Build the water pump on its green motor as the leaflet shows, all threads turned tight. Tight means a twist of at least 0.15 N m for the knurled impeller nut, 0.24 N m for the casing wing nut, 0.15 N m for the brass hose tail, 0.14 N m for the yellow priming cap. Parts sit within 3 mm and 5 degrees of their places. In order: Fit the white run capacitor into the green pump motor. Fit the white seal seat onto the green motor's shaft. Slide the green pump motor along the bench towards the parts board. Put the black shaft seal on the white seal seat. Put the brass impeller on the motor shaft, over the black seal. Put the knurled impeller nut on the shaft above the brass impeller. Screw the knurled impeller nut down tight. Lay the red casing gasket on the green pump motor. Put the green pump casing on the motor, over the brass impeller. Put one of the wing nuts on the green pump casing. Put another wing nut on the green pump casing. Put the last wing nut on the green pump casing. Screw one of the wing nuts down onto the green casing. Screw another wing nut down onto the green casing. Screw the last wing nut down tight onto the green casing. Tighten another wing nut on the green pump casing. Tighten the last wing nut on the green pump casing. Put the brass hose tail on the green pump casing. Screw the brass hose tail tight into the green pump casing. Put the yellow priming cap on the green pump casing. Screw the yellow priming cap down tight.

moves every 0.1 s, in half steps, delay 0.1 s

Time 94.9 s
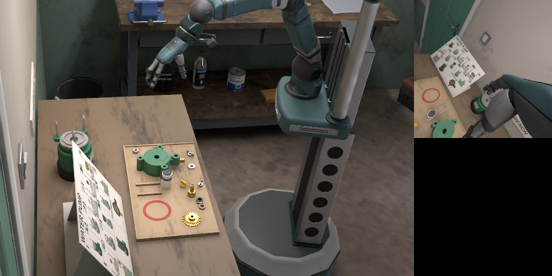C538 R496751644500600500415500447096t515488623i521606624m504606625e593703711

hold
R500496500
R500488500e500488500
R500476500e500474500
R500466500e500464500
R501458502e500460500
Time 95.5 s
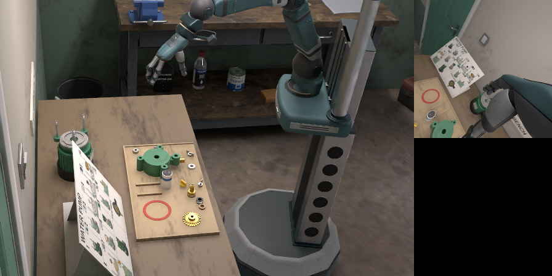C538 R496747644500600500415500447096t515488623i521606624m504606625e593700711

R500448500e500458500
R498448501e500458500
R498456501e500458500
R500460500e500458500
R500460500e500458500
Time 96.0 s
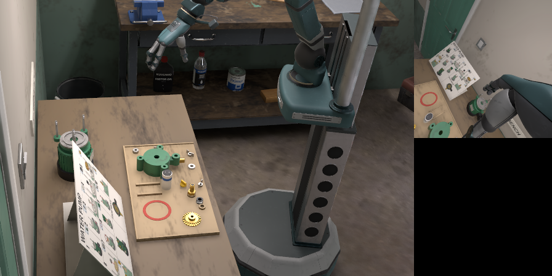C538 R496734644500600500415500447096t515488623i521606624m504606625e593689710

R501458502e500458500
R501456502e500458500
R500460500e500458500
R500460500e500458500
R500460500e500458500
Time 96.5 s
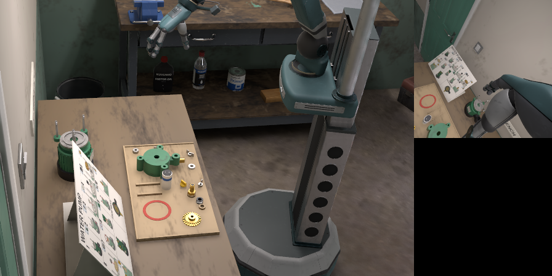C538 R496723644500600500415500447096t515488623i521606624m504606625e593678710

R500456500e500458500
R500456500e500458500
R500458500e500458500
R500460500e500458500
R501460502e500458500
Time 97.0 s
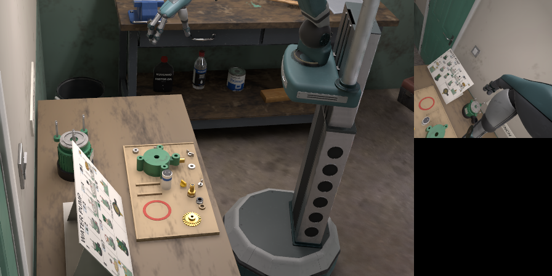C538 R496711644500600500415500447096t515488623i521606624m504606625e593666710

R501462502e501458502
R500472500e500458500
R500484500e500472500
hold
hold
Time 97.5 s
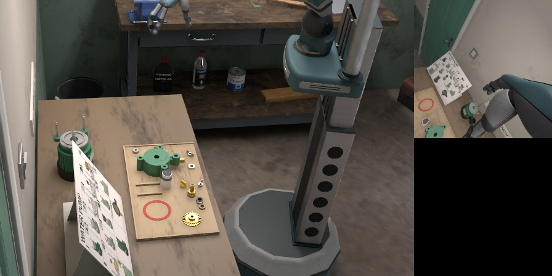C538 R497704644500600500415500447096t515488623i521606624m504606625e594656711

hold
B500500504
B500500512
B500500523
B500500533
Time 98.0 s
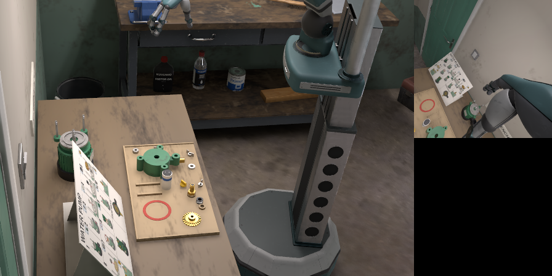C538 R498704641500600500417500445096t515488623i521606624m504606625e594656710

R502498499 B500500542
B500500551
B500500559
R502500499 B500500565
B500500571
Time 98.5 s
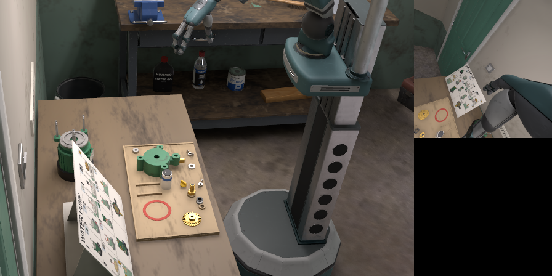C538 R517704616500600500428500431096t515488623i521606624m504606625e598656702

B500500575
B500500579
B500500580
R502498499 B500500581
B500500580
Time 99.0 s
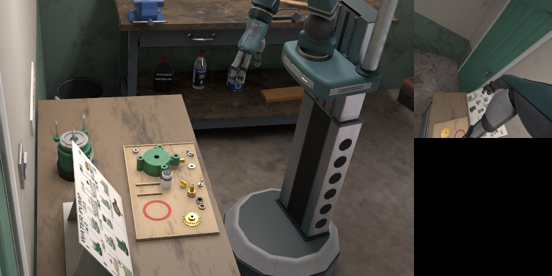C538 R555704586501600500451500413096t515488623i521606624m504606625e608656691

B500500578
B500500575
B500500570
R498500501 B500500564
B500500557
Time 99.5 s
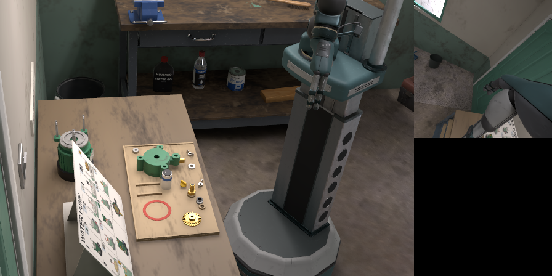C538 R599704567501600500477500403096t515488623i521606624m504606625e620656683

B500500549
B500500540
R498500501 B500500530
B500500520
B500500511
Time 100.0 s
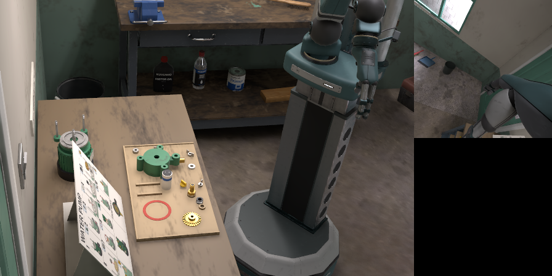C538 R625704563500600500492500400096t515488623i521606624m504606625e628656681

R497498500 B504500503
B515500500
B529500499
B542500500
B552500500
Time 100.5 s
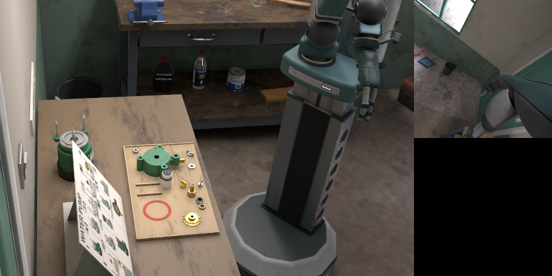C538 R621704557500600500494500400096t515488623i521606624m504606625e625656676

R499502498 B559500501
B561500501
B559500501
B554500501
B545500501
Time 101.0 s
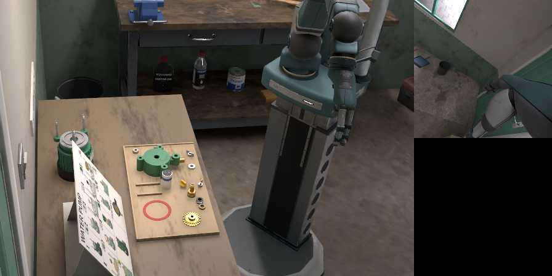C538 R602704531500600500494500400096t515488623i521606624m504606625e607656652

B533500500
B518500500
B506500498
B500500490
B499500477
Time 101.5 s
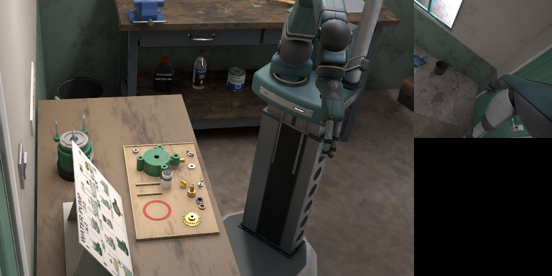C538 R594704522500600500493500400096t515488623i521606624m504606625e597656640

B499500463
R493502498 B500500452
B500500443
R498498501 B500500436
B500500429
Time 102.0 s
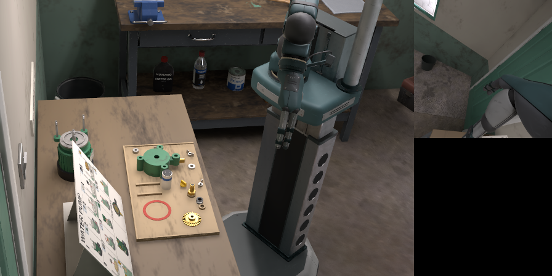C538 R567704527500600500477500403096t515488623i521606624m504606625e590656642

B500500425
R498500501 B500500423
B500500423
B500500426
B500500431
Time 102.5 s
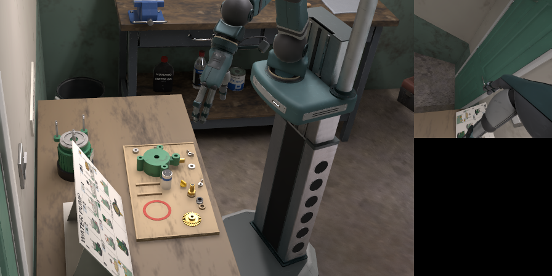C538 R522704546500600500451500413096t515488623i521606624m504606625e578656649

B500500438
B500500446
B500500457
R502500499 B500500468
B500500480
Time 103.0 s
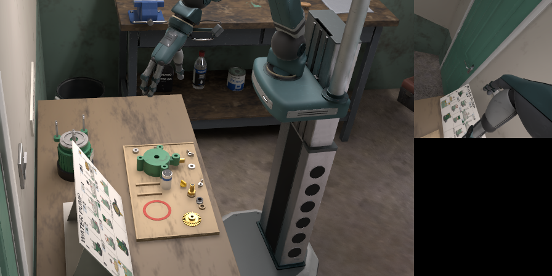C538 R495704566500600500434500425096t515488623i521606624m504606625e570656657

hold
R502500499
hold
hold
hold
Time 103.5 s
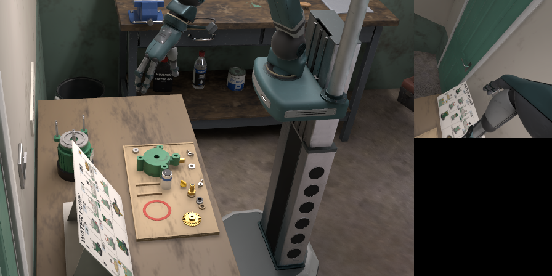C538 R493704568500600500432500426096t515488623i521606624m504606625e568656658

R498502501t500501500i500499500m500499500
R497518505t500512501i500488501m500488500
R494538511500502500500t500511501i500488501
R487564519500504500500t500515501i500486501m500488500
R483584523500506500500t500512500i500488500m500488500
R482594529500506500500t500505500i500499500m500497500
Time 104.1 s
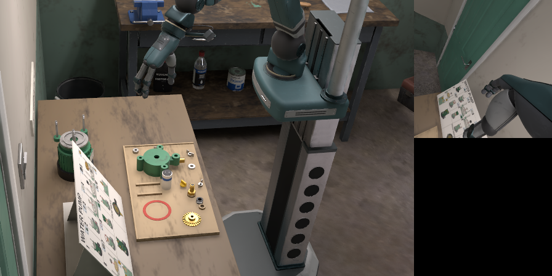C538 R491712571500600500431500427079t515500624i521593625m504595625e568656659

R484598533500506500500t500511500i500494500m500496500
R487598540500506500500t500504500m500496500
R491598545500506500500i500496500
R495596549500508500500i500498500m500495500
R499592554500508500500t500512499i500494499
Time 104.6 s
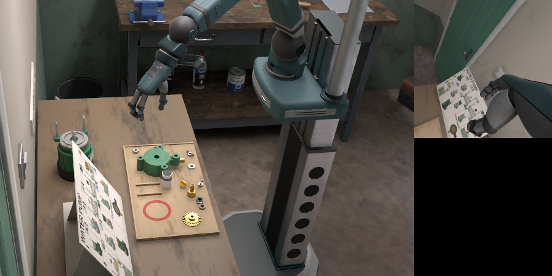C538 R487738580500600500427500432059t515511624i521584626m504586625e566656660

R503590558500508500500t499500500i500500499m500499500
R507586560500506500500t500498500i500501500m500499500
R513584563500506500500i500503500
R517580568500508500500
R522578571500508500500
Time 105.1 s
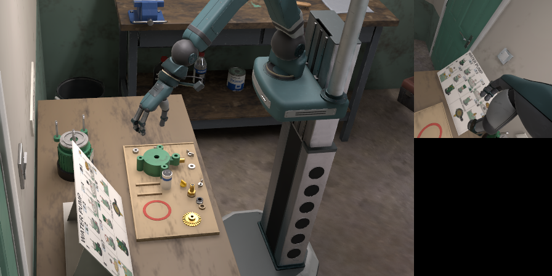C538 R489763595500600500422500437057t515511624i521584625m504583625e563657661

R526574576500508500500
R532570576502508499500
R536566578502508499500
R539566575500508500500
R538568568500508500500
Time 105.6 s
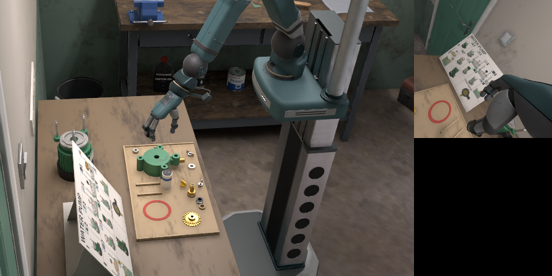C538 R497782614500600500418500443058t515510624i521583625m504583625e560658663

R528582550500506500500
R516596531502504499500
R507598515
R502590506
R501568504
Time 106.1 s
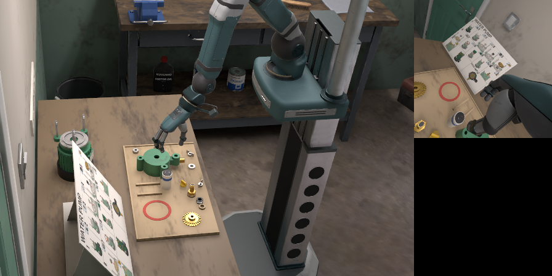C538 R503805626500600500415500447058t515510624i521583625m504583625e547668657

R500542503
R500520500
R500506500
hold
hold
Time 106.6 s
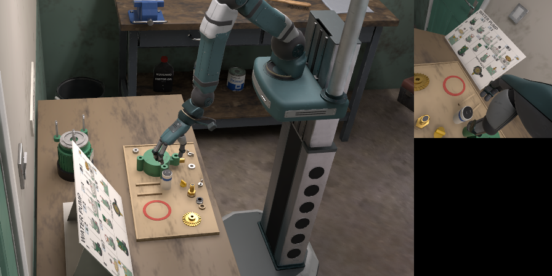C538 R503816626500600500415500447058t515510624i521583625m504583625e539676653

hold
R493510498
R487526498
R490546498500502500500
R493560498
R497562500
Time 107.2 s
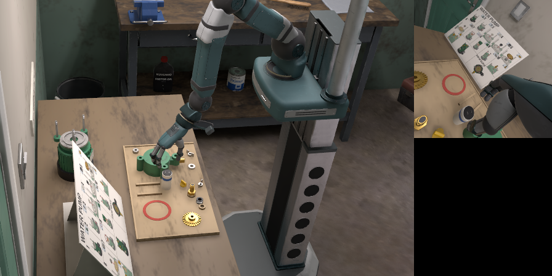C538 R502821626500600500415501448058t515510624i521583625m504583625e536681651

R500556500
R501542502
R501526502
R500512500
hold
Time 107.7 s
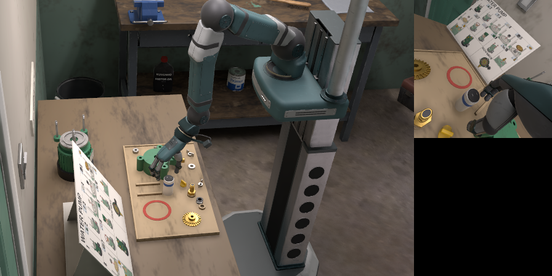C538 R501834626500600500415500448058t515510624i521583625m504583625e529693647

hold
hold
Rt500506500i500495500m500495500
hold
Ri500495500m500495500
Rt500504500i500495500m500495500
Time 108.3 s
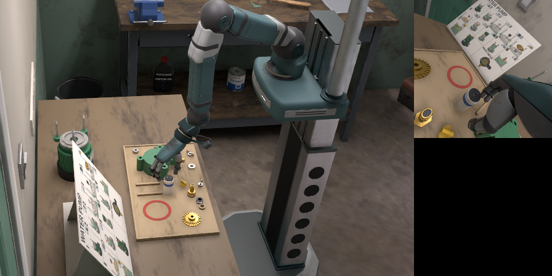C538 R501835626500600500415500448050t515515624i521579625m504579626e529694647

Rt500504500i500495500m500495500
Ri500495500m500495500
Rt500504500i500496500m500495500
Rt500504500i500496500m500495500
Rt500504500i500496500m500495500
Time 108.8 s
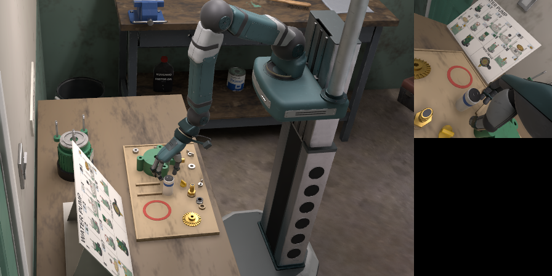C538 R501835626500600500415500448038t515520624i521573625m504572626e529694647

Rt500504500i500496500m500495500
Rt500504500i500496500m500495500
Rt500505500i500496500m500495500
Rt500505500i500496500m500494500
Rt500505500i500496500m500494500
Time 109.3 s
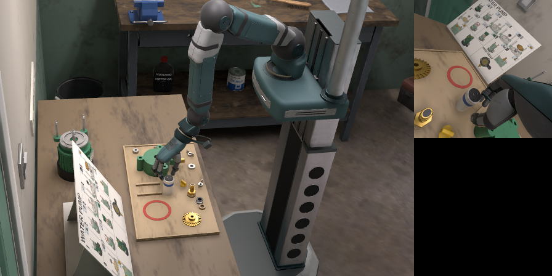C538 R501835626500600500415500448025t516526625i521567625m504565626e529694647

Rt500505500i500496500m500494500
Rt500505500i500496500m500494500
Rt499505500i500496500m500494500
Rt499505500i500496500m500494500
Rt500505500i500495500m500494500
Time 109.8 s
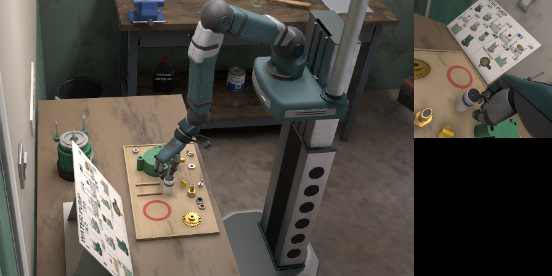C538 R501835626500600500415500448011t515533625i521561625m504555626e529694647

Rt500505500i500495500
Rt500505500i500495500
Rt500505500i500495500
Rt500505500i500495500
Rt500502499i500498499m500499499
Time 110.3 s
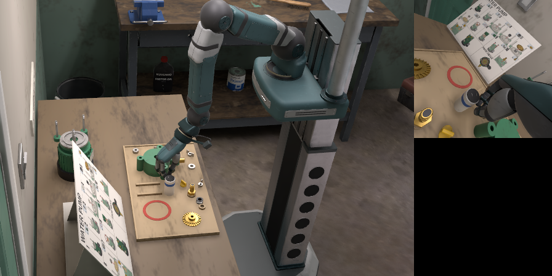C538 R501835626500600500415500448000t515540625i521554626m504551626e529694647

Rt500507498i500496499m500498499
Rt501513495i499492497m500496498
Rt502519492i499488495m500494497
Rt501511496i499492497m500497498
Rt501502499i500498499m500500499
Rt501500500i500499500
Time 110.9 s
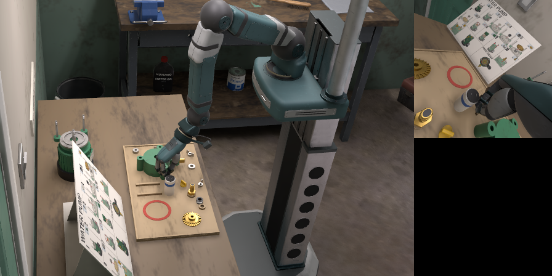C538 R501835626500600500415500448000t515544623i521552625m504549625e529694647

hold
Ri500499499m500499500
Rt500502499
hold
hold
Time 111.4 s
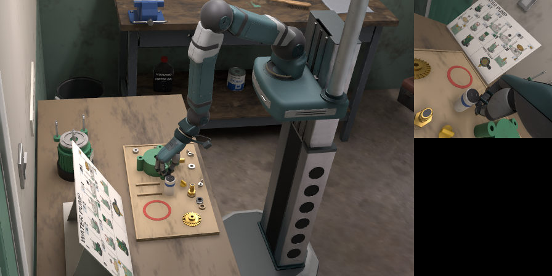C538 R501835626500600500415500448000t515542624i521553625m504550625e529694647

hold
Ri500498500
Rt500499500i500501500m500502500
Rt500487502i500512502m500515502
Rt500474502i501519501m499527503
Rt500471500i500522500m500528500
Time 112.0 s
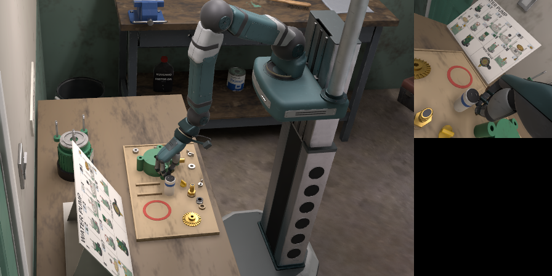C538 R501835626500600500415500448000t515540624i521555625m504553625e529694647

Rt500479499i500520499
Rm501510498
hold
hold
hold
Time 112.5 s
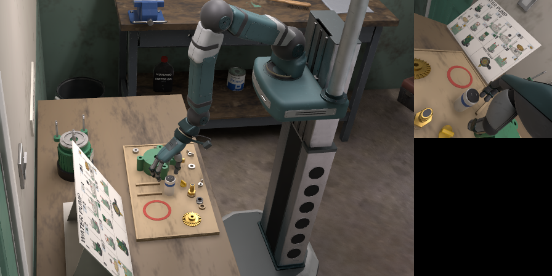C538 R501835626500600500415500448055t515512624i521582626m504581625e529694647

hold
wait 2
R505500490500496500500
R510500481500494500500
R513500475500494500500
R512500474500494500500
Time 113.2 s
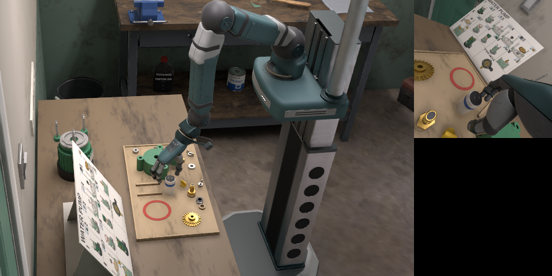C538 R503835623500600500416500446056t515511624i521582626m504582625e530694646

R512500477500494500500
R510500481500494500500
R505500488
hold
R502500499
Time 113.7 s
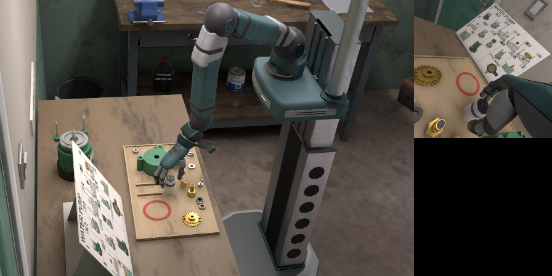C538 R505835618500600500419500442056t515511624i521582626m504582625e532694642

hold
Rt500507500i500495500m500495500
hold
Ri500495500m500495500
Rt500504500i500495500m500495500
Rt500503500i500495500m500495500
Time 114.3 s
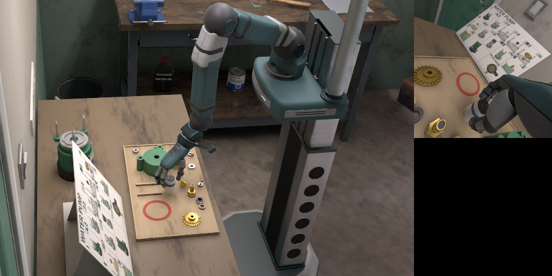C538 R505835618500600500419500442045t515517624i521577626m504577625e532694642

Rt500503500i500494500m500495500
Rt500503500i500494500m500495500
Rt500504500i500494500m500495500
Rt500504500i500494500m500495500
Rt500504500i500494500m500495500
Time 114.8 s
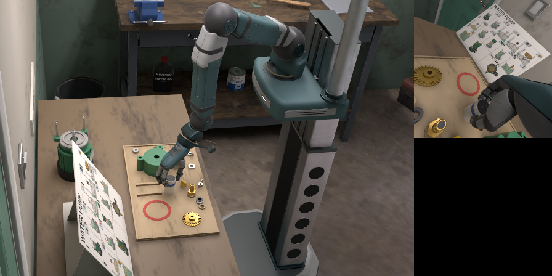C538 R505835618500600500419500442032t515522624i521569626m504570625e532694642

Rt500499500i500499500m500498500
Rt501507499i499495499m500498499
Rt501515497i499491497m500497498
Rt502521495i499488496m500495498
Ri500488496
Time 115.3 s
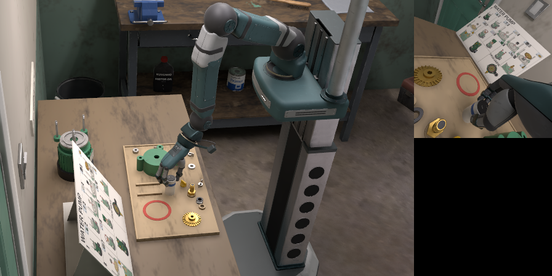C538 R505835618500600500419500442028t515523624i521566626m504568625e532694642

Rt501517496m500494499
Rt501513497i500491498
hold
Rt501514497m500495498
hold
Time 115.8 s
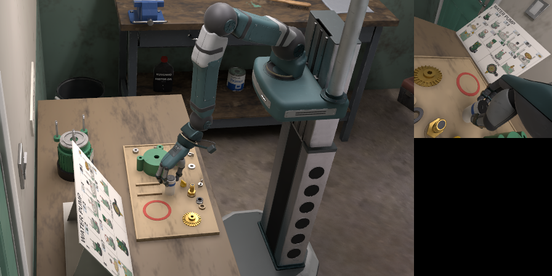C538 R505835618500600500419500442028t515524624i522566626m504567626e532694642

hold
R500480500
R498458501
R495432504
R488412508500502500500t501515496i499490497
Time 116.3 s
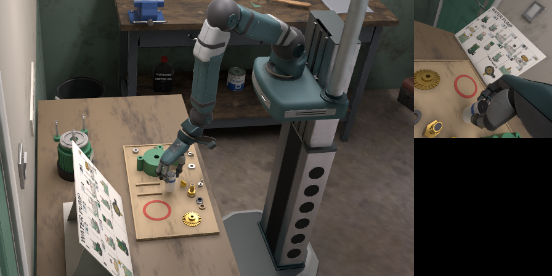C538 R505829619500600500419500442028t515524624i522566626m504567625e534690644

R469408516500508500500t501517496i499489497m501494498
R450416528500514500500t502519495i499488496m501493498
R434426537500516500500t502520495i499487496
R422434541500518500500
R419438544500518500500
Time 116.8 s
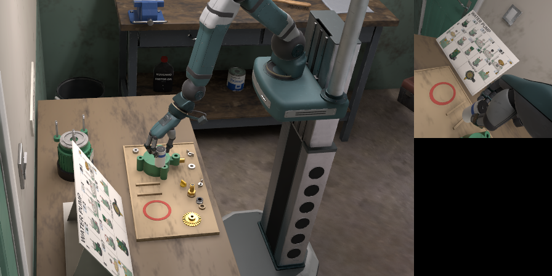C538 R493806625500600500413500451027t515524624i521565625m504567625e542672656

R420440546500516500500
R420440546500516500500
R419440547500516500500
R417442548501514502500
R416448549501514502500
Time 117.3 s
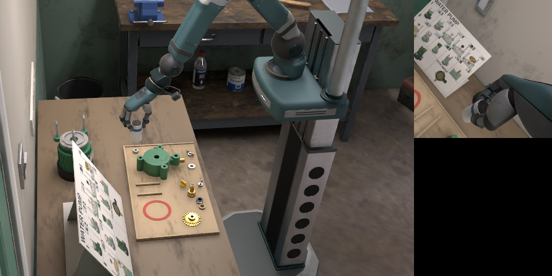C538 R471790636500600500406500465027t515524624i521565625m504567625e544666667

R414456551500514500500
R411464551500514500500
R408474553500514500500
R407482555501514502500
R404490554500512503500
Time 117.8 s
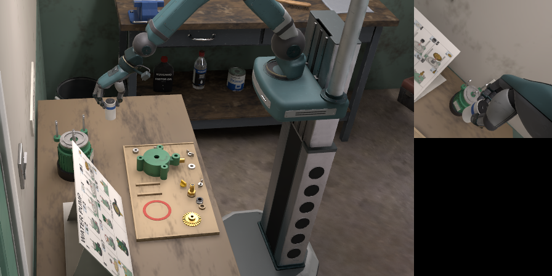C538 R447780649501600500403501478027t515524624i521565625m504567625e539668673

R406496553500512503500
R410500552500512500500
R420502548500510500500
R441502536500506503500
R462500523500504503500
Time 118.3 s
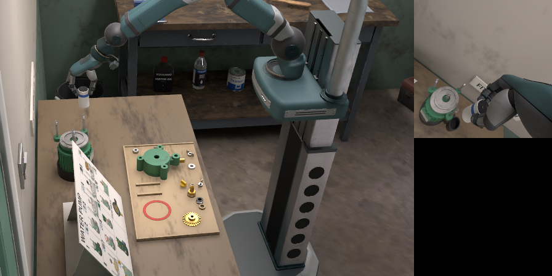C538 R424780661501600500401501488027t515524624i521565625m504567625e527680678

R482498513
hold
hold
hold
R504514502
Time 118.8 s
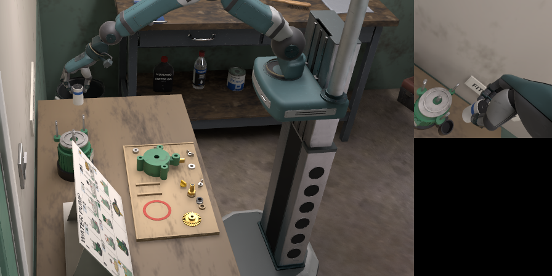C538 R420780664500600500401500489027t515524624i521565625m504567625e525683679

R510532502
R510554502500500500500
R505570503
R501582502
R500588500
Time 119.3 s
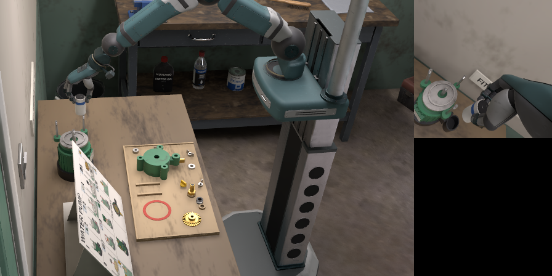C538 R422793664500600500401500489027t515524624i521565625m504567625e522687679

R500582500t502514497i499491498m500495498
R501570502t502516496i499490497m500494498
R501552502t501514497i499491498
R500532500m500495498
R500514500
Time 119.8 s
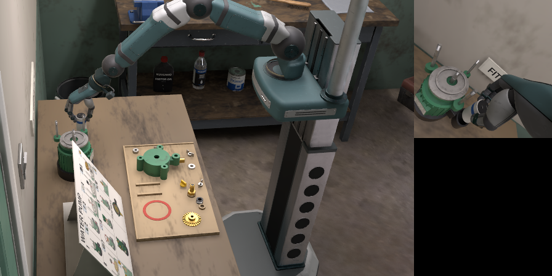C538 R422811664500600500401500489028t515524624i521566626m504567625e516700678

hold
Rt501516496i500490497m500494498
Rt502518495i500488496
R502500499t502520495i499487496m500493498
hold
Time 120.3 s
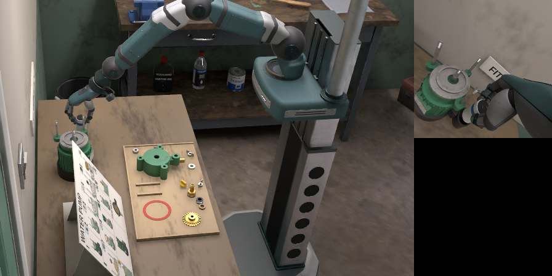C538 R422813664500600500401500489027t515524624i522565626m504567625e515701678

R504502499
R503504500
R500506500
R500508500
R500510500
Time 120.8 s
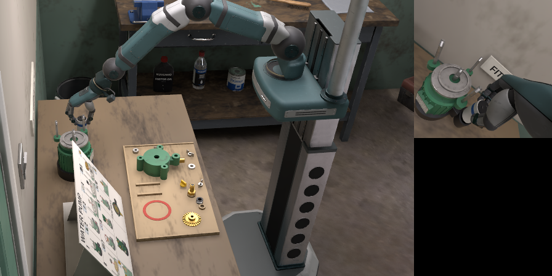C538 R422814664500600500401500489027t515524624i521565626m503567625e515701678

R500510500
R500512500
R500512500
R500512500
R500510500
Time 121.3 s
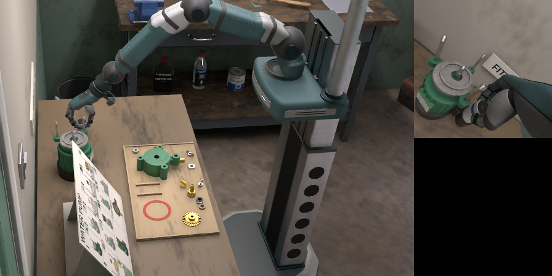C538 R422817664500600500401500489027t515524624i521565626m503567625e514704678

R500510500
R500510500t501520494
R501510502
R501512502
R500512500
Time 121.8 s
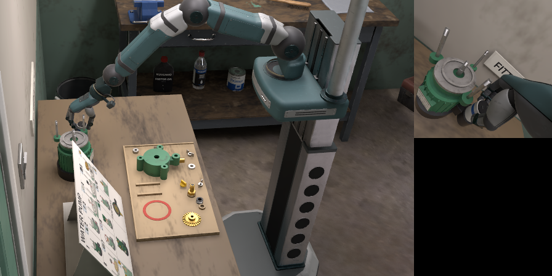C538 R422820664500600500401500489027t515524624i521565626m503567625e514706678

R500512500
R502510499
R500510500
R500512500
R501512502
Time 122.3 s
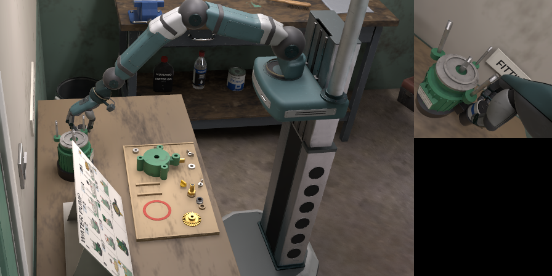C538 R422823664500600500401500489027t514524624i521565626m503567625e513708678

R501510502
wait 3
Rt500510498i500494498m501496499
Rt500501500i500500501m500499500
Rt500498500i500502500m500502500
Rt500496500i500504500m500504500
R502504499t500492500i500510499m500509500
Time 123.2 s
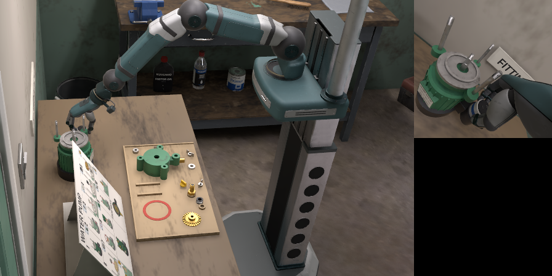C538 R422825664500600500401500489030t515523624i521567626m504568626e513710678

Ri500510499m500508499
Rt501497500i500506499m500505499
Ri500501500m500501500
hold
Rt500501500
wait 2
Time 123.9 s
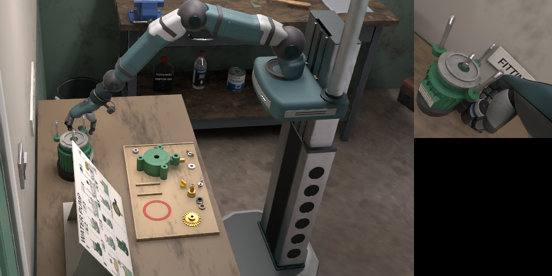C538 R423825664500600500401500489044t515517624i521576625m504576626e512710678

R498482501
R498462501
R500438500
R502420499
R500406500
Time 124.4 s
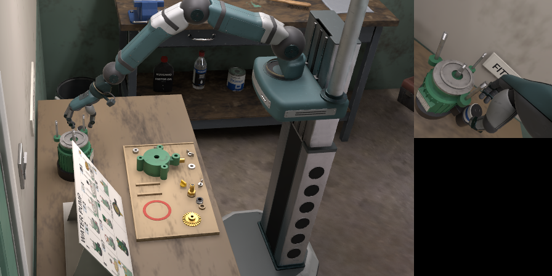C538 R422815664500600500401500489044t515518624i521576625m504576626e514704678

R500402500
R500400500
R500402500
R500410500
R500420500
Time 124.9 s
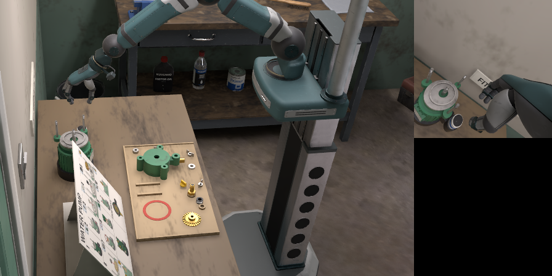C538 R422789664500600500401500489044t515518624i521576625m504576626e522687679

R500440500
R500460500
R500482500
R500494500
hold
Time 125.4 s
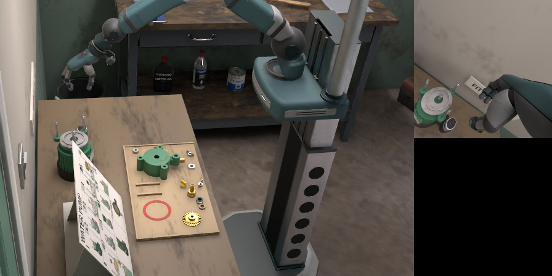C538 R423777664500600500401500489044t515518624i521576625m504576626e527681679

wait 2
Rt500497501i500504501m501495498
Rt500488502i498514502m501480487
Rt500478500i496523500m501472471
Rt500475498i495524497m502473455
Rt500481497i496517496m501485466
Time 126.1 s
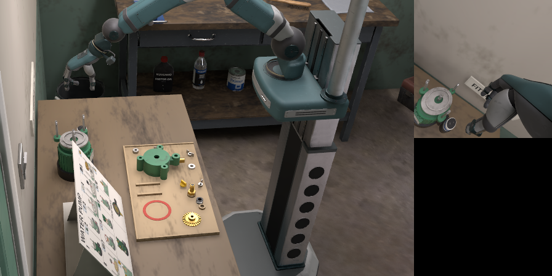C538 R422777664500600500401500489055t515503626i519593627m505552606e527681679

Rm500495478
Rm501498493
Rm501500495
hold
Rm500501498
hold
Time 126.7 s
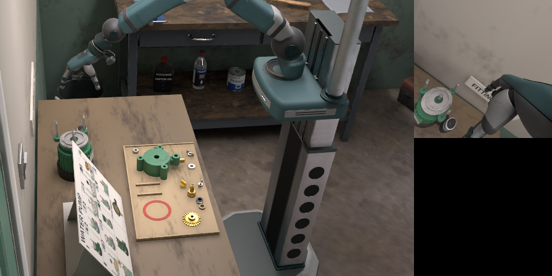C538 R422777664500600500401500489071t515488623i515606623m506543574e527681679

R504500499t500512501i499488502
R521500497503496500500t500516500i499481497
R544500496504492502500t500516498i500483496
R574500494507488502500t500512492i500486487
R596502491508484503500t501513484i502488486
R606508487510482502500i502489488
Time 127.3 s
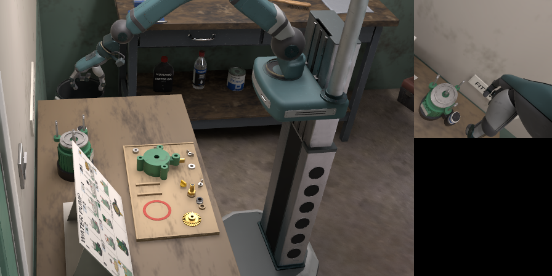C538 R432777663499600503401499484043t515506621i515585619m506543574e532674679

R609516488510482502500t501510489i501497494
R606528487510482502500t500504495i500498498
R603538487510482502500t500503498i500498500
R599548488510482502500t500502500i500498500
R594556490510482502500t500505499i501495498m500500498
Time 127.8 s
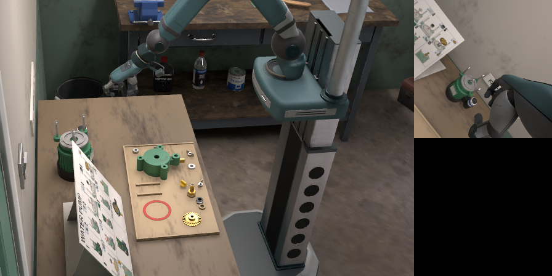C538 R460783661494599511406498467026t516519606i516575607m506543574e545663678

R591564489508482501500t500502500i500498500m500501500
R589568489507482502500t500505499i500495499m500500498
R586570489508482503500t500499500i499502501m500500501
R586568489508482503500
R589568489507482502500t500497501
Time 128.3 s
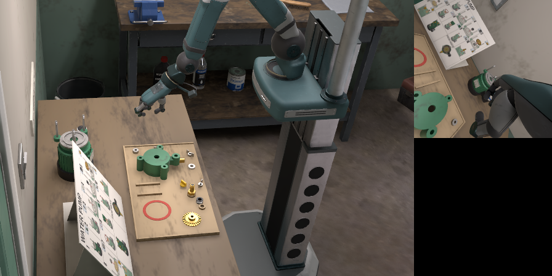C538 R484800659488598518413498451019t516523606i517570607m506544573e543665674

R589568489508480503500m500500501
R587568490508478503500
R589570489508478503500
R587570488507478505500
R583570489507478505500
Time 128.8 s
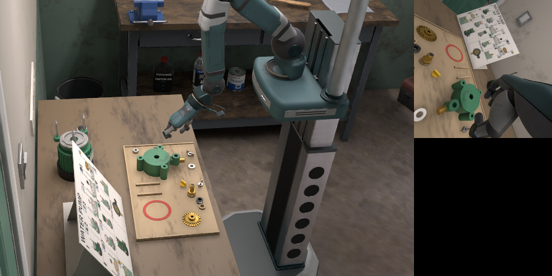C538 R508818657480596522424499435023t516520607i516573607m506543574e531679665

R567576492505480503500
R549576495504486502500
R526562496501492502500
R510542496
R503520497
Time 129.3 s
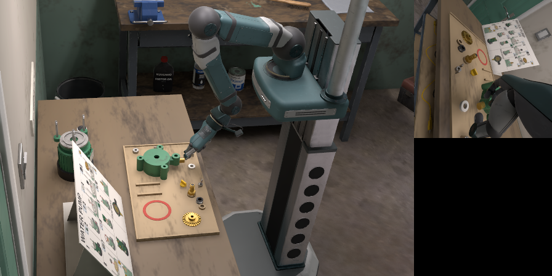C538 R523837655474594523435500424023t516520607i516573607m506544574e521705653

R500506500
R500500500
hold
hold
R500502500
R496514501
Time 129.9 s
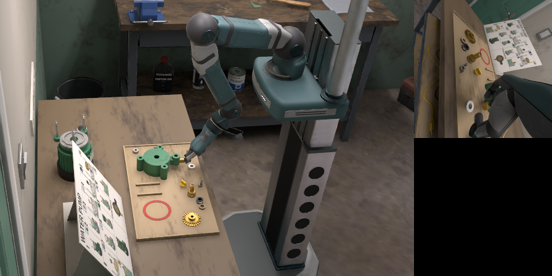C538 R523840655474594522435500424023t516520607i516573607m506544574e520709652

R492528499
R493538498
R497542500
R500534500
R501522502
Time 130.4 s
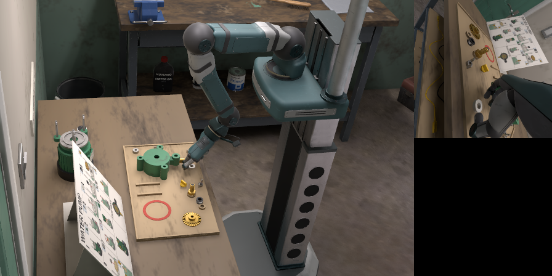C538 R522849655474594523435500424023t516520607i516573607m506544574e518716652

R500510500
R500504500
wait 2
Rt501505500i501496501
hold
Ri501495501
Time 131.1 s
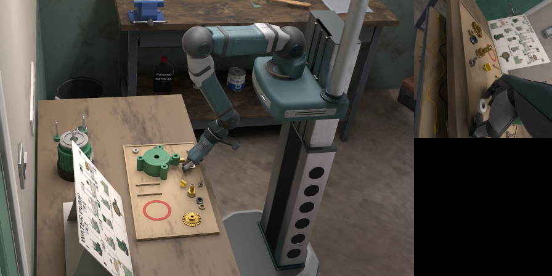C538 R522850655474594522434500424022t516521607i517573607m506544574e517720652

Rt500503500i500495500
Ri500495500
Rt500497500i501495500
Rt500496500i501495500
Ri501495500
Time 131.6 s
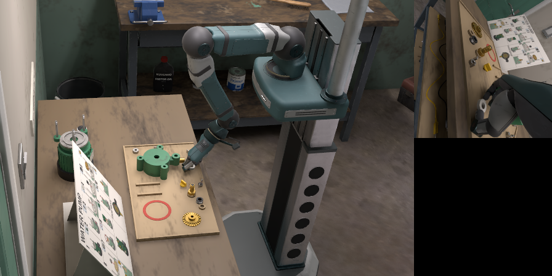C538 R522850655474594522435500424015t517526607i517568608m506543574e518720652

Ri501495500
Ri500495500
hold
Ri500495501
hold
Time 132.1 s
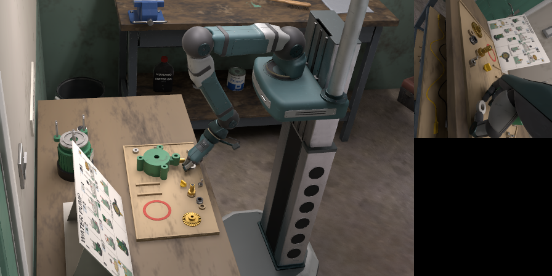C538 R522850655474594522435500424016t517522607i518562607m506543574e518720652

Ri501495501
Rt500501499i500499499
Rt500504499i500498498m500500498
Rt500505499i500497498m500500497
hold
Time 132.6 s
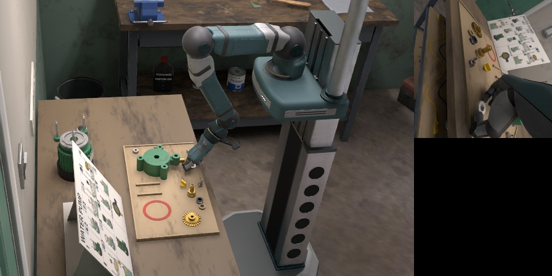C538 R522850655474594522435500424014t517523606i518560607m506543574e518720652

Rm500500497
Rm500500497
Rm500500497
Rm500500497
hold
Rm500500497
hold
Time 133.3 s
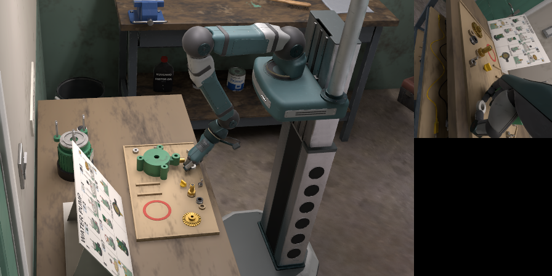C538 R522850655474594523435500424012t517525607i518561608m506544567e518720652

R500492503
R500472503m500501498
R497444500t500501499m500501499
R494418500500502500500t500500499i501497499m500500501
R477408498
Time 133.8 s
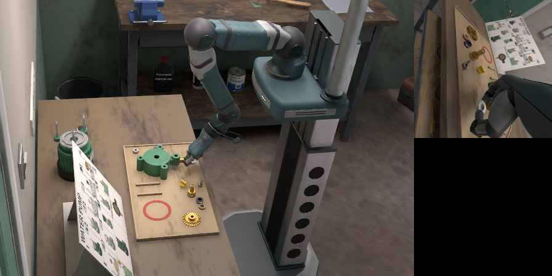C538 R522842655474594523434500424013t517525607i518561608m506544564e519713652

R454412495500504500500m500500503
R428424491500506500500m500500502
R411438490500508500500
R404446491500508500500
R403448489500508500500
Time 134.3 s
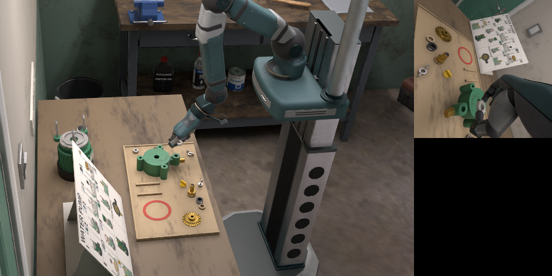C538 R505821653475594524431500428013t517524606i519561608m506544567e529684660

R403448489500506500500
R403450489500506500500
R403450489500506500500
R403450489
R403450489500504500500
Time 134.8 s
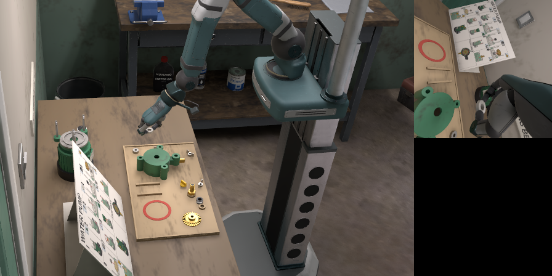C538 R479808650477594525427500432013t517524606i519561608m506544568e536673667

R402452488500504500500
R399458487
R397464489500504503500i500496498
R394472488t500502499m500500499
R393482487500504500500t500503499i500495498
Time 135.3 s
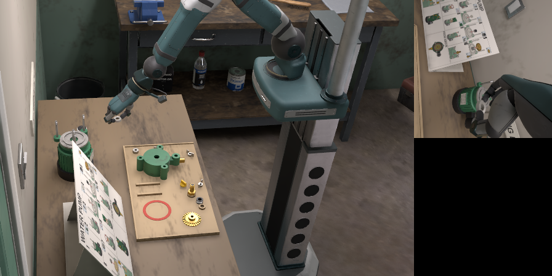C538 R452796646478594526424500435013t517524606i518560608m506544568e534674669

R393490487i501495498m500500498
R393498487500502503500
R402514488500502503500m500501498
R416534488
R441546493
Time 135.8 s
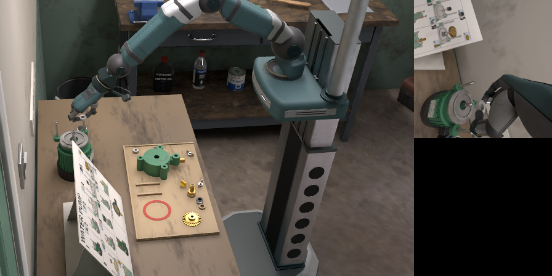C538 R424796642479594527423501436013t518525607i518561608m506544565e523689668

R472546495
R493532498
Rt499501499
Ri500496498m500499501
Rm500499502
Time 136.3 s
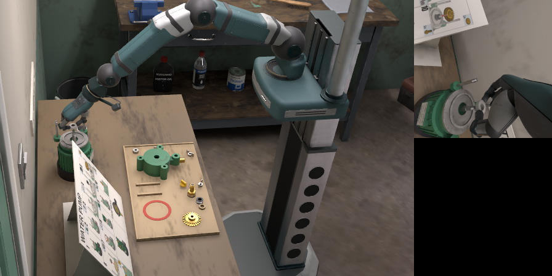C538 R418804642478594527423500437013t517525607i518561608m506545565e518700667

hold
R503502500m500500502
hold
R501504502
R500508500
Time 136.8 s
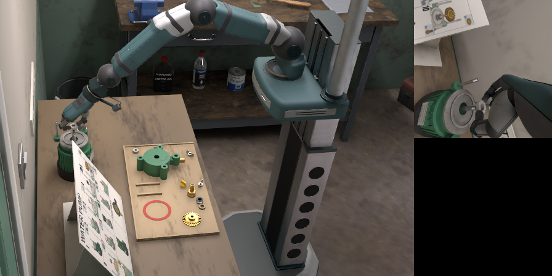C538 R419805642478594527423500436013t517525607i518561608m506544567e518700667

R500510500
R500510500
R498510501
R500512500
R500512500
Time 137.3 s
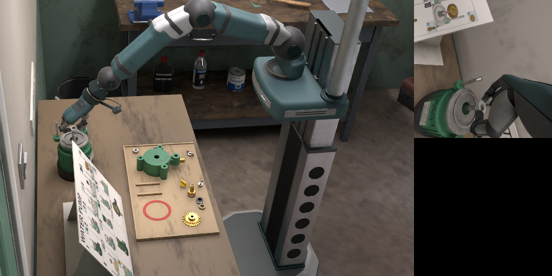C538 R419807642478594527423500436013t517525607i518561608m506544567e517702666

R500510500
R500510500
R501512502
R501512502497504497500
R498510501493510495500
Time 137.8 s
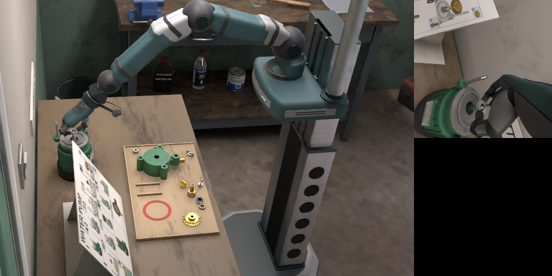C538 R419811642478594527423500437013t517525607i518561608m506544567e516704666

R498510501489516494500
R498510501486520491500
R498508501485522489500
R498506501485522492500
R500504503486522493500
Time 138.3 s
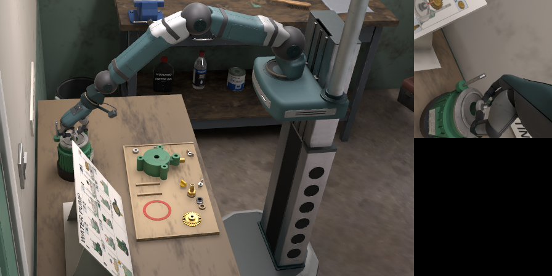C538 R419813642490598518413500450013t517525607i518561608m506544567e515707667

R500506503486522493500
R500508503486522493500
R501508502486520496500
R501508502489518496500
R501510502489516496500i501496498
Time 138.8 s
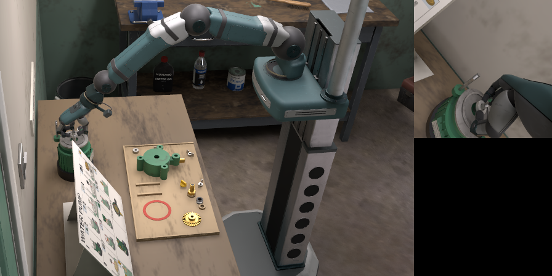C538 R419814642497600506405500468013t517525607i518561608m506544566e515709667

R501514502493512498500
R503516500t500502499i501495498
R503512500m500500499
R501506502500500500500m500500498
hold
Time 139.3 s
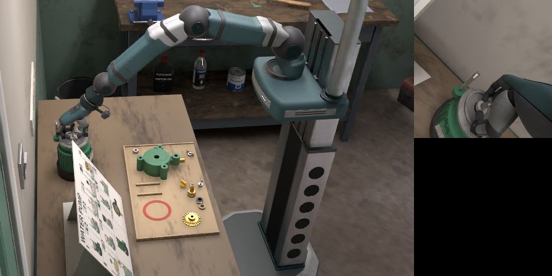C538 R419817642499600502403500475013t517525607i518561608m506545566e514710668

hold
R503502500
hold
hold
hold
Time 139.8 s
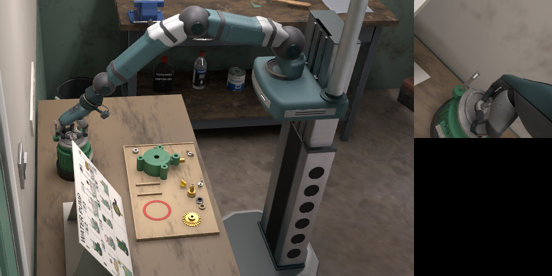C538 R418817642500600501403500475013t517525607i518561608m506545565e514711668

hold
hold
hold
R507504496
hold
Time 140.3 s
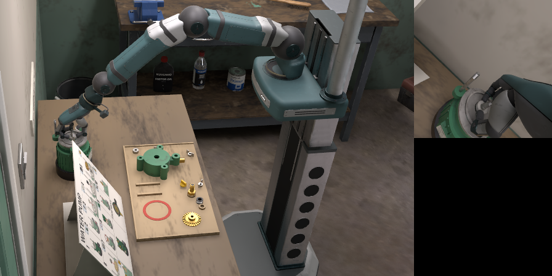C538 R418817642500600501403500476013t517526607i518562609m506545565e514711668

hold
hold
hold
R508508503
hold
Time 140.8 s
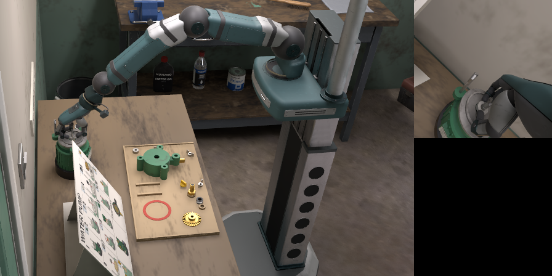C538 R418816641500600501403500476013t516526607i518562609m506545565e514710668

hold
hold
hold
hold
hold
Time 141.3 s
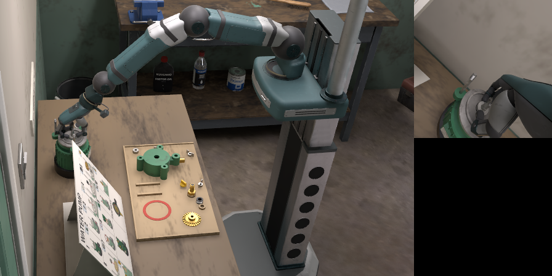C538 R418816641500600501403500476013t516526607i518562609m506545564e514710668

hold
hold
hold
hold
hold
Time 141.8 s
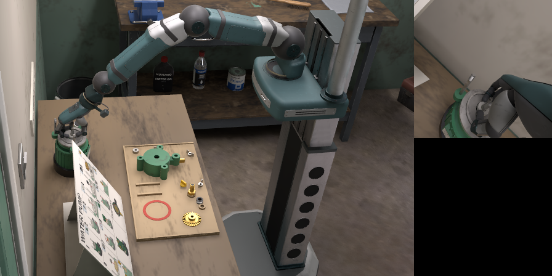C538 R418815641499600500403499476013t517526607i518562609m506545564e514710668

hold
hold
Rt500502499m501499500
hold
hold
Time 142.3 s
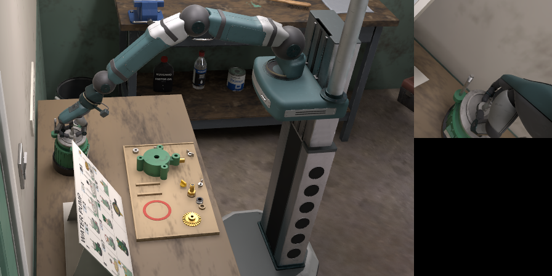C538 R418815641499600500403499476012t517526606i518561609m506545564e514710668

hold
Rm500499501
hold
hold
hold
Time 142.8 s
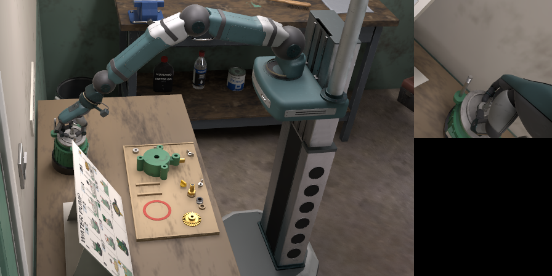C538 R418815641499600500403499476012t517527606i518562609m506546563e514710668

hold
R500500497500500500500
hold
hold
hold
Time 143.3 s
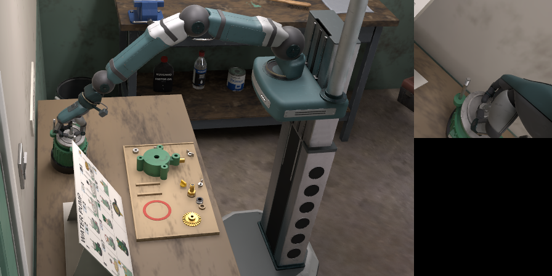C538 R417814640499600499403499477010t517527606i518560608m506545564e514710667

hold
hold
R502500499500500500500
hold
R501500502t500502499i500495498
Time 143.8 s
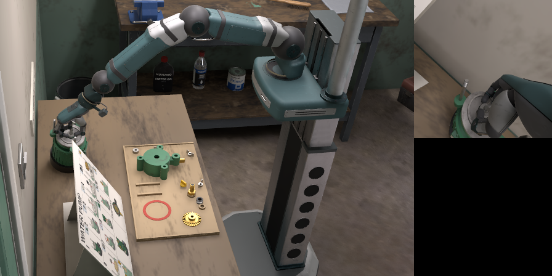C538 R417814640499600499403499477009t517528606i518559608m506545564e514710667

hold
hold
Rt500501500i500498499
Rt500499500i500501500
Rt500497500i500503500
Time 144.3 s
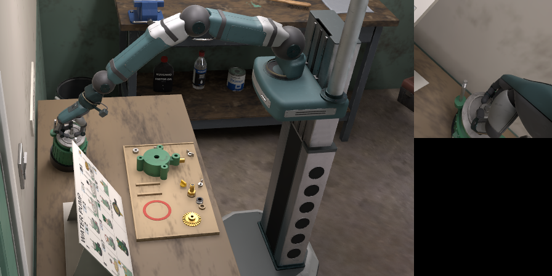C538 R418814640499600499403499478008t517528606i518558608m506545564e514710667

Rt499494501i499505500
Rt499494501i499511500m500500502
Rt500498500m500501505
Rm501500507
Rm501498511
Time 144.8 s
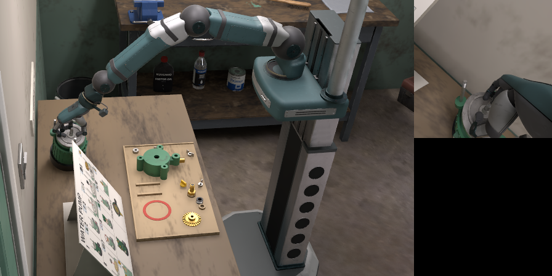C538 R417813640499600499403499478019t517523606i517569608m505545565e514709667

Rt500501500m501499511
Rm500500511
Rm500501509
Rm500502510
hold
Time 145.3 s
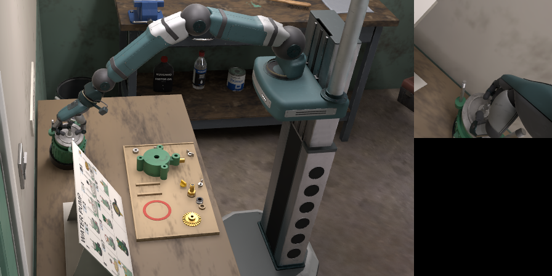C538 R417812640498600499403498478018t517524606i517570608m506543572e515709667

Rm500502509
Rm499501508
hold
hold
Rm500501506
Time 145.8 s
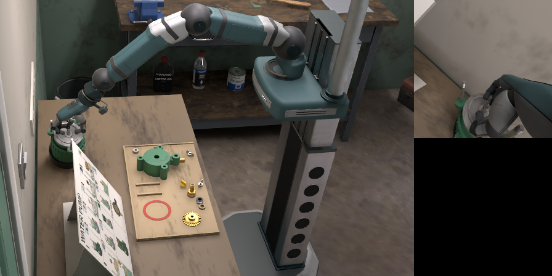C538 R417811640498600499403498478018t517524606i517570608m506543575e515708668

hold
Rm500500505
hold
Rm499500504
hold
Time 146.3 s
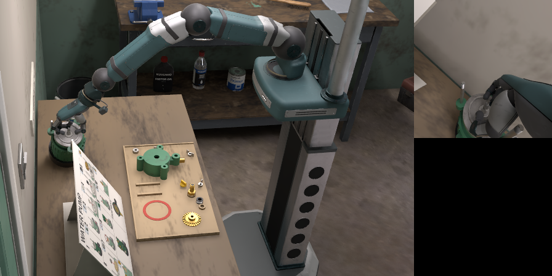C538 R417812640498600499403498477018t517524606i517570608m506543575e515709668

Ri499500500
Rm500500504
hold
Rm500500503
hold
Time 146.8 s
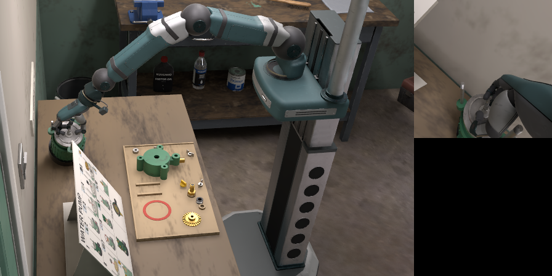C538 R417812640498600499403498477017t517524606i517570608m506543575e515709668

hold
hold
Rm501501503
Ri500501499
hold
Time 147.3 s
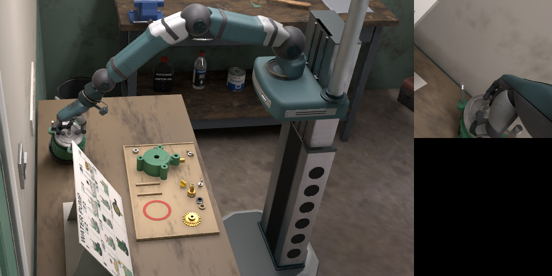C538 R417812640498600499403498477017t517524606i517569608m506543574e515709667

hold
Ri499502500
hold
Ri499502501
Rm499500504
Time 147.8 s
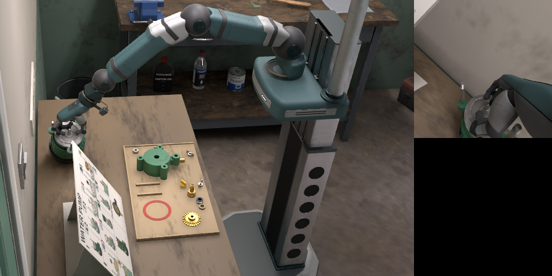C538 R417812640498600499403498477018t517524606i517570607m507543574e515709667

hold
hold
hold
Rm500500503
hold
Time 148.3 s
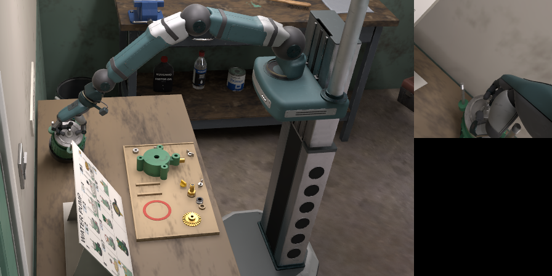C538 R417812640498600499403498477018t517524606i517570608m506543574e514709667

hold
hold
hold
hold
hold
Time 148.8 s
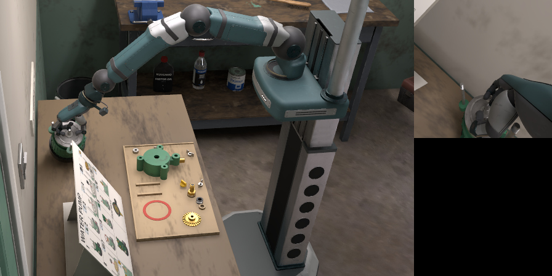C538 R417813640498600499403498477018t517524606i517570608m506543574e514709667

hold
hold
hold
hold
hold
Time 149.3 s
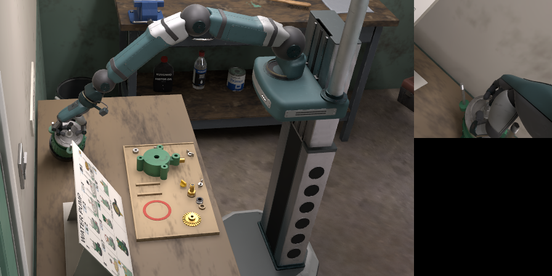C538 R417813640498600499403498477018t517524606i517570608m506543574e514709667

hold
hold
hold
Rm500500502
hold
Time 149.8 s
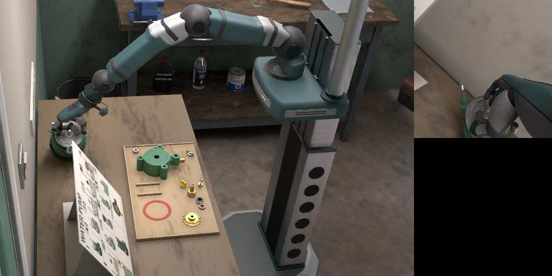C538 R417813640499600499403498477018t517524606i517570608m506543574e514709668

hold
hold
hold
hold
hold
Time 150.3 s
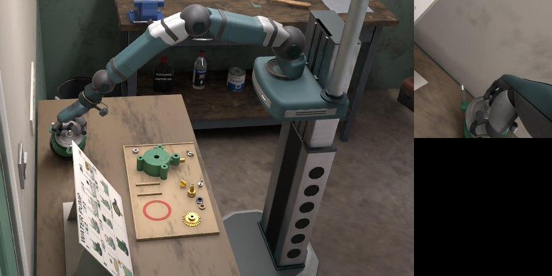C538 R417813640499600499403499477018t517524606i517570608m506543574e514709667

hold
hold
Ri500500499m500500501
hold
hold
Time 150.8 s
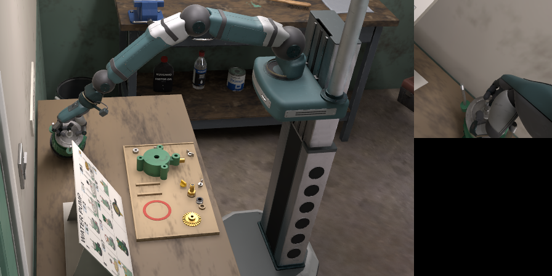C538 R417813640499600499403499477018t517524606i517570607m506543574e514709667

R504514510504498499500
R507524520506496498500
R505520524i500500501
R500516521502502499500m500500505
R493506519m500500504
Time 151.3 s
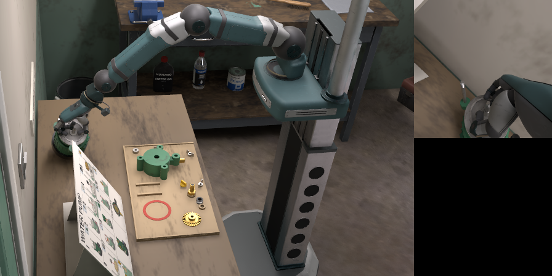C538 R418815644499600502403499476018t517524606i517570607m506543573e514709669

R497502524502504499500m500500504
R495500528
R494502529500504500500
R494504529500504500500
R495506528502504499500
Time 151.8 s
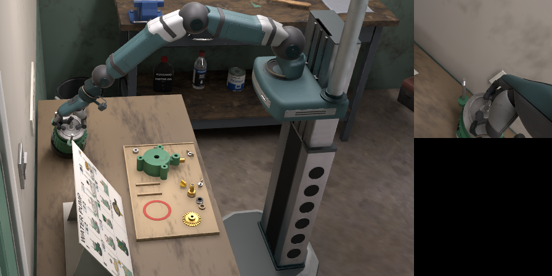C538 R415814651499600501402500480018t517524606i517570608m506544575e513709672

R495506528502504499500
R494506529m500499501
R495508528501502502500m500499500
R495508528501504502500
R495508528m500498500
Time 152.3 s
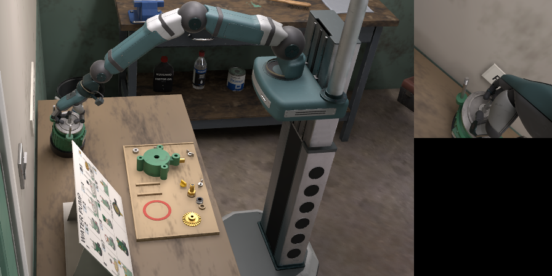C538 R413814658500600501401500485018t517524606i517570608m506544575e513710675

R494508529503502500500m500498500
R494510529501502502500
R495510528501504502500
R498510525m500498499
R498512523503502500500
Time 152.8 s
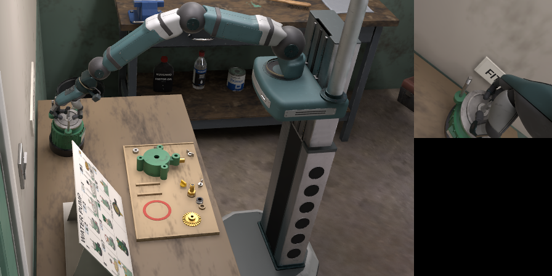C538 R410814666499600501401500489018t517524606i517570608m506544575e512713678

R500512521
R500512521503502500500m501497499
R501512520
R502514517
R501514520503500500500i499502501m501497498
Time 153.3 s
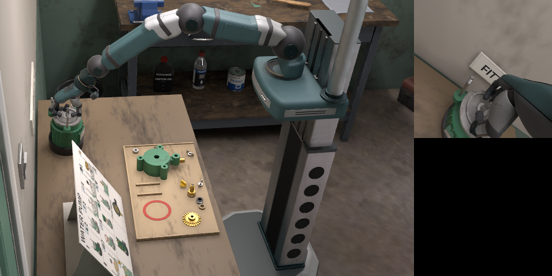C538 R408815669499600501400499491017t517524606i518569607m506544575e511714680

R501514520
R503514519503500500500i498503501
R504514517
R504512517503500500500i498504502m502497499
R504512517
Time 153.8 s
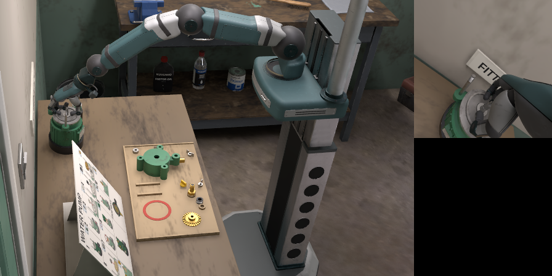C538 R407815672499600501400499493017t517524606i517568607m506544574e511716682

hold
Ri498504502
Ri498505502m501497499
hold
hold
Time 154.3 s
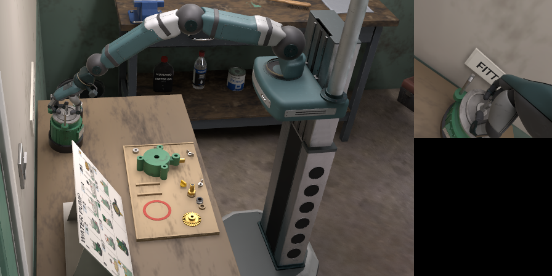C538 R407815673499600501400499493018t517524606i517569607m507544574e511716682

Rm500497499
hold
R507516505503498497500i498505503
hold
hold
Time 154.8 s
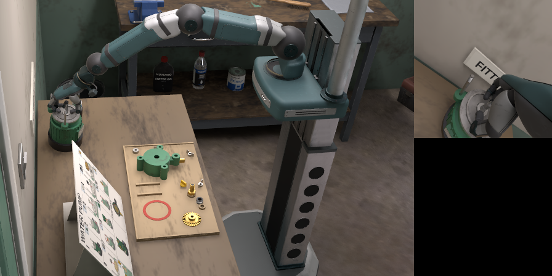C538 R407815674499600501400499494018t517524606i517569607m506544575e511716682

hold
hold
hold
Rm500496498
hold
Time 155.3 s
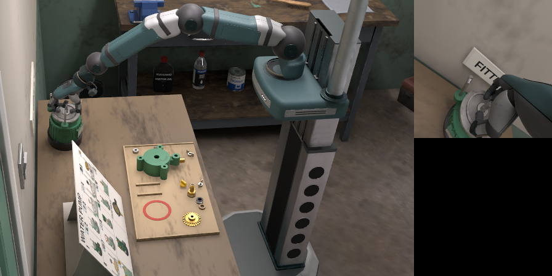C538 R406814674499600501400499494018t517524606i517570608m506544575e511716683

Ri498505502
hold
hold
Ri498505503
hold
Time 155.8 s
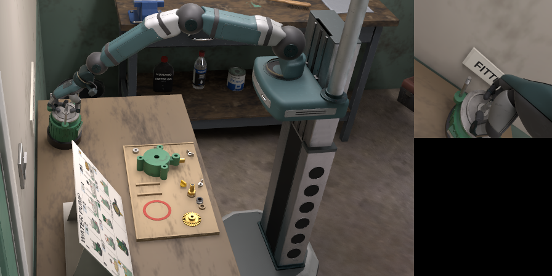C538 R406814674499600501400499494018t517524606i517570607m506544575e511716683

Rm501496497
R510522496
hold
hold
hold
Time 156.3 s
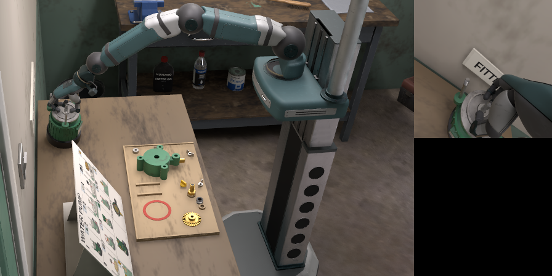C538 R406814674498600501400498494018t517524606i517570608m506544575e511716683

Ri498506503
Rm500496496
hold
hold
hold
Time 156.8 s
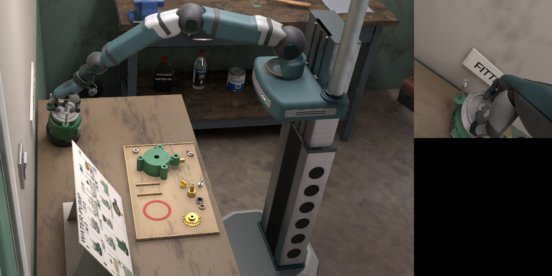C538 R406814674498600501400498493018t517524606i517570608m506544575e511716683

hold
hold
hold
hold
Rm500496495
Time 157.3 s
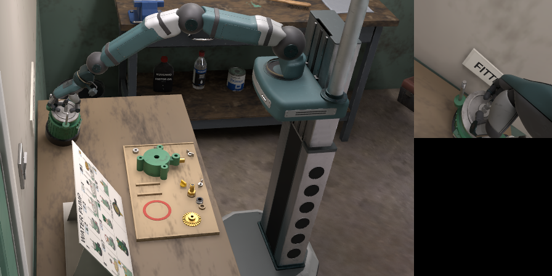C538 R406814674498600501400498493018t517524606i517570608m506544575e511716683

hold
R510524499
R501522513502500496500
R490520528502502496500
R484518533500504497500
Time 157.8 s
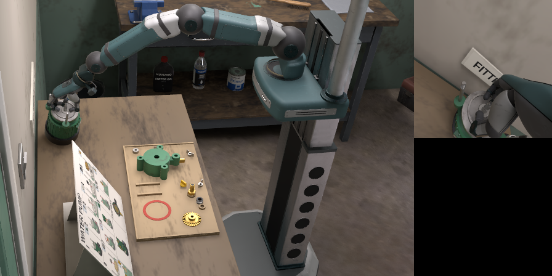C538 R405814676498600502400498494018t517524606i517569607m506543575e511716683

R485514534500504497500
R486512536502504499500
R486510536502504499500i498508503
R489502530m501497496
R493492519i498508503
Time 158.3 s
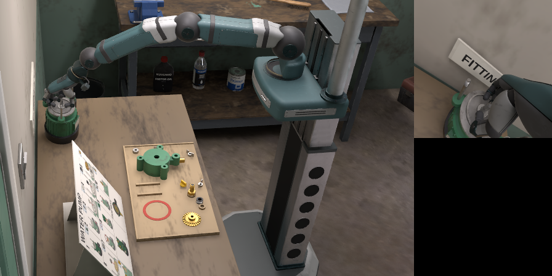C538 R400814683500600501400500498017t517524606i517569608m506543575e509725686

R496480511
R497466508503500503500i498507502
R495450507i499506500m501498495
R502452509i501497498m501500499
R499464511i501494497m500502503
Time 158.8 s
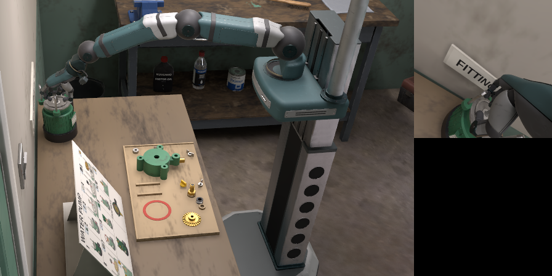C538 R399807683500600501400500498020t517524606i516576610m507541570e509723687

hold
R500498506m499502503
hold
hold
R499500498
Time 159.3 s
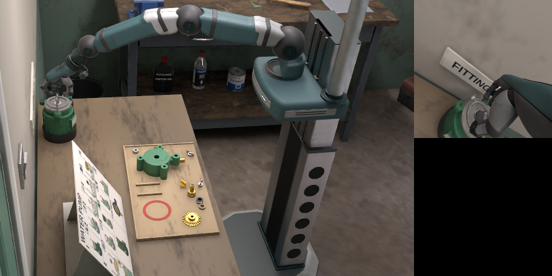C538 R399804685500600502400500498018t517524606i517570608m506543574e510719688

R499494498
R500476500
R500458494
R502450477500498503500
R501454465498496504500
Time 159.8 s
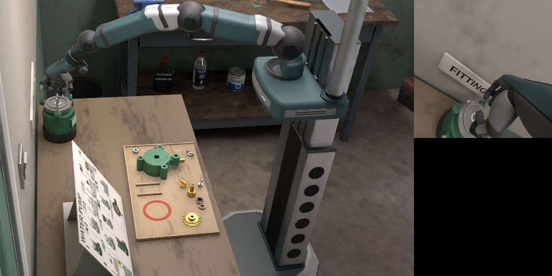C538 R399798684499600502400499498018t517524606i517570608m506543574e511716687

R501470462
R502488469498498501500
R500500484
hold
hold
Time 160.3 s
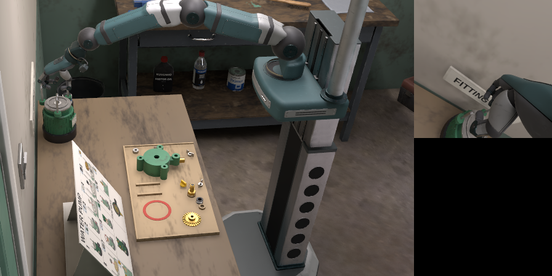C538 R399793677497600501400497496018t517524606i517570608m506543574e512710684

R502500499
hold
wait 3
Rt500498503i500502504m500500502
Rt501492511i500511513m499502517
Rt500478517i501525517m498521540
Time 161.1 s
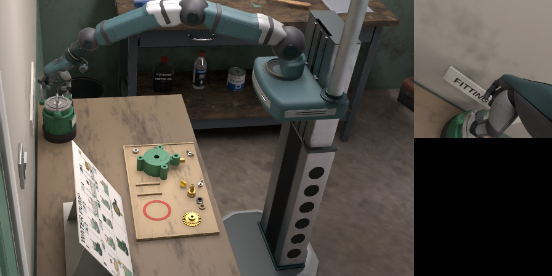C538 R399793677497600501400497496019t517523608i517572610m506543575e512710684

Rt500470514i504528512m498545547
Rt500473507i505523504m499555535
Rt499484501i504509500m500544514
Rt498493499i502505499m500525501
Rt498497499m500511498
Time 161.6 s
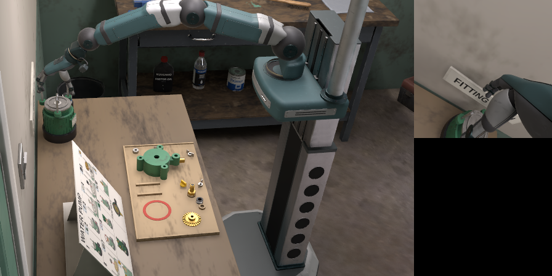C538 R399793677497600501400497496096t517490624i521604625m504599627e512710684

Rm500505499
hold
hold
R500510500t500514501i500486501m500490500
R500518500t500517501i500484501m500488500
R500522500i500485501m500488500
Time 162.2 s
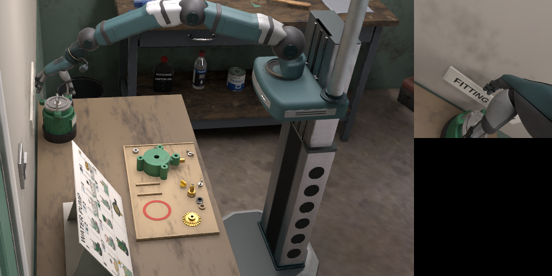C538 R399793677497600501400497496096t515490623i521603625m504605625e512711684

R500522500t500512500i500488500m500488500
R501522502t500514500i500487500m500488500
R501524502t500515500i500488500m500488500
R500524500t500512500i500488500m500488500
R500522500t500510500i500493500m500488500
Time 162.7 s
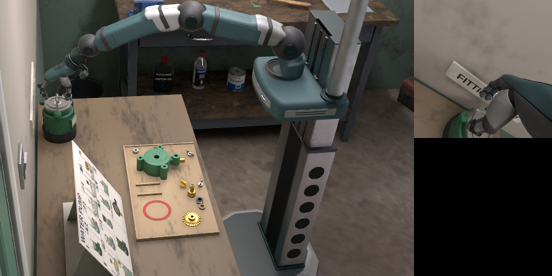C538 R399799677497600501400497496053t515514624i521579625m504585625e511714684

R500522500t500502500i500495500m500488500
R501522502t500502500i500496500m500495500
R500522500t500502500m500496500
R500522500t500507499i500495499m500499499
R500524500t500502500i500499500m500498500
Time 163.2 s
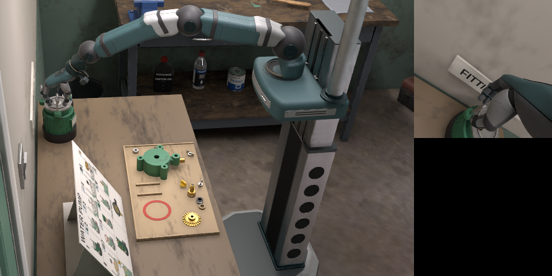C538 R399805677497600501400497496034t515522624i521570625m504571625e510719684

R501522502t500507499i500495499m500497499
R501520502t500498500i500501500m500501500
R500518500t500499500m500500501
R500512500m500501501
R500504500
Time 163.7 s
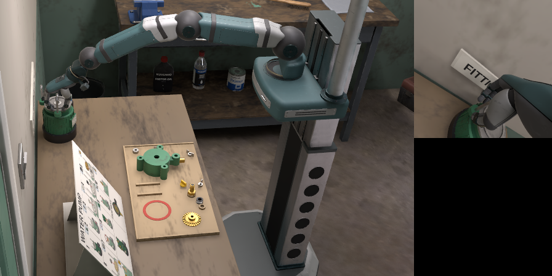C538 R399811678497600501400497496028t515526624i521568625m504570625e510723684

hold
hold
Rt500504501i500496501m500494500
hold
Rt500504500i500496500
Rt500506500i500493500m500494500
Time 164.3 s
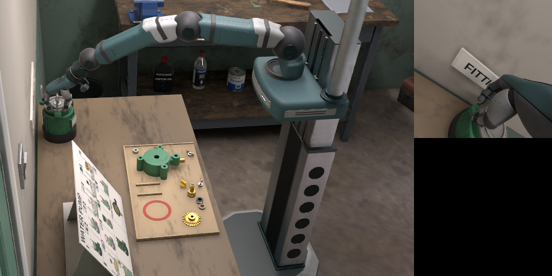C538 R399812678497600501400497496024t515527625i521567626m504566626e509723684

Ri500493500m500494500
Rt500504500i500494500m500494500
Rt500505500i500493500m500494500
Rt500505500i500493500m500494500
Rt499505500i500493500m500494500
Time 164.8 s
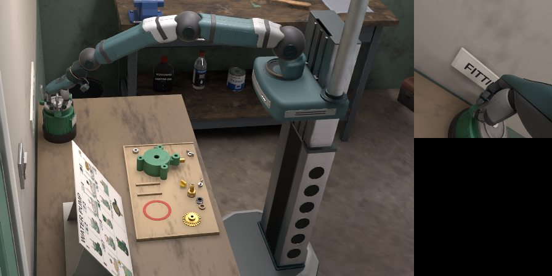C538 R399812678497600501400497496010t516533625i521558626m504558626e509723684

Rt499505499i500494499m500494499
Rt500505500m500499499
Rt500505500
Rt501513495i498489496m500494497
Rt503526487i497481491m501489495
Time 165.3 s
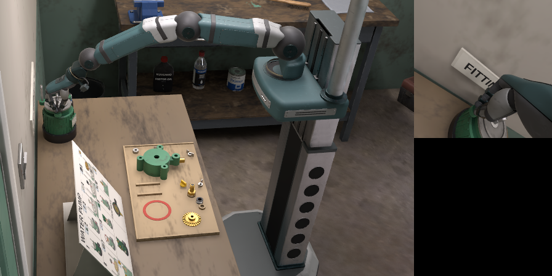C538 R399812678497600501400497496000t515539625i522552626m504554626e509723684

Rt503526487i498480491m501488495
hold
Rt504526487i498485492m500490495
Rt505530484i498481489m500489493
Rt505533482i498479488m500488493
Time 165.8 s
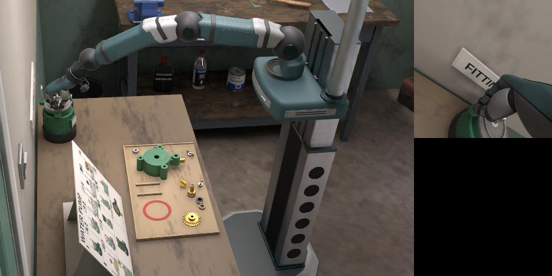C538 R399812677497600501400497496000t515541624i520546624m505551625e510723684

Rt506534480i498479487m501489493
R495494504i497479488m501493497
R495490504
R495488504
R496486498m500493496
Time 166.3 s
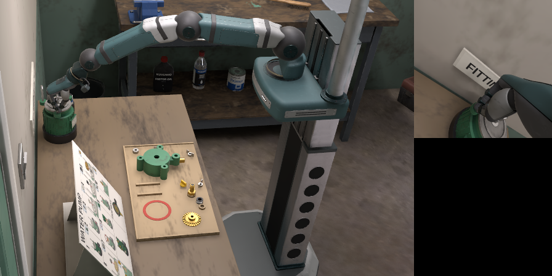C538 R400812677498600501400498496000t513544622i521545624m505545622e510723684

R499486496t506533481i496478487m499492495
R502488493500498503500
R506492489
R510496484500498500500m500491495
R513496478
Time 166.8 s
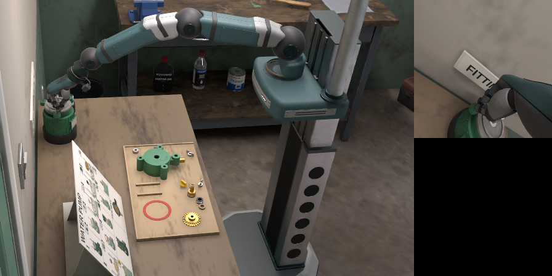C538 R400811676497600501400497495000t513545622i521544624m505547623e510720684

R516496473500496500500
R515498468
R513498470i497481488
R510498475
Ri496478487
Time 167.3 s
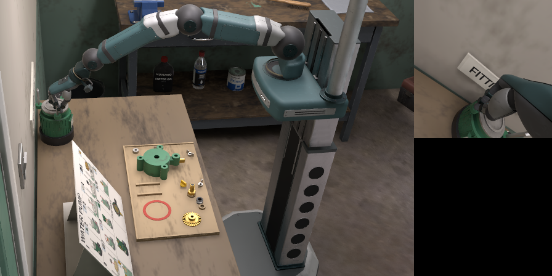C538 R402810674497600500400497494000t513548621i521545624m505549624e511716682

R507500483
hold
R507500486
hold
R505500485
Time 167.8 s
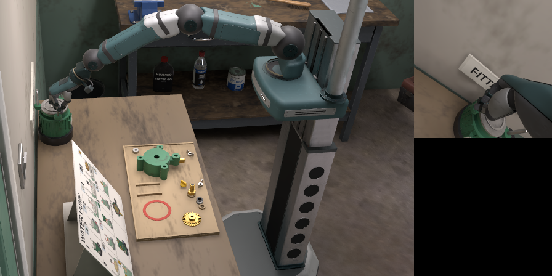C538 R403810673497600500400497494000t513548621i521545624m505549624e511716682

R505500485
hold
R505500485
R504500489
R499500493
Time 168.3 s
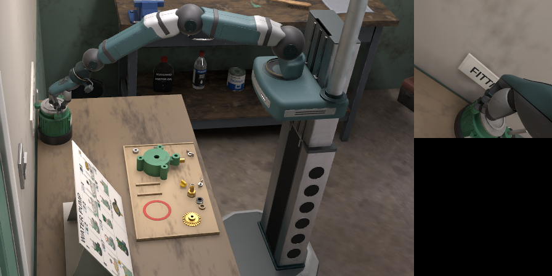C538 R403810674497600501400497494000t513548621i521545624m505549624e511716682

R497498497500500500500
R496498498
R496500498500500500500
R496500498500500500500
hold
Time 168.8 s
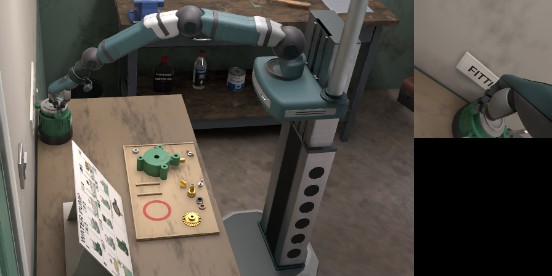C538 R402810675497600501400497494000t513548622i521545624m505548624e510718683

hold
R499492496
R499486496
R499478496
R499468496
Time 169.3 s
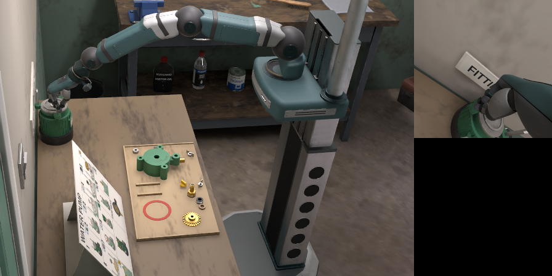C538 R402810675498600501400498494000t513547622i521545624m505548624e510718683

R499462496
R497462497
R496460498
R497456497m500490495
R497454500m500489494
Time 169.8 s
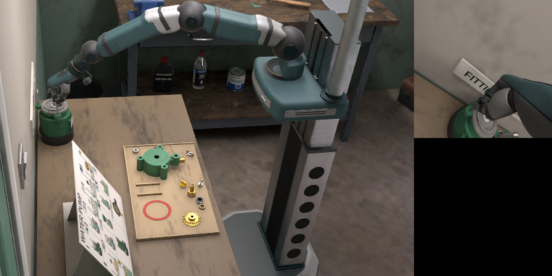C538 R402803675498600501400498494000t513547622i521544624m505547623e511713683

R497460500
R499470498t506524487i497485491m500493496
R500476500
R500486500t506523488i498486492
R500494500t507529482i497481488m502491494
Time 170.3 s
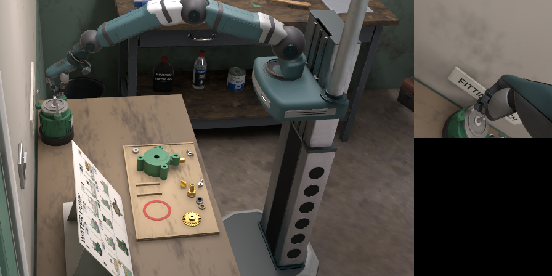C538 R401793675497600501400497494000t513548622i521545623m503547623e513707683

Rm502491495
Rt507526484i498483490m502492496
Rt505519489i499488494m500494497
Rt502512494i500493497m499496499
Rt502509495i501497499m500498499
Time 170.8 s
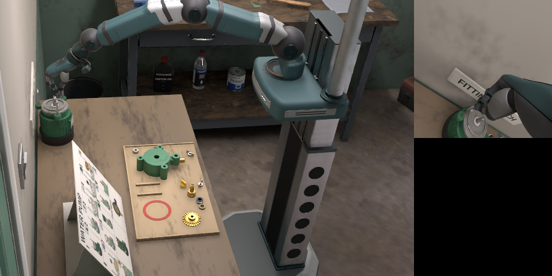C538 R401792675497600501400497494000t512549621i521545623m503548624e513707683

Rt501495501i502513504m501494493
Rt497473505i499536506m502490477
Rt495451504i497554502m502493462
Rt497443500i496546498m501500458
Rt499462498m499506472
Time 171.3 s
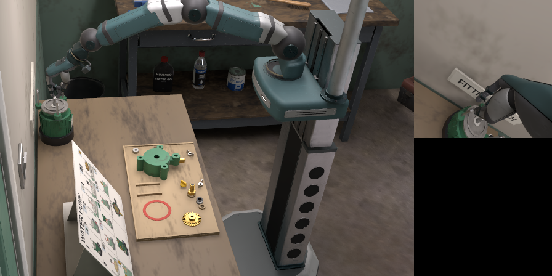C538 R401792675497600501400497494013t513529625i523576630m506539603e513707683

Rt504481497i496514496
Rt502491498i496507497
Rt502495499m501500499
hold
Ri499503499m501499499
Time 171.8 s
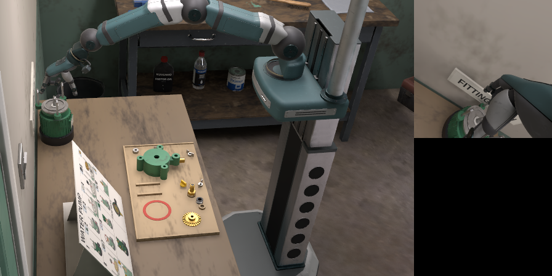C538 R401792675497600501400497494071t513488623i517603625m505545575e513707683

hold
Rt501501501i499503499
hold
Rt501509502i499496501
R500502500t500512502i499489502
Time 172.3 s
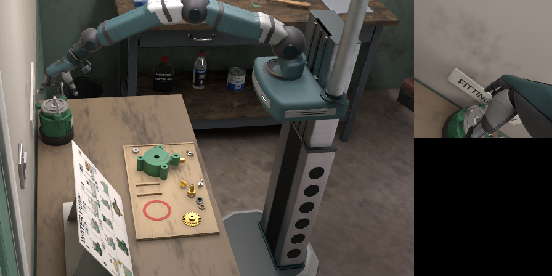C538 R401792675497600501400497494073t515487623i516605624m506544574e513707683

R500502500503498500500t500513501i500489501
R500502500503496500500t500511500i500487500
R500502500503496500500i500489500
R500504500503496500500t500503499i500488500
R500504500503496500500t500502498i500488500
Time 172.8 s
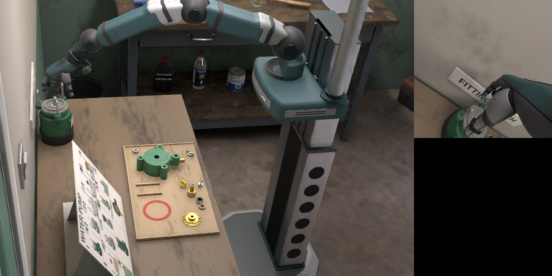C538 R401793675497600503400497492047t515504626i515589625m506544574e513707683

R499502498503496500500t500508499i500489500
R499502498t500510500i500488500
R500502500501496502500t500511500i500488500
R500504500504496502500t500511500i500494500
R500502500503496500500t500510500i500494500
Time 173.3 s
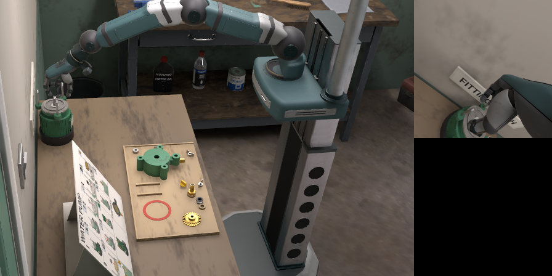C538 R401793675496600505401497489030t515513625i515571626m506544574e513708683

R500502500503496500500t500510500
R500502500t500501499i500496499
R500504500503496500500t501513497i502484496m500500498
R500504500503496500500t500504500i500499500m500499500
R500504500503496500500t500502501
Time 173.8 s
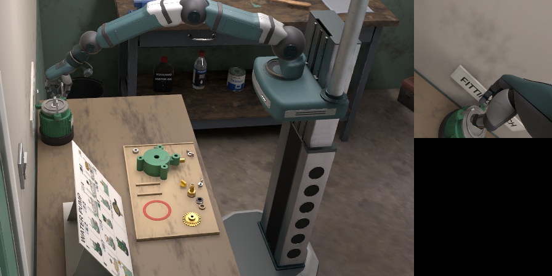C538 R401794675496600507401497485014t515524624i516563625m506544574e512708683

R500502500503496500500t500498501i499504501m500500501
R500502500t499500500i499504500
R499502498501496502500t500501500
R499502498503496500500
R500502500503496500500
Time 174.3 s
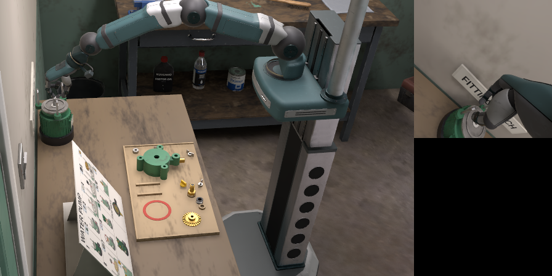C538 R401795675495599510402497482011t515528624i515564625m506544574e512709683

R500504500503496500500
R500504500503496500500
R500502500503496500500
R500502500
R502502499501496502500
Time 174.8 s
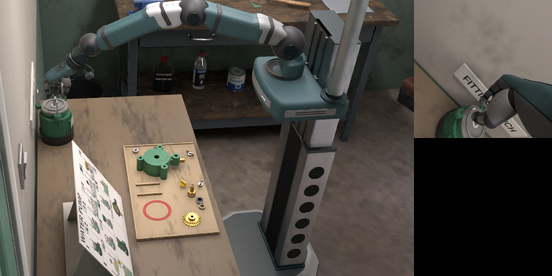C538 R401796675494599512402497478011t515528624i515565625m506544574e512710682

R502502499504496502500
R500502500503496500500
R497502500503496500500
R499504498503496500500
R500504500503496500500
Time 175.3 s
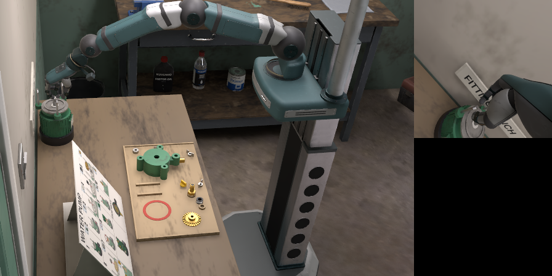C538 R400796675493599515403497475011t515528624i515565625m506544574e512710682

hold
R500502500503498500500
R502504499503496500500
R502504499504496502500
R500502500503496500500
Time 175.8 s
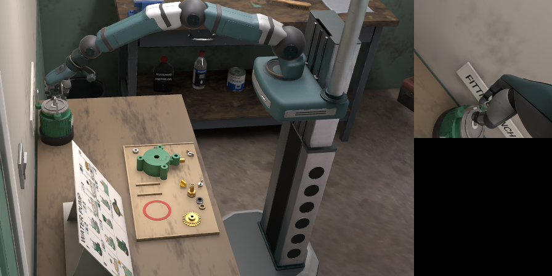C538 R400797675493598517404498472011t515528624i515565625m506544574e512710682

R500502500503496500500
R499504498503496500500
R499504498503496500500
hold
R500502500501496502500
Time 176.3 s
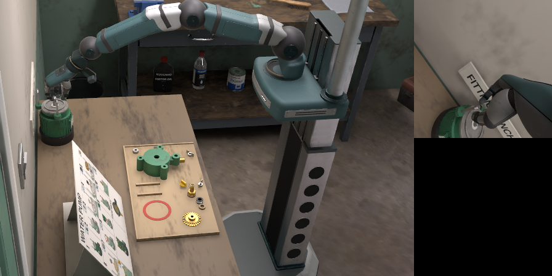C538 R400798674492598519405498468011t515528624i515565625m506544574e512711682

R500502500504496502500
R500504500503496500500
R500504500503496500500
hold
R500502500503496500500
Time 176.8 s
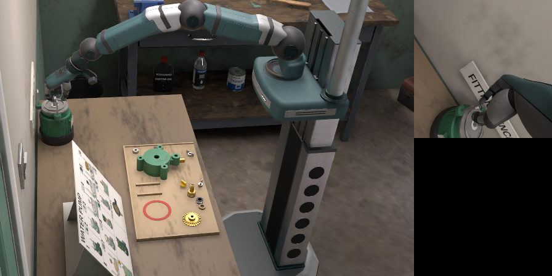C538 R400799675490597522406498465011t515528624i515565625m506544574e512712682

R500502500503496500500
R502504499503496500500
hold
R500502500503496500500
R499502498504496502500
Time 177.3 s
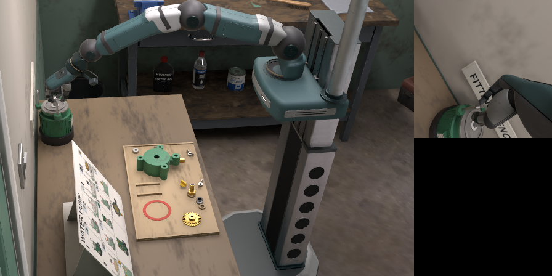C538 R400800674489597524407499462011t515528624i515565625m506544574e512712682

R499504498
R500502500503496500500
R500502500503496500500
R500502500503496500500
R500504500503496500500
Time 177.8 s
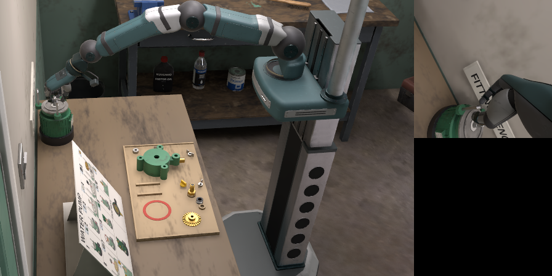C538 R400800674488596526409499459011t515528624i515565625m506544574e511712681

R500504500
R500504500501496502500
R500502500504496502500
R500502500503496500500
hold
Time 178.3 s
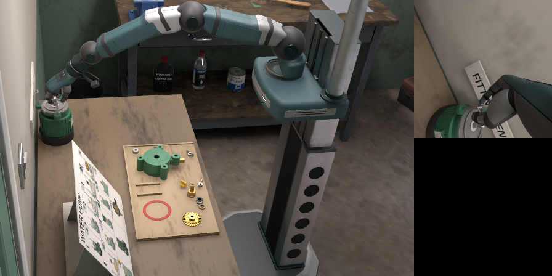C538 R400801674486595528410500456011t515528624i515565625m506544574e511713681

hold
hold
R500502500501498502500
hold
R500502500503496500500
R500502500503496500500
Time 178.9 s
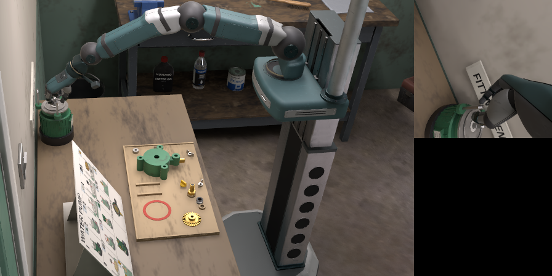C538 R400802674485595529411500454011t515528624i515565625m506544574e511713681

R502504499503496500500
R502504499
hold
hold
hold
R497498500t500505500i500497501
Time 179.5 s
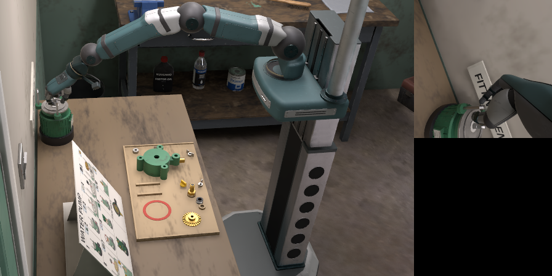C538 R400802674484594530412501452011t515528624i515565625m506544574e511713681

R496498501
Rt500505500i500496500
Rt500504500i501493500
Rt500504500i501494500
Rt500504500i501494500
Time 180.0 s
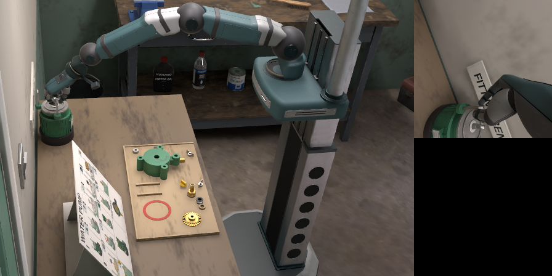C538 R399802674484594531412501452003t515534624i516560626m506544574e511714681

Rt500504500i501494500
Rt500504500i500497500
Rt500504499i501494498
Rt501511496i502487495m500500498
Rt502518492i504480491m500500497
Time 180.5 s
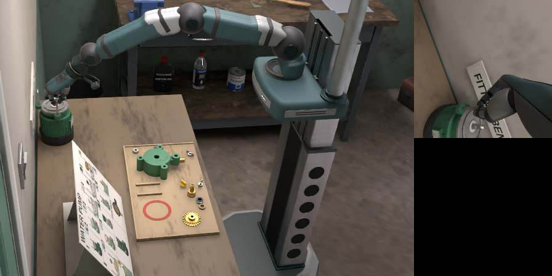C538 R399802674484594531412501452000t515537625i516556626m506544574e511714681

Rt502520491i504479490m500500497
Rt502520492i504478490m500500497
Rm500500497
Ri504479491m500500497
Rm500500497
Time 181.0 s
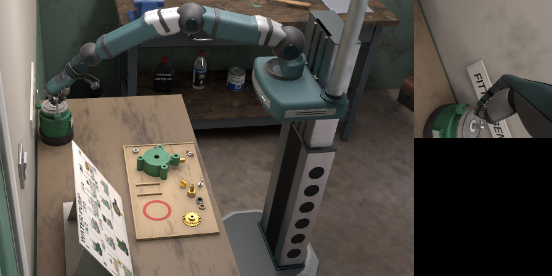C538 R399802674484594531412501452000t516538624i517555626m506544569e511714681

R506498500
R511500501500498500500m500500497
R516500500
R521498500
R525500502t503516493i505476489m500500497
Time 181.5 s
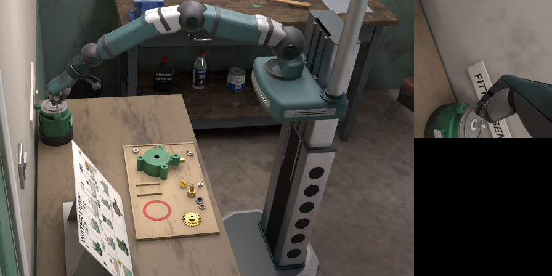C538 R400802674483594531413500452000t515542623i516558627m506544566e512712681

R527500500t502513495i505474489
R528500499
R527500503t500508497i505473489m500501499
R525500507t501509496
R520498504t501511495
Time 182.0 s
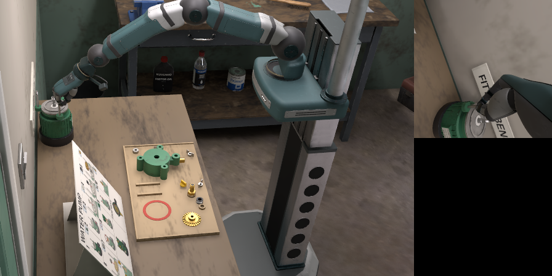C538 R406802674484594531413501451000t516546622i516554626m506545563e513706681

R514502498
Rt501512495
hold
hold
R503500500t500507497i503484493m500501498
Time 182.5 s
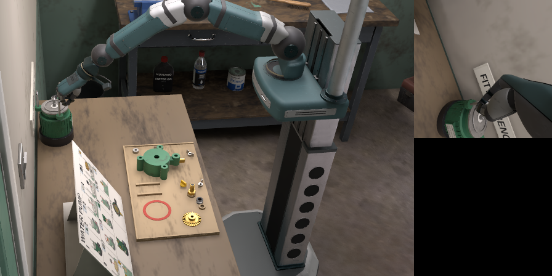C538 R409802674484594530413501451000t517546622i516554626m506545563e514703681

R508498501498502501500t499499500i501492497m500501497
R513496499t499494501i501497499m500500499
R514498501t499494501i501498500m500499503
R513500499m500498505
R513502499t500499500i501497499m500499505
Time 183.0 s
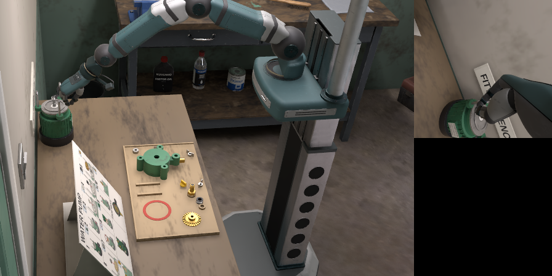C538 R411802674483594530412500452000t516540623i517553626m506545563e515700681

R510500499t500498501i500499500m500499511
R508498501
R504498499
R499500496500498500500t500501501
R496502495i500499500
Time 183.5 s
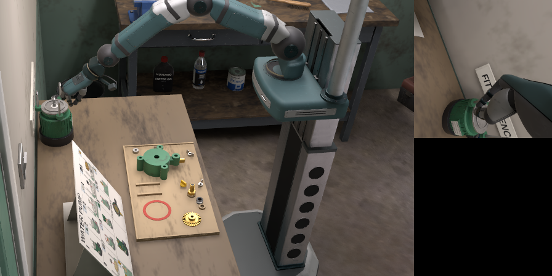C538 R413802674483594530412500452000t515538624i517552626m506544574e516698681

Rt500502500
R500500500500500500500t500504500
Rt500503499i500495498
R500498500t501510496i502487495m500500498
R500486500t500509497i501490496m500500497
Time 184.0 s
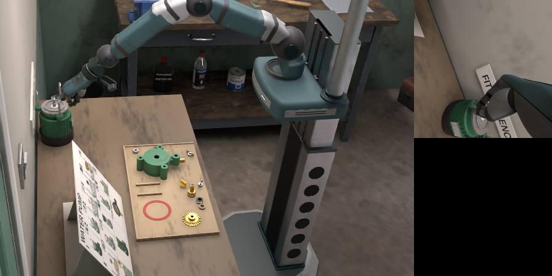C538 R413802673483594530413500451000t515539624i517550625m506544574e516699680

R500470500t500504499i500499500
R500450500m500500497
R500434500i500501501m500500497
R500438500t501505498i501498499m500500498
R501454502
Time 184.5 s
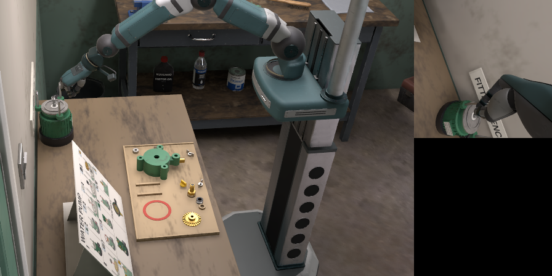C538 R413790673483594530413500451000t515539624i517551625m506544570e519693681

R498474501m500500499
hold
Ri500497499
Rt500503499
Rt500504499
Rt504503499i499506502m500499502
Rt528516493i498534503m499500520
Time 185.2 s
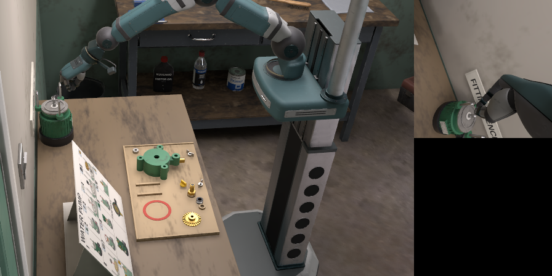C538 R413786673483594530413500451000t515540624i517551625m506544569e521690681

Rt544529482i502566492m498530552
Rt543542468i505579475m497584548
Rt521546459i510562471m499604517
Rt502538464i510537473
Rt498521476i507514486m501530487
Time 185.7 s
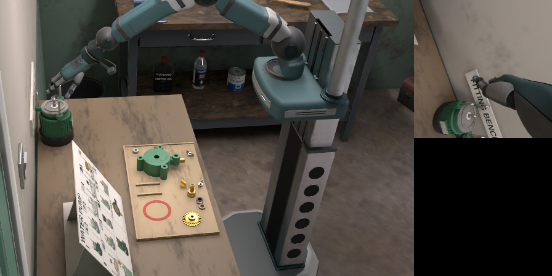C538 R413786673483594530413500451031t565586589i522636606m504629620e521690681

Rt498510488i503502498m501508494
Rt500503497i499478513m500489506
Rt501498503i497453514m500466510
Rt503496505i497447506m500452506
Rt503494507i498461494m500454495
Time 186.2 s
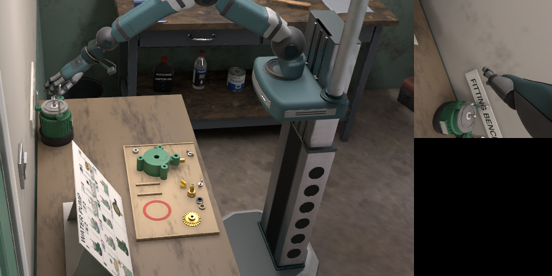C538 R413786673483594530413500451001t562601574i524610614m504623619e521690681

Rt502496503m500472493
hold
Rt500499501i500497498m500495497
Ri500491496m500490495
R502500499497504500500i499478483m500476481
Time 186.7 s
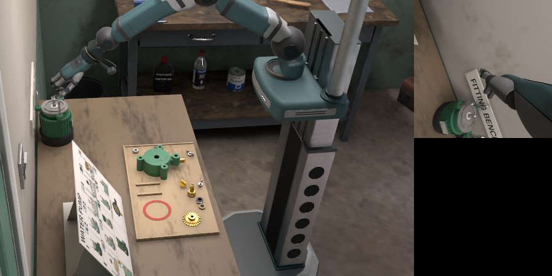C538 R413786673483594530413500451000t564596579i523581606m504585612e521690681

R502502499493510501500t499500500i500493495m500493495
R500504497486516502500t498501500i500495497m501494497
R500506494480522501500t496502499i500495496m501495496
R499506493477526501500t495502499i500493495m500492494
R499506493476526503500t495503499i500493494m500492493
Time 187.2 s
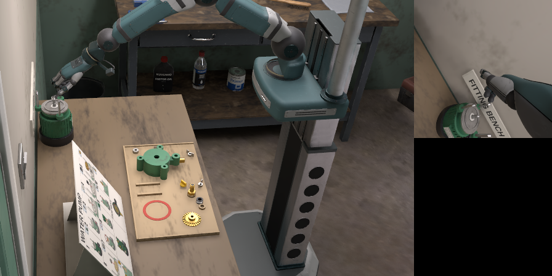C538 R413787672486597520407494464000t562597579i523564595m505567600e521690681

R498506491474526501500t495502499i500494494m500494493
R498504491474528501500t496502499m500495494
R496504493473528502500i500496495m500496495
R496504493473526502500t498501500i500497496m500497495
R495504491474526501500m500497496
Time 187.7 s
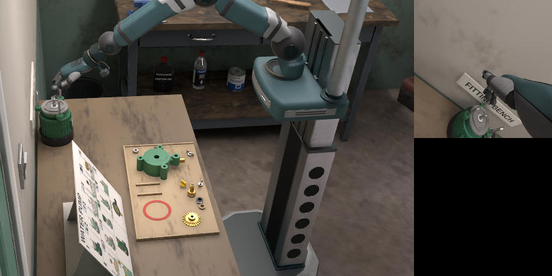C538 R412788669487599500401487492000t556599578i523557587m505559591e520690681

R495504491474526501500t508496502i500500499m500499499
R495504491473526502500
R495502491473526502500t508496501m500501501
R493500492473524502500
R493500492473524502500
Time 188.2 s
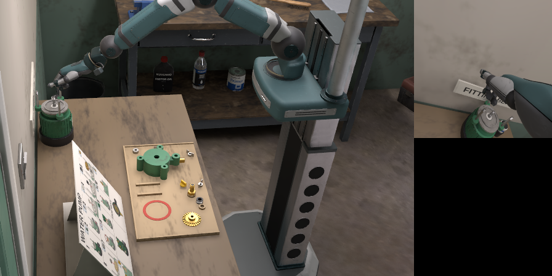C538 R411789666483596479403487519000t563596580i523556585m505557589e520691681

R493500492473524502500t501500500
R492498494473524502500
R490498495473524502500
R490500495473524502500
R490500495471524507500
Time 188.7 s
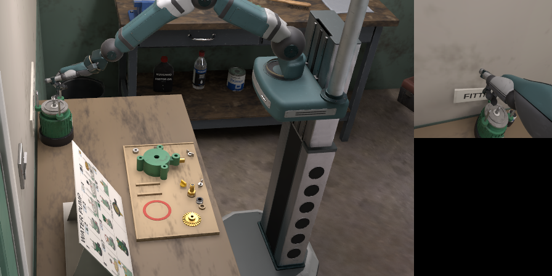C538 R408788663474588460410494543000t564596580i523556585m505558589e519692681

R489502496472522511500
R487506498473520515500
R486508499475518520500
R484506500474516522500
R484508500476514524500
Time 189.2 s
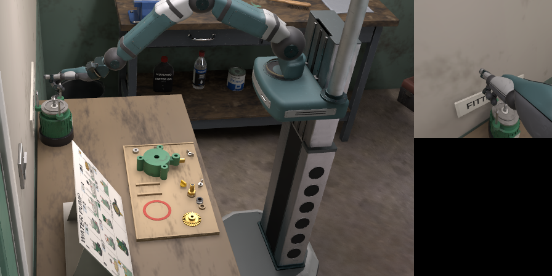C538 R404789661455571446420496561000t564596580i523556585m505558589e518695680

R487508501476512524500
R487508501474512525500
R489506502471512525500
R490506504471510525500
R490504504474508525500
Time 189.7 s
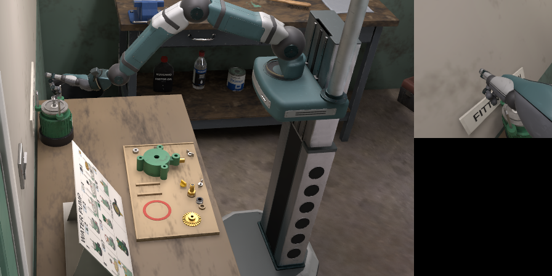C538 R400789661436544437429496570000t564596580i523556585m505558589e514704680

R488504505474506525500
R490504504473506524500
R493504504474504522500
R495502504479502518500
R495502504485502513500
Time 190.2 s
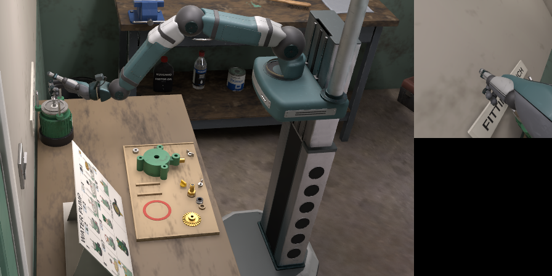C538 R397789662426514434433499574000t564596580i523556585m505558589e511716680

hold
R500502503497500503500
hold
R500500500
hold
R497508500
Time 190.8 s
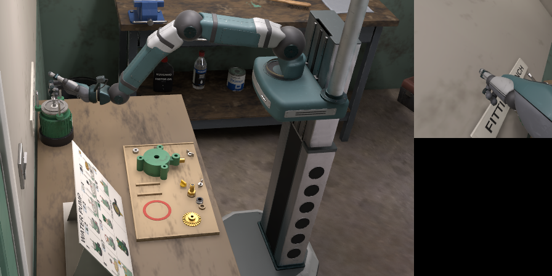C538 R396789662425507434434500575000t564596580i523556585m505558589e510720680

R496518501
R494524500
R494522500
R497514500
hold
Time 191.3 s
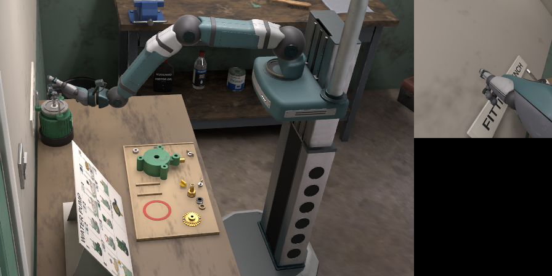C538 R395793662425507434433500575000t564596580i523556585m505558589e510725680

hold
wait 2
R500502500
R500506500
R500510500
R500512500
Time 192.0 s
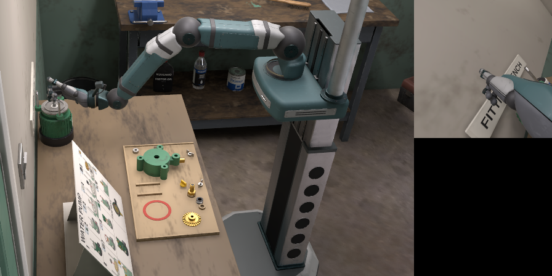C538 R395795662425507434434500575000t564596580i523556585m505558589e509726680

R500512500
R500510500
R501510502
R501512502
R500512500
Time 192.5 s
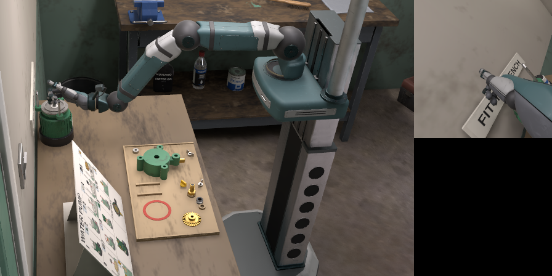C538 R395798662425507434434500575000t564596580i523556585m505558589e509729680

R500512500
R500510500
R498510501
R498512501
R501512502
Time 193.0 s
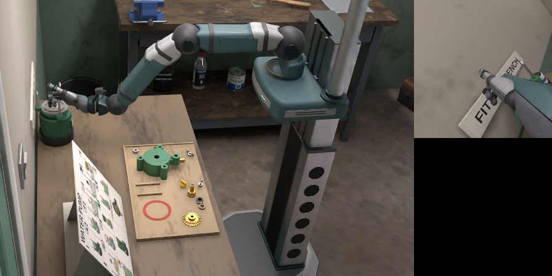C538 R395801662425507434434500575000t564596580i523556585m505558589e509732680

R501510502
R500510500
R500508500
hold
hold
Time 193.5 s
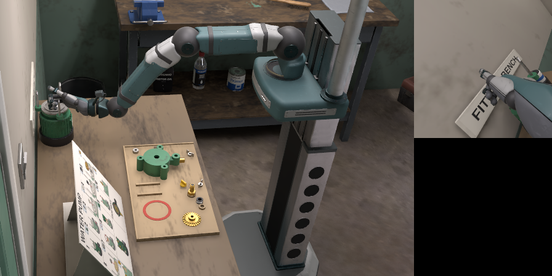C538 R395804662425507434434500575000t564596580i523556585m505558589e509735680

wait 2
Ri500495489m500493488
hold
Ri500500499m500500499
Rt499500500i501500500m500500499
Rt500499500i500499498m500499497
Rt501500500m500497494
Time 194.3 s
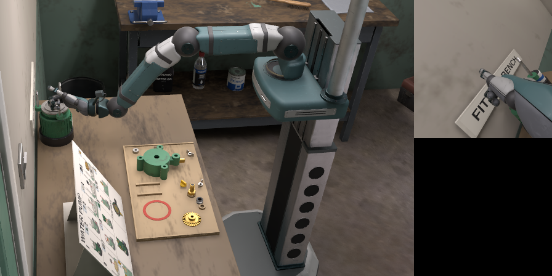C538 R395804662425507434434500575000t564596580i523553579m505554583e509735680

Rt501500500m500499497
Rm500499499
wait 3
Rt498501500i500500499m500500499
Rt497501500i500500498m500500498
Ri500500497m500500497
Rt497501499i500499496m500499496
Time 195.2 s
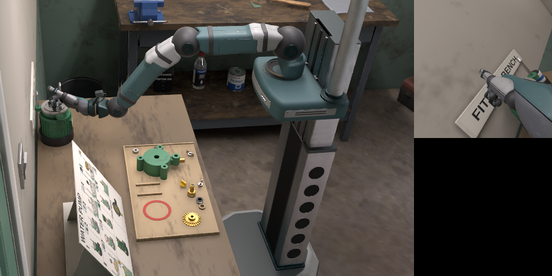C538 R395804662425507434434500575000t563596580i523551573m505551575e509735680

Rt496502499i500500496m500500495
Rt495502499i500500495m500500495
Rt495502499i500500495m500500495
Rt496502499i500500496m500500495
Rt497501499i500500496m500500495
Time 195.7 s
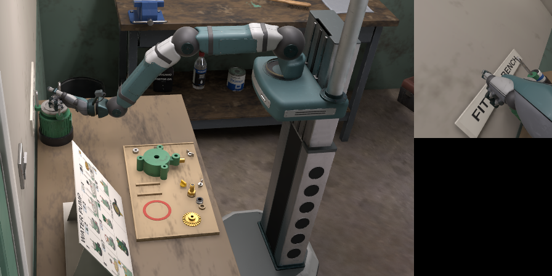C538 R395804662425506434434500575000t557599578i523552567m505550568e509735680

Ri500500496m500501495
R504500502i500500496m500501496
Rm500501495
R502502511i500500496
R504502520m500501495
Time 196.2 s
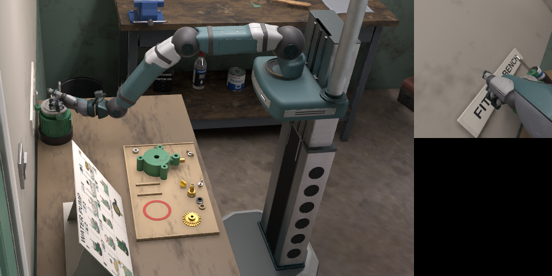C538 R395803661426506433433500574000t554600578i523552565m505550564e509735679

R508500527502504499500i501501496m500501495
R514500522i501501496
R517502514m500501495
R520502511i500501496
R522500513500502500500i500501496m500501495
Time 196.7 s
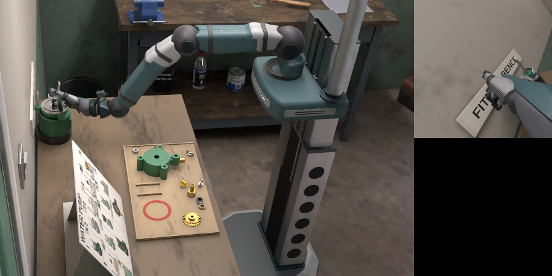C538 R397804661426507433433500574000t554600578i523551562m505549562e509734679

R520500514i500501496
R520500514i500501496m500501495
R520500514i500501496
R520500514500502500500i500501496
R519500515i500501496m500502495
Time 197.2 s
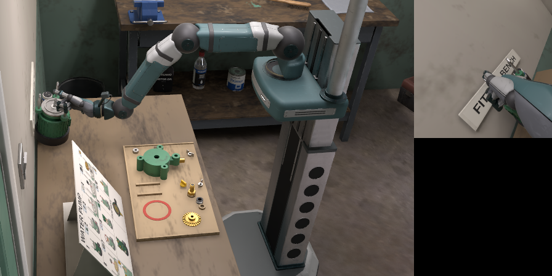C538 R401804660426506433432500574000t554600578i523549559m505548560e509731679

R517498517i500501496
R516498518m500502495
R513498518
R509498519m500502495
R503498519
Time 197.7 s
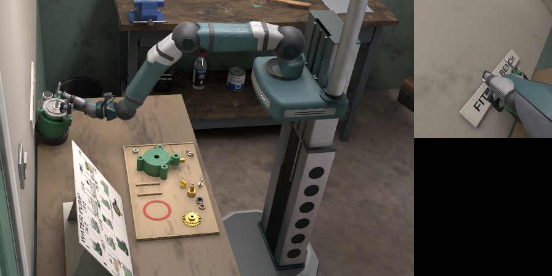C538 R403804659427506432432500573000t554600578i523547557m505547558e509730678

Rm500502495
hold
Rm500502495
hold
R505500514502502499500
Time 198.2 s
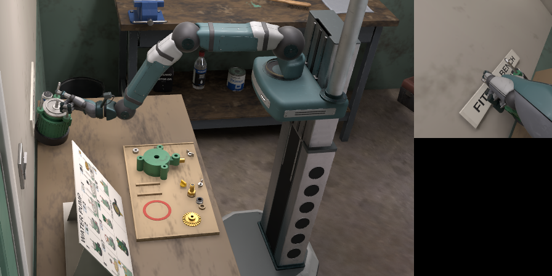C538 R402804660427506432432500574000t554600578i523547557m505546556e509730678

R501500510503502497500
R495500507
R490498504502500499500
R487500501
R486500502
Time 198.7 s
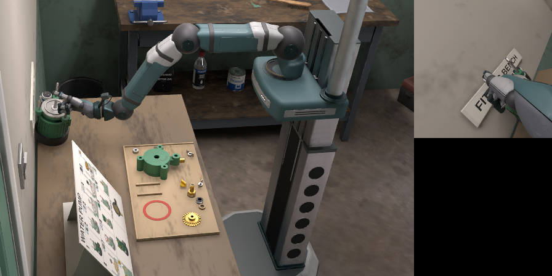C538 R400804657427507432431499573000t554600578i523547557m505546555e509731678

R484500503
R484502506499502498500
R485502507
hold
hold
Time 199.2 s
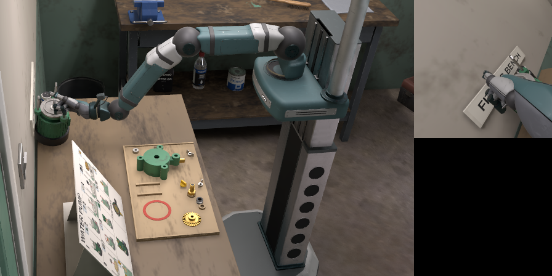C538 R397804656428507431431500573000t554600578i523547557m505545554e510734677

hold
hold
hold
hold
hold
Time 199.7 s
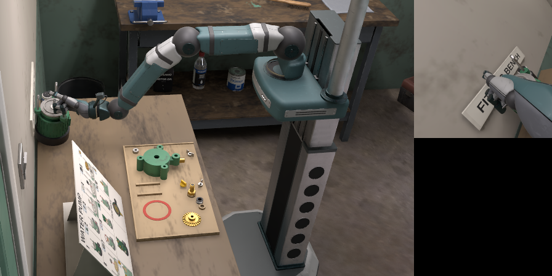C538 R397804657427508432432500573000t554600578i523547557m505545554e510734678

R500502500
hold
hold
hold
hold
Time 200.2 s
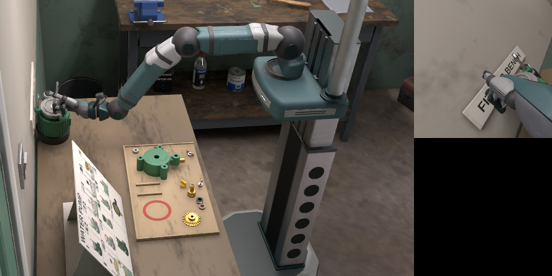C538 R396804656428507431431500573000t554600578i523547557m505545554e510734677

R499502498500500500500
R495504494
R496502498500500500500
hold
hold
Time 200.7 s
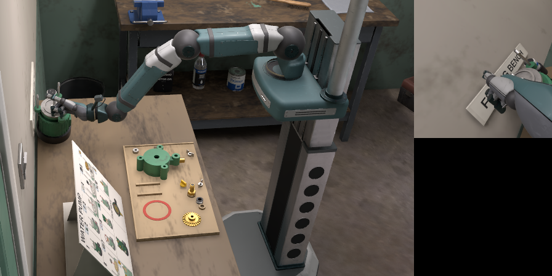C538 R396804653429507430430500572000t554600578i523547557m505546554e510736676

R501500513
R499500514
R493500519
R488500526502504499500
R487500530
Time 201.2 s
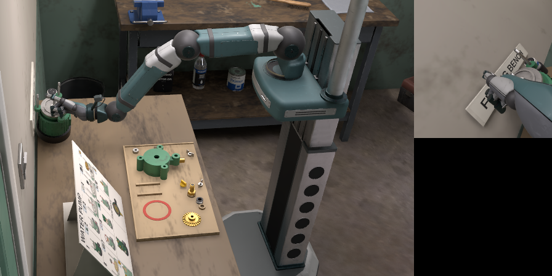C538 R395804654428507431431500572000t554600578i523547557m505545554e510736676

R482500529500504500500
R480502523500504500500
R480502517
R486502515500502500500
R490502516498502501500
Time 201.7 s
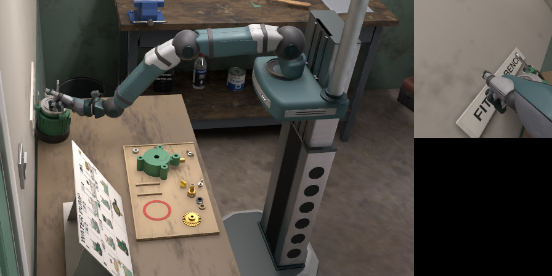C538 R392804661426508433433500574000t554600578i523547557m505545554e510738679

R490502519498504501500
R489502520
R489502520500504500500
R489502518
R491504511t503499501
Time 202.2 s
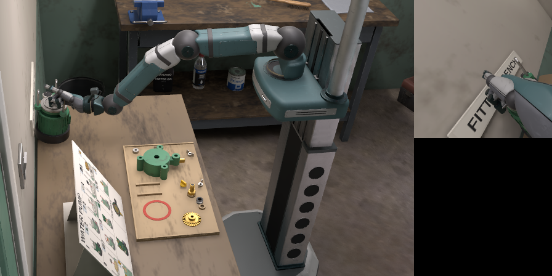C538 R390804667424507436435500576000t555599578i523547557m505545554e509739682

Rt505498501
Rt508497502
Rt507497501
Rt502499501i501502496m500502496
R499506496t501499500i500501500m500501501
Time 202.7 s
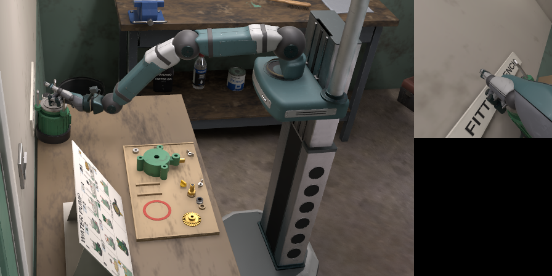C538 R390803668423508436436499577000t564596580i523547557m505545554e509740683

R500508497497500500500i500500508m500501511
R502508496t501500500i500504518m500505521
R505508496t499501500
R510506494t499501500i500504511m500503513
R518504493m500503507
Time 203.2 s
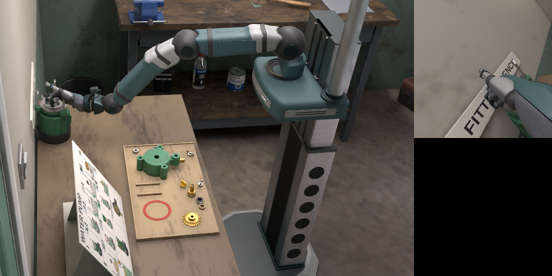C538 R390804668423508436436500577000t565595580i523549572m505549572e509739683

R523502493t499501500
R527500495
R524500500
R517498504
Rt501500500
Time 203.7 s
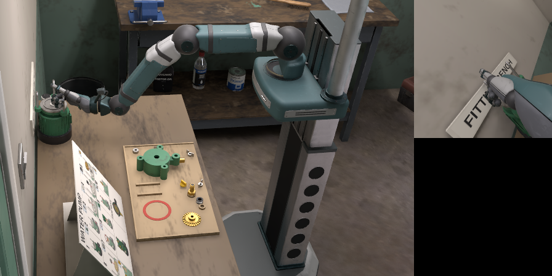C538 R396805668424507436436500577000t564596580i523550574m505551577e509735682

R503500500
hold
hold
Rt507492502
Rt501493504
Rt501493504
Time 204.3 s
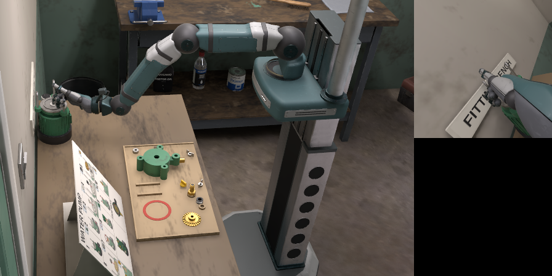C538 R397805668423507436436500577000t566595580i523551574m505551577e509734682

Rt506489504
Rt510486504
Rt512485504
Rt512484503
Rt512482502
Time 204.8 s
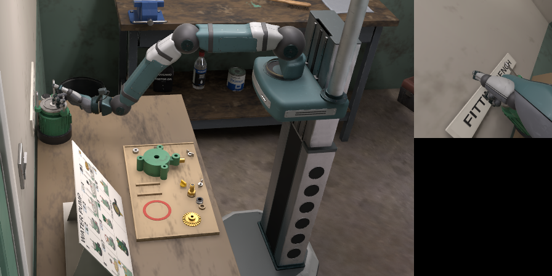C538 R397805668423507436436500577000t575578587i523551574m505551577e509734682

Rt511482502
Rt510482502
Rt509481501
Rt508482500
Rt506484499
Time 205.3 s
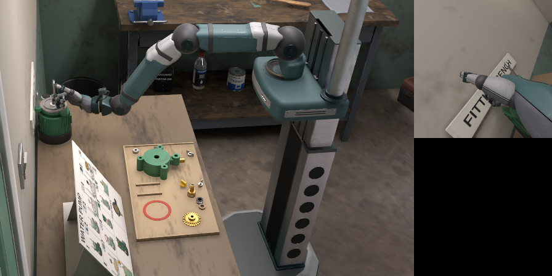C538 R397805668423507436436500577000t591553590i523551574m505551577e509734682

R504500507t505484498
R509500516500502500500t504485498
R513498518t504485498
R518500511500502500500t503484498
R519500507
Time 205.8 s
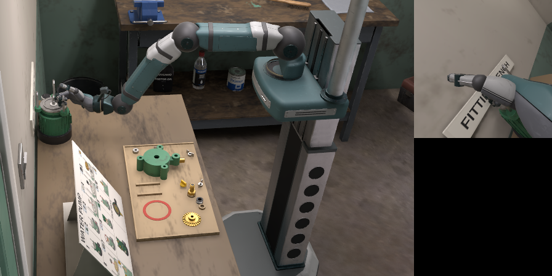C538 R399804671423507437437500578007t599529588i523551574m505551577e509732684

R523500509t500492500
R529500512t499496501
R532500515t498498502
R530500516
R526500517t498499502
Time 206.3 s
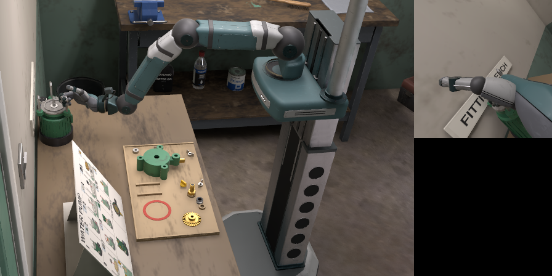C538 R403804671423507437437500577019t600517588i523552576m505551578e509729683

R519500518498502501500t498498502
Rt497498503
R510500518500502500500t492496509
Rt488495511
Rt487495512
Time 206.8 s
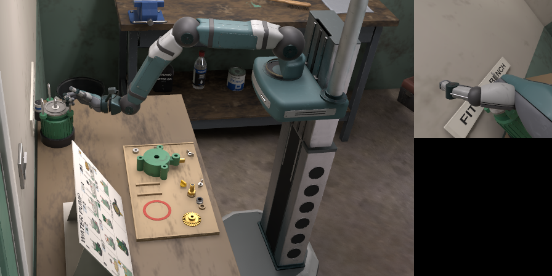C538 R405804671422507437437500578022t595514593i523551576m505551578e509728684

Rt486496510
R508500512t485496510
R503498503t485497509
R493494492500498500500t484497509
R485490486t483498508
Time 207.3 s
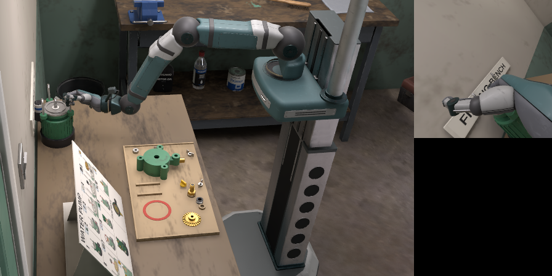C538 R405804671423507437437500578028t573507610i523551575m505551578e509728684

R480486486500498500500t480498508
R476488494t477499507
R474490504t476500506
R475496508t475499504
R477500510500502500500t475500502
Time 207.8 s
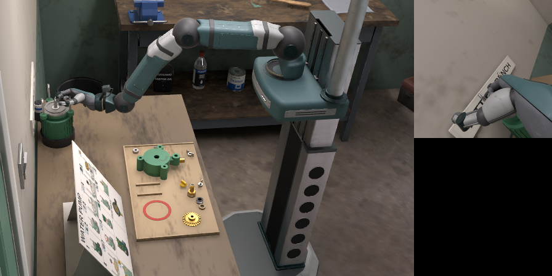C538 R400801669423507436436500577031t543505622i523551574m505551578e509729683

R487500509t480502501
R494498505
Rt494499500
Rt498498500
Rt499500500
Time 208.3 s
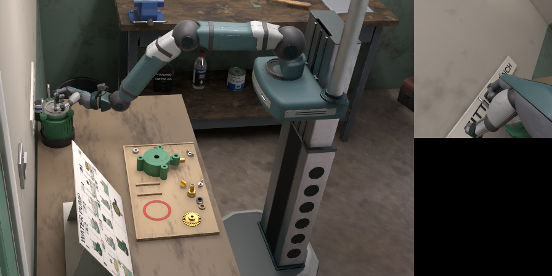C538 R396801670423507437437500577030t515506625i523551574m505551578e509731683

R490500498t500501500
R475502495t500498500
R477502486500498500500
R490502474500496500500t500499500
R503500463500494500500
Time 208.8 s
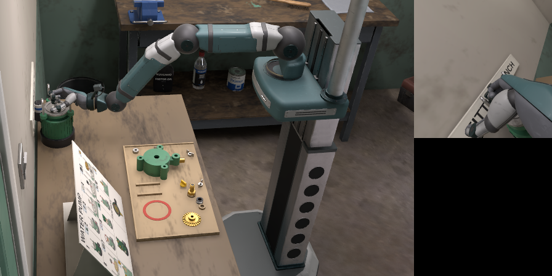C538 R392802669423507436436500577032t515503625i523551574m505551578e509735683

R502500456500494500500t500498500
R499500453500494500500t500498500
R499500456498494501500t500501500
R497498460498494501500t500502500
R496498461500494500500t500498500
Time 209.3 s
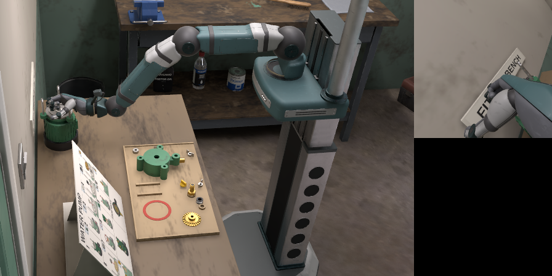C538 R395802658427507432432501573034t515502625i523551574m505551578e509734678

R491500465t500498500
R491498468501496502500t500501500
R492498475t500502500
R490498479498498501500t499498500
R490498485t500498500
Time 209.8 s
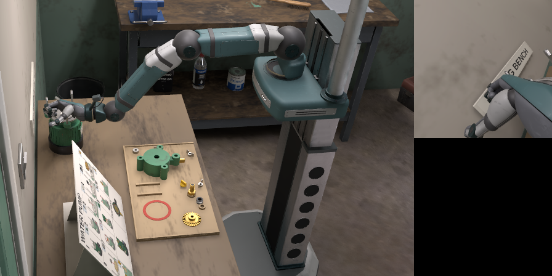C538 R395802648430507429429500570033t515503625i523551574m505551578e510736674

R491500492500500500500t500501500
Rt500502500
Rt500498499
R494498502t500498499
R507500502t500499500
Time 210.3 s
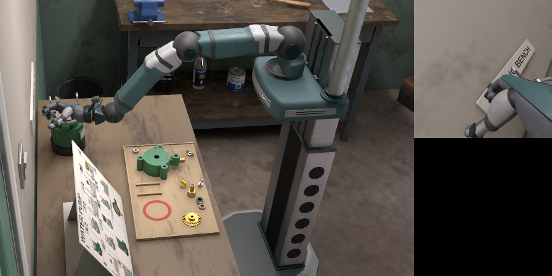C538 R394802646431507428428500569033t514503625i523551574m505551578e510736673

R525500502t500498500
R541504504500500500500t500499500
R543506510t500501500
R542508521t500503500
R530508535498504501500t500499500
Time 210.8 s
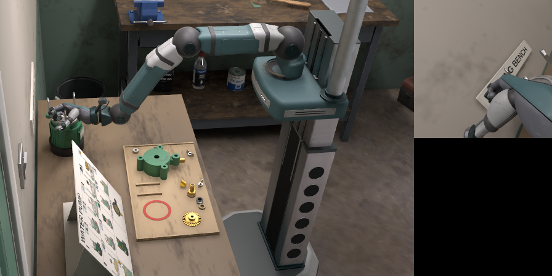C538 R402803645432507427427500568036t514500624i523551574m505551578e510731672

R529508528t500499500
R533504511t500501500
R536498495500498500500
R543498494t500499500
R547498496500498500500t500498500
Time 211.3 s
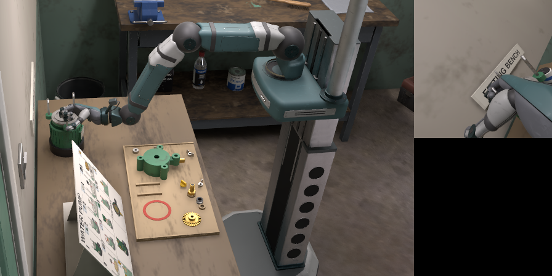C538 R409804648431507428428501569034t515502625i523552576m505551578e510726673

R546498497501498502500t500501500
R543500500
R541500504500500500500t500498500
R539498508500500500500t500498500
R536498511t500501500
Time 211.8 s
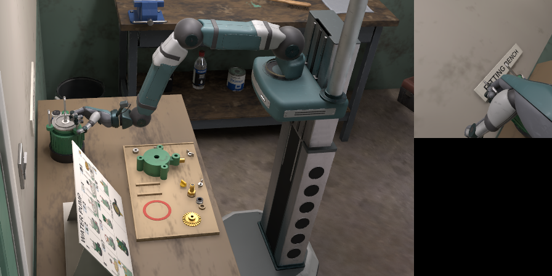C538 R419804644433507426426501567034t515502625i523552576m505551578e511722671

R532500515t500502500
R527500519t499498500
R520500520t500498500
Rt500501500
hold
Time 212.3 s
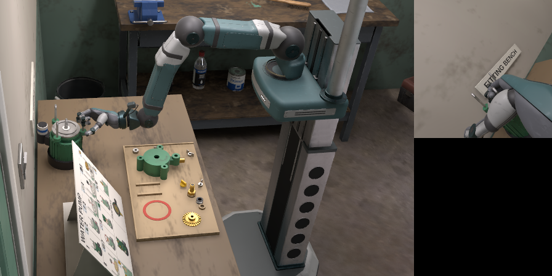C538 R425804643434507425425501566037t514500625i523552576m505551578e512720669

Rt500498499
Rt500498499
Rt500499500
Rt500498500
Rt500499500
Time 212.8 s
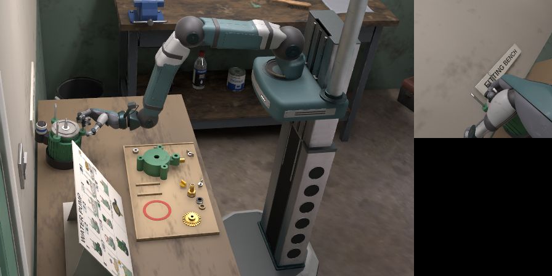C538 R425804642434507425425501566037t514500624i523552576m505551578e512720669

Rt500502500
hold
Rt500499500
Rt500499500i500499499
Rt500501500
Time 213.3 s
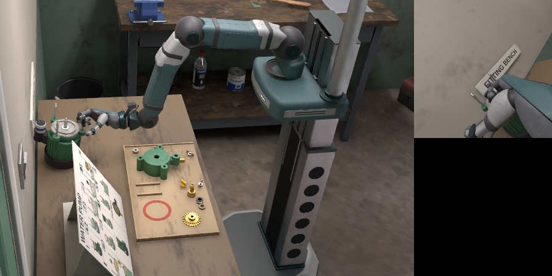C538 R425804643434507425425501566035t515502625i523552576m505551578e512720669

hold
Rt500498500
Rt500498500
Rt500501500
hold
Rt499499500
R503498513500502500500t500498500
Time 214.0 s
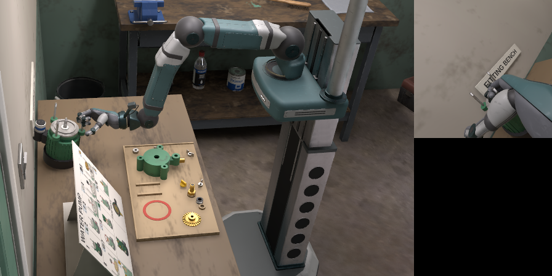C538 R425804643434507425425501566035t515502625i523552576m505552578e512720669

R498498507t500501500
R492498509
R485498513t500498499
R479498516t500498499
R474500512t500501500
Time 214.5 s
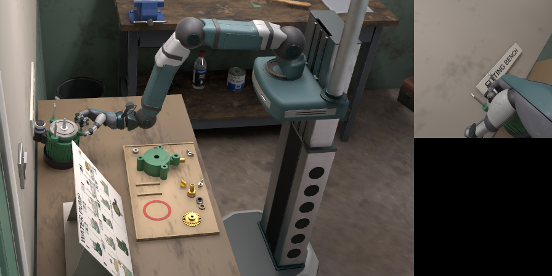C538 R423803642434506425425501566035t515501625i523551575m505551578e512721669

R469498503
R468496496t500499500
R479496497t500498500
Rt500501500
hold
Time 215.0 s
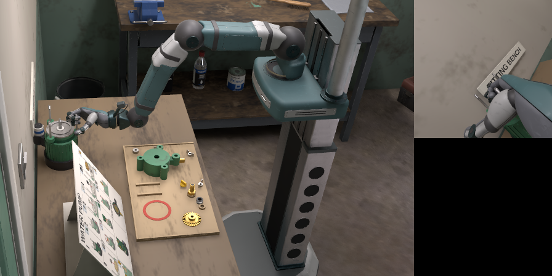C538 R416803642434507425425501566036t514500625i523551575m505551578e511724670

R498500501t500499500
R497498500t500498500
R493494495t500501500
R485490495
R473492494t500499500
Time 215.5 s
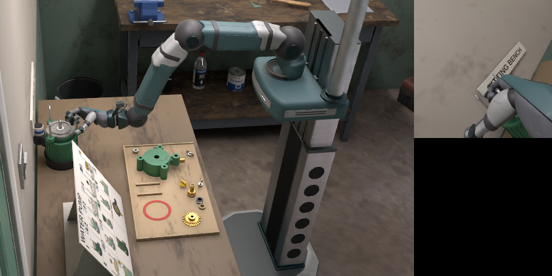C538 R415802641434507425425501566035t515501625i523551575m505551578e511723670

R465496493t500498500
R461500494t500501500
R462500496t500502500
R481500490500498500500t499498499
R501500480t500498499
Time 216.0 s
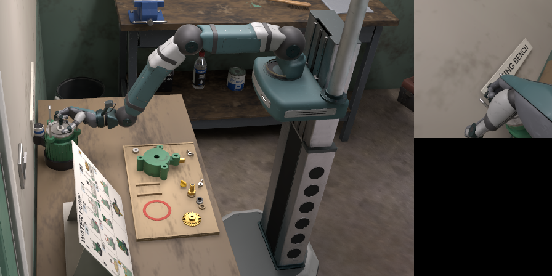C538 R406802640434507425425501566033t515503625i523551575m505551578e511728670

R512498468501494502500t500501500
R513498460501494502500
R511498458500494500500t500499500
R507500462500494500500t500498500
R504498465500494500500t500501500
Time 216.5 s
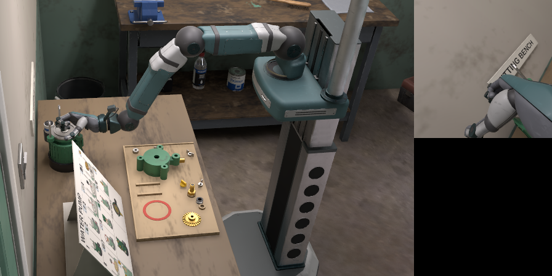C538 R410802630438507422422500562034t515502625i523551575m505551578e512727666

R503498463500494500500
R500498466t500499500
R498498470500496500500t500498500
R495498473500496500500t500501500
R493498474t500502500
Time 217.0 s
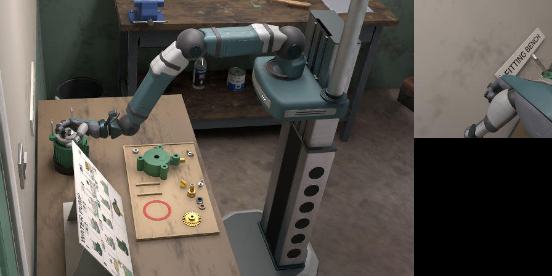C538 R413802622442507419419500558035t514500625i523551575m505551578e513728662

R493498477498498501500t500498500
R493498482498498501500t500498500
R492498488t500501500
Rt500502500
Rt500498499
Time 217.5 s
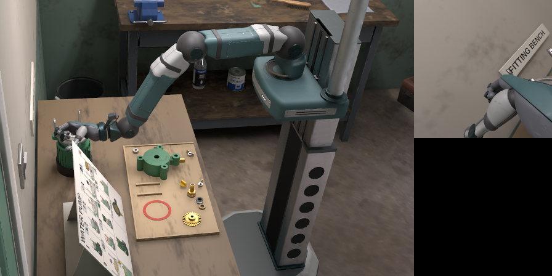C538 R413802617443507418418500557034t515501625i523551575m505551578e513729660

Rt500498499
R493498495500500500500t500499500
R495498491t499498500
R494498487500498500500t499499500
R494498484t500502500
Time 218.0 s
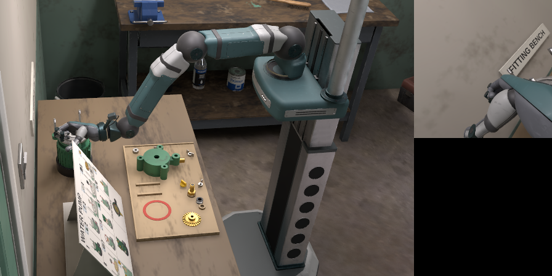C538 R413802617444507418418500557036t514500625i523551575m505551578e513729660

R494498484
Rt500499500
Rt500499500
Rt500501500
hold
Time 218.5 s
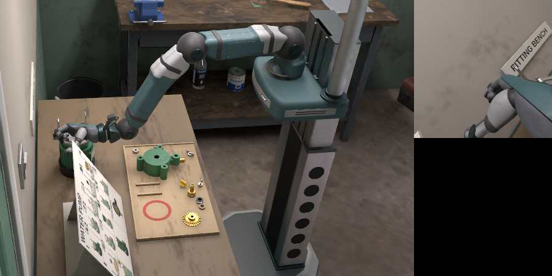C538 R413802615444507417417501556036t514500625i523551575m505551578e514729659

Rt500499500
Rt500498500
Rt500501500
hold
Rt500499500
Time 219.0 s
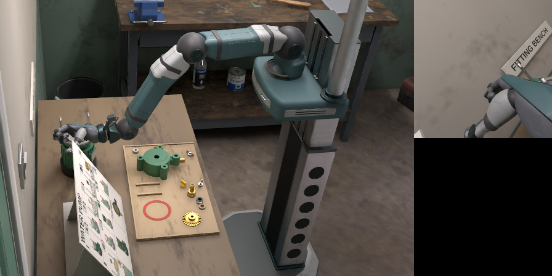C538 R413802615445507417417500555035t514501625i523551575m505551578e514729659

Rt500498500
Rt500501500
hold
Rt500498499
Rt500498500
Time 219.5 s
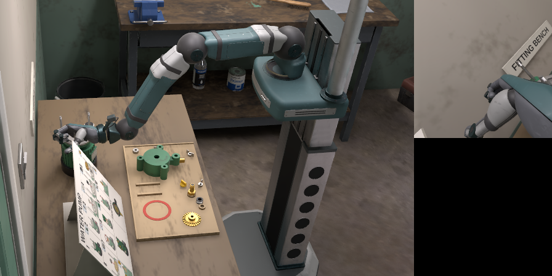C538 R413802614445507417417500555033t514503625i523551575m505551578e514729658

Rt500501500
Rt501505500
R496500511
R510500518t500498500
R525502523t499497500
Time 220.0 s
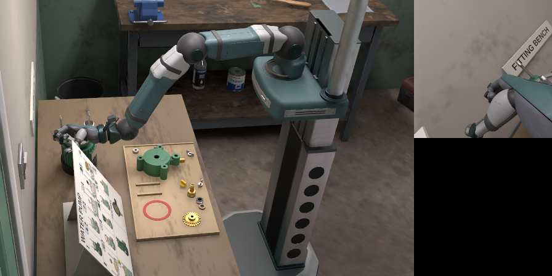C538 R414802614445507417416500555031t515505625i523551575m505551578e514729658

R534504524t499499500
R535508525
R530510538t500498500
R525506547498506501500t500498500
R520506541t500501500
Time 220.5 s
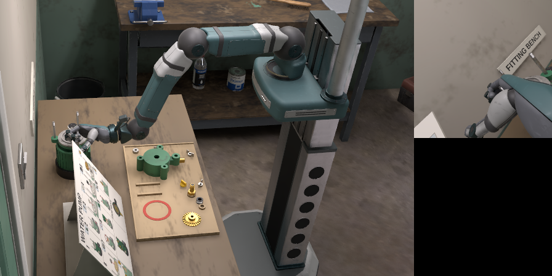C538 R423803617445507417417500555034t514502625i523551575m505551578e514724658

R518504530t500502500
R517500514t500498500
R522500510t500498500
R522500510t500501500
R518500508500500500500t500502500i500499498
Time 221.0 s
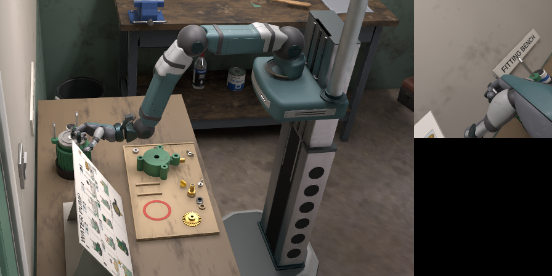C538 R427803620444507417417500556036t514500625i523552576m505551578e514722659

R507498496500500500500t500498499
R498496489500498500500t500498499
R496496490t500499500
R498498491t500498500
R499498493t500499500
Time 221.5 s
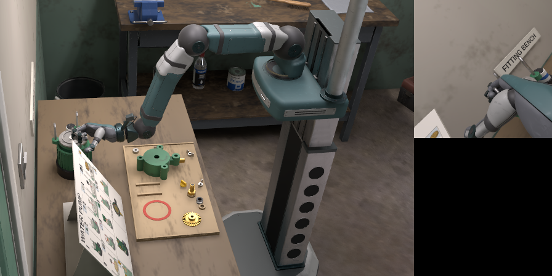C538 R427803618445507417416501555036t514501624i523553576m505551578e515722658

Rt500501500
R500500497t500503500
R500500497t500499500
Rt500498500
R498500501t500501500
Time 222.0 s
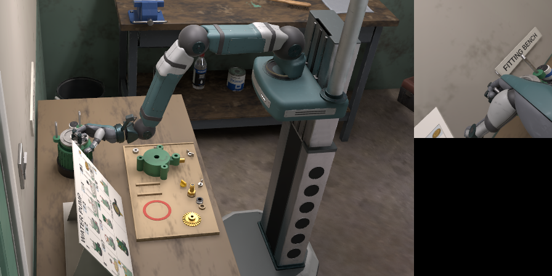C538 R427803617446507416416500555036t514501625i523553576m505551578e515722658

hold
Rt500499500
Rt500498500
Rt500501500
hold
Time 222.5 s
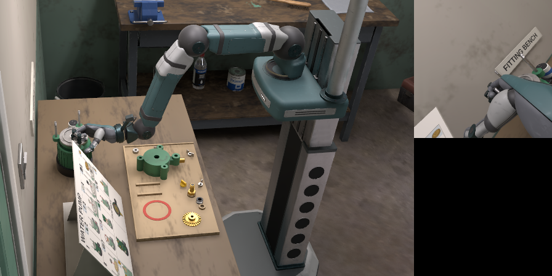C538 R427803617446507416416500555038t514499625i523553576m505552578e515722658

Rt500499500
Rt500498500
Rt500501500m500499499
hold
Rt500498499
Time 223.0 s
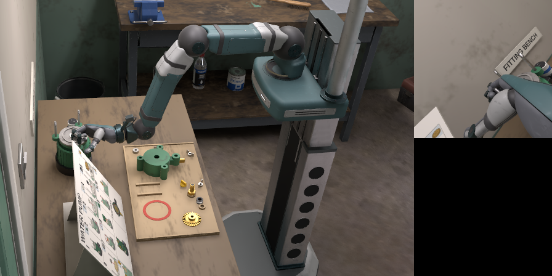C538 R427803617446507416416500555036t515501625i523552576m505552578e515722658

Rt500498500
Rt500499500i500499500
Rt499498500
Rt499499500
Rt500502500m500499498
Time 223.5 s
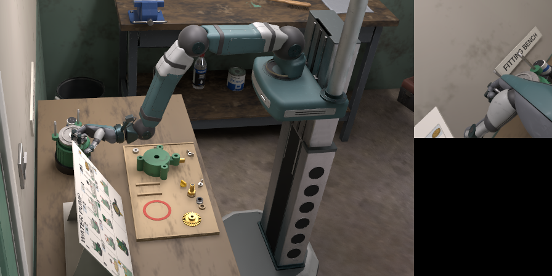C538 R427803617446507416416500555037t514500625i523552576m505552578e515722658

hold
Rt500499500
Rt500499500
Rt500501500
hold
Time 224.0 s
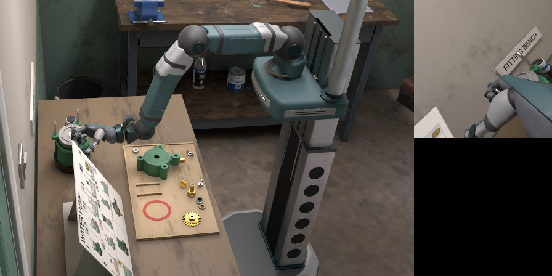C538 R427803617446507416416500555038t514500625i523552576m505552577e515722658

Rt500498499
Rt500498499
Rt500499500
Rt500498500
Rt500499500
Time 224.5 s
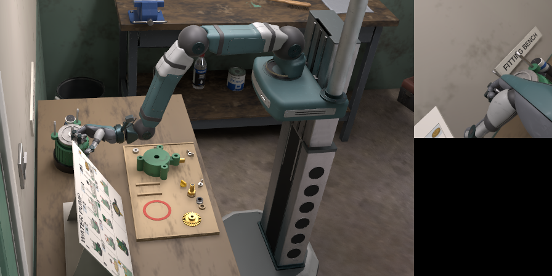C538 R427803617446507416416500554037t514500624i523552576m505552578e515722658

Rt500502500
hold
Rt500499500
Rt500499500
Rt500501500
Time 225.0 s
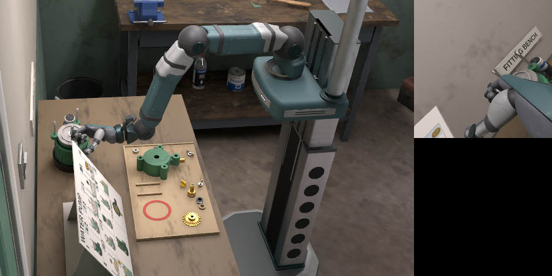C538 R427803617446507416416500554037t514500625i523552576m505553578e515722658

hold
Rt500499500
Rt500498500
Rt500501500
hold
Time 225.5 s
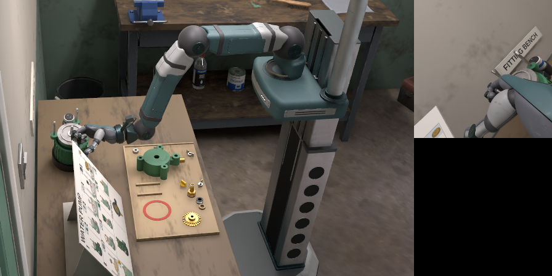C538 R427803617446507416416500554038t514499625i523552576m505553578e515722658

Rt500499500i500499499m500498500
R496498511500502500500t500498500
R484500527500506500500t500501500
R474502541500508500500
R471504549500510500500t500499499
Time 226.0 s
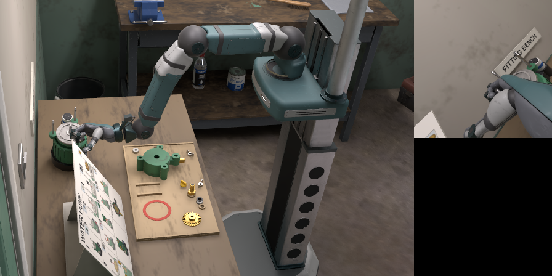C538 R425803620444506417417500556036t514501625i523551575m505552579e514723659

R470506550500510500500t500498499
R471506549500510497500t500499500
R473506545499508498500t499498500m500499499
R474506541499508498500t499499500i500499499
R476506539499508498500t500502500
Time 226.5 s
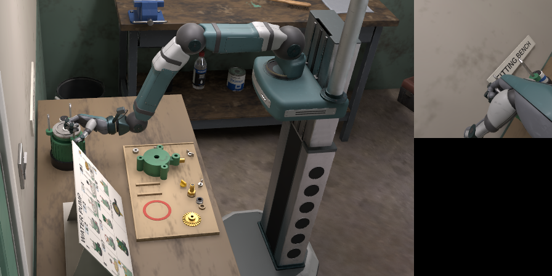C538 R417803631439507421421499562036t514500625i523551575m505551578e512724664

R476498539497506500500
R482496534497506500500t500499500
R488500526t500498500
R495508512t500501500
R498510504t501505500
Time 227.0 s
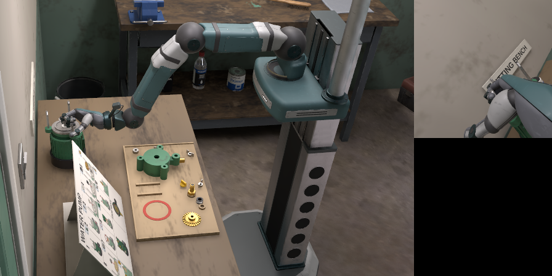C538 R413802638435507424424500565034t514500625i522549575m505548579e511725668

hold
R502510496t500499500
R502512493t500498500
R502512490t499500500
Rt500502500
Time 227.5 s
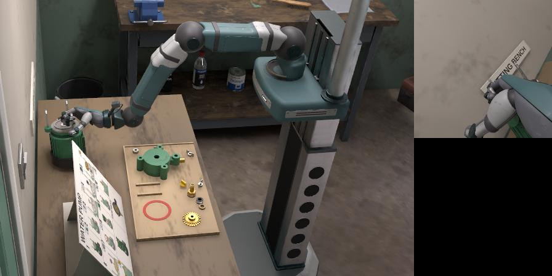C538 R412802639435508425425500566032t515502625i522549575m505548579e511725669

R504510489t500498500
Rt500498500
Rt500501500
R502510493t500502500
Rt500498500
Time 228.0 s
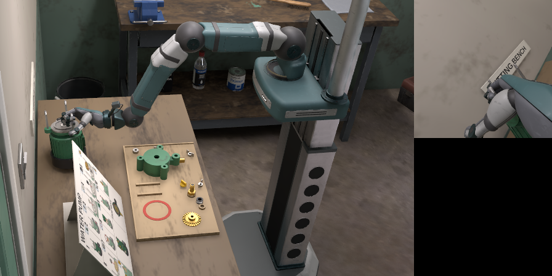C538 R412802638435508425424500565031t514503625i522549575m505548579e511725669

Rt500498500
Rt500501500
Rt500502500
R502510490498498501500t500498500
R509510479498496501500t500498500
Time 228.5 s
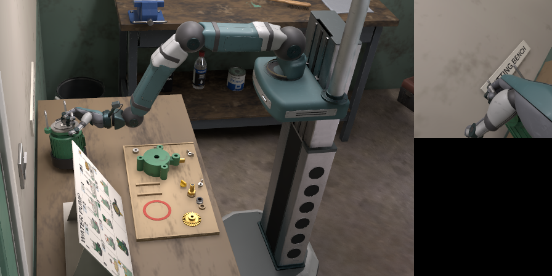C538 R412802639435508425424500565030t515503625i522550575m505548579e511725669

R516510467497494500500t500501500
R520508462497494500500
R521506460498494501500t500498499
R519500464498494501500t500498499
R516496467498494501500t500499500
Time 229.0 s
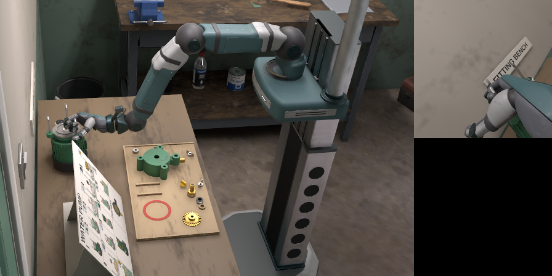C538 R417803633438508422422500563032t514502625i522550575m505549578e512725666

R512496474t500498500
Rt500499500
R502496490t500501500
Rt500503500
Rt500499500
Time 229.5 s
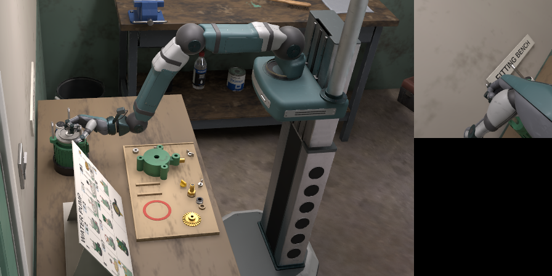C538 R418803630439507421421500561035t515501624i522551575m505551578e512724665

R505500493t500499500
Rt500501500
R499498498500500500500
R496494498t500498500
R490492495t500498500
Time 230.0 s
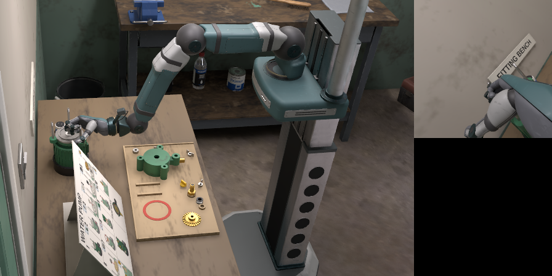C538 R418802628440507421420500561033t515503625i522551575m505551578e513724664

R486494483500498500500t500501500
R487496479
R494498487500498500500t499499500
Rt500498500
Rt500501500
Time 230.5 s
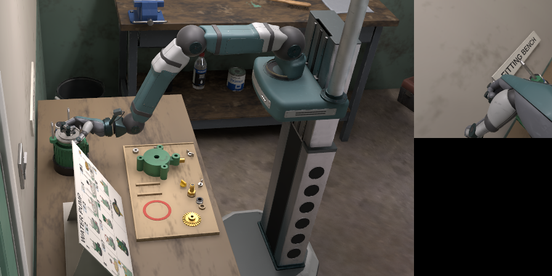C538 R416801625441507420420500559034t514502625i522551575m505551578e513725663

hold
R496500495t500498499
R488502492t500498500
R485502486500498500500t500501500
R491502481t500505500
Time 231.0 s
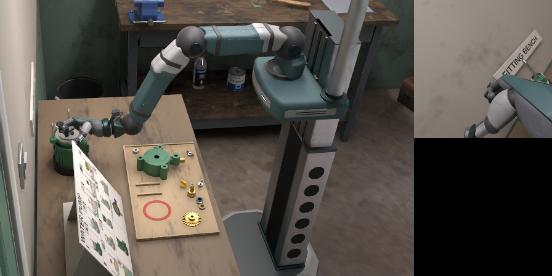C538 R414802624441507420419500559035t514500625i522551575m505551578e513726662

R499500477500496500500t500504500
R498500470t500498500
R497500469500496500500t500497500
R495500470500496500500t500499500
R493500477
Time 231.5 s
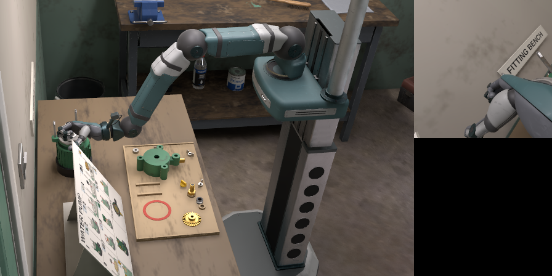C538 R415802617444507418417500556034t514502625i522551575m505551578e514727660

R493500482498498501500t500498500
R491500487t500498500
R491500492500500500500t500501500
R490500498
Rt500498500
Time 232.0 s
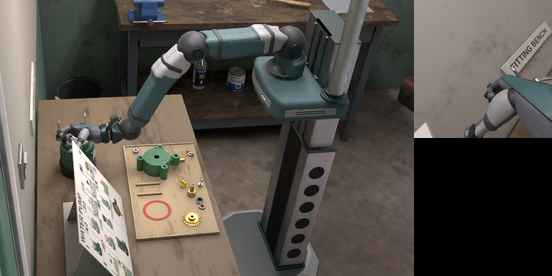C538 R415802614445507417417500555034t515502625i522551575m505551578e514728658

Rt500498500
R500496503t500501500
R513488512t500502500
R519462518500502500500t500498499
R516424518503502497500t500498499
R515412514510500494500t500499500
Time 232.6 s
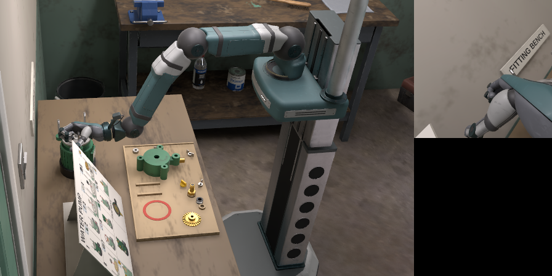C538 R417798616445507417417500556033t515502625i522551575m505551578e514722659

R520430511521500487500t499498500
R528454510530498482500t499499500
R530468511532496482500t500501500
R530482511535494485500t501503500
R525494510536492490500t500499500
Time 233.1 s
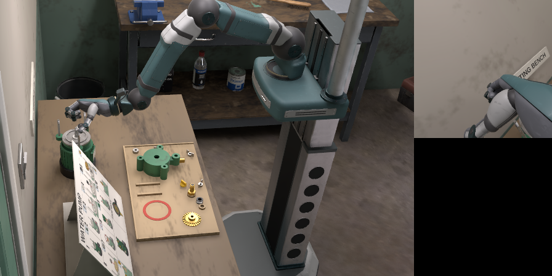C538 R423783620448530420416499555036t514500624i522551575m505551578e521697662

R522502513536490490500t500499500
R520508514536490493500t500501500
R520508514534488494500
R520510514536488493500t500499500
R519508515536486493500t500498500
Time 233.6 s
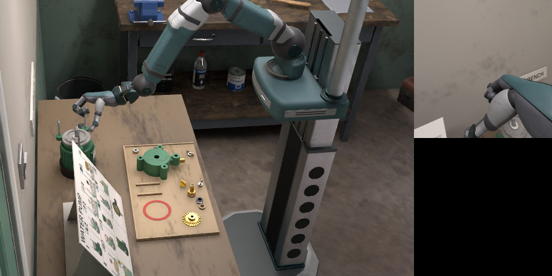C538 R430785624457559431411489545034t515502625i522551575m505551578e525687665

R520508517533486492500t500501500
R521508518533486492500
R520508520533484492500t500499500
R520506520533482492500t500498500
R523504520532482491500t500501500
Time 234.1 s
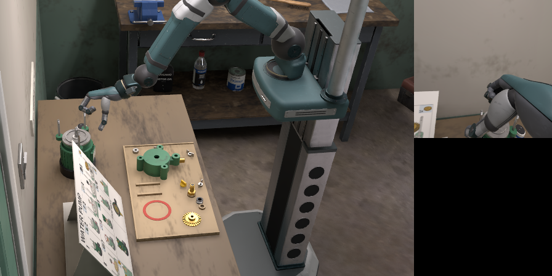C538 R436788630470580449406483528033t515502625i522551575m505551578e529681667

R521504521532482491500
R520504520530480492500t500499499
R520502520529480491500t500498500
R521500521529478491500t500499500
R520500523529478491500t499498500
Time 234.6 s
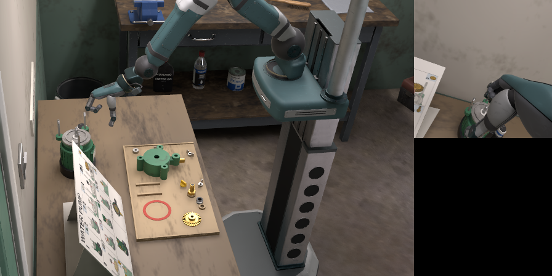C538 R442789636484594470401485506035t515501624i522551575m505551578e532677669

R520500523528478489500t499499500
R518500521528476489500t500502500
R517498520525476489500
R514498517519482491500t500499500
R511498512513486494500t500499500
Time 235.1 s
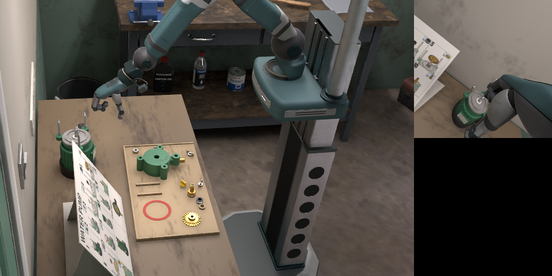C538 R448790643497600493402496481034t514502625i522551575m505551578e534673671

R505498506507492496500t500501500
hold
Rt500498499
Rt500498499
Rt500499500
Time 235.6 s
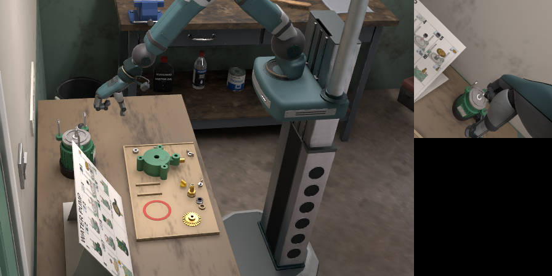C538 R449789645500600500403500475033t514502625i522551575m505551578e535673671

Rt500501500i500499504
Rt500498500i499499523m500499499
Rt501492500i497515544m501497499
Rt501489499i495544546m501495499
Rt501490499i495553527m501495499
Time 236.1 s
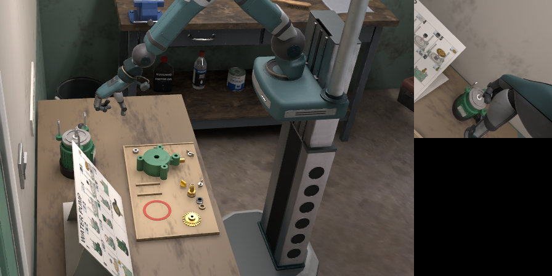C538 R449789645500600500403500475036t514498625i521549598m505550577e535673671

Rt500493498i495539506m501496498
Ri497519497m500497498
hold
hold
Ri500501500
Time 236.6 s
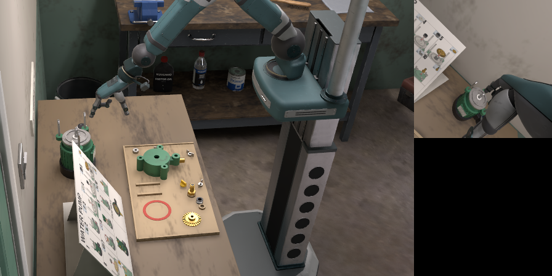C538 R449789645500600500403500475072t515488623i515605624m506544575e535673671

hold
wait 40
R519504494500496500500t500511502i500494501
R539508484500494500500t500518502i500487501
R563518475500492500500i500487501
R580530467500490500500t500512500
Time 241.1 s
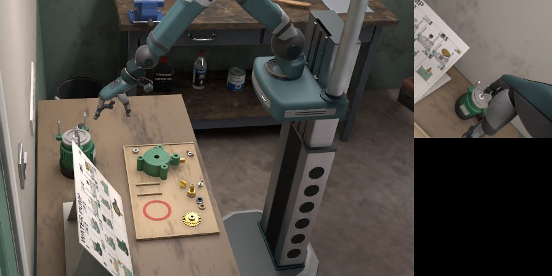C538 R453790643500600500404500473060t515496624i515598626m506543575e536672671

R589538462500486500500t500511500i500492499
R592542460500486500500t500513500i500490500
R594546458499486498500t500513500i500489500
R594548458500484497500i500488500
R592548460502482499500t501507499i501491499m500500499
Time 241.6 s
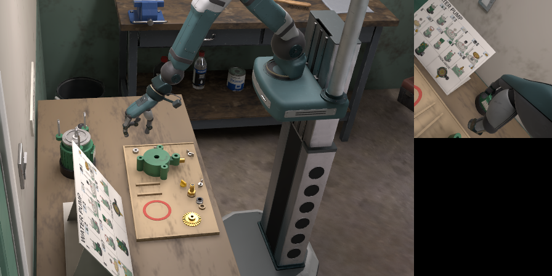C538 R477800634499600500408499462032t515516625i515582626m506543575e540670664

R592546460500482500500t500501500i500496500
R594546458499482498500t500506499i500492499
R594546458499482498500t501518496i502480495m500500497
R594546458500480500500t500505499i500494499m501500500
R594548458500478500500t500495501i499506501m500500501
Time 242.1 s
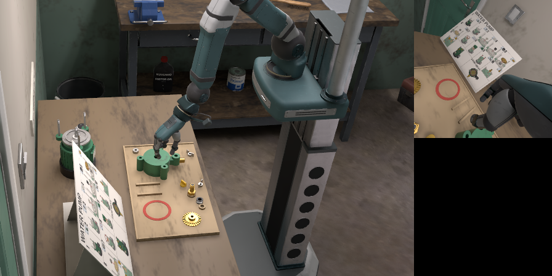C538 R501813624500600500415500447015t515526624i516567624m506543573e541674653

R594548458500476500500t499488502
R592548460499476498500
R580556464499480498500
R563564472499484498500
R535556483500490500500
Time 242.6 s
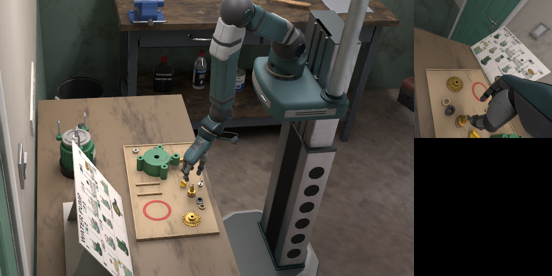C538 R525826615500600500428500430022t515521624i515573625m506543574e543686637

R515540493
R506522498
hold
hold
R500498500500500500500
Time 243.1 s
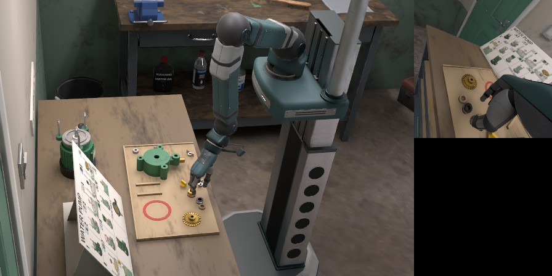C538 R530836613500600500431500427023t515520624i515573625m506543574e541695631

hold
hold
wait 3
R502512493500498500500
R507526486500496500500
R505538488
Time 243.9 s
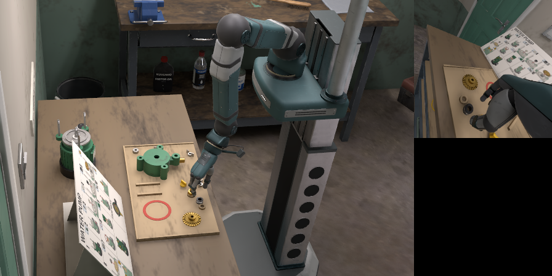C538 R530837612500600500432500427023t515520624i515573625m506543574e542696630

R502542493500498500500
R502534499
R502524499
hold
R500504500
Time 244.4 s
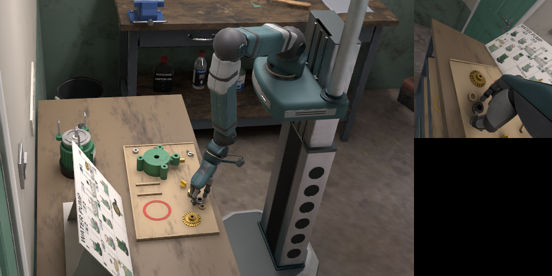C538 R531846610500600500433500426023t515520624i515573625m506543574e540705626

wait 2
Rt500505500i500495500
hold
Rt500505500
Rt500504500i500494500
Rt500504500i500494500
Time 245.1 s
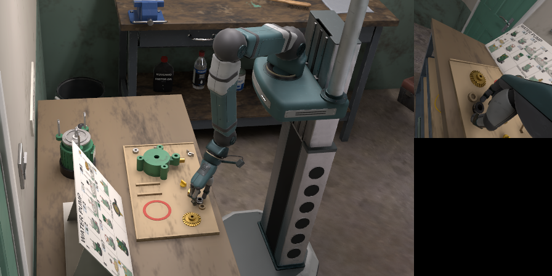C538 R531846610500600500433500426017t515525624i515570626m506543574e540706626

R501500502i500494500
Rt500504500i500493499
Rt500504500i500493499
Ri501493500
Rt501504499i501494499
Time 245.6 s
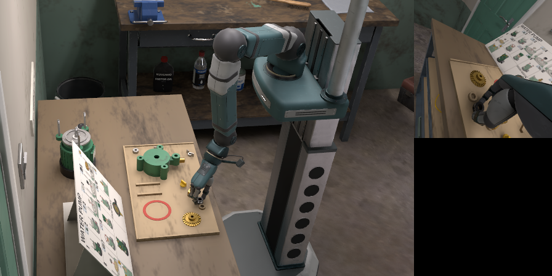C538 R531846610500600500433500426010t515529624i515564626m506543574e540706626

Rt502515495i503484494m500500498
Rt503525490i505475489m500500497
Rt503527489i505475488
Rt503527489i501475488m500500497
Rt507525490i495475488m500500497
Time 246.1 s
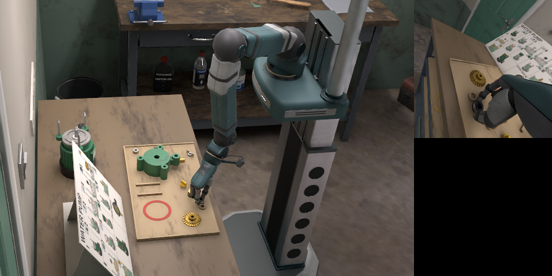C538 R531846610500600500433500426004t512533623i525559625m506543571e540706626

Rt509525490i504475489m500500497
Rt507526490m500500497
hold
Rm500500497
hold
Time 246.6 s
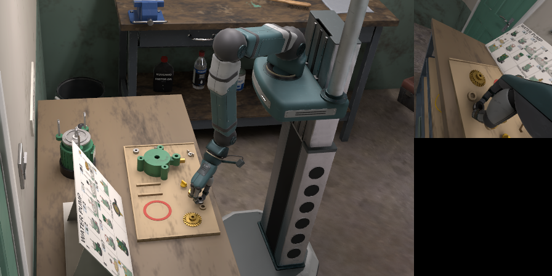C538 R531846610500600500433500426006t517531624i515561625m506543567e540706626

Rm500500497
R500496500
R500480500
R498460501t502526490m500501499
R494434502500502500500
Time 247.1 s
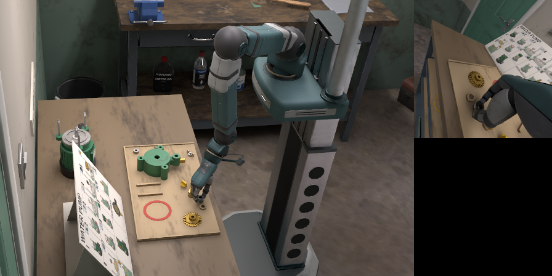C538 R531843610500600500433500426006t517531624i515561625m506544564e540704627

R488414505500504500500
R465412512500510500500
R440422520500516500500
R422440526500520500500
R410452531500520500500
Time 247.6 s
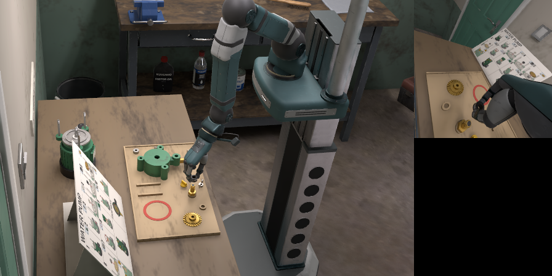C538 R521822613500600500427500432006t517531624i515561625m506544563e544683638

R404456530500522500500
R404456533500520500500
R404456533501518502500
R403456534500518500500
R403458534500518500500
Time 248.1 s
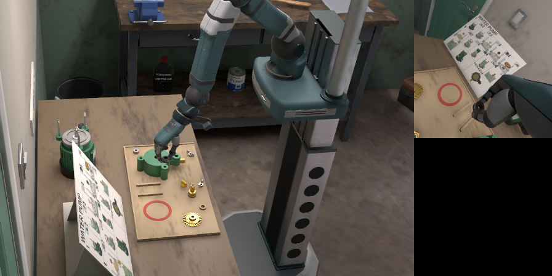C538 R496810621500600500415500447006t517531624i515561625m506544563e542674652

R405458535500516500500t501526490m500501499
R405456535500516500500
R405456535500514500500
R403458534501514502500
R403462534501512502500
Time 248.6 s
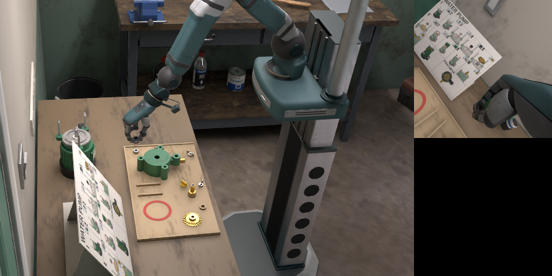C538 R471799629500600500408500460007t516531624i515561625m506545562e539672662

R403466534500512500500
R403472534498512501500
R398478535498512501500
R398486535500512500500
R398496535500510500500
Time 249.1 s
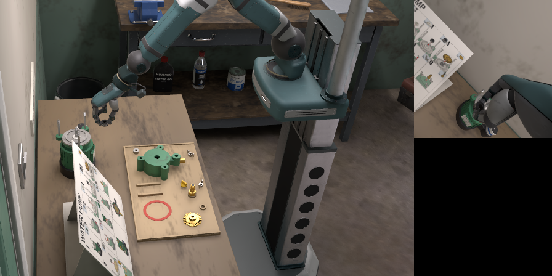C538 R444791637501600500404501471007t515531624i515561625m506545562e533677667

R400504534500508503500
R413524531500508503500
R433542524500506503500
R462546514
R487538506
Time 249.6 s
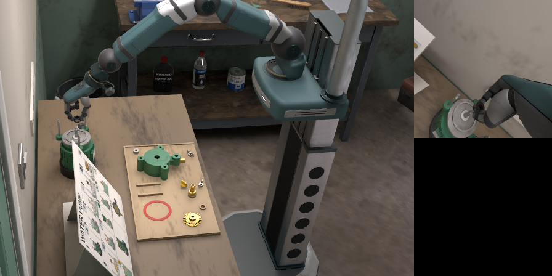C538 R422797644500600500402500478007t515531624i515561625m506545562e521693670

R498520501
hold
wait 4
R502500499
hold
hold
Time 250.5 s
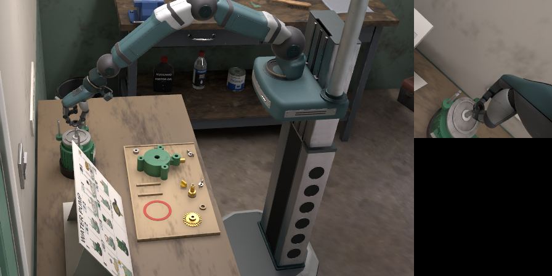C538 R421801644500600500402500478007t515531624i515561625m506545562e519697670

hold
R501504502
R501508502
R501510502
R501510502
R501510502
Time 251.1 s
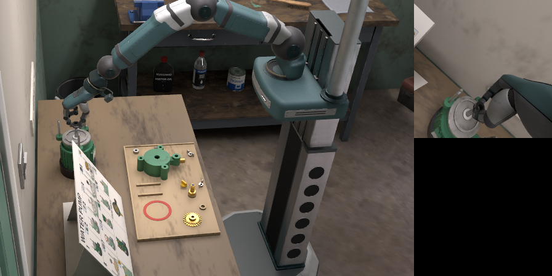C538 R421802645500600500402500478007t515531624i515561625m506545562e518697670

R500508500
R500508500
R500510500
R500512500
R500512500
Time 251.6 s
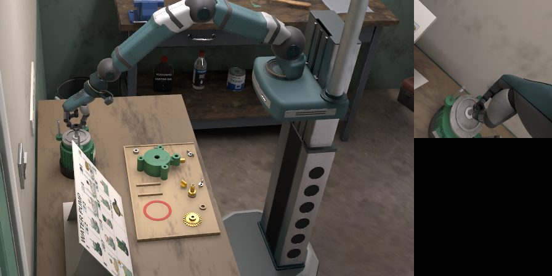C538 R421805645500600500402500478007t515531624i515561625m506545562e518699670

R500512500
R500510500
R500514500
R500518500
R500520500
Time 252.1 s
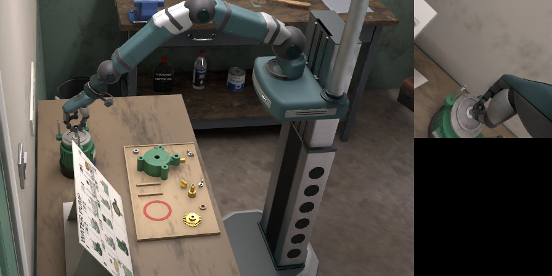C538 R421807645499600500402499478007t515531624i516560625m506545562e517700670

R499502498
R500500500
hold
Rt503527489i505476490
hold
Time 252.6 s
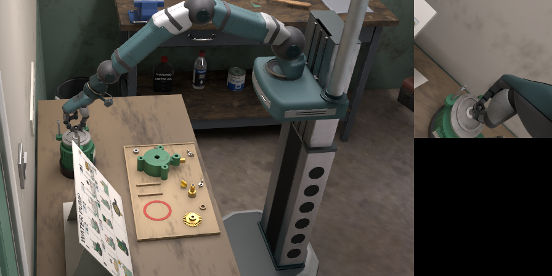C538 R421807645499600500402499478007t515531624i516560625m506545562e517700670

hold
R503508500
R503514500
R502520499
R500524500500500497500
R500530500
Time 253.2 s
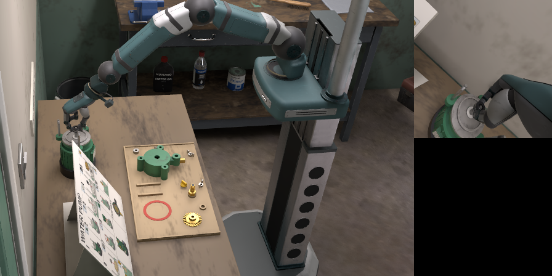C538 R421807645499600500402499478006t515532623i515561625m506545562e517701670

R500532500
R503532500
R503532500
R500532500
R500532500
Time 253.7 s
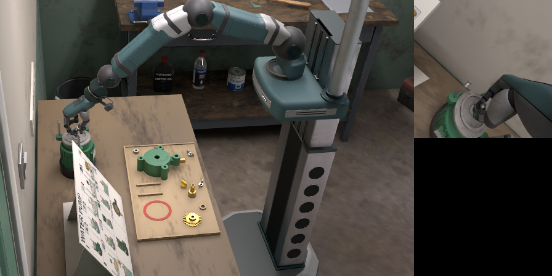C538 R421811645499600500402499478006t514532623i515561625m506545562e516703669

R503530500
R502530499
R500526500
Rt504526490i505475489
hold
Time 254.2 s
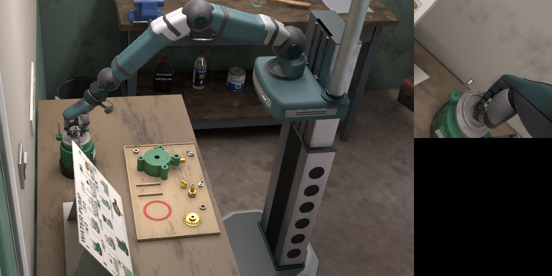C538 R421813645499600500402499478006t514531623i516560625m506545562e515706669

hold
R503512500
R502504499
R502502499
hold
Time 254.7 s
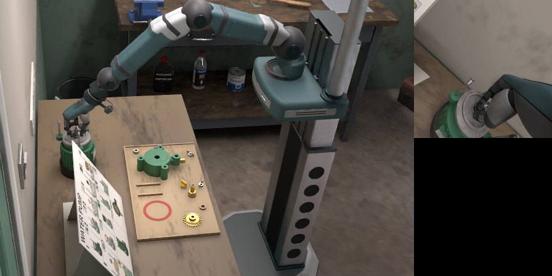C538 R421813645500600500402500478007t514531624i516560625m506545562e515705669

hold
Rt503520493i504480492
Rt501507498i501493498
Rt500499500i500501500
Rt500497500i499503500
R500502500t500495500i499505500
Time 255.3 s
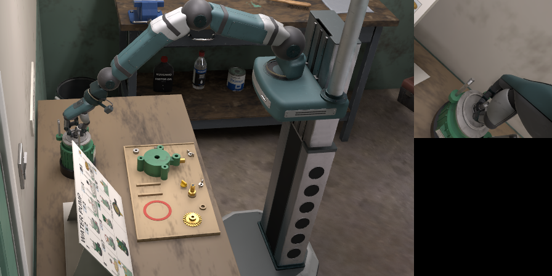C538 R421813645500600500402500478009t514530624i516562625m506545562e515705669

Rt501494500i500507500m500499505
Ri499508500m500500505
Rt501498501i499508501m500500506
Ri500507501m500500503
Ri500504501m500499507
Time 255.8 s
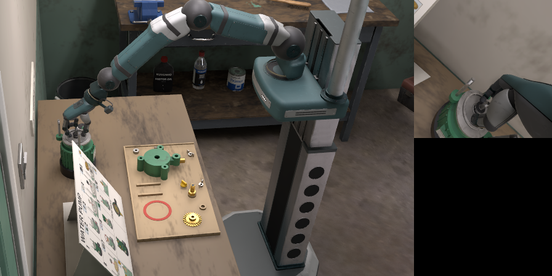C538 R421813645500600500402500478018t514524624i515569625m506545568e515705669

R500502500t501505499i501496499m500499505
Rt501509498i501491498m500499500
Rt501508498m500500497
R500500500t500496501i499502501m500500503
R500486500t500494501m500499505
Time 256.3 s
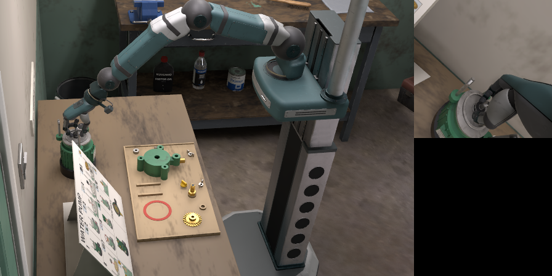C538 R421813645500600500402500478009t515530623i516564624m506544569e515705669

R500466500t500493502i499506502
R498442501t500497500i500502500m500501502
R498426501m500501500
R500422500t500501500i500499500
R500428500
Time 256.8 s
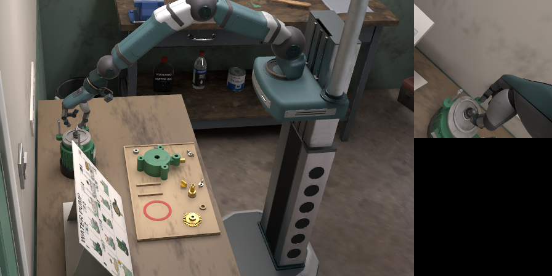C538 R421800645500600500402500478018t515524624i515570625m506544574e518697670

R500444500
R501464502
R500482500
hold
hold
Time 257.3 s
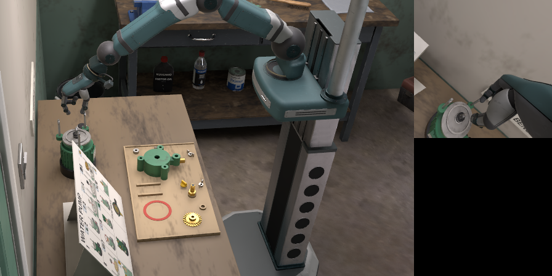C538 R421789645500600500402500478017t515524625i515570626m506544574e522690671

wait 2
Rt500496501i500505501
Rt499485502i499517502
Rt500474500i500525500
Rt500472499i500530497
Rt501476496i501521496
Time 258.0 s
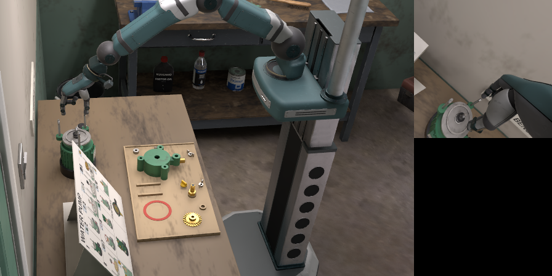C538 R421789645500600500402500478044t515507626i515589627m506544574e522690671

hold
hold
Ri500503499
Rt500499500
hold
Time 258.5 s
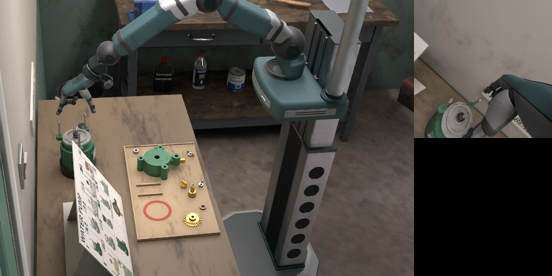C538 R421789645500600500402500478070t516488623i516602625m506544574e522690671

hold
R519500491500498500500t500516501i500487501
R540500479500496500500t500517499i500487501
R566500463500492500500t500516497i500488500
R585502455500490500500t500511491i500489489
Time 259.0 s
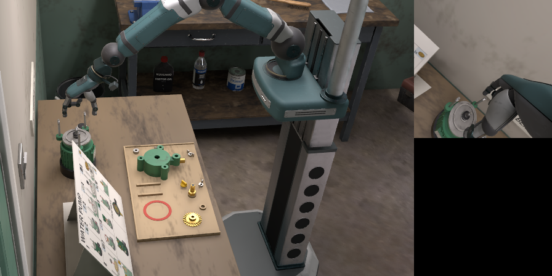C538 R427789642500600500403500476051t516502623i516592625m506544574e524687670

R596508449500488500500t500512484i500487483
R599514446500486500500t500511486i500489484
R599524446502484499500t501511491i501491491
R597530444500484497500t500503498i500500501
R596536446499486498500t501510497i502492497m500500497
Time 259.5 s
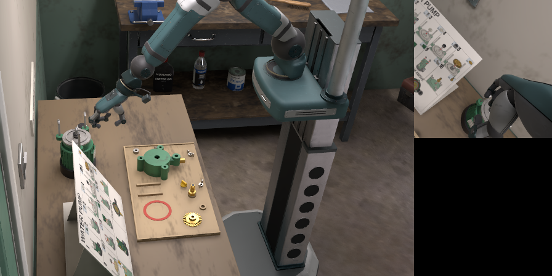C538 R453793629499600500407500464026t516519607i516576608m506544574e534676664

R593544448499484498500t500502499i501496498m500500499
R590548448500484500500t501509497i502488494m500500498
R590550448500482500500t500497500i500498500m500500502
R591552450500482500500t500504499i500495499m500500499
R591552450499482498500t500496501i499506502m500500502
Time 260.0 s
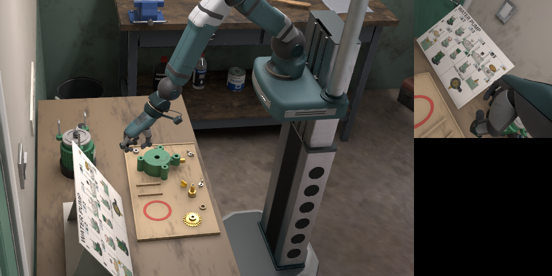C538 R478806616499600500414499450016t517524605i518567606m506544573e538676656

R590550448499482498500
R590550448499480498500
R592552447500478500500
R593552448500478500500
R591550450499478498500
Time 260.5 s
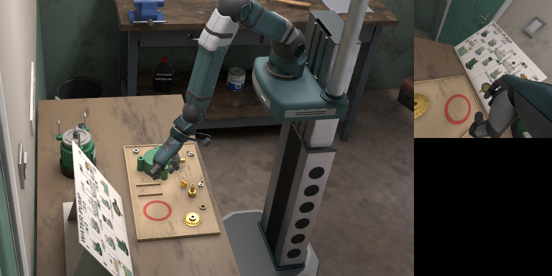C538 R502820603499600500424499435022t517522606i517573607m506544574e541682643

R590552451499478498500
R583558455499480498500
R568562462499484498500
R541554475500490500500
R518540487
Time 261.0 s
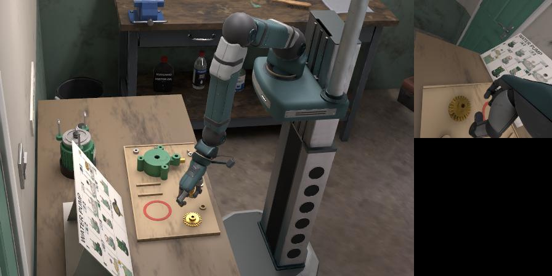C538 R522835592500600500437500423022t517522606i517573607m506544574e546694628

R507522496500498500500
hold
hold
R500500500
R500502500
R505512493500498500500
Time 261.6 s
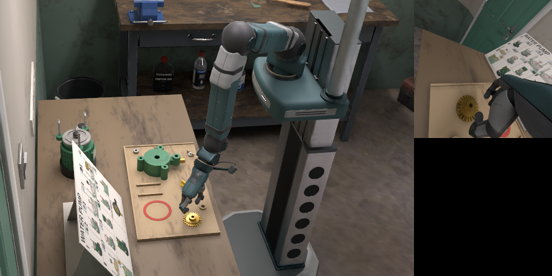C538 R523839591500600500438500422022t517522606i517573607m506544574e545699625

R508524488
R506536489500498500500
R503540492500498500500
R502534499
R501522502
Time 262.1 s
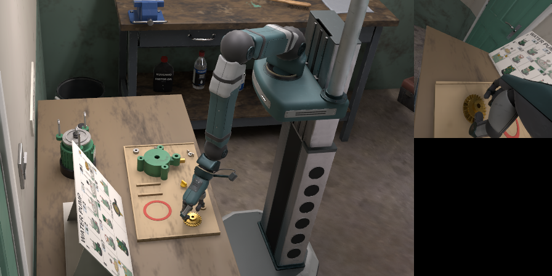C538 R525846589500600500439500420022t517522606i517573607m506544574e545706622

R500510500
hold
hold
hold
Rt500505500i500496500
hold
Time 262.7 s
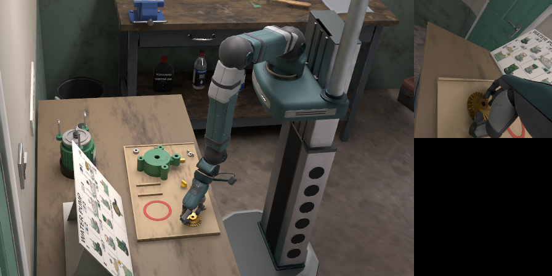C538 R525849589500600500439500420022t517522606i517573607m506544574e545709621

Ri500496500
Ri500496500
Rt500501500i500496500
Rt500497500i501496500
Rt500496500i501496500
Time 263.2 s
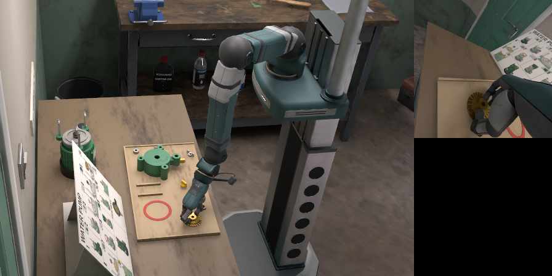C538 R525849589500600500439500420013t517527606i517566607m506544574e545709621

Ri500498500
Rt500502500m500500499
Rt500505499i500498499m500500497
hold
Rt500504499i500497499m500500497
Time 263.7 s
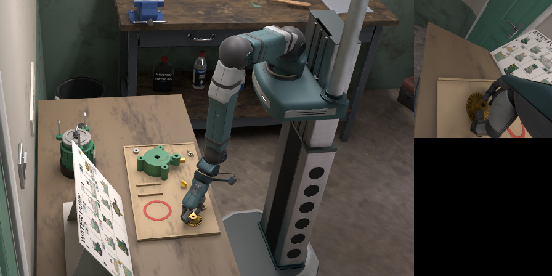C538 R525849589500600500439500420012t517527606i518564607m507544573e545709621

Rm500500497
Ri500499500m500500497
Ri500498500m500500497
hold
hold
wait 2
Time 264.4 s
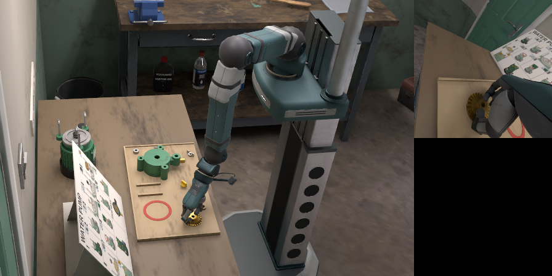C538 R525849589500600500439500420010t517529606i518563608m507544568e545709621

Rt501501500
hold
R498502501
hold
Rm500500499
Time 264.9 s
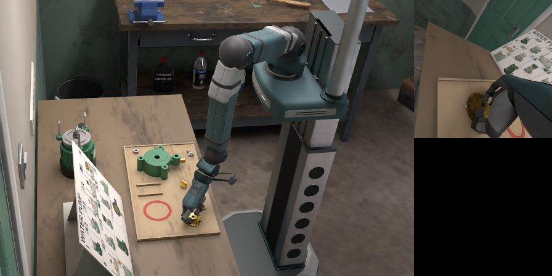C538 R525849589500600500439500420009t518529606i518563608m507544568e545709621

R500500500t500502500i501496499
R500496500t500503499i501495498
R500480500t500505498i501493497m500500499
R498458501t500507497i501493496m500501498
R494430502t500508497i502492497m500500497
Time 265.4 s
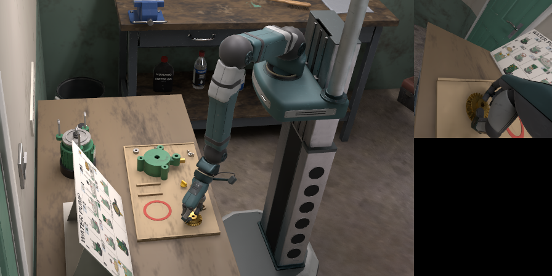C538 R525848589500600500439500420009t518530607i518562608m507544567e545707622

R488410508500504500500i502491496m500500497
R468408518500510500500t500509496m500501498
R445420532500514500500
R426436543502520499500i501491495m500501499
R414448548502522499500
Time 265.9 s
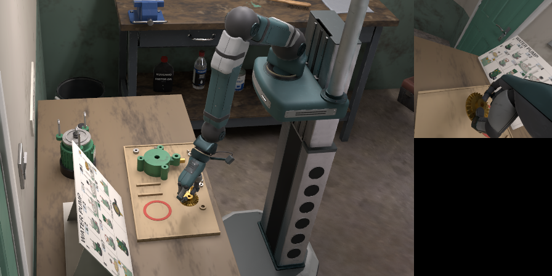C538 R518827592499600499435499424008t518530607i518562608m507545563e546688631

R410454552500522500500
R410456552500522500500
R410454552500520500500
R410454552501520502500
R410454552500520500500
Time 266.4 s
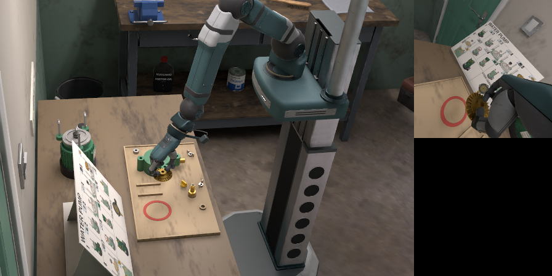C538 R495814605500600500421500439008t518530607i518562608m507545563e541679646

R410454552500520500500
R408454553501518502500
R410454555501516502500
R411458553500516500500
R408462553500516500500
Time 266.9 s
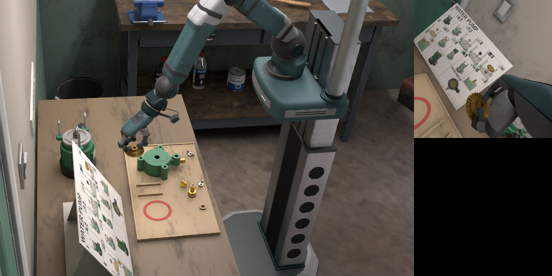C538 R471802618500600500411500454008t518530607i518562608m507545563e538676657

R407468555500516500500
R405474556498516501500
R405480556500516503500
R405488556501514502500
R404494557500514500500
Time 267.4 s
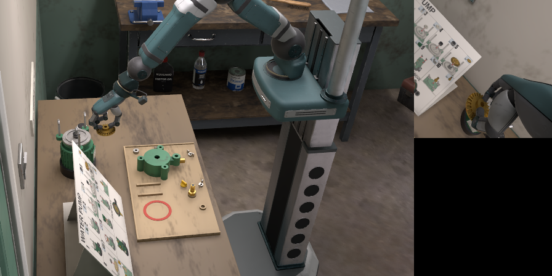C538 R446794632500600500405500468008t518530607i518562608m507545563e531679665

R405504556500512500500
R417522548501510502500
R435540538500508503500t499508496
R463544522
R487538509
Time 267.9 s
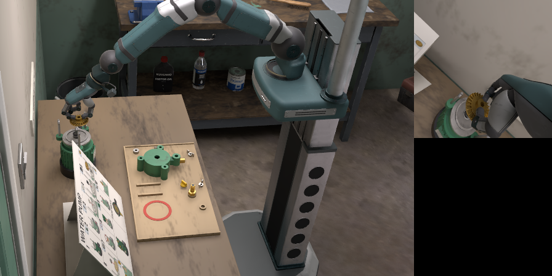C538 R423798644501600500402501478008t518530607i518562608m507545563e520694670

R500522503
hold
hold
hold
hold
hold
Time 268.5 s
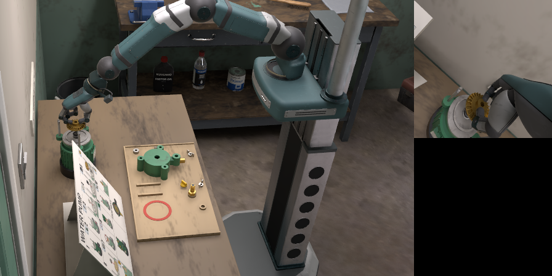C538 R421803646500600500402500479008t518531607i518562608m507545563e518698670

hold
R502498499
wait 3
R498498501
R500500503500502500500
hold
R500502503
R498504501
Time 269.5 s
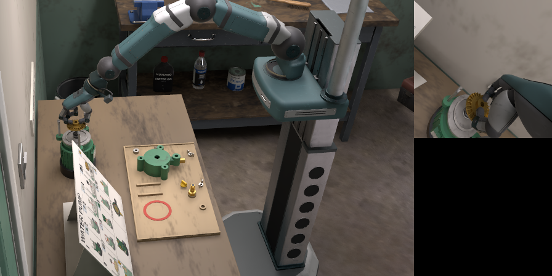C538 R421804646500600500402500479008t518531607i518562608m507545563e518698670

R500508500
R500510500500500500500
R500508500
R501508502
R503510500
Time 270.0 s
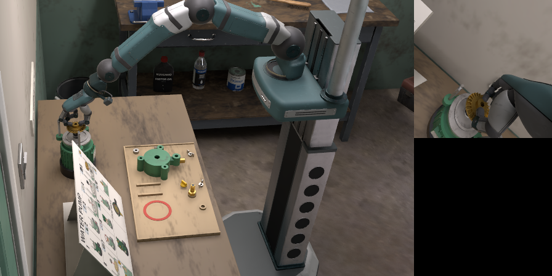C538 R421806646500600500402500479008t518531607i518562608m507545563e517700670

R502510499t498508496i502490494
R500510500
R500506500
hold
hold
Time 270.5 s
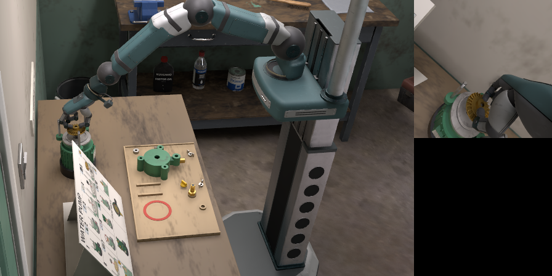C538 R421809646500600500402500479008t517531607i518563608m507545563e516701670

hold
R500500500504494502500t500506497i502490495
R500500500507490502500t500505497i502491495
R502502499510486502500t500504498i502492496
R502502499511484504500t499504498i501493496
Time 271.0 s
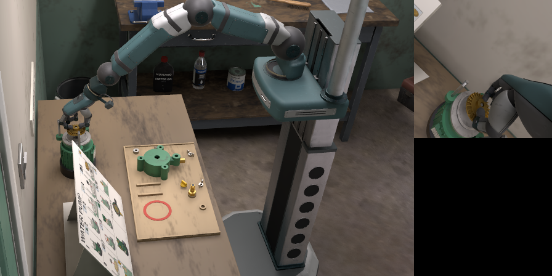C538 R421809646499600503403500474008t517531607i518562608m507545563e516702670

R502502499511484504500t499503498
R502502499511484504500i501494497
R502502499510486502500
R502500499507490502500t499502499
R502500499504494502500
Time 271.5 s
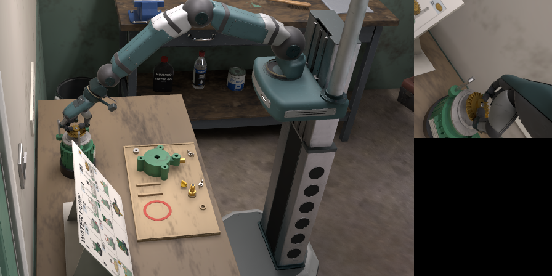C538 R421810646495599513408500461008t517531606i518562608m507545563e516702669

Rt500502499m500500501
hold
hold
R502504499i501495497
R502512499
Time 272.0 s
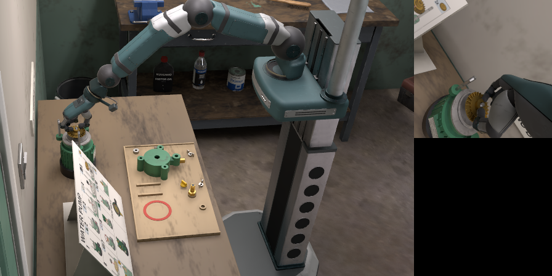C538 R421810646494599514409500459008t516531607i518562608m507545563e516702669

R501516502
R501518502
R503516500
R503512500
R503506500
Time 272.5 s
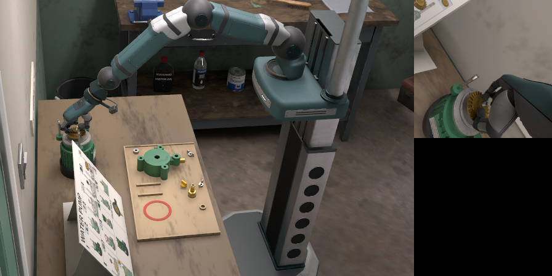C538 R421812646493599514409500459008t516531606i518563607m507545564e516704669

R503502500
hold
hold
R500498500
hold
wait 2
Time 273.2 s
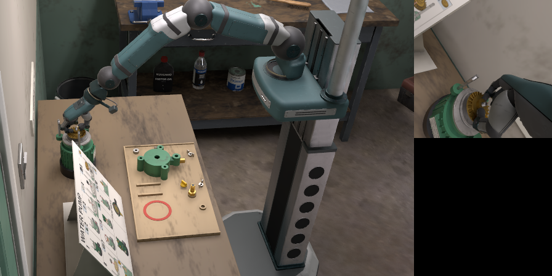C538 R421812646494599514409500459008t516531607i518563608m507545564e516704669

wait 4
Rt501502499i500495498m500499501
Rt501501499i500498499
Rt500499500i500501500m500501500
Rt499497500i500502500m500501499
Rt499495501i500504500
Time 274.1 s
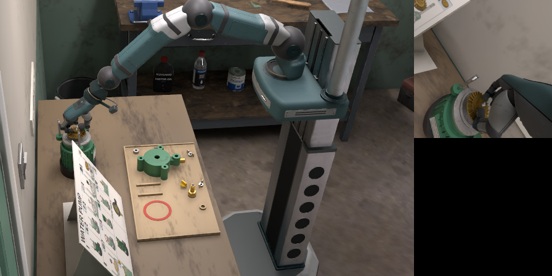C538 R421812646494599514409500459009t516530607i518563608m507545564e516704669

Rt499491502i499508500m500499503
Rt501494501m500498507
Rt501497499m500498507
Rm500499507
hold
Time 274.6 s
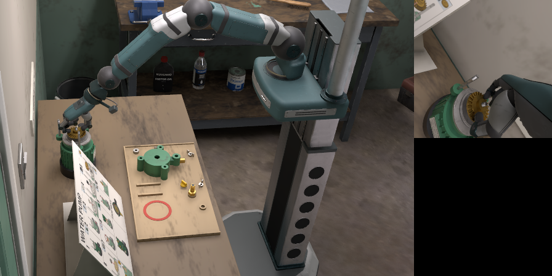C538 R421812646494599514409500459020t516522607i517572608m507543570e516704669

Rm500500503
hold
hold
R500488500
R501474502
R501452502
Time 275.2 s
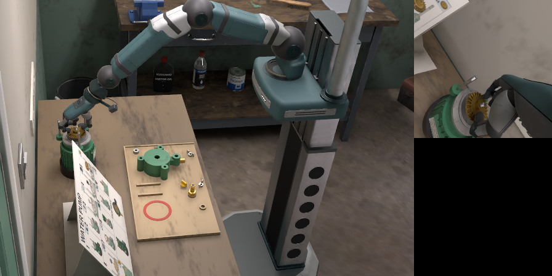C538 R421810646494599514409500459020t516523606i517572608m507543574e516703669

R500436500
R500432500
R500438500
R500454500
R500470500
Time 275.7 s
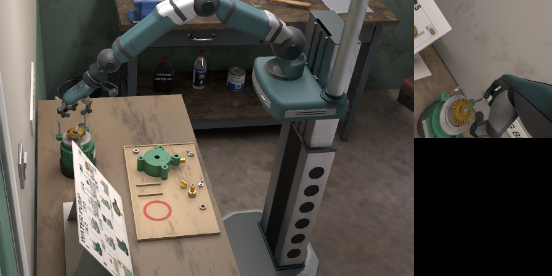C538 R421794646494599514409500459020t516523606i517572608m507543574e520693670

R500486500
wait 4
Rt500499501i499501502
Rt501495508i498507510
Rt503483516i498520516
Rt500472516i499527514
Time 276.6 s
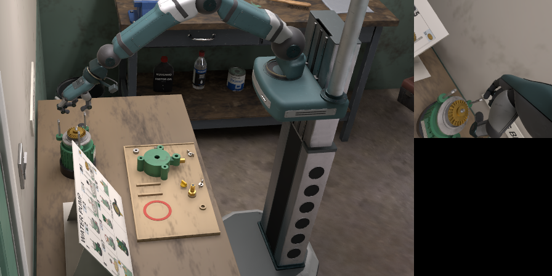C538 R421792646494599514409500459022t516521608i516574611m507543574e521691670

Rt500472509i500522506
Rt499481502i501511501
Rt498492499i501506499
Rt498496499i500504499
hold
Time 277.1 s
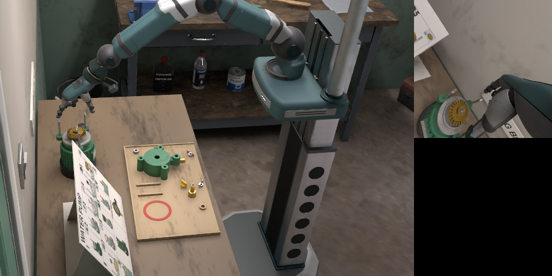C538 R421792646494599514409500459069t517489624i515603625m507543574e521691670

hold
hold
R516500510497506500500t499510501i500493501
R534500521493512498500t499516501i500487501
R556498534489518499500t500515501
R572498543486524499500t500512500
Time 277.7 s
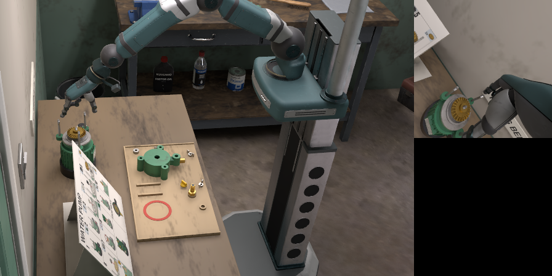C538 R425792648495599511407499463059t515496624i515597626m507543574e523688671

R580502550483528496500t500513500i500493499
R583508550483530496500t500514500i500489500
R583522550483530496500t500513500i500488500
R582536551483530496500t500509500i500488500
R575554546485528498500t500501500i500497500
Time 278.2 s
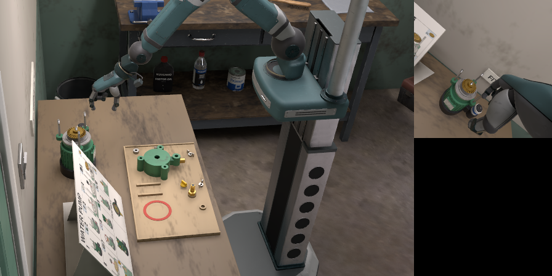C538 R446794660498600497401497488031t515516624i515581626m507543574e532675677

R565568541486524499500t501514497i501485497m500500498
R557580535487522498500t500499500i500498500m500500501
R552588532490520498500t501513497i502484497m500500499
R549590529492518499500t500497501i500502501m500500501
R545590527492518499500t500497501i500503501
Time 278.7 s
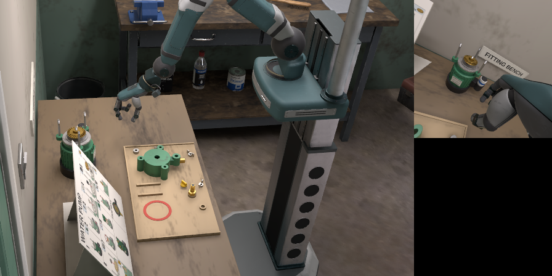C538 R463812670497599485401499511017t515524624i516569625m507543573e527680681

R535588522492514499500
R524584516494510500500
R512564508i499501500
R504540505
R501520502
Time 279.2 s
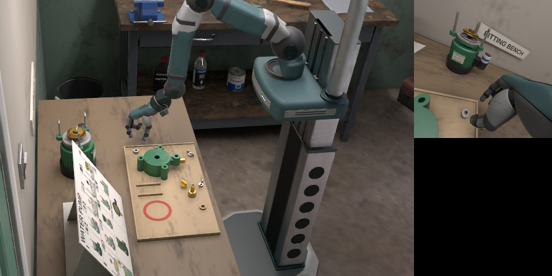C538 R471834674495598479403500522021t515522624i516572626m507543574e517697683

hold
hold
hold
hold
R500502497496504501500
R499506493491508502500
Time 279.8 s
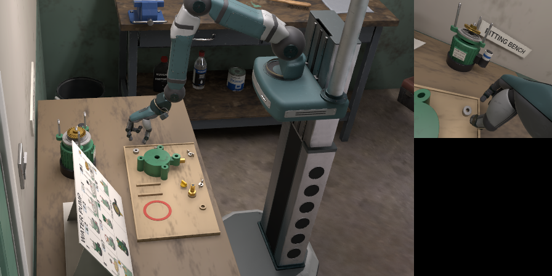C538 R471837674495598480402500522021t515521625i515572626m507543574e516699683

R499510487487514503500
R500514484484516506500
R501528486486514505500
R501538492490508504500
R502534496
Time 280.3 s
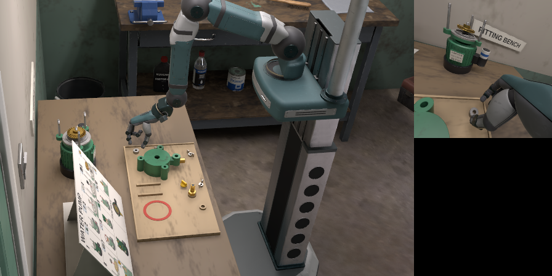C538 R471841671489595469406500533021t515521625i515572626m507543574e514704681

R502524499
R500512500500500500500
hold
hold
hold
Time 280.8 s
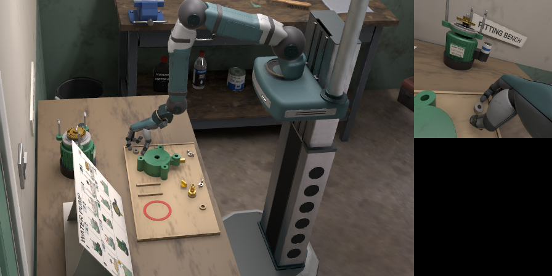C538 R471846670488594468406500535022t515521625i515572626m507543574e512710681

Rt500506500i500494500
hold
Ri500494500
Rt499506500i500494500
Ri500494500
Rt500506500i501494500
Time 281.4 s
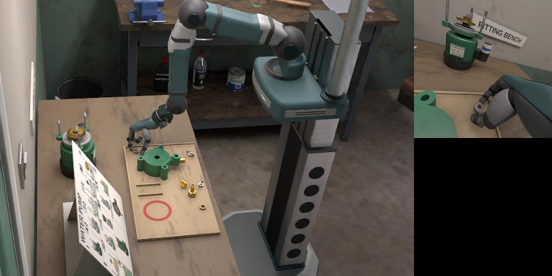C538 R471846670488594468406500535014t516525625i515566626m507543574e512710681

Rt500507500i501493500
Rt500508499i501493500
Rt500506499i500496499
Rt500510497i501493497m500500499
Rt501514495i502489495m500500497
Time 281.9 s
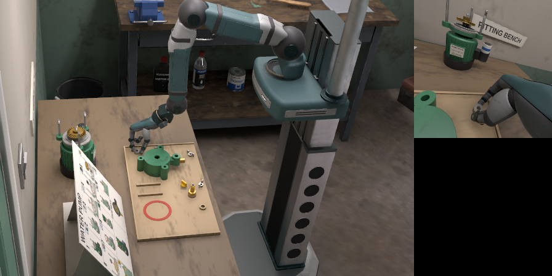C538 R471846670488594468406500535009t516528626i516560627m507543574e512710681

Rt501515495i502488495
Rt501515496i502487496m500500497
Rt500511498i501490498m500500497
Rt500508499i501494499m500500497
Rt500508498i501492498m500500497
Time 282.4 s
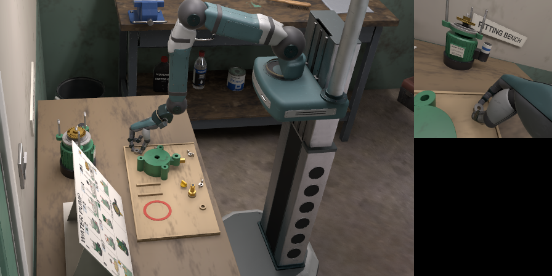C538 R471846670488594468406500535007t516529625i515560626m507543570e512710681

Rt500509498i501491497m500500497
Rt501511497i502490496m500500497
Rt500510498i501491497m500500497
Rt500511497i501490497
Rt500509498i501491498m500501498
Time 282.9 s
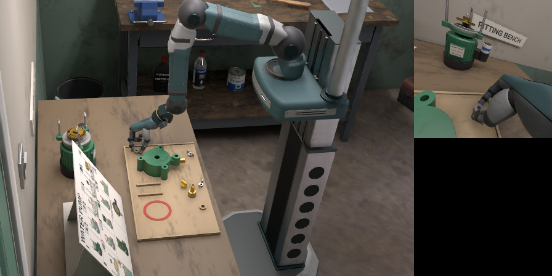C538 R471846670488594468406500535008t516529625i515560626m507544565e512710681

R500498500t500511497i502489497
R500482500t500512497i502488496
R500460500t501511497i502489496m500501499
R500432500t501507498i501493497
R496410498t502507498i501493498m500500501
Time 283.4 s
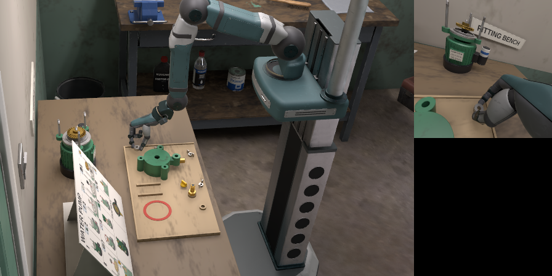C538 R471840670488594468406500535008t514530625i516560626m507545563e513706681

R486400493
R477398488500498500500m500499502
R466400482500496500500
R458402479
R451406477500496500500
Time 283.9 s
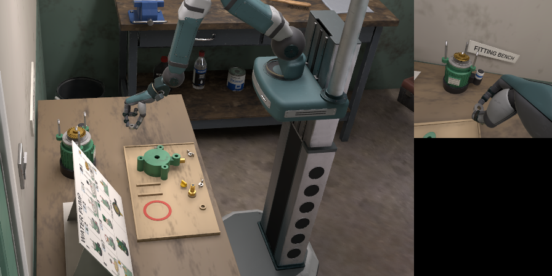C538 R465813667488594468406500533008t515530625i516561626m507544565e525683681

R445412474500494500500m500500501
R436422469500494500500
R426432464500494500500
R415452457500494500500
R407470454500494500500
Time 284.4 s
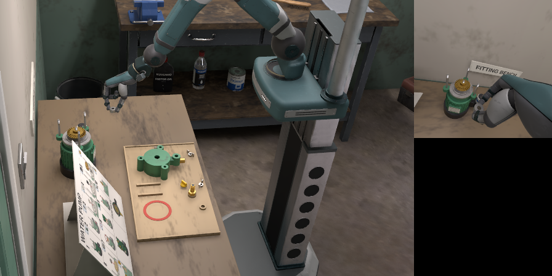C538 R448792659490594467404500528008t515530625i516561626m507544566e533673679

R404488454500494500500i501491498
R405502455498496501500t501509498i501490497m500500499
R419524459498496501500t501510498i501489497
R436542469t502511497i502488496m500501498
R463546482t502513497i502487496
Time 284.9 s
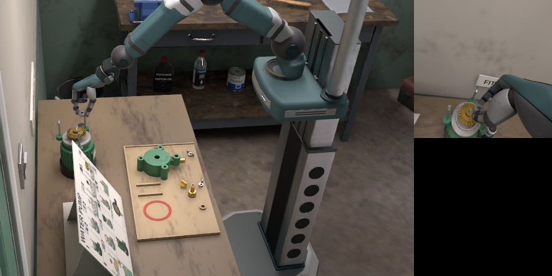C538 R425793647493594467403501524008t515529625i515560626m507544565e524685674

R486540493t502514496i502486495m500501498
R500524500t501512497i502488496
Rt501508498i501492497
Rt501507499i501493498m499499501
hold
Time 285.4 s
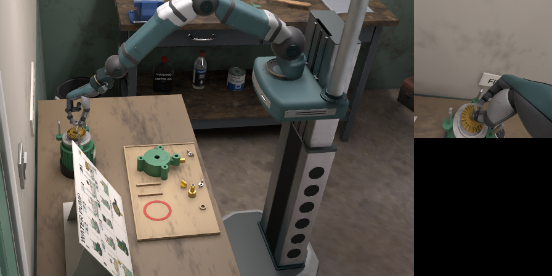C538 R421800646492594466403500524008t516529625i515560626m507545563e520694672

Rm500499502
R500504500m500500502
R498510501
R498512501
R498510501
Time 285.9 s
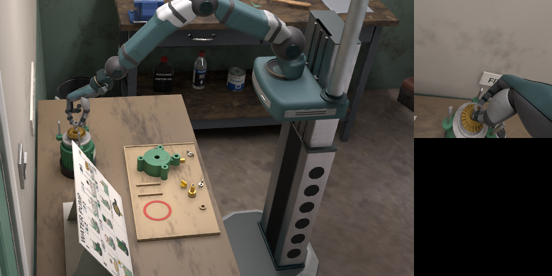C538 R421801646492594466403500524008t515529625i515560626m506544565e519694672

R500508500
R500508500
R500508500
R500508500
R500508500
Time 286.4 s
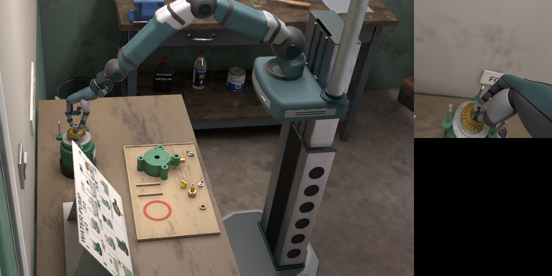C538 R421803646492594466403500524008t516529625i515560626m506545566e518696672

R500506500
hold
Rt501510497i501492497
Rt501511497i501491497m500500499
Ri502490497m500500498
Rt501505499i501495499m500500499
Rt500499500i500501500m500500501
Rt500497500i499502500
Rt500495500i499504500
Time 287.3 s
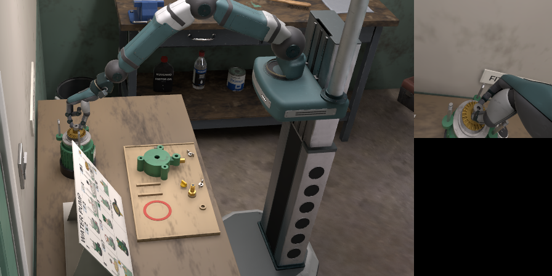C538 R421804646492594466403500524010t516528625i516560626m506545565e518697672

Rt499492500i499510500m500500502
Rt500496500m500499505
Rt500499500i500506500m500500504
Rt500502499m500501504
Rm500500502
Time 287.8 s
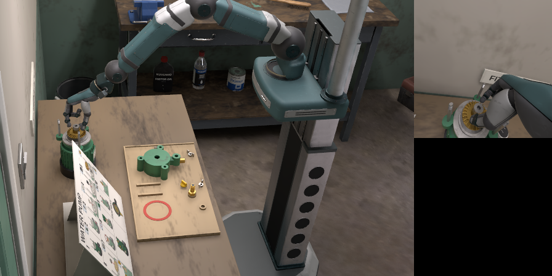C538 R421805646492594466403500524020t515522625i515570626m507544570e518697672

Rm500500502
Rm500500502
hold
Rm500500502
hold
Ri500497499m500499502
R500500500503496500500t500502500i501495499m500499501
R502500499507492499500t500509499i501489498m500500498
R500500497513486499500t500504499i500496499m499500500
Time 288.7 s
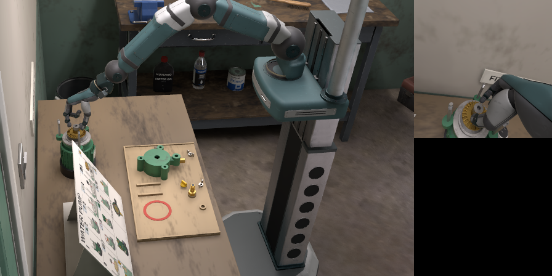C538 R421804646492594467403500523017t516524624i515568625m507544574e518697672

R500498497516480500500t501511498i501490498m500500497
R499498496518476500500t499498501i499505501m500500501
R499500496521474500500t499497501i499506501m500500501
R502500496521474500500t499496501i499508501
R502500496520474499500i500504500
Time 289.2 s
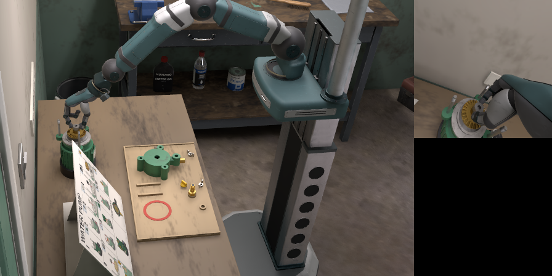C538 R421805645497598481400498504012t515527624i515565625m506544573e518698671

R502502496520474499500t500499500i500501500
R500502494518476500500i500499500
R502500496514482501500t500501500
R500500497508488501500i500499500
R502500499506492500500
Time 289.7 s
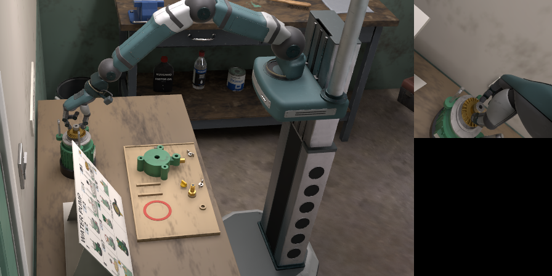C538 R422805645500600498402499482015t515526625i515568625m506544574e518698670

hold
hold
R496500501
R481498511500504500500
R469498516
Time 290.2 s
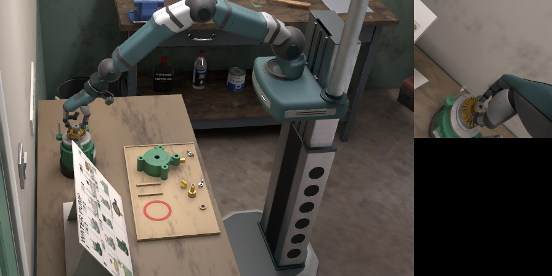C538 R422805645500600500402500478014t515526625i515568625m506544574e518699670

R481500487500498500500
R504500456500494500500
R535498464500494500500t504506499
R553498494t505509498
R536500535500504500500t502504499
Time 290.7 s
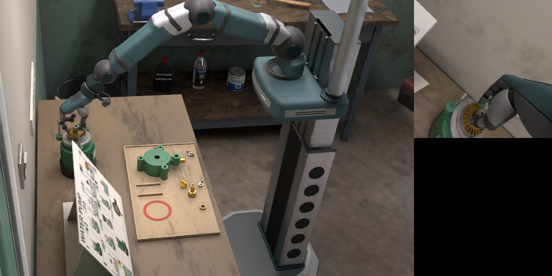C538 R421805641500600500403500476017t514524625i515568625m506544574e518700668

R500500558500510500500t500501500
R463504540t500499501
R448502508i499490499
R465498466500496500500t500499500i500496500
R501500443500492500500i500499500
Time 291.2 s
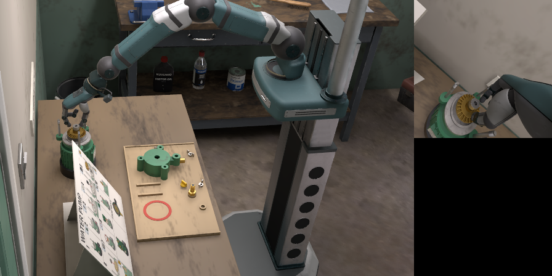C538 R419805648500600500402500480014t515527625i515568625m506544574e517700671

R535498461
R553498497t507508499
R536500538500504500500t502504500
R502500557500508500500t500501500
R463504540
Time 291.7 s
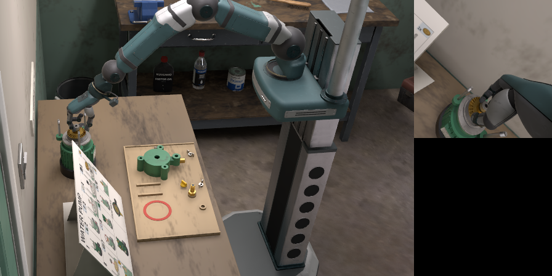C538 R426804643499600500403499477016t516527624i516572626m506544574e519696669

R448504508i499490499
R465498466500496500500i500496499
R500500445500492500500i500499500
R537498463
R553498497t508508499
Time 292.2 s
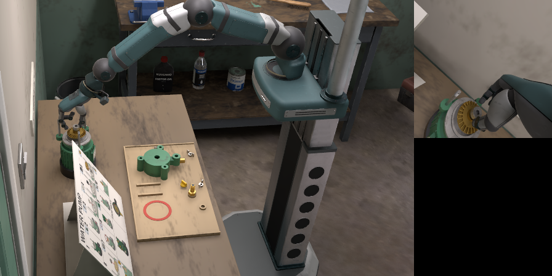C538 R419805643501600500403501477020t509519625i515566625m506544574e517702669

R534500536500504500500t503504500
R499500557500508500500t501501500
R465502541t499500500
R450502509i499491498
R465500466500496500500
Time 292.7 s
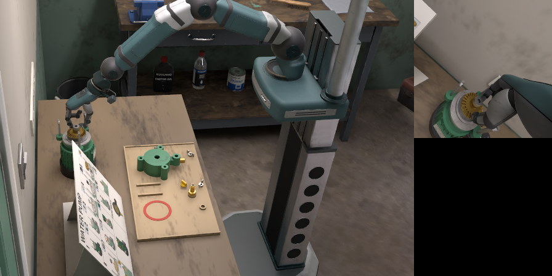C538 R422805648500600500402500480015t516527624i515570626m506544574e518698671

R501500443500492500500i500499500
R537498463i500501500
R553498497t507508500
R534500536500504500500t503503500
R499500557500508500500t501501500
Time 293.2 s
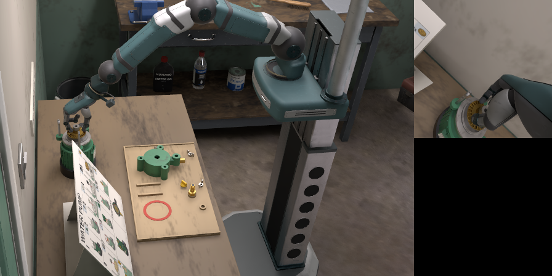C538 R425805642500600500403500476015t515526624i515567625m506544574e519697668

R465504541499508498500
R448502508i499491499
R465498466500496500500i500496500
R500500445500490500500i500499500
R537498463
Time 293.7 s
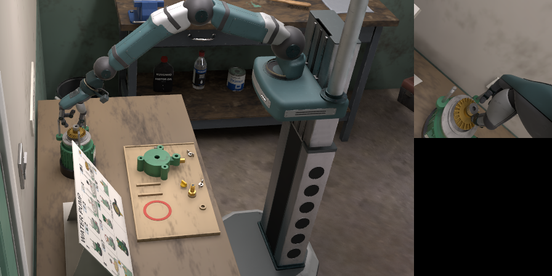C538 R418805646500600500402500480018t511523625i515567625m506544574e516702670

R553498497t507508499
R534500536500504500500t502503500
R499500557500508500500
R465504541t499500500
R448502508i499491499
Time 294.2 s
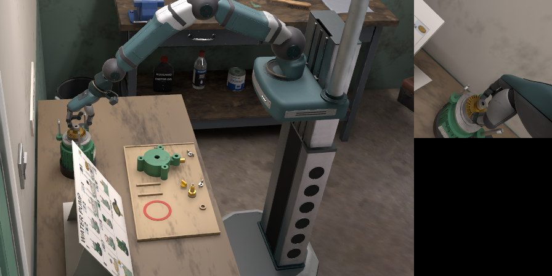C538 R424804646499600500402499479018t516527624i516575626m506544574e519696671

R465498466500496500500
R501500443500492500500i500499500
R537500463
R553498497t508508500
R534500536500504500500t503503500
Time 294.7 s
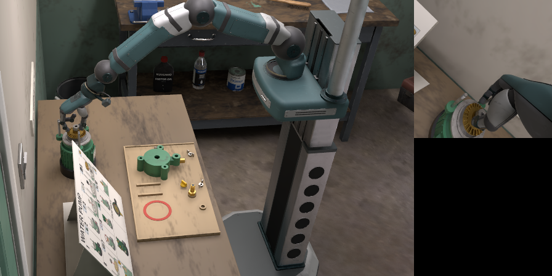C538 R421805641500600500403500477017t513524624i515567625m506544574e518700668

R499500557500508500500t501501500
R465504541
R448502508i499491499
R465498466500496500500i500497499
R501500443500492500500t499499500i500499500
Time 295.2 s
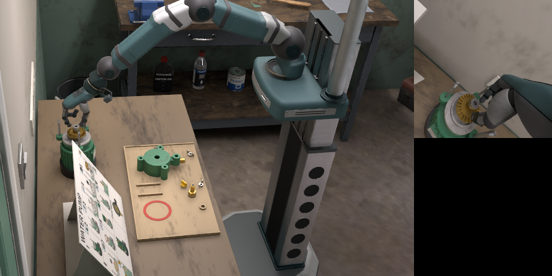C538 R419805648500600500402500480014t516527624i515568625m506544574e517700671

R537498463t504504500
R553498497t507508499i500501500
R534500536500504500500t503504500
R499500557500508500500t501501500
R465504541i499495499
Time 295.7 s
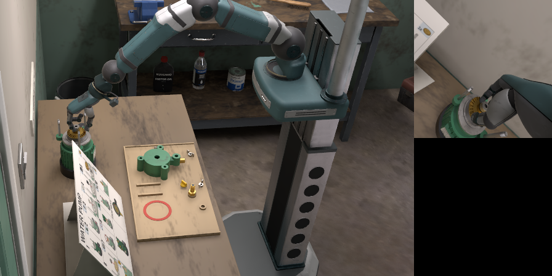C538 R426804643499600500403499477016t516527624i516572626m506544574e519696669

R448502508t499499500i499491499
R465498466500496500500
R495500443500492500500i500499500
R506498458
R501498480t508509499i500501500
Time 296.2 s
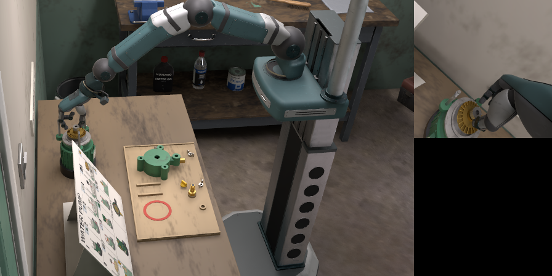C538 R419805643500600500403501477021t509519625i515567625m506544574e516702669

Rt505509499
R500500500
R506500500
R531500505t500502500
R551500516t498498500
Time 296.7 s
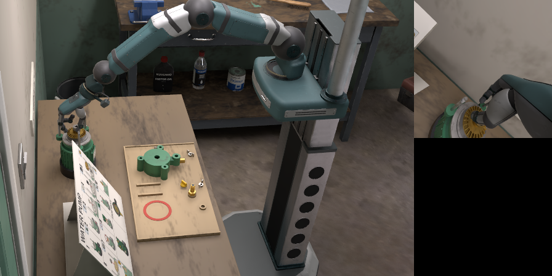C538 R419805640500600500403500476012t518529624i515568625m506544574e517702668

R535498541500504500500
R500500555500508500500t498497500
R462504541500508497500i499495499
R445502510i499490499
R464498468500496500500
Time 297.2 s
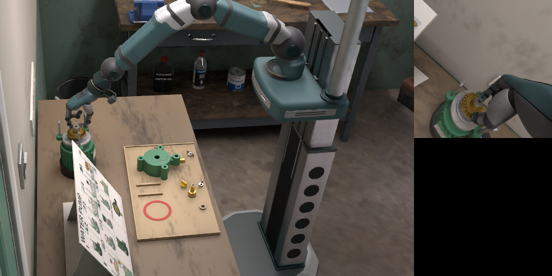C538 R422805648500600500402500480016t516526624i515570626m506544574e518698671

R501500443501490502500i500499500
R537498463t504504500
R553498497t507508500
R536500535500506500500
R500500555500510500500t501501500
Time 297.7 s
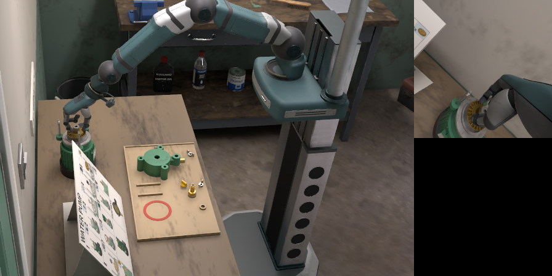C538 R424805642500600500403500476015t515525624i515567625m506544574e519697668

R465504541t499500500
R448504511i499491499
R464498468500496500500
R500500445500492500500i500499500
R537498463t505503500
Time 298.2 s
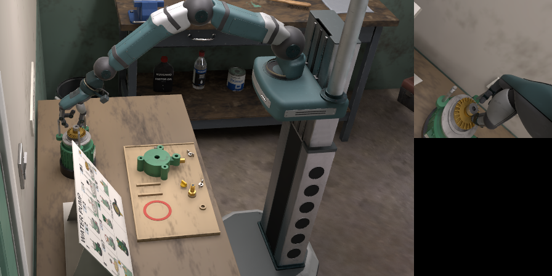C538 R418805646500600500402500479017t511523625i515567626m506544574e516702670

R553498497t508508499
R534500536500504500500
R500500555500508500500t501501500
R465502541t499499500
R447502509i499491498
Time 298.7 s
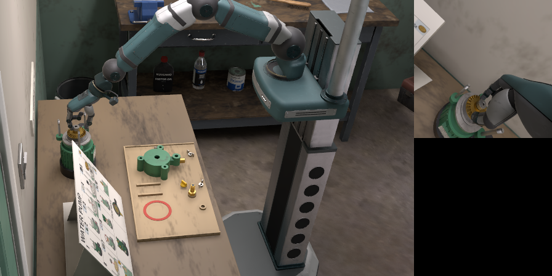C538 R425805646499600500402499479017t516527624i516575627m506544574e519696670

R465500466500496500500i500496499
R501500443500492500500i500499500
R537498463t504504500
R553498497t508508500i500501500
R534500536500504500500t503504500
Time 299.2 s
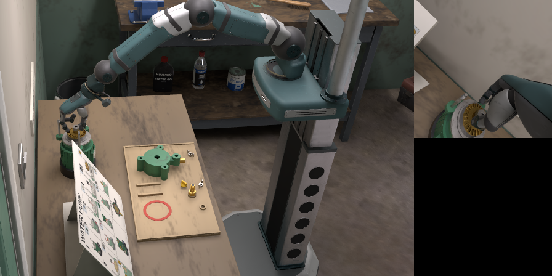C538 R421805641500600500403500477017t513523625i515567625m506544574e518700668

R499500557500508500500t501501500
R465502541t499500500i499495499
R448502508i499491499
R465498466500496500500i500496500
R501500443500492500500i500499500
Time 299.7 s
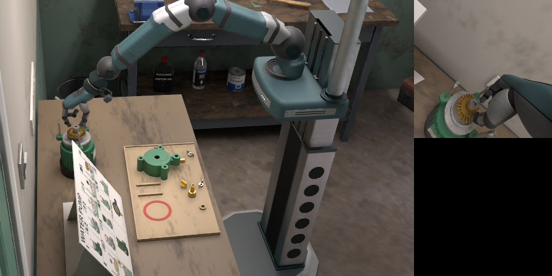C538 R419805648500600500402500480014t515527625i515568625m506544574e517701671

R537498463
R553498497t508508499i500501500
R534502536500504500500t503503499
R503500556500508500500t501501500
R482502529i499496499
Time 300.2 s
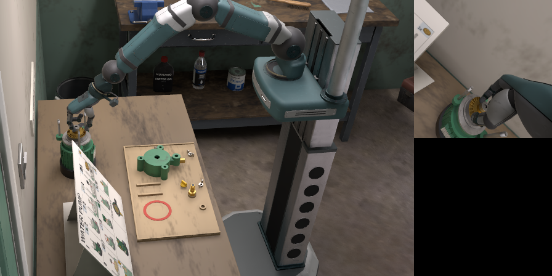C538 R426805643499600500403499477016t516527624i516572626m506544574e519696669

R478502493500500497500t499499500i499490498
R486500481i500492499
R495500488500498500500
Ri500500501
Ri500502500
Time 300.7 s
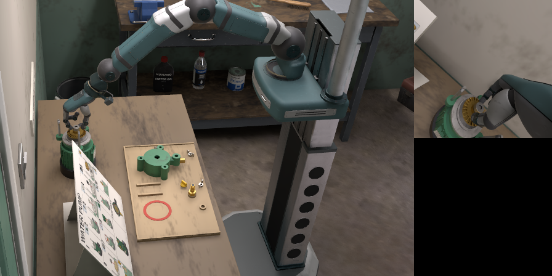C538 R422805645500600500402500479013t515526624i515566625m506544574e518699670

Ri500502500
R500500500503494503500
R500500500507488505500
R502500499512482508500
R503502497516476510500
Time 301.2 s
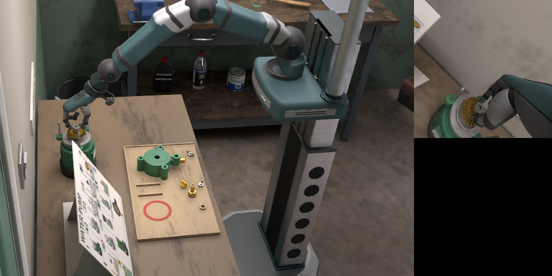C538 R422805645498600503403499475014t515526624i515567625m506544574e518699670

R502502496519472510500
R502502496520472511500
R503500497520472511500
R504500499520472511500
R503502497520472511500
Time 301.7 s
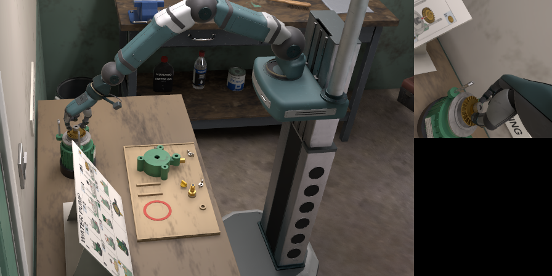C538 R422805645486597518413496451014t515526624i515567625m506544574e518698668

R503502497520474511500
R503502497520476511500
R503502497518478511500
R503502497515482508500
R503500500510488505500
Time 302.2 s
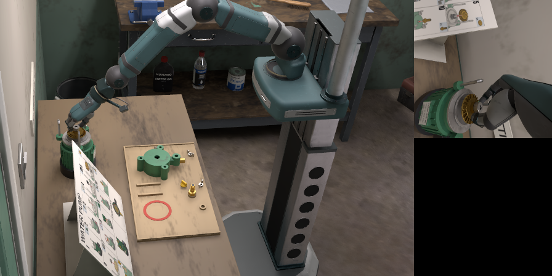C538 R422805645470590530427498431014t515526624i515567625m506544574e519697667

hold
R500500500
hold
R500500500500500500500
Rt500504500i500496500
R500500500
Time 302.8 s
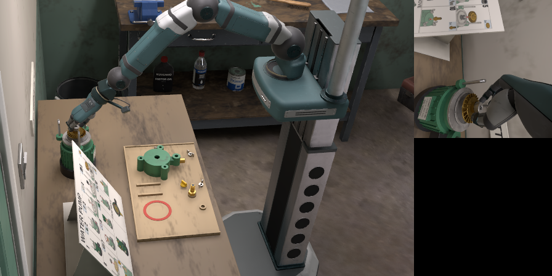C538 R422806645466588532431500427014t515526624i515567625m506544574e519697667

R499500498i500496500
Rt500504500i499500500
Ri500501500
Rt500505499i501494499
Rt501516495i503482494m500500497
Rt502520493i503478492
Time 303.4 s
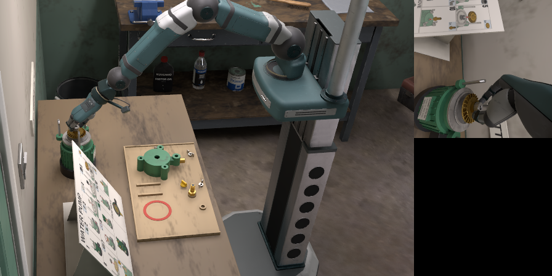C538 R422805644466588532431500427008t515531624i516564625m506544574e519697667

Rt502520493m500500497
Rt503521492i504479492m500500497
Rt503522492m500500497
Rt503523491i504478491m500500497
R500498500497504497500t503524490i503476490m500500497
R500498500493508495500t503526489i503475489m500500497
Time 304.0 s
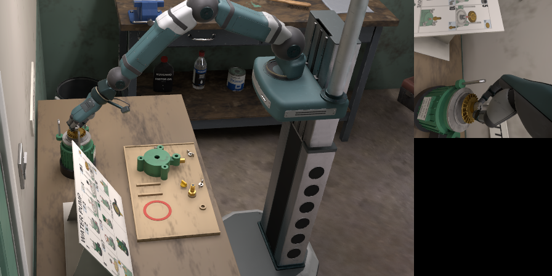C538 R422806644466588532431500427006t515532624i517562625m506544569e519697667

R500498500489514494500t504527489i502473488m500500497
R500500500485518489500t505529487i495474487m500500497
R498498501484522488500t508529487m500500497
R495496504484524488500m500501498
R494496505484524488500t510530487i502474488
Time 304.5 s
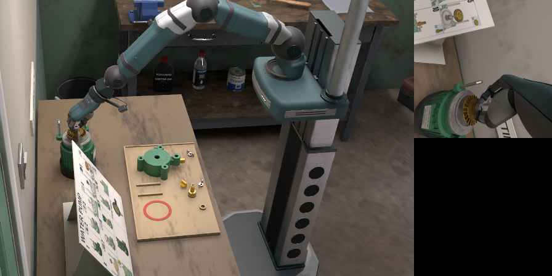C538 R422806644477594526422498438005t512532624i519560625m506544564e519697667

R495496504484524488500
R494496505484522490500t505527488
R494496508485520492500
R497496508489516494500
R497496508493510495500
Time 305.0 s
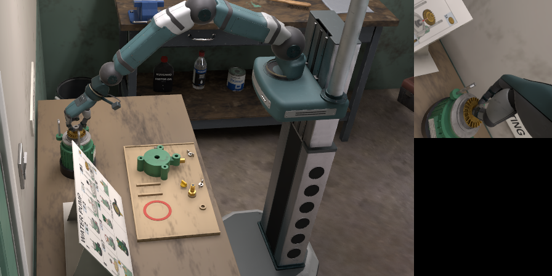C538 R422806643492598515411499455002t519535623i516559625m506545563e518699668

hold
R498496507t501525489
hold
R498496507500502500500t498522490i505473487
R502498511t496512495
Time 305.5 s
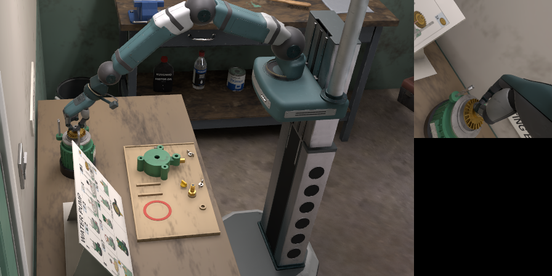C538 R422806643494599513409500459000t523549618i516555624m506545563e518699668

hold
Ri505477488
Rt496511495i505476488
Ri505476488
R503498503500500500500i505476488
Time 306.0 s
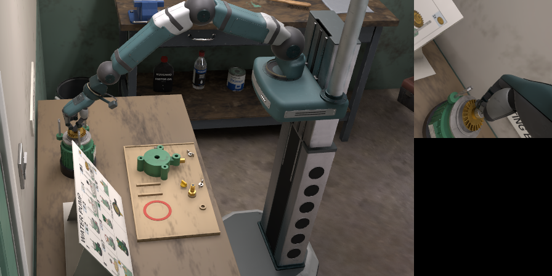C538 R421806643494599513408500460000t523551618i517554623m506545563e518699668

Rt496512494i505475487
hold
Ri505475487
R501498502500500500500t495513493
hold
Ri505475487
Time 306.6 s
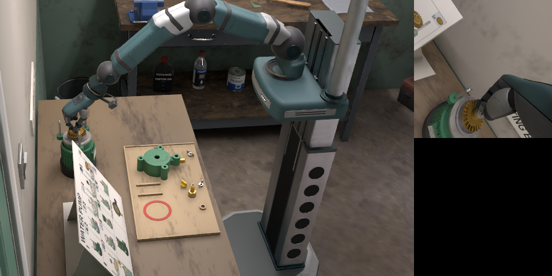C538 R421805643494599512408500460000t525551619i517553624m506545563e518700668

Ri505476487
R500500500t495512492
Ri504477488
hold
Rt496512492i504479489
Rt498511492i503479489
Rt497505495i502487493m500500501
Rt495489501i498504501m500500502
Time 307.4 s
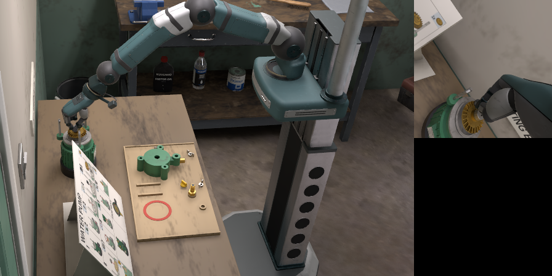C538 R421805643494599512408500460000t526549618i518550624m506545563e518700668

Rt493476504i496519504m500499506
Rt493476504i495522505m500499510
R501498502t493480504
Rt494488503i498508501
Rt497497502
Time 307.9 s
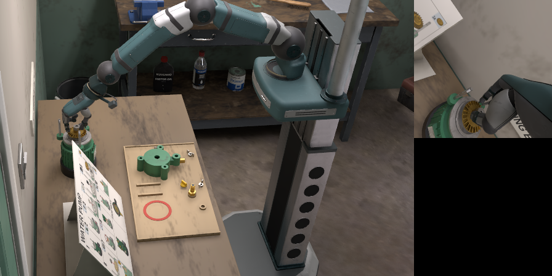C538 R421805643494599512408500460018t518524622i514572628m506544573e518700668

Rt499501501
Rt500503501
hold
Rt499502501
hold
hold
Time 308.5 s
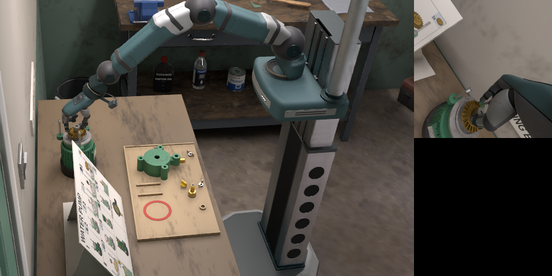C538 R421805643494599512408500460019t516524624i514572628m506544574e518700668

hold
Rt500501500
hold
Rt499502500
hold
hold
Rt499502500
hold
hold
Rt499502500
hold
hold
hold
Rt500503500
hold
hold
Rt499502499
hold
hold
hold
hold
hold
hold
Rt500503499
hold
hold
hold
hold
Rt499503500
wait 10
R501502504501496502500
R504502507505492503500
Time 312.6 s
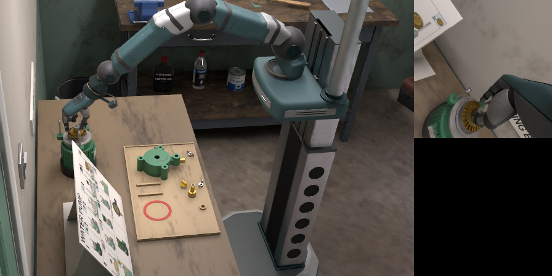C538 R421805643494599512408500460017t515526625i514572628m506544574e518700668

R505502506510486505500
R503500503514480507500
R503500500515480508500t500501499
R502502499514480507500t500500499
R502502499511484506500
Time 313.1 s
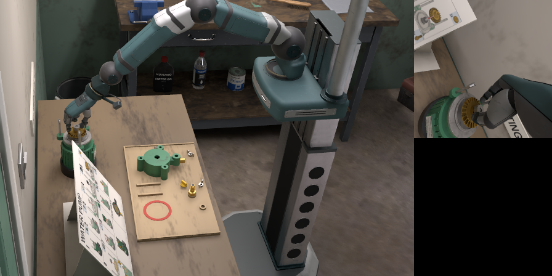C538 R422805644487597520415499448016t515528624i514572628m506544574e518698668

R502500499507490505500
Rt499500500
Rt499500500
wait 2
Rt500500501
hold
R498502501
hold
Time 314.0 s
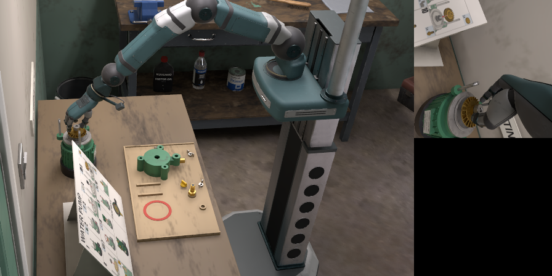C538 R422805644482595525419500441017t515526625i514572628m506544574e519698668

hold
hold
hold
hold
Rt500500499
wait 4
Rt500500501
hold
hold
R501500502503496503500
R503500500507492505500
R504500502509486508500
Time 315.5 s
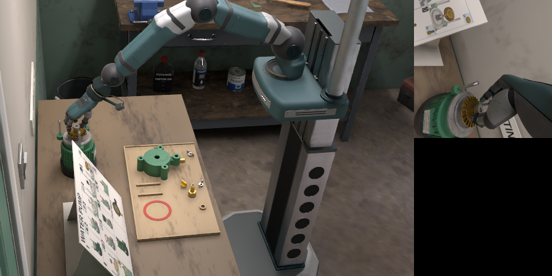C538 R422806644481595525420500440018t515525625i514572628m506544574e518698668

R504500502512484511500
R504500502512484511500
R503500500511486509500
R503500500509488508500
R503500500507492505500
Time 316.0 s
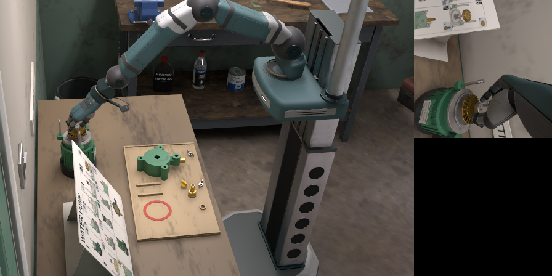C538 R422806645469590531428500430018t515526625i514572628m506544574e519697667

hold
hold
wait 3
Rt500506500i501485499
Ri501484498
Rt500506499i501485498
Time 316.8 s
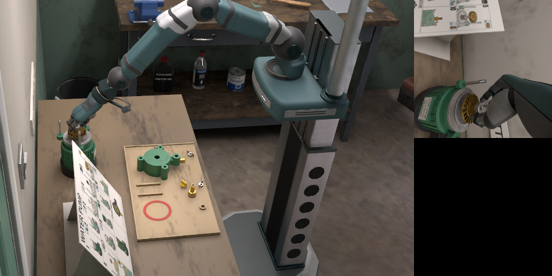C538 R423806645466588532431500428016t515526625i514571628m506544574e519696667

Rt500506500i500493499
R501500502t501510497i502484496m500500499
Rt502521493i504472490m500500497
Rt504531486i507461481
Rm500500497
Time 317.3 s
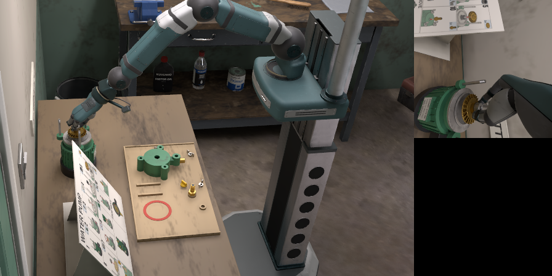C538 R422805645466588532431500428006t515531625i517561628m506544573e519696667

Rt504532486i501462481m500500497
Rm500500497
Rm500500497
Ri506463482
Ri507462481m500500497
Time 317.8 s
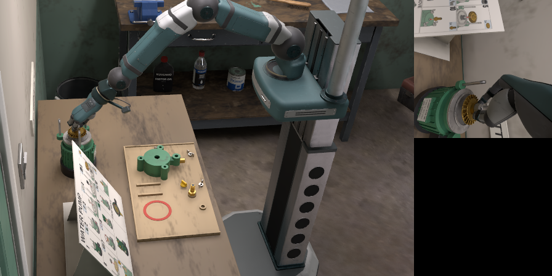C538 R423806645466588532431500428006t514531624i516560627m506544568e519696667

hold
hold
R501498504497504497500t507532486m500500497
R500498506493508495500
R498498504489514494500
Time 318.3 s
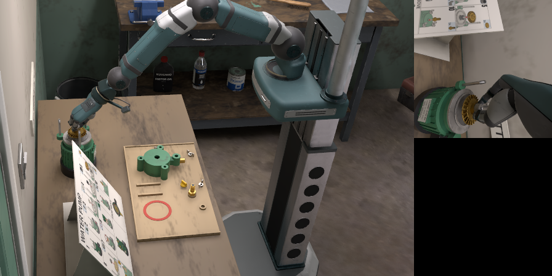C538 R422806645468589532430500429006t514531624i516560627m507544564e519696667

R498498504485520489500
R497498505484522488500
R497498505482524489500
R500498506482524489500
R500498506484524488500
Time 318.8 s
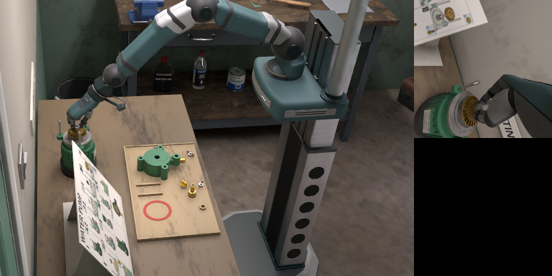C538 R422806645481596523418498443006t513531624i516559627m507544563e519697668

R497498505484524488500
R500498506485522489500
R500498506491516492500t510532486i508462482m500501500
R501498504493510495500
hold
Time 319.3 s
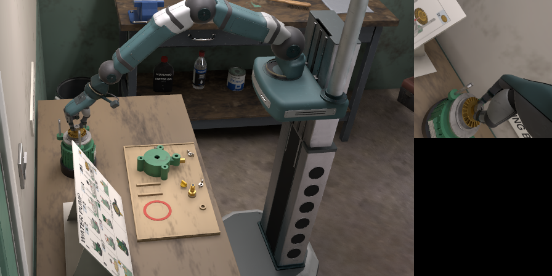C538 R422806645493599514409500459006t512531624i515559627m507544563e518699669

R501500504499502498500
hold
hold
R501498504496506498500
R501498504492512497500
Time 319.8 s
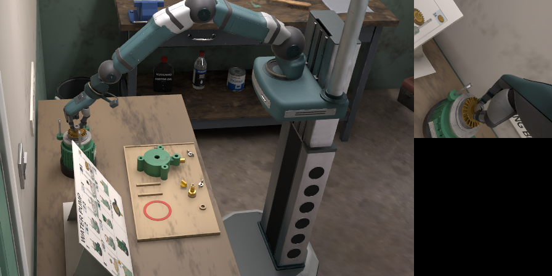C538 R422806645494599512408500460006t513531624i515559627m507545563e518699669

R501498504486520496500t511532486
R501498504483526496500
R500498506482528494500
R501498504482526494500
R501498504486520496500
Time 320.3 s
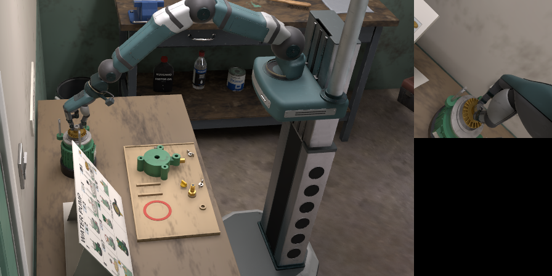C538 R422805645500600499402499480006t513531624i515559627m507545563e518699670

R501500507490514498500
R506500513t495515493i507466482
R511498512499502498500
hold
Rt494513494i507467482
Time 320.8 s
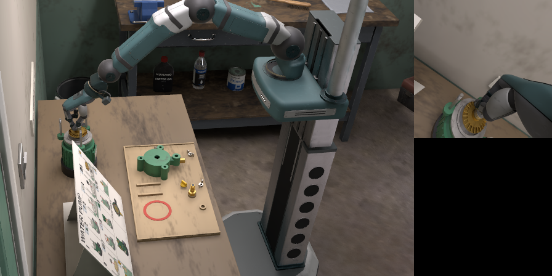C538 R421805644500600493401499488000t525549619i517552626m507545563e517699670

hold
hold
R503496503500500500500t494514493
hold
Rt494513492i506469482
Rt494513492
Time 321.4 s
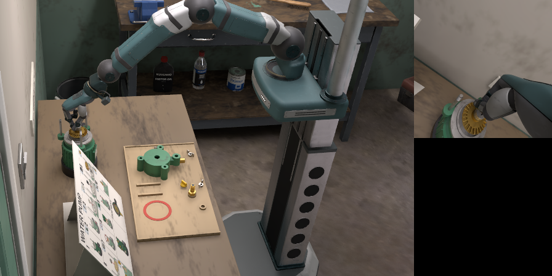C538 R421805644500600493401499488000t526550619i517550625m507545563e517699670

Ri505470483
Rt494507495i504475488m500501498
R505496503t493500498i502483493m500501497
R501498502t492493501i500491497
Rt491488502i497498499
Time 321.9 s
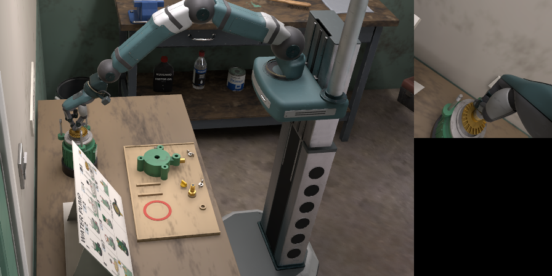C538 R421805644500600493401499488000t527547619i518550625m507546561e517699670

Ri497499499m500499503
Ri498500500m500499505
Rm500498506
Rt495493502
Rt496494502i499501500m500499503
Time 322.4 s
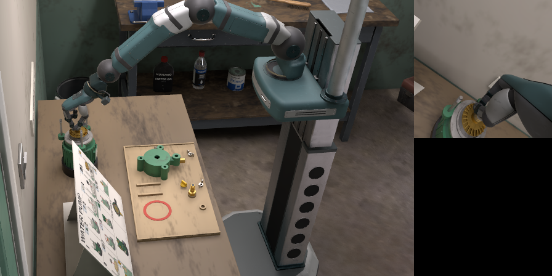C538 R421805644500600493401499488000t523541619i517550625m507545565e517700670

Rt496493502i498503501m500500502
Rt495488503i497511502m500500504
Rt494484503i496519503m500500506
Rt494484504i497519502m500500506
Rt492484504
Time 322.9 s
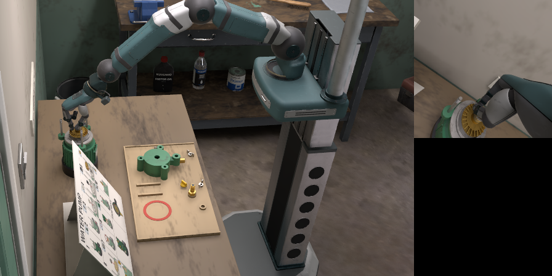C538 R420805644500600493401499488000t523539619i515558627m507543570e517700670

Rt490484505
Rt488482505i500504499
Rt486481505i500504499
Rt485481504i500504499
Rt485482504i500504499
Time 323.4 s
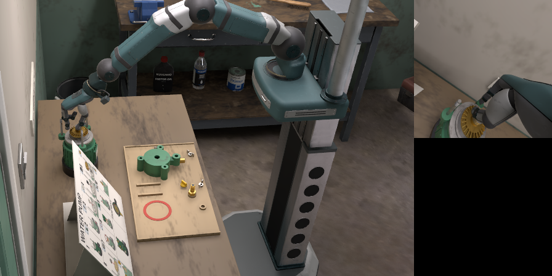C538 R420804644500600492401499488007t521534622i514568628m507544574e517699670

R508510506t484482503i500504499
Rt483483502i500503498
Rt483482501
Rt483481501
R508512509t482480501i500499498
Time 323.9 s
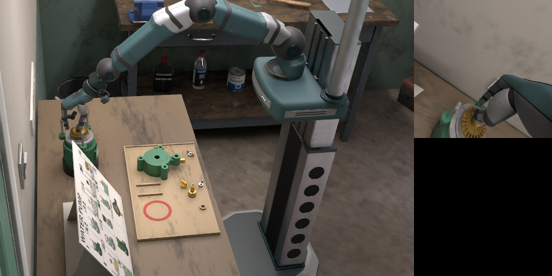C538 R420804643500600492401499488009t518533624i515568627m507544574e517699670

Rt482479500
Rt482478500
R502508506t485486498
Rt506505500
Rt513513500
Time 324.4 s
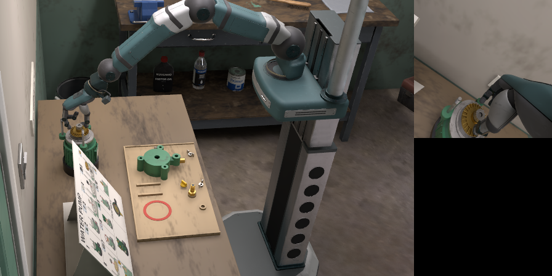C538 R421805645500600493401499489029t501511624i515567625m507544574e517699670

Rt513514500
R499498498t508509499
R499498498t504507499
Rt503507499
R500500500501498502500t502507499
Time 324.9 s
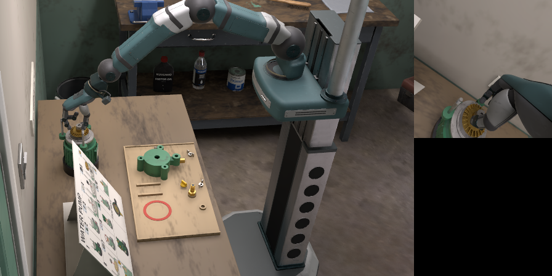C538 R421805644500600493401499488019t514522625i515567625m507544574e517699670

R501498502504492502500t501507499
R504498502510486502500t500507499
R504498502515480502500
R504500502517478504500
R504500502515478502500
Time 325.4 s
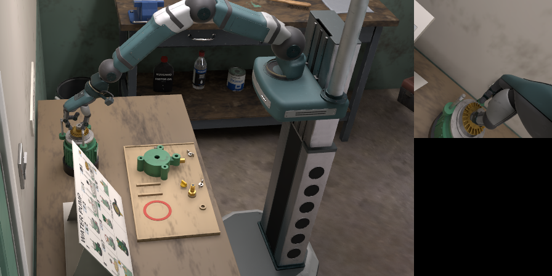C538 R422805645499600500402499479014t518526624i515567625m507544574e518698670

R503500500514482501500t496504499
R501500502510486502500
R501500502507492502500t495503500
R498500501503496500500t495502500
hold
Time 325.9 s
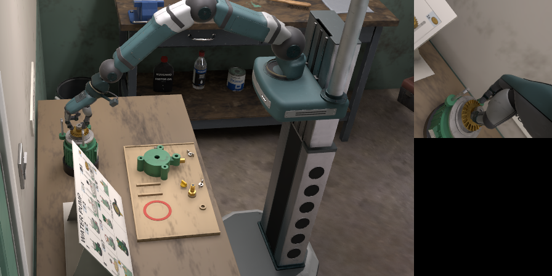C538 R423805645496599510406500465013t518528624i515567625m507544574e518698669

Rt495502499
hold
R500500500501496502500
R500500500505492503500t495502499
R500502500509486508500
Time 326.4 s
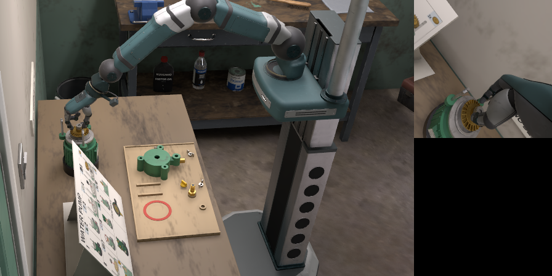C538 R423805645496599510407500464014t515526625i515567625m507544574e518698669

R499502498514480509500
R500502497518476511500
R500502497519474513500
R500502497519472513500t498504499
R500500497520472514500
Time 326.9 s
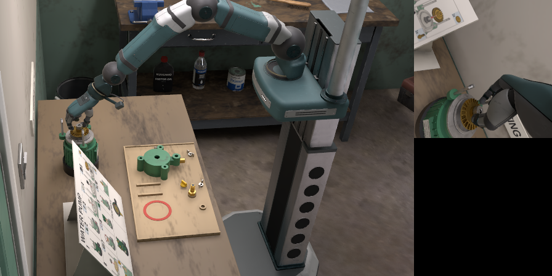C538 R423805645485597521415498447016t513525624i515567625m507544574e519697669

R500502497519474513500t499505499
R497502497518476511500
R497502497515482511500t500506499
R497500497509486508500
R499500496505492503500
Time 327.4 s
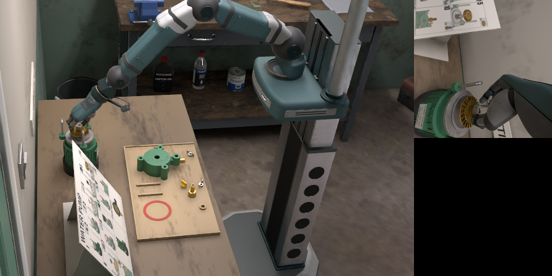C538 R423806646469590531429499430017t513524624i515567625m507544574e519696668

Rt500507499
hold
Rt501508499
Rt501507499i500498500
Rt501503499i500495500
R496500495t501502500i500495500
Ri501494500
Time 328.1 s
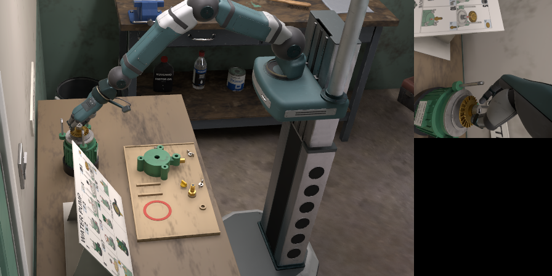C538 R423805645466588532431500428016t514523625i515565626m507544574e519696667

Rt501502500i501494500
Ri501494500
Ri500494500
Ri501494500
Ri501494500
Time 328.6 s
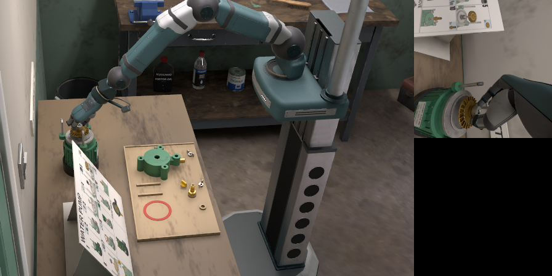C538 R422805645466588532431500428014t514521625i516556626m507544574e519696667

Rt501508499i501496499
Rt502518496i502488494m500500498
Rt503529491i504478488m500500497
R499500498499502498500t504536487i506473483
R499498498496506498500i505474485m500500497
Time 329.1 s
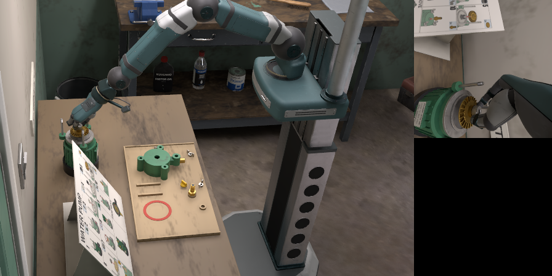C538 R422806645467589532431500428010t514523625i517552625m507544572e519696667

R497498497490510495500i506473485m500500497
R496496498486516491500m500500497
R496496498484520488500m500500497
R496496498482522489500
R496496498482524489500t508534488m500500497
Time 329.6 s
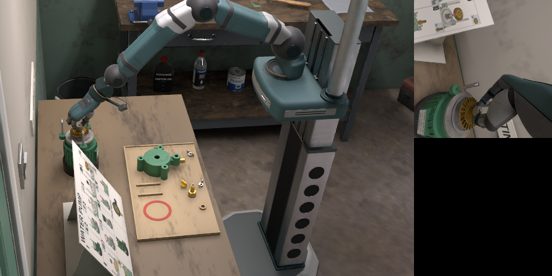C538 R422806645478594527422499438009t511524624i517552625m507544568e519697668

R494496500482524489500
R496496498482524489500t511535488m500500497
R496496498485522489500
R497496497488518492500
R497496497492512494500t512535488i505474486m500501498
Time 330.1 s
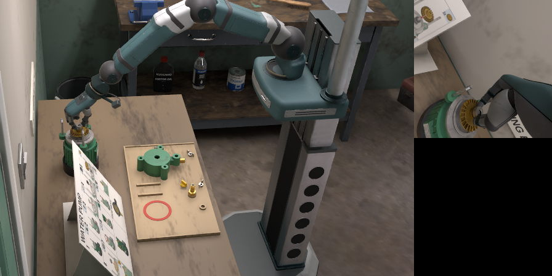C538 R422806645492598516410500456009t509524624i517551624m507544564e518698669

R499498496495508497500
hold
Rt514535487
hold
hold
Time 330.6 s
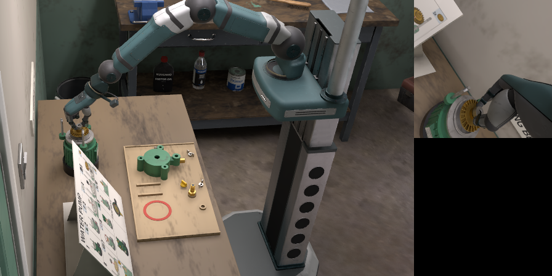C538 R422806645494599513408500460009t509524624i517551625m507545563e518699669

R499498496497504500500
R499498496493508498500
R499496496489516496500t515535487i505475486
R497498497483522496500
R497498497482526494500
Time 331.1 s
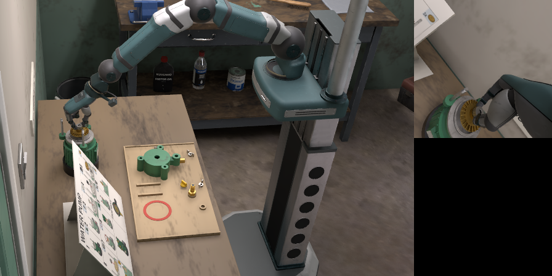C538 R422806646497600507405500468009t510524624i517552625m507545563e518699669

R497498497480528496500
R497498497483524496500
R499498496489516496500
R499498496493510498500
hold
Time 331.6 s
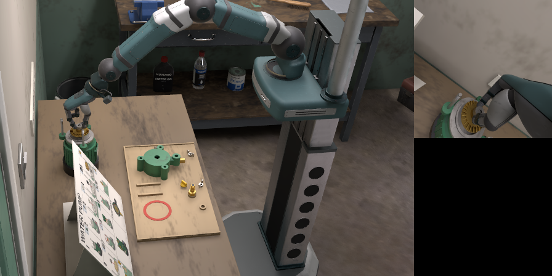C538 R422806646501600494401500487009t512524624i517552625m507545563e517699671

R499498493
hold
hold
Rt514535487
R499498496
hold
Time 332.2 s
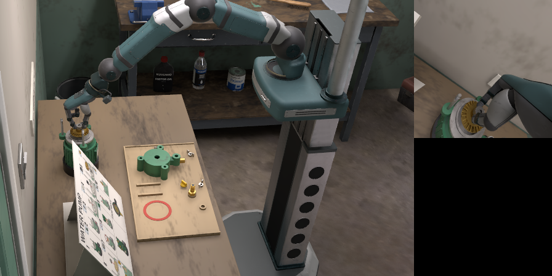C538 R422806646501600494401500488010t514524624i517553625m507545563e517699671

R499498496
Rt509534487
hold
R500500497500500500500
Rt506534487
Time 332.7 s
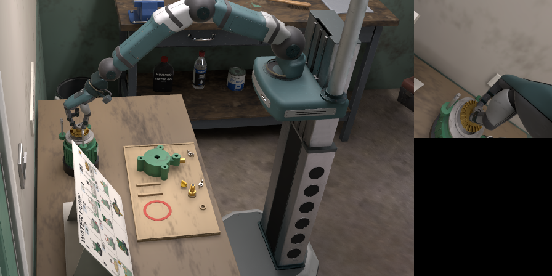C538 R422806647501600494401500488010t518524625i516553625m507545563e517699671

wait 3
Rt502519495i503484493
Rt500502500i500498500
Rt500498500i500502500
Rt501496500i500504500
Rt500493499i499513499m500500502
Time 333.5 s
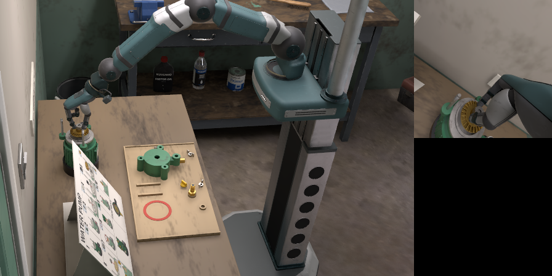C538 R422805646501600494401500488013t518522625i516555626m507545563e517699671

Rt498496499i499515499m500499505
R501500504t497502500i499510500m500497506
R500500503t497507500m500499507
Rm499500506
Rm499502504
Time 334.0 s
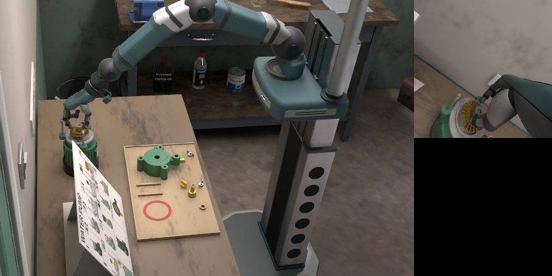C538 R422806646501600494401500488019t516522624i515568625m507543570e517699671

R500500497501498502500t499504500m500500502
R499498496504494502500t499504500m500500502
R500498494507488502500t499505500
R500498494513482502500t499505499m500500502
R499500496515478502500t500506499
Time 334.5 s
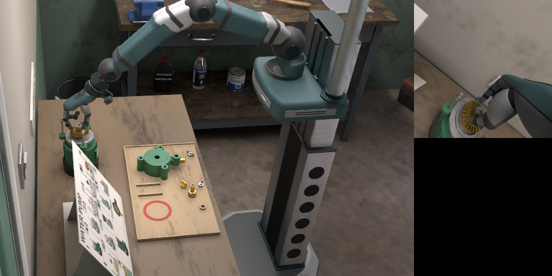C538 R422805646500600498402500482017t515523625i515568625m506543573e518699670

R499500496517478504500
R499498496514480504500
R497498497510486502500t499506499
R497500497507492502500t498507498
hold
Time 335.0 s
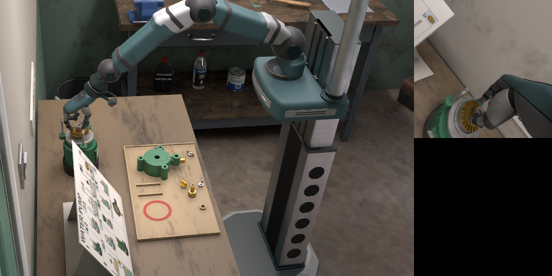C538 R422805645497600509406501466017t516524625i515568625m506543574e518699669

R497498500501498502500
Rt498508498
Rt497508498
R497498500501498502500
R501498502504494502500
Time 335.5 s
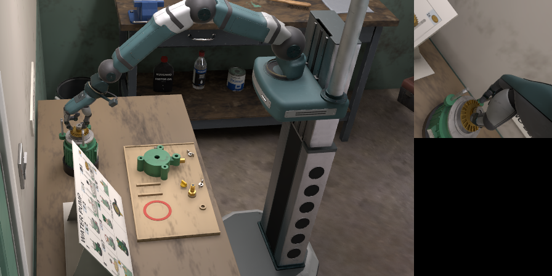C538 R422805645496599510407500464016t516525624i515568625m506543574e518699669

R505498503508488503500t497508499
R511498506511484506500t496508499
R514498507515478508500
R510498502516476510500t497504499
R506500498518476511500t499501500
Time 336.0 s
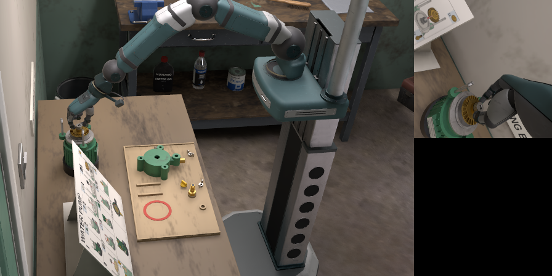C538 R424805647489597519413500451009t513531624i515568625m506543574e519696669

R504502499518476511500t500499500
R504502499516476512500t501498500
R503502497516478512500t502496501
R503502497514482509500t502495501
R502500499508488506500
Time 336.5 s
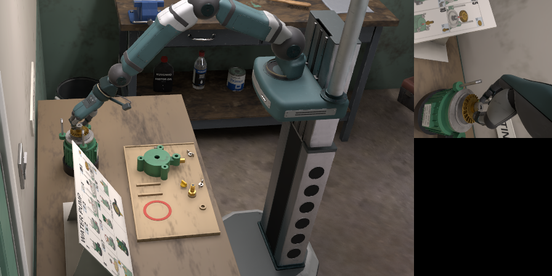C538 R425805647473592530425500433011t514529624i515568625m506543574e520695668

R501500502505494503500
R501500502
hold
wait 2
R497502500t501505500i500495500
R496502498
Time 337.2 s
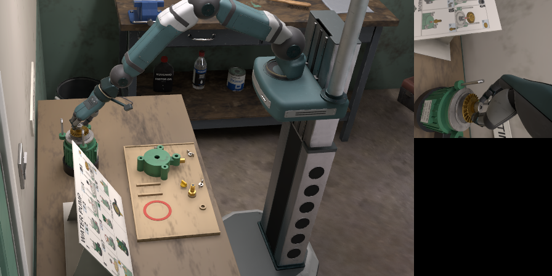C538 R425805647470590532428500430014t515527624i515568625m506543574e520694668

R496502498t500505500i500495500
Rt500504500i500495500
Rt500499500i500495500
Rt501506498i501494498m500500499
Rt502518494i503483494m500500497
Rt503529488i505474488
Rt503530487i505472487m500500497
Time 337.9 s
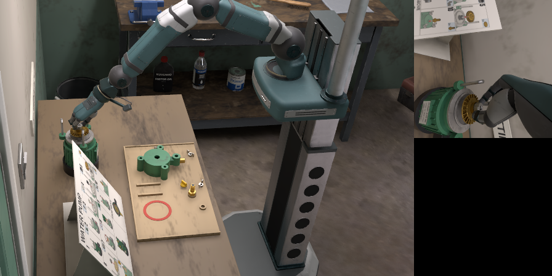C538 R424806647470590532428500430007t515531624i516562625m506543574e520695668

Rt503530488i505472487m500500497
Rm500500497
Rm500500497
Rm500500497
hold
Rm500500497
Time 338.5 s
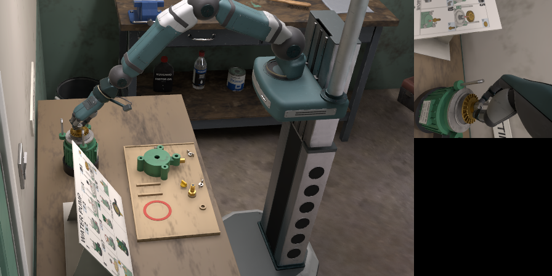C538 R424806647470590531428500430005t515533624i516561625m507544568e520695668

hold
Rm500500497
R500500497
hold
Rt504530487m500501498
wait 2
R499498498496506495500
R497498500492512494500
R496498501491514492500
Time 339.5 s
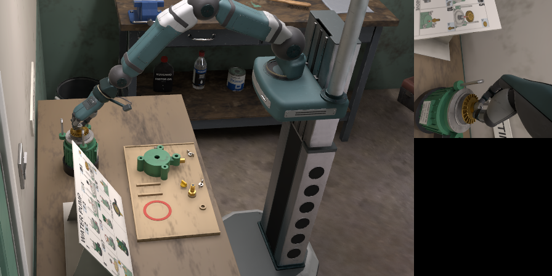C538 R424806647471591531427500431006t515533624i516561625m507545562e520695668

R496498501491514492500
R497498500493510495500
R498498501497504497500
hold
hold
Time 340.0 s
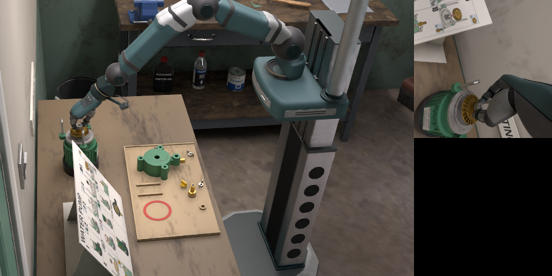C538 R424805647479594527421500438006t515532624i516561625m507545562e519696669

R498498501495506497500
R496498501489514494500
R497498503488516492500
R497498503489516494500
R498498501493510495500
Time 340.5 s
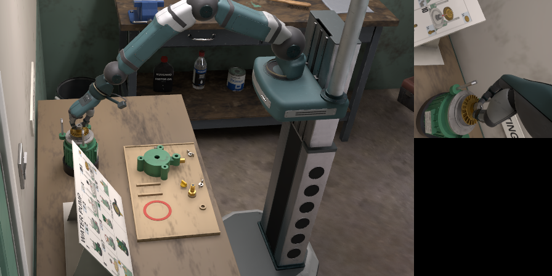C538 R424805647485596523417500445006t515532624i516561625m507545562e519696669

hold
hold
R498498501495508497500
R497498503490516495500
R497498503488518495500
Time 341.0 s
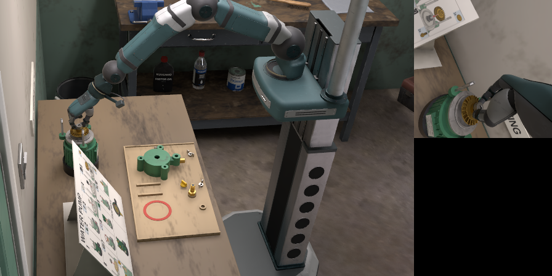C538 R424805647489597520413500450006t515532624i516561625m507545562e519697669

R498498501488518495500
R498498501
hold
hold
R498498501492512497500
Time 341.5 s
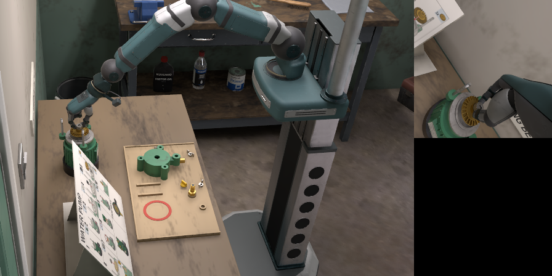C538 R424805647494599513408500461006t515532624i516561625m507545562e518697670

R498498504485522495500
R498498504482526494500
R498498504483524496500
R498498504489516496500t506530487
hold
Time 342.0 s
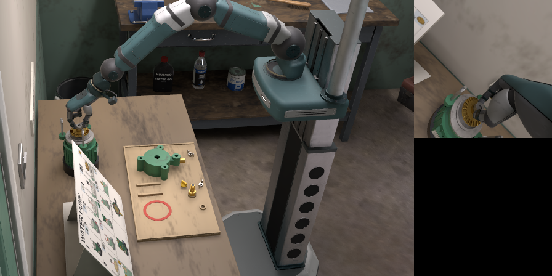C538 R424805647499600502403500477005t514532624i517561625m507545562e518697671

hold
Rt505523491i503478491
Rt502508498i501492498
Rt500499500i500501500
Rt499497500i499503500
R500500500t500496500i500505500
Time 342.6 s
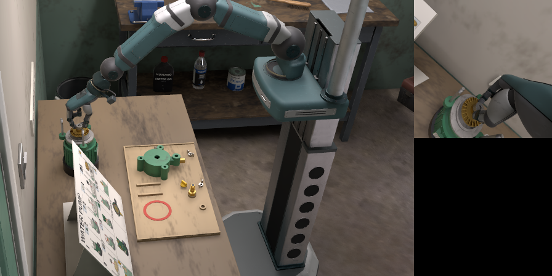C538 R424805647500600500402500480008t514530624i517563626m507545562e518697671

Rt500495500i499506500m500499505
Rt501496500i499503500m500499506
Rt501498500
Rt501500500m500500506
Rm500500506
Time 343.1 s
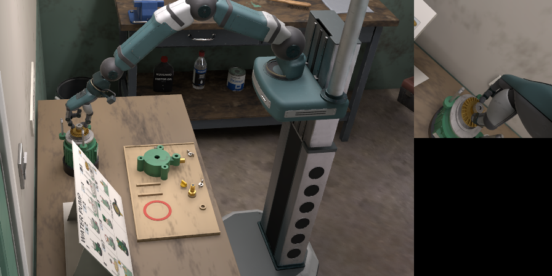C538 R424805647500600500402500480015t515525624i516568625m507544568e518697671

hold
R500498500
R502498499
R502498499m500500501
hold
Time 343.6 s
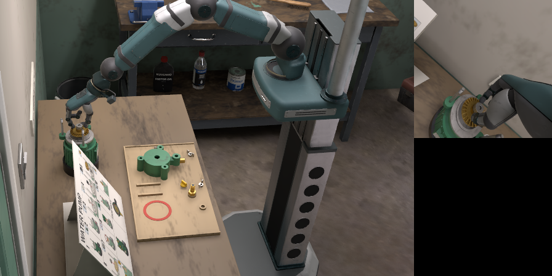C538 R424805647500600500402500480015t515526624i516568625m507544573e518697671

hold
R482500513500502500500
R468500518
R480500486500498500500
R505498454498492501500t500504499
R535498461t504507499
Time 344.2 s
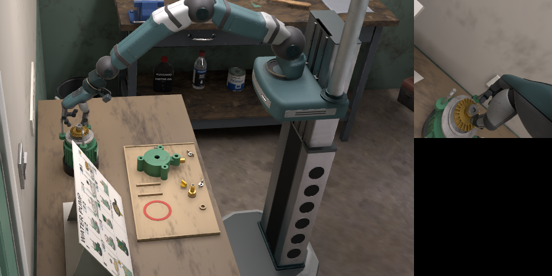C538 R420805648501600500402501480020t511521625i516567625m507543574e517700671

R553498491t508510499
R536500535500504500500t503504500
R500500558500508500500t501500500
R463502540500508497500
R444504517500504497500t499499500
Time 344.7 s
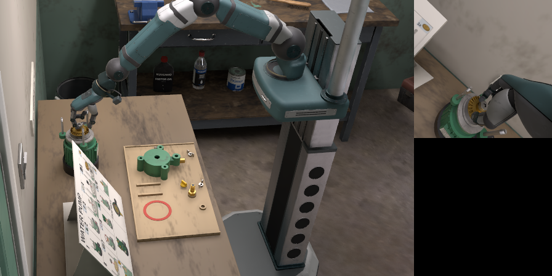C538 R427804647499600500402499479014t516527624i518569626m507543574e520694671

R462504480500498500500i498498499
R498500449500492500500i499499500
R537498457
R553498491t507508500
R535500534498504501500
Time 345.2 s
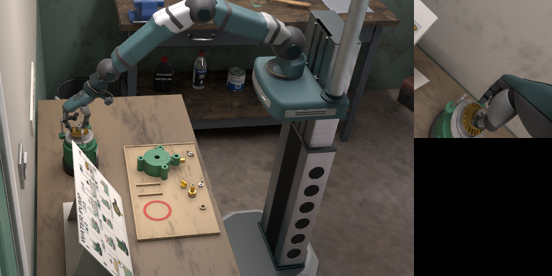C538 R423805643501600500403501478017t513524624i515567625m507543574e518698669

R502498557500508500500t501501500
R465502541
R444504517i499498499
R460504484499498498500i498499499
R498500452500494500500
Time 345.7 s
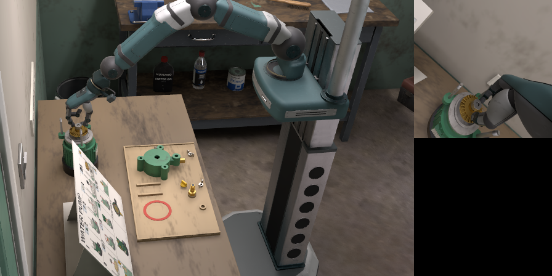C538 R421805650500600500402500481014t515527624i515567626m507543574e517698672

R535498459500494503500i500501500
R552498492t505507499
R535500534500504500500t501502500
R500498555499508498500
R463500540502508499500
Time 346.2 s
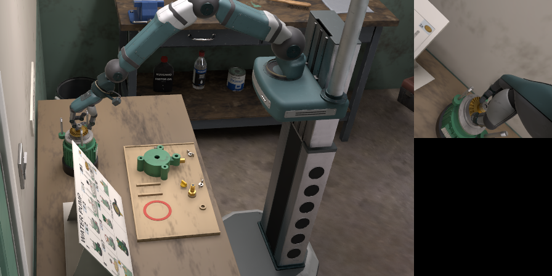C538 R428805646499600500402499478015t515526624i517569625m507543574e520694670

R442502519i497498500
R460504487500498500500i497499500
R498502452500492500500
R537498457
R553498494t503507499
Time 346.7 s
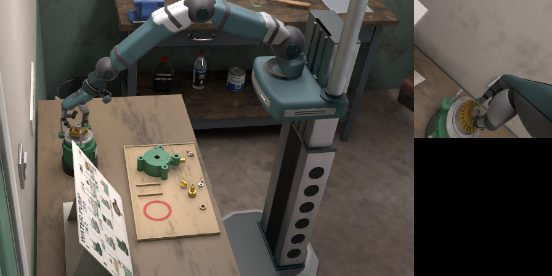C538 R421805645500600500402500478019t512521625i515567625m507543574e517700670

R534498536500504500500t501502499
R503500556500508500500
R482502529t500499500i499498500
R474504501500500497500
R477504498
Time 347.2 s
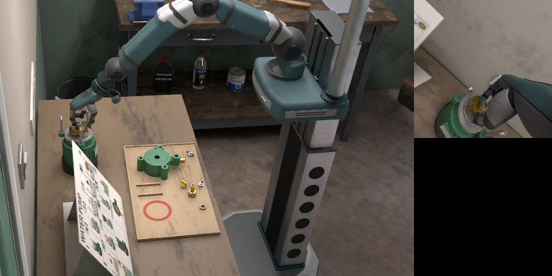C538 R427805647499600500402499479013t515527624i517566625m507543574e519694671

R488502511500502500500
R498498504i499500499
R502498496500500500500
hold
hold
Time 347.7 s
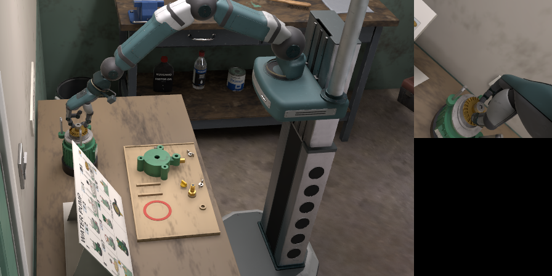C538 R424805647500600500402500480015t515526624i515568625m507544574e518697671

R500500500504494502500
R499500498508488503500
R497502500512482505500
R498502501515478505500
R498502501518474506500
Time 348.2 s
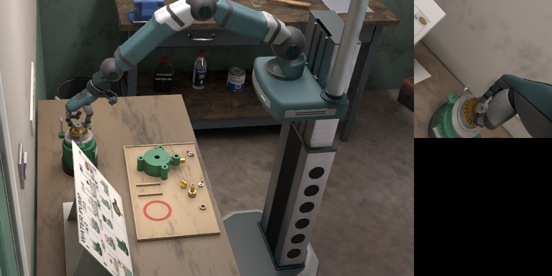C538 R423805647498600506404500471014t515526624i515567625m507544574e518697670

R499500498519472507500
R500500497519472510500
R503502497518474511500
R505502496518474511500
R503500497519474513500
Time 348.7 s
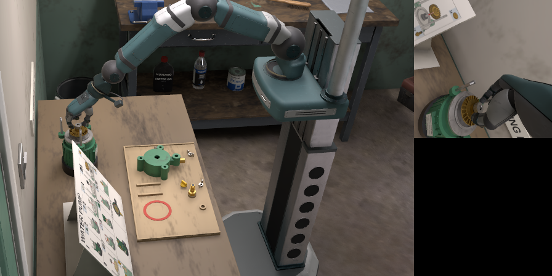C538 R423806647487597521414499449014t515526624i515567625m507544574e519697669

R503500497517476514500
R503502497515480511500
R504502499512484508500
R502500499508490506500
R500500500
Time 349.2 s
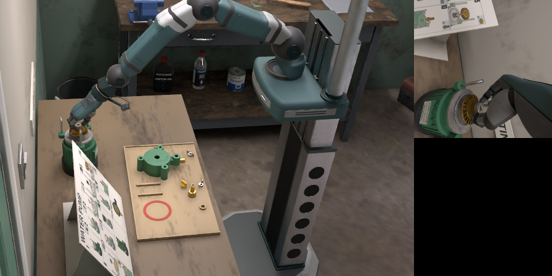C538 R423806647471591531427500432014t515526624i515567625m507544574e519696668

hold
R501500502502500499500
R500500500
R500500500500500500500
Rt500505500i500497500
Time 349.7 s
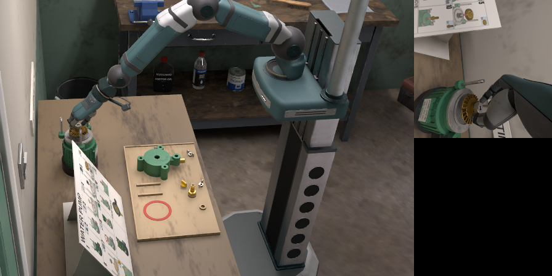C538 R423805647470590532428500430014t515526624i515567625m507544574e519696668

hold
R498500501i500497500
Rt500504500i500496500
Rt500499500
Ri500496500
Rt501507498i501495498
R500502500t502519494i503485495m500500497
Rt503530488i505476489
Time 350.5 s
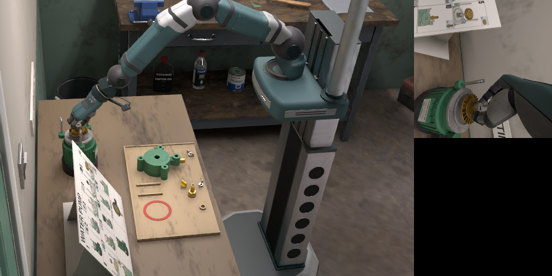C538 R423806647470590532428500431009t515529624i515562625m507544574e519696668

Rt503531487i505474488m500500497
Rt503529488m500500497
Ri505474488m500500497
Rm500500497
Rm500500497
hold
Rm500500497
R499500498496506495500
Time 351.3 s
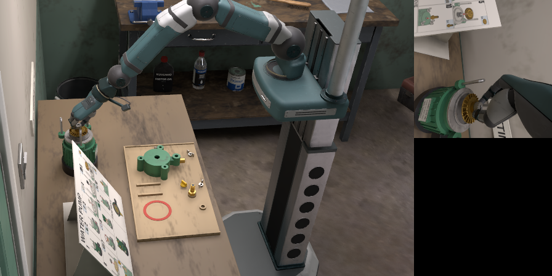C538 R423806647470590532428500431005t516532624i516561625m507544567e519696668

R497500500491512492500m500500497
R497498500489514491500
R497498500491512492500
R497500500493508495500m499501498
hold
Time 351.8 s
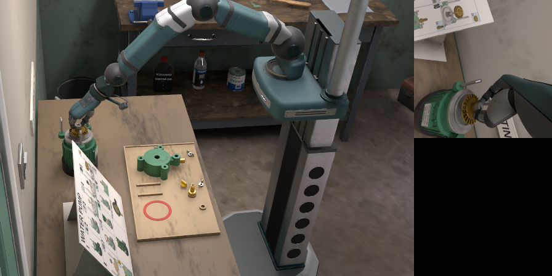C538 R423806647478594528422500438005t515532624i516561624m507544564e519697669

R500500500500500500500
hold
hold
R497498500495506497500
R497498500489514494500
R498498501488516492500
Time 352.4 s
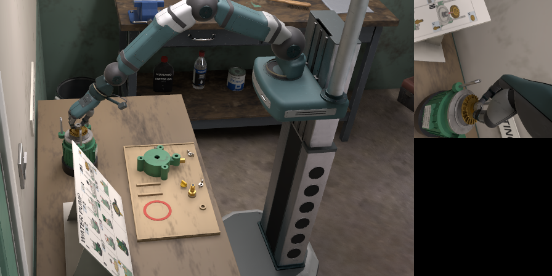C538 R423806647480594526420500440006t515532624i516561624m506545562e519697669

R498500501489516494500
R498500501493510495500
hold
Rt507529488
hold
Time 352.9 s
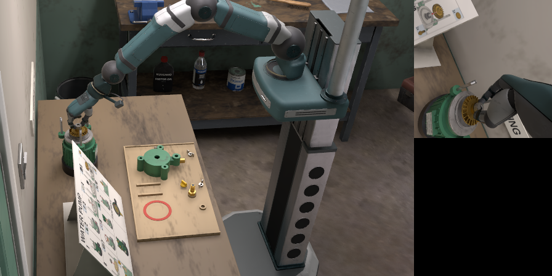C538 R423806647487597521414500449006t513532624i516561624m506545562e518697669

hold
R498500501495508497500
R498498501489516494500
R498498501489518494500
R498500501489516494500t509529488i504475489
R498500501492510497500
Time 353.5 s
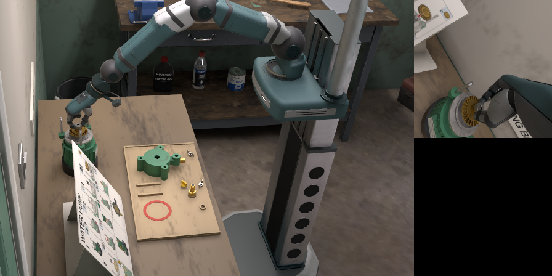C538 R423806647493599515409500458006t512532624i516560624m506545562e518698670

hold
hold
R498500501492512497500t511530487
R498498501488520495500
R498500501489514496500
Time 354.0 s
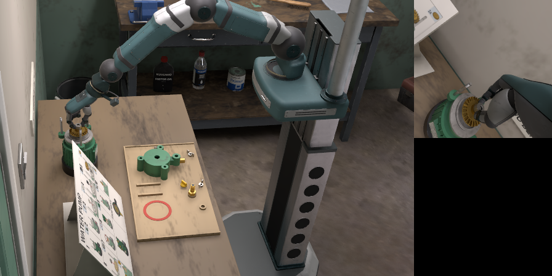C538 R423806647496599510406500466006t512532624i516560624m506545562e518698670

R498500501496506498500
hold
hold
R500500503493512498500t513530487i504476489
R498500504486520496500
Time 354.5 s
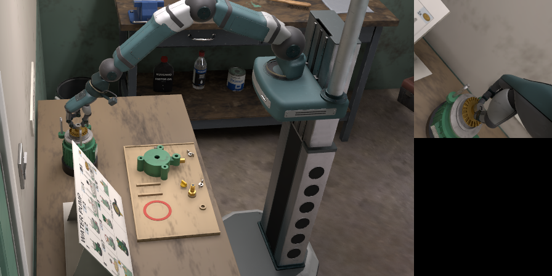C538 R423806647498600506404500471006t512532624i516560624m506545562e518698670

R498500504489516496500
hold
hold
R498500504492512499500i504477490
R500500506486522499500
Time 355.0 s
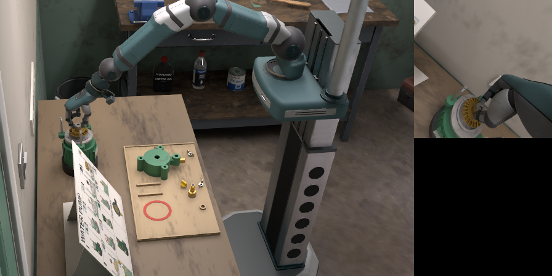C538 R423806647500600500402500480006t513532624i516560624m506545562e518698671

R498500504489516499500
Rt512530487i499474488
Ri498473487
hold
Rt514530486i502475488
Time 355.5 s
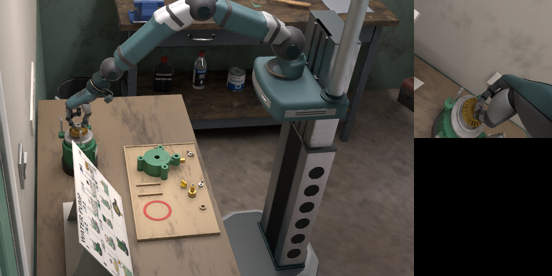C538 R423806648501600494401500489006t513532624i518560625m506545562e518698671

R498500501497504500500i503476489
R498500504492512499500i504477490
R500500506486520499500
Ri502475488
R498500501496506501500
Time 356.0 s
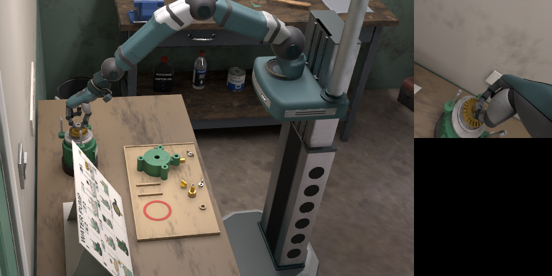C538 R423806648500599487400500498006t516532624i518561625m506545562e518698672

Rt504525489i503476489
Rt492507498i505478490
Ri504480490
Rt492502500i504479490
R508500506500500497500t493503499i505477489
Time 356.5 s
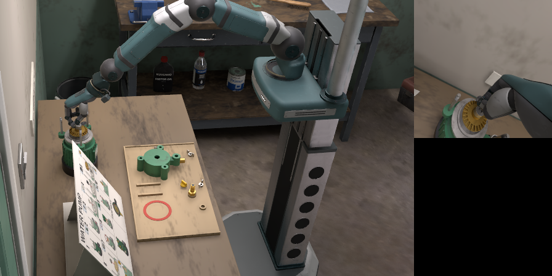C538 R421806647499599486400499499000t526557614i516555623m506545562e518698672

hold
Rt493504499
Ri505477489
Rt492498501i503484493m500501498
Rt491490504i501491497
Rt491483506i500498500m501501497
Rt491481507i499502502m501500500
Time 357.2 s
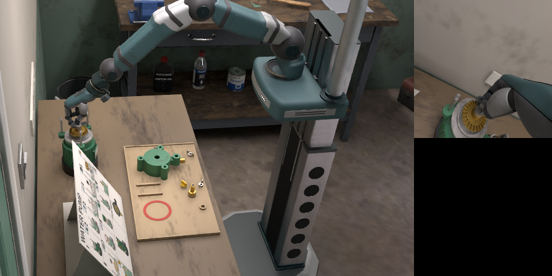C538 R421806647500599486400500499000t526556615i516555624m506546561e518698672

Rm500499504
R504504505t491484506i499501500
R496506501t491480506i499504500m499498508
R493498498t491477506i499509500m500497507
R499486498t492477506i499510501m500499506
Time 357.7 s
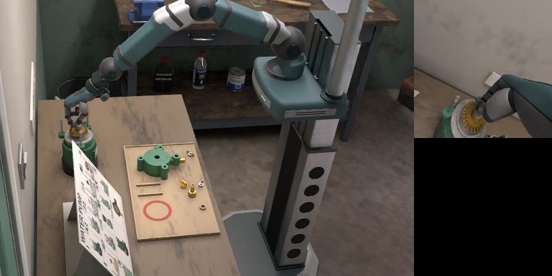C538 R421805647500599486400499499000t523548618i516559626m506544564e517698672

R504480502504494499500t492478506i500506500
R508486503508488501500t492481504m500500502
R507494502513484502500t497495501m500500502
R506500500514480501500t500501500m500500502
R504500499514480501500t502504500m500500502
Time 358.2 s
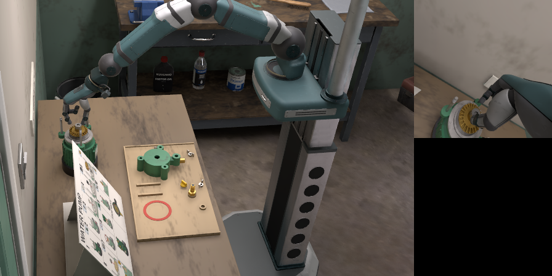C538 R421801647500600491400499491019t514521625i515567626m506543571e518696671

R502500499514480501500m500500502
R502500499513480502500t501502500m500501502
R500500497514480504500
R500500497510486502500
R502500499504494502500
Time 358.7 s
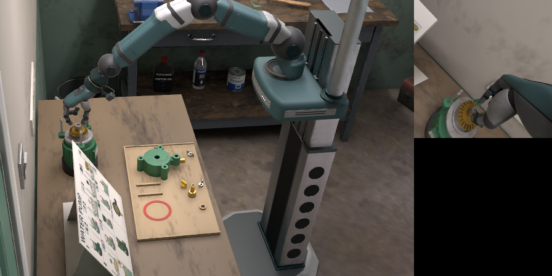C538 R422801647498600505404500473015t515526625i515568626m506543574e519696671

hold
hold
hold
Rt515499500i505501500
hold
Rt515499499i505501499
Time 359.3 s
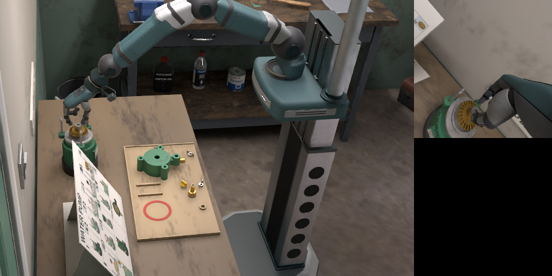C538 R422801647498600507405500470015t518526625i516568626m506544574e519696670

Rt509499499
Ri501500500
hold
hold
hold
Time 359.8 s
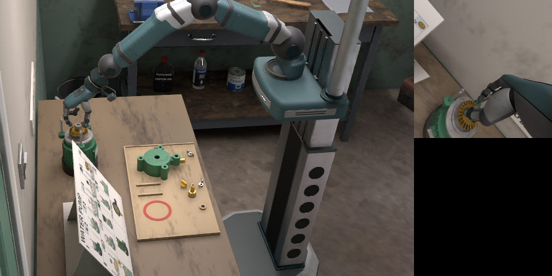C538 R422801647498600506405500470017t535524624i521569626m506544574e519696670

hold
R500500503504494502500
R500498506508488503500
R499498508512482505500
R499498508517478507500
R499502508517478507500
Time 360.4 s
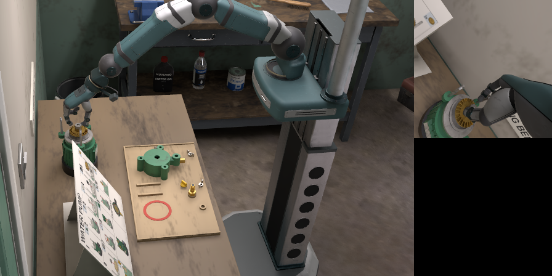C538 R422801648493599514408499461017t535524624i521568626m506544574e519696671

R501506507515480505500
R501516504510488502500
R500524503
R500518500
hold
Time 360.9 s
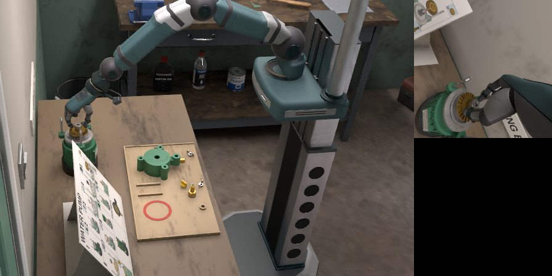C538 R421805650489597521413501450017t535524624i521568626m506544574e518697671

hold
hold
Rt500508500i500494500
Rt499515500i501492500
Rt499515499i500491499
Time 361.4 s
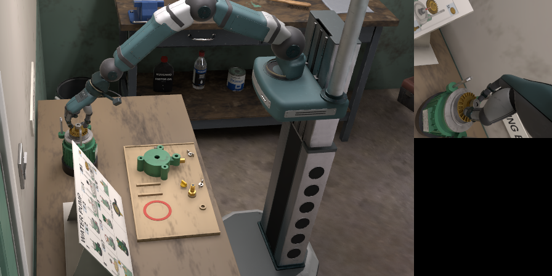C538 R421805650488597521413501450013t535527624i521566626m506544574e518698671

Rt499511499i500490498
Rt498517496i499489497
Rt500523493
R498500501t500524492
Rt500524492
Rt500523491i500489497
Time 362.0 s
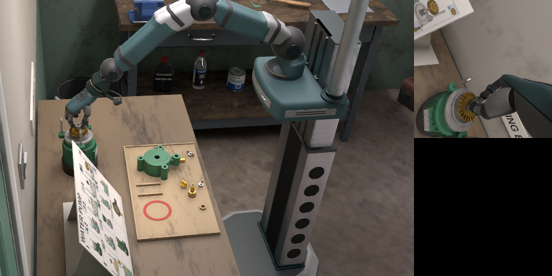C538 R422805650489597521413501450000t537538624i521562626m506544574e518697670

Rt499519492
hold
Rt493487505
Rt494477509
R503496500500500500500t495475509
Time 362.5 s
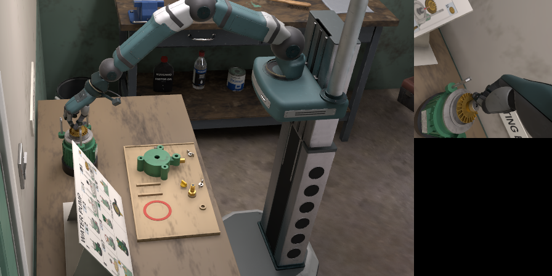C538 R421805649488597521413500450000t538558616i522558626m506544574e518698670

R506492500t498470510
R510484505t501469508i500495498
R512478508t501468508i500494498
R511482509t501468506
R510490505t500468505i499497499
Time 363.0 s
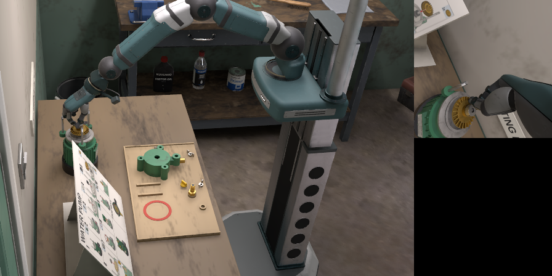C538 R420802649488597521413500451000t540545621i522551623m506544574e519696671

R508498501t497475503
Rt492506500
Rt494521498
Rt496524497
Rt499517497
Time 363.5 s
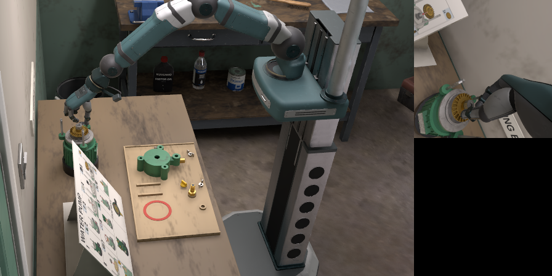C538 R421801650488597521413500450007t534524626i521548622m506544574e519695671

hold
Rt500504499
hold
R501498502
hold
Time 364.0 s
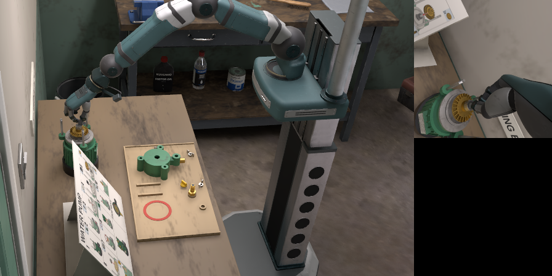C538 R421801650488597521413500450000t534541623i521548622m506544574e519695671

hold
Rt494495502i500506503
Rt496487501i500508501
Rt496487501
Rt499488500i500507500
Ri500510502
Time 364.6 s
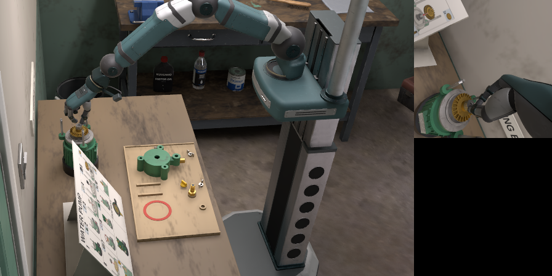C538 R421801650488597521413500450002t530532624i521554623m506544574e519695671

Ri500511502
Ri500510501
Rt500499500i500506501
hold
hold
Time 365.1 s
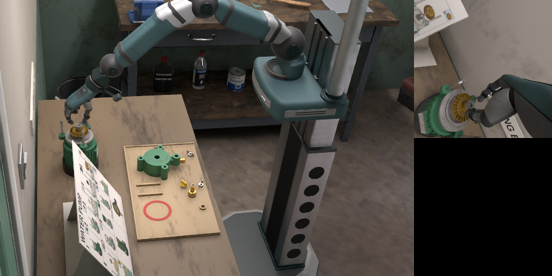C538 R421801650488597521413500450015t529525624i521567625m506544574e519695671

R500508500
R500516500
R500518500
R500514500
R500508500
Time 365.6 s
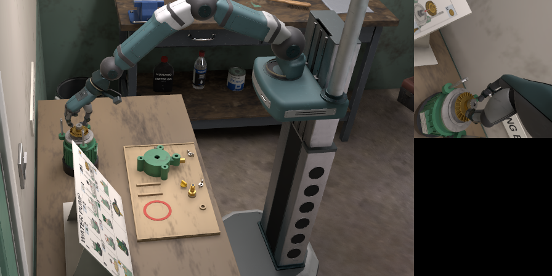C538 R421804650488597521413501450016t529525624i521569626m506544574e518697671

hold
hold
hold
R502500499
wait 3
Rt499515500i501491500
Ri500487498
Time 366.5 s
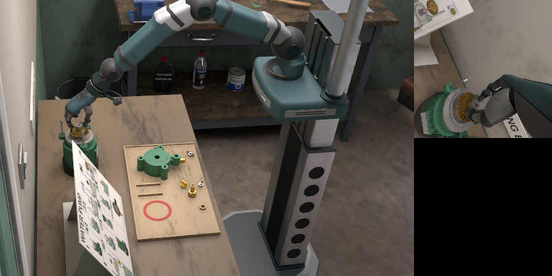C538 R422805650488597521413500450016t529525624i521568626m506544574e518697670

Ri500486497
Rt499517497i499484495
Rt498524493i499483494
R499500498t498529490
Rt500529490
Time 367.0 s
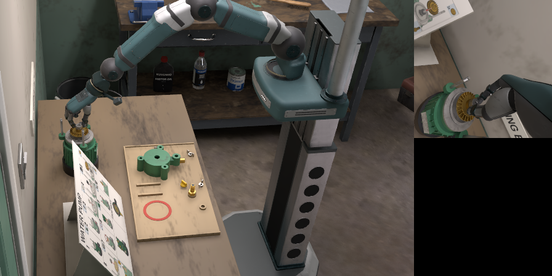C538 R422805650488597521413501450005t528532626i521560626m506544574e518697671

Rt501529490
Rt501529490
Rt501530489
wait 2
R495502497493510498500
R496502498486518496500
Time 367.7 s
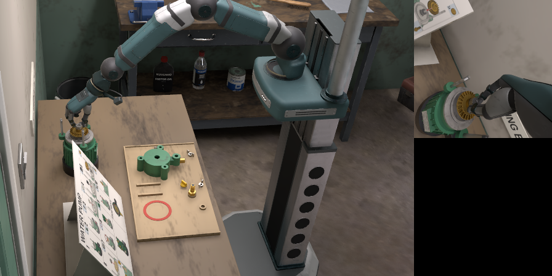C538 R422805650489597521413501451003t530534626i521560626m506544574e518697671

R496502498490514498500
hold
hold
Rt500508497i500491499
Rt500512494i499483493
Rt502513494
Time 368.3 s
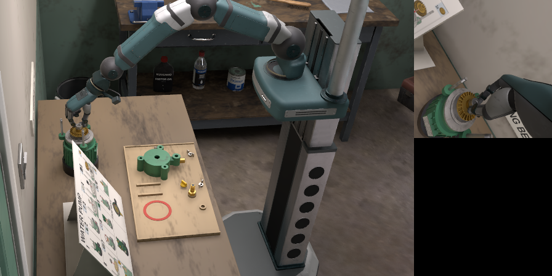C538 R422805650492598516409500458005t528532626i521560626m506544574e518697671

Rt502519492
Rt502528489
Rt502533487
R499498498t502531488
R499498496
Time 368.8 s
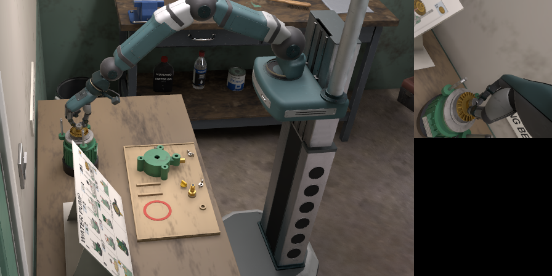C538 R422805650492598516409500458004t529533625i521558625m506544574e518698671

hold
hold
R496498495492512497500
R496500498485520495500
R496500498489516496500
hold
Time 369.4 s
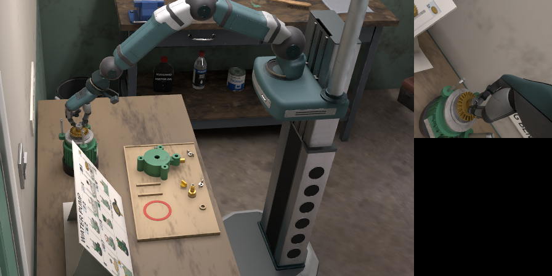C538 R422805651496599512407500464003t528533625i521559625m506544574e518698671

R496498495
hold
R496498495498502501500
R496498495492512499500
R496500498486520496500
R496500498490514498500
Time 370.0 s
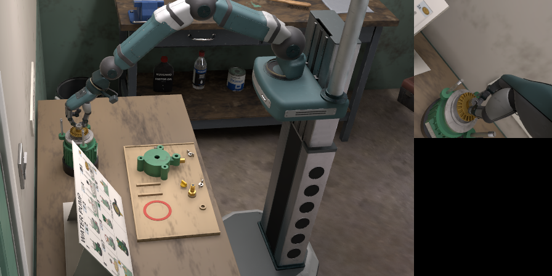C538 R422805651497600508405500470003t527533625i521559625m506544574e518698672

hold
hold
R497500497492512499500
R496500498485522498500
R496500498487516498500
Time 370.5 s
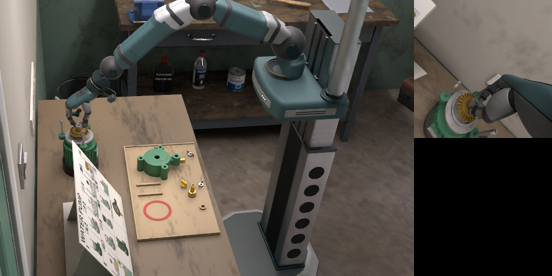C538 R423806651499600502402500479003t526533625i521559625m506544574e518698672

hold
hold
Rt510508496i500502499m499495502
Rt514483497i499509499m499499507
Rt515484497m499504511
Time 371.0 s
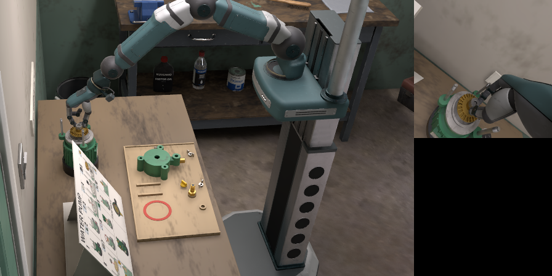C538 R423806651500600497401500485004t526532625i521560625m506541576e518697673

Rt514484496i499509499m499505511
Rt501494500i500506501m500506511
R501498504500502500500t493503502i501502501m500507511
Rt489507503i501499502m500508511
Rt492507502m500507509
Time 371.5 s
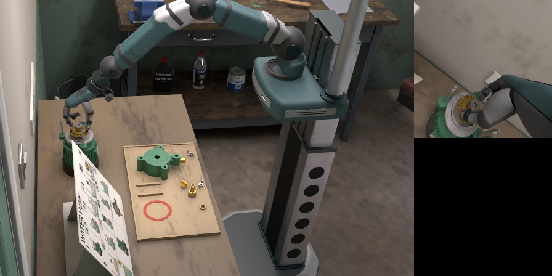C538 R422805651500600497401500486027t536518623i521570625m505549593e518698672

R500500500500500500500t495505500m500504507
Rt498503500i500499500m500502506
R500500500m500501506
Rm500502506
R500500497t487502500m500502506
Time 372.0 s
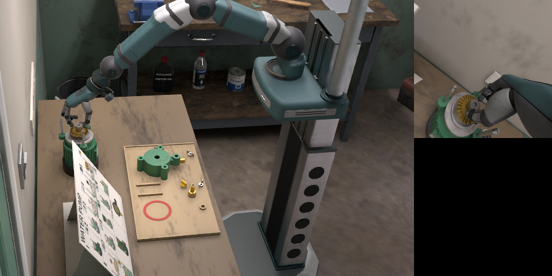C538 R422805651500600497401500486022t529524624i521568626m505555604e518698673

Rt486502500m500502506
Rm500502505
Rm499503505
Rm499503505
Rm499503505
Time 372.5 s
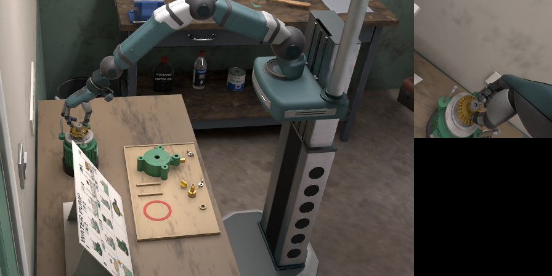C538 R422805650500600497401500486022t516526625i521568626m505559613e518698672

Rm500503505
Rm500503505
Rm500504505
Rm500504505
Rm500505504
Rm500504503
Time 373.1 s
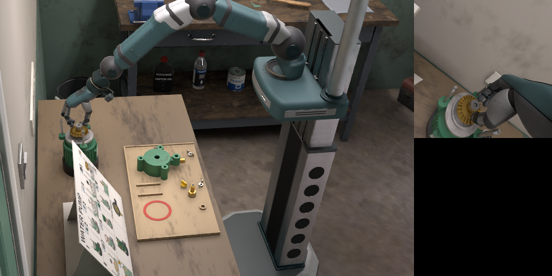C538 R422805650500600497401500486026t516526625i521568626m504566623e518698672

hold
hold
R502500499504494502500
R503500495507488502500
R503500492510486502500
R503500492511484504500
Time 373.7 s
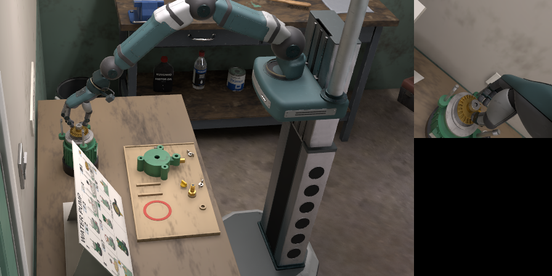C538 R423805650500600499402499482027t516526625i521568626m504569625e518697672

R503500492511482504500
R503500492511482504500
R503500492511482504500
R506500492511482504500
R505500490512482505500
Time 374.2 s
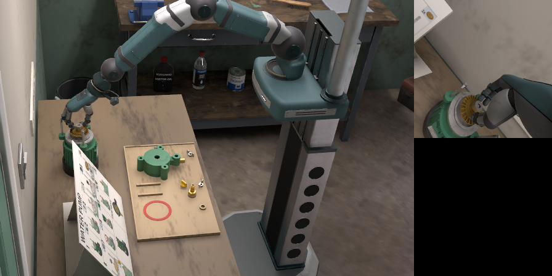C538 R423806648495599509406499466027t516526625i521568626m504569625e518697671

R503500492511482504500
R502500493510486502500
R503500495507490502500
R503500497504494502500
hold
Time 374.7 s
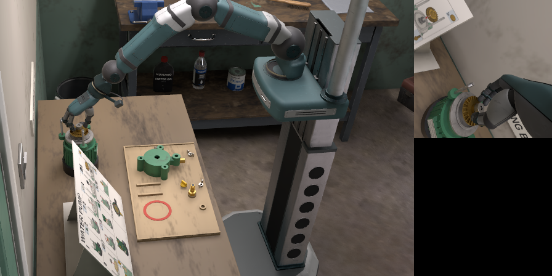C538 R424806647490598518412500453027t516526625i521568626m504569625e519697669

R500500500
hold
Rt500508500i500494500m500492500
Rt501521497i500483495m500484494
Ri500482495m500484494
Rt501519496i499482493m501483491
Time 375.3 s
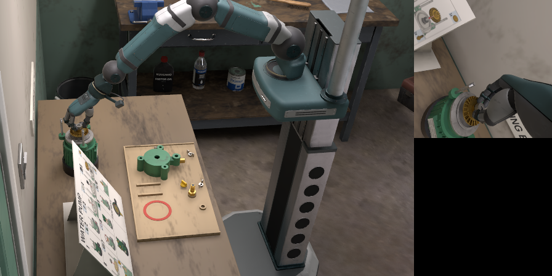C538 R424806646490598518412500452013t516533625i521560624m504562624e519696669

Rt502527491i498482492m501483491
Rt502531488
Rt501532487
hold
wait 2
R498498504493510498500
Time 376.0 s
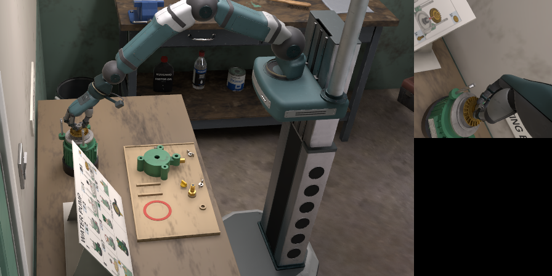C538 R424806646490598518412500452011t514534626i520558624m501560623e519697669

R497498505488518495500
R497498505485522495500
R497498505486522496500
R498498507490514498500
hold
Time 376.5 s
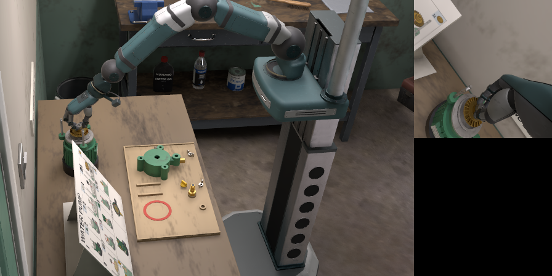C538 R424806646496599510406500465011t512533625i520558624m501560623e518697670

hold
R497498505493510498500
R497498505486520496500
R498498507485524498500
R498498507485522498500
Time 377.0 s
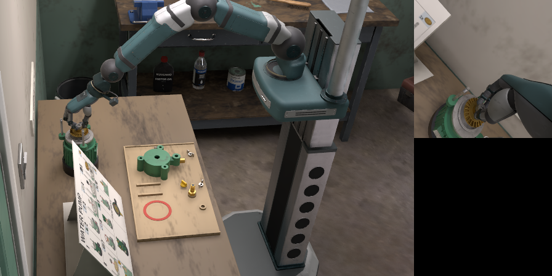C538 R424806646499600504404500473010t510533625i520558624m501560623e518697670

R498498504490514498500
hold
hold
R500500506493512501500
R498498507484520500500
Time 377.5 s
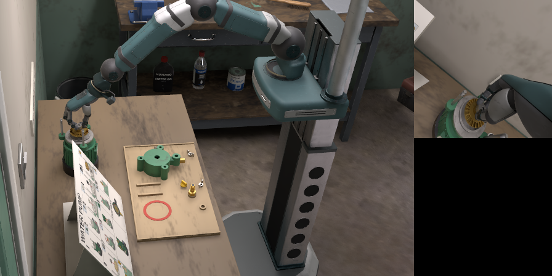C538 R424805646501600497401500483010t509534625i520557623m501561623e518697670

R498498507483524499500
R498500507483522499500
R498500507489516499500t512531488
Rt511529489m503486493
Rt507528489i500489495m503486494
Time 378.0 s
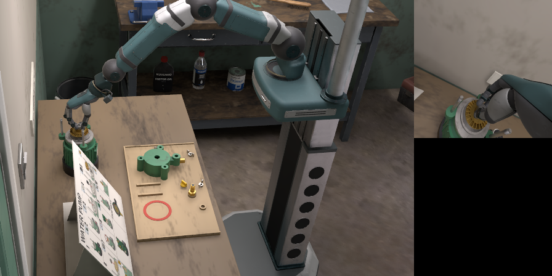C538 R424805645500599485400500500008t514535625i520554622m501561623e518697671

R502498509t503527489
Rt493514494i499492496m502488495
Rt495518491i500506503m499504499
R507500508i500515503m499509498
Rt495518491m501509498
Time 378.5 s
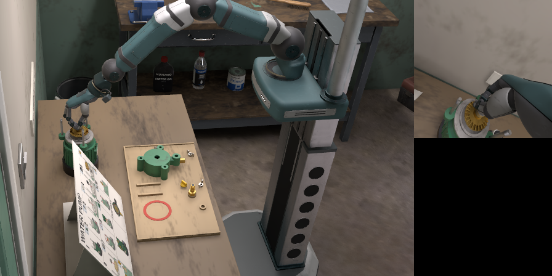C538 R423805645500599484400500500000t525549621i520555623m501559622e518697671

R501500504t494512493i501506500m502509498
Rt495506496m500508501
Rt498504498m501503503
Rt499503498m501498503
Rm502496503
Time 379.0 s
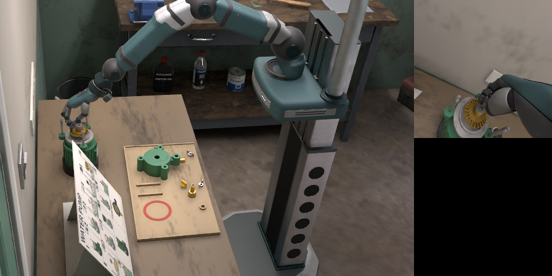C538 R424805647500599484400500501000t519564614i521571626m502572621e518697672

Rt500502498m501497503
hold
hold
R497486500
R495468497
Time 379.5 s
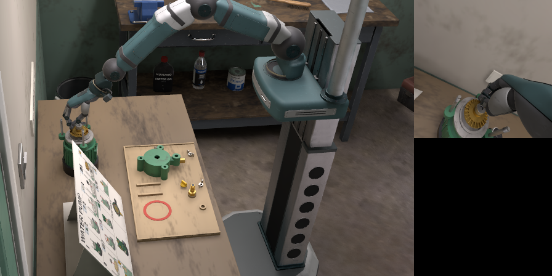C538 R424805646500599484400500501000t519564613i521571626m504569625e518697671

R496448498
R500438500
R500446500
R500462500
R499482498
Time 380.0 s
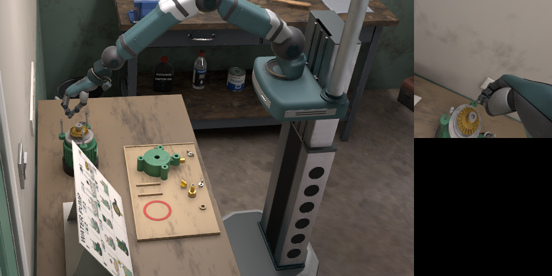C538 R423793646500599484400500501000t519564613i521571626m504568625e522690672

hold
R500500500
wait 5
R501500502
hold
hold
hold
Rt500501500i500499500
Rt498485508i499509502m501492494
Rt497458514i499522502m501481478
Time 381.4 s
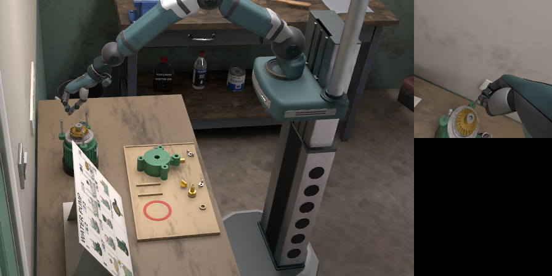C538 R423791646500599484400500501000t519564613i521571626m504568625e523688672

Rt496436511i495530498m502476460
Rt498438503i495526496m502484458
Rt499457497m501494474
Rm500500487
Rm500500495
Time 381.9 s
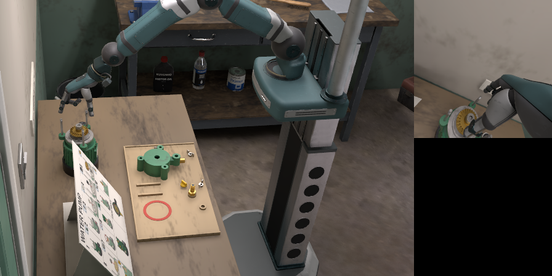C538 R423791646500599484400500501063t515496625i516604624m506544580e523688672

hold
R509500495501498502500t500514501i500489502
R524500487501494502500t500517499
R547500475503490500500t500516497i500486501
R569500464504486499500t500512490i500489493
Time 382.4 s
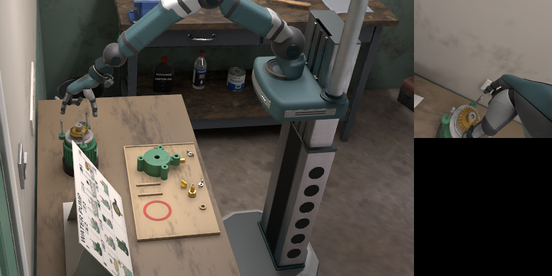C538 R425791645500599485400499499057t516499624i516597626m506544575e524687672

R584504456506484500500t500512484i499489489
R588512452506482500500t500511486i500488483
R591520450506480500500t501511491i501490487
R591528450506480500500t501510497i501490493
R588536452504480499500t501512499i501490498
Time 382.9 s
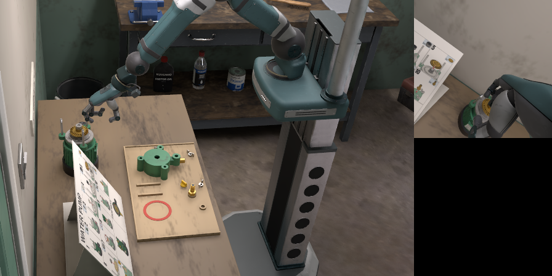C538 R447793634501599489401499483028t516518607i516578610m506544575e532677667

R586544452504480499500t501506500i501494500
R581552453506480500500t500501499i501496498m500500498
R580558454504480502500t500496500i501495500m500500499
R580558454504480502500t500501499i500496499
R578558456504478502500t500506498i501489497m500500498
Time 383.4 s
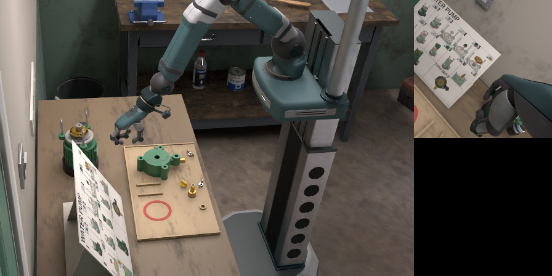C538 R470805623501600494406499465015t517526606i517568607m506544574e535678659

R578558456504478502500t500503500i500498500m500500501
R578560456503478500500t500501500i500498500m500500501
R578560456503478500500t501508498i501494498m500500499
R577562457504478502500t500501500i500499500m500500501
R569566464503480500500t500500501i499503501
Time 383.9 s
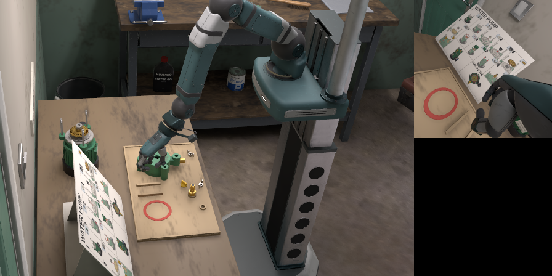C538 R490822612500600498416499446008t517530606i518562606m506544574e535685647

R552572471503486500500
R531566481501490502500
R516550491
R506530498
hold
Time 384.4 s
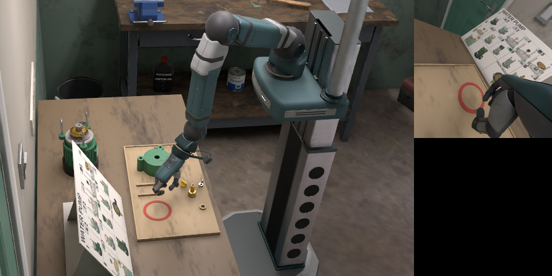C538 R502839606500600500423500436009t517530606i518565607m506543574e533699637

R499502498
hold
R500500500
R503508495500498500500
R507526486500496500500
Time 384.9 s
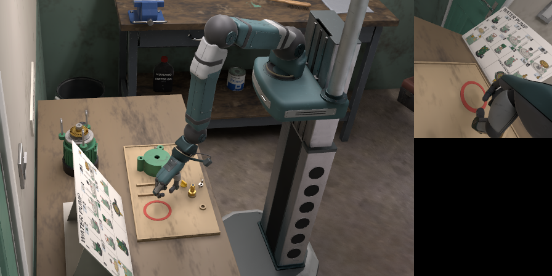C538 R502840606500600500423500436009t517530606i518565607m506543574e533701636

R507540483
R505544490
R502538499
R500526500
R500516500
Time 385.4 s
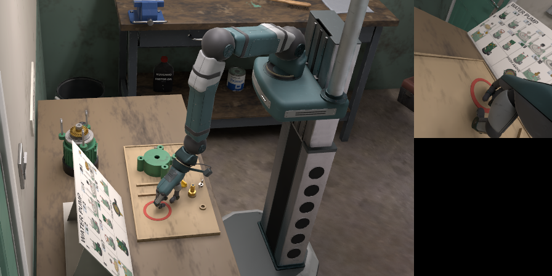C538 R503850603500600500424500435009t517530606i518565607m506543574e532710633

hold
Ri500500501
hold
Rt501499500
Rt500505500i500496501
hold
Ri500496500
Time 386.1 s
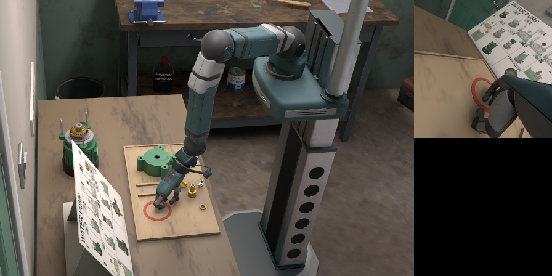C538 R503851603500600499424499435007t517531606i518563607m506543574e532711633

Ri500495500
hold
Rt500497500i500496500
Rt501496500i501495500
hold
hold
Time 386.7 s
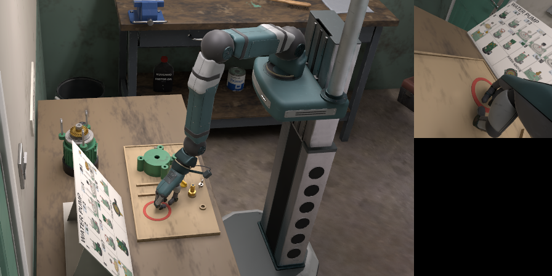C538 R503851603499600499424499435004t517533606i518559607m506543574e532711633

Rt500499500i500496500
Ri500496500
hold
Ri501496500
Ri500498500
Rt500502499i500499499m500500499
Rt500505498i500497498m500500497
hold
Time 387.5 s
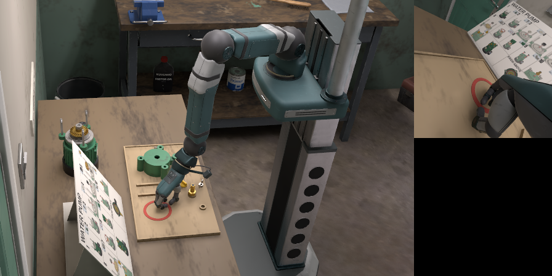C538 R503851603500600499424499435002t518532606i519554607m506543574e532711633

Rt500503499m500500497
Rm500500497
Rm500500497
Rm500500497
hold
Rm500500497
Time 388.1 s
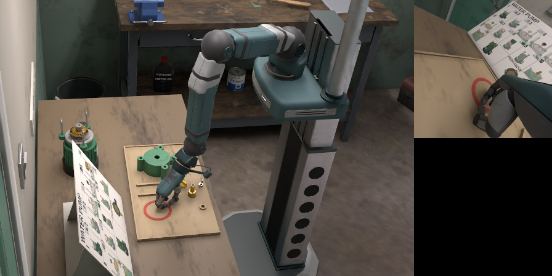C538 R503851603500600500424499435000t518534606i519554607m506544568e532711633

hold
hold
R501484502m500500497
R501462502
R498434501t500503499i501495498m500501498
R497414503
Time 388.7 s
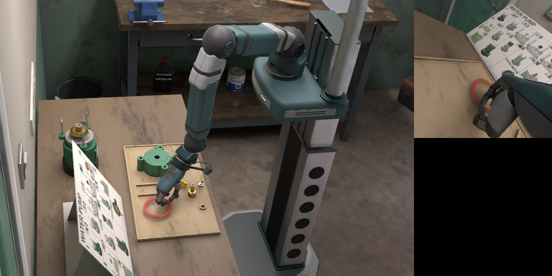C538 R503846603500600500424500435000t518534606i519554607m506544564e532708633

R487404509500504500500
R473406521500508500500
R455416531502512499500
R442424540502514499500
R436430545500516500500
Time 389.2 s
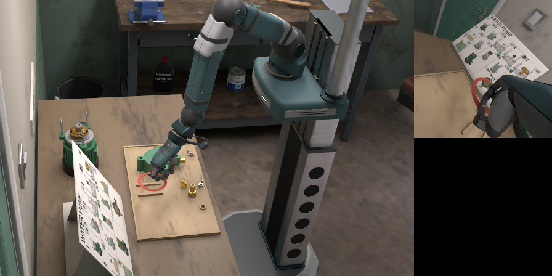C538 R496822608500600500420500440000t518534607i519554607m506545563e537686643

R433432548500516500500
R433434548500516500500
R430434548500516500500
R427438550500516500500
R424444553500516500500
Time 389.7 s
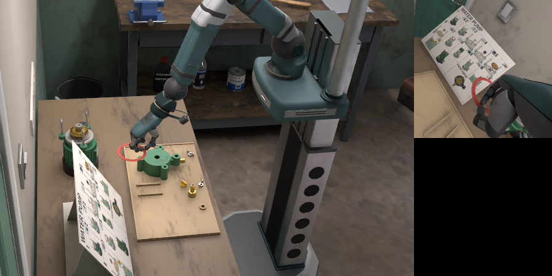C538 R478803620500600500412500453000t518534607i519554607m506545563e539675656

R421454555500516500500
R418462558500516500500
R415474561500516500500
R412486561501516502500
R411494562501516502500
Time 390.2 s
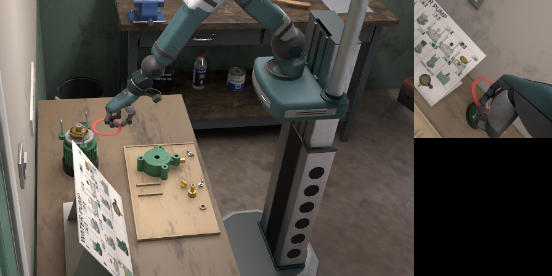C538 R456793634500600500406500467000t518534607i519554607m506545563e537673665

R413500562500514500500
R418506558500514500500
R428512552501512502500
R454520535
R476524518500504503500
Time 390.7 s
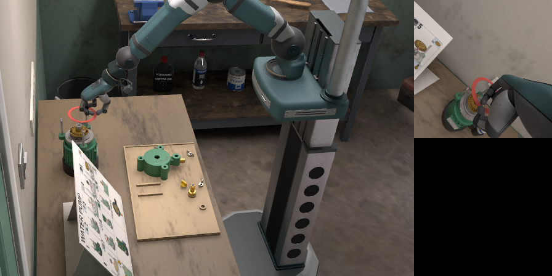C538 R435795648500600500402500479000t518534607i519554607m506545563e527682672

R491516508
hold
hold
hold
R500516500
R500532500
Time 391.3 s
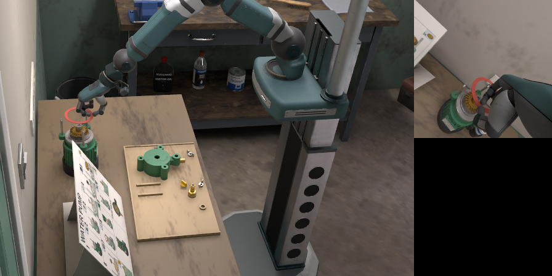C538 R433797650500600500402500480000t518534607i519554607m506545563e525685672

R500542500
R500542500
R500532500
R497520500
R500510500
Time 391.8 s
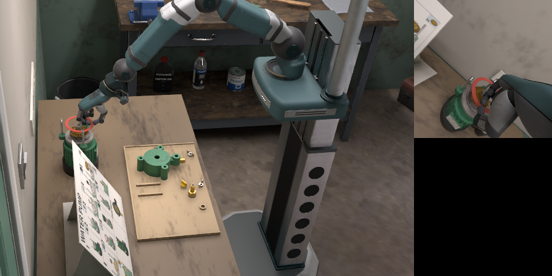C538 R433807650500600500402500480000t518534607i519554607m506545563e521691672

hold
R500500500
hold
Rt500503498i500497499m500500499
Rt500501499i500499499m500500499
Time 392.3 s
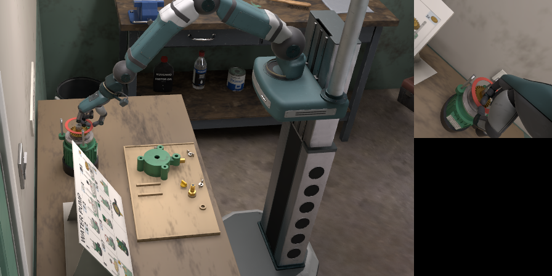C538 R433808650499600500402499480000t518534607i519554607m506545563e521692671

Rt500499500i500501500m500500501
Rt500496501i500503500m500500501
Ri500504500
Rt500499500
hold
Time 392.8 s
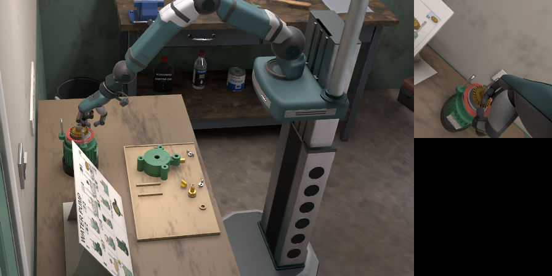C538 R433808650499600500402499480004t518530608i519555607m506545564e521692672

hold
Ri499503501
hold
Ri499504501
hold
Ri499504502
R498498501
R498482501
R500462500502498499500i500502501
R499442498506492498500t500501500i500501500m500499504
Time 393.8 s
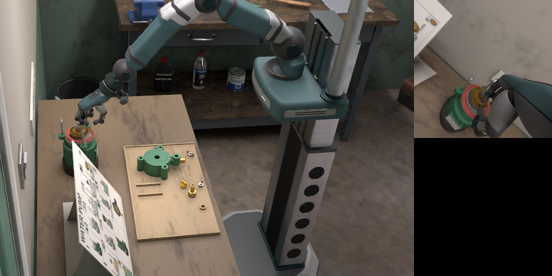C538 R433805650499600500402499480006t518532607i518560608m506545564e521691672

R495436497511486498500m500500506
R493452495516478500500i500500499m500500506
R492476494520472499500m500500506
R489484494520470499500m500499504
R489486494520470499500m500499503
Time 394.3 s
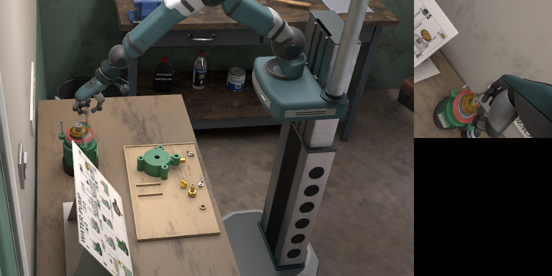C538 R431794649499599513408504462005t518533607i518560608m506544571e525685672

R492486494520470499500m500500502
R493488495520470499500
R493488495518470500500
R493488495516474500500
R495492497511480498500
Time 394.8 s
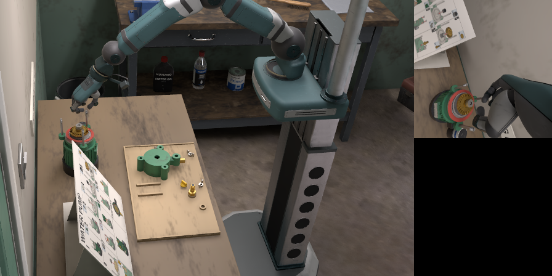C538 R429790648493595530422514440004t518533607i518560608m506543574e524686670

R496494498507488499500
R497498500503494500500
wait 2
R500500500500500500500t500501500i500500501
Rt500497504i499504506m500500505
Rt500485514i497518516m499505523
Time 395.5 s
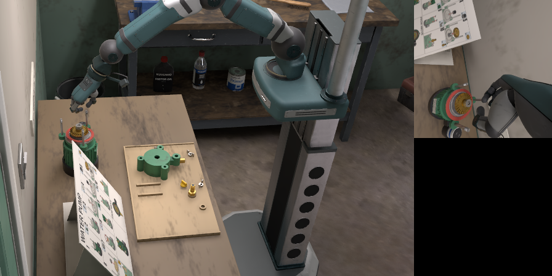C538 R428789648491594534427517434004t518533607i518560608m506543574e524687670

Rt501468518i502534517m498528544
Rt498462512i505536510m498554545
Rt499471504m499553530
Rt497484499i505510499m503539509
Rt498492498i503507498m502519500
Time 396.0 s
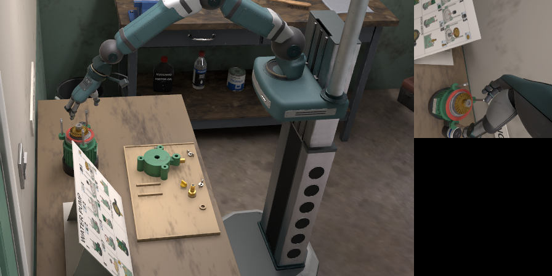C538 R428789648491594534427517434083t517496625i521599626m504588625e524687670

Ri502505499
hold
Rt500499500
hold
hold
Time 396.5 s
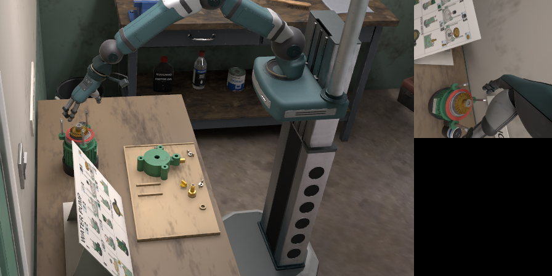C538 R428789648491594534427517434096t515488623i524606624m506606625e524687670

R507500505497506500500
R516502510494512500500
R524506516490518501500
R527506519487522501500
R530506519486524502500
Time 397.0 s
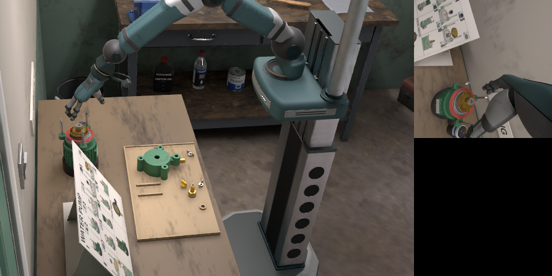C538 R431790650494595530422514440096t515488623i524606624m506606625e525684671

R530508519486524502500
R530508519484524500500
R528506520486524499500
R528506520484524500500
R530506519486524502500
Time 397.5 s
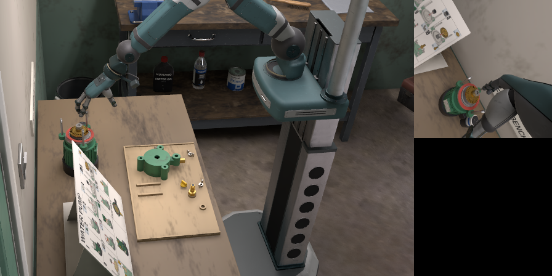C538 R439792654499598518410507457096t515488623i524606624m506606625e529679674

R530506519484524500500
R527510519484524500500
R527522519486522502500
R524538516487520501500
R515560511492514499500
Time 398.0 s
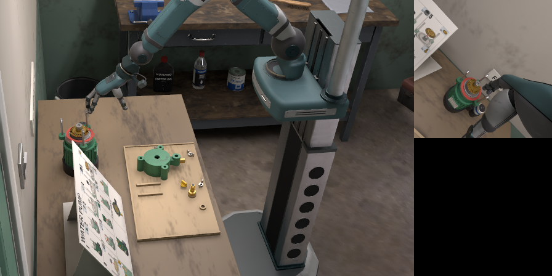C538 R447795659500600504402501478096t515488623i524606624m506606625e532675676

R507576505
R501574502
R500560500500500500500
R499538498
R496520498
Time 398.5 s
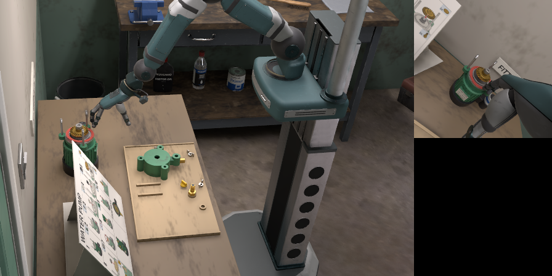C538 R449812660500600500401500484096t515488623i524606624m506606625e524685676

R495508497
R493504495
R493504495
hold
hold
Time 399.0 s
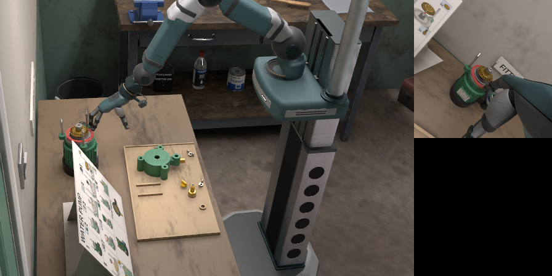C538 R448814659499600500401499484096t515488623i523604625m506606625e523687675

hold
R504488505i502501500
R508468506
R507436505i501500500
R504412502502498499500i500501500
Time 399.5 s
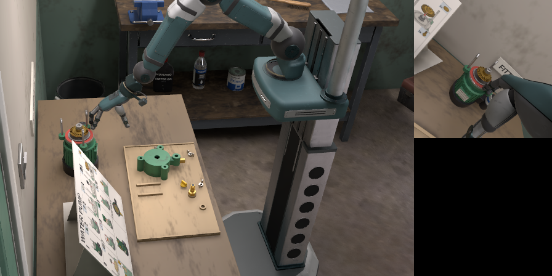C538 R448811660500600500401500484096t515488623i524605624m506606625e524685676

R489414494507490499500i499501500
R477436486513480499500
R466462479517474498500
R463482479519470497500
R462490478520468499500
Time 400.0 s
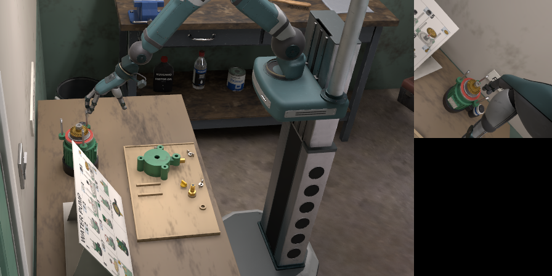C538 R445793658500600508404502472096t515488623i524605625m506606625e531676676

R461490476520468499500
R462492475519470497500
R462490475517470498500
R462492478518470500500
R465492478516472500500
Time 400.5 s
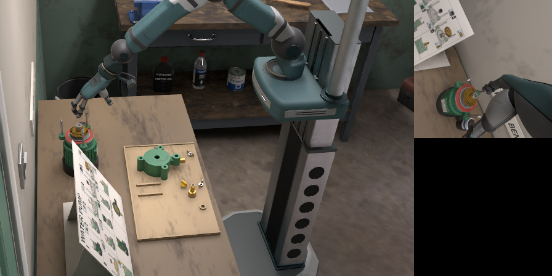C538 R434790652497597526416511447096t515488623i524604625m506606625e527682672

R474492483511480501500
R484496488508486501500
R492498494
hold
hold
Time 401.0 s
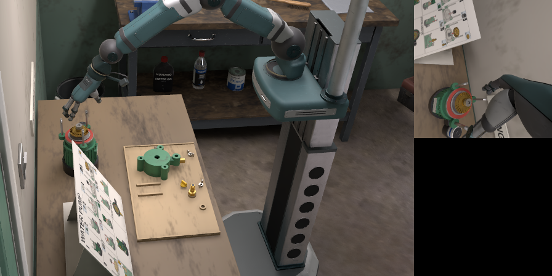C538 R428789648492594534427518434096t515488623i524604625m506606625e524687670

hold
R518498500500498500500t500511501i500488500m500488500
R540500497501496502500
R566504493501494502500t500513501i500489500m501488500
R584512490501492502500t500512500i500490500m501488500
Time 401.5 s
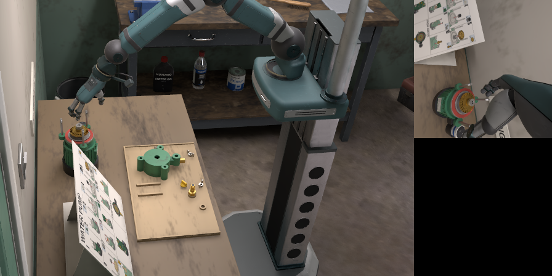C538 R433789648490593534428517433082t516498624i523593625m506596625e526684670

R594524490501492502500t500512500i500489500m500488500
R594534490502490499500t500510500i500495500m500489500
R591546489502490499500t500504500i500496500m500495500
R586556489501490502500t500499500i500499500m500499500
R580566491501492502500t500506500i500495500m500497500
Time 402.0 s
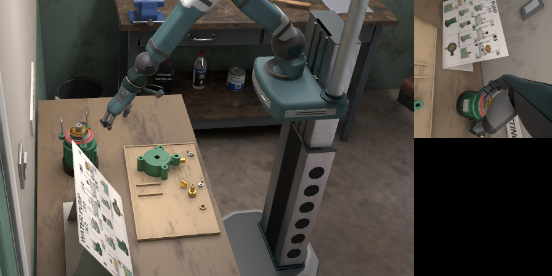C538 R458798646486593535434517427057t516511625i523584625m507583625e534674668

R574572491502492499500t500502500i500498500m500499500
R572574491502492499500t500508500i500496500m500495500
R570576489501490502500t500499500i500501500m500501500
R566570490501490502500m500501500
R560562493500492500500m500502500
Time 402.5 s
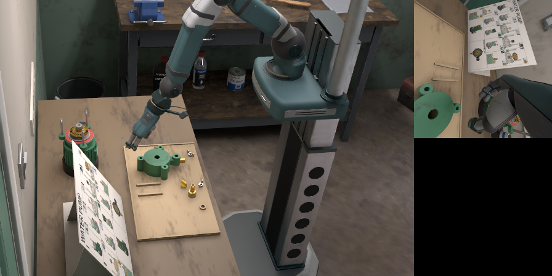C538 R478817644482592534440517422050t516515625i523580625m506580625e532679663

R544548493500494500500
R529532496500496500500
R514514498
R504504499
hold
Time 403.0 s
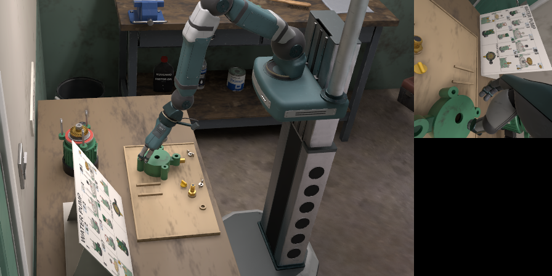C538 R486826643480592534443517420054t515512625i523581625m506581625e529686658

hold
R502518496500498500500t500502500m500499500
R506536495t500506500i500497500m500497500
R505540496t500501500i500499500m500499500
R502536499
R500530500
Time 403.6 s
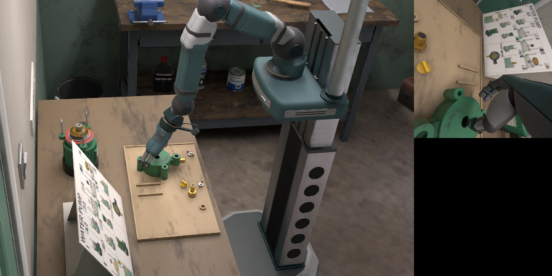C538 R487832642480592534444517419049t515516625i523580625m506580625e526691657

R500522503
R500512503
R498504501
hold
hold
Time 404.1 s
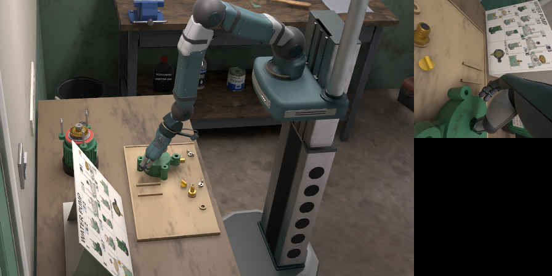C538 R487837642480592534444517419051t515514625i523580625m506580625e524696656

Rt500505500i500495500m500495500
R501500502
Ri500495500m500495500
Rt500504500i500495500m500495500
Rt500499500i500495500m500495500
Ri500495500m500495500
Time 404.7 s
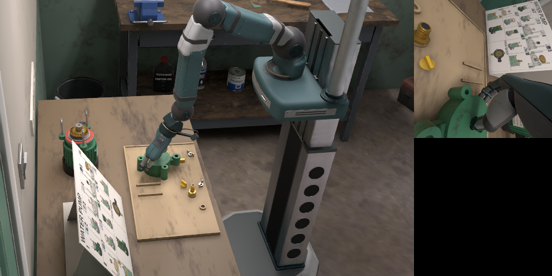C538 R487837643480592534444517419042t515518625i523575625m506575625e524696656

Ri500495500m500495500
Ri500495500m500495500
Ri500495500m500495500
R501500502i500499500m500495500
Rt500508499i500496499m500497499
Rt502524495i499489497m499491496
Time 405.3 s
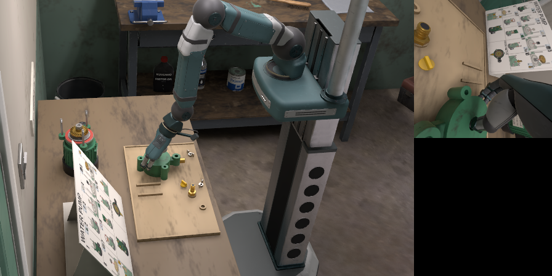C538 R487837642480592534444517419035t515518625i524568626m506566626e524696656

Rt503537488i498482494m499484492
Rt504540486i497479493m499481491
R500496500t504540485i497478492m499480491
R500480500
R498458501
R495428504500502500500
R495402504
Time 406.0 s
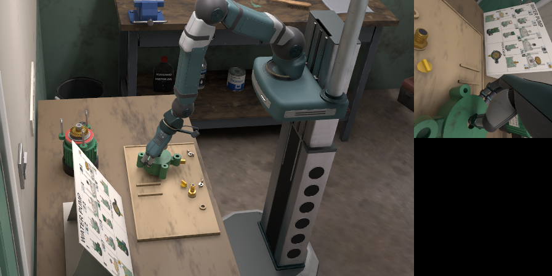C538 R487832642480592533444517419031t518520624i524567625m505565625e525692656

R486392502t499540485m501482492
R477392501502502499500
R469394503500504497500
R464396505500504497500
R456400504502504499500
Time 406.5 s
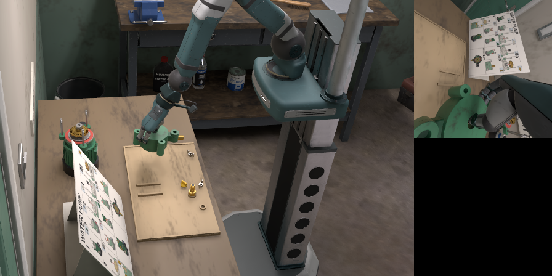C538 R482805642481592533441517421031t518520625i525567625m507565625e539672663

R444406503502506499500
R429420504500508497500
R415436503500508497500
R403456502500508497500t499540485
R398472501499510498500
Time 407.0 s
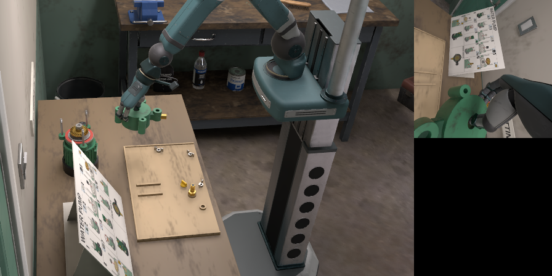C538 R464784642484593534437517424031t518520625i525567625m507565625e545665668

R395486501499510498500
R395494504499508498500
R396496503500508500500
R395496501500506500500
R401496502499506498500
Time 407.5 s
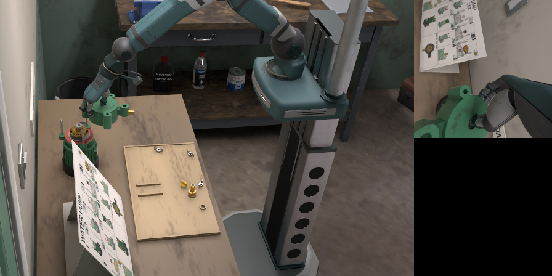C538 R436783641489593534431517430031t517520624i525567625m507565625e532677668

R411498501499506498500
R435496501500504500500
R459496501500502500500
R480494501
R494494502
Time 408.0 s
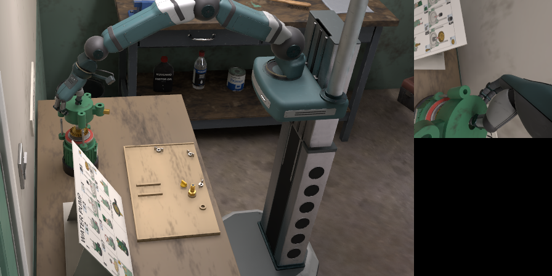C538 R418783641491594534428517433031t516520624i525567625m507566625e520695667

hold
hold
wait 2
R503494503
hold
hold
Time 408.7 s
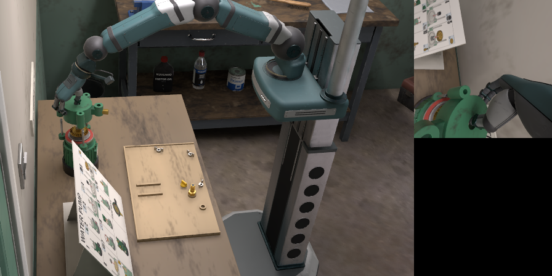C538 R417783641490594534428517433031t516520624i525567625m507566625e520695667

R501494504t499539485
hold
hold
R503498500504496499500
R504504499506492500500
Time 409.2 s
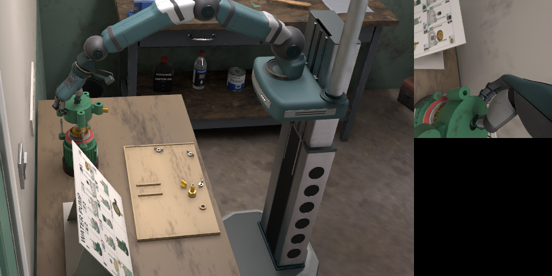C538 R417783641490594534428517432031t514520624i525567625m507566625e520695667

R507508499506492500500
R506506500506494500500
R504500502503496500500
hold
Rt502539485i497479493
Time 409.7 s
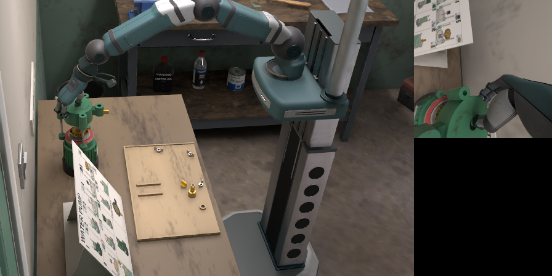C538 R418786641487592536432518429031t514520624i525567625m507566625e520695666

hold
hold
hold
R501496504499504498500
R500496506499506498500t503540485
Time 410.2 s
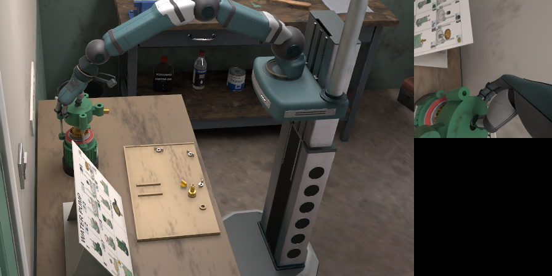C538 R418786641487592536432518429031t514520624i526566625m508566625e520695666

R500496506499506498500
R500496506497506500500
R501496504499504498500
hold
Rt504540485
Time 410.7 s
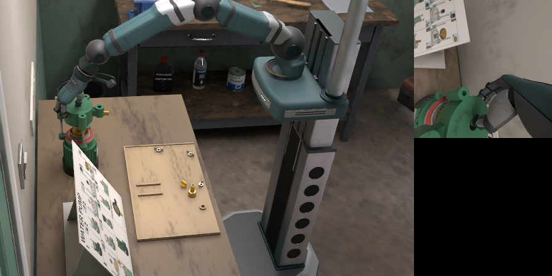C538 R418786641489593534429516432031t515520624i526566626m508566625e520695667

hold
hold
R501494502
R501494502500502500500
hold
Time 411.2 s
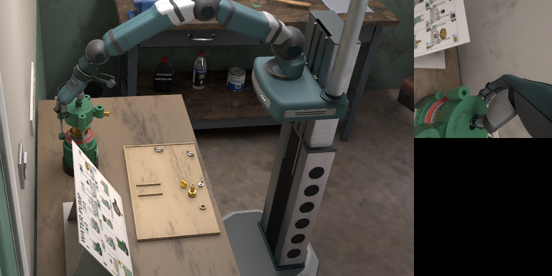C538 R418786641489593534429516432031t516520624i526566626m508566625e520695667

hold
R501496502
R501500502
R501502502
R500502503
R501502504
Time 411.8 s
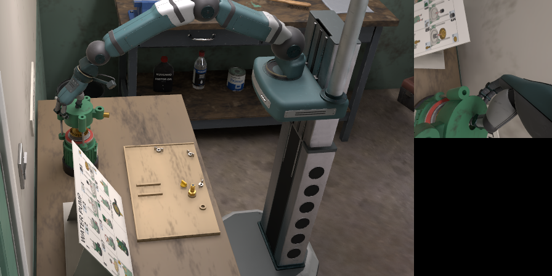C538 R418787641489594533428515432031t516520624i526566626m508566625e520695667

R503504503t504540485i495479492
R503506503
R503508503
hold
R503508503
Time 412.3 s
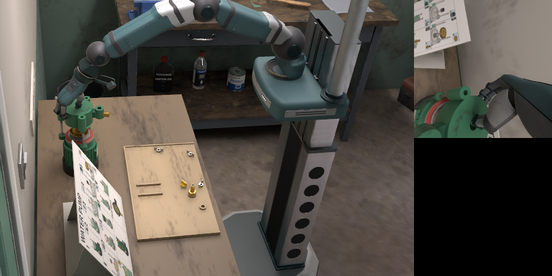C538 R418788641488594533428515432031t515520624i525566625m508566625e520696667

hold
hold
R501498504
R501488504t506540485
R501486502
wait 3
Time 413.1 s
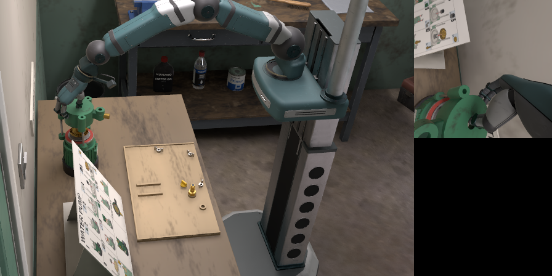C538 R418786641489594533428516432031t519520625i525567625m508565625e520695667

hold
hold
R497494505503498497500t500541484m498483492
R495496507504496499500
R495498507504496499500
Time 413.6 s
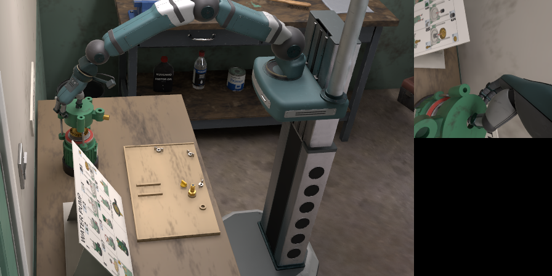C538 R417786641489593534429516432031t519520625i525567625m507565625e520696667

R498502507504496499500
hold
Rt499540485
hold
hold
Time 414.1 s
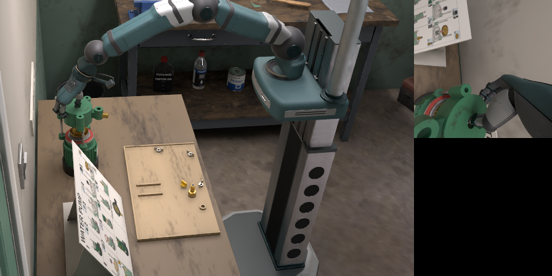C538 R417787642488593535430517430031t519520624i525567625m507565625e519697667

R501498502503498500500
R502498499503494500500
R503496497506494500500
R505496496506492500500
R504498499
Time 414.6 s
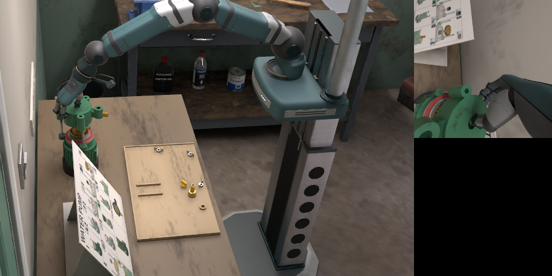C538 R417787642486592537433518428031t517520624i525567625m507565625e519697667

R503498500503494500500
R503498503503496500500t500540485
hold
hold
hold
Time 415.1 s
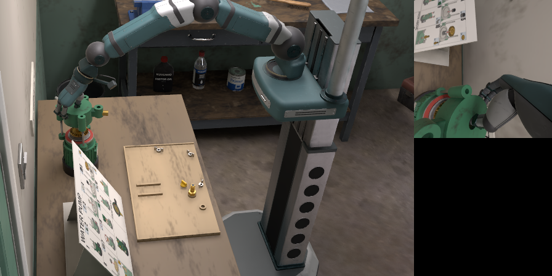C538 R417787641484591538435519426031t516520624i525567625m507565625e520696666

R503498503
R503496503
hold
hold
R502496506500502497500
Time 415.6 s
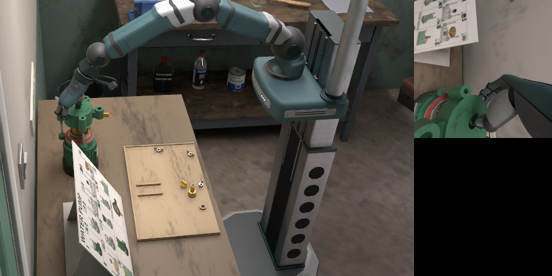C538 R418788641484591538435519426031t517520624i525567625m507565625e520696666

R502498509499504498500
R504502507499504498500t499539485
R503504503
hold
hold
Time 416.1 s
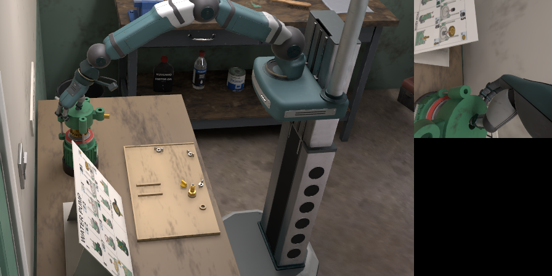C538 R418789641485592537433518428031t516520624i525567625m507566625e520696666

hold
hold
hold
R501500504
R501508504
R501514504
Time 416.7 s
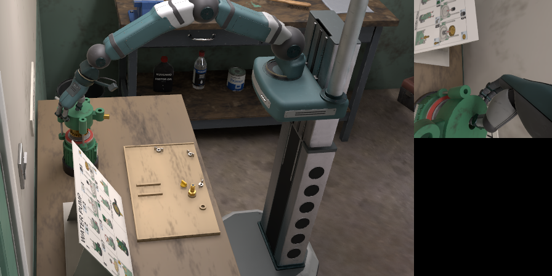C538 R418790641485592537433518428031t516520624i525567625m507566625e520696666

R500516506
R500516506
R501518504
R501518504
R500518506
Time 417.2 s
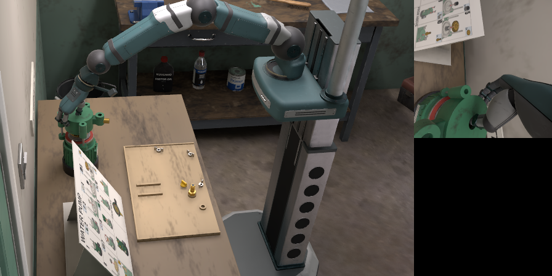C538 R418795641485592537433518428031t516520624i525567625m507566625e518700666

R500518506
R501516504
R501512504
R501510504
R501506504
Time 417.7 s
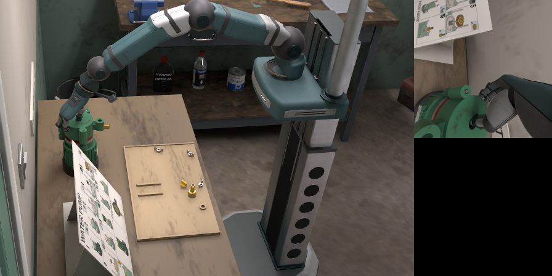C538 R418801641485592537433518428031t516520624i525567625m507566625e517703666

R501504504
R501500504
R501498504
R501498504
hold
hold
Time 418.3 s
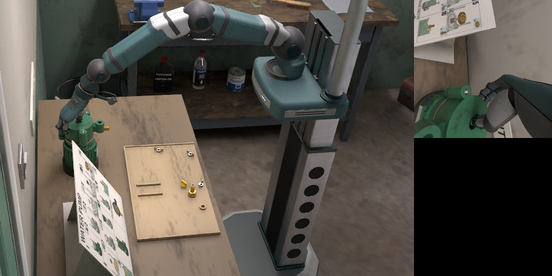C538 R418803641485592537433518428031t516520624i525567625m507566625e517704665

R501500504
R501502504
hold
hold
R500500506500500500500t499530491i497483495m499486495
Rt499511498i499494499m500495499
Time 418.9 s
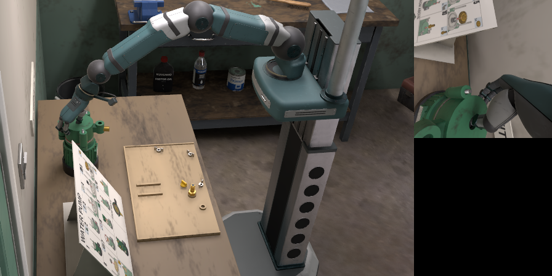C538 R418804641485592537433518428031t515520624i525567625m507566625e516705665

Rt500499500i500501500m500501500
Rt500497500i500503500m500503500
Rt500496500i500505500m500505500
Rt500496499i500508499m500510499
Rt500498499i499508499
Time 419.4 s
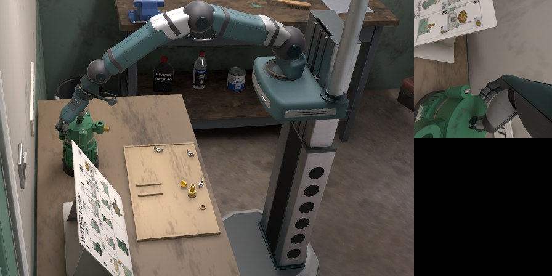C538 R418803642485592537433518428039t516517625i525571626m506570626e516705666

Rt499500500i499504500m500505500
Rt499501500i499500500m500501500
Rm500499500
Rt498501500
Rt498501500
hold
Rt498501500
hold
R499500498
Rt497501501
R499500498
hold
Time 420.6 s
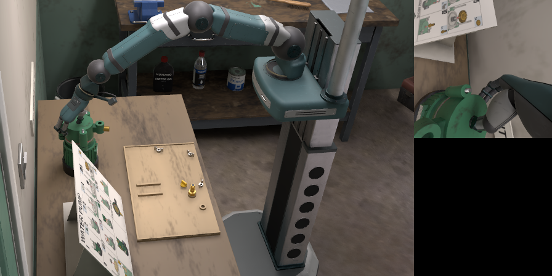C538 R418804642485592537433518428043t516518625i523576625m507576625e516705666

hold
hold
R500484500t497501499
R500466500
R499440498
R500426500t500500499
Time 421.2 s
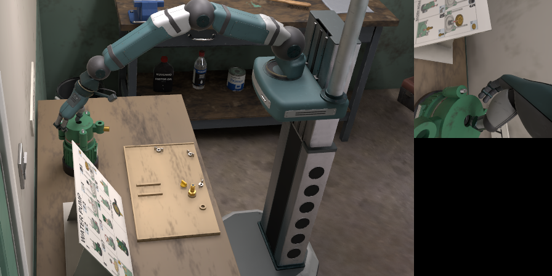C538 R418799642485592537433518428042t513519624i523576625m507576625e517703666

R502420499t502500500
R500426500
R500444500
R500464500
R500484500
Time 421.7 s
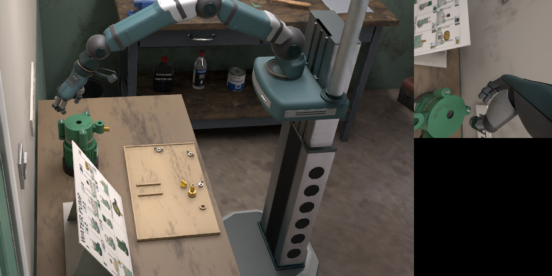C538 R418781641485592537433518428042t515519624i523576625m507576625e521693667

R498494501
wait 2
Rt500499500
Rt500496501i499504502m499495498
Rt500487501i497514502m499480487
Rt500477500i495522500m499472471
Rt501474498i495523498m500474456
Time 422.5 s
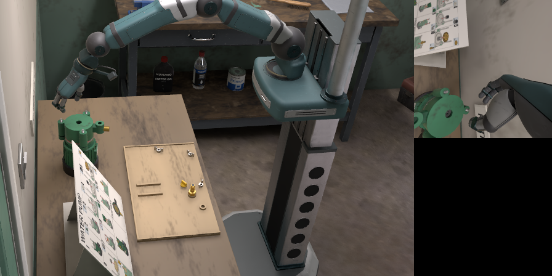C538 R418779641485592537433518428045t515515625i523581627m506569622e522692667

Rt500480498i494517497m501486466
Rm501496478
Rt500496499i498503499m500499492
Rm500500495
R503500500t500508501i500494501m500500498
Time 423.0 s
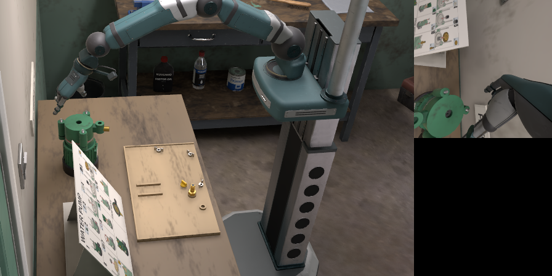C538 R418779641485592537433518428071t515488623i515604624m506544576e522692667

R520500499497502500500t500512501i500488501
R541500499494506500500t500514501i500487501
R568498496492510499500t500511497i500488494
R588498495490512498500t500511490i500488486
R601502494489512499500t500513483i500488483
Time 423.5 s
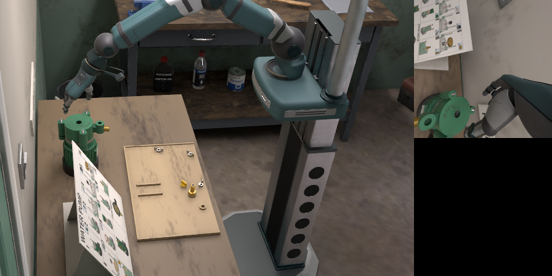C538 R426779641487593534430516430049t515502624i516590625m506544574e526684667

R605508493487514498500t501510485i501490487
R605516493487514498500t501511490i501490494
R604526494489512496500t501511496i501491499
R601536494489512496500t500505499i501496499m500500499
R597544493489510496500t500502499i500496500m501500500
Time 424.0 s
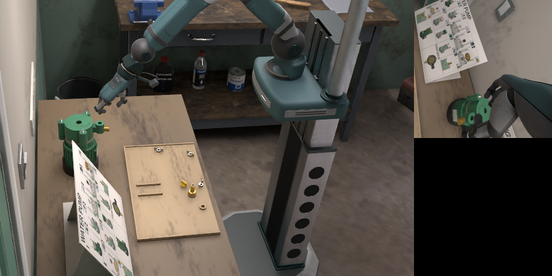C538 R454783639491597524423508437023t517520607i517572607m506544574e540669668

R593554494489510496500t500500499i500498500m500499500
R590560493489510496500t500501500m500500501
R587562493490508495500t500503500
R587562493490506495500t500505499i501494498m500500499
R587564493489506496500t501502500i500500501m500500499
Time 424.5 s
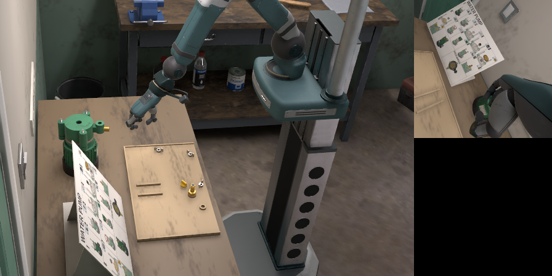C538 R479797638495599515417504444018t516523606i517569608m506543575e544667666

R587564493489506496500t501504499i501496499m500500498
R587564493489506496500t500499501i499503501m500500501
R587564493489506496500m500500501
R586562492489504496500t500498501
R586562492490502495500i500501500
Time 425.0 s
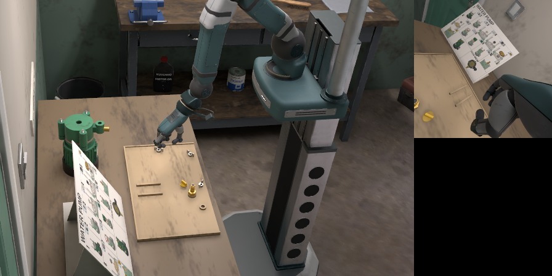C538 R503814636499600505414501449014t517526606i517567608m506543574e539674658

R587564493490502495500
R585564495489500496500
R574568494492500497500
R557570493493500495500
R533558495496500498500
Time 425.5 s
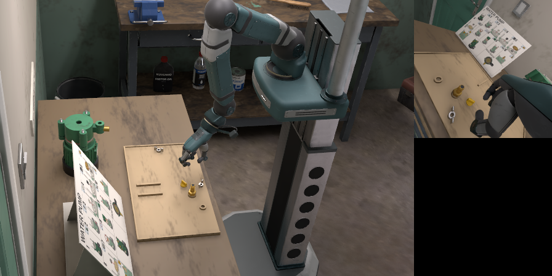C538 R525832635502600496414500449016t517525607i517568608m506543574e531693644

R514540498
R503520500
R500506500500500500500
hold
hold
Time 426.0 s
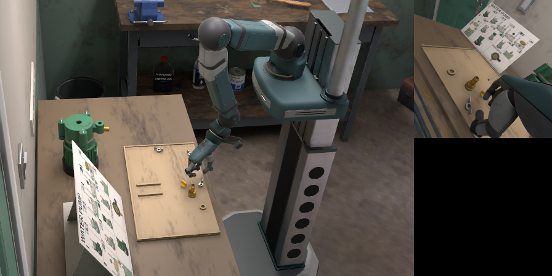C538 R529841634503600494414500449016t517525607i517568608m506543574e529705640

R502502499496504498500t500501500
R502502496492510497500t500504499i500497499m500500499
R503504495488516495500t500502500i500499500m500501500
R505506493482522494500t500504499i500496499m500500499
R505506493479524494500t500499500i500500501m500500501
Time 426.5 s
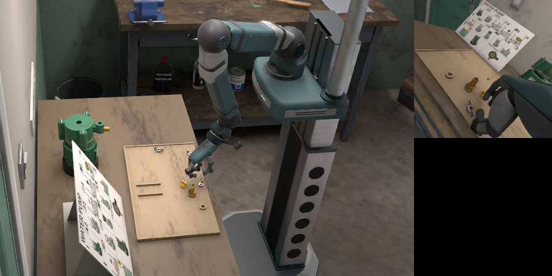C538 R530842633505599486410499457013t517528606i517567607m506544574e528706639

R505506493478526493500t500503499i500496499m500500499
R506508492478526493500t500498500i500500501m500500501
R506512492479522491500t500500501
R505526496485516495500t500499501m500500501
R502540499492510497500
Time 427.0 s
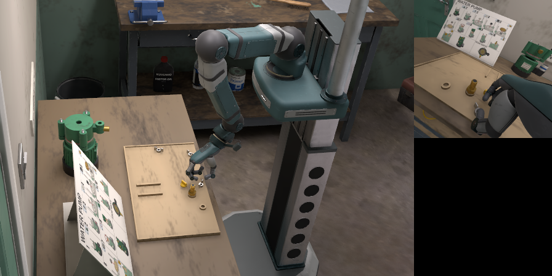C538 R531844630507594466402499479011t517528606i517565608m506543574e528714637

R500538500496504498500
R500526500
R501514502
hold
hold
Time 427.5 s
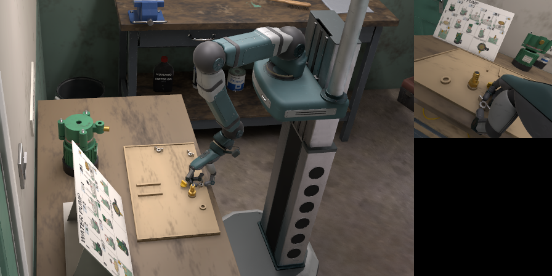C538 R532851630507593463402500481011t517528606i518566608m506543574e526723636

Rt500505500i500495500
hold
hold
Ri501495500
Ri501495500
hold
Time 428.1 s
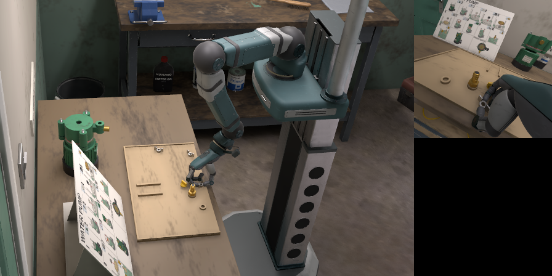C538 R532851630506593463402500482005t518532606i518561608m506543574e526723636

Rt500499499i500499499m500500499
Rt500501499i500498498m500500497
Rt500502498i500497498
Rt500504499m500500497
Rm500500497
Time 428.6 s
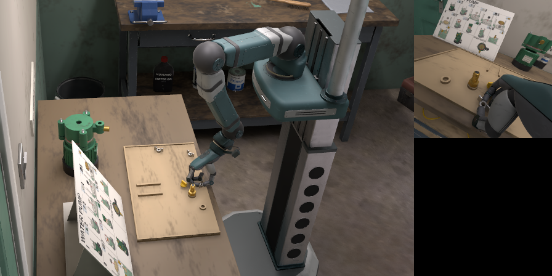C538 R532851630506593463402499482004t518533605i518560607m506544572e526723636

Ri501496500m500500497
hold
Ri501496499m500500497
hold
hold
R496502511500504500500t499504498i500495498m500500497
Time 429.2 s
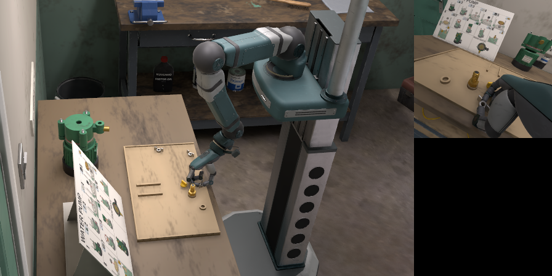C538 R532851630506593463402499482004t518533606i519560607m506544567e526723636

R493502522500508500500t500504498
R489502530500512500500m500500497
R488504535502512499500m500501498
R491504532502510499500
R494502524502508499500
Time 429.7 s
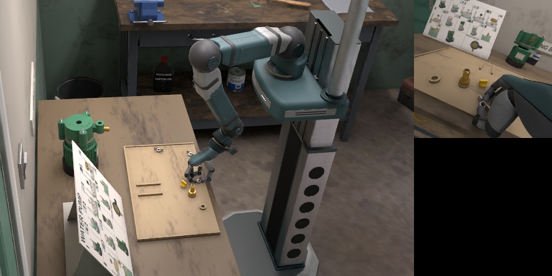C538 R529851635504593463401499489004t519533606i518560607m506544564e523724641

R496502514
R500504506500502500500
hold
R501502502
R500500500500500500500
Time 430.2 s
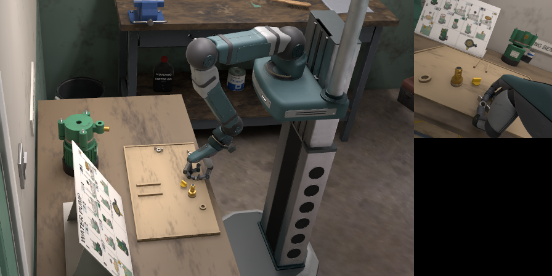C538 R528851639502593463400499492004t519533606i518560607m506545563e521725644

hold
hold
hold
R500500500
hold
hold
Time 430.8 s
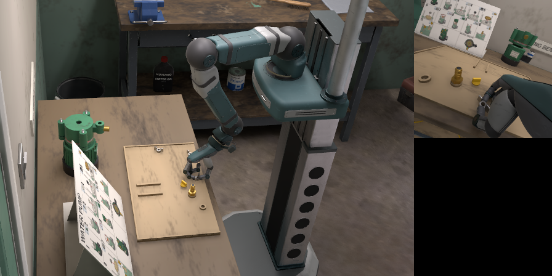C538 R528851639502593463400499492004t518533606i518560608m506545563e521725644

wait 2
Rt500502499i501498499
Rt500499500i500501500
Rt500497501i500502500
Rt500496500i499503500
hold
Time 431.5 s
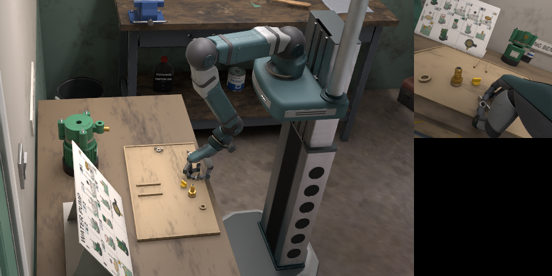C538 R528851639502593463400499492007t518532606i518561608m506545563e521725644

hold
Ri500501500
Ri500501500
Rt500501500
Ri500501500
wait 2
R501494502502498499500
R501488502506494498500
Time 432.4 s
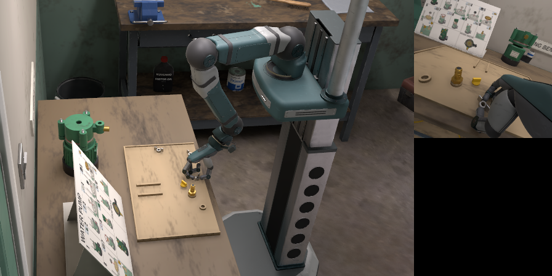C538 R528851639502593463400499492009t519530606i518564607m506545563e521725644

R500490500513488497500m500499504
R500494500517484496500t499499500m500499507
R500496500517482496500m500498508
R499498498516482497500m500500506
R500498500511486498500m500500504
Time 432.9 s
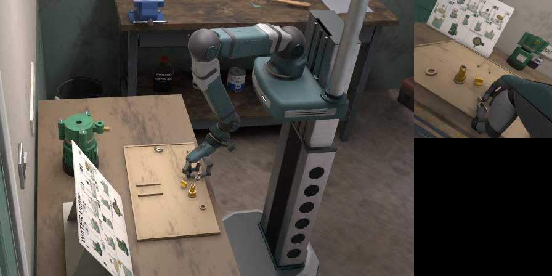C538 R529849639509597476402504480009t518530606i518564607m506543570e522717644

R500498500510488499500m500501503
R500498500511482504500
R499500498516472510500
R499502498522460516500
R500500497524454519500
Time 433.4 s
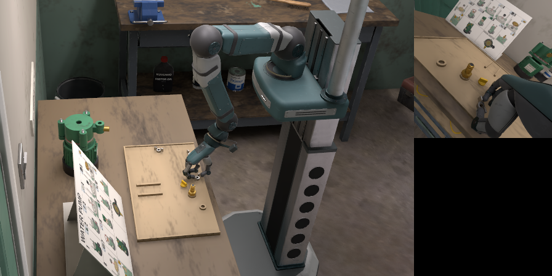C538 R528849640507599490408503462010t518529606i518564607m506544574e523713643

R502498499527450519500
R502498499531444518500
R500498497536440519500
R500498497535436522500
R502498496532436525500
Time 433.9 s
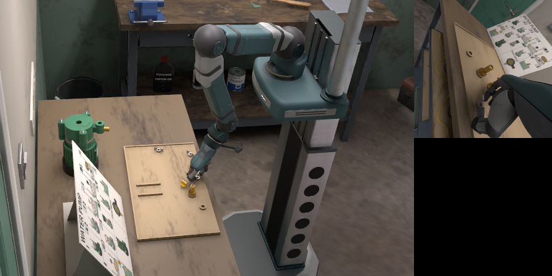C538 R527849640486598518438505422010t518529606i518564607m506544574e526711640

R503498497528440529500
R502498499520448533500
R502500499515456535500
R503500500510466533500
R503500500506472532500
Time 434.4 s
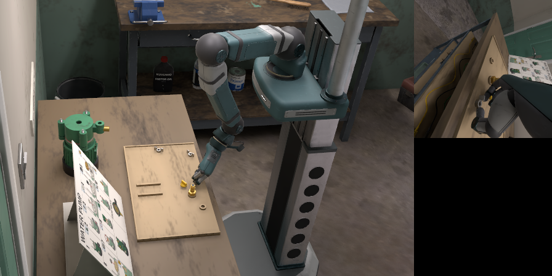C538 R526848640449583521479512403010t518529606i518564607m506544574e528716636

R503500500504478529500
R500500500503484521500
R500500500501492513500
R501500502500498503500
R498500501498508489500
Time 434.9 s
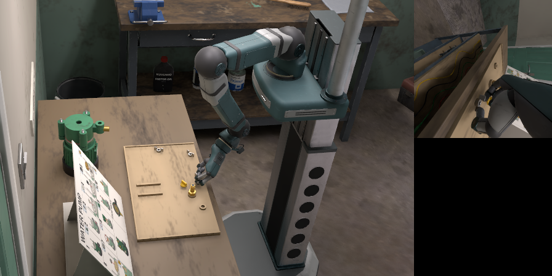C538 R526847639431571514492512401010t518529606i518564607m506544574e528726633

R497500500496520474500
R497500500493532464500
R498500501489542457500
R498500501482554455500
R498500501473566457500
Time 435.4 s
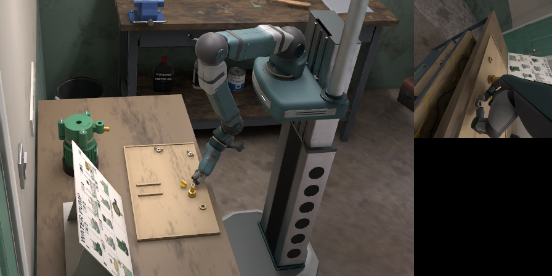C538 R527848640460589523469511406010t518529606i518564607m506544574e528715636

R498502501466572464500
R498502501462572472500
R500502503463564479500
R500502503470550487500
R500500503481528493500
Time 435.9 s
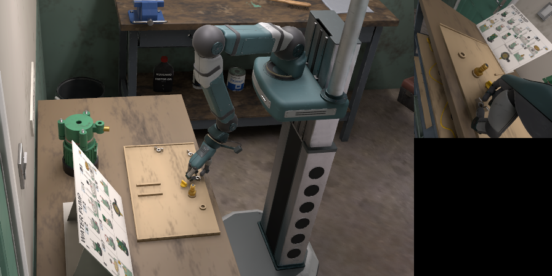C538 R528849640498600505421501439010t518529606i518564607m506544574e525712641

R498500501493510498500
hold
hold
R501500502499504498500
R501500502495508497500
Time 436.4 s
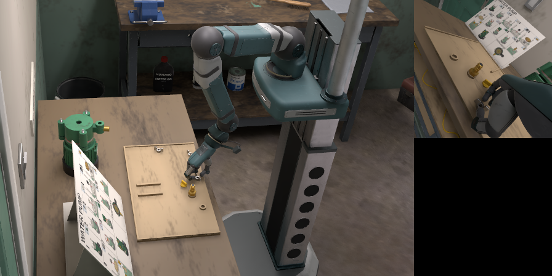C538 R528849640500600500416500446010t518529606i518564607m506544574e524714642

R500500500492512497500
R500500500492512497500
R500500500492512497500
R500500500492514497500
R500500500490514495500
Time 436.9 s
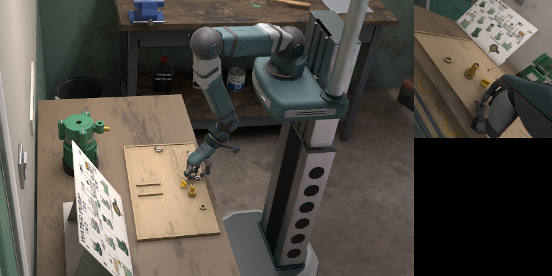C538 R528849639503600493410499456010t518529606i518564607m506544574e524715642

R500502500493512495500
R501510502495508497500
R501518502
R500514500499502498500
R500508500
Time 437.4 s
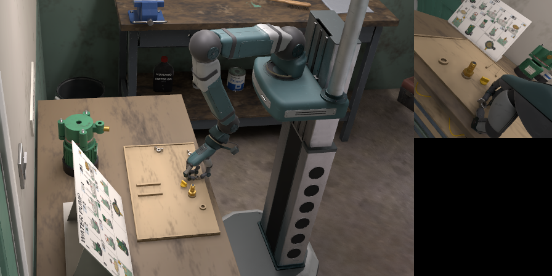C538 R528851639505599487407500463010t518529606i518564607m507544571e523717642

R500508500500500500500
hold
R503506500m499500504
Rt500504501i500495501
R502506499
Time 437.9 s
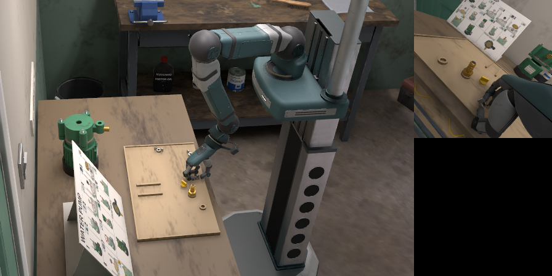C538 R528851639505599487407500464010t518529606i518564607m506544571e523718643

Rm500500503
Rt500503500i500499499
Rt500499499i501497498
Rt500501498i501495497m500500499
Ri501495498m500500497
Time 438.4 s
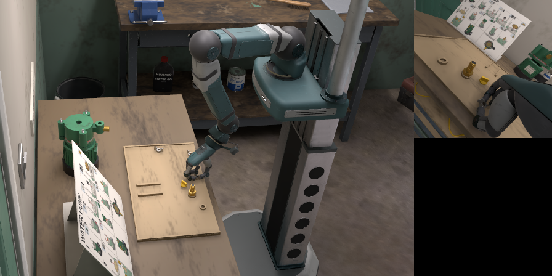C538 R528851639505599487407500464005t518532607i518561608m506543571e523718643

Rt500502499
Rt500503499m500500497
Rm500500497
hold
Rm500501498
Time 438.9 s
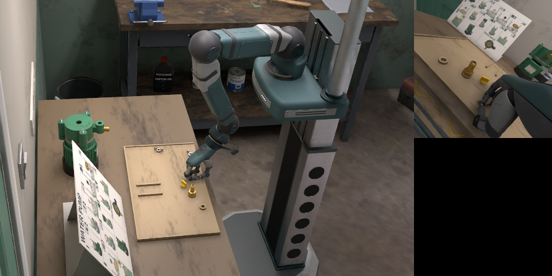C538 R529851639505599487407500464004t517533606i518560607m506544566e523718642

hold
Ri501496499
R500504500503496500500t501504498i501495498m500500499
R499504498505490503500i501494498m500500498
R499504498510486505500
R499504498512482505500
R502504499512480505500
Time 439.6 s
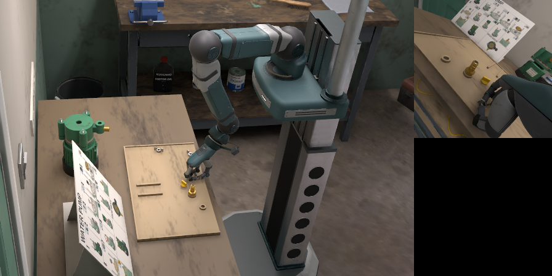C538 R528851639504600491409499458004t518533605i519559607m506545563e523717642

R502504499511482506500
R502504499508486503500
R502504499507490502500
hold
hold
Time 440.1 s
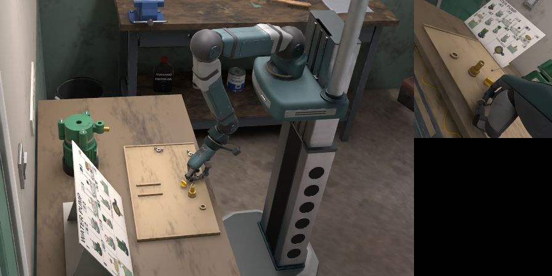C538 R528851640500600499415499447004t518533606i518559607m506545563e524716641

R502486499
R500462500
R490434501
R481418503500502500500
R456418504500508500500
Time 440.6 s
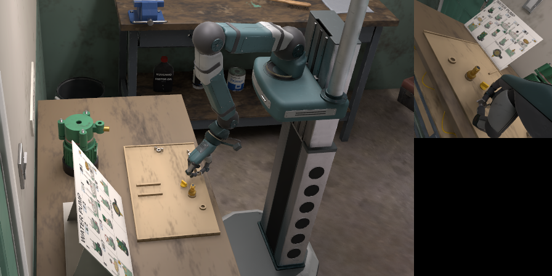C538 R527843639500600500416500446004t518533606i518559608m506545563e525707643

R431428507501512502500
R416440507501512502500
R409446508500512503500
R406450508500512503500
R406450508500510503500
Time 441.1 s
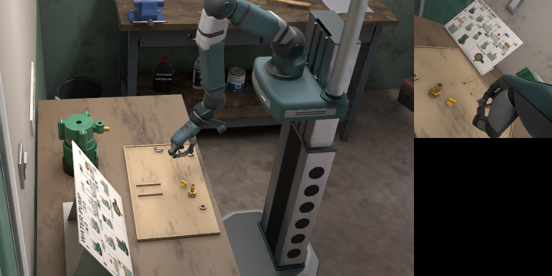C538 R510825641498600500411499454004t518533606i518559608m506545563e531684655

R404450509500510503500
R406450510500508503500
R407450509503508503500
R407450509503506503500
R406452510501506504500
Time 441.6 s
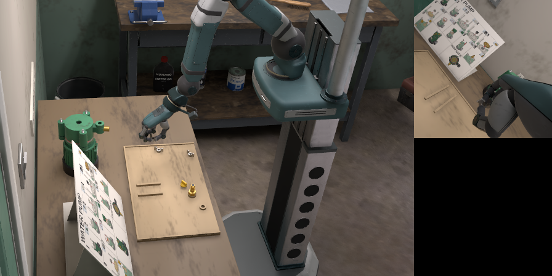C538 R484811642496600501407497462003t518534606i518559608m506545563e535675665

R404454509500506503500
R402460509500506503500
R400466507501506504500
R399474509
R397478510501504504500
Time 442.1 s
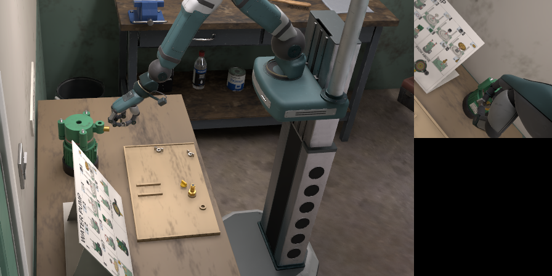C538 R458800644494600502406495468003t518534606i518559608m506545563e533675669

R396486511501504504500
R394494510501504504500
R395500507
R396502508501504504500
R402502509
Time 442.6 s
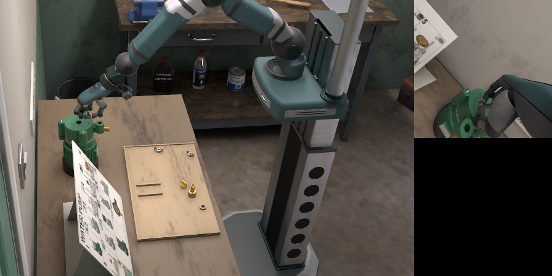C538 R430797646492600504405493471003t518534606i518559608m506545563e524687670

R412502508501502504500
R433502505
R457500503
R480500501
hold
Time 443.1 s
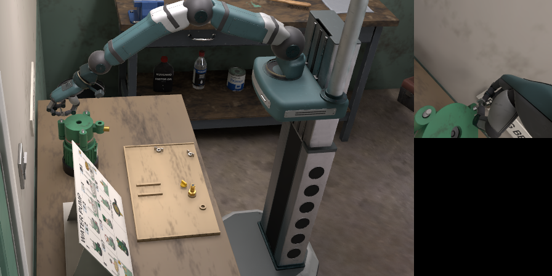C538 R409797647490599505404492472003t518534606i518559608m506545563e516703671

hold
hold
R500502500
R500506500
R500510500
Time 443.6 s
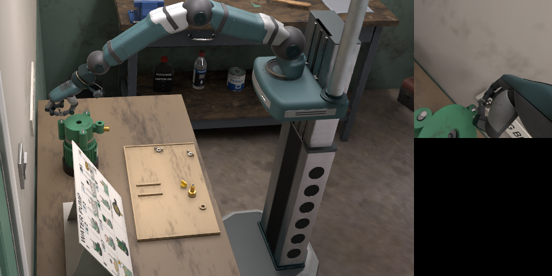C538 R408797647490599505404491472003t518534606i518559608m506545563e516703671

R498512501
R498510501
R501510502
R503510500
R500508500
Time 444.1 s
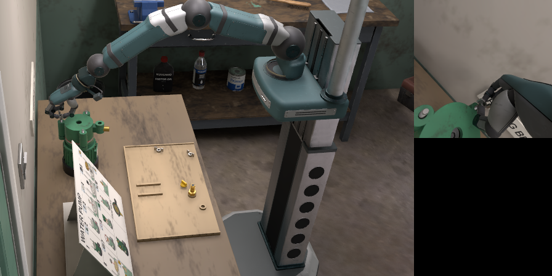C538 R408800647490599505404491472003t518534606i518559608m506545563e515705671

R500506500
R500508500
R500508500
R500506500
R500506500
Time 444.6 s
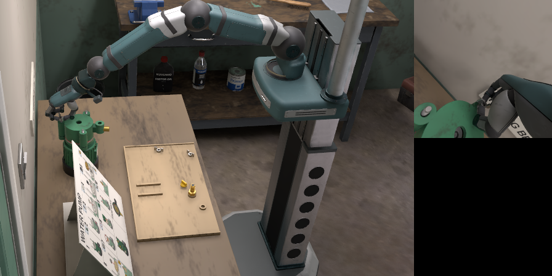C538 R408803647490599505404491472003t518534606i518559608m506545563e514707671

R500506500
R500504500
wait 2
Rt500503499i500496499
Rt500501500i500499500
Rt500498500i500502500
Rt500496500i500504499
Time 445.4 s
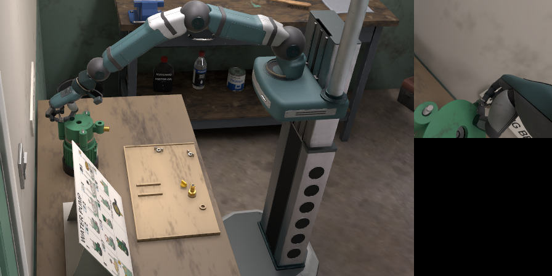C538 R408803647490599505404491472004t518533606i518560608m506545563e514707671

Rt499492501i499508499m500500502
Rt499492502i499508500m500499506
Rt499496500i499505500m500498507
Rt500498500m500499507
Rm500500505
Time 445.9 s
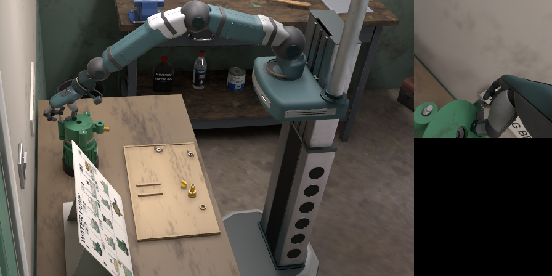C538 R408803647490599505404491472015t517526607i517569608m506543569e514707671

Rm500500503
Rm500501504
Rt500501500m500501504
Rm500501505
R500496500i500499500m500501503
R503480500t500506498i501494498m500501501
R520464504t501513495i502487495m500500497
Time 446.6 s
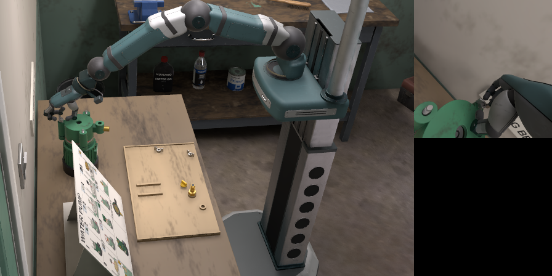C538 R409803647489599505404491472015t517526606i517568608m506543574e514707671

R552458511499502498500t501518492i503483491
R580464518t500498502i500501502m500500501
R598482524497504497500t499493503
R605496526499504496500i498510506
R606502524499502496500t500495502
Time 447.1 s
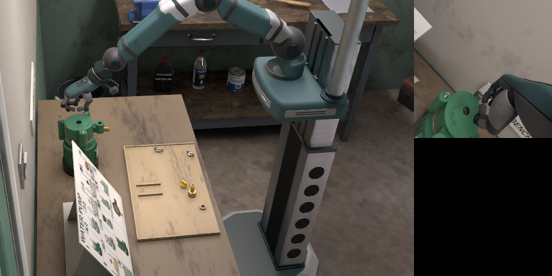C538 R424795651490599504404491474003t518534605i518560606m506543573e522688673

R607506526499502496500
R607512526499504496500
R605520526499504496500
R603526524499504496500
R600534524499504496500
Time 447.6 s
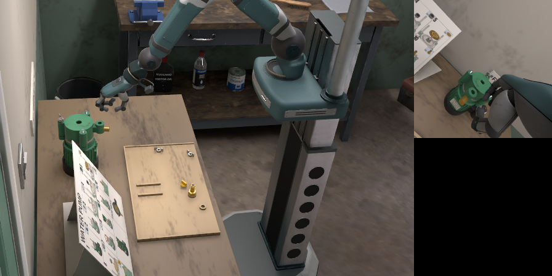C538 R452797658492600503403493477010t518529606i518564608m506544574e533674676

R598542524499504496500
R595548524499504496500
R593552522499504496500
R592556521
R591556522500502497500
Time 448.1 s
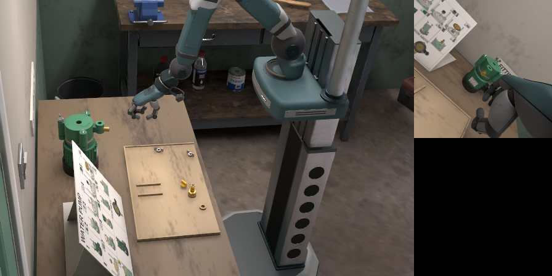C538 R479808664495600501402496481010t518529606i518564608m506544574e534672677

R591556522499504496500
R591554522499504496500
R591556522499504496500
R591556522499506496500
R586558520
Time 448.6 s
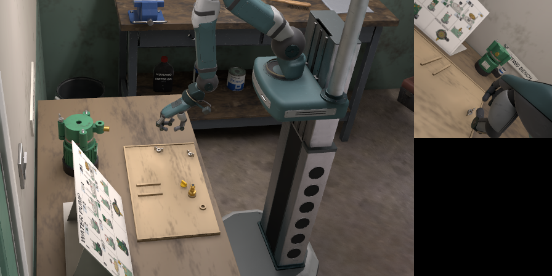C538 R504823670498600501401498484010t518529606i518564608m506544574e525683677

R577562518499504498500
R558560515499504498500
R532550509
R511534504
R503516500
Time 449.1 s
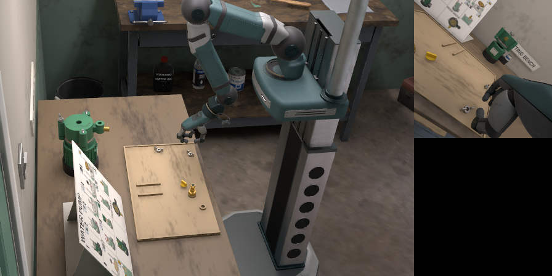C538 R521838674500600500401500488010t518529606i518564608m506544574e514705677

hold
hold
R499510493500498500500
R498524486500494500500
R498536486
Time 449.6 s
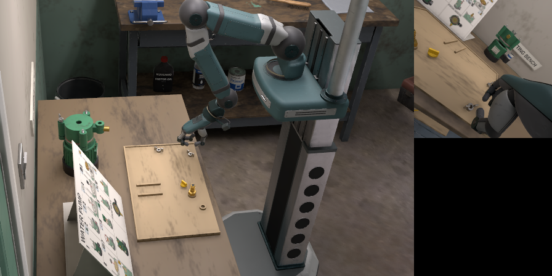C538 R521841674500600500401500487010t518529606i518564608m506544574e513708677

R498540491
R500534497
R500524500500502500500
R500512500492512499500
R501504502483526499500
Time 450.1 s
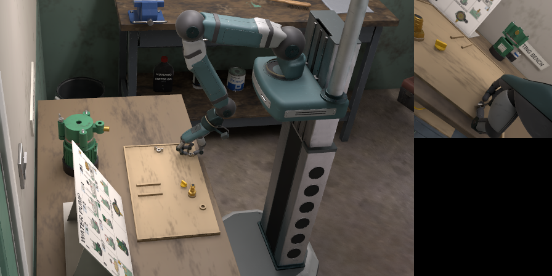C538 R521850672500600500401500486010t518529606i518564608m506544574e511718674

R503502503475536498500
R503502500472540501500
R503502500473536502500
R503502500477530504500m500500501
R501502502487518503500
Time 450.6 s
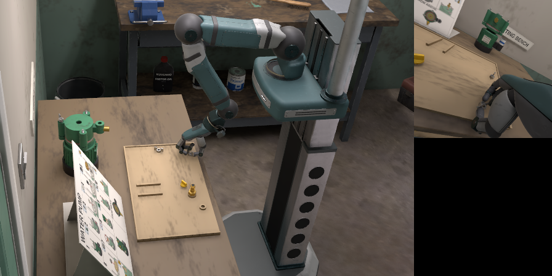C538 R521850671497598479401500515010t518529606i518564608m506544574e510722676

R501502502497504500500
R500500500514482498500
R499500498529460496500
R497500497537450497500
R499498498534450500500
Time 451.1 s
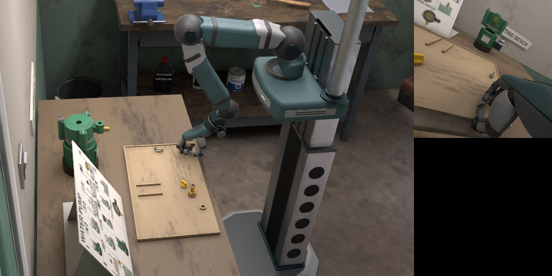C538 R521851672498599484400499509010t518529606i518565608m506544574e510721676

R499498498521468500500
hold
hold
R500484500500500500500
R501468502501498502500
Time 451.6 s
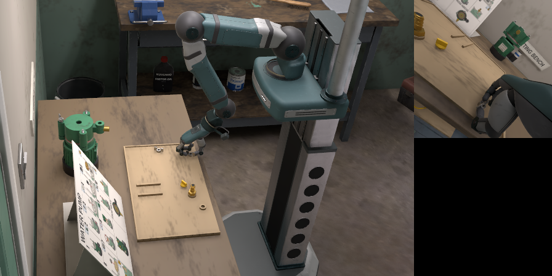C538 R521851672500600500401500485010t518529606i518565608m506544574e511718674

R501466502507492502500
R501472502511484504500
R501482502515478505500
R501490502518474506500
R501494502517476504500
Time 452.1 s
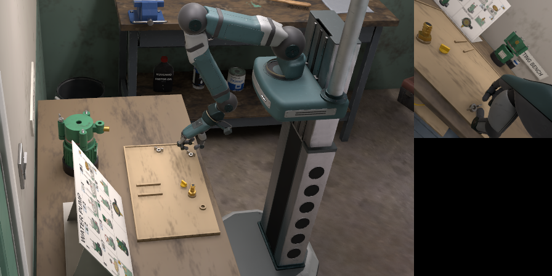C538 R521843673497600508403499474010t518529606i518565608m506544574e513711674

R501494502514480504500
R501496502511484504500
R500498500507490502500
R500498500503494500500
hold
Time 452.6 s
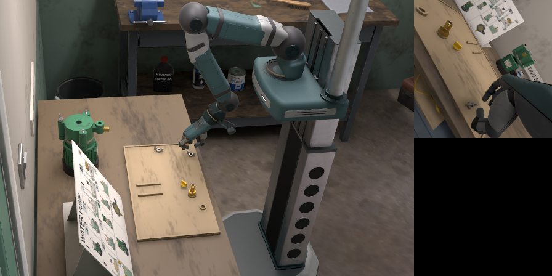C538 R521842673491598518409500458010t518529606i518565608m506544574e513710673

R500500500500500500500
hold
hold
R500504497504494502500
R502510496505488503500
R502524493507486505500
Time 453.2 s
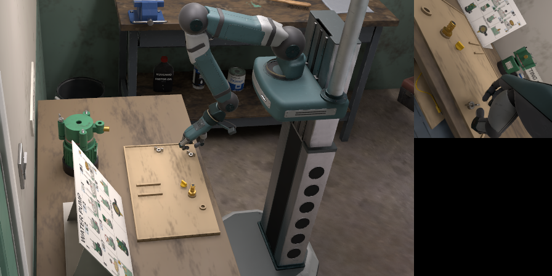C538 R521842673489597520411500454010t518529606i518565608m506544574e513710672

R502536493508486503500
R499536496505490503500
R499528498500498500500
R500516500492512497500
R501506502482526492500
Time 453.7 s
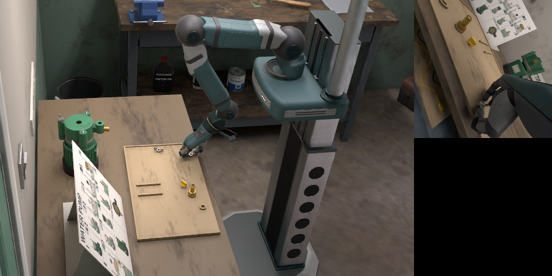C538 R521850672486596523414500449010t518529606i518565608m506544574e512719670

R501500502475538490500
R500500503471544488500
R500502503467550489500
R501502502465552493500
R504502502465550499500
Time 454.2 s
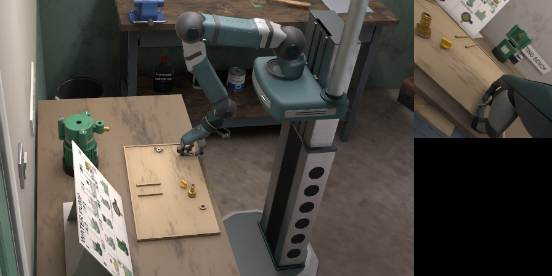C538 R521850671500600499401500485010t518529606i518565608m506544574e511718673

R504504502466548500500
R504506502470540502500m500499501
R504504502477530504500
R503504500486518502500
R500504500497504500500
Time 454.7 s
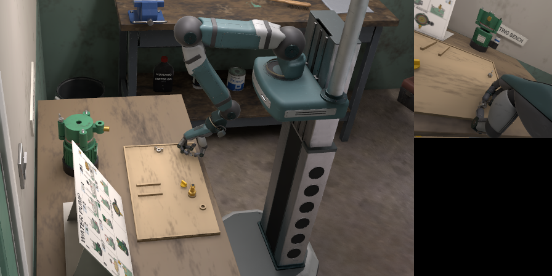C538 R522850671494596474402500522010t518529606i518565608m506543574e510724676

R499502498516480497500m499500501
R499502498531460497500
R499500498536450498500
R500500497534450500500
R500500497521468500500
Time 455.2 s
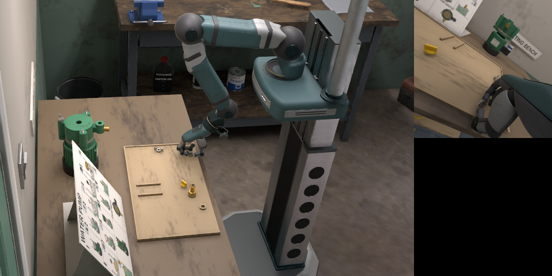C538 R522851672500600494400499494010t518529606i518565608m506543575e511720675

R499500498508488501500
Rm501500500
R500500500
R500496500
R500484500
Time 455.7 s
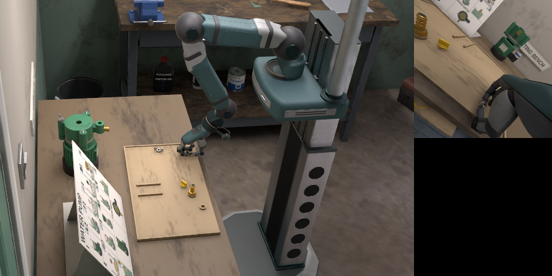C538 R522851672500600500401500484010t518529606i518565608m506543575e511719674

R500470500500498500500
R498466501507492502500
R498472501511482504500
R498482501515478505500
R498488501518476506500
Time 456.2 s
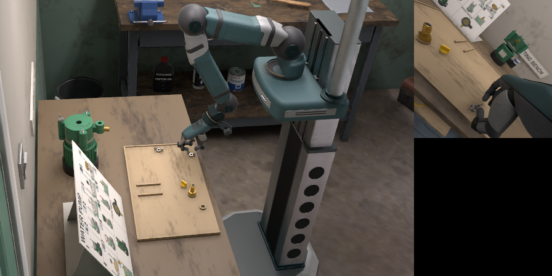C538 R521844672497600506403499476010t518529606i518565608m507543575e513712674

R498492501517476504500
R498494501514480504500
R498496501511484504500
R498498501507490502500
R498500501504496502500
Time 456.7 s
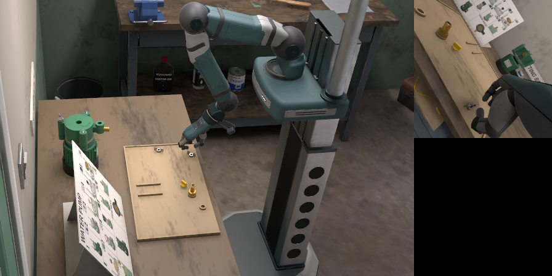C538 R521842673491598518409500458010t518529606i518565608m507543575e513709673

hold
R500500500500500500500
hold
R500500500500498500500
R502504499504494502500
R503510495505490503500
R505522493507486505500
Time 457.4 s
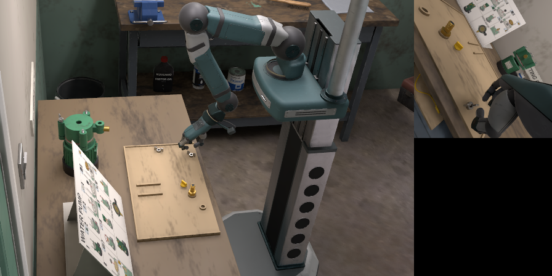C538 R521842673490597520411500455010t518529606i518565608m507543575e513710672

R506534492508484503500
R503536495505490503500
R502528499500498500500
R500516500492512497500
R498506501482526492500
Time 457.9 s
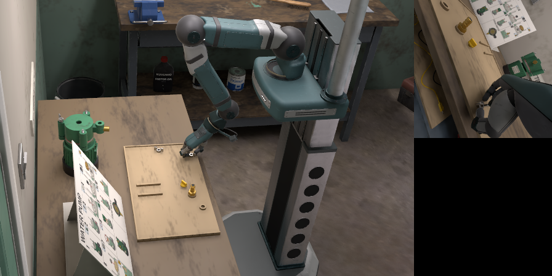C538 R522850672486596523415500447010t518529606i518565608m507543575e512720669

R500500503477536488500
R500500503471544488500
R501502502465550491500
R501502502464552495500
R504502502465550496500m499500500
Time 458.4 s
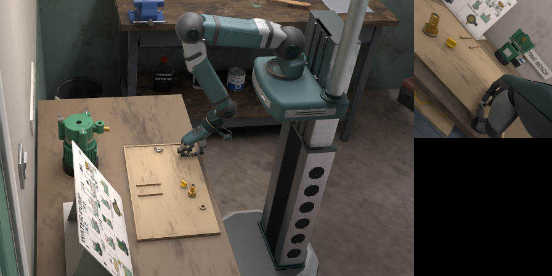C538 R522850671499600503402499480010t518529606i518565608m507543574e511719673

R505504503467548499500
R504504502470540502500
R503504500476532503500m500500501
R503504500486518502500
R503506500498502501500
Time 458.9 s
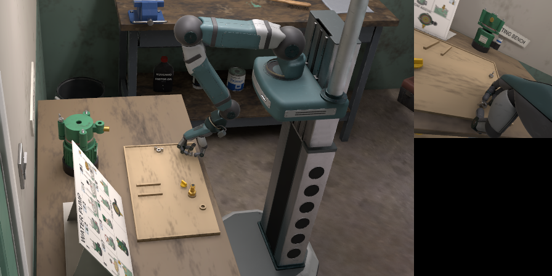C538 R522850670495597475402500520010t518529606i518565608m506544573e510723676

R502506499514480498500m500500502
R500504497530460495500
R500504497537450497500
R500502497535450501500
R500502497523466502500m500500502
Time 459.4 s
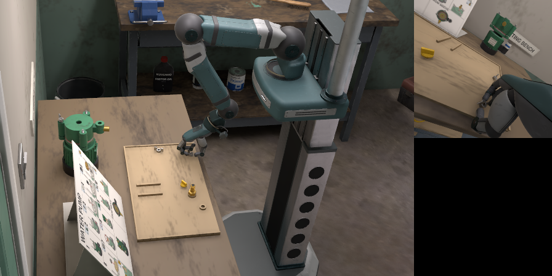C538 R522850671499600490400499498010t518529606i518565608m506543574e511720675

hold
hold
hold
R499502498503496500500
R499502498507490502500
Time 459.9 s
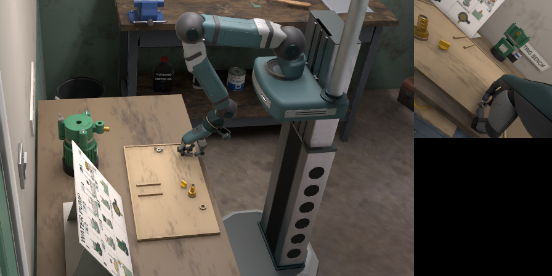C538 R522850671499600500401499484010t518529606i518565608m506543574e511719673

R499504498510486502500
R499504498510486502500
R499504498510486502500
R499504498510484502500
R499504498511484504500
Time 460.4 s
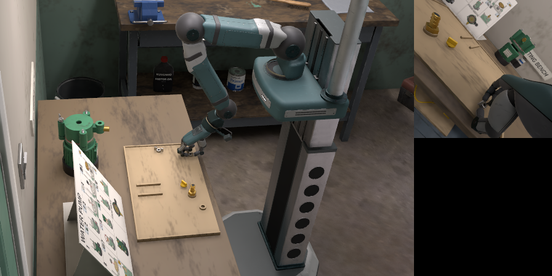C538 R522851671497600507404499473010t518529606i518565608m506543574e511719672

R499506498511484504500m500501502
R500506500510486502500
R500506500510486502500
R500508500510486502500
R500508500507490502500
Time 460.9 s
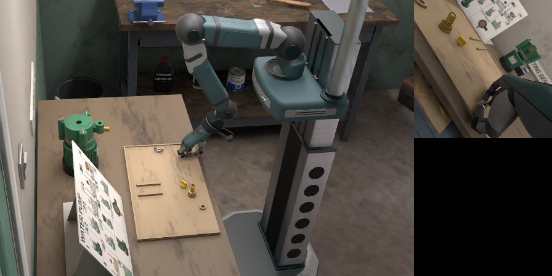C538 R521851672492598516408499460010t518529606i518565608m506543573e511719671

R500506500504494502500m500501503
hold
hold
Rm500500504
Rt500505500i500496501m500500502
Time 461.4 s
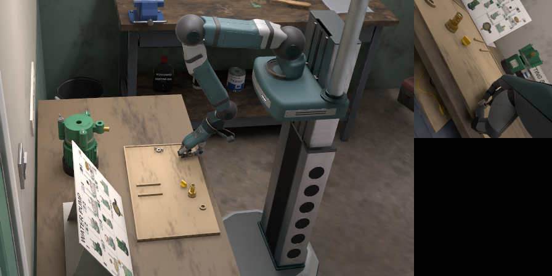C538 R521851672490598518410499456010t518529606i518564607m506544574e511719671

Rm500500501
Ri501495500
Rt500498500i501495500
Rt500499499i500499499
Rt500502498i500498499m500500499
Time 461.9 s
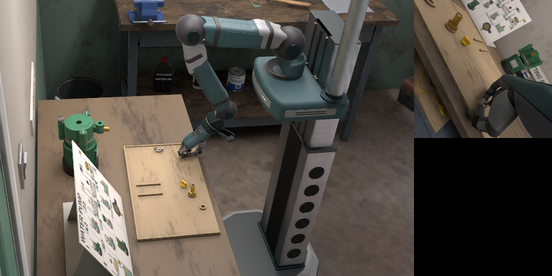C538 R521851672490598518410499456006t518532607i518562608m506544574e512719671

Rt500504498i500498499m500500497
Rm500500497
Ri500497499m500500497
Rm500500497
Ri500497500m500500497
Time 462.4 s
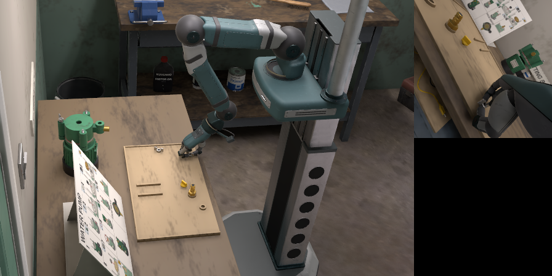C538 R521851672490598518410499456005t518532605i518561607m507544570e511720671

Rm500500497
Rm500500497
R503504500500500497500t501503499i501496500m500500497
R503506500497504497500t501504499i501495499
R501506502492512497500m500501498
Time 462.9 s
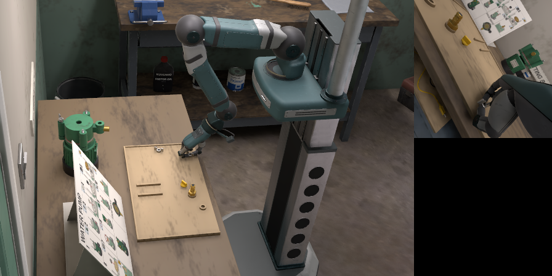C538 R521851671490598518410499456004t518533606i518561607m507544566e512719671

R503506503488520495500m500501498
R503506503483524493500t500504498
R503504503483528493500
R503504503483526493500i500495499
R503504503486522496500
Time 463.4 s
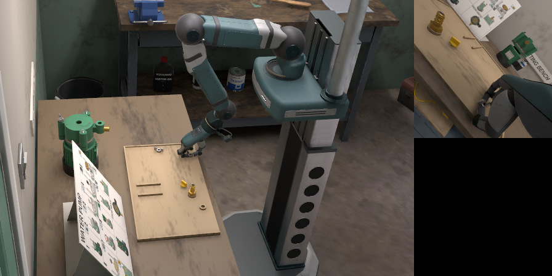C538 R521851671497600507404499473004t518533605i519560606m507545563e511719672

R501504504492514497500
R500504503496508498500
hold
hold
R500500500
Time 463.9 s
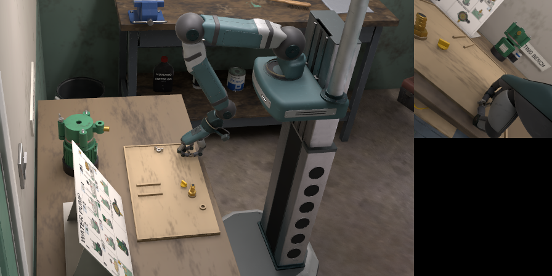C538 R521851671499600500401499484004t518533606i518560606m507545563e511719673

hold
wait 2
Ri501496499
Rt500502499i500498499
Rt500499500i500501500
Rt500497501i500503500
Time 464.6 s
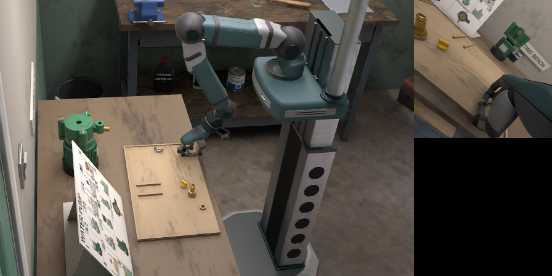C538 R521851671499600500401499484004t518533606i518560607m507545563e511719673

Rt500495500i500504500
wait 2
Ri499501500
hold
Ri499501500
hold
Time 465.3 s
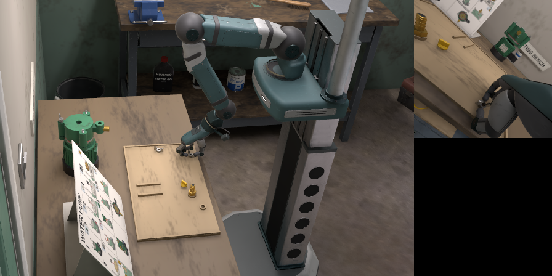C538 R521851671500600500401500484011t518529606i518565607m507545563e511719673

hold
hold
hold
R500502500500500500500i500500501
hold
Rt499499500
hold
Rt499500500
Rt500501500
R502502499i499501501
R504504499
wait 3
Rt500504501i500496501m500499511
hold
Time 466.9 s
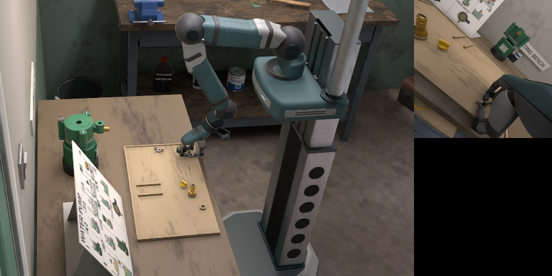C538 R522851671499600500401499484011t517529606i518565607m507545563e511719673

hold
Rt500503500i500495500
Ri500498500
Ri500501500
Rt500499499i500498499
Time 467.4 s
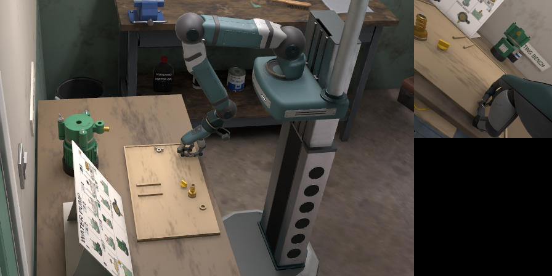C538 R522851671499600500401499484005t517533607i518562608m507544572e511719673

Rt501501498i501496498m500500499
Rt501503498i501494498m500500497
hold
Rt501504499i501495499m500500497
Rm500500497
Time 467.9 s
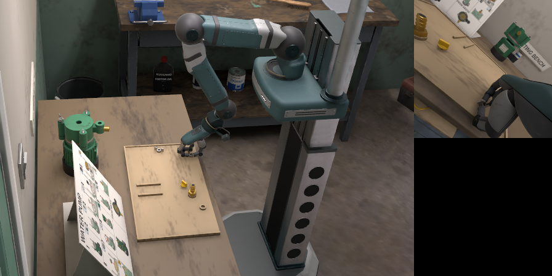C538 R521851671499600500401499484004t518533605i518560607m507544569e511719673

Rm500500497
Rt500505498m500500497
Ri501495498m500500497
hold
hold
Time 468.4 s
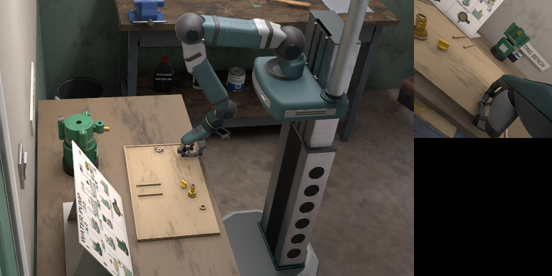C538 R522851671499600500401499484003t518534606i519560607m507544565e511719673

R503484500m500501498
R500460500
R492432497
R479414491500498500500
R456414483501494502500
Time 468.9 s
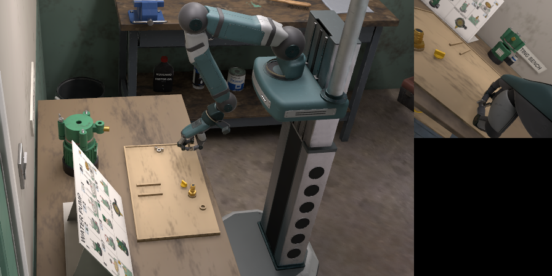C538 R520841670500600500401499484004t518534606i519560607m507545562e513710673

R435424474503492503500
R421432470501492504500
R416438467501492504500
R413442467501492504500
R413442467501492504500
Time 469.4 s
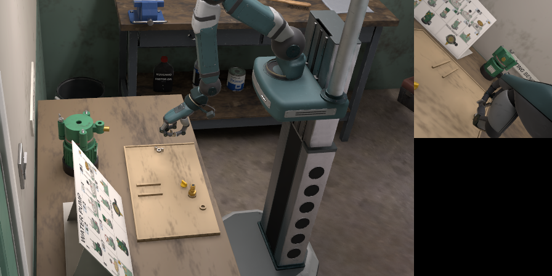C538 R501821663496600501403497477004t518534606i519560607m507545562e526683672

R413442467501492504500
R413442467501494504500
R413444467501494504500
R412444466502494506500
R409448465501494507500
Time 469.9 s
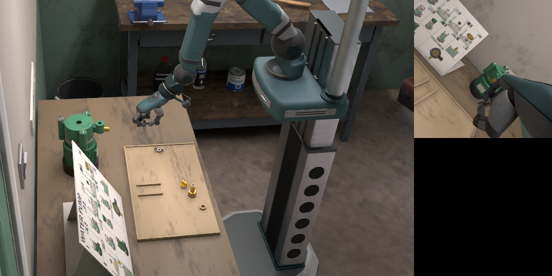C538 R478806654493600502405494470004t518534606i519560607m507545562e535672672

R409456465501494507500
R406464465501494504500
R403472462501494504500
R401484462501494507500
R401492462501494507500
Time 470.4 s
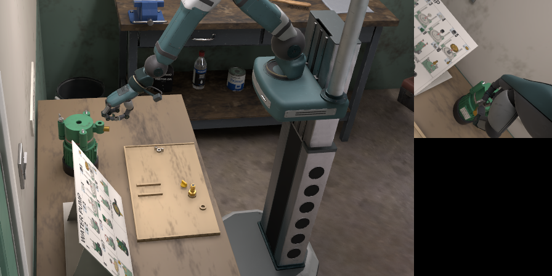C538 R452796644488599503407490465004t518534606i519560607m507545562e534674670

R405500464502494506500
R413504467502496506500
R436508476500498506500
R461510486
R483508493500498503500
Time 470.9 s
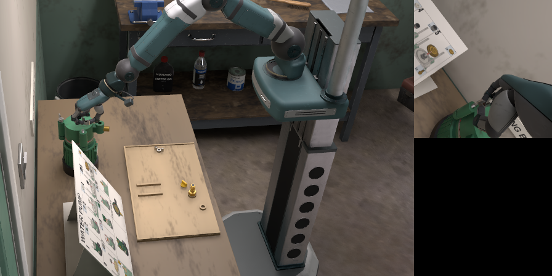C538 R430796636484599504409487461004t518534606i519560607m507545562e525686666

hold
hold
hold
hold
R499502498
R497504500
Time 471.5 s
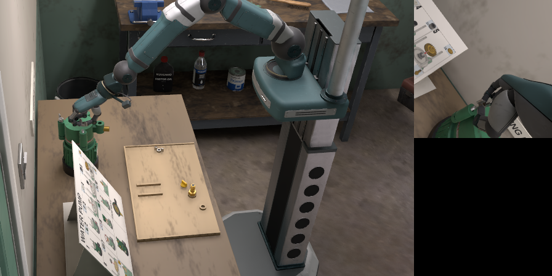C538 R429797635483598504409486461004t518534606i519560607m507545562e524688666

R499508498
R500510500
R500510500
R500510500
R500508500
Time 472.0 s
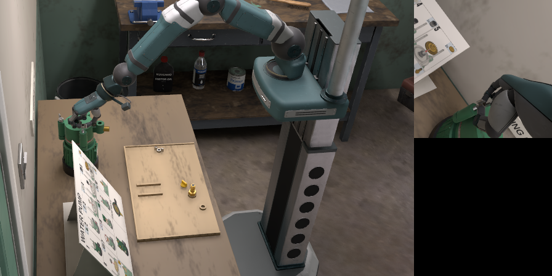C538 R429799635483598504409486461004t518534606i519560607m507545562e523690666

R500508500
R500508500
R500508500
R500506500
R500506500
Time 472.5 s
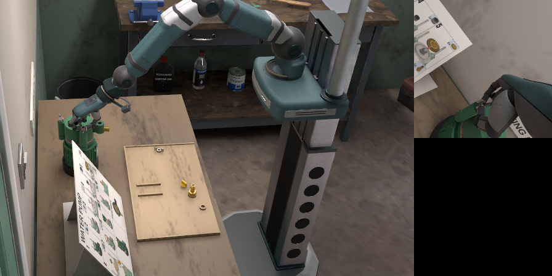C538 R429802635483598504409486461004t518534606i519560607m507545562e522691665

R500508500
R500508500
R500506500
hold
R501502502
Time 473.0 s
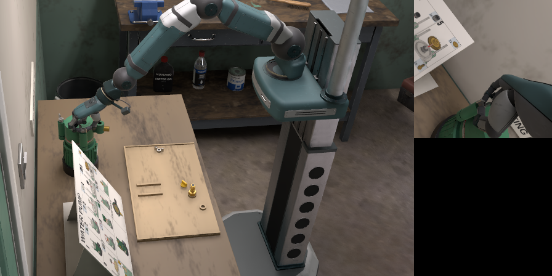C538 R428803635483598504409486461004t518534606i519560607m507545562e522693665

R501500502
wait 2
Rt501502499i500497499
Rt500499500i500499500
Rt500498501i500502500
Rt500496501i500504500
Rt499493500i499507499m500499503
Ri499507500m500499507
Rt499495500i499504500m500499509
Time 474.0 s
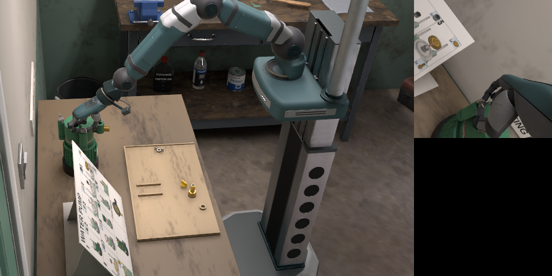C538 R429803635483598504409486461009t518530606i518564607m507544563e522693665

Rt500498500
Rm500500502
Rm499500503
Rm499500503
Rm499500504
Rm500501505
R500492500t500502500i500498500m500501503
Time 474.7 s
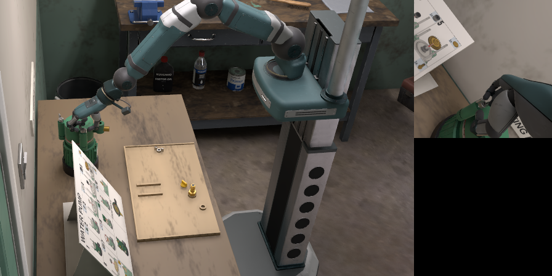C538 R429803635482598504409485461015t517525606i517568607m506543572e522692665

R501476502t500508498i501493498m500501499
R519462513502500499500t501515495i502486494m500500497
R549458529503500497500t502519492i503483491
R572468543506500498500t500498501i500500501m500500501
R586486553507500496500i498508505m500500502
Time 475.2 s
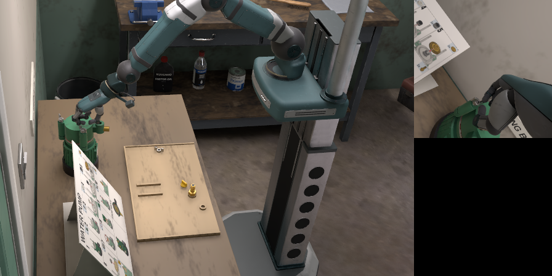C538 R433796638483598505409487461000t518538602i519556602m506543572e526685667

R588504556507500496500t499489504
R588514556506500495500t500494503m500500501
R587526554506500495500
R583538553506500495500t500499501
R577552552506502495500
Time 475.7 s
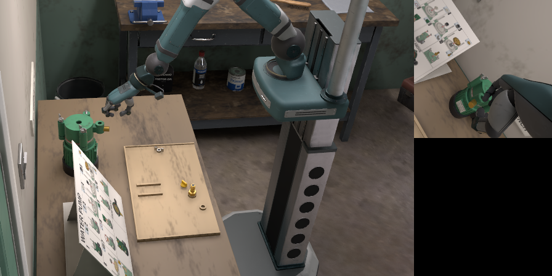C538 R457797653486598511409491460009t518530606i518564607m506543574e535673673

R572562549505502496500
R568570544505502496500
R564574540505502496500
R561578540505502496500
R561580540505502496500
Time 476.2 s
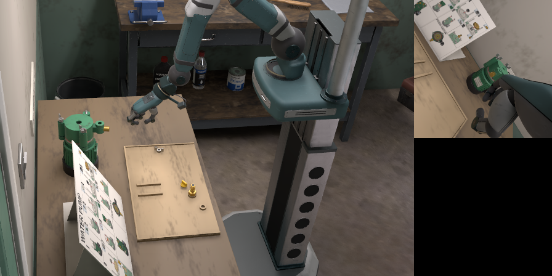C538 R476814665489598515408496461009t518529606i518564607m506543574e529678675

R557578538505502496500
R550574533503502497500
R538564525502502499500
R523548514
R509530508
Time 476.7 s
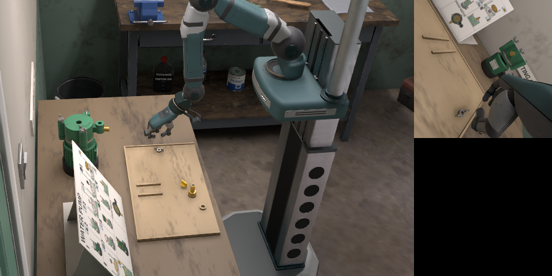C538 R490834674492598519407499463009t518529606i518564607m506543574e519694678

R503512503500500500500
hold
hold
hold
R500500500504496502500
R500502500507490505500
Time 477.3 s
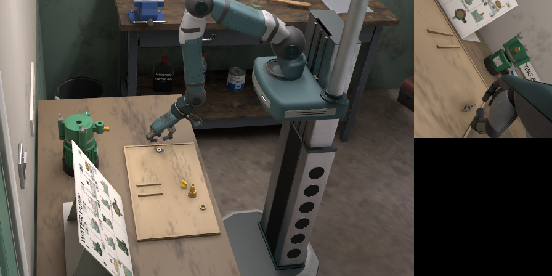C538 R492838675492598519407500463009t518529606i518564607m506543574e517698678

R499504498512484508500
R499506498516478510500
R499506498519474513500
R499506498523470514500
R502506499524470516500
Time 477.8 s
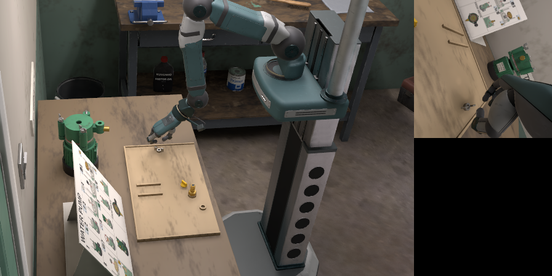C538 R491839675481594529414498448009t518529606i518564607m506543574e515701677

R500508497523474514500
R502526499516482510500
R500540500510490505500
R500540500504496502500
R499528498500500500500
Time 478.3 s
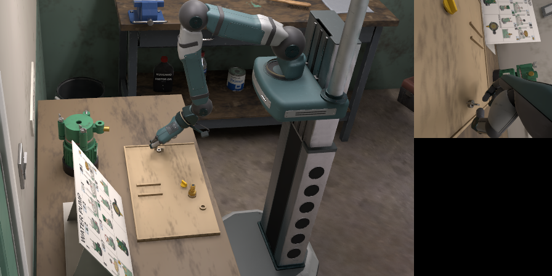C538 R490844675464585538427500432009t518529606i518564607m506543574e513710675

R500514500493508495500
R500504500485516489500
R498500501478526484500
R500500503474532483500
R498500501471538482500
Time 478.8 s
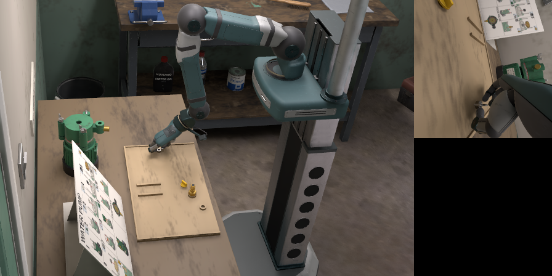C538 R491848675474591534420500440009t518529606i518564607m506543574e512712676

R498500501467544484500
R500498503464550486500
R500500503463554487500
R501500502461556492500
R501500502459558496500
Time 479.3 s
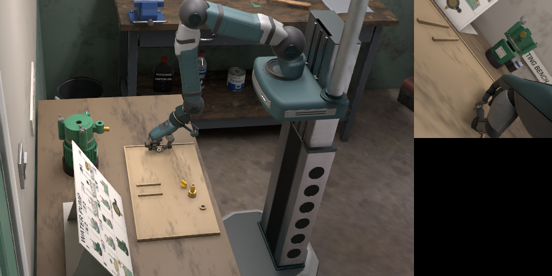C538 R491849675498600509402499479009t518529606i518564607m506543574e513708679

R503502503460556500500
R503502503463550506500
R501500502465544509500
R501500502468538509500
R501502502474532510500
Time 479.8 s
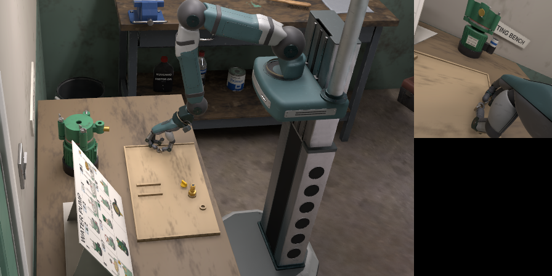C538 R492849674492596475404500527009t518529606i518564607m506543574e512712682

R501502502479524510500
R501500502488514505500
R500500500498502501500
R500500500514486495500
R499500498526470490500
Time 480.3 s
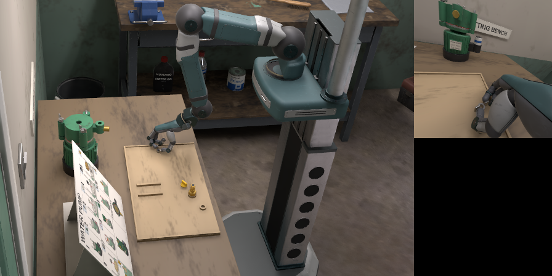C538 R491849673482591462410500544009t518529606i518564607m506543574e511716682

R499498498538456488500
R499498498543446489500
R497498497542444493500
R497498497534452497500
R497498500520472499500
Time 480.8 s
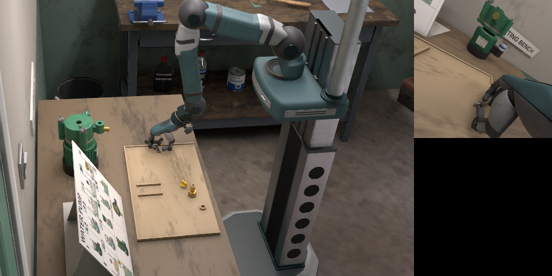C538 R492849674499600491400499504009t518529606i518564607m506543574e512709681

R500500500507490499500
hold
hold
R500500500503496500500
R502500499506490500500
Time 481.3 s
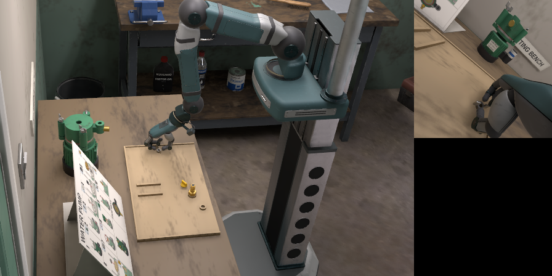C538 R492849674500600500400500492009t518529606i518564607m506543574e513708680

R500498497507488502500
R500500497508488501500
R500510500506490500500
R500520500
R500516500501498502500
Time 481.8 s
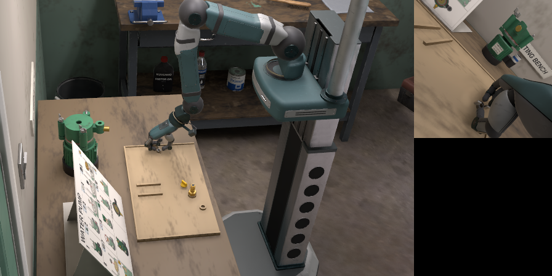C538 R492850674499600507402500482009t518529606i518564607m506543574e513709679

hold
Rm500500502
Ri500501501m500500503
Rt500505500i500496501
Rm500500502
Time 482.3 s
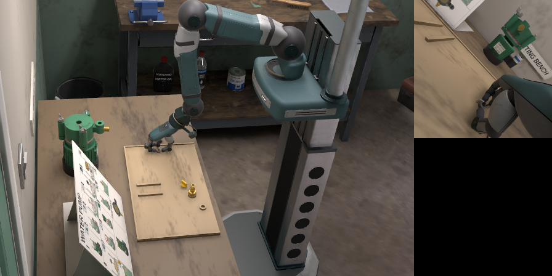C538 R491851674498600507402499481009t518529606i518564607m506543572e512710679

Ri500495500
Rt500499500i501495500
Rt500497500i500497500
Rt500500499i500498499
Rt501504498i501497498m500501499
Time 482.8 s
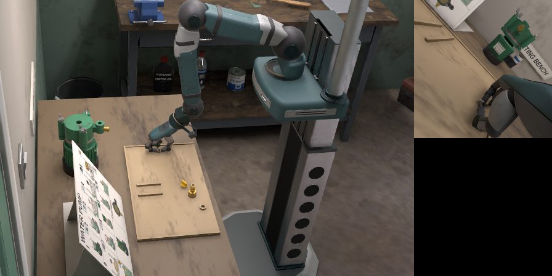C538 R491851674498600507402499481005t517531607i518560608m506543573e512710679

Rt501506497i501495497m500500497
Rm500500497
Rt500505498i501495498m500500497
Ri501495499m500500497
Rm500500497
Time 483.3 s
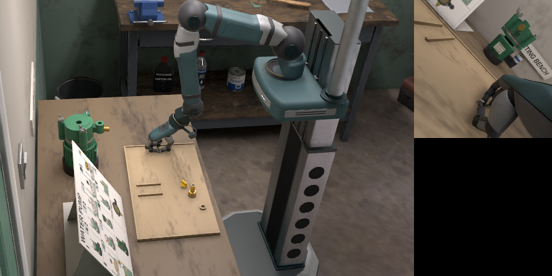C538 R491851674498600507402499481004t518533606i518560607m506543569e512711679

Rm500500497
hold
Rm500500497
R503500500
R503484500
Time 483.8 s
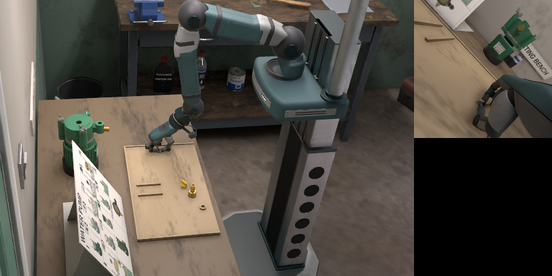C538 R491851674498600507402499481004t518533606i518560607m506544565e512711679

R500464500m500501499
R494434500
R485414498
R469408495
R452412491499500498500
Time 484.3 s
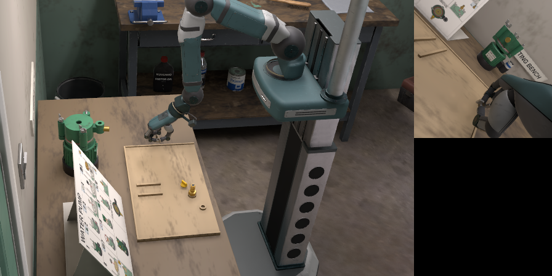C538 R489836674498600507402499481004t518533606i519560608m506544563e517697679

R440416489
R431420488
R429422488498500501500
R427424486
R426426488
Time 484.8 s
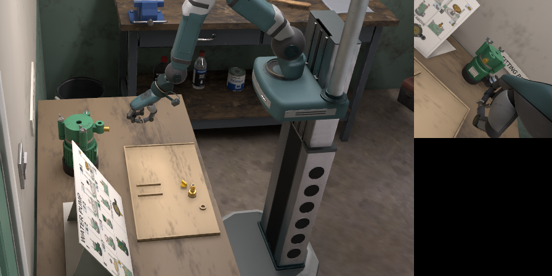C538 R472814671498600506402499481004t518533606i519560608m506544563e528679680

R423430488497502500500
R417438487
R412448484
R406464484498500501500
R401478483
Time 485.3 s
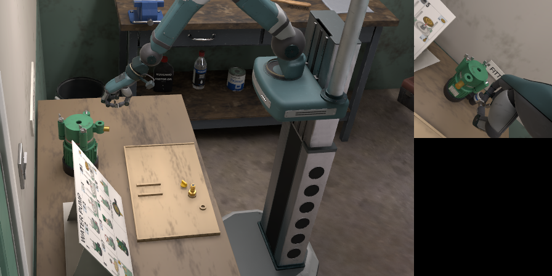C538 R450797666498600505402499482004t518533606i519560608m506544563e532674679

R403492483497502503500
R413502485
R437510489
R462512493
R483508496
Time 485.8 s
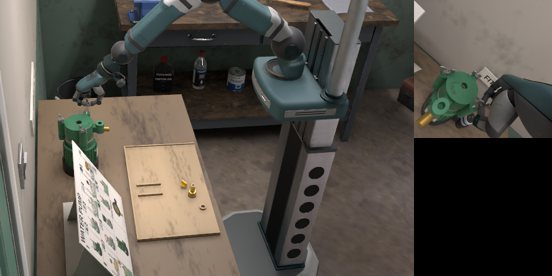C538 R428797663498600503401499483004t518533606i519560608m506544563e524685678

hold
hold
hold
R501500502503498503500
R501502502504494507500
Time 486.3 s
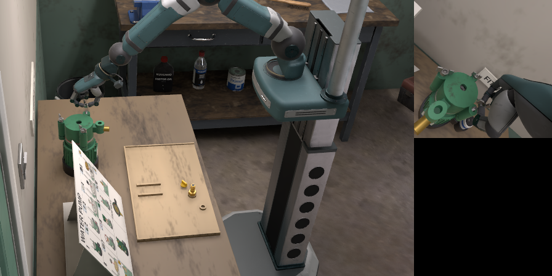C538 R427797662497600503402498483004t518533606i519560608m506544563e522687678

R500504500505492509500
R500506500505492509500
R502506499505492506500
R500504500504494505500
R500500500
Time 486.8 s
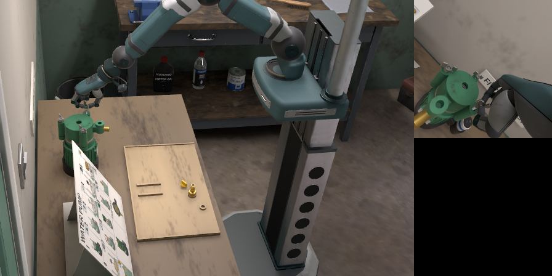C538 R427798662490599508403492476004t518533606i519560608m506544563e522687677

hold
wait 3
R499500498
R499502498
R500506500
R500508500
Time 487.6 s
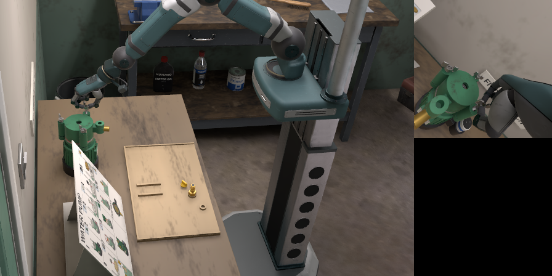C538 R427799662489599508403492475004t518533606i519560608m506544563e522687677

R500510500
R500510500
R500508500
R500506500
R500506500
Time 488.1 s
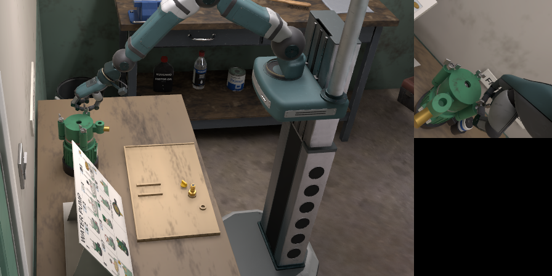C538 R427801662489599508403492475004t518533606i519560608m506544563e521689677

R500508500
R500508500
R500506500
R500506500
Ri501494497m500501499
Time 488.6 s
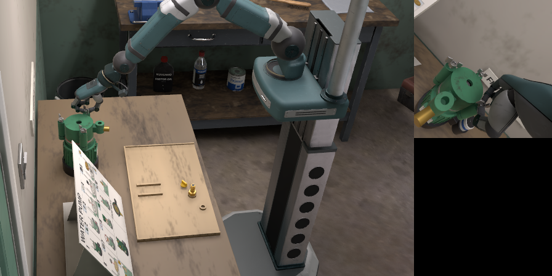C538 R427803662489599508403492475004t518533606i519559608m506544563e521690677

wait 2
Rt500502499i500497498
Rt499500500i500499500m500499501
Rt500498500i500502500
Rt500495501i500504500
R498502501t500492500i499509500m500499503
Rt500492500m500500506
Rt500497500i499505500m500500506
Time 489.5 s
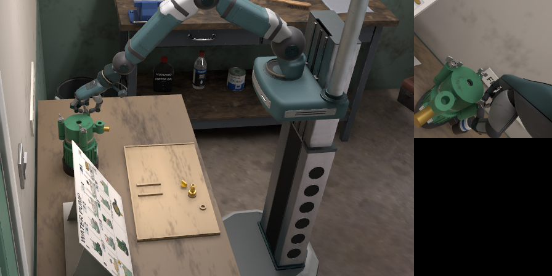C538 R427803662489599508403492475013t517527606i518566608m506544565e521690677

Ri499501500m500500506
Rm500500505
Rm500500502
Rm500500503
Rm500500504
hold
R500496500m499501505
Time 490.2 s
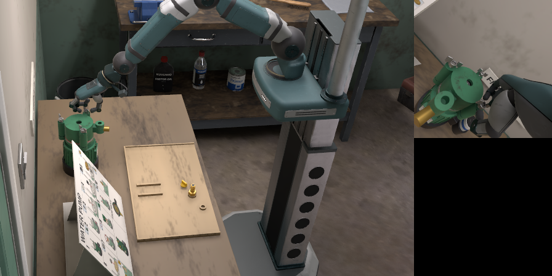C538 R427803662489599508404491475015t517526606i517568608m506543572e521690677

R499484498
R499468498
R500454500m500500499
R501456502
R500466500
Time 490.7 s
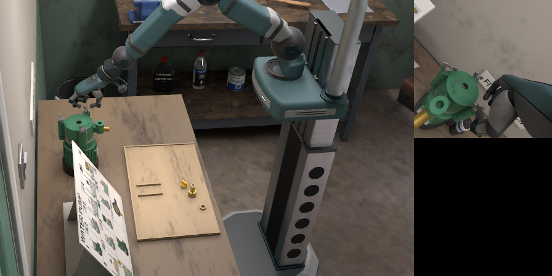C538 R427797662489599508404491475015t517526606i517569608m506544576e523686677

R500480500m500500499
R500492500
hold
hold
hold
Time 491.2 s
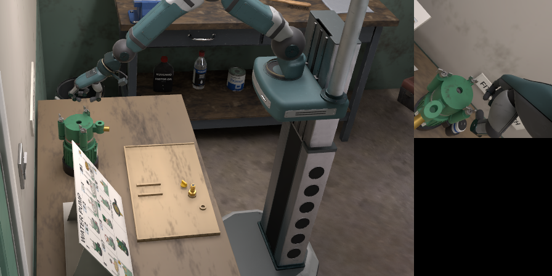C538 R427792662489599508403492475015t517526606i517568608m506544574e525683678

Rt500499501i500501502
Rt501494508i499508510
Rt500481517i497522517
Rt500470516i498530514
Rt499471509i500525506
Rt498480501
Ri501507498
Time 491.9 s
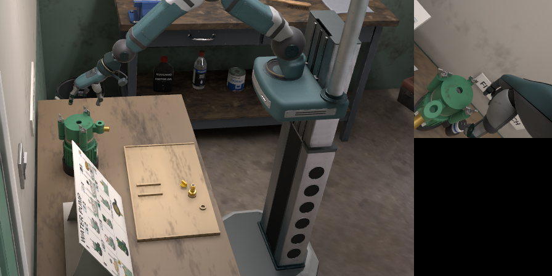C538 R427792662489599508403492475058t517499624i514599625m506544574e525683678

Rt498495499
Ri500503499
hold
Rt500499500
R496498498t500516502i500483502
R485496495496504495500i500482502
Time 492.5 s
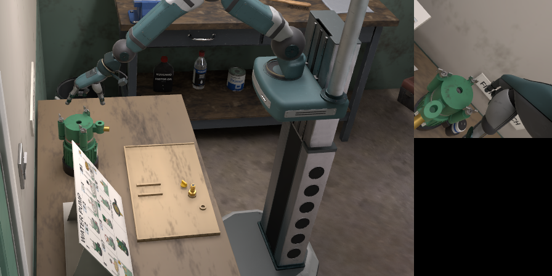C538 R427792662489599508403492475072t515488623i515606624m506544574e525683678

R471496491492510491500t500515501i500484501
R457498487489514488500t500509499i500489500
R457504487489514488500t500509499i500488500
R471514491493510492500t500513500i500488500
R485516495496504495500t500513500i500488500
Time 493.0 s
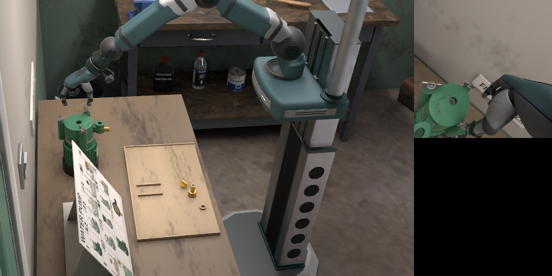C538 R419792659498600502401498484041t515508624i515583626m506544574e521690677

R495508497499502498500t500511500i500495500
R500502500t500503500
Rt501506499i501490498m500500499
Rt500501500i499498500m501500500
Rt501507499i501492499m500500499
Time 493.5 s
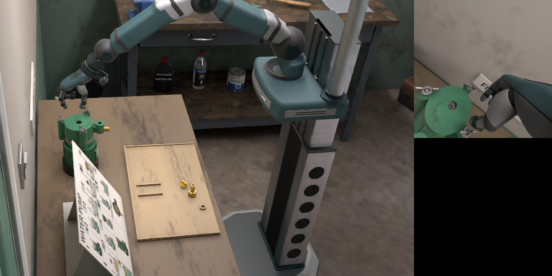C538 R417794659500600500401500486022t515520624i516572625m506544574e519694676

Rt500500501i499503501m500500501
hold
Rt499498500
hold
hold
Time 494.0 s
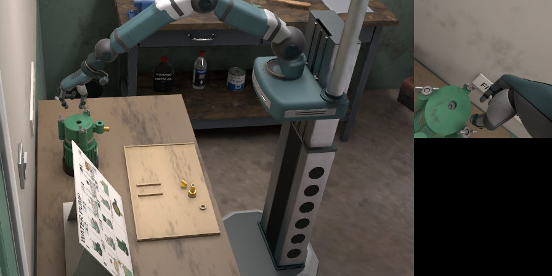C538 R417794659500600500401500486019t515523624i515571626m506544575e519694676

hold
R500512500
R498524501
R498522501
R500510503
R504504520500504500500
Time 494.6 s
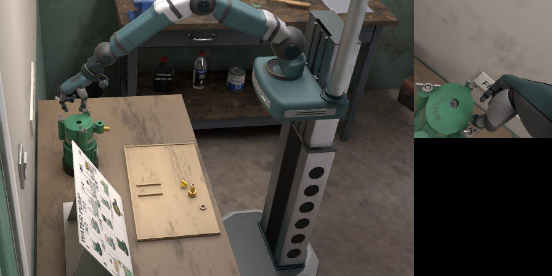C538 R417797659500600500401500486020t515522624i515571626m506544575e518696676

R510502536500506500500
R525500534
R539502524500502500500
R544502502t497495501
R540500479500496500500
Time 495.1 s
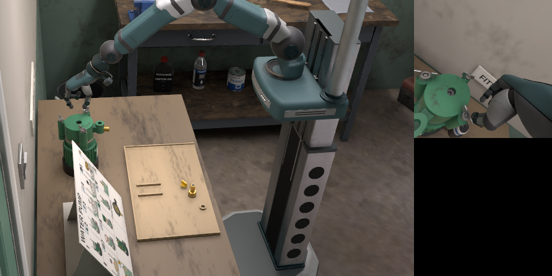C538 R421798665500600500401500490016t516526623i515571626m506544575e520692679

R522500462500492500500t500495502
R504500456500492500500t502497501
R481500460500494500500
R465500475t503502500
R459500496t501502500
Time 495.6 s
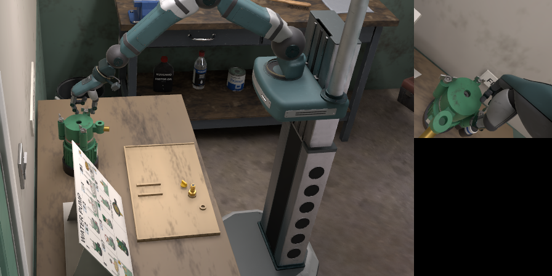C538 R425798657500600500401500484023t514520625i515571626m506544575e521690675

R462500514500504500500t501503500
R474500531500506500500t500502499
R490500543500508500500
R513500542500506500500
R530500535500504500500t494500500
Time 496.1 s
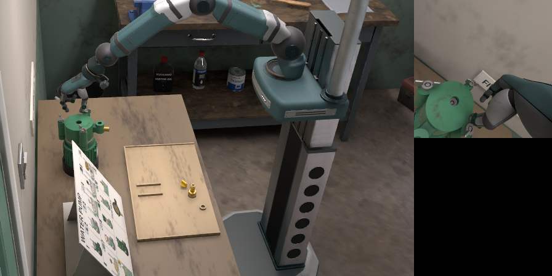C538 R417798661500600500401500488019t520523625i515571626m506544575e518695677

R543502516t493497500
R546502492500498500500t495495501
R535502470500494500500t498494501
R516500457500492500500t500495501
R494502457500492500500t502496501
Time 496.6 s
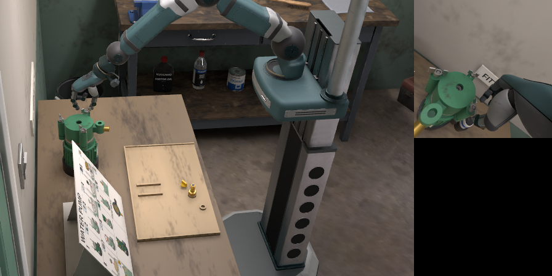C538 R426798663500600500401500488018t511524624i515571626m506544575e521689678

R474500464500494500500t504499500
R461500483500498500500t505501500
R457500503500502500500t505503500
R464500523498506501500t504506499
R478500538498508501500t502508499
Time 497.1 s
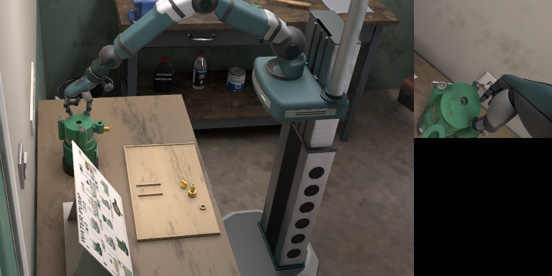C538 R420798656500600500401500485026t515516625i515571626m506544575e519694675

R500500545500506500500t498509499
R518500545500504500500t493508499
R536500529
R545502509t489498500
R540504481500496500500t491494501
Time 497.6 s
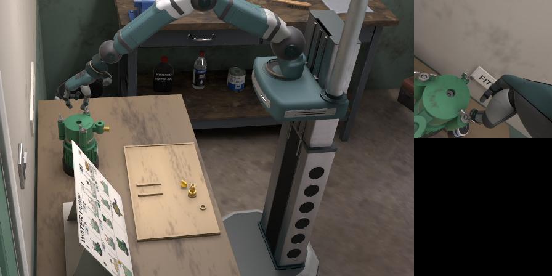C538 R421798665500600500400500490012t520531623i515571626m506544575e519692679

R528504465500492500500t494492501
R509502465t498492501
R495502470500496500500t501493501
R486500475500496500500t503495501
R480500483t505498501
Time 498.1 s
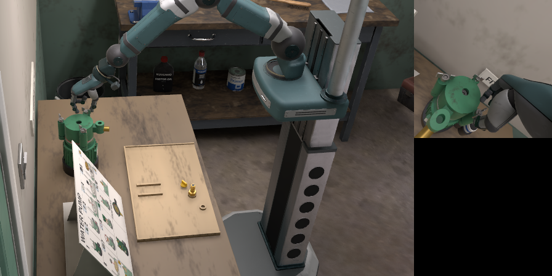C538 R426798659500600500401500486020t509522624i515571626m506544575e521690676

R477500491t507501501
R474500501t507503500
R475498511500502500500t506506500
R478500517500504500500t505508499
R486500523t501510499
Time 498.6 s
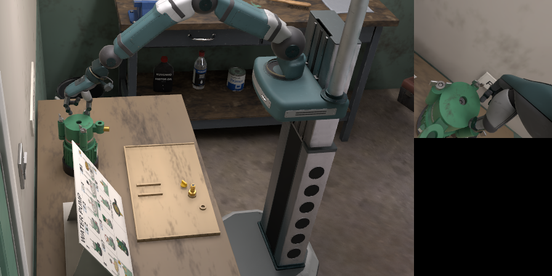C538 R420798657500600500401500485027t516515625i515571626m506544575e519694675

R491500526500504500500t498510499
R496500520t494509499
R496500511t492507499
R497500508t490505499
Rt489502499
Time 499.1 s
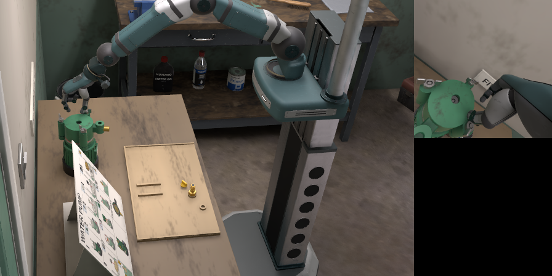C538 R418798660501600500401500488017t523526624i515571626m506544575e518695677

R501500502t489499500
Rt490497500
Rt493496500
Rt495495500
Rt496494501
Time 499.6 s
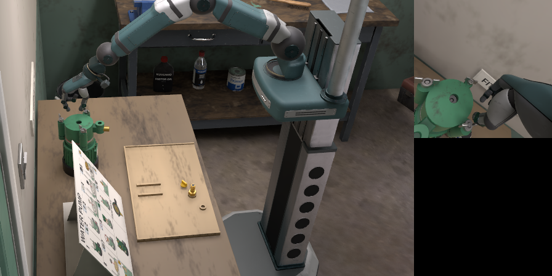C538 R418798661500600500401500488014t513528623i515571626m506544575e518695677

Rt497494501
Rt498493501
Rt499494501
Rt500493501
Rt501493501
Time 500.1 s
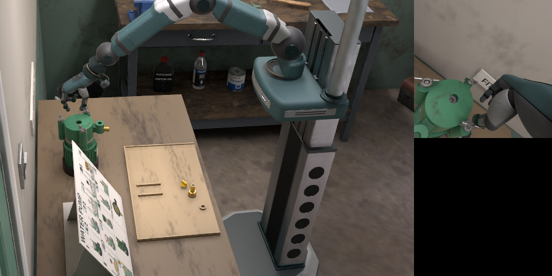C538 R418798661500600500401500488017t512525624i515571626m506544575e518695677

hold
Rt502493501
R501496492500498500500
R500488479t503493500
R500474463500494500500
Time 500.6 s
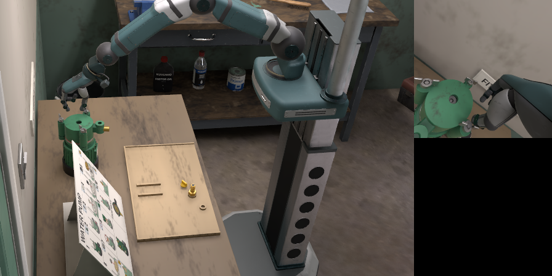C538 R418798660500600500401500487020t513522625i515571626m506544575e518695677

R501462449500492500500t502499500
R502468429498490501500t501504500
R505486408498486501500
R505500405500484500500t500504500
R505504411500486500500
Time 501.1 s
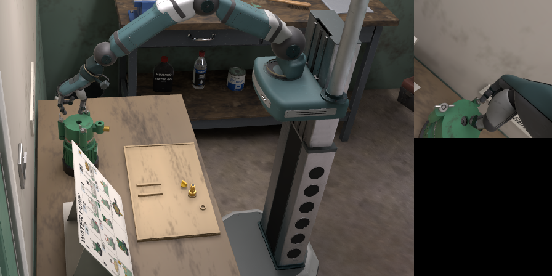C538 R418791644500600500402500479021t515521625i515571626m506544575e520694670

R503508436500490500500
R503514463
R501514483500498500500
hold
hold
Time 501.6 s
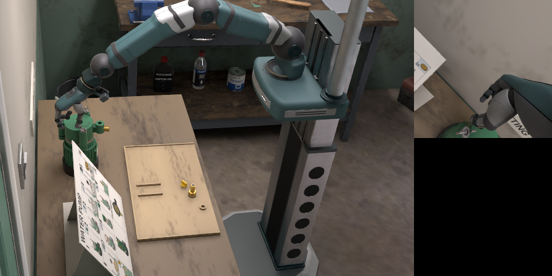C538 R419794630500600500404500471019t515523625i515571626m506544575e519698664

hold
R500512500
R497524500
R497522500
R498510504
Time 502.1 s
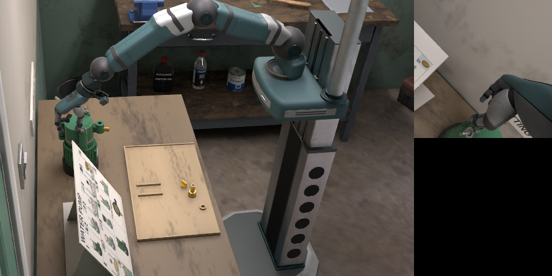C538 R419797630500600500404500471019t515523625i515571626m506544575e519700664

R500504521500504500500
R502502538500506500500
R516500539500506500500
R532500531
R542500511500500500500t497496500
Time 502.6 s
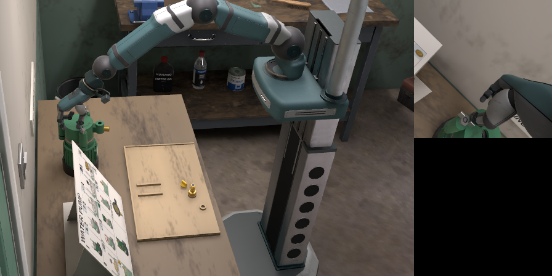C538 R421798636500600500403500474016t517526624i515571626m506544575e519698666

R543500489500496500500
R531502468500494500500t499495500
R513502457500492500500t501496500
R490500458500494500500
R473498465500496500500t503499501
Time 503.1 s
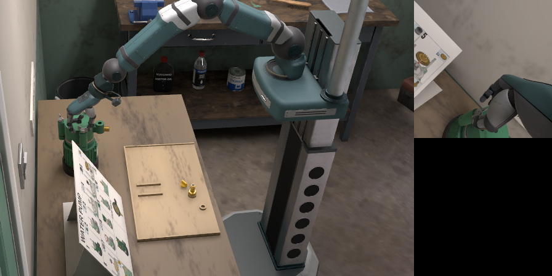C538 R428798631500600500405500470022t512520624i515571626m506544575e522693665

R461500486500500500500t504501501
R457500506500504500500t505504500
R467500526500506500500t503507500
R480500541500506500500t500509499
R501500547498506501500t495510499
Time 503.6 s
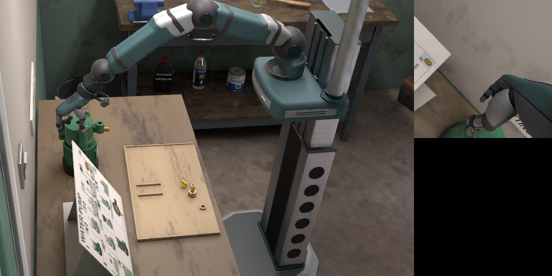C538 R419798630500600500404500472025t524517625i515571626m506544575e519700664

R521500543500504500500t492506499
R536502527t490502499
R545504503500498500500t491497500
R538502477500494500500t493494500
R525500462500492500500t496492501
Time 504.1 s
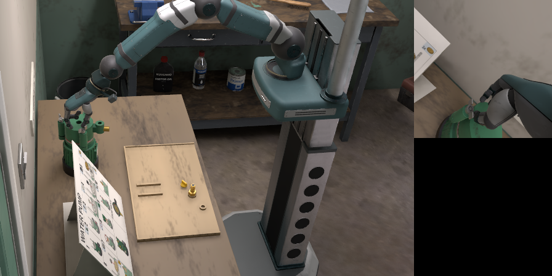C538 R426798636500600500404500474012t513530623i515571626m506544575e521694667

R503500458500492500500t500492501
R483500459500494500500t503494501
R466500474t505497501
R457500490500502500500t507501501
R459500514498504501500t506505500
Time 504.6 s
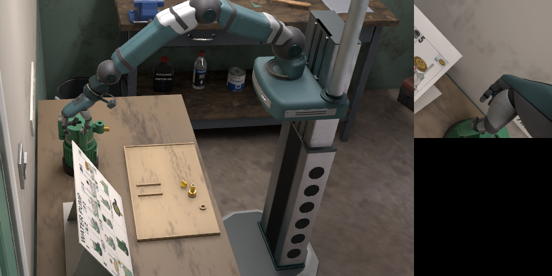C538 R424798628500600500405500469027t512515625i515571626m506544575e521696663

R468500536498508501500t503509500
R488500547498508501500t499509499
R508500549501506502500t493510499
R529500533t491505499
R541502517t490499500
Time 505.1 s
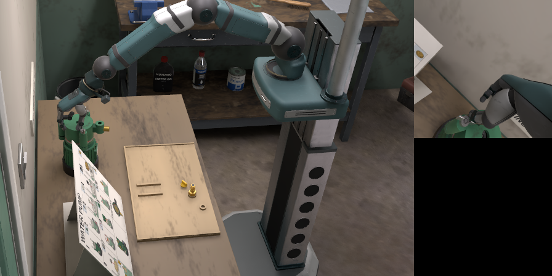C538 R420798636500600500403500474014t521529624i515571626m506544575e519698666

R540502489500496500500t492496501
R531502468500494500500t495493501
R512502465500494500500t498493501
R498500470500494500500t501493501
R490500474t504495501
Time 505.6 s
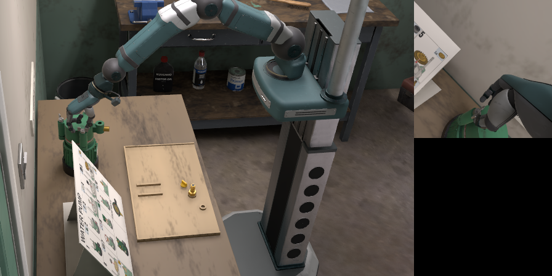C538 R427798632500600500404500471018t508524624i515571626m506544575e522693665

R483500478500498500500t507498501
R477500486t508501501
R472498495t508504500
R473498508500504500500t506506499
R475498514t504508499
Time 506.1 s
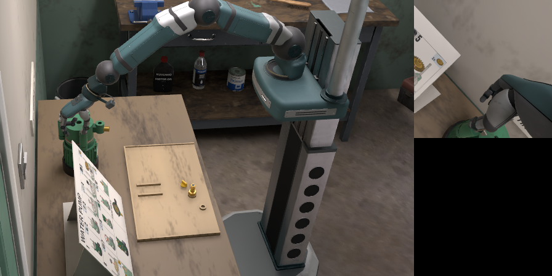C538 R423798628500600500405500469026t516516625i515571626m506544575e520697663

R480500520498504501500t501509499
R486498523498504501500t498509499
R490498519t494508499
Rt492507499
Rt491503499
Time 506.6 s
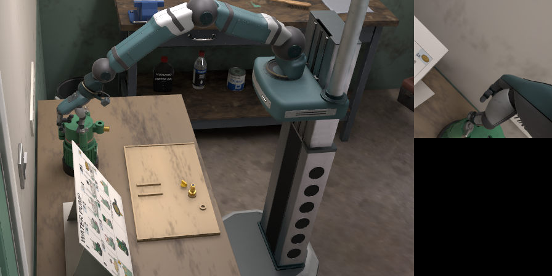C538 R420798632500600500404500472018t522524624i515571626m506544575e519700665

Rt490501499
Rt490499500
Rt490498500
R500500503500500500500t491497500
Rt492496500
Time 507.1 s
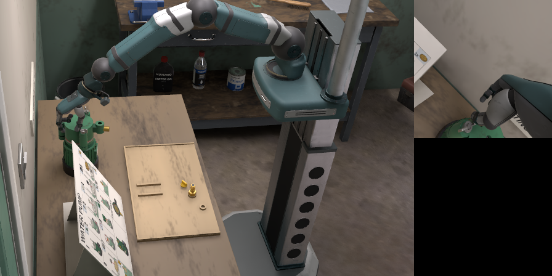C538 R420798632500600500404500472015t516528624i515571626m506544575e519700665

Rt493495500
Rt493494500
Rt493493501
hold
Rt494493501
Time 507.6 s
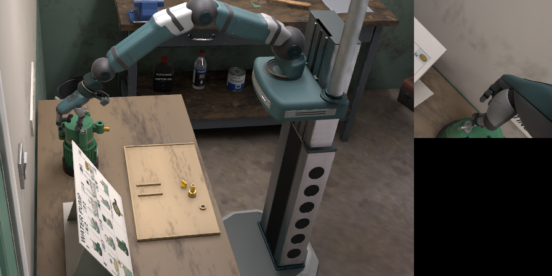C538 R419798632500600500404500473016t514526624i515571626m506544575e519700665

Rt495493500
hold
R500498500t496493500
R498494489500498500500
R494482484t497493500
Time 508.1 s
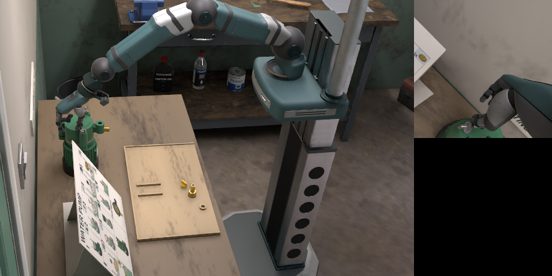C538 R419798632500600500404500472019t512523624i515571626m506544575e518700665

R482466500500500503500
R463460522500504506500t504502500
R442472540498508507500t505505500
R430490550497510508500
R431500552498510510500
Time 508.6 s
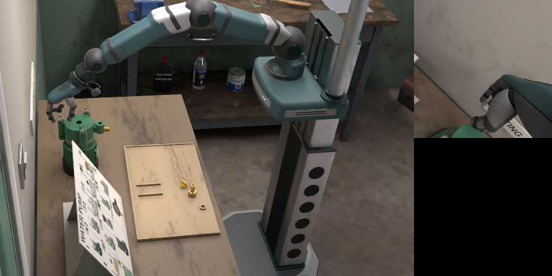C538 R410791636496600499403496476022t514521624i515571626m506544575e517702666

R443504544499508508500
R464510529500504506500
R481514514
R492510507
hold
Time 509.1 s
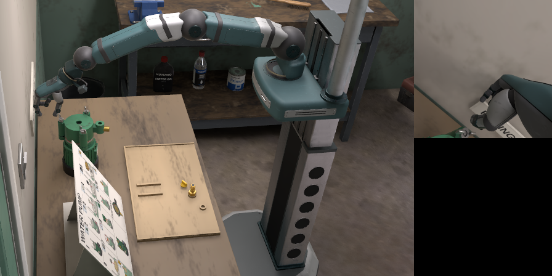C538 R398793644492600499402492480020t515522624i515571626m506544575e512714670

hold
hold
R500512500
R501524502
R501522502
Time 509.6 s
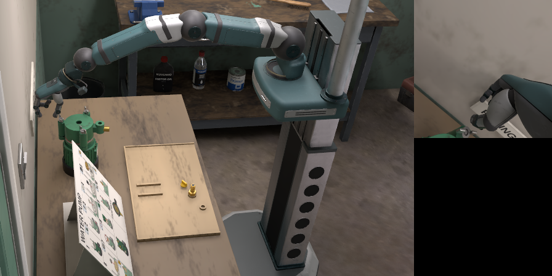C538 R399795644491600499402491480020t515522624i515571626m506544575e512715670

R501512504500502500500
R504504520500504500500
R512500535500504500500
R526500533500504500500
R540502521
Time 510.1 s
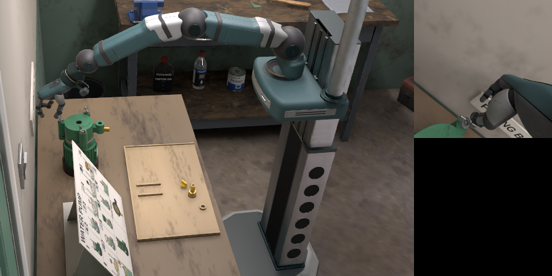C538 R400797649491600499402491483016t517526624i515571626m506544575e512714672

R544502499500498500500t497495501
R538502477500496500500t499494501
R520500462500494500500t500495501
R502500456500494500500
R480500462500496500500t503499500
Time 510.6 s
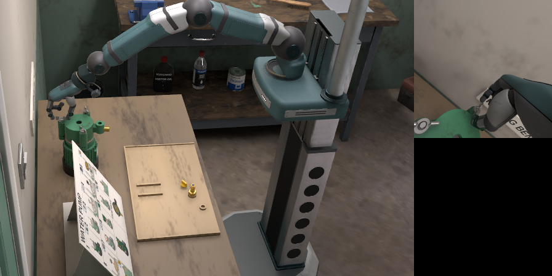C538 R408797645491600498402491480023t512520625i515571626m506544575e515704671

R465500475500498500500t504502500
R458500494500500500500
R461500516500504500500t503506500
R474500534500506500500t502508499
R490500543500506500500t499509499
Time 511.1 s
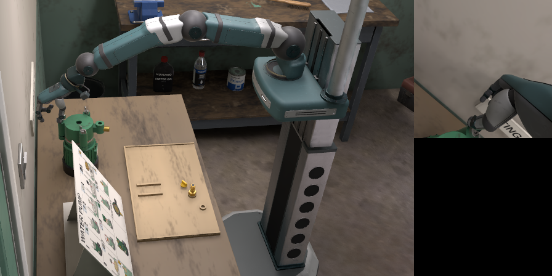C538 R400797642492600498402492480025t520517625i515571626m506544575e513715669

R510500545501506502500t493509499
R527500537t491504499
R541502520t489499500
R546504495500498500500t491495500
R535504470500494500500t493492501
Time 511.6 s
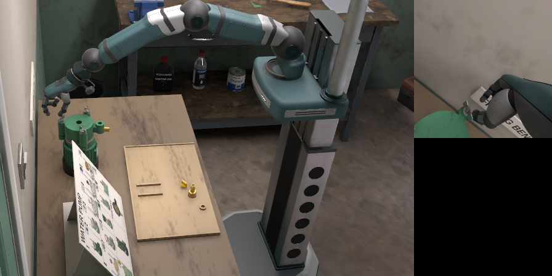C538 R405797650491600498402491483011t515531623i515571626m506544575e514708673

R519502457502492499500t497492501
R494500457t500493501
R477500462500496500500t503495501
R463500479t505497501
R457500500500502500500t507501501
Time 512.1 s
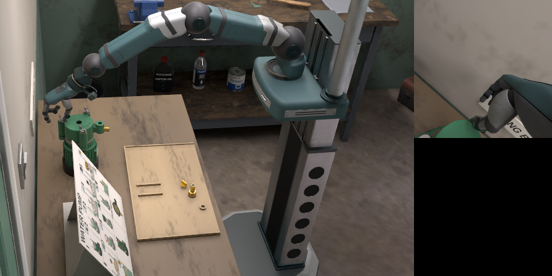C538 R405797641491600498403491478024t508518624i515571626m506544575e514708669

R463500522500506500500t507505500
R474500541498506501500t503508499
R495500549500506503500t499509499
R515502545501506502500t493509499
R532502533500502500500
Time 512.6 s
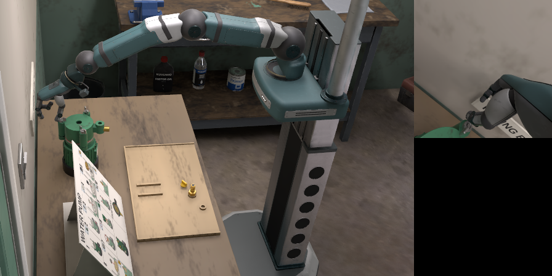C538 R400797647491600498402491482017t526525624i515571626m506544575e512715671

R541504517t489498500
R539506493502496499500t487493501
R530506471502494499500t486487502
R514504461500494500500t491488502
R500502466500494500500t495490501
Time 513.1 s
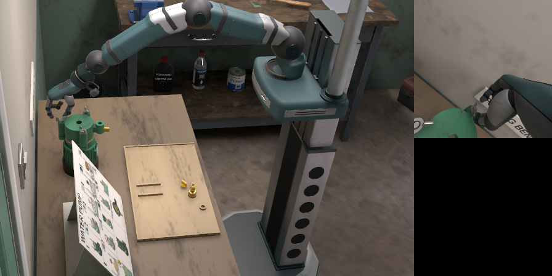C538 R408798647491600498402491481016t510526623i515571626m506544575e515705672

R488500474t501493501
R480500480500498500500t505496501
R477500488t507500501
R476500497t509504501
R475500508500502500500t509507500
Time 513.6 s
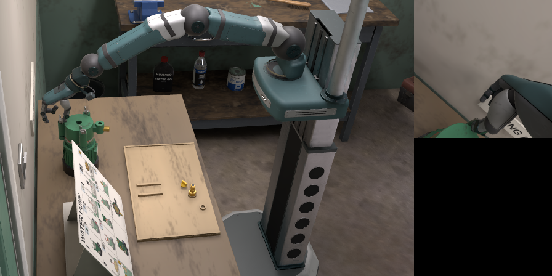C538 R404798641492600498403491478029t509513625i515571626m506544575e514710669

R476502518498504501500t507511499
R481500524498504501500t504513499
R488502526500504500500t499514498
R493502519t495512499
R495500512t493510499
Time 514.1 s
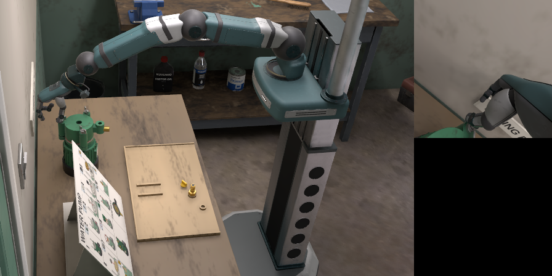C538 R400798644492600498402492481022t526520624i515571626m506544575e512715670

R495500510t491508499
Rt489505499
R498500501t487503499
Rt487500499
Rt489497500
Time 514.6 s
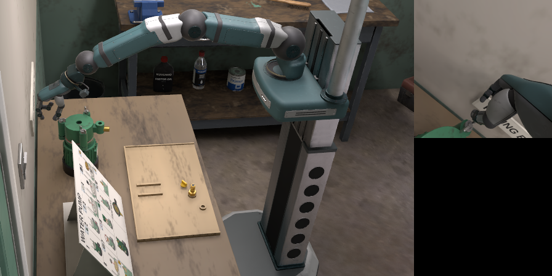C538 R400798645492600498402492482012t518530623i515571626m506544575e512715671

Rt491495500
Rt492494501
Rt493492501
Rt493491501
Rt494491500
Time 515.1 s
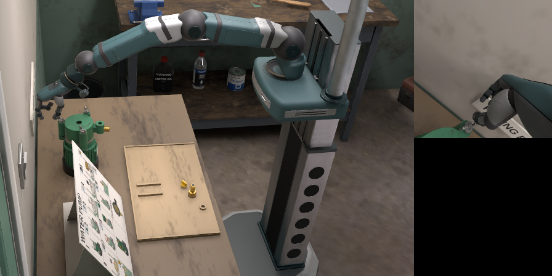C538 R399797645492600498402492481013t513529624i515571626m506544575e512715671

Rt494490500
Rt495490501
Rt495489501
Rt496488501
Rt496488501
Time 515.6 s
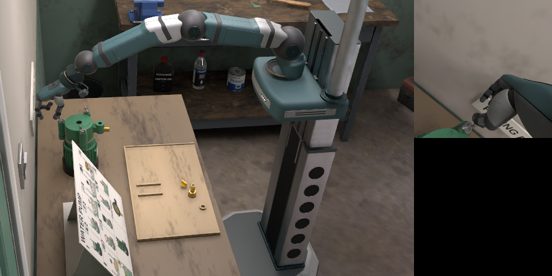C538 R399797645492600498402491481015t513527624i515571626m506544575e512715671

R504500502t497487501
R505494490500498500500t497487501
R504484480500496500500t498486501
R505474485
R502468496t500493500
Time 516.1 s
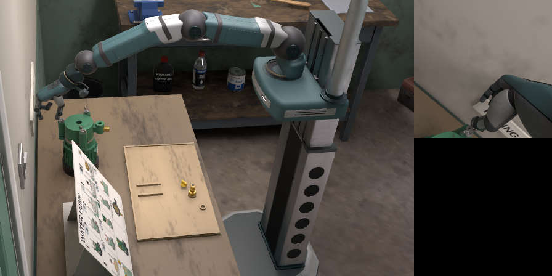C538 R400795643492600498402491480025t511517625i515571626m506544575e512715670

R500478500t503505500
Rt504509500
hold
hold
Rt510506500i505498500
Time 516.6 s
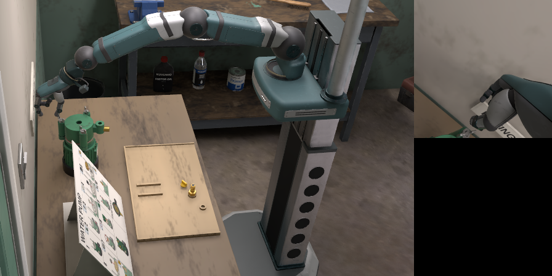C538 R400792642492600498402491480021t514521625i515571626m506544575e513712670

Rt516504500i506498500
Rt515504500
Rt514501499
Rt512500498
Rt511500498
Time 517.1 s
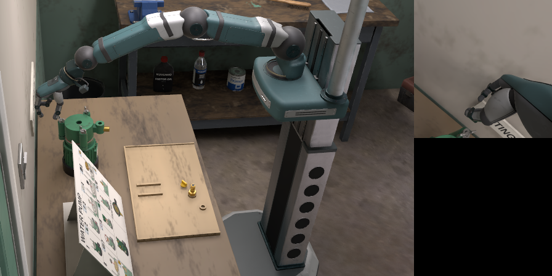C538 R400792642492600498402491480016t533525625i521569626m506544575e513712670

Rt510500498
Rt508500498
hold
hold
hold
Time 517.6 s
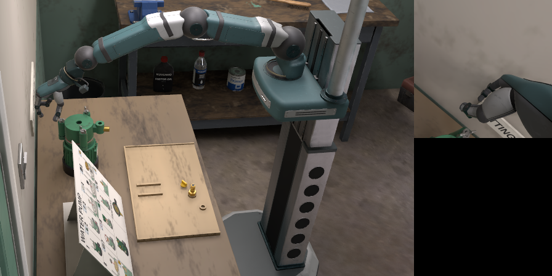C538 R400792642492600498402491480016t546525622i521569626m506544575e513712670

R504500505504496502500
R507498508510490502500
R512496511515482502500
R516498512521478503500
R519498515522476504500
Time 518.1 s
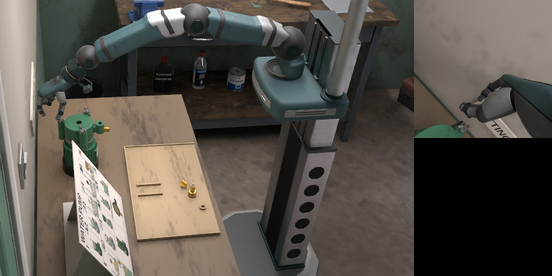C538 R402791644490599506405492470016t547525621i521569626m506544575e514710670

R519498515524474503500
R519496515524474503500
R519500515524474503500
R516512512521478503500
R512526511515482502500
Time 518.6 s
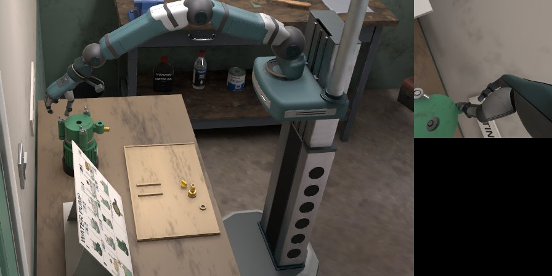C538 R406791649482595524415497447016t547525621i521569626m506544575e516702671

R507532505508490501500
R503530503
R500518500
hold
hold
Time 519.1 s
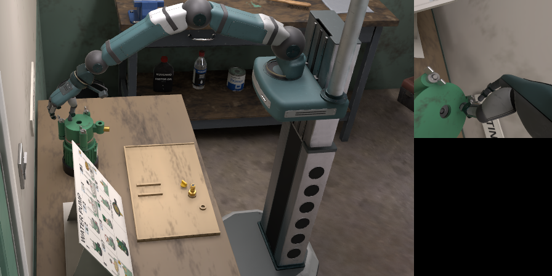C538 R407797650480594528419500441016t547525621i521569626m506544575e515704671

Rt501501500
Rt503500500i500493500
Rt506501499i500485496
Rt504516497i500485495
Rt502519497i500485495
Rt500517497i499485494
Rt499510498i499486494
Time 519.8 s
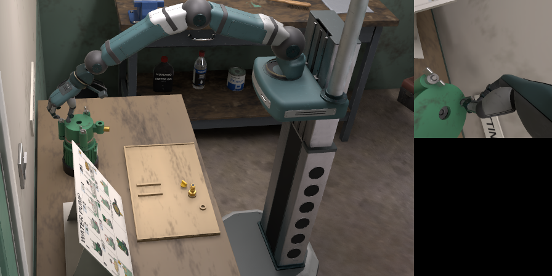C538 R407797650480594528419500442001t551536620i522559624m506544575e515705671

Rt497508498i498486493
Rt496506499i499487494
Rt495506500
Rt495505500
hold
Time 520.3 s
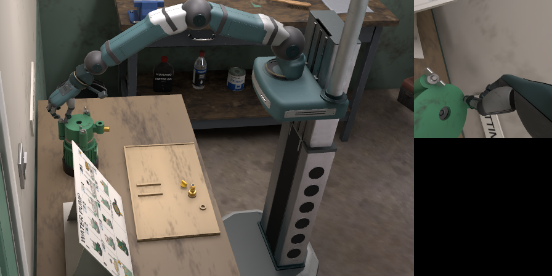C538 R407797650480594528419500441000t550540620i522556623m506544575e515705671

Rt498505499
hold
R504500505
R504500505496506498500
R504500505492510497500
R504502507489516494500
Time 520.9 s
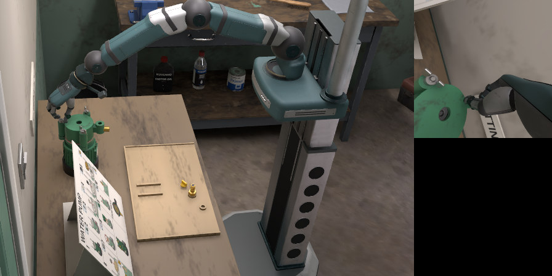C538 R407797650481595526417499444000t548540620i523555623m506544575e515705671

R504502507485520492500
R504502507482524492500
R505504506482524492500
R505504506485522492500
R505504506485522492500
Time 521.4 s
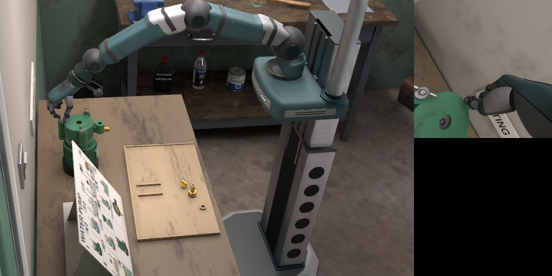C538 R407798651492598515408498460000t547540621i522555622m506544575e514706672

R505504506489518494500
R505502503492512497500
R505502503
R505502503499502498500
hold
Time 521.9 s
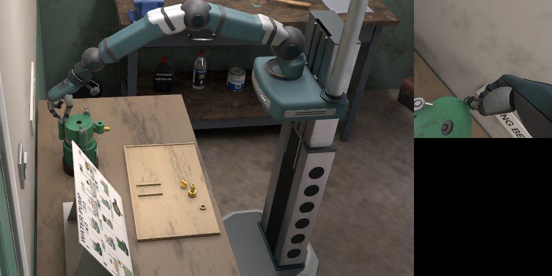C538 R408798651496600509404499471000t547539621i523555622m506544575e514706672

hold
R505504503496506498500
R505504503490512498500
R507504505486518496500
R508506506483524496500
R508506506482526497500
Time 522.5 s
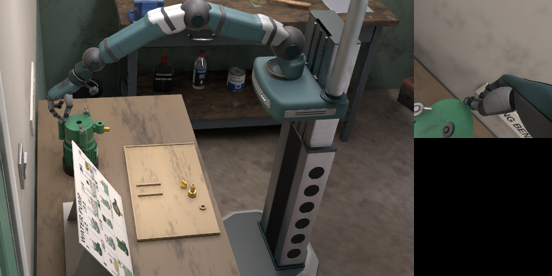C538 R408799651498600503402499479000t547539621i523555622m506544575e514706673

R508508506482524497500
R507508505482524497500
R508508503482524497500
R508506503486518499500
R508506503490512498500
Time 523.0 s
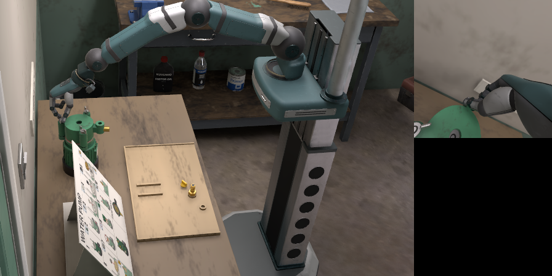C538 R409799651499599487400499501000t546537622i523555622m506544575e515705674

hold
hold
R504504502499502498500t506508496
Rt508508495
Rt509509494
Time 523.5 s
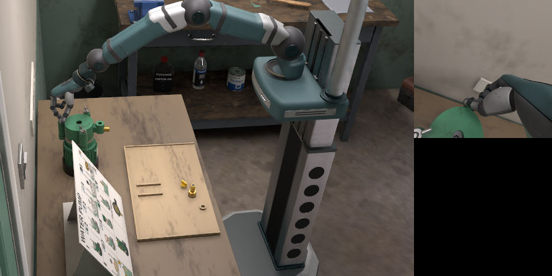C538 R409800651498599483400499507000t547537622i523555622m506544575e515704674

Rt511493496i500503499
Rt508490496i499507500
Rt504491497i498507499
Rt495488501i497507499
Rt492494503i499509500
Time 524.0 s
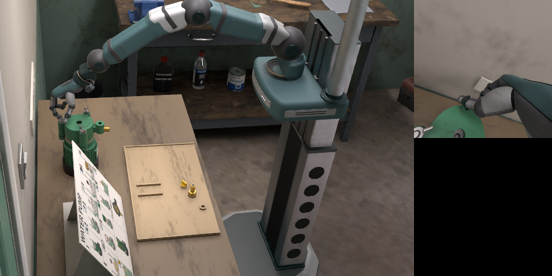C538 R410800651499598483400500507008t559530617i522561622m506544575e515704674

Rt491497504i500508502
R500500500t493501503i501502502
Ri501498502
Ri500498502
Ri500500502
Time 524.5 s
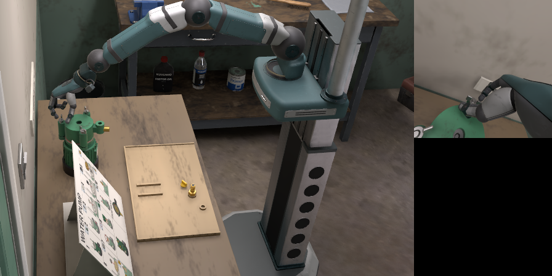C538 R410800651499598483400500507016t548525621i521568623m506544575e515704674

Ri500501501
hold
Rt499500500
hold
R500498500503494500500
R499498498508490501500
R497498497513484502500
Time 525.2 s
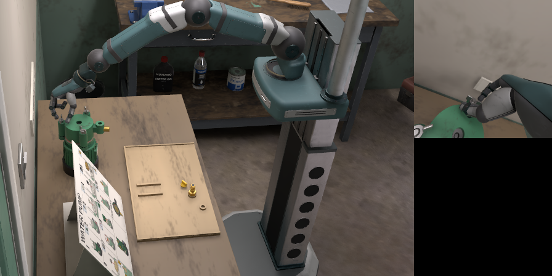C538 R410800651499599484400500504016t547525621i521568625m506544575e515704674

R497498497517478501500
R497496497520474501500
R496494498520474501500
R499496498517476501500
R499498498515478502500
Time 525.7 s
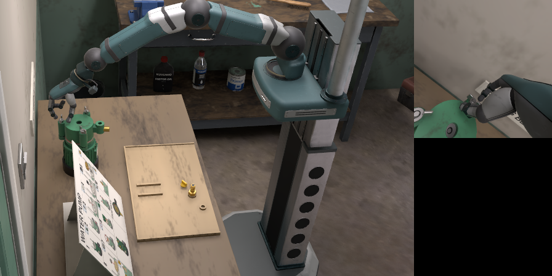C538 R409799651499600500401499483016t547525621i521568625m506544575e514706673

R499498498511484501500
R499498498507490499500
R499500498503496500500
R500500500
hold
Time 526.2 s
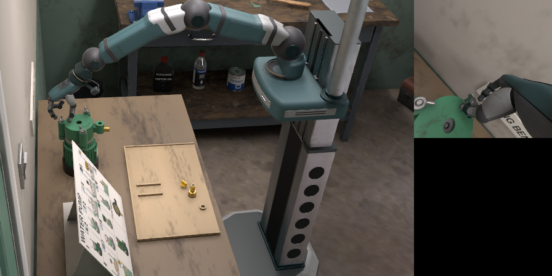C538 R409799651498600508404500472016t547525621i521568625m506544575e514706673

hold
Rt499506501i500493501
Rt498516499i500487497
Rt498517498i500486496
Rt498517497i499485494
Ri499488495
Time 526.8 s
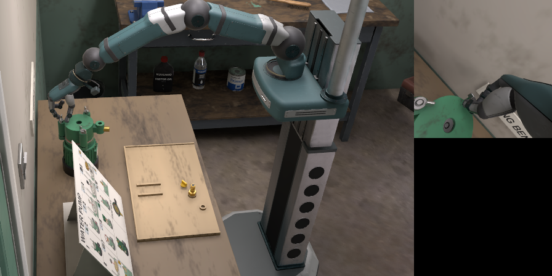C538 R409799651498600508404500473000t545537621i521557623m506544575e514706673

Rt499507499i499488495
Rt498510497i499487494
Rt499512496
Rt498515494
Rt497516493
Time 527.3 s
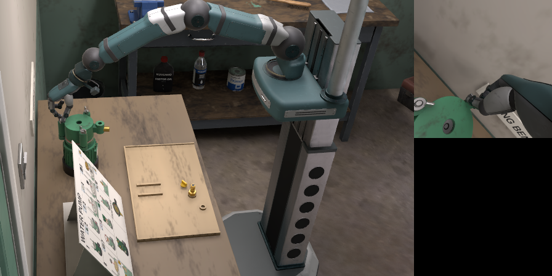C538 R408799651498600507404500473000t545545620i521554622m506544575e514706673

Rt497517492
Rt497517491
hold
R500500503497506500500
R501500504492512499500
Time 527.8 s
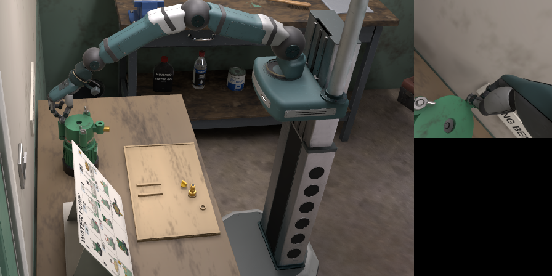C538 R409799651498600508404500472000t545547619i521555622m506544575e514706672

R502502506486520499500
R502502506483524499500
R504502505482526497500
R504504505482526497500
R504504505482526497500
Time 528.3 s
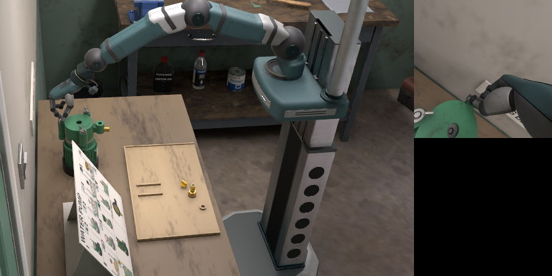C538 R409799651499600496401499488000t545545619i521554622m506544575e514705673

R505504503483524499500
R505504503486518499500
R503504503490514498500
R503502503
R501502502497504500500
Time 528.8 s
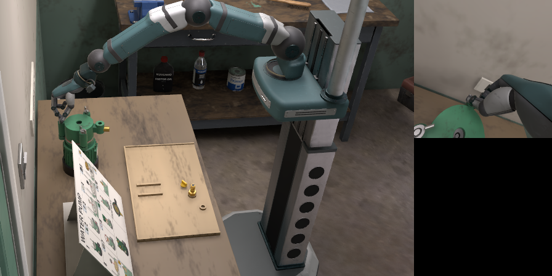C538 R410800651498599483400499506000t545544619i521556622m506544575e515704674

hold
hold
R501502502497506500500
R503502503493510501500
R503504503490514501500
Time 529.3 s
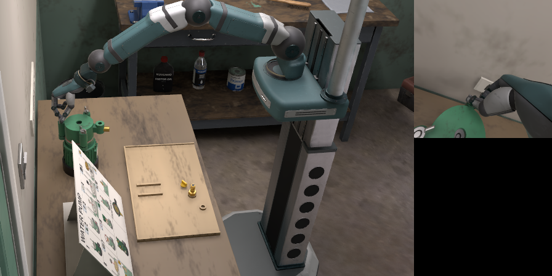C538 R410800651498598481400499508000t545544619i521556622m506544575e515703674

R503504503489516499500
R503504503489514499500
R503504503493510501500
Rt504520489
Rt506520488
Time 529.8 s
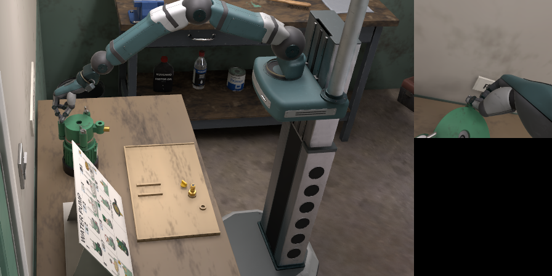C538 R411800651494596474402499518000t545543620i521556623m506544575e515702674

R501502502499502498500
R501502502
Rt509500496i500501499
Rt510489497i499507500
Rt510490496i498507500
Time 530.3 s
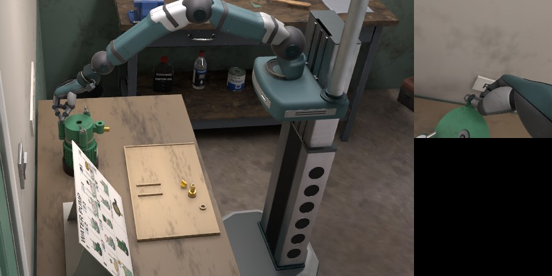C538 R411801651494596473402499519000t552543617i521558623m506544575e515702674

Rt505489498i497507499
Rt497489502i498507499
Rt492492505i501508501
Rt490495506i502504503
Rt492498504i502499502
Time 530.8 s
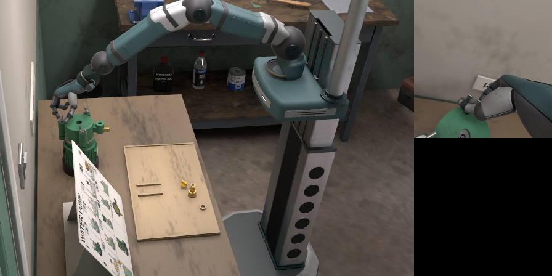C538 R411801651494596473402500519015t554527618i519569622m506544575e515702674

Ri501498502
Rt497500501
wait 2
Rt500499500
R500496500
R500482500
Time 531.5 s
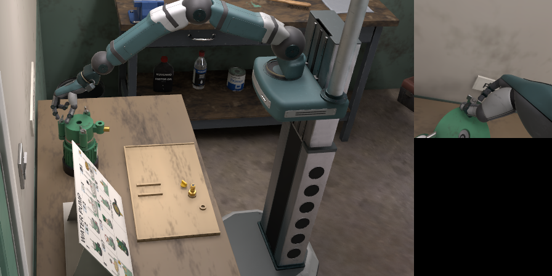C538 R411801651494596473402500519015t547526622i521568625m506544575e515702675

R502466499500498500500
R506464495507490502500
R512470489514480501500
R517480486518476503500
R518492484520474504500
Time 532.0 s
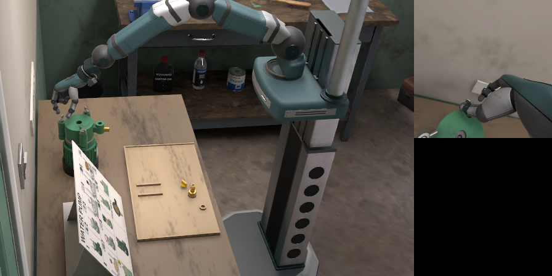C538 R412794650495597478401498512016t547525622i521568625m506544575e517697674

R518496484520472504500
R518498484520472504500
R517496483520472504500
R518496481520472504500
R520496483520472504500
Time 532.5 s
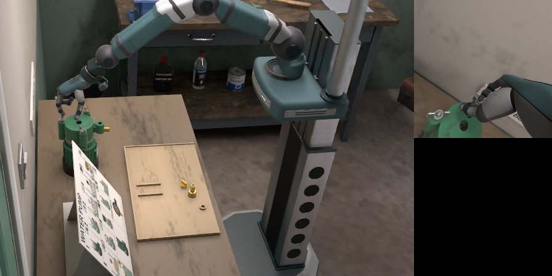C538 R417792647495600495401494486016t547525622i521568625m506544575e520693672

R520496483520472504500
R518496481520472504500
R520498480520472504500
R520498480518472506500
R520496483518472506500
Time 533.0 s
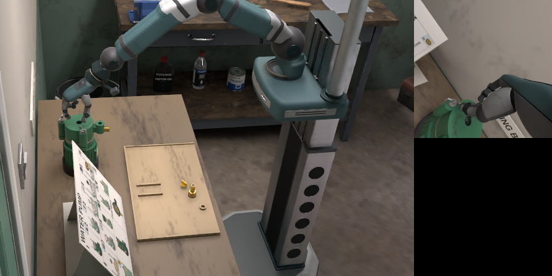C538 R422791643489599511409495459016t547525622i521568625m506544575e522690669

R520496483518472506500
R520500480518474506500
R517514483515478505500
R514528488513482502500
R506532492507490502500
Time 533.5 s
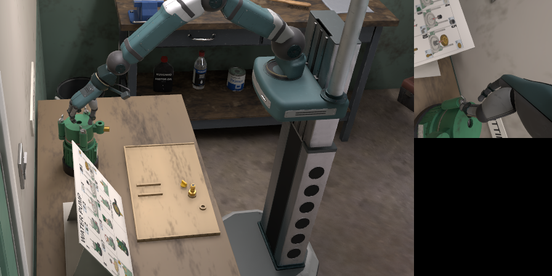C538 R427792639479595524422498438016t547525622i521568625m506544575e525687667

R502528496
R500518500
hold
hold
hold
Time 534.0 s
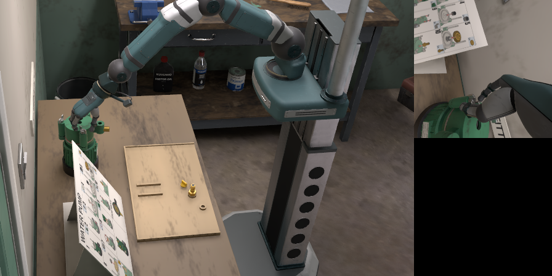C538 R427798638477594526425500434016t547525622i521568625m506544575e523690665

Rt498515500i501493501
Rt497518499i500486497
Rt497518498i500485496
Rt498512497i499485494
Rt499510497i499485494
Rt499515495i499486494
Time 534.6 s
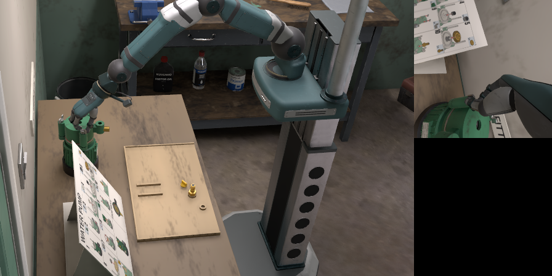C538 R427798638477594526425500434000t545541621i522559624m506544575e523690665

Rt498519492i499486493
Rt497522490i499486494
R501498502t496523489
Rt496525487
hold
hold
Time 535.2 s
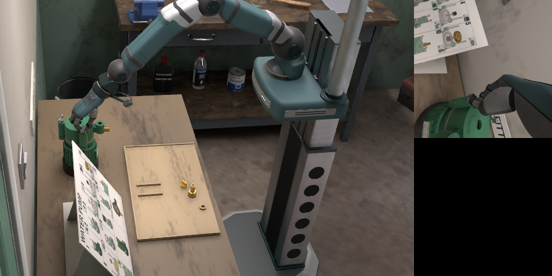C538 R427798638477594526425500434000t545545619i522558624m506544575e523690665

R498498501496506498500
R498498501492512497500
R500498503488518492500
R498498504485522492500
R500500506484524490500
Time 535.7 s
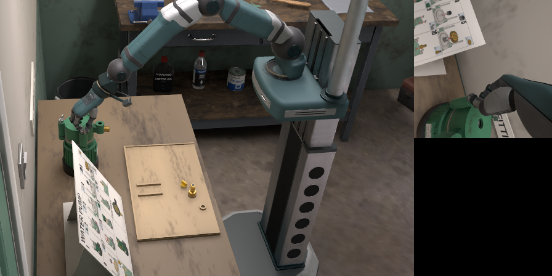C538 R428798638482596523421500439000t545547619i522558624m506544575e523690666

R501500504484526490500
R501500504484526490500
R501500504485524492500
R501500504486520493500
R501500504490514495500
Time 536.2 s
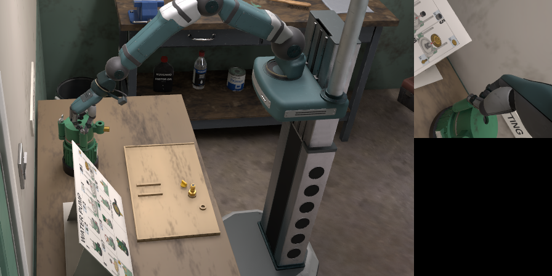C538 R428799639493599512410499457000t545546619i522558624m506544575e522691667

R500500503
Rt500501500
R500500503499502498500
R500500503t501500500
R503500503499502498500t500503499
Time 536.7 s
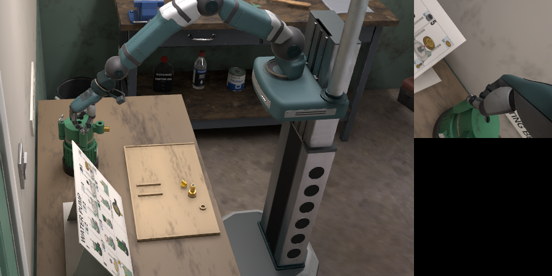C538 R428799639496600508408499462000t545543620i522557623m506544575e522691667

R504502505496506498500t500506498
R505502506492512497500t499510497
R507504505486518496500
R508504506483524496500
R508506506483524496500t498507497
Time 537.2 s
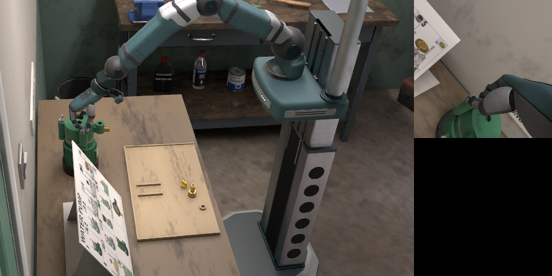C538 R428799639498600503405499470000t545541621i522557623m506544575e522691667

R508506506483524496500t501508496
R508506506483526496500
R508508506483524496500
R508506506486520496500
R507506505490514498500
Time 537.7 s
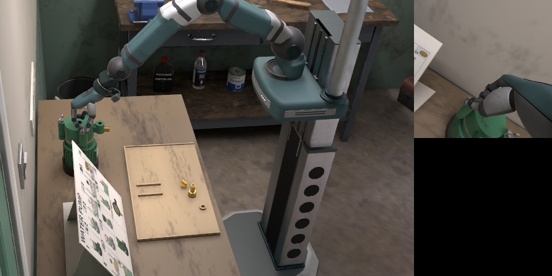C538 R429799639500599487400498491000t544538622i523558624m506544575e522690668

R505506503495508497500
hold
hold
R505504503t505494498i500501499
Rt512490496i500507500
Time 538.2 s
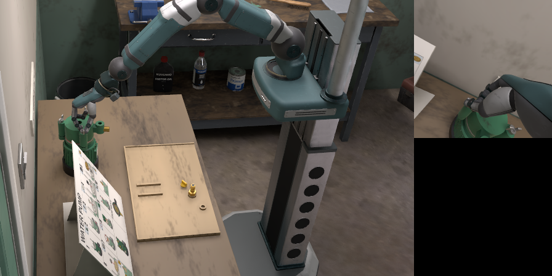C538 R429800639500598483400499498000t544537622i523559624m506544575e522690668

Rt512491495i499507500
Rt510488496i498507499
Rt500495500i498507499
Rt496499502i499507499
Ri501507499
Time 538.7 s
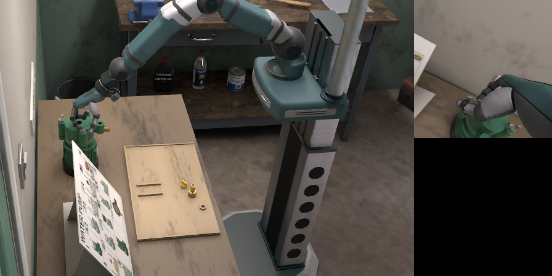C538 R430800639500598483400500498017t555524618i521568622m506544575e522690669

Rt497502502i504508500
Ri505504500
Rt497500501i501497502
Rt496500501i497493501
Rt496499501i496493501
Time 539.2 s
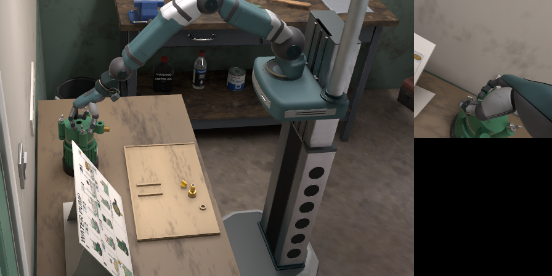C538 R430800639500598483400500498017t550526620i525574623m506544575e522690669

Ri496493501
R500502500503496500500i496493501
R500502500506492500500
R498502501510488499500i498493500
R498500501513484499500i500495500
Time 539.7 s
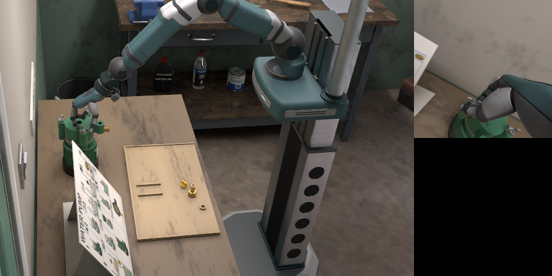C538 R430799639500599485400499494015t547525621i519568625m506544575e522690668

R499498498514482501500i503498500
R497498497511484501500i504505500
R496498498508488501500i505507499
R497498500506492500500i502506500
R500498500503496500500i500502500
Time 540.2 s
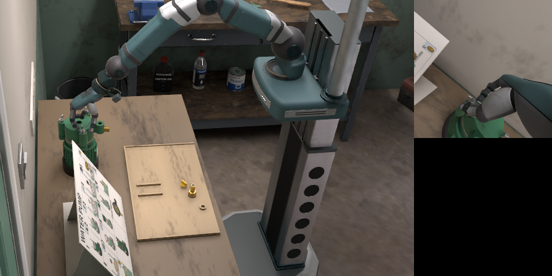C538 R429799639501600496402500481016t547525621i523568625m506544575e522691668

Ri498499501
hold
hold
Rt498506501i499493500
Rt497517499i500486496
Rt497518499i500485496
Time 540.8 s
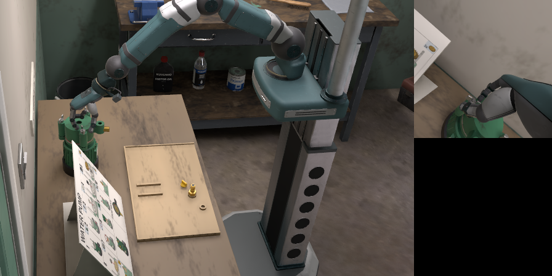C538 R429799639501600496402500479014t547526621i521568626m506544575e522691668

Rt498516497i499485495
Rt499509498i499486494
Rt499514495i499486493
Rt498519492
Rt497524489i499486494
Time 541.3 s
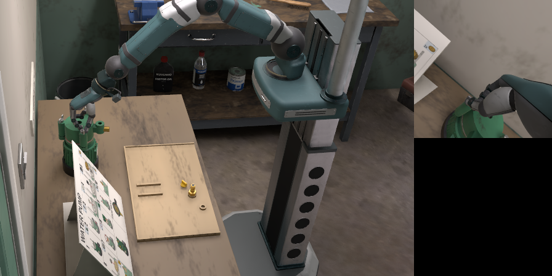C538 R429799639501600496402500479000t544540621i522558623m506544575e522691668

Rt496526488
R498500501500500500500t496526487
R498500501t496527486
hold
hold
R498500504497506500500
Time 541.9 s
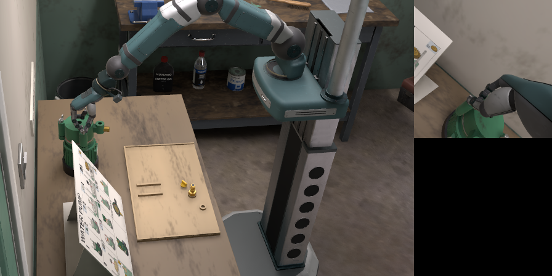C538 R429799639500600497402500478000t542544620i523560624m506544575e522691668

R498500504492512499500
R500502506489518499500
R500502506486520499500
R501502504483522499500
R502502506483524499500
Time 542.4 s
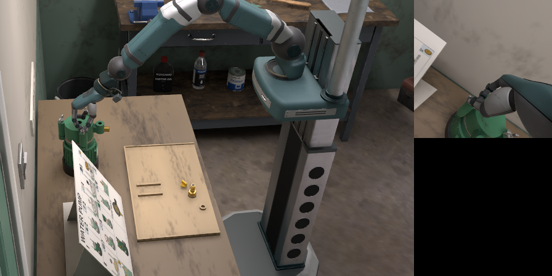C538 R430799639500599490401499488000t541543621i523561624m506544575e522690668

R501504507483524499500
R500504506485522498500
R500502506487516498500
R500502506492512499500t500505498
R498502504494508500500t500506498
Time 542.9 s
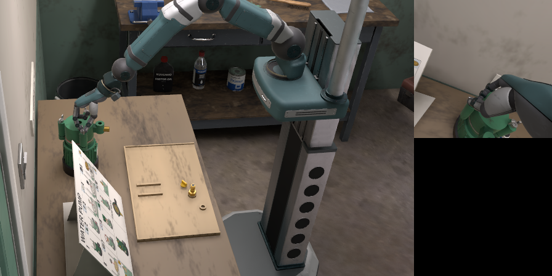C538 R431800638498597477400499505000t539543621i524563625m506544575e523689669

Rt500508498
Rt500514496
Rt499518493
Rt504501498i500501499
Rt508490498i500507500
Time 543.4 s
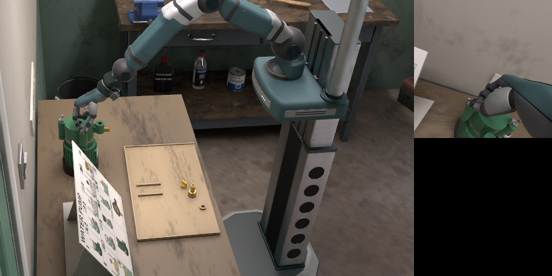C538 R430800638497597474400499508000t539540623i524560624m506544575e523689669

Rt508491497i499507499
Rt508491497i499507499
Rt509489497i499507499
Rt505493500i500505500
Rt500495502i499500502
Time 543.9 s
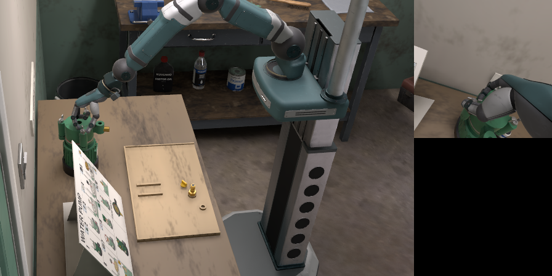C538 R431800639497597474400499509012t549530619i523570623m506544575e523689669

Rt496499502i499497501
Ri498495501
Rt498501501i498493501
Ri498493501
Ri498493501
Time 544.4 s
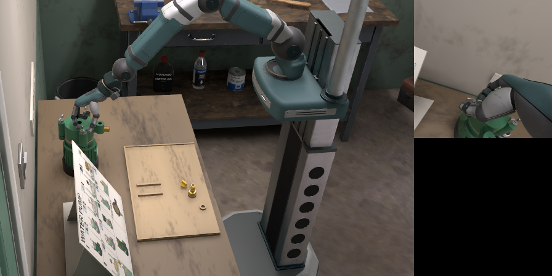C538 R430800639497597474400499509016t548525621i521568625m506544575e523689669

Ri499496500
R501502502i501501499
R501488502i503507500
R501472504502498499500i504507499
R499466517508492501500t499500500i502506499
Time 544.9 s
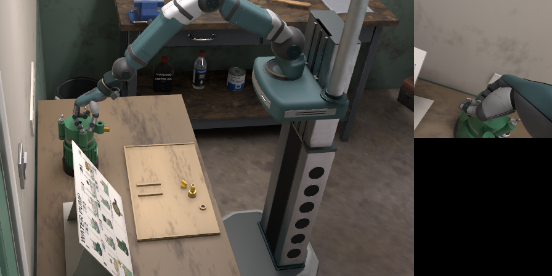C538 R430799639497597474400499509014t548526622i521566626m506544575e523688669

R497470530515484502500i499501499
R494482539521480503500i498498500
R493490543524478503500
R494496545525476505500
R494496545525476505500
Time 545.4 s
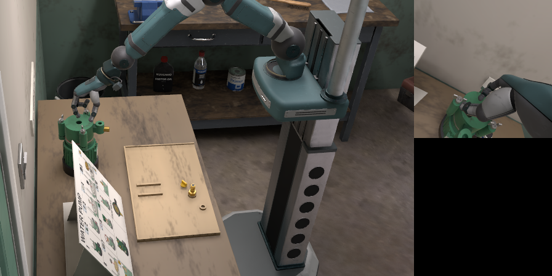C538 R430793647498599488400497494016t547526622i522570625m506544575e525684672

R493496543524476503500
R493496543524478503500
R496498544524478503500
R496498541523478502500
R496512535520482501500
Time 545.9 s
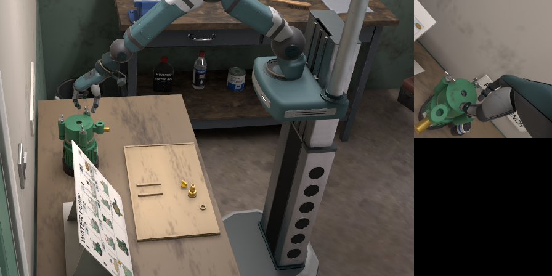C538 R428792660494599510404497471015t547526622i522569625m506544575e525684676

R498528525514486501500
R498532513
R498526504503498500500
R501516502
hold
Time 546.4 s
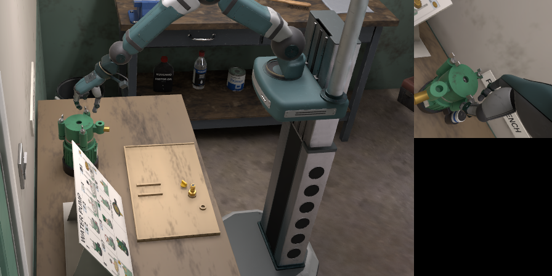C538 R427797666492598520408500461015t547526622i522569625m506544575e522687678

R500500500
hold
Rt499507500i500493500
Rt497518498i500487497
Rt497519498i500486497
Rt498515497i499486495
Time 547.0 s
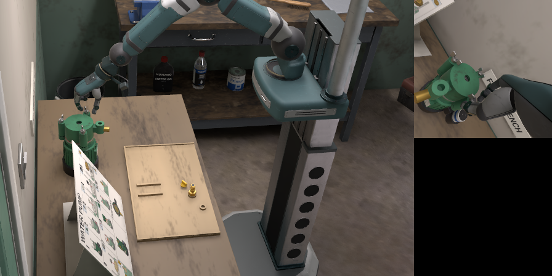C538 R427798666492598520408500461007t546532622i522563625m506544575e522688678

Ri499486495
Rt498509497i499486493
Rt499512496i499486493
Rt499513496i499486493
Ri499488494
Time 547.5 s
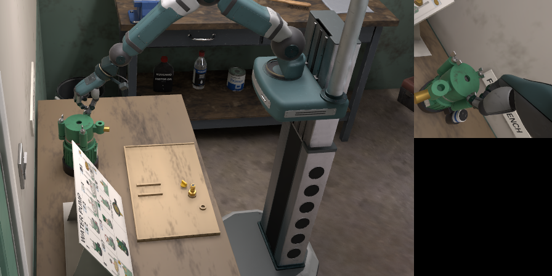C538 R427798666492598520408500461000t546547618i521550620m506544575e522688678

Rt499504499i498490495
Rt501494502i498492496
Rt501484504i500497500
Rt501487504i500504504
Rt501486503i500512507
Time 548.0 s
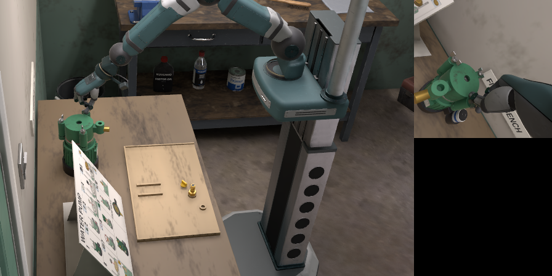C538 R427798666492598520408500461000t546552617i520536614m506544575e522687678

R501502502497506500500t501494501i501513507
R500502503492512499500t501501500i502511505
R500502503487516498500t499506499i501504501
R500500503490512498500t498506499i500498498
Rt497504500i499495497
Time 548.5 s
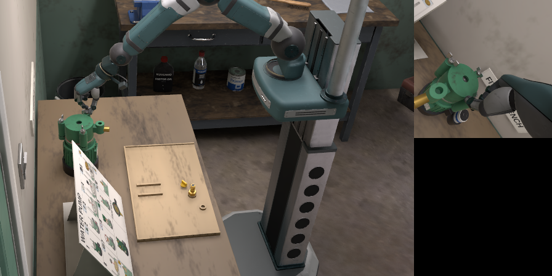C538 R427798666494599515405499468000t547542619i521549621m506544575e522688678

Rt497503500
R500500500500500500500t507487501i500513506
Rt512485498i500513505
Rt513485497i500512504
Rt503485499i500510501
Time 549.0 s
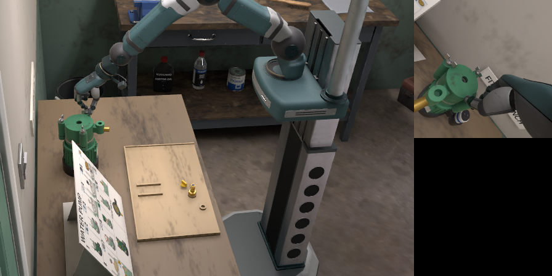C538 R427798666495599514405499470000t551537619i520554623m506544575e522688678

Rt495491503i501511502
Rt492495504i501510502
Rt493500503
Rt495501501
Rt497501501
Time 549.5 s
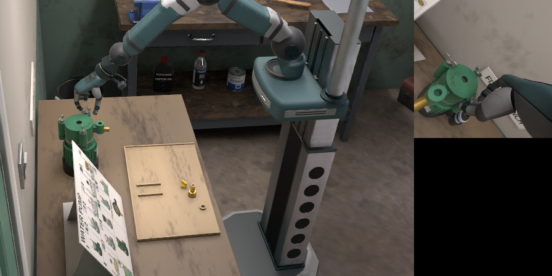C538 R427798666495599514404499470016t550525621i521568626m506544575e522688678

hold
hold
R501500502497504500500
R501500502493510498500
R501502502489516496500
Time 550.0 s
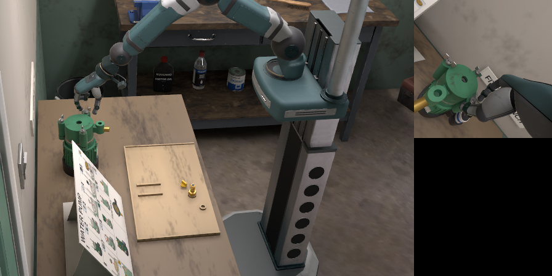C538 R427798666495599512404499472016t547525622i521569626m506544575e522688679

R503502503486520496500
R503502503485522498500
R503502503486520496500
R503500503490514498500
R501500502493510498500
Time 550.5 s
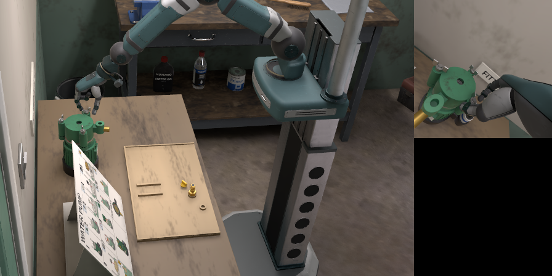C538 R428799666500600500401500490016t547525622i521569626m506544575e522688679

hold
hold
Rt499507501i500493500
Rt497519498i500485496
Rt497520497i500485495
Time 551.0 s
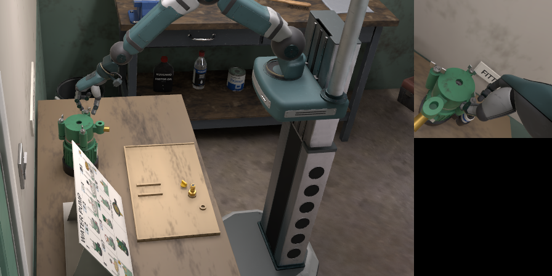C538 R428799666500600498400500493012t547528622i521566626m506544575e522687680

Ri500485495
Rt499507498i499488496
Rt499505498i499490496
Rt500506498i499489495
Rt500506498i499489494
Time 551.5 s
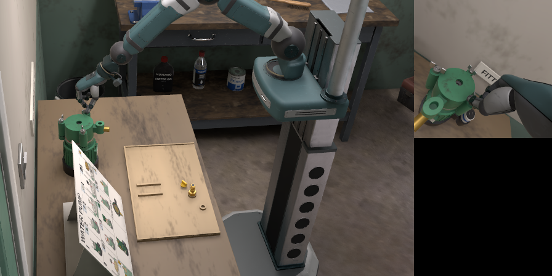C538 R428799666500600498400500493000t544547619i521546619m506544575e522687680

Ri499489493
Rt500502500i498492494
Rt500498501i500498498
Rt501494502i500506504
Ri500513508
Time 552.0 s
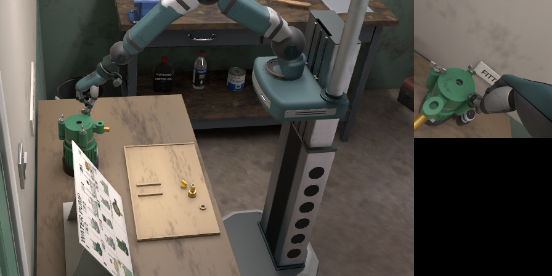C538 R428799666500600498400500493000t545550618i520535612m506544575e522688680

R500502500496506501500t500497500i501513508
R501504502491512502500t499500500i502514507
R503502503489516502500i501503501
R505502503486520502500t500502499i500497498
R504504502483522502500i499491494
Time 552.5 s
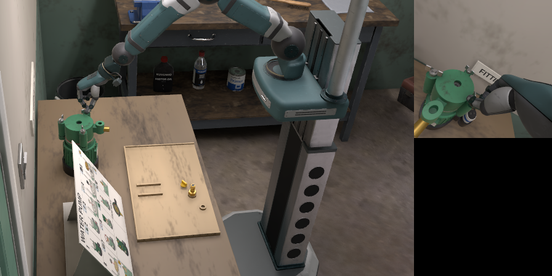C538 R429799666499600491400499502000t545546619i521549621m506544575e522687680

R504504502483524502500t499500500i499492496
R504504502483524502500i500496499
R506504500483522502500
R506504500487516501500
R504504499493510501500
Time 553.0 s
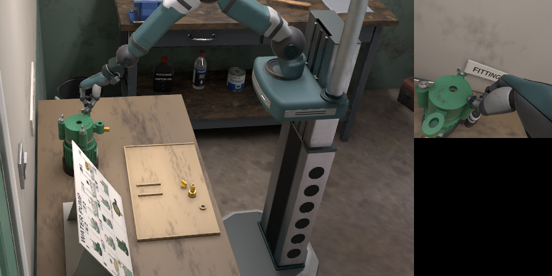C538 R430800666494597476403500523000t544546619i521543618m506544575e522687681

R503502500496506501500i499500499
hold
Rt500501500i499501499
Ri500501500
Rt499491504i500507505
Rt503484502i501514506
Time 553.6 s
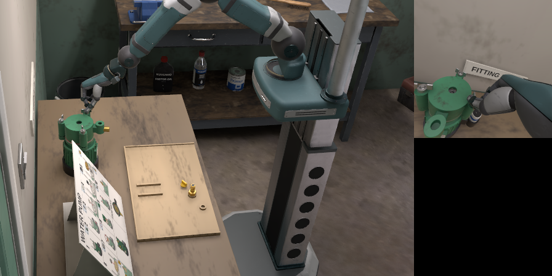C538 R430800666492596473404500527000t544547619i520543617m506544575e523686681

Ri501513506
Rt503488500i501511503
Rt501491501i501512503
Ri501512502
Rt500496500i500512502
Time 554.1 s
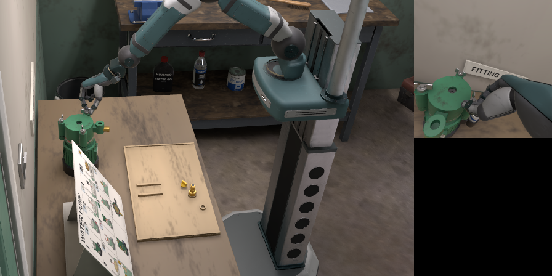C538 R430800666492596473404500526007t547529621i521559624m506544575e523686681

Ri500511501
R500500500i500504500
Ri500499500
hold
hold
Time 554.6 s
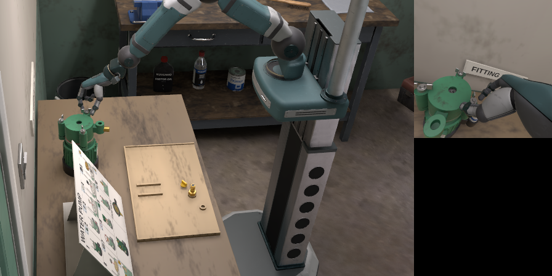C538 R430800666493596473404500526017t547526621i521571625m506544575e522686681

R483498493510488496500
R468496488520474496500
R463494487523470496500
R465494493521470497500
R470492499521472500500
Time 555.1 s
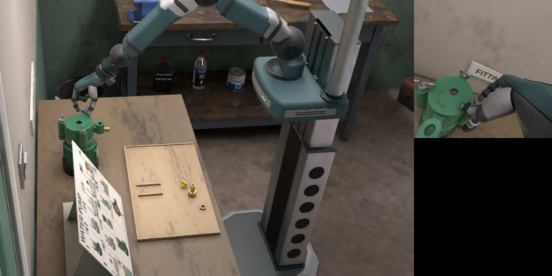C538 R425800664498599484401500512016t547526621i521569626m506544575e520690680

R476494503518474500500
R480494504514480501500
R486496505510488502500
R491498508506494500500
R494500511
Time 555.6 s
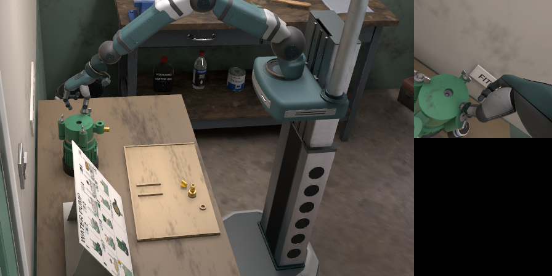C538 R419799665500600499400500491016t547525621i521569626m506544575e518694679

R496500514500502500500t498501500
R496500514t500503500
R499500514t501504499
R501500513500502500500t502505499
R502500511t501504499
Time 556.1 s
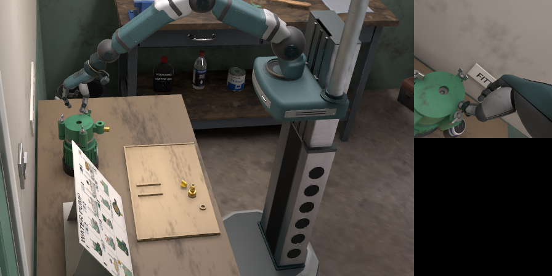C538 R418798668500600500400500491015t552526620i521569626m506544575e518695680

R501500510t499502500
R501500507498502501500t497499501
Rt493496503
R501502504t490493504
Rt487491504
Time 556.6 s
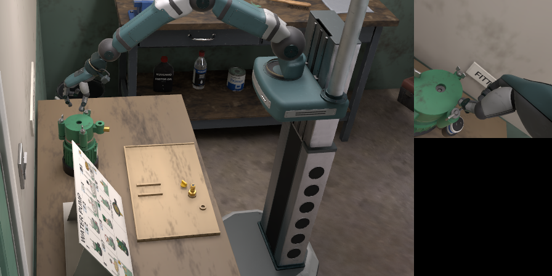C538 R418798670500600500400500493013t555528619i521569626m506544575e518694681

Rt485490504
Rt486490504
R504504505t488492504
Rt492494503
Rt496496503
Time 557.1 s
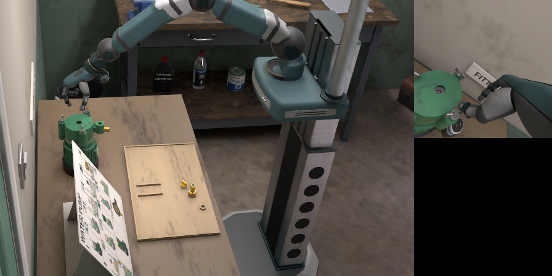C538 R417798670500600500400500493017t549524620i521569626m506544575e518694681

R504502502t500498502
R502488496t503500501
R498474489503494500500t502500500
R504468486507486502500t502501499
R512472487514480504500t495501500
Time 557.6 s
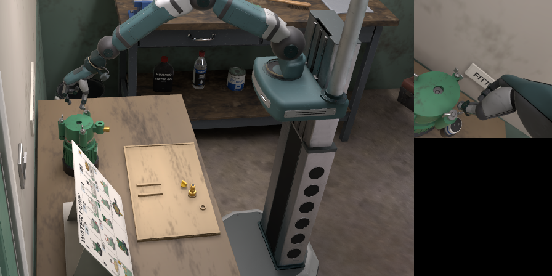C538 R417795670500600500400500492017t552524621i521569626m506544575e519693681

R518480490518474506500
R519490489518472506500t494500501
R519496489519472507500
R521498490519472507500
R521496490521472506500
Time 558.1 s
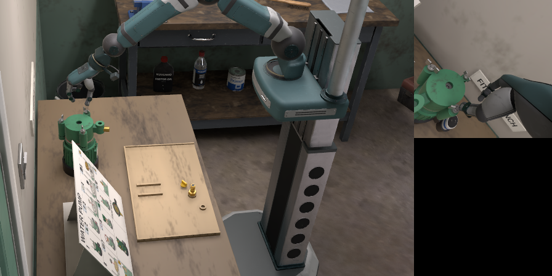C538 R421791667493599515405498469016t547525621i521569626m506544575e522687679

R521500490520472504500
R516512491517478504500
R513526494512482505500
R507532496508490503500
R504530499
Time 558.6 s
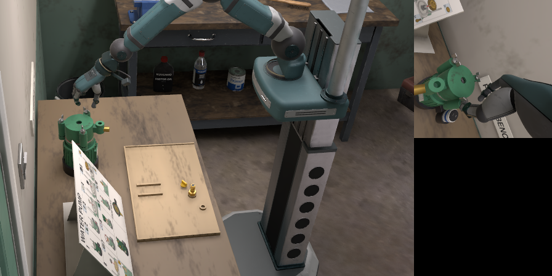C538 R426793665483594528414500448016t546525622i521569626m506544575e524685677

R500518500
hold
hold
hold
Rt498515500i501493501
Rt498518498i500485496
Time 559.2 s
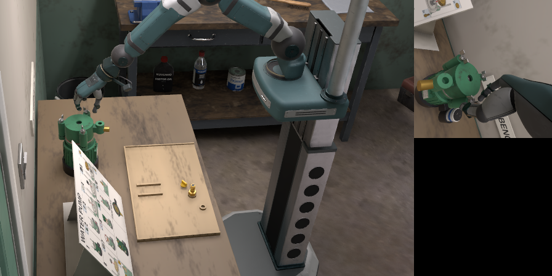C538 R426797665482594529415500447016t546525622i521569626m506544575e523687677

R502500499500500500500t498518498i500485496
Rt499512497i499485494
Rt499511497i499485494
Rt498516494
Rt497521491
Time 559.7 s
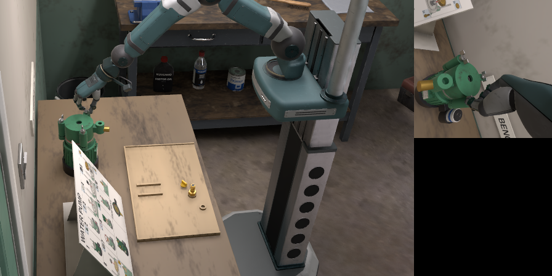C538 R426797665482594529415500447000t545541621i522559624m506544575e523687677

Rt497523489
Rt496525488
R498498501t496526486
hold
hold
R497498503494508500500
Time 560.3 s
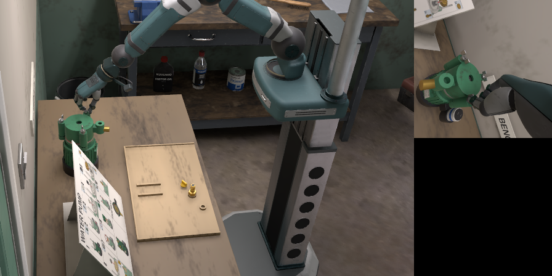C538 R427797665482594529416501446000t544546619i522559624m506544575e523687677

R497500503489514496500
R498500504486518493500
R498500504485522492500
R498500504486520493500
R497498505490514498500
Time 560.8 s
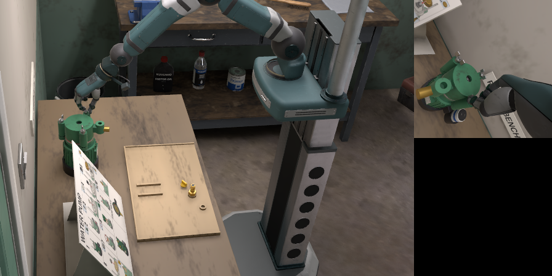C538 R427798665490597522410501457000t542545620i522561624m506544575e522687677

R497498505494508500500
hold
R497498503
hold
Rt504493501i500501499
Rt512487498i500507499
Rt512488497i499507499
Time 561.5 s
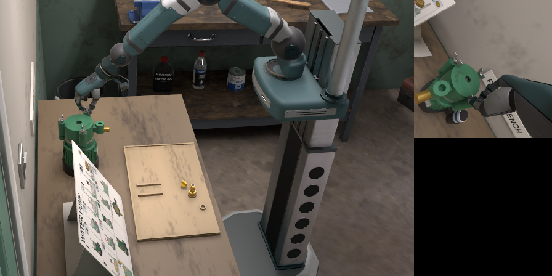C538 R427798665491598520408500461000t543542621i522562624m506544575e522687678

Rt513489495i499508499
R500500503499502498500t504488500i500505501
Rt496492503i500501502
Rt492496504
Rt493500503
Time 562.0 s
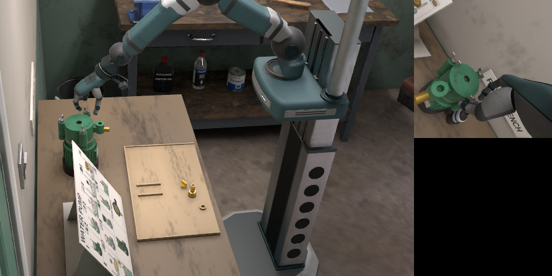C538 R427798666492598519407500462017t553525619i522570625m506544575e522687678

Rt496501501
Rt498500501
hold
hold
R500498500503496503500t499500500
R499498498505492503500
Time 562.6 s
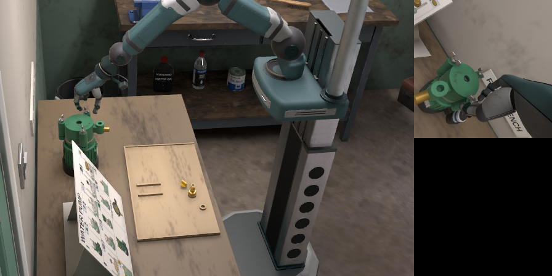C538 R427798666492598519408500462016t547525622i522569625m506544575e522687678

R499498498508488503500
R499498496512484505500
R499498496511484506500
R500498497510486505500
R499500498508490503500
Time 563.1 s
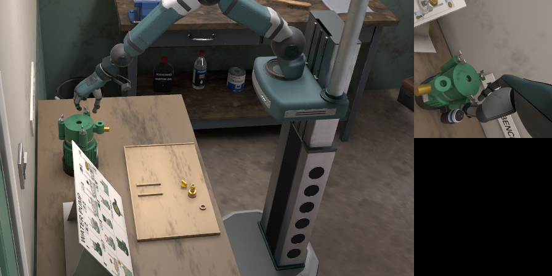C538 R426797665485595527413500451016t547525622i522569625m506544575e523687677

R499500498505492503500
hold
hold
hold
Rt498514500i500493501
Rt498517499i500486497
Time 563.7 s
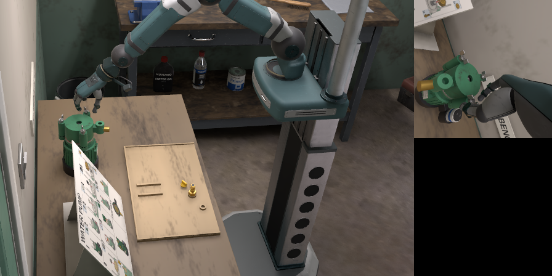C538 R426797665482594529415500447016t547525622i522569625m506544575e523687677

Rt498518498i500485496
Rt499512497i499485494
Rt499509497i499486493
Rt498513495i499486493
Rt498517493i499486493
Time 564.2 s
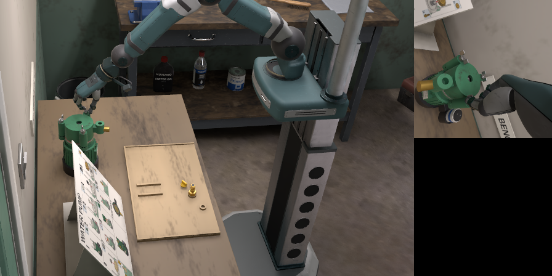C538 R426797665482594529415500447000t545542620i522557623m506544575e523687677

Rt497521491i498486493
Rt497525489
Rt496526487
Rt496527486
hold
Rt505491501i500501498
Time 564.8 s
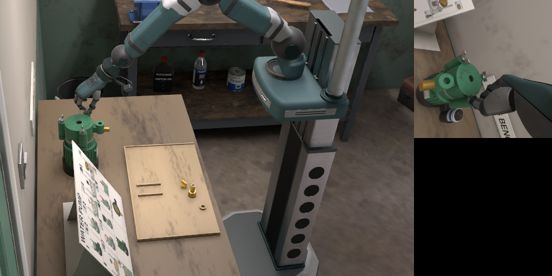C538 R427797665482594529416501446000t543545620i521558623m506544575e523687677

Rt510484499i499507499
Rt510484499i498507499
Rt510484498i498507499
Rt501489500i500509501
Rt496495502i502505503
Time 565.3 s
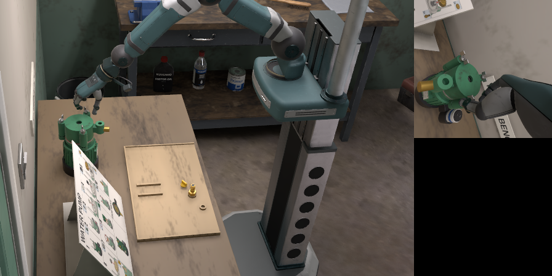C538 R426797665482594529415500447012t555527619i519565621m506544575e523687677

Rt493499503i502500502
Rt494501502i501498502
Ri500499501
Rt498501500
hold
hold
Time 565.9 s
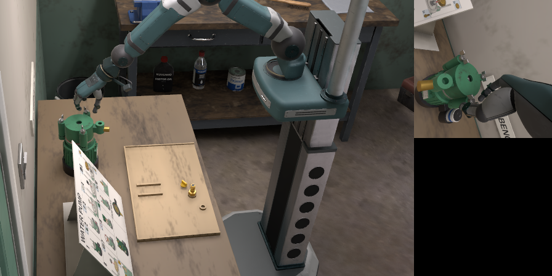C538 R426797665482594529415500447016t547525621i521569625m506544575e523687677

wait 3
Rt498514500i501493501
Rt498517499i501487497
Rt498518498i501486496
Rt498512498i499485495
Rt499508498i499487495
Rt497512496
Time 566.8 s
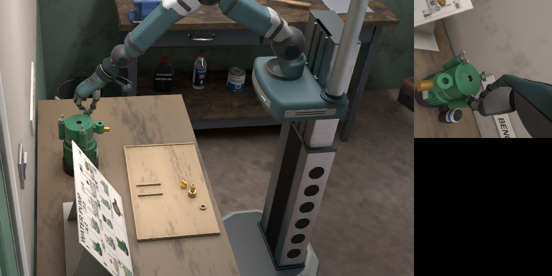C538 R426797665482594529415500447000t545541621i522558623m506544575e523687677

Rt498517493
Rt497520491
Rt497523489
Rt496525487
Rt496527486
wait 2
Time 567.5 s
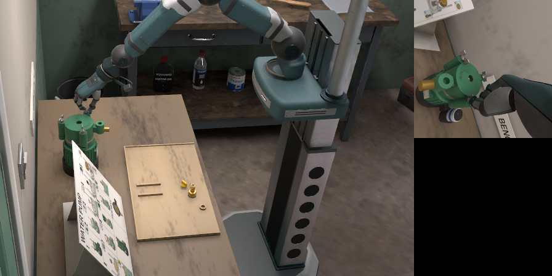C538 R426797665482594529416500446000t544545620i522558624m506544575e523687677

R497500503496506498500
R498500504492510497500
R498500504489516496500
R497500505488518495500
R497500505490516495500
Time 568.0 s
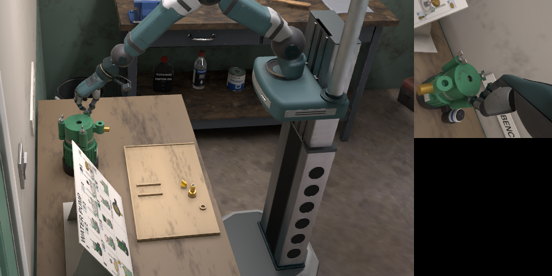C538 R427797665486596525412500452000t543545620i522559624m506544575e523687677

R498500504492512497500
hold
hold
Rt504493501i500502499
Rt512485499i500507500
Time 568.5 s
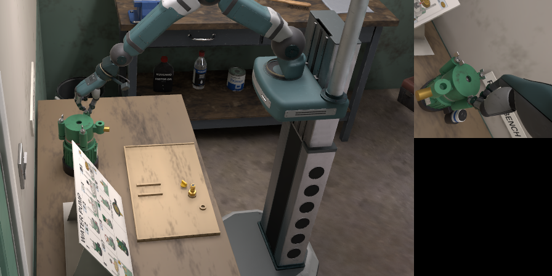C538 R427798665490597522410500457000t542545620i522561624m506544575e522687678

Rt513486497i499507499
Rt513487496i499507499
Rt503488500i500505501
Rt496493503i500502502
Rt492497504i500499502
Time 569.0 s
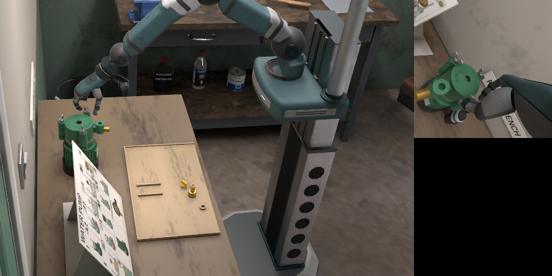C538 R427798665490597522409500458016t556526618i522570624m506544575e522687678

Rt493501502i500499501
hold
Rt498501500
Rt499500500
Ri499500500
R500496500
R500480500
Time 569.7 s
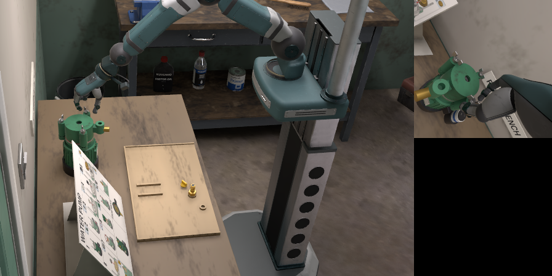C538 R427798666490597522409500458016t547526621i522569625m506544575e522687678

R500464500
R500458500
R500462500
R501480502
hold
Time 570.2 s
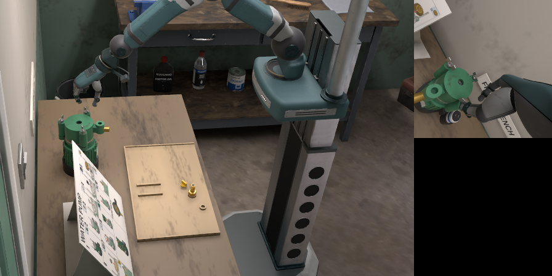C538 R427789666490597522409500458016t547525621i521569625m506544575e525683678

hold
hold
R500500500t468485503i496515500
Rt468473503i496526500
Rt474467501i495534498
Rt490475499i497524498
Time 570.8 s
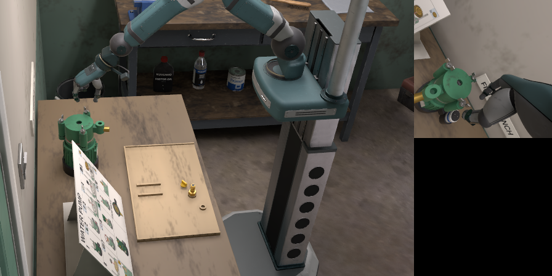C538 R427789666490597522409500458034t526514625i518581626m506544575e526682678

hold
Rt499494498
Rt499498499
hold
hold
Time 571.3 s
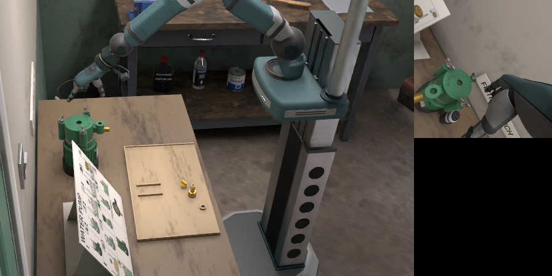C538 R427789666490597522409500458071t516489623i515605624m506544575e526682678

hold
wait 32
R519500491499500498500t500514502i500493502
R541500480496500498500t500518502i500489502
R566498469494500500500t500516501i500489501
R585498461494498500500t500511500i500488500
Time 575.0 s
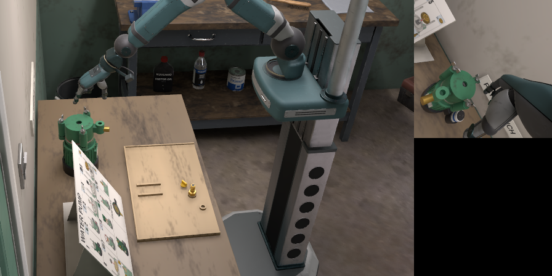C538 R433789663490597520409500458054t515501625i515597626m506544575e528680677

R597504453495498497500t500511500i500490500
R600510450493498495500t500514500i500489500
R598518452493496495500t500514500i500489500
R598526452493496495500t500510500i500490500
R597534453493496495500t500508500i500489500
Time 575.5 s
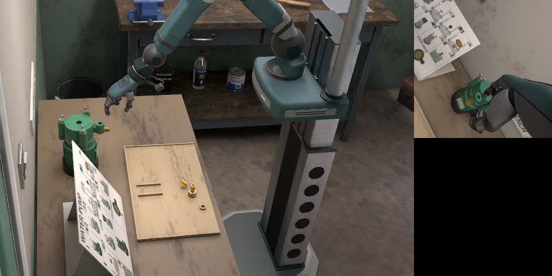C538 R459791651492599514410499456028t515519625i515580626m506544575e538669673

R594540453495494497500t500501500i500489500
R592548454495492497500t500503500i500494500
R588554455495492497500t500502499i500496499
R588558455493492495500t501512497i501489497m500500497
R588558455493492495500t500503499i500495499m500500499
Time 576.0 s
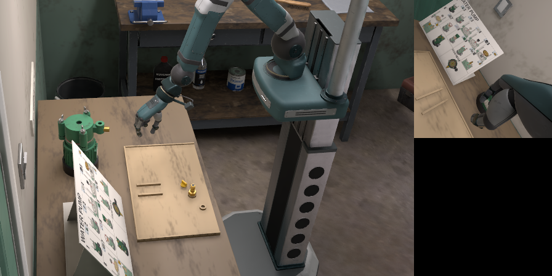C538 R484804639494599508413499450017t515525624i516569625m506544575e541669666

R588556455493490495500t501507498i501491498m500500497
R588556455495490497500t500495501i499505501m500500502
R588556455496488495500i499505501
R588556455495486494500m500500502
R584554456496486495500
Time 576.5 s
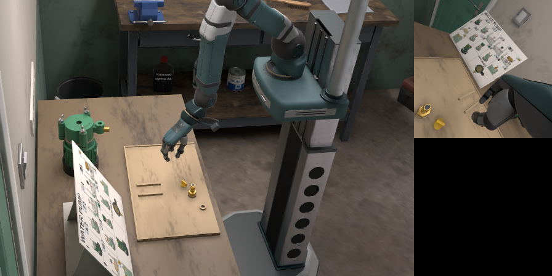C538 R507819628497600503419500442013t515527624i515567625m506543574e538678653

R576550460496486495500
R559538470496490495500
R538524480497494497500
R521512490
hold
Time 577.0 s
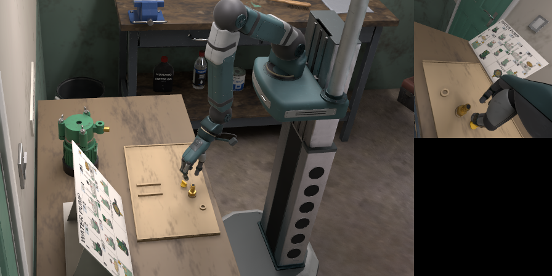C538 R523829620500600500424500435015t515525624i515568625m506543574e538688640

hold
hold
R503512492500498500500
R505526485500496500500
R505536485500496500500
R503538492
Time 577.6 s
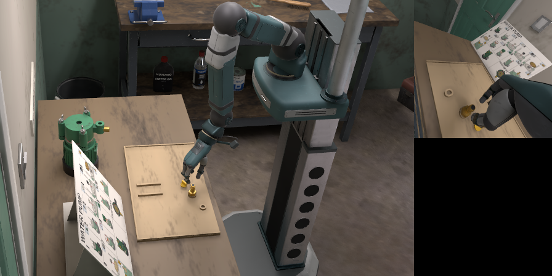C538 R524832619500600500425500434015t515525624i515568625m506543574e538691637

R502532499
R500522500
R500510500
R500504500
hold
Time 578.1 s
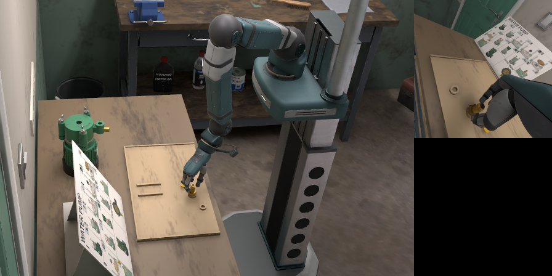C538 R524839618501600500426500433015t515525624i515568625m506543574e536699634

hold
Rt500504500i500496500
hold
hold
Rt500503500i500496500
Rt500503500i500496500
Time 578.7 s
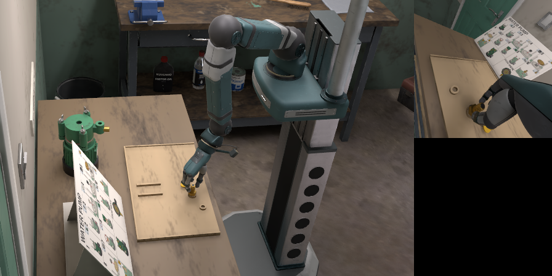C538 R524840618500600500426500433010t515529624i515565625m506543574e536699634

Ri500496500
Rt499503500i500496500
Ri500496500
Rt499503500i500497500
Rt500501500
Rt501507498i501492497m500500498
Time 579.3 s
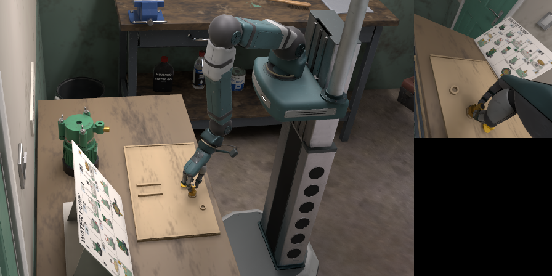C538 R524840618500600500426500433004t515532624i516560626m506543574e536699634

Rt502512496i503487495m500500497
Rt502514495i503485494m500500497
Rt502515495m500500497
Rm500500497
Rm500500497
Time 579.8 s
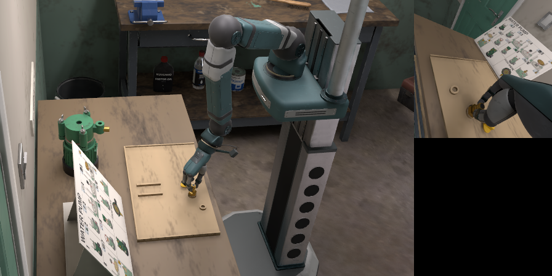C538 R524840618500600500426500433002t515534624i517558625m506544571e536699634

Rm500500497
hold
Rm500500497
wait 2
R498478501m500500497
R494454502
R475434508500506500500
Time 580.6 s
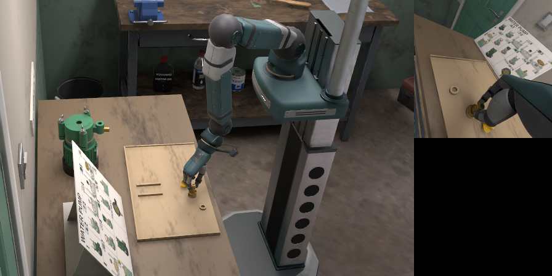C538 R524838618500600500426500433002t515534624i517558625m506544565e537697634

R454424514500512500500m500501499
R431426521500516500500
R416434525500518500500
R409438529500520500500
R407440530500520500500
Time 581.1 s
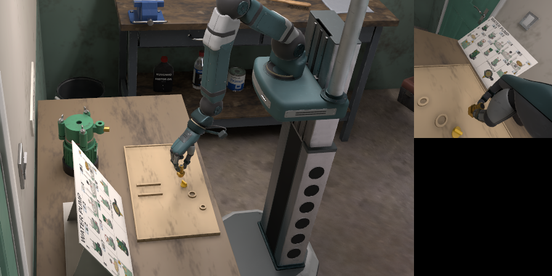C538 R510820621500600500419500442003t515534624i517558625m506545563e540679647

R407440530500518500500
R408440532501516502500
R408440532501516502500
R407440530500514500500
R407440530500514500500
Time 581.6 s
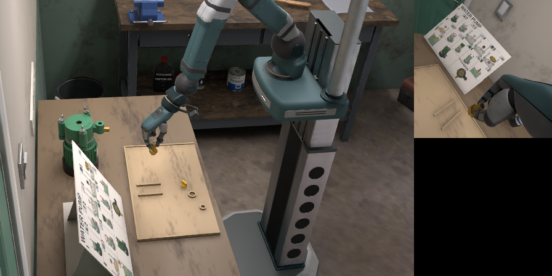C538 R486803629500600500410500456003t515534624i517558625m506545563e542670661

R407440530500514500500
R406444532501512502500
R404450533501512502500
R400460534500512500500t503514495
R396468532498512501500
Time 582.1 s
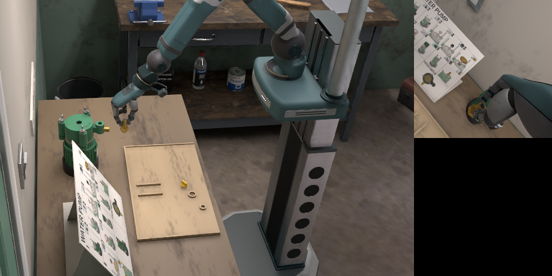C538 R460788636501600500406501467003t515534624i517558625m506545563e540669668

R394480534500510503500
R394492537501510502500
R399504533500510500500
R409512529498508501500
R439520521500506503500
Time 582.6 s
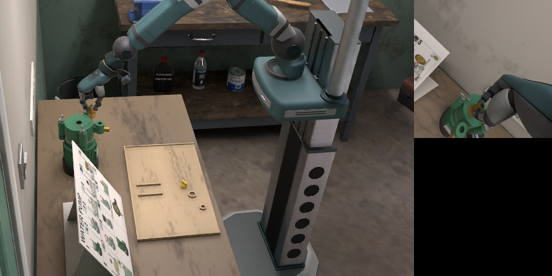C538 R432784644501600500403501477002t517534623i517558625m506545563e529680671

R469526511
R491518505
hold
hold
R500500500
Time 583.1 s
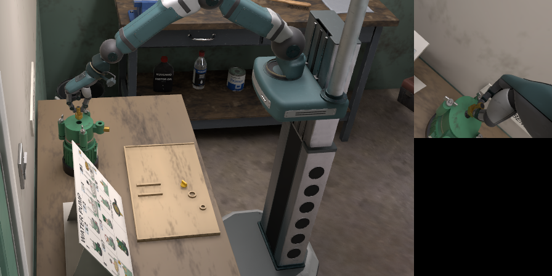C538 R424789647500600500402500480002t517534623i517558625m506545563e523687672

hold
R498500501
R498500504
R500506503
R500510500
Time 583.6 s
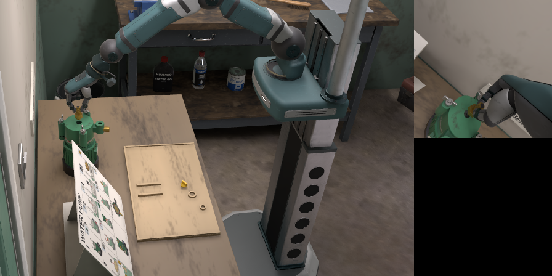C538 R423789648500600500402500480002t517534623i517558625m506545563e523688672

R500512500
R500510500
R501510502
R500510500
R500508500
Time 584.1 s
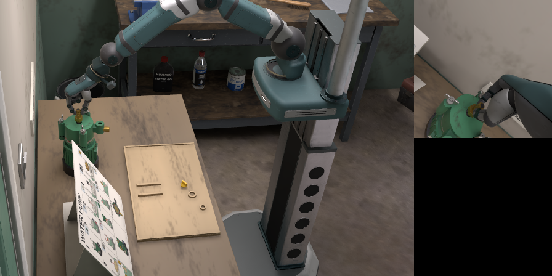C538 R423792648500600500402500480002t517534623i517558625m506545563e522689672

R500506500
R500506500
R500506500
R500504500
hold
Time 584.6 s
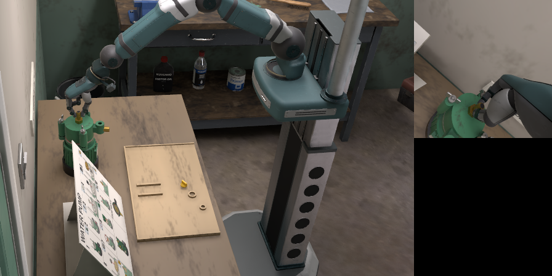C538 R423794648500600500402500480003t517534624i517558625m506545563e521690672

hold
Rt501508498i501492498
Rt500501500i500499500
Rt500498500i500502500
Rt500496500i500504500
hold
Ri500502500
Ri499502500m500499504
Rt499500500i499502500m500498507
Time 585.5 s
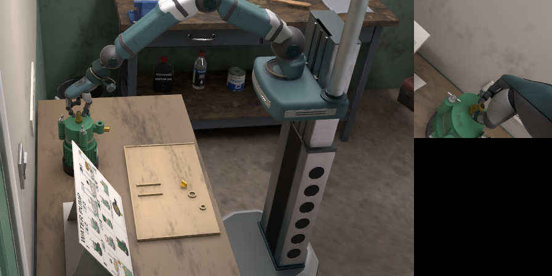C538 R423794647500600500402500480009t516529624i517562625m506545563e521690672

Rt499499501i499503500m500499508
Ri499502500m500500506
Rm500501504
Rm500500502
Rm500500502
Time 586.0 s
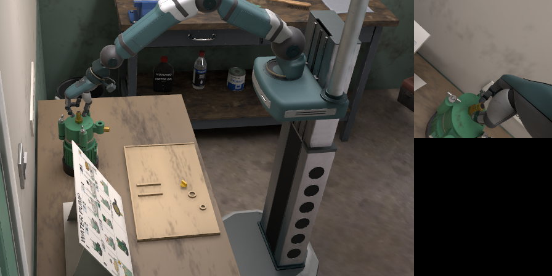C538 R423794647500600500402500480011t515528625i515565625m506543572e521690672

R501504502t500497500i500503500m500500502
R503510500
R503516500
R502516499
R502512499
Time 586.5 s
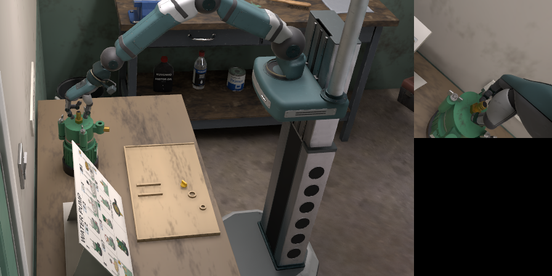C538 R424796648500600500402500480015t515526625i515568625m507543574e521691672

R500504500
hold
hold
hold
R486502515500502500500
R475502520500504500500
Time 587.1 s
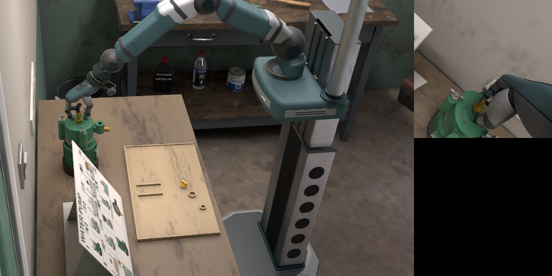C538 R423797648500600500402500480016t515525625i515568625m507543574e521692671

R485504489500498500500
R506502452500492500500
R531500457t503504499
R540500491t505507499
R526504536500504500500t502503499
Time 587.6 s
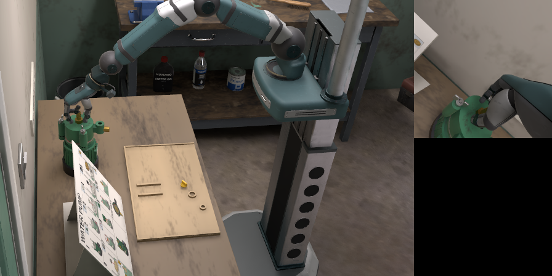C538 R425797643500600500403500478017t515524625i515568625m507544574e520693670

R500504561500510500500t500501500
R473506542t499499500
R461506507i499494499
R477502464500496500500i500498499
R503500442500492500500i500499500
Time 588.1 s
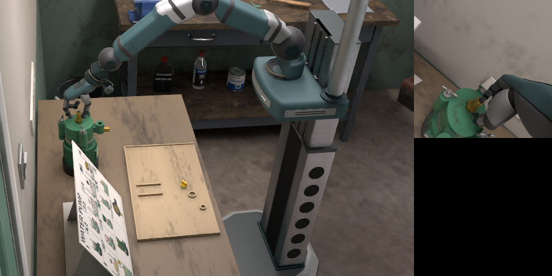C538 R421798650500600500402500481016t515525624i515568625m507543574e519694673

R530498458500492500500t504502500
R540498494t506506500
R526502536500504500500t503504500
R502504560500510500500t501501500
R474506544499508498500t499500500
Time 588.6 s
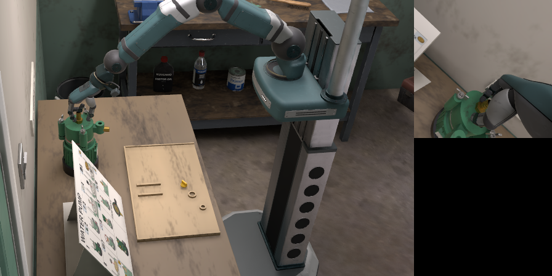C538 R426797647499600500402499479017t516526624i516572626m507543574e522690671

R461506510
R475502466500496500500
R504500444500490500500
R531498460
R540498494t506506500
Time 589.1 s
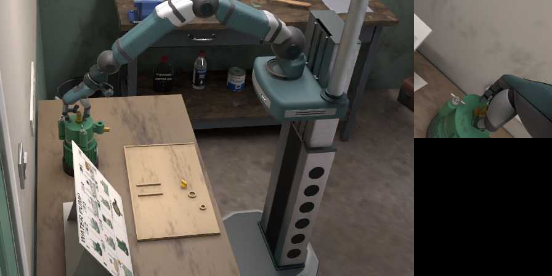C538 R422798644500600500402500478020t512521625i515568626m507544574e519695670

R526504536500504500500t503503500
R500504561500510500500t501501500
R474506544t499500500
R461506510
R475500466500496500500
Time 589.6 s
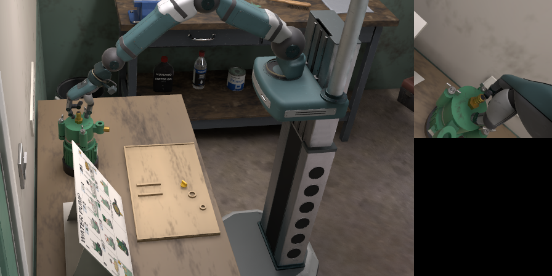C538 R423798651500600500402500482016t516526625i515569626m507543574e520692673

R503498442500492500500
R531498460500492500500
R540500494t506506499
R526502536500506500500t503503499
R500504561500510500500t501501500
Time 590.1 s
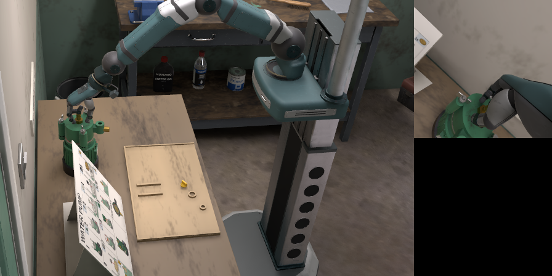C538 R426798645500600500403500478016t515525624i515568626m507544574e521691670

R474506544500508500500t499500500
R461506510
R475500466500496500500
R504500444500490500500
R531498460t504502500
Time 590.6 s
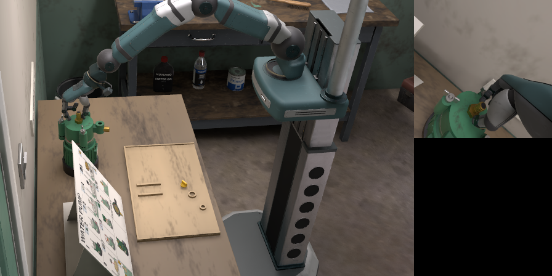C538 R421798647500600500402500480020t510521624i515568626m507543574e519695672

R540500494t506506500
R526504536500504500500
R500504561499510498500t501501500
R473506545500508497500t499500500
R461504510
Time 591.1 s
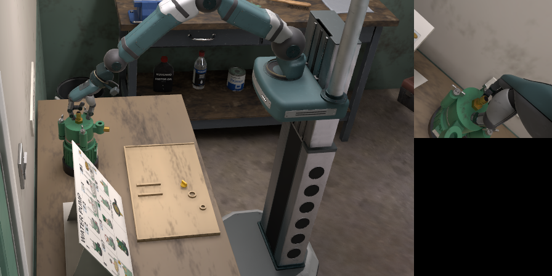C538 R425798651500600500402500482017t516526624i515572626m507543574e521690672

R475500466500496500500
R504500444500492500500
R531500460501492502500
R540500494t506506500
R526502536500506500500
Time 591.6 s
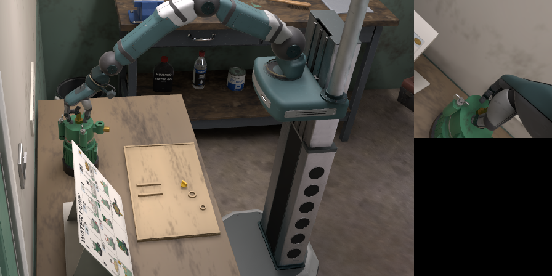C538 R425798643500600500403500477017t514524625i515568626m507544574e520693670

R500504561499512498500t501501500
R473506545
R461506510
R475500466500496500500
R504500444501490502500
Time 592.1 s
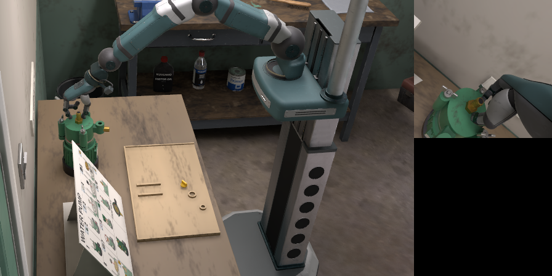C538 R421798650501600500402501482016t515525625i515568626m507543574e519694673

R531498460
R540500494t505506499
R526502536500506500500t502503499
R500502561499510498500t500501500
R474506544
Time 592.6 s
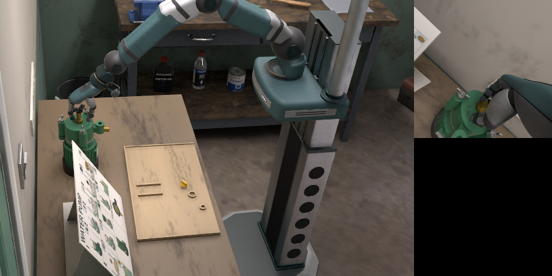C538 R426797647499600500402499479017t516526624i516573626m507544574e522690671

R461506510t499499500
R474502467500496500500
R500500442500492500500
R507498454
Rt506507500
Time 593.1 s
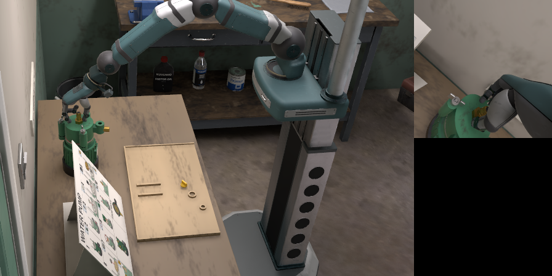C538 R422798644501600500402500478021t512520625i515568626m507543574e519695670

R499502498500498500500t504506500
R501500502t501502500
hold
hold
Rt499499500
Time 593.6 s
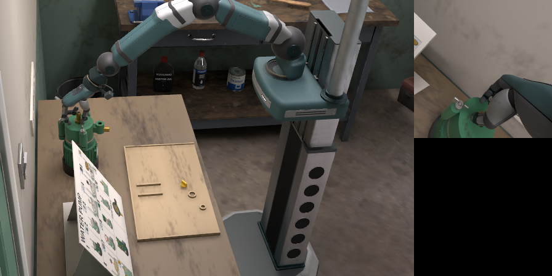C538 R422798643500600500403500477015t516526624i515568626m507543574e519695669

R511500504
R533500508
R535498525498504501500
R515502553500508500500
R483504554500508500500
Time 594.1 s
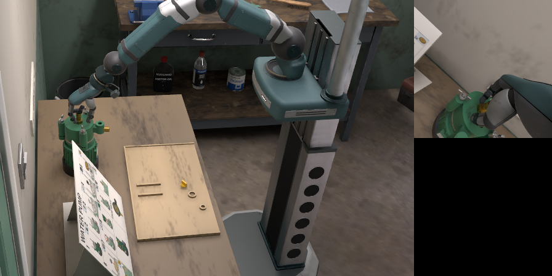C538 R427798646499600500402499479017t515525624i516571626m507544574e521691670

R462508530
R465504488500500497500
R489500448500492500500
R518498447501492502500
R539498474t506505500
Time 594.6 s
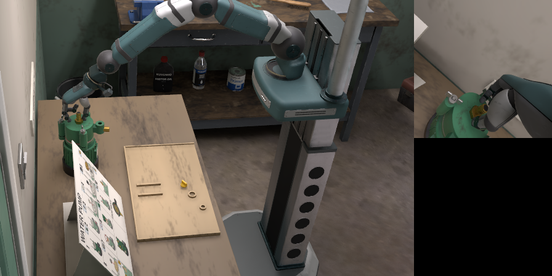C538 R422799645500600500402500478021t511520625i515568626m507543574e519695671

R534502515500502500500t503505500
R512502553500508500500t501502500
R483504554500510500500
R462506530
R465504488502498499500
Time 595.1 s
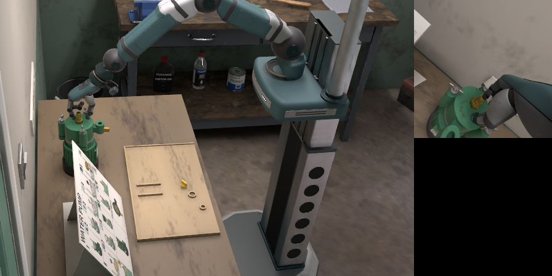C538 R424798651500600500402500482016t516526625i515569626m507543574e521691673

R489500448500492500500
R518498447500492500500
R537498476
R534502515500502500500t502505499
R515504553500508500500t500501500
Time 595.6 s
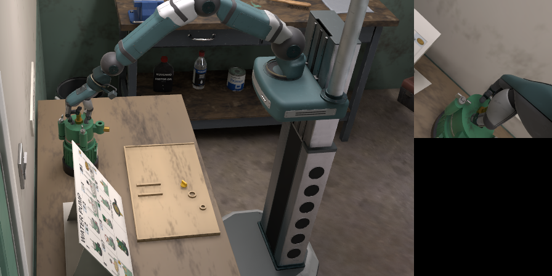C538 R426798644500600500403500478016t515525625i515568625m507544574e521693670

R494504548500508500500
R485508507500502497500
R486504481500498500500i500495499
R494500484500498500500i500497499
hold
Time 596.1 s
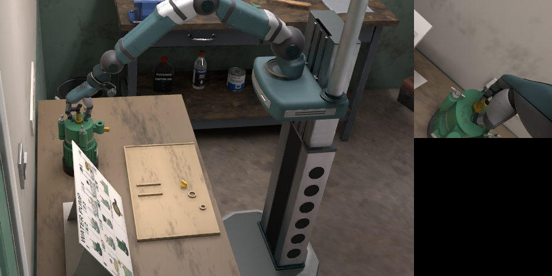C538 R424799648500600500402500480016t515525625i515568625m507543574e520693672

Ri500500501
Ri500501501
R500502500501496502500t500498499i500503500m499500501
R500502500505492503500t500498500
R502502499508486503500
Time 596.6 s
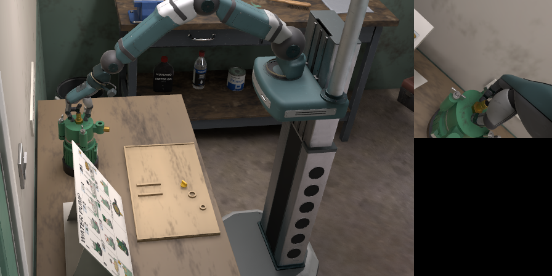C538 R424798647499600501402500478017t515525624i515569626m506543574e520693671

R502502496514480504500t500499500
R502502496517476507500
R503502497518474508500
R503504497518474506500
R503504497518476506500m500500502
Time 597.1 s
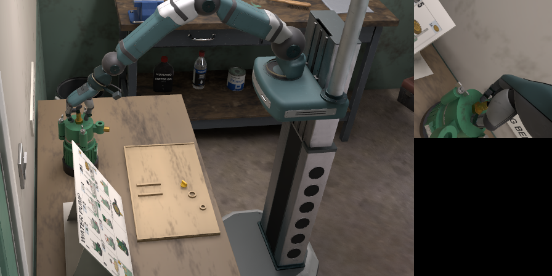C538 R424798647492599514409498459019t515523624i515571625m506543574e521692670

R502502496515480505500m501501502
R500502497510486505500
R502504499505492503500
Ri500499500
R500502500
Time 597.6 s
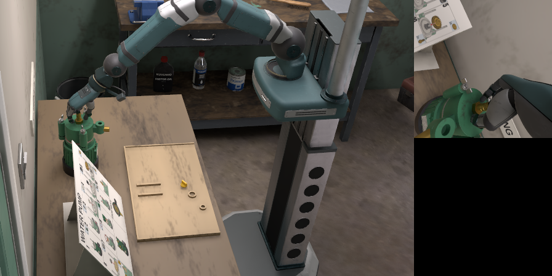C538 R424798647486597521415499447019t515523624i515571625m507544574e521692670

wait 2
Rt514500500i506500500m498498491
Rm497499490
Rm498499491
Rt509501500
Rt510501499
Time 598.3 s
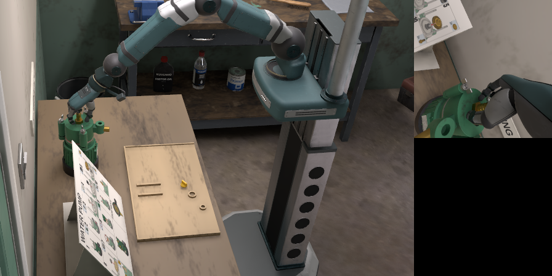C538 R424798647486597522415500447018t526523624i521570625m504543565e521692670

Rt507501500
Rt505501499
Rt503500500
hold
Rt503498500
hold
Rt503497499
R500504503t502497499
R494504511500502500500
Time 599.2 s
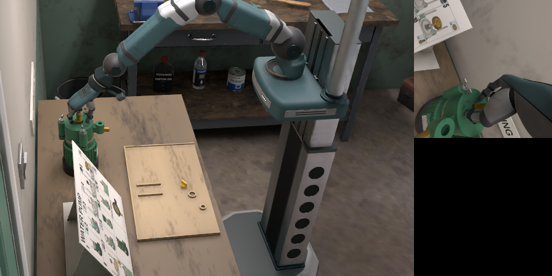C538 R424798647486597522415500447018t532523624i521570625m505543564e521692670

R490502519500504500500t502497500
R492500515t500498501
Rt499500502
Rt497503502
Rt496505502
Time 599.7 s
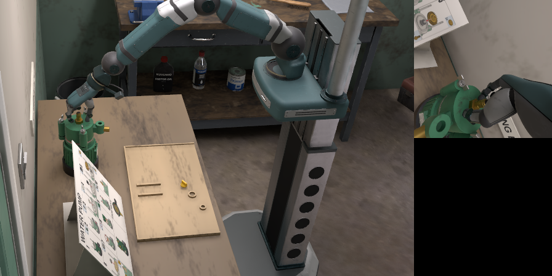C538 R423798649487597522414500449020t534521624i521570625m505543564e520693671

Rt495506501
R498504504497504497500t495506499
R497504503493510492500t496503498
R497504503492514491500t498496498
R498502504491516489500
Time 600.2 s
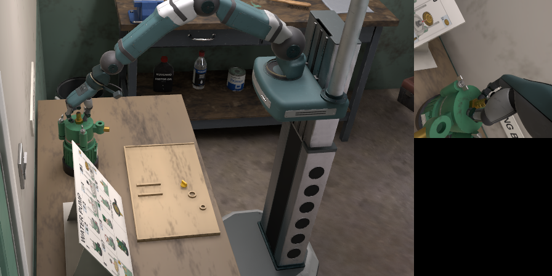C538 R423799649492598520412502453014t528528624i521570625m505543564e520693671

R500500503492514491500t500495500
R500500503495510494500t500499501
R498500501497506497500i499499501
hold
hold
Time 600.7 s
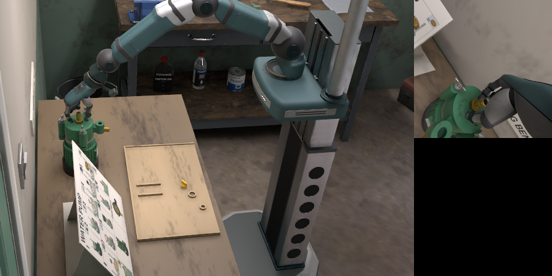C538 R423799649499599515408505461018t528523624i521569626m505543564e519694671

hold
Rt500508500i500501500
Rt500513500i501496499
Rt500514500i502493501
Rt499515499i501493501
Rt498519496
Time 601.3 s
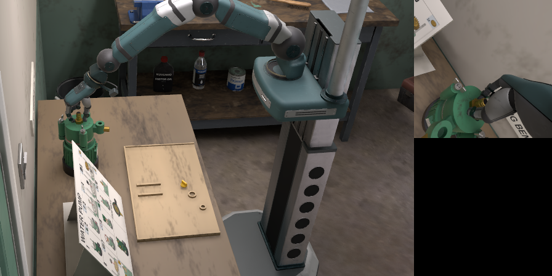C538 R423798649499599515408505461010t528530626i522566627m505543564e519694671

Rt500522494i500496499
Rt502522494
Rt502522494
Rt502522493
Rt502523493
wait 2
R494504500497504503500
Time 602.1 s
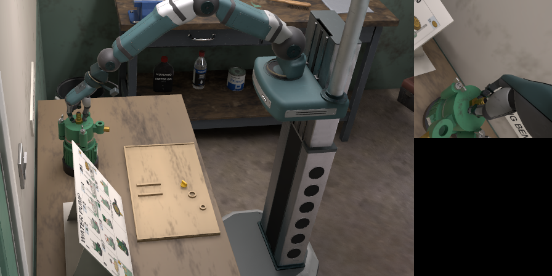C538 R423798650499599515408505461007t528533626i522568627m505543564e520694671

R496504501495506504500
R497502500492510507500
R497502500491512508500
R497502500491510508500
R496502501494508505500
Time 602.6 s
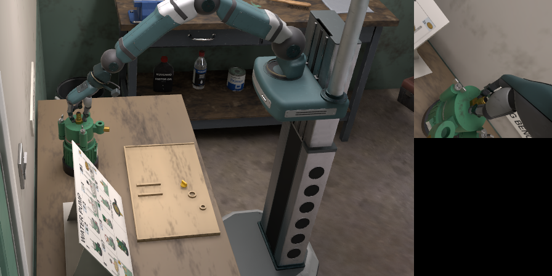C538 R424798650496599510406500466007t527534626i523570628m505543564e520692672

hold
hold
Rt502507497i498498499
Rt503506497i499488498
Rt501505497
Rt502509496i499489498
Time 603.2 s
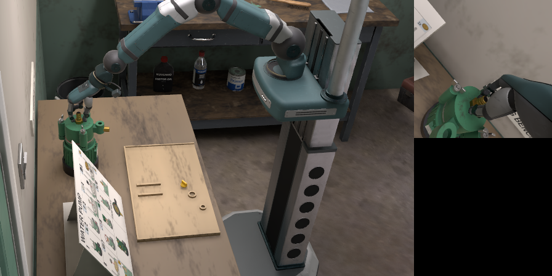C538 R424798650495600508405497469008t526533626i522570627m505543564e521692672

Rt502516495
Rt502523492
Rt502524492i499491498
hold
hold
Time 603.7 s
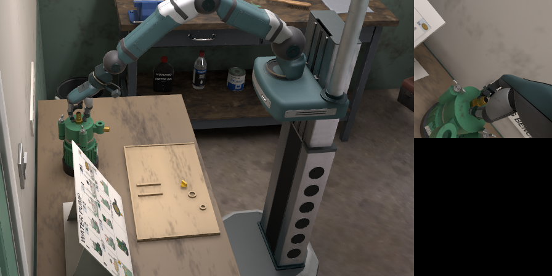C538 R424799650495600507405497469007t525533625i522569628m505543564e521692672

hold
R497500500496504501500t511521492
R498500501494510500500t514521491
R500500503493510498500
R500500500493508498500t511520491
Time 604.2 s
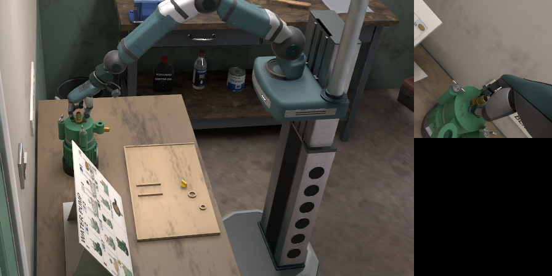C538 R424799650495600505404497473006t530535625i522570628m505543564e521692672

Rt509519492i499488498
Rt499505498i500491498
Rt492498502
hold
R507500502500500500500t487490506i499496498
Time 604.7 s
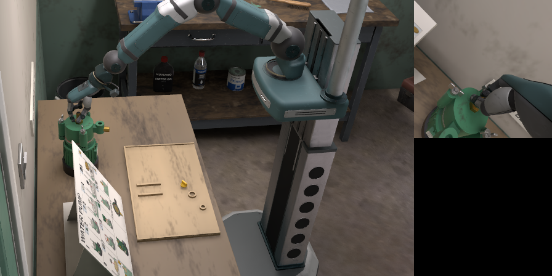C538 R424798649496600503403496476000t539552617i522566627m505543564e521691672

Rt486482509i499481494
R505502506t483473510
Rt481468509
R508510512t480462507
Rt481464506
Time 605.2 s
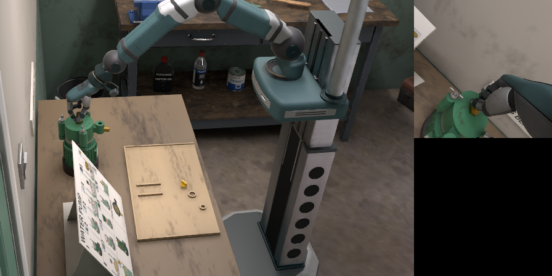C538 R423797648494600502403495476000t534546622i522556624m505543564e521691672

R512514514502500496500t482467505
hold
hold
R513518512
hold
hold
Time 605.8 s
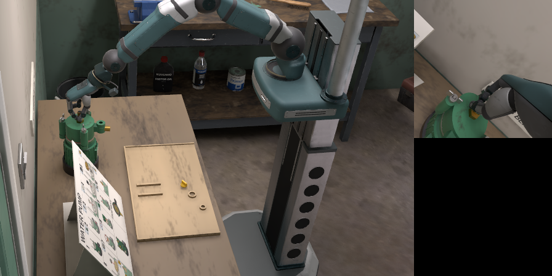C538 R423796648494600501403495477000t532542622i521551623m505543564e521691672

R506508500503496497500
R498498489
R495482488503496497500t504503499i499496498
R495462491502496499500i499493497
R498456494i499491496
R500468494i499490495
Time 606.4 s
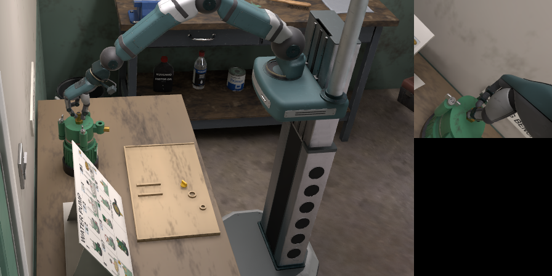C538 R422793646496600502403497475000t530533625i521549622m505543564e522690671

Rt499503500
R500498500t496502500
Rt495501500
R500498500t495502500
R500494500t496501500
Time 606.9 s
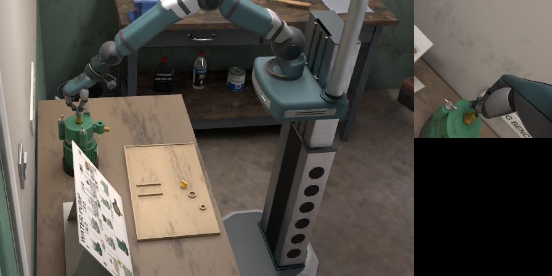C538 R422788645496600503403497474000t532542623i520540617m505543564e523688671

hold
hold
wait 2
R498500501
R500500503
R500500503
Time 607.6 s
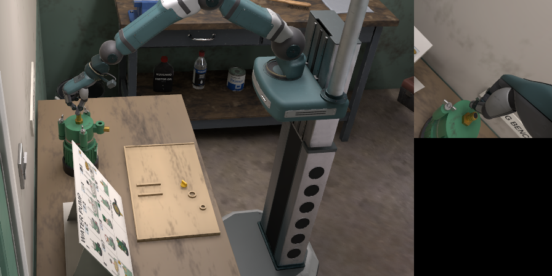C538 R422788645496600503404497474000t532542623i520540617m505543564e523688671

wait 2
Rt495494502i501507504m501498499
Rt498481502i501514506
Ri501513505
Ri500512503m500499500
Ri500512502
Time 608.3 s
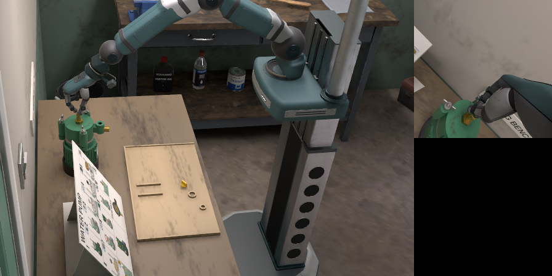C538 R422788645496600503403497474001t530529625i520551622m505541564e523688671

Ri500513502
Ri501514502
hold
hold
hold
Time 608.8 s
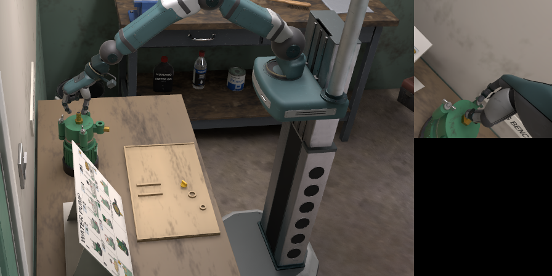C538 R422788645496600503403497474016t529524625i521568625m505540564e523688671

hold
hold
R501498504503496500500
R502498509506492500500
R503500513508490501500
R506500516508490501500
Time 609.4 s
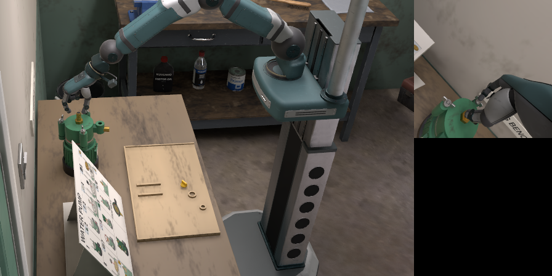C538 R422788647495600506405497470017t529523625i521570625m505540564e523688671

R505500514508492501500
R504498510506494500500
R502500506503496500500
hold
hold
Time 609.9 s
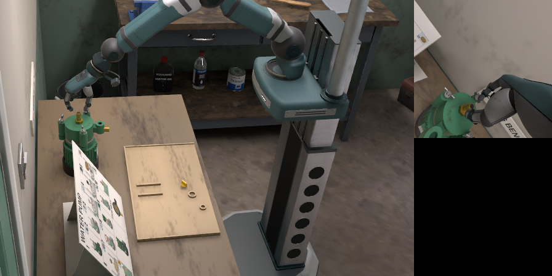C538 R423787649494599511406498465017t529523625i521570625m505540564e524686672

R498500501500500500500
R498502501
R500516500
R500532500
R500542500
R500542500
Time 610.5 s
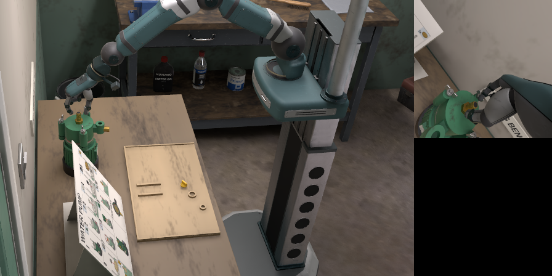C538 R423792650494599511406498465017t529523625i521570625m505540564e522688672

R500532500
R501522502
hold
R500502500
hold
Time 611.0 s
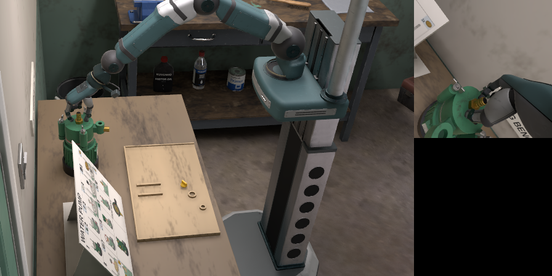C538 R423798650494599511406498465017t529523625i521570625m505540564e520693672

hold
R500502500500502497500
R502502499500502494500
hold
R500500500
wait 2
Rt499514500i500491501
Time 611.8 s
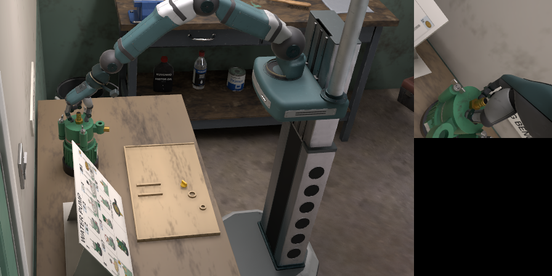C538 R423799650497599511406501465017t529523625i521570625m505540564e520693672

Ri501491501
Ri500491501
Rt499513498i500489499
Rt499520495i500487498
Rt499526492i500486497
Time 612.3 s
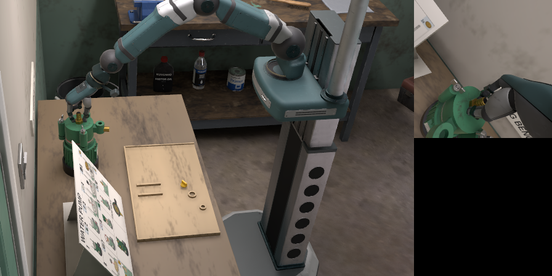C538 R423798650497599511406501465007t529530626i522565628m505540564e520693672

Rt501528491
Rt501529490
Rt501529490
hold
hold
R497504500496506498500
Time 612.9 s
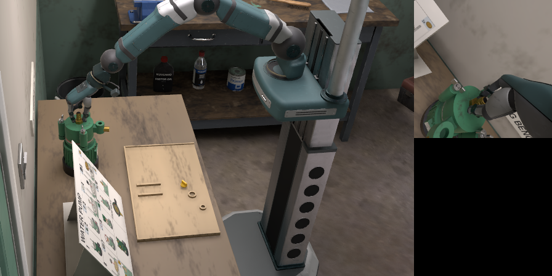C538 R423798650497599511406501465005t529533626i523566628m505540564e520693672

R498504501492512499500
R498504501489516499500
R498504504487518501500
R498504504487516501500
R498502501492512499500
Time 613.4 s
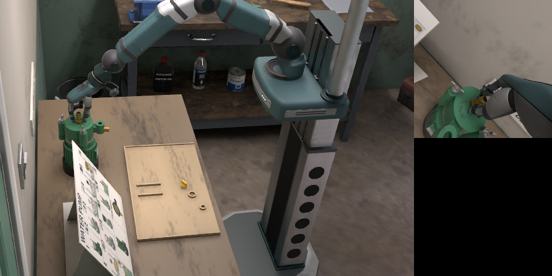C538 R424799650497600504403498475005t527534626i524567629m505540564e520692672

R496502501494506500500
R497502503
R497502503500502500500
hold
R496502501499502498500
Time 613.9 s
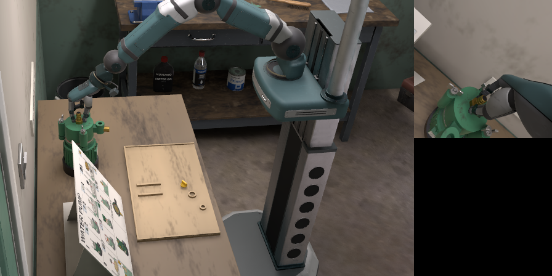C538 R424799650497600500402497480005t526534626i524568629m505540564e521692672

R496502501496506501500
R497504503493510501500
R498504504489514502500
R498504504486518502500
R498504504487516501500
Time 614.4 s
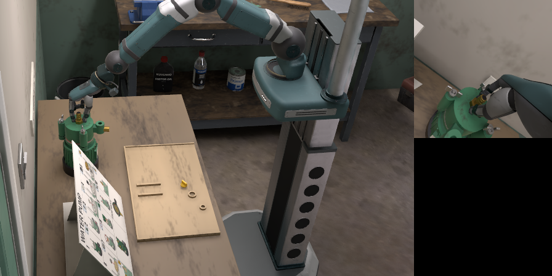C538 R425799650496600494401495488005t525534626i525569629m505540564e521691673

R497504503492510499500
R497504503494506500500
hold
hold
R496504501500500500500t506490500i497499499
Rt515485498i494509499
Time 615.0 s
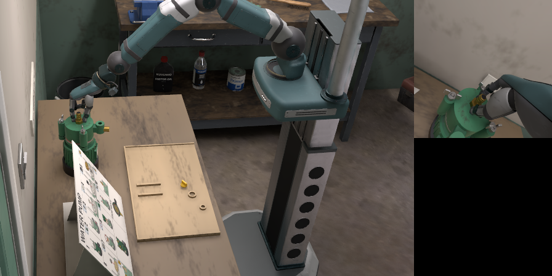C538 R425799650495599489400495495005t524535626i525569629m505540564e521691673

Rt516487497
Rt516487495i494509498
Rt513483495i499503499
Rt506492498i502498498
Rt497502501i503492498
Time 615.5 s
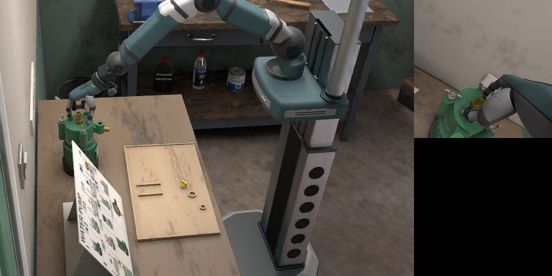C538 R424799650495599489400495495027t543518622i518578627m505540564e521691673

Rt492509503
hold
Rt496505501
Rt498503500
hold
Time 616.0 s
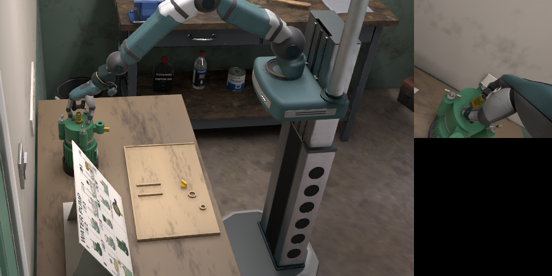C538 R424799650495599489400495495019t538521624i521571625m505540564e521691673

Rt499501500
R499498498503496500500
R497498500508490501500
R497498500513484499500
R496498498517480498500
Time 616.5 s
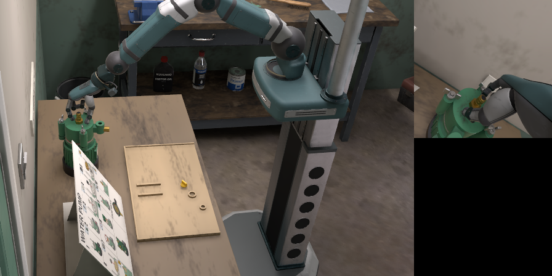C538 R424799650496600493401495490018t537523624i521571625m505540564e521691673

R497498497518476500500
R497496497520474501500
R497496497521474500500
R495498497520474499500
R495498497518476500500
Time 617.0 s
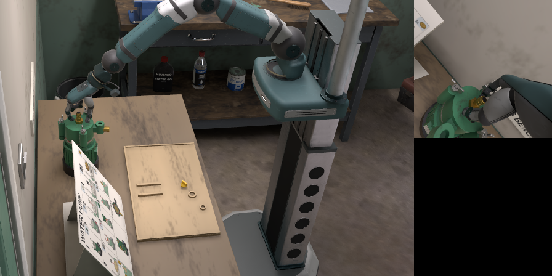C538 R423798650496599510406499467018t536523624i521571625m505540564e520692672

R497500497516478500500
R499500498513484499500
R500500500508488501500
hold
hold
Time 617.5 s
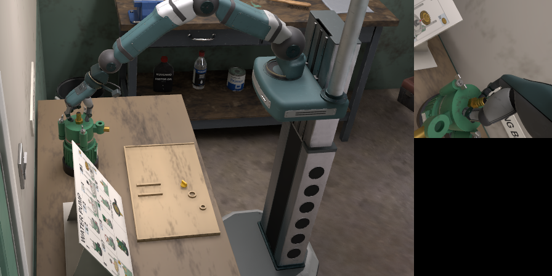C538 R422798650493598521412504452018t536523624i521571625m505540564e520694671

hold
R500500500501498502500
R500502497504494502500
R500502497504494502500
R500502500504496502500
hold
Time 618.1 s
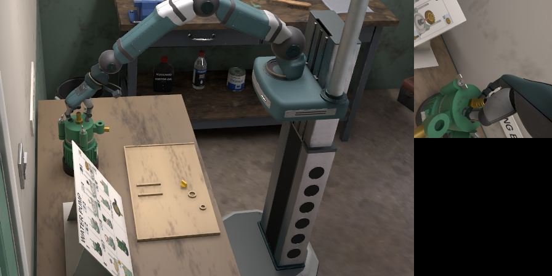C538 R422798650491597522414503450018t536523624i521571625m505540564e520694671

hold
R500500500500500500500
Rt502500499
Rt504501499i501493501
Rt502514500i501491501
Rt498514501i501491501
Rt495514501i500490499
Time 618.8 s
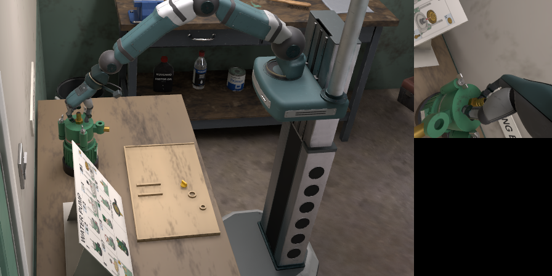C538 R422798650490597523414504449010t539528624i522565626m505540564e520694671

Rt491518498i499490499
Rt491524495i500489499
Rt493528491i499487497
Rt497527491
R495504504t500523492i499486496
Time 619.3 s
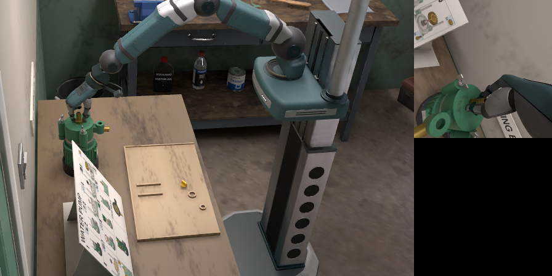C538 R423798650490597523414504449004t536534625i522565628m505540564e520693671

Rt500521493
Rt500519494
hold
R497504500
Rt498512496i499500499
Rt498516493i499487496
Rt500517492
Rt500522490i500487497
Rt499530487i499488497
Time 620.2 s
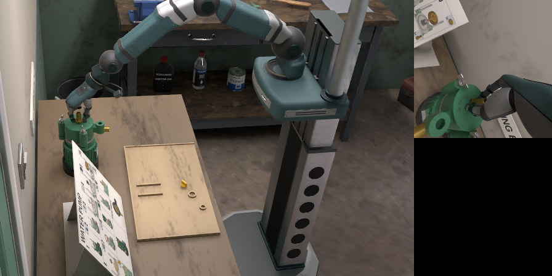C538 R423798650490597523414503448005t537533624i522564627m505540564e520693671

Rt499532486
hold
hold
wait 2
Rt502513497
Rt502514496
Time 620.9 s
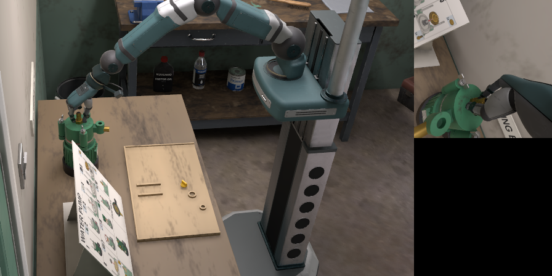C538 R423798650490597523415503448003t537535623i521566628m505540564e520693671

hold
Rt502516495i499489497
Rt503516495i500490497
hold
hold
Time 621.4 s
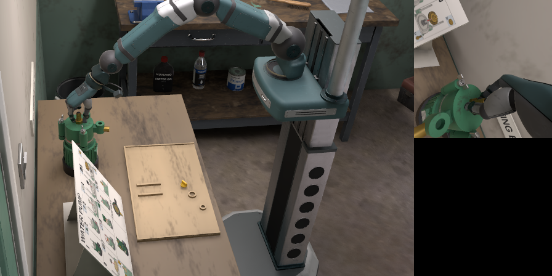C538 R423798649490597523414504448001t541536623i521564627m505540564e520693671

R498502507t503507498
Rt502504499
hold
Rt499502500
Rt497501501
Rt495501501
R504502502
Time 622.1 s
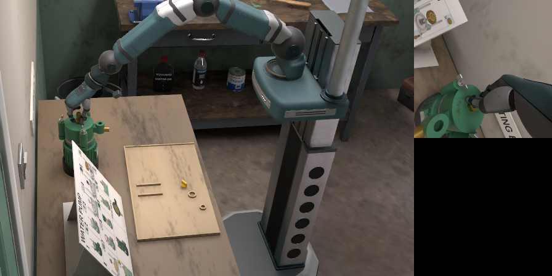C538 R422798649490597523414503449000t546544621i522562627m505540564e520694671

R504502499
Rt497504500
Rt496507499i500491497
R504502499t495508498
Rt494509498i499490497
Rt498496500i500506500
Rt499484501i500511500
R501500502t500485501i501511500
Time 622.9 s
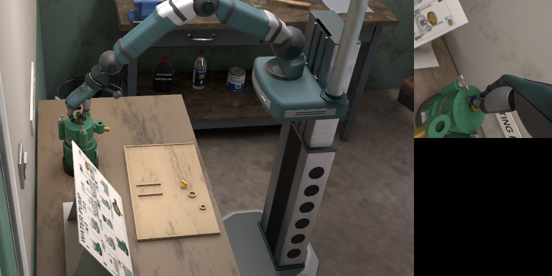C538 R423798649490597522414503449000t543545621i521563627m505540564e520693670

Rt500481501i502513500
Rt500487500i502508501
Rt500497500i502502501
Rt500503500i500491501
Rt500506501
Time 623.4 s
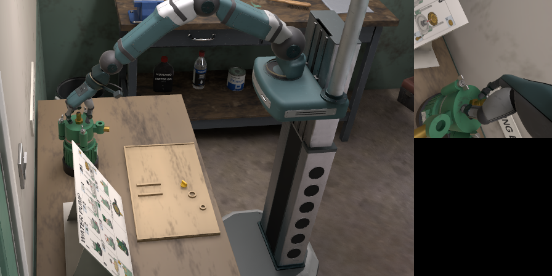C538 R423798649490597522414503449019t543524622i523576627m505540564e520693670

hold
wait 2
R500504503
hold
Rt495501501
hold
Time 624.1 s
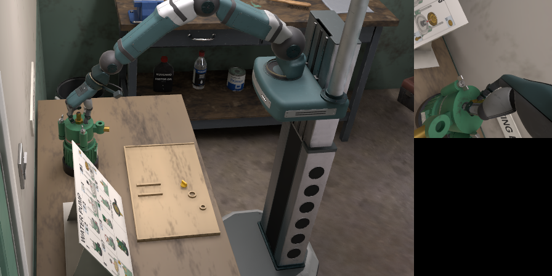C538 R423798649490597522414503449009t543530623i523568628m505540564e520693670

hold
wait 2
Rt499500499
Rt498500499
Rt498499499
hold
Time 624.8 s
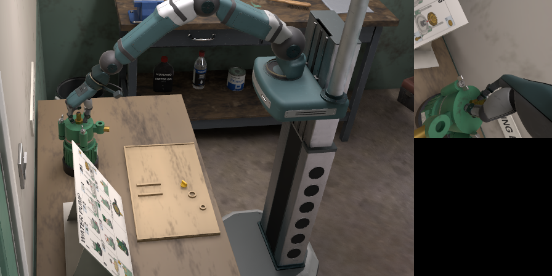C538 R423798649490597522414503449009t537530623i523568628m505540564e520693670

Rt499499500
R501502502t500502500
Rt501501501
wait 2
R500502503497506500500
R501502504492512499500
R500502506489518499500
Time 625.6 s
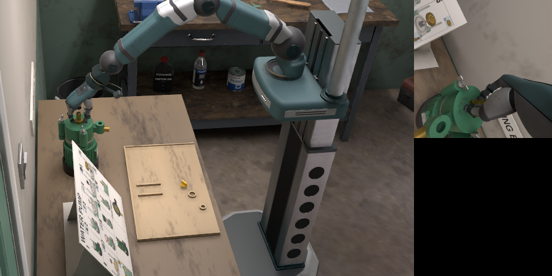C538 R423798649491597521413502451009t538530624i523568628m505540564e520693671

R498502507486520499500
R498502507489518499500i500499500
R500500506492512499500i500498500
Rt500501499i500497500
R500500503498502501500i500496500
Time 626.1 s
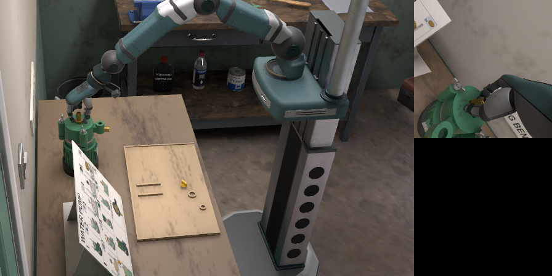C538 R423798650494599512407499464008t538530624i523566628m505540564e520693672

Rt501501499i500495500
hold
Rt495493500i501504501
Rt492480500i501507500
Rt490478500i500509500
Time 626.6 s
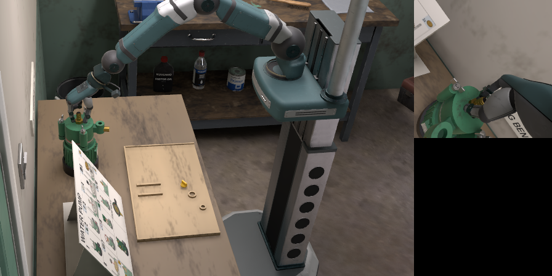C538 R423798650493599512407498464011t537528623i523566629m505540564e520692672

Rt498489500i499509500
Rt503502500i498508499
Rt506508500i498502499
Rt504507500i499498499
R500500500t500504500i499497499
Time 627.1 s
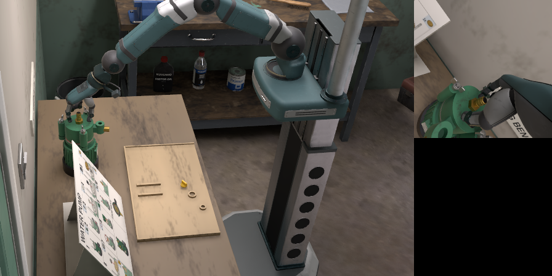C538 R423798650493599512407498464026t535517624i522576628m505540564e520692672

hold
Rt498501501
Rt498501500
hold
Rt499501500
hold
R500498500
hold
R500498500
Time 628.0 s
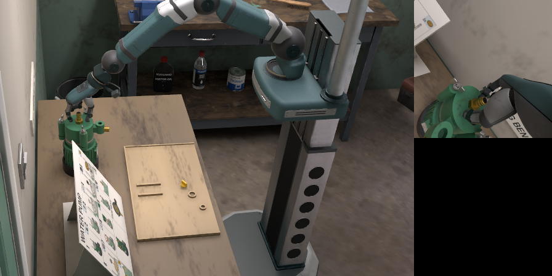C538 R423798650493599512407498464021t533521624i521573627m505540564e520692672

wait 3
Rt499515500i500488498
Rt498520499i500481495
Rt499521498i500481495
Rt499519497i500482494
Rt498526493i500482493
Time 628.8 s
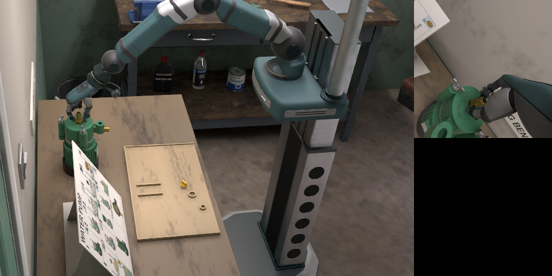C538 R423798650493599512407498464007t532530625i521564625m505540564e520692672

Rt498529490i499482493
Rt500530490i498482493
Rt500530489i498482492
Rt500529490
hold
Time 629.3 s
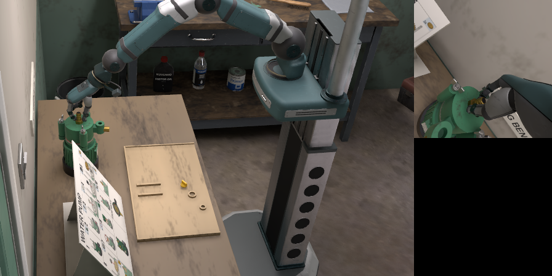C538 R423797650493599512407498464003t531533626i523561624m505540564e521692672

hold
Rt504509497i500500499
Rt513486497i500509499
Rt516488495i499509499
Rt516489494i498509499
Rt502486498i499510500
Rt491494501i500504501
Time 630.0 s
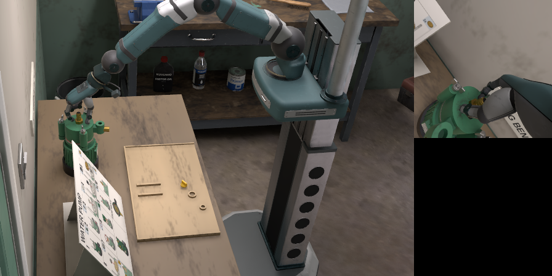C538 R423798650493599512407498464018t546522622i523570623m505540564e520692672

R500498503t487499503i500500502
Rt489504503i499497502
hold
Rt496503501
hold
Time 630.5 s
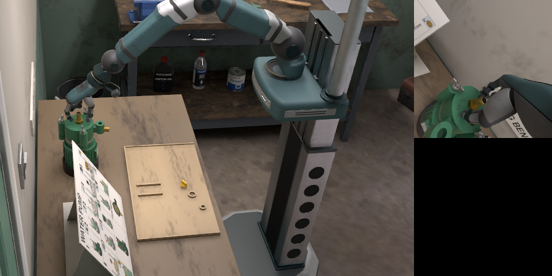C538 R423798650493599512407498464022t534519624i521572625m505540564e520692672

hold
hold
hold
R502500499t507501499i500498500
hold
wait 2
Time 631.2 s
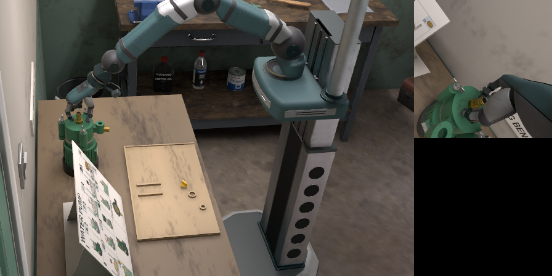C538 R423798650493599512407498464019t538521624i521570625m505540564e520692672

hold
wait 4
R499500498504496499500
R499500498508490501500
R499498498513482502500
R499498498518476503500
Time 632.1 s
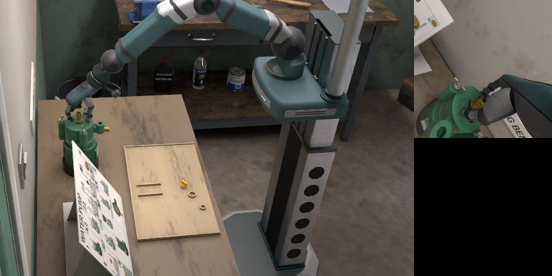C538 R423798650492599515409499459019t539521624i521570625m505540564e520692672

R497498497520474504500
R497498497521472503500
R497498497520474501500
R499500496517476501500
R500502497513482502500
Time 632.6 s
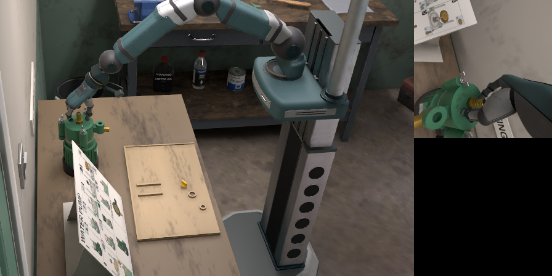C538 R422797650484594530421506438019t539521624i521570625m505540564e520693670

R500502497507488502500
R500502500
hold
R500500500500500500500
hold
Rt499509500i500493500
Rt498523498i500484496
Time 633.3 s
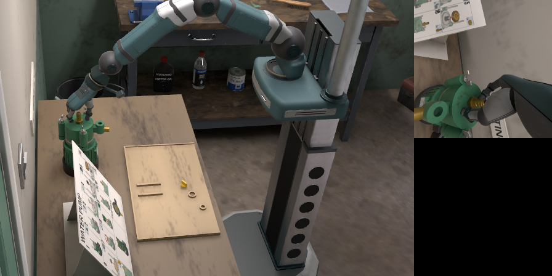C538 R422798649481592533426509433019t539521624i521570625m505540564e520693670

Rt499523497i500481494
Ri499481493
Rt497524493i499482492
Rt496531489i499482491
R501504502t498531488
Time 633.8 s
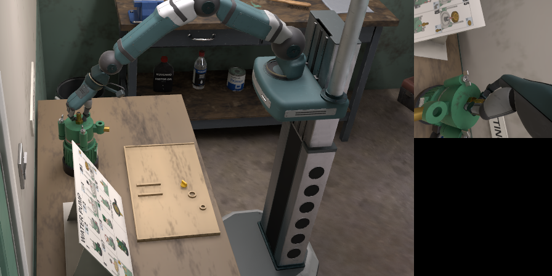C538 R421797649481592533426509433002t539532624i521558623m505540564e520693670

Rt498532488
Rt496531488i497481491
hold
hold
hold
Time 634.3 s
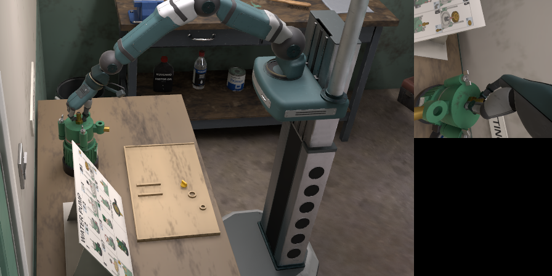C538 R422797650481592533426509433001t539534624i521560623m505540564e520693670

hold
Rt505510496i500497498
Rt515486495i499509499
Rt515489494i498509499
Rt515490493i498509499
R500500506t513485493i499510499
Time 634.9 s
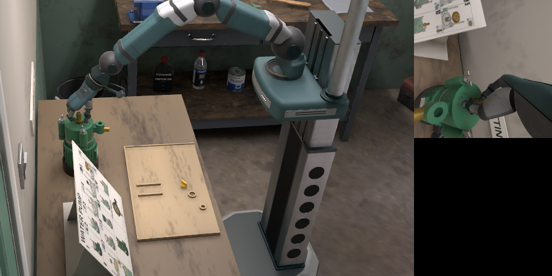C538 R422798649481592533426509433010t549528621i519565622m505540564e520693670

Rt508485496i501505500
Rt494492503i502501502
Rt485504507i502496503
Rt484510507i502495502
Rt489509504i501498502
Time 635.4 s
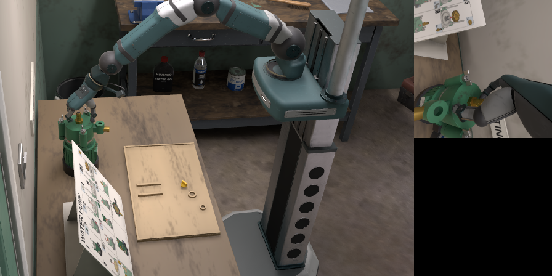C538 R422798650481592533426509433027t553514619i520571623m505540564e520693670

Ri501499501
Rt497503501
hold
Rt499501500
R499502498
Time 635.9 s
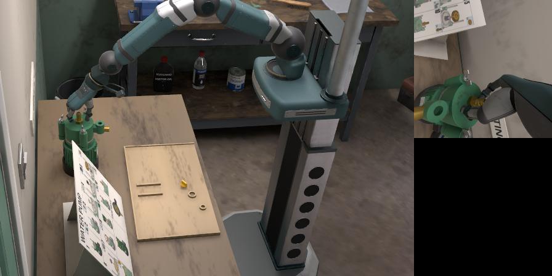C538 R422798650481592533426509433016t542524623i521569625m505540564e520693670

R500502500500500497500
R501502502502500496500
hold
Rt499500500
hold
Rt502499499
Rt507500498i501491500
Rt508509498i500484496
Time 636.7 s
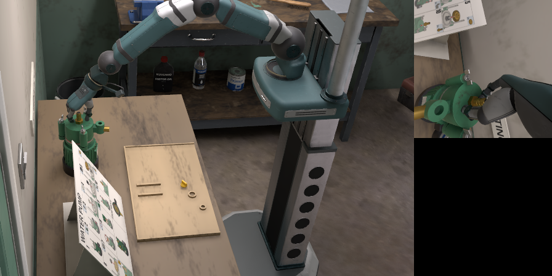C538 R422798650483593534426511433015t541524623i521569625m505540564e520694670

Rt505519498i500484496
R500502500t501517499i498481493
Rt498513499i499482492
Rt495507500i499482492
R505506506t491505501i499482491
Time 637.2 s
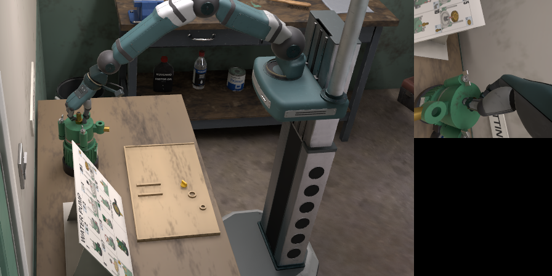C538 R421797649482593534426510433000t548538621i521557623m505540564e520694670

Rt486505502
Rt482505502
Rt479506502i497482491
Rt478506502
Rt478506502i497482490
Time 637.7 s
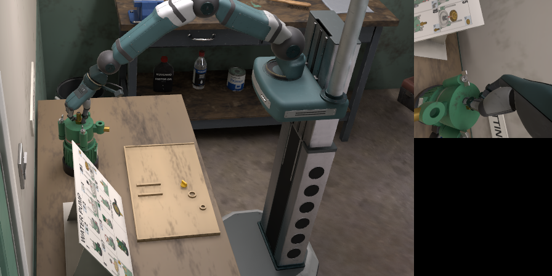C538 R421797649482593533426509434000t548537621i522556623m505540564e520694670

hold
Rt506483498i500509499
R508508506t506486497i497509499
Rt508486496i497509499
R503504500t503485497i496509498
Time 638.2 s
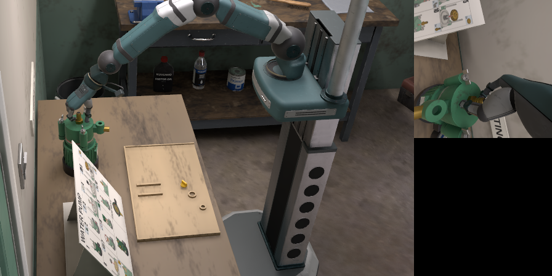C538 R421798651482593534426510434011t552526620i522563622m505540564e520694670

R500504494t497494501i496509498
Rt495498503i498510499
Rt491504505i502505501
Rt491507505i504500502
Rt490509504
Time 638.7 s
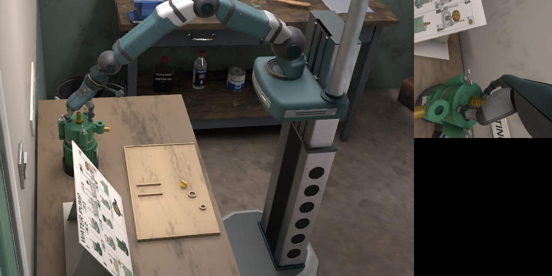C538 R422798650483593534426511433023t548519621i520575621m505540564e520694670

Rt494508501i502497501
Rt500506499
Rt507502495
Rt514497492
R500502500498502501500t472495501i494501504m501502509
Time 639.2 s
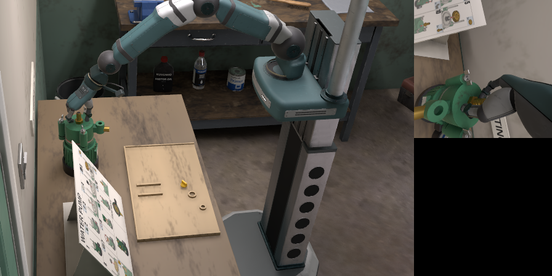C538 R422798650483593534426511433015t545526622i523571622m505540564e520694670

R500498500496506501500t465494504
R501494502492512499500t463496504
R501494502487518498500t487500501i497499500m500502504
R500494500485522498500t498501500
R500492500483524499500t503502500
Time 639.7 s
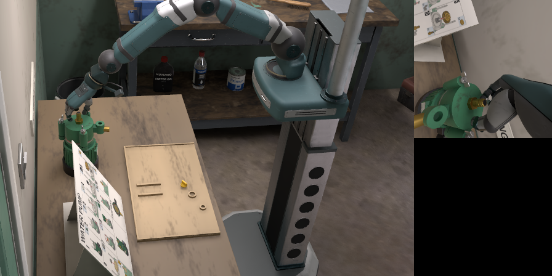C538 R422797650487595528420507441023t513520624i516572626m506543573e520693670

R501492502483522499500t502501500
R503492503484520500500
R501494502487516501500
R501496502492512499500
R502498499496506498500
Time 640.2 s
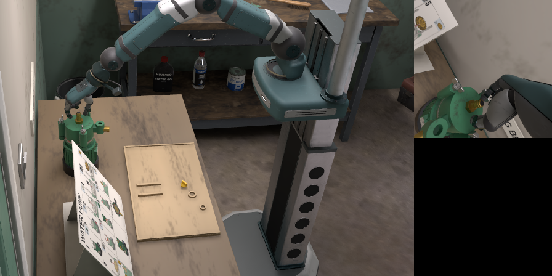C538 R423795649492598517410500456022t515521624i515572625m506543574e521691671

R502500499499502498500
hold
R500500500
hold
R502502496t500502500i500497500
R505510488498500501500t501509498i501491498m500500498
R505516488t500504500i500496500m500501500
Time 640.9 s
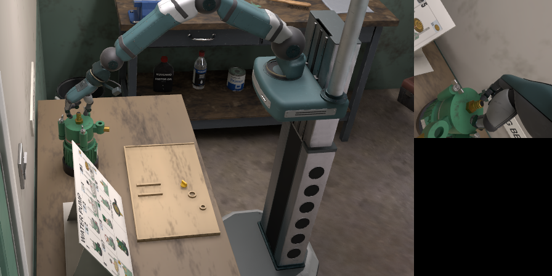C538 R423796649493598516410500457021t515521624i515572625m506543574e521691671

R505520493t501511498i501490498m500500498
R502516499t500497501i499504501m500500502
hold
Rt500494501i499506501
hold
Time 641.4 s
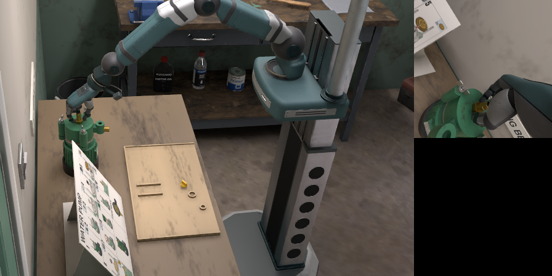C538 R424799647492599515410499457014t515526624i516568625m506543573e520693670

Rt500499500i500501500m500501502
R502504499t500506500i500495500
Rt500506500
Ri500495500m500500501
Rt500504500i500495500
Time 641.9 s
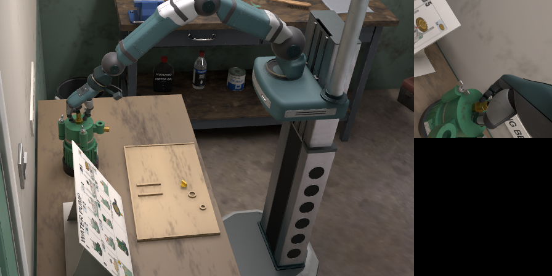C538 R424799647492599515410499457012t515528624i515567626m506543573e520693670

Rt500499500i500495500
Ri500497500
Rt500509497i501491497m500501500
Rt502518495i503483494m500500498
Rt502525491i504476490m500500497
R503504500499502498500t502524492m500500497
R501502502496506498500m500500497
R501502502492512497500m500500497
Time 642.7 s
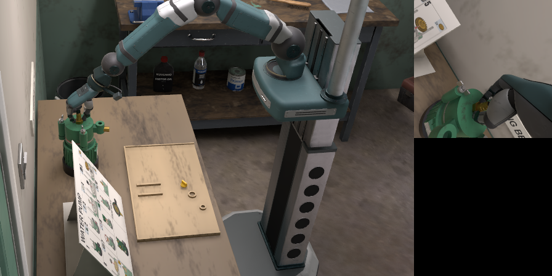C538 R424799647493599514409499458008t515530624i515563625m507544570e520693670

R501502502488518495500t503523492m500500497
R500502503485522495500
R500502503483522496500t505523492m500500497
R500502503483524496500
R501502504483524496500
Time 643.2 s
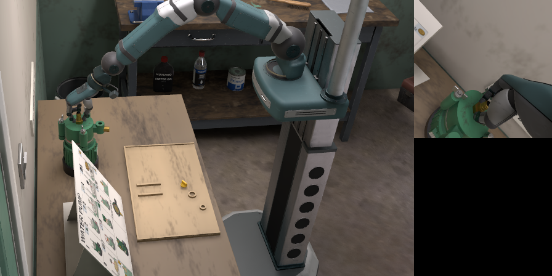C538 R424799647498600503403499475008t512530624i515563625m507544566e520693671

R500502506483524496500t508523492m500501498
R500502506485522498500
R501502504487518498500
R500502506490514498500t512523492m500501499
R500502506495508497500
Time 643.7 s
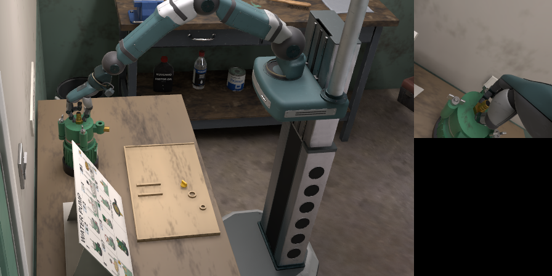C538 R424799647500599489400499494008t509531623i515563625m507545563e520693672

hold
hold
R501502504496508501500t514524492i504478492
R502502506490514501500
R501502507487518501500
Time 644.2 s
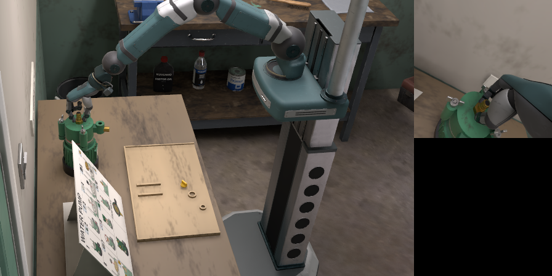C538 R424799647500599486400500499009t509531623i516563625m507546563e520693672

R501502504484520500500
R500502503484518500500
R500502503490514501500t515523492i502477491
R500502503494508500500
hold
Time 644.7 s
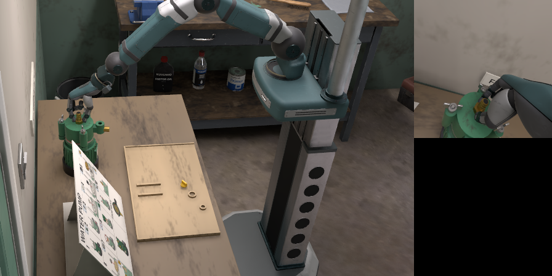C538 R424799647497597475401500513008t510531623i517563626m507546563e520692673

Rt516523491
hold
Rt513518495i501482494
Rt504506499i500494498
Rt499499500i500501500
R500502500t499497500i500503500
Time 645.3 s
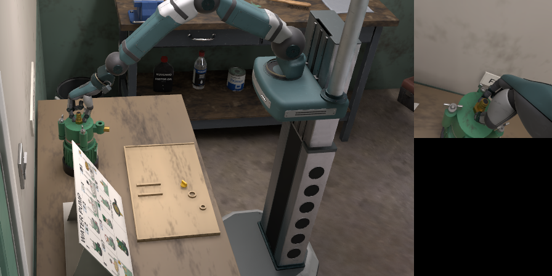C538 R424799647497597475401500513010t510530624i517564626m507546563e520692673

Rt500495500i500505500
Rt504492501i499507500m500499505
R500500503t506491501i498506500m500498507
Rt507492501i498503500m500498507
Rt506494501i499500500m500499507
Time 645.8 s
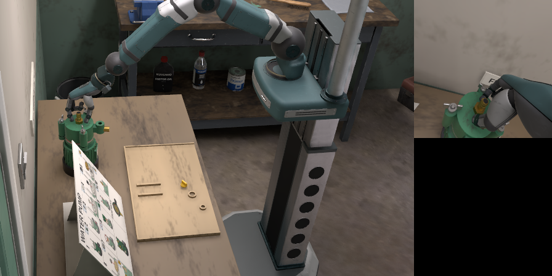C538 R424799647497597475401500514020t513523624i516572626m507544568e520692673

Rt503498500
Rt500502500
Rt498503500i499499500
Rt498503500
Rm499500501
hold
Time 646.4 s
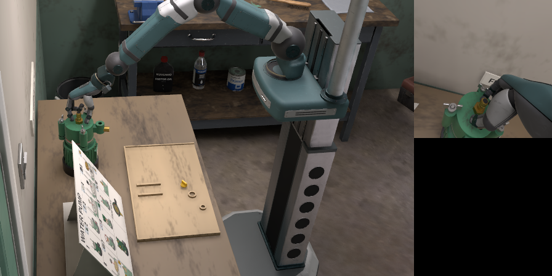C538 R424799647497597475401500514020t515522625i515571626m506543574e520692673

Ri501498500
R500500500504494502500t500502500
R500500497508488501500i500499500
R499500496516480500500
R499500496520474501500
R499500496523472502500
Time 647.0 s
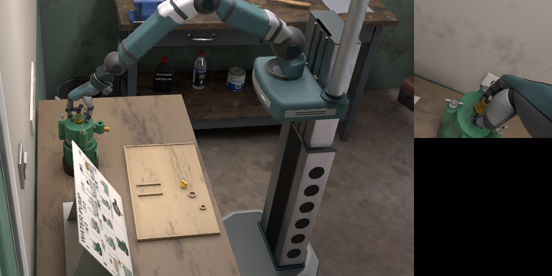C538 R424799647499599483400499503018t516524625i515570626m506543574e520692672

R499500496523470502500t499500500
R498502494523470502500
R499502493520474501500m501501501
R500502494516480500500
R500504497510486499500
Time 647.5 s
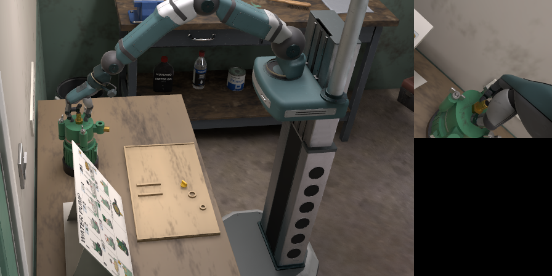C538 R424799647499600501403499477018t515524625i515570626m506543573e520693671

R502506499506492500500m500501502
hold
hold
R500506500m499500503
R500506503t500505500i500493500m499500502
hold
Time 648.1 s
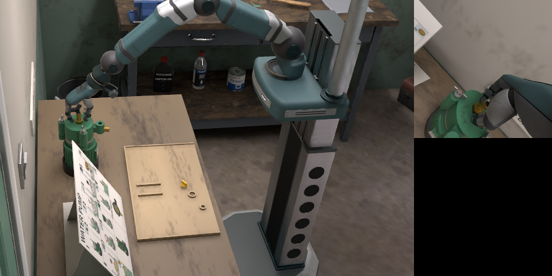C538 R424798647498600505404500472018t515524625i515570626m506544573e520693671

Rt500505500i500493500m500500501
R500506503t500505500i501493500
Rt500505499i501493498
Rt501514496i502484495m500500498
Rt502523492i504476490m500500497
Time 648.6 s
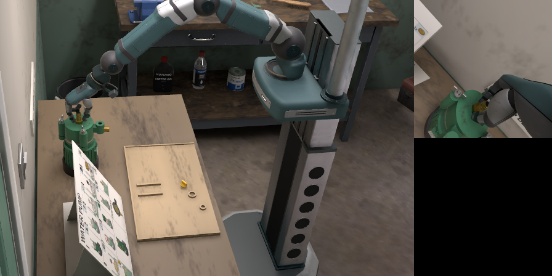C538 R424798647498600505404500472010t515528625i515563626m506543573e520693671

Rt502526490i504474489m500500497
Rt502527490i505473489m500500497
Rm500500497
R502504496i496473488m500500497
Rt503526490m500500497
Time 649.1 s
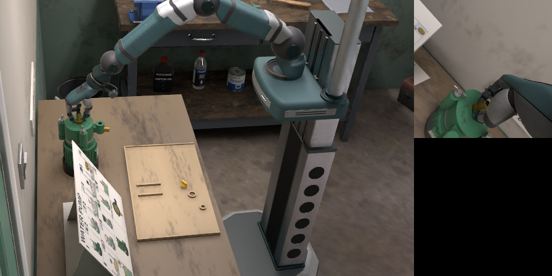C538 R424799647498600505404500472008t514530624i517563626m506544568e520693671

R500504506
Rt506526490m500500497
hold
R500504506499502498500
R500504506496506498500m500501498
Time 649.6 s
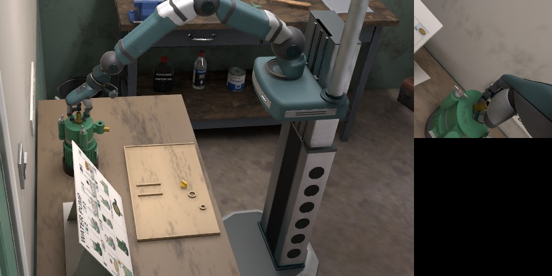C538 R424799647498600505404500472008t514530624i517563626m506544565e520693671

R500504506492512499500
R500504506487518501500
R500504506482524500500
R499502508482526500500t508526490
R500502506482526500500
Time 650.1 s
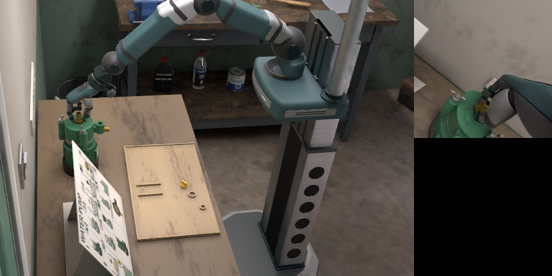C538 R424799647499600494401498487008t512531624i518562626m506545563e520693671

R500502506480526499500
R501502507479526500500t511525491
R499504508480526501500
R499502508480524501500t514525491
R501502507482524500500
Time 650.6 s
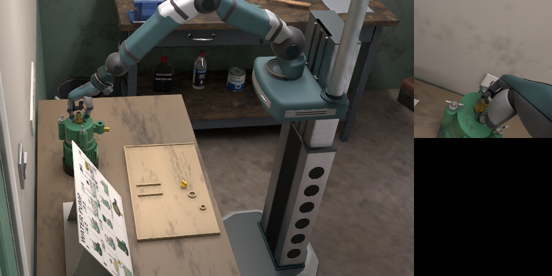C538 R424799647495597478400497509007t509531623i518562626m506545563e521692672

R501504507482524500500t516525491
R501504507484520500500
R500502506489514499500t518525490
hold
hold
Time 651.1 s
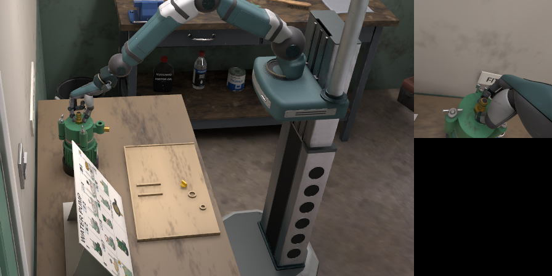C538 R424799647492594466403500525007t509531623i518562626m506545563e521691673

R501502504494506502500
R500502506490510504500
R501504507488514505500
R501504507486516505500
R501504507487514503500
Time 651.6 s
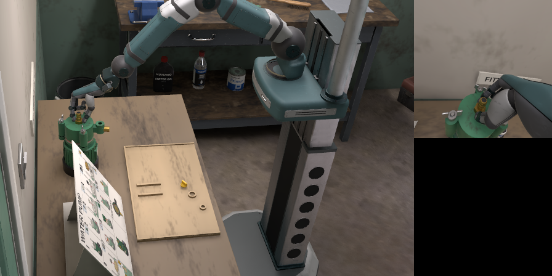C538 R424799647486591461405500532007t510532623i519563626m506545563e521691673

R500504506491510502500
R500504506494506502500
hold
hold
R500500500500500500500
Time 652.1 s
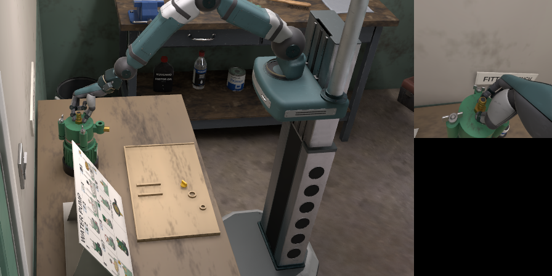C538 R424799647482588456407500537007t509532623i519563626m506545563e521690673

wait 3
Rt513521493i501473488
Rt507509498i499489497
Rt500499500i499501500
Rt500497500i499503500
Rt501495500i500504500
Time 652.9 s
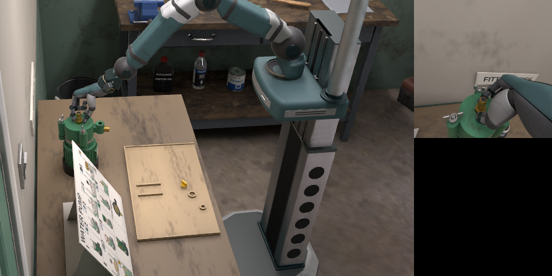C538 R424799647483588456407499536009t508531623i519565627m506545563e521690673

R498502501t504490501i499508499m500499504
Rt506489502i498508499m500498507
Rt507490502i497504499m500498508
Rt507493501m500500506
Rt503500500i498498499m500501505
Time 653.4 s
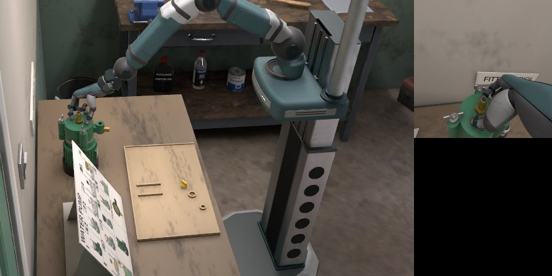C538 R424799647483588456407500537024t515519624i517573626m506543570e521690673

Rt500503500i499498500
Rt498504500
hold
hold
hold
R500482506500502500500t500503500i500496500
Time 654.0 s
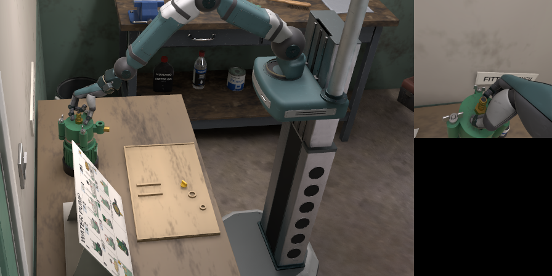C538 R424799647483588456407500537021t515522624i515571626m506544574e521690673

R502462506t500505500i500494500
R517442501503498500500i500494500
R537434494507492499500t500505500
R568450486511484498500t500503499i500496499
R591478479516478497500t500508498i501491498m500500498
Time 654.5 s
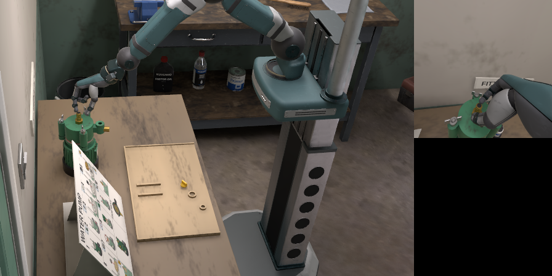C538 R428788647483589458406499535013t515527625i515566626m506544574e527681674

R599500477517476498500t500501500i500499500m500500501
R601512476517474498500m500500501
R600524474517474498500i499504501
R597536477516474497500
R591548477514474498500
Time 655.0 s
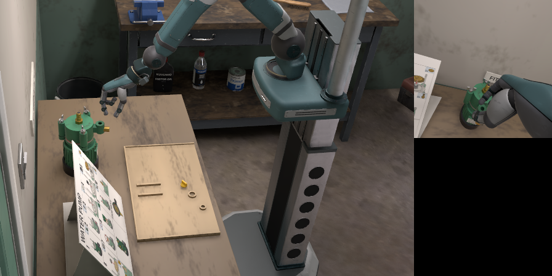C538 R454788643492595469401496513009t515529624i515563625m506544574e538670672

R587556478514476498500
R585562479513476499500
R581564480513476499500
R581566480513474499500
R581566480513474499500
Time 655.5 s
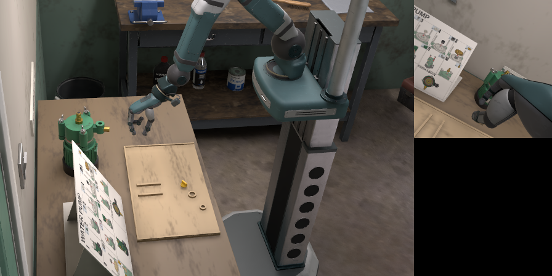C538 R477803639498598481401496489010t515529624i515564626m506544574e538672667

R581566480511474501500
R582566479511474501500
R582566482511472501500
R581564480511472501500
R576562481511472501500
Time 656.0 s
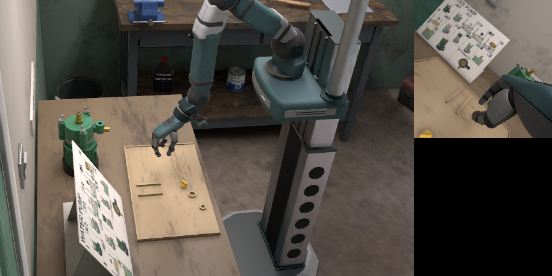C538 R499821635500600492407498465010t515529624i515564626m506544574e533682656

R569556482510474502500
R553542488507480502500
R535526491506486500500
R517512496
hold
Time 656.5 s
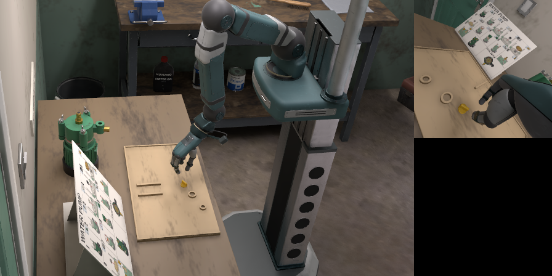C538 R515834632500600501416500446010t515529624i515564626m506544574e530693646

hold
hold
hold
R502510487500498500500
R506522479500496500500
R504532480500496500500
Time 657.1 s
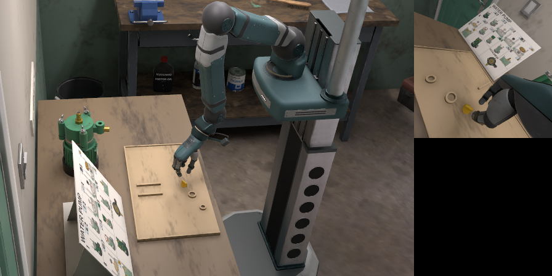C538 R516836630500600500417500444010t515529624i515564626m506544574e530694645

R504538489
R502532496
R499522498
R500512500500500500500
hold
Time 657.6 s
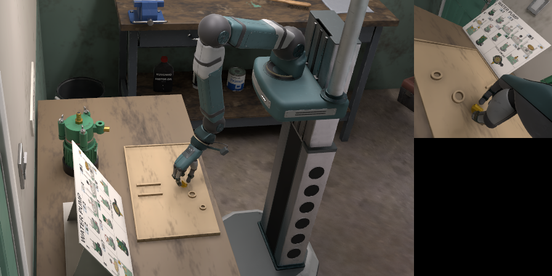C538 R516843628500600500418500443010t515529624i515564626m506544574e529703641

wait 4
R499500498
hold
hold
hold
Rt500505500i501495500
hold
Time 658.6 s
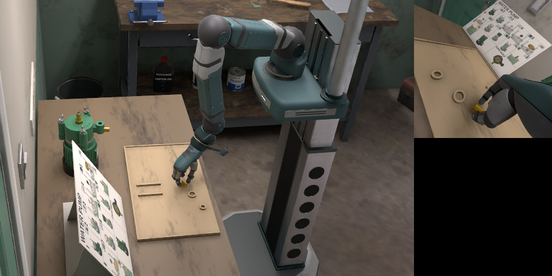C538 R516844628500600500418500443010t515529624i515564626m506544574e528703641

Rt500505500i501494500
Rt500505500i501494500
Ri500495500
Rt499504500i500494500
R500500500t499505500i500494500
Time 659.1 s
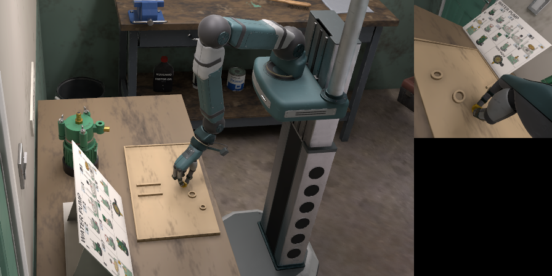C538 R516844628500600500418500443000t515536625i516556626m506544574e528703641

Rt500503499i501495498m500500499
Rt501507497i501492496m500500497
Rt502511495i502489495
Rt501511496m500500497
Rm500500497
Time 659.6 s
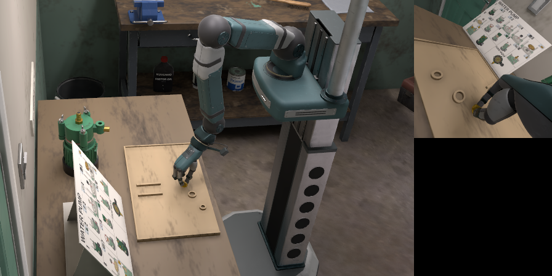C538 R516844628500600500418500443000t515535624i516555626m506544572e528703641

Rm500500497
Rm500500497
hold
Rm500500497
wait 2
R498480501t503511497m500500497
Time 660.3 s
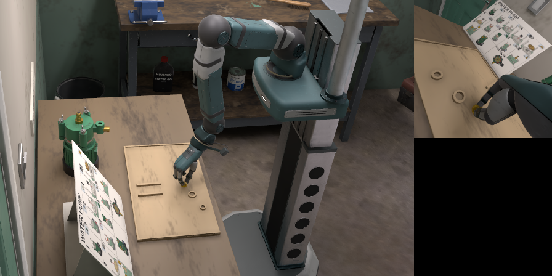C538 R516844628500600500418500443000t514536624i516553625m506544567e528703641

R491458502500502500500
R474438507500506500500
R455426512500510500500m500501498
R436424518500514500500
R425426523500516500500
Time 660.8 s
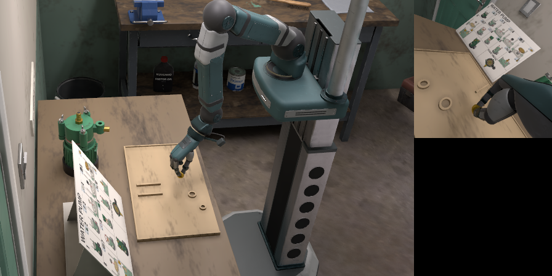C538 R511831629500600500416500446000t514536624i516553625m507544564e532691646

R420428524500514500500
R420428524500514500500
R419428526500514500500
R419430526500512500500
R420430524500512500500
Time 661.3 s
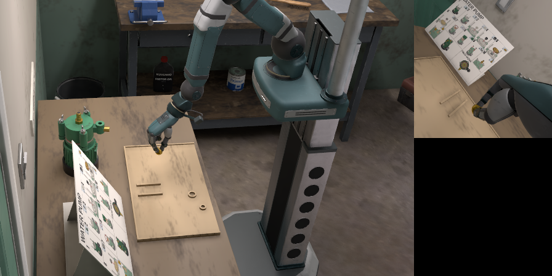C538 R490812634500600500409500458000t514536624i516553625m507545563e537675660

R420430524500512500500
R419430526500510500500
R419430526501510502500
R416434525501510502500
R413440525500510500500
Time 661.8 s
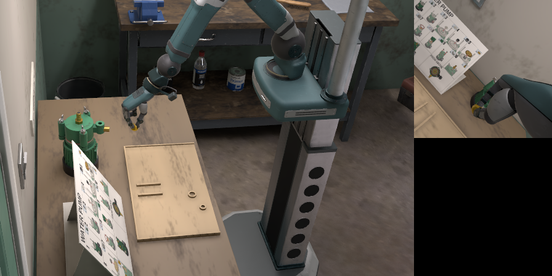C538 R469793640500600500405500468000t515536624i516553625m507545563e542667669

R409452526500510500500
R406470529500510500500
R419510526501508502500
R436544521500506503500
R465550512
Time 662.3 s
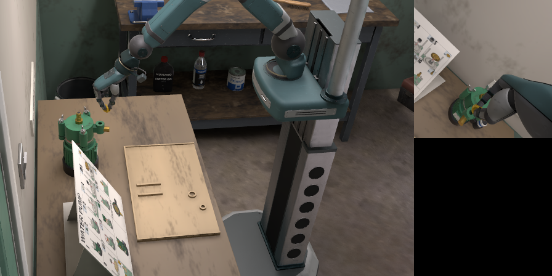C538 R445784646501600500403501476000t515536624i516553625m507545563e536672672

R488540505
R500522503
R501508502500500500500
hold
hold
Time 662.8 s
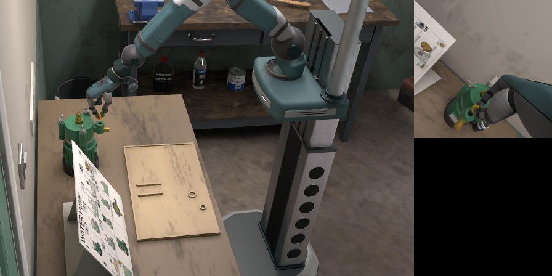C538 R440792648500600500402500478000t515536624i516553625m507545563e530678672

Ri501492497
R503500500
R503502500
R503506500
R503510500
R500512500
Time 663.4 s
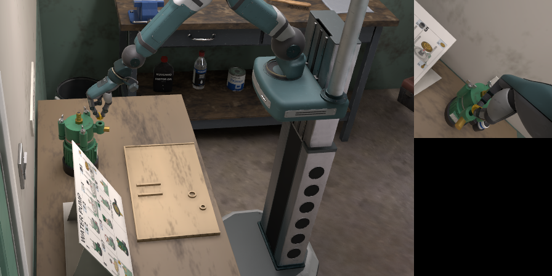C538 R441793648500600500402500478000t515536624i516553625m507545563e530679672

R500512500
R500510500
R500510500
R500508500
R500508500
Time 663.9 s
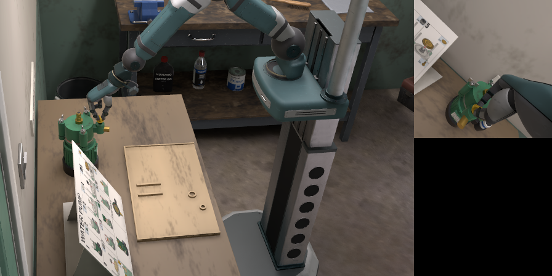C538 R441796648500600500402500478000t515536624i516553625m507545563e528680672

R500506500
R500506500
Rt502511496
hold
hold
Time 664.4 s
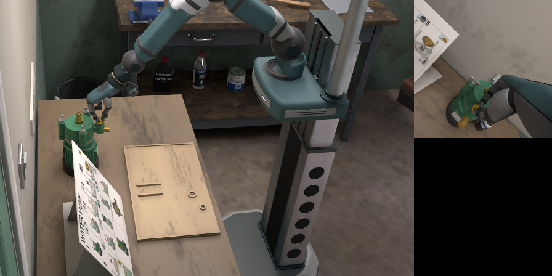C538 R441797648500600500402500478000t514537624i516553625m507545563e528681672

Rt501505499i501496499
Rt500500501i500500501
Rt500498500i500502500
Rt500496500i499504500
Rt501492499i499509499m500500502
Ri499511500m500497504
Rt501496500i499511500m500500505
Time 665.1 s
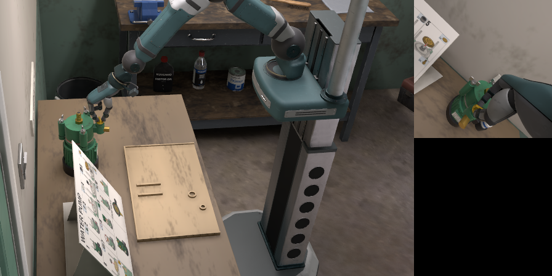C538 R441797648500600500402500478003t514533624i516556625m507545563e528681672

Ri499504500m500499508
hold
Ri500498500m500500505
hold
Rm499500502
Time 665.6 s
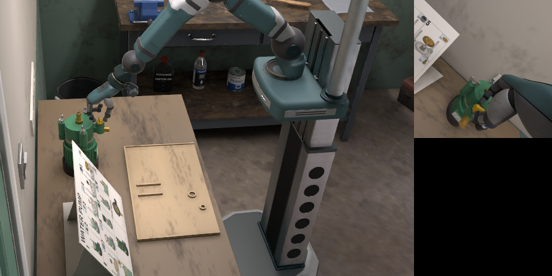C538 R441798648500600500402500478010t515529624i515565625m507544572e528681672

hold
R500492500
R500478500m500500501
R503472500500500506500
R506478498498498515500
R506486495496498522500
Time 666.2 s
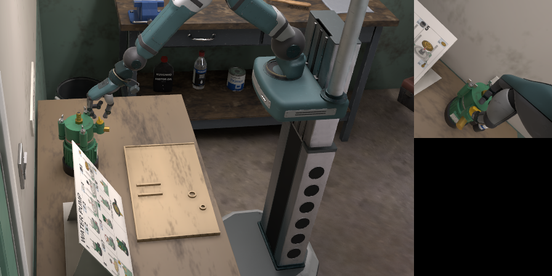C538 R441793648497600499403497478010t515529624i515564625m506543574e529679672

R506492495496500522500
R505496496494500518500
R503498497496500514500
hold
R500500500500500503500
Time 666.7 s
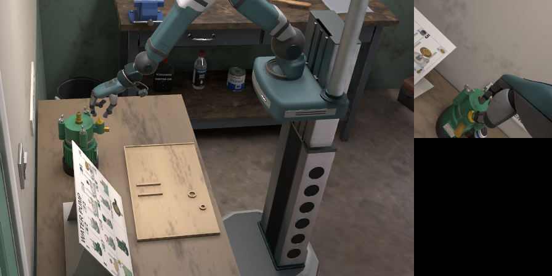C538 R442792647480598495405480477010t515529624i515564625m506543574e531676672

R500500500
hold
hold
R500510500t500498500i500502500
R500520500
R500520500
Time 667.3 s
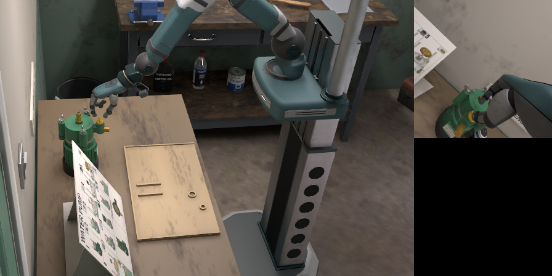C538 R442792647480598495405479477010t515529624i515565625m506543574e531677672

R500516500
R501510502
hold
hold
hold
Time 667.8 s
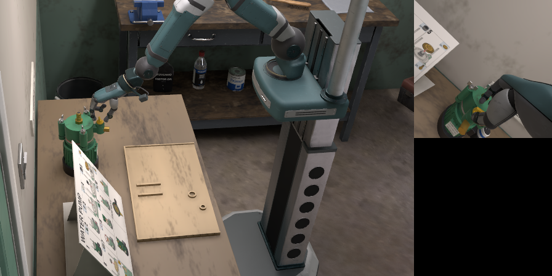C538 R442796647480598495405479477013t515527624i515566625m506543574e529679671

R492500499
R485500498
R488500495
R494500490500498500500
R494500490
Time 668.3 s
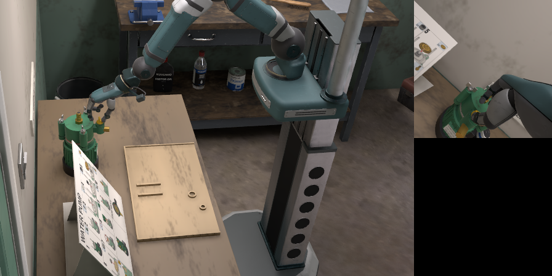C538 R440796646480598495405480477013t515526624i515566625m506543574e529680671

R489500491
R486500491t501503500
R486500493
R493500495t502505499
R503500497
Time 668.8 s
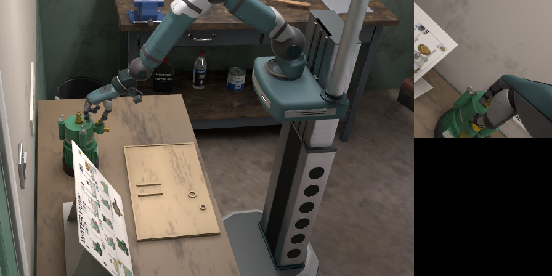C538 R437796644480598495405480477016t515524625i515566625m506543574e528682670

R518500500t501505499
R529500506t500504499
R527500525500502500500t499500500
R511500540500506500500
R487500543500508500500t499498500
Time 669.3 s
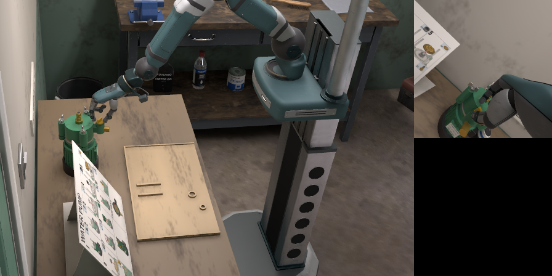C538 R442796647480598495405479478011t516529624i515566625m506543574e529679671

R469500535500506500500
R466500516t500499500
R470500499
hold
R496500498
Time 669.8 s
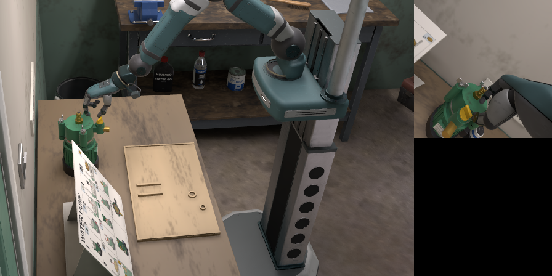C538 R435796652480598496404479481012t515527624i515566625m506543574e527681674

hold
R500500500
hold
R499500493
R502500487500498500500
R508500491
R511502498t502499501
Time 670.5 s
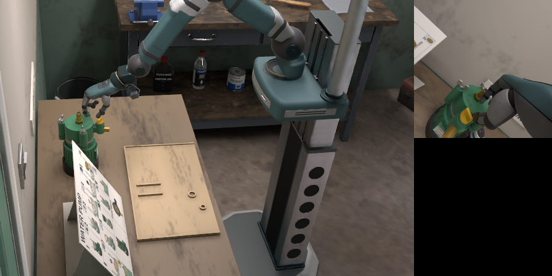C538 R435796650479598496404479480011t514528624i515566625m506543574e527682673

R514502501t503498501
R516500500t503496501
R514500495500500500500
R512500492500498500500t503494501
R511500491t503494501
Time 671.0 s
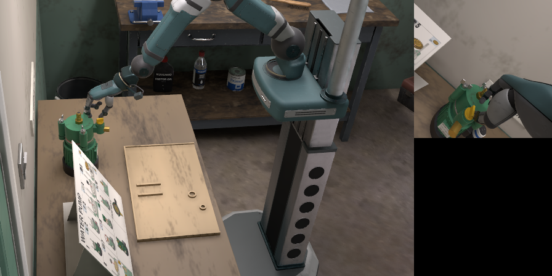C538 R438796650480598496404479480010t514530624i515566625m506543574e528680673

R509500489500498500500t504495501
R505500488500498500500t504497501
R502500487500498500500t504499501
R499500487500498500500
R497500487500498500500t503503500
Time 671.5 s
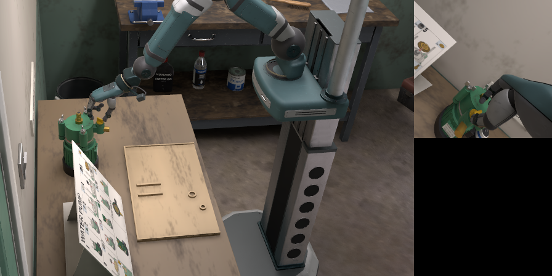C538 R440796647480598495405479478017t515523625i515566625m506543574e529680671

R492500488t502505500
R489500491t500506499
R486500493500500500500t499505499
R488498495t498506499
R493500495t497505499
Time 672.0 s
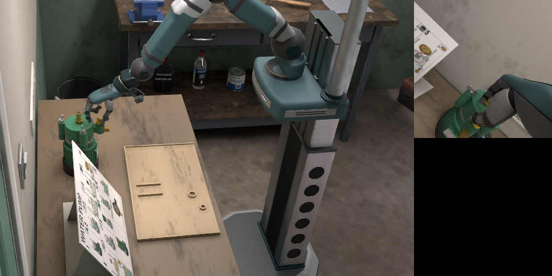C538 R438796644480598495405479477015t519525625i515566625m506543574e528681670

R503500497500498500500t496503499
R521500500t498500499
R532500506500500500500t499498500
R527500525500504500500t499496501
R510500542500506500500t499497501
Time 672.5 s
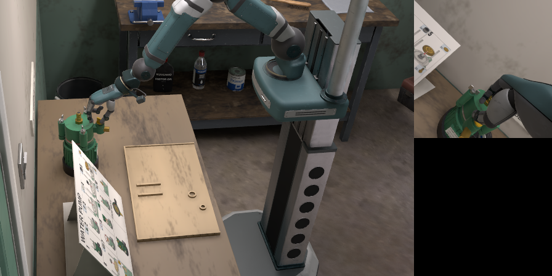C538 R441796644480598495405479476010t516530624i515566625m506543574e529680670

R487500543500508500500
R469500532500506500500
R465500515
R470500499
R483500496500500500500
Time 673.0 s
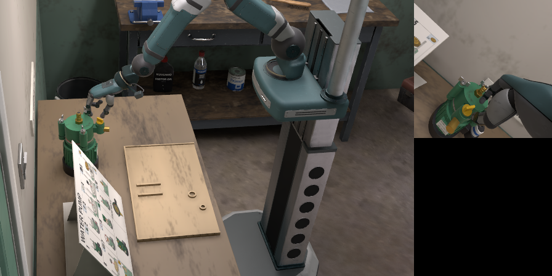C538 R437796652480598496404479481013t515527625i515566625m506543574e527681674

hold
hold
R514500504
R525500505
R526498493500498500500
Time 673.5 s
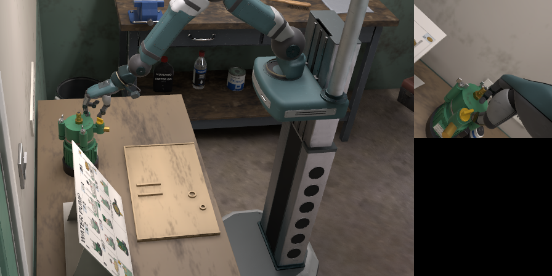C538 R436796652480598496404479481013t515527625i515566625m506543574e527681674

R521498482500496500500
R510502481
R498502486500498500500
R495500488500498500500
R498500486500498500500
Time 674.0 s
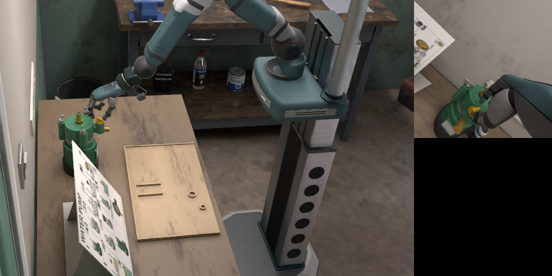C538 R440796649480598496404479479013t515527625i515566625m506543574e529680672

R500500484500498500500
R498500483500498500500
R494500484500498500500t503502499
R489500488500498500500
R486500491t504504499
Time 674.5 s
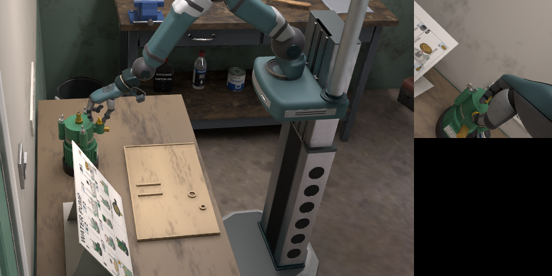C538 R439796645480598495405479477015t513525625i515566625m506543574e528681671

R486498493
Rt503505499
R503500497t502506499
R518500500t500505499
R529500506t499504500
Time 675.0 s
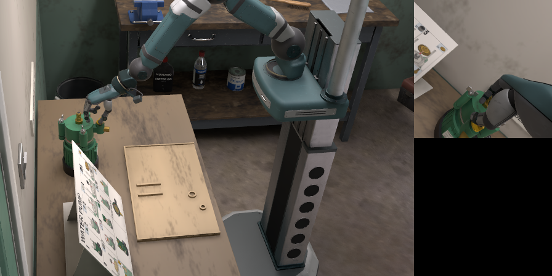C538 R438796644480598495405479476013t517527624i515566625m506543574e528681670

R527500525500502500500t498499500
R511500540500506500500t498498501
R487500543500508500500
R469500535500506500500
R466500516500504500500t500499500
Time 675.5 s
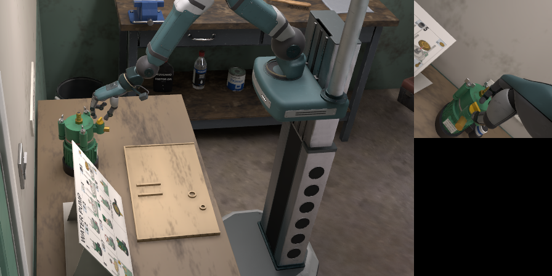C538 R441796650479598496404479480012t515528624i515566625m506543574e529679673

R470500499
R482500494
hold
hold
hold
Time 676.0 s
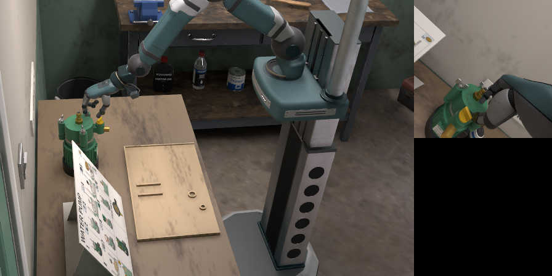C538 R435796652479598496404479481012t515527624i515566625m506543574e527682673

hold
R496500495
R493500492500498500500
R498502491
R506500492500498500500
R511500498
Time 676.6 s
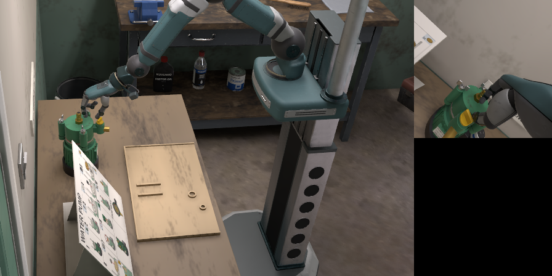C538 R434796650479598496404479481012t514528624i515566625m506543574e526682673

R514500501
R515500502
R516500500t502495501
R516502497
R513502494500498500500t502494501
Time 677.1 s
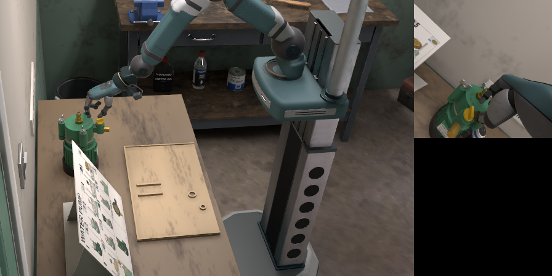C538 R437796650479598496404479480009t514531624i515566625m506543574e528681673

R511500491t503493501
R509500489500498500500t503494501
R508500488t504496501
R504500486500498500500
R498500486500498500500t504501501
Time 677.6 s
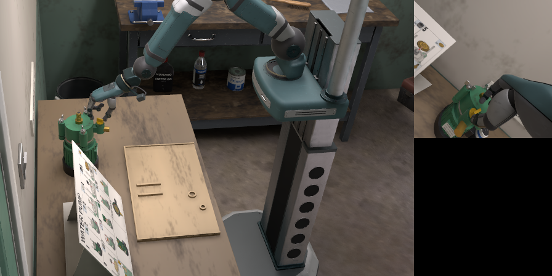C538 R440796648479598495405479478017t515523625i515566625m506543574e528680672

R495500486500498500500t503503500
R492500488t502505500
R489500491500498500500t500505499
R488498492t499506499
R488498495t498505499
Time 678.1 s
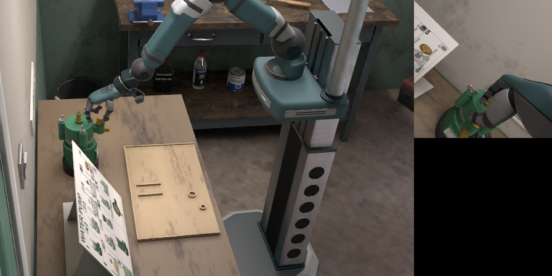C538 R438796644480598495405479476015t519525625i515566625m506543574e528681670

R495500497t497504499
R503500497t498500500
R521500500
R532500506
R527500525500502500500
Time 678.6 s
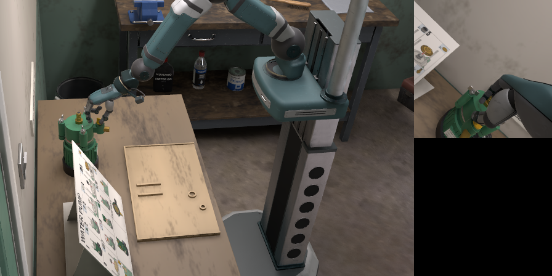C538 R440796644480598495405479476012t516528624i515566625m506543574e528681670

R510500542500506500500
R487500543500508500500
R468500533500508500500
R465500515
R470500499502500499500
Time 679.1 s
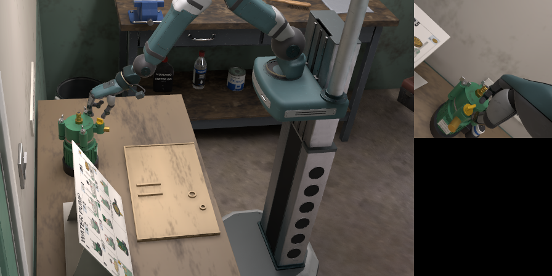C538 R438796652479598496404479482012t516528625i515566625m506543574e528680674

R483500496
R496500498500500500500
hold
hold
R511500504
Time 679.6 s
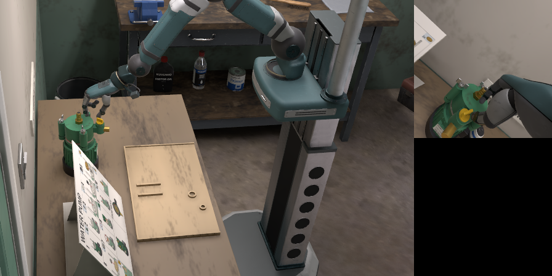C538 R435796652480598496404479481012t516528625i515566625m506543574e527682673

R524500506
R527500495500498500500
R520500483500496500500
R508502482
R498500486500498500500
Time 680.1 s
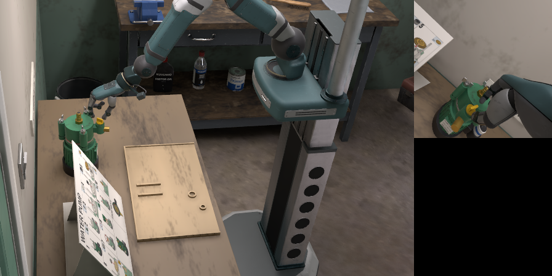C538 R440796650480598496404479480012t516528625i515566625m506543574e528680673

R498500489500498500500
R501500489500498500500
R501500486500498500500
R500500484500498500500
R498500486500498500500
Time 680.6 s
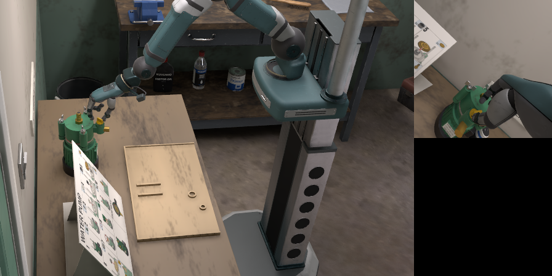C538 R440796647480598495405479478013t513526625i515566625m506543574e528680672

R495500488t503501499
R492500491t504502499
R489500491500500500500
R488498492t503504499
R488500495
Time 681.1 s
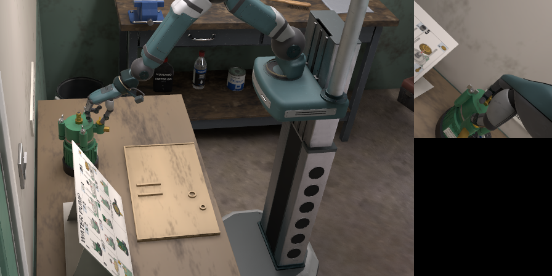C538 R438796644480598495405479477015t515524624i515566625m506543574e528681670

R495500497500500500500t502505499
R503500497t501505500
R518500500t500505500
R529500506t499503500
R527500525500502500500t498499500
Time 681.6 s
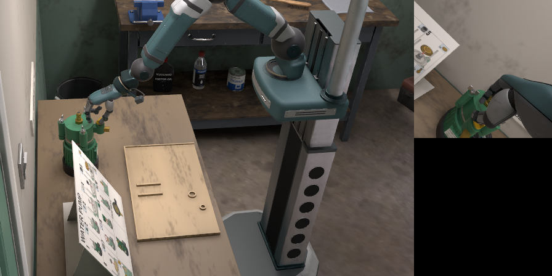C538 R440796644480598495405480476010t517530624i515566625m506543574e528681670

R511500540500506500500t498497500
R487500543500508500500
R469500535500506500500
R466500516
R472500498
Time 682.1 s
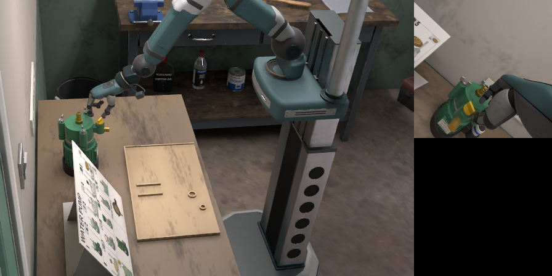C538 R438796652480598496404479481013t515527624i515566625m506543574e528680674

R482500494
hold
hold
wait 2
R502500493
R502500487500498500500
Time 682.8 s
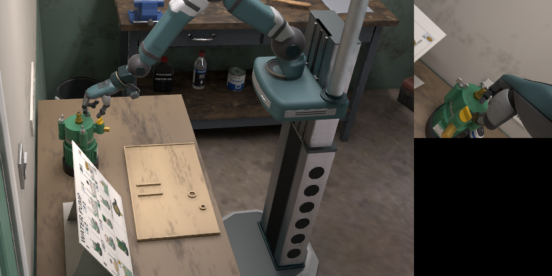C538 R435796652480598496404479481013t515527624i515566625m506543574e527682673

R506500492
R511500498t503499501
R513502499
R514500498t504497501
R514500495500500500500
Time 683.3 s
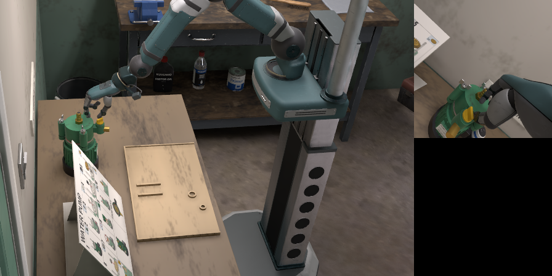C538 R437796650480598496404479480010t513530624i515566625m506543574e527681673

R513500494500498500500
R511500491t504495501
R509500489500498500500
R505500488500498500500
R502500485500498500500t504499501
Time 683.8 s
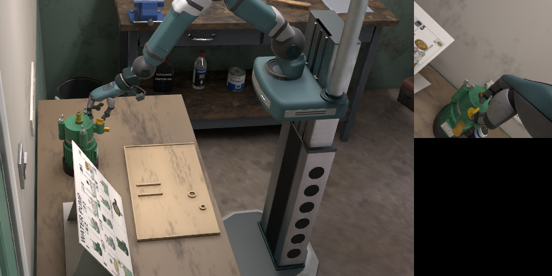C538 R439796649480598495405479479014t514526625i515566625m506543574e528680672

R500500484500498500500
R497500487500498500500t503502500
R492500488
R489500491t501505499
R486500493500500500500t499505499
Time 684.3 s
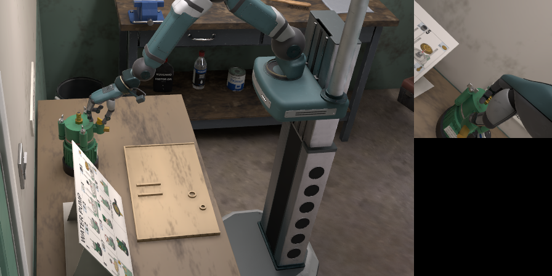C538 R439796645480598495405479477016t518524625i515566625m506543574e528681670

R488500495t498505499
R495500497t497505499
R503500497500498500500t496503499
R520500501t496502499
R532500506t496500500
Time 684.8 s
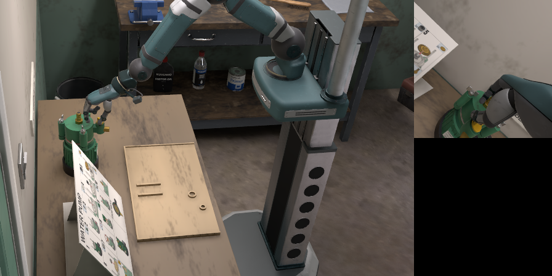C538 R437796643480598495405479476010t518529624i515566625m506543574e528682670

R527500525500504500500t496498500
R511498540500506500500t497497500
R487500543500508500500t500497500
R469500535500506500500
R465500515500504500500
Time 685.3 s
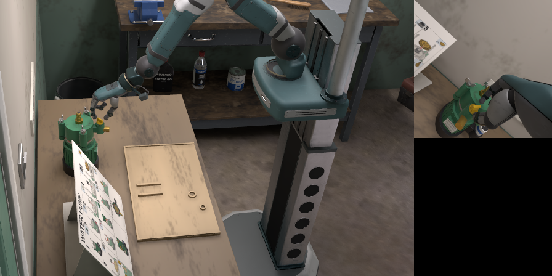C538 R441796651480598496404479480012t514528624i515566625m506543574e529679673

R470500499
R483500496
hold
R500500500
hold
R503500500
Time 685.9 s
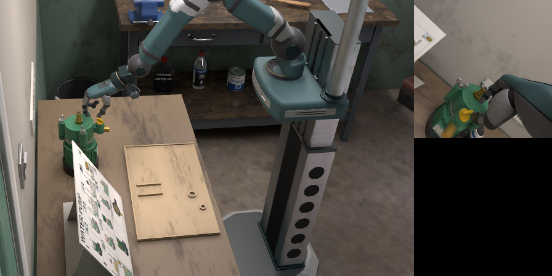C538 R435796652480598496404479482013t515527624i515566625m506543574e527682674

R515500502
R527500503
R527500492500498500500
R521500479500494500500
R507500478
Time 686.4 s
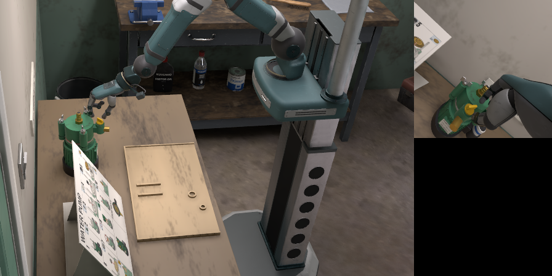C538 R440796651479598496404479480013t515527624i515566625m506543574e528680673

R495500486
R495500488500498500500
R498500489
R498500486500498500500
R497500484500498500500
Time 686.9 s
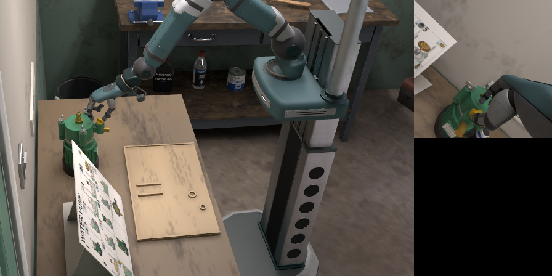C538 R440796647479598495405479478014t513526624i515566625m506543574e528680672

R494500487500498500500t503502500
R489500488
R486500491t504504500
R486500493500500500500
R493500495t503505500
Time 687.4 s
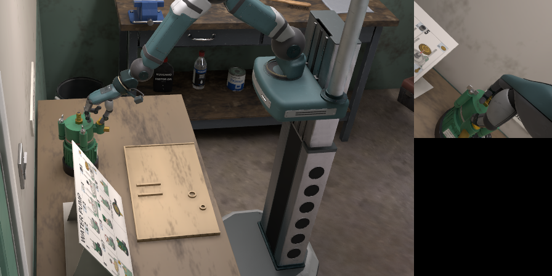C538 R438796644480598495405479477015t515525625i515566625m506543574e528682670

R503500497t502505500
R518500500
R531500508t499502500
R527500525500502500500t498499500
R511500540500506500500t498498500
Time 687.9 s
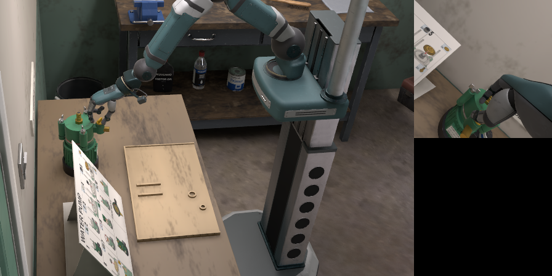C538 R442796645480598495405479477010t517530625i515566625m506543574e529680670

R487500543500508500500
R469500535500506500500
R465500515
R470500499
R483498496500500500500
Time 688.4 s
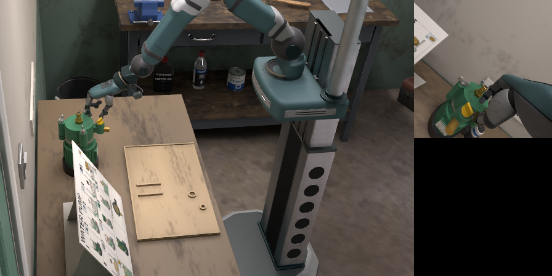C538 R436796652479598496404479481013t515527625i515566625m506543574e527681674

hold
R500500500
hold
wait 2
R502500493500498500500
R502500487
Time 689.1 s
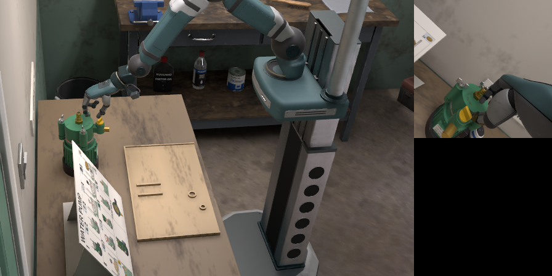C538 R435796652479598496404479481012t515528625i515566625m506543574e527682673

R505500490t501499500
R510502496
R514502501t503498500
R514502501t504497500
R513500497500498500500t504496501
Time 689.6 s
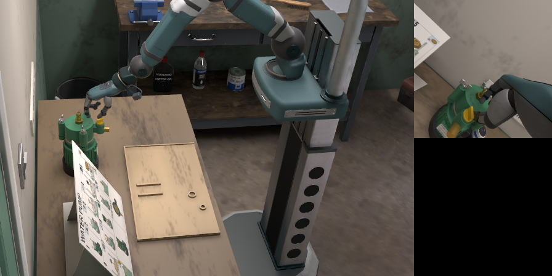C538 R437796650479598496404479480009t514530624i515566625m506543574e527681673

R513500494t503494501
R511500491
R509500489500498500500t504495501
R507500486
R504500486500498500500
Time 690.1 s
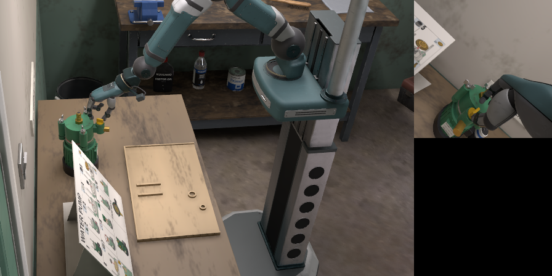C538 R440796648479598496405479478015t514525624i515566625m506543574e528680672

R500500484500498500500
R495500486500498500500t503502500
R492500488t502504500
R489500491t500505500
R488498495500500500500
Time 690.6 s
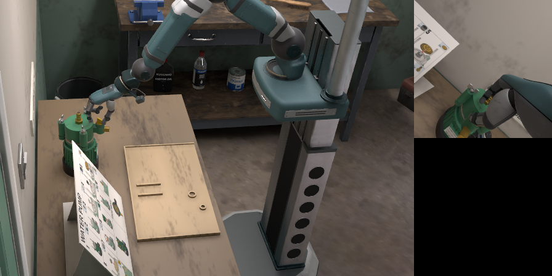C538 R439797645480598495405479477016t518524625i515566625m506543574e528681670

R488498495t498505499
Rt497504499
R503502497500498500500t496503499
R521500500t498501500
R532500506t498499500
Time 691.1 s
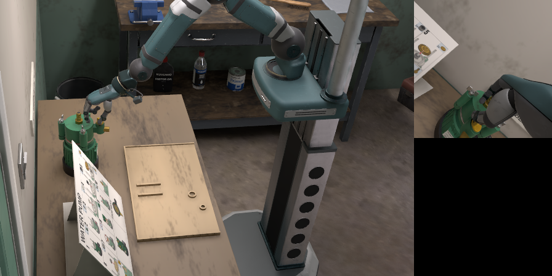C538 R438796643480598495405479476010t516530624i515566625m506543574e527682670

R527500525500504500500t498497500
R511500540500506500500t498497500
R487500543500508500500t500498500
R469500535500508500500
R465500515
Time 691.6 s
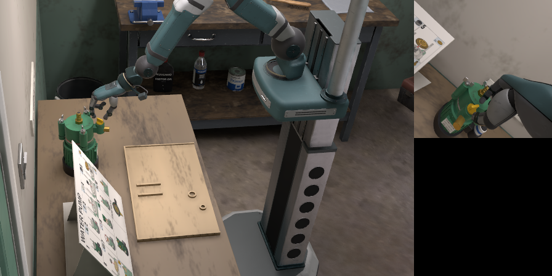C538 R440796651479598496404479481013t515527624i515566625m506543574e529679673

R470500499
R483500496
R496500498
hold
hold
R513500502
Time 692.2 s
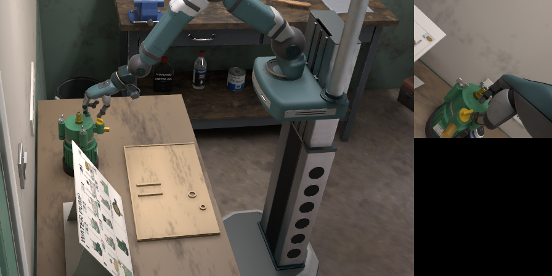C538 R435796652479598496404479482013t515527624i515566625m506543574e527682674

R527500503
R529500493500498500500
R521500482500496500500
R507500481502496499500
R495500486
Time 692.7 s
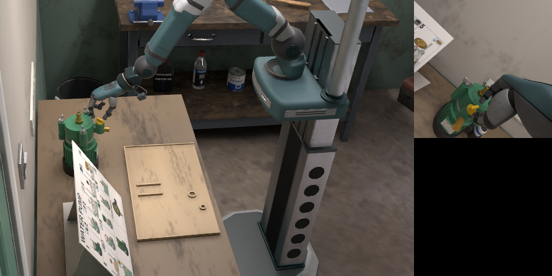C538 R440797650479598496404479480013t515527624i515566625m506543574e528680673

R497500487500498500500
R498500486500498500500
R500500484500498500500
R498500483500498500500t502501500
R495500486500498500500
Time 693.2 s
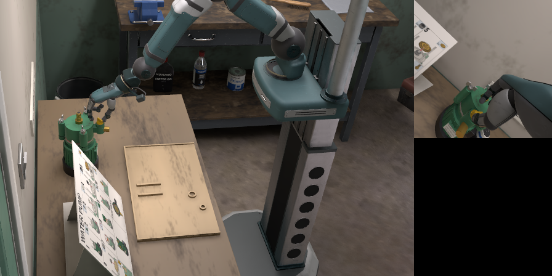C538 R440797646480598495405479477014t513525624i515566625m506543574e528680671

R489500488t503503500
R486500491
R486500493t503504500
Rt502505500
R502500496500500500500
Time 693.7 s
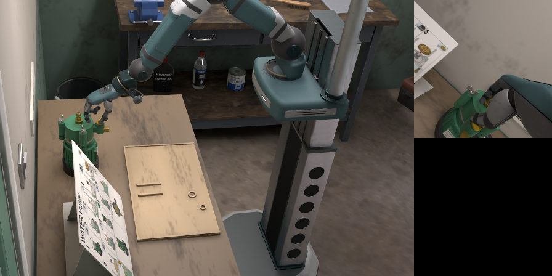C538 R437797644480598495405479477015t516525625i515566625m506543574e527682670

R518500500t501505499
R531500508t500504499
R527500525500502500500t499500499
R511500540500506500500t498498500
R487500543500508500500t498497500
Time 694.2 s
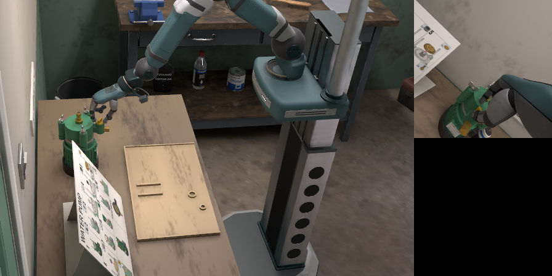C538 R442796647480598495405479478010t516530624i515566625m506543574e529679671

R469500535500506500500
R465500515
R470500499
R483500496
hold
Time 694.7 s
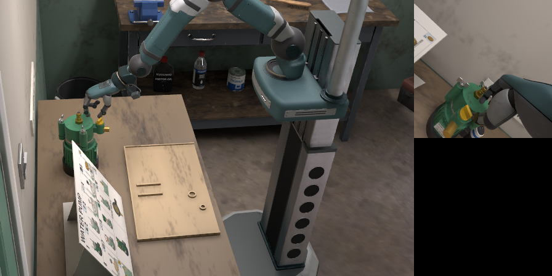C538 R435796652480598496404479481013t515527624i515566625m506543574e527682674

R500500500
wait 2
R496500495
R493500492
R498500491500498500500
R506500492
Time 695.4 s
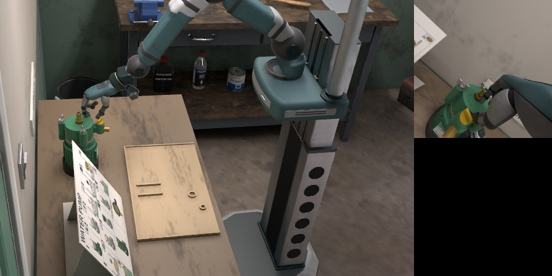C538 R434797651480598496404479481013t515527624i515566625m506543574e526683673

R511500498
R514500501t502498501
R515500502
R516500500
R516502497t503495501
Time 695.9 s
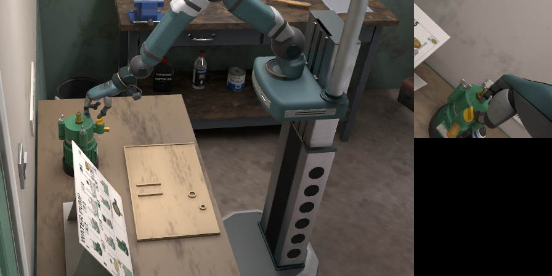C538 R437796650480598496404479480009t514530624i515566625m506543574e527681673

R513502494500498500500t503494501
R511500491
R508500488500498500500t504495501
R505500488500498500500
R502500487500498500500
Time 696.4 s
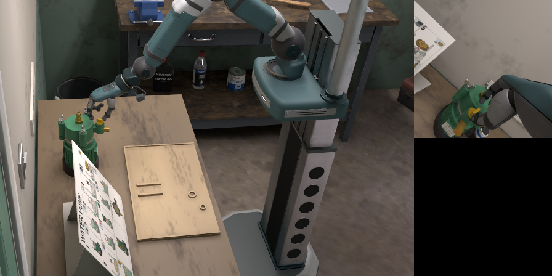C538 R440797648480598495405479479015t514524625i515566625m506543574e528680672

R498500486500498500500t504501500
R495500486500498500500t503503500
R494500487t502504500
R491500489500498500500t501505499
R488500495t499505499
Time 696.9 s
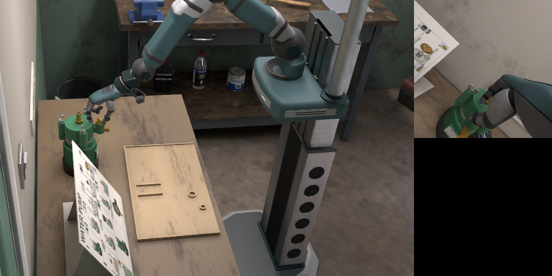C538 R439797644480598495405479477016t518524625i515566625m506543574e528681670

R487500498t498505499
R493500498t497505499
R502500496t496504499
R518500500t495503499
R532500506t496501500
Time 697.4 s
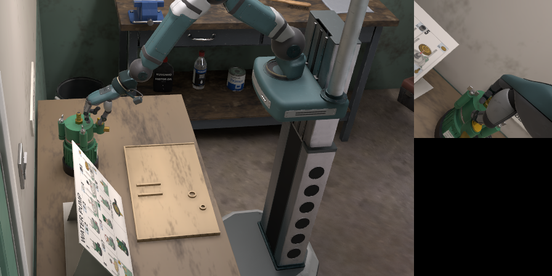C538 R438797643480598495405479476010t517530624i515566625m506543574e527682670

R528500526500502500500t496498500
R511498540500506500500t497497501
R487500543500508500500t499497500
R469502535500508500500t501498500
R465500515
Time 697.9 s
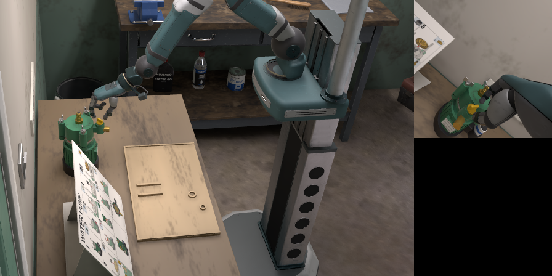C538 R440797651479598496404479481012t514528624i515566625m506543574e529679673

R472500498
R485500495
hold
R498498501500500500500
hold
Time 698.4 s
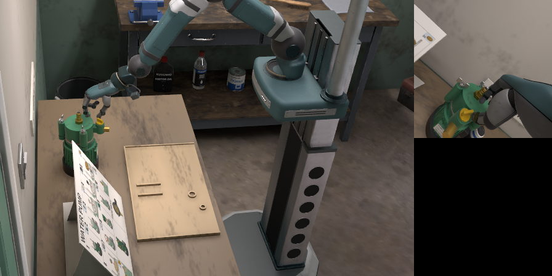C538 R435797652479598496404479481012t515528624i515566625m506543574e526682673

hold
R514500501
R528502502
R529500493500498500500
R520500480500496500500
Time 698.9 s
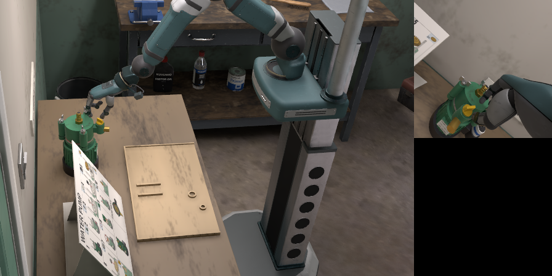C538 R439797652479598496404479481012t515528624i515566625m506543574e527681674

R506500479500496500500
R497500487
R495500488500498500500
R498500486500496500500
R500500484
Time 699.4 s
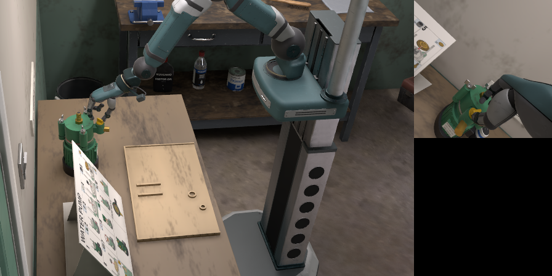C538 R440797648480598495405479478013t514527624i515566625m506543574e528680672

R498500486500498500500
R494500487500498500500t503501500
R489500488t504502500
R486500491
R486500493500500500500t504504500
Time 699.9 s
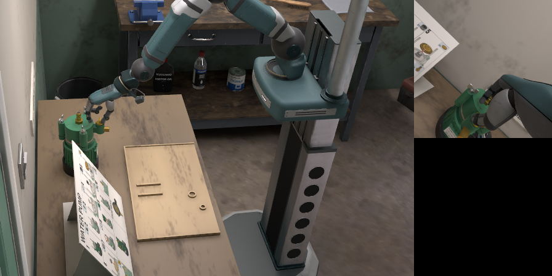C538 R438797644480598495405479477015t514524624i515566625m506543574e528681670

R493500495
R502500496t502505500
R518500500500500500500t500505500
R531500508t499503500
R527500525500502500500t498499500
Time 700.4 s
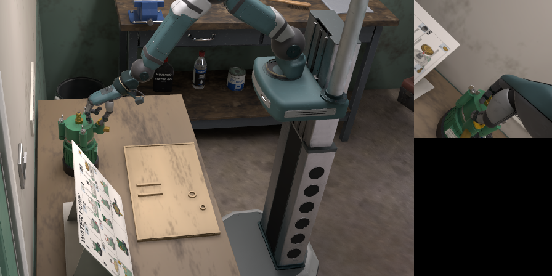C538 R440797644480598495405479476011t518529625i515566625m506543574e528681670

R511500540500506500500t498498500
R487500543500508500500
R469500535500508500500
R466500516
R470500499
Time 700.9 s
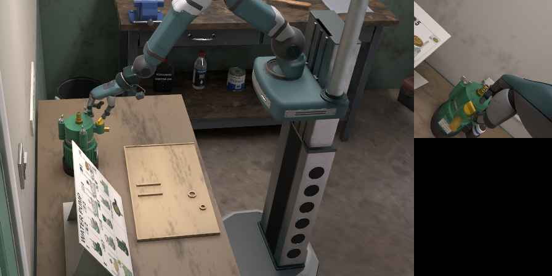C538 R438797652479598496404479482012t516528625i515566625m506543574e528680673

R482500494
R495500497
hold
R501500502500500500500
R500500500
hold
R497500497
R495500494t501499499
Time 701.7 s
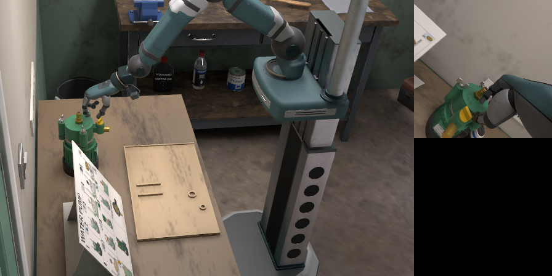C538 R435797652480598496404479481012t515528625i515566625m506543574e526682673

R495500491500498500500
R502500490
R509500495t501499500
R514500501
R515500502t502497501
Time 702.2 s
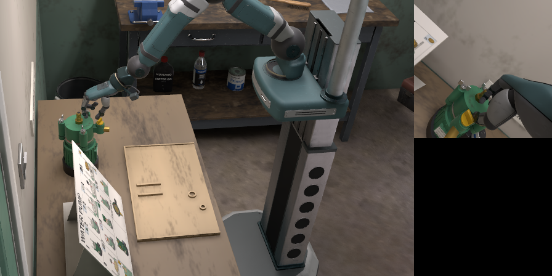C538 R435797650479598496404479480010t514529623i515566625m506543574e526682673

R515500502t502495502
R516502500t502494502
R514502495502498499500t502493502
R512502492
R511500491500498500500t503495501
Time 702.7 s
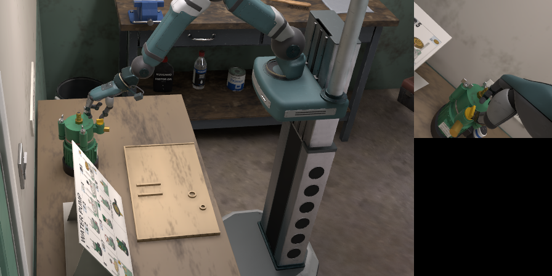C538 R438797650480598496404479480012t514528624i515566625m506543574e528681673

R506500489
R505500488500498500500
R504500489t504500500
Rt503502500
hold
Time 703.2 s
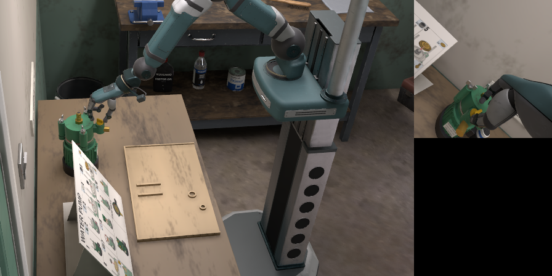C538 R440797647480598495405479478018t515522625i515566625m506543574e528680671

Rt501504499
Rt501505499
R498494501t500506499
R501482504t499506499
R502474506t499507499
R503474503t498507499
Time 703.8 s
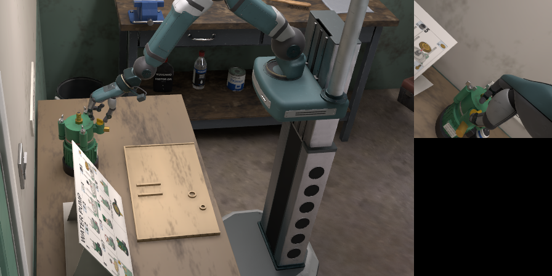C538 R440795647480598495405479478016t517524625i515566625m506543574e529679672

R500480500t499502500
Rt499499500
R500498500t499497500
hold
hold
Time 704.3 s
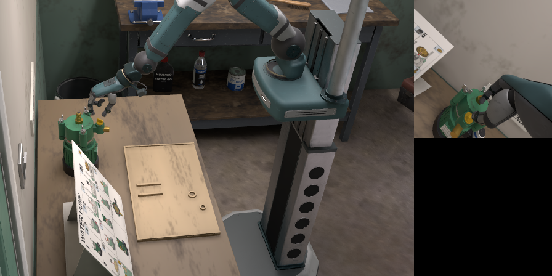C538 R440791648480598496405479478011t516529624i515566625m506543574e531677672

Rt515499500i505501500
Rt515500500
Rt515500500i505501500
Rt512500499
Rt512500499
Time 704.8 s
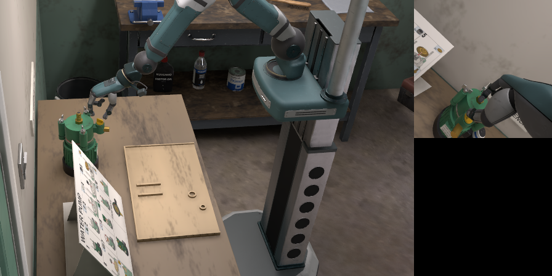C538 R441791648480598496405479478013t529527624i520567625m506543574e531677672

Rt510500498
Rt506500499
hold
hold
R498500501504496499500
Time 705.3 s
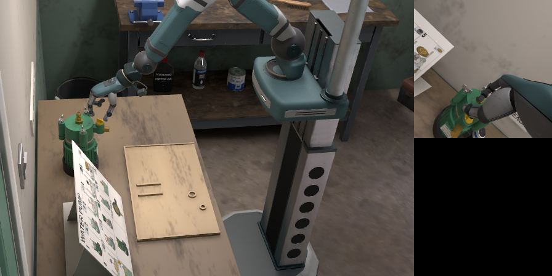C538 R441791648480598496405479478014t542527623i521567625m506543574e531677672

R500500503511490498500
R498498504519484497500
R497498505523480496500
R497500505524478495500
R498500507526476493500
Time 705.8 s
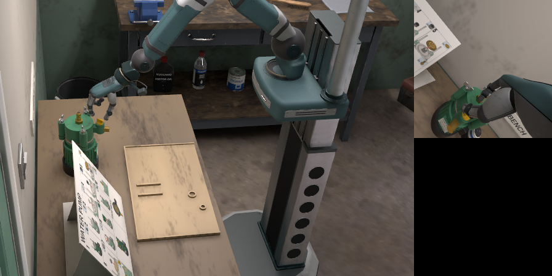C538 R440791649482598506407485466014t542526623i521567625m506543574e531677672

R498500507524476495500
R497500505522478494500
R498500504517482496500
R500500503510488496500
R500500500504494499500
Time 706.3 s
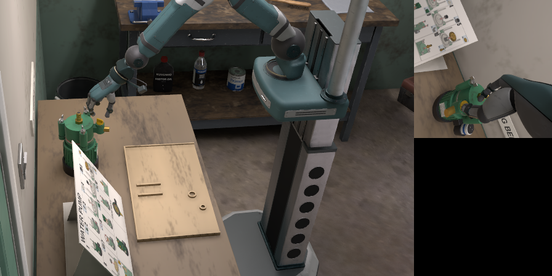C538 R440791651484596523416499446014t542526623i521567625m506543574e531677672

R500500500
hold
hold
R500512500
R501524502
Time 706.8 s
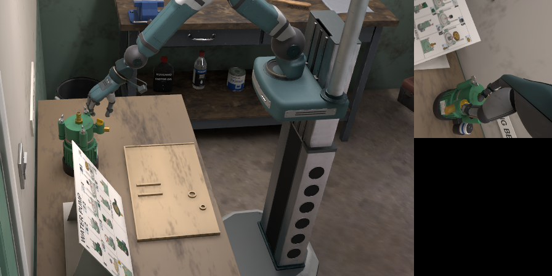C538 R440791651483596524418500443014t542526623i521567625m506543574e531677672

R498526501
R498520501
R500512500
hold
R500500500500500500500
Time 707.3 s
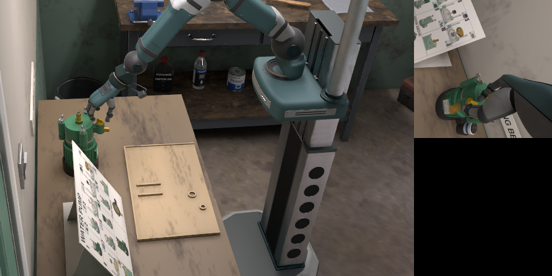C538 R440797651484596524417500444014t542526623i521567625m506543574e528680671

hold
Rt499506500i500494500
Rt498514499i500490498
Rt498514499i500490498
Rt499514498i500489497
Rt498517496i500489496
Rt499519494i500488496
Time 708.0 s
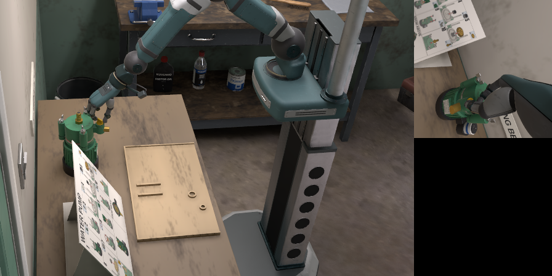C538 R440797651484596524417500444000t542537622i522559624m506543574e528680671

Rt499520493i499488495
Rt499521492
Rt498521491
Rt498521491
hold
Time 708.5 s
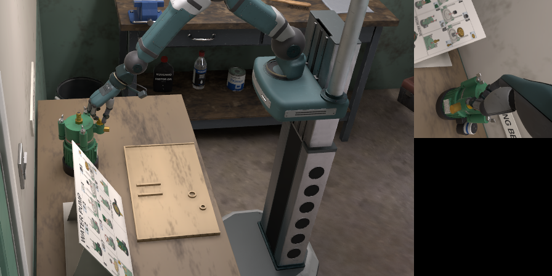C538 R440797651484596525418500443000t543542622i522557623m506543574e528680671

hold
R498500501496506498500
R497500503492512497500
R498500504488516495500
R498500504486520493500
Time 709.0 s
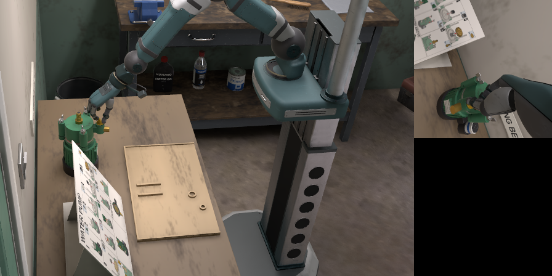C538 R440797651486596523416500446000t542543622i522557623m506543574e528680671

R500500506486522493500
R500500506486522493500
R498500504488518495500t504520489
R500500503492512497500t506520489
hold
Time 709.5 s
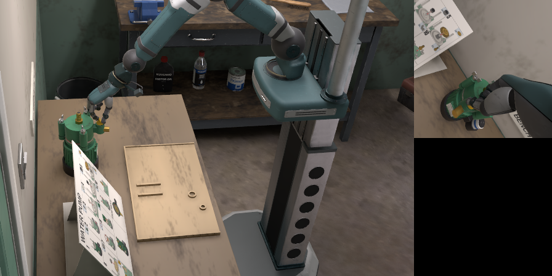C538 R441797652494599513408500461000t543542622i522558624m506543574e528681672

R503502503499504498500t503510495
Rt499502500
Rt497500501
R505502503
Rt497500500
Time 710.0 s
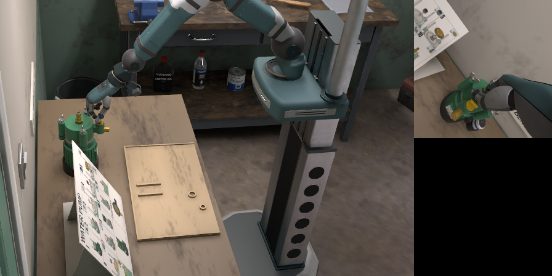C538 R440797652495599511407499464000t547561612i522555623m506543574e528681672

R501498502500500500500
hold
hold
Ri499494497
hold
Rt498499500i499494499
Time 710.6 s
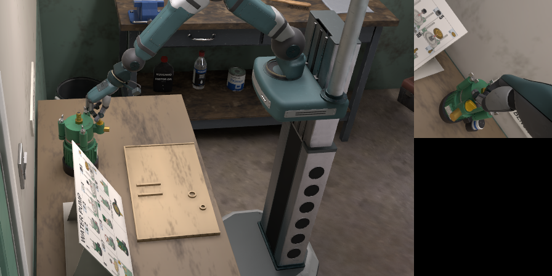C538 R439796652495599511407499464000t544561612i521550621m506543574e528681673

Rt498486507
Rt499486507
Ri499492498
Rt499494502i499490495
Rt500492502i499488494
Rt500491502i500490495
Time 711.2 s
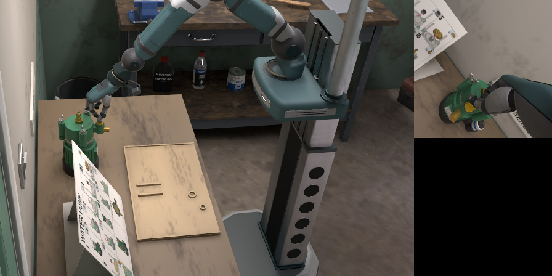C538 R439796651494599511407499464000t542550618i520548622m506543574e528680672

Rt501491501i500490494
Rt501487503i499492495
Rt502486504i498493496
Rt502486505
hold
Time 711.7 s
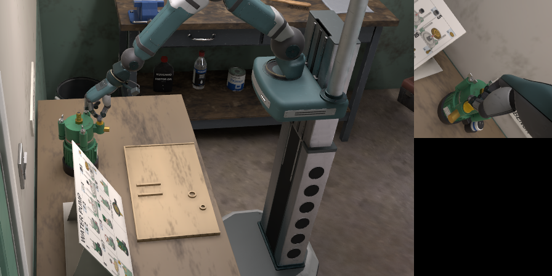C538 R439796651494599511407498464000t543546617i523547621m506543574e528681673

hold
R513508502497502497500
R514510504495508497500
R518512506490514495500
R519514507489518494500
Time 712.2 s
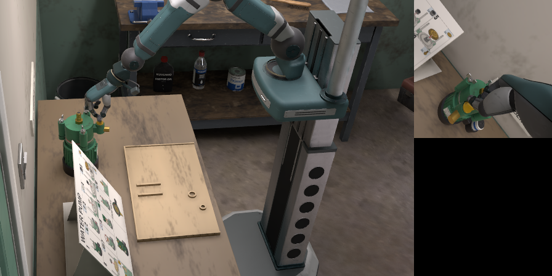C538 R439796652495600508405498468000t544546618i523547621m506543574e528680673

R521516506488520492500
R522518507488520492500t494499503i498497497
R524520506488518492500t494500504
R524522506488518492500t495501503i497494496
R520522504491514492500t498499503i497488494
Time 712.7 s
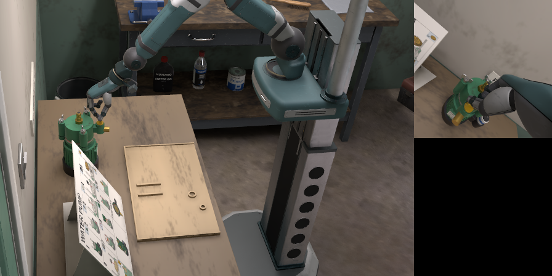C538 R440796652499600495401498486000t542546620i524552623m506543574e528680674

R518524506495508494500t501496502
R517524504499504493500t500494501i497490495
hold
Rt503494500
Rt505496500
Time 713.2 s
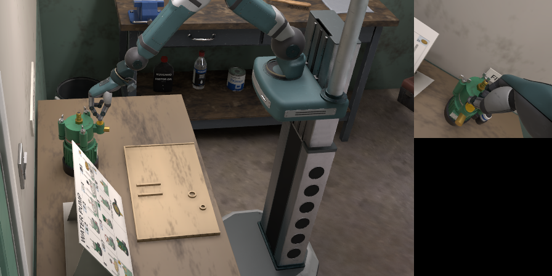C538 R441796652500599489400499495000t542545621i522555623m506543574e528679674

Rt503501498i499494499
Rt498503499i500496500
Rt495503500
hold
hold
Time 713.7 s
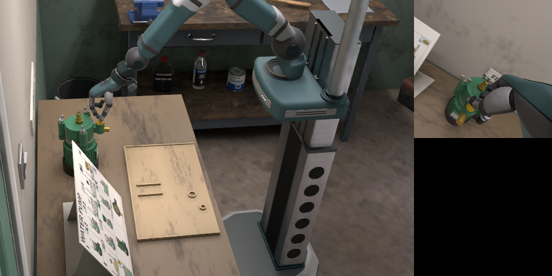C538 R442796652500599489400499495000t543544620i522557624m506543574e529679674

hold
Ri499497499
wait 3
Rt501488502i500506500
Rt501488501i499506500
Rt501488501i498506500
Rt501489500i498506499
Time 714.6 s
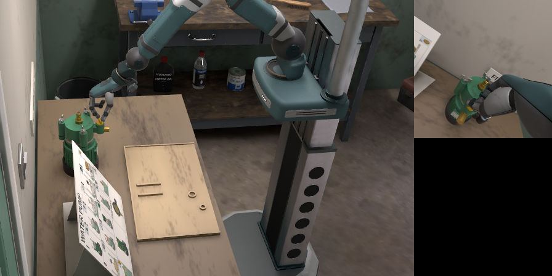C538 R442796652500599490400499495000t541537622i522559623m506543574e529679674

R507522508502500496500i498506499
Ri499506499
Ri500508501
Ri502512503
Ri504512503
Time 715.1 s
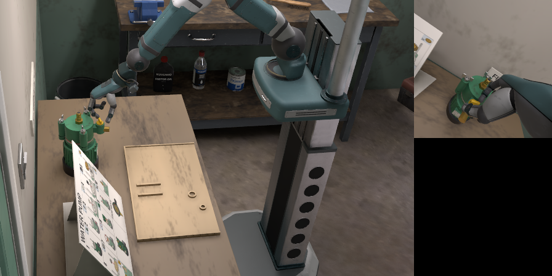C538 R443797652500599490400500494012t542527622i521564619m506543574e528680674

Ri505509502
Ri500497502
Ri498494501
Rt495500501i496494501
Ri498494501
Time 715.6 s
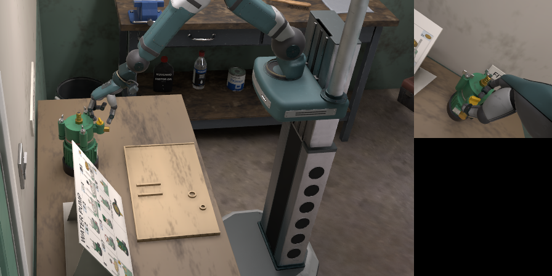C538 R443799653502600490400501495017t542526622i523573624m506543574e528680674

Ri499494501
R500500500i499496501
Ri499494500
Ri499494500
Ri500493500
Ri500492499
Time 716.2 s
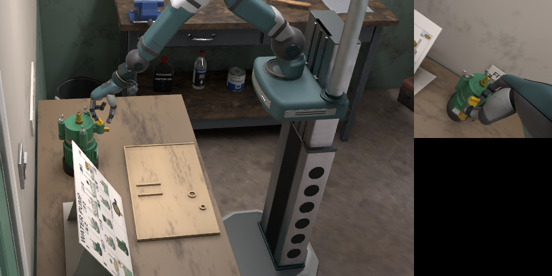C538 R443799653501600490400501495014t537526623i521567626m506543574e528680674

Ri500492498
Ri500493498
Ri501496498
Ri501498498
Ri501499499
R503500497500498500500i500498498
R500500497504494502500i499496498
R499498496508488503500i498494499
R496496493512480505500i498493499
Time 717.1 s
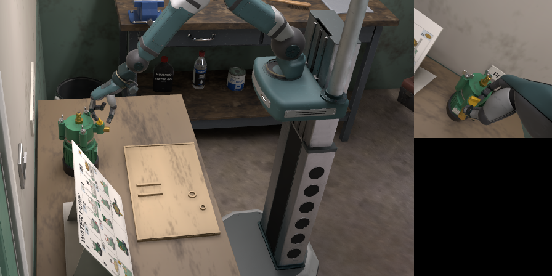C538 R443799653501600491400501493014t537526623i522567625m506543574e528680674

R493496492515476508500i498493500
R495496494518474508500i499493500
R495496494518474508500i501495500
R498498494514480507500i503499501
R499498496508488503500i504504501
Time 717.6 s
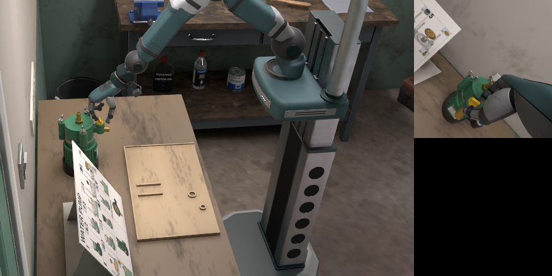C538 R441798652495600505404497472011t537526623i519562625m506543574e528681673

Ri504508500
R499500498501498502500i501506500
Ri499502499
R500500500i498499500
Ri498498500
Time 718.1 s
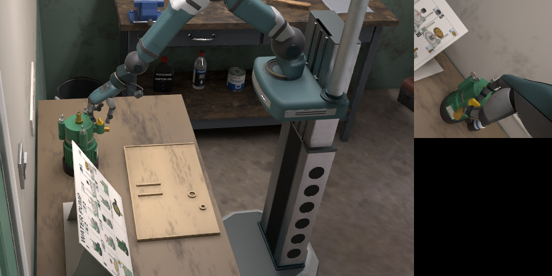C538 R441798652493599509406496466014t537526623i523567625m506543574e528681673

hold
R500498503
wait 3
Rt499513499i501492499
Rt499514499i500487497
Rt499515499i500487497
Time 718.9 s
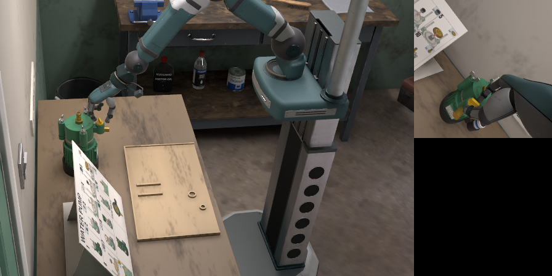C538 R441798652493599509406496466011t537528623i521565626m506543574e528681673

Rt500510499i499487495
Rt499508498i498486494
Rt499513496
Rt500517493
Rt500522491
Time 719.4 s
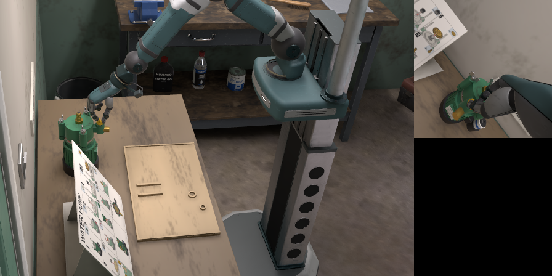C538 R441798652493599509406496466000t536539623i521557624m506543574e528681673

Rt499524489
Rt499526487
Rt499526486i500486494
R497500503
Rt504491501i500502499
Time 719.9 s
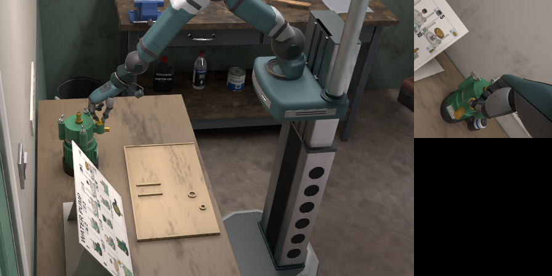C538 R441798652493599509406496466000t534543622i520560625m506543574e528681673

Rt510486500i499507500
Rt510485500i497507500
Rt510485499i498507499
Rt501489500i500504500
Rt495495501i502502501
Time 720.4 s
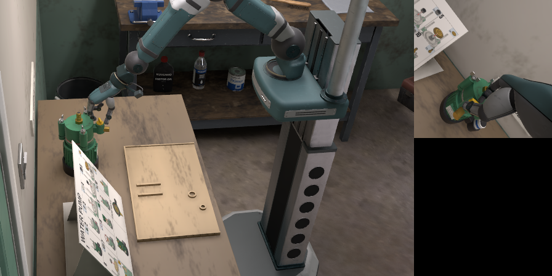C538 R441798652493599509406496466011t544529622i518567624m506543574e528681673

Rt493499502i503500502
Rt494502501
hold
Rt498501500
hold
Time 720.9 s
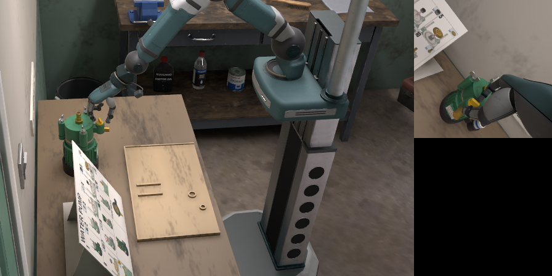C538 R441798652493599509406496466015t538525623i521568626m506543574e528681673

hold
R500482500t481487501i496514500
R500462500t481475501i494526500
R510440502499502498500t483469500i495532499
R524424506496506498500t491476499i497523498
R549428513493510495500t495483498i499515497
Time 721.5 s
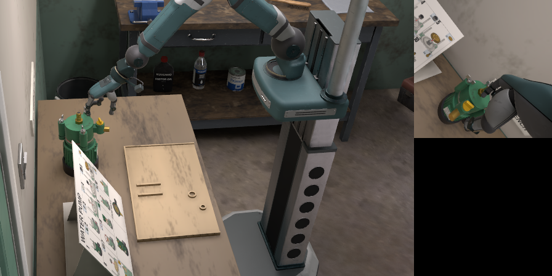C538 R441791652493599509406496467047t520505625i516591626m506543574e531676673

R570440519492512491500
R574452521492514491500
R570460519492514491500i500501500
R553472515495510494500
R533482511496506495500
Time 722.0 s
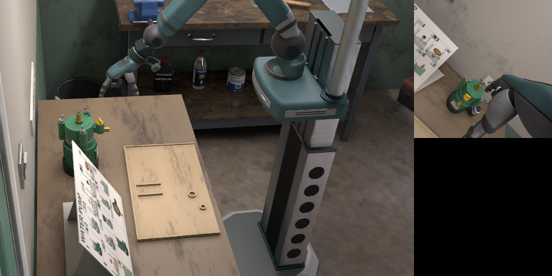C538 R458775656499600502403500478072t515488623i515606623m506543574e548661678

R515492505
hold
hold
hold
hold
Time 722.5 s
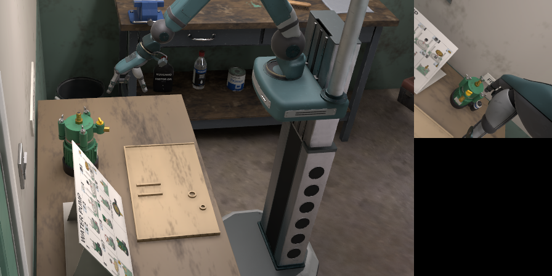C538 R463773658501600501402501480072t515488623i515606624m506543574e552658679

hold
hold
hold
hold
hold
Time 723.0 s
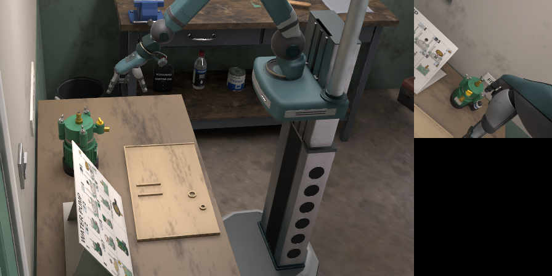C538 R463773658501600501402501480072t515488623i515606624m506543574e552659679

hold
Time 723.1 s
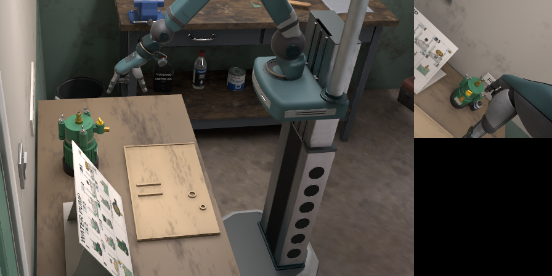C538 R463773658501600501402501480072t515488623i515606624m506543574e552659679

hold
hold
hold
hold
hold
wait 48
done
